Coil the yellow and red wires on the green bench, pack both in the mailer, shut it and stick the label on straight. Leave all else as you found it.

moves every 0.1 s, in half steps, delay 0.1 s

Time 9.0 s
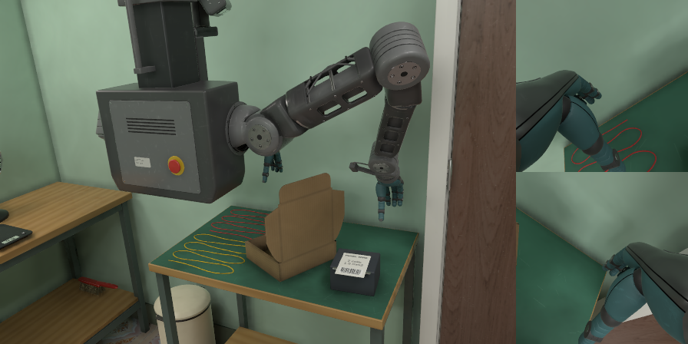C518 R585634551499600500548500588096t515488623i521606624m504606625r487607622e567518470 L504623620501600500452500412096t515512623i521394624m504394625r487393622e408587636

hold
R500496500 L500496500
R500488500e500488500 L500488500e500488500
R500476500e502476499 L500476500e500476500
R500464500e502466499 L500464500e500462500
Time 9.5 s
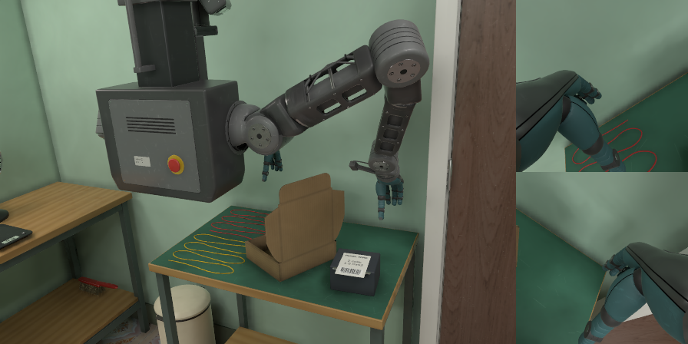C518 R584632551499600500548500588096t515488623i521606624m504606625r487607622e567515470 L504621620501600500452500412096t515512623i521394624m504394625r487393622e408584636

R500456500e498456501 L500456500e500458500
R500446500e494446502 L500446500e503454500
R500446500e494446502 L500448500e503454500
R501452502e498452501 L500452500e501454502
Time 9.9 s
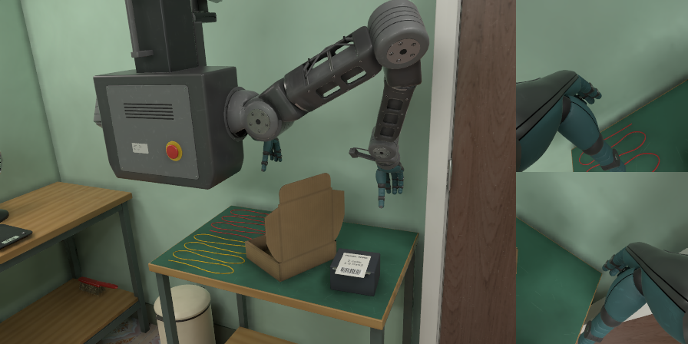C518 R585623551500600500548500588096t515488623i521606624m504606625r487607622e566508470 L504612620501600500452500412096t515512623i521394624m504394625r487393622e408577636

R500458500e501458502 L500458500e500456500
R500458500e500458500 L500456500e500456500
R500460500e502460499 L500460500e500458500
R500458500e500458500 L500458500e500458500
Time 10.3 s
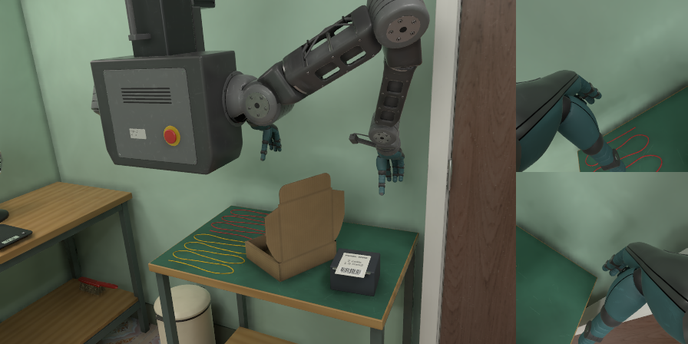C518 R585613551500600500548500588096t515488623i521606624m504606625r487607622e566498470 L504602620501600500452500412096t515512623i521394624m504394625r487393622e408568636

R500460500e502460499 L500460500e500460500
R500458500e500458500 L500458500e500458500
R500458500e500458500 L500458500e500458500
R500458500e500456500 L500458500e500458500
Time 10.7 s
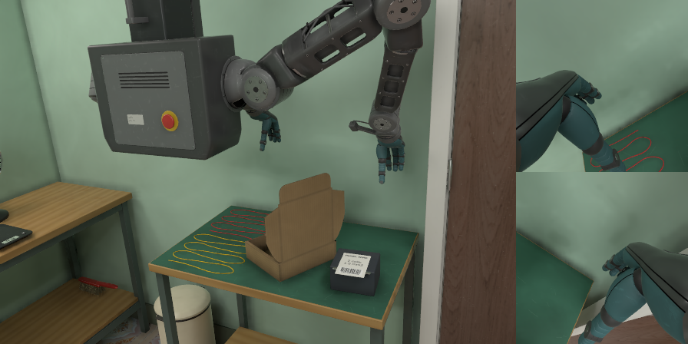C518 R585605551500600500548500588096t515488623i521606624m504606625r487607622e566490470 L504594620501600500452500412096t515512623i521394624m504394625r487393622e408559636

R500460500e502460499 L500460500e500458500
R500460500e502460499 L500460500e500458500
R500458500e500458500 L500456500e500458500
R500458500e500458500 L500458500e500458500
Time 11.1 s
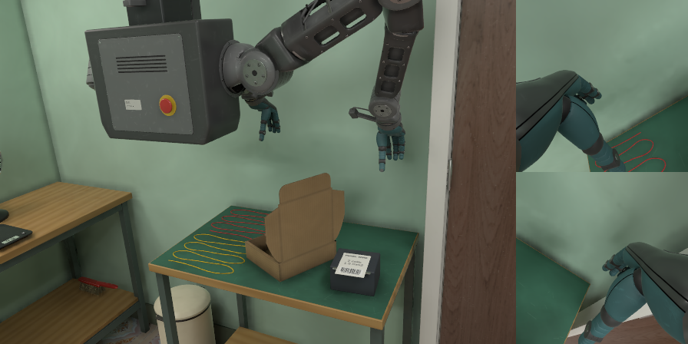C518 R585595551499600500548500588096t515488623i521606624m504606625r487607622e566479470 L504584620501600500452500412096t515512623i521394624m504394625r487393622e408548636

R500460500e502460499 L500462500e500460500
R500468500e506468498 L500468500e499462498
R500478500e507478500 L500478500e499470498
R500490500e504488499 L500490500
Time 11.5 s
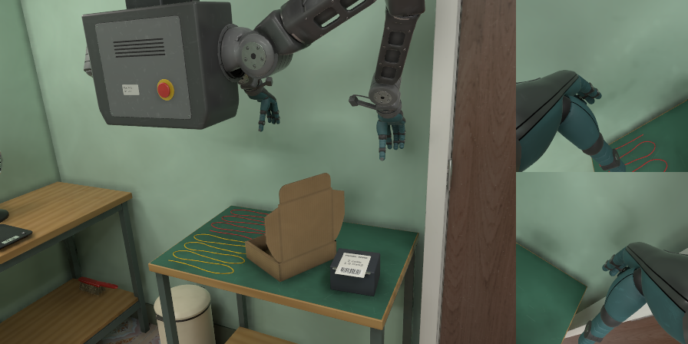C518 R585589551499600500548500588096t515488623i521606624m504606625r487607622e566473470 L504578620501600500452500412096t515512623i521394624m504394625r487393622e408542636

hold
hold
hold
R500498500
Rt500504501i500496501m500495500r500495500 L499500498
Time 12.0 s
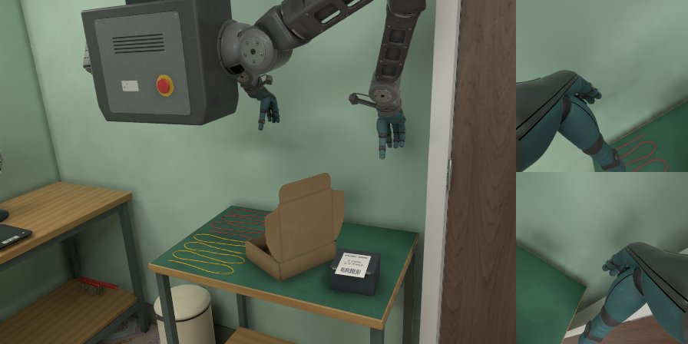C518 R585588551499600500548500588096t515488623i521606624m504606625r487607622e567472470 L504577620501600500452500412096t515512623i521394624m504394625r487393622e408540636

R494498502500496500500t500512501i500488501m500488500r500488500 L489508495500494500500
R486496505500492500500t500510501i500486501m500488500r500488500 L474520491500486500500
R474494511500486500500t500512500i500489500m500488500r500488500 L448538483500474500500
R462494515500482500500t500512500i500489500m500488500r500488500 L425556475500464500500
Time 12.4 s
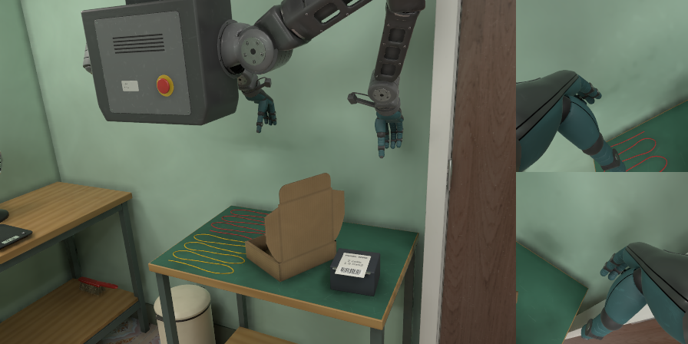C518 R583587551500600500544500590080t515499624i521592626m504594625r488595622e567471470 L501580619501600500458500409096t515512623i521394624m504394625r487393622e407542635

R454492518500478500500t500512500i500489500m500488500r500488500 L411568468500456500500
R454490521500476500500t500512500i500489500m500488500r500488500 L405572467501452502500e460548479
R454490521500474500500t500511500i500489500m500488500r500488500 L406572469501452502500e458546476
R454490521500474500500t500510500i500488500m500488500r500488500 L406572469500452500500e467516492
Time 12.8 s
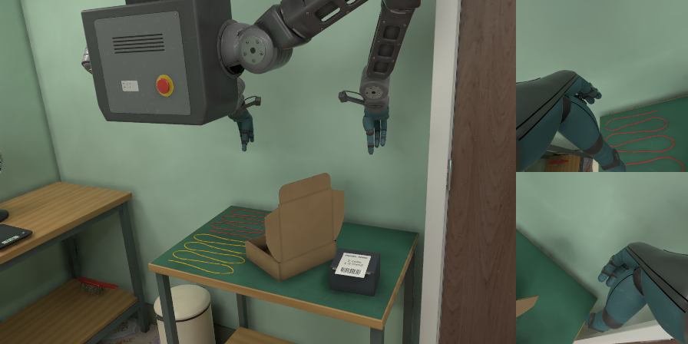C518 R574586555500600500529500596051t515513624i521579626m504579625r488579622e567470472 L482594613501600500488500401096t515512623i521394624m504394625r487393622e400551632

R452490519500476500500t500509500i500494500m500495500r500495500 L405574467498452501500e482478513
R452490522500476500500t500503500i500495500m500495500r500496500 L405572470501452502500e495462523
R452490522500474500500t500503500r500498500 L405570470501452502500e495476513
R452492519500474500500i500497499m500499499 L403572468498452501500e484498502
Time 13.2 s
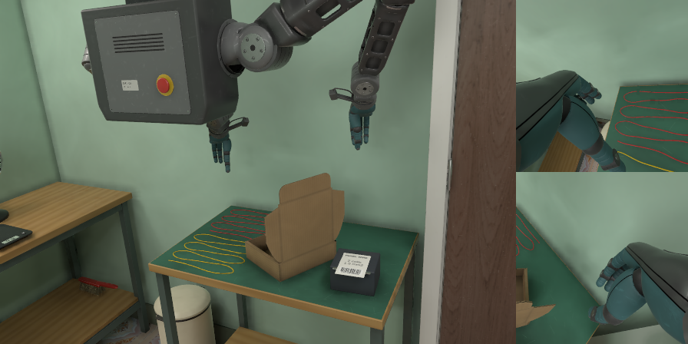C518 R562584560500600500509500600032t515522625i521569626m504569625r488570622e567467478 L460611605501600501526501404096t515512623i521394624m504394625r487393622e394549633

R454492521501476502500t501511498i500493498m500497499 L403572468498452501500e471516491
R456492524500476500500t500503500i500499500m500499500 L405574467498452501500e459532480
R459490525500474500500t500507499i500497500m500497500 L405572467500450500500e447540471
R460490526500474500500t499496501i500504501m500501501 L406572469500452500500e430550457
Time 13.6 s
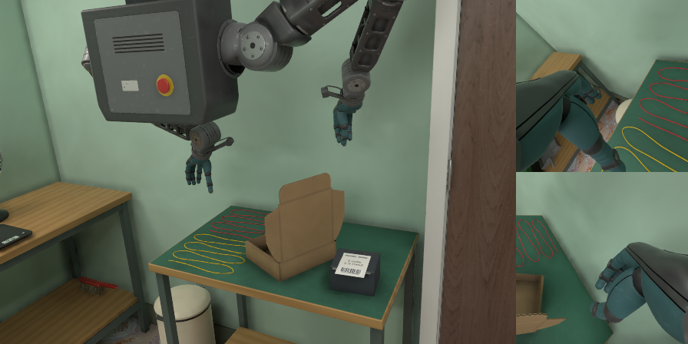C518 R554582564500600500494500600023t515528624i521565625m504568625r488569622e568465482 L443624599501600500554500416096t515512623i521394624m504394625r487393622e389552631

R460490526501476502500 L409570469498454501500e405562433
R460492524500478500500 L412568470498456501500e391566411
R464494511500482500500 L429552477501466502500e409548418
R468496501500488500500 L452532485503478500500e441528442
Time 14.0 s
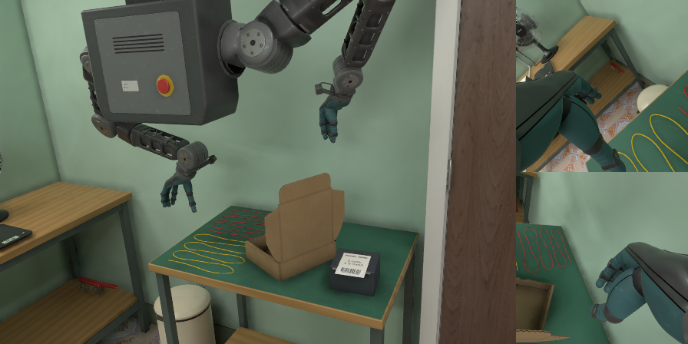C518 R546580569501600500477500597028t515525625i521568625m504568626r488569622e568463490 L424639593500600499578500438096t515512623i521394624m504394625r487393622e371564618

R480496497 L480514492e472512471
L493506497500496500500
hold
hold
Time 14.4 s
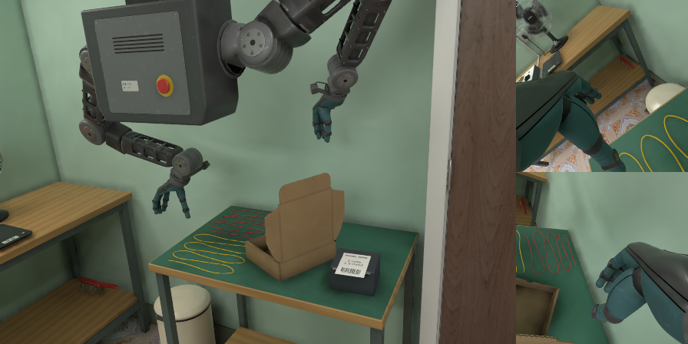C518 R542580568500600500473500596028t515525625i521568625m504568626r488569622e567462491 L420642592500600500583500444096t515512623i521394624m504394625r487393622e363568610

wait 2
Lt500501500i500499500
Lt500506498i500493497m500496498r500499499
Lt500514493i500485492m500489494r500492496
Lt502520487i500480486m500483489r500484490
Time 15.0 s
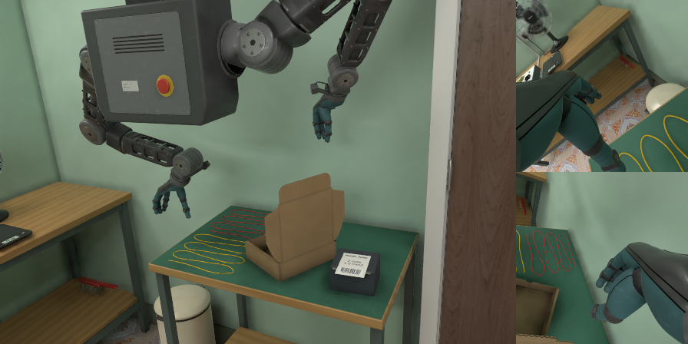C518 R543580568500600500473500596028t515525625i521568625m504568626r488569622e567462491 L420642592500600500583500444096t515514623i521393624m504393625r487393621e363568610

Lt502518486i500481485m500484488r500482488
Lt499510491r500488491
Lm500492493r500493494
Lt499501498r500495495
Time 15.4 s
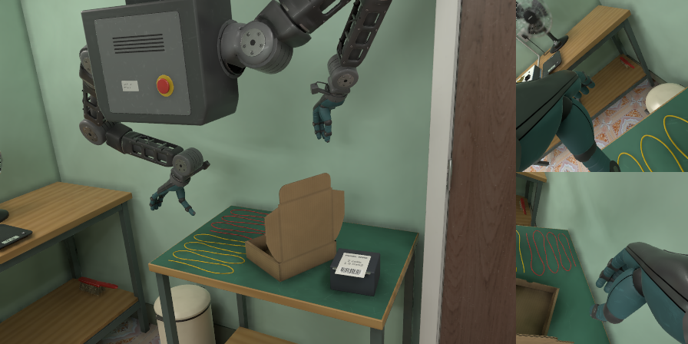C518 R543580568500600500473500596028t515525625i521568625m504568626r488569622e567462491 L420642592500600500583500444096t517535608i521372609m504375612r487375610e363568610

Lr500496496
B500497502
B500489509
B500476519
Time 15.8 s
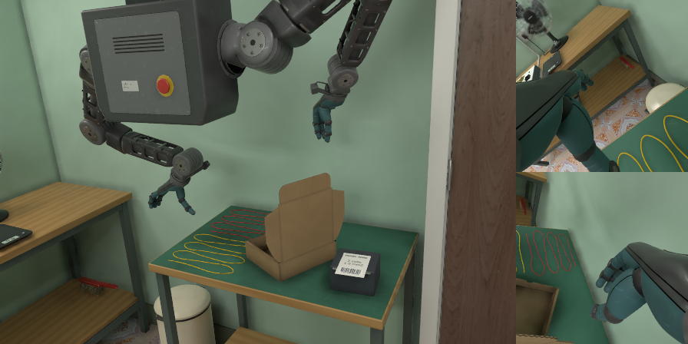C518 R543580569500600500473500596028t515525625i521568625m504568626r488569622e568462491 L420642592500600500583500444096t516536606i521370607m504370608r487369605e363568610

B500462529
B499450538
B497441544
B495436549
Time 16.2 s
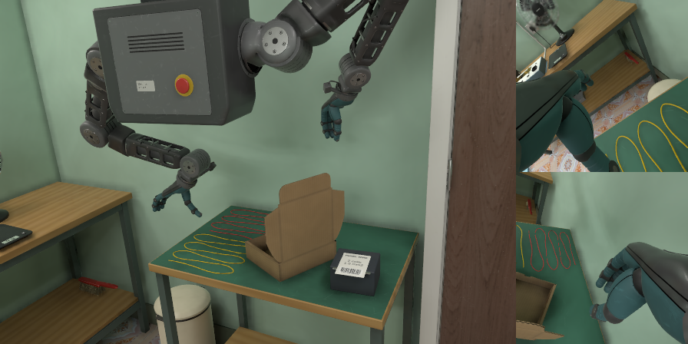C518 R551580569500600500466500594028t515525625i521568625m504568626r488569622e582462494 L427642584500600500587500450096t516536606i521370607m504370608r487369604e369568597

B493435550
B491438549
B489443545
B489451539
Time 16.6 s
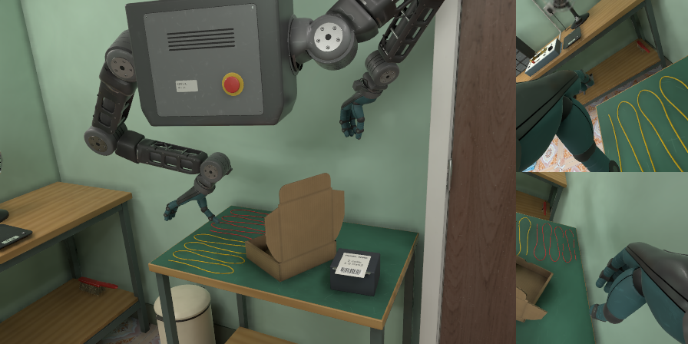C518 R568580569500600500452500588028t515525625i521568625m504568626r488569622e612462501 L444642564500600500593500464096t516536606i521370607m504370608r487369604e385568565

B490462530
B493475521
B497488510
hold
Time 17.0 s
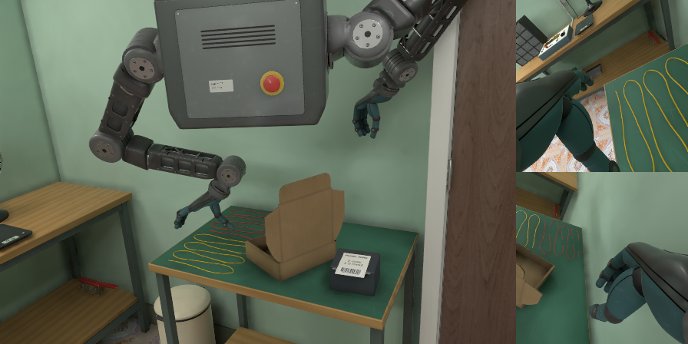C518 R575580568500600500445500584028t515525625i521568625m504568626r488569622e622462503 L452642553500600500596500472096t516536606i521370607m504370608r487369604e391568553

hold
hold
hold
hold
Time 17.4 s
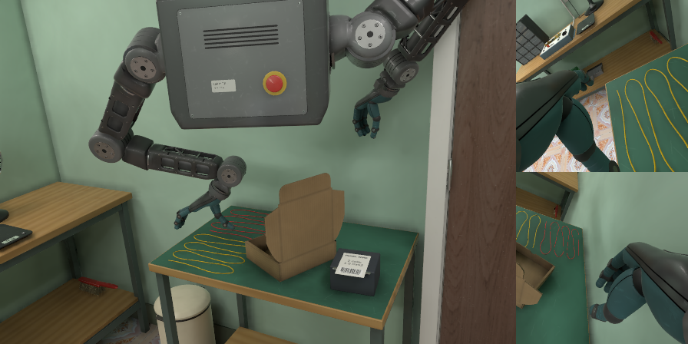C518 R575580569500600500445500583028t515525625i521568625m504568626r488569622e623462503 L451642553500600500596500472096t516536606i521370607m504370608r487369604e391568553

hold
L499508498t499494506i500510508m500509508r500509508
L499518498500498500500t499488510i500513510m500512510r500512510
L498536497500494500500t500489509i500513510m500512510r500512510e506514484
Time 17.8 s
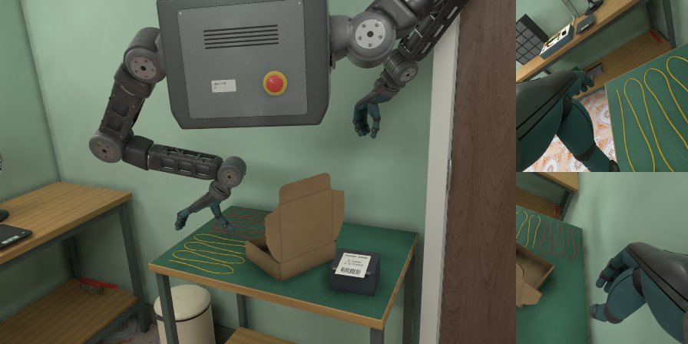C518 R575580569500600500445500583028t515525625i521568625m504568626r488569622e623462503 L451643553500600500596500473096t515531612i521378614m504377615r487376611e392568552

L498548494500492500500t500491506i500512508m500513508r500513508e507520475
L497556492500492500500t500495503i500512507m500513507r500513508e510522473
L497558492500492500500t500496502i500506503m500506503r500505503e511522475
L496560495500492500500t500496502i500505503m500504503r500505503e514522475
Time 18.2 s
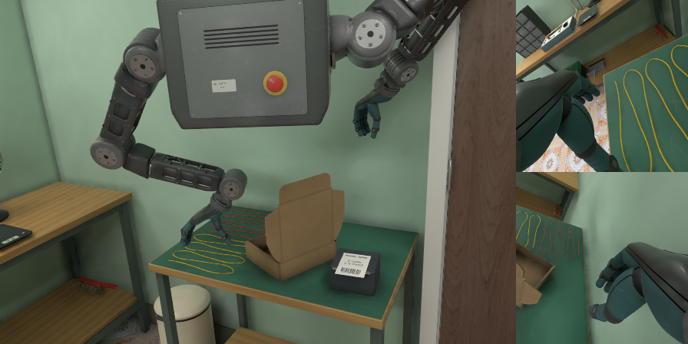C518 R575580569500600500445500583028t515525625i521568625m504568626r488569622e623462503 L451653552500600500597500478096t515522618i521391622m504391623r487390620e393572549

L498560494500494500500t500495503m500502502e514522475
L498554497500496500500t500495503i500501501m500499500e512520472
L499546498t500493502i500507502m500505501e511520470
L500532500t500499500i500501500m500501500e507514473
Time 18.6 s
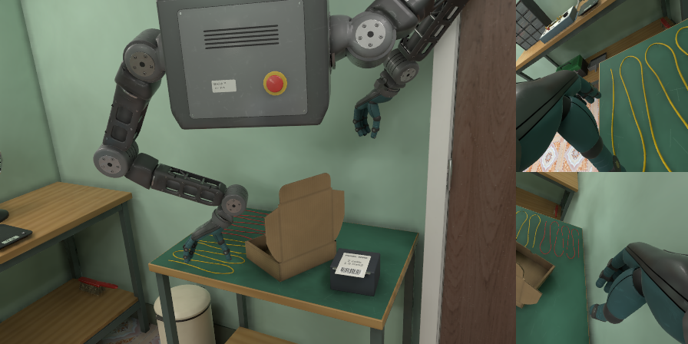C518 R575580569500600500445500583028t515525625i521568625m504568626r488569622e623462503 L451665551500600500598500482096t515516621i521393624m504392625r487393622e396576543

L500520500t500495502i500502501m500502501e505510479
L500510500t500498501i500497499m500499500
Lt500498501
hold
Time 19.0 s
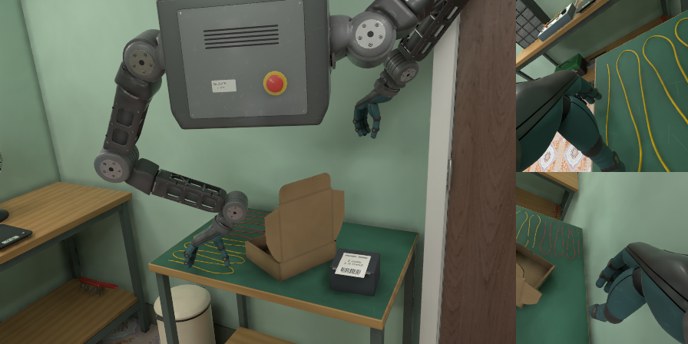C518 R575580569500600500445500583028t515525625i521568625m504568626r488569622e623462503 L451669551500600500598500482096t515511623i521395624m504394625r487393622e398579539

Lt500501500
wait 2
L500502500e499502488
L500506500e499506481
L500508497e502506482
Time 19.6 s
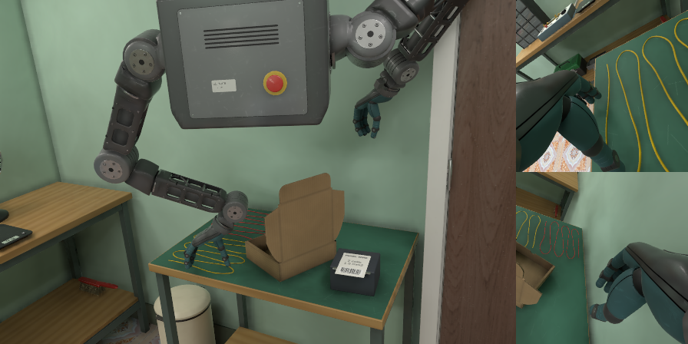C518 R575580569500600500445500583028t515525625i521568625m504568626r488569622e623462503 L451669551500600500598500482096t515512623i521394624m504394625r487393622e398579538

L500508500e501506484
L501508502e501506484
L500510500e501506484
L500510500e502504486
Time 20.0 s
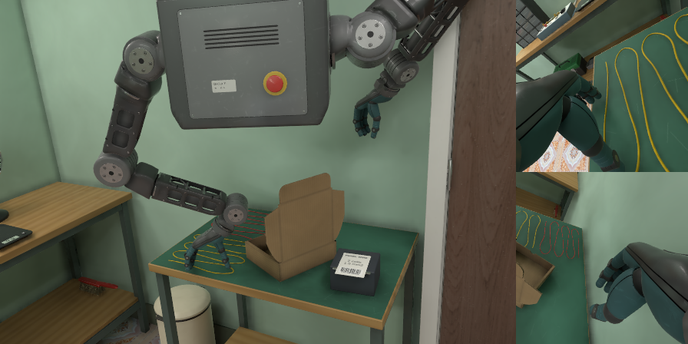C518 R575580569500600500445500583028t515525625i521568625m504568626r488569622e623462503 L451671551500600500598500482096t515512623i521394624m504394625r487393622e398580535

L500510500e503504483
L500510500e503506483
L500508500e501506484
L500500500e500500500
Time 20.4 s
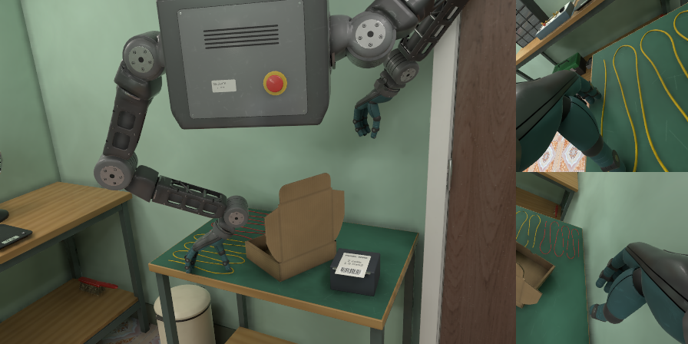C518 R575580569500600500445500583028t515525625i521568625m504568626r488569622e623462503 L451673551499600500598500482096t515512623i521394624m504393625r487393622e399581531

hold
hold
hold
hold
hold
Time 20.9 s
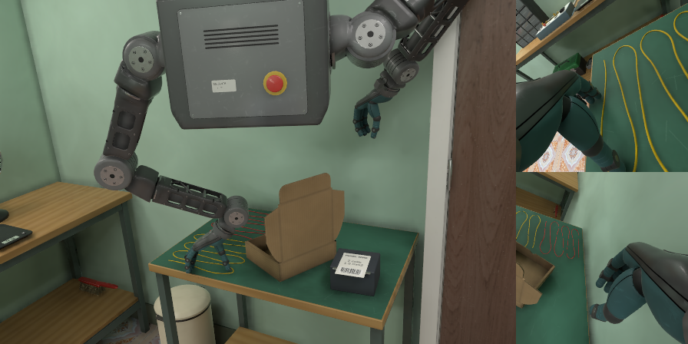C518 R575580569500600500445500583028t515525625i521568625m504568626r488569622e623462503 L451672551499600500598500482096t515512623i521394624m504393625r487393622e399581531

hold
L501502504
L502504513m500501500e503504490
L505504531e507506490
L509504547
L513504562t500497501r500505500
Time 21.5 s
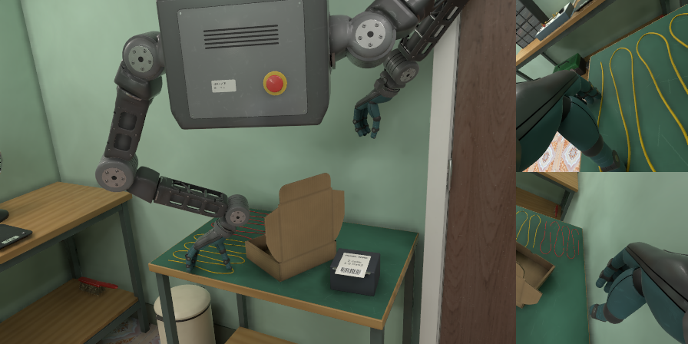C518 R575580569500600500445500583028t515525625i521568625m504568626r488569622e623462503 L451673555499600500598501482096t515512623i521394624m503393625r487393622e400582530

L516504567t501492502i500503501m501503501
L521504566t501487503i500505502m501504501
L525504569
L530504572t505490503i500506502m501507501r500504500
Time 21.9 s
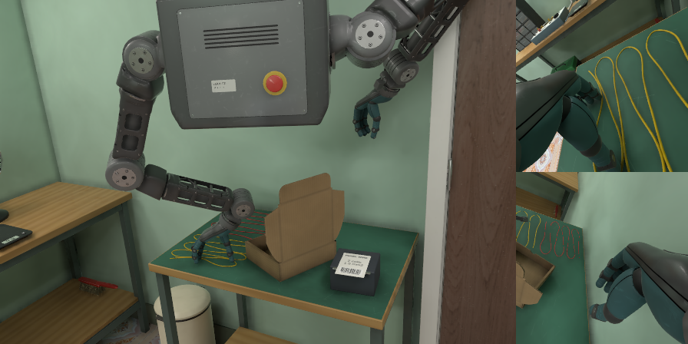C518 R575580569500600500445500583028t515525625i521568625m504568626r488569622e623462503 L455672567499600499598500482096t509507624i521397625m503394625r487398622e404583535

L533506573t507495502i500504501r500505500e541504537
L537506572t507498501i500502500m501504500e547504538
L539506571t508501501i501499500e551504537
L539506571e553502536
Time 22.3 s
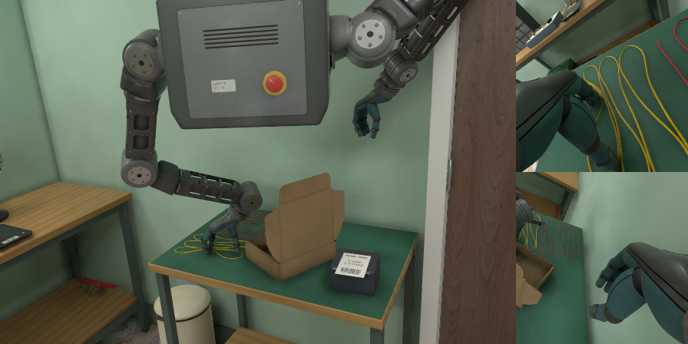C518 R575580569500600500445500583028t515525625i521568625m504568626r488569622e623462503 L461672581500600499598500481088t507503624i520402627m504399625r488403622e412584541

L539506571t508501500
L539506571t507501501i501499500
L537506569
L536506568
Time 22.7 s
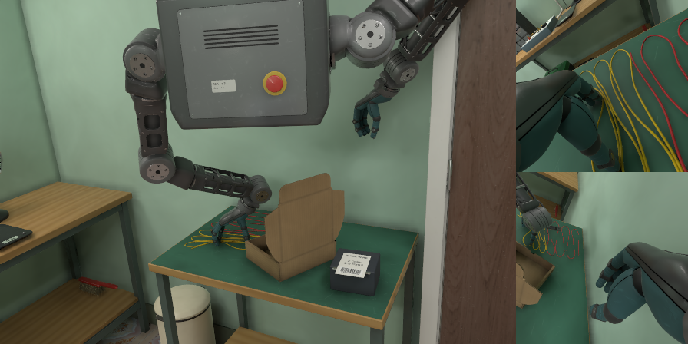C518 R575580569500600500445500583028t515525625i521568625m504568626r488569622e623462503 L469672596500600499598500482094t510507624i520398626m503398625r488403622e425584550

L536506563
L528506549502500499500t505499501i501500500e545486532
L519506533e529486526
L510506517m501501501
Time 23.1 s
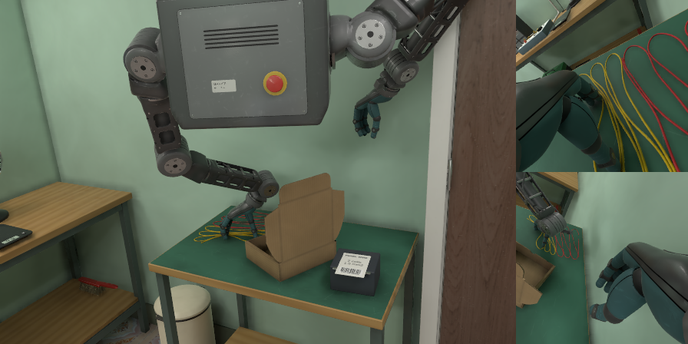C518 R575580569500600500445500583028t515525625i521568625m504568626r488569622e623462503 L474672606500600499598500482094t511507624i520398625m503398625r488403622e433582555

hold
Lt504500500
L501506502
L496506498502504499500
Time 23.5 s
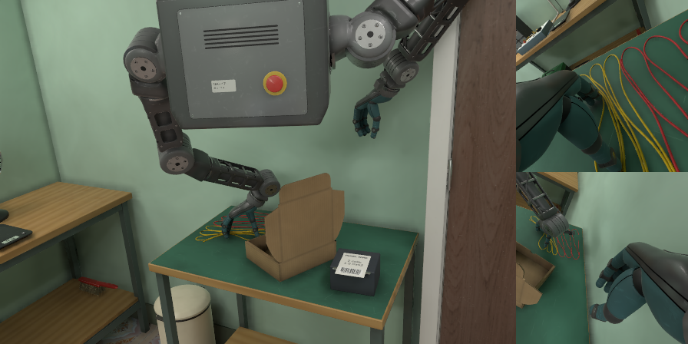C518 R575580569500600500445500583028t515525625i521568625m504568626r488569622e623462503 L474672607500600499598500482094t511507624i521397625m503397625r488403622e434581557

L476508478502524499500t504501500i500499500m501500500r500498500
L452508451502550499500t503504499i500497499m501497500r500493500
L434510432499578498500t501508497i500493497m500491499r500488498
L432510426497596500500t500505499i500497499m499494500r500492499e354468479
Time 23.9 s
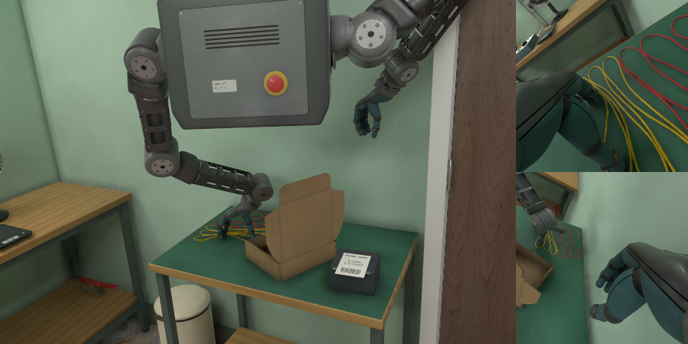C518 R575580569500600500445500583028t515525625i521568625m504568626r488569622e623462503 L469672601500600501591501459096t515510623i521396625m505397625r487398622e424582554

L435510426497604500500t500509496i500492496m499489497r500491497e360450487
L436510428496604498500t500509495i500489494m498490496r500493497e371438489
L433510427496604498500t499509494i500486492m498491496r500494497e385430487
L436508428496606498500t498507494i500489491m499494496r500496497e397426488
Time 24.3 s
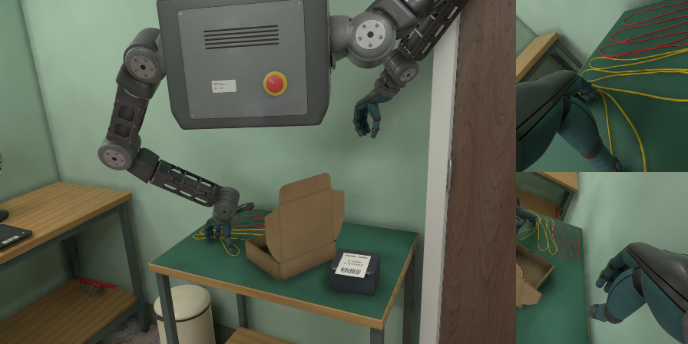C518 R575580569500600500445500583028t515525625i521568625m504568626r488569622e623462503 L456673588500600501541501409096t516520619i521390622m504384621r487387618e397573551

L436506428497606500500t499507495i500492492m499496497r500497498e409424487
L441504432497606500500t499506496i501488488m500496496r500496497e425428488
L461504456497606500500t500505497i501490491m500498498e450438499
L484504482497606500500i501493493m500500499r500502501e472454513
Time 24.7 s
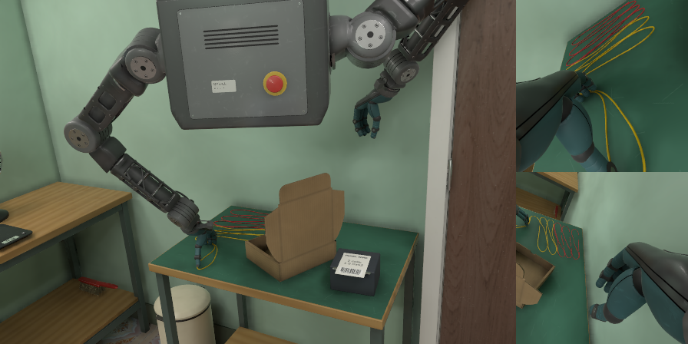C518 R575580569500600500445500583028t515525625i521568625m504568626r488569622e623462503 L444674574500600500468500405096t514526614i521376611m503378616r487382615e378559548

L499504498497606500500t501499501i500501502m501502501r500497498e487466519
L500504497497602500500t501498502i499500502r500497498
L499504496497590500500t501491505i499503503m502505502r500497498
L496506495496576501500t501481508i499509504m501509503
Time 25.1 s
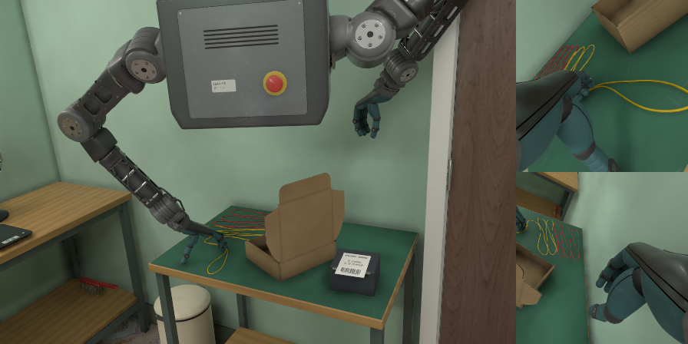C518 R575580569500600500445500583028t515525625i521568625m504568626r488569622e623462503 L444675574500600501413501451096t515527615i521374610m503378615r487380613e374551550

L495506494497570502500t501473509i500513506m501512504r500502501
L495506494497582502500t500477507i500511505
L499508498498596501500t499481505m502510504
L503510500499604498500r500502501
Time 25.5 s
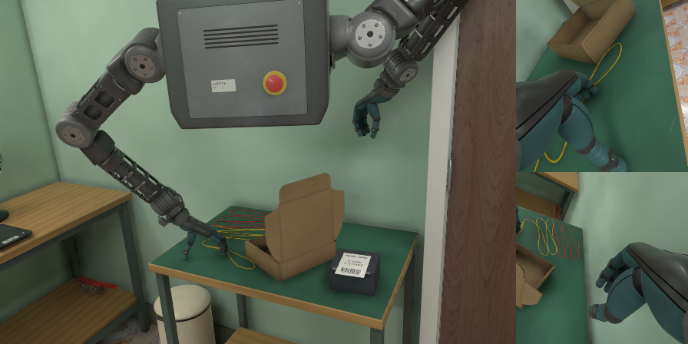C518 R575580569500600500445500583028t515525625i521568625m504568626r488569622e623462503 L443674573499600500400499504096t519510621i521387616m502385617r487381614e374554546

L504512499499606498500t495491502i500500501m502505503r500502502
L503514500499608498500t491496501i500498500r500503502
L504516502498608497500t489504499i500496499m502496499r500497498
L503516498496608498500t491508498i500496499m502495499r500496497e570524556
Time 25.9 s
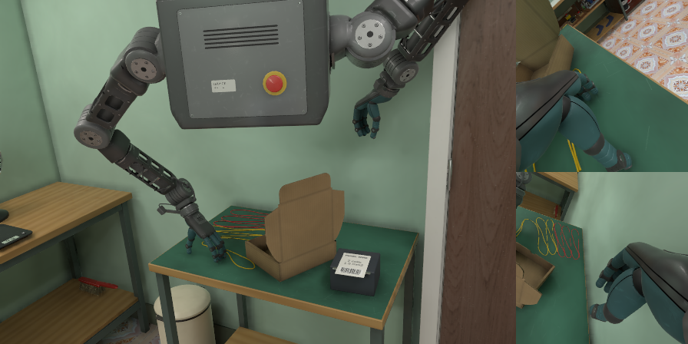C518 R575580569500600500445500583028t515525625i521568625m504568626r488569622e623462503 L443673574499600501429498570096t524508622i521386617m502388619r487384616e382558554

L502514496497608500500t492508497i500496499m502495499e571518555
L504512502497608500500t493506497i500497499m502497500
L503510498497608500500t495505497i500497499
L500508497498606501500t497504498
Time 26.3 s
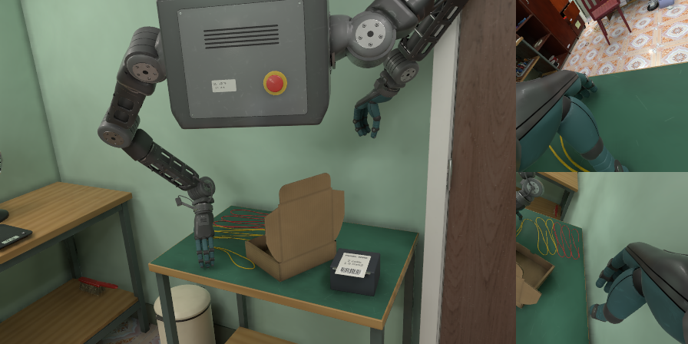C518 R575580569500600500445500583028t515525625i521568625m504568626r488569622e623462503 L443674574500600501496499600096t518520618i521382615m502380616r487379613e394561565

L502506499500606500500t498501500i500498499m502508505r500508506
L503504500500606500500t498499501
L503506500500606500500
L501506502502608499500t499499501i500499500
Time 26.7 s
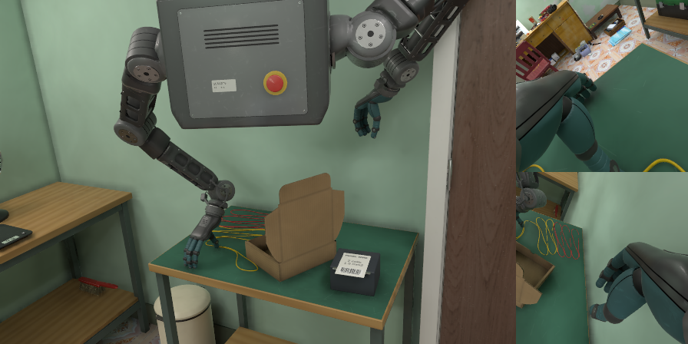C518 R575580569500600500445500583028t515525625i521568625m504568626r488569622e623462503 L443674573500600499571501570096t516523617i521379614m502382619r487387618e406561572

L500508500502608499500m502505503
L502508499500606497500
L503508498500604497500e525488521
L503508498500596497500
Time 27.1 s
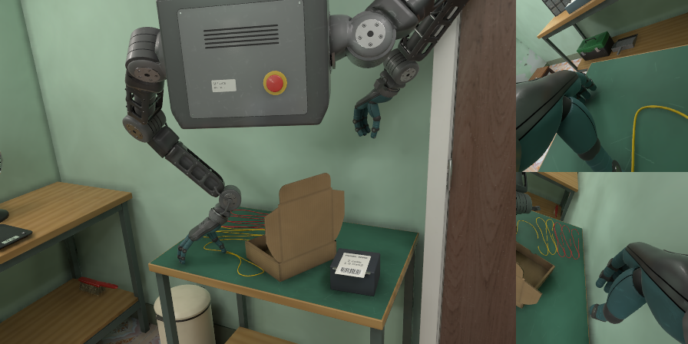C518 R575580569500600500445500583028t515525625i521568625m504568626r488569622e623462503 L443674574499600499599501513096t517523617i521378614m501382619r487387619e410560575

L505508496499582496500t498499500
L505508496499552496500
hold
L504508499
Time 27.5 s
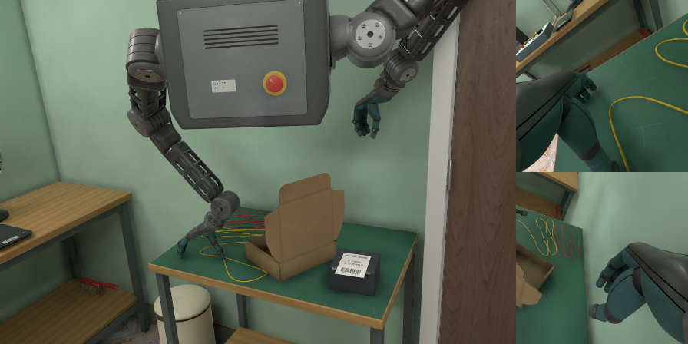C518 R575580569500600500445500583028t515525625i521568625m504568626r488569622e623462503 L443674574499600500594501466096t516523617i521378614m501382619r487387619e414558579

hold
Lt499498501m503505502
L503502498499500496500t499491503i500504501m502507502
L503496498499498496500t500482506i500508504m502510503
L502494496498496497500t500472507i500513505m501512503
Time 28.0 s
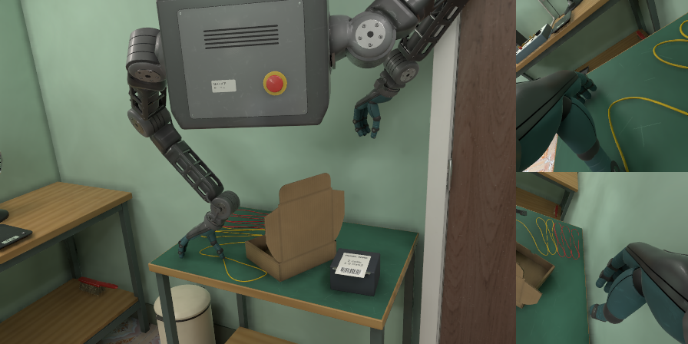C518 R575580569500600500445500583028t515525625i521568625m504568626r488569622e623462503 L443674574500600501594501466096t515517619i521382616m503387621r487387619e413557579

L502494496499494498500t501472506i500513505m501510503
L500496497t501477503i500510503m500507501
L498498497500494500500t501483501i500506502m500504501r500501500
L498498497t501518497i500495501m500496501r500505502
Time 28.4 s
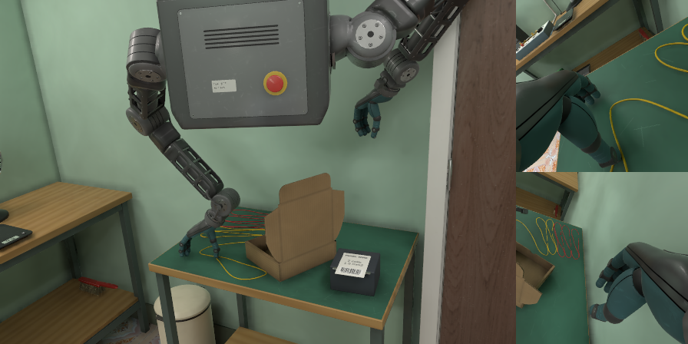C518 R575580569500600500445500583028t515525625i521568625m504568626r488569622e623462503 L444672574500600500595500468082t515494625i521395621m504397623r487387619e412556579

Lt500522498i500496502
Lt500518498i500495500m500506501r500508502
L500500500t500492501i500501499m500514501
Lt500502499i500501501m500498500r500499500
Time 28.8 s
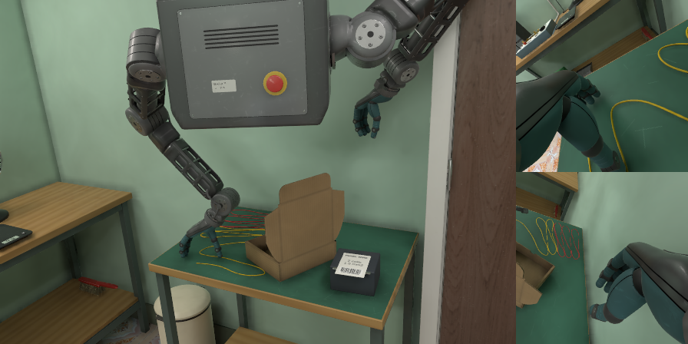C518 R575580569500600500445500583028t515525625i521568625m504568626r488569622e623462503 L443672573500600500595500470096t515511623i521391622m504398625r487395621e412556579

L500496500500498500500t500504499i500502502m500491500
L503492500498496501500i500503502
L503480500498490501500i500502501r500499500
L503470500500486500500t500501500
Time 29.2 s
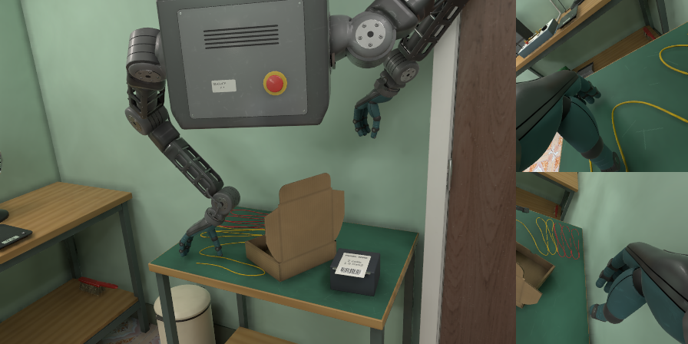C518 R575580569500600500445500583028t515525625i521568625m504568626r488569622e623462503 L444671573500600500596500472096t515512623i521393624m504393625r487392621e412556579

L500478500500488500500e503480515
L500492500e528476525
Le541474530
Le545474529
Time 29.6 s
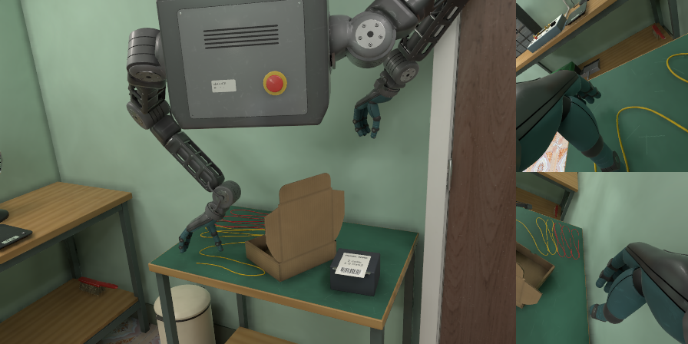C518 R575580569500600500445500583028t515525625i521568625m504568626r488569622e623462503 L444667573500600500598500479096t515513623i521393624m504393625r487392621e413552582

L500492500500486500500t500497501i500501501m500501500r500504501
L500476500500458500500t500487503i500507502m500505500
L498472501500428500500t500497501i500502501m500502500
L498482501500408500500t500484504i500510503m500507501
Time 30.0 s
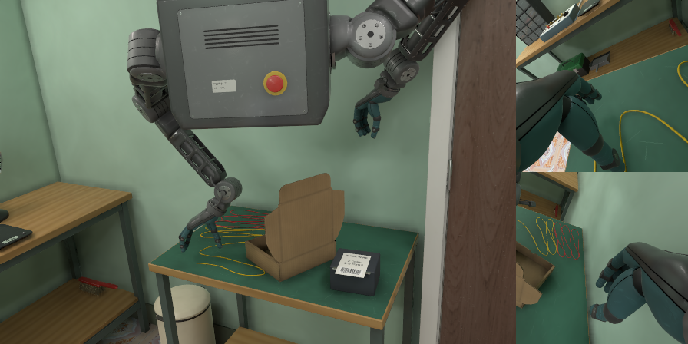C518 R575580569500600500445500583028t515525625i521568625m504568626r488569622e623462503 L444663573500600500600500506092t515505625i521400626m504396625r487396622e414547585

L500496500500396500500t500505499i501497499m500500501
L499500498500392500500m500499500
L497500500500392500500
L497500500500392500500i500496499
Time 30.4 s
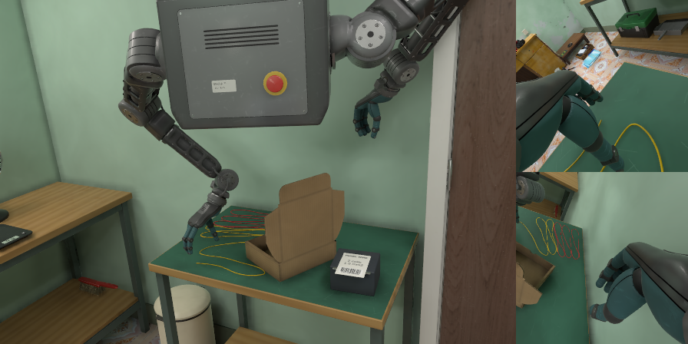C518 R575580569500600500445500583028t515525625i521568625m504568626r488569622e623462503 L444662573500600500575500566095t515508624i521400626m504396626r487396622e407549582

L499502498500392500500e447500471
L500502500500392500500
L500500500502392499500
L499500498502392499500
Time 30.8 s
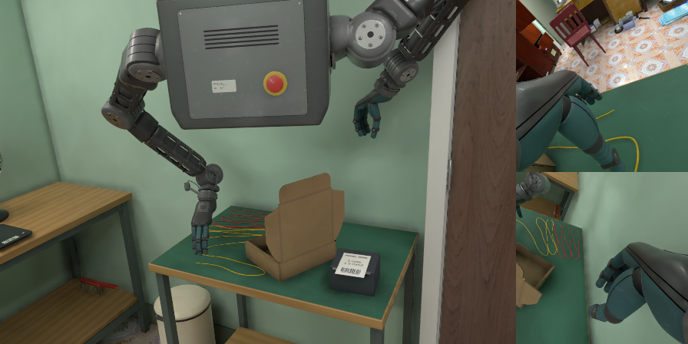C518 R575580569500600500445500583028t515525625i521568625m504568626r488569622e623462503 L444663574500600500506500600096t515510624i521397625m504396625r487396622e396549575

L500500497502394499500
L500500497502394499500
L500500497502392499500
L499502496502392499500
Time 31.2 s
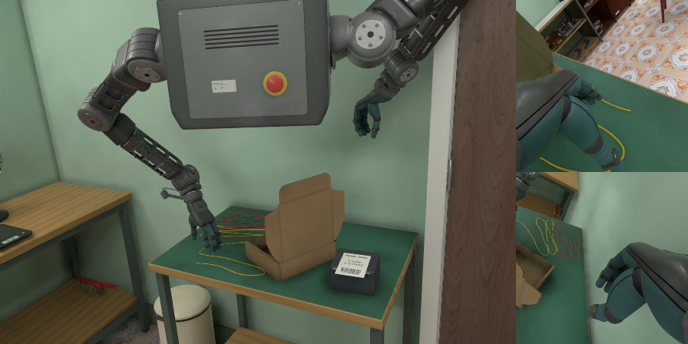C518 R575580569500600500445500583028t515525625i521568625m504568626r488569622e623462503 L444662574500600500434500576096t515510624i521397625m504396625r487396622e383547565

L500502497502392499500
L502500499502392499500
L502498496502402499500
L504498495502420499500
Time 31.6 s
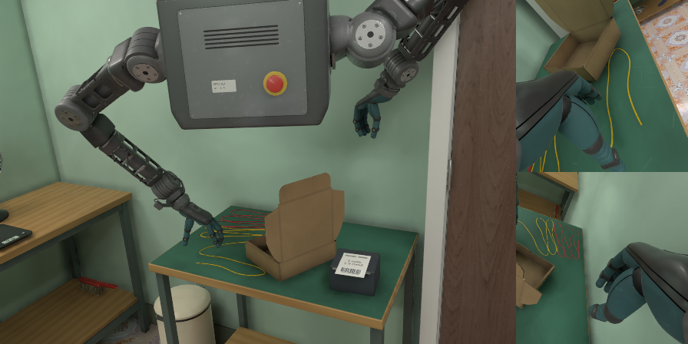C518 R575580569500600500445500583028t515525625i521568625m504568626r488569622e623462503 L443663574499600499400499500096t515510624i521397625m504396625r487396622e371543553

L508498497502436499500e503476525
L506498501502442499500e509480530
L500502500501428502500
L500500497502408499500
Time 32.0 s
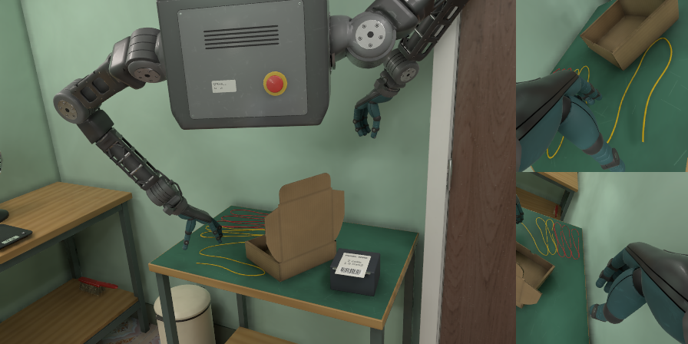C518 R575580569500600500445500583028t515525625i521568625m504568626r488569622e623462503 L444662574500600500408500460096t515510624i521397625m504396625r487396622e372539557

L500502497500396500500e509528491
L499500498501392502500
L501500502501392502500e525548497
L502500499501392502500
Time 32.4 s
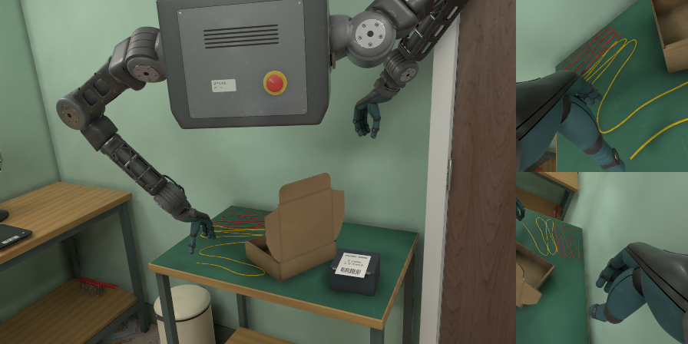C518 R575580569500600500445500583028t515525625i521568625m504568626r488569622e623462503 L443663574500600500459500409096t515510624i521397625m504396625r487396622e373544556

L503500500503392500500e540560501
L503500500503392500500
L504500502503392500500
L502500503501390502500e548558495
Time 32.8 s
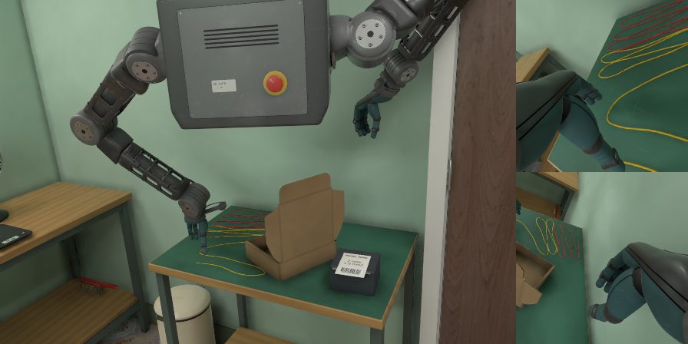C518 R575580569500600500445500583028t515525625i521568625m504568626r488569622e623462503 L443663573501600500535500406096t515510624i521397625m504396625r487396622e380555555

L502500503501390502500
L504498505501390502500e547546493
L503500500500390500500
L501500502501392502500
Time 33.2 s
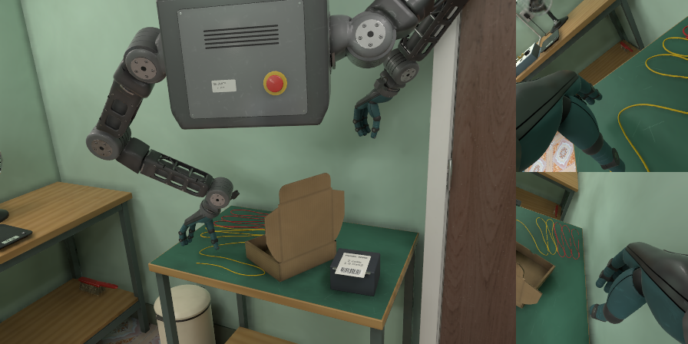C518 R575580569500600500445500583028t515525625i521568625m504568626r488569622e623462503 L443662573500600500591500459096t515510624i521397625m504396625r487396622e390566553

L501500502501406502500
L504500502502424499500e523544446
L501500502500450500500e517542438
hold
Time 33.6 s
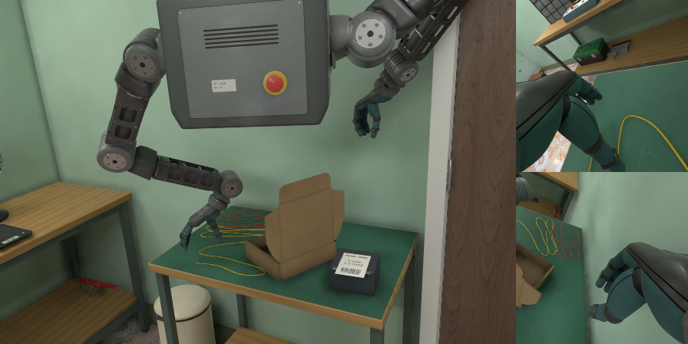C518 R575580569500600500445500583028t515525625i521568625m504568626r488569622e623462503 L444662574501600500598499521096t515510624i521397625m504396625r487396622e396574547

L498500501
hold
Lt500499500m500501500
L495500504501502502500
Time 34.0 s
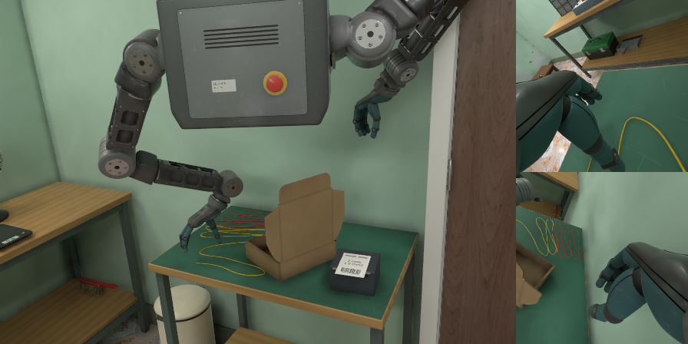C518 R575580569500600500445500583028t515525625i521568625m504568626r488569622e623462503 L443663573500600499597500525096t515510624i521397625m504396625r487396622e397577543

R499500498500498500500 L488500511500506503500
R496500498500496500500 L474500519500514507500
R495500496500492500500 L459502529498522511500
R493500493500490500500 L456508532498524514500
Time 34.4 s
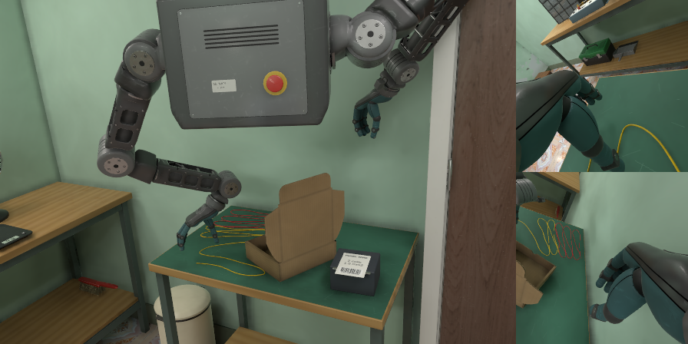C518 R575580569500600500443500582028t515525625i521568625m504568626r488569622e623462503 L440663576496600500598504518096t515509624i521397625m504396625r487396622e396576544

R491500491500488500500 L461518531498522514500
R490500490500484500500 L477530519500516510500
R492500489500482500500 L490538510500510507500
R491500487500482500500 L489534508501508504500
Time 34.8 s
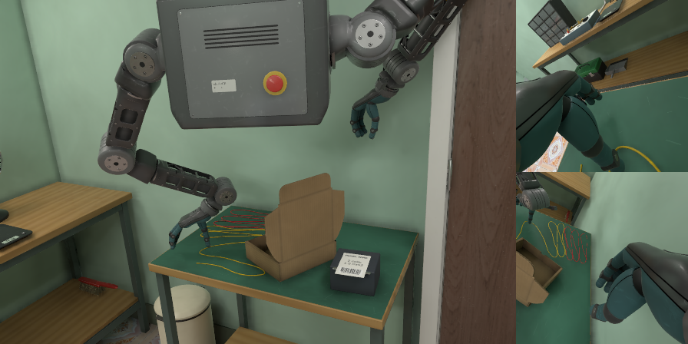C518 R573580567500600500435500576028t515525625i521568625m504568626r488569622e622461504 L432667581488599500599512505096t515509624i521397625m504396625r487396622e396575546

R489500485500482500500 L474522511500508503500
R487500485500480500500 L456510517498508501500
R487500485500480500500 L444502521500510500500
R489500485500480500500 L441502525500510500500e469476508
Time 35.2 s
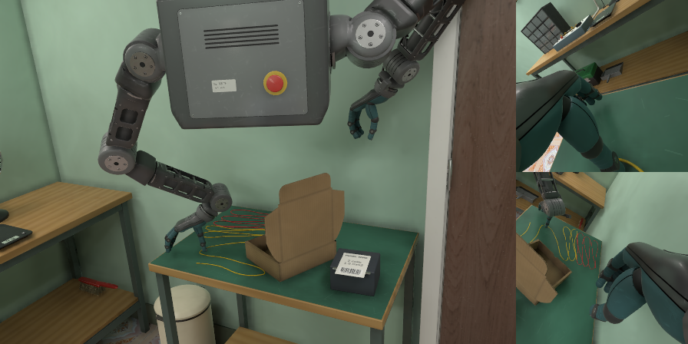C518 R571580564500600500426500567028t515525625i521568625m504568626r488569622e621460504 L427671584487599500599513499096t514513622i521397625m504397625r487396622e397575546

R492500486500480500500 L441502528501510502500t502496502
R493500487498482501500 L443502534501512502500t502495502
R493500487498484501500 L443502534500512503500t502494502
R495500489500488500500 L441500535500512503500
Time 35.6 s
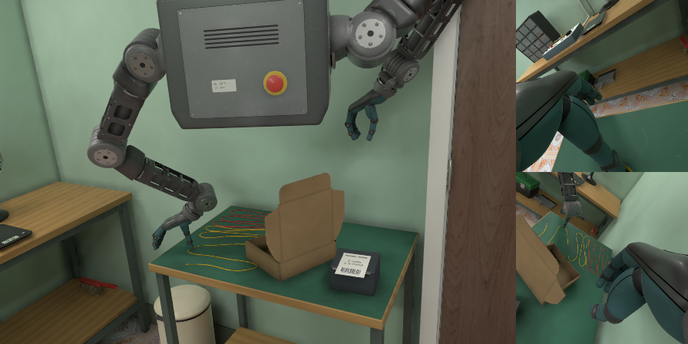C518 R569580561500600500417500556028t515525625i521568625m504568626r488569622e621460505 L415671590487599501599513490096t514513622i521397625m504397625r487396622e390570547

R496500491500490500500 L441500535501512502500t502492502
R497500492500492500500 L453502527501510502500t502493502
R496500495500494500500 L470502519498506501500
L484502512
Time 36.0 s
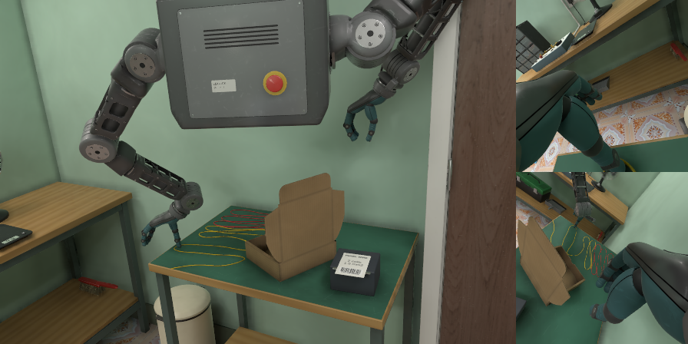C518 R568580559500600500413500550028t515525625i521568625m504568626r488569622e620459506 L405671597487599502598513483096t515510624i521397625m504397625r487396622e385566547

L492502506501502502500
L497502500
hold
hold
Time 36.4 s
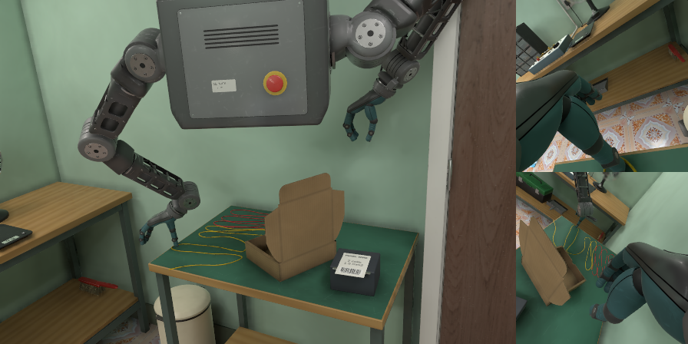C518 R568580559500600500413500549028t515525625i521568625m504568626r488569622e620459506 L403671598487599503597513481096t516508624i521397625m504397625r487396622e384565548

L500498497
L502490496t501497500
L510476493500496500500t500501499i500498499m500497500r500497500e492490506
L521462488500494500500t499505498
L543462471499486496500t499506499
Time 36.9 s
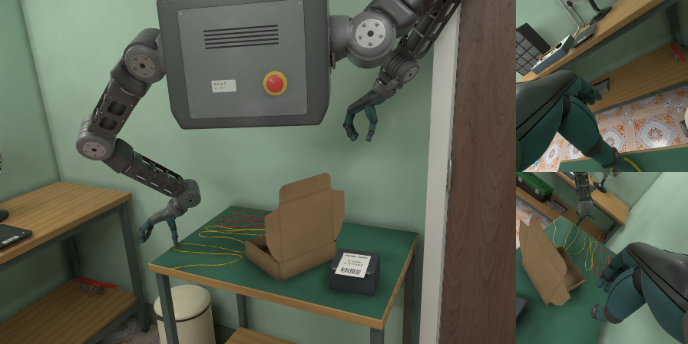C518 R568580559500600500413500550028t515525625i521568625m504568626r488569622e620459506 L404668597487599503598513483095t516507624i521397625m504395625r487394622e383564548

L570472450500474490500t499505499
R502500499 L588482434499464486500
L593484433499462486500e519524489
L591488435501464487500e525528490
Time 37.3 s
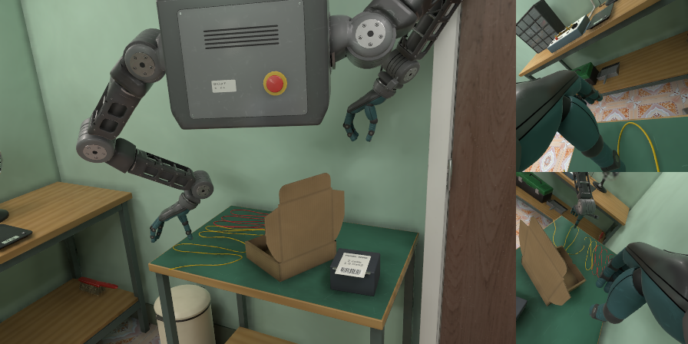C518 R568580559500600500413500550028t515525625i521568625m504568626r488569622e620459506 L422662584495600500600505505096t515512623i521399626m504394625r487393622e385567545

L589492436500466490500e532534487
L591502435498468494500e545550467
L590508437499470498500e565570436
L589512436500470500500e581578407
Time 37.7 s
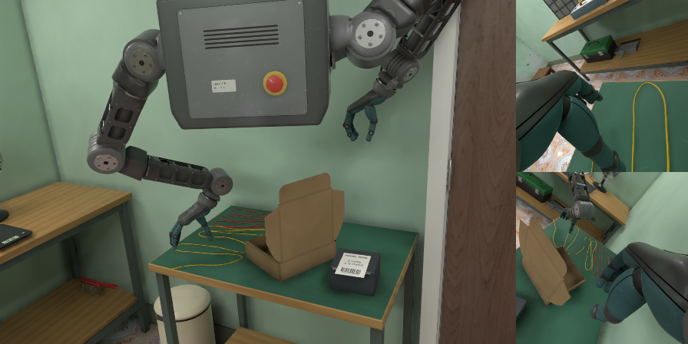C518 R568580559500600500413500550028t515525625i521568625m504568626r488569622e620459506 L438661573500600500597500526096t515513623i521399626m504394625r487393622e390573542

L587512435500470500500e592572395
L570520447500476500500e585552412
L549532465500484500500e567532442
L523538484501492502500e547516466
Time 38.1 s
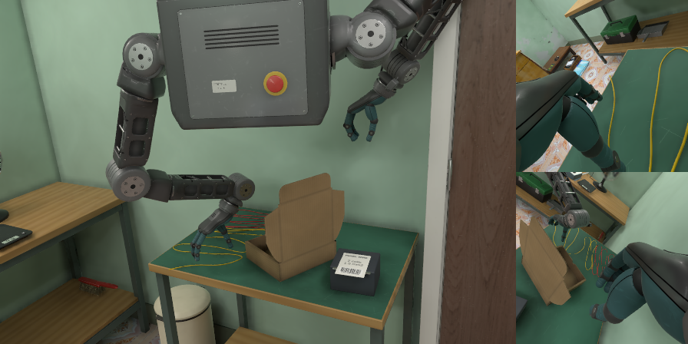C518 R568580559500600500413500550028t515525625i521568625m504568626r488569622e620459506 L454664561500600499590500544096t515513623i521399626m504394625r487393622e408587523

L508540494e535510477
L502534499e526508481
L500524500502500499500e518506484
L500512500e510502490
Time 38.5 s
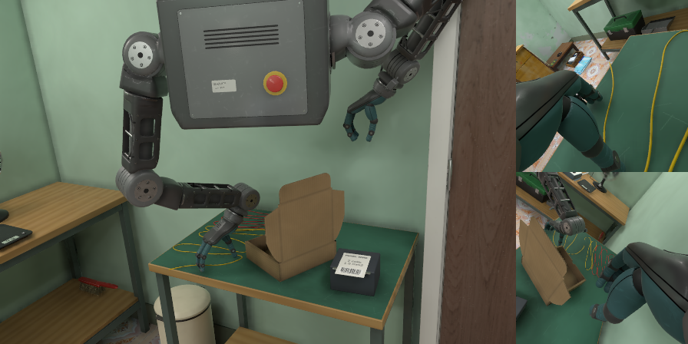C518 R568580559500600500413500550028t515525625i521568625m504568626r488569622e620459506 L456672560500600500589501546096t515513623i521399626m504394625r487393622e416590518

L498506501
hold
hold
hold
hold
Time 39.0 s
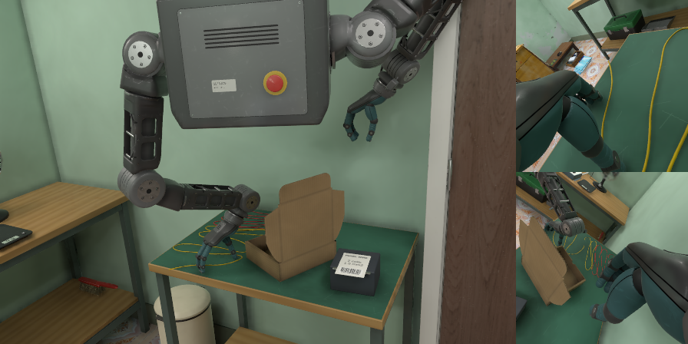C518 R568580559500600500413500550028t515525625i521568625m504568626r488569622e620459506 L456673560499600499589501546096t515513623i521399626m504394625r487393622e418590517

Lm501500501
hold
L500502503
L503502508502504499500e504502499
L507502520502510499500e511504505
L514502537500516497500
L519502553500520497500
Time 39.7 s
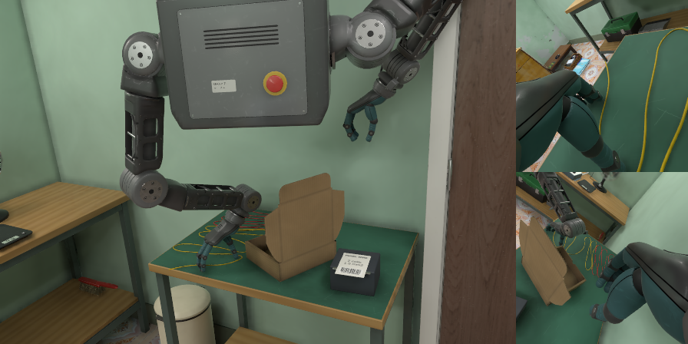C518 R568580559500600500413500549028t515525625i521568625m504568626r488569622e620459506 L457673562499600499590501543096t515513623i521399626m503391625r487393622e419591517

L522502565502524499500m502504501
L526502570502526499500
L528502573502528499500m502505501
L528502573500528497500
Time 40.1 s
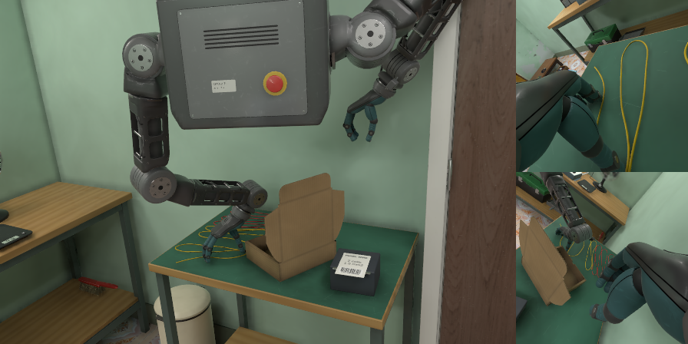C518 R568580559500600500413500550028t515525625i521568625m504568626r488569622e620459506 L461673574499600499596501527096t514512623i521398626m504391625r487393622e424591525

L528502573500528497500m501505501e522492555
L528502573502526499500t501499500m501505501e522490555
L526502575502526499500e525488551
L527502572500526497500m500505501e525488546
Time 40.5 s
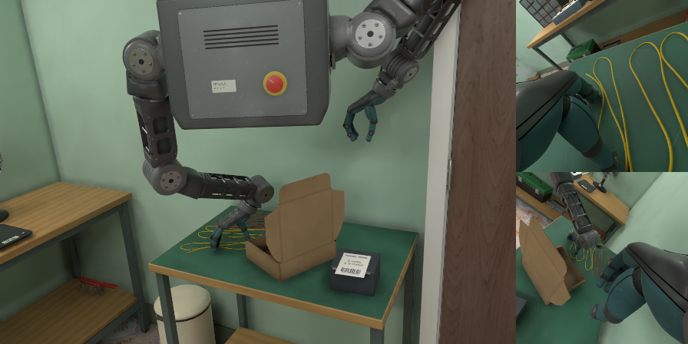C518 R568580559500600500413500550028t515525625i521568625m504568626r488569622e620459506 L467673589499600499600502509096t514512623i521398626m504393625r487393622e429589536

L526502567500526497500t502500500e526486543
L524504561500524497500
L518504546500518497500t501501500
L511502529500512497500
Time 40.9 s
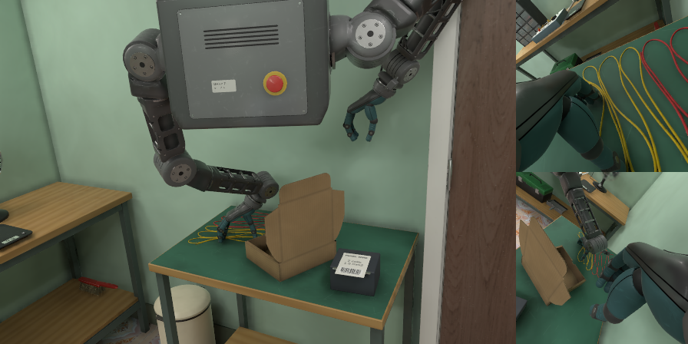C518 R568580559500600500413500550028t515525625i521568625m504568626r488569622e620459506 L472672603499600499600501491096t516512623i521398626m503394625r487393622e436586547

Lm502504501
hold
Lt500499500
Lm502502501
Lt499499500
Lt499500500m502502500
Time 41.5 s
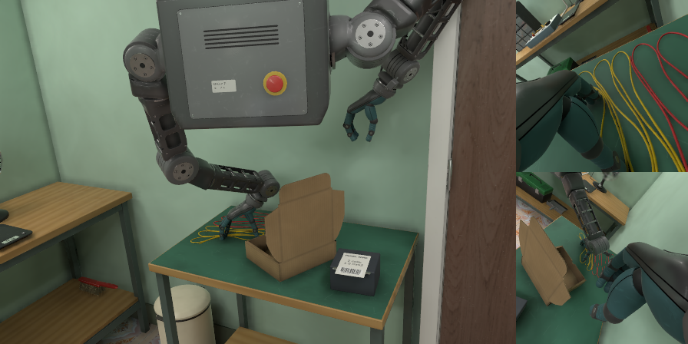C518 R568580559500600500413500550028t515525625i521568625m504568626r488569622e620459506 L473672604499600499599501489096t516511623i521398625m504395625r487393622e437586547

Lt500501500
Lt500501500i500496499m501501500
hold
Li500496499
Lm500500501
hold
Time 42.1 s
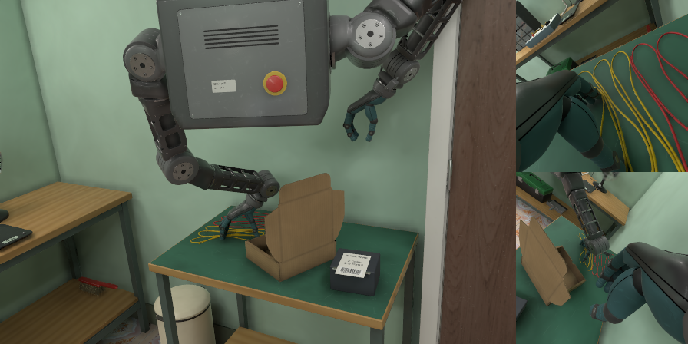C518 R568580559500600500413500550028t515525625i521568625m504568626r488569622e620459506 L473672604499600499599501489096t515512623i521395624m505395625r487393622e437586547

hold
Li500499500m500500501
L498504501
Lm500499500
Lt500499500i500501500m500501500r500502500
L485506486502516499500t500502499i500498499m500496499r500498499
L463508462501540502500t500501500i500499500m499500500r500501500
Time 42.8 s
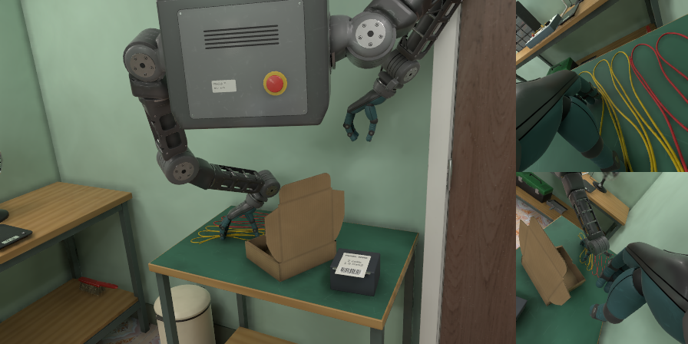C518 R568580559500600500413500550028t515525625i521568625m504568626r488569622e620459506 L473672604499600499599501489096t515512623i521395624m504395625r487393622e437586547

L441510442501570504500t500504498i500495498m500493498r500495498
L436508435500592503500t500502499i500498499m499495498r500498499e348482464
L435508433499604498500t499504497i500495497m500491496r500495497e339460475
L437508432497608500500t499501498i500497498m500500499r500499499e347440482
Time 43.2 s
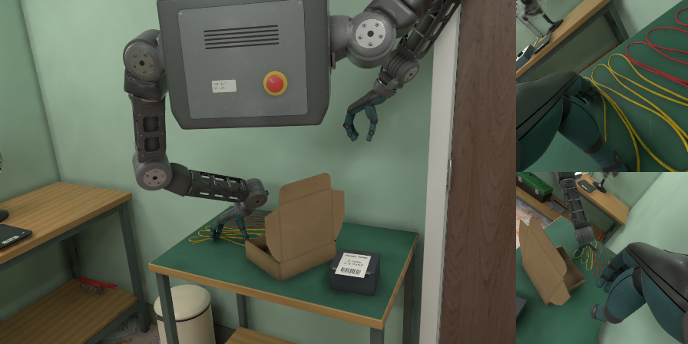C518 R568580559500600500413500550028t515525625i521568625m504568626r488569622e620459506 L464673596497600502585504448096t516518620i521392623m504389624r487390620e416586540

L435508431498608501500t498504496i500494496m500498498r500495497e361428489
L438508431498608501500t497504496i500497498m500502500r500499500e378418494
L434508429498608501500t494505495i500495497m500496497r500495497e393414498
L434508432498608501500t494504497i500495497m500496497r500495497e410412498
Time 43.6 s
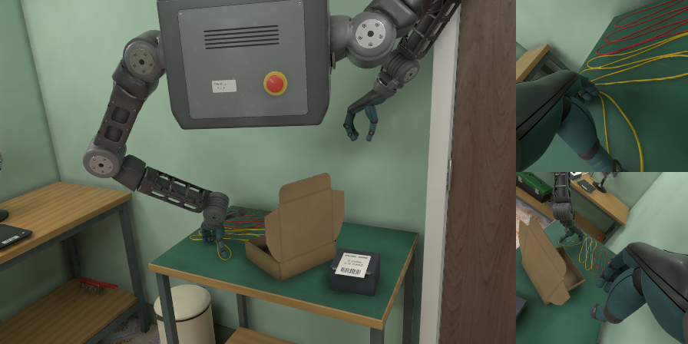C518 R568580559500600500413500550028t515525625i521568625m504568626r488569622e620459506 L452674584499600503526503404096t518524616i521387620m504386621r487387618e387572538

L451508449497608500500t496506496i500494496m500495496r500495496e433424506
L475506471497608500500i500494496m500496497r500496497e458440518
L492506489499608498500t499506497i501493496m500496498r500497498e478458524
L499504496499610498500t501502499i501496497m500498499e490474520
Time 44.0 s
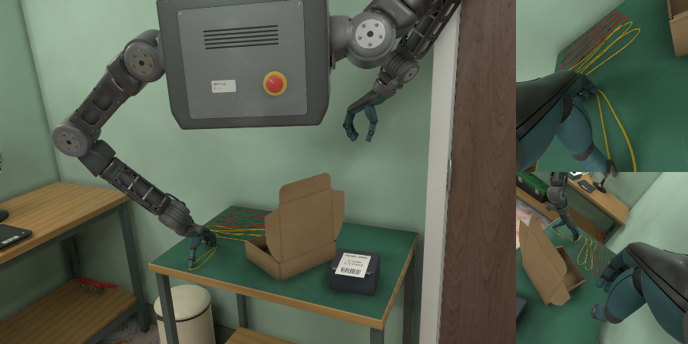C518 R568580559500600500413500550028t515525625i521568625m504568626r488569622e620459506 L443675574501600503453503412096t513528614i520383616m504381617r487381614e373557539

L498504497497606500500t502496503i500504502m500502501r500505503
L494504499497600502500t501485507i500511505m501506502e503514480
L493504497497598502500t500475511i500516507m501509503
L498506497497602500500t498476510m502509503r500502502
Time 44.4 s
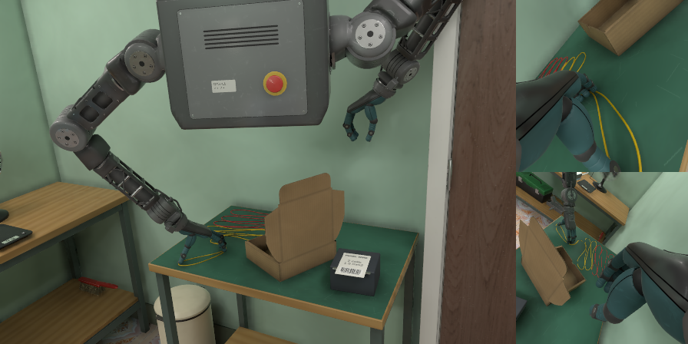C518 R568580559500600500413500550028t515525625i521568625m504568626r488569622e620459506 L443675574503600501406503467096t519529613i520382615m502380616r487384616e372555540

L499508496499592498500t496482507m502506503r500502502
L500512497499556498500t493490504i501504502m502502502r500502502
Lt488496501i501500501m501500501r500503502
L499514496t486499501m501499502r500503502
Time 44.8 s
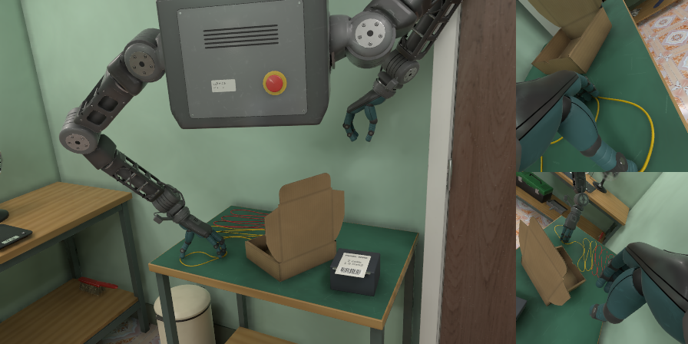C518 R568580559500600500413500550028t515525625i521568625m504568626r488569622e620459506 L443674574502600499403502522096t530518618i519391620m502388619r487387618e376558544

L500514497500506497500t486500500i502499501r500503502
Lt488501500m502500502r500503501
Lr500503501
Lt490501500m502501501
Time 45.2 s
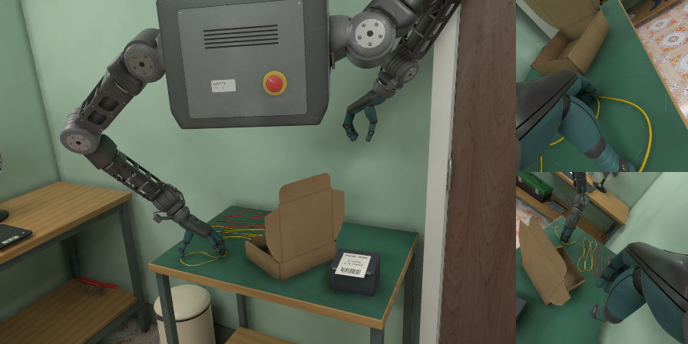C518 R568580559500600500413500550028t515525625i521568625m504568626r488569622e620459506 L442674574503600499403503523096t526520618i520390621m502388621r487390620e376558544

L501514494500506500500i501499500
L501514494501524502500t490501500
L501512494501548502500m501500501
L501512494498574501500r500501500
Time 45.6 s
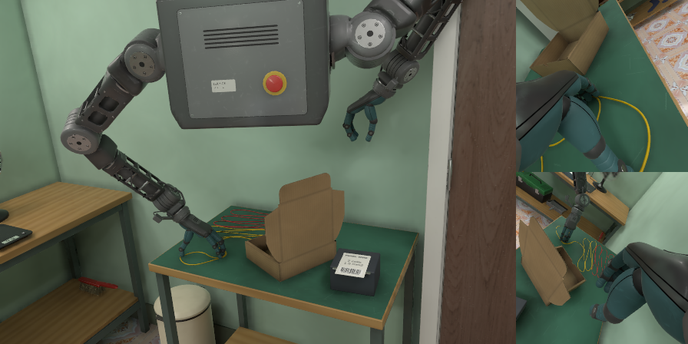C518 R568580559500600500413500550028t515525625i521568625m504568626r488569622e620459506 L443673574503600500405503532096t522522617i520388620m502387621r487392621e378559546

L500510493498592501500t494500500
L499510496498602501500i501501501
L499510498498604501500
L499510498498604501500
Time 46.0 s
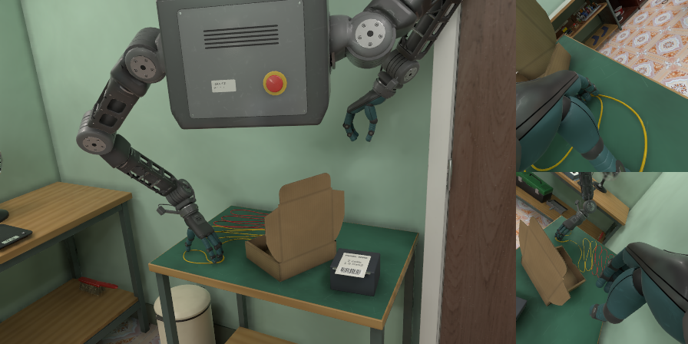C518 R568580559500600500413500550028t515525625i521568625m504568626r488569622e620459506 L443674574502600498441503581096t522523617i520387620m501386621r487393621e387562555

L500510497498604501500
L500510497498606501500
L500510497498606501500
L500510497498606501500
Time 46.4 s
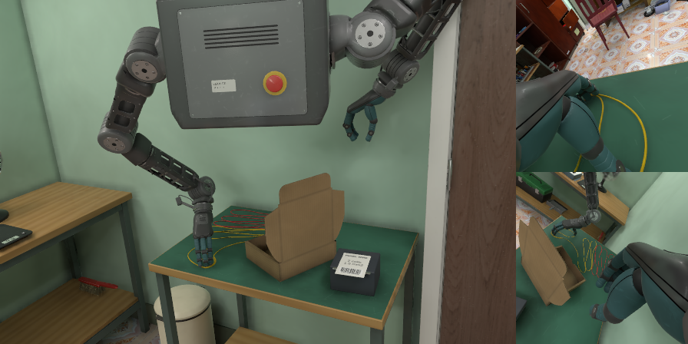C518 R568580559500600500413500550028t515525625i521568625m504568626r488569622e620459506 L443674574501600498499502600096t522523617i520386620m501386621r487393621e396564562

L502510496498604501500
L502510496498604501500
L502510496498604501500e537496528
L502510496497606500500
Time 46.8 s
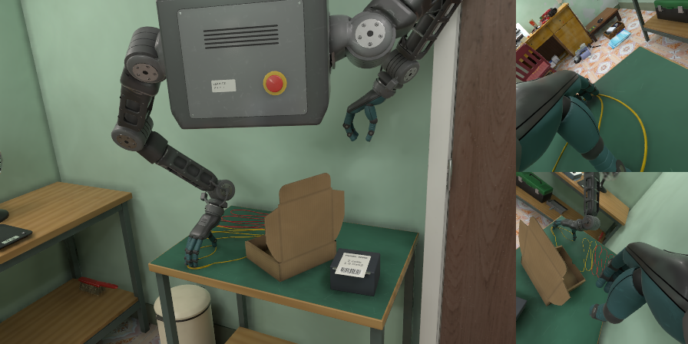C518 R568580559500600500413500550028t515525625i521568625m504568626r488569622e620459506 L442674574499600499565502576096t522523617i520387620m502386621r487393621e404564568

L503510493497604500500
L503510493498604501500
L500510493498604501500
L500508493498596501500
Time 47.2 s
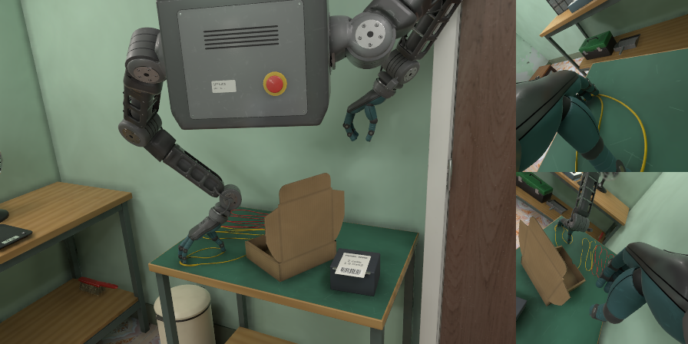C518 R568580559500600500413500550028t515525625i521568625m504568626r488569622e620459506 L443674574498600500599502515096t522523617i520387620m502386621r487393621e408562572

L500508490498582501500
L500510493498554501500
hold
hold
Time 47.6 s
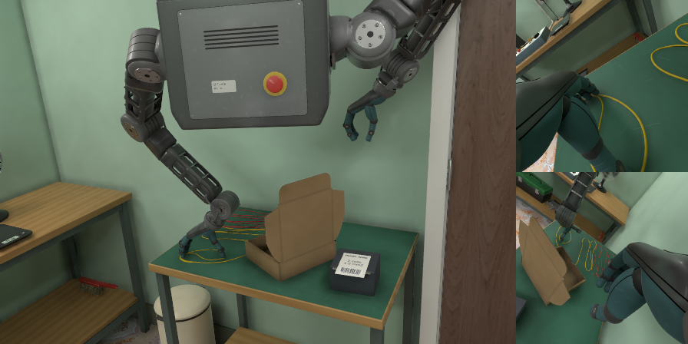C518 R568580559500600500413500550028t515525625i521568625m504568626r488569622e620459506 L443674574499600502592502460096t522523617i520387620m502387621r487393621e409560575

hold
L497502492497500500500t493497501i501503501m502502501
L497496492496494498500t493492503i500506502m502504502
L497494492499484498500t496482506i500511504m501507502
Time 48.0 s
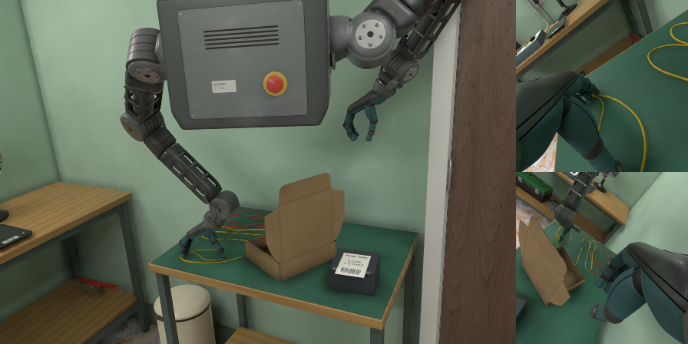C518 R568580559500600500413500550028t515525625i521568625m504568626r488569622e620459506 L443673574499600501592501461096t518522618i521388621m504388622r487393621e409560575

L499492498500476500500t499473506i499517505m500510502r500501501
L499494498500466500500t500471504i499518504m500510502r500502501
L498496501500460500500t500474503i499517505m500511503r500506500
L499498498500454500500t500482503i500513504m500510502r500509500
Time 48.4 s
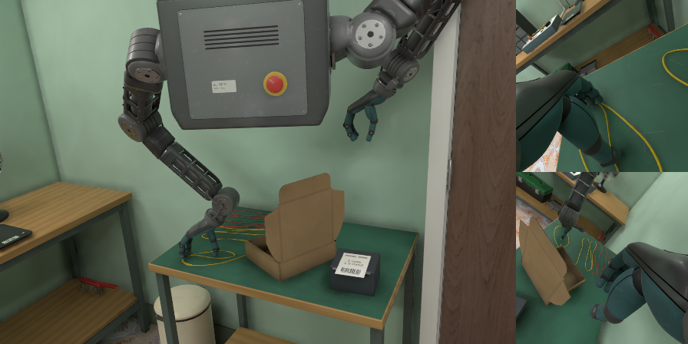C518 R568580559500600500413500550028t515525625i521568625m504568626r488569622e620459506 L443672574500600500599500483069t515488625i520408627m504401625r488396622e407560574

L500498497500454500500t500518499i501492498m500499500r500504500
L500502497499458498500t500527498i500484496m500492499r500497500
L500502497499476498500i500480495r500495500
L498500501500492500500i500492498
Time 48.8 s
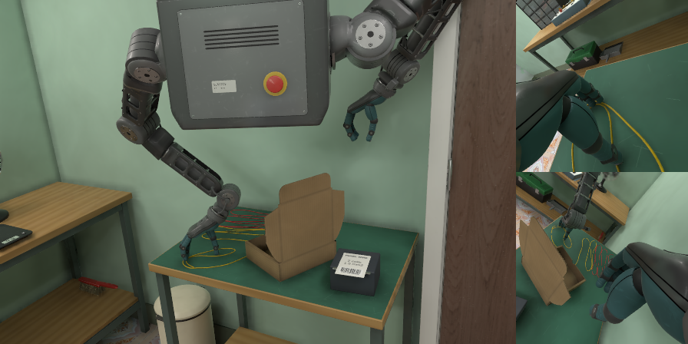C518 R568580559500600500413500550028t515525625i521568625m504568626r488569622e620459506 L443672573500600500600500510090t515504625i521398625m504399625r487398622e406561573

Li500501500
Li500503501
L500500500500498500500
L502500499500492500500
L502502499500488500500
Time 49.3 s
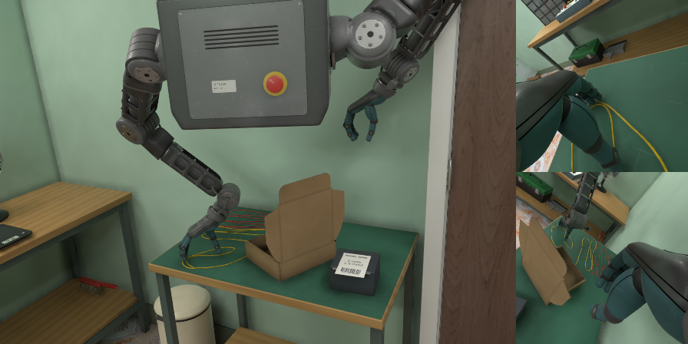C518 R568580559500600500413500550028t515525625i521568625m504568626r488569622e620459506 L443672573500600500599500512096t515509624i521396625m504397625r487396622e406561573

hold
hold
hold
hold
Le513486518
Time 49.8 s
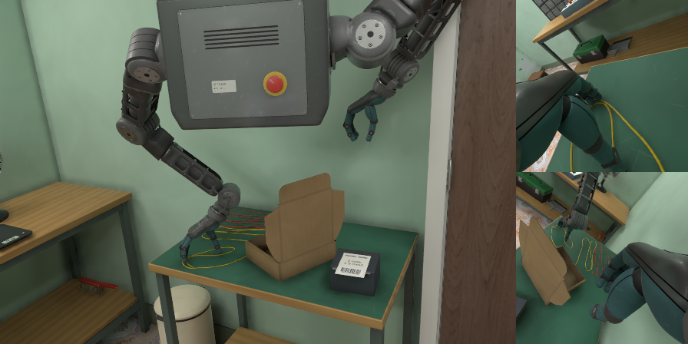C518 R568580559500600500413500550028t515525625i521568625m504568626r488569622e620459506 L443672573500600500599500516096t515509624i521397625m504397625r487396622e406561572

Le523474532
Le531470537
Le535472534
Le536472533
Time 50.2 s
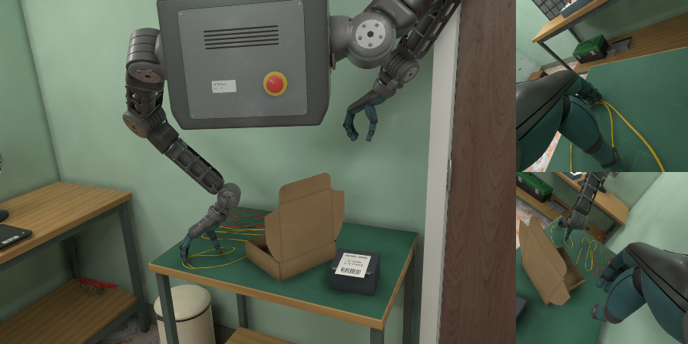C518 R568580559500600500413500550028t515525625i521568625m504568626r488569622e620459506 L443672573500600500599500516096t515509624i521397625m504397625r487396622e410557577

L500498503e534474530
L501492502500498500500
L500486500500494500500
L499474498500488500500e470494492
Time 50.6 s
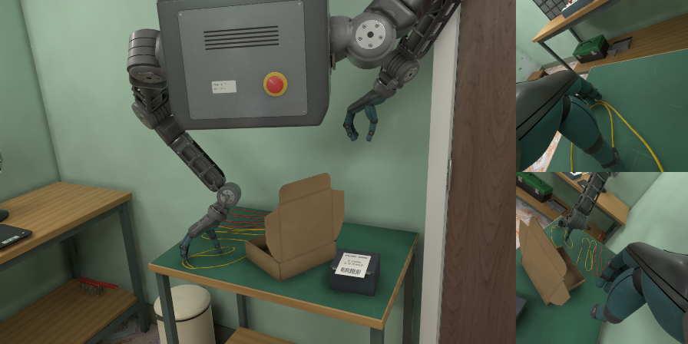C518 R568580559500600500413500550028t515525625i521568625m504568626r488569622e620459506 L443670573500600500598500518096t515509624i521397625m504397625r487396622e416552583

L500464500500480500500e454498484
L500464500500458500500e446500480
L503468500500434500500
L504480502500412500500
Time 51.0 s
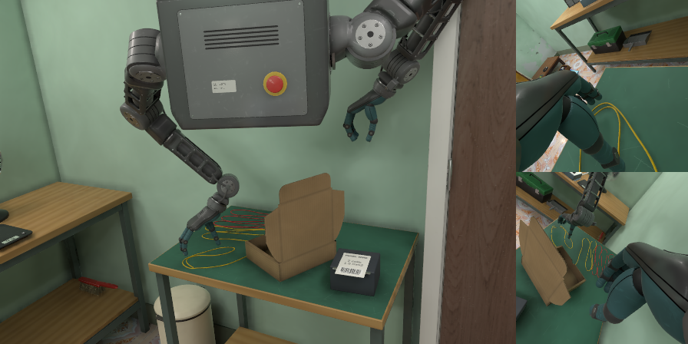C518 R568580559500600500413500550028t515525625i521568625m504568626r488569622e620459506 L443664573500600500592500539096t515509624i521397625m504397625r488396622e408552581

L504492502500398500500
L503502500500392500500
L503502500502390499500
L506500501502390499500
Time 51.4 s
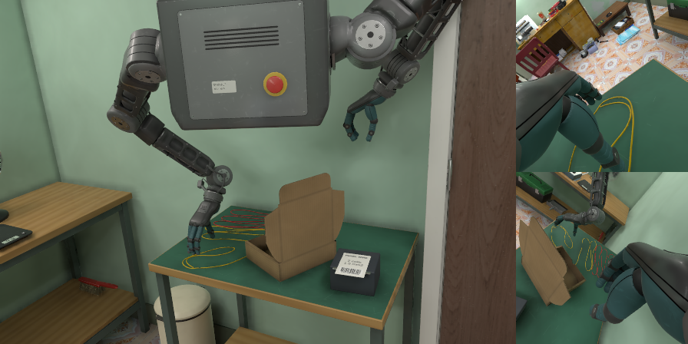C518 R568580559500600500413500550028t515525625i521568625m504568626r488569622e620459506 L444662574500600500543500590096t515509624i521397625m504397625r488396622e399552576

L506500501502390499500
L504502502500392500500
L503502500500392500500e441484456
L504500499502390499500
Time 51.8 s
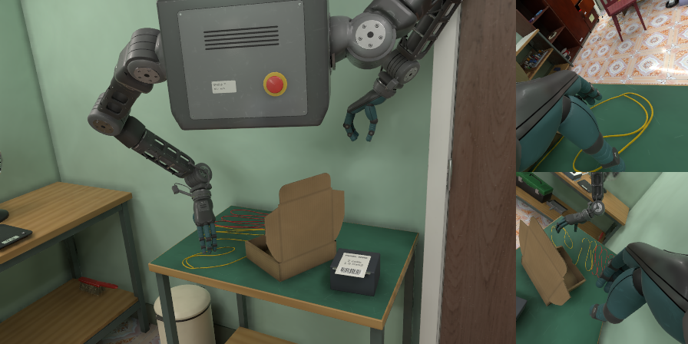C518 R568580559500600500413500550028t515525625i521568625m504568626r488569622e620459506 L445662574499600500457500590096t515509624i521397625m504397625r488396622e385551565

L504500499502390499500
L506500498502392499500
L506500498502396499500
L504500499502414499500
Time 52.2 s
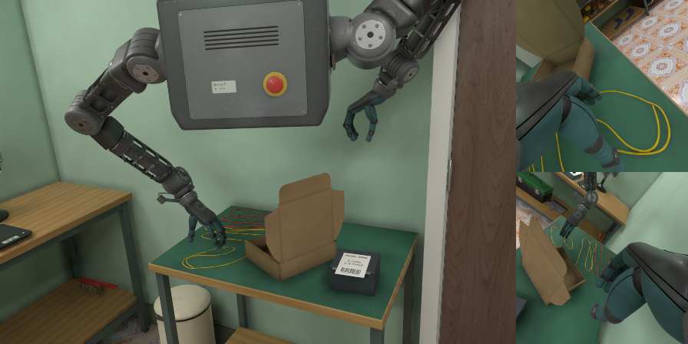C518 R568580559500600500413500550028t515525625i521568625m504568626r488569622e620459506 L446662575499600499409500542096t515509624i521397625m504397625r488396622e376548557

L503500498502436499500e481482484
L506500498502450499500
L506500501503452500500
L509500496502458499500e510474537
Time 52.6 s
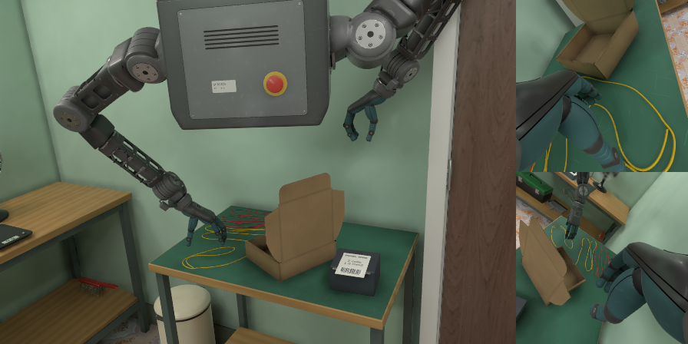C518 R568580559500600500413500550028t515525625i521568625m504568626r488569622e620459506 L446662575500600499400500496096t515509624i521397625m504397625r488396622e372544553

L509498499500466497500e522468558
L502498503500472500500e523474550
L494502502500472503500e516482533
L496502498501474502500
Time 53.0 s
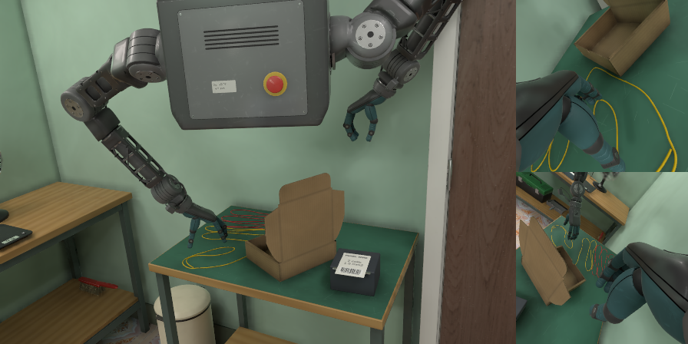C518 R568580559500600500413500550028t515525625i521568625m504568626r488569622e620459506 L447662575500600500404500472096t515509624i521397625m504397625r488396622e375539561

L500500497500474500500
L503500500500474500500
L501500502500474500500
L503500500500470500500e495512486
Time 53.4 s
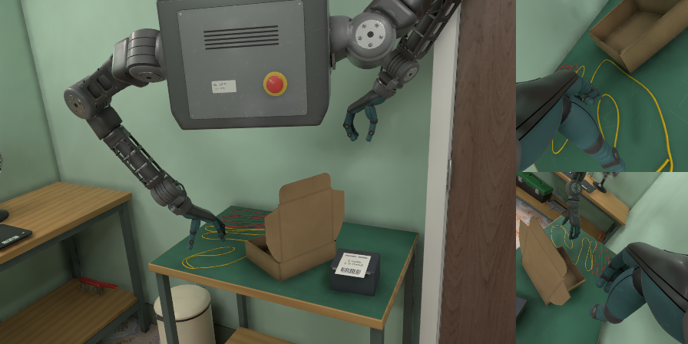C518 R568580559500600500413500550028t515525625i521568625m504568626r488569622e620459506 L447662575500600500412500453096t515509624i521397625m504397625r488396622e376538564

L504500499500442500500e486528463
L504500499500410500500e488544452
L503500498500392500500
L504500502503390500500
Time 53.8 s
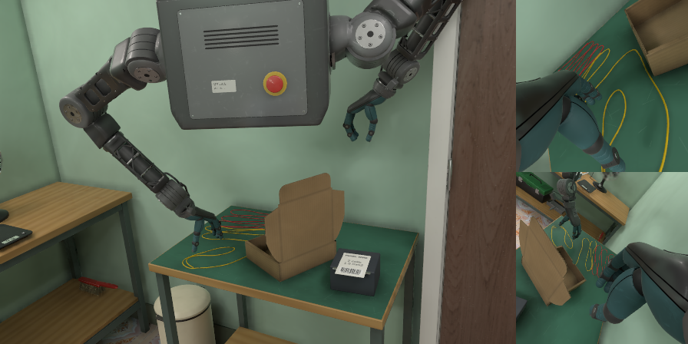C518 R568580559500600500413500550028t515525625i521568625m504568626r488569622e620459506 L448662575500600499451499413096t515509624i521397625m504397625r488396622e375546557

L505500504503390500500e535562494
L504500502501388502500
L504500502501388502500e550564498
L503500500503390500500
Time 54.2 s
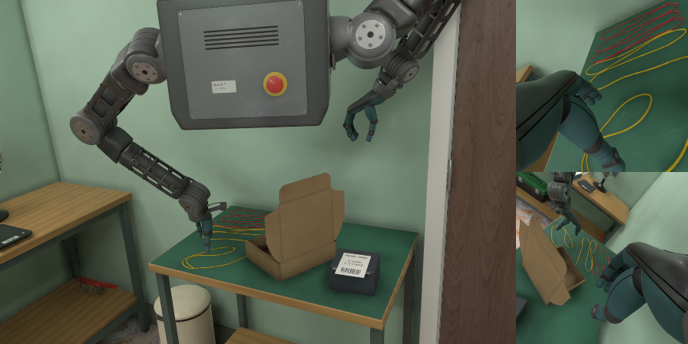C518 R568580559500600500413500550028t515525625i521568625m504568626r488569622e620459506 L448662575500600499517499402096t515509624i521397625m504397625r488396622e380555556

L501500502503390500500e553558491
L501500502501388502500
L502498503501388502500e551548488
L503498500503392500500
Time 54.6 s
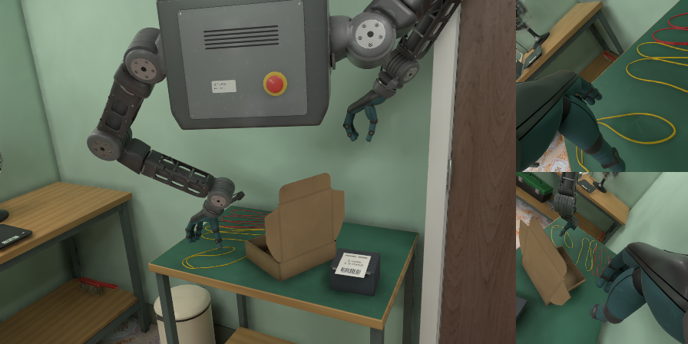C518 R568580559500600500413500550028t515525625i521568625m504568626r488569622e620459506 L448662575500600499588499452096t515509624i521397625m504397625r488396622e393569553

L501500502503406500500
L500502500500422500500e526524489
L501500502500432500500e523524481
L504498505501436502500e526542444
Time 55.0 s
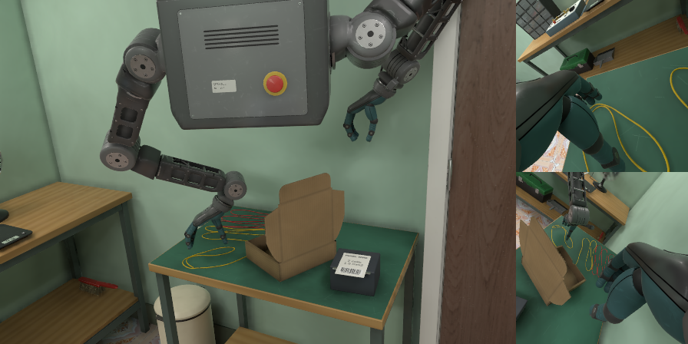C518 R568580559500600500413500550028t515525625i521568625m504568626r488569622e620459506 L448662575501600500600499504096t515509624i521397625m504397625r488396622e397574550

L503500500500436500500e537558412
L499502496500454500500e532544425
L497500500501478502500
hold
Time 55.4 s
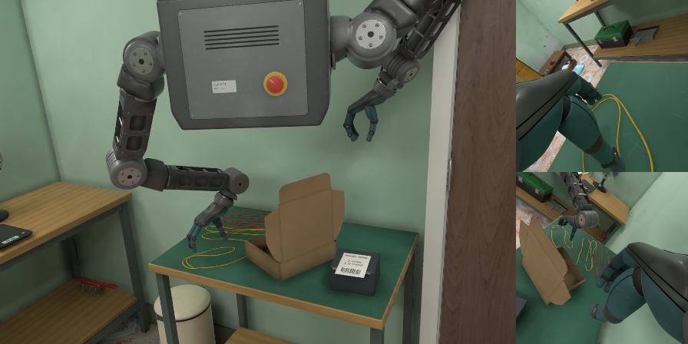C518 R568580559500600500413500550028t515525625i521568625m504568626r488569622e620459506 L448662574501600499591500541096t515509624i521397625m504397625r488396622e404583537

L500500503
Lt500501500i500499500m500499500r500499500
L501504502t500508496i500493496m500492497r500492497
L502512503
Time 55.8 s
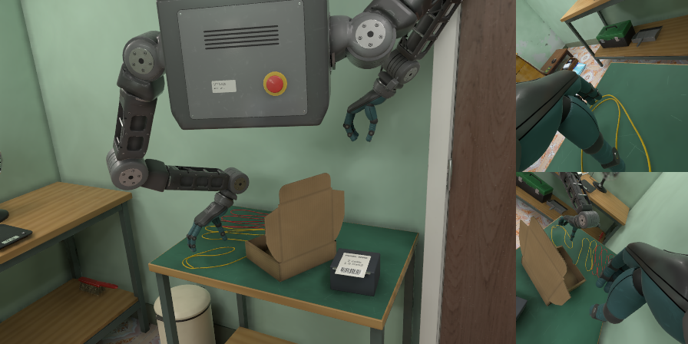C518 R568580559500600500413500550028t515525625i521568625m504568626r488569622e620459506 L448662575500600500591500542096t515510624i521395625m504396625r487396622e404583536

L507524503i500493496m500494498
L508536501i500493497
L510540503
L504538502
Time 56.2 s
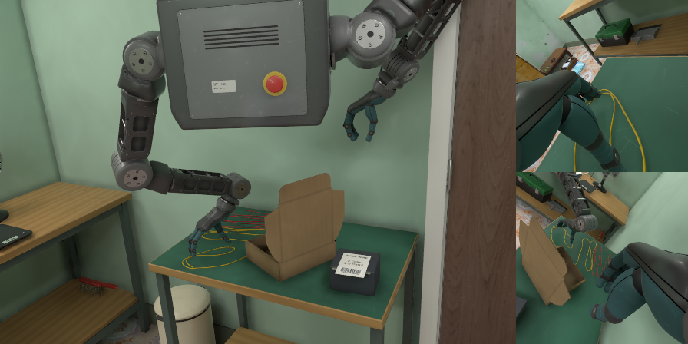C518 R568580559500600500413500550028t515525625i521568625m504568626r488569622e620459506 L450668575500600500591500542096t515517620i521391623m504389622r487389619e407584536

L501528502
L498520501500502500500t500502499i500496498m500499500r500499499
L493512500500520500500t500505498i500496497m500496498r500496498
L487508499498544501500t500502499m500498499r500498499
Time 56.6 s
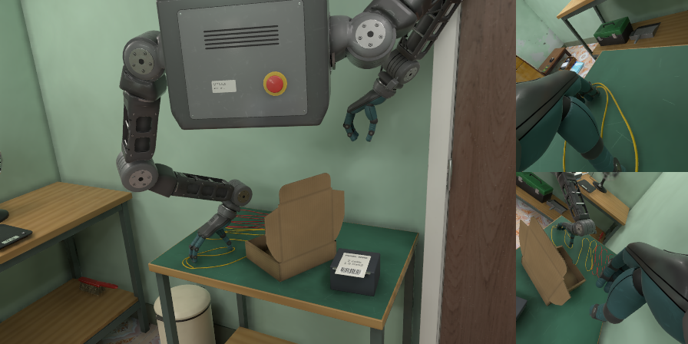C518 R568580559500600500413500550028t515525625i521568625m504568626r488569622e620459506 L450673576500600500592501540096t515518620i521389622m503388622r487388618e411585537

L479510498498572501500t500506496i500492494m501493495r500493496
L477510499500594500500t503505497i501497498m501498499r500499500e443472514
L477510495500608500500t501506495i501492492m501494495r500494496e433462516
L477506495500612500500t496504496i502493493m500497498e427456515
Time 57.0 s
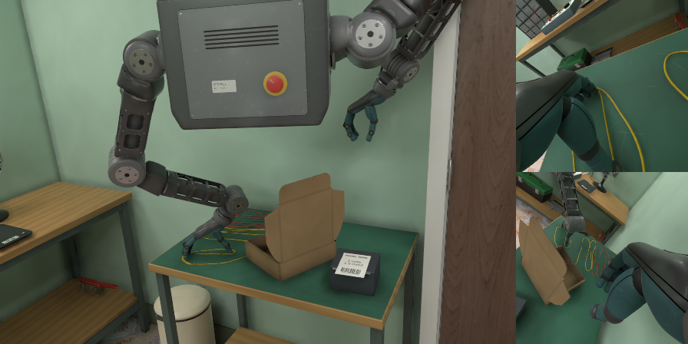C518 R568580559500600500413500550028t515525625i521568625m504568626r488569622e620459506 L446674576499600500599501488096t520525616i520385619m504382618r487383616e404582538

L479506498497612500500t494503496i502493493e428452513
L478504496498612501500t492501498i501493495e428446513
L485502496499612498500t498493504i500501501m500502501r500504503e432442515
L493500497499610498500t500484509i499508506m501506502e440440516
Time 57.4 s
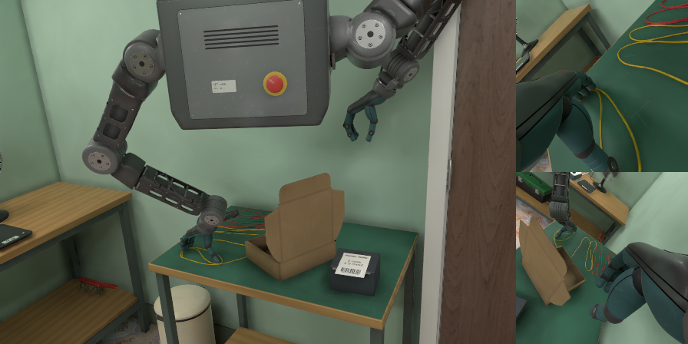C518 R568580559500600500413500550028t515525625i521568625m504568626r488569622e620459506 L442675576499600501553502415096t514528613i521377612m503378616r487380613e386570542

L498500497499610498500t502474511i499515508m501510503
L496504495499610498500t500472510i499514506m501509502
L489508495500612500500t498476508m500505501e461446518
L488510497501612502500t495482505i501505502m500501501r500501500e472452520
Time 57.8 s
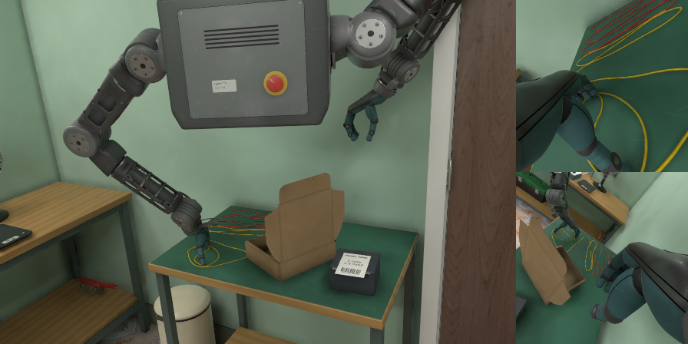C518 R568580559500600500413500550028t515525625i521568625m504568626r488569622e620459506 L443674576501600500489500401096t523516619i519388618m504388618r487383616e378561545

L487512499504612502500t490490503i501501501m500499501r500502501e481462518
L486514501506612501500t485498502i502499501m500498501r500503502
L481514501506594501500t482503501i501498500m500498501r500503502
L480514502504566502500t480505500i501497500r500503502
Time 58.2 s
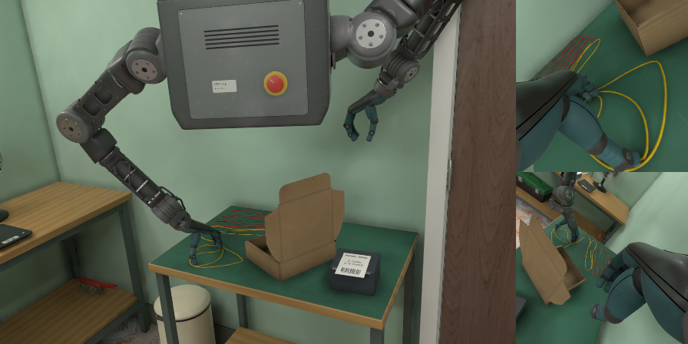C518 R569580559500600500413500550028t515525625i521568625m504568626r488569622e620459506 L444673575502600498423501436096t536510620i520389619m504387620r487385617e374551549

L487514499506546501500t480505500r500504502
L496514495506540501500t482504500m501501502
L499514491503540500500t484502500
L497512492503542500500t483502500
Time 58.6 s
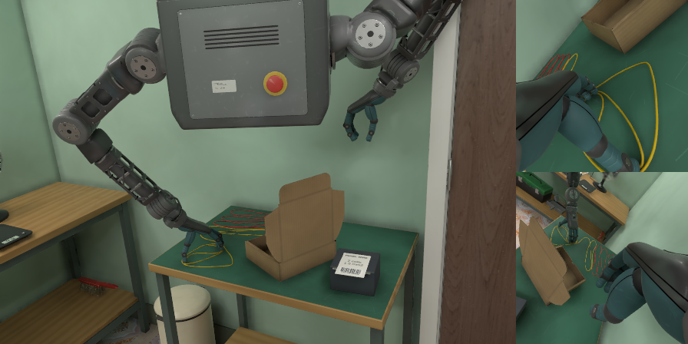C518 R568580559500600500413500550028t515525625i521568625m504568626r488569622e620459506 L442674577501600500408501461096t531518619i520385618m502385619r487387619e372552546

L502514486500560500500i501501501
L501514494500588500500t489501500i501500500
L499514496500608500500
L500514493500614500500
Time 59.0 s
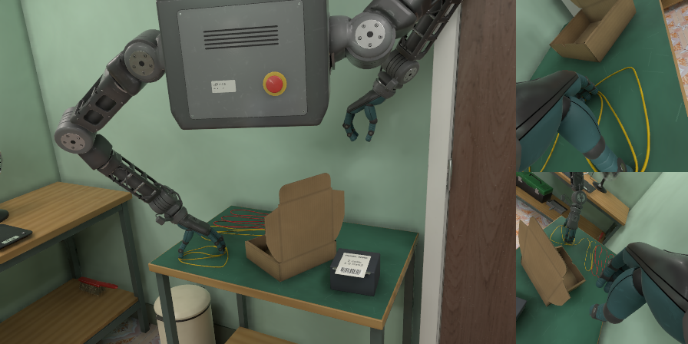C518 R568580559500600500413500550028t515525625i521568625m504568626r488569622e620459506 L442674576502600500400502507096t523521618i520385618m502385620r487388619e374557541

L499514496498614501500
L499512498497614502500
L500512497497614502500
L500512497498614501500
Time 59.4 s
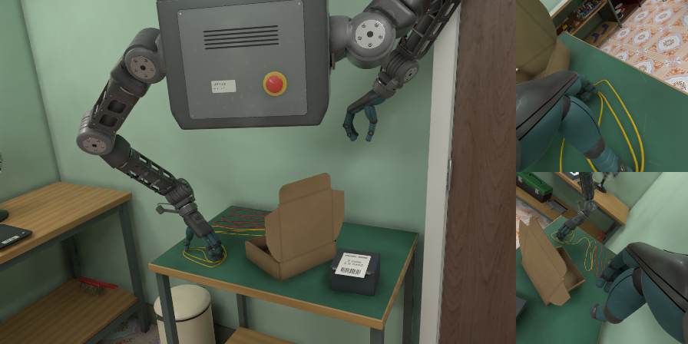C518 R568580559500600500413500550028t515525625i521568625m504568626r488569622e620459506 L442674576501600499434501575096t523522618i520385618m502384620r487388619e383562551

L500512497498616501500
L502512499498616501500t492498500
L503512498498614501500
L505512496498614501500r501502501
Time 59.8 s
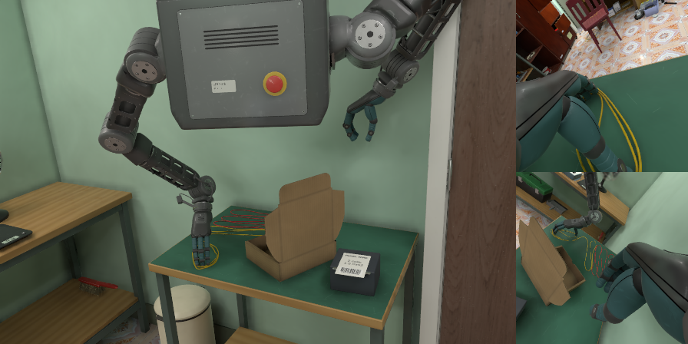C518 R568580559500600500413500550028t515525625i521568625m504568626r488569622e620459506 L441674576500600499506501600096t523522618i520385618m502384620r487388619e395564561

L504512495498614501500
L505512496498614501500
L504512495498614501500
L504512495498614501500
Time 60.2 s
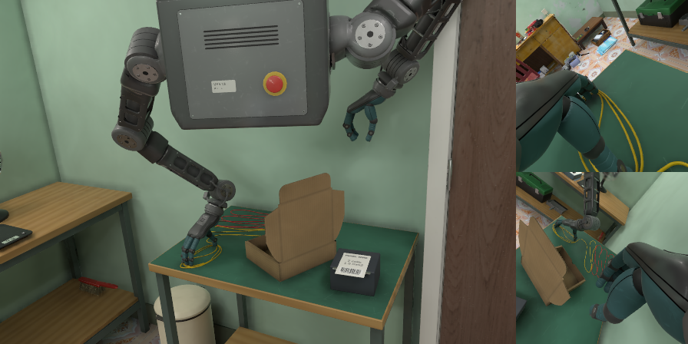C518 R568580559500600500413500550028t515525625i521568625m504568626r488569622e620459506 L441674576499600500574501567096t523522617i521385618m503385620r487389619e403564568

L504512492498614501500
L504512492498614501500
L503512490498608501500
L503512490498594501500
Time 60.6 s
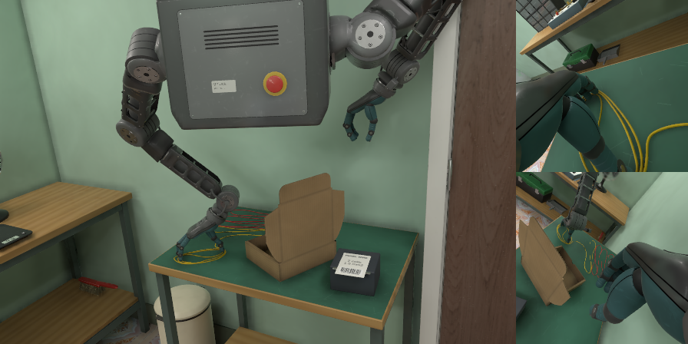C518 R568580559500600500413500550028t515525625i521568625m504568626r488569622e620459506 L441674577499600501599501487096t523522617i521385618m503385621r487389620e406562572

L502512489498566501500
L503512490498534501500
L500512490
L501512492498504501500
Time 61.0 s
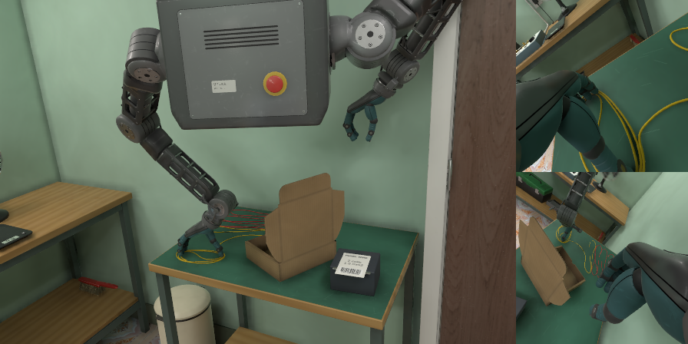C518 R568580559500600500413500550028t515525625i521568625m504568626r488569622e620459506 L442674577499600501592501460096t523522617i521385618m503385621r487390620e406560574

hold
hold
L500508490498500501500t492494502i500502501m501502501
L500502490499498498500t492489504i500505502m501504501
L499498491499490498500t493480506i500510504m500507502
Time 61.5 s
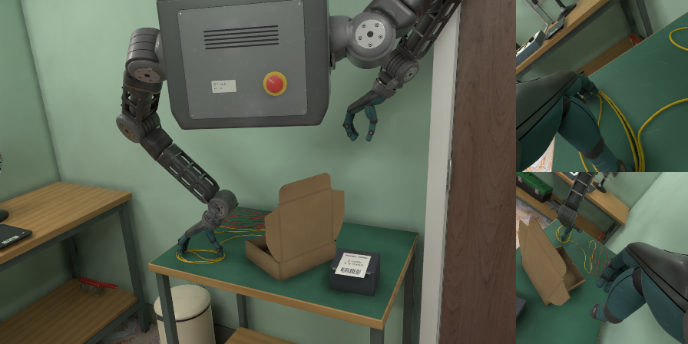C518 R568580559500600500413500550028t515525625i521568625m504568626r488569622e620459506 L442674577499600501592501460096t523522618i521385618m504385621r487389620e406560574

L498496494500480500500t496470506i500515505m500510502
L500494497500470500500t498471505i500514504m500508502
L499496498501462502500t500475503i500511503m500506501r500501501
L496496498500456503500t501477503i500513504m500512503r500508502
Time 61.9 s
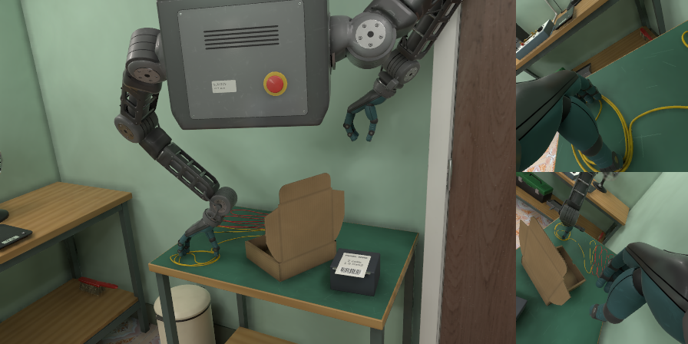C518 R568580559500600500413500550028t515525625i521568625m504568626r488569622e620459506 L442672576501600500596499473086t515499624i521399624m504395623r488390620e405560573

L499492498498452501500t501487503i500509504m500510503r500511501
L500482500500446500500t500524498i500494500m500497501r500504501
L500470500500442500500t500534495i500488498
L502474499500456500500t500526495i500489497
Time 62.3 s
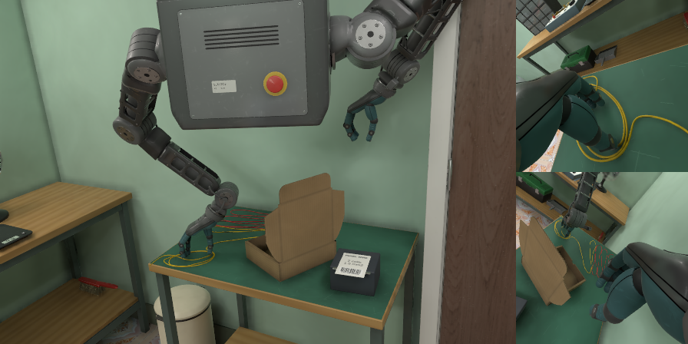C518 R568580559500600500413500550028t515525625i521568625m504568626r488569622e620459506 L441670576500600500600500506065t515486628i521408628m504404626r488399622e403560572

Lt500508498i500495499
hold
Lt500498501
hold
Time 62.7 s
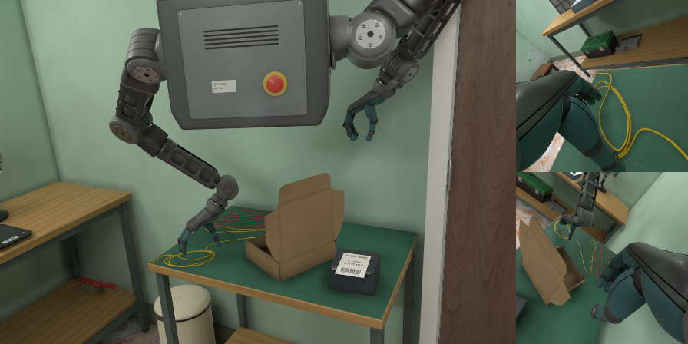C518 R568580559500600500413500550028t515525625i521568625m504568626r488569622e620459506 L442667575500600500597500526096t515511623i521396625m504397625r488396622e401560571

L500500500e504496505
Le512484521
Le522474534
Le528470539
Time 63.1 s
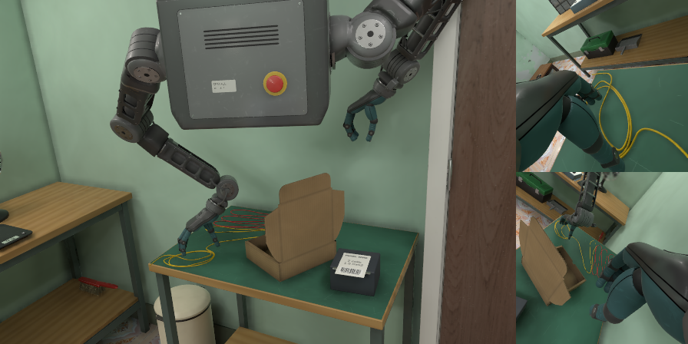C518 R568580559500600500413500550028t515525625i521568625m504568626r488569622e620459506 L442667575500600500597500525096t515509624i521397625m504397625r488396622e403558573

Le532468538
Le537468538
L501500502e540468535
L501500502500498500500t500499500m500502500e542468534
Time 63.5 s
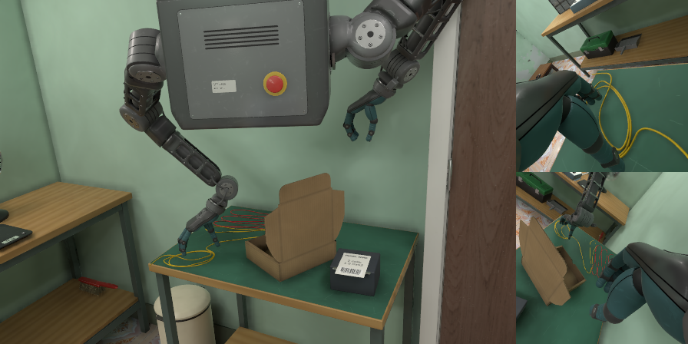C518 R568580559500600500413500550028t515525625i521568625m504568626r488569622e620459506 L442667575500600500597500525096t515509624i521397625m504397625r488396622e409552581

L500488500500480500500t500496501i500501500r500503500e507482513
L500472500500450500500t500485503i500508502m500505500e459496488
L497472500500422500500t500494501i500502500m500502500e441502476
L497486500500404500500t500502499
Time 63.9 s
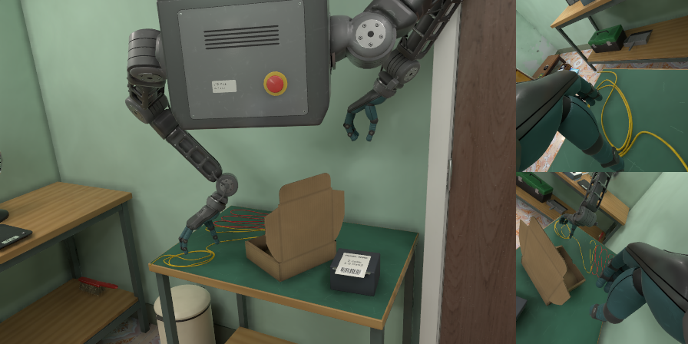C518 R568580559500600500413500550028t515525625i521568625m504568626r488569622e620459506 L442663575500600500588500547085t515501626i521401626m504400625r488399622e407548582

L501498502500396500500m500499500
L499502498500394500500
L497502500500394500500
L498500501500394500500t500501500
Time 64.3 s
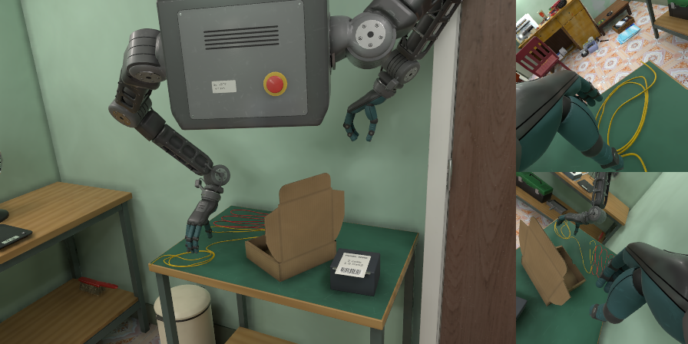C518 R568580559500600500413500550028t515525625i521568625m504568626r488569622e620459506 L442662575500600500542500591091t515505624i521400625m504400625r488399622e399549578

L500500500502394499500
L499500498502394499500
L499502498502394499500
L500502497500394500500e443482452
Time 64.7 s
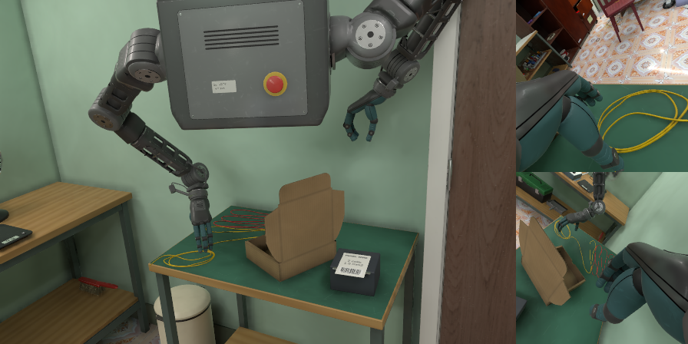C518 R568580559500600500413500550028t515525625i521568625m504568626r488569622e620459506 L442662576500600500467500594092t515507624i521399625m504400625r488399622e387548569

L500500497502396499500
L500500497502396499500
L500500497502394499500
L502500499502394499500
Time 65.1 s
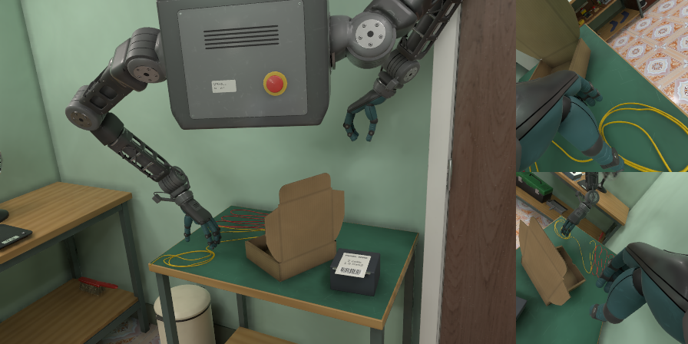C518 R568580559500600500413500550028t515525625i521568625m504568626r488569622e620459506 L441662576499600499407500537092t515507624i521399625m504400625r488399622e373544556

L502500499503394500500
L505500496502394499500e490476503
L506498498503394498500
L500500497501394502500
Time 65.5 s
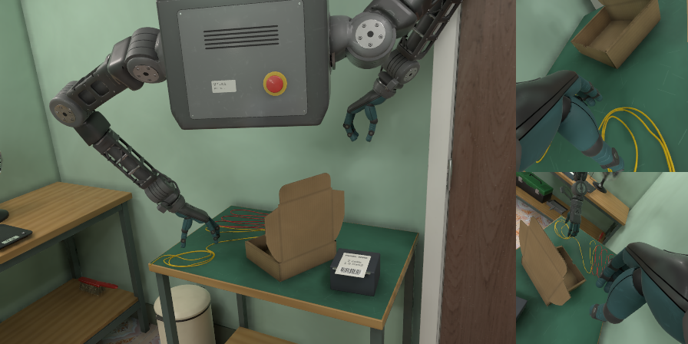C518 R568580559500600500413500550028t515525625i521568625m504568626r488569622e620459506 L442662576500600499404500471092t515506624i521399625m504400625r488399622e370540554

L501500494501394502500
L503500498501394502500e514536492
L503500500503394500500
L503500500503394500500e530552501
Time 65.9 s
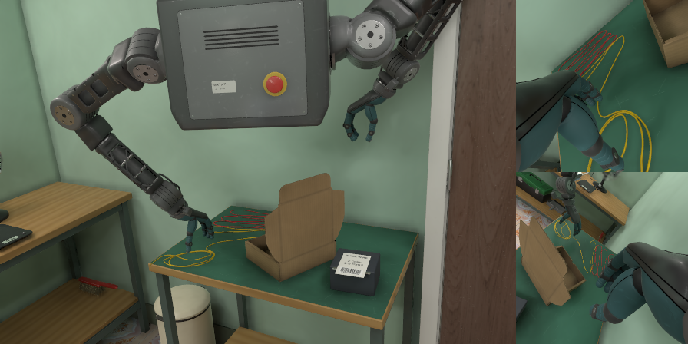C518 R568580559500600500413500550028t515525625i521568625m504568626r488569622e620459506 L441662576500600499452499413092t515506624i521399625m504400625r488399622e371544552

L502500499503394500500
L504500502503394500500
L504500502501394502500e548560502
L504500499500394500500
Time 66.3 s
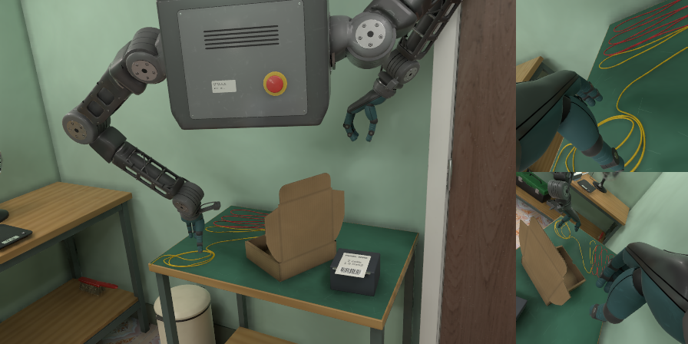C518 R568580559500600500413500550028t515525625i521568625m504568626r488569622e620459506 L441662576500600500526500403092t515506624i521399625m504400625r488399622e378555552

L506498501503394500500
L503500500501394502500e548550495
L503500500500394500500
L502500503500394500500
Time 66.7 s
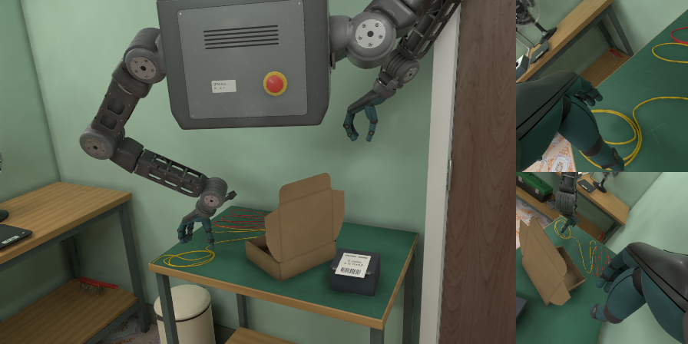C518 R568580559500600500413500550028t515525625i521568625m504568626r488569622e620459506 L441662575500600500585500448092t515506624i521399625m504400625r488399622e387566551

L503502500501404502500e533532491
L504500502501420502500e528532480
L501500502500448500500e517528468
L499502498500478500500
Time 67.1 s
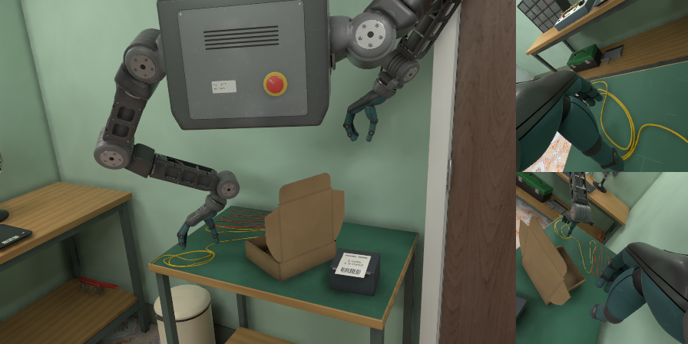C518 R568580559500600500413500550028t515525625i521568625m504568626r488569622e620459506 L442662576500600500599500513092t515506624i521399625m504400625r488399622e394573549

hold
hold
L498500501500500500500t500499500i500501500m500502500
L492504496500498500500t500495500i500505500m500505500r500504500
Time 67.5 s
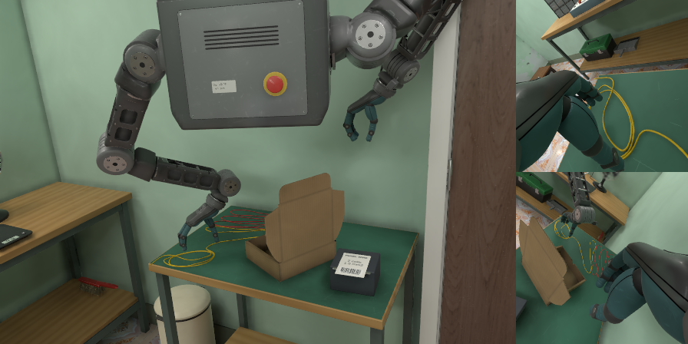C518 R568580559500600500413500550028t515525625i521568625m504568626r488569622e620459506 L442662576500600500597500523092t515506624i521399625m504400625r488399622e395575546

L485510493500494500500t500495500i500505500m500505500e496504484
L475518489500488500500t500495500i500505500m500505500r500504500e493508470
L468524486500486500500t500496500m500502500r500504500e493510463
L476518490500490500500t500486501i500508501m500505500
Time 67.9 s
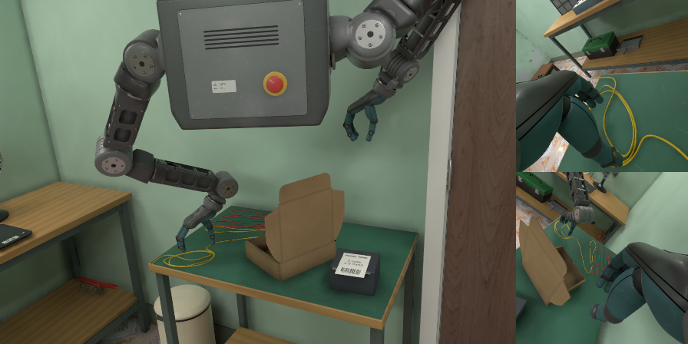C518 R568580559500600500413500550028t515525625i521568625m504568626r488569622e620459506 L438665574500600500596500529080t515500624i521406625m504406625r488404622e394576541

Lt499500500i500501500m500501500
L500500503t500503500
hold
L500504500
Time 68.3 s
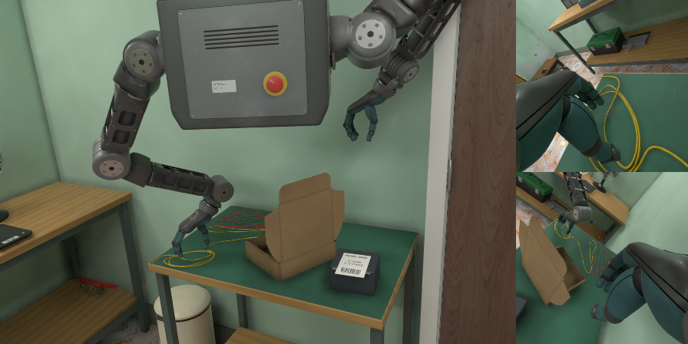C518 R568580559500600500413500550028t515525625i521568625m504568626r488569622e620459506 L436667573500600500595500532074t515497625i521408626m504408625r488406622e394576539

L499516498
L497528500
L496528498
L499520498t500505499i500495500m500494500r500495500
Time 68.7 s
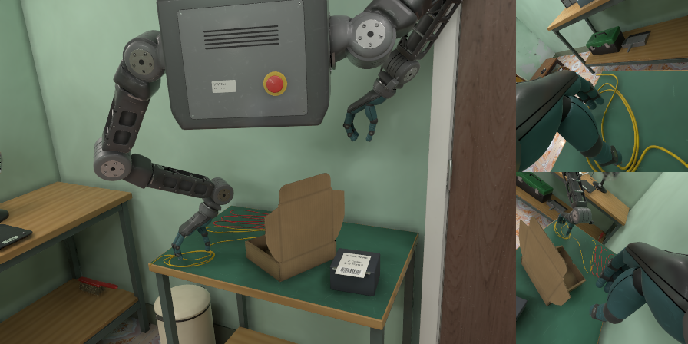C518 R568580559500600500413500550028t515525625i521568625m504568626r488569622e620459506 L435670573500600500595500532077t515499625i521407625m504407625r488406622e395577539

L499510498
L493504497t500506500i500494500m500494500r500494500
L490502497t500507499m500492500r500494500
L489504495t500504500i500497500r500496500
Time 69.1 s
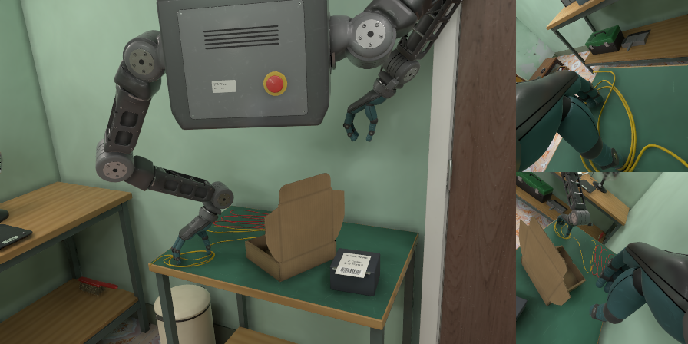C518 R568580559500600500413500550028t515525625i521568625m504568626r488569622e620459506 L435672573500600500595500532087t515504624i521401625m504403625r488401622e396578539

L492504496t500508498i500492498m500487499r500492499
L493506497500504500500t500504499i500495499m500490500r500496500
L505508504500524500500t500509496i500492496m500485496r500492496
L518508512500552500500t500507496i500493496m500489495r500494496
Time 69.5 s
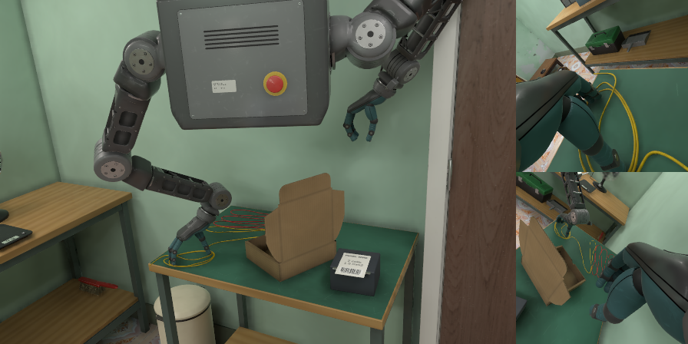C518 R568580559500600500413500550028t515525625i521568625m504568626r488569622e620459506 L433673572499600500595501531096t515512623i521394624m504391625r488393622e395577538

L529510513500580500500t498513493i500489494m500492494r500492495e501492522
L530510515500598503500t501508495i500494496m500502499r500496498e491484526
L529510516498606501500t499512492i500490493m500499497r500492495e483480524
L526508516498608501500t497509493i501492493m500498497r500494496e475474520
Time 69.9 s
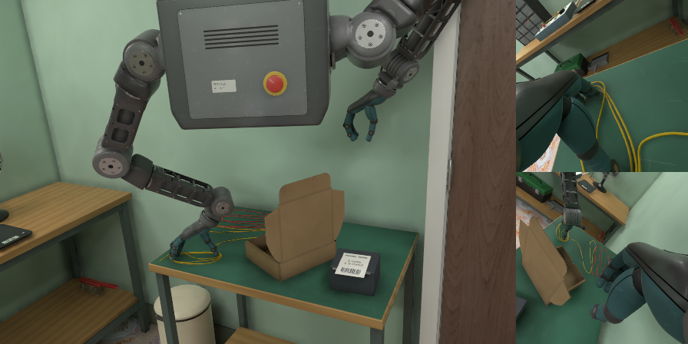C518 R568580559500600500413500550028t515525625i521568625m504568626r488569622e620459506 L438674575499600501598501482096t516523617i520387621m504381619r488385617e394576542

L528506515499610498500t497508493i502491491e470468519
L528504515499610498500i503494493m500499498e462462520
L515502511499608498500t501500501i501503502m500502501r500507505e457454519
L505500504499606498500t501489507i500512507m501506502e453448517
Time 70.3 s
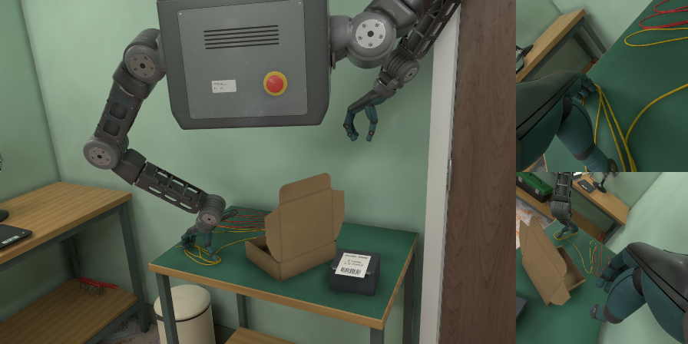C518 R568580559500600500413500550028t515525625i521568625m504568626r488569622e620459506 L443675579498600502549502413096t514532610i522378612m503379615r488379613e386567547

L499500498498606497500t501478511i499518510m501509504
L500502497496608498500t501474511i500518508m501509503
L504506495496608498500t500480508i501514506r501502501e470450517
L504510495496608498500t498510495i503491495m500491497r500493495
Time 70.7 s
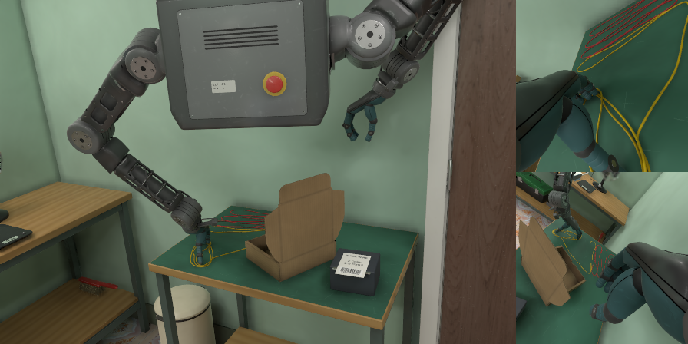C518 R568580559500600500413500550028t515525625i521568625m504568626r488569622e620459506 L443674580499600502485502401096t517518619i518388619m504388619r487386618e379558549

L496514495497604500500t495514492i504486493m500487496
L495512496499598498500t491516491i505485492m500486495
L502508496499576498500t494509494i504492496m501492498
L504504499497550500500t498501499i501500500m501499500r500504503
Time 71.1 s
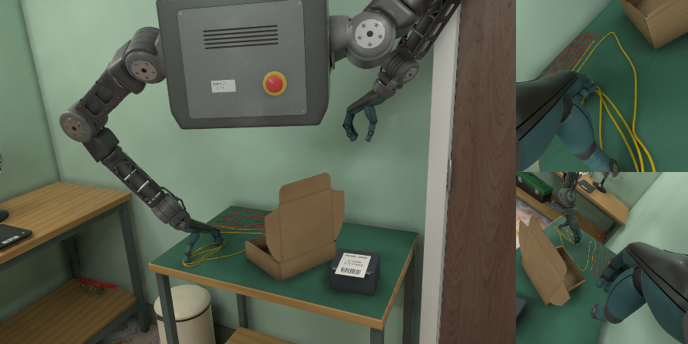C518 R568580559500600500413500550028t515525625i521568625m504568626r488569622e620459506 L444675579502600502418502442096t515529613i522377613m503377615r487379613e375552551

L502502499497534500500t501489505i499508504m501505502
L499502498498528501500t502479510i498515507m501510503
L496504495498528501500t502472511i498517507m501510503e496526456
L499506498498528501500m501508502
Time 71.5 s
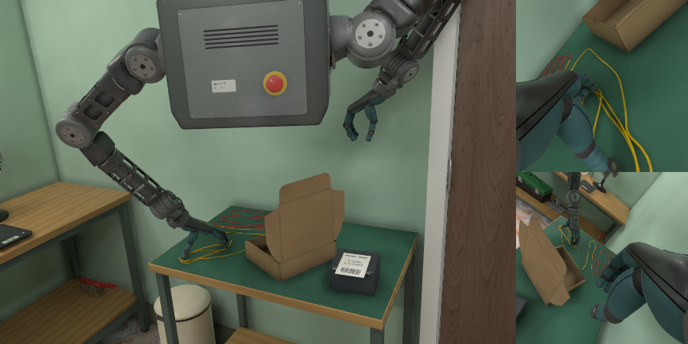C518 R568580559500600500413500550028t515525625i521568625m504568626r488569622e620459506 L444675579502600501408502462096t516525615i521381615m503380616r486382615e374554545

L502508499498528501500
L504510502500534500500t496483505i501509503m501502501r501502501
L506512501500562497500t494489504i502506503r501502501
L506512498499590496500t490494502i502504502m501499501r501503502
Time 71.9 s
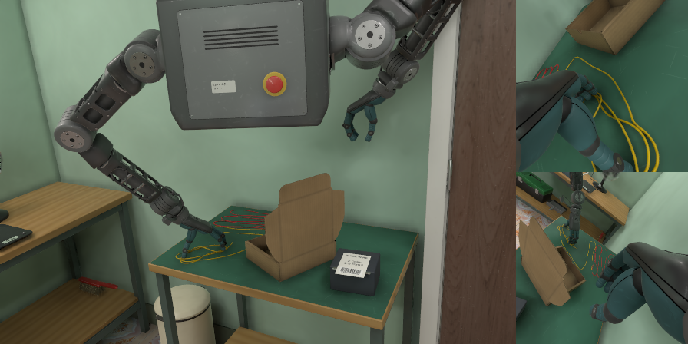C518 R568580559500600500413500550028t515525625i521568625m504568626r488569622e620459506 L443674579500600500402500481096t526517619i518387618m503387618r487384616e374556543

L506512501499606496500t487499501i503501502r500503502
L504512502499612498500t488501500m501499501r500503502
L502512499499612498500t491501499i502501501
L502512496497612500500t493500500m501500502r501504502
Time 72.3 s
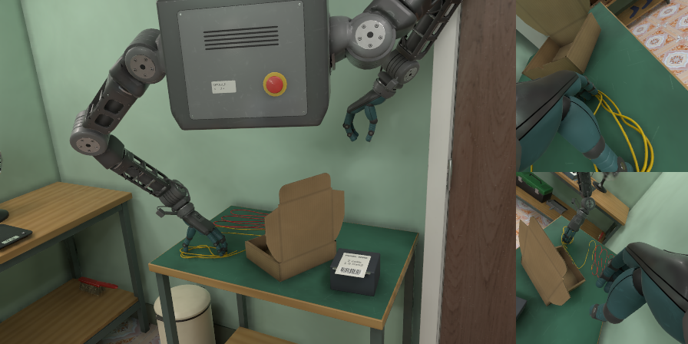C518 R568580559500600500413500550028t515525625i521568625m504568626r488569622e620459506 L443674580501600500417501555096t522518619i519385618m503386619r487386618e384562552

L501512494497612500500t494501500
L503510498498612501500t494501500i501501501
L500510497500612500500
L502510499500612500500t494500500m501500500
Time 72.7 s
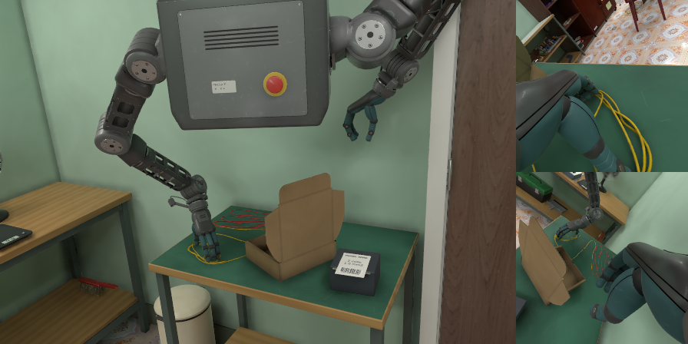C518 R568580559500600500413500550028t515525625i521568625m504568626r488569622e620459506 L443674579501600498469502595096t521521618i520385618m503385620r487388619e394565560

L500510497501612502500
L503510498501610502500
L503510498501610502500m502501501r501503501
L502510499501612502500
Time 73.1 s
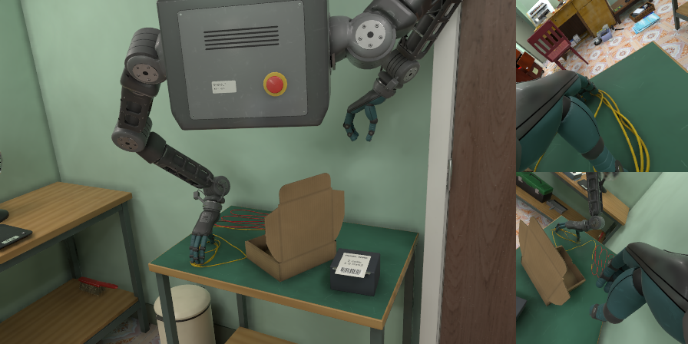C518 R568580559500600500413500550028t515525625i521568625m504568626r488569622e620459506 L443674579500600498544501590096t519522618i520385619m502385620r486388619e403565567

L503510498500612500500
L503510498500612500500t496498500
L504510495500610500500
L505510494499608498500
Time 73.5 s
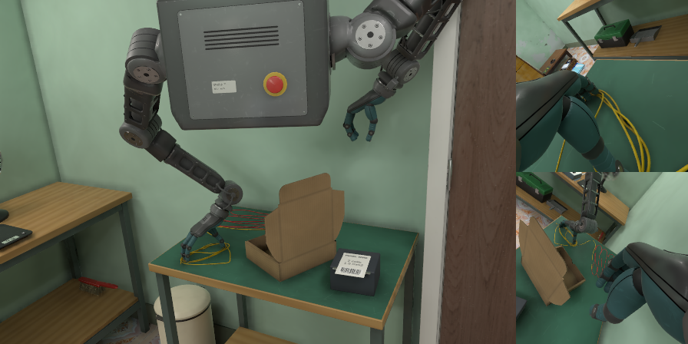C518 R568580559500600500413500550028t515525625i521568625m504568626r488569622e620459506 L443674580498600500597502524096t520522618i520385619m503386620r487389619e409563573

L505510494497598500500r501502501
L503510493497582500500
L503510493499550498500
L501510492499522498500
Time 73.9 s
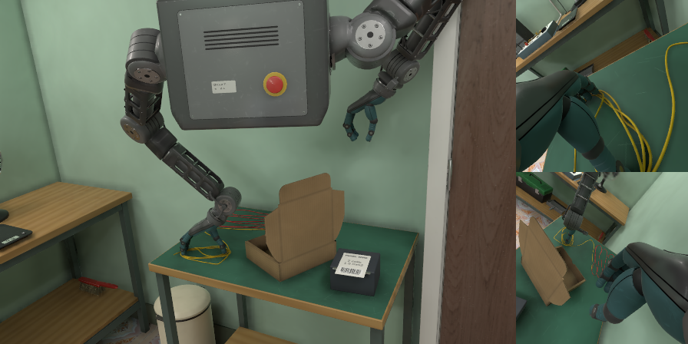C518 R568580559500600500413500550028t515525625i521568625m504568626r488569622e620459506 L443674580498600501595502467096t520522618i521386619m503386621r487389620e409560575

hold
hold
L501504494499500498500
L501498494498498497500t495495503i500504503m501503503r501500500
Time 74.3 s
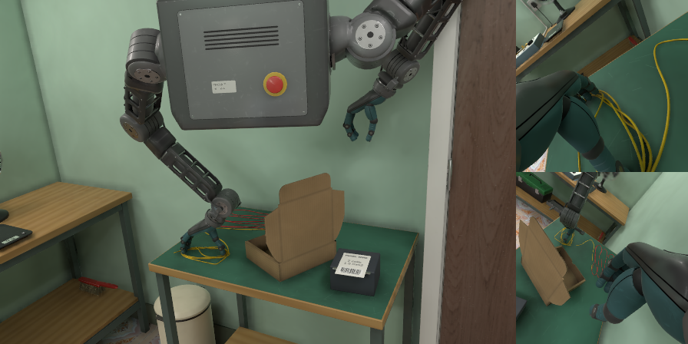C518 R568580559500600500413500550028t515525625i521568625m504568626r488569622e620459506 L443674580498600501591502459096t520522618i521386619m503386621r487389620e409560575

L501494494498496497500
L502494496499496498500t498494502i500503501m500501500r500501501
L503496498499496498500t500481505i500511503m500507501r500504502
L503496500499496498500t500469505i500517504m500511501r500505502
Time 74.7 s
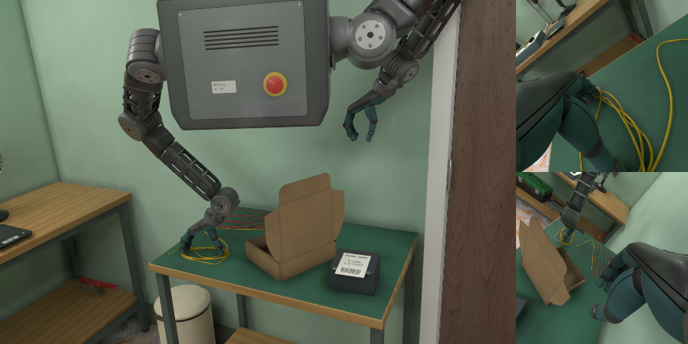C518 R568580559500600500413500550028t515525625i521568625m504568626r488569622e620459506 L443673579499600500592501461096t515517620i521389621m504389623r488390620e407559575

L500490500500494500500t501469504i500517504m500511502
L499486498500494500500t501474503i500516505m500510503r500505500
L499476498500488500500t501483502i500512504m500509502r500508500
L502468499500480500500t501484497i500516500m500515500r500515500
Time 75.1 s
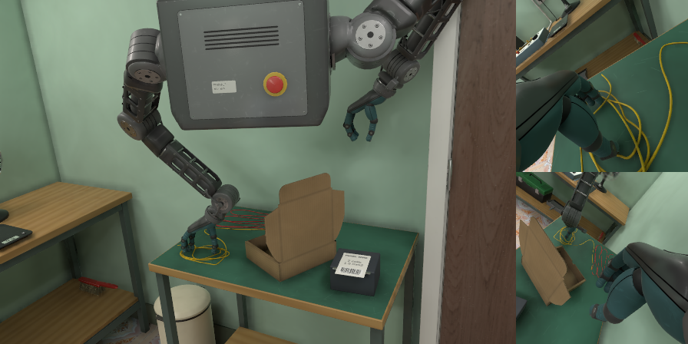C518 R568580559500600500413500550028t515525625i521568625m504568626r488569622e620459506 L444671579500600500594500465065t516484626i521408626m504401625r488395622e406558575

L507474493502460499500t501485496i500514498m500513499
L509488486502454499500t499517498i500492497m500506500r500506500
L505498489500470500500t498516500i500497498m500505500r500511500
Li500500499m500505500r500511500
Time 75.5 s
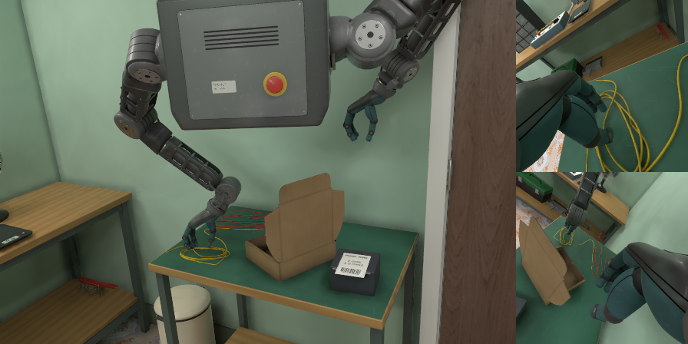C518 R568580559500600500413500550028t515525625i521568625m504568626r488569622e620459506 L445666578501600501599500488038t517472624i521421627m504416625r488410622e404558575

Li500502499r500504500
Lt500495500i500502500m500501500r500503500
L502500499500498500500t500501500m500501500
L502500496500494500500
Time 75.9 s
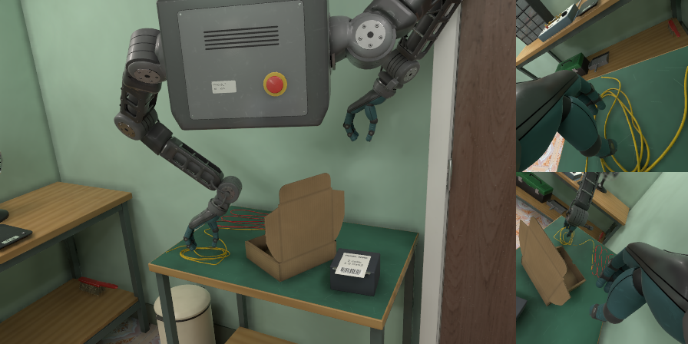C518 R568580559500600500413500550028t515525625i521568625m504568626r488569622e620459506 L445666577500600500600500492050t515484624i521419625m504420625r488418622e405558575

L504498492500482497500t500503500
L508498487500458497500
L510496480500438497500
L515494477502430499500
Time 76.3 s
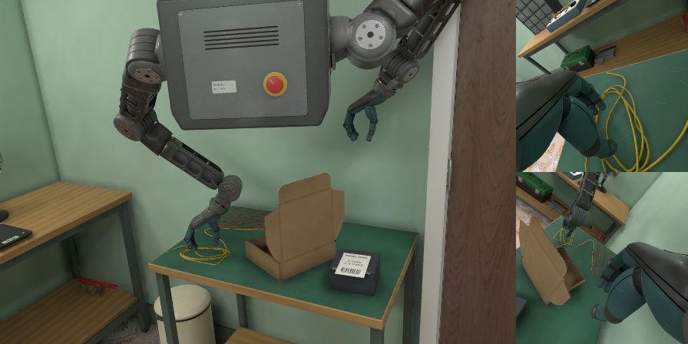C518 R568580559500600500413500550028t515525625i521568625m504568626r488569622e620459506 L445666576501600501600499507050t515486624i521421625m504421625r488420622e404559574

L514494475503428498500
L514494475502428496500
L512494476500430497500
L512496479500432497500
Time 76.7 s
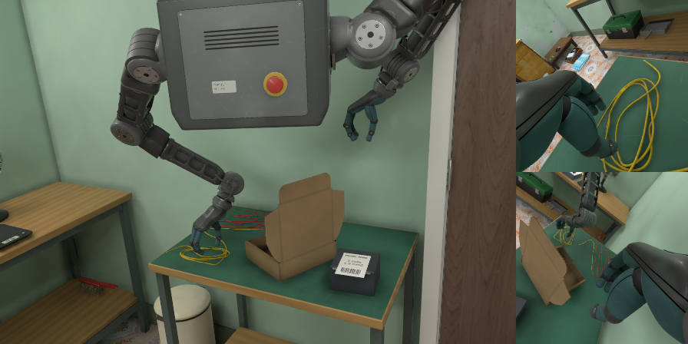C518 R568580559500600500413500550028t515525625i521568625m504568626r488569622e620459506 L449664570503600503580496560050t515486624i521421625m504421625r488420622e400562569

L513496481500438497500
L508496484502454499500
L506498491502472499500
L502500496
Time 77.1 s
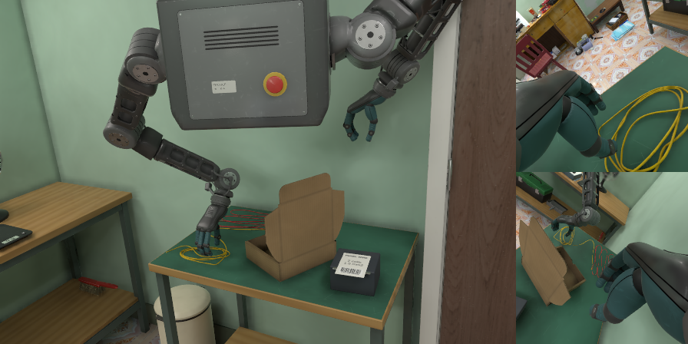C518 R568580559500600500413500550028t515525625i521568625m504568626r488569622e620459506 L451663567502600504553495585050t515486624i521421625m504421625r488420622e397562566

hold
L500500500500500500500
hold
L500502503497500500500
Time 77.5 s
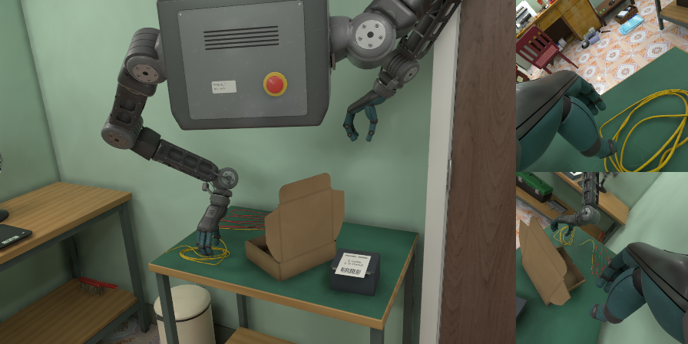C518 R568580559500600500413500550028t515525625i521568625m504568626r488569622e620459506 L451663567502600505548495588050t515486624i521421625m504421625r488420622e396562566

L499506508491500504500
L496514518484500509500
L494526526476500515500
L495534523473500514500
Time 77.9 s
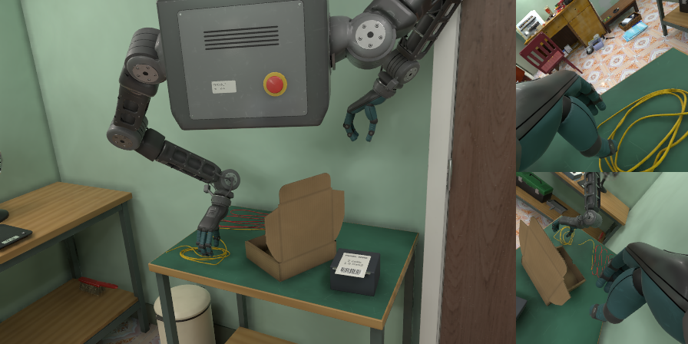C518 R568580559500600500413500550028t515525625i521568625m504568626r488569622e620459506 L450666569497600494547507588050t515486624i521421625m504421625r488420622e403565567

L503534510480500510500
L506530491491500504500
L511518470
L511510453
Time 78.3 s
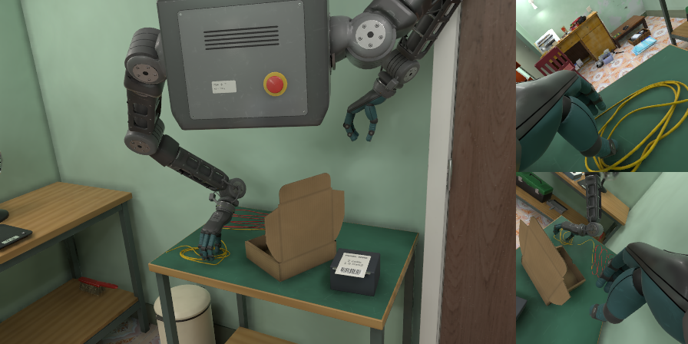C518 R568580559500600500413500550028t515525625i521568625m504568626r488569622e620459506 L451671569492599486547516587050t518486624i521421625m504421625r488420622e411568568

L506510437
L498510432t495498500
L485510432500502500500t494496500
L473512431502502499500t494495500
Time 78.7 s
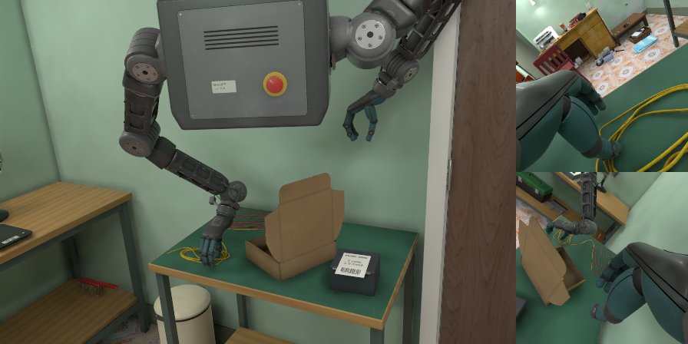C518 R568580559500600500413500550028t515525625i521568625m504568626r488569622e620459506 L452671560493599487547515587054t518490624i521421625m504421625r488420622e408569566

L461514435508500494500t494493500
L452516441515500489500t496491500
L450518445522500486500t498489500
L454518449527500486500t501487500
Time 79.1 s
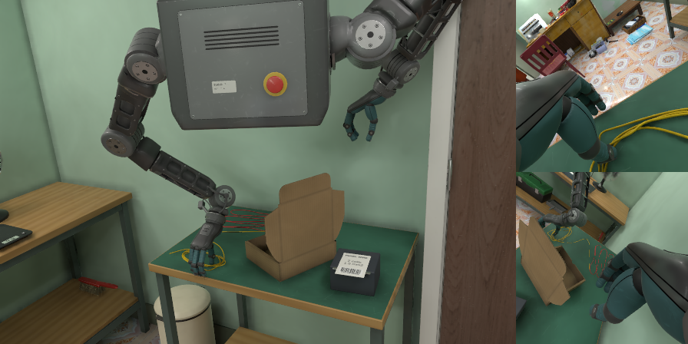C518 R568580559500600500413500550028t515525625i521568625m504568626r488569622e620459506 L445672550499600498548502588057t510492624i521421625m504421625r488420622e397567561

L457518454528500485500t503486500
L462516461524500485500t505486500
L469512471517500490500t506485500
L480508480511500495500t507485500
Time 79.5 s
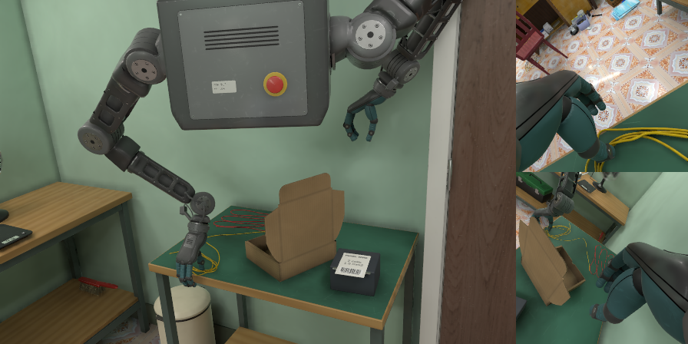C518 R568580559500600500413500550028t515525625i521568625m504568626r488569622e620459506 L438675544510598518547479586054t510490624i521421625m504421625r488420622e385562554

L488506487t508485500
Lt508485499
hold
Lt507485499
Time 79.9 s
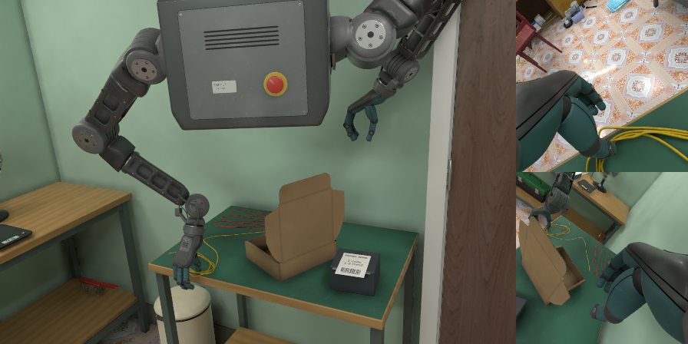C518 R568580559500600500413500550028t515525625i521568625m504568626r488569622e620459506 L437675543513597523546474585051t513487624i521421625m504421625r488420622e382560551

Lt507486499
hold
L489506491500500500500
L488508487503500498500t507487499
L482510478508498497500
L480512472511498495500
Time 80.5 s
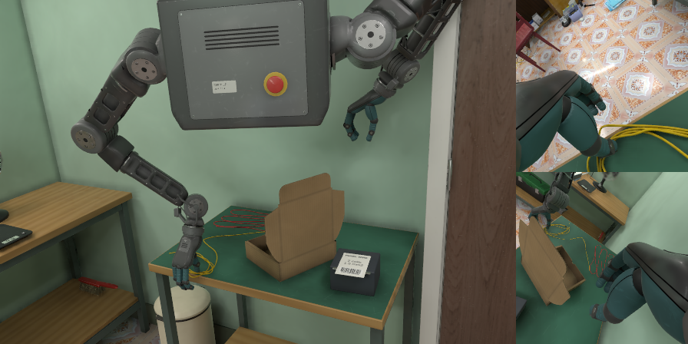C518 R568580559500600500413500550028t515525625i521568625m504568626r488569622e620459506 L437675542515596525546471584050t515486625i521421625m504421625r488420622e380560550

L479514468508498497500
L481516470502500499500
L484518474498500501500t503483498
L485518479t502479498
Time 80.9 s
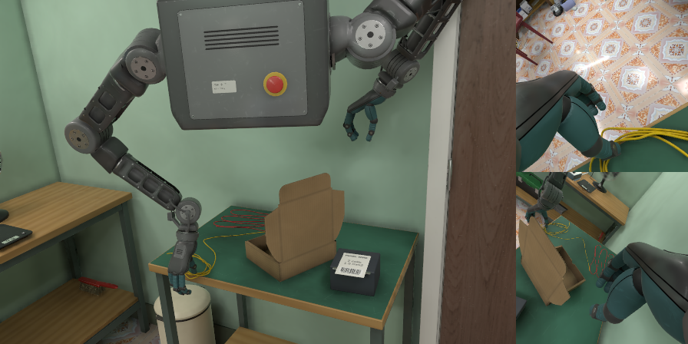C518 R568580559500600500413500550028t515525625i521568625m504568626r488569622e620459506 L435676539518593532545464582057t518493625i521421625m504421625r488420622e378559547

Lt502475498
L491512484t502472498
Lt502470497
Lt502469497
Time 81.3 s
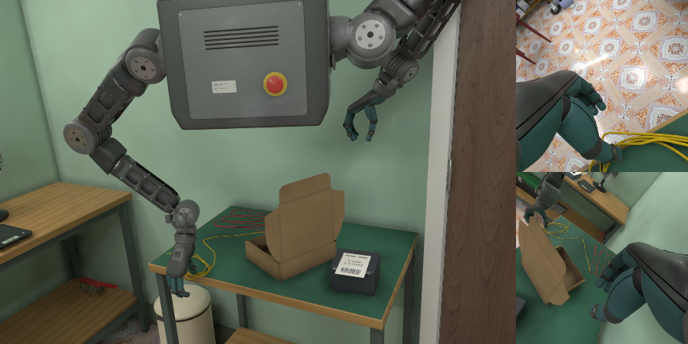C518 R568580559500600500413500550028t515525625i521568625m504568626r488569622e620459506 L434677538518593533545463581059t517495624i521421625m504421625r488420622e378559547

Lt501467496
Lt501465496
L492512486t501464495
L493514483t502463494
L492518481t502463494
L492522481
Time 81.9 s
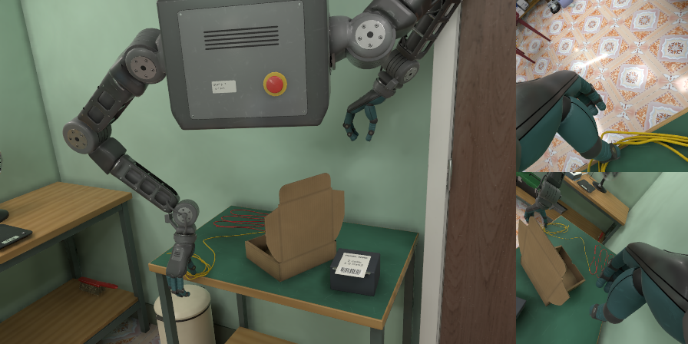C518 R568580559500600501413500550028t515525625i521568625m504568626r488569622e620459506 L434677538518593533544462581058t516494624i521421625m504421625r488420622e378559546

L501500494500500500500t502462493
hold
hold
Lt499501500
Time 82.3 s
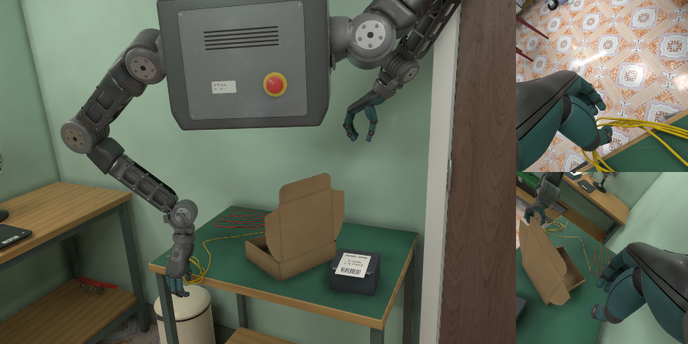C518 R568580559500600500413500549028t515525625i521568625m504568626r488569622e620459506 L434677537519592534544461581025t517461619i521421625m504421625r488420622e377559546

Lt498522505
Lt498526506
Lt499519503
hold
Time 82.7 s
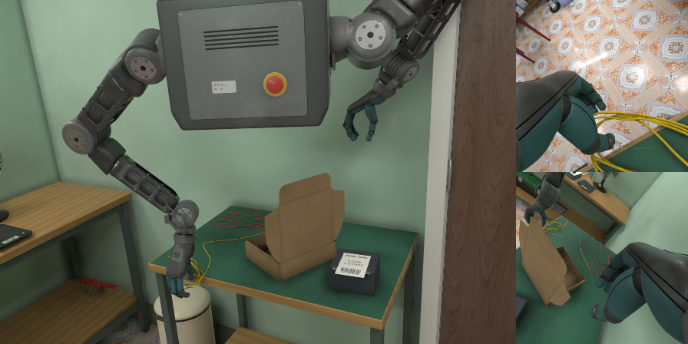C518 R568580559500600500413500550028t515525625i521568625m504568626r488569622e620459506 L434677538518592533544462581044t515480624i521421625m504421625r488420622e378559546

hold
L499502498498500501500
L498504497
L496506495498500501500
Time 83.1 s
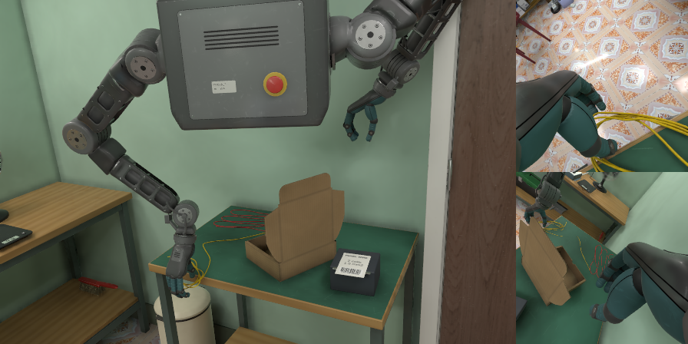C518 R568580559500600500413500550028t515525625i521568625m504568626r488569622e620459506 L434677537518593533544463581049t515485624i521421625m504421625r488420622e378559546

L497508492498500501500
L497508492497500502500
L497506492
L495506494496500501500
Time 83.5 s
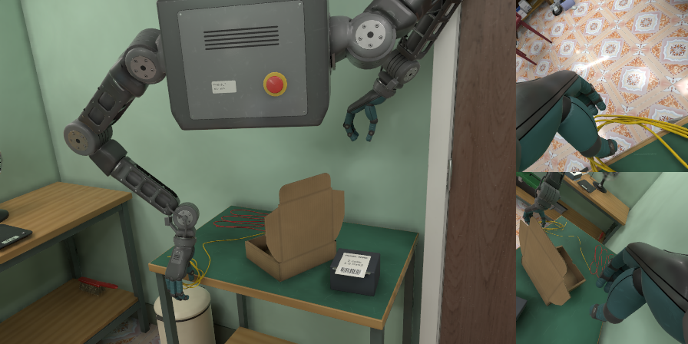C518 R568580559500600500413500550028t515525625i521568625m504568626r488569622e620459506 L433679536517593531545464582049t515485624i521421625m504421625r488420622e379560546

L495508494
L496508495498500501500
L496508495
L498510497498500501500
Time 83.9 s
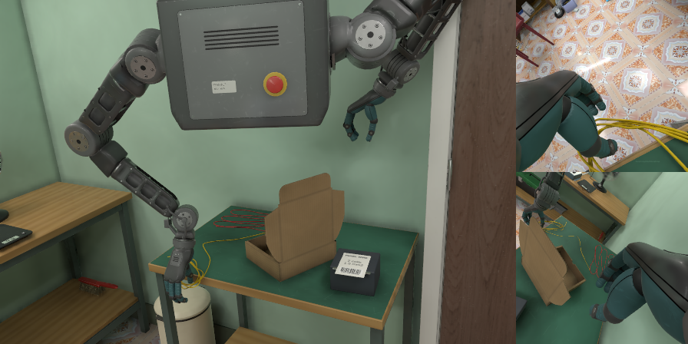C518 R568580559500600500413500550028t515525625i521568625m504568626r488569622e620459506 L433680535516594530545466583049t515485624i521421625m504421625r488420622e379561546

L499510498
L500510497
L499510498
L499510498
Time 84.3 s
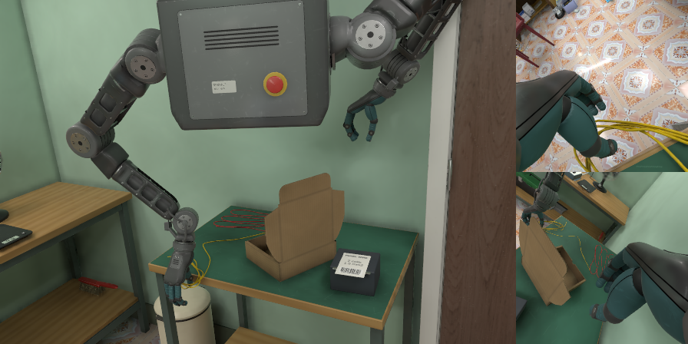C518 R568580559500600500413500550028t515525625i521568625m504568626r488569622e620459506 L432682534516594529545467583049t515485624i521421625m504421625r488420622e380562546

L500508500
hold
L500502500
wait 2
L501500502t500496500i500504500m500503500r500504500
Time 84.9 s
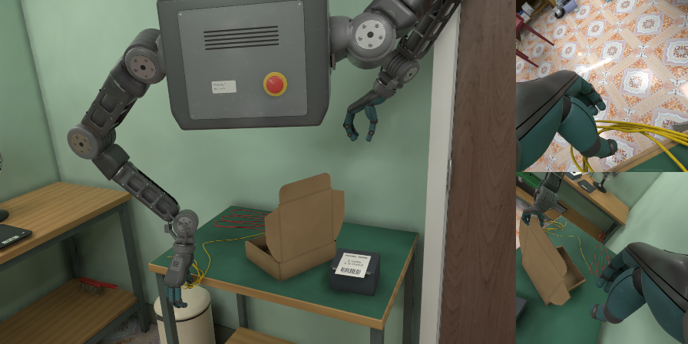C518 R568580559500600500413500550028t515525625i521568625m504568626r488569622e620459506 L432684534516594529545467583049t515485624i521421625m504421625r488420622e381563546

L502498503i500502500m500501500r500506500
L502496506t501488499i500506500m500503500
L502494506t500491500i500510500m500510500r500509500
L502496506t500491500i500512500m500512500r500506500
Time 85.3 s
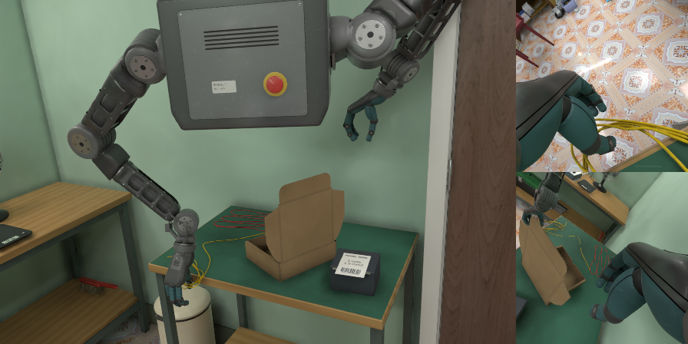C518 R568580559500600500413500550028t515525625i521568625m504568626r488569622e620459506 L433683535516594529545467583034t515476624i521427626m504425625r488427622e381563546

L505496506t500492501i500509500m500512500r500510500
L506496508t500492501i500506500m500507500r500506500
L506496508t500498500i500506500m500505500r500506499
L504496509t500496500i500506500m500505500r500506499
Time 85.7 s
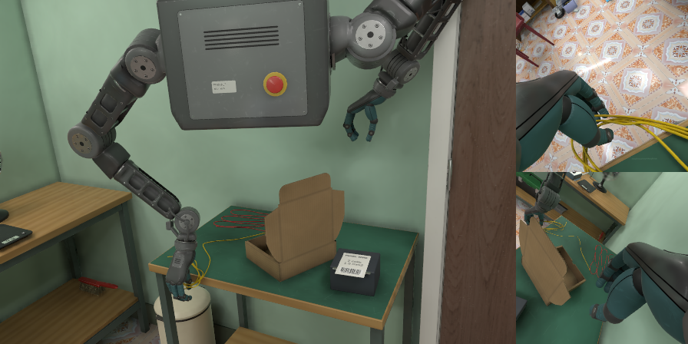C518 R568580559500600500413500550028t515525625i521568625m504568626r488569622e620459506 L433682536516594529545467583016t515468625i521437626m504437625r488436622e381562546

L504496509t500495500i500506500m500505500r500506500
Lt500496500i500506500m500505500
Lt500495500i500506500m500505500r500505500
Lt500495500i500506500m500505500r500505500
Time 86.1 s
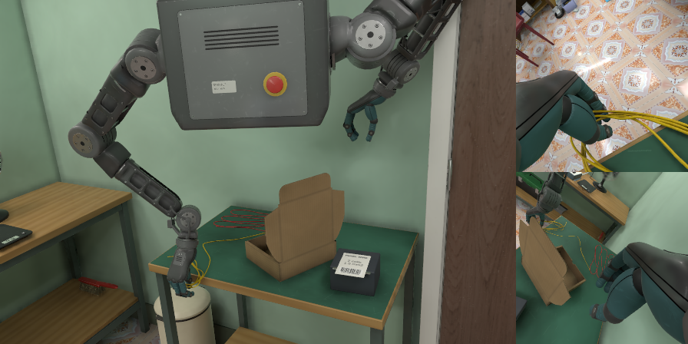C518 R568580559500600500413500550028t515525625i521568625m504568626r488569622e620459506 L434681538516594529545467583004t516463625i521445626m504444625r488443622e381562547

Lt499495500i500507499m500505500r500505500
Lt499494500i500507498m500505500r500505500
Lt500493500m500505500r500505500
Lm500505500r500505500
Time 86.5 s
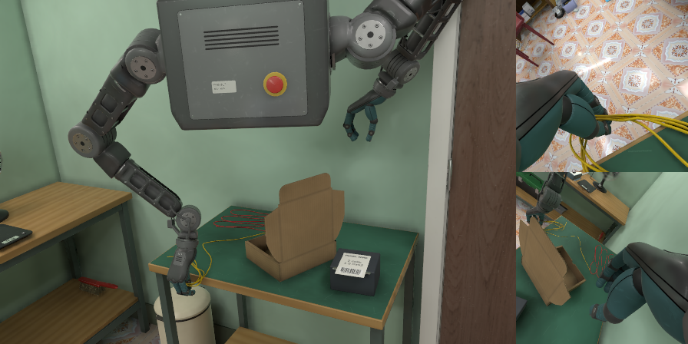C518 R568580559500600500413500550028t515525625i521568625m504568626r488569622e620459506 L434682538516594529545467583000t514460626i521450626m504449626r488449622e381562547

Lt501491497i500505498m500502499
Lt502479493i499513495m501506497
Lt503471487i498518492m501509495
L500494500t503471487i497519492
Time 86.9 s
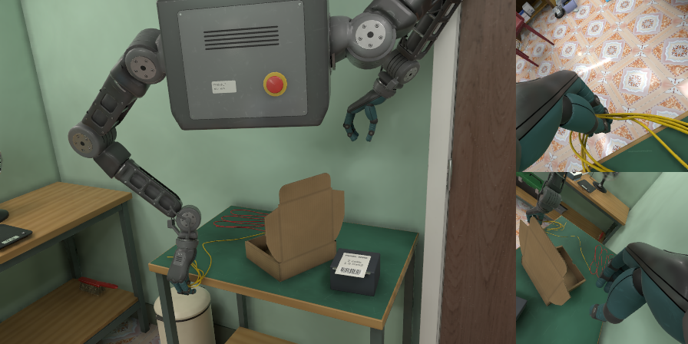C518 R568580559500600500413500550028t515525625i521568625m504568626r488569622e620459506 L434682538516594529545467583000t515456625i523450626m504451626r488453622e381562547

L500484500t503471487
L500470500
L500456500
L504444502
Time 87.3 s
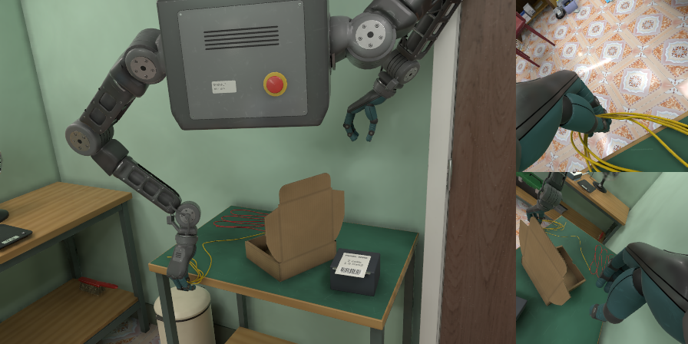C518 R568580559500600500413500550028t515525625i521568625m504568626r488569622e620459506 L434677537516594529545467583000t514456625i521450626m504452625r488453622e379561547

L508438504498498501500
L527430510492496506500
L547420518484492509500e511490532
L565414525480490510500
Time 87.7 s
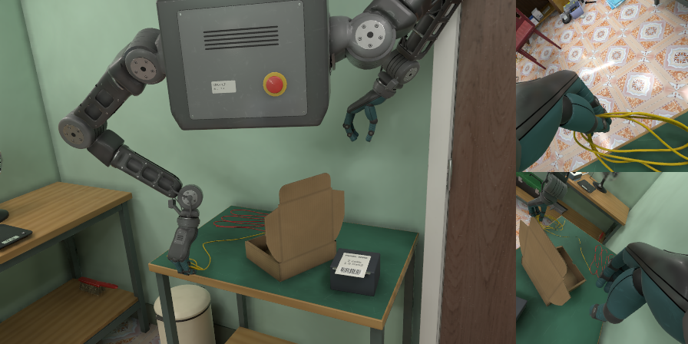C518 R568580559500600500413500550028t515525625i521568625m504568626r488569622e620459506 L437663538513596526544471585000t514456625i521450626m504452625r488453622e376555548

L567414528478490511500
L566416524480490510500
L566414524483488507500
L564414523488488504500
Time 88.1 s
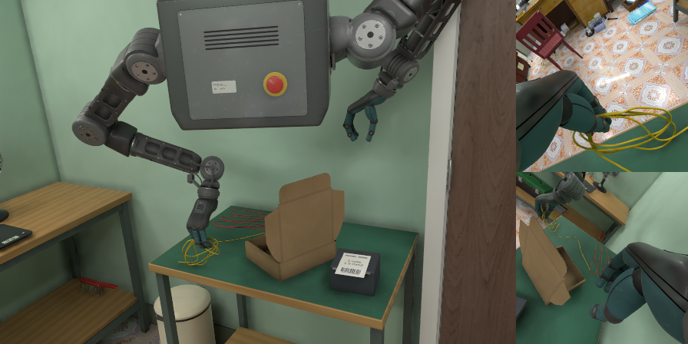C518 R568580559500600500413500550028t515525625i521568625m504568626r488569622e620459506 L451645543506599512539486591000t514456625i521450626m504452625r488453622e381556556

L562412524491488504500
L561412523492486503500
L562412522492486503500
L560414521491486501500
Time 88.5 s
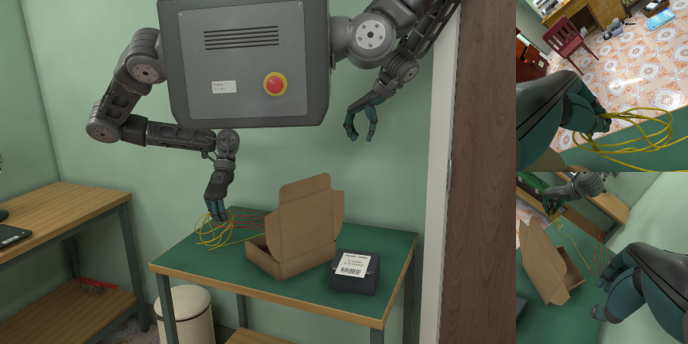C518 R568580559500600500413500550028t515525625i521568625m504568626r488569622e620459506 L463627548502600506531494595000t514456625i521450626m504452625r488453622e387556563

L560412521491486501500e541494540
L555410522492486503500
L551406520494488502500
L546404516496488501500
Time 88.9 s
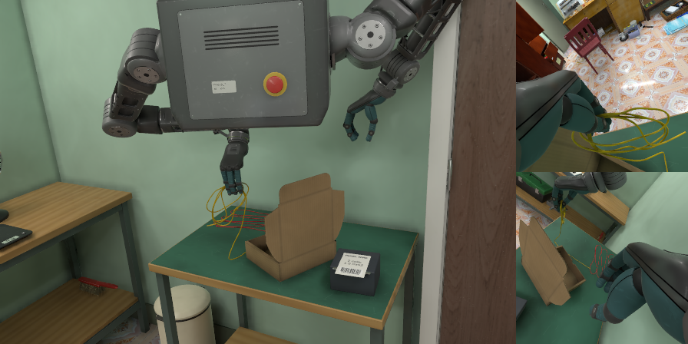C518 R568580559500600500413500550028t515525625i521568625m504568626r488569622e620459506 L475608552500600500522500598000t513456625i521450626m504452625r488453622e395555570

L542402514498488501500
L539400514500488500500
L537400513500488500500
L535400514500488500500e532452544
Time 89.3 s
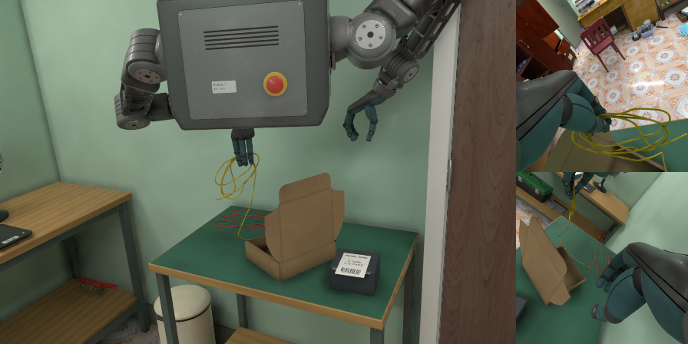C518 R568580559500600500413500550028t515525625i521568625m504568626r488569622e620459506 L483587554500600499513501599000t513456625i521450626m504452625r488453622e402552578

L537400513500488500500e534442547
L542404517500488500500e542448541
L552412517500488500500
L558428520500490500500
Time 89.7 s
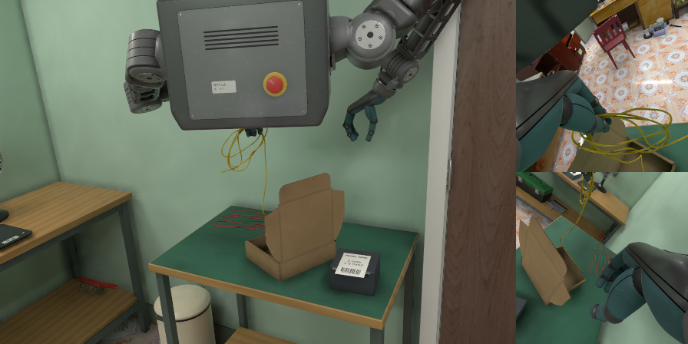C518 R568580559500600500413500550028t515525625i521568625m504568626r488569622e620459506 L491567557500600499505501600000t513456625i521450626m504452625r488453622e409542586

L562444522500492500500
L565456522500494500500
L566462524500494500500
L556472519
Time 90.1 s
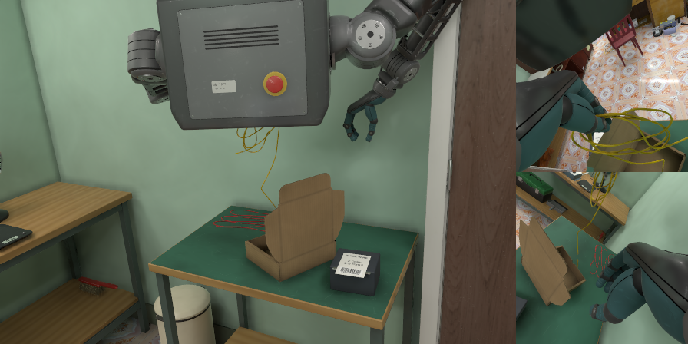C518 R568580559500600500413500550028t515525625i521568625m504568626r488569622e620459506 L506554562500600499499501600000t513456625i521450626m504452625r488453622e426535593

L537482513500496500500
L519492506
hold
hold
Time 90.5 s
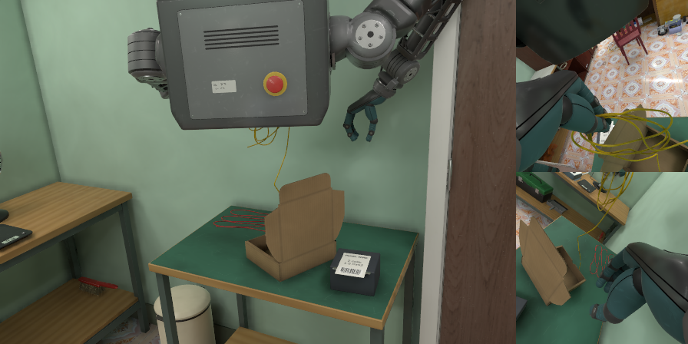C518 R568580559500600500413500550028t515525625i521568625m504568626r488569622e620459506 L511552564499600499497501600000t513456625i521450626m504452625r488453622e431533594

hold
L500500500
hold
hold
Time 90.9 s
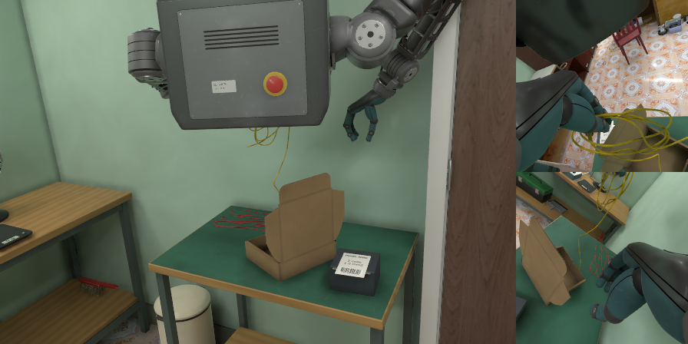C518 R568580559500600500413500550028t515525625i521568625m504568626r488569622e620459506 L511552564500600499497501600000t513456625i521450626m504452625r488453622e431533594

hold
hold
hold
hold
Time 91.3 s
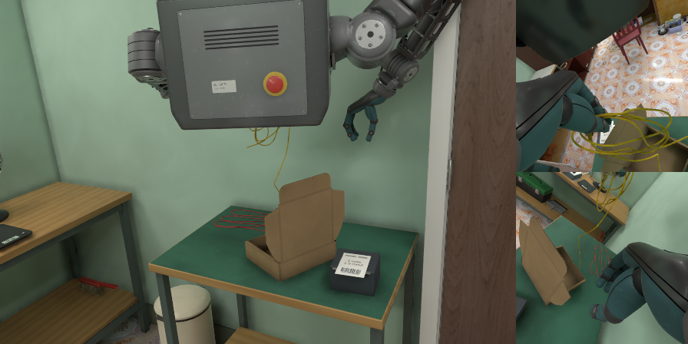C518 R568580559500600500413500550028t515525625i521568625m504568626r488569622e620459506 L511552564500600499497501600000t513456625i521450626m504452625r488453622e431533594

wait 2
L499490498
L500478497
L500460493e500462510
L502444489e499444513
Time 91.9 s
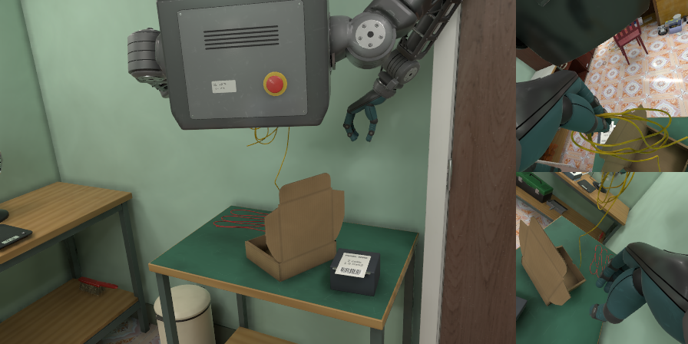C518 R568580559500600500413500550028t515525625i521568625m504568626r488569622e620459506 L511550564500600499497501600000t513456625i521450626m504452625r488453622e431532594

L499432486e507452510
L502432482499500498500e512464506
L500446473
L500462466
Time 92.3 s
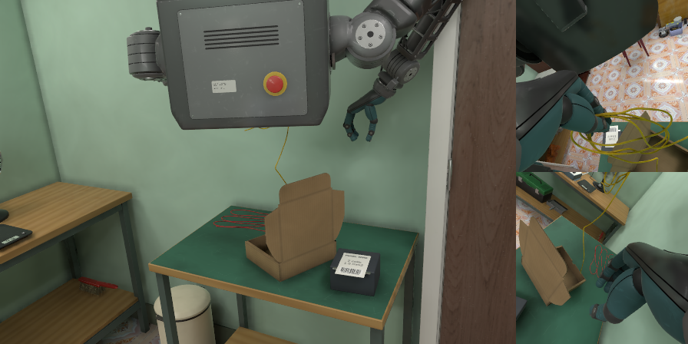C518 R568580559500600500413500550028t515525625i521568625m504568626r488569622e620459506 L511537561500600499497501600000t513456625i521450626m504452625r488453622e433522596

L499478468
L499488478
L500494490
hold
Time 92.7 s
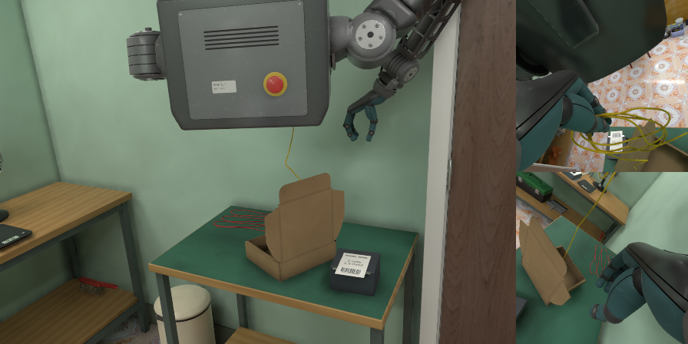C518 R568580559500600500413500550028t515525625i521568625m504568626r488569622e620459506 L511532555500600499497501600000t513456625i521450626m504452625r488453622e434519597

hold
hold
hold
hold
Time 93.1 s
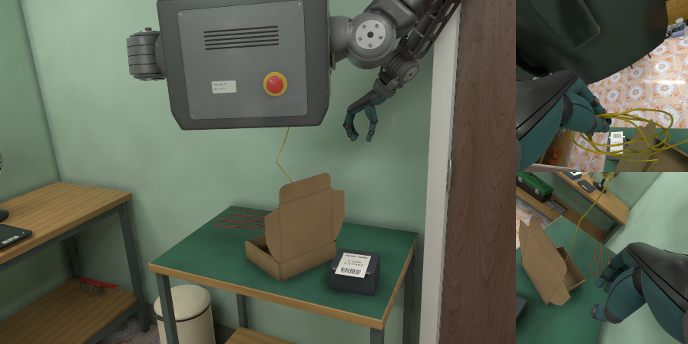C518 R568580559500600500413500550028t515525625i521568625m504568626r488569622e620459506 L511531554500600499497501600000t513456625i521450626m504452625r488453622e435519597

hold
hold
hold
hold
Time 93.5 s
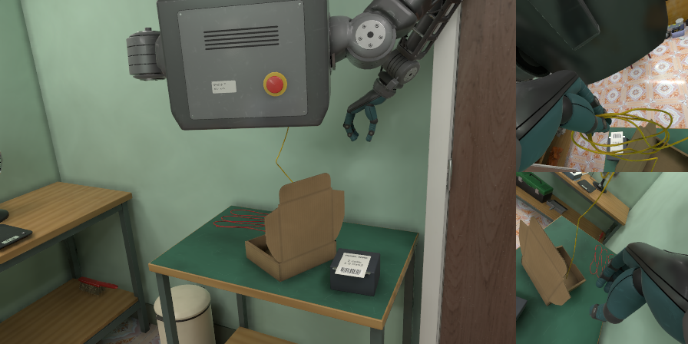C518 R568580559500600500413500550028t515525625i521568625m504568626r488569622e620459506 L511531554500600499497501600000t513456625i521450626m504452625r488453622e435519597

hold
hold
hold
hold
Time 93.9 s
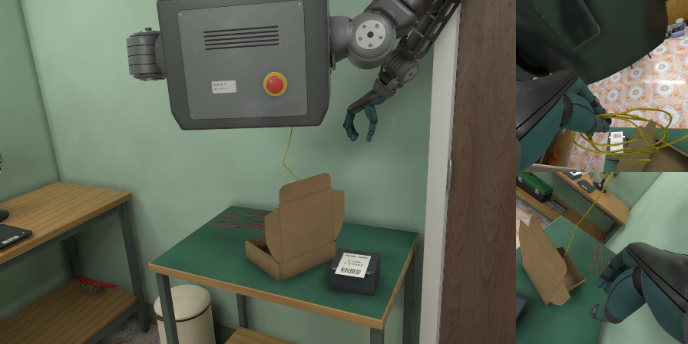C518 R568580559500600500413500550028t515525625i521568625m504568626r488569622e620459506 L511531554500600499497501600000t513456625i521450626m504452625r488453622e435519597

hold
hold
hold
hold
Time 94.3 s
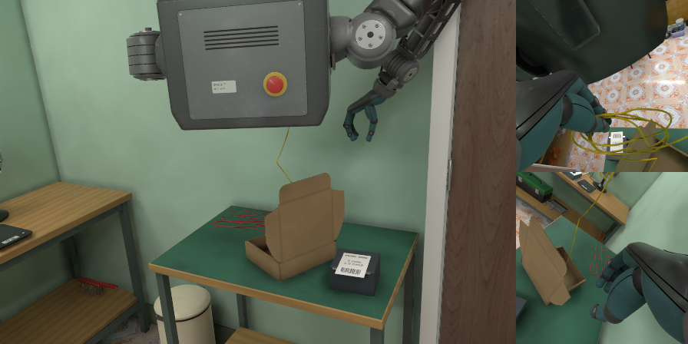C518 R568580559500600500413500550028t515525625i521568625m504568626r488569622e620459506 L511531554500600499497501600000t513456625i521450626m504452625r488453622e435519597

hold
hold
hold
hold
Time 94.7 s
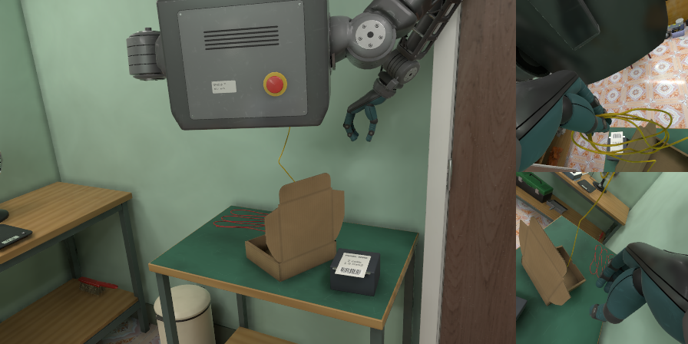C518 R568580559500600500413500550028t515525625i521568625m504568626r488569622e620459506 L511531554500600499497501600000t513456625i521450626m504452625r488453622e435519597

hold
hold
hold
hold
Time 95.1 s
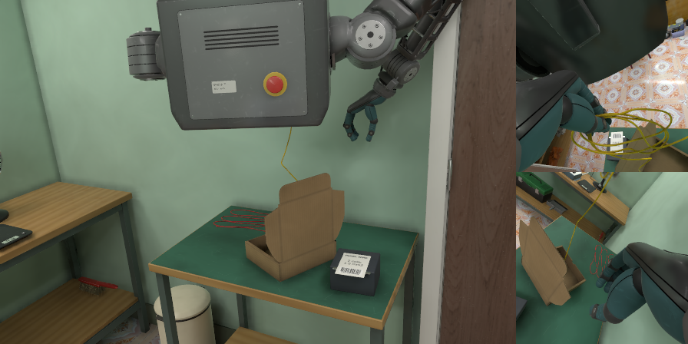C518 R568580559500600500413500550028t515525625i521568625m504568626r488569622e620459506 L511531554500600499497501600000t513456625i521450626m504452625r488453622e435519597

hold
hold
hold
hold
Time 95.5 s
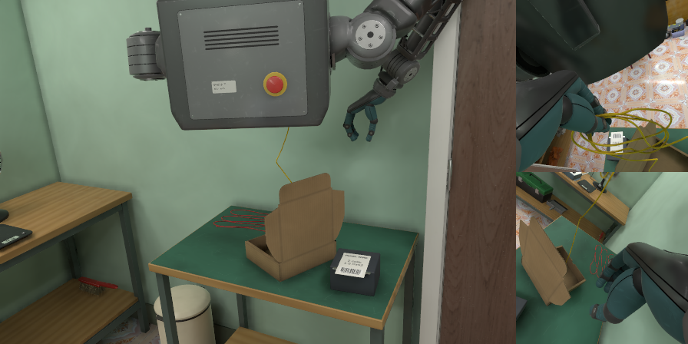C518 R568580559500600500413500550028t515525625i521568625m504568626r488569622e620459506 L511531554500600499497501600000t513456625i521450626m504452625r488453622e435519597

hold
hold
hold
hold
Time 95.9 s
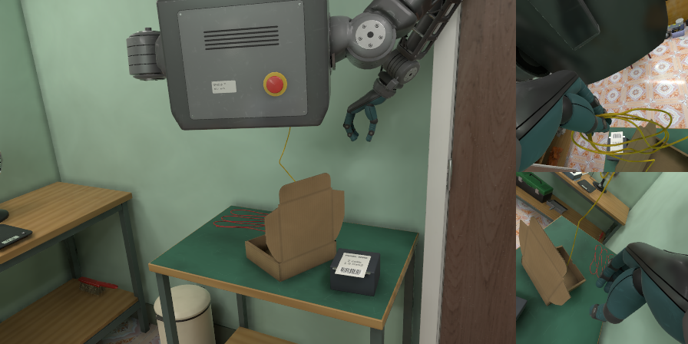C518 R568580559500600500413500550028t515525625i521568625m504568626r488569622e620459506 L511531554500600499497501600000t513456625i521450626m504452625r488453622e435519597

hold
hold
hold
hold
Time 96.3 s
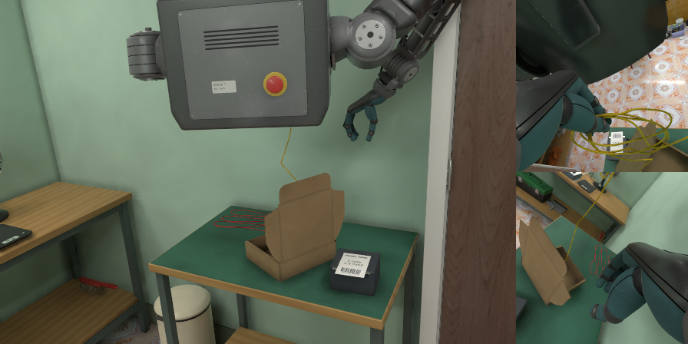C518 R568580559500600500413500550028t515525625i521568625m504568626r488569622e620459506 L511531554500600499497501600000t513456625i521450626m504452625r488453622e435519597

hold
hold
hold
hold
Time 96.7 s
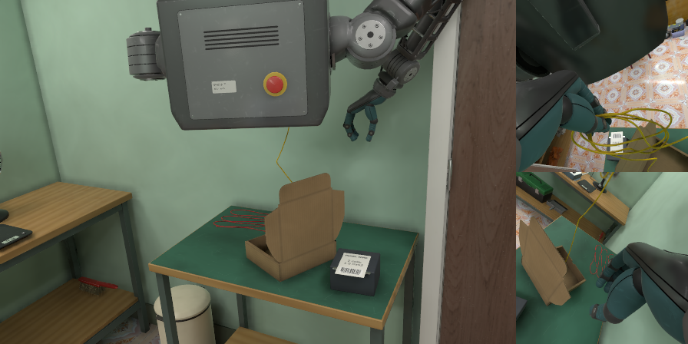C518 R568580559500600500413500550028t515525625i521568625m504568626r488569622e620459506 L511531554500600499497501600000t513456625i521450626m504452625r488453622e435519597

hold
hold
hold
hold
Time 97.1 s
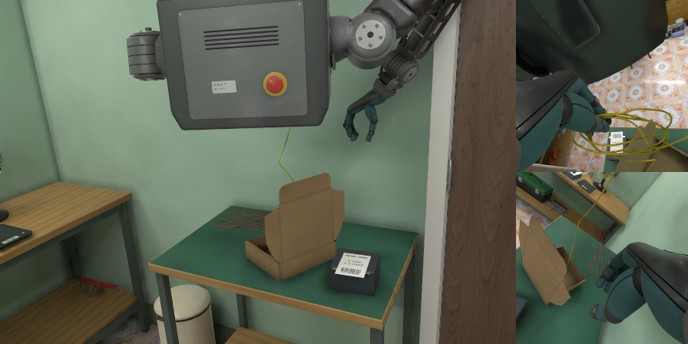C518 R568580559500600500413500550028t515525625i521568625m504568626r488569622e620459506 L511531554500600499497501600000t513456625i521450626m504452625r488453622e435519597

hold
hold
hold
hold
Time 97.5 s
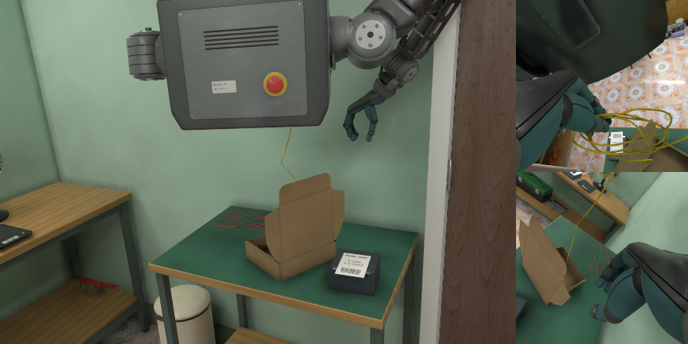C518 R568580559500600500413500550028t515525625i521568625m504568626r488569622e620459506 L511531554500600499497501600000t513456625i521450626m504452625r488453622e435519597

hold
hold
hold
hold
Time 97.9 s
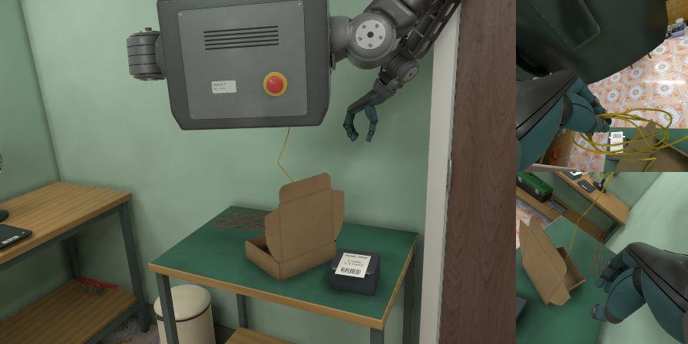C518 R568580559500600500413500550028t515525625i521568625m504568626r488569622e620459506 L511531554500600499497501600000t513456625i521450626m504452625r488453622e435519597

hold
hold
hold
hold
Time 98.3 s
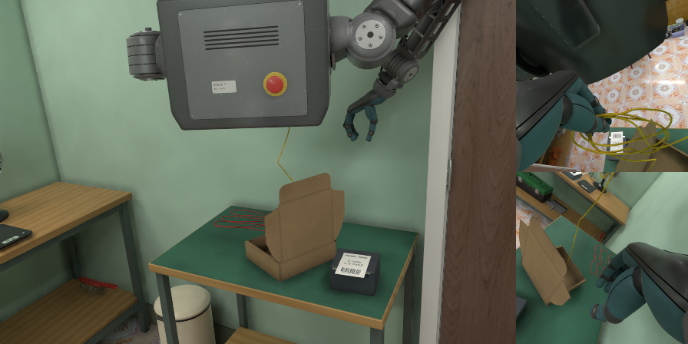C518 R568580559500600500413500550028t515525625i521568625m504568626r488569622e620459506 L511531554500600499497501600000t513456625i521450626m504452625r488453622e435519597

hold
hold
hold
hold
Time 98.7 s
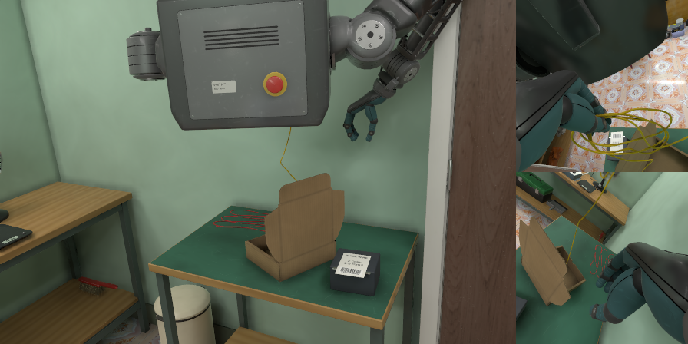C518 R568580559500600500413500550028t515525625i521568625m504568626r488569622e620459506 L511531554500600499497501600000t513456625i521450626m504452625r488453622e435519597

hold
hold
hold
hold
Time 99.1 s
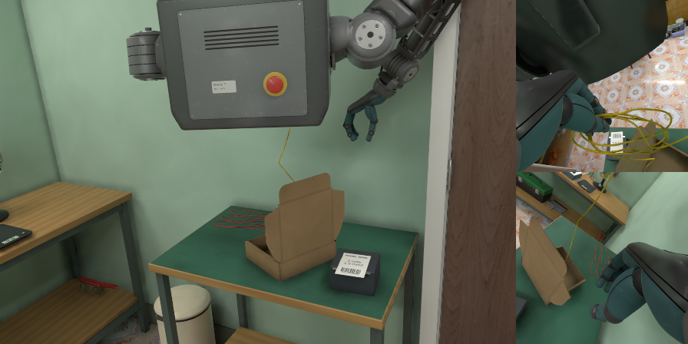C518 R568580559500600500413500550028t515525625i521568625m504568626r488569622e620459506 L511531554500600499497501600000t513456625i521450626m504452625r488453622e435519597

hold
hold
hold
hold
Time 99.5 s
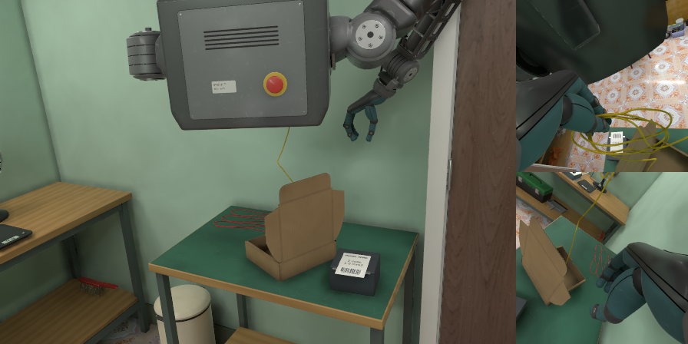C518 R568580559500600500413500550028t515525625i521568625m504568626r488569622e620459506 L511531554500600499497501600000t513456625i521450626m504452625r488453622e435519597

hold
L500500503500508500500
R502502499499500498500 L499500508500518500500
R505504496498500497500 L501500514500532500500e518480502
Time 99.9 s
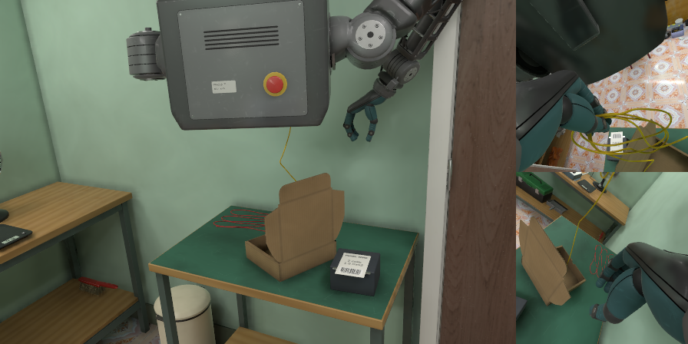C518 R568580559500600500413500550028t515525625i521568625m504568626r488569622e620459506 L511531555500600499499501600000t513456625i521450626m504452625r488453622e435519597

R508504497498500497500 L501500522500546500500e524456502
R509504496498500494500 L500500524500554500500e527444503
R511506495497500492500 L499502526500556500500e526440499
R511506492494500492500 L500500524502556499500e526436496
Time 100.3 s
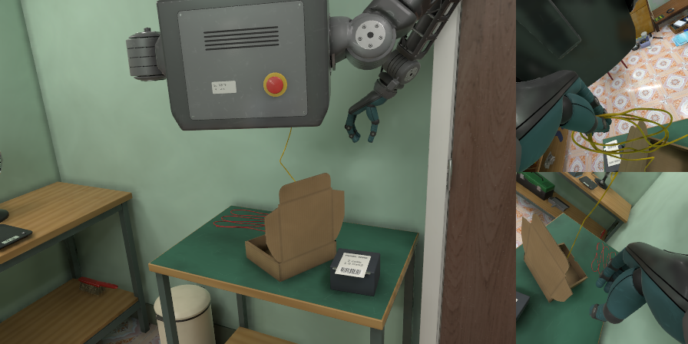C518 R570581558503600499413503550028t515525625i521568625m504568626r488569622e618458507 L511532558500600499529501596000t513456625i521450626m504452625r488453622e440512597

R514508492494500492500 L500502524502558499500e530442493
R516508491496500491500 L503502518500558500500e535442490
R516510491495500489500 L505506511500558500500e535442487
R516510488493500490500 L506506505500558500500e530436483
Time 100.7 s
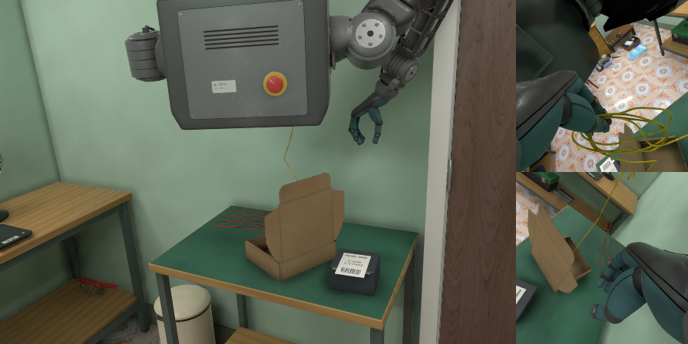C518 R573582556510599495414511549028t515525625i521568625m504568626r488569622e614454511 L511532563499600499568501573000t513456625i521450626m504452625r488453622e447497595

R517508490493500490500 L507506503500558500500e531428478
R519506492495500489500 L509508499500558500500e530428473
R517506490495500489500e482490513 L509508496502558499500e530436473
R516506488495500489500e492496506 L509510496502558499500e527446473
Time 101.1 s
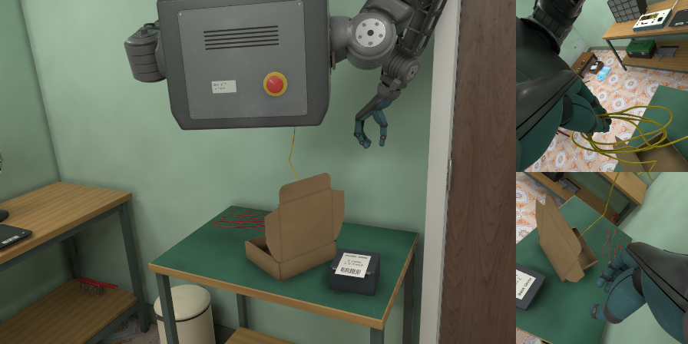C518 R577584554516598491415519549028t515525625i521568625m504568626r488569622e610452514 L513534564499600499590501544000t513456625i521450626m504452625r488453622e452486592

R516506491494500492500e500500503 L508512497500554500500e523450474
R514504492494500492500e498500501 L506528498500538500500e518462477
R513504493495500494500e498500501 L506544498500522500500e516478484
R510502493498500494500e498500501 L503554498500512500500e515502497
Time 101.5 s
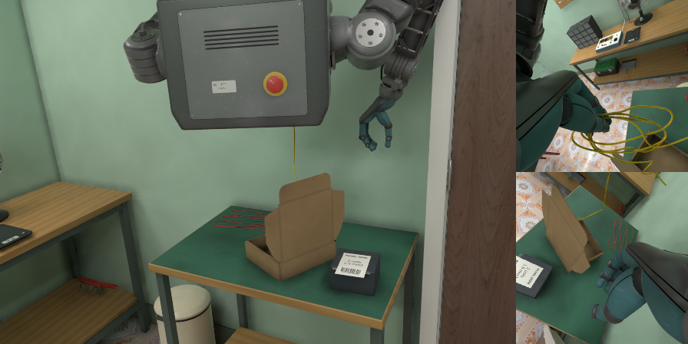C518 R580585552523597487416526548028t515525625i521568625m504568626r488569622e610452515 L514537563499600500600501509000t513456625i521450626m504452625r488453622e457476586

R509502496498500494500e500500500 L503552500e510528510
R506502498 L503542500499502498500e506538515
R503502498499500498500 L502530499500502500500e503536515
hold
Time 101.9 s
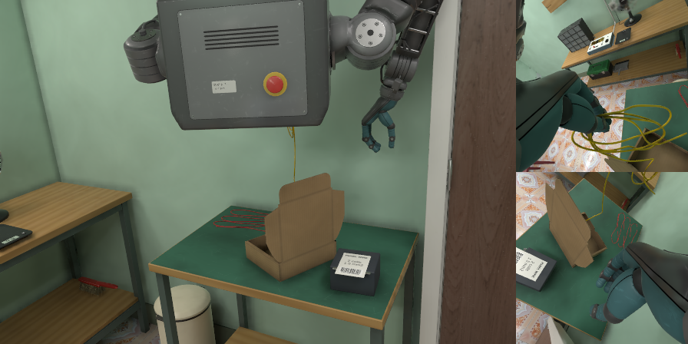C518 R582586551526595486417530547028t515525625i521568625m504568626r488569622e610452515 L515548563499600500600501503000t513456625i521450626m504452625r488453622e460482588

L500504500
hold
hold
hold
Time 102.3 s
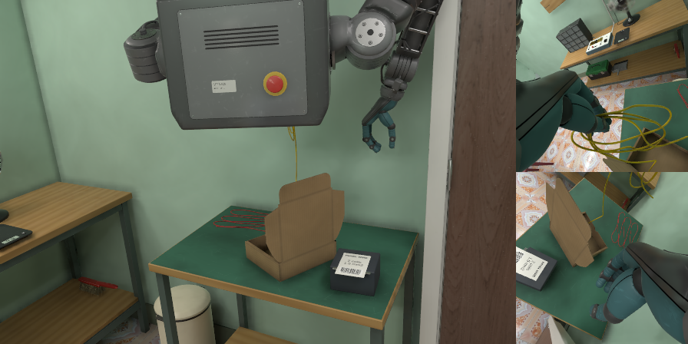C518 R582586551527595486417530547028t515525625i521568625m504568626r488569622e609451515 L515549563499600500600501503000t513456625i521450626m504452625r488453622e460482588

hold
hold
hold
hold
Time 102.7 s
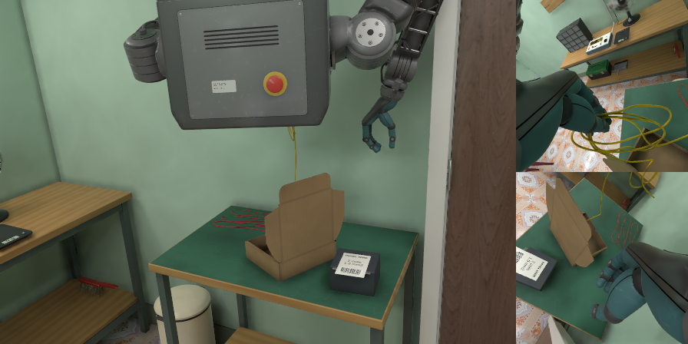C518 R582586551527595485417530547028t515525625i521568625m504568626r488569622e609451515 L515549563499600500600501503000t513456625i521450626m504452625r488453622e460482588

hold
L497508502
L495520504
L490536507e497504502
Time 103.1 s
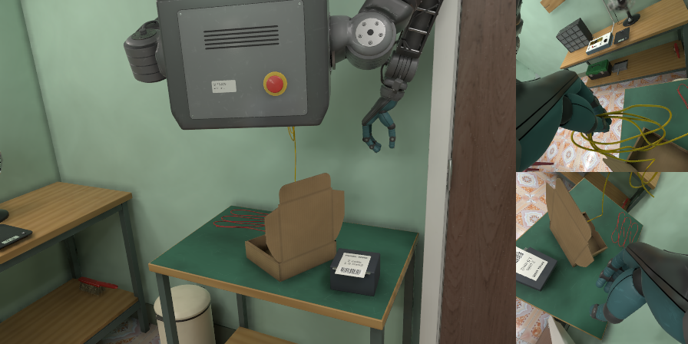C518 R582585551527595485417530547028t515525625i521568625m504568626r488569622e609451515 L515550563499600500600501503000t513456625i521450626m504452625r488453622e460483588

L488550511e499494498
L486558515e498502501
L488562514
L491564511e496540515
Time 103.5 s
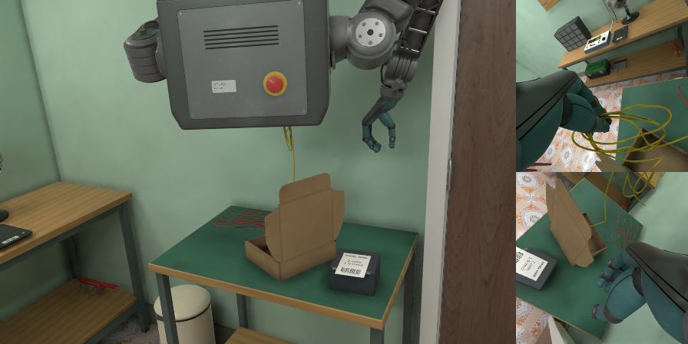C518 R582586551527595486417530547028t515525625i521568625m504568626r488569622e609452515 L512561566499600500600501503000t513456625i521450626m504452625r488453622e460485589

L497564512500498500500e503552515
L504564512500496500500e504568516
L511564512500496500500e506582515
L516564508500494500500e501596514
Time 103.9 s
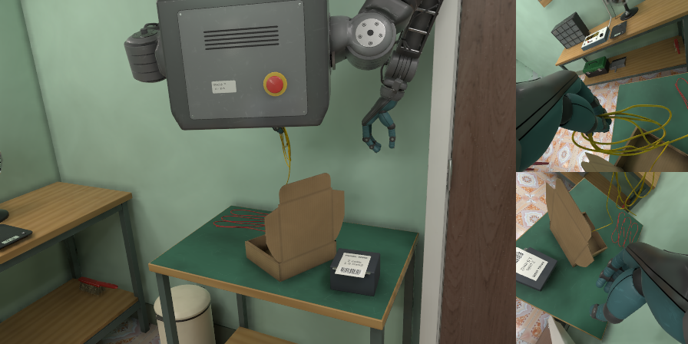C518 R582585551527595485417530547028t515525625i521568625m504568626r488569622e609451515 L512573568499600500600501504000t513456625i521450626m504452625r488453622e460494592

L516564508502494499500e501598509
L516564506502494499500e501594502
L517564503500494500500e504592495
L518562497500490500500e506594488
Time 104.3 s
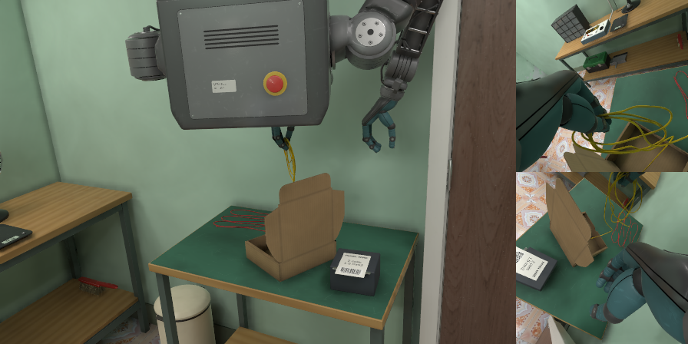C518 R582586551527595486417530547028t515525625i521568625m504568626r488569622e609451515 L515586570499600500600501508000t513456625i521450626m504452625r488453622e461513593

L517560493502486499500e501592484
L515560487502484499500e499590478
L514558485500484500500e501584474
L514556485500484500500e505562477
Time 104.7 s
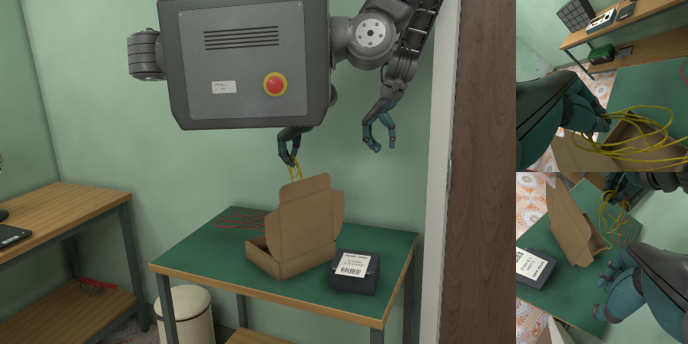C518 R582586551527595485417530547028t515525625i521568625m504568626r488569622e609452515 L519599569499600500598501517000t513456625i521450626m504452625r488453622e461533590

L512552486502486499500e510542480
L509540489502490499500e508530484
L507526493500494500500e503524488
Le500516493
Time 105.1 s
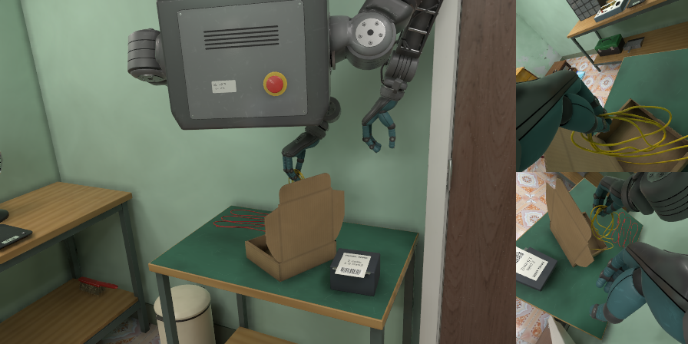C518 R582585551527595485417530547028t515525625i521568625m504568626r488569622e609451515 L521609566499600500596501527000t513456625i521450626m504452625r488453622e463543586

L502502499
hold
hold
L500500500
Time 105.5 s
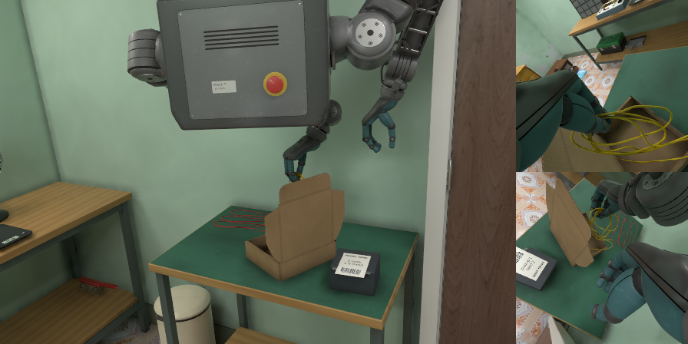C518 R582585551527595486417530547028t515525625i521568625m504568626r488569622e609452515 L522611565499600500596501528000t513456625i521450626m504452625r488453622e463545585

hold
hold
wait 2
L495500494500496500500
L488502484500494500500
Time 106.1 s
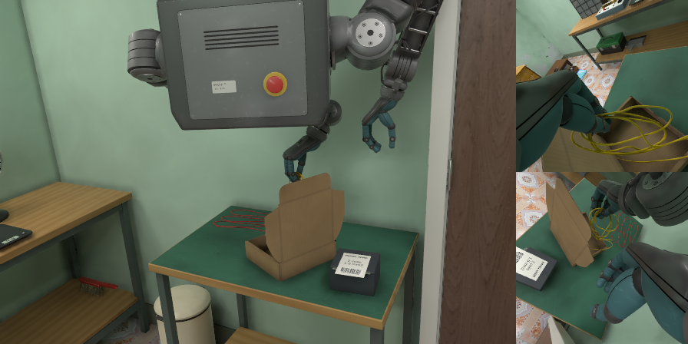C518 R582586551527595485417530547028t515525625i521568625m504568626r488569622e609452515 L522611565499600500596501528000t513456625i521450626m504452625r488453622e463545585

L479506468500490500500
L474510457500486500500
L469514451500482500500e477502506
L471518452500480500500e485484513
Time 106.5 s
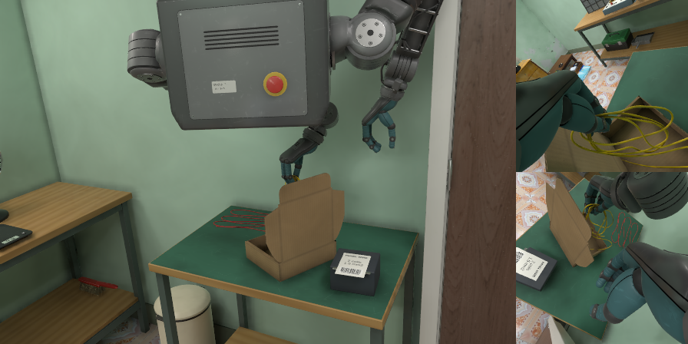C518 R582586551527595485417530547028t515525625i521568625m504568626r488569622e609452515 L518612559499600500594501535000t513456625i521450626m504452625r488453622e460548585

L485532472500478500500e495482511
L500546490500478500500
L512552503500478500500
L516552508499480498500e500536480
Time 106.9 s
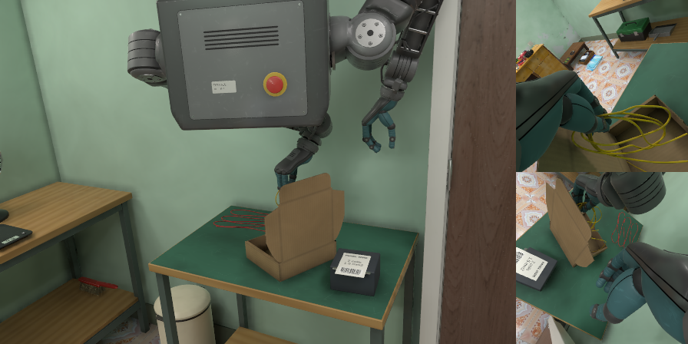C518 R582586551527595485417530547028t515525625i521568625m504568626r488569622e609452515 L515618553499600500587501548000t513456625i521450626m504452625r488453622e458546586

L514552509499482498500e499538478
L511552509500482500500e497540475
L509550509500482500500e496542474
L507544507500484500500e496536478
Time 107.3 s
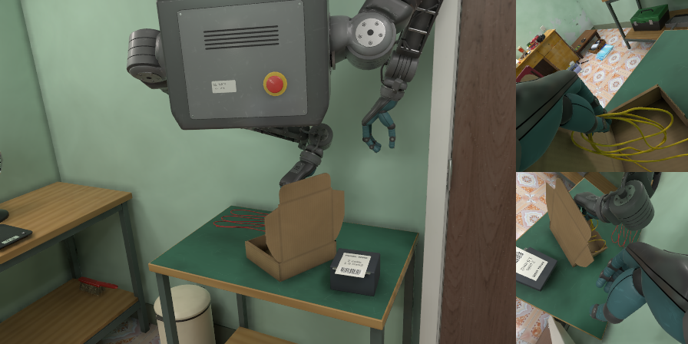C518 R582585551527595485417530547028t515525625i521568625m504568626r488569622e609451515 L518629555499600499580501560000t513456625i521450626m504452625r488453622e458554582

L504534505502488499500e496526484
L502522503502492499500e496518488
L501510502e497510492
hold
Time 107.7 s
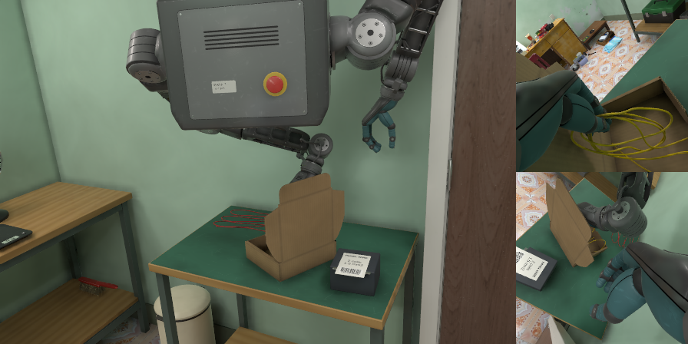C518 R582585551527595485417530547028t515525625i521568625m504568626r488569622e609451515 L519637556499600499574501567000t513456625i521450626m504452625r488453622e458560578

hold
hold
hold
L496506498500498500500
L491514494500496500500
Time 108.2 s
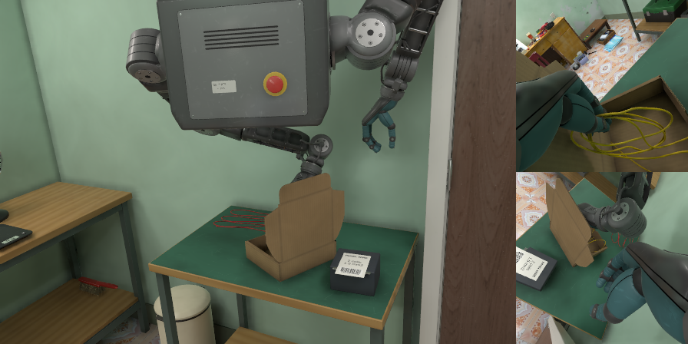C518 R582586551527595485417530547028t515525625i521568625m504568626r488569622e609451515 L519637556499600499574501568000t513456625i521450626m504452625r488453622e457560577

L482526488500494500500
L477536485500490500500
L473544483500488500500
L472546481500488500500
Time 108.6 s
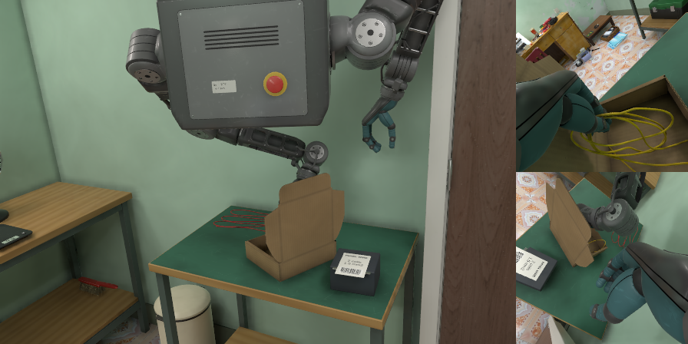C518 R582586551527595485417530547028t515525625i521568625m504568626r488569622e609452515 L515643554499600499569501572000t513456625i521450626m504452625r488453622e455562576

L473544483500488500500
L474544484500488500500
L478544486500490500500
L479544488500490500500
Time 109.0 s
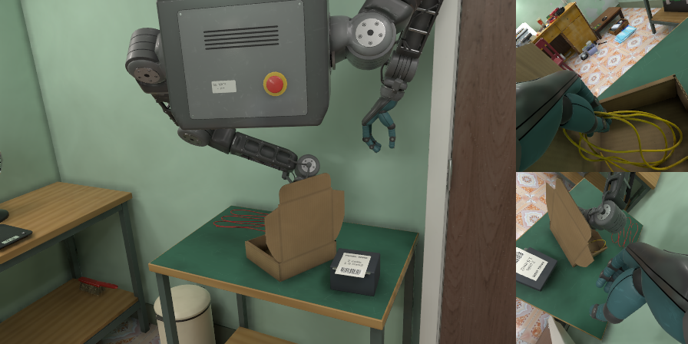C518 R582585551527595486417530547028t515525625i521568625m504568626r488569622e609452515 L510652550499600499563501578000t513455625i521450626m504452625r488453622e450566574

L480542490500490500500
L483542490500492500500
L488540494500494500500
L495536496500496500500
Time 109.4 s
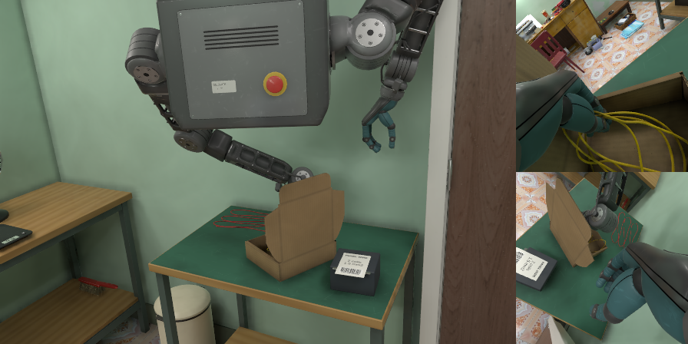C518 R582586551527595485417530547028t515525625i521568625m504568626r488569622e609452515 L506661548499600499558501581000t513455625i521450626m504452625r488453622e447570571

L497526500
L500516500
L500508500
hold
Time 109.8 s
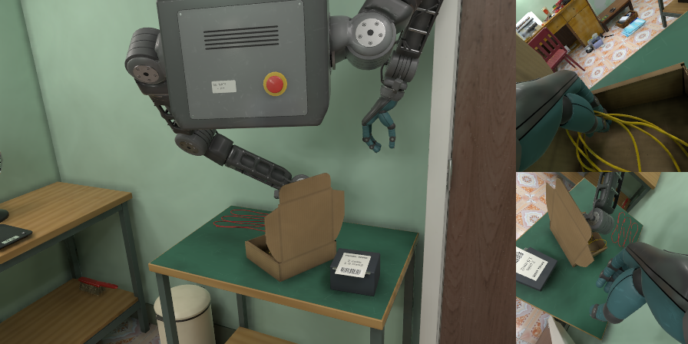C518 R582586551527595485417530547028t515525625i521568625m504568626r488569622e609451515 L506666548499600499557501582000t513455625i521450626m504452625r488453622e448572569

hold
hold
L504500505t504475489i499516493m501507496r500499500
L506502508t503486494i500509496m500502498r500497500
L507502510t502509500i501491500m500493499r499485500
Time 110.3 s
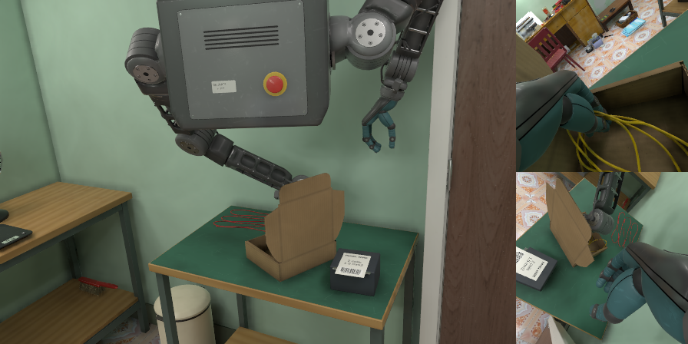C518 R582586551527595485417530547028t515525625i521568625m504568626r488569622e609451515 L506667548499600499557501582000t513456625i520450626m505452626r488452622e449572568

L507504510t501504500i501494501m499495500r500494500
L507504510t501516500i500488501m500486501r500486500
L507502510t500506500i500497500m500494501r500498500
L507502510t500515500i499488499m500488500r500487500
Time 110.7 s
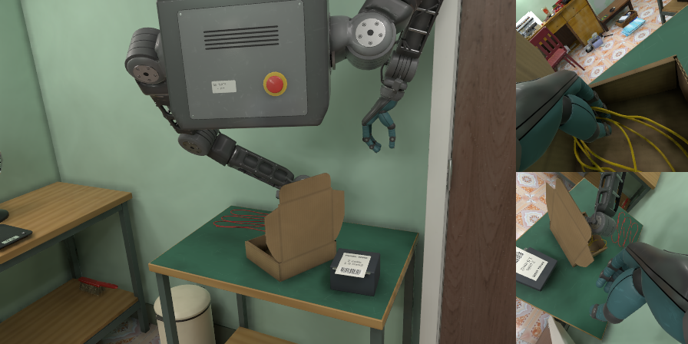C518 R582585551527595486417530547028t515525625i521568625m504568626r488569622e609451515 L507667550499600499557501582009t515465625i522440627m504441626r488439622e451572568

L507502510t500503500i499498499m500497500r500498500
L507504510t500513500i500487500m500487500r500488499
L503502508t500512500i500488500m500487500r500490499
L502492503r500490500
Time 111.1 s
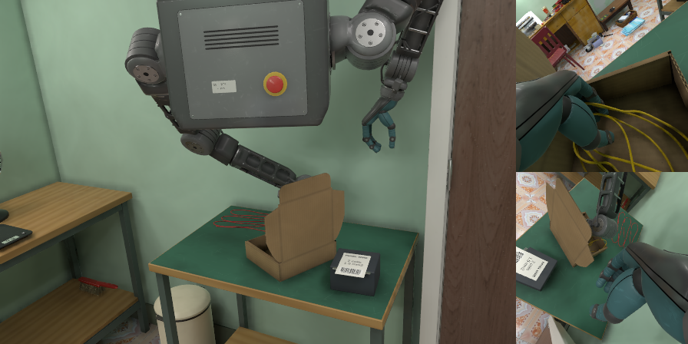C518 R582586551527595485417530547028t515525625i521568625m504568626r488569622e609451515 L509668552499600499557501582030t515476625i521430626m504431626r487430622e453572568

L501480502r500495500
L501462502
L500448500
L500438503500498500500
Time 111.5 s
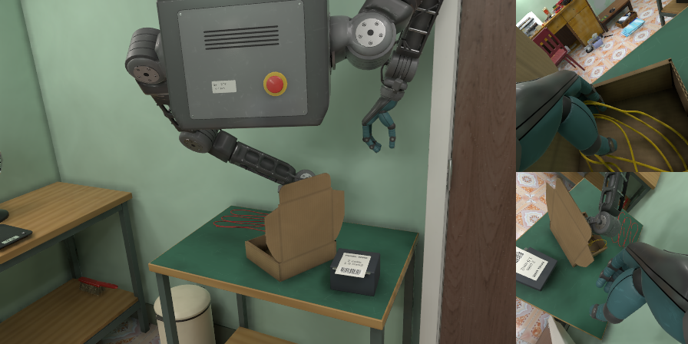C518 R582586551527595485417530547028t515525625i521568625m504568626r488569622e609452515 L509662552499600499557501582046t515484625i521422626m504423626r487422621e451570570

L501436504500496500500
L504434512500490500500
L504434519500480500500
L507434530500472500500
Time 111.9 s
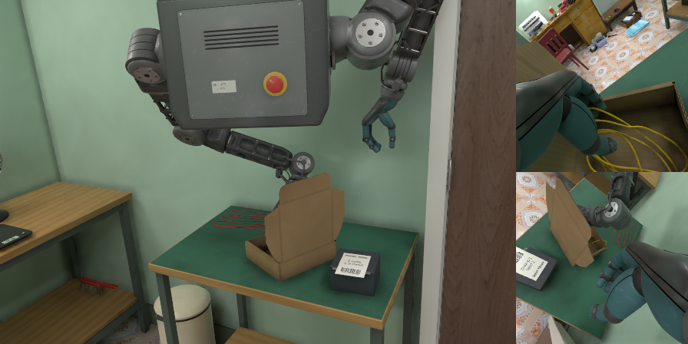C518 R582586551527595485417530547028t515525625i521568625m504568626r488569622e609452515 L509649554500600500553501585046t515484625i521422626m504423626r487422621e446566575

L506438535500468500500
L508440536500468500500
L507444534500470500500
L506456525500476500500
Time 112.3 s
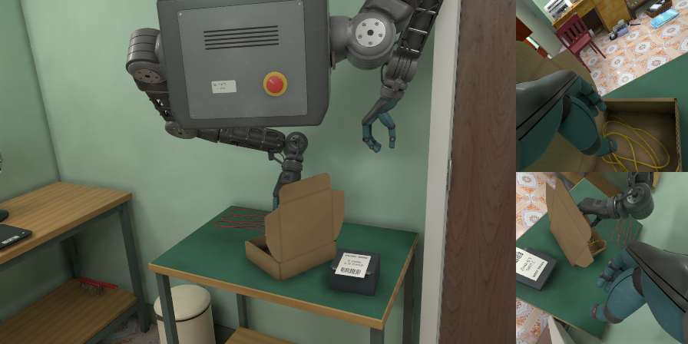C518 R582586551527595486417530547028t515525625i521568625m504568626r488569622e609452515 L511636561500600500533500594046t515484625i521422626m504423626r487422621e439562580

L503472518498484501500
L502488506
L501496502500498500500
L500500500
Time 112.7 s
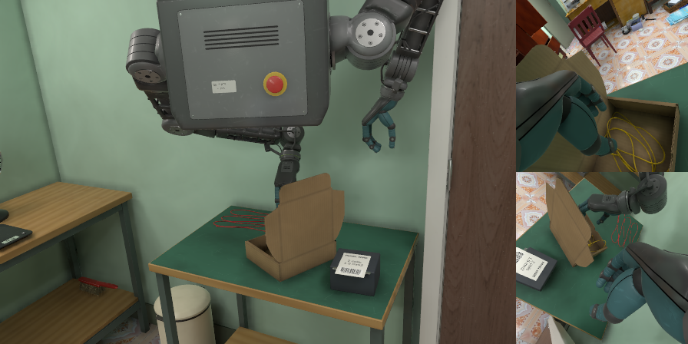C518 R582585551527595486417530547028t515525625i521568625m504568626r488569622e609452515 L511631564499600499524501597046t515484625i521422626m504423626r487422621e436560581

hold
hold
hold
L500506510500492500500t500492500i500506500m500506500r500505500
L500512524500482500500
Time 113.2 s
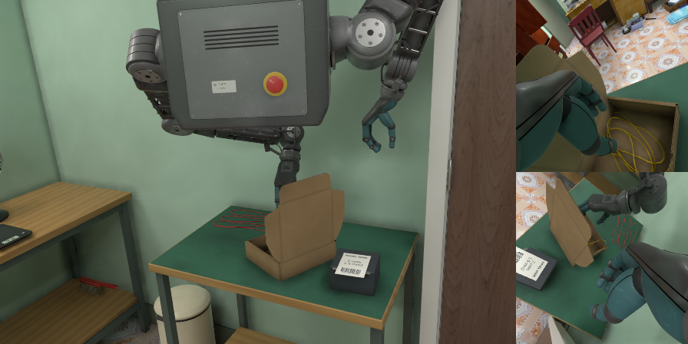C518 R582586551527595485417530547028t515525625i521568625m504568626r488569622e609451515 L511631564500600499523501597046t515484625i521423626m504423626r487422621e436559581

L499522547500468500500t500493500i500506500m500506500r500505500
L501530563500456500500t500494500i500506500m500506500r500505500
L500536576500448500500t500495500i500506500m500506500r500505500
L501538580502444499500t500495500i500507500m500506500r500505500
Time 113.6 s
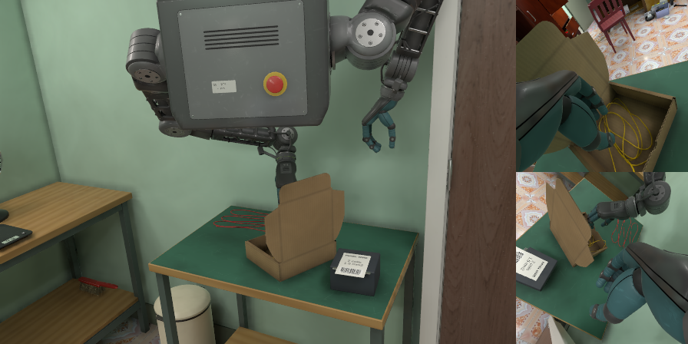C518 R582586551527595486417530547028t515525625i521568625m504568626r488569622e609451515 L512636575500600499498501600028t515474625i521431626m504431626r487430621e433560581

L500540582502442499500t500494500i500507500m500506500r500505500
L499542574502444499500t500495500i500507500m500506500r500505500
L499546557502456499500t500494499i500507499m500506499r500505500
L498548538502470499500t500494499m500506499r500505500
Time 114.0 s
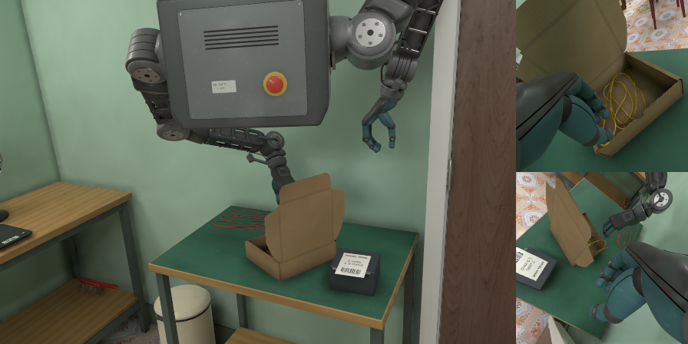C518 R582586551527595486417530547028t515525625i521568625m504568626r488569622e609451515 L511645592500600499456501590012t515467625i521441626m504440626r487437621e431563578

L497554520500480500500t501493498i500504499m500502499r500506500
L499552508500484500500t500498500i500501500m500502500
L505538494502490499500t500494498i500504499m500502499r500503500
L513522481t499501501i500500501m500501501
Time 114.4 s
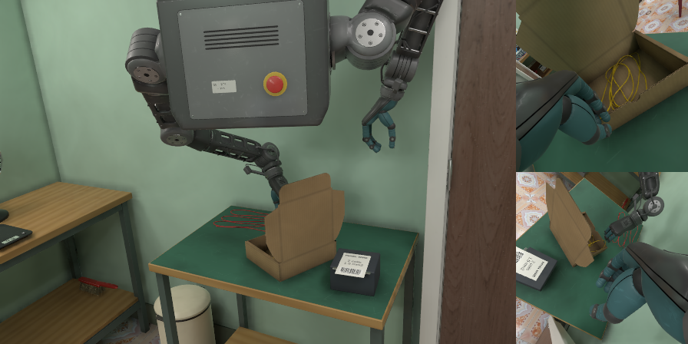C518 R582585551527595486417530547028t515525625i521568625m504568626r488569622e609451515 L511655595500600498446502584003t515462624i521444625m504443625r487442622e434566576

L517508473t501494498i500504499m500501499
L519504469500498500500t500504501i500499500m500499500r500502500
L517506468t500502501i500498500r500501500
L514512468500500500500m500499501r501500500
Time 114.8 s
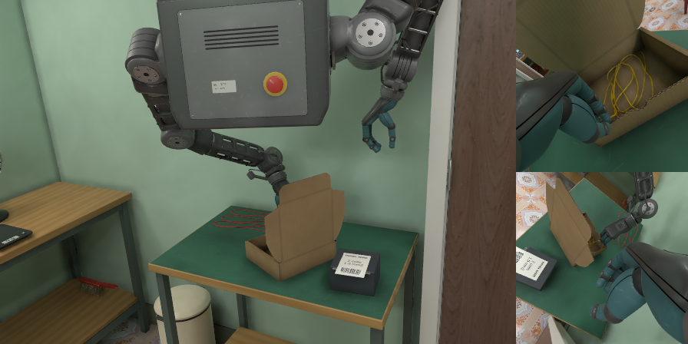C518 R582585551527595485417530547028t515525625i521568625m504568626r488569622e609451515 L515657589501600499444501583001t515461623i521446625m504444624r487444622e435568574

L513518471r500499500
L511526470m500500501
L508538467m500500501
L506552464
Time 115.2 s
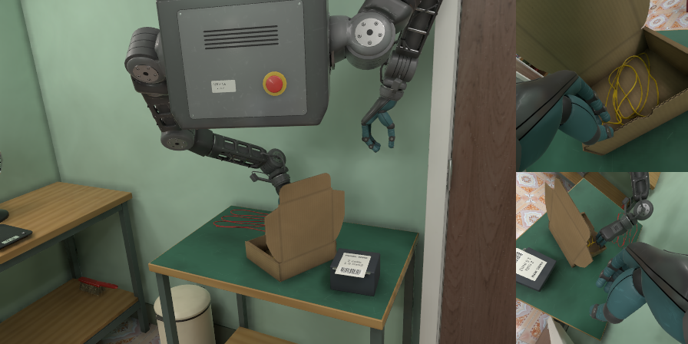C518 R582585552527595486417530547028t515525625i521568625m504568626r488569622e609451515 L517657586501600500444500583008t516467625i521444625m504444625r487443622e435569573

L504564460t498493499
L505502489500500500500t496492498i500499500m500498500r500499500
L502502489t494489498
Lt497489497
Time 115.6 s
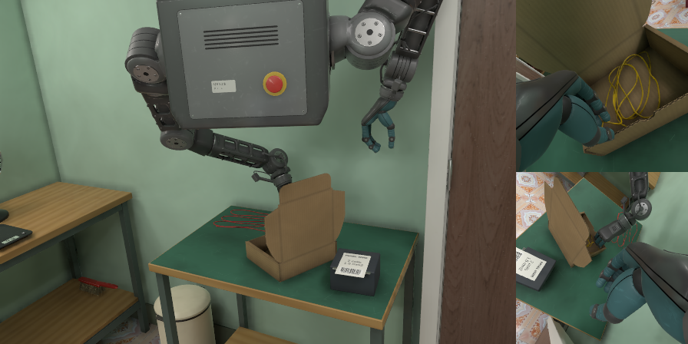C518 R582586551527595485417530547028t515525625i521568625m504568626r488569622e609452515 L518657584499600503444497583007t515466625i521443625m504443625r487443622e435569573

Lt500499500
Lt501503501
Lt502504501
hold
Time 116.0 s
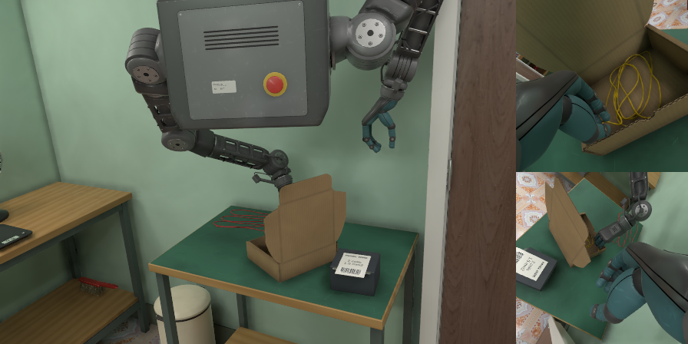C518 R582585551527595485417530547028t515525625i521568625m504568626r488569622e609452515 L519658584500600502444499583004t514462624i521443625m504442625r487442622e436569573

Lt501500500r500503500
L500500500t500495499i500502500m500502500r500505500
L500502497t501490497i500505499m500503499r500505500
L504502495t501487495i500507497m500504498
L504504492497500500500t500504501i500499500m500499500r500497500
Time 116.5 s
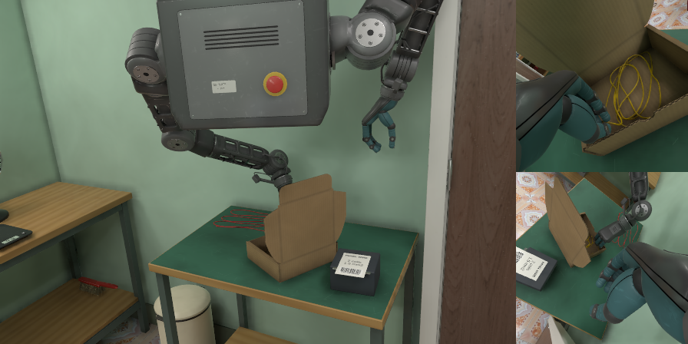C518 R582585551527595486417530547028t515525625i521568625m504568626r488569622e609451515 L519658584501600501444499583000t515459623i521445625m504444625r487446622e436569573

L505504489497502500500i500498501m500498501
L505504489
L505504489
L504506492498500501500
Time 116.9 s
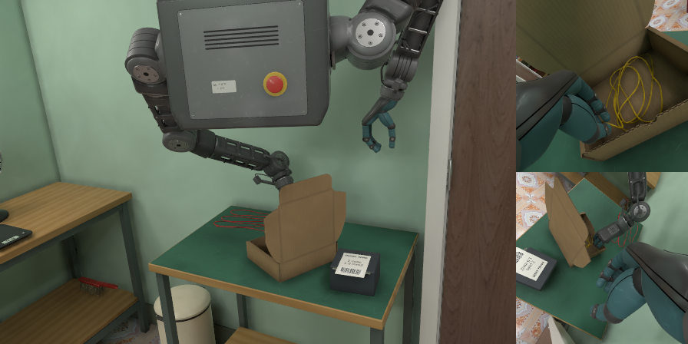C518 R582585551527595485417530547028t515525625i521568625m504568626r488569622e609451515 L520659582501600500445500583003t515462624i521444625m504444625r487444622e437570572

L503508493
L501510494
L499512496
L499510496
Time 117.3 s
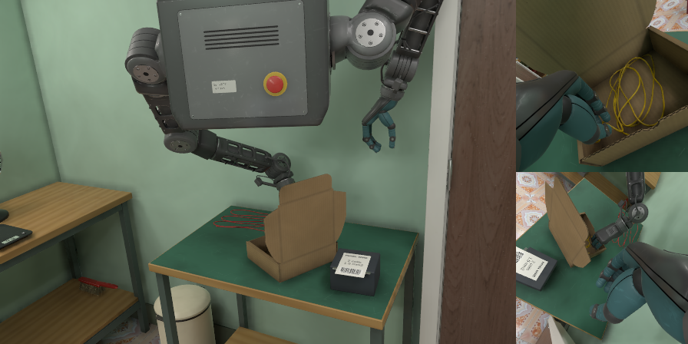C518 R582585551527595485417530547028t515525625i521568625m504568626r488569622e609451515 L520660580500600499445501583003t515462624i521444626m504444625r487444622e438570572

L502510496
L502510496
L502512496
L501510494m500499501
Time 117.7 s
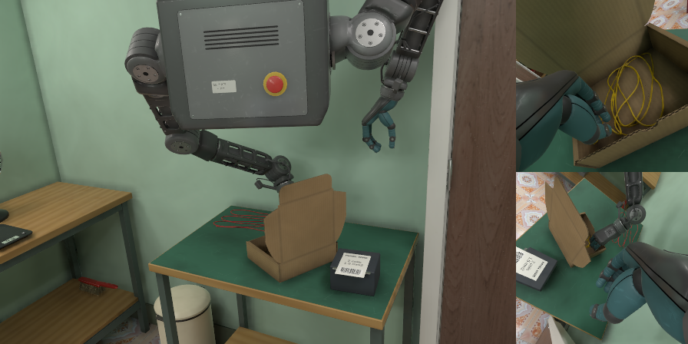C518 R582585551527595485417530547028t515525625i521568625m504568626r488569622e609451515 L521662580500600499445501583003t515462624i521444625m504444625r487444622e439571571

L501510494
L501510494
L502512496
L502512496
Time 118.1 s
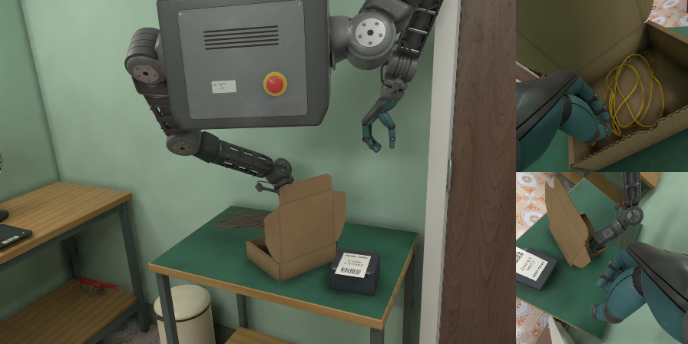C518 R582585551527595485417530547028t515525625i521568625m504568626r488569622e609451515 L521664579500600499445501583004t515462624i521444625m504443626r487444622e440572570

L502510496
L502508496
L500506497m500500499
L499506498
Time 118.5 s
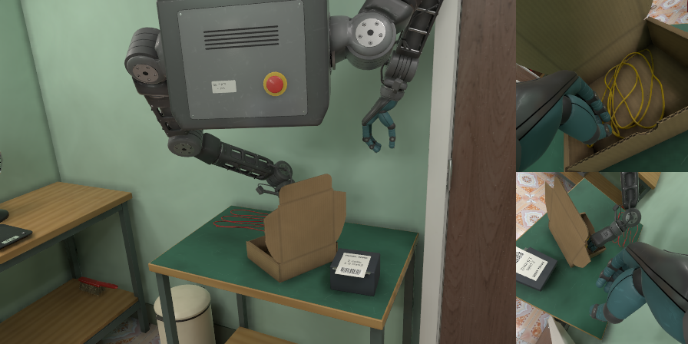C518 R582585551527595485417530547028t515525625i521568625m504568626r488569622e609451515 L521666578500600499445501583004t515462624i521444625m504443626r487444622e441573569

hold
hold
hold
L500490500r500499500
L499480498t499501501
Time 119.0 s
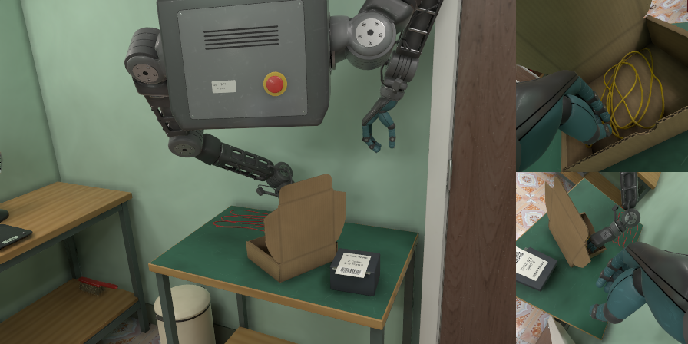C518 R582585551527595486417530547028t515525625i521568625m504568626r488569622e609451515 L521667578500600499445501583004t515462624i521444625m504443625r487444622e441573569

L499462498
L500450497
L502462499t500499500e484472526
Le500464534
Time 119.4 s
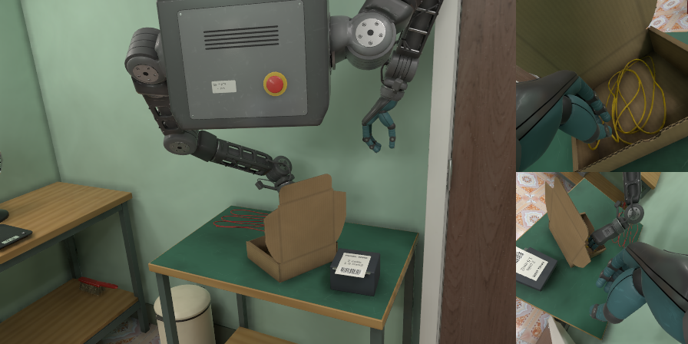C518 R582586551527595485417530547028t515525625i521568625m504568626r488569622e609452515 L521660577500600500445500583005t514463625i521444625m504443625r487443622e437571571

L501498502e511460536
Le515460534
Le516458533
Le519460530
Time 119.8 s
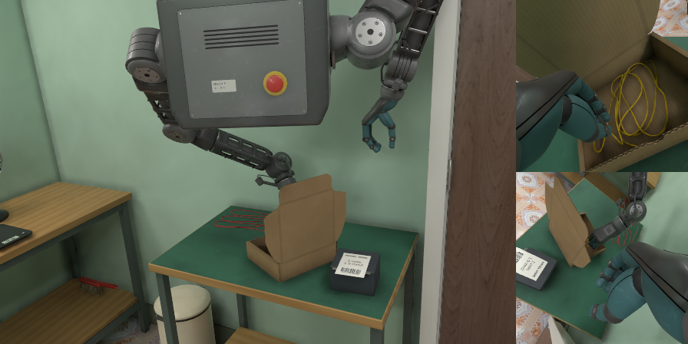C518 R582585551527595486417530547028t515525625i521568625m504568626r488569622e610451515 L521658577500600500445500583004t515463625i521444625m504443625r487443622e438563578

Le521460526
L501498502e525460524
Le525462521
Le528464519
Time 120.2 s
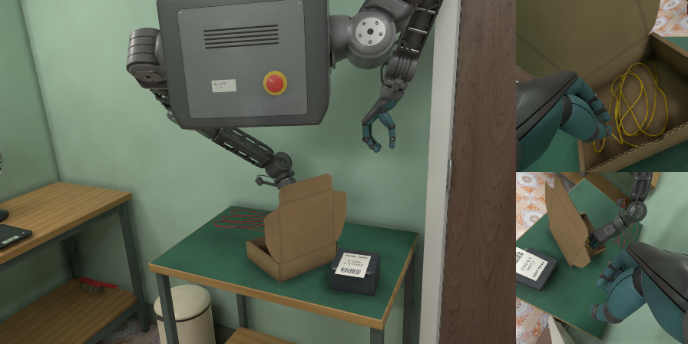C518 R582585551527595485417530547028t515525625i521568625m504568626r488569622e609451515 L521658577500600500445500583004t515463625i521444625m504443625r487443622e442555584

Le529464516
L497486502500496500500t500511500i500489500m500489501r500491500
L489462505500490500500t500523500i500481500m500477501r500478500
L476448515500472500500t500533500i500467500m500472501r500471500e428470520
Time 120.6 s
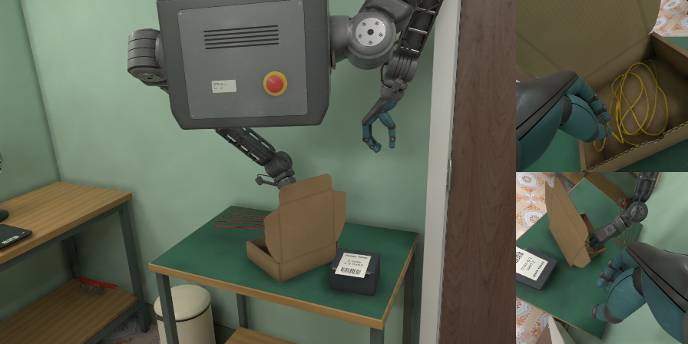C518 R583585551527595485417530547028t515525625i521568625m504568626r488569622e609451515 L521656577500600500443500582015t515468625i521438626m504437625r487438622e445545589

L464448528500448500500t501533500i500463500m500470501r500464500e401468517
L451456535499428498500t501525499i500473499m500472499r501475501
L448458540500422497500t500517497r500483499
L449460542500422500500i500495498m500490498r500492499
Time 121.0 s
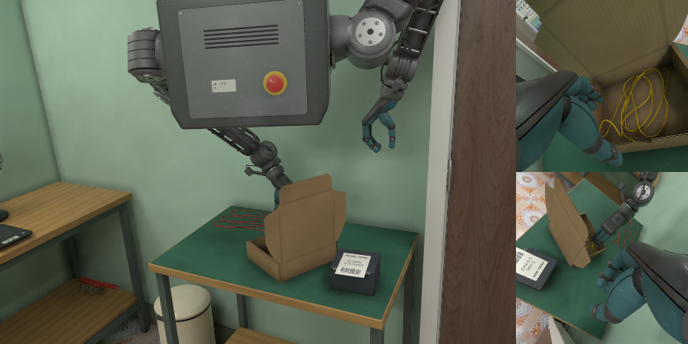C518 R582585551526595486417530547028t515525625i521568625m504568626r488569622e610451515 L514647582500600500420500560087t515503625i521399626m504404627r487401623e430539592

L450462541500422500500r500496499
L460472536499430498500m500499500e514402519
L471484525499448498500t500501500e509444509
L481496518500462500500e496482501
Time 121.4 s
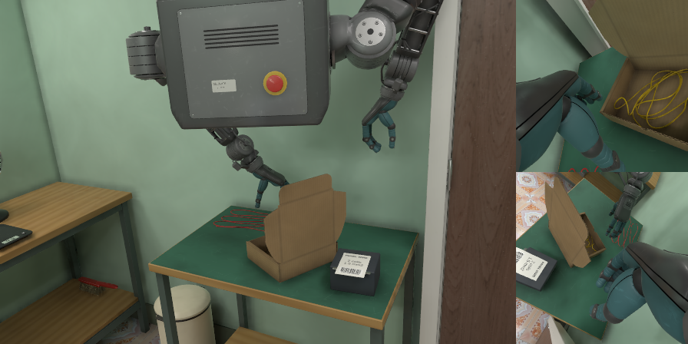C518 R582586551527595486417530547028t515525625i521568625m504568626r488569622e610452515 L504639590501600500401501510096t515512623i521398625m504394625r488393622e426520596

L486496515501468502500e489496498
L486498515501468502500e486500498
L486498515500454500500e483504497
L482498520500436500500e471514494
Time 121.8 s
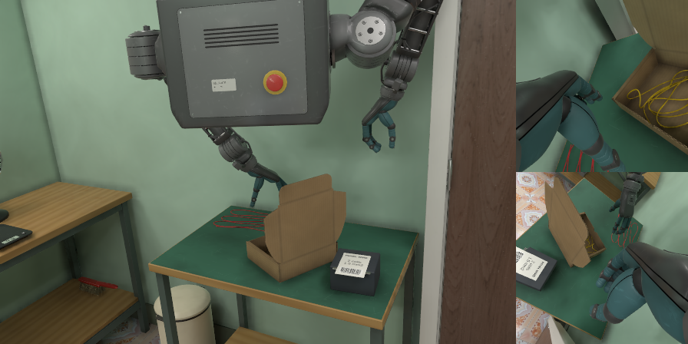C518 R582586551527595485417530547028t515525625i521568625m504568626r488569622e610451516 L500638594501600500402501481096t515512623i521398625m504394625r488393622e423518596

L481500521500426500500e466530490
L479502522500422500500e460544485
L480506524500422500500e447568474
L479508525501422502500e442588463
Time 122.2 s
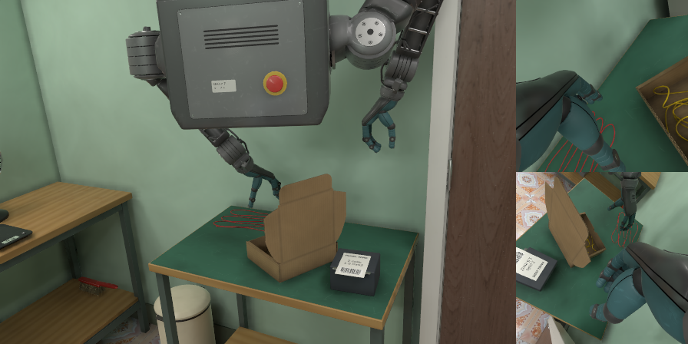C518 R582585551527595485417530547028t515525625i521568625m504568626r488569622e610451515 L497638598501600500421501439096t515512623i521398625m504394625r488393622e417523594

L478508524501422502500e462584464
L479506525503422500500e492562476
L482506530503422500500e516546488
L484510529503422500500e530542493
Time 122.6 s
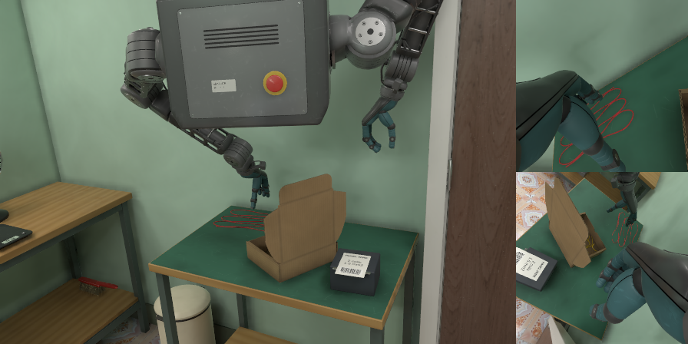C518 R582585551527595486417530547028t515525625i521568625m504568626r488569622e610451515 L492640604500600500472500404096t515512623i521398625m504394625r488393622e410540587

L488510524503422500500e534542493
L490508520503422500500e539542492
L493506517500422500500e543540491
L493506517500422500500e545538490
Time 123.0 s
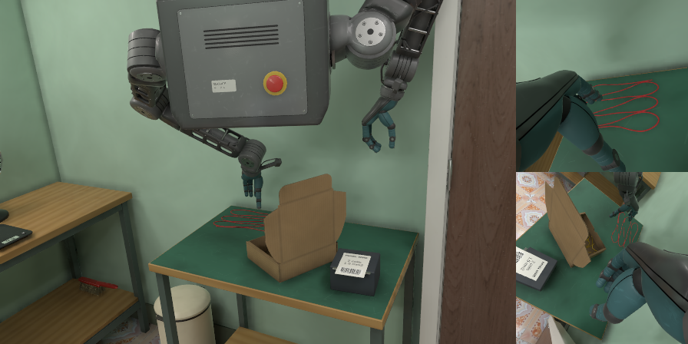C518 R582586551527595485417530547028t515525625i521568625m504568626r488569622e609451515 L489642608500600501522501402096t515512623i521398625m504394625r488393622e416547586

L494508519501422502500e548538488
L493510517501422502500e549536487
L494510516501422502500e547532486
L494510519501424502500e548530485
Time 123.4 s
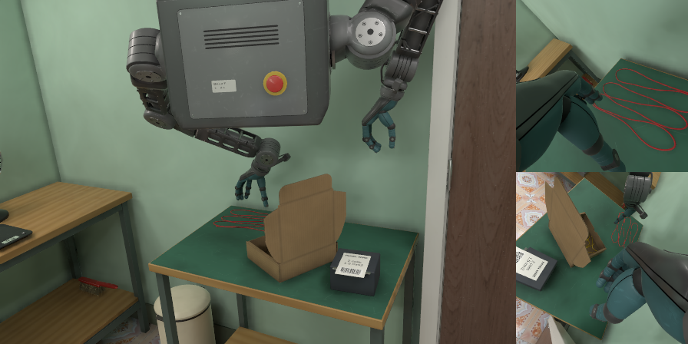C518 R582585551527595485417530547028t515525625i521568625m504568626r488569622e609451515 L488643612500600500571500429096t515512623i521398625m504394625r488393622e425555584

L496510518500426500500e546526485
L494508516502428499500e542520487
L495506513501440502500
L496504508501460502500
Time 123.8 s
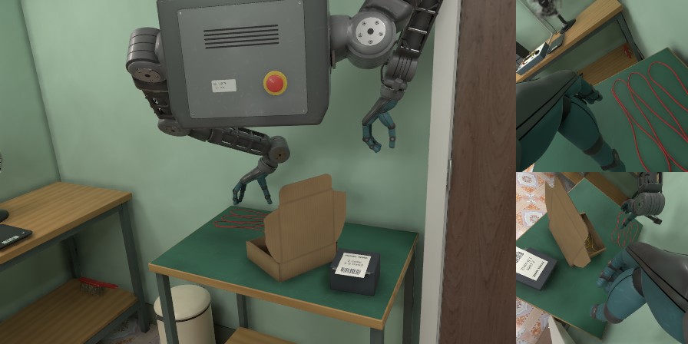C518 R582585551527595485417530547028t515525625i521568625m504568626r488569622e609451515 L487645615500600500597500476096t515512623i521398625m504394625r488393622e434560581

L499502506500480500500
hold
hold
L500500500500500500500
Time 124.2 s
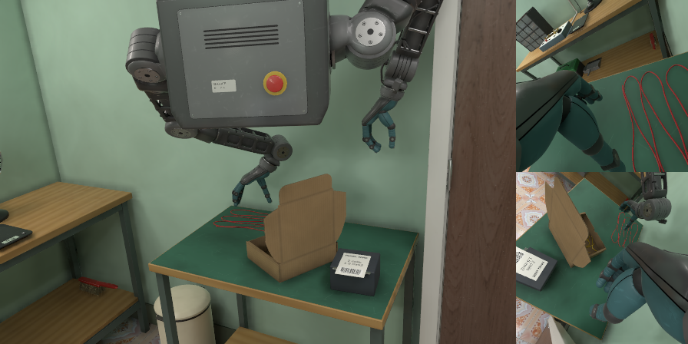C518 R582585551527595486417530547028t515525625i521568625m504568626r488569622e609451515 L486646617499600500600501496096t515512623i521398625m504394625r488393622e438561580

Lt500501499i500494498m500498499r500498499
L498506501t500508496i500491495m500493496r500493496
L500514500t500507496i500490495
L500532500500502500500
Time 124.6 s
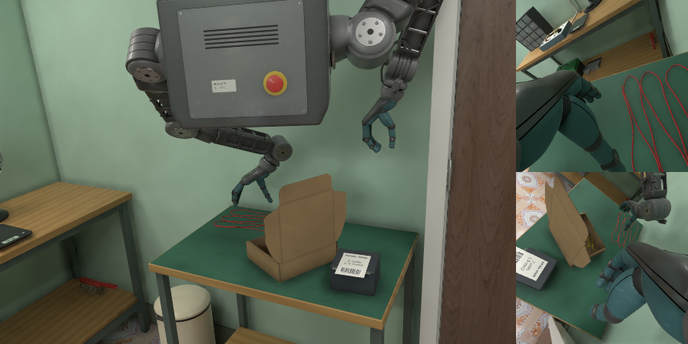C518 R582585551527595486417530547028t515525625i521568625m504568626r488569622e609451515 L486647617499600500600501496096t515517621i521392623m504390623r488389619e438562579

L500548500
L498558501500504500500
L498562501
L498564501502504499500t500500499
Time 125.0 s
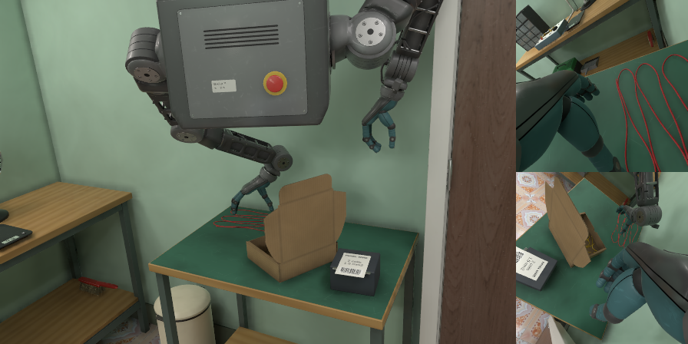C518 R582585551527595485417530547028t515525625i521568625m504568626r488569622e609451515 L486657617499600499600501494096t515519619i521388620m504387621r488386618e443564577

L500564500
L500558500
L501550502500502500500
L500536503
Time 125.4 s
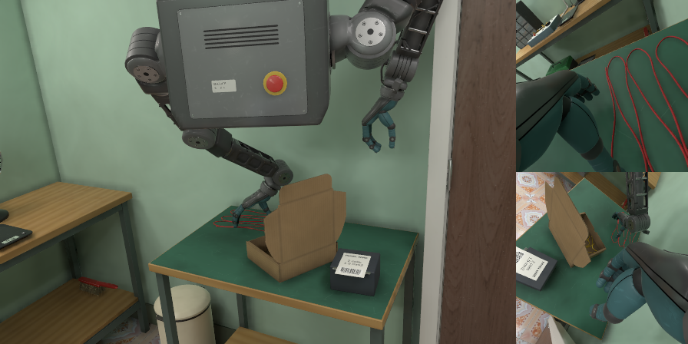C518 R582585551527595485417530547028t515525625i521568625m504568626r488569622e609451515 L486669617500600500600500493096t515519619i521387620m504387621r488386618e452568571

L498522501t500502499i500497498m500497498r500497498
L489512491501510502500t498504498i500496497m500496497r500496497
L474508474501526502500e426508516
L459506463500536503500m500498499
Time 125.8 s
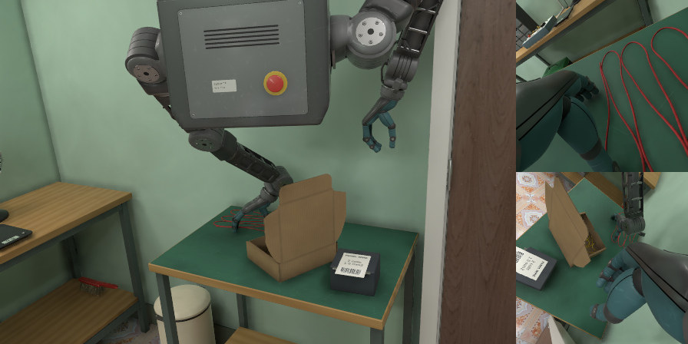C518 R583585551527595485417530547028t515525625i521568625m504568626r488569622e610451515 L484674615499600500599501484096t514523617i521384618m504383619r488383615e452570569

L461506466500532503500t501501500
L480504480e453518489
L495504489501506502500t499500500e480528472
Le494530465
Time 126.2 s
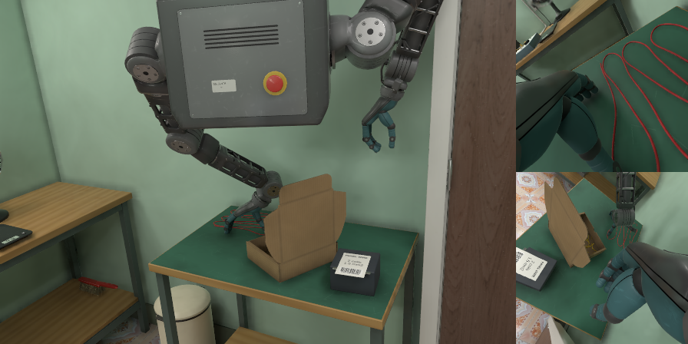C518 R582586551527595486417530547028t515525625i521568625m504568626r488569622e610451515 L479674611498600501595502470096t517524617i521384617m504383619r488382615e441571570

Lt496499500e500526466
Le504526465
Lt495499500e506526464
L499504496e508526463
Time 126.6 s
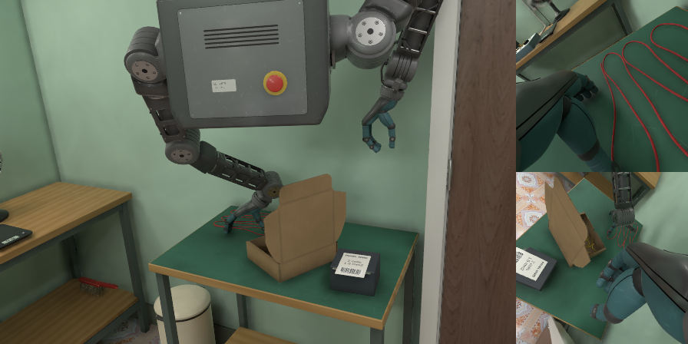C518 R582585551527595486417530547028t515525625i521568625m504568626r488569622e610451515 L479674611499600501595502470096t517524617i521384617m504383619r488382615e439576564

Lt496499500e510524463
L490504490500514503500t496502498i500497498m500497498r500497498e486524463
L469506471500546503500t495503497e424522459
L447508454500576503500t495502497
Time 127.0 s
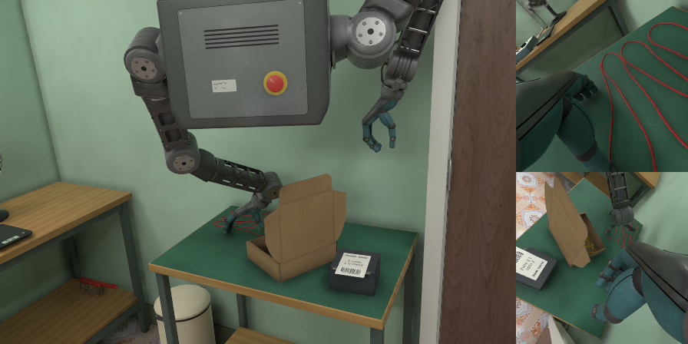C518 R583585551527595486417530547028t515525625i521568625m504568626r488569622e610451515 L477674609498600501590502457096t513526615i521381616m504380617r487380613e434582554

L434506442501594502500t499501498
L431504439500604500500t501501499
L428504434498608501500t503502499e345444486
L425506430500608503500t502503498e361428492
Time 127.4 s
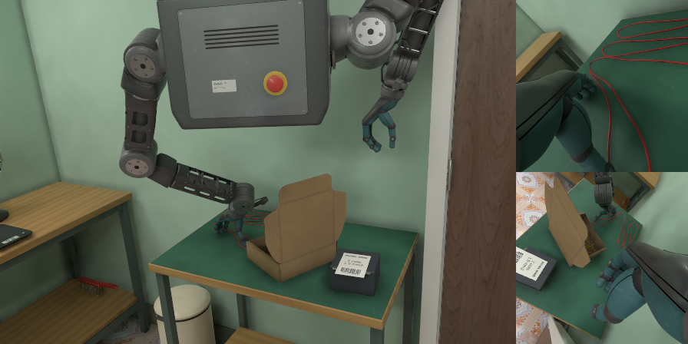C518 R582585551527595486417530547028t515525625i521568625m504568626r488569622e610451515 L466675599499600502550502413096t512525615i521381615m504380617r488379613e409580550

L426504435500608500500t502502499e379420493
L426504435500608500500t502502499e397418490
L427502436500608500500t503501499e413420489
L431502439500610500500e432430487
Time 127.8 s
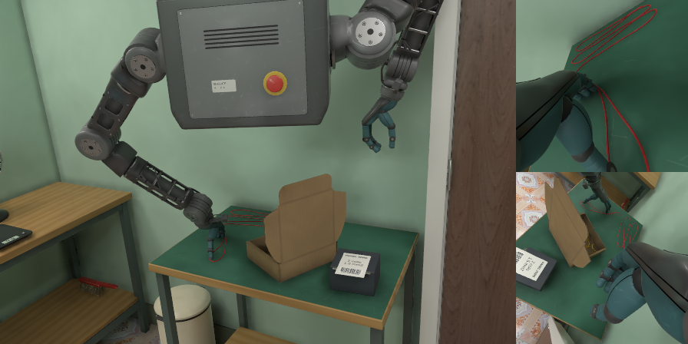C518 R582586551526595486417530547028t515525625i521568625m504568626r488569622e610451515 L451675586500600503476503403096t515527614i521380615m504379617r488379613e384564548

L452502458499608498500e458448496
L480502482499604498500e480472502
L497504500500586500500t503501500e493500487
L498504501498566501500
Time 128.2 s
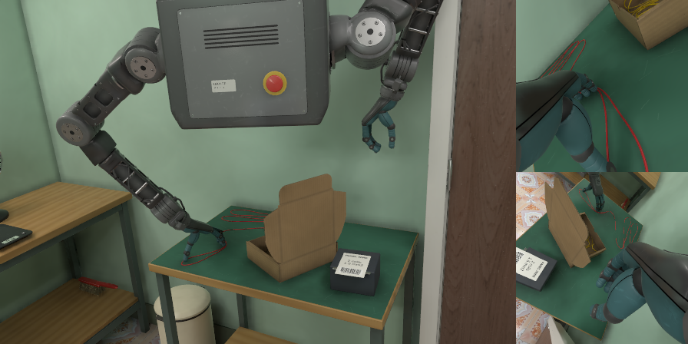C518 R582586551527595486417530547028t515525625i521568625m504568626r488569622e610451515 L444675579503600502417503445096t514527614i521381615m504379616r488379613e374553548

L494504499498554501500t502500500i500499500
L496502498498552501500
L500504500500564500500t499500500
L499504506500584500500t498500500i501500500
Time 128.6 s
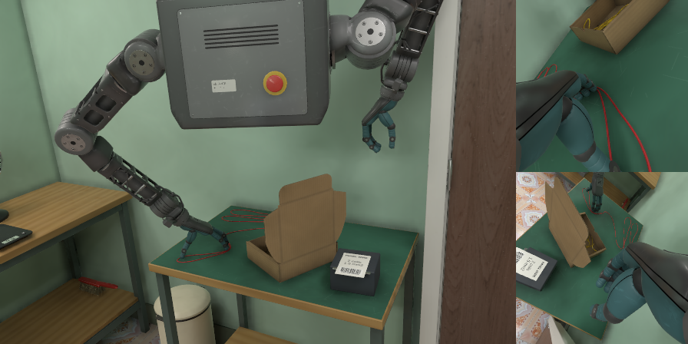C518 R582586551527595485417530547028t515525625i521568625m504568626r488569622e610451515 L444675579502600500402502481096t518527614i520380615m503379616r488379613e374557541

L500504503499600498500t497500500m501502501
L500504503498608501500
L500502503498610501500t496499501i502501501m501502501
L501504504498610501500t496499501
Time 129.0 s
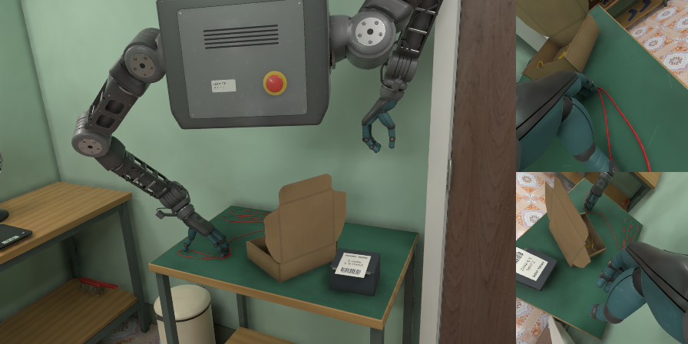C518 R582586551527595486417530547028t515525625i521568625m504568626r488569622e609451515 L444675579502600499413502549096t517527614i521380615m503379616r488379613e381562548

L500504503498608501500
L501504502498608501500t497499501i501500500m501501501
L501504502498610501500
L501504502498610501500t496498500m501501500
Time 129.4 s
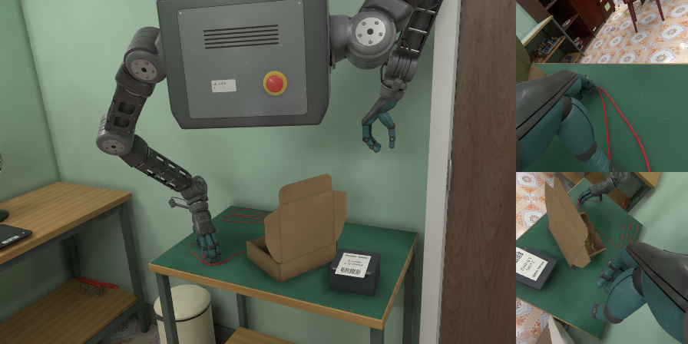C518 R582586551527595486417530547028t515525625i521568625m504568626r488569622e609451515 L443675579501600498470502596096t517527615i522380616m504380617r488379613e393565559

L502504503498610501500i500500499e562500544
L504504502498610501500
L504502502497610500500
L506502501497610500500t496499501
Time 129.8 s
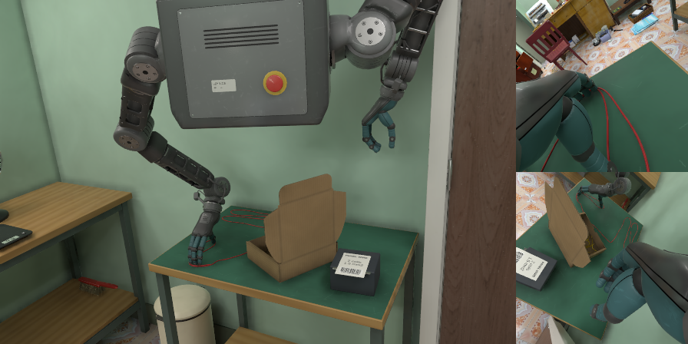C518 R582585551527595486417530547028t515525625i521568625m504568626r488569622e609451515 L443675579499600499545502589096t515526614i522381615m505380617r488379613e404565568

L503502500498610501500t497499501m499499500
L504502499500610503500i500499500
L504504499500608503500
L504504499497608502500
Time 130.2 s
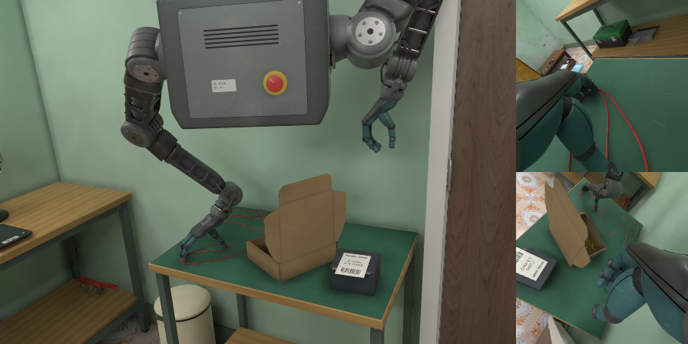C518 R582585551527595486417530547028t515525625i521568625m504568626r488569622e610451515 L443675580499600500597501523096t515527615i522380615m504380617r488379613e410563573

L502502499497602502500
L502504496500590503500
L502504499501566502500
L502502499500534503500
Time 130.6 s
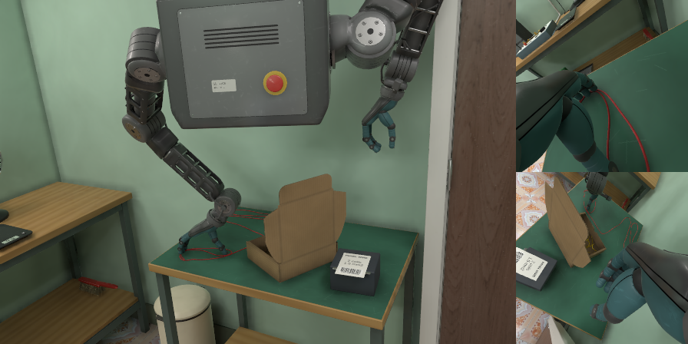C518 R582585551527595486417530547028t515525625i521568625m504568626r488569622e610451515 L444675580499600501594502467096t515527615i522380615m504380617r488379613e410560575

hold
Lt497498500
hold
L502502499500498500500t500495503i499505504m500505504r500505503
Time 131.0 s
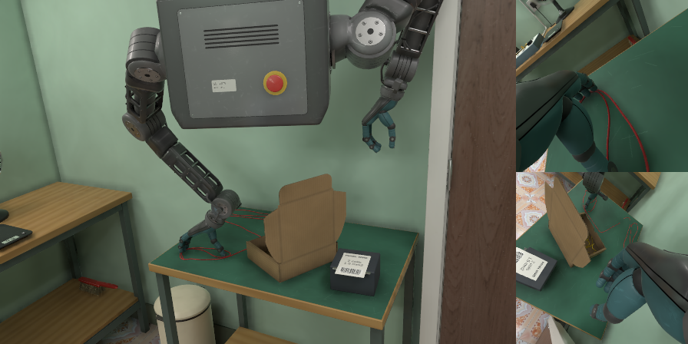C518 R582585551527595486417530547028t515525625i521568625m504568626r488569622e610451515 L444675579498600500591502459096t515526615i522380615m504380617r488379613e410559576

L500496500500494497500m500505503
L500492503500488497500i500506504m500506504r500505503
L501490502500480500500i500508505m500506504r500504503
L502492503500470500500t501492505i500508504m500505503r500509506
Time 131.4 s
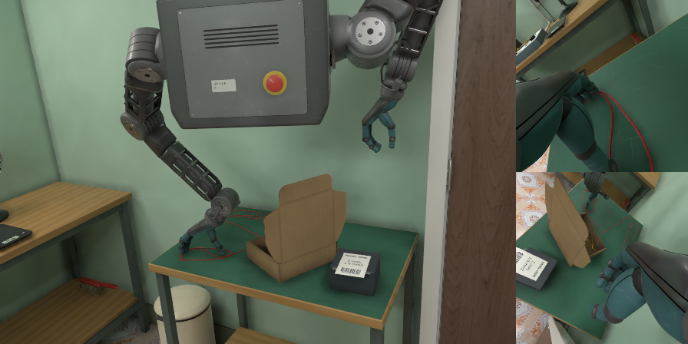C518 R582586551527595485417530547028t515525625i521568625m504568626r488569622e610451515 L443674579500600500593500464096t515522618i521385619m504385621r488385616e409559576

L501494502500462500500t501491505i500508504m500506503r500504503
L498494501500458500500t500494503i500504502m500501500r500507503
L500492500500456500500t500492501i500511504m500507502r500510501
L501484502501458502500t500501500i500502501m500503502r500502501
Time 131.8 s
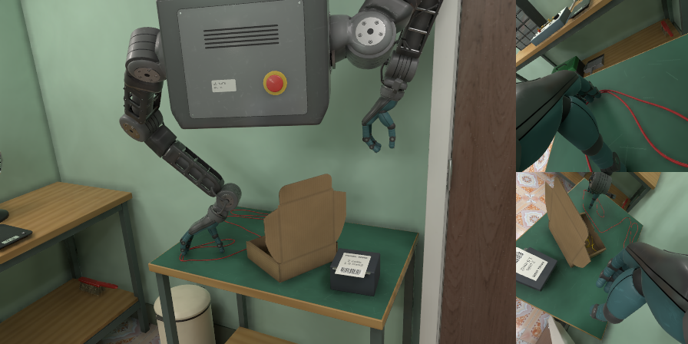C518 R582585551527595486417530547028t515525625i521568625m504568626r488569622e610451515 L443672579500600500600500491096t515513622i521393624m504390623r488393621e408559575

L501470502501462502500t500497501i500501500m500501500
L502460499500470500500t500487504i499504501m500502500
L500460500500478500500t500499500i500498499m500500501
L500470500500486500500t500504499i500497499m500500501
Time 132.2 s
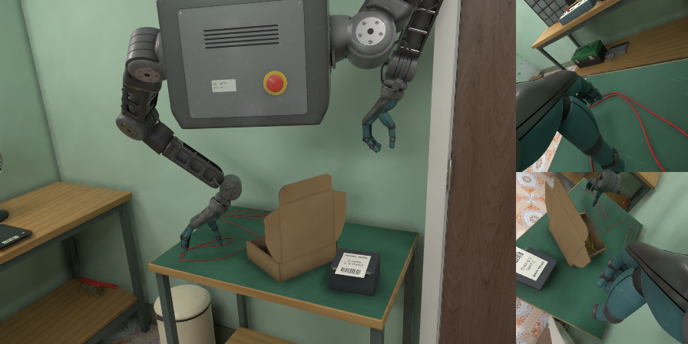C518 R582585551527595486417530547028t515525625i521568625m504568626r488569622e610451515 L444666579499600500599501516094t515505625i521399625m504394625r488393621e406558575

L500486500
hold
hold
hold
L500500500e505490511
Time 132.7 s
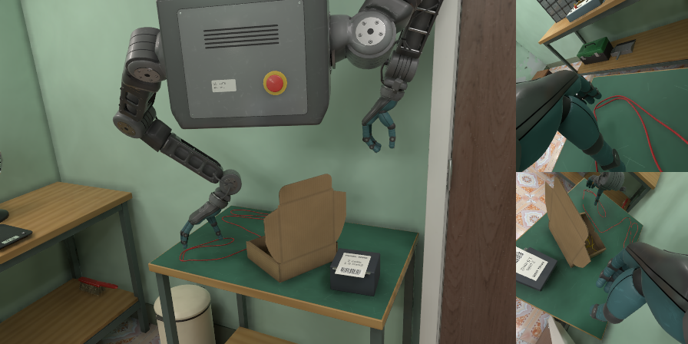C518 R582585551527595486417530547028t515525625i521568625m504568626r488569622e610451515 L444663579499600500598501520096t515512623i521394624m504394625r488393621e404556575

Le516478526
Le525470534
Le529468533
L500500500e533468533
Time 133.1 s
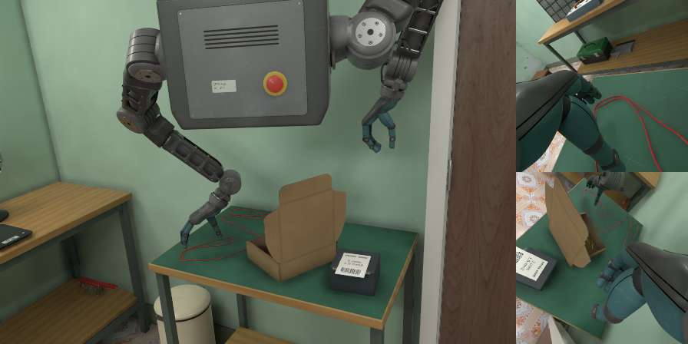C518 R582586551527595486417530547028t515525625i521568625m504568626r488569622e609451515 L444663579499600500598501520096t515512623i521394624m504394625r488393621e407553579

Le535468532
L501500502500488500500t500506497i500495497m500495497r500495497
L501500504500462500500
L499500506500434500500r500496498
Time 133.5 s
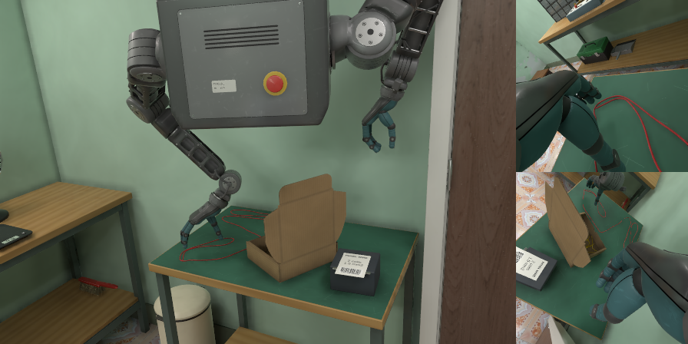C518 R582585551527595486417530547028t515525625i521568625m504568626r488569622e609451515 L444663580499600500597501523096t515514622i521394624m504393625r488392621e413548585

L500500507500412500500
L501500509500398500500
L501502509500394500500
L500502510502396499500
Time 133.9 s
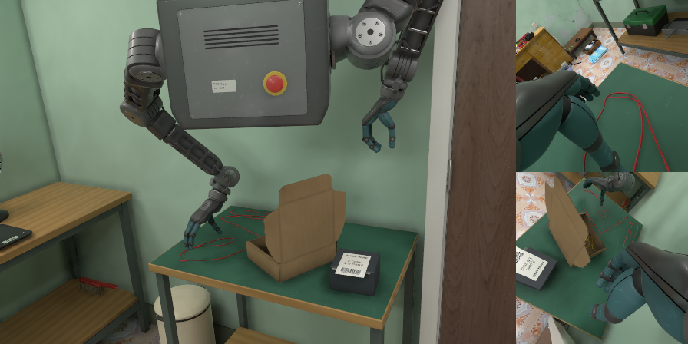C518 R582585551527595486417530547028t515525625i521568625m504568626r488569622e609451515 L444663581499600499569501573096t515518620i521390621m504389622r488388619e407550581

L501502509502396499500t500499500
L501500509502396499500
L501500509502396499500
L501502509502396499500
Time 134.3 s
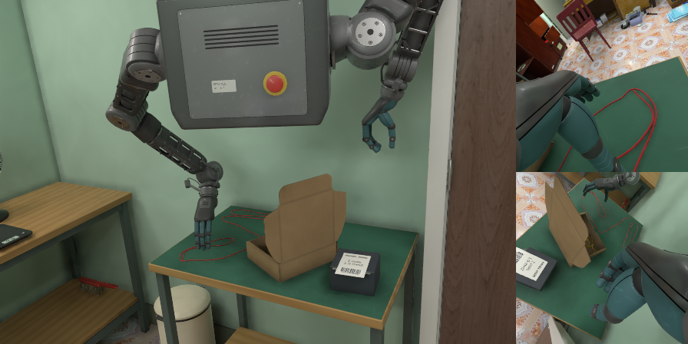C518 R582585551527595486417530547028t515525625i521568625m504568626r488569622e610451515 L445663583500600499491501600096t515517620i521390621m504389622r488388619e394551573

L500502507500396500500
L502502506502396499500
L503500508502396499500
L503500508502394499500
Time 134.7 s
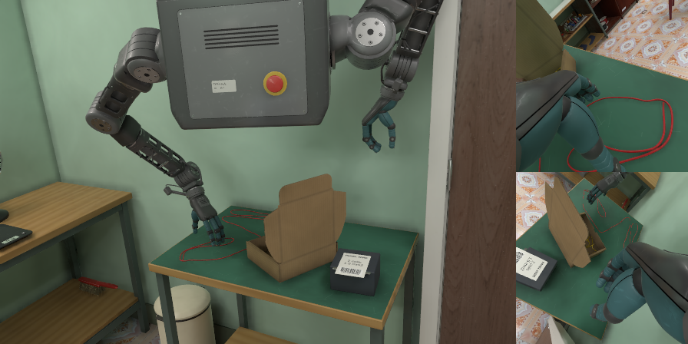C518 R582585551527595486417530547028t515525625i521568625m504568626r488569622e610451515 L445663585500600499431500573096t515517620i521390621m504389622r488388619e385550566

L503502508502394499500
L504502505502402499500
L502500503502422499500e477478485
L505498504502438499500
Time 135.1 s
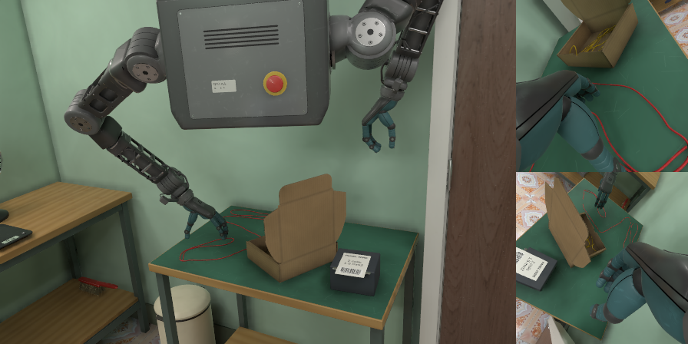C518 R582586551527595485417530547028t515525625i521568625m504568626r488569622e610451515 L445663587500600499400500506096t515517620i521390621m504389622r488388619e375547556

L505500506503444500500
L507500503502440499500
L506498505502434499500e516476540
L503498508503428500500e513488525
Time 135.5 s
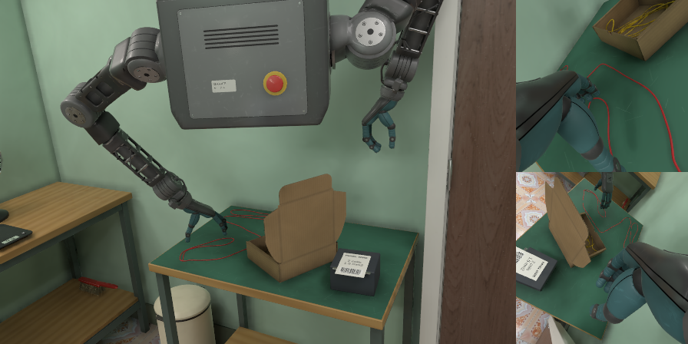C518 R582586551527595485417530547028t515525625i521568625m504568626r488569622e610451515 L446663588501600500407501463096t515517620i521390621m504389622r488388619e375542560

L499502506501418502500e507512500
L500502507501406502500
L501502509500398500500
L503502510501396502500
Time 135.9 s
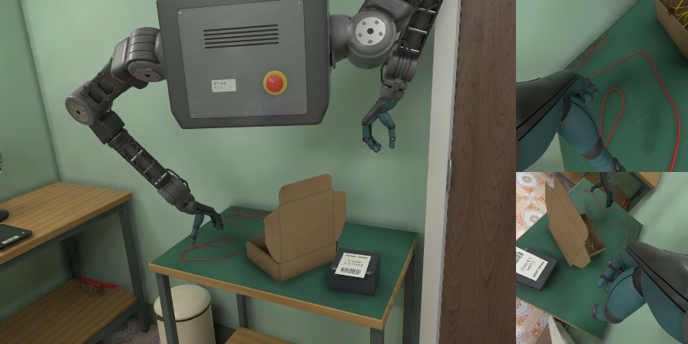C518 R582585551527595485417530547028t515525625i521568625m504568626r488569622e610451515 L446663590501600501444501417096t515517620i521390621m504389622r488388619e377543562

L502500506501394502500e534550503
L502500503501394502500
L502498503503394500500e548554505
L501500502503394500500
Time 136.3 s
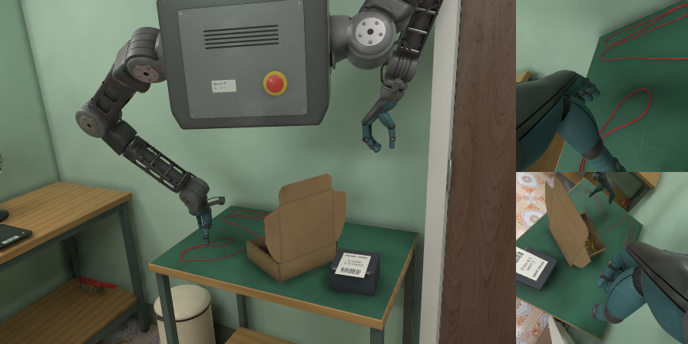C518 R582586551527595485417530547028t515525625i521568625m504568626r488569622e609451515 L446664591500600500525500403096t515517620i521390621m504389622r488388619e386555562

L502500503503394500500
L502500503501394502500e553548499
L502500503501394502500
L504498505501396502500
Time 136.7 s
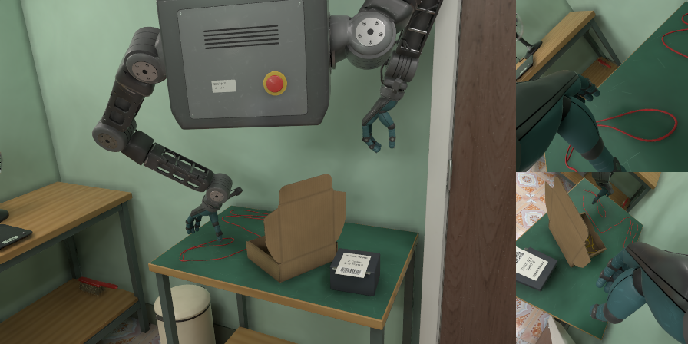C518 R582585551527595485417530547028t515525625i521568625m504568626r488569622e609451515 L446664591499600500585501447096t515517620i521390621m504389622r488388619e396565561

L501500502500394500500e543534494
L501500502500396500500
L502500503503408500500e534540468
L503500500501426502500e535556436
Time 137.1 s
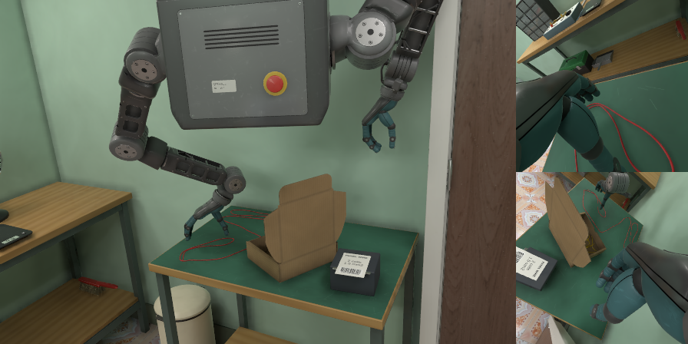C518 R582586551527595486417530547028t515525625i521568625m504568626r488569622e609451515 L446663591500600500599500510096t515517620i521390621m504389622r488388619e402570560

L499502496500452500500e529550437
L497502500500478500500
hold
L498498504
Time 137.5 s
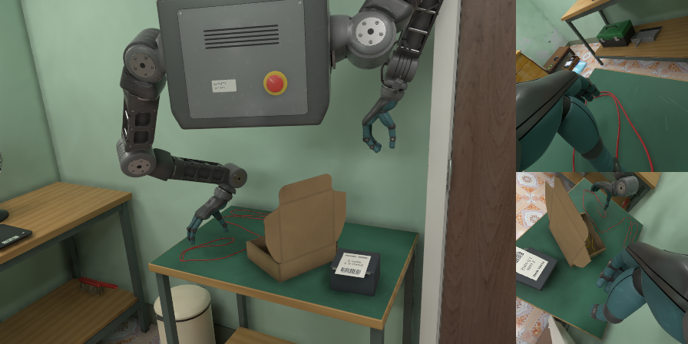C518 R582586551527595485417530547028t515525625i521568625m504568626r488569622e610451515 L446664590500600499589501547096t515517620i521390621m504389622r488388619e408579550

Lt500501500i500499500m500499500
L500504500
L503510500
L506520501500498500500
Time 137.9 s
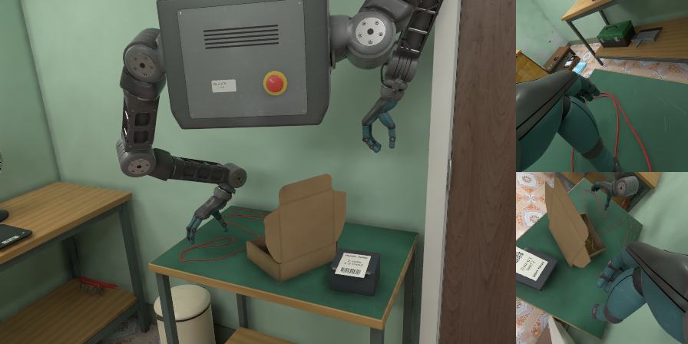C518 R582586551527595486417530547028t515525625i521568625m504568626r488569622e610451515 L446664591499600500589501546096t515518620i521388621m504388622r488388619e408579550

L507530500
L507536500500498500500
L503534498
L502528499
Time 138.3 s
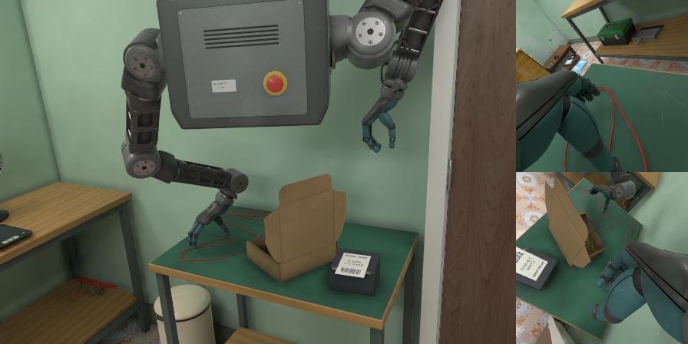C518 R582585551527595486417530547028t515525625i521568625m504568626r488569622e609451515 L447669591499600499588501548096t515518620i521388621m504388622r488388619e412580550

L498520501r500499500
L498512494500516500500t500504497i500496497m500496497r500496497
L494508482500540503500t500503498i500498499m500499499r500498499
L489510471500568503500t500507495i500493495m501492494r500493495
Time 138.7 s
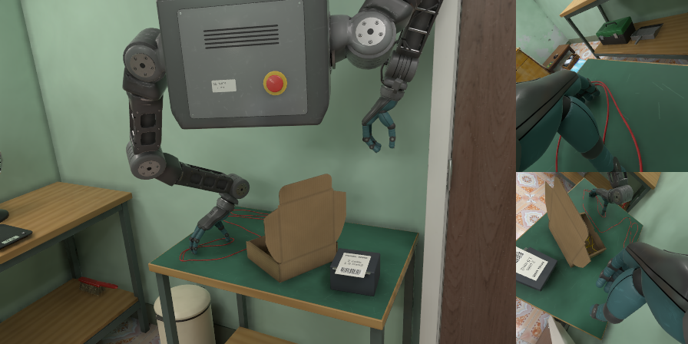C518 R582585551527595486417530547028t515525625i521568625m504568626r488569622e609451515 L448673591499600499590501545096t515519620i521388621m503386621r487387618e414581550

L491510470498588501500t500506496i500497498m501495497r500497498e449484495
L489508468498602501500t502506494i500495496m501493495r500495496e440476499
L489506468498606501500t496503496m500498499e436470499
L488504467498606501500t494503497e434464498
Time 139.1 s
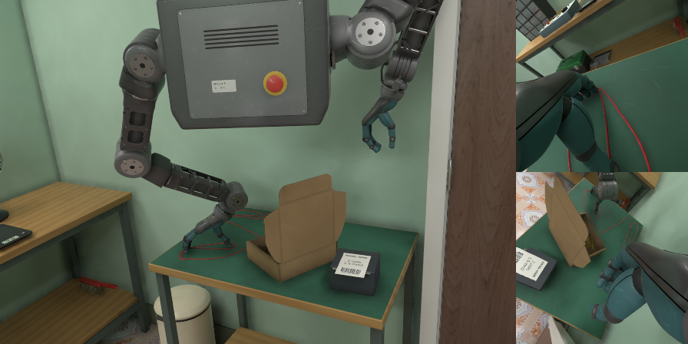C518 R582586551527595486417530547028t515525625i521568625m504568626r488569622e610451515 L446675586498600501599502489096t519527614i521382617m504380617r487381614e404578549

L487504465498606501500t494502497m500501501e436460499
L492502476498606501500t499495503i500502501m500501500r500505504e439456504
L496500488500606500500t501488507i500506503m500504501e444452508
L499500496499606498500t502480510i500511505m500506502r500504503e448448510
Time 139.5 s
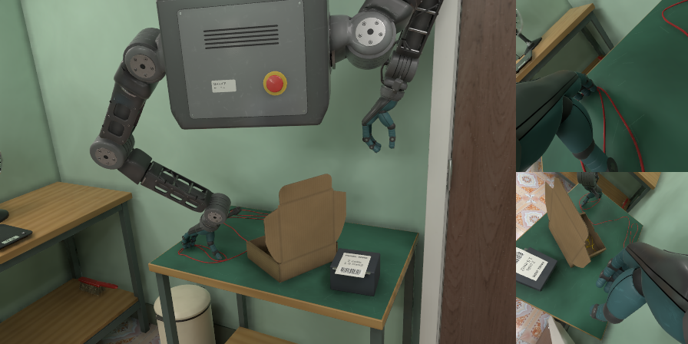C518 R582586551527595485417530547028t515525625i521568625m504568626r488569622e610451515 L443675580498600502565503424096t514529612i521380615m504379616r487380613e391570549

L496504495497606500500t500478510i500511505m500506502
L492506496498606501500t498480508m500504501
L489510495501606502500r500501500e465452513
L489512495503608500500t491489504i502503502m500500501r500502501e473456517
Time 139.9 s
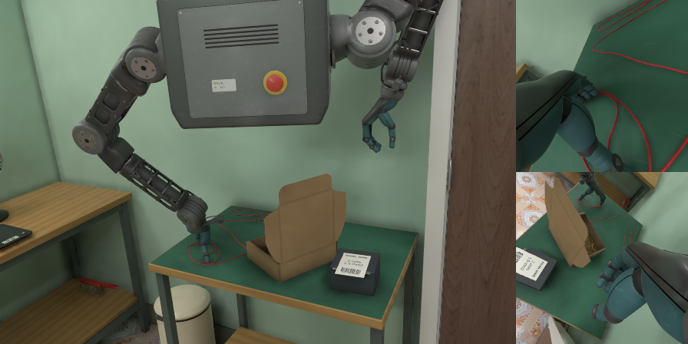C518 R582586551527595486417530547028t515525625i521568625m504568626r488569622e610451515 L445674580501600501497501400096t525519618i519388619m504386618r487384616e381559551

L486512498503608500500t487495502i502501501r500503502e482464516
L483514497504586502500t484500501i502499500r500503502e489478508
L483514497504554502500t484502500r500503502
L490514497506530501500t485502500i502499500
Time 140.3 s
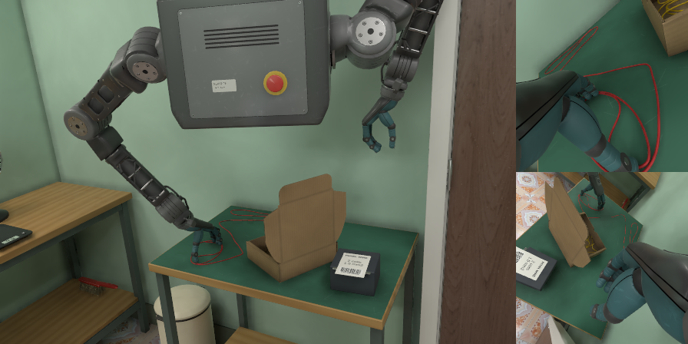C518 R582586551527595486417530547028t515525625i521568625m504568626r488569622e610451515 L445674580502600500432501427096t530516619i519388619m503385619r487387618e377550555

L492514496504522499500t486502500m501500501r500502501
L493514497503522500500t487502500
L490514497503522500500t487502499i501500500
L495512496502522499500t487502499m501500501
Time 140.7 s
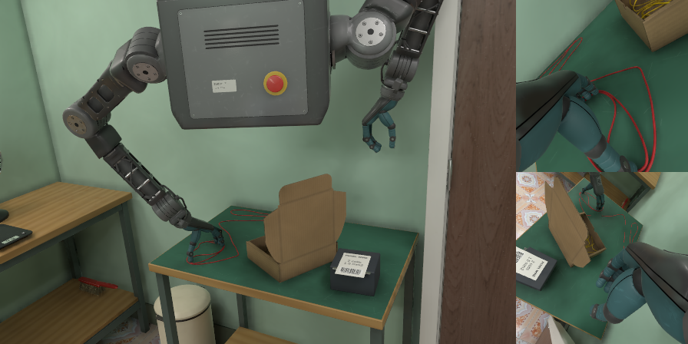C518 R582585551527595486417530547028t515525625i521568625m504568626r488569622e610451515 L444674580502600501423502436096t528519618i520386619m503385619r487388619e376550555

L498512494502522499500i501500500e496514478
L500512493502522499500m502500501e495516476
L501512494500522500500e496516478
L505512494499522498500t490500501e495522466
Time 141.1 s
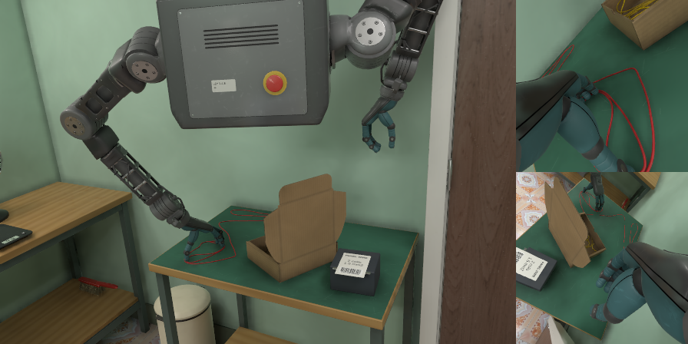C518 R582585551527595486417530547028t515525625i521568625m504568626r488569622e610451515 L444674580502600502416503446096t525522617i520385619m502384619r487388619e375550553

L507512493499522498500e492536441
L504512492500526500500e493544421
L499512491500532503500e498544425
L502512489500540503500e508540445
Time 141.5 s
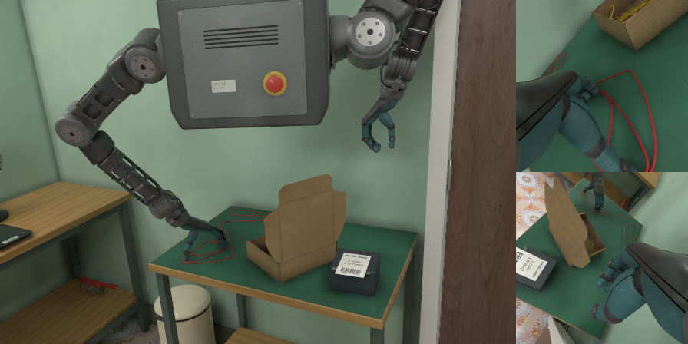C518 R582586551527595486417530547028t515525625i521568625m504568626r488569622e610451515 L443674581503600501410503457096t528523617i520385618m502384619r486388619e373554545

L501512492500542500500e513532471
L505512489499542498500e516524491
L504512492499540498500
L500512497500556500500
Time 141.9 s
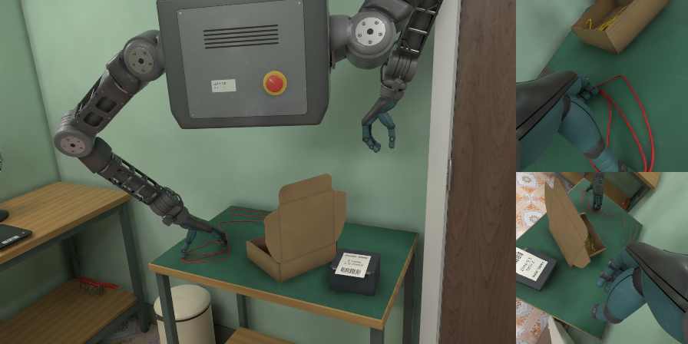C518 R582586551527595486417530547028t515525625i521568625m504568626r488569622e610451515 L443674580502600501402502480096t525524617i520385618m502383619r486387619e374558538

L500512497497582500500
L502512499497602500500
L502512496497608500500
L501512494497610500500
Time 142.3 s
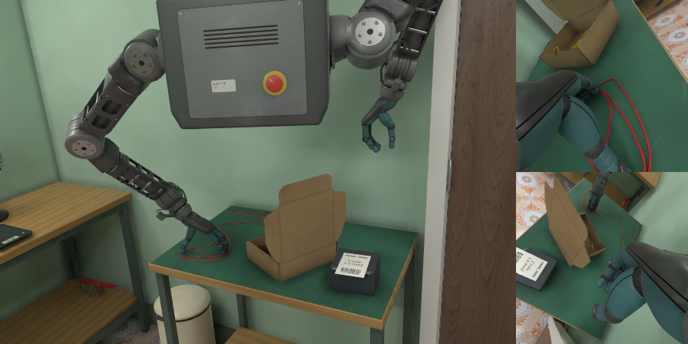C518 R582586551527595486417530547028t515525625i521568625m504568626r488569622e609451515 L443674580502600500404502529096t524524617i520385618m502383619r486388619e379562544

L500512497497610500500
L502512499498610501500
L502512499498610501500
L503512498496612501500
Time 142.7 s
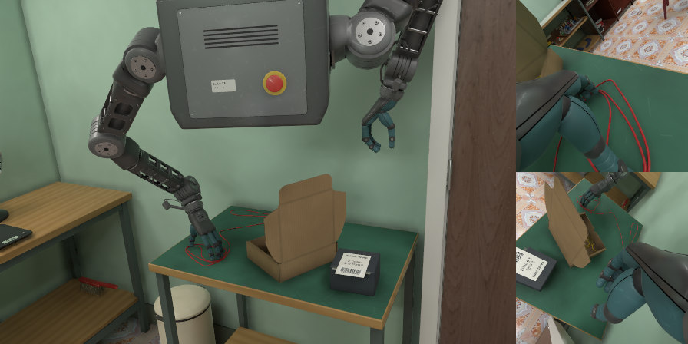C518 R582585551527595486417530547028t515525625i521568625m504568626r488569622e609451515 L443674580501600499457501590096t524524617i520385618m502383619r487388619e393566558

L502512496497610502500
L505510496498610501500
L506510495497610500500
L504510495496610501500
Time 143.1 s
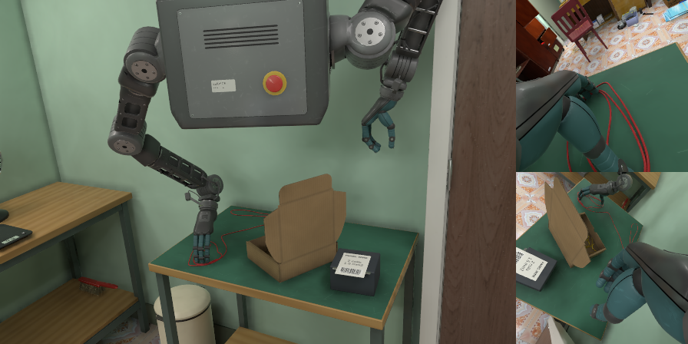C518 R582585551527595486417530547028t515525625i521568625m504568626r488569622e609451515 L443674580500600499521501598096t524524617i521385618m502384619r487388619e401566564

L502510496497610502500
L508510494497610502500
L509510491496610501500
L507510493496610501500
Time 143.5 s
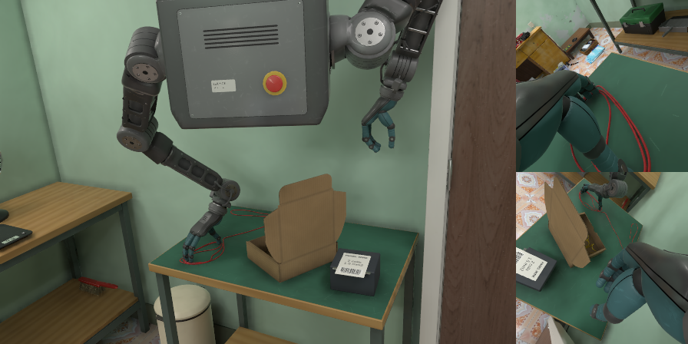C518 R582585551527595486417530547028t515525625i521568625m504568626r488569622e609451515 L443674581498600500582501557096t524524617i521386619m504384620r487388619e407565569

L504510492497610502500
L505510489497602502500
L502510489498590504500
L502510489498566504500
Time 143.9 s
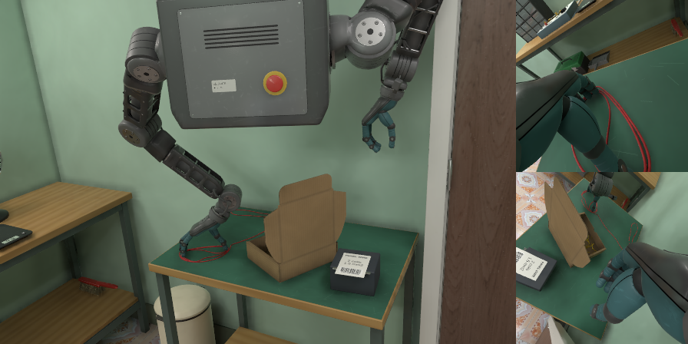C518 R582585551527595486417530547028t515525625i521568625m504568626r488569622e610451515 L444674581499600501599501487096t524524617i521386619m504384620r487388619e408562572

L499510488498534504500
hold
L499510488
hold
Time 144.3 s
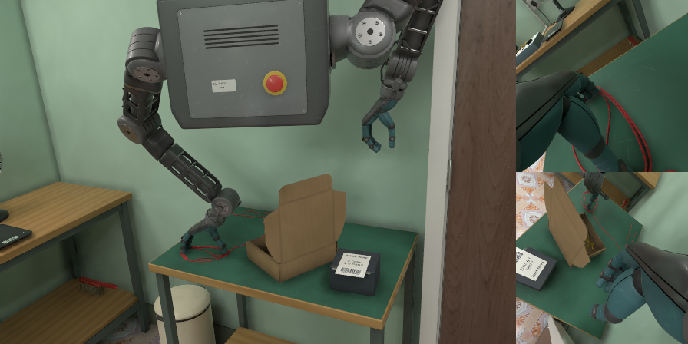C518 R582585551527595486417530547028t515525625i521568625m504568626r488569622e610451515 L444674581499600502592501460096t524524617i521386619m504384620r487389619e407561573

L499508488498500501500t491494502i500502501m500501500
L497504490498498501500t491490504i500504502m500502501
L497500490498490501500t492485505i500507503m500504501
L497496492498480501500t495477506i499512504m500506501r500501501
L498494494498470501500t497476506i499512504m500506502r500501501
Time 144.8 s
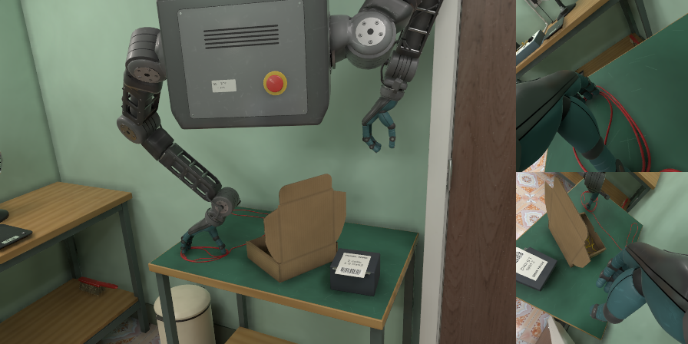C518 R582585551527595486417530547028t515525625i521568625m504568626r488569622e610451515 L444673580500600501593500463096t519520619i521389620m504386620r487389619e406560573

L497496500500462503500t499479504m500505501r500502501
L498498501501458502500t500479504i500510504m500509504r500507502
L500496500501456502500t501515496i501495500m500499502r500503501
L497486500501456502500m500498502
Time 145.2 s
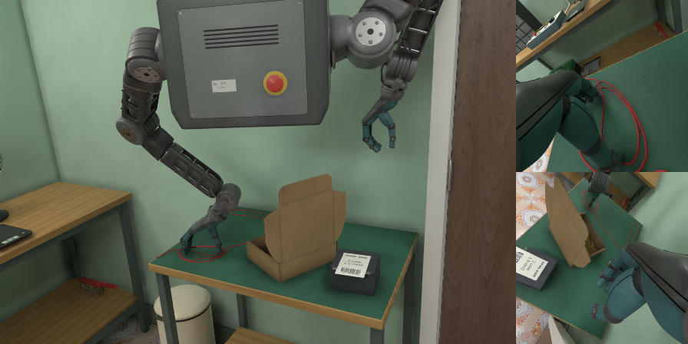C518 R582585551527595486417530547028t515525625i521568625m504568626r488569622e610451515 L444672579500600500599500486086t513499624i520401625m504394623r487392621e406561572

L500474500501460502500t501517497i500494499m500498501r500499500
L503476500500476500500t500500501i500497499
Li500499500
Lt500497501
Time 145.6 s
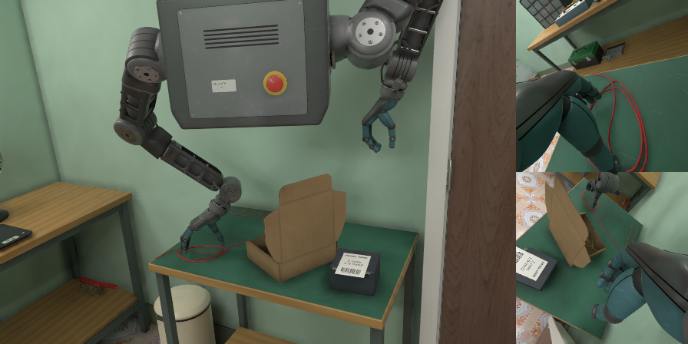C518 R582585551527595486417530547028t515525625i521568625m504568626r488569622e609451515 L443668580499600500599501512096t515515622i521395624m504393625r487393621e404561572

L500500500
L500498500500498500500
L502494499502496499500
L503484500500492497500
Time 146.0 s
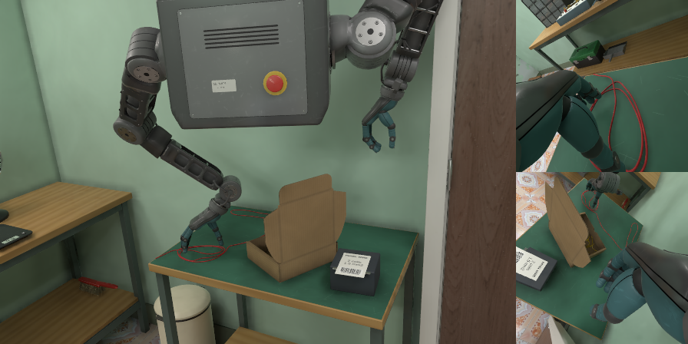C518 R582585551527595486417530547028t515525625i521568625m504568626r488569622e610451515 L443668580499600500599501513096t515512623i521394624m504394625r487393621e404561572

L502472499500488500500
L498476501500490500500
L500488500
L500498500500498500500
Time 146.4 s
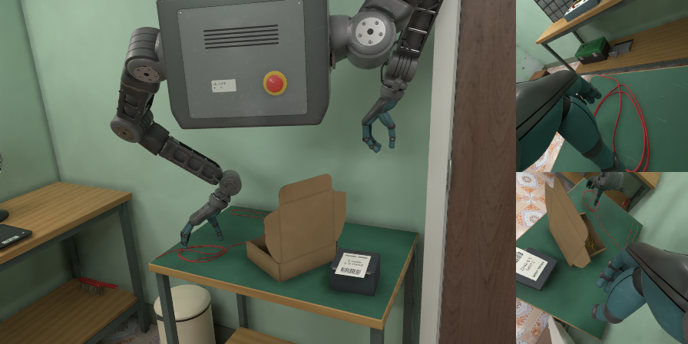C518 R582585551527595486417530547028t515525625i521568625m504568626r488569622e610451515 L444663579500600500598500519096t515512623i521394624m504394625r487393621e402559572

hold
hold
hold
hold
hold
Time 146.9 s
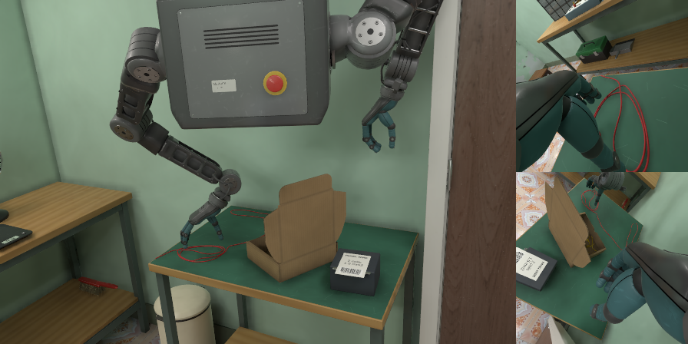C518 R582585551527595485417530547028t515525625i521568625m504568626r488569622e610451515 L444663579500600500598500520096t515512623i521394624m504394625r487393621e402559572

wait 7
Le510486517
Le522472534
L502500503e529466541
Le531466539
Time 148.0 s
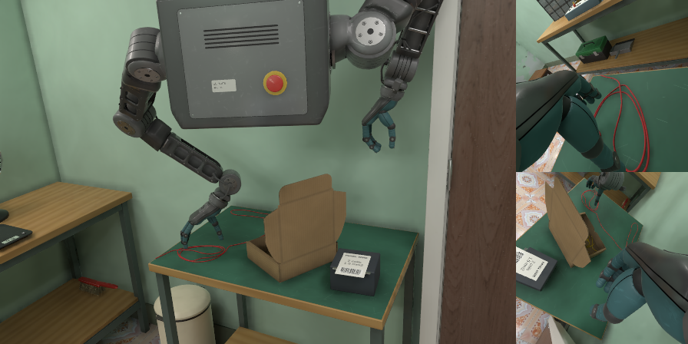C518 R582585551527595486417530547028t515525625i521568625m504568626r488569622e610451515 L444663579500600501598500520096t515512623i521394624m504394625r487393621e404556575

L500500500e532466538
Le536466536
Le539464534
L500500500500484500500t500490502i500510501m500510500r500506500e528474522
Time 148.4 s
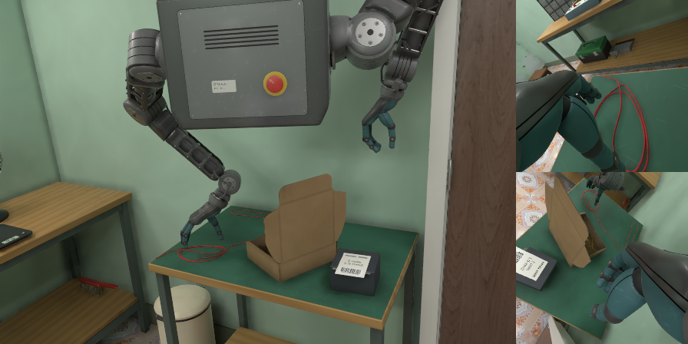C518 R582585551527595485417530547028t515525625i521568625m504568626r488569622e609451515 L444663579500600501598500520096t515512623i521394624m504394625r487393621e410549583

L498500501500456500500t500487503i500504501m500502500
L498500501500428500500t500492501m500504500
L497500500499408498500t500496500i500502500m500501500r500505500
L498500501500398500500t500489501i500510501m500506500
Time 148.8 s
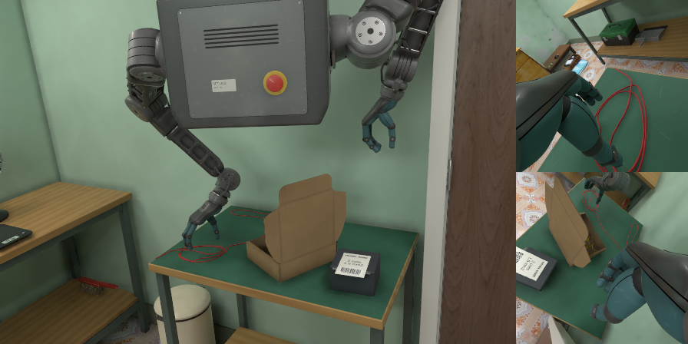C518 R582586551527595486417530547028t515525625i521568625m504568626r488569622e610451515 L444663580500600501584500554088t515502625i521398625m504399625r487399621e412547585

L497500502500396500500t500498500i500502500m500501500
L498500501500396500500t500504500i500500499m500503500e450502475
L496500501500396500500t500507499i500498499
L498500501502396499500
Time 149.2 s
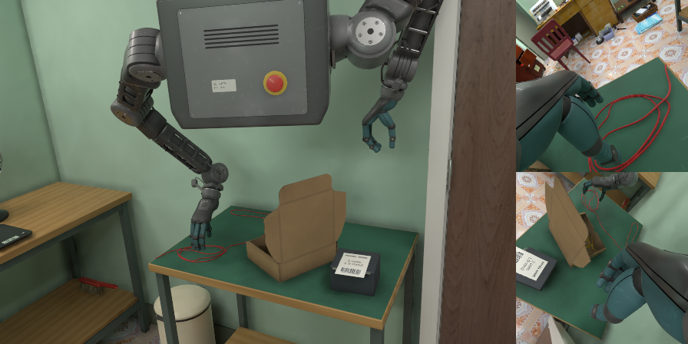C518 R582586551527595486417530547028t515525625i521568625m504568626r488569622e610451515 L443663580499600500516500599083t515501625i521404625m504403625r488403621e399548578

L498500501502396499500
L497500500502396499500
L497500500502396499500
L497500500502396499500
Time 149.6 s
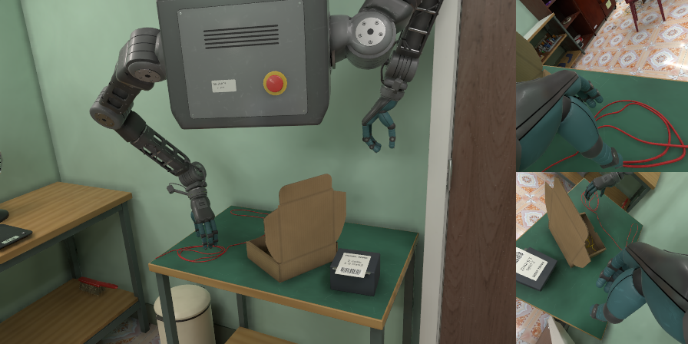C518 R582585551527595486417530547028t515525625i521568625m504568626r488569622e610451515 L443663580499600500452499587084t515503624i521404625m504404625r488403621e389548571

L500500500502396499500
L500500500502396499500e448480451
L500498500502396499500
L499498498502396499500
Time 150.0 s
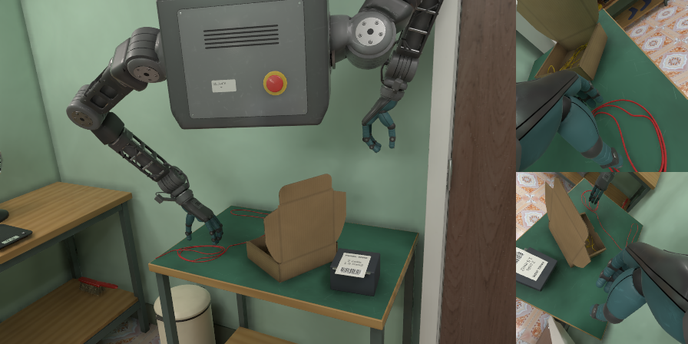C518 R582585551527595486417530547028t515525625i521568625m504568626r488569622e610451515 L443663581499600500405499531084t515503624i521404625m504404625r488403621e377545561

L500500497502396499500
L503500498503396498500e490480500
L506498501503396498500
L500498500501396502500
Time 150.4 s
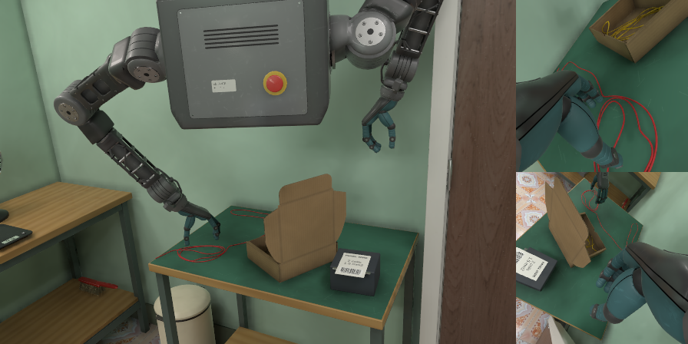C518 R582586551527595486417530547028t515525625i521568625m504568626r488569622e610451515 L443662582501600500414501449084t515503624i521404625m504404625r488403621e372540557

L499500498501396502500
L499500498501396502500
L502500499503396500500
L503500500503396500500e530550501
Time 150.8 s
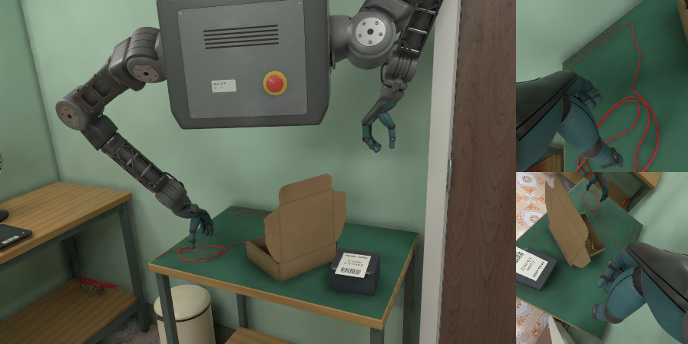C518 R582586551527595485417530547028t515525625i521568625m504568626r488569622e609451515 L442662582500600499464499407084t515503624i521404625m504404625r488403621e373544555

L504500499501396502500
L506498501501396502500
L504500499501394502500e547556503
L503500500503394500500
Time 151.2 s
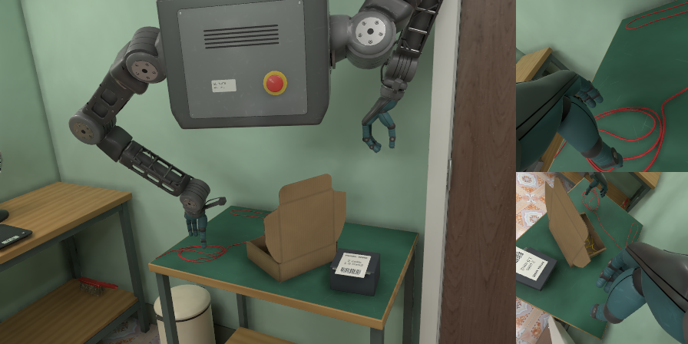C518 R582585551527595485417530547028t515525625i521568625m504568626r488569622e609451515 L442662581500600500538500407084t515503624i521404625m504404625r488403621e380554555

L505500504503396500500
L503500500500396500500e548546498
L503500500500396500500
L502500503501404502500
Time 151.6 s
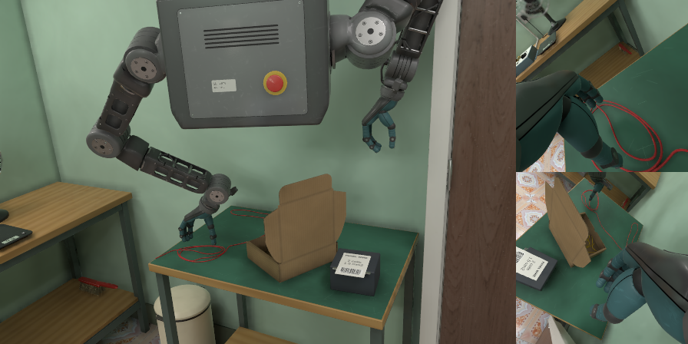C518 R582585551527595485417530547028t515525625i521568625m504568626r488569622e609451515 L442662582501600500594500467084t515503624i521404625m504404625r488403621e391567554

L503500500500420500500e531526495
L502500499500446500500
L500500503500476500500
hold
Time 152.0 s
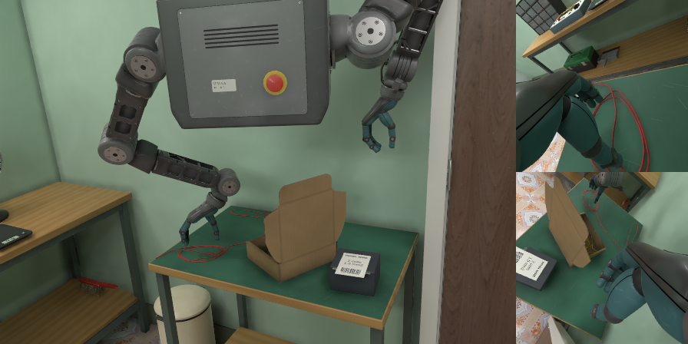C518 R582585551527595486417530547028t515525625i521568625m504568626r488569622e610451515 L442662581500600500600500507084t515503624i521404625m504404625r488403621e395570554

L500500500500500500500
hold
hold
L500506500
L501514502
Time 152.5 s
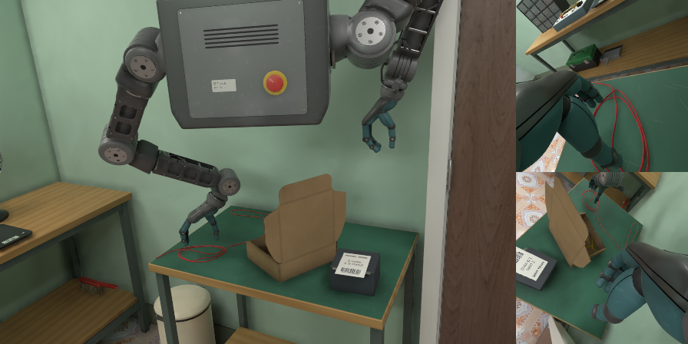C518 R582586551527595485417530547028t515525625i521568625m504568626r488569622e610451515 L442662581500600500600500508084t515503624i521404625m504404625r488403621e396570553

L501526502
L501534502
L500536500
L500532500
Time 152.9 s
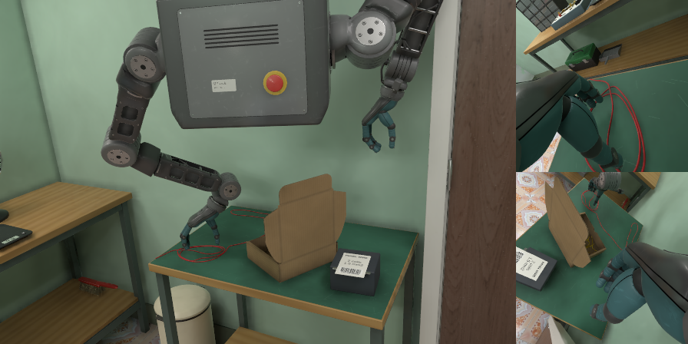C518 R582585551527595485417530547028t515525625i521568625m504568626r488569622e610451515 L442668582500600500600500508084t515503624i521404625m504404625r488403621e399573553

L500524500
L498516501t500505500i500495501m500495500r500495500
hold
L497504500t500504500m500494500r500495500
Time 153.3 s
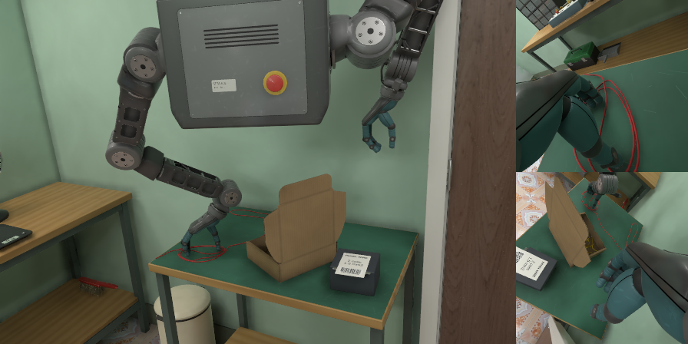C518 R582585551527595485417530547028t515525625i521568625m504568626r488569622e610451515 L442672582500600500600500508086t515504625i521402625m504404625r487402621e401574552

L493506497t500505498i500496498m500489500r500494500
L492506499500504500500t500505498i500494498m500487499r500494500
L496508495501526502500t500509496i500491496m500484497r500493498
L500510493501554502500t500503499i500495498m500489498r500498499e489490508
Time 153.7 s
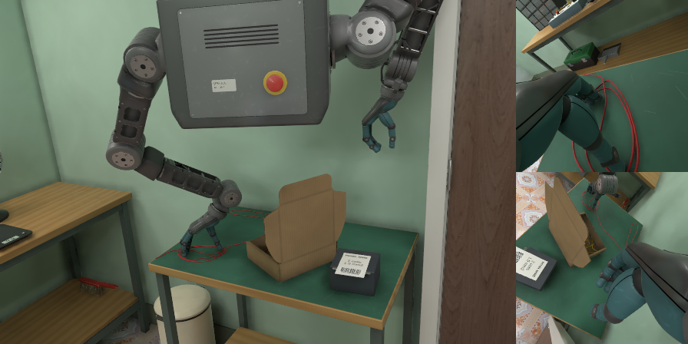C518 R582586551527595486417530547028t515525625i521568625m504568626r488569622e610451515 L442673582499600500600501506096t515512623i521396625m504392624r487392621e400574552

L504508492500582500500t500508496i500491495m500488495r500494496e477480512
L506508491498600501500t498503498i500495497m500499499r500498499e468474511
L506510488498610501500t497509494i501487492m500497496r500492495e464470508
L505510489498604501500t497510492i501488490m500500497r500493496
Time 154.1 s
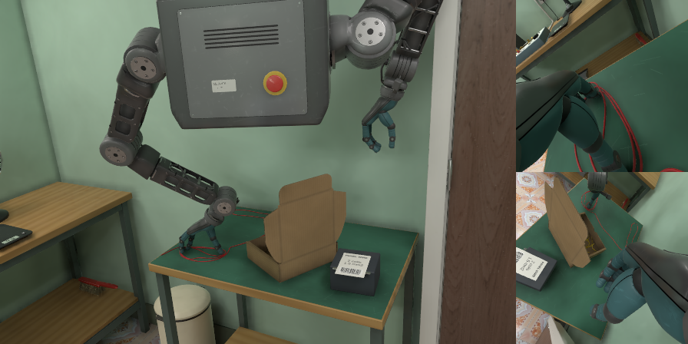C518 R582586551527595486417530547028t515525625i521568625m504568626r488569622e610451515 L443674581499600501586502449096t519522619i520391623m504382621r487387619e395569555

L501510487498568501500t495507493i501489490e469484488
L503504493500530500500t497504495i501493492e478504469
Lt500499501i501499500e484514460
Li500500501e487514458
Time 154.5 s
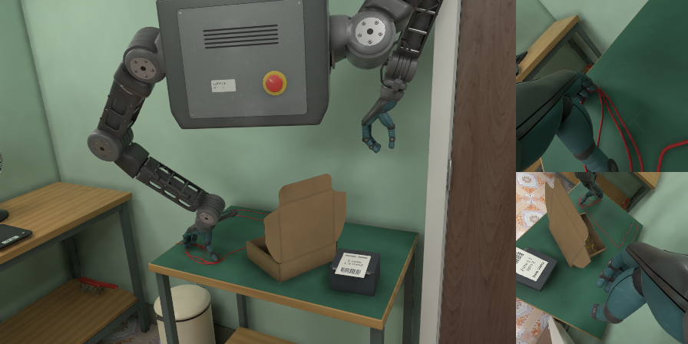C518 R582586551527595486417530547028t515525625i521568625m504568626r488569622e610451515 L443675580498600501559502420096t514530611i521378612m503380617r487381615e390567552

Lt501497502i500502503e491514457
Lt501495503i500502502e493516456
L500504500500524500500t501494503m500504501r500503502
L502506499500564500500t501487506i499506503m500507503r500504502
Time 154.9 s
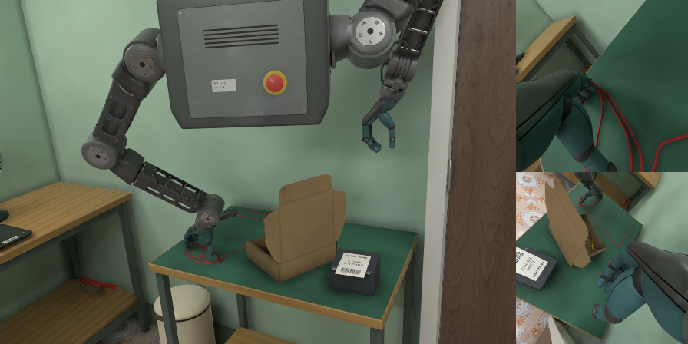C518 R582585551527595486417530547028t515525625i521568625m504568626r488569622e610451515 L443675579499600501559501419096t514527614i521379614m504380617r487381615e388570544

L499506496500596500500t499485507i499507503m501507503r500504502
L497506492500610500500t497488506i500505502
L493510493500614500500t495493503i500501500m502503502r501502501
L493510493500614500500t492497501i500498499
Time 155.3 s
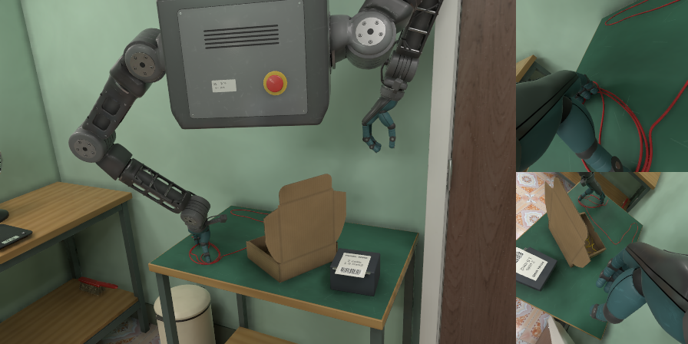C518 R582585551527595486417530547028t515525625i521568625m504568626r488569622e610451515 L445674580500600501506501400096t523522617i521385617m503385619r487385617e380563544

L490512493500614500500t490499501r500502501e476456522
L491512494500614500500t491499501e486468518
L490512497500608500500t489500501m501502502r500502502
L494512495500596500500t490500500i500499500
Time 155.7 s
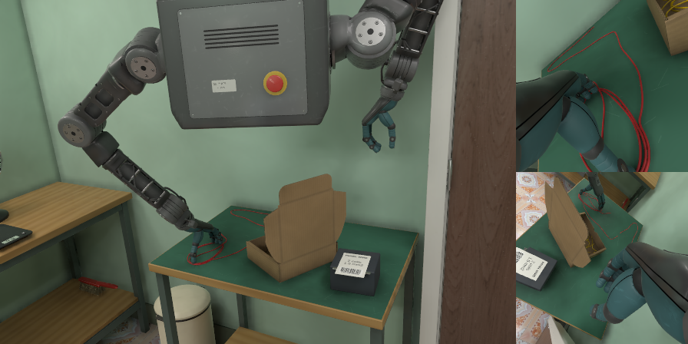C518 R582586551527595486417530547028t515525625i521568625m504568626r488569622e610451515 L445674580502600501434502425096t526523617i521383616m503384619r487386618e375553548

L494512495501586502500t489500500
L495512494498590501500
L499512491498602501500i500499500e525538494
L499512491497612500500
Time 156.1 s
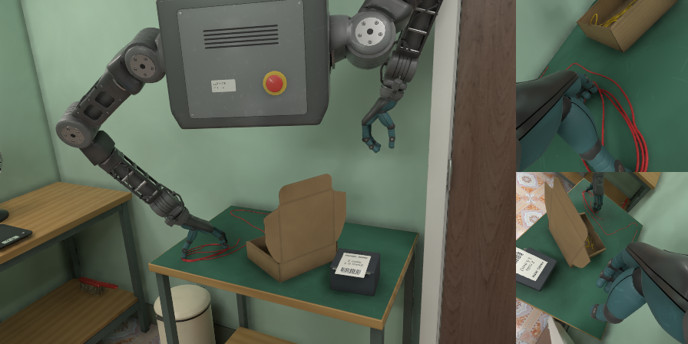C518 R582586551527595486417530547028t515525625i521568625m504568626r488569622e610451515 L444674580502600501401502486096t521524617i521382616m502383619r486386618e376556545

L499512491497614502500t494500500
L498512497497616502500
L499512498497616502500r502502501
L498512494497616502500
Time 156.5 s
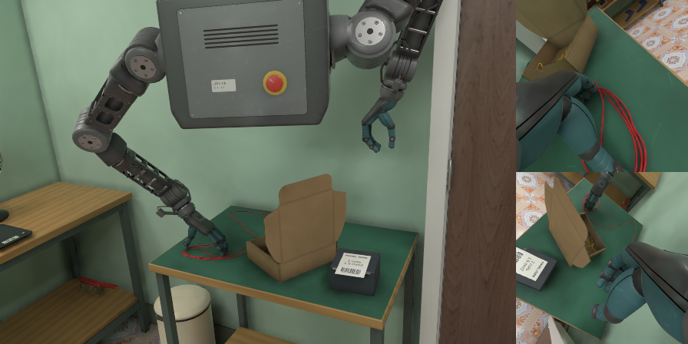C518 R582586551527595486417530547028t515525625i521568625m504568626r488569622e610451515 L444674580503600500414502551096t520524616i521381616m502383619r486386619e383560552

L499512496500616503500
L499510496500616503500
L499510496500616503500
L496510495500614503500
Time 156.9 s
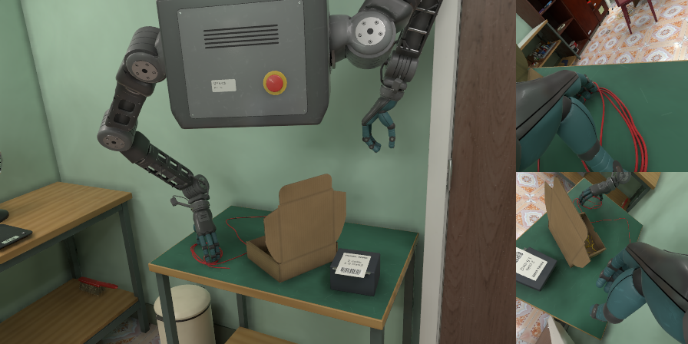C518 R582585551527595486417530547028t515525625i521568625m504568626r488569622e609451515 L444674580502600499476502597096t520525616i521381616m502383620r486387619e395563563

L499510498500614503500
L499510498500616503500
L500510497500616503500
L502510496501616502500
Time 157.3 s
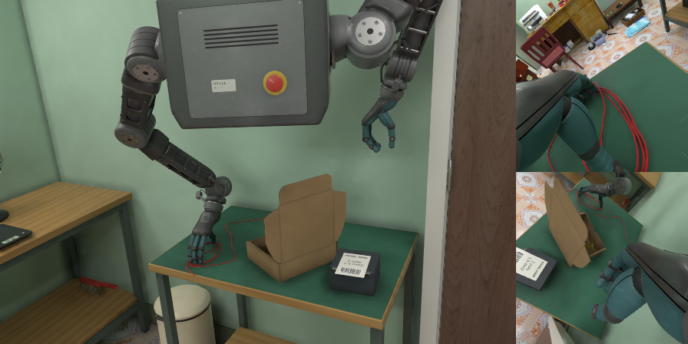C518 R582585551527595486417530547028t515525625i521568625m504568626r488569622e609451515 L443674580500600498551501586096t521525616i521381616m502384620r486387619e406563570

L502510496500614500500
L502510496498614501500
L499510498500614500500e521486522
L501510494500608500500
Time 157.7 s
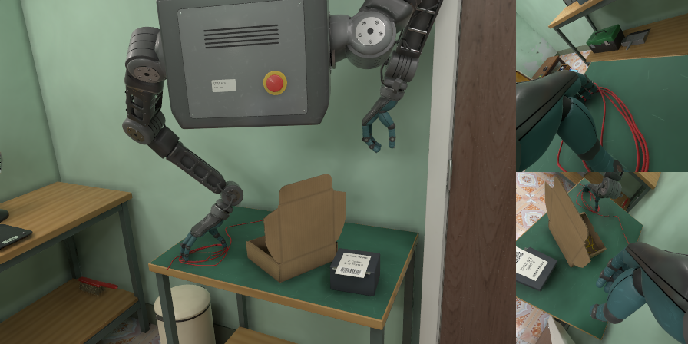C518 R582585551527595486417530547028t515525625i521568625m504568626r488569622e610451515 L444674580499600499597501525096t522525616i521381616m503384620r486387619e411561574

L500510493500594500500
L501510494500566500500
L501510494500534500500
hold
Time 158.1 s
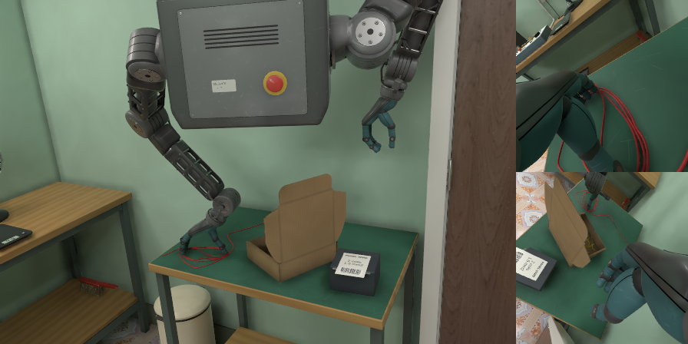C518 R582585551527595486417530547028t515525625i521568625m504568626r488569622e610451515 L444674580499600501593502464096t521525616i521381616m503384620r486387619e412558578

hold
L498508494
L498502494499502498500t494494502i500503501m501503501
L498496494498500497500t495487505i500507503m501506502
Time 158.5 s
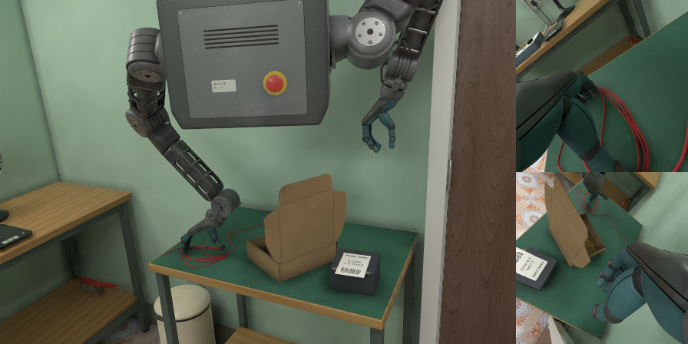C518 R582585551527595486417530547028t515525625i521568625m504568626r488569622e610451515 L444674580499600501592501460096t520525616i521382616m503384620r487387619e412557578

L499494496499498498500t497479507i500511505m501509502r500502500
L499494498500496500500t499478506i500511504m500508502
L500494500500496500500t499481504i500509503m500506501r500502501
L498494501500494500500t500490502i500504501m500503501
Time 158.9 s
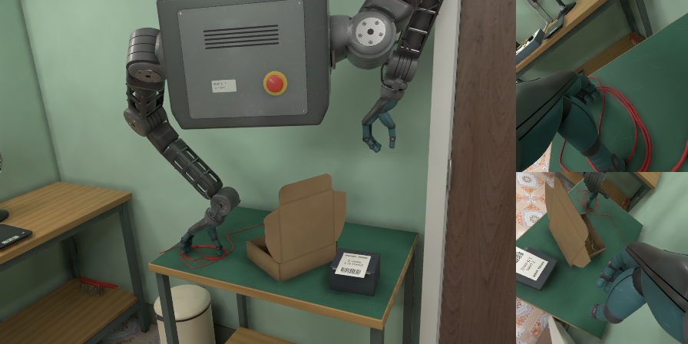C518 R582585551527595485417530547028t515525625i521568625m504568626r488569622e610451515 L444673579500600500592500462096t516506623i520394621m504393622r487389619e411556578

L498492501t500511498i501498502m500499502r500504502
L498486501501494502500t500509500i501501503r500506502
L500474500500490500500t500511499m500503502
L502468499500480500500t500498502i500505502m500508501r500510500
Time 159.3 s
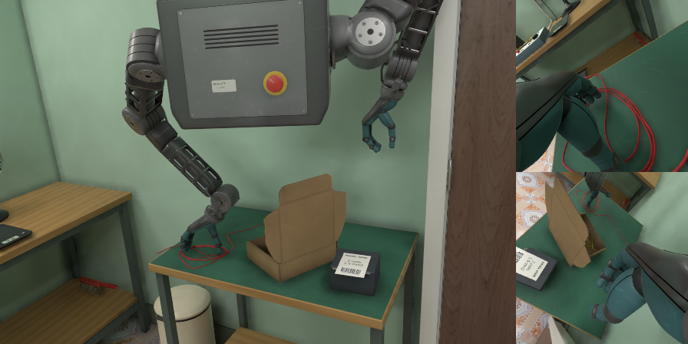C518 R582585551527595486417530547028t515525625i521568625m504568626r488569622e610451515 L444670579500600500594500466096t515510623i521395624m504393624r488394622e410555579

L506474491500460500500t500492501i500510501m500511500r500512500
L512486482502440499500t500490501i500514501m500512500r500511500
L512494476500430497500t500489500i500513500m500512500r500512500
L512496476500428497500t500488500i500511500m500513500r500512500
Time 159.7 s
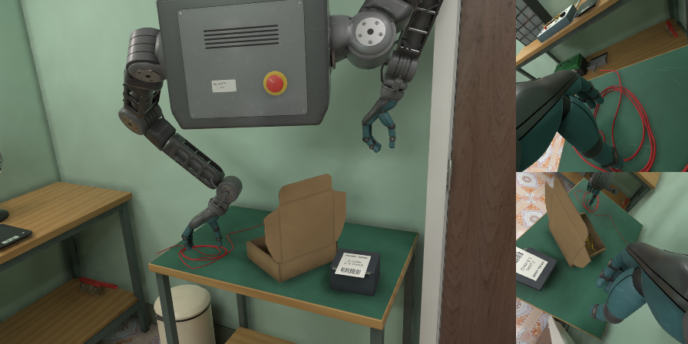C518 R582585551527595486417530547028t515525625i521568625m504568626r488569622e610451515 L445665577501600501600499497080t515502624i521408626m504407625r488407622e407555578

L514496478500428497500t500487500i500510500m500512500r500511500
L515496477503428498500t500489500i500505500m500505500r500505500
L514494475503428498500t500496500i500504500m500504500r500503500
L512494476500430497500t500496500
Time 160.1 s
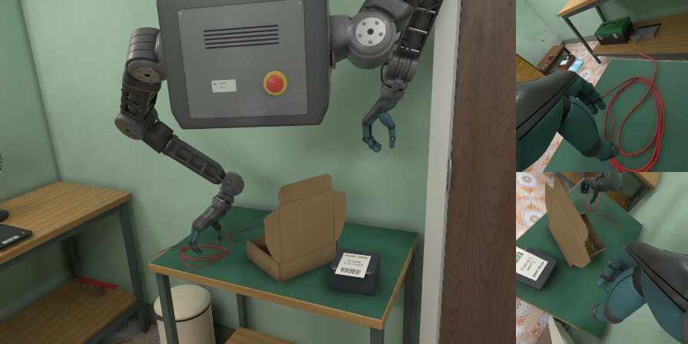C518 R582585551527595486417530547028t515525625i521568625m504568626r488569622e610451515 L448664572502600503588497548054t515488624i521419625m504419625r488419622e405558575

L514494478500432497500t500495500i500504500m500503500
L512496479500436497500t500498500i500501500m500501500
L510498483500452497500
L506498491500468497500m500499500
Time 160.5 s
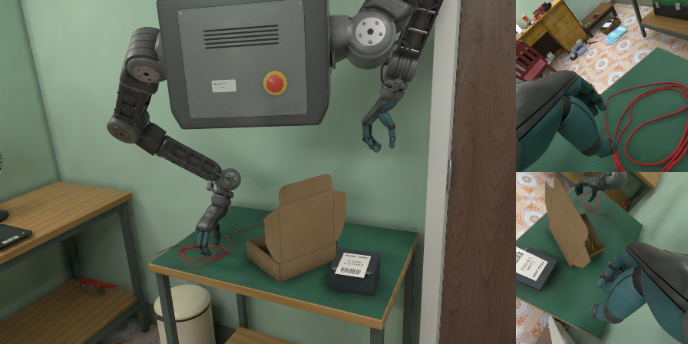C518 R582585551527595485417530547028t515525625i521568625m504568626r488569622e610451515 L451663567502600504556495583048t515485624i521422626m504421625r488420622e400559570

L504498495502484499500
hold
hold
hold
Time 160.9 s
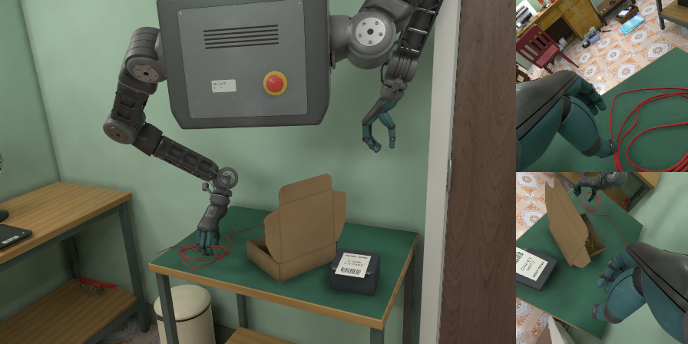C518 R582585551527595486417530547028t515525625i521568625m504568626r488569622e610451515 L451663566502600505547495588049t515486624i521421625m504421625r488420622e397559569

L499504508494502502500
L496510518486500508500
L495518533476500515500
L495524541468500518500
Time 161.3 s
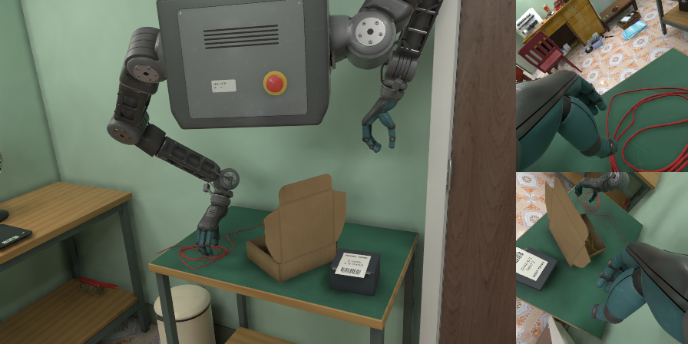C518 R582585551527595486417530547028t515525625i521568625m504568626r488569622e609451515 L450664568499600498547502588050t515486624i521421625m504420625r488420622e400560570

L499530530477500512500
L500532510
L504528485498500501500
L512518472
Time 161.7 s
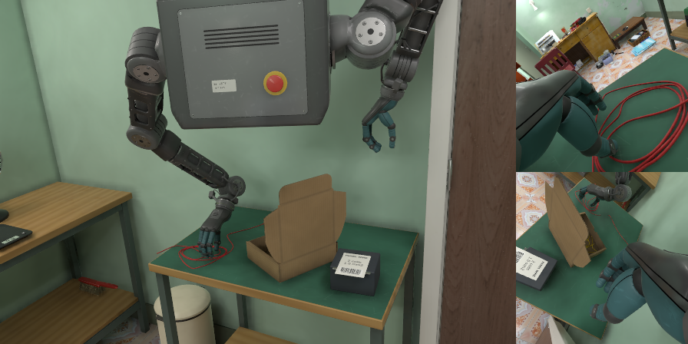C518 R582585551527595485417530547028t515525625i521568625m504568626r488569622e609451515 L450670573492598485547517587050t515486624i521421625m504420625r488420622e412565572

L521510460t499500500
L523510446t496500500
L520510439t494500500
L513510439t493499500
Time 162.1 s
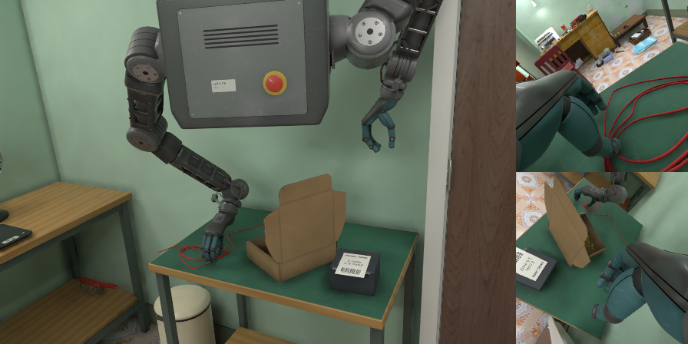C518 R582586551527595486417530547028t515525625i521568625m504568626r488569622e610451515 L454671566492599486546516587050t520487624i521421625m504420625r488420622e413567570

L502508437t492499500
L491508435t492497500
L478510439t492496500
L470512445497502500500t494494500
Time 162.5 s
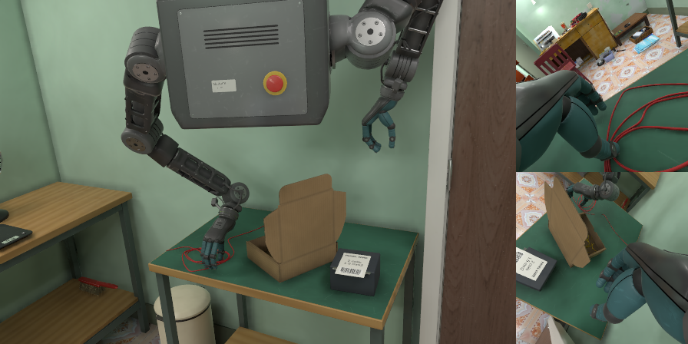C518 R582585551527595486417530547028t515525625i521568625m504568626r488569622e610451515 L453671555493599487547515587055t514491624i521421625m504420625r488420622e408567567

L460514448506502495500t496492500
L453518448517502490500t498490500
L451520452525500487500t501488500
L454518459527500486500t504487500e441478476
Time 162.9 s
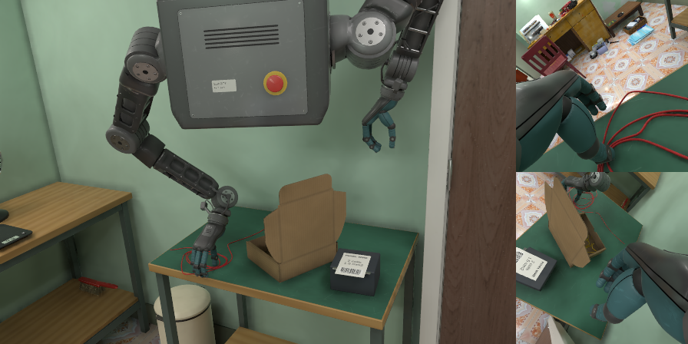C518 R582585551527595486417530547028t515525625i521568625m504568626r488569622e610451515 L447672548499600498548503588056t507492624i521421625m504420625r488420622e400565564

L457518464527500486500t507486500
L461516466525500487500t509485500
L467512472517500490500t510486500
L478508479511500495500t510486500
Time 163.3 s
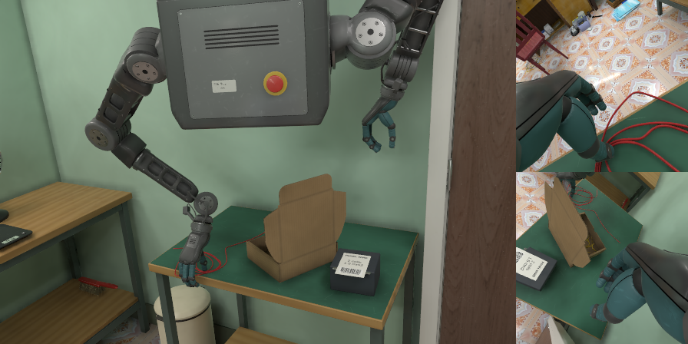C518 R582585551527595486417530547028t515525625i521568625m504568626r488569622e610451515 L440674543510598518547480586053t510489624i521421625m504420625r488420622e388561559

L486506488506498498500t509486499
Lt508487499
L492506496
Lt506489499
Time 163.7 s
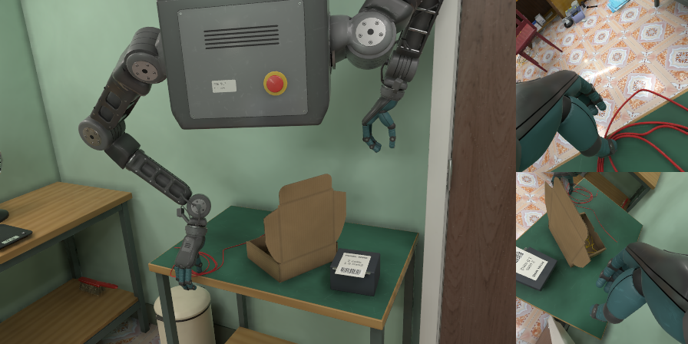C518 R582585551527595486417530547028t515525625i521568625m504568626r488569622e610451515 L439675541512597523546474585049t515485624i521421625m504420625r488420622e385559556

L492506496
L491506491500500500500
L488508487503500498500
L482510478509500496500t505490499
L479512471513498493500
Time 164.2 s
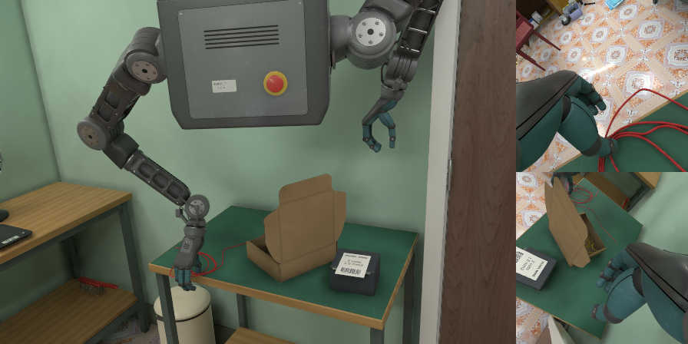C518 R583585551527595486417530547028t515525625i521568625m504568626r488569622e609451515 L439675541514596525546471584049t516485624i521421625m504420625r488420622e384559556

L479514468t504490500
L482516468
L486518478498500501500
L488518479t502482499
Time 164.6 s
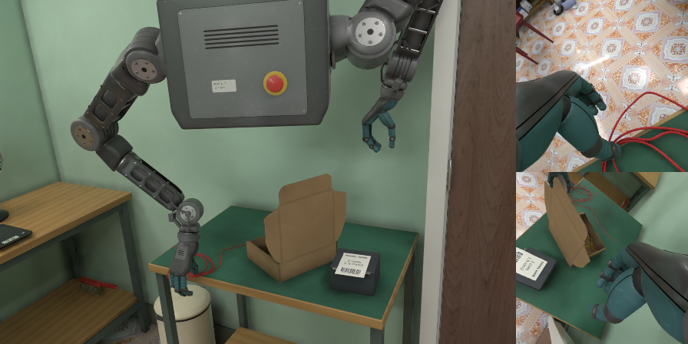C518 R582585551527595486417530547028t515525625i521568625m504568626r488569622e610451515 L436676537517593532545464582057t518493625i521421625m504420625r488420622e381559552

Lt501478499
Lt501474498
Lt500473498
Lt500471497
Lt500470496
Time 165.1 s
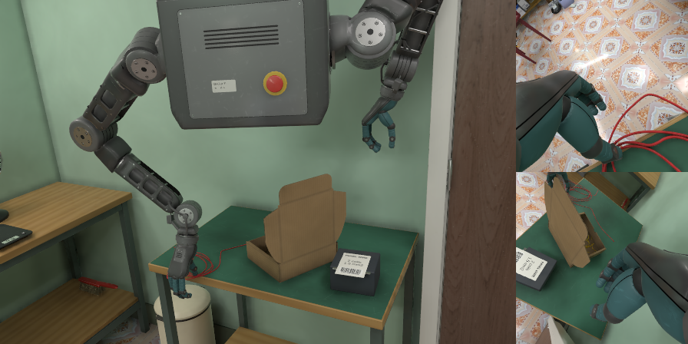C518 R582585551527595486417530547028t515525625i521568625m504568626r488569622e610451515 L436677537518593533545463581059t517495625i521421625m504420625r488420622e381559551

Lt500468496
Lt500468495
L495514486t501468495
L495518486t501467495
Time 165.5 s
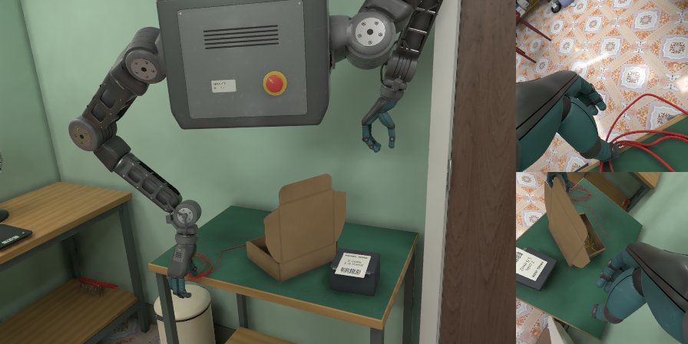C518 R582585551527595486417530547028t515525625i521568625m504568626r488569622e610451515 L435677537518593533544462581055t515491624i521421625m504420625r488420622e380559551

L493520483t501467494
L502500496500500500500t501465494
hold
Lt502472494
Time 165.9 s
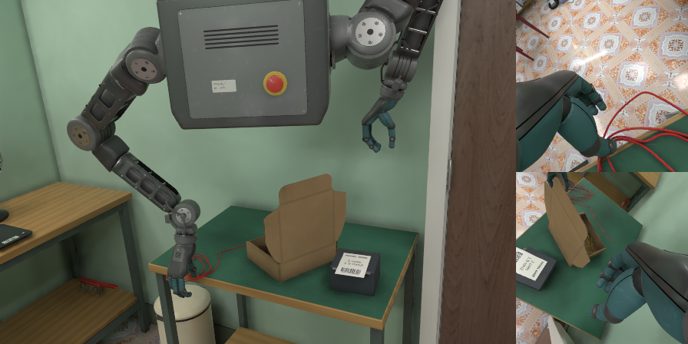C518 R582586551527595486417530547028t515525625i521568625m504568626r488569622e610451515 L436676537520592535543460581035t515471622i521421625m504420625r488420622e380558550

Lt500511503
Lt499524505
Lt499524504
Lt499514502
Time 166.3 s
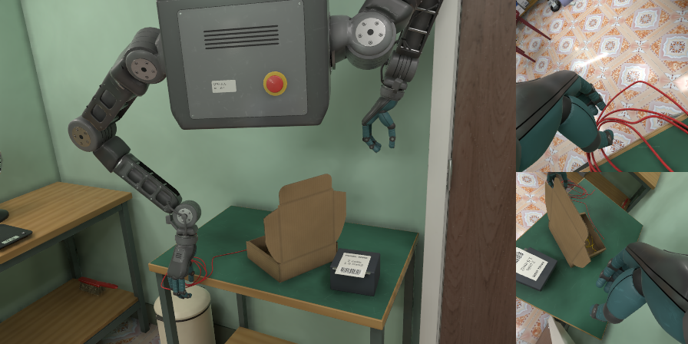C518 R582585551527595485417530547028t515525625i521568625m504568626r488569622e609451515 L436677536518592533544462581043t515479624i521421625m504420625r488420622e380559551

L500500500
L499502498
hold
L498504497498500501500
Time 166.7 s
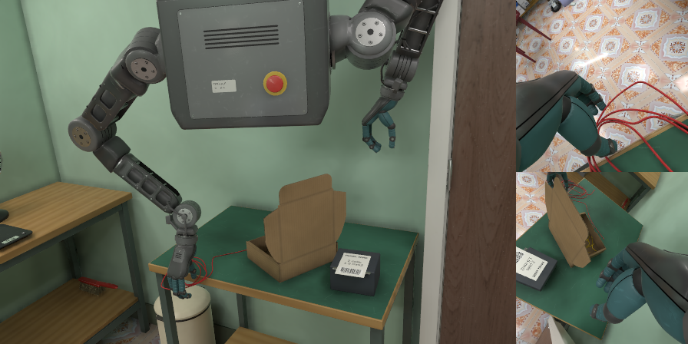C518 R582585551527595486417530547028t515525625i521568625m504568626r488569622e609451515 L436677536518592533544462581049t515485625i521421625m504420625r488420622e380559551

L496506495
L497506492497500502500
L497506492
L495508494498500501500
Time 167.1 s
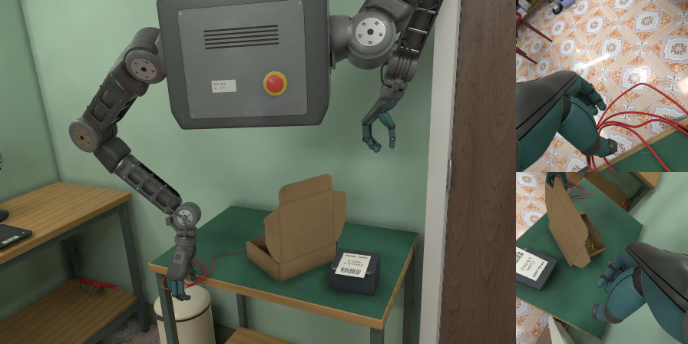C518 R582585551527595485417530547028t515525625i521568625m504568626r488569622e609451515 L435678535517593532544464582049t515485625i521421625m504420625r488420622e381559551

L495508494498500501500
L497508492497500502500
L498508494
L496508495498500501500
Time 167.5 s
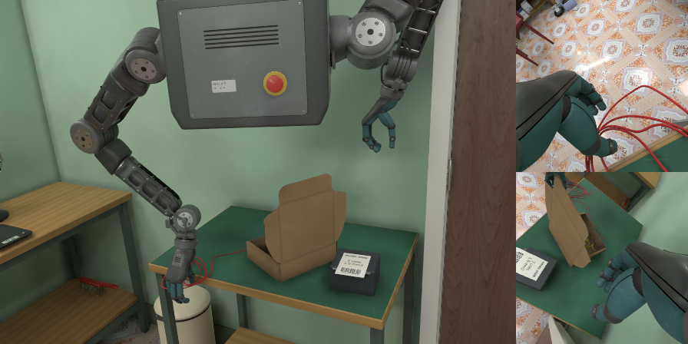C518 R582585551527595486417530547028t515525625i521568625m504568626r488569622e609451515 L434680533516594530545466583049t515485625i521421625m504420625r488420622e382561550

L496510495
L498510497
L499510498
L497510500
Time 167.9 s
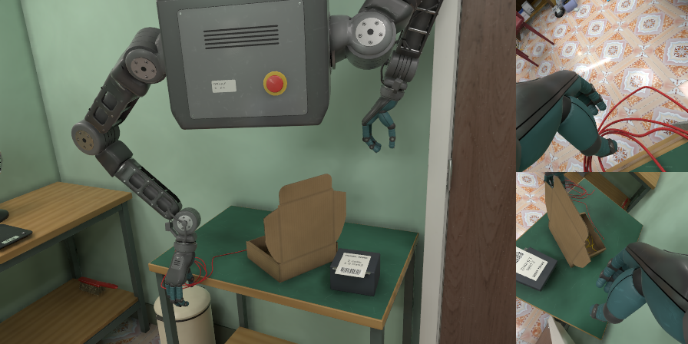C518 R582585551527595485417530547028t515525625i521568625m504568626r488569622e609451515 L434682532516594530545466583049t515485625i521421625m504420625r488420622e382561550

L499510498
L502508499
L502506499
hold
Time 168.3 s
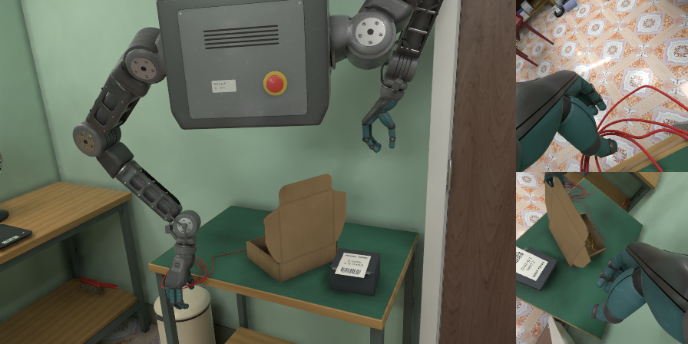C518 R582585551527595485417530547028t515525625i521568625m504568626r488569622e609451515 L434683532516594530545466583049t515485625i521421625m504420625r488420622e383563550

hold
hold
L500498503t500495500i500505500m500505500r500505500
L501498504t500493500m500510500r500510500
L502496506i500505500m500505500r500505500
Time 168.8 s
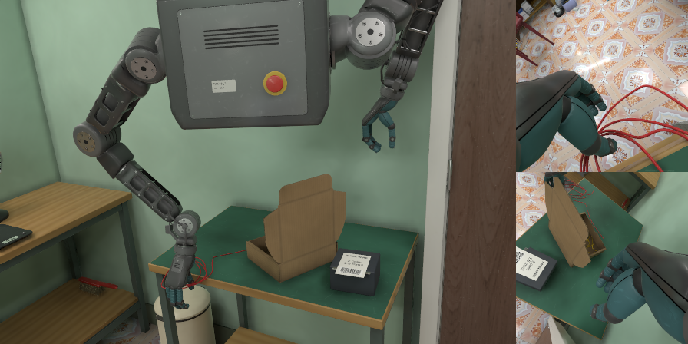C518 R582585551527595485417530547028t515525625i521568625m504568626r488569622e609451515 L434683532516594530545466583044t515483625i521424626m504423625r488423622e383563550

L505496506t500490500i500510500m500509500r500505500
L505496506t500495500i500506500m500505500r500505500
L505496506t500491500i500510500m500510500r500511500
L505496506i500506500m500505500r500510500
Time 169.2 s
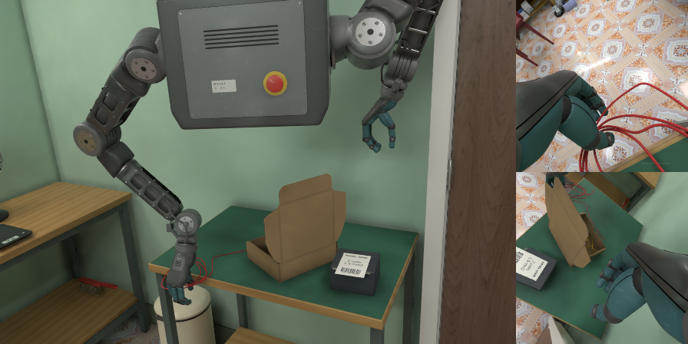C518 R582585551527595486417530547028t515525625i521568625m504568626r488569622e609451515 L434683534516594530545466583026t515474625i521432626m504433625r488431622e383562550

L503496508t500494500i500506500m500505500r500506500
L504496509t500494500i500506500m500505500r500506500
L504496509t500494500i500506500m500505500r500506500
L505498506t500494500i500506500m500505500r500506500
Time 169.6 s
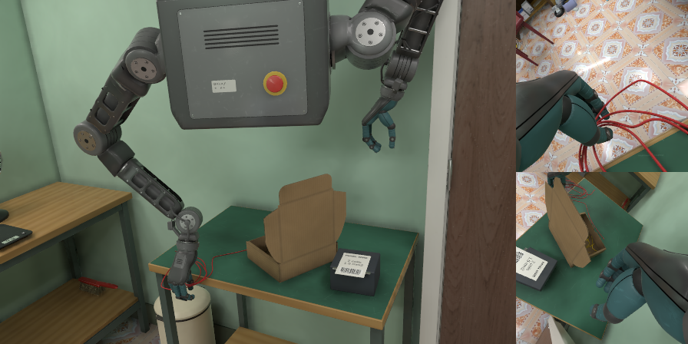C518 R582585551527595486417530547028t515525625i521568625m504568626r488569622e609451515 L435682535516594530545466583011t515466625i521441626m504440625r488441622e383562551

Lt500494500i500507500m500505500r500506500
L500500500t500494500i500507500m500505500r500506500
Lt500493500i500508499m500505500r500506500
Lt500493499i500506498m500505500r500505499
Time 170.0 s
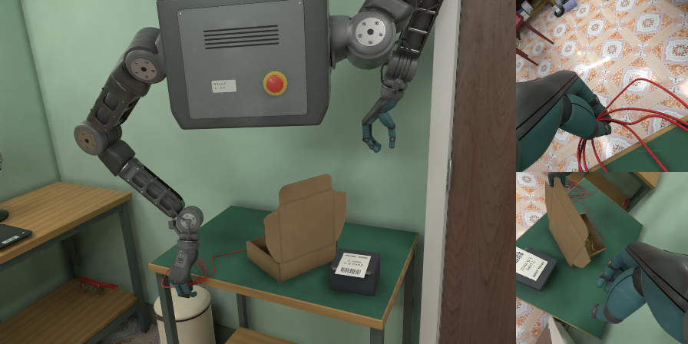C518 R582585551527595485417530547028t515525625i521568625m504568626r488569622e609451515 L435682536516594530545466583000t515460625i521448626m504446626r488449622e383562551

Lt500493499m500505500
Lt501494498m500502499
Lt502484495i498510497m500504498r500501500
Lt503475490i498515494m501507496
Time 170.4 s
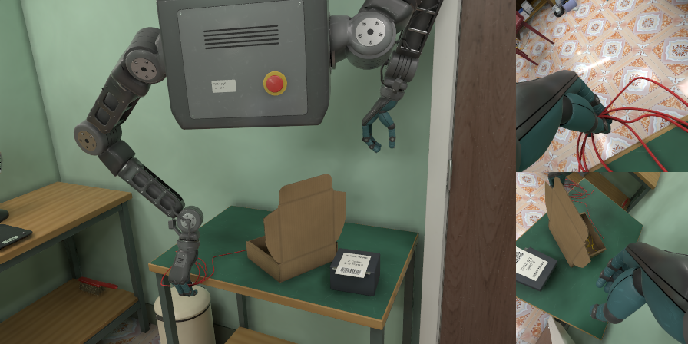C518 R582585551527595486417530547028t515525625i521568625m504568626r488569622e609451515 L435682536516594530545466583000t514458626i522449626m504450626r488453621e383562551

Lt504470487i497519492m501509496
hold
hold
hold
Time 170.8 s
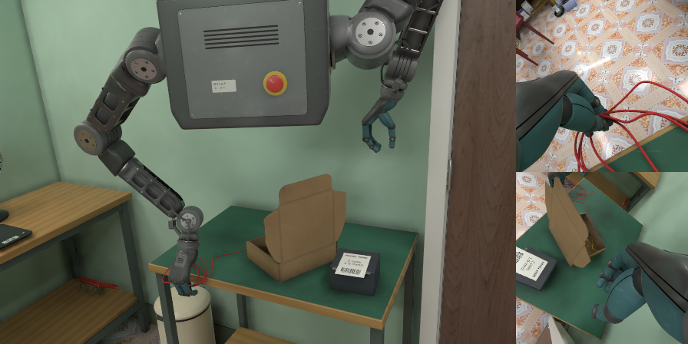C518 R582585551527595486417530547028t515525625i521568625m504568626r488569622e609451515 L435682536516594530545466583000t513454625i523453625m504450626r488453621e383562551

hold
L500492500
L500482500
L500466500
L500452500
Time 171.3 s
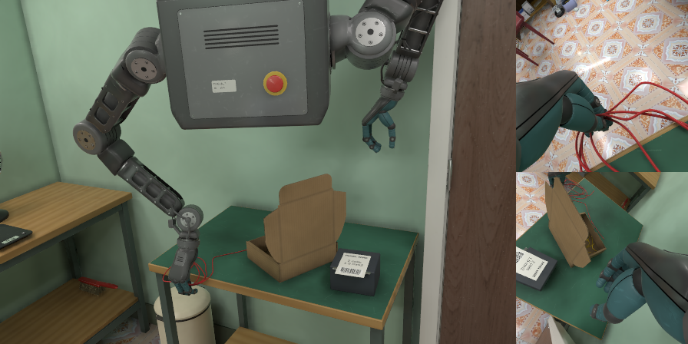C518 R582585551527595485417530547028t515525625i521568625m504568626r488569622e610451515 L435680536516594530545466583000t513454625i522452625m504450626r488453621e382561551

L504444502e480470507
L511440505498500501500
L528430512491498504500
L546420516481496508500
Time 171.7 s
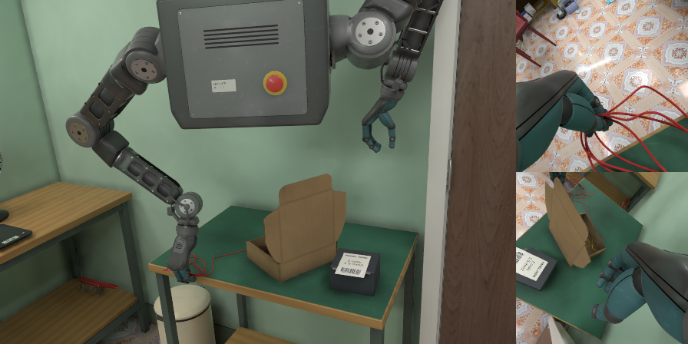C518 R582585551527595486417530547028t515525625i521568625m504568626r488569622e610451515 L437667536516594529545467583000t513454624i522452625m504450626r488453621e378554553

L559416524478496511500
L565416525478496511500
L565416525483494510500
L562416524486494508500
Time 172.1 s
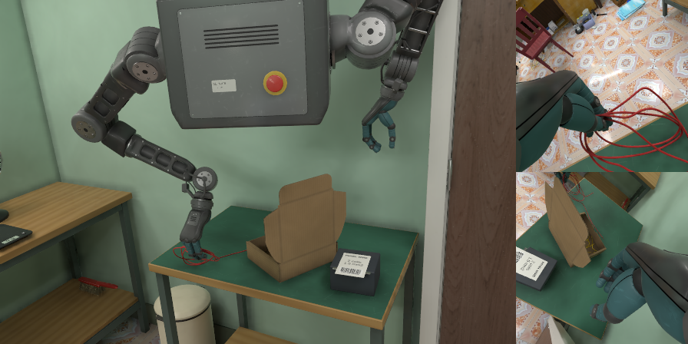C518 R582586551527595486417530547028t515525625i521568625m504568626r488569622e610451515 L447652540509598517545481587000t513454624i522452625m504450626r488453621e381553558

L559416524489494505500e532494541
L558416522491494504500
L558414522492494503500
L558416520492492503500
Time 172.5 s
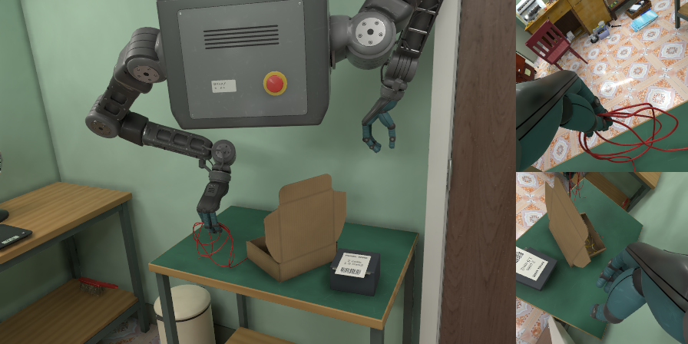C518 R582586551527595486417530547028t515525625i521568625m504568626r488569622e609451515 L459634544504600509542490590000t513453624i522452625m504450626r488453621e388553566

L558416520492492503500
L558414522492494503500
L555412522492494503500
L551412520492494503500
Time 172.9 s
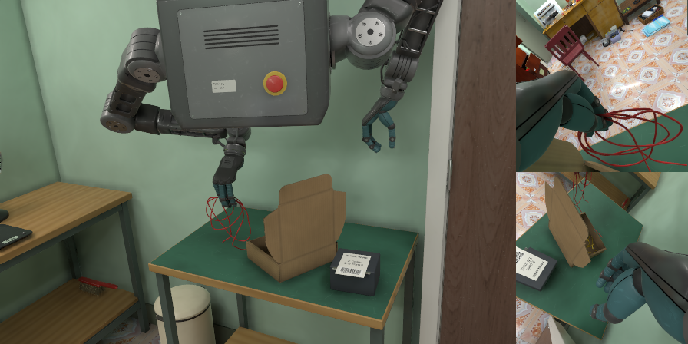C518 R582586551527595485417530547028t515525625i521568625m504568626r488569622e609451515 L470616548502600503537496593000t513453624i522452625m504450626r488453621e395552573

L547410518495494504500
L543408516498494501500
L539404514500494500500
L535402512500494500500
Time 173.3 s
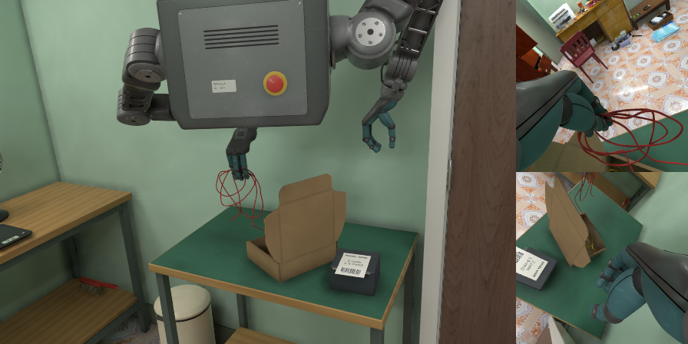C518 R582585551527595486417530547028t515525625i521568625m504568626r488569622e609451515 L480597552500600500533500594000t513453624i522452625m504450626r488453621e404549580

L534402513500494500500e535450539
L534402513500494500500e535434542
L535402514500494500500e536438536
L537406513498494501500
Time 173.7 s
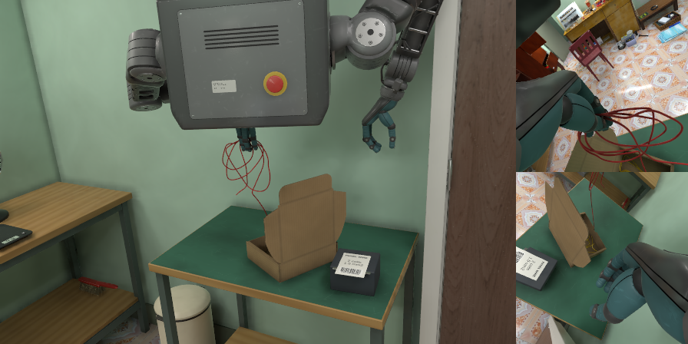C518 R582586551527595485417530547028t515525625i521568625m504568626r488569622e609451515 L487576554500600500530500596000t513453624i522452625m504450626r488453621e411539588

L543414516498494501500e543444528
L551422520499496498500e551434527
L560436521502496499500e555448522
L562450522500496500500e562468514
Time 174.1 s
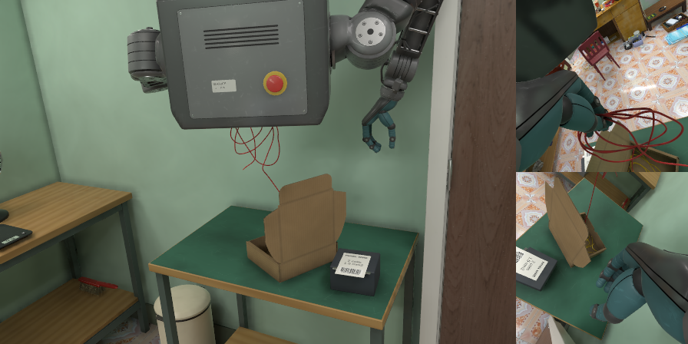C518 R582586551527595486417530547028t515525625i521568625m504568626r488569622e610451515 L496558557500600499526501597000t513453624i522452625m504450626r488453621e420527594

L565460522e560474511
L561466523500498500500e562476507
L547476518
L531486509
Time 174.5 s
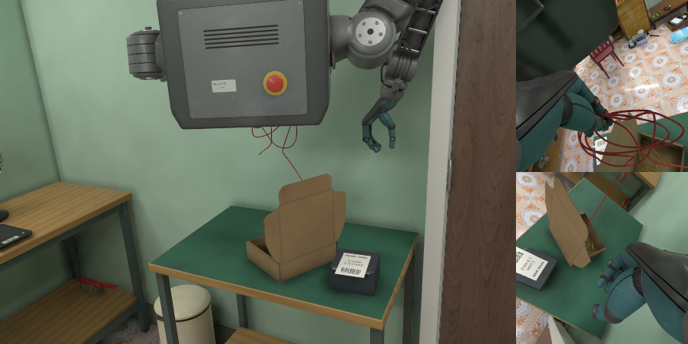C518 R582586551527595486417530547028t515525625i521568625m504568626r488569622e609451515 L509549562499600499524501597000t513453624i522452625m504450626r488453621e433521597

L513492505
L504498502502498499500
hold
hold
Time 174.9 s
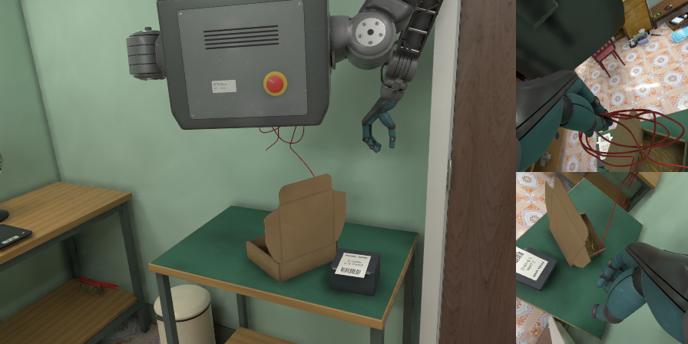C518 R582585551527595485417530547028t515525625i521568625m504568626r488569622e609451515 L513547563500600499523501597000t513453624i522452625m504450626r488453621e437519597

L500500500
hold
hold
hold
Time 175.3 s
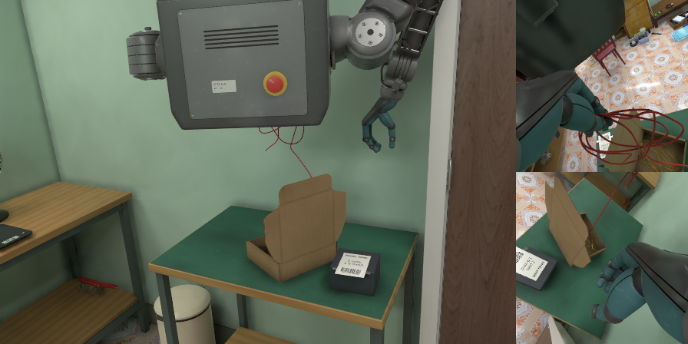C518 R582586551527595485417530547028t515525625i521568625m504568626r488569622e609451515 L513547563500600500523500597000t513453624i522452625m504450626r488453621e437519597

hold
hold
hold
L495508496
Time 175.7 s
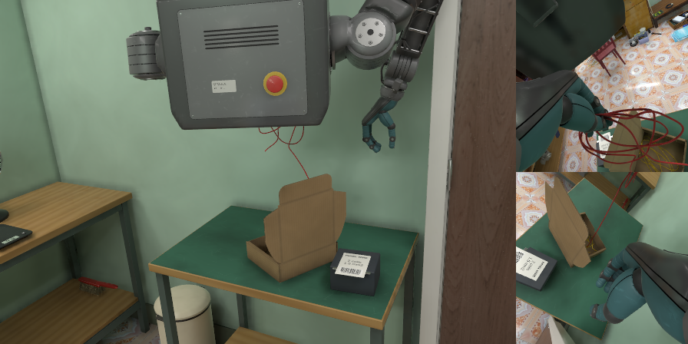C518 R582586551527595485417530547028t515525625i521568625m504568626r488569622e609451515 L513547563500600500523500597000t513453624i522452625m504450626r488453621e437519597

L490518490
L480536480
L473548473499498498500
L469560471
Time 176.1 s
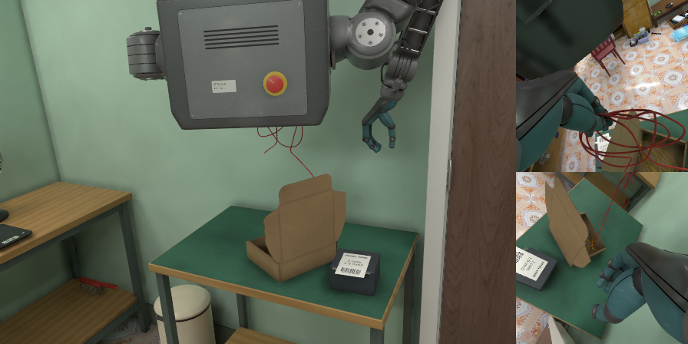C518 R582585551527595485417530547028t515525625i521568625m504568626r488569622e609451515 L511551561500600500523500597000t513453624i522452625m504450626r488453621e435521597

L473566473
L480572480500504500500
L488574487500506500500
L494576492500508500500
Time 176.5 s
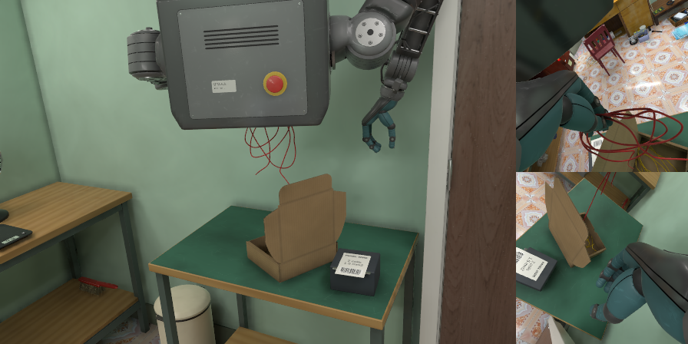C518 R582586551527595485417530547028t515525625i521568625m504568626r488569622e610451515 L506564556500600499523500597000t513453624i522452625m504450626r488453621e429528595

L499576496500510500500
L508576497500518500500
L515574497500526500500
L520574498500530500500
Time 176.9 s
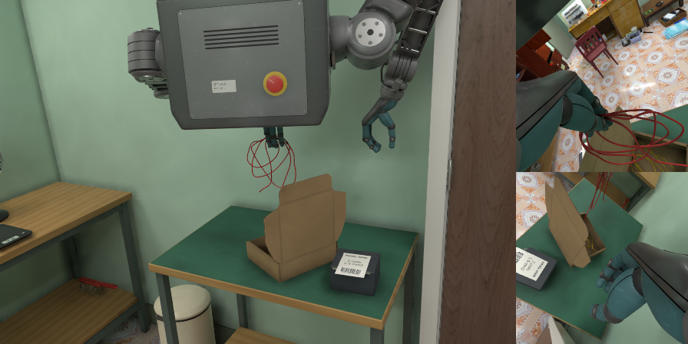C518 R582586551527595485417530547028t515525625i521568625m504568626r488569622e609451515 L505580554500600499531501595000t513453624i522452625m504450626r488453621e430535593

L522574499500530500500
L522572499500528500500
L520566498502526499500
L516550498502520499500
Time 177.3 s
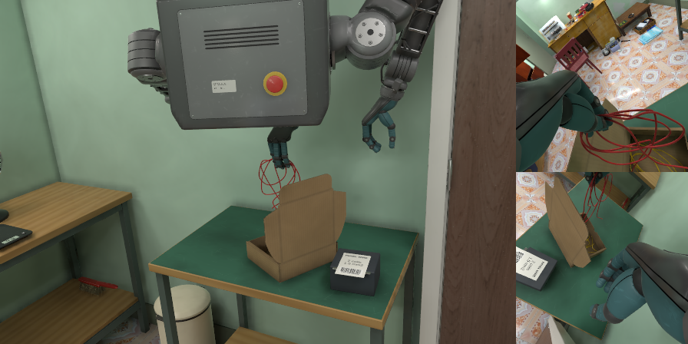C518 R582586551527595485417530547028t515525625i521568625m504568626r488569622e609451515 L510596554500600499550501586000t513453624i522452625m504450626r488453621e439541591

L510532500500514500500
L504514502
hold
L499500498502500499500
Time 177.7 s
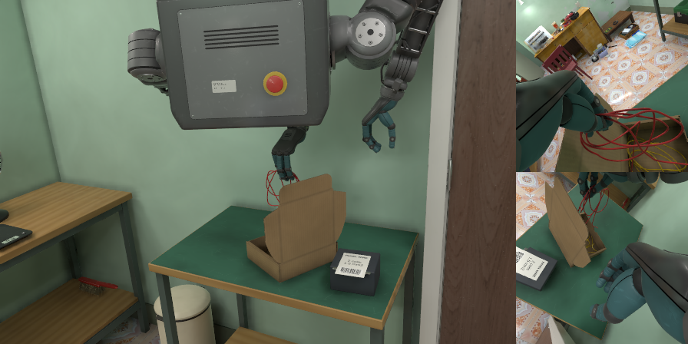C518 R582585551527595485417530547028t515525625i521568625m504568626r488569622e609451515 L512603554500600499559501580000t513453624i522452625m504450626r488453621e445543590

hold
L500498500
hold
hold
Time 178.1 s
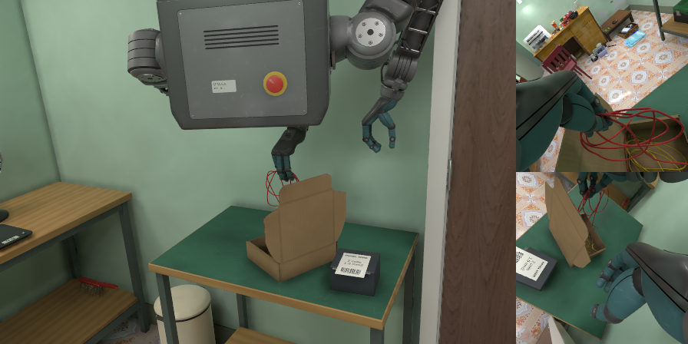C518 R582586551527595485417530547028t515525625i521568625m504568626r488569622e609451515 L512603554500600500559500580000t513453624i522452625m504450626r488453621e444543590

hold
hold
hold
hold
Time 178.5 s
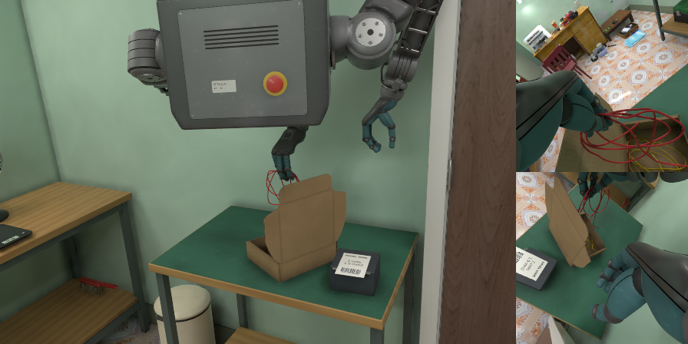C518 R582585551527595486417530547028t515525625i521568625m504568626r488569622e609451515 L512603554500600500559500580000t513453624i522452625m504450626r488453621e444543590

hold
hold
L504506502500506500500
L508514504500514500500
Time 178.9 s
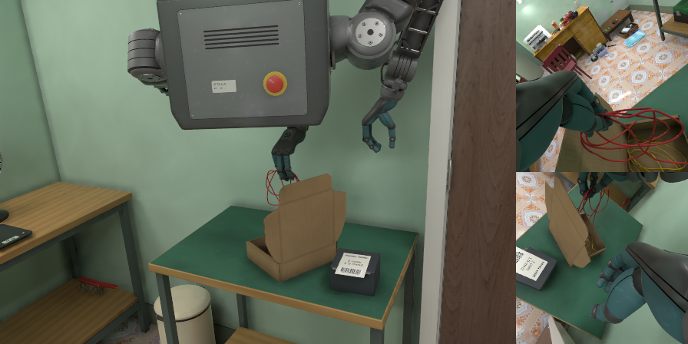C518 R582586551527595486417530547028t515525625i521568625m504568626r488569622e609451515 L512603554500600500559500580000t513453624i522452625m504450626r488453621e444543590

L513528505500524500500
L517538507500532500500
L519544509500538500500
L520546510500538500500
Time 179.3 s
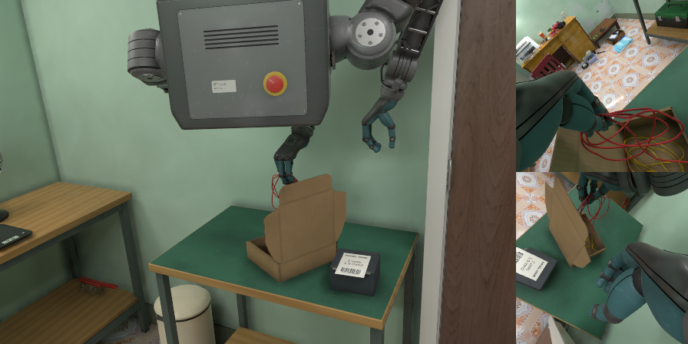C518 R582586551527595485417530547028t515525625i521568625m504568626r488569622e609451515 L515608555500600499571501570000t513453624i522452625m504450626r488453621e451544589

L520550510501526502500
L519554509e524532475
L516556506502498499500e511546470
L512556503e504550468
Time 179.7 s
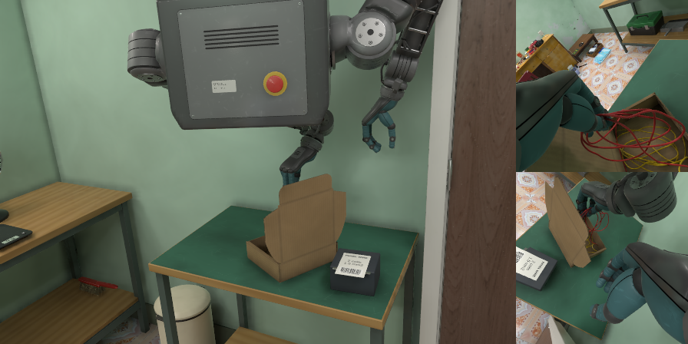C518 R582585551527595485417530547028t515525625i521568625m504568626r488569622e609451515 L519619557499600500583501556000t513453624i522452625m504450626r488453621e459547585

L513552505500496500500e507546468
L513550505500496500500e507544468
L510538503e506534474
L506524501502498499500e502522482
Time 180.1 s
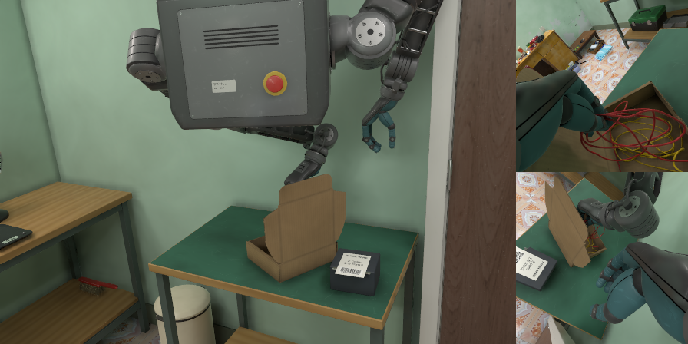C518 R582586551527595485417530547028t515525625i521568625m504568626r488569622e609451515 L522630558499600499581501559000t513453624i522452625m504450626r488453621e461557578

hold
L501504502
hold
hold
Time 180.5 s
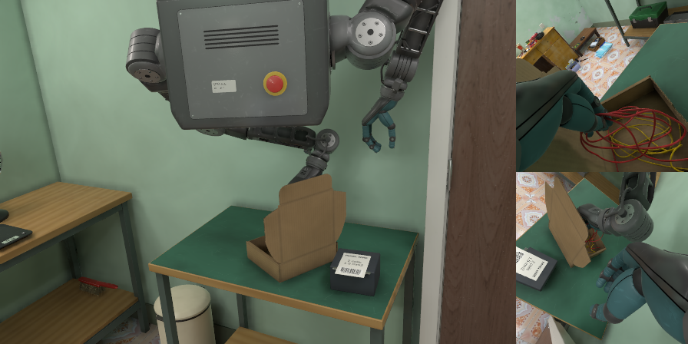C518 R582585551527595485417530547028t515525625i521568625m504568626r488569622e609451515 L523633558500600500581500559000t513453624i522452625m504450626r488453621e461560576

hold
hold
hold
hold
L496506498500496500500
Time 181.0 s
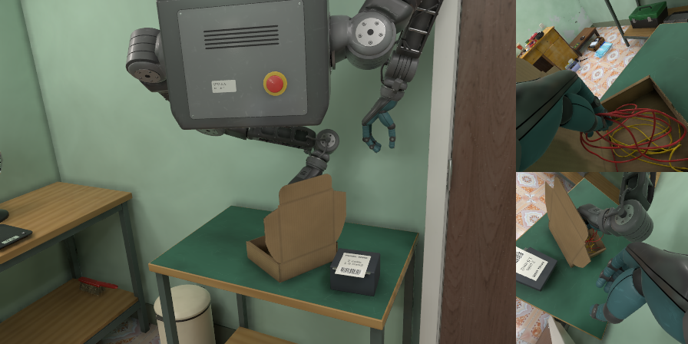C518 R582586551527595485417530547028t515525625i521568625m504568626r488569622e609451515 L523633558500600500581500559000t513453624i522452625m504450626r488453621e461560576

L492516496500492500500
L485532489500486500500e479524485
L479542485500480500500e472532481
L472548481500480500500
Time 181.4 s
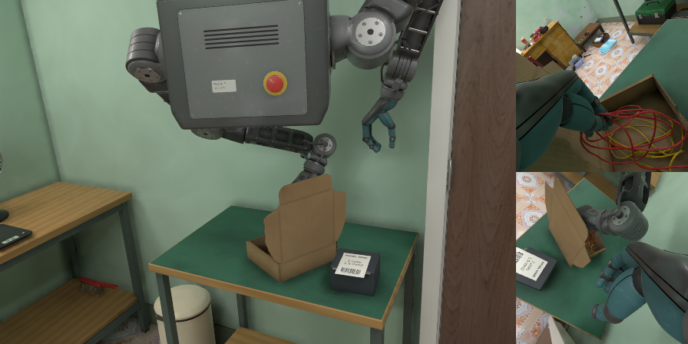C518 R582585551527595486417530547028t515525625i521568625m504568626r488569622e610451515 L520638557500600500576500565000t513453624i522452625m504450626r488453621e459562575

L468548483500482500500
L466548480500486500500
L468548479500486500500
L470546482500486500500
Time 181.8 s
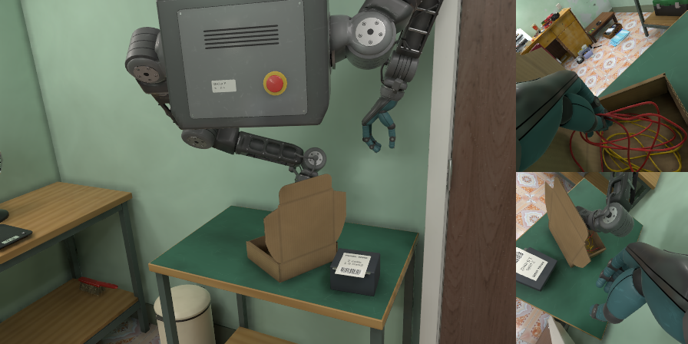C518 R582585551527595486417530547028t515525625i521568625m504568626r488569622e610451515 L514648553500600500567500574000t513453624i522452625m504450626r488453621e452568571

L472544485500488500500
L473544487500488500500e475524479
L476544488499488498500e478524476
L483542490499490498500e486518481
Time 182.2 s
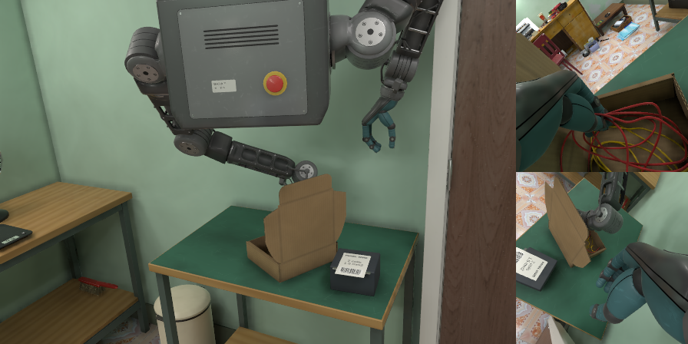C518 R582586551527595486417530547028t515525625i521568625m504568626r488569622e610451515 L508657550499600500560501580000t513453624i522452625m504450626r488453621e447572568

L490536497
L496526498500498500500
L498514497500498500500
L499506498
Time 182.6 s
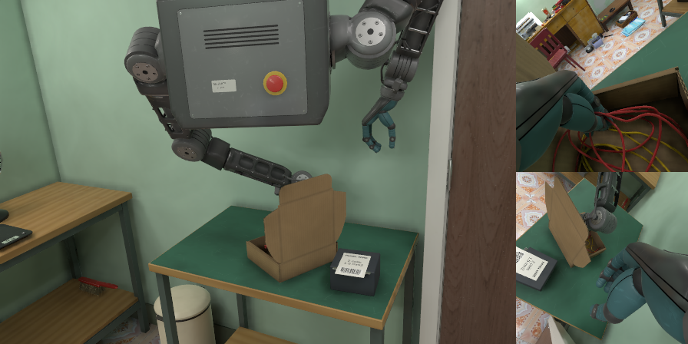C518 R582586551527595485417530547028t515525625i521568625m504568626r488569622e610451515 L506664549500600499557501582000t513453624i522452625m504450626r488453621e446575565

hold
hold
hold
L504506505
L504512509t504480491i497511495m500507496r500499500
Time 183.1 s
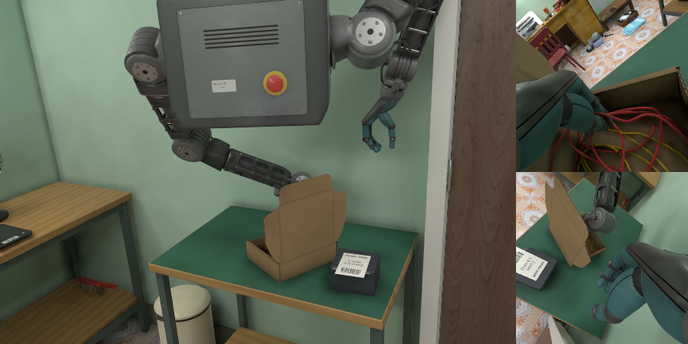C518 R582586551527595486417530547028t515525625i521568625m504568626r488569622e610451515 L506664549500600499557501582000t513453624i522452625m504450626r488453621e446575565

L507512510t502501498i499498499m499492500r500493500
L507510510t502505500i500497500m500498499r500494500
L507508510t504514500i500484500m500489499r500481502
L507506510t503510501i500493500m500497499r500494500
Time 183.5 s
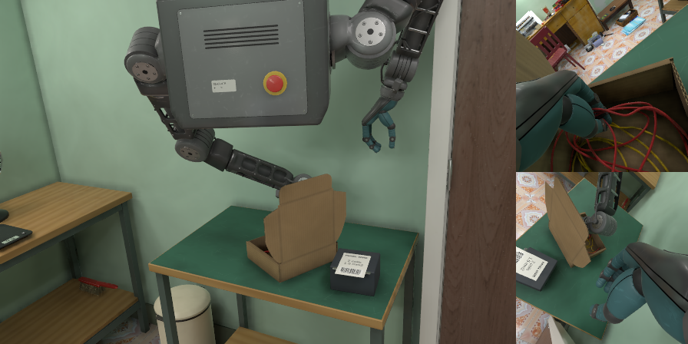C518 R582586551527595485417530547028t515525625i521568625m504568626r488569622e609451515 L508667551500600499557501582000t512455623i522449625m504446626r488447621e448575564

L507504510t502518501i500485500m500486500r500487500
L508502511t500507500i500496500m501495500r500498499
L507500510t500516500i500486500m501486500r500486500
L503498508t500513500i500488500m500488500r500487500
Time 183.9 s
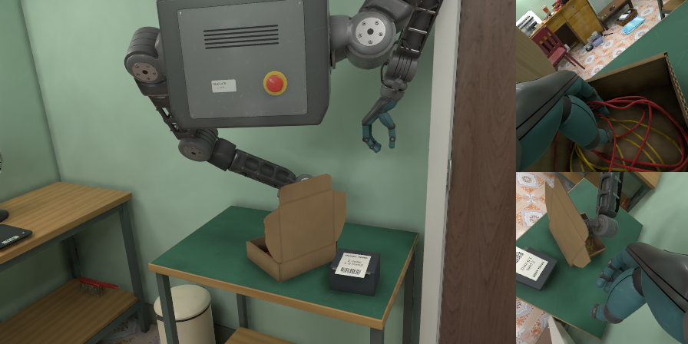C518 R582586551527595485417530547028t515525625i521568625m504568626r488569622e609451515 L509668553500600499557501582021t515471624i521435625m504435625r487435622e451575564

L501492504r500490500
L501482502r500496500
L500464500
L500450500
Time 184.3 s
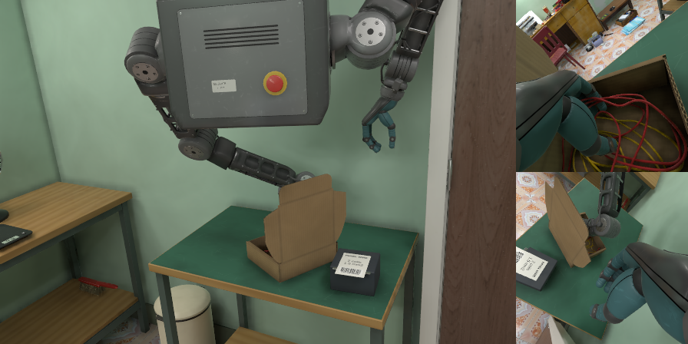C518 R582586551527595485417530547028t515525625i521568625m504568626r488569622e610451515 L510665554500600499557501582045t515483624i521423625m504423625r487423622e451574565

L500440500
L501438502500498500500
L499434506500492500500
L497434510500482500500
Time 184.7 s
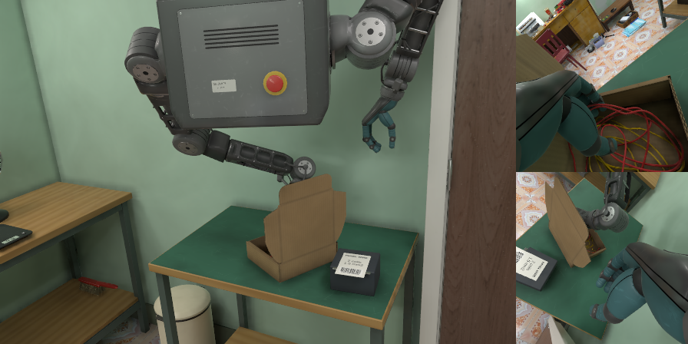C518 R582586551527595486417530547028t515525625i521568625m504568626r488569622e610451515 L510653554500600500556500583046t515484624i521423625m504423625r487423622e446572569

L494430516501470502500
L495428521498460501500
L494428522498456501500
L494434522500458500500
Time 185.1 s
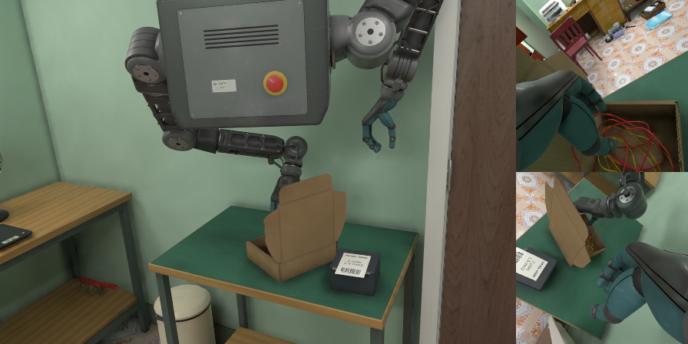C518 R582585551527595486417530547028t515525625i521568625m504568626r488569622e610451515 L508636558500600499532501595046t515484624i521423625m504423625r487423622e434568574

L494450516500466500500
L497468512500478500500
L499484506500490500500
hold
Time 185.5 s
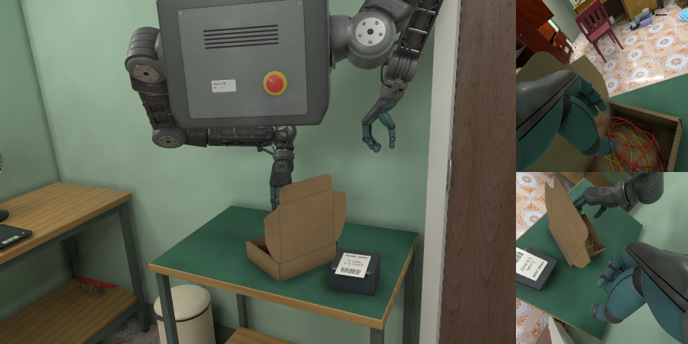C518 R582586551527595486417530547028t515525625i521568625m504568626r488569622e610451515 L507628561500600500515500599046t515484624i521423625m504423625r487423622e428566575

L500500500
hold
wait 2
B501503496
B504513483
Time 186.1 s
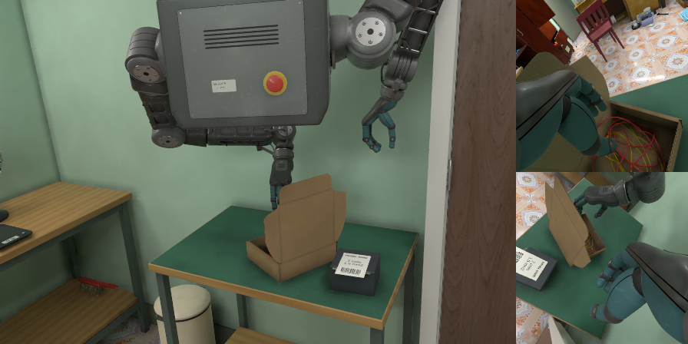C518 R582585551527595485417530547028t515525625i521568625m504568626r488569622e610451515 L507628561500600500515500599046t515484624i521423625m504423625r487423622e428566575

B508527465
B512540449
B514549438
B513554433
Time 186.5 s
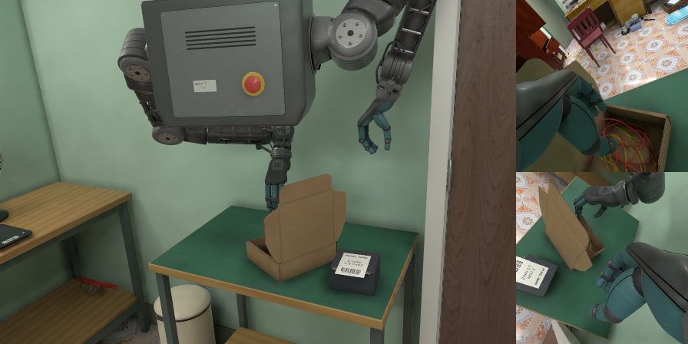C518 R576585546524595482424530558028t515525625i521568625m504568626r488569622e598451507 L503628566500600500528500596046t515484624i521423625m504423625r487423622e426566590

B510553434
B506547442
B503536455
B501521472
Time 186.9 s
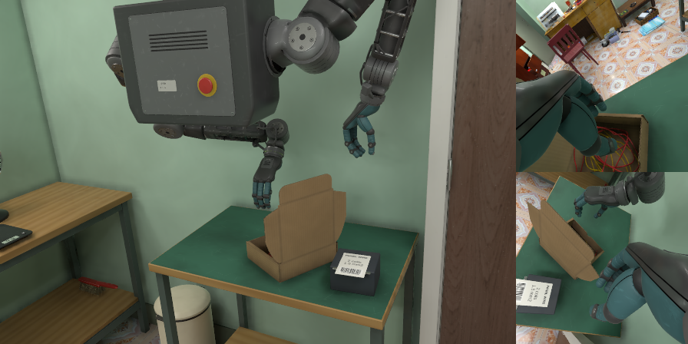C518 R565586540521595479434530569028t515525625i521568625m504568626r488569622e583451499 L496628571500600500542500591046t515484624i521423625m504423625r487423622e424566605

hold
hold
hold
hold
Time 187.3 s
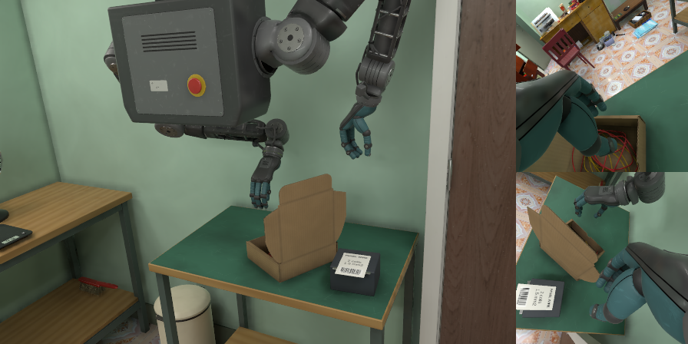C518 R563585538521595478436530571028t515525625i521568625m504568626r488569622e577451496 L495628571500600499545500589046t515484624i521423625m504423625r487423622e424566610

hold
hold
Le503492508
Le510472525
Le518452536
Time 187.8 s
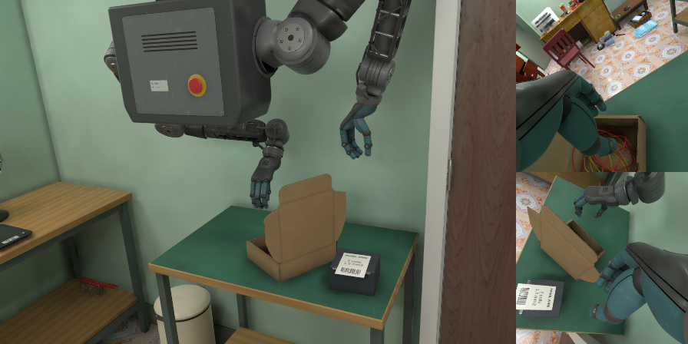C518 R563586538521595478436530571028t515525625i521568625m504568626r488569622e578451496 L495628571500600500545500589046t515484624i521423625m504423625r487423622e424566610

Le524442540
Le527440537
Le529440533
Le531438529
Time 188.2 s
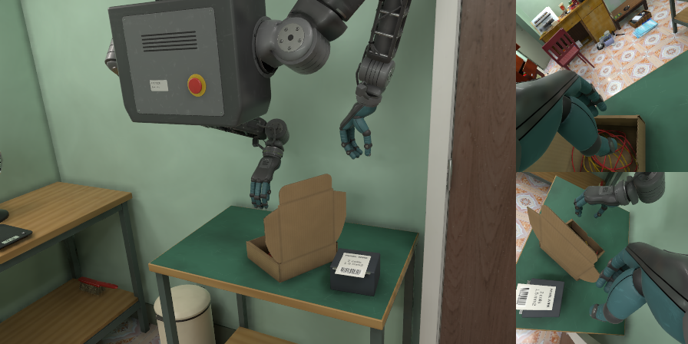C518 R563586538521595478436530571028t515525625i521568625m504568626r488569622e578451496 L495628571500600500545500589046t515484624i521423625m504423625r487423622e429555618

L501498502e534438523
Le536438519
Le538438515
L500502500499496498500t500494500i500505500m500505500r500506500e528446512
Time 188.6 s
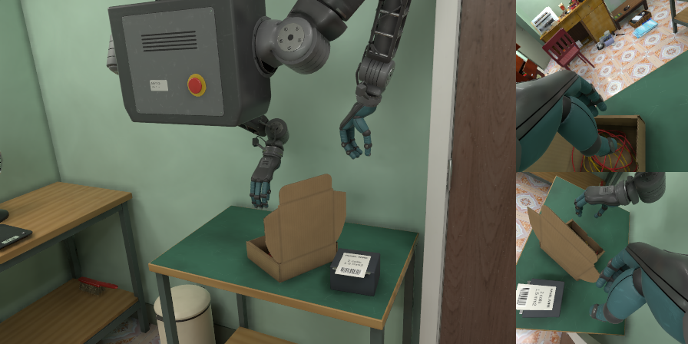C518 R563585538521595478436530571028t515525625i521568625m504568626r488569622e578451496 L495628571500600500545500589046t515484624i521423625m504423625r487423622e436542623

L497502500496488498500e504472509
L494506499493474497500t500494500i500505500m500505500
L489512495489452498500t500498500i500501500m500501500
L488518494485436496500t501491498i499504499m500502499
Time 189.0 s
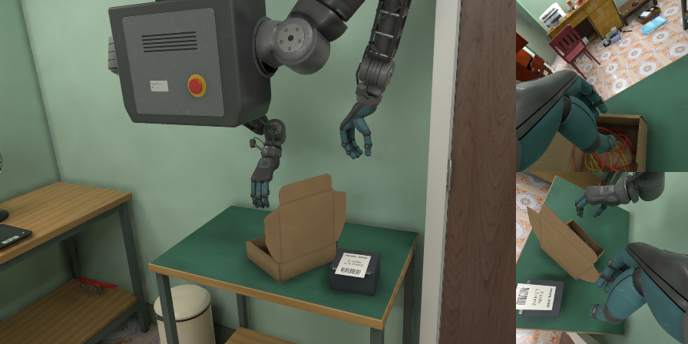C518 R563586538521595478436530571028t515525625i521568625m504568626r488569622e577451496 L494629571501600497533503594034t515478624i521428625m504428625r487428622e433537626

L485520493481426494500t500498500i500501500m500501500
L483520493481424494500t500492498i500505499m500503499
L483520493483422493500t499504501i500500501m500500501
L484522492483422493500
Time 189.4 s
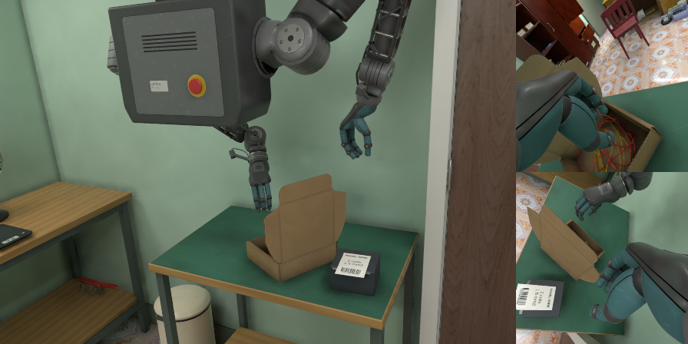C518 R563585538521595478436530571028t515525625i521568625m504568626r488569622e578451496 L492632569508599487488513598028t515473624i521431625m504430625r487429622e418541627

L485520489483422493500
L486518488481422494500i500499500
L488518487483424493500
L493516483484426494500
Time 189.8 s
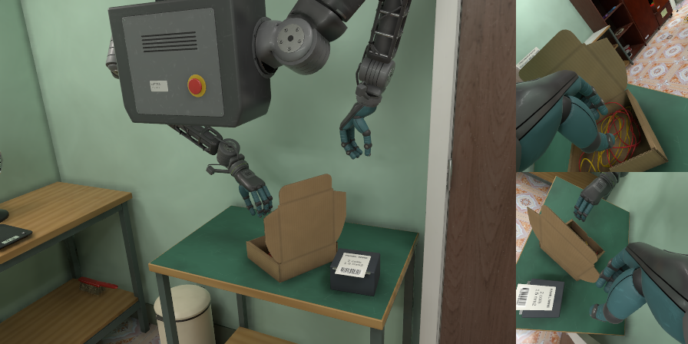C518 R563585538521595478436530571028t515525625i521568625m504568626r488569622e578451496 L490636567521596483439526575032t515477624i521430626m504429626r487429622e398546623

L497512482490434500500e521484512
L501510484496442508500e552478521
L499514486501444514500e546498509
L501514477500438520500e525534487
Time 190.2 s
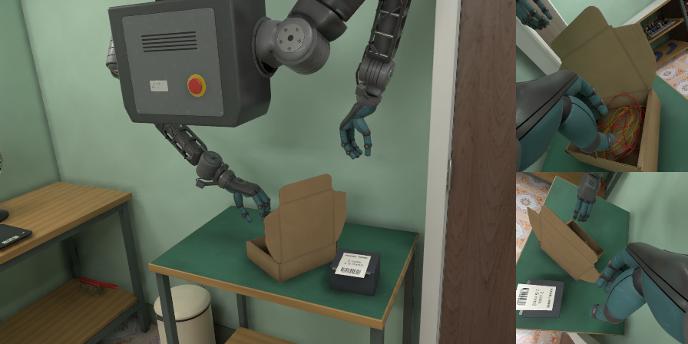C518 R563585538521595478436530571028t515525625i521568625m504568626r488569622e578451496 L489639564528595486412531536032t515477624i521430626m504429626r487429622e399545624

L503514470500432524500e503566466
L504514468501430526500e493588446
L504512468501430526500e504590438
L505510469500432524500e523582436
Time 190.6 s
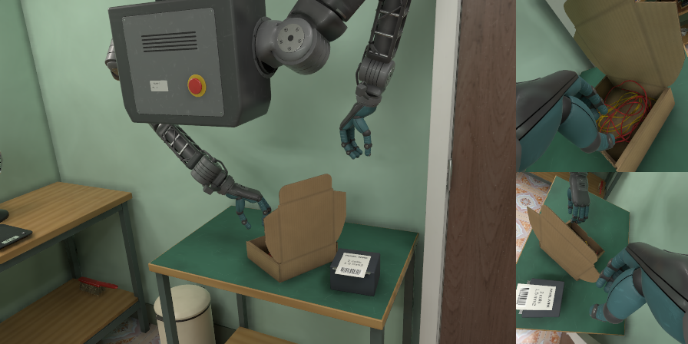C518 R563585538521595478436530571028t515525625i521568625m504568626r488569622e577451496 L489642559516599496402515491032t515477624i521430626m504429626r487429622e401556618

L509508474501440519500e534568444
L506506481502456513500
L503504490501474509500
hold
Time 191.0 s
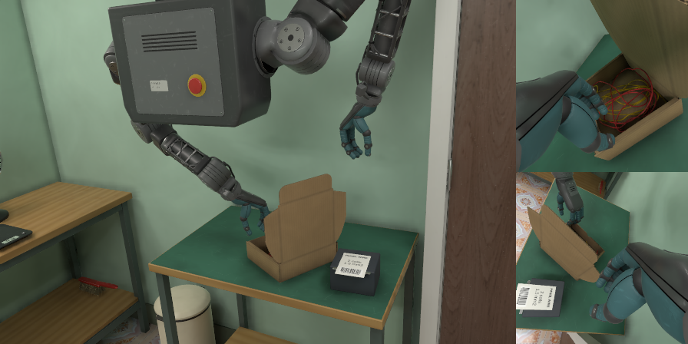C518 R563586538521595478436530571028t515525625i521568625m504568626r488569622e578451496 L489644553502600500412501452032t515477624i521430625m504429626r487429622e406570607

hold
hold
hold
hold
L500508497
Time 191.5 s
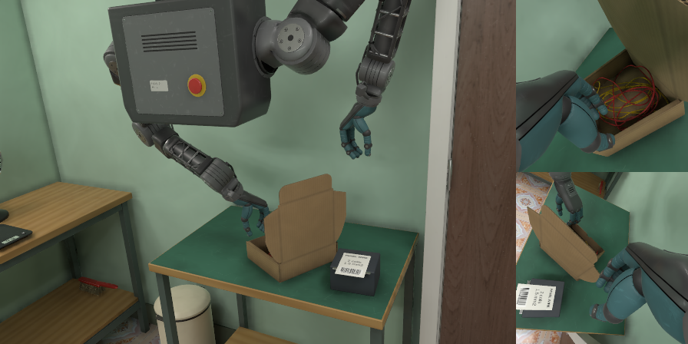C518 R563586538521595478436530571028t515525625i521568625m504568626r488569622e578451496 L489644553500600500415500448032t515477624i521430626m504429626r487429622e407571605

L501518494
L500532490500498500500
L500544490
L499550491e510516483
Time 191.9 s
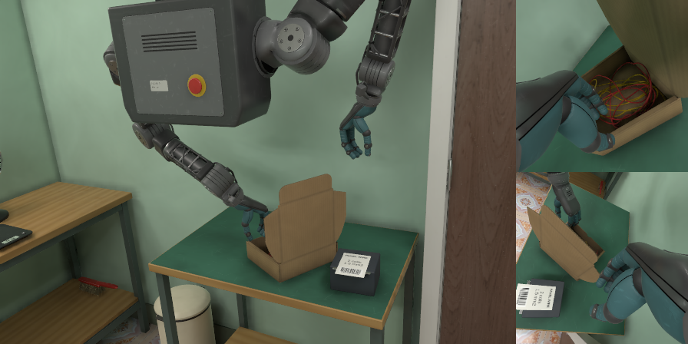C518 R563585538521595478436530571028t515525625i521568625m504568626r488569622e578451496 L489649552500600500415500447032t515477624i521430626m504429626r487429622e408573603

L498550494e511512485
L500546497e509512486
L502542499e507510485
L500532500e505508489
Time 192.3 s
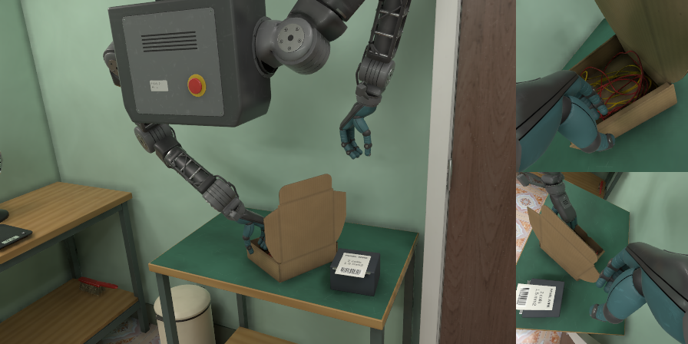C518 R563586538521595478436530571028t515525625i521568625m504568626r488569622e578451496 L489659551500600500415500447032t515477624i521430626m504429626r487429622e409576600

L499520498
L500510500
hold
hold
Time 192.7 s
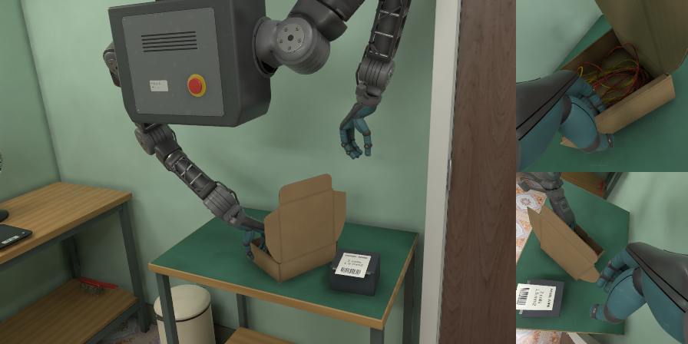C518 R563586538521595478436530571028t515525625i521568625m504568626r488569622e578451496 L489663551500600500415500447032t515477624i521430626m504429626r487429622e410577598

hold
Lt500495500i500505500m500506500r500506500
hold
Lt500495500i500506500m500506500r500506500
Lt500495500i500506500m500506500r500506500
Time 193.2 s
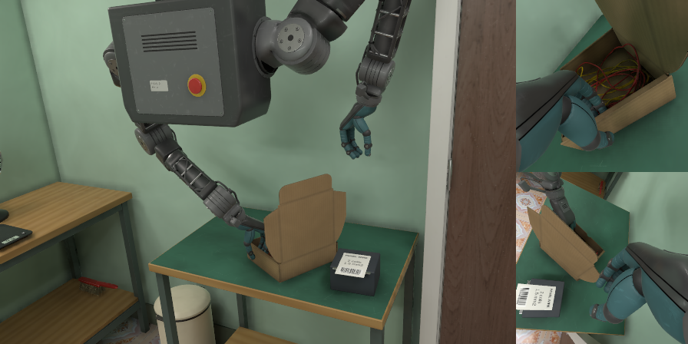C518 R563586538521595478436530571028t515525625i521568625m504568626r488569622e578451496 L489663551500600500415500447023t515473624i521434626m504434626r487434622e410577598

Lt500496500i500506500m500506500r500506500
Lt500496500i500506500m500506500r500506499
Lt500495500i500506500m500506499r500506499
Lt500495500i500506500m500507499r500506500
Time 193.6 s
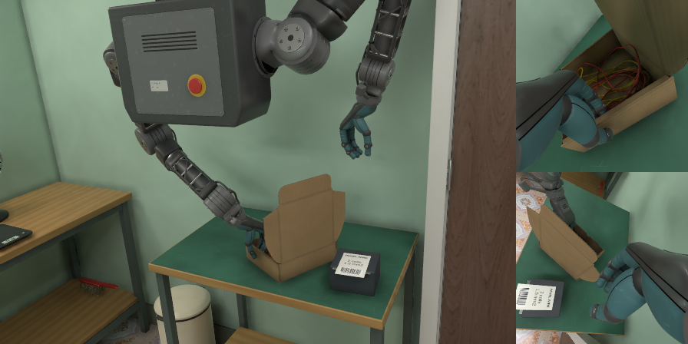C518 R563585538521595478436530571028t515525625i521568625m504568626r488569622e578451496 L489663551500600500415500447012t515468625i521441626m504441626r487441622e410577598

Lt500495500i500507500m500506500r500505500
Lt500497499i500503499m500501499r500504500
Lt501489496i499505497m501502498r500502499
L497502500t502481493i499508496m501503497r501503499
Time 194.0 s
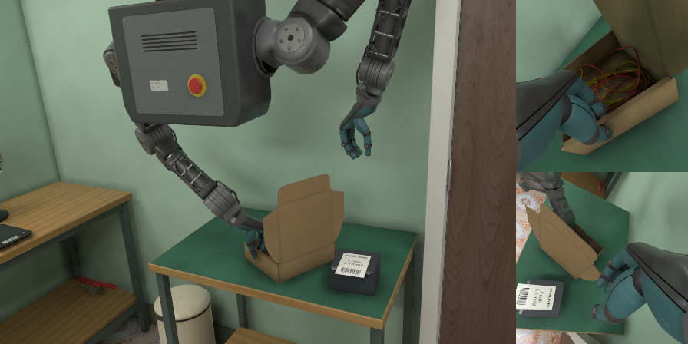C518 R563585538521595478436530571028t515525625i521568625m504568626r488569622e578451496 L490663551500600500415500447007t515467625i521445626m504444626r487445622e410577598

Lt502479493i499510496m500504498
Lt502481493m500505498
Lr500504498
Li500511496
hold
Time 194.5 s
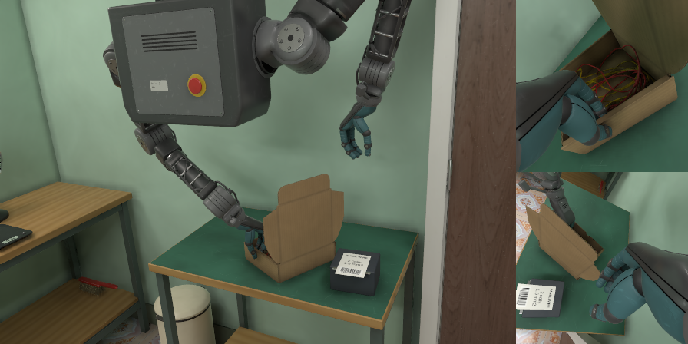C518 R563586538521595478436530571028t515525625i521568625m504568626r488569622e578451496 L489663551500600500415500447004t515464624i521445625m504445625r487445622e410577598

hold
L497500510500504500500
L492498523500512500500
L485498545500524500500
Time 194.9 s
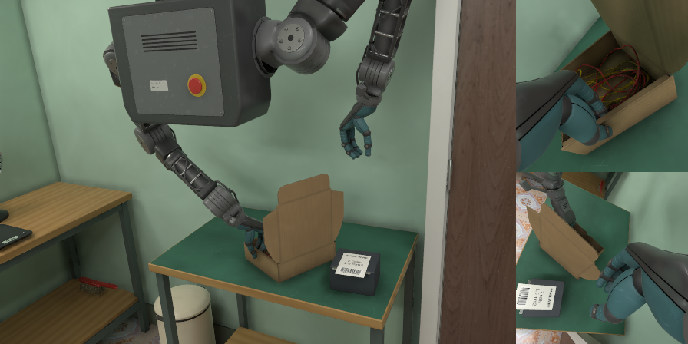C518 R563585538521595478436530571028t515525625i521568625m504568626r488569622e578451496 L489663552500600500414500449004t515465624i522445626m504445625r487445622e410577599

L479498560500534500500
L477498571500538500500e478438562
L475500575498542501500e483432562
L479500577498542501500e479434552
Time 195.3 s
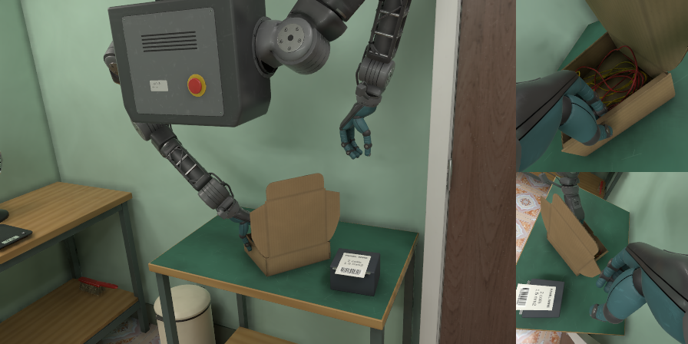C518 R563586538521595478436530571028t515525625i521568625m504568626r488569622e578451496 L485663564500600500404500471004t516464624i522445626m504445625r487446621e405567609

L479500577498542501500e471444538
L480500576500544500500
L483500576500544500500
L487498578500544500500
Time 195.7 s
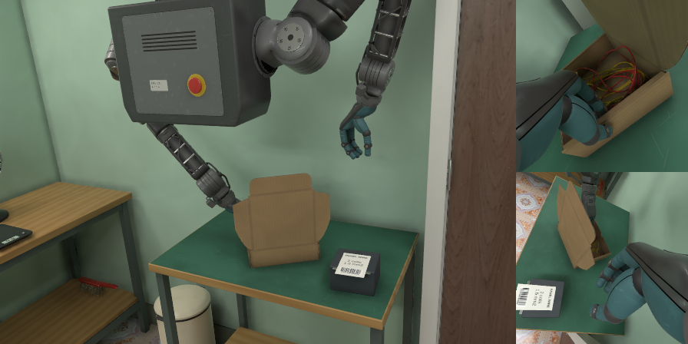C518 R563586538521595478436530571028t515525625i521568625m504568626r488569622e578451496 L480663580500600500400500502004t516464624i522445626m504445625r487447621e401555618

L492498577498542501500
L497500571498544501500
L507500564500546500500
L516498553500550500500t499482493i498512495
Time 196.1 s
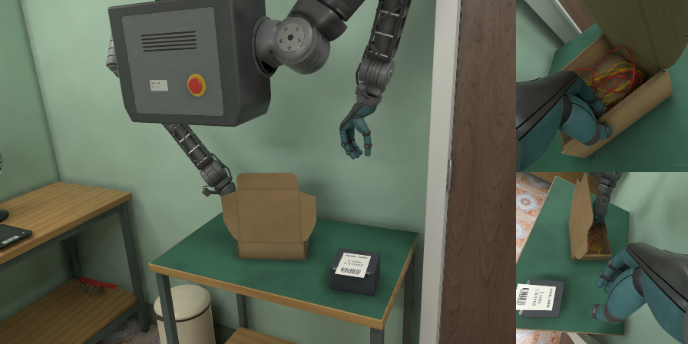C518 R563586538521595478436530571028t515525625i521568625m504568626r488569622e578451496 L479663596500600500406500533004t516464624i522444626m504445625r487447621e405544625

L522498544498548501500
L519500530498538501500e547492503
L513500518500526500500e527500500
L505500506e514502499
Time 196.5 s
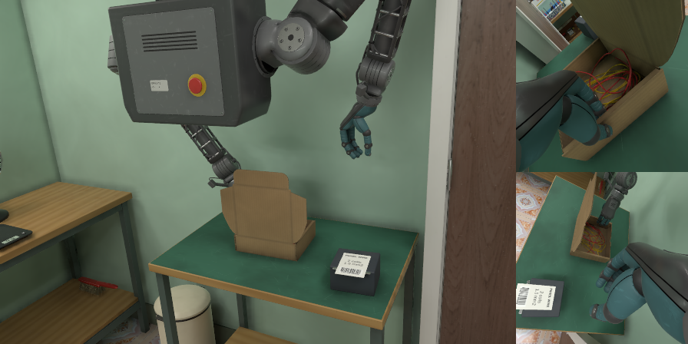C518 R563585538521595478436530571028t515525625i521568625m504568626r488569622e578451496 L483663604500600500420500560004t516464624i520444626m504446625r487448621e416540627

L502498503501504502500m500503499e506498501
Le503500500
L499500498500500500500
hold
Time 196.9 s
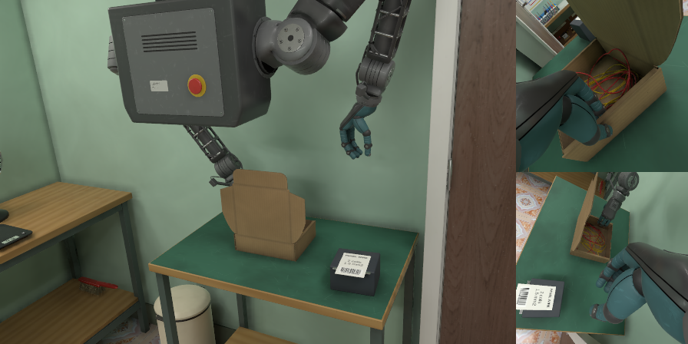C518 R563586538521595478436530571028t515525625i521568625m504568626r488569622e578451496 L483663604500600500422500563004t516464624i520443626m504446625r487448620e418540627

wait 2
Lt498483494
Re507506490
Re512510482
Re510510480
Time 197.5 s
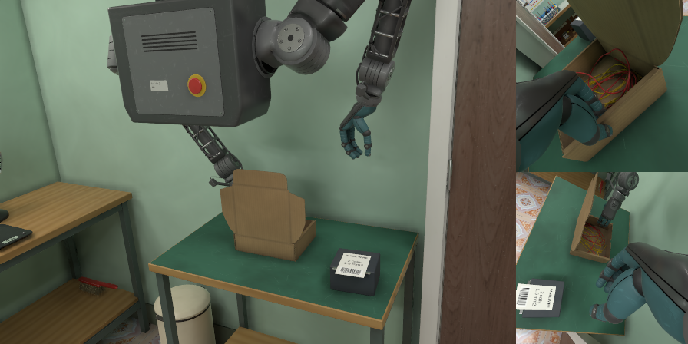C518 R563586538521595478436530571028t515525625i521568625m504568626r488569622e578452495 L483663604500600500422500562004t516464624i520444626m504446625r487448620e417540627

Re510510483
Re512512479
Re514514478
Re514516475
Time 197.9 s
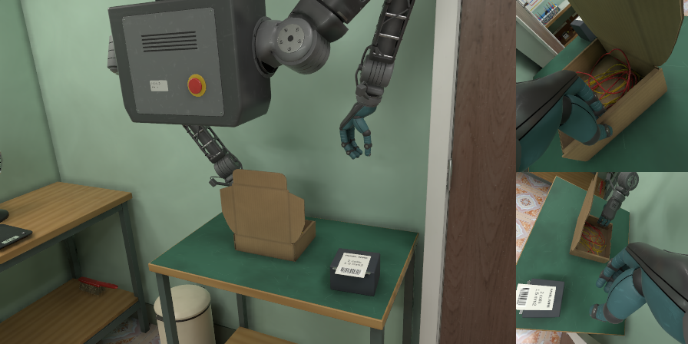C518 R563585538521595478436530571028t515525625i521568625m504568626r488569622e581454491 L483663604500600500422500562004t516464624i520444626m504446625r487448620e417540627

Re515518472 Lt497483494m500502499
Re517522468
Re519526464
Re519530462
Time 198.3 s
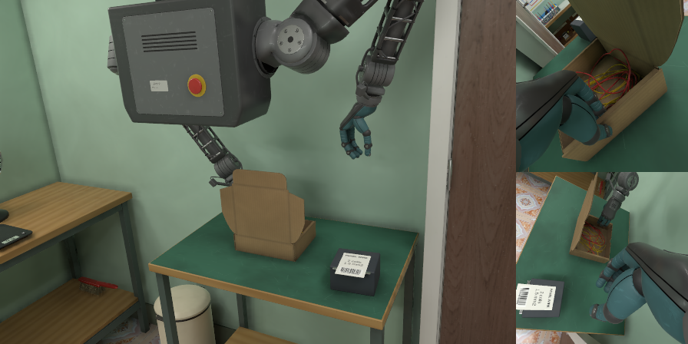C518 R563585538521595478436530571028t515525625i521568625m504568626r488569622e584458485 L483663604500600500422500562004t515464624i520444626m504445625r487448620e417540627

Re520536456
Re522544452
Re523550449
Re520554449
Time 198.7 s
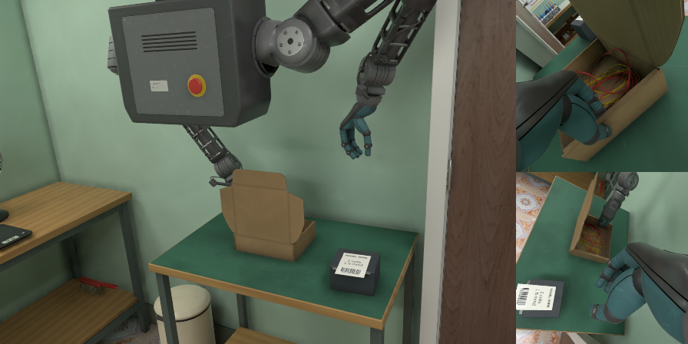C518 R563585538521595478436530571028t515525625i521568625m504568626r488569622e588466476 L483663604500600500422500562004t515464624i520444626m504445625r487448620e417540627

Re517558448
Re515562450
Re513562456
Re510560459
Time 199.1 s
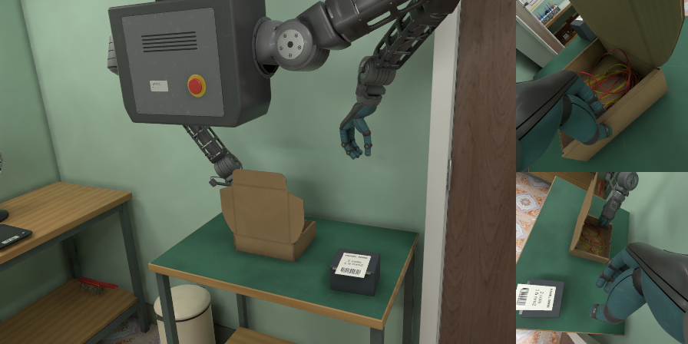C518 R563585538521595478436530571028t515525625i521568625m504568626r488569622e592478466 L483663604500600500422500562004t515464624i520444626m504445625r487448620e417540627

Re506558464
R499500498e504554468 Lt496483493
Re501548474
Re500542480
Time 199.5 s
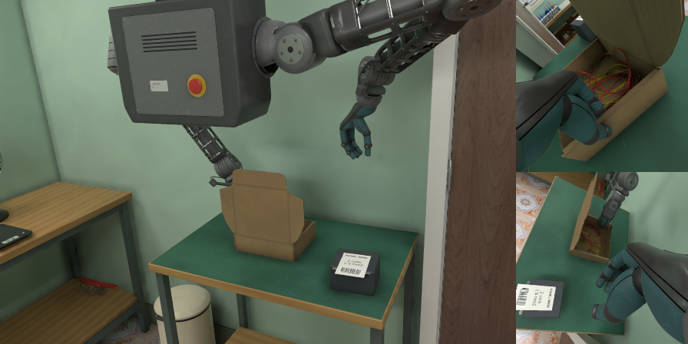C518 R563585538521595478436530571028t515525625i521568625m504568626r488569622e593490458 L483663604500600500422500562004t515464624i520444626m504445625r487448620e417540627

Re500538483
R500500500e499532486
Re499528488
Re499526491
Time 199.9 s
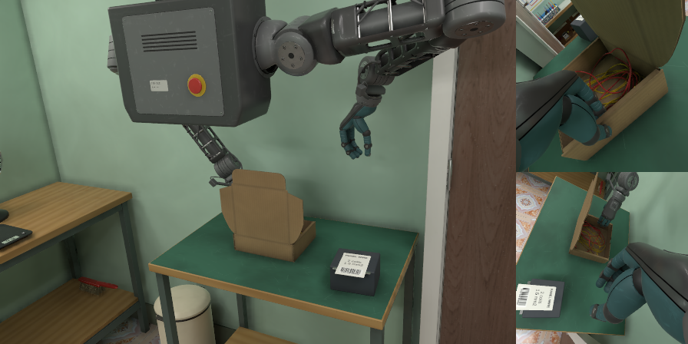C518 R563585538521595478436530571028t515525625i521568625m504568626r488569622e593499453 L483663604500600500422500562004t515464624i520444626m504445625r487448621e417540627

Re499524491
hold
R495506504501506504500e500512497
R489514508505512511500
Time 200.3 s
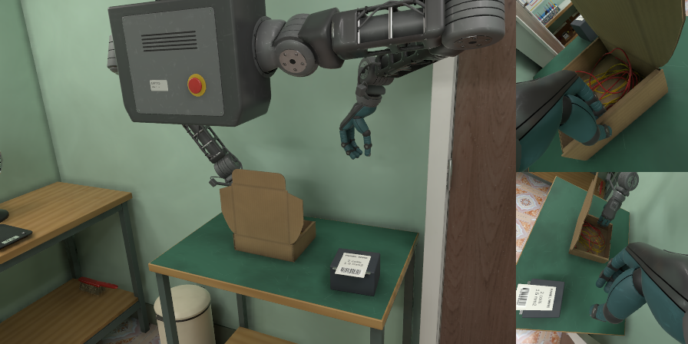C518 R563586538521595478436530571028t515525625i521568625m504568626r488569622e593502452 L483663604500600500422500562004t515464624i520444626m504445625r487448621e417540627

R477526519512522523500
R463540527520534535500
R453552534524542544500
R448558535527546547500
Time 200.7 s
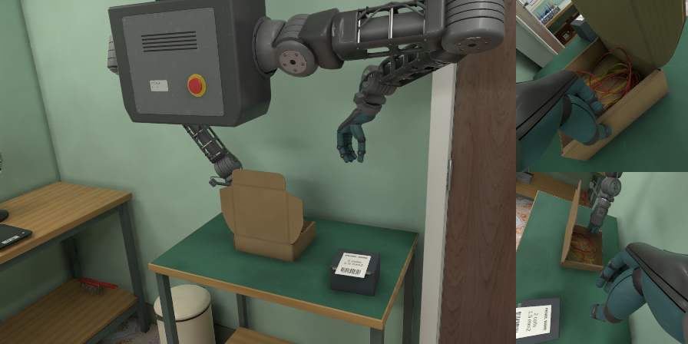C518 R558591542503599484444515582028t515525625i521568625m504568626r488569622e593503452 L483663604500600500422500562004t515464624i520444626m504445625r487448621e417540627

R452552532525542546500
R455542527522538541500
R460536524520534535500
R469526515513526525500
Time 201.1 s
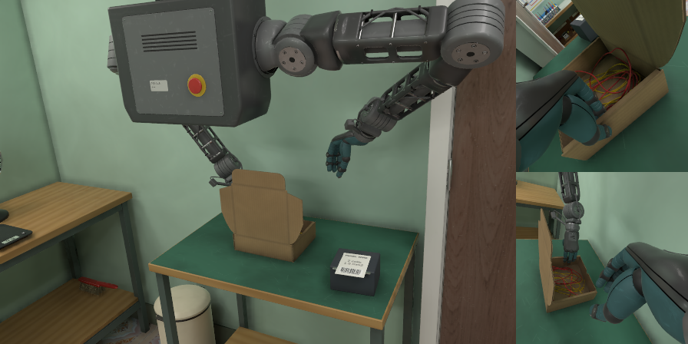C518 R546601549469595505471486595028t515525625i521568625m504568626r488569622e595510454 L483663604500600500422500562004t515464624i520444626m504445625r487448621e417540627

R479514508506516515500
R486506505503510510500
R489506505503510508500
R488506504503510508500
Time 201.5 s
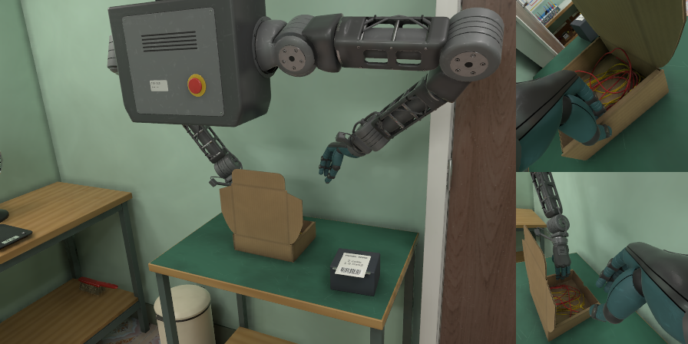C518 R541604552458589515487477597028t515525625i521568625m504568626r488569622e595515456 L483663604500600500422500562004t515464624i520444626m504445625r487448621e417540627

R485502503503508510500
R485502503503508510500
R487502502503508510500e504506505
R488502504504508509500e501504509
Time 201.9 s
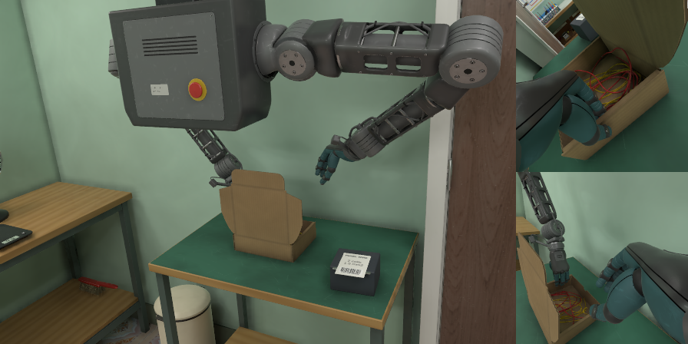C518 R538605553454587520495476597028t515525625i521568625m504568626r488569622e595518456 L483663604500600500422500562004t515464624i520444626m504445625r487448621e417541628

R486506505503508510500e504512509
R481504504502510513500e503514508
R472496505496516518500
R460492506492522523500
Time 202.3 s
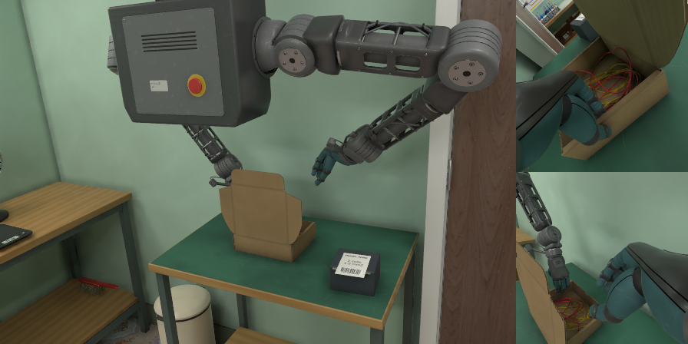C518 R534605554448581525505474596028t515525625i521568625m504568626r488569622e596520458 L483663604500600500422500562004t515464624i520444626m504445625r487448621e417540627

R453494507489524525500
R446488504488528531500
R431480503484534539500
R428476503484536539500
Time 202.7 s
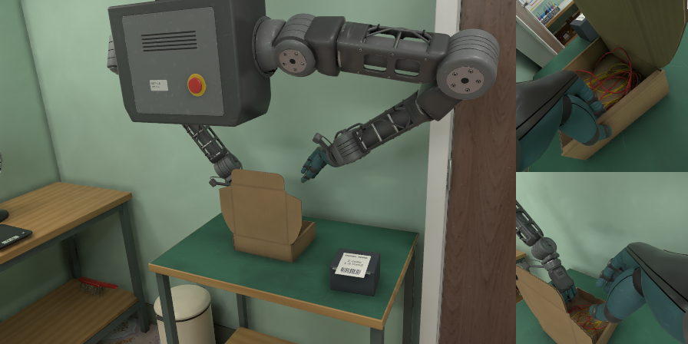C518 R525603556439574528524483596028t515525625i521568625m504568626r488569622e596524459 L483663604500600500422500562004t515464624i520444626m504445625r487448621e417540627

R444482501489526530500 Lt496484494i500513495m500502499r501502499
R468490501493516517500
R487496502
R497498502500502503500
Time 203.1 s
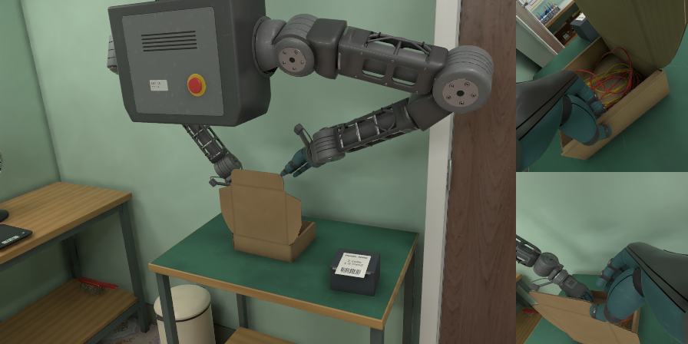C518 R513599556430562535544499590028t515525625i521568625m504568626r488569622e595531462 L483663604500600500422500562004t514464624i521444626m503445625r488448621e417540627

hold
hold
hold
hold
R510502527500502500500
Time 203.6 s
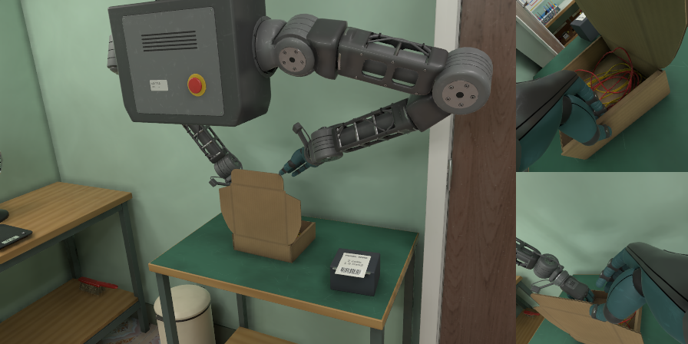C518 R513599556430561536545500589028t515525625i521568625m504568626r488569622e595531462 L483663604500600500422500562004t514464624i521444626m503445625r488448621e417540627

R516504553500504500500
R491510546500506500500
R461516514500508500500
R446522482 L499500498
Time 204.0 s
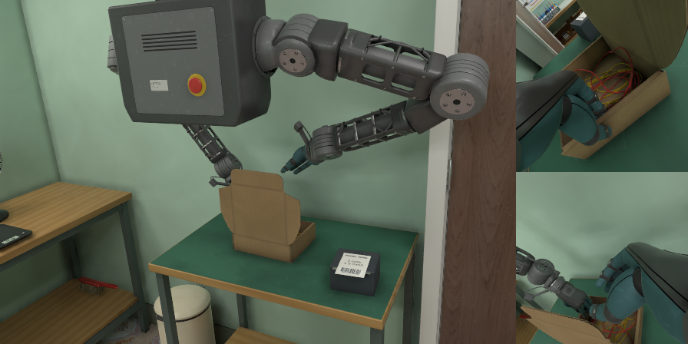C518 R514600564430561537547500588028t515525625i521568625m504568626r488569622e596536467 L483663604500600500422500562004t514464624i521444626m503445625r488447621e417540627

R452522468
R467516472e492522503
R480510482
Rt501500500 Lt498483494i500512495
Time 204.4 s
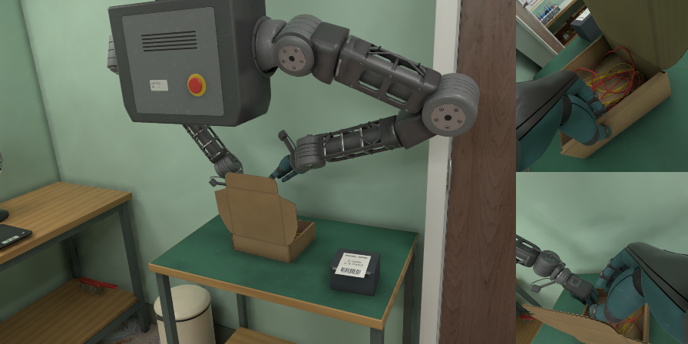C518 R504604559431561539549500587028t515525625i521568625m504568626r488569622e593544469 L483663604500600500422500562004t514464624i521444626m503445625r488447621e417540627

hold
hold
hold
Rt499506500i500495500m500494500r500495500 Li499511496m501501500
hold
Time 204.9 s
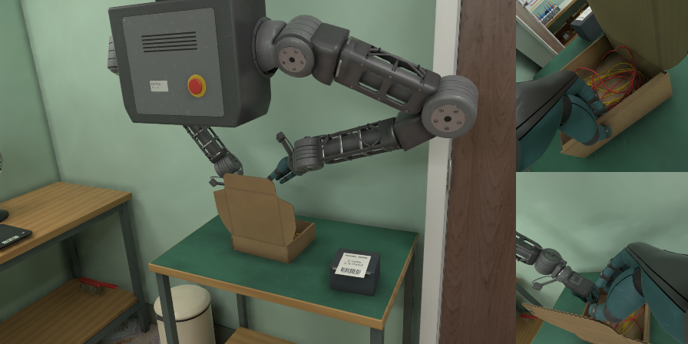C518 R504604559431561539549500587028t516526625i521568625m504568626r488569622e593544469 L483663604500600500422500562005t515465624i522445626m503445625r488447621e417540627

Rt499505500i500494500m500494500r500495500
Rt500505500i500494500m500494500r500495500
Rt500505500i500494500m500494500r500495500
Rt500505500i500494500m500494500r500495500
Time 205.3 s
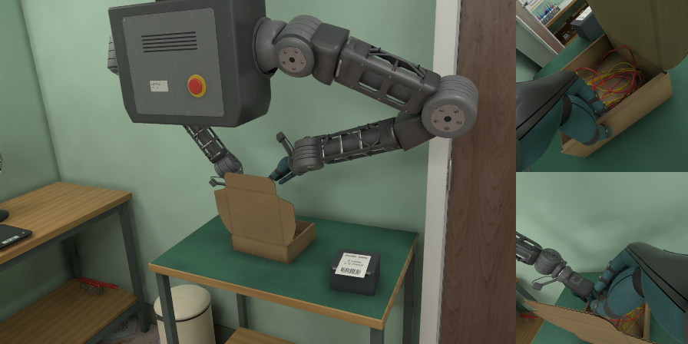C518 R504604559431561539549500587010t515534625i521560626m504559626r488561622e593544469 L483663604500600500422500562005t515464624i522444626m504445626r488447621e417540627

Rt500505500i500494500m500494500r500494500
Rt500505500i500494500m500494500r500494500
Rt500505500i500494500r500494500
Rt500503499i500498499m500498499r500495500
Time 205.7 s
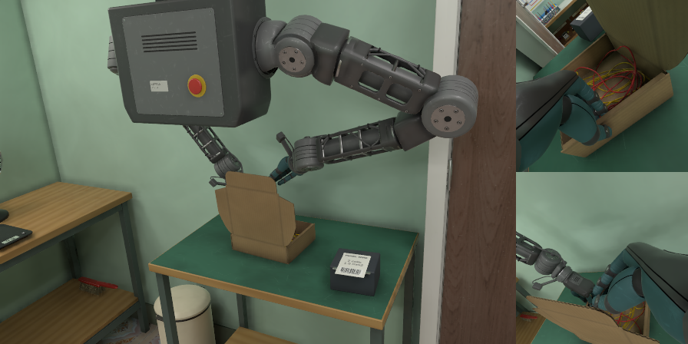C518 R504604559431561539549500587000t515539625i521553626m504552626r488555622e593544469 L483663604500600500422500562005t515465624i522444626m504445626r488447621e417540627

Rt500508497i500494498m500497498
Rt501516494i499489496m500495498
Rt502517494i499488496m500495498 Lt499483494m500502499r500504498
Rt501507498i499494498m500498500
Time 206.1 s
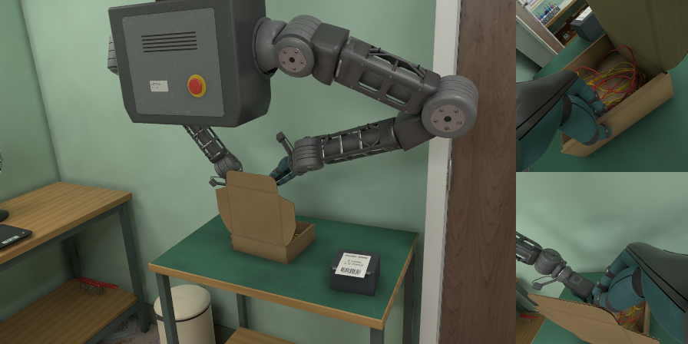C518 R504605559431561539549500587000t515543624i521551626m504549625r488551622e593544469 L483663604500600500422500562005t515465624i522445626m504445626r488447621e417540627

Rt501502500i499497499m501500500
Rt500501500i499498499
R501502509492500503500t500501499i500498499
R507504520481500508500t500502499
R511504522468500518500t500503499i500497499m499499500e516480533
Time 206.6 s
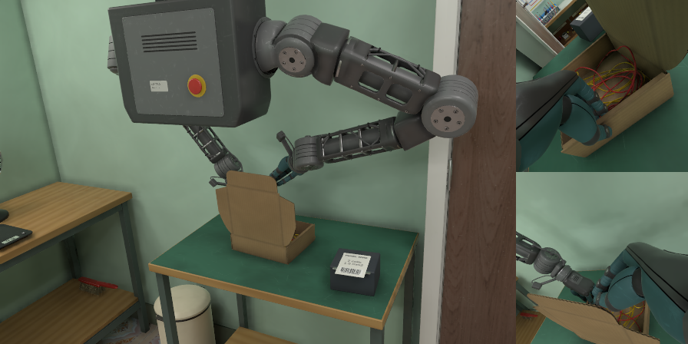C518 R504605560430562535549507587000t515542624i521552626m505550625r488551622e594544471 L483663604500600500422500563005t515465624i522445626m504445625r487447621e417540627

R511504515457502526500e522470538
R511506512451502528500e524466544
R509508513451500528500
R512510516451500528500
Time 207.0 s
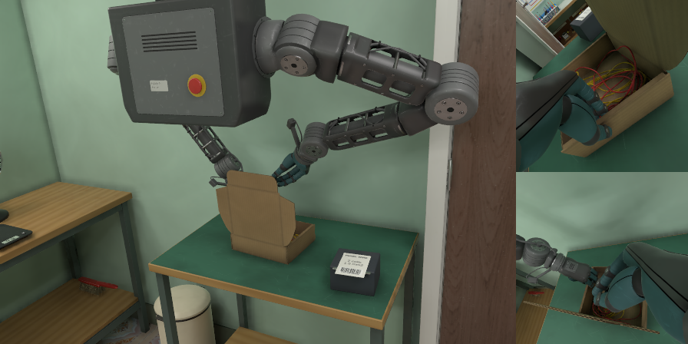C518 R505606562420557519546538580000t514542624i522552626m504550625r488551622e597539477 L483663604500600500422500563005t515465624i522445626m504445625r487447621e417540627

R512512516453500527500
R509514516454500525500
R508514514454500525500
R507516513454500525500t501503499
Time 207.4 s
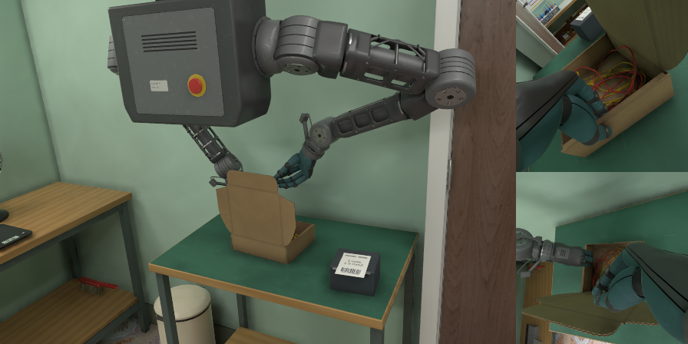C518 R507608565411545502536569563000t514542624i522552626m504550625r488551622e600534488 L483663604500600500422500563005t515465624i522445626m504445625r487447621e417540627

R508518511454500525500
R505520511455500527500e493518535
R503522508448502530500i499496499e485540528 Lt500483494
R501528504440502536500e481546536
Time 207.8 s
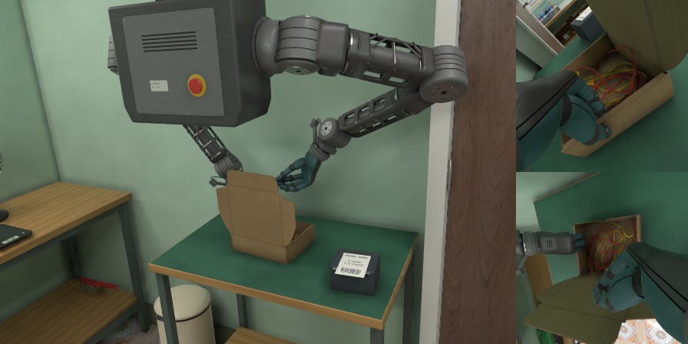C518 R509611567404526490521591536000t515542624i522552626m504550625r488551622e600532499 L483663604500600500422500563005t515465624i522445626m504445625r487447621e417540627

R501530504436500538500e475550547
R501530504435500539500t500502499i500497499m500500499
R496532498434500538500i500498499
R495532494434500538500t501503499
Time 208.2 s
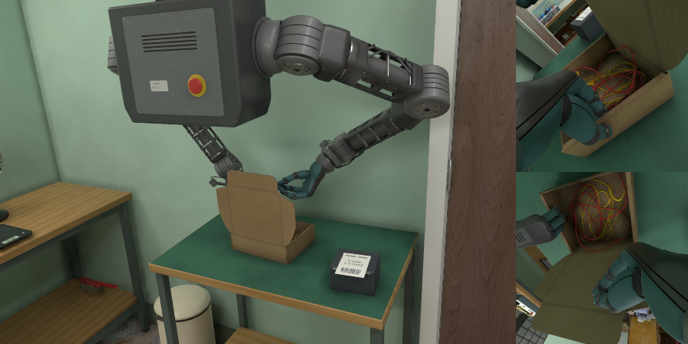C518 R509616567401494486495599491000t514541624i521550626m504549625r488551622e595543507 L483663604500600500422500563005t515465624i522445626m504445625r487447621e417540627

R494530492438500537500t501505499i500498499
R495526489445500532500
R496508495479500512500t501504499i500500499e481528501
R504486505526500484500t501503499i500501500
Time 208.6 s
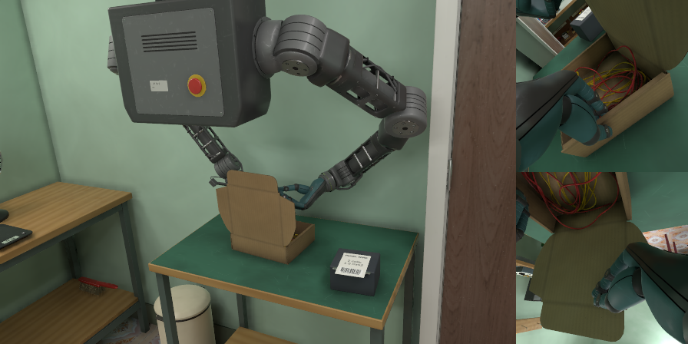C518 R507621566406466494473584453000t514540625i521549625m504550625r488551622e585556515 L483663604500600500422500563005t515465624i522445626m504445625r487447621e417540627

R509472509557500466500
R510468510567500459500
R504468505567500459500
R500468500566500462500
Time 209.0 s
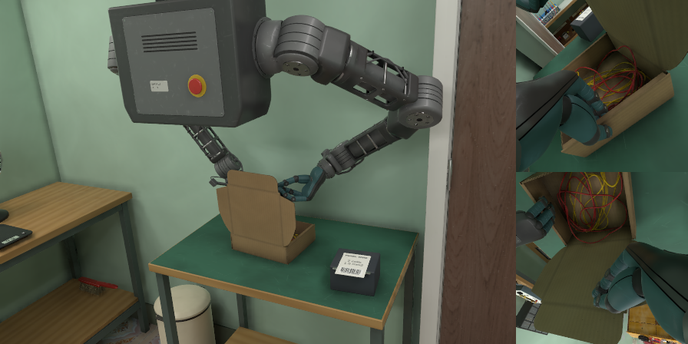C518 R509616567401497486497600494000t514540625i521549625m504550625r488551622e594546506 L483663604500600500422500563005t515465624i522445626m504445625r487447621e417540627

R499468496565500463500
R496468495560500464500e525450455
R496474495549500472500e517460466
R498482497534500483500t501504498
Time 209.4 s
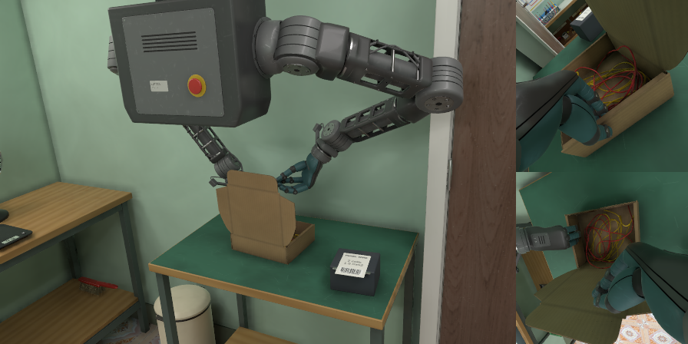C518 R508611567403524489519593533000t514540625i521549625m504550625r488551622e598538498 L483663604500600500422500563005t515465624i522445626m504445625r487447621e417540627

R499492498517500490500
R500496500506500495500
hold
R500500500
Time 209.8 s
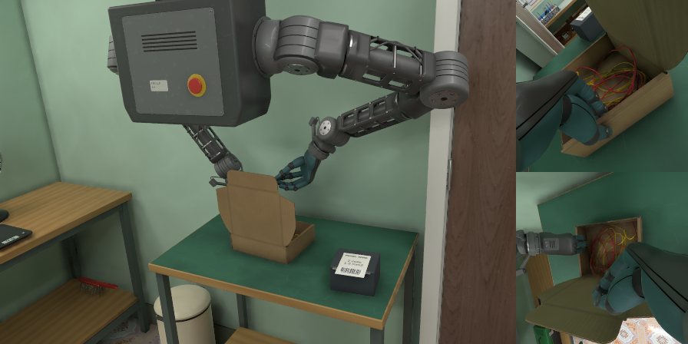C518 R508610567405531493525587543000t514540624i521549625m504550625r488551622e600535495 L483663604500600500422500563005t515465624i522445626m504445625r487447621e417540627

Ri501501500 Lt500485495i498510496r501504498
Rt500502499i501506501m500502500r500502500 Lt500493498i499505498m500501500r500502499
Rt500494500i501510501m500508501r500508500 Lt500501500i500499500m500499500r500499500
Rt500488500i501517502m500512500r500513500 Lt500502500i501497500m500497500r500497500
Rt500487501i500515500m500512501r500509500 Lt500504500i501495500m500495500r500496500
Rm500509500r500508500 Lt500508500i500490500m500491500r500491500
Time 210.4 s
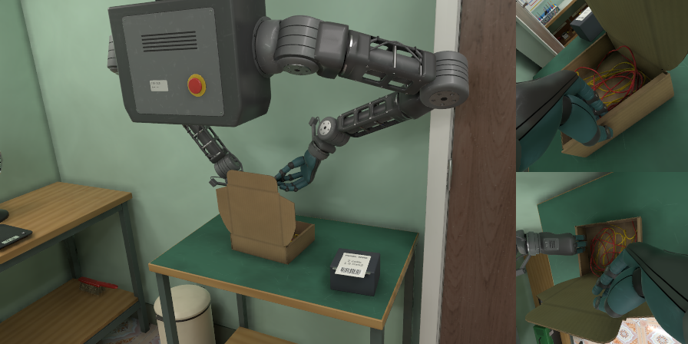C518 R508610567405531493525587543012t514532624i522561627m504559625r488560622e600535495 L483663604500600500422500563009t515467625i522442626m504443625r487445620e417540627

Rt501497500i499503499 Lt500506500i499492500r500490501
Lt500502500i499496500
hold
hold
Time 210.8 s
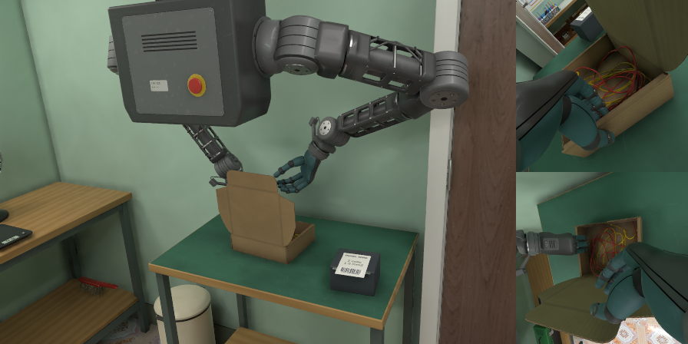C518 R508610566405531493525587543023t514527624i521566626m504565625r487566622e600535495 L483663604500600500422500563023t515473625i522434626m504435625r487435621e417540627

Rt500501500i500499499 Li499500500
Ri500499500
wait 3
L500502500
R500494500e500492500 Le503500498
R500484500e500482500 Le505500494
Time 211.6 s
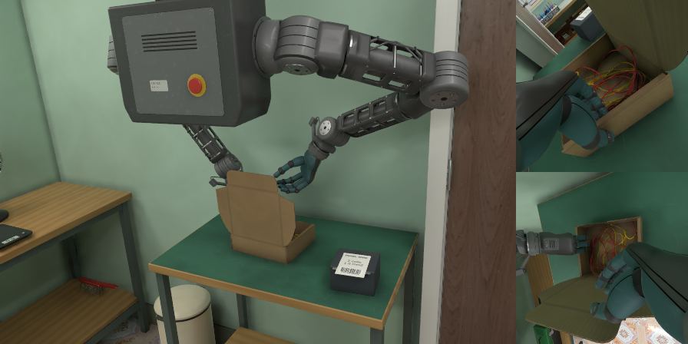C518 R508610566405531493525587543022t515528624i521565626m504566625r487566622e600535495 L483663604500600500422500563022t515472625i521435626m504435626r487435621e417540627

R500474500e500472500 Le505498489
R500468500e500468500 Le504500485
R500466500e500466500 Le504498485
R500468500e500466500 Le504498485
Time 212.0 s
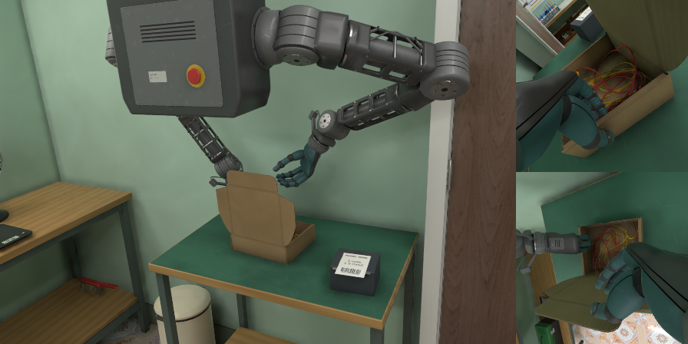C518 R508604566405531493525587543022t515528624i521565626m504566625r487566622e600530495 L483663604500600500422500563022t515472625i521435626m504435626r487435621e418540625

R500472500e500470500 L500500500e502498486
R500478500e500478500 Le503498490
hold
hold
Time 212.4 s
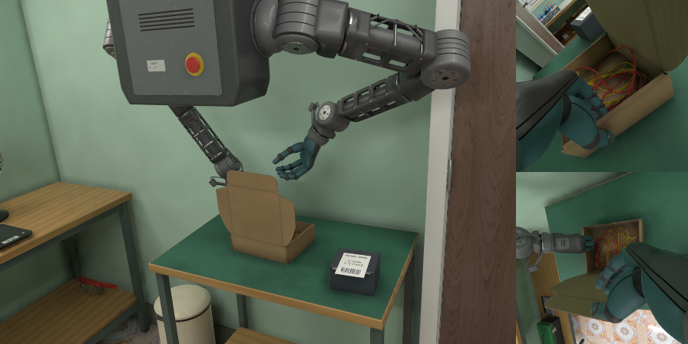C518 R508599566405531493525587543022t515528624i521565626m504566625r487566622e600524495 L483663604500600500422500562022t515472625i521435626m504435626r487435621e419539622

hold
hold
R502498499506500498500t500496500i500504499m500504500r500504500 L500498500500496500500t500495500i500505500m500504500r500503500
R505498496511500495500t500492500i500508499m500508500r500508500 L499498498500492500500t500494500i500506500m500505500r500505500
R511500492519500489500i500507500 L499498498500490500500t500494500i500506500m500506500
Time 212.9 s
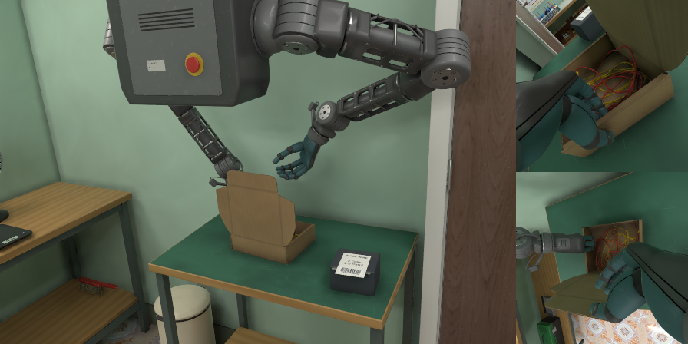C518 R508599567405531493525586544024t515528624i521566625m504566625r487567622e600524495 L483663604500600500421500562020t515471625i521435626m504435626r487435621e419539622

R516498491526498484500 L500500500500490500500t500494500i500507500m500506500r500505500
R518496487532498482500 Lt500494500i500506500m500506500r500505500
R518496487533498481500 L499500498500496500500t500500499i500507500m500506500r500505500
R517498486533500481500 Lt500495498i500504498m500501499r500508500
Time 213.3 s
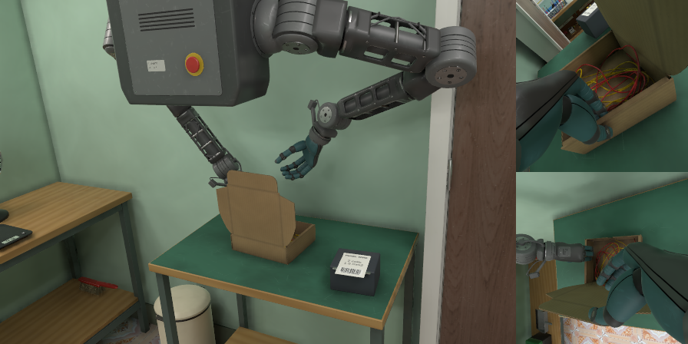C518 R511599565409541499533574559038t515521624i521573625m504574625r487574622e600522488 L483663604500600500418500557007t515465625i521443626m504443626r487442622e417539622

R515498487533500481500 Lt501487496i500507497m500502498
R512498486534498483500 Lt502479493i500508496m500503498
R509498486536498482500 Lt502477492i499510496m500504498r501504498
R504498485535498480500 L501500502500498500500r501505498
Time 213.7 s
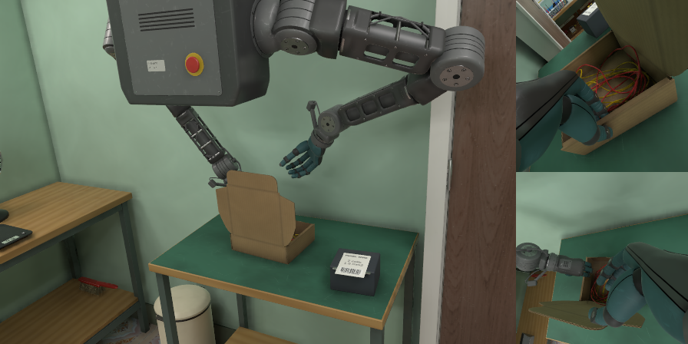C518 R515599563415552509541553574038t515521624i521573625m504574625r487574622e599522477 L483663604500600500417500556005t515465625i521445626m504444625r487446623e417539622

R499498481535500480500 L500500500500494500500m500504498
R493498480535500480500 L500500500500490500500t502480493
R488500479533500481500 L500500500500488500500
R484498482534500483500 L500500500500488500500
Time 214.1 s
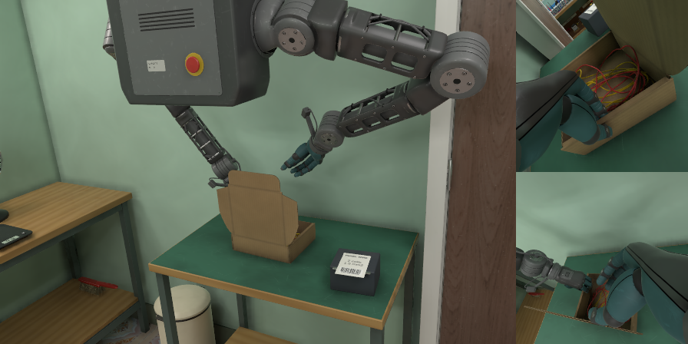C518 R515598559423559523546528584038t515521624i521573625m504574625r487574622e596525467 L483663604500600500415500553005t515465625i521445626m504445625r487446623e416539622

R484498482533500484500 L500500500500490500500
R487498485525500487500 L502500499500492500500
R491498491516500491500
L501500502
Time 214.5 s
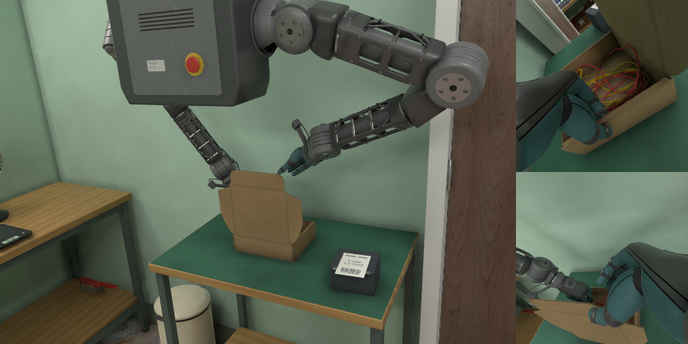C518 R512598556430561536548504588038t515521624i521573625m504574625r487574622e592528461 L483663604500600500412500548005t515465625i521445626m504445625r487446623e415540622

R500500500503500498500 L500500503500498500500
Lr501506497
L500500500
hold
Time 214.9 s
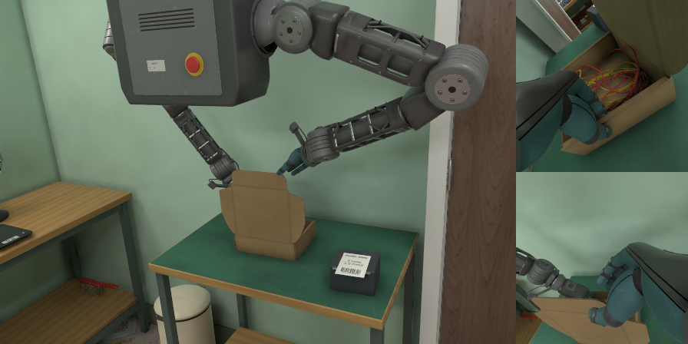C518 R512598556431562538548499588038t515521624i521573625m504574625r487574622e592529460 L483663604500600500412500547004t515465625i520445626m504445625r487446622e414540622

hold
hold
L502500499
hold
hold
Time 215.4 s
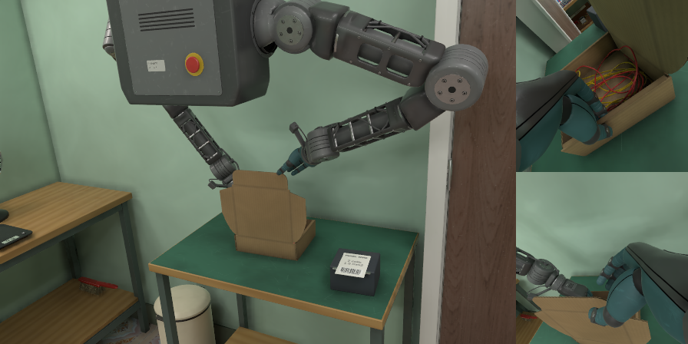C518 R512598556431562538548499588038t515521624i521573625m504574625r487574622e592529461 L483663604500600500412500547004t515465625i520445626m504445625r487446622e414540622

hold
R501504504500496500500
R499508508500492500500t500504500i500495500m500496500r500495500
R496516515500490500500
R491522519498490501500m500496500e500518524
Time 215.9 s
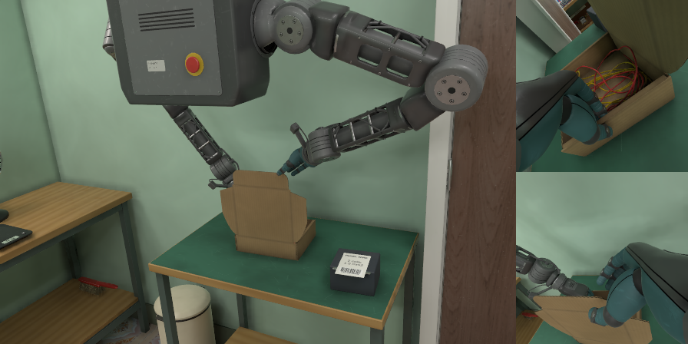C518 R511599557430561536545499589034t515522624i521571626m504572625r487571622e592530462 L483663604500600500412500547004t515465625i520445626m504445625r487447622e415540622

R483522517500492500500t501503500i500498500m501500500
R479520512t500501500i499500500m500499500
R480518507t501505499i499496499m500498500
R489512505t500499500i499500500m500501500
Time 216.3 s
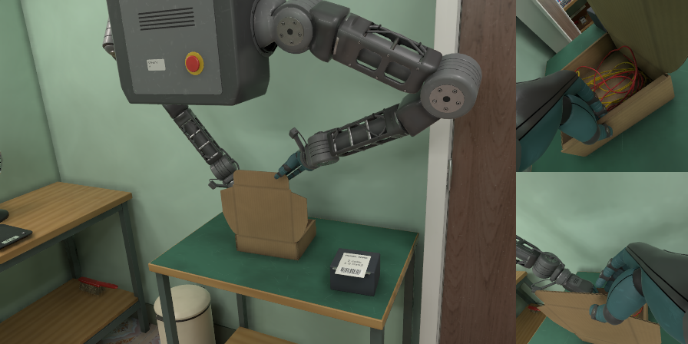C518 R509603560428561532541499591029t515525624i521568625m504570625r487569622e591534465 L484663604500600500412500547004t515465625i520445626m504445625r487447622e415540622

R495504504t500505499i500497499m500499499 Lt501480493
Rt500498501i501502500m500500501
R500500500m500499501
hold
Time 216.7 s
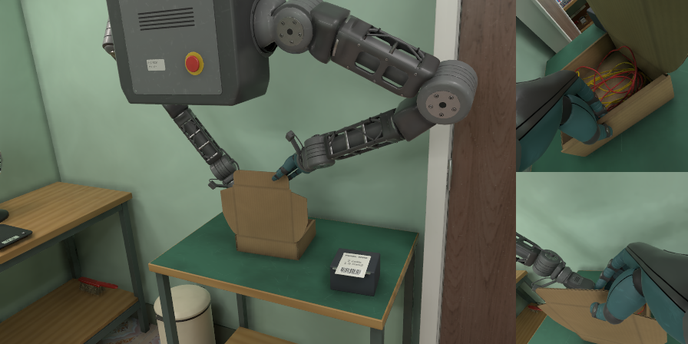C518 R507605560428562532541499591027t515526624i521568625m504569626r487569622e590537466 L483663604500600500412500547004t515464625i520445626m504445625r487447622e415540622

Rt500504501i500497501m500494500r500494500
Rt500505500
Rt500506500i500495500m500494500r500494500
Rt500506500i500493500m500494500r500494500
Ri500494500m500494500r500494500
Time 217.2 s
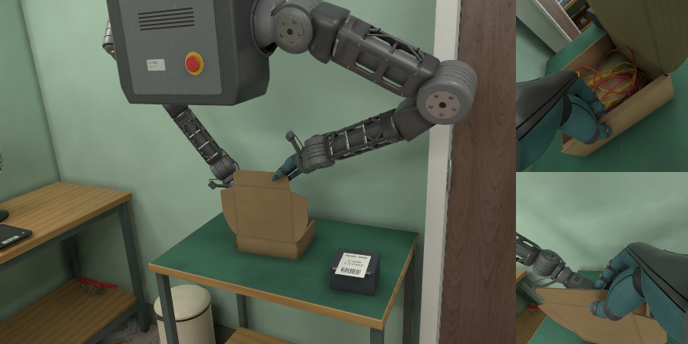C518 R507605560428561532541499591017t515531625i521563626m504562626r487563622e590537466 L483663604500600500412500547004t515464625i520445626m504445625r487447622e415540622

Rt500505500i500494500m500494500r500494500
Rt500505500i500493500m500494500r500494500
Rt500506500i500494500m500494500r500494500
Rt500505499i500494499m500495499r500495499
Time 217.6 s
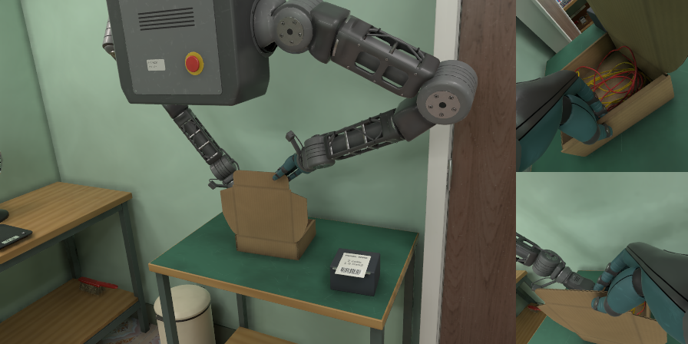C518 R507605560428561532541499591005t515536625i521557626m504556626r487556622e590537466 L483663604500600500412500547004t515464625i520445626m504445625r487447622e415540622

Rt500502499i500497499m500498499
Rt501512496i499494498m500497498
Rt502522491i499490495m501494496r501497499 Lt500480493i500510496m501503499r501506497
Rt503527488i499486494m501493496r501496498
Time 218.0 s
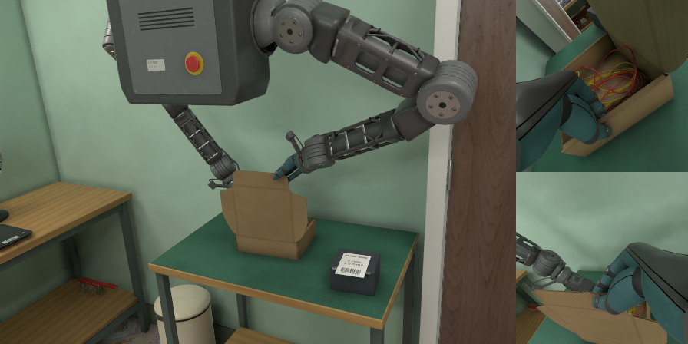C518 R507605560428561532541499591000t515538625i521552626m504553626r487553622e590537466 L483663604500600500412500547004t515464625i520445626m504445625r487447622e415540622

hold
Rm500492496
hold
hold
R502500503491500504500
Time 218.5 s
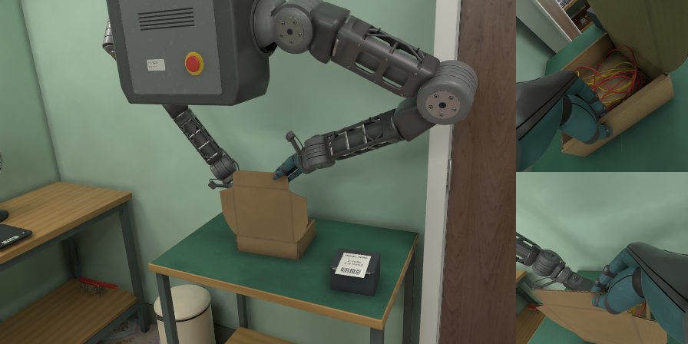C518 R507605560428562532541499591000t516539624i524551625m503552625r488552622e590537466 L483663604500600500412500547004t515464625i521445626m505445625r487447622e415540622

R504500509480500510500
R509502516469500515500
R510504517461500518500
R511506519457500519500
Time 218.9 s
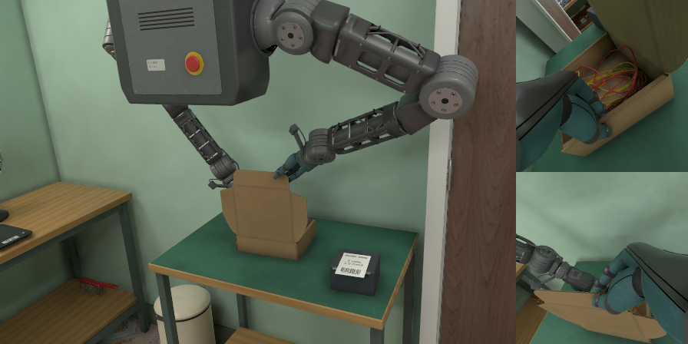C518 R508605562423560523540517590000t516539624i524550625m503552625r487553622e592535471 L483663604500600500412500547004t515464625i521445626m505445625r487447622e415540622

R510508517455500520500
R510510517454500521500e528454591
R509512516452500519500e526448597
R509512513460500516500
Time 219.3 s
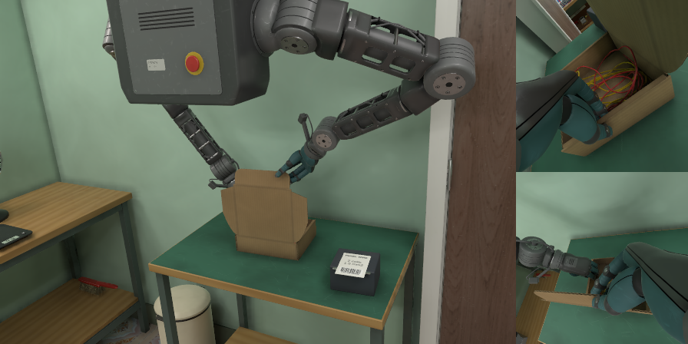C518 R509606566415553504535548580000t515537625i524548624m503552625r487554622e598528486 L484663604500600500412500547004t515464625i521445626m505445625r487446622e415540622

R504512505468500513500
R502512503474502511500
R501512504475500510500t504528488i496491496m501493497e499458574
R502512503475500510500e495448585
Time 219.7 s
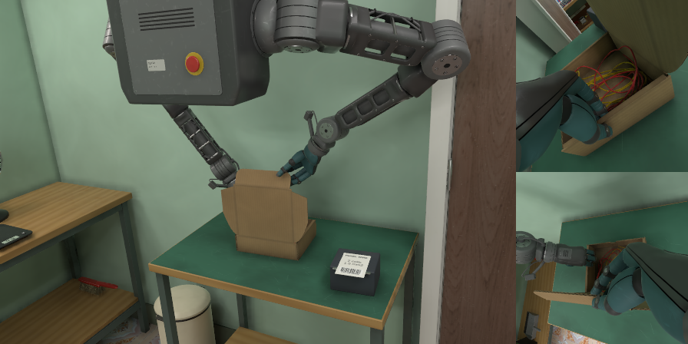C518 R510607567411545494529567568000t515537625i523548624m503552625r487554622e600519501 L484663604500600500412500547004t515464625i521445626m505445625r487446622e415540622

R505512504474502509500e489448584
R507516503474502509500e487472561
R504516502473502510500i500491496e491502529
R501516502471500511500e496530498
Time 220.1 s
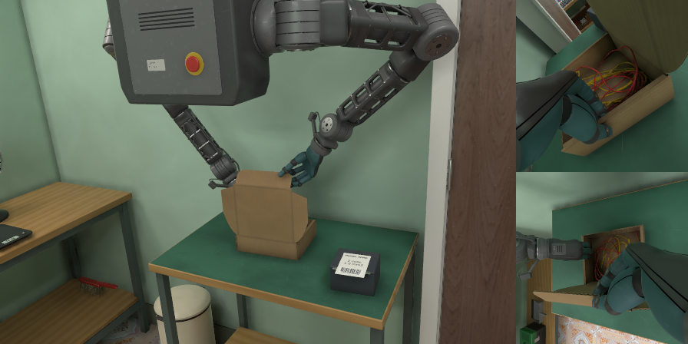C518 R511609569408536487524580554000t515537625i520549625m503552625r487553622e599510517 L484663604500600500412500547004t515464625i521444626m505445625r487446622e415540622

R500514500472500513500e497544485
R502514499472500513500e495542489
R503518500468500513500 L500500500r502507496
R504526502451500521500
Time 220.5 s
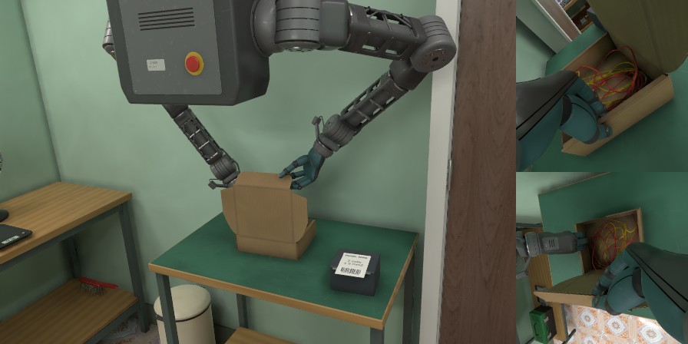C518 R511610570405527481517590540000t515537625i522549625m503552625r487554622e598516515 L483663604500600500412500547004t515464625i521444626m505445625r487446622e415540622

R501534502435500527500
R499536498429500531500 Lr501506497
R498536497429500531500e449582539
R497536492427502533500e439594529
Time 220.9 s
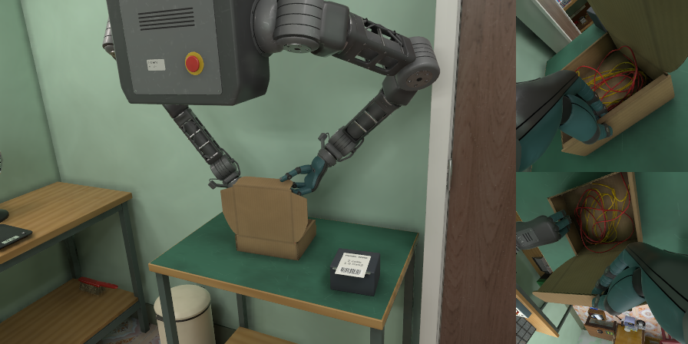C518 R512615570403499475499600499000t515537625i522549625m503552625r487554622e592528521 L483663604500600500412500547004t516464625i521444626m505445625r488446621e415540622

R493534487429500531500e430600516
R494530485434500528500e424596508
R493522487452500519500e440576496
R499500496500500500500t505529488r501493497e499520474
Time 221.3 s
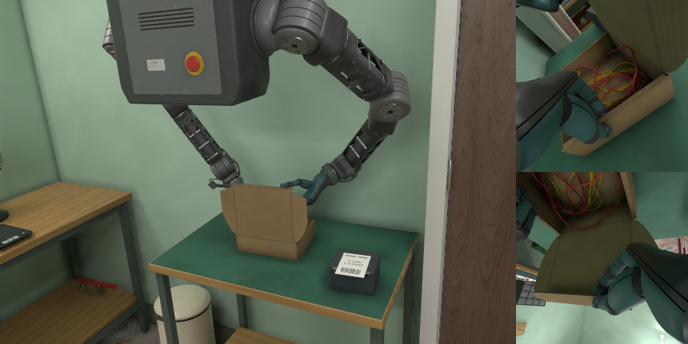C518 R511620569406469483479586454000t515537625i522549625m503552625r487554622e579547525 L483663604500600500412500547004t516464625i521444626m505444625r488446621e415540622

R505480504544500478500
R510468510565500468500
R506468508570500467500
R500466503571500469500
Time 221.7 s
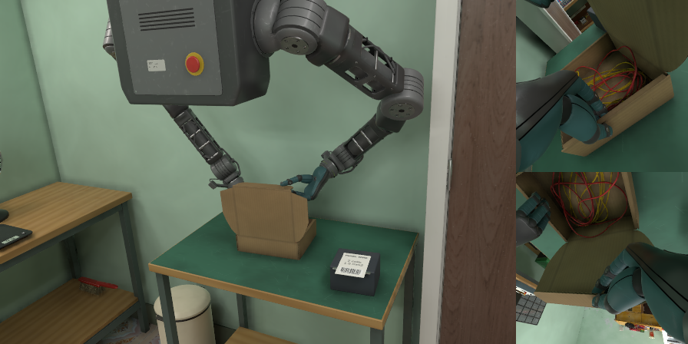C518 R512617570403492476495599488000t516539625i522550625m503552626r487554622e587542515 L484663604500600500411500547004t516464625i521444626m505445625r488446621e415540622

R499466498569500470500t504527487i498488494
R499468496565500471500e539448445
R498470494559500472500
R496476495545500480500
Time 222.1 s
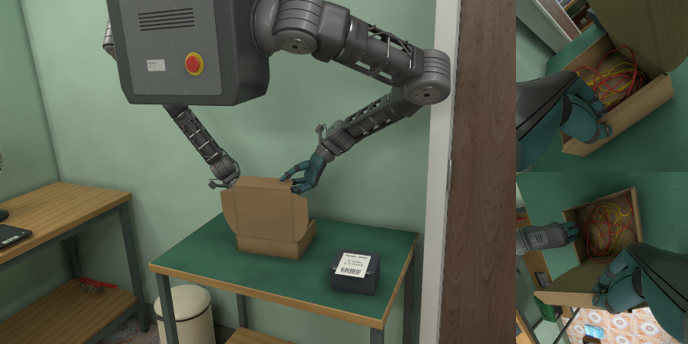C518 R511612569405524480516592535000t516539624i523551625m503552626r488553622e596532503 L484663604500600500411500547004t516464625i521444626m505445625r488446621e415540622

R498486497526500489500
R500494500511500495500
hold
R500500500
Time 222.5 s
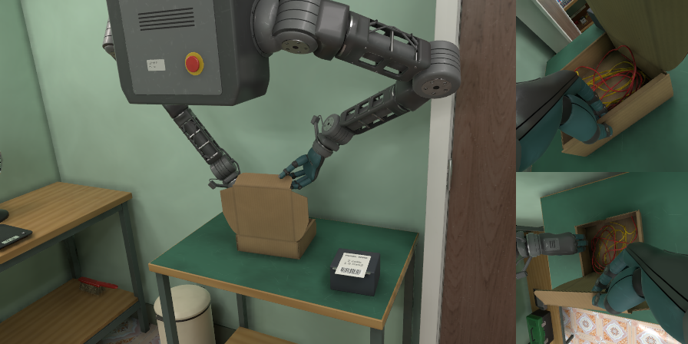C518 R511610569407531483521586546000t516540624i523552625m503552626r488553622e597530500 L484663604500600500411500546004t516464625i521444626m505445625r488446621e415540622

hold
R499500498
R498500497498502501500 L500500500500502500500
R496500495500504500500 L500500500500506500500
R494500492500508500500 L502500499500510500500
R490500490500510500500 L502500499500512500500
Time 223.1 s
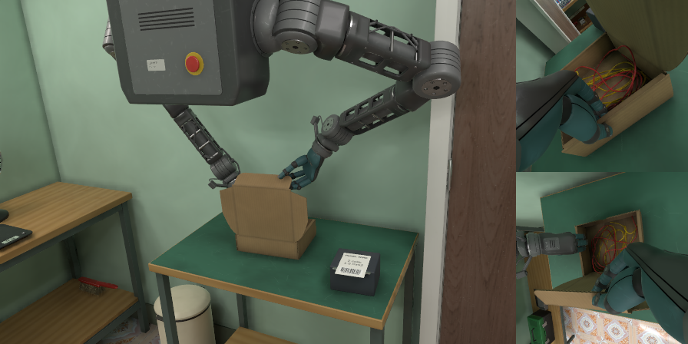C518 R511610568406531484521586546000t516540624i523552625m503552626r488553622e597530500 L483663604500600500412500548004t516464625i521444626m505445625r488446621e415539622

R489500488498510501500t503526488i497486494m501492496 L502500499500514500500
R489498488498510501500 L502500499500514500500r500504498
R491498491500508500500 L503500500500510500500
L500500500500506500500
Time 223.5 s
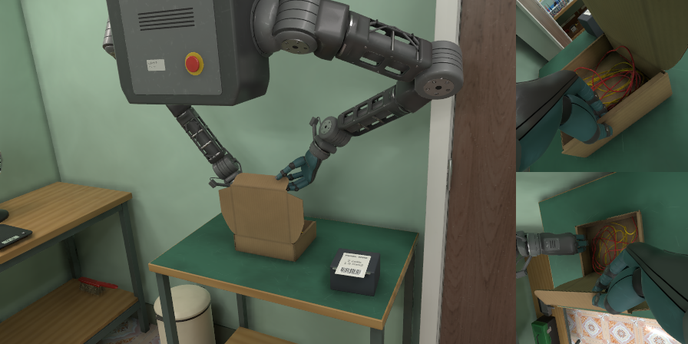C518 R508610566405531492524586544000t516540624i522552625m503552626r488553622e598530497 L484663604500600500418500557004t516464625i521444626m505445625r488447621e418539622

R499500498 L500500500500504500500
hold
hold
hold
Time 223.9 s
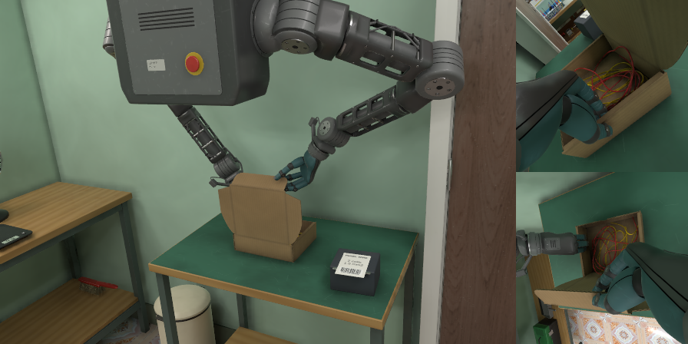C518 R508610566405531493525586544000t516540624i522552625m503552626r488552621e598530497 L484663603500600500419500559004t516464625i521444626m505445625r487447621e418539622

Rt501517493i498491496m501495497r501497499 Lt500488496i499508498m500503499r501503499
Rt500504498i499498499m500499499r500499500 Lt500497499i500502499m500501499r500501500
Rt500498500i500502500m500502500r500502500 Lt500502500i500499500m500498500r500498500
Rt500497500i501504500m500504500r500504500 Lt500503500i500496500m500496500r500496500
Rt500495500i501508500m500508500r500503499 Lt500506500i500493500m500493500r500490501
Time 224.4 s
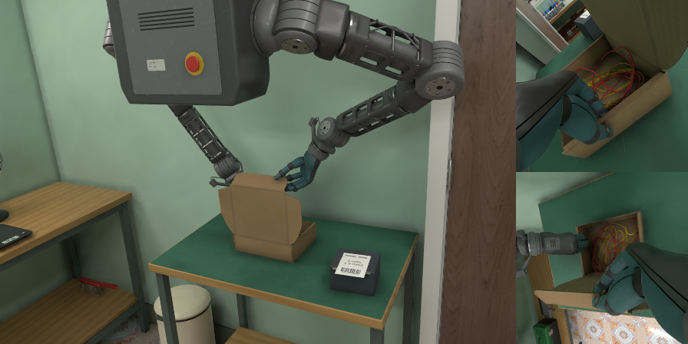C518 R508610566405531492525586544001t516537624i521552625m503553625r488554622e598530497 L484663603500600500419500559007t516465625i521443626m505444625r487446621e418539622

Rt500488500i500512500m500512500r500509499 Lt499508499i500490499m500492500r500491500
Rt500492500m500509500r500509500 Lt499505499i500494499r500493500
Rt500496500r500508500 Lt499502500i500498500r500496500
hold
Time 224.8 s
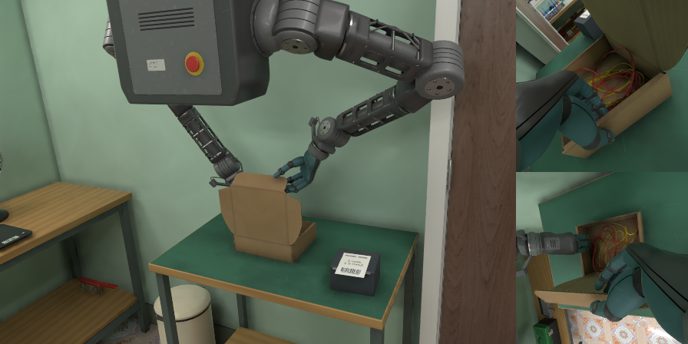C518 R508610566405531492525586544021t516528624i522564625m503565625r488562621e598529497 L484663604500600500419500559022t516472624i521434625m505435625r487436621e418539622

Lt500499500
Ri499500500
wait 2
R507496500t499497500i500503500m501502500r500503500 L500486500t500503500i500498499m499497500r500497500
R517492500503502498500 L500466500500498500500
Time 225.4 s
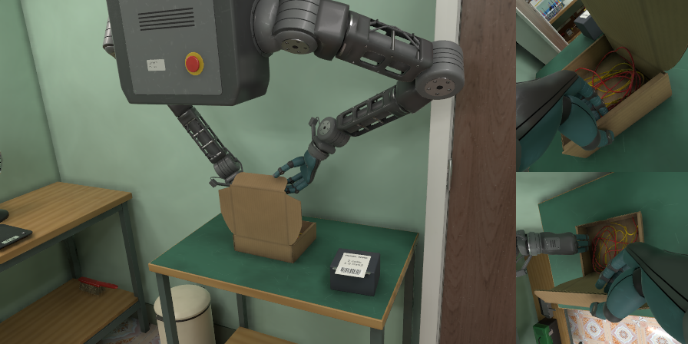C518 R508610566405531492525586544023t516528624i521566625m503566625r488566621e598529497 L484663603500600500419500559022t515472624i521434626m505435625r487434622e418539622

R534484503506502495500m500502500 L494440502499492498500i500498500
R547480501508500494500 L486424501496482495500m500499500
R553480494515496489500 L470426499492462489500
R549486487520494480500 L457438499487442485500
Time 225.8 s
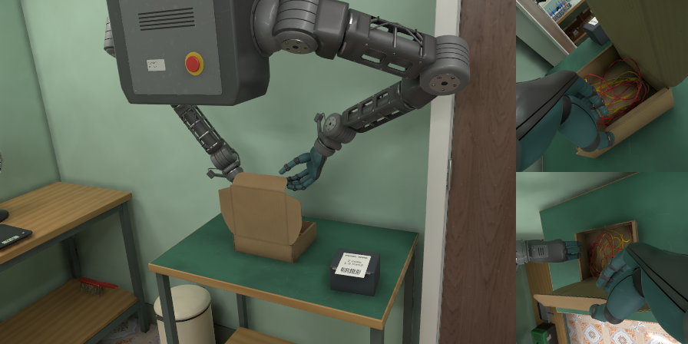C518 R514607566406534494527584547028t515525624i521568625m504568625r488569621e599526492 L483652604501600499416502554027t515474624i521432625m504432625r487431622e413530627

R539494475528490470500 L447448499484432484500
R531500468532488462500 L450450502486432483500
R524504468532488462500 L455456503488440484500
R516506471528490467500 L458464500491450487500
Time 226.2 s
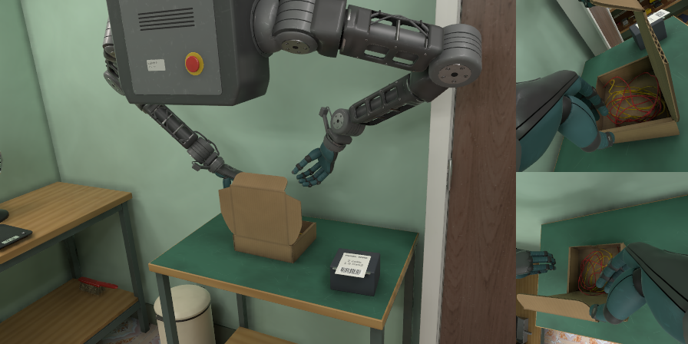C518 R523606562415552497539567563028t515525624i521569625m504568625r488569621e600521482 L474639603514599493402515512027t515474624i521432626m504432625r487431622e382531619

R514506475526490471500e488504449 L465468503492454489500e406518420
R514506475525490470500e485508449 L468470501492456489500e422514423
R512510472523492471500e485508452 L468472493492458489500e435510426
R509510474523496471500e485508459 L470474489492458489500e446504435
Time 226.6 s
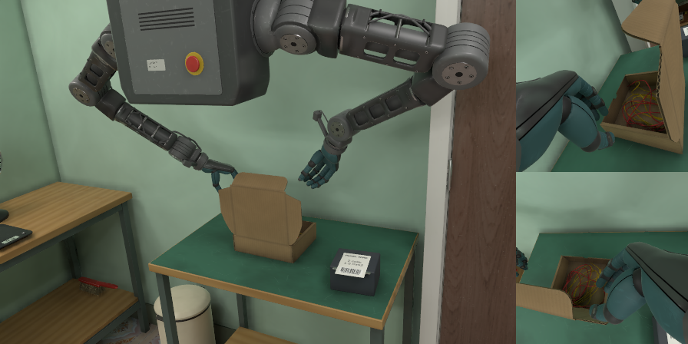C518 R527608557429570503546544577028t515525624i521569625m504568625r488569621e598521472 L467632604525596493405523477027t515474624i521432626m504431625r487431622e361535603

R506512474524498468500e485510462 L472472488492456489500e455496448
R501516470524500465500e480518462 L468472476489452488500e460488455
R498522467526504461500e476528460 L464470464487448489500
R495526462528506460500e470538465 L462468451486444488500
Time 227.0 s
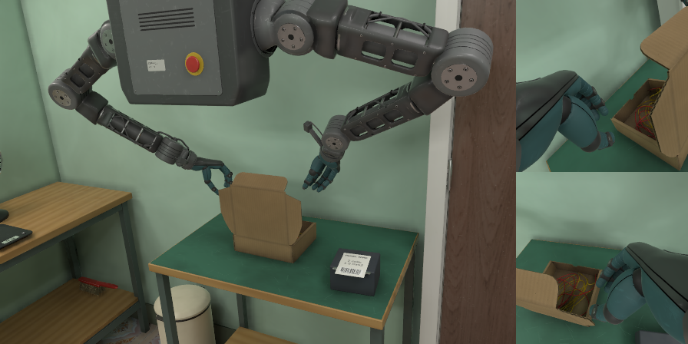C518 R529611551446583515552519584028t515525624i521569625m504568625r488569621e595523463 L461626601535594496420528447027t515474624i521432626m504431625r487431622e351534592

R492528459532508455500 L461468439485440486500
R490526463528506457500 L463472438485444489500
R489520471522504469500 L472480451490458493500
R495512486513502481500 L486490473495474496500
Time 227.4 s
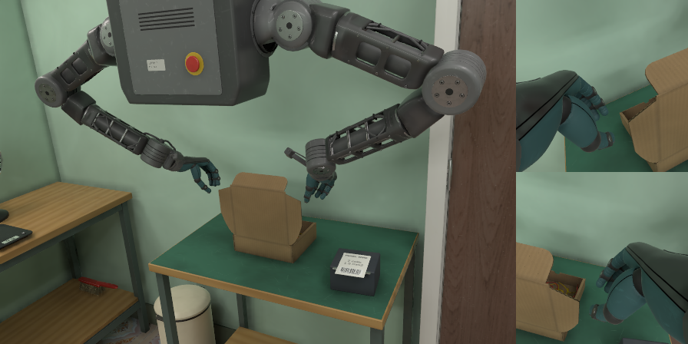C518 R529617544473590534557486581028t515525624i521569625m504568625r488569621e589532457 L453619590543590502450526417027t515474624i521432626m504431625r487431622e346531585

R498506494506502491500 L495498489496488498500
hold
hold
L500500500
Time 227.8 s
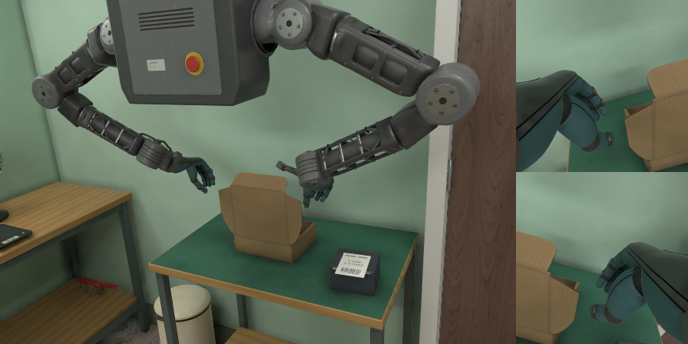C518 R529618542481590540556476579028t515525624i521569625m504568625r488569621e586535456 L451618587544589505461524411027t515474624i521432626m504431625r487431622e346532582

R498500501t500501500i500499500m500499500r500499500 L503502498t500499500i500501500m500501500r500501500
R494504505 L509504496
R485510511 L517510493
R473516517 L528516487
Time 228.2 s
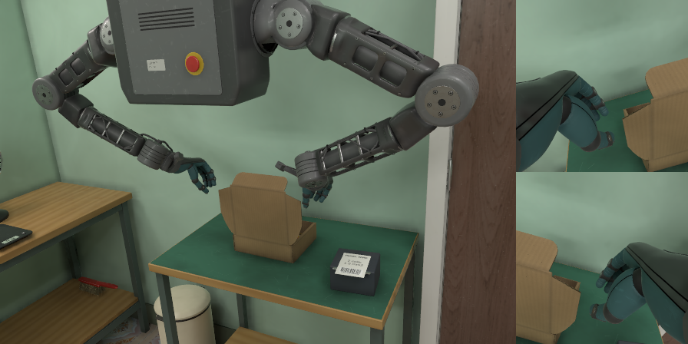C518 R527619543481590540556476579027t515526624i521568625m504567625r488568621e585537456 L453619586544589504461524411026t515474624i521433626m504432625r487432622e346535582

R466518522 L534518485
R466516522 L537516483500502500500
R474512519 L529512486
R481508514 L522508489
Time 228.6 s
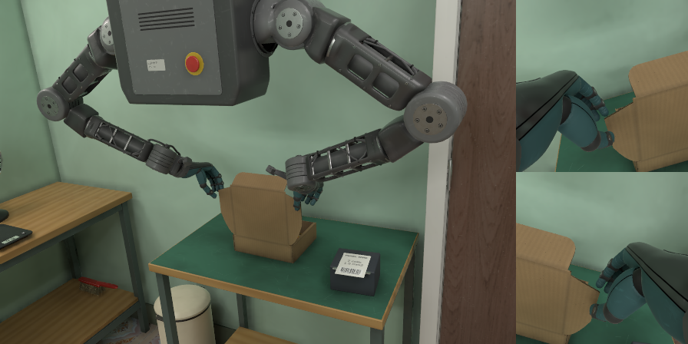C518 R521622547481590540556476579027t515526624i521568625m504567625r488568621e582544458 L459622583544590504460524411026t515473624i521433626m504432625r487432622e349541579

R489504508 L514504495
R495502504
hold
hold
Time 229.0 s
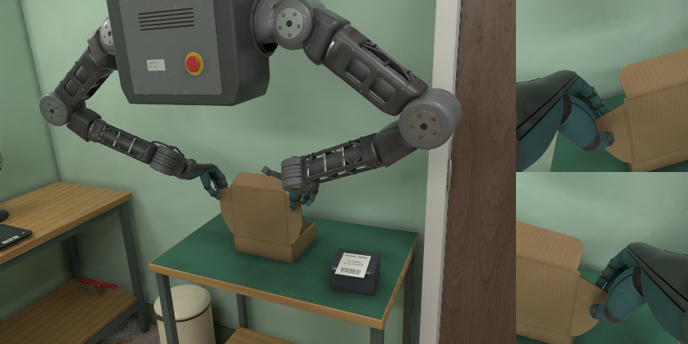C518 R519623549481590540556476579027t515526624i521568625m504567625r488568621e580547459 L461623582544590504460524412026t515473624i521433626m504432625r487432622e351545577

R500500500
hold
hold
L498502501
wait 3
Rt500505500i500495500m500495500r500496500 Lt500496500i500506500m500505500r500505500
hold
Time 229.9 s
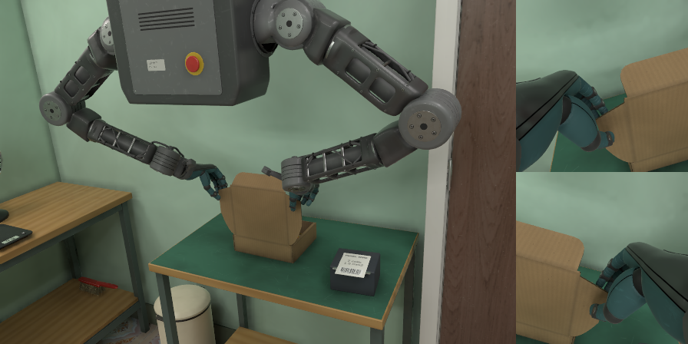C518 R519623549481590540556476579026t515526624i521567625m504567625r488568621e580547459 L461623582544590504460524412025t515473624i521433626m504433625r487432622e351545577

Rt500505500i500495500m500495500r500496500 Lt500496500i500506500m500505500r500506500
Rt500504500i500495500m500495500r500496500 Lt500496500i500506500m500505500r500506500
Rt500504500i500495500m500495500r500496500 Li500506500m500505500r500506500
Rt500504500i500495500m500494500r500496500 Lt500496500i500506500m500505500r500506500
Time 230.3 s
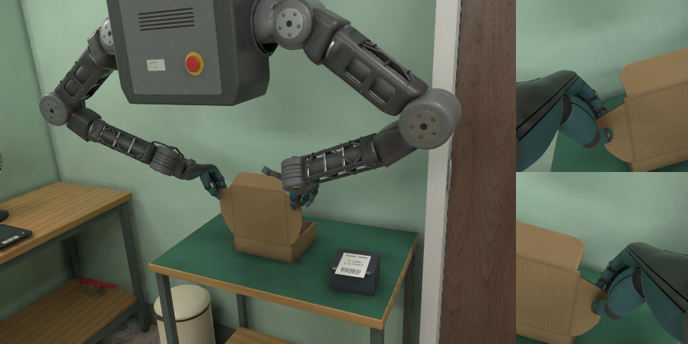C518 R519623549481590540556476579013t515532624i521561626m504560626r488562621e580547459 L461623582544590504460524412012t515468624i521441626m504440625r487440622e351545577

Rt500504500i500494500m500494500r500496500 Lt500496500i500507499m500505500r500506500
Rt500505500i500494500m500494500r500496500 Lt500496500i500506499m500505500r500506500
Rt500505500i500494500m500495500r500496500 Lt499496500i500502500m500505500
Rt500505500r500496500 Lt499496500m500505500
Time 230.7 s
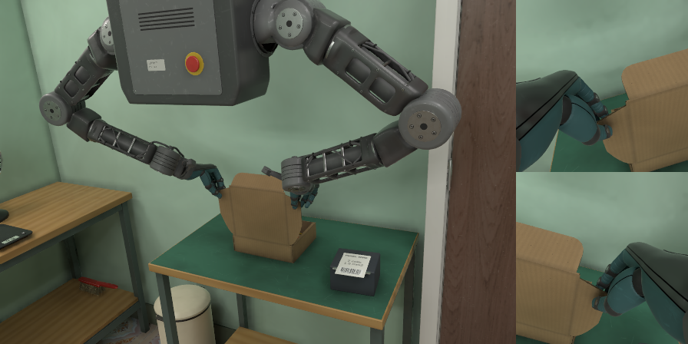C518 R519623549481590540556476579002t515537625i521554626m504553626r488557621e580547459 L461623582544590504460524412002t516464624i522448626m504446626r487448622e351545577

Rt501508497i500495498m501497498r500491500 Lt500496499i499503499m500501499r500504500
Rt502516493i499491495m501495496 Lt501488495i499509496m501503497
Rt503524489i499487493m501492495 Lt503480491i498514494m501505496
Rt502522490 Lt503478491i499514494m501506497
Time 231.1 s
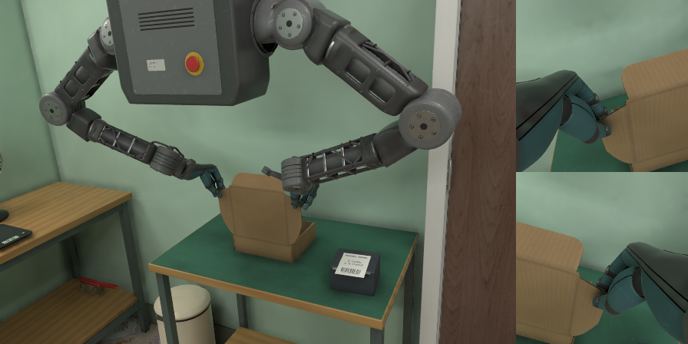C518 R519623549481590540556476579000t515539624i521552625m504553625r487549621e580547459 L461623582544590504460524412000t515462624i521448625m504447625r487452622e351545577

Rr500499500 Li499515494m500507497r500501499
hold
Lr500501500
hold
hold
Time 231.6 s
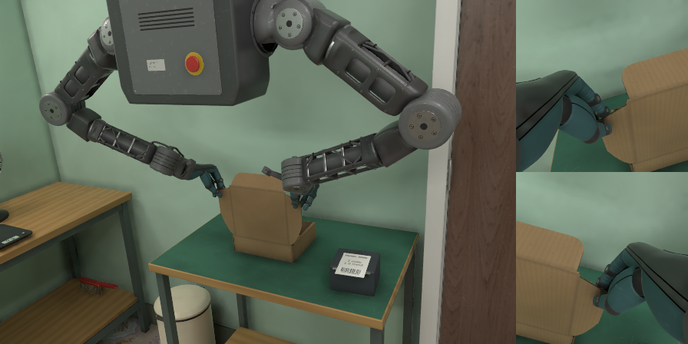C518 R519623549481590540556476579000t515540623i522552625m504553625r487547621e580547459 L461623582544590504460524411000t516461624i524449626m504448625r487453622e351545577

R501500504500494500500 L502500503500508500500
R504500509500482503500 L506500508498518501500
R508500521498466504500 L513500515496532501500
R513500528496454505500 L518502522493546500500
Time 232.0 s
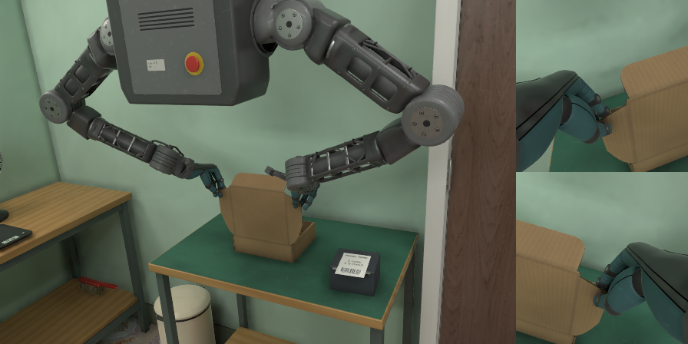C518 R520623550477590538550477584000t515540623i522552625m504553625r487547621e581546460 L462623583544590500453523415000t516461624i524449626m504448625r487453622e350543579

R511502532495446506500 L521502526491556501500
R509502533495444506500 L522504524491556501500t502479491i495515493m501505498
R505502528495452506500e530474535 L520504518491548501500
R502502523496460508500e524482537 L518504512493540500500
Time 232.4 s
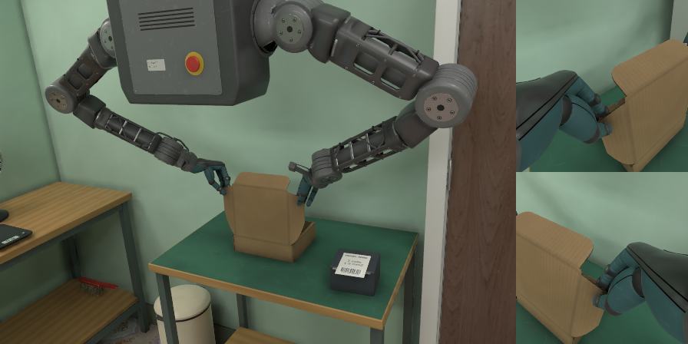C518 R522624555463590524517481597000t515539624i522552625m505551624r487547621e588538464 L465624588539590480425518437000t516461624i523448626m504450624r487453622e351537589

R500502520497466507500t503522491i498486494m500495498 L517504510493534500500i497516492m500502498
R497502520497468507500 L519504509493532500500
R495504521497468507500 L519506509492530499500
R494504522496470508500 L519506509492530499500
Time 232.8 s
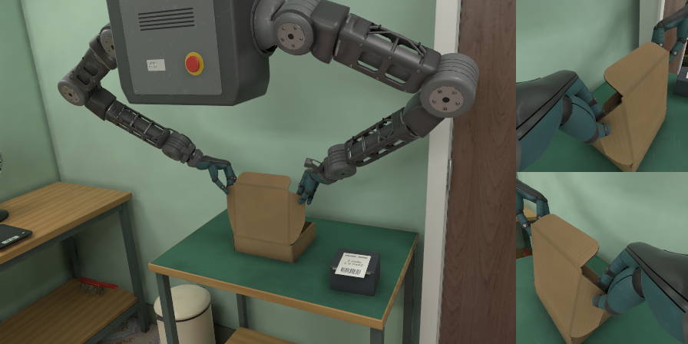C518 R523624558455589512494484599000t516539624i521552625m504551625r487547621e593534471 L468624590532589467412516456000t514461624i517449625m504449624r487453622e357533600

R494504522496470508500 L517506507492528499500
R492506523497466510500 L521508509492532499500
R494508529497458512500 L527510510487542499500t506478491i503515494e586480569
R496510535493450515500 L532514514484552499500
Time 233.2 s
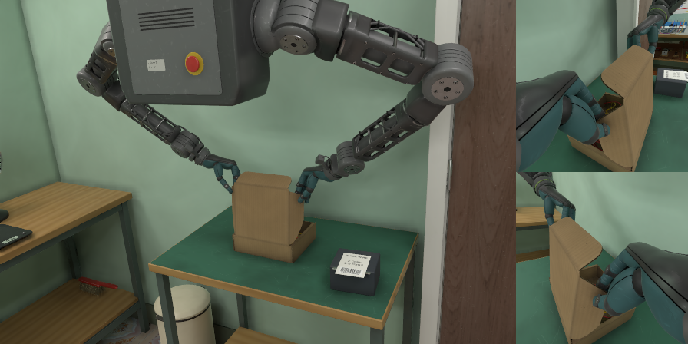C518 R522625563449586499473485595000t515539624i521551625m504552625r487547621e597530485 L472624592525586456404515475000t513461624i517449625m504448624r487453622e368528613

R496512540490446517500 L533516515481556501500
R495516541488444518500i499488495m500493496e475514616 L534518513478556501500
R492520540488448521500e459532611 L535520512474552501500
R490520537486456522500e450540598 L534520510473546500500
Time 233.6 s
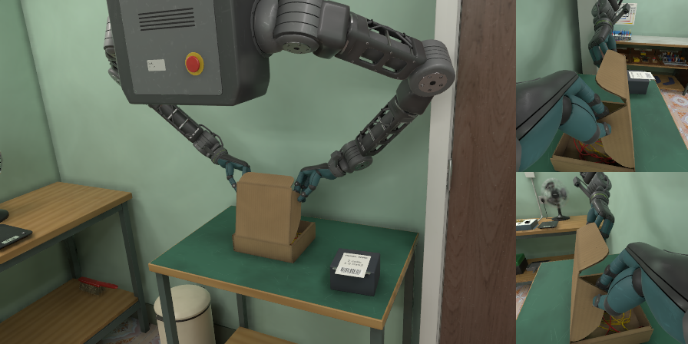C518 R522627569444578473441485579000t515539624i522551625m504552625r487547621e596529508 L478627595505579438402515511000t515461624i523449625m504447625r487453622e390527624

R490516527490468517500 L528516505480534500500
R490510517494480512500 L519512499487520499500
R491506509496490505500
L502504496498504501500t505479491m500507497
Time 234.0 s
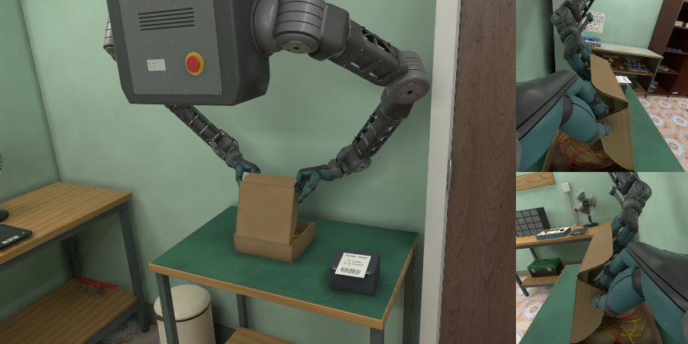C518 R521629574443570457427482567000t515539624i523550625m503553625r487547621e588536523 L482629596491570429406518529000t515461624i523450625m504446625r487453622e408534625

R494502499500500500500
Rt505523490i497489495m502491495 L501504494500500500500
hold
hold
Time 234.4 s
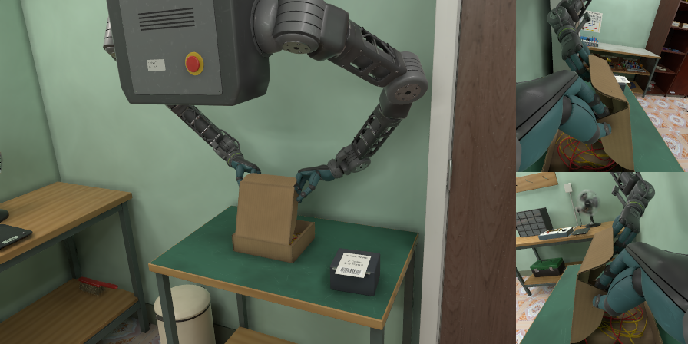C518 R521629574444570456427482566000t515539624i522551625m505553625r487547621e587536525 L482629596490570429406518530000t515461624i523450625m504446625r487453622e409534625

Re503504500 Le498504501
L500502497
Re508506497 Le494508505
Re509508496 Le489510505
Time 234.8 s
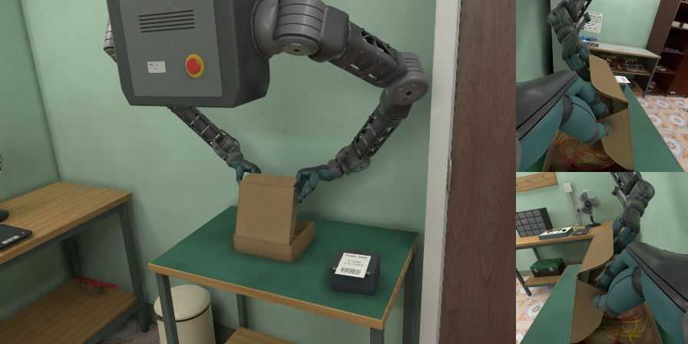C518 R521629574443570456427482566000t515539624i521551625m505553625r487547621e587536524 L482629596490570429406518530000t515461624i523450625m504446625r487453622e409534625

Re513510493 Le487512507
Re513510493 Le489510508
Re513512493 Le489510508
Re514512492 Le489512508
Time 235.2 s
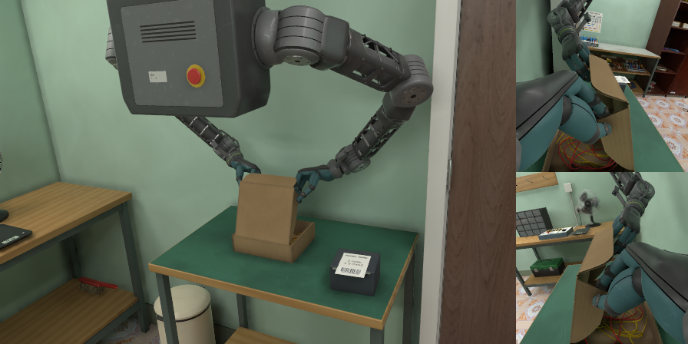C518 R521629574444570456427482566000t515539624i521551625m505553625r487547621e590538523 L482629596490570429406518530000t515461624i523450625m504446625r487453622e406536626

R496500501e514514492 Le486514508
Re516516491 Le483516507
Re515516489 Lt506479491i496515493e485516506
Re513514491 L502500496e486516505
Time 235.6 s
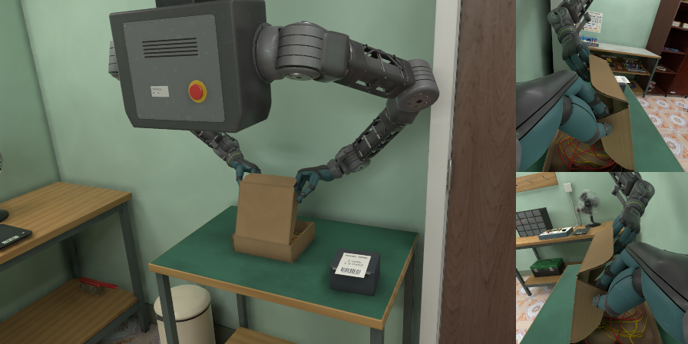C518 R521629574444570456427482566000t515539624i521551625m505553625r487547621e593541522 L482629596490570430406518530000t515461624i523450625m504446625r487453622e403538628

Re511514492 Le486514505
Re511516492 Le486516505
Re512518489 Le486516505
Re510518490 Le485518503
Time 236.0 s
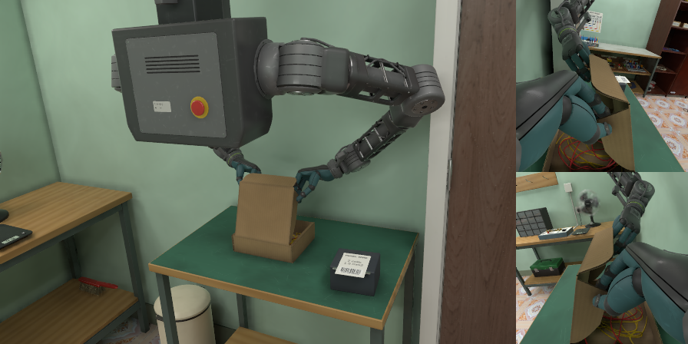C518 R521629574444570456427482566000t515539624i521551625m505553625r487547621e595544520 L482629596490570430406517530000t516461624i524450625m504446625r487453622e400541629

Re510516490 Le487518502
Re509516491 Le487518502
Rt506523491m499490495e509518491 L502502496t506478491i495515492m501508496e488518501
Re507520490 Le488518501
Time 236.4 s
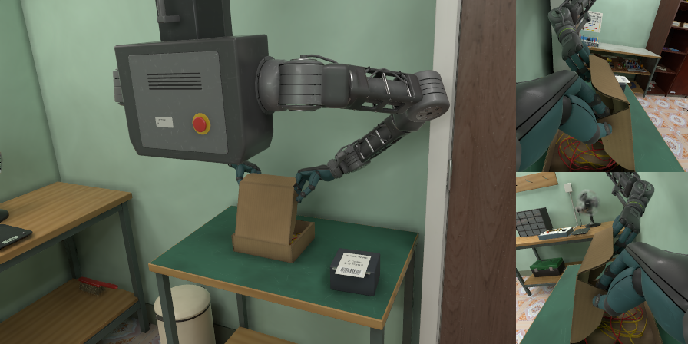C518 R521629574444570456427482566000t515539624i521551625m505553625r487547621e597547518 L482629596490570430406517530000t516461624i524450625m504446625r487453622e397544630

Re507520490 Le488518501
Re507520490 Le487520499
Re507520490 Li498514493e487522499
Re506518491 Le489518498
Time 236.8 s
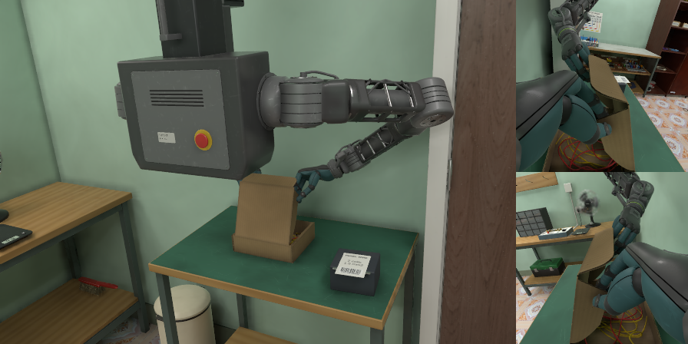C518 R521629574444570456427482566000t515539624i521551625m503553626r487547621e599551515 L482629596490570430406517530000t515461624i521450625m504446625r487453622e394548630

R496502501e503514493 Le493516500
Re502512496 L502502499e494512499
hold
Re500508497 Le497508500
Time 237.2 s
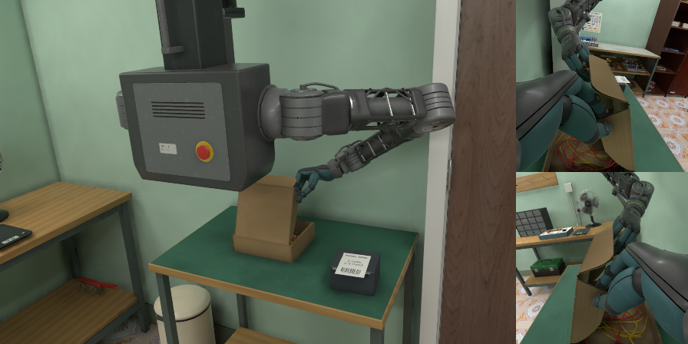C518 R521629574444570456427482566000t515539624i521551625m503553626r487547621e600554513 L482629596490570430406517531000t516461624i523450625m504446625r487453622e392551630

Re500506497 Le497506500
hold
hold
hold
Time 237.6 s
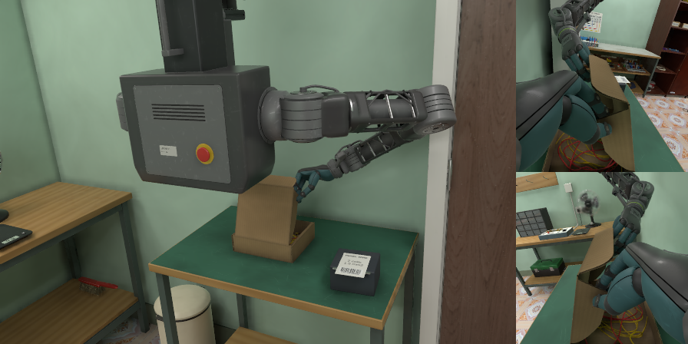C518 R521629574444570456427482566000t515539624i521551625m503553626r487547621e600555513 L482629596490570429406517531000t516461624i523450625m504446625r487453622e391552629

R499510506495502504500 L506510501494498502500
R504518512490502507500 L509518509489498505500
R508530521481502511500 L514530517479498512500
R510540527473502514500 L519540523473498517500
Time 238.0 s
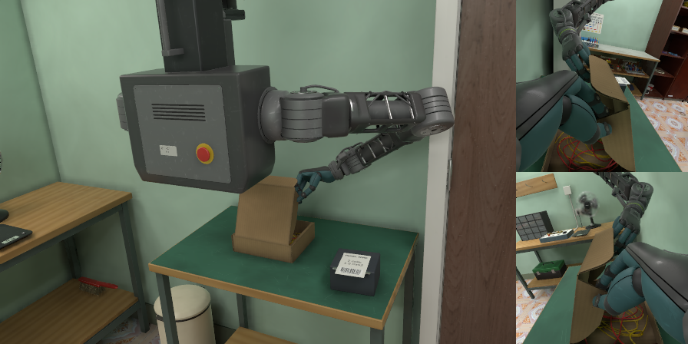C518 R522630575441566453428483567000t515539624i521551625m503553626r487547621e600556514 L483630598489566426406517529000t516461624i523450625m504446626r487453622e393553630

R513548532467502516500 L521548526468498521500
R515550534466502517500 L521550529468496521500
R514554529467502519500 L517552527469494522500
R513554525468502518500 L515554524473494524500t508478491i496515493m500510495
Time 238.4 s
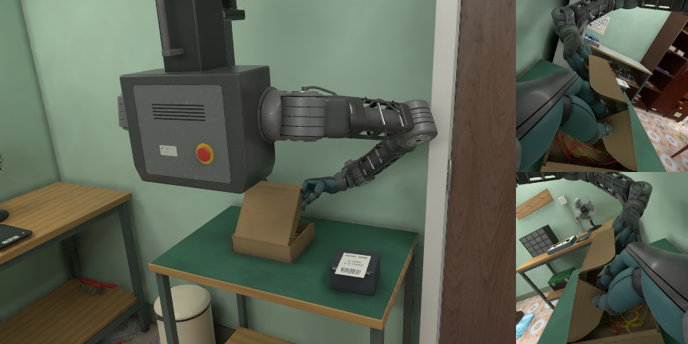C518 R526639582434543439430491570000t515539624i521551625m503553626r487547621e592568528 L487639604482544412403508524000t516461624i523450625m504446626r487453622e409566630

R514556519472500515500 L511554522476494525500
R513552515475500513500 L507552520479494522500
R509542509481502511500 L502540513484494516500
R504530505487502507500 L502526506490496510500
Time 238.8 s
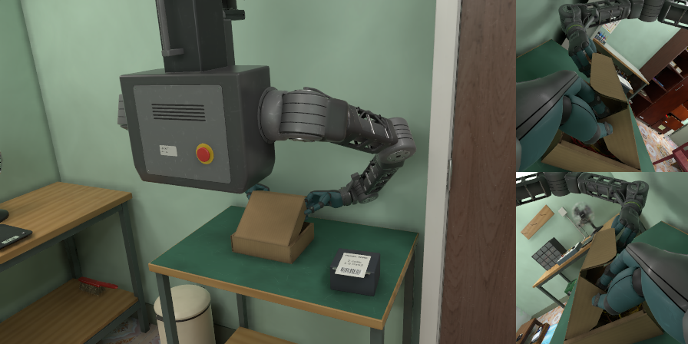C518 R529648585430525433430496572000t517539624i522552625m503552625r487547621e582580536 L488648608480527406402497521000t517462624i524451625m504447626r487453622e418577627

R501516502 L502514503495498506500t506478491i495516492
Rt503522490
hold
Li498514493
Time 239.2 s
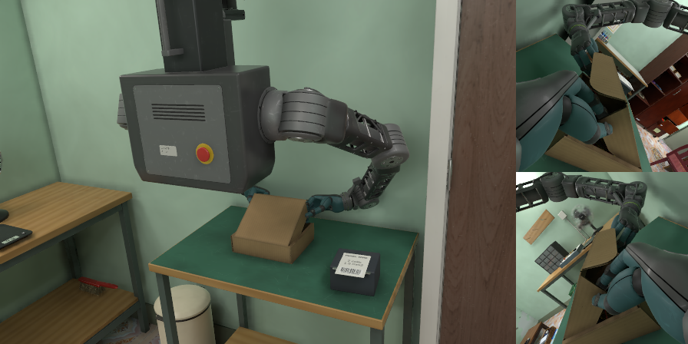C518 R529649586430522433430497572000t516540624i522552625m503552625r487547621e581582536 L488650609479524405402496520000t517462624i521450625m504447626r487453622e420578626

Lt505483493i499511495m501506496
Lt502494498i499504498m500502499
Lt500501500i499499500m500499500r500499500
R498504501500500500500 Lt500503500i500497500m500497500r500496500
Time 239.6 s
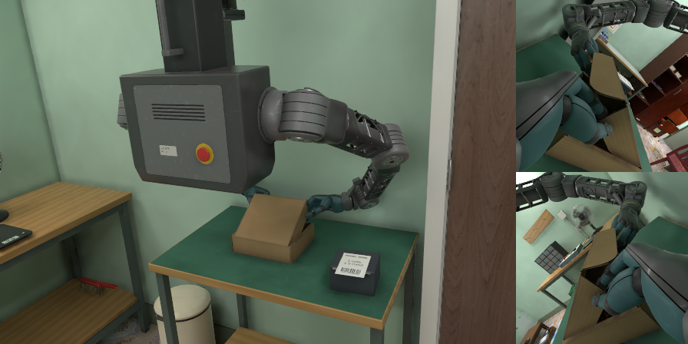C518 R529649586430522433430497572000t516540624i522552625m503552625r487547621e581582536 L488650609479524405402496520000t517463624i521449625m504446626r487453622e420578626

Rm502490494 Lt500505500i500495500m500495500r500494500
L500502497t500512500i499486500m500487500r499482500
R499502498 Lt499512500i499487500m500490500r500485500
Lt499510500
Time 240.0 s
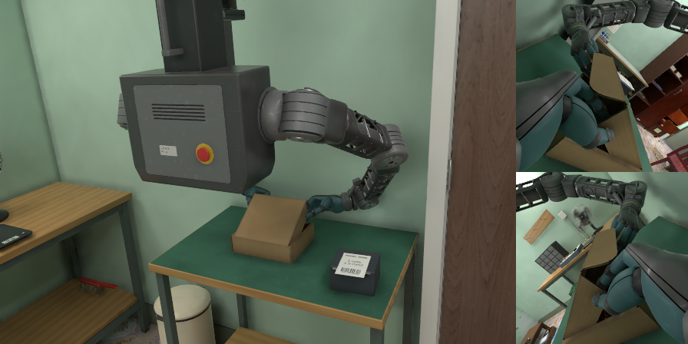C518 R529650586430522432430497572000t517540624i522552625m505552625r487547621e580582537 L489650609480524405402495520018t516472624i521440625m504437625r487441622e420578626

Lt499500500i500496500r501495500
Lt500496500
Rt502521491 Lt500495500
hold
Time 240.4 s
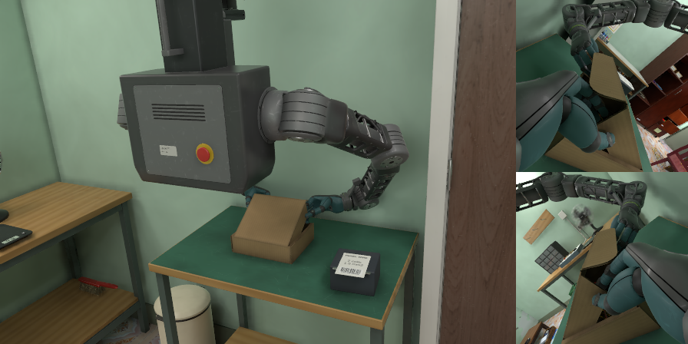C518 R529650586430522433430497572000t517540624i522552625m505553625r487547621e580582537 L488650609480524405402495520026t515475624i521434625m504434625r488433622e420578626

hold
L499500506500496500500t500495500i500504500m500505500r500505500
L502500513500490500500
L504500526500480500500t500496500i500504500m500506500r500505500
L503498535502472499500t500496500i500504500m500506500r500505500
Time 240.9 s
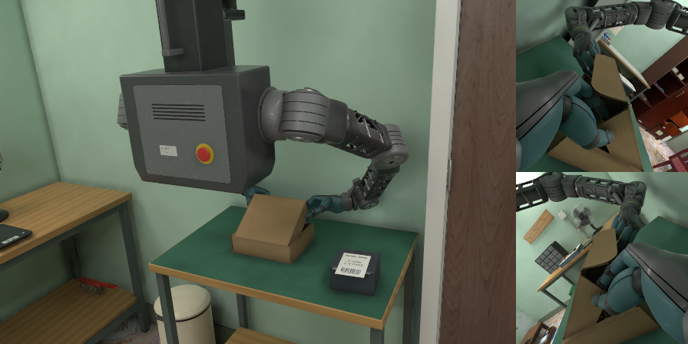C518 R529650586430522433430497572000t517540624i522552625m505552625r487547621e580582537 L489650610483524405402495517018t515470624i521436625m504437626r488437622e419578627

L488490541511470492500t500496500i500504500m500506500r500505500
L466480539524472485500t500507500i500494500m500491500r500492500
L448472530540476476500t500520500i500481500m500480500r500483500
L441470513551480471500t500531500i500474501m500467500r500468500e372440496
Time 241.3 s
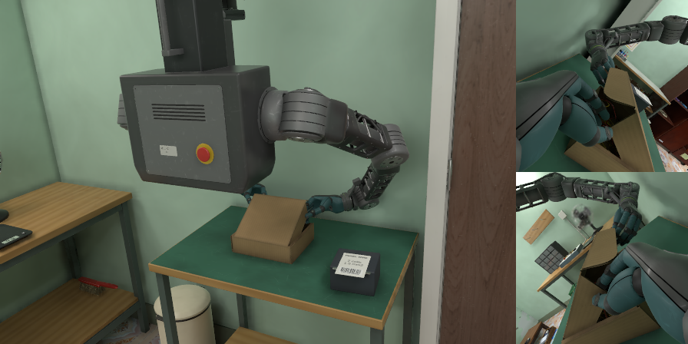C518 R529650586430522433430497572000t517540624i522552625m505553625r487547621e580582537 L487648618503532405400500497012t515467624i521439625m504441626r488440622e407575628

L449474497558482471500t500530500i500469500m501472500r500472501
L461478486560480474500t500520500m501481500
L469480481562478473500t500511499i500488499m500489499r500489499
L469482478562478473500
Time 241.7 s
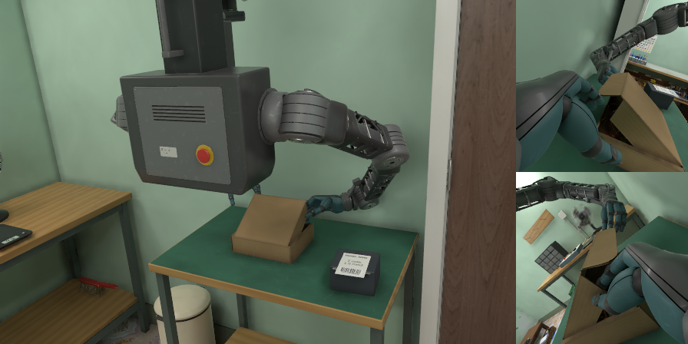C518 R529650586430522433430497572000t516540624i522552625m505553625r487547621e581583536 L477643619528567431404526486084t515503625i521403626m504405626r488405623e375563621

L473486473561478471500
L478488469559478472500
L484490467546480479500
L490492465534482485500
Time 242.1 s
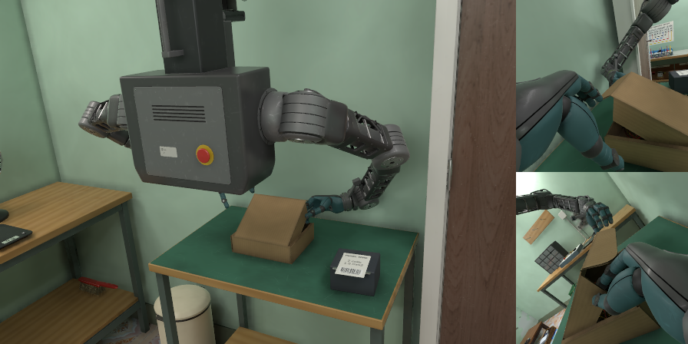C518 R529650586430522433430497572000t517540624i522552625m505553625r487547621e581583536 L473641616549580465413548487090t515506624i521401625m504401625r488401622e359563611

L493494463526484489500
L495494459523484491500
L503496456519484492500
L509498451514486492500
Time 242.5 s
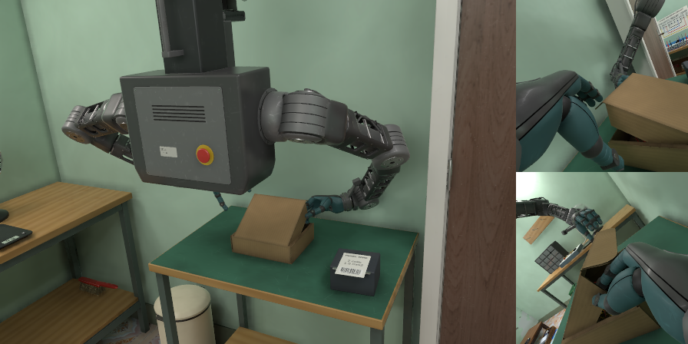C518 R529650585430522433430497572000t517540624i522552625m505553625r487547621e581583536 L472639608559580491420558487090t515506624i521401625m504401625r488400622e350565600

L510500449511486495500
L510498449511484495500
Rt501520491 L514502443513482493500e496540474
L519506437514478492500
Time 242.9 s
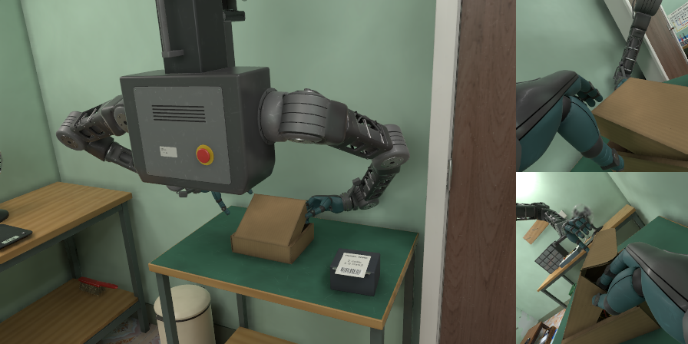C518 R529650586430522433430497572000t517540624i522552625m505553625r487547621e581583536 L474639598563577504424563483090t515506624i521401625m504401625r488400622e348571595

L520510432513476493500
L526516423510464497500
L536526413506450501500
L542536404501442504500
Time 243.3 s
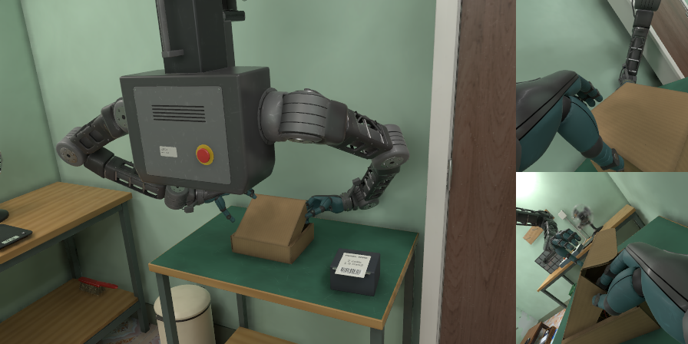C518 R529650586430522433430497572000t516540624i522552625m505552625r487547621e581583536 L478640587564574521430567475090t515506624i521401625m504401625r488400622e350583590

L542542408499444506500
L535534428498454504500
L525522453500468503500
L512510476501484502500
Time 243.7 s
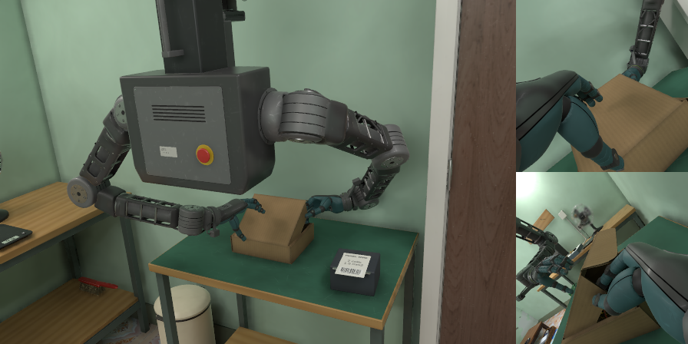C518 R529650585430522432430497572000t516540624i522552625m505553625r487547621e581583536 L486648570550576542443565449090t515506624i521401625m504401625r488400622e362610568

hold
hold
L498500501500500500500
L500500500
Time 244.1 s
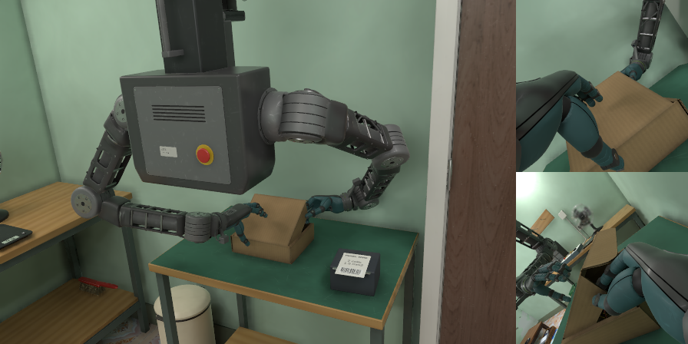C518 R529650585430522433430497572000t516540624i522552625m505552625r487547621e581583536 L487649567546576546447565446090t515506624i521401625m504401625r488400622e366614562

hold
L502504503
L505508506
L511518512
L516526516
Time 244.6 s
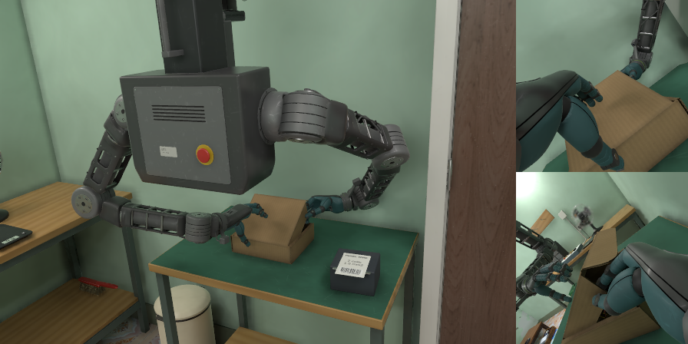C518 R529650585430522433430497572000t516540624i522552625m505552625r487547621e581583536 L488650568546576546447565446090t515506624i521401625m504401625r488400622e366615562

L517528517497500502500
L513522515495500506500
L509512509493500507500
L505506504492500506500
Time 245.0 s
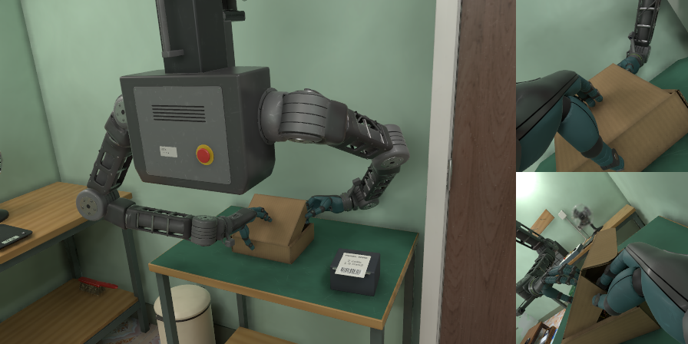C518 R529650585430522433430497572000t516540624i522552625m505552625r487547621e581583536 L491655571544578545446563444090t515506624i521401625m504401625r488400622e369617563

L502506503494500505500
hold
Lm502501502
hold
Rt501518493i498488495
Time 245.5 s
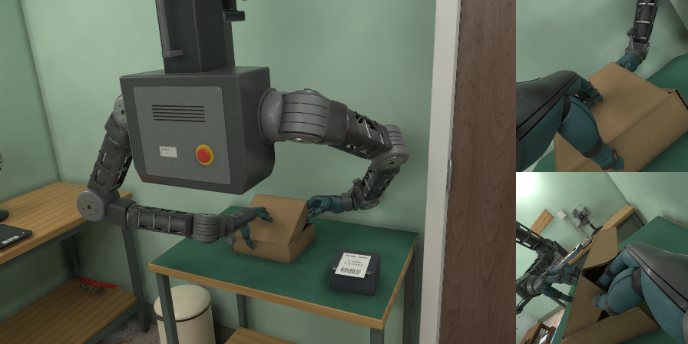C518 R529650586430522433431497572000t516540624i522552625m505552625r487547621e581583536 L491655571543580543445560443090t515506624i521401625m503400624r488400622e370617562

R497498500t501508497i499495498m500496498
Rt500499500i501500500m500501500
Rt501498500i501503500m500503500r500503500
Rt501496500i501505500m500505500r500505500
Rt501489500i500514500m500512500r500516500
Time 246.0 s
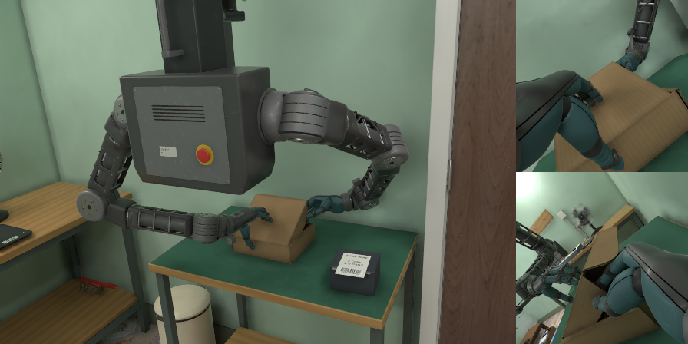C518 R529650586430522433431497572001t515537624i522553626m505554625r487548621e581583536 L491655571543580543445560443091t515506624i521401625m504400625r488400622e370617562

Rt500487500i500514499m500511500 Lm501503501
Rt499492500i499514499r500509500 Lm501504501
Rt499499500i499509499m499503500r500506500
Rr500504500 Lm501505501
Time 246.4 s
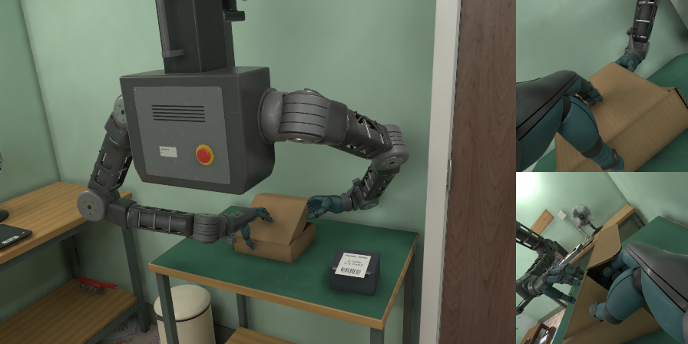C518 R529650585430522433430497572026t515525624i521568624m505565625r487563621e581583536 L491656571542580543444560443091t515506624i521401625m504398625r488400622e370617562

Ri499502500
Ri500499501
Ri500497501 Lm500506501
Ri500496501
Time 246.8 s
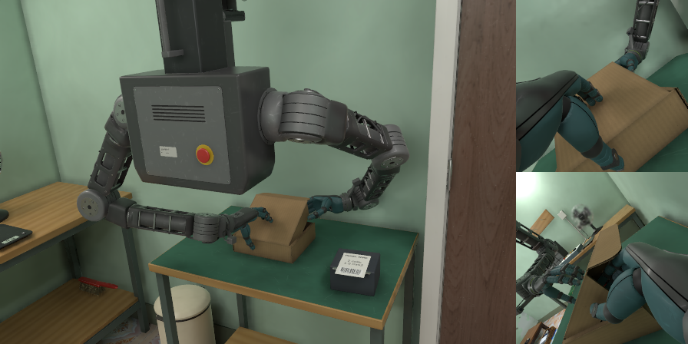C518 R529650586430522433430497572027t515527624i520572625m504566625r487567621e581583536 L491656571542580543444560442091t515506624i521401625m505399626r488400622e370617563

Ri500496501
Ri500497500 Lm500507500
Ri501497500
R501500502500502500500t500503501i501493500m500495500r500495500
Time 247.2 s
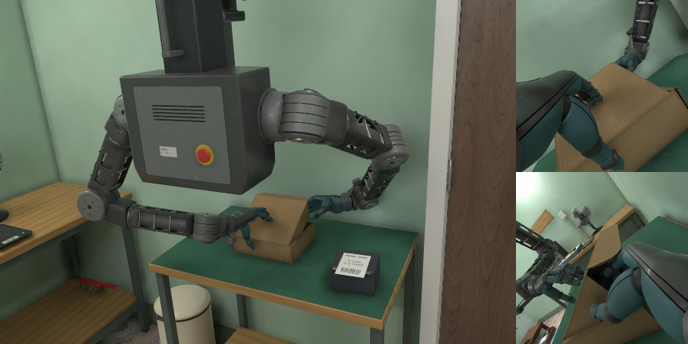C518 R529650586430522433430497572025t515527624i520568626m504566625r487567621e581583536 L491656571543580543444560443091t515506624i521401625m504400625r488400622e370617563

R506500505500506500500i500494500
R513500511500512500500t500504500i500494500m500495500 Lm500506501
R524500520500522500500t500506500i500494500m500495500r500495500
R536494519506530498500t500506500i500494500m500495500
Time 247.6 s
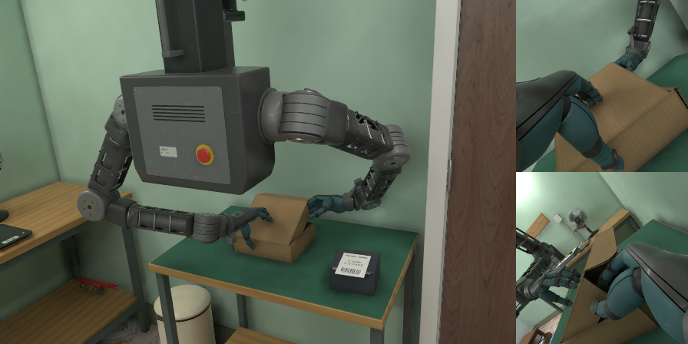C518 R531650588424522439437497577013t515532625i521560626m504560625r487561621e582583534 L491656571542580542444560443090t515506624i521401625m504401625r488400622e370617563

R552484500520532490500t500505500i500493500m500495500r500495500
R559472480533530481500t500492500i500509500m500509500r500509500e572444411
R551462468543532474500t500479500i500523500m500520500r500520500e574434383
R530456466547538469500t500474500i500529500m500526500r500526500e564438363
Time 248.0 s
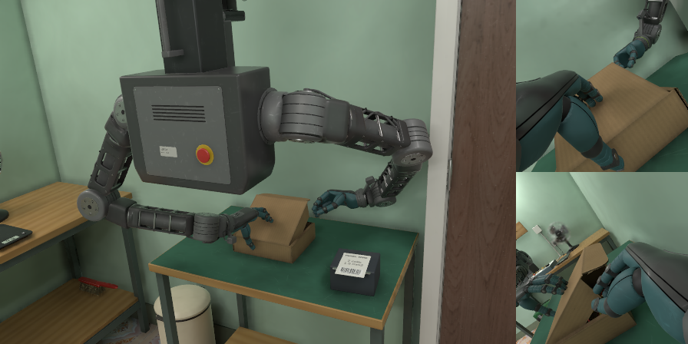C518 R541646587417542464455486588024t515527625i521565626m504566626r487567622e595573517 L492656571543580542444560443090t515506624i521401625m504402626r488400622e370617563

R511454470547544466500i500520499e546450349
R496456474545548467500m500510500r500510500e526464351
R487458482544550468500r500503500 Lm500504500
R484464484539548472500
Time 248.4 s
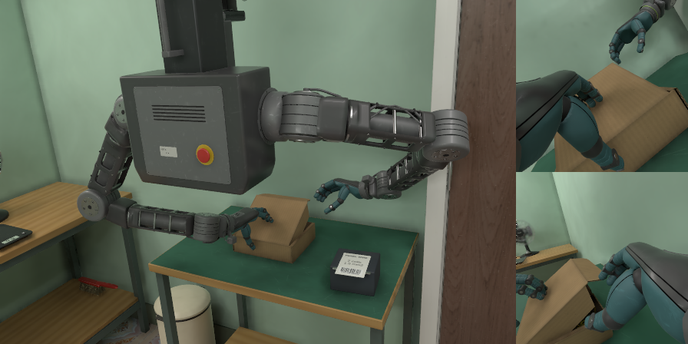C518 R542638584423564504476466591061t515509625i521585625m504585626r487585622e602566494 L492656571542580542444560443090t515506624i521401625m504402626r488400622e370617563

R484474492524534478500
R486486498507520485500
R486488505501514492500 Lm500503500
R488490504500514493500
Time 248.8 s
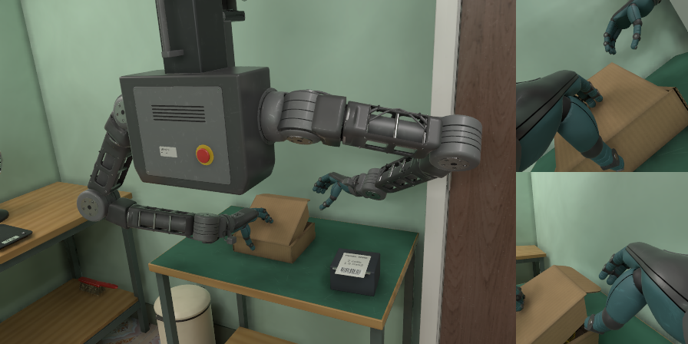C518 R540634583437572529491456589062t515508625i521585625m504585626r487586622e600566477 L491656571542580542444560442089t515506624i521401625m504403625r488400622e370617563

R487490502499514491500 Lm500501500
R487490502499514491500
R487490502499514491500 Lm499501501
R482490503496514491500 Lm499500501
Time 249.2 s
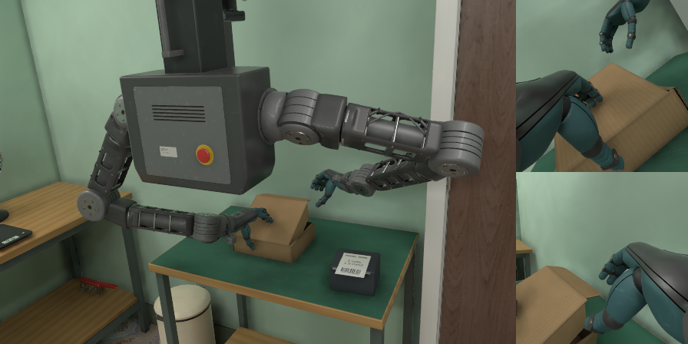C518 R537631584445576535498458591062t515508625i521585625m504585626r487586622e598569471 L491656571542580542444560442089t515506624i521401625m504403625r488400622e370617563

R471488511491520487500
R461486518484526484500 Lm500500501
R458486520481530484500
R456486524482532481500r500501500
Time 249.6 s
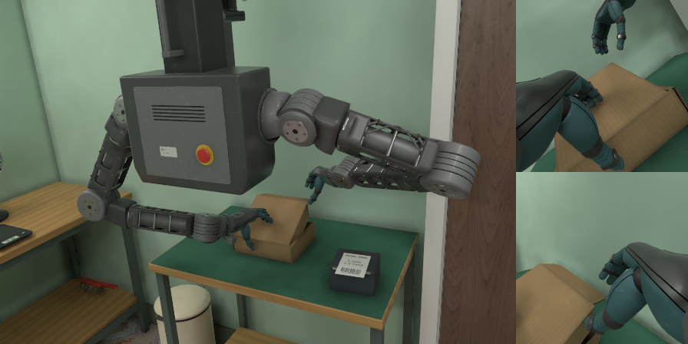C518 R532630586457583535507465593062t515508625i521585625m504585626r487586622e595578469 L491656571542580542444559442090t515506624i521401625m504401626r488400622e370617563

R450490526479536478500 Lm499500500
R442494529477540475500
R436502531475542471500
R429512531477542468500e399606644
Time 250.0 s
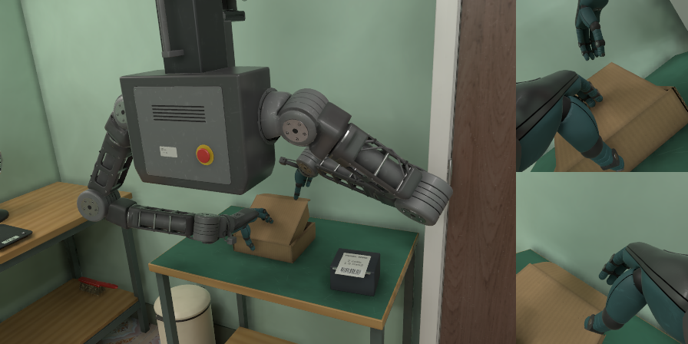C518 R520628592483594528531478593062t515508625i521585625m504585626r487586622e581605488 L491656571542580542444559442090t515506624i521401625m504401626r488400622e370617562

R425518532480540465500e389582647 Lm500500499
R437518526483532470500
R456514517488522479500
R480508507493512487500
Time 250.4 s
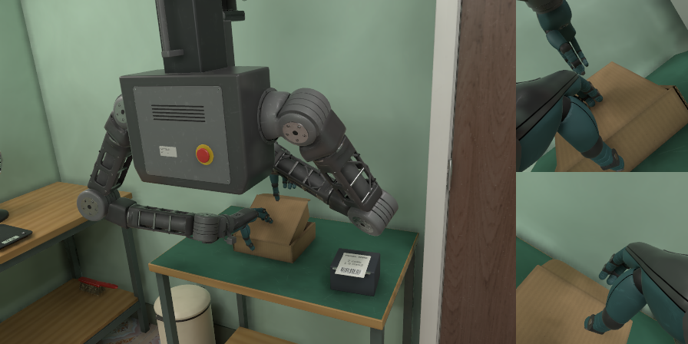C518 R509632597507598518548481586062t515508625i521585625m504585626r487586622e562617512 L491656571542581542444559442090t515506624i521401625m504400625r488400622e370617563

hold
Lm501501501
hold
R501502502r500499500
R501506504498500501500 L501502502
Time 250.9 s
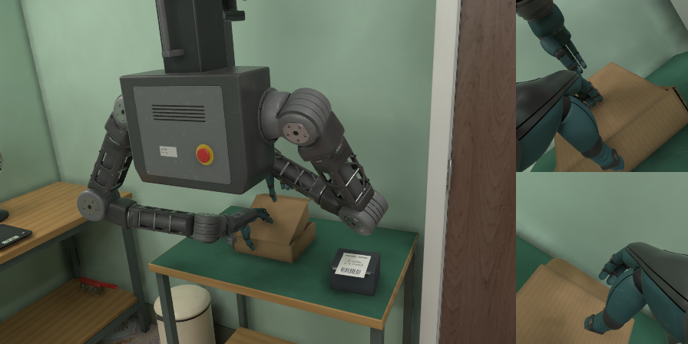C518 R508632597510598517549480585062t515508625i521585625m504585626r487586622e560617514 L491656571542581542444559442090t515506624i521401625m504401625r488400622e370617563

R502512506 L504502505
R504522509497500502500 L506502508
R508530511495500504500t500504500i500496500m500496500r500496500 L507500510
R509534513492500506500 L506500508
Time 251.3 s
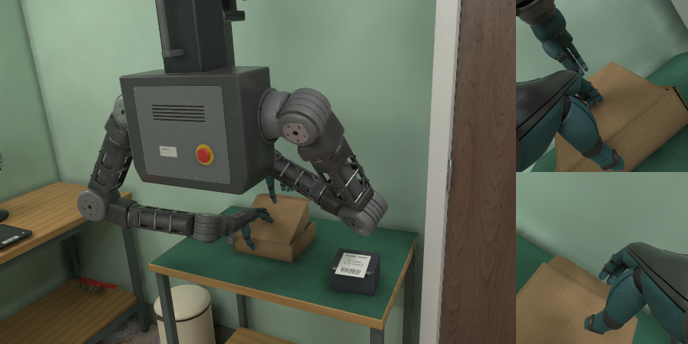C518 R508635598509598516549482585062t515508625i521585625m504585626r487586622e560618513 L492656572542580542444559442090t515506624i521401625m505401625r488400622e370617563

R507534513490500507500 L503500508
R504528509481500511500t500505499i500496500m500498499
R501522504472500515500t500510499i500494500m500497499r500494500
R500518500467500519500t500506500i500496500e491498521 Lm499499500
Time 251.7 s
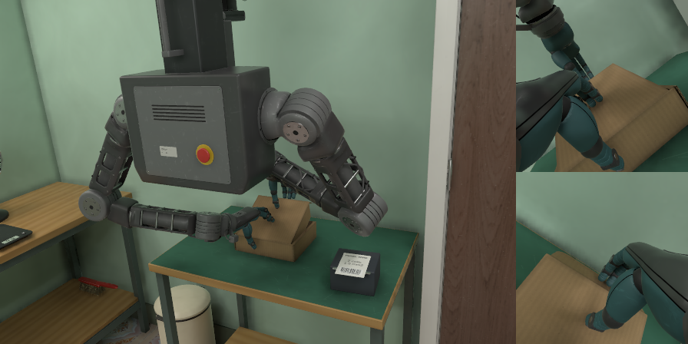C518 R510641600504600507550492586054t515513625i521581625m504582625r487582622e559618513 L492656573542581542444559442090t515506624i521401625m505401626r488400622e370617563

R498518497465500520500t500505500i500496500m500496500r500493500
R498516494467500519500t500504499i500495499m500495500r500494500
R495516494467500519500t500504499r500495500
R494516492467500519500i500496500 Lt500498501
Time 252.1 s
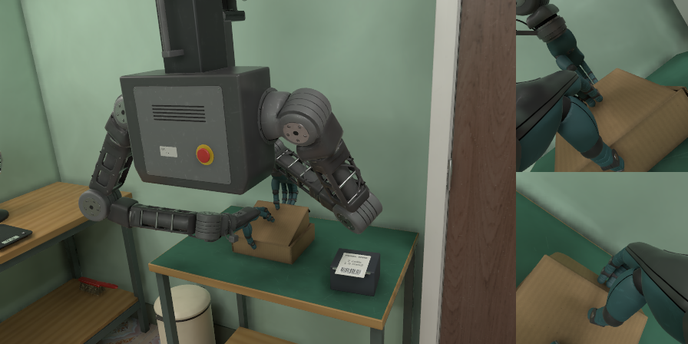C518 R509645599489598481549522584040t515522624i521576625m504578625r487573622e555618518 L492656573542581542444559442092t515508624i521401625m504401626r488400622e370617563

R494516492470500519500t500496501i500500501m500498501r500503500 L500502500
R494514492476500515500r500504500 Lt500494502
R494512492484500509500r500504500
R494508492m501496499 Lt499492502
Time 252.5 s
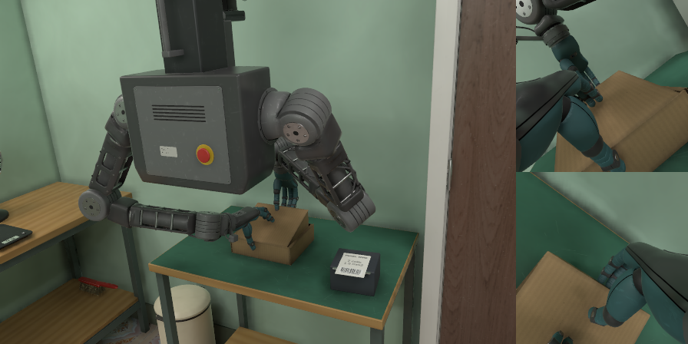C518 R508647598479591464545542579043t515520624i521577626m504578626r487576622e553618521 L492656573542581541444559442094t515510624i521401625m504401626r488400622e370617563

R494506492497500502500r501501499
Ri500497499m501495499r500499500 Lt499491502
R495504494i500496499m500494499
Lt500490502
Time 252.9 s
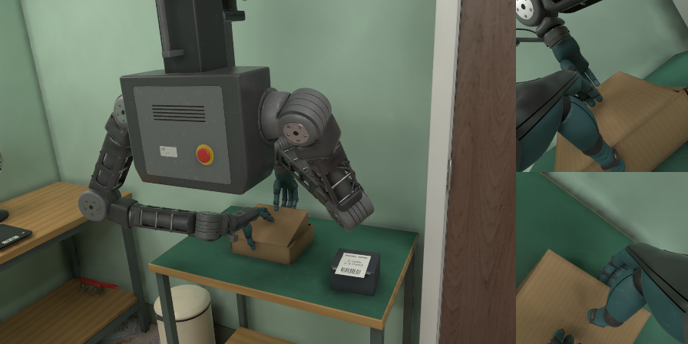C518 R508647598477589461545545577045t515518624i521578625m504578626r487577622e552618521 L492656573542581541443558442093t515509624i521401625m504401626r488400622e370617563

Ri500495500m500494499r500499500 Lt500489502
R494504492m500493499
R495506489i500495500 Lt499489501
R493508487r500499500 Lt499488501
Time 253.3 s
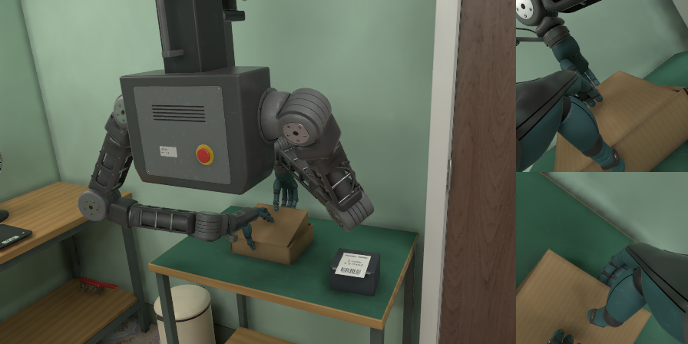C518 R508647598477589461545545577044t515518624i521577625m504578625r487577622e552618521 L492656573541581541443558442093t515508624i521401625m504401626r488400622e370617563

R492512489i500495500m501493499
R491516491 Lt499486502
R494518495497498502500i500495500
R495520494 Lt499486503
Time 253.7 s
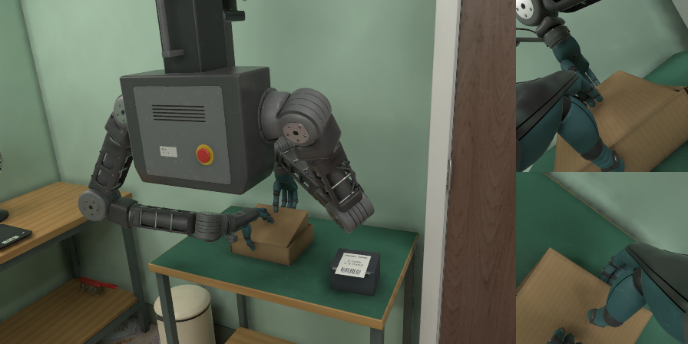C518 R508648597478590462545545577042t515518624i521576626m504576625r487576622e552619520 L492657572541581541443558442093t515508623i521401625m504401626r488400622e370617563

R496518495 Lt499486503
R496514495497500500500m500496500 Lt499485503
R498508497i500497499
Rm499497500 Lt499486502
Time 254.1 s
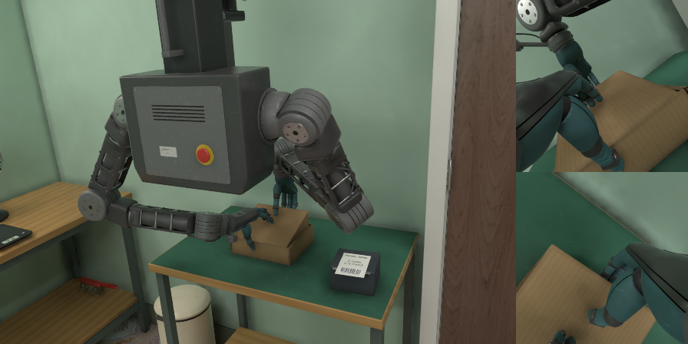C518 R508651597477589460544546577041t515518624i521574626m505574625r487576622e552619520 L492657572541581541443558441091t515506624i521401625m504401626r488400622e370617563

Lt499486502
hold
Ri500498500m500498500
hold
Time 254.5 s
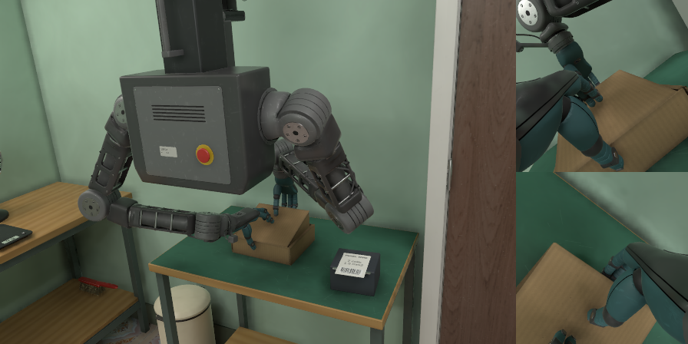C518 R508651597477589460544546577041t515518624i521574625m504574625r487576622e552619520 L492657572541581541443558442089t515505625i521401625m504401626r488400622e370617563

Lt499488502
Ri500498500m500498499
R498504497 Lt499489501
R499508498498500501500i500498500
R501512502500500500500m501498500 Lt499490501
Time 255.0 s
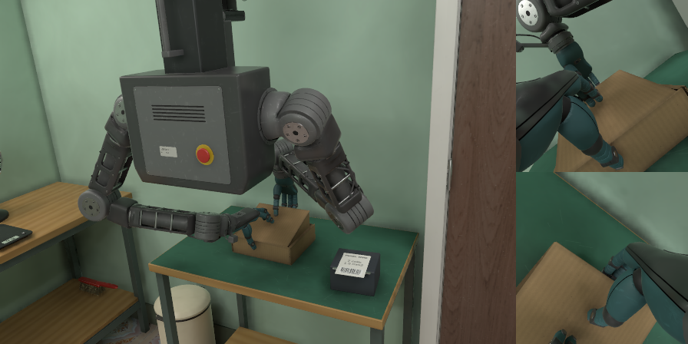C518 R508651597477589460544546577042t515518624i521575625m504575625r487576622e552619520 L492657572541581541443558442088t515504625i521401625m504401626r488400622e370617563

R502514506505500496500
R504514509514500492500 Lt499492501
R506510508524500485500m500498500
R505506506530500483500t500503500m500498500 Lt500494501
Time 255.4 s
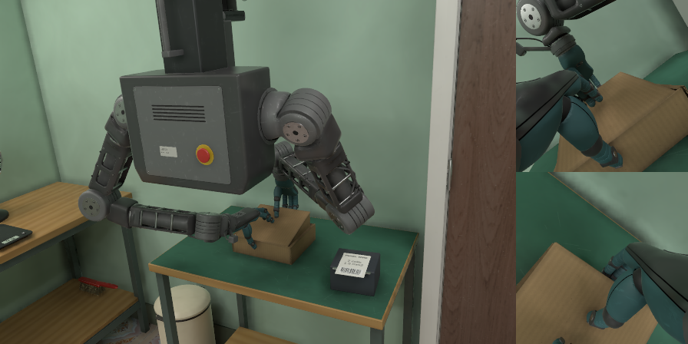C518 R508654598480591465545541579046t515515624i521576626m504576625r487576622e552619519 L492657573542581541444559442086t515502625i521401625m504401626r488400622e370617563

R502502503533500481500t500505500
R502502503533500481500r500494500e519500474 Lt500496501
R501504502535500480500t501511499i500494499m500496499 Lt500497501
R501506502533500481500t501514499i500493499r500498499 Lt500498500
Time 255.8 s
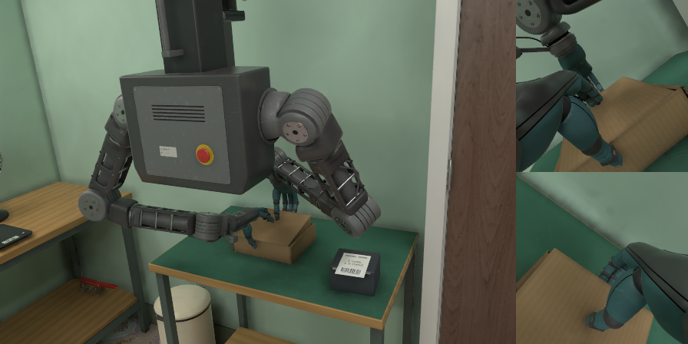C518 R510654600493599488549514586048t514512625i521575625m504575626r487574622e556619513 L492656573542581542444559442086t515501625i521401625m504401626r488400622e370617563

R500508500533500481500t501515498r500497499 Lt500499500
R502510499529500482500t501515498i500494499m500497499 Lt500499500
R500510500521500488500t501508499m500497500r501500500 Lt500501500
R502510503514500492500t500495501i500506501m500503501r500505500 Lt500503499
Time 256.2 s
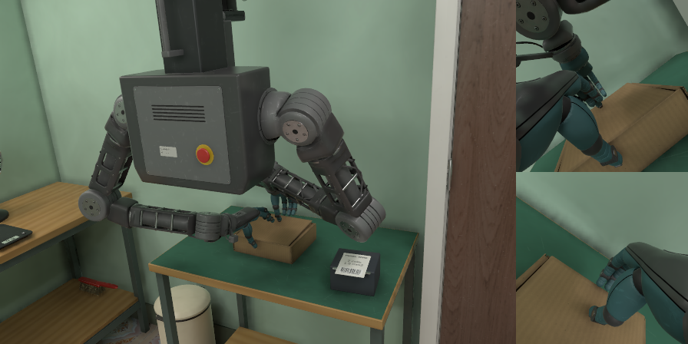C518 R510655601503600505550494587032t515524623i521569625m504572625r487571621e557620509 L492656573542581542444559442085t515501625i521401625m504401626r488400622e370617563

Rt500493501 Lt500504499
Rt500492501m500504500
hold
Rt500494501
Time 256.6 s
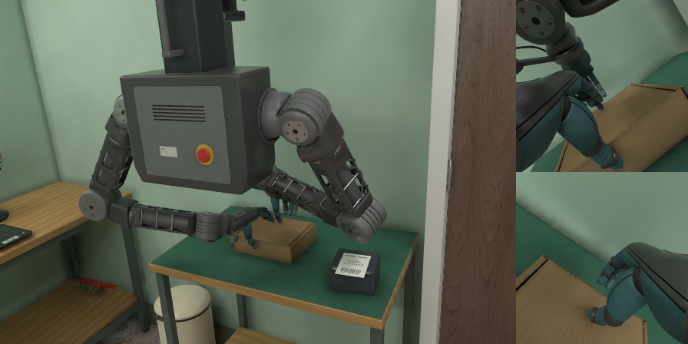C518 R510656602505599509550490586041t515519624i521575626m504576625r487576621e557620508 L492656573542581542444559442089t514505624i521401625m504401626r488400622e370617563

Rt500494501
R498506497t500494500
R498508497
R498510497
R500510497
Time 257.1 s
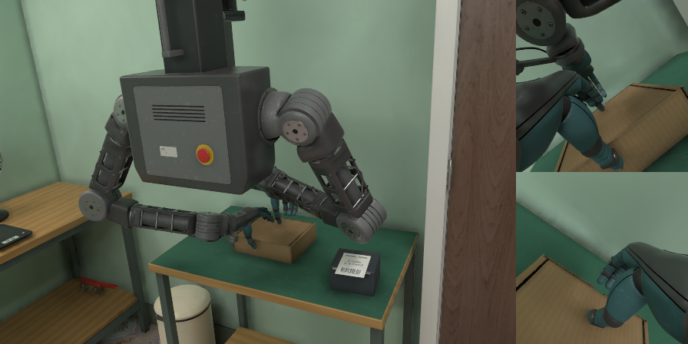C518 R510656602505599509550489586043t515517624i521575626m504576625r487576621e557620508 L492656573542581542444559442089t514505624i521401625m504401626r488400622e370617563

R500512497
R499514496t499497501
R499500498
hold
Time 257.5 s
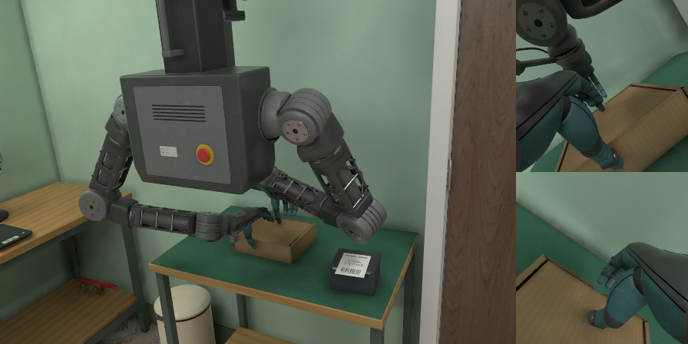C518 R510657602504599509550490586044t515517624i521575626m504576625r487576621e557620508 L493656573542581542444559442089t514505624i521401625m504401626r488400622e370617563

hold
R500502497t500499500
hold
Rt500500499
R499500498t500501500 L500498500
R499492498e500490497 L500490500e500490500
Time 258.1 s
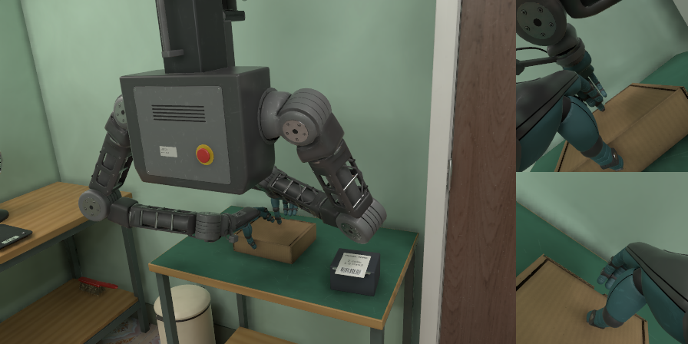C518 R510656602505599509550490586045t515516625i521575626m504576625r487576621e557620508 L492656573542581542444559442089t514505624i521401625m504401626r488400622e370617563

R499478498e502476499 L500478500e500476500
R500464500t500501500e502462499 L500464500e500462500
R500452500e500456500 L500454500e500456500
R500442500t500501500e500454503 L500442500e497454500
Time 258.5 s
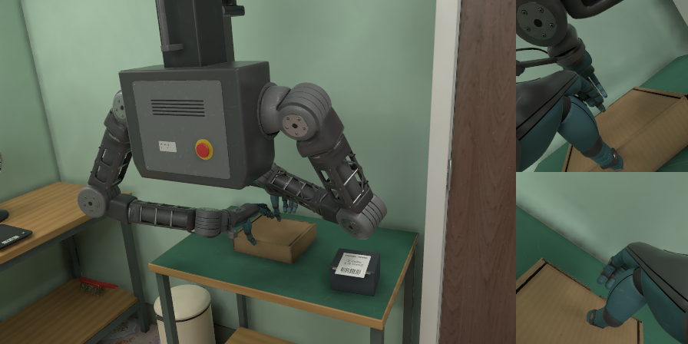C518 R510652601505599509550489586044t515517625i521575626m504576625r487576621e557616508 L492652573542581542444559442089t514505624i521401625m504401626r488400622e370613563

R500446500e500456503 L500448500e499456498
R501454502e500458500 L500456500e500458500
R500458500e500458500 L500458500e500458500
R500458500e500458500 L500458500e500458500
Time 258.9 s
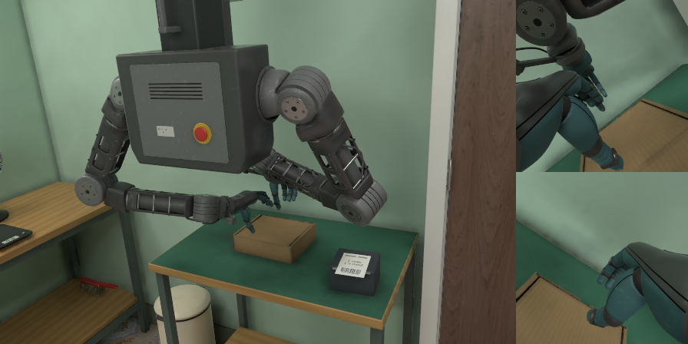C518 R510641601505599510550489586043t515518625i521575626m504576625r487576621e558607508 L492641573542581542444559442089t514505624i521401625m504401626r488400622e370604563

R500460500e500458500 L500458500e500458500
R500462500e500458500 L500460500e500458500
R500460500e500458500 L500460500e500458500
R500460500e500458500 L500462500e500458500
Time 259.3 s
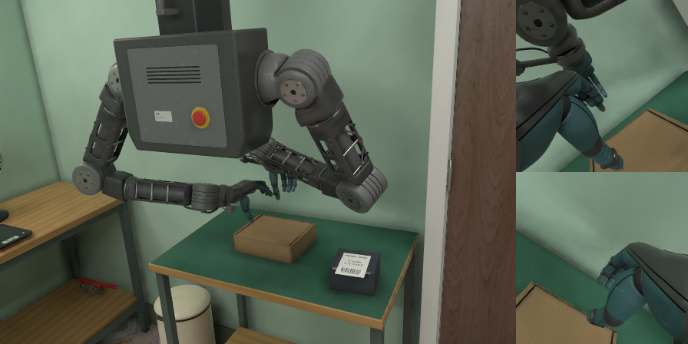C518 R510633601505599510550489586043t515518625i521575626m504576625r487576621e558598508 L492632573542581542444559442089t514505624i521401625m504401626r488400622e370595563

R500458500e500458500 L500458500e500458500
R500464500e499458498 L500462500e501458502
R500472500e499460498 L500472500e503460500
hold
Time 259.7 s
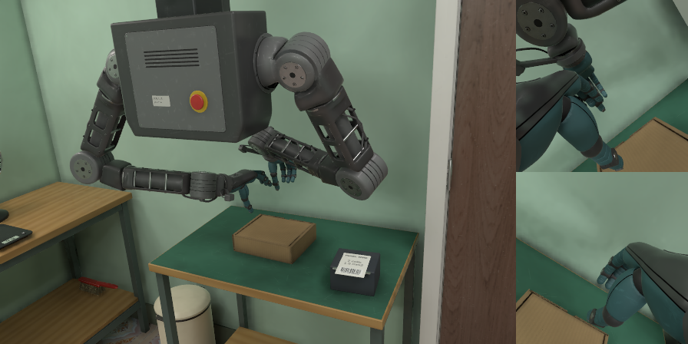C518 R510624601505599510549489586043t515518625i521575626m504576625r487576621e558590508 L492624573542581542444559442089t514505624i521401625m504401626r488400622e370586563

hold
hold
hold
hold
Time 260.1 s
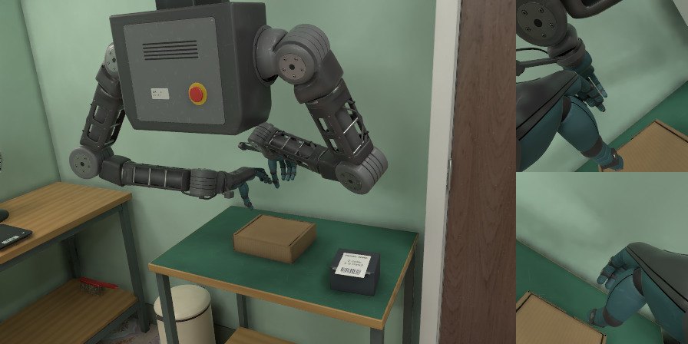C518 R510623601505599510550489586043t515518625i521575626m504576625r487576621e557587508 L492623573542581542444559442089t514505624i521401625m504401626r488400622e370583563

R505500487t500505500i500494500m500495500r500496500 L500500503498502501500t501495500i500505500m500504500r500504500
R509500469502500499500t500506500 L499502508495504504500t501488500i500512500m500511500r500511500
R517504441505498496500i500494500m500495500r500496500 L497506517491506504500t500488500i500512500m500511500r500511500
R523504419506498495500t500505500i500495500m500495500r500496500 L496510522487510507500t500489500i500511500m500511500r500511500
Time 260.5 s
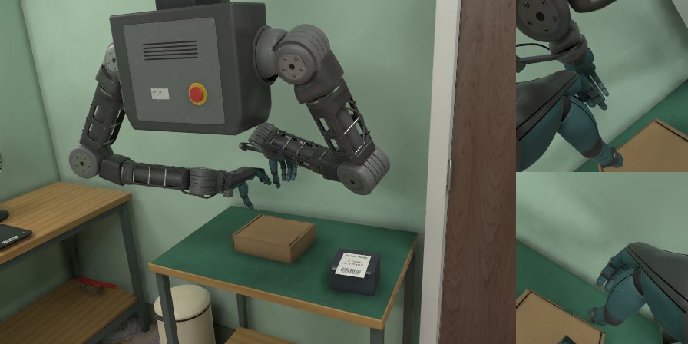C518 R511623598505599510550489586035t515521625i521571626m504572625r487573621e559587505 L492623574542582540442558442078t515500625i521407626m504405626r488405622e370583564

R529506403508496497500t500502500i500498500m500499500r500495500 L496512525484512509500t500489500i500512500m500512500r500512500
R529506400508496497500t500510497i500494498m500497499e551466409 L496512525483512510500t500500499i500501500m500504500r500506500
R531506399506498495500t500505499i500497499m500499500e550458412 L494512526481512508500t500494500i500503500m500501500r500505500
R531506399505498496500t500511497i500494498m500496499e547452415 L494512526483512507500t500497500i500504500m500505500r500504500
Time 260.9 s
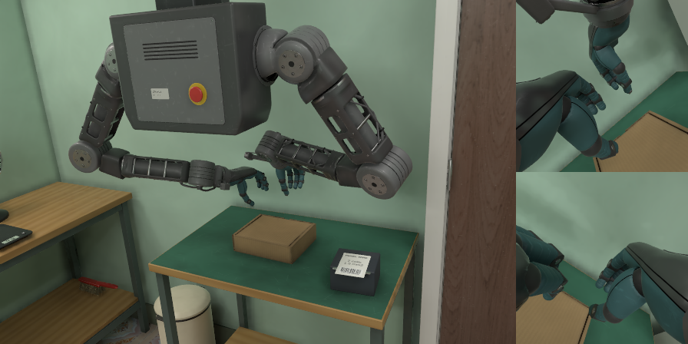C518 R517624580508598516547483587026t516527624i521566625m504568625r487568621e568582488 L491626578540588528435548441053t515487624i521420626m504419626r488419622e368580571

R530508397505498496500t501514496i499492498m500495499e544444414 L494514529484510509500i500505500m500506500
R531508396508496497500t500499501i500501501m500499500e542434418 L495514528484512509500t500499500i500501500m500501500
R530506397508496497500t499491503i500506502 L497514527483512510500t500489499i500506499m500502499
R529506400506498495500t499488503m500502501 L494514526483512510500t500498500i500501500
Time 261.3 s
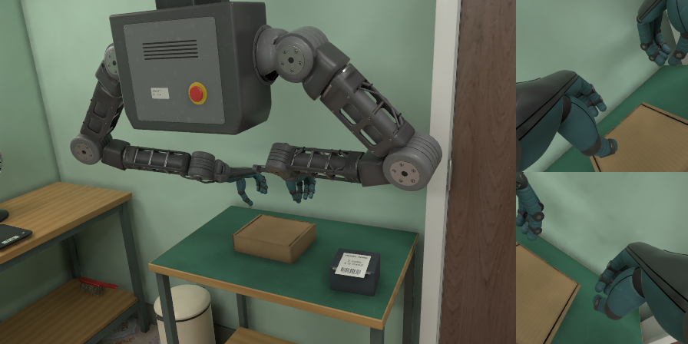C518 R523625559510597520545477586008t516539621i521559623m504564624r487567621e578571470 L490628583536592514427537442047t515485624i521423626m504422626r488423622e366575580

R529506400506498495500 L494512526484512509500t500494499i500505499m500504499
R529508403506498495500 L496512525483512507500t500504500i500498500m500501500e508468559
R523506422506498498500 L504506516486510505500e524458581
R519504447504498499500 L502504513491506504500e536444598
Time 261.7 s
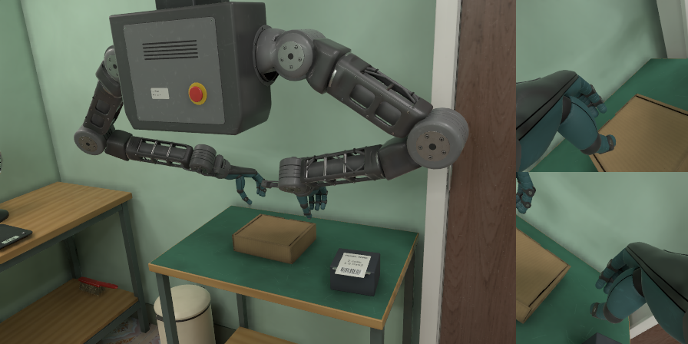C518 R529626539512596526543472586024t515527624i521566625m504566625r487567621e584555457 L489631588531595499420526445038t515479624i521426625m504425625r488423622e367570590

R514502461502498499500 L498504514492504503500m500499500e542436596
R512502462502498499500 L497506512492504503500e547434589
R511502460502500499500 L496506515494504505500e554432582
R515504452503500498500 L498506514494506505500e562424579
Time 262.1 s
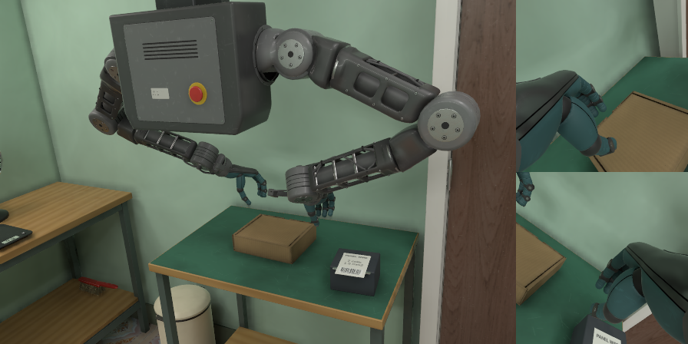C518 R533627529513595528541469586024t515527624i521566625m504566625r487567621e587547453 L489632590529595492418520447043t515483624i521424625m504424625r488423622e375558609

R516504444505498496500 L496508518492506506500e568418574
R519504437 L497508520489506505500e566422561
R522504428503498498500 L496510522487508507500e564428548
R526506413506498498500 L496512525484512509500e560430538
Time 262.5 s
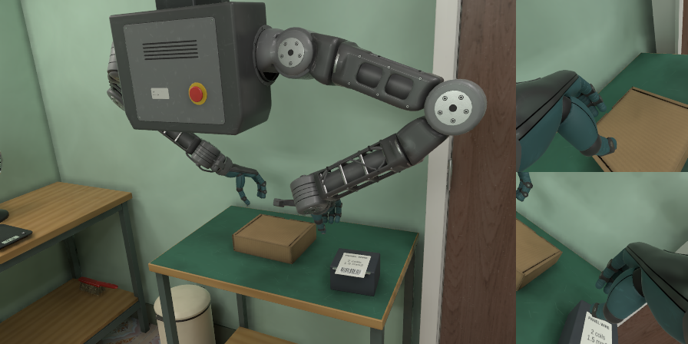C518 R536628518514594531540466585024t515527624i521566625m504566625r487567621e588540450 L488634593525596486415515449044t515483624i521424625m504424625r488423622e388542623

R529508403508498497500 L495514528485512511500e553440529
R529506403506498495500 L496514525484512509500e544452520
R524506421505498496500 L497510520486510508500e534466513
R518504446503498498500 L498506514490506507500e520478508
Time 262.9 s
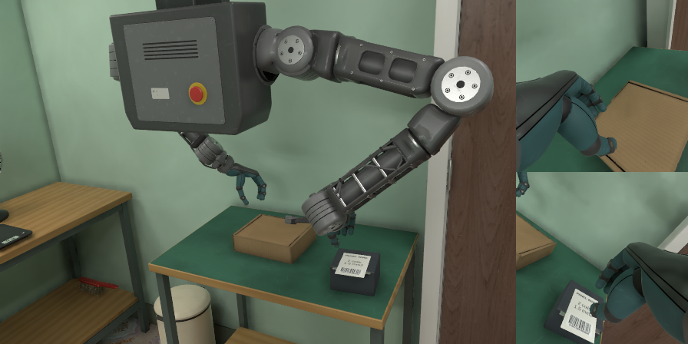C518 R542629499516592535538461584024t515527624i521566625m504566625r487567621e589532449 L487637597518595474411504455044t515483624i521424625m504424625r488423622e398530630

R509502471 L499504508495504504500e511486505
L500502503
hold
hold
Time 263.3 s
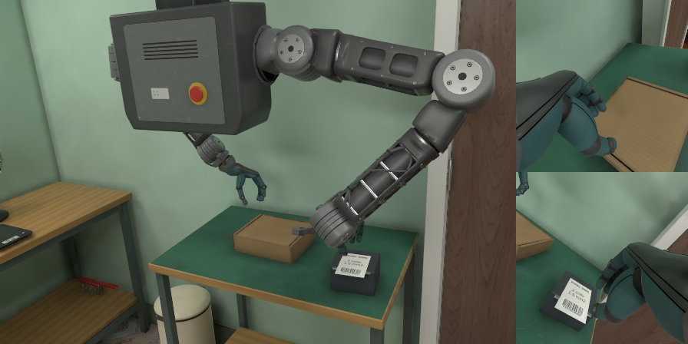C518 R544629492516591537537460584024t515527624i521566625m504566625r487567621e589530448 L487638599514594469409500459044t515483624i521424625m504424625r488423622e401527631

R500502500502500499500
R499510498508500497500
R498524497515500494500
R495544494526500489500
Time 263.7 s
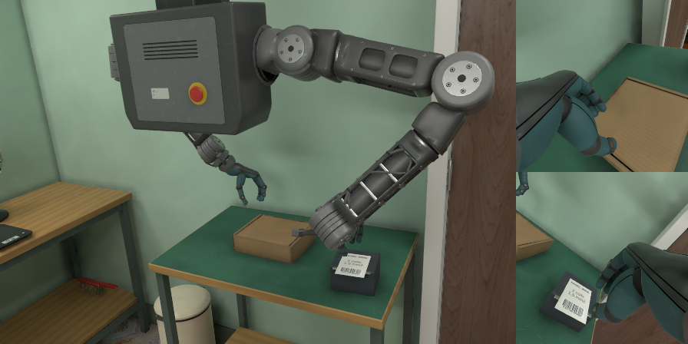C518 R544630492517591539536458583024t515527624i521566625m504566625r487567621e589532448 L487638599514594469409500459044t515483624i521424625m504424625r488423622e401527631

R494562492537500483500
R493576490545500480500
R491578491549500479500
R494572499545498480500
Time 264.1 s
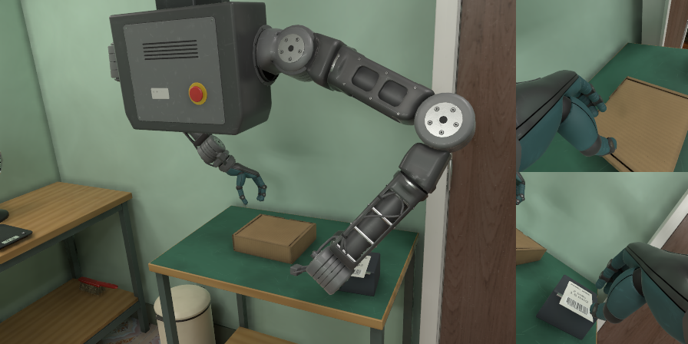C518 R544641491526576560530435570024t515527624i521566625m504566625r487567621e580551446 L487638599514594469409500459044t515483624i521424625m504424625r488423622e401527631

R500562507539498482500
R511544522523500488500
R515528531
R520514538
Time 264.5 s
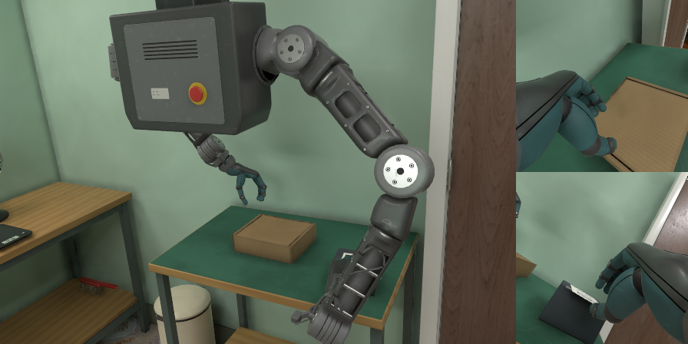C518 R543653493533553578521415548024t515527624i521566625m504566625r487567621e564570449 L487638599514594469409500459044t515483624i521424625m504424625r488423622e401527631

R517508534
R513506525
R509504516
R506502508
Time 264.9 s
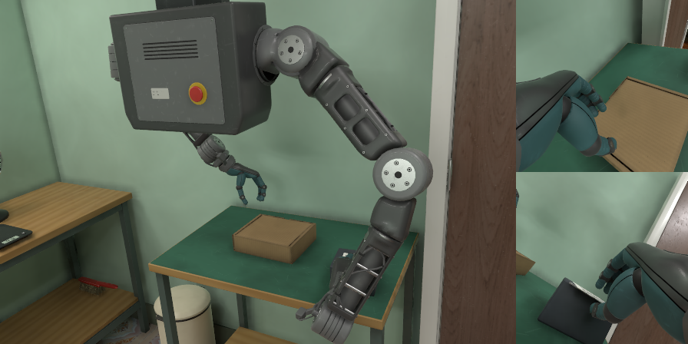C518 R547655500533553578521415548024t515527624i521566625m504566625r487567621e565571451 L487638599514594469409500459044t515483624i521424625m504424625r488423622e401527631

hold
R500500500
hold
Rt500505500i500495500m500495500r500496500
hold
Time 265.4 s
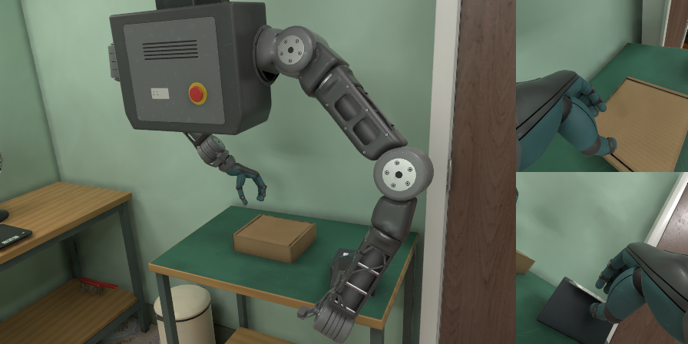C518 R547655501533553578521415549024t515527624i521566625m504566625r487567621e565571451 L487638599514594469409500459044t515483624i521424625m504424625r488423622e401527631

Rt500505500i500495500m500495500r500496500
Rt500504500i500495500m500495500r500496500
Rt500504500i500495500m500495500r500496500
Rt500504500i500494500m500495500r500496500
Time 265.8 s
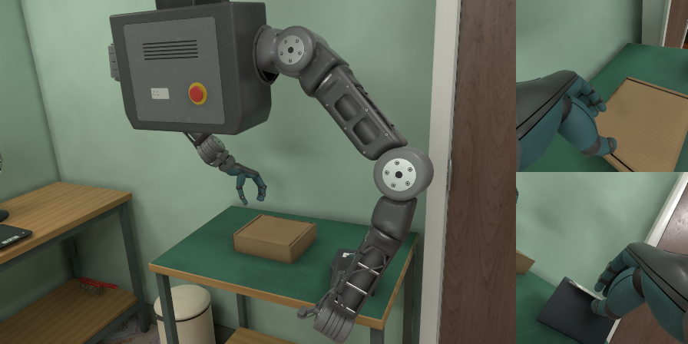C518 R547655501533553578521415549011t515533624i521559626m504559625r487562621e565571451 L487638599514594469409500459044t515483624i521424625m504424625r488423622e401527631

Rt500504500i500494500m500495500r500496500
Rt500504500i500494500m500495500r500496500
Rt500504500m500495500r500496500
Rt500505500i500498499m500499500r500496500
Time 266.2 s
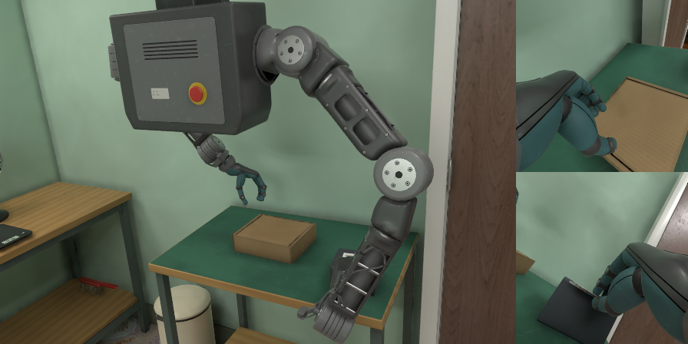C518 R547655501533553578521415549002t515537625i521553626m504553626r487557621e565571451 L487638599514594469409500459044t515483624i521424625m504424625r488423622e401527631

Rt500502499i500497499m500499499r500493500
Rt500507497i500495498m500498498r500492500
Rt501510496i499492497m500496498
Rt501513495i499492497r501498499
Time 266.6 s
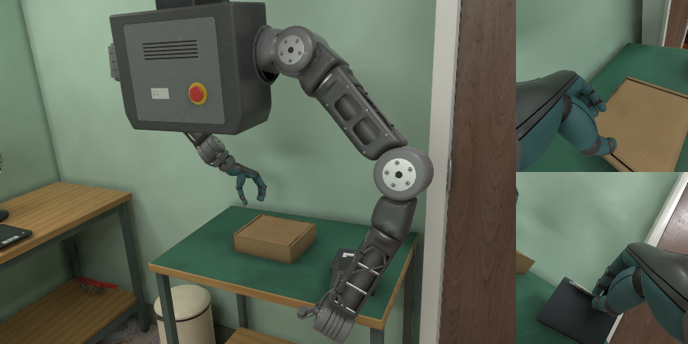C518 R547655501533553578521415549000t515537625i521551626m504552625r487549622e565571451 L487638599514594469409500459044t515483624i521424625m504424625r488423622e401527631

Rt501514496r501498499
hold
Rr500499499
Rt501512496r500498499
hold
R500500500
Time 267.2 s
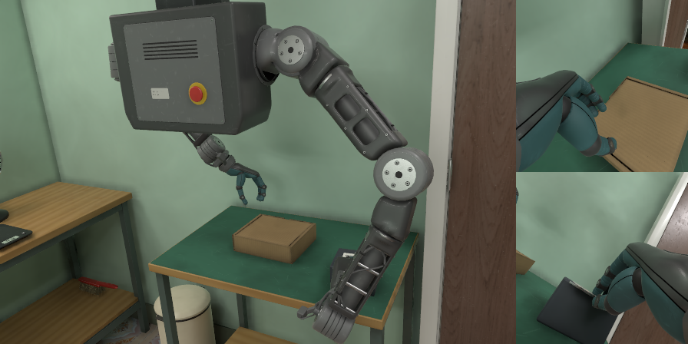C518 R547655501533553578521415549000t515538625i521551626m504552625r487549621e565571451 L487638599514594469409500459044t515483624i521424625m504424625r488423622e401527631

R498494497
R497486492
R494474485
R490462475
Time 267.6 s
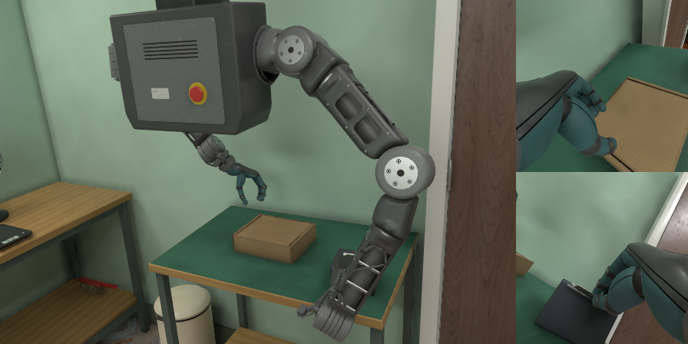C518 R547653501533553578521415548000t515539624i521551626m504552625r487549621e566571451 L487638599514594469409500459044t515483624i521424625m504424625r488423622e401527631

R487454472
R488452477e523472491
R488452477
R490452475
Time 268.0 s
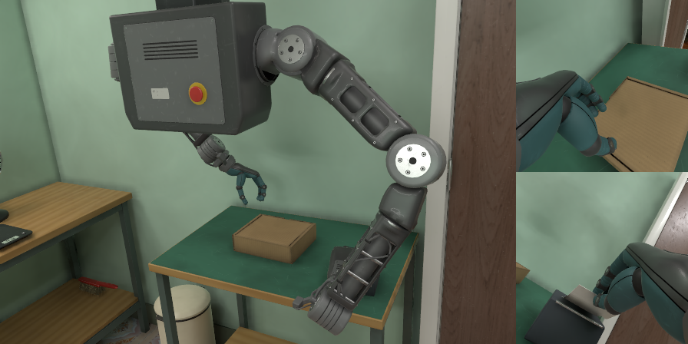C518 R544643495533553578521415549000t515540624i521551626m504552625r487547621e571563448 L487638599514594469409500459044t515483624i521424625m504424625r488423622e401527631

R491454474
R492458479
R492466486e506476484
R496478491e501482484
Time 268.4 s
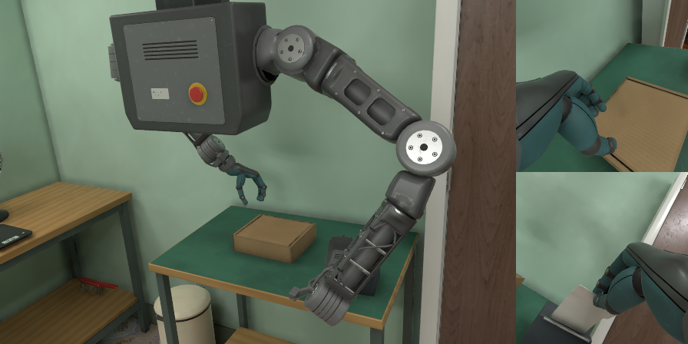C518 R543635491533553578521415549000t515540624i521551626m504552625r487547621e574559446 L487638599514594469409500459044t515483624i521424625m504424625r488423622e401527631

R496490495e499492491
hold
R500500500
hold
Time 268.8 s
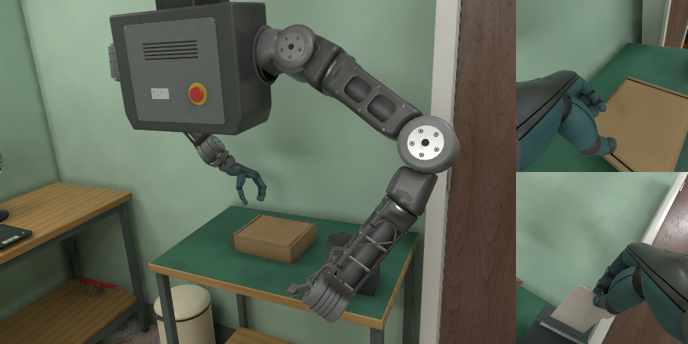C518 R542633490533553578521415549000t515540624i521551626m504552625r487547621e574557444 L487638599514594469409500459044t515483624i521424625m504424625r488423622e401527631

R500500503
R491496511 L500504500
R480490524 L500508500
R462480547 L500516500
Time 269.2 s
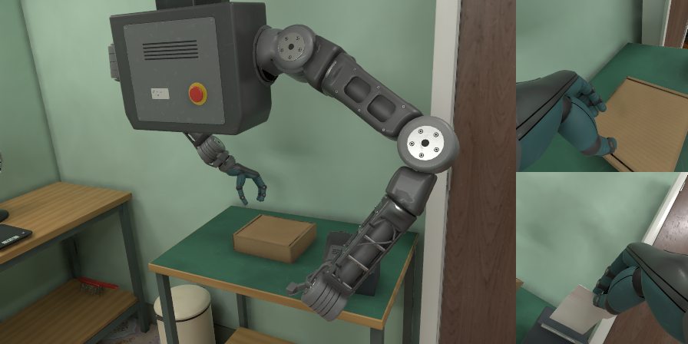C518 R541632491533553578521415549000t515540624i521551626m504552625r487547621e574557444 L487638599514594469409500459044t515483624i521424625m504424625r488423622e401527631

R449474569 L500520500
R443478588500502500500 L498524501
R445488598500504500500 L498524501
R449496603500506500500 L499526498
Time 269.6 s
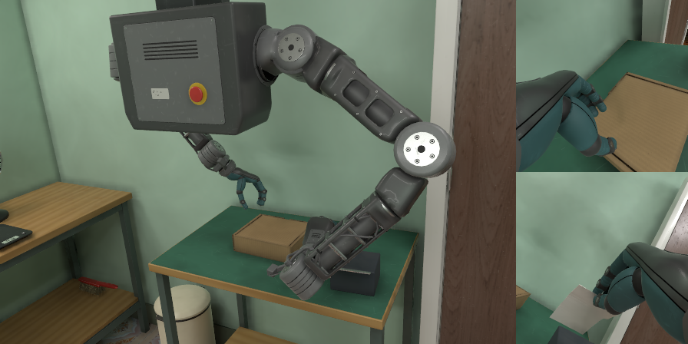C518 R531628506534553577521415549000t515540624i521551626m504552625r487547621e573559445 L487643599514594469409500459044t515483624i521424625m504424625r488423622e402531630

R453500603 L500526500
R454502604500504500500 L500526500
R455502606500506500500 L501524502
R453502605500506500500 L500520500
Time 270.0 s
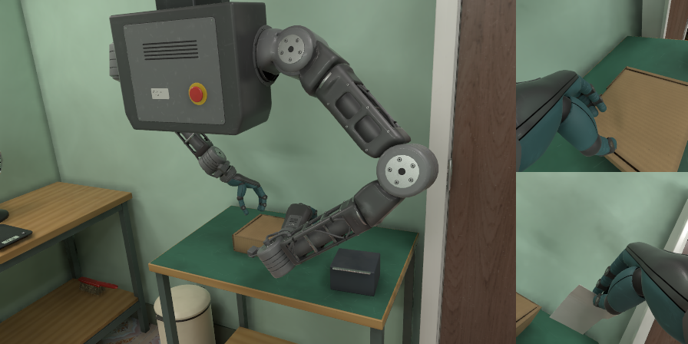C518 R521628528537553576523415548000t515540624i521551626m504552625r487547621e566569449 L487648599514594469409500459044t515483624i521424625m504424625r488423622e402536629

R454502604500506500500 L499514498
R456502603500506500500 L500510500
R454502604501506502500e449552556 L498512501
R454504604500504500500 L498512501
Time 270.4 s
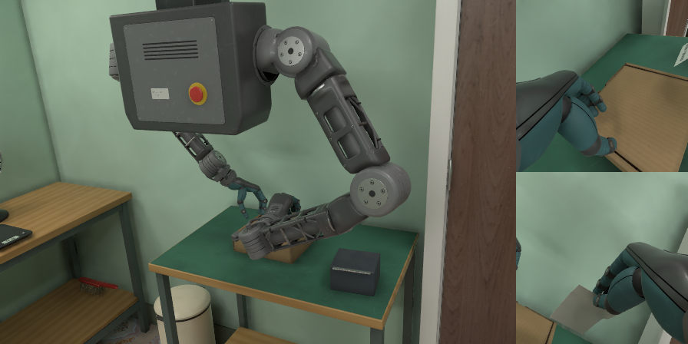C518 R511629552542553574526415546000t515540624i521551626m504552625r487547621e553584461 L487651599514594469409500458044t515483624i521424625m504424625r488423622e402539628

R454502604500504500500 L500512500
R454502604498506501500 L500512500
R454504600498506501500 L500512500
R463514583500504500500 L500512500
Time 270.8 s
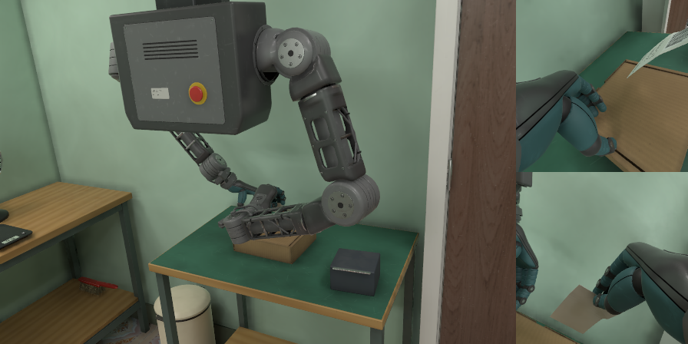C518 R501629574545553572528415545000t515540624i521551626m504552625r487547621e540593474 L487654599514594469409500458044t515483624i521424625m504424625r488423622e402541627

R474526560500502500500 L500510500
R488528531 L502508499
R495522511
R500512500 L500502500
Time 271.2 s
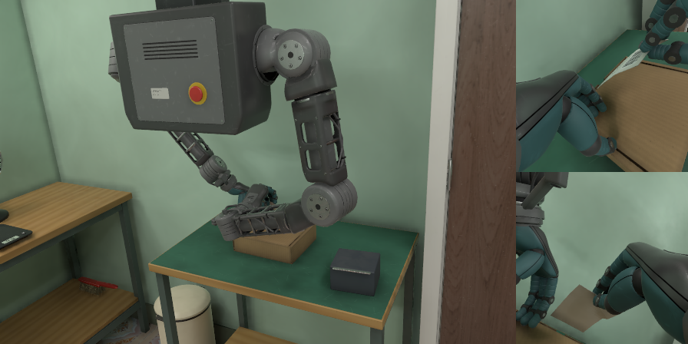C518 R498634582546553572528415545000t515540624i521551626m504552625r487547621e533595481 L487655599514594469409500459044t515483624i521424625m504424625r488423622e402543627

hold
hold
hold
hold
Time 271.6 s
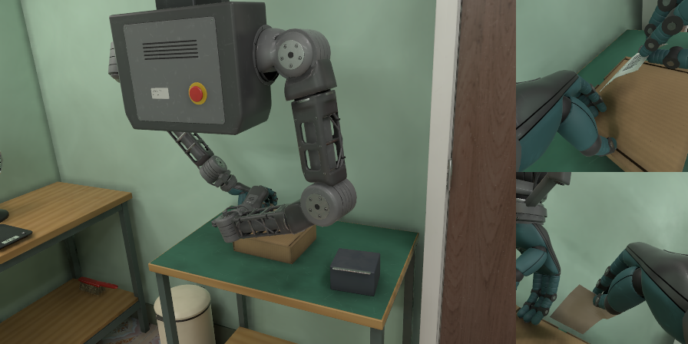C518 R498635582545553572528415545000t515540624i521551626m504552625r487547621e533595481 L487656599514594469409500459044t515483624i521424625m504424625r488423622e402543627

L500502500
Rt501509497i499492497m500496498 L500504497
L500506497
hold
Lr499499500
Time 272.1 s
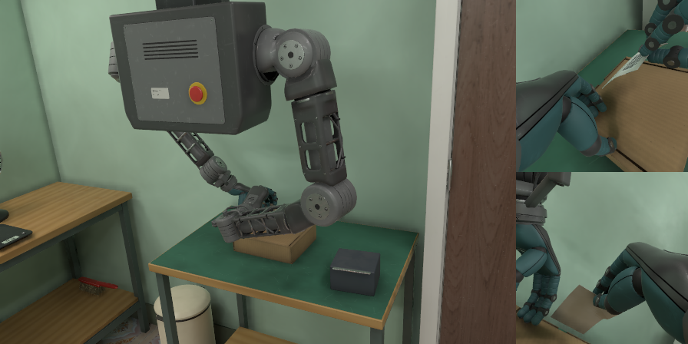C518 R498635582545553572528415545000t515540624i520551625m504551625r487547621e533595481 L487656599515594469409501458044t515483624i521424625m504424625r488424621e402543627

hold
hold
R499506498
R500512497 Lr499499501
R499520496
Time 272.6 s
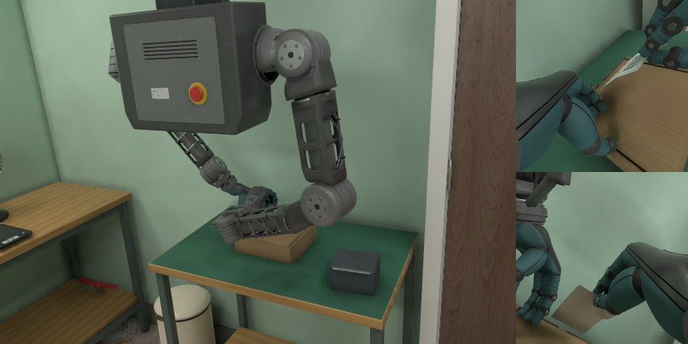C518 R498635582545553572528415545000t515540624i520551625m504551625r487547621e533595481 L487656599515594469409501458044t515483624i521424625m504424625r488424621e402543627

R501528494 L499506498
R498532494 Lr499498501
R497532492498500501500
R492528489495500504500 L498504497
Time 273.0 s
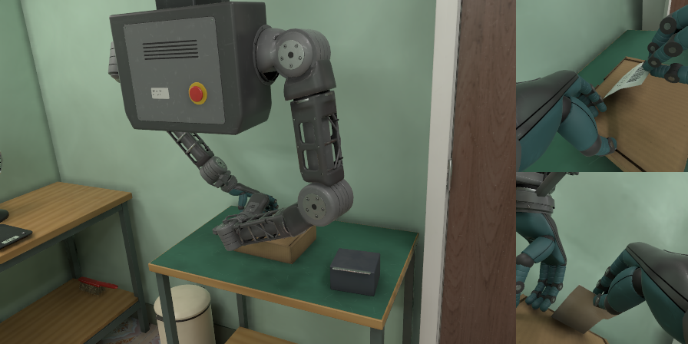C518 R498641581545553572528415545000t515540624i520551625m504551625r487547621e531595482 L487656599515594470409501458044t515483624i521424625m504424625r487424621e402543627

R491524484494500505500
R490522483492500506500
R491524484492500506500 Lr500498501
R492524486492500506500
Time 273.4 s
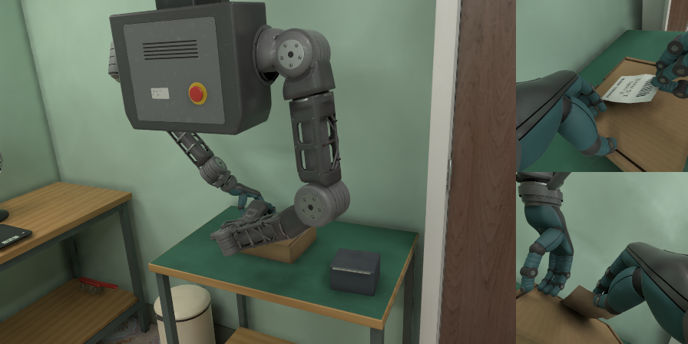C518 R496646578543558569531418549000t515540624i520551625m504551625r487547621e529596481 L487656599515594470409501458044t515483624i521424625m504424625r487424621e402543627

R492524486492500503500 Lr500497501
R493522487491500504500
R495520489490500507500
R497514492490500507500
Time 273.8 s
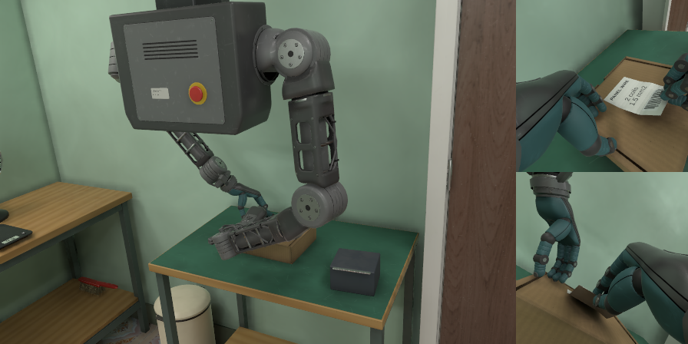C518 R494651575541563566534422554000t515540624i520551625m504551625r487547621e528596480 L487656599515594470409501458044t515483624i521424625m504424625r488423621e402543627

R496510495494500505500 Lr499497502
hold
hold
hold
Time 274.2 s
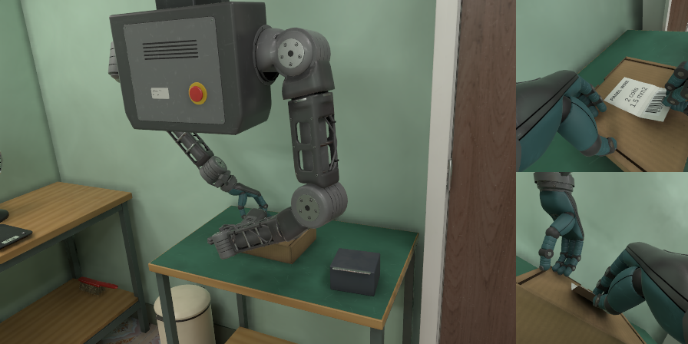C518 R494653574540567563536425556000t515539624i520551625m504551625r487548621e528595479 L487656599515594470409501458044t515483624i521424625m504424625r488424622e402543627

hold
L499504498r499496501
R499500496
Lr499496500
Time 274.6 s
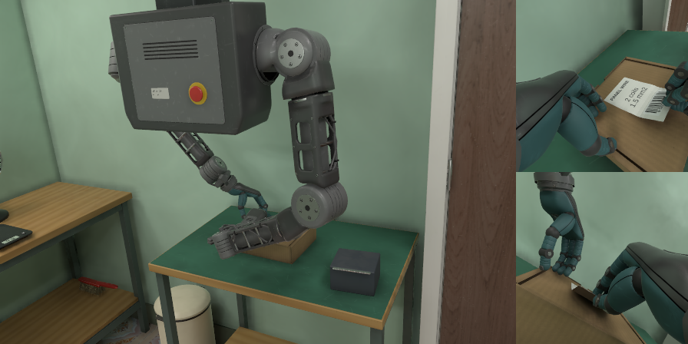C518 R494653574540567563536425556000t515539624i520551625m504551625r487548621e528595479 L487656599515594470409501458044t515483624i521424625m504424625r487424622e402543627

hold
R498500497
hold
L499506498
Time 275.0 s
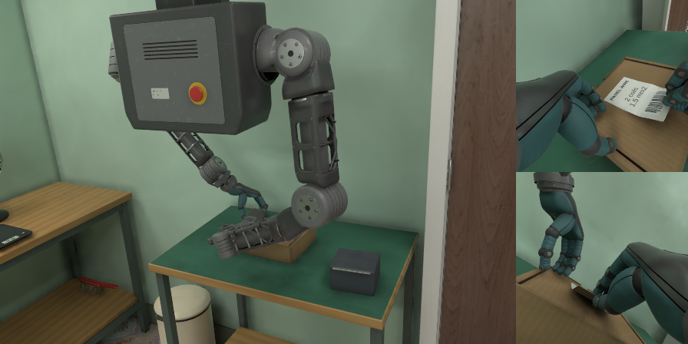C518 R494653574540567563536425556000t515539624i520551626m504551625r487547621e528595479 L487656599515594469409501458044t515483624i521424625m504424625r487423621e402543627

Rt500505499i500496499m500499500
Rt499500500i500499500m500499500 Lr500496501
Rt500498500i500503500m500502500r500502500 L499504498
Rt500496500i500507501m500504500r500505500
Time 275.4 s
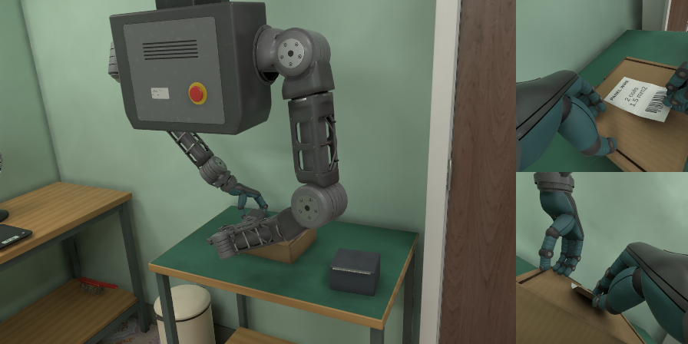C518 R493653574540567563536425556000t515538625i521551626m504551625r487547621e527595479 L487656599515594469409501458044t515483624i521424625m504424625r488423621e402543627

Rt500492500i500512500m500510500r500512500 Lr499497501
Rt500492499i500514500r500509500
Rt500492499i500508498r500509501
Ri501502499r500505501
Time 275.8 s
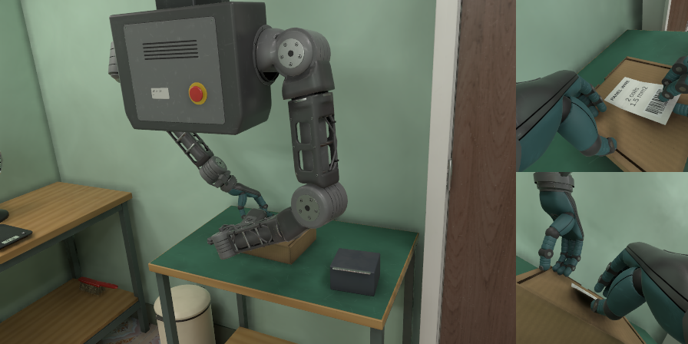C518 R494653574540567563536425556017t516530624i520563626m504561625r487559621e527595479 L487656599515594469409501458044t515483624i521424625m504424625r488423621e402543627

Rt499496500
L500506500
hold
Rt500504500
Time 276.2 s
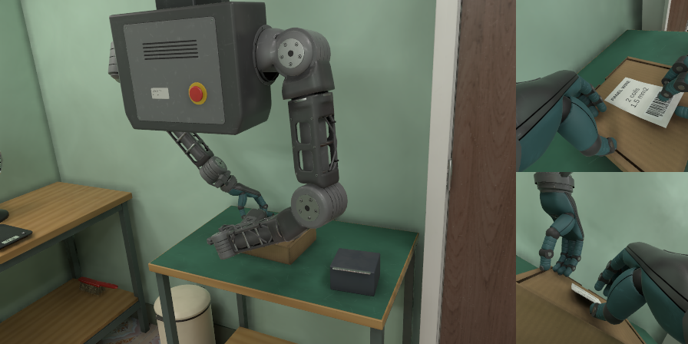C518 R493653574540567563536425556020t515527624i521562625m504562625r487562622e527595479 L487656599515594469409501458044t515483624i521424625m504424625r488423621e402543627

hold
Rt500505500
Lr498497501
hold
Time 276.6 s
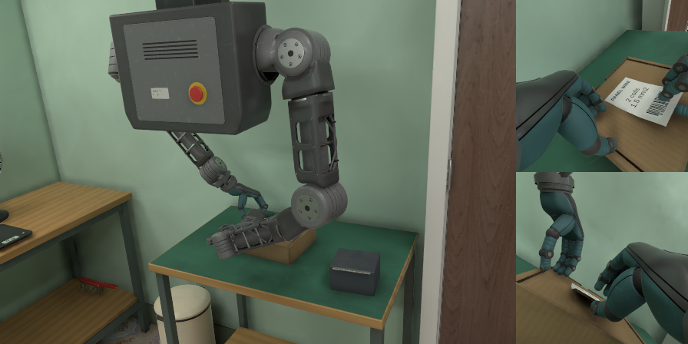C518 R493653574540567563536425556015t515532624i521562625m504562625r487562622e527595479 L487656599515594469409501458044t515483624i521424625m504424625r488423621e402543627

hold
R501500502
hold
hold
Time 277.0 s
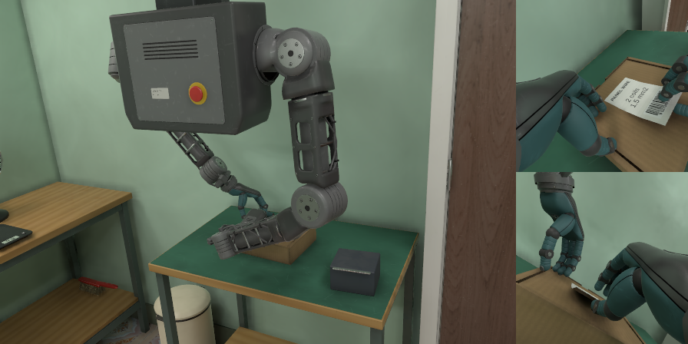C518 R494653574540567563536425556015t515532624i521562625m504562625r487562622e528595479 L487656599515594469409501459044t515483624i521424625m504424625r487423621e402543627

hold
R498500497 Lr499497502
R495500489
R489500481
R485500472
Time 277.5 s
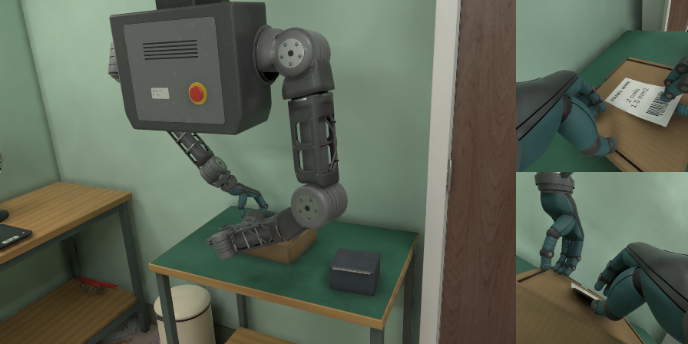C518 R493653573540567563536425556015t515532624i521562625m504562625r487562622e527595479 L487656599515594470409501459044t515483624i521424625m504424625r488424622e402543627

R483500470
R483500470 L499506498r499496501
R486500478
R491500484 L497504500
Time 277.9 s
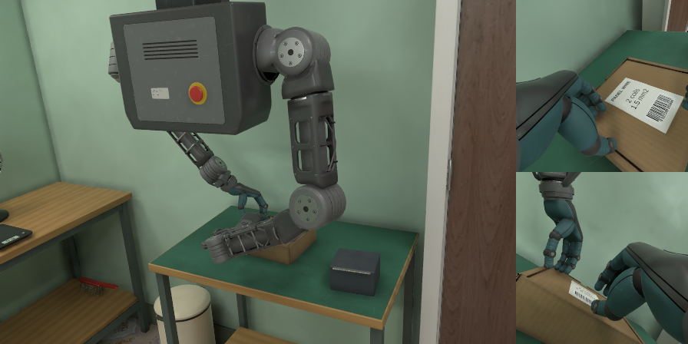C518 R490653567540567563536425556015t515532624i521562625m504562625r487562622e526595476 L487656599515594470409501458044t515483624i521424625m504424625r488424622e402543627

Lr499496500
R499500498 L500506500
L500506500
hold
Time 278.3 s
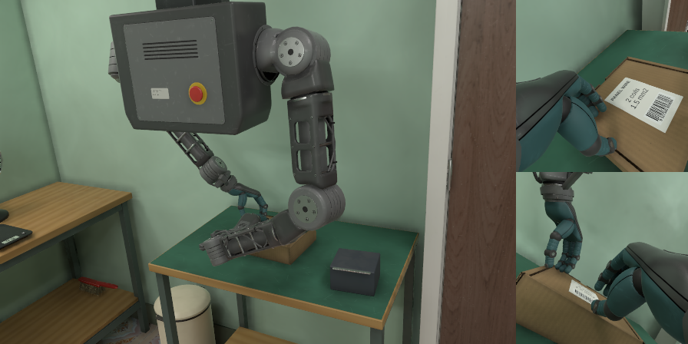C518 R489653565540567563536425556015t515532624i521562625m504562625r487562622e526595475 L487656599515594469409501458044t515483624i521424625m504424625r488423621e402543627

R501500502498500501500
R504496509491496504500
R511490519483490507500
R521484536469480515500e568490488 L500504500r498497501
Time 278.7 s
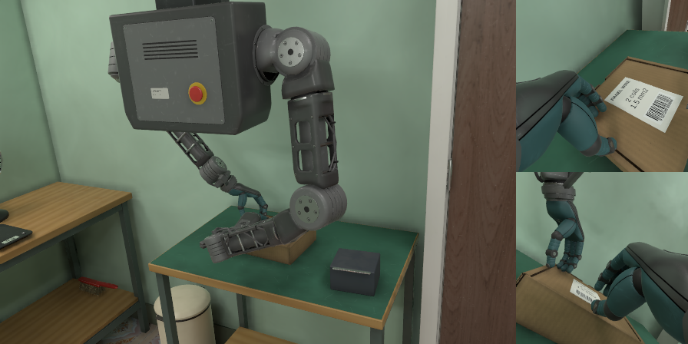C518 R489653567537570561536429560015t515532624i521562625m504562625r487562622e527595475 L487656599515594469409501458044t515483624i521424625m504424625r488423621e402543627

R530480552455470520500
R538480566448464520500
R541486571447462519500e560488511
R541494574450464516500e538494525 Lr499497501
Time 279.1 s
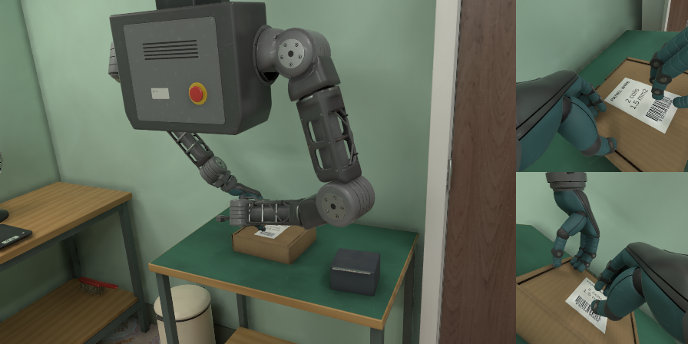C518 R495650577516590541528456586015t515532624i521562625m504562625r487562622e541592474 L487656599515594469409501458044t515483624i521424625m504424625r487423621e402543627

R541500571454466511500e536498550
R537508565460468509500 Lr500497501
R528520549469476508500
R518532529479484505500
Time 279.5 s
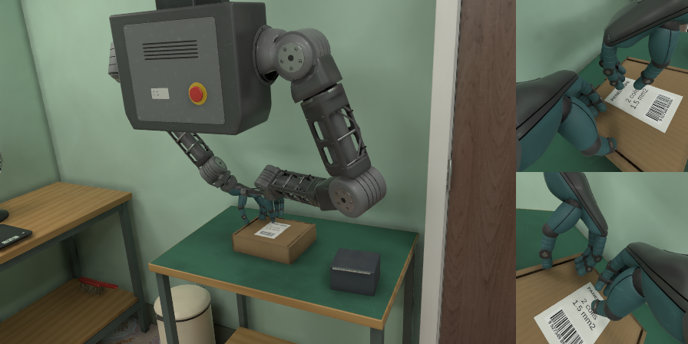C518 R502651591502599514508486599015t515532624i521562625m504562625r487562622e550591483 L487656599515594469409501458044t515483624i521424625m504424625r487423621e402543627

R505530511
R502520503 L499506498
hold
hold
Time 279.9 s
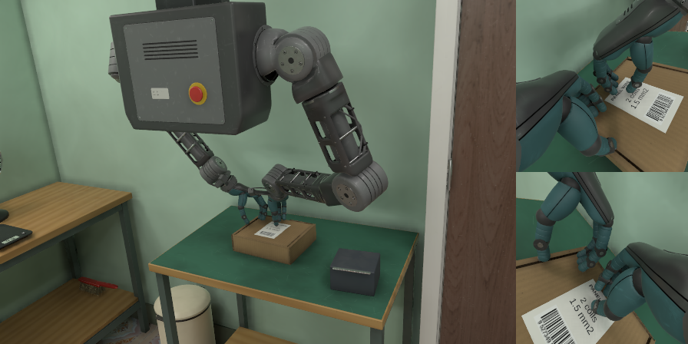C518 R504656593500600507503493600015t515532624i521562625m504562625r487562622e553591490 L487656599515594469409501458044t515483624i521424625m504424625r488423621e402543627

R502502499
hold
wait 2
R499502498
R496504495
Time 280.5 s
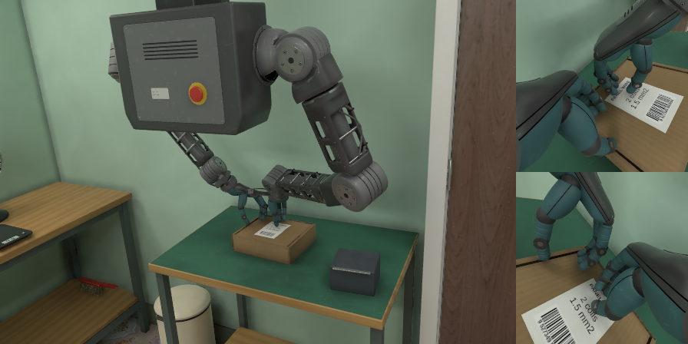C518 R504656593500600507503493600015t515532624i521562625m504562625r487562622e552591490 L487656599515594470409501458044t515483624i521424625m504424625r488423621e402543627

R493504490 Lr498497501
R489504481
R485504472t500499501
R481504467
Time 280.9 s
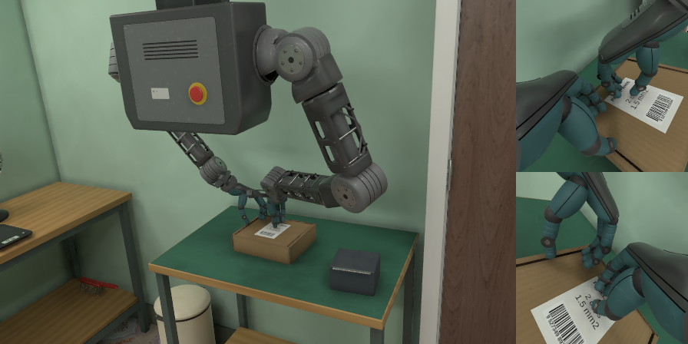C518 R502657590500600507503493600013t515534623i521562625m504562625r487562622e552591489 L487656599515594469409501458044t515483624i521424625m504424625r487423621e402543627

R478506466
R477506465t501496501 Lr499497501
R478506462t501494501
R478506462t501493502
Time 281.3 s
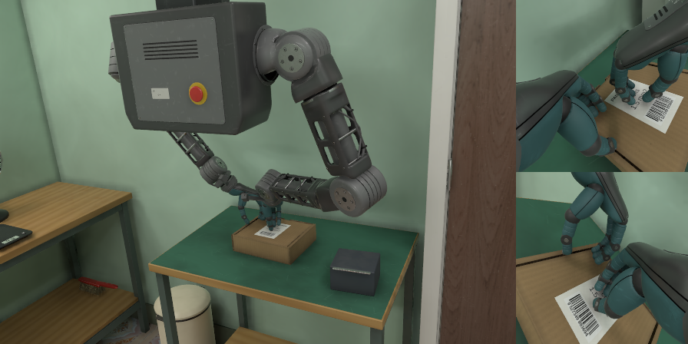C518 R498657584500600508503492600011t514536623i521562625m504562625r487562622e550591484 L487656599515594469409501458044t515483624i521424625m504424625r487423621e402543627

R479506464t501492502
R478506466t502491502
R483506470t502491502
R489508481t502490502 Lr499496501
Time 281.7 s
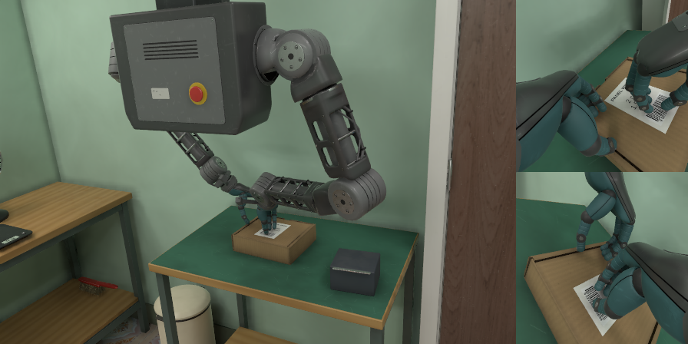C518 R494657578500600508503492600012t515534624i521562625m504562625r487562622e548591478 L487656599515594469409501458044t515483624i521424625m504424625r487423621e402543627

hold
R498508494t502490502
hold
R498506494 L499504498
R498500494t502491502 L497498500
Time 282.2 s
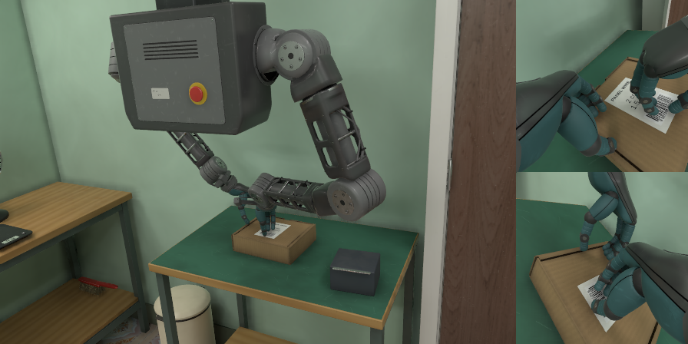C518 R494656577500600508503492600015t515532624i521562625m504562625r487562622e548591478 L487656599515594469409501458044t515483624i521424625m504424625r487423621e402543627

R501488494t501483501i500509500m500509500r500509500 L497490500
R503470493t501470499i500521500m500517500r500517500 L500476500r500497501
R513454488500500500500t499480498i500521500m500521500 L496462501t500509500i500491500m500491500r501492500
R536448464t498493499r500512500 L478454504t500513500i500487500m500487500r501490499
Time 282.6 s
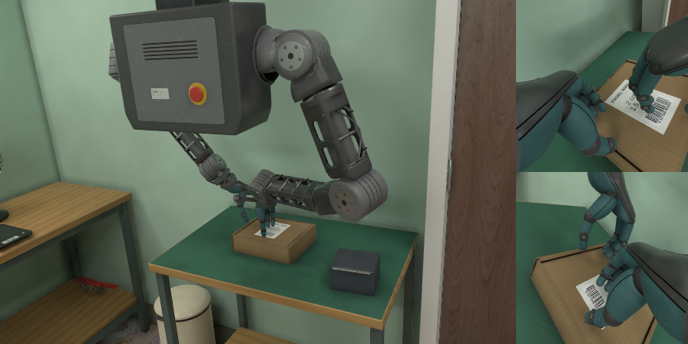C518 R494651575500600507503493600058t517505625i521580625m504577625r487576622e550590476 L486651599514594469409500458047t515484624i521422625m504422625r487418623e402539628

R558448441t498503500r500509500e568456447 L457452506
R571450427t499504500r500506500e579442438 L443452506t500506500
R571452427t500503500e576432438 L435452509
R567456429e570424440 L431454507
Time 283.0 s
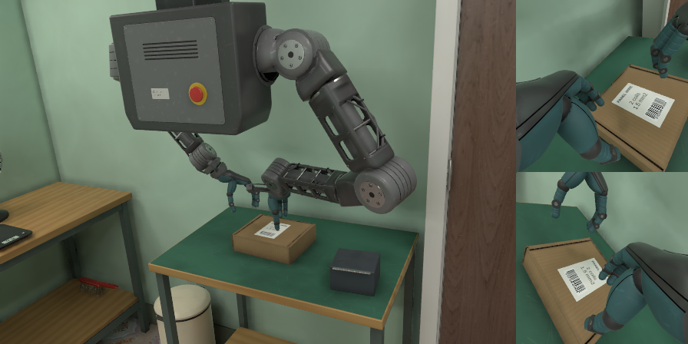C518 R508640562500600507503493600061t515508624i521584625m504584625r487585622e565579464 L475641601514594469409500458069t515496624i521411625m504411625r487410622e390529628

R561460437e563424450 L437460506
R545470453 L456472504
R527482473 L474482504
R512492489 L487492502
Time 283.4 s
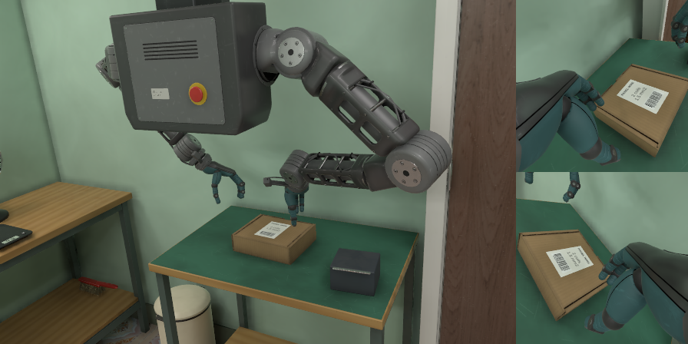C518 R517634552500600507503493600060t515509624i521584625m504584625r487585622e574568457 L466635602514594469409500458070t515496624i521411625m504411625r487410622e380524625

hold
L500500500
R500502500
hold
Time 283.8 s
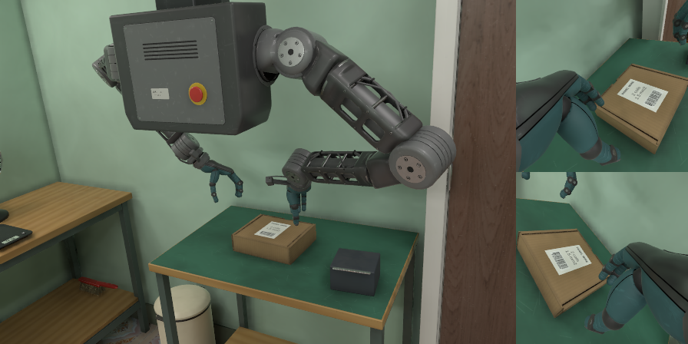C518 R518633551500600507503493600060t515509624i521584625m504584625r487585622e575566456 L465634602514594469409500459070t515496624i521411625m504411625r487410622e377523624

hold
hold
hold
hold
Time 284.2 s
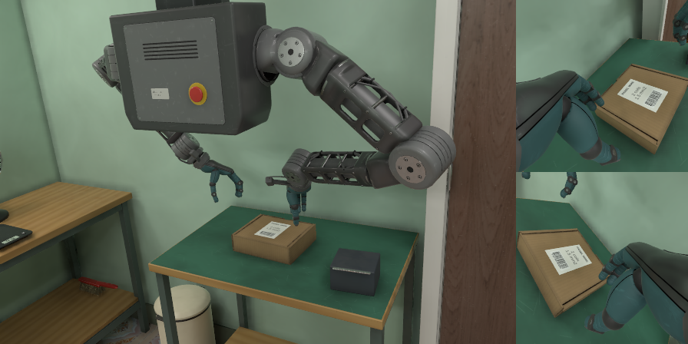C518 R518633551500600507503493600060t515509624i521584625m504584625r487585622e575566456 L465634602514594469409500459070t515496624i521411625m504411625r487410622e377523624

hold
hold
hold
hold
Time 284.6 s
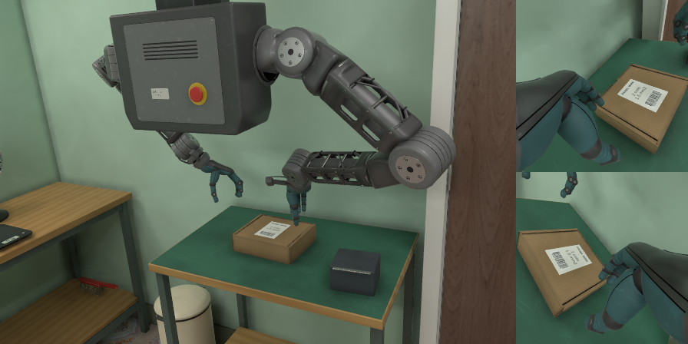C518 R518634551500600507503493600060t515509624i521584625m504584625r487585622e575566456 L465634602514594469409500459070t515496624i521411625m504411625r487410622e377523624

done
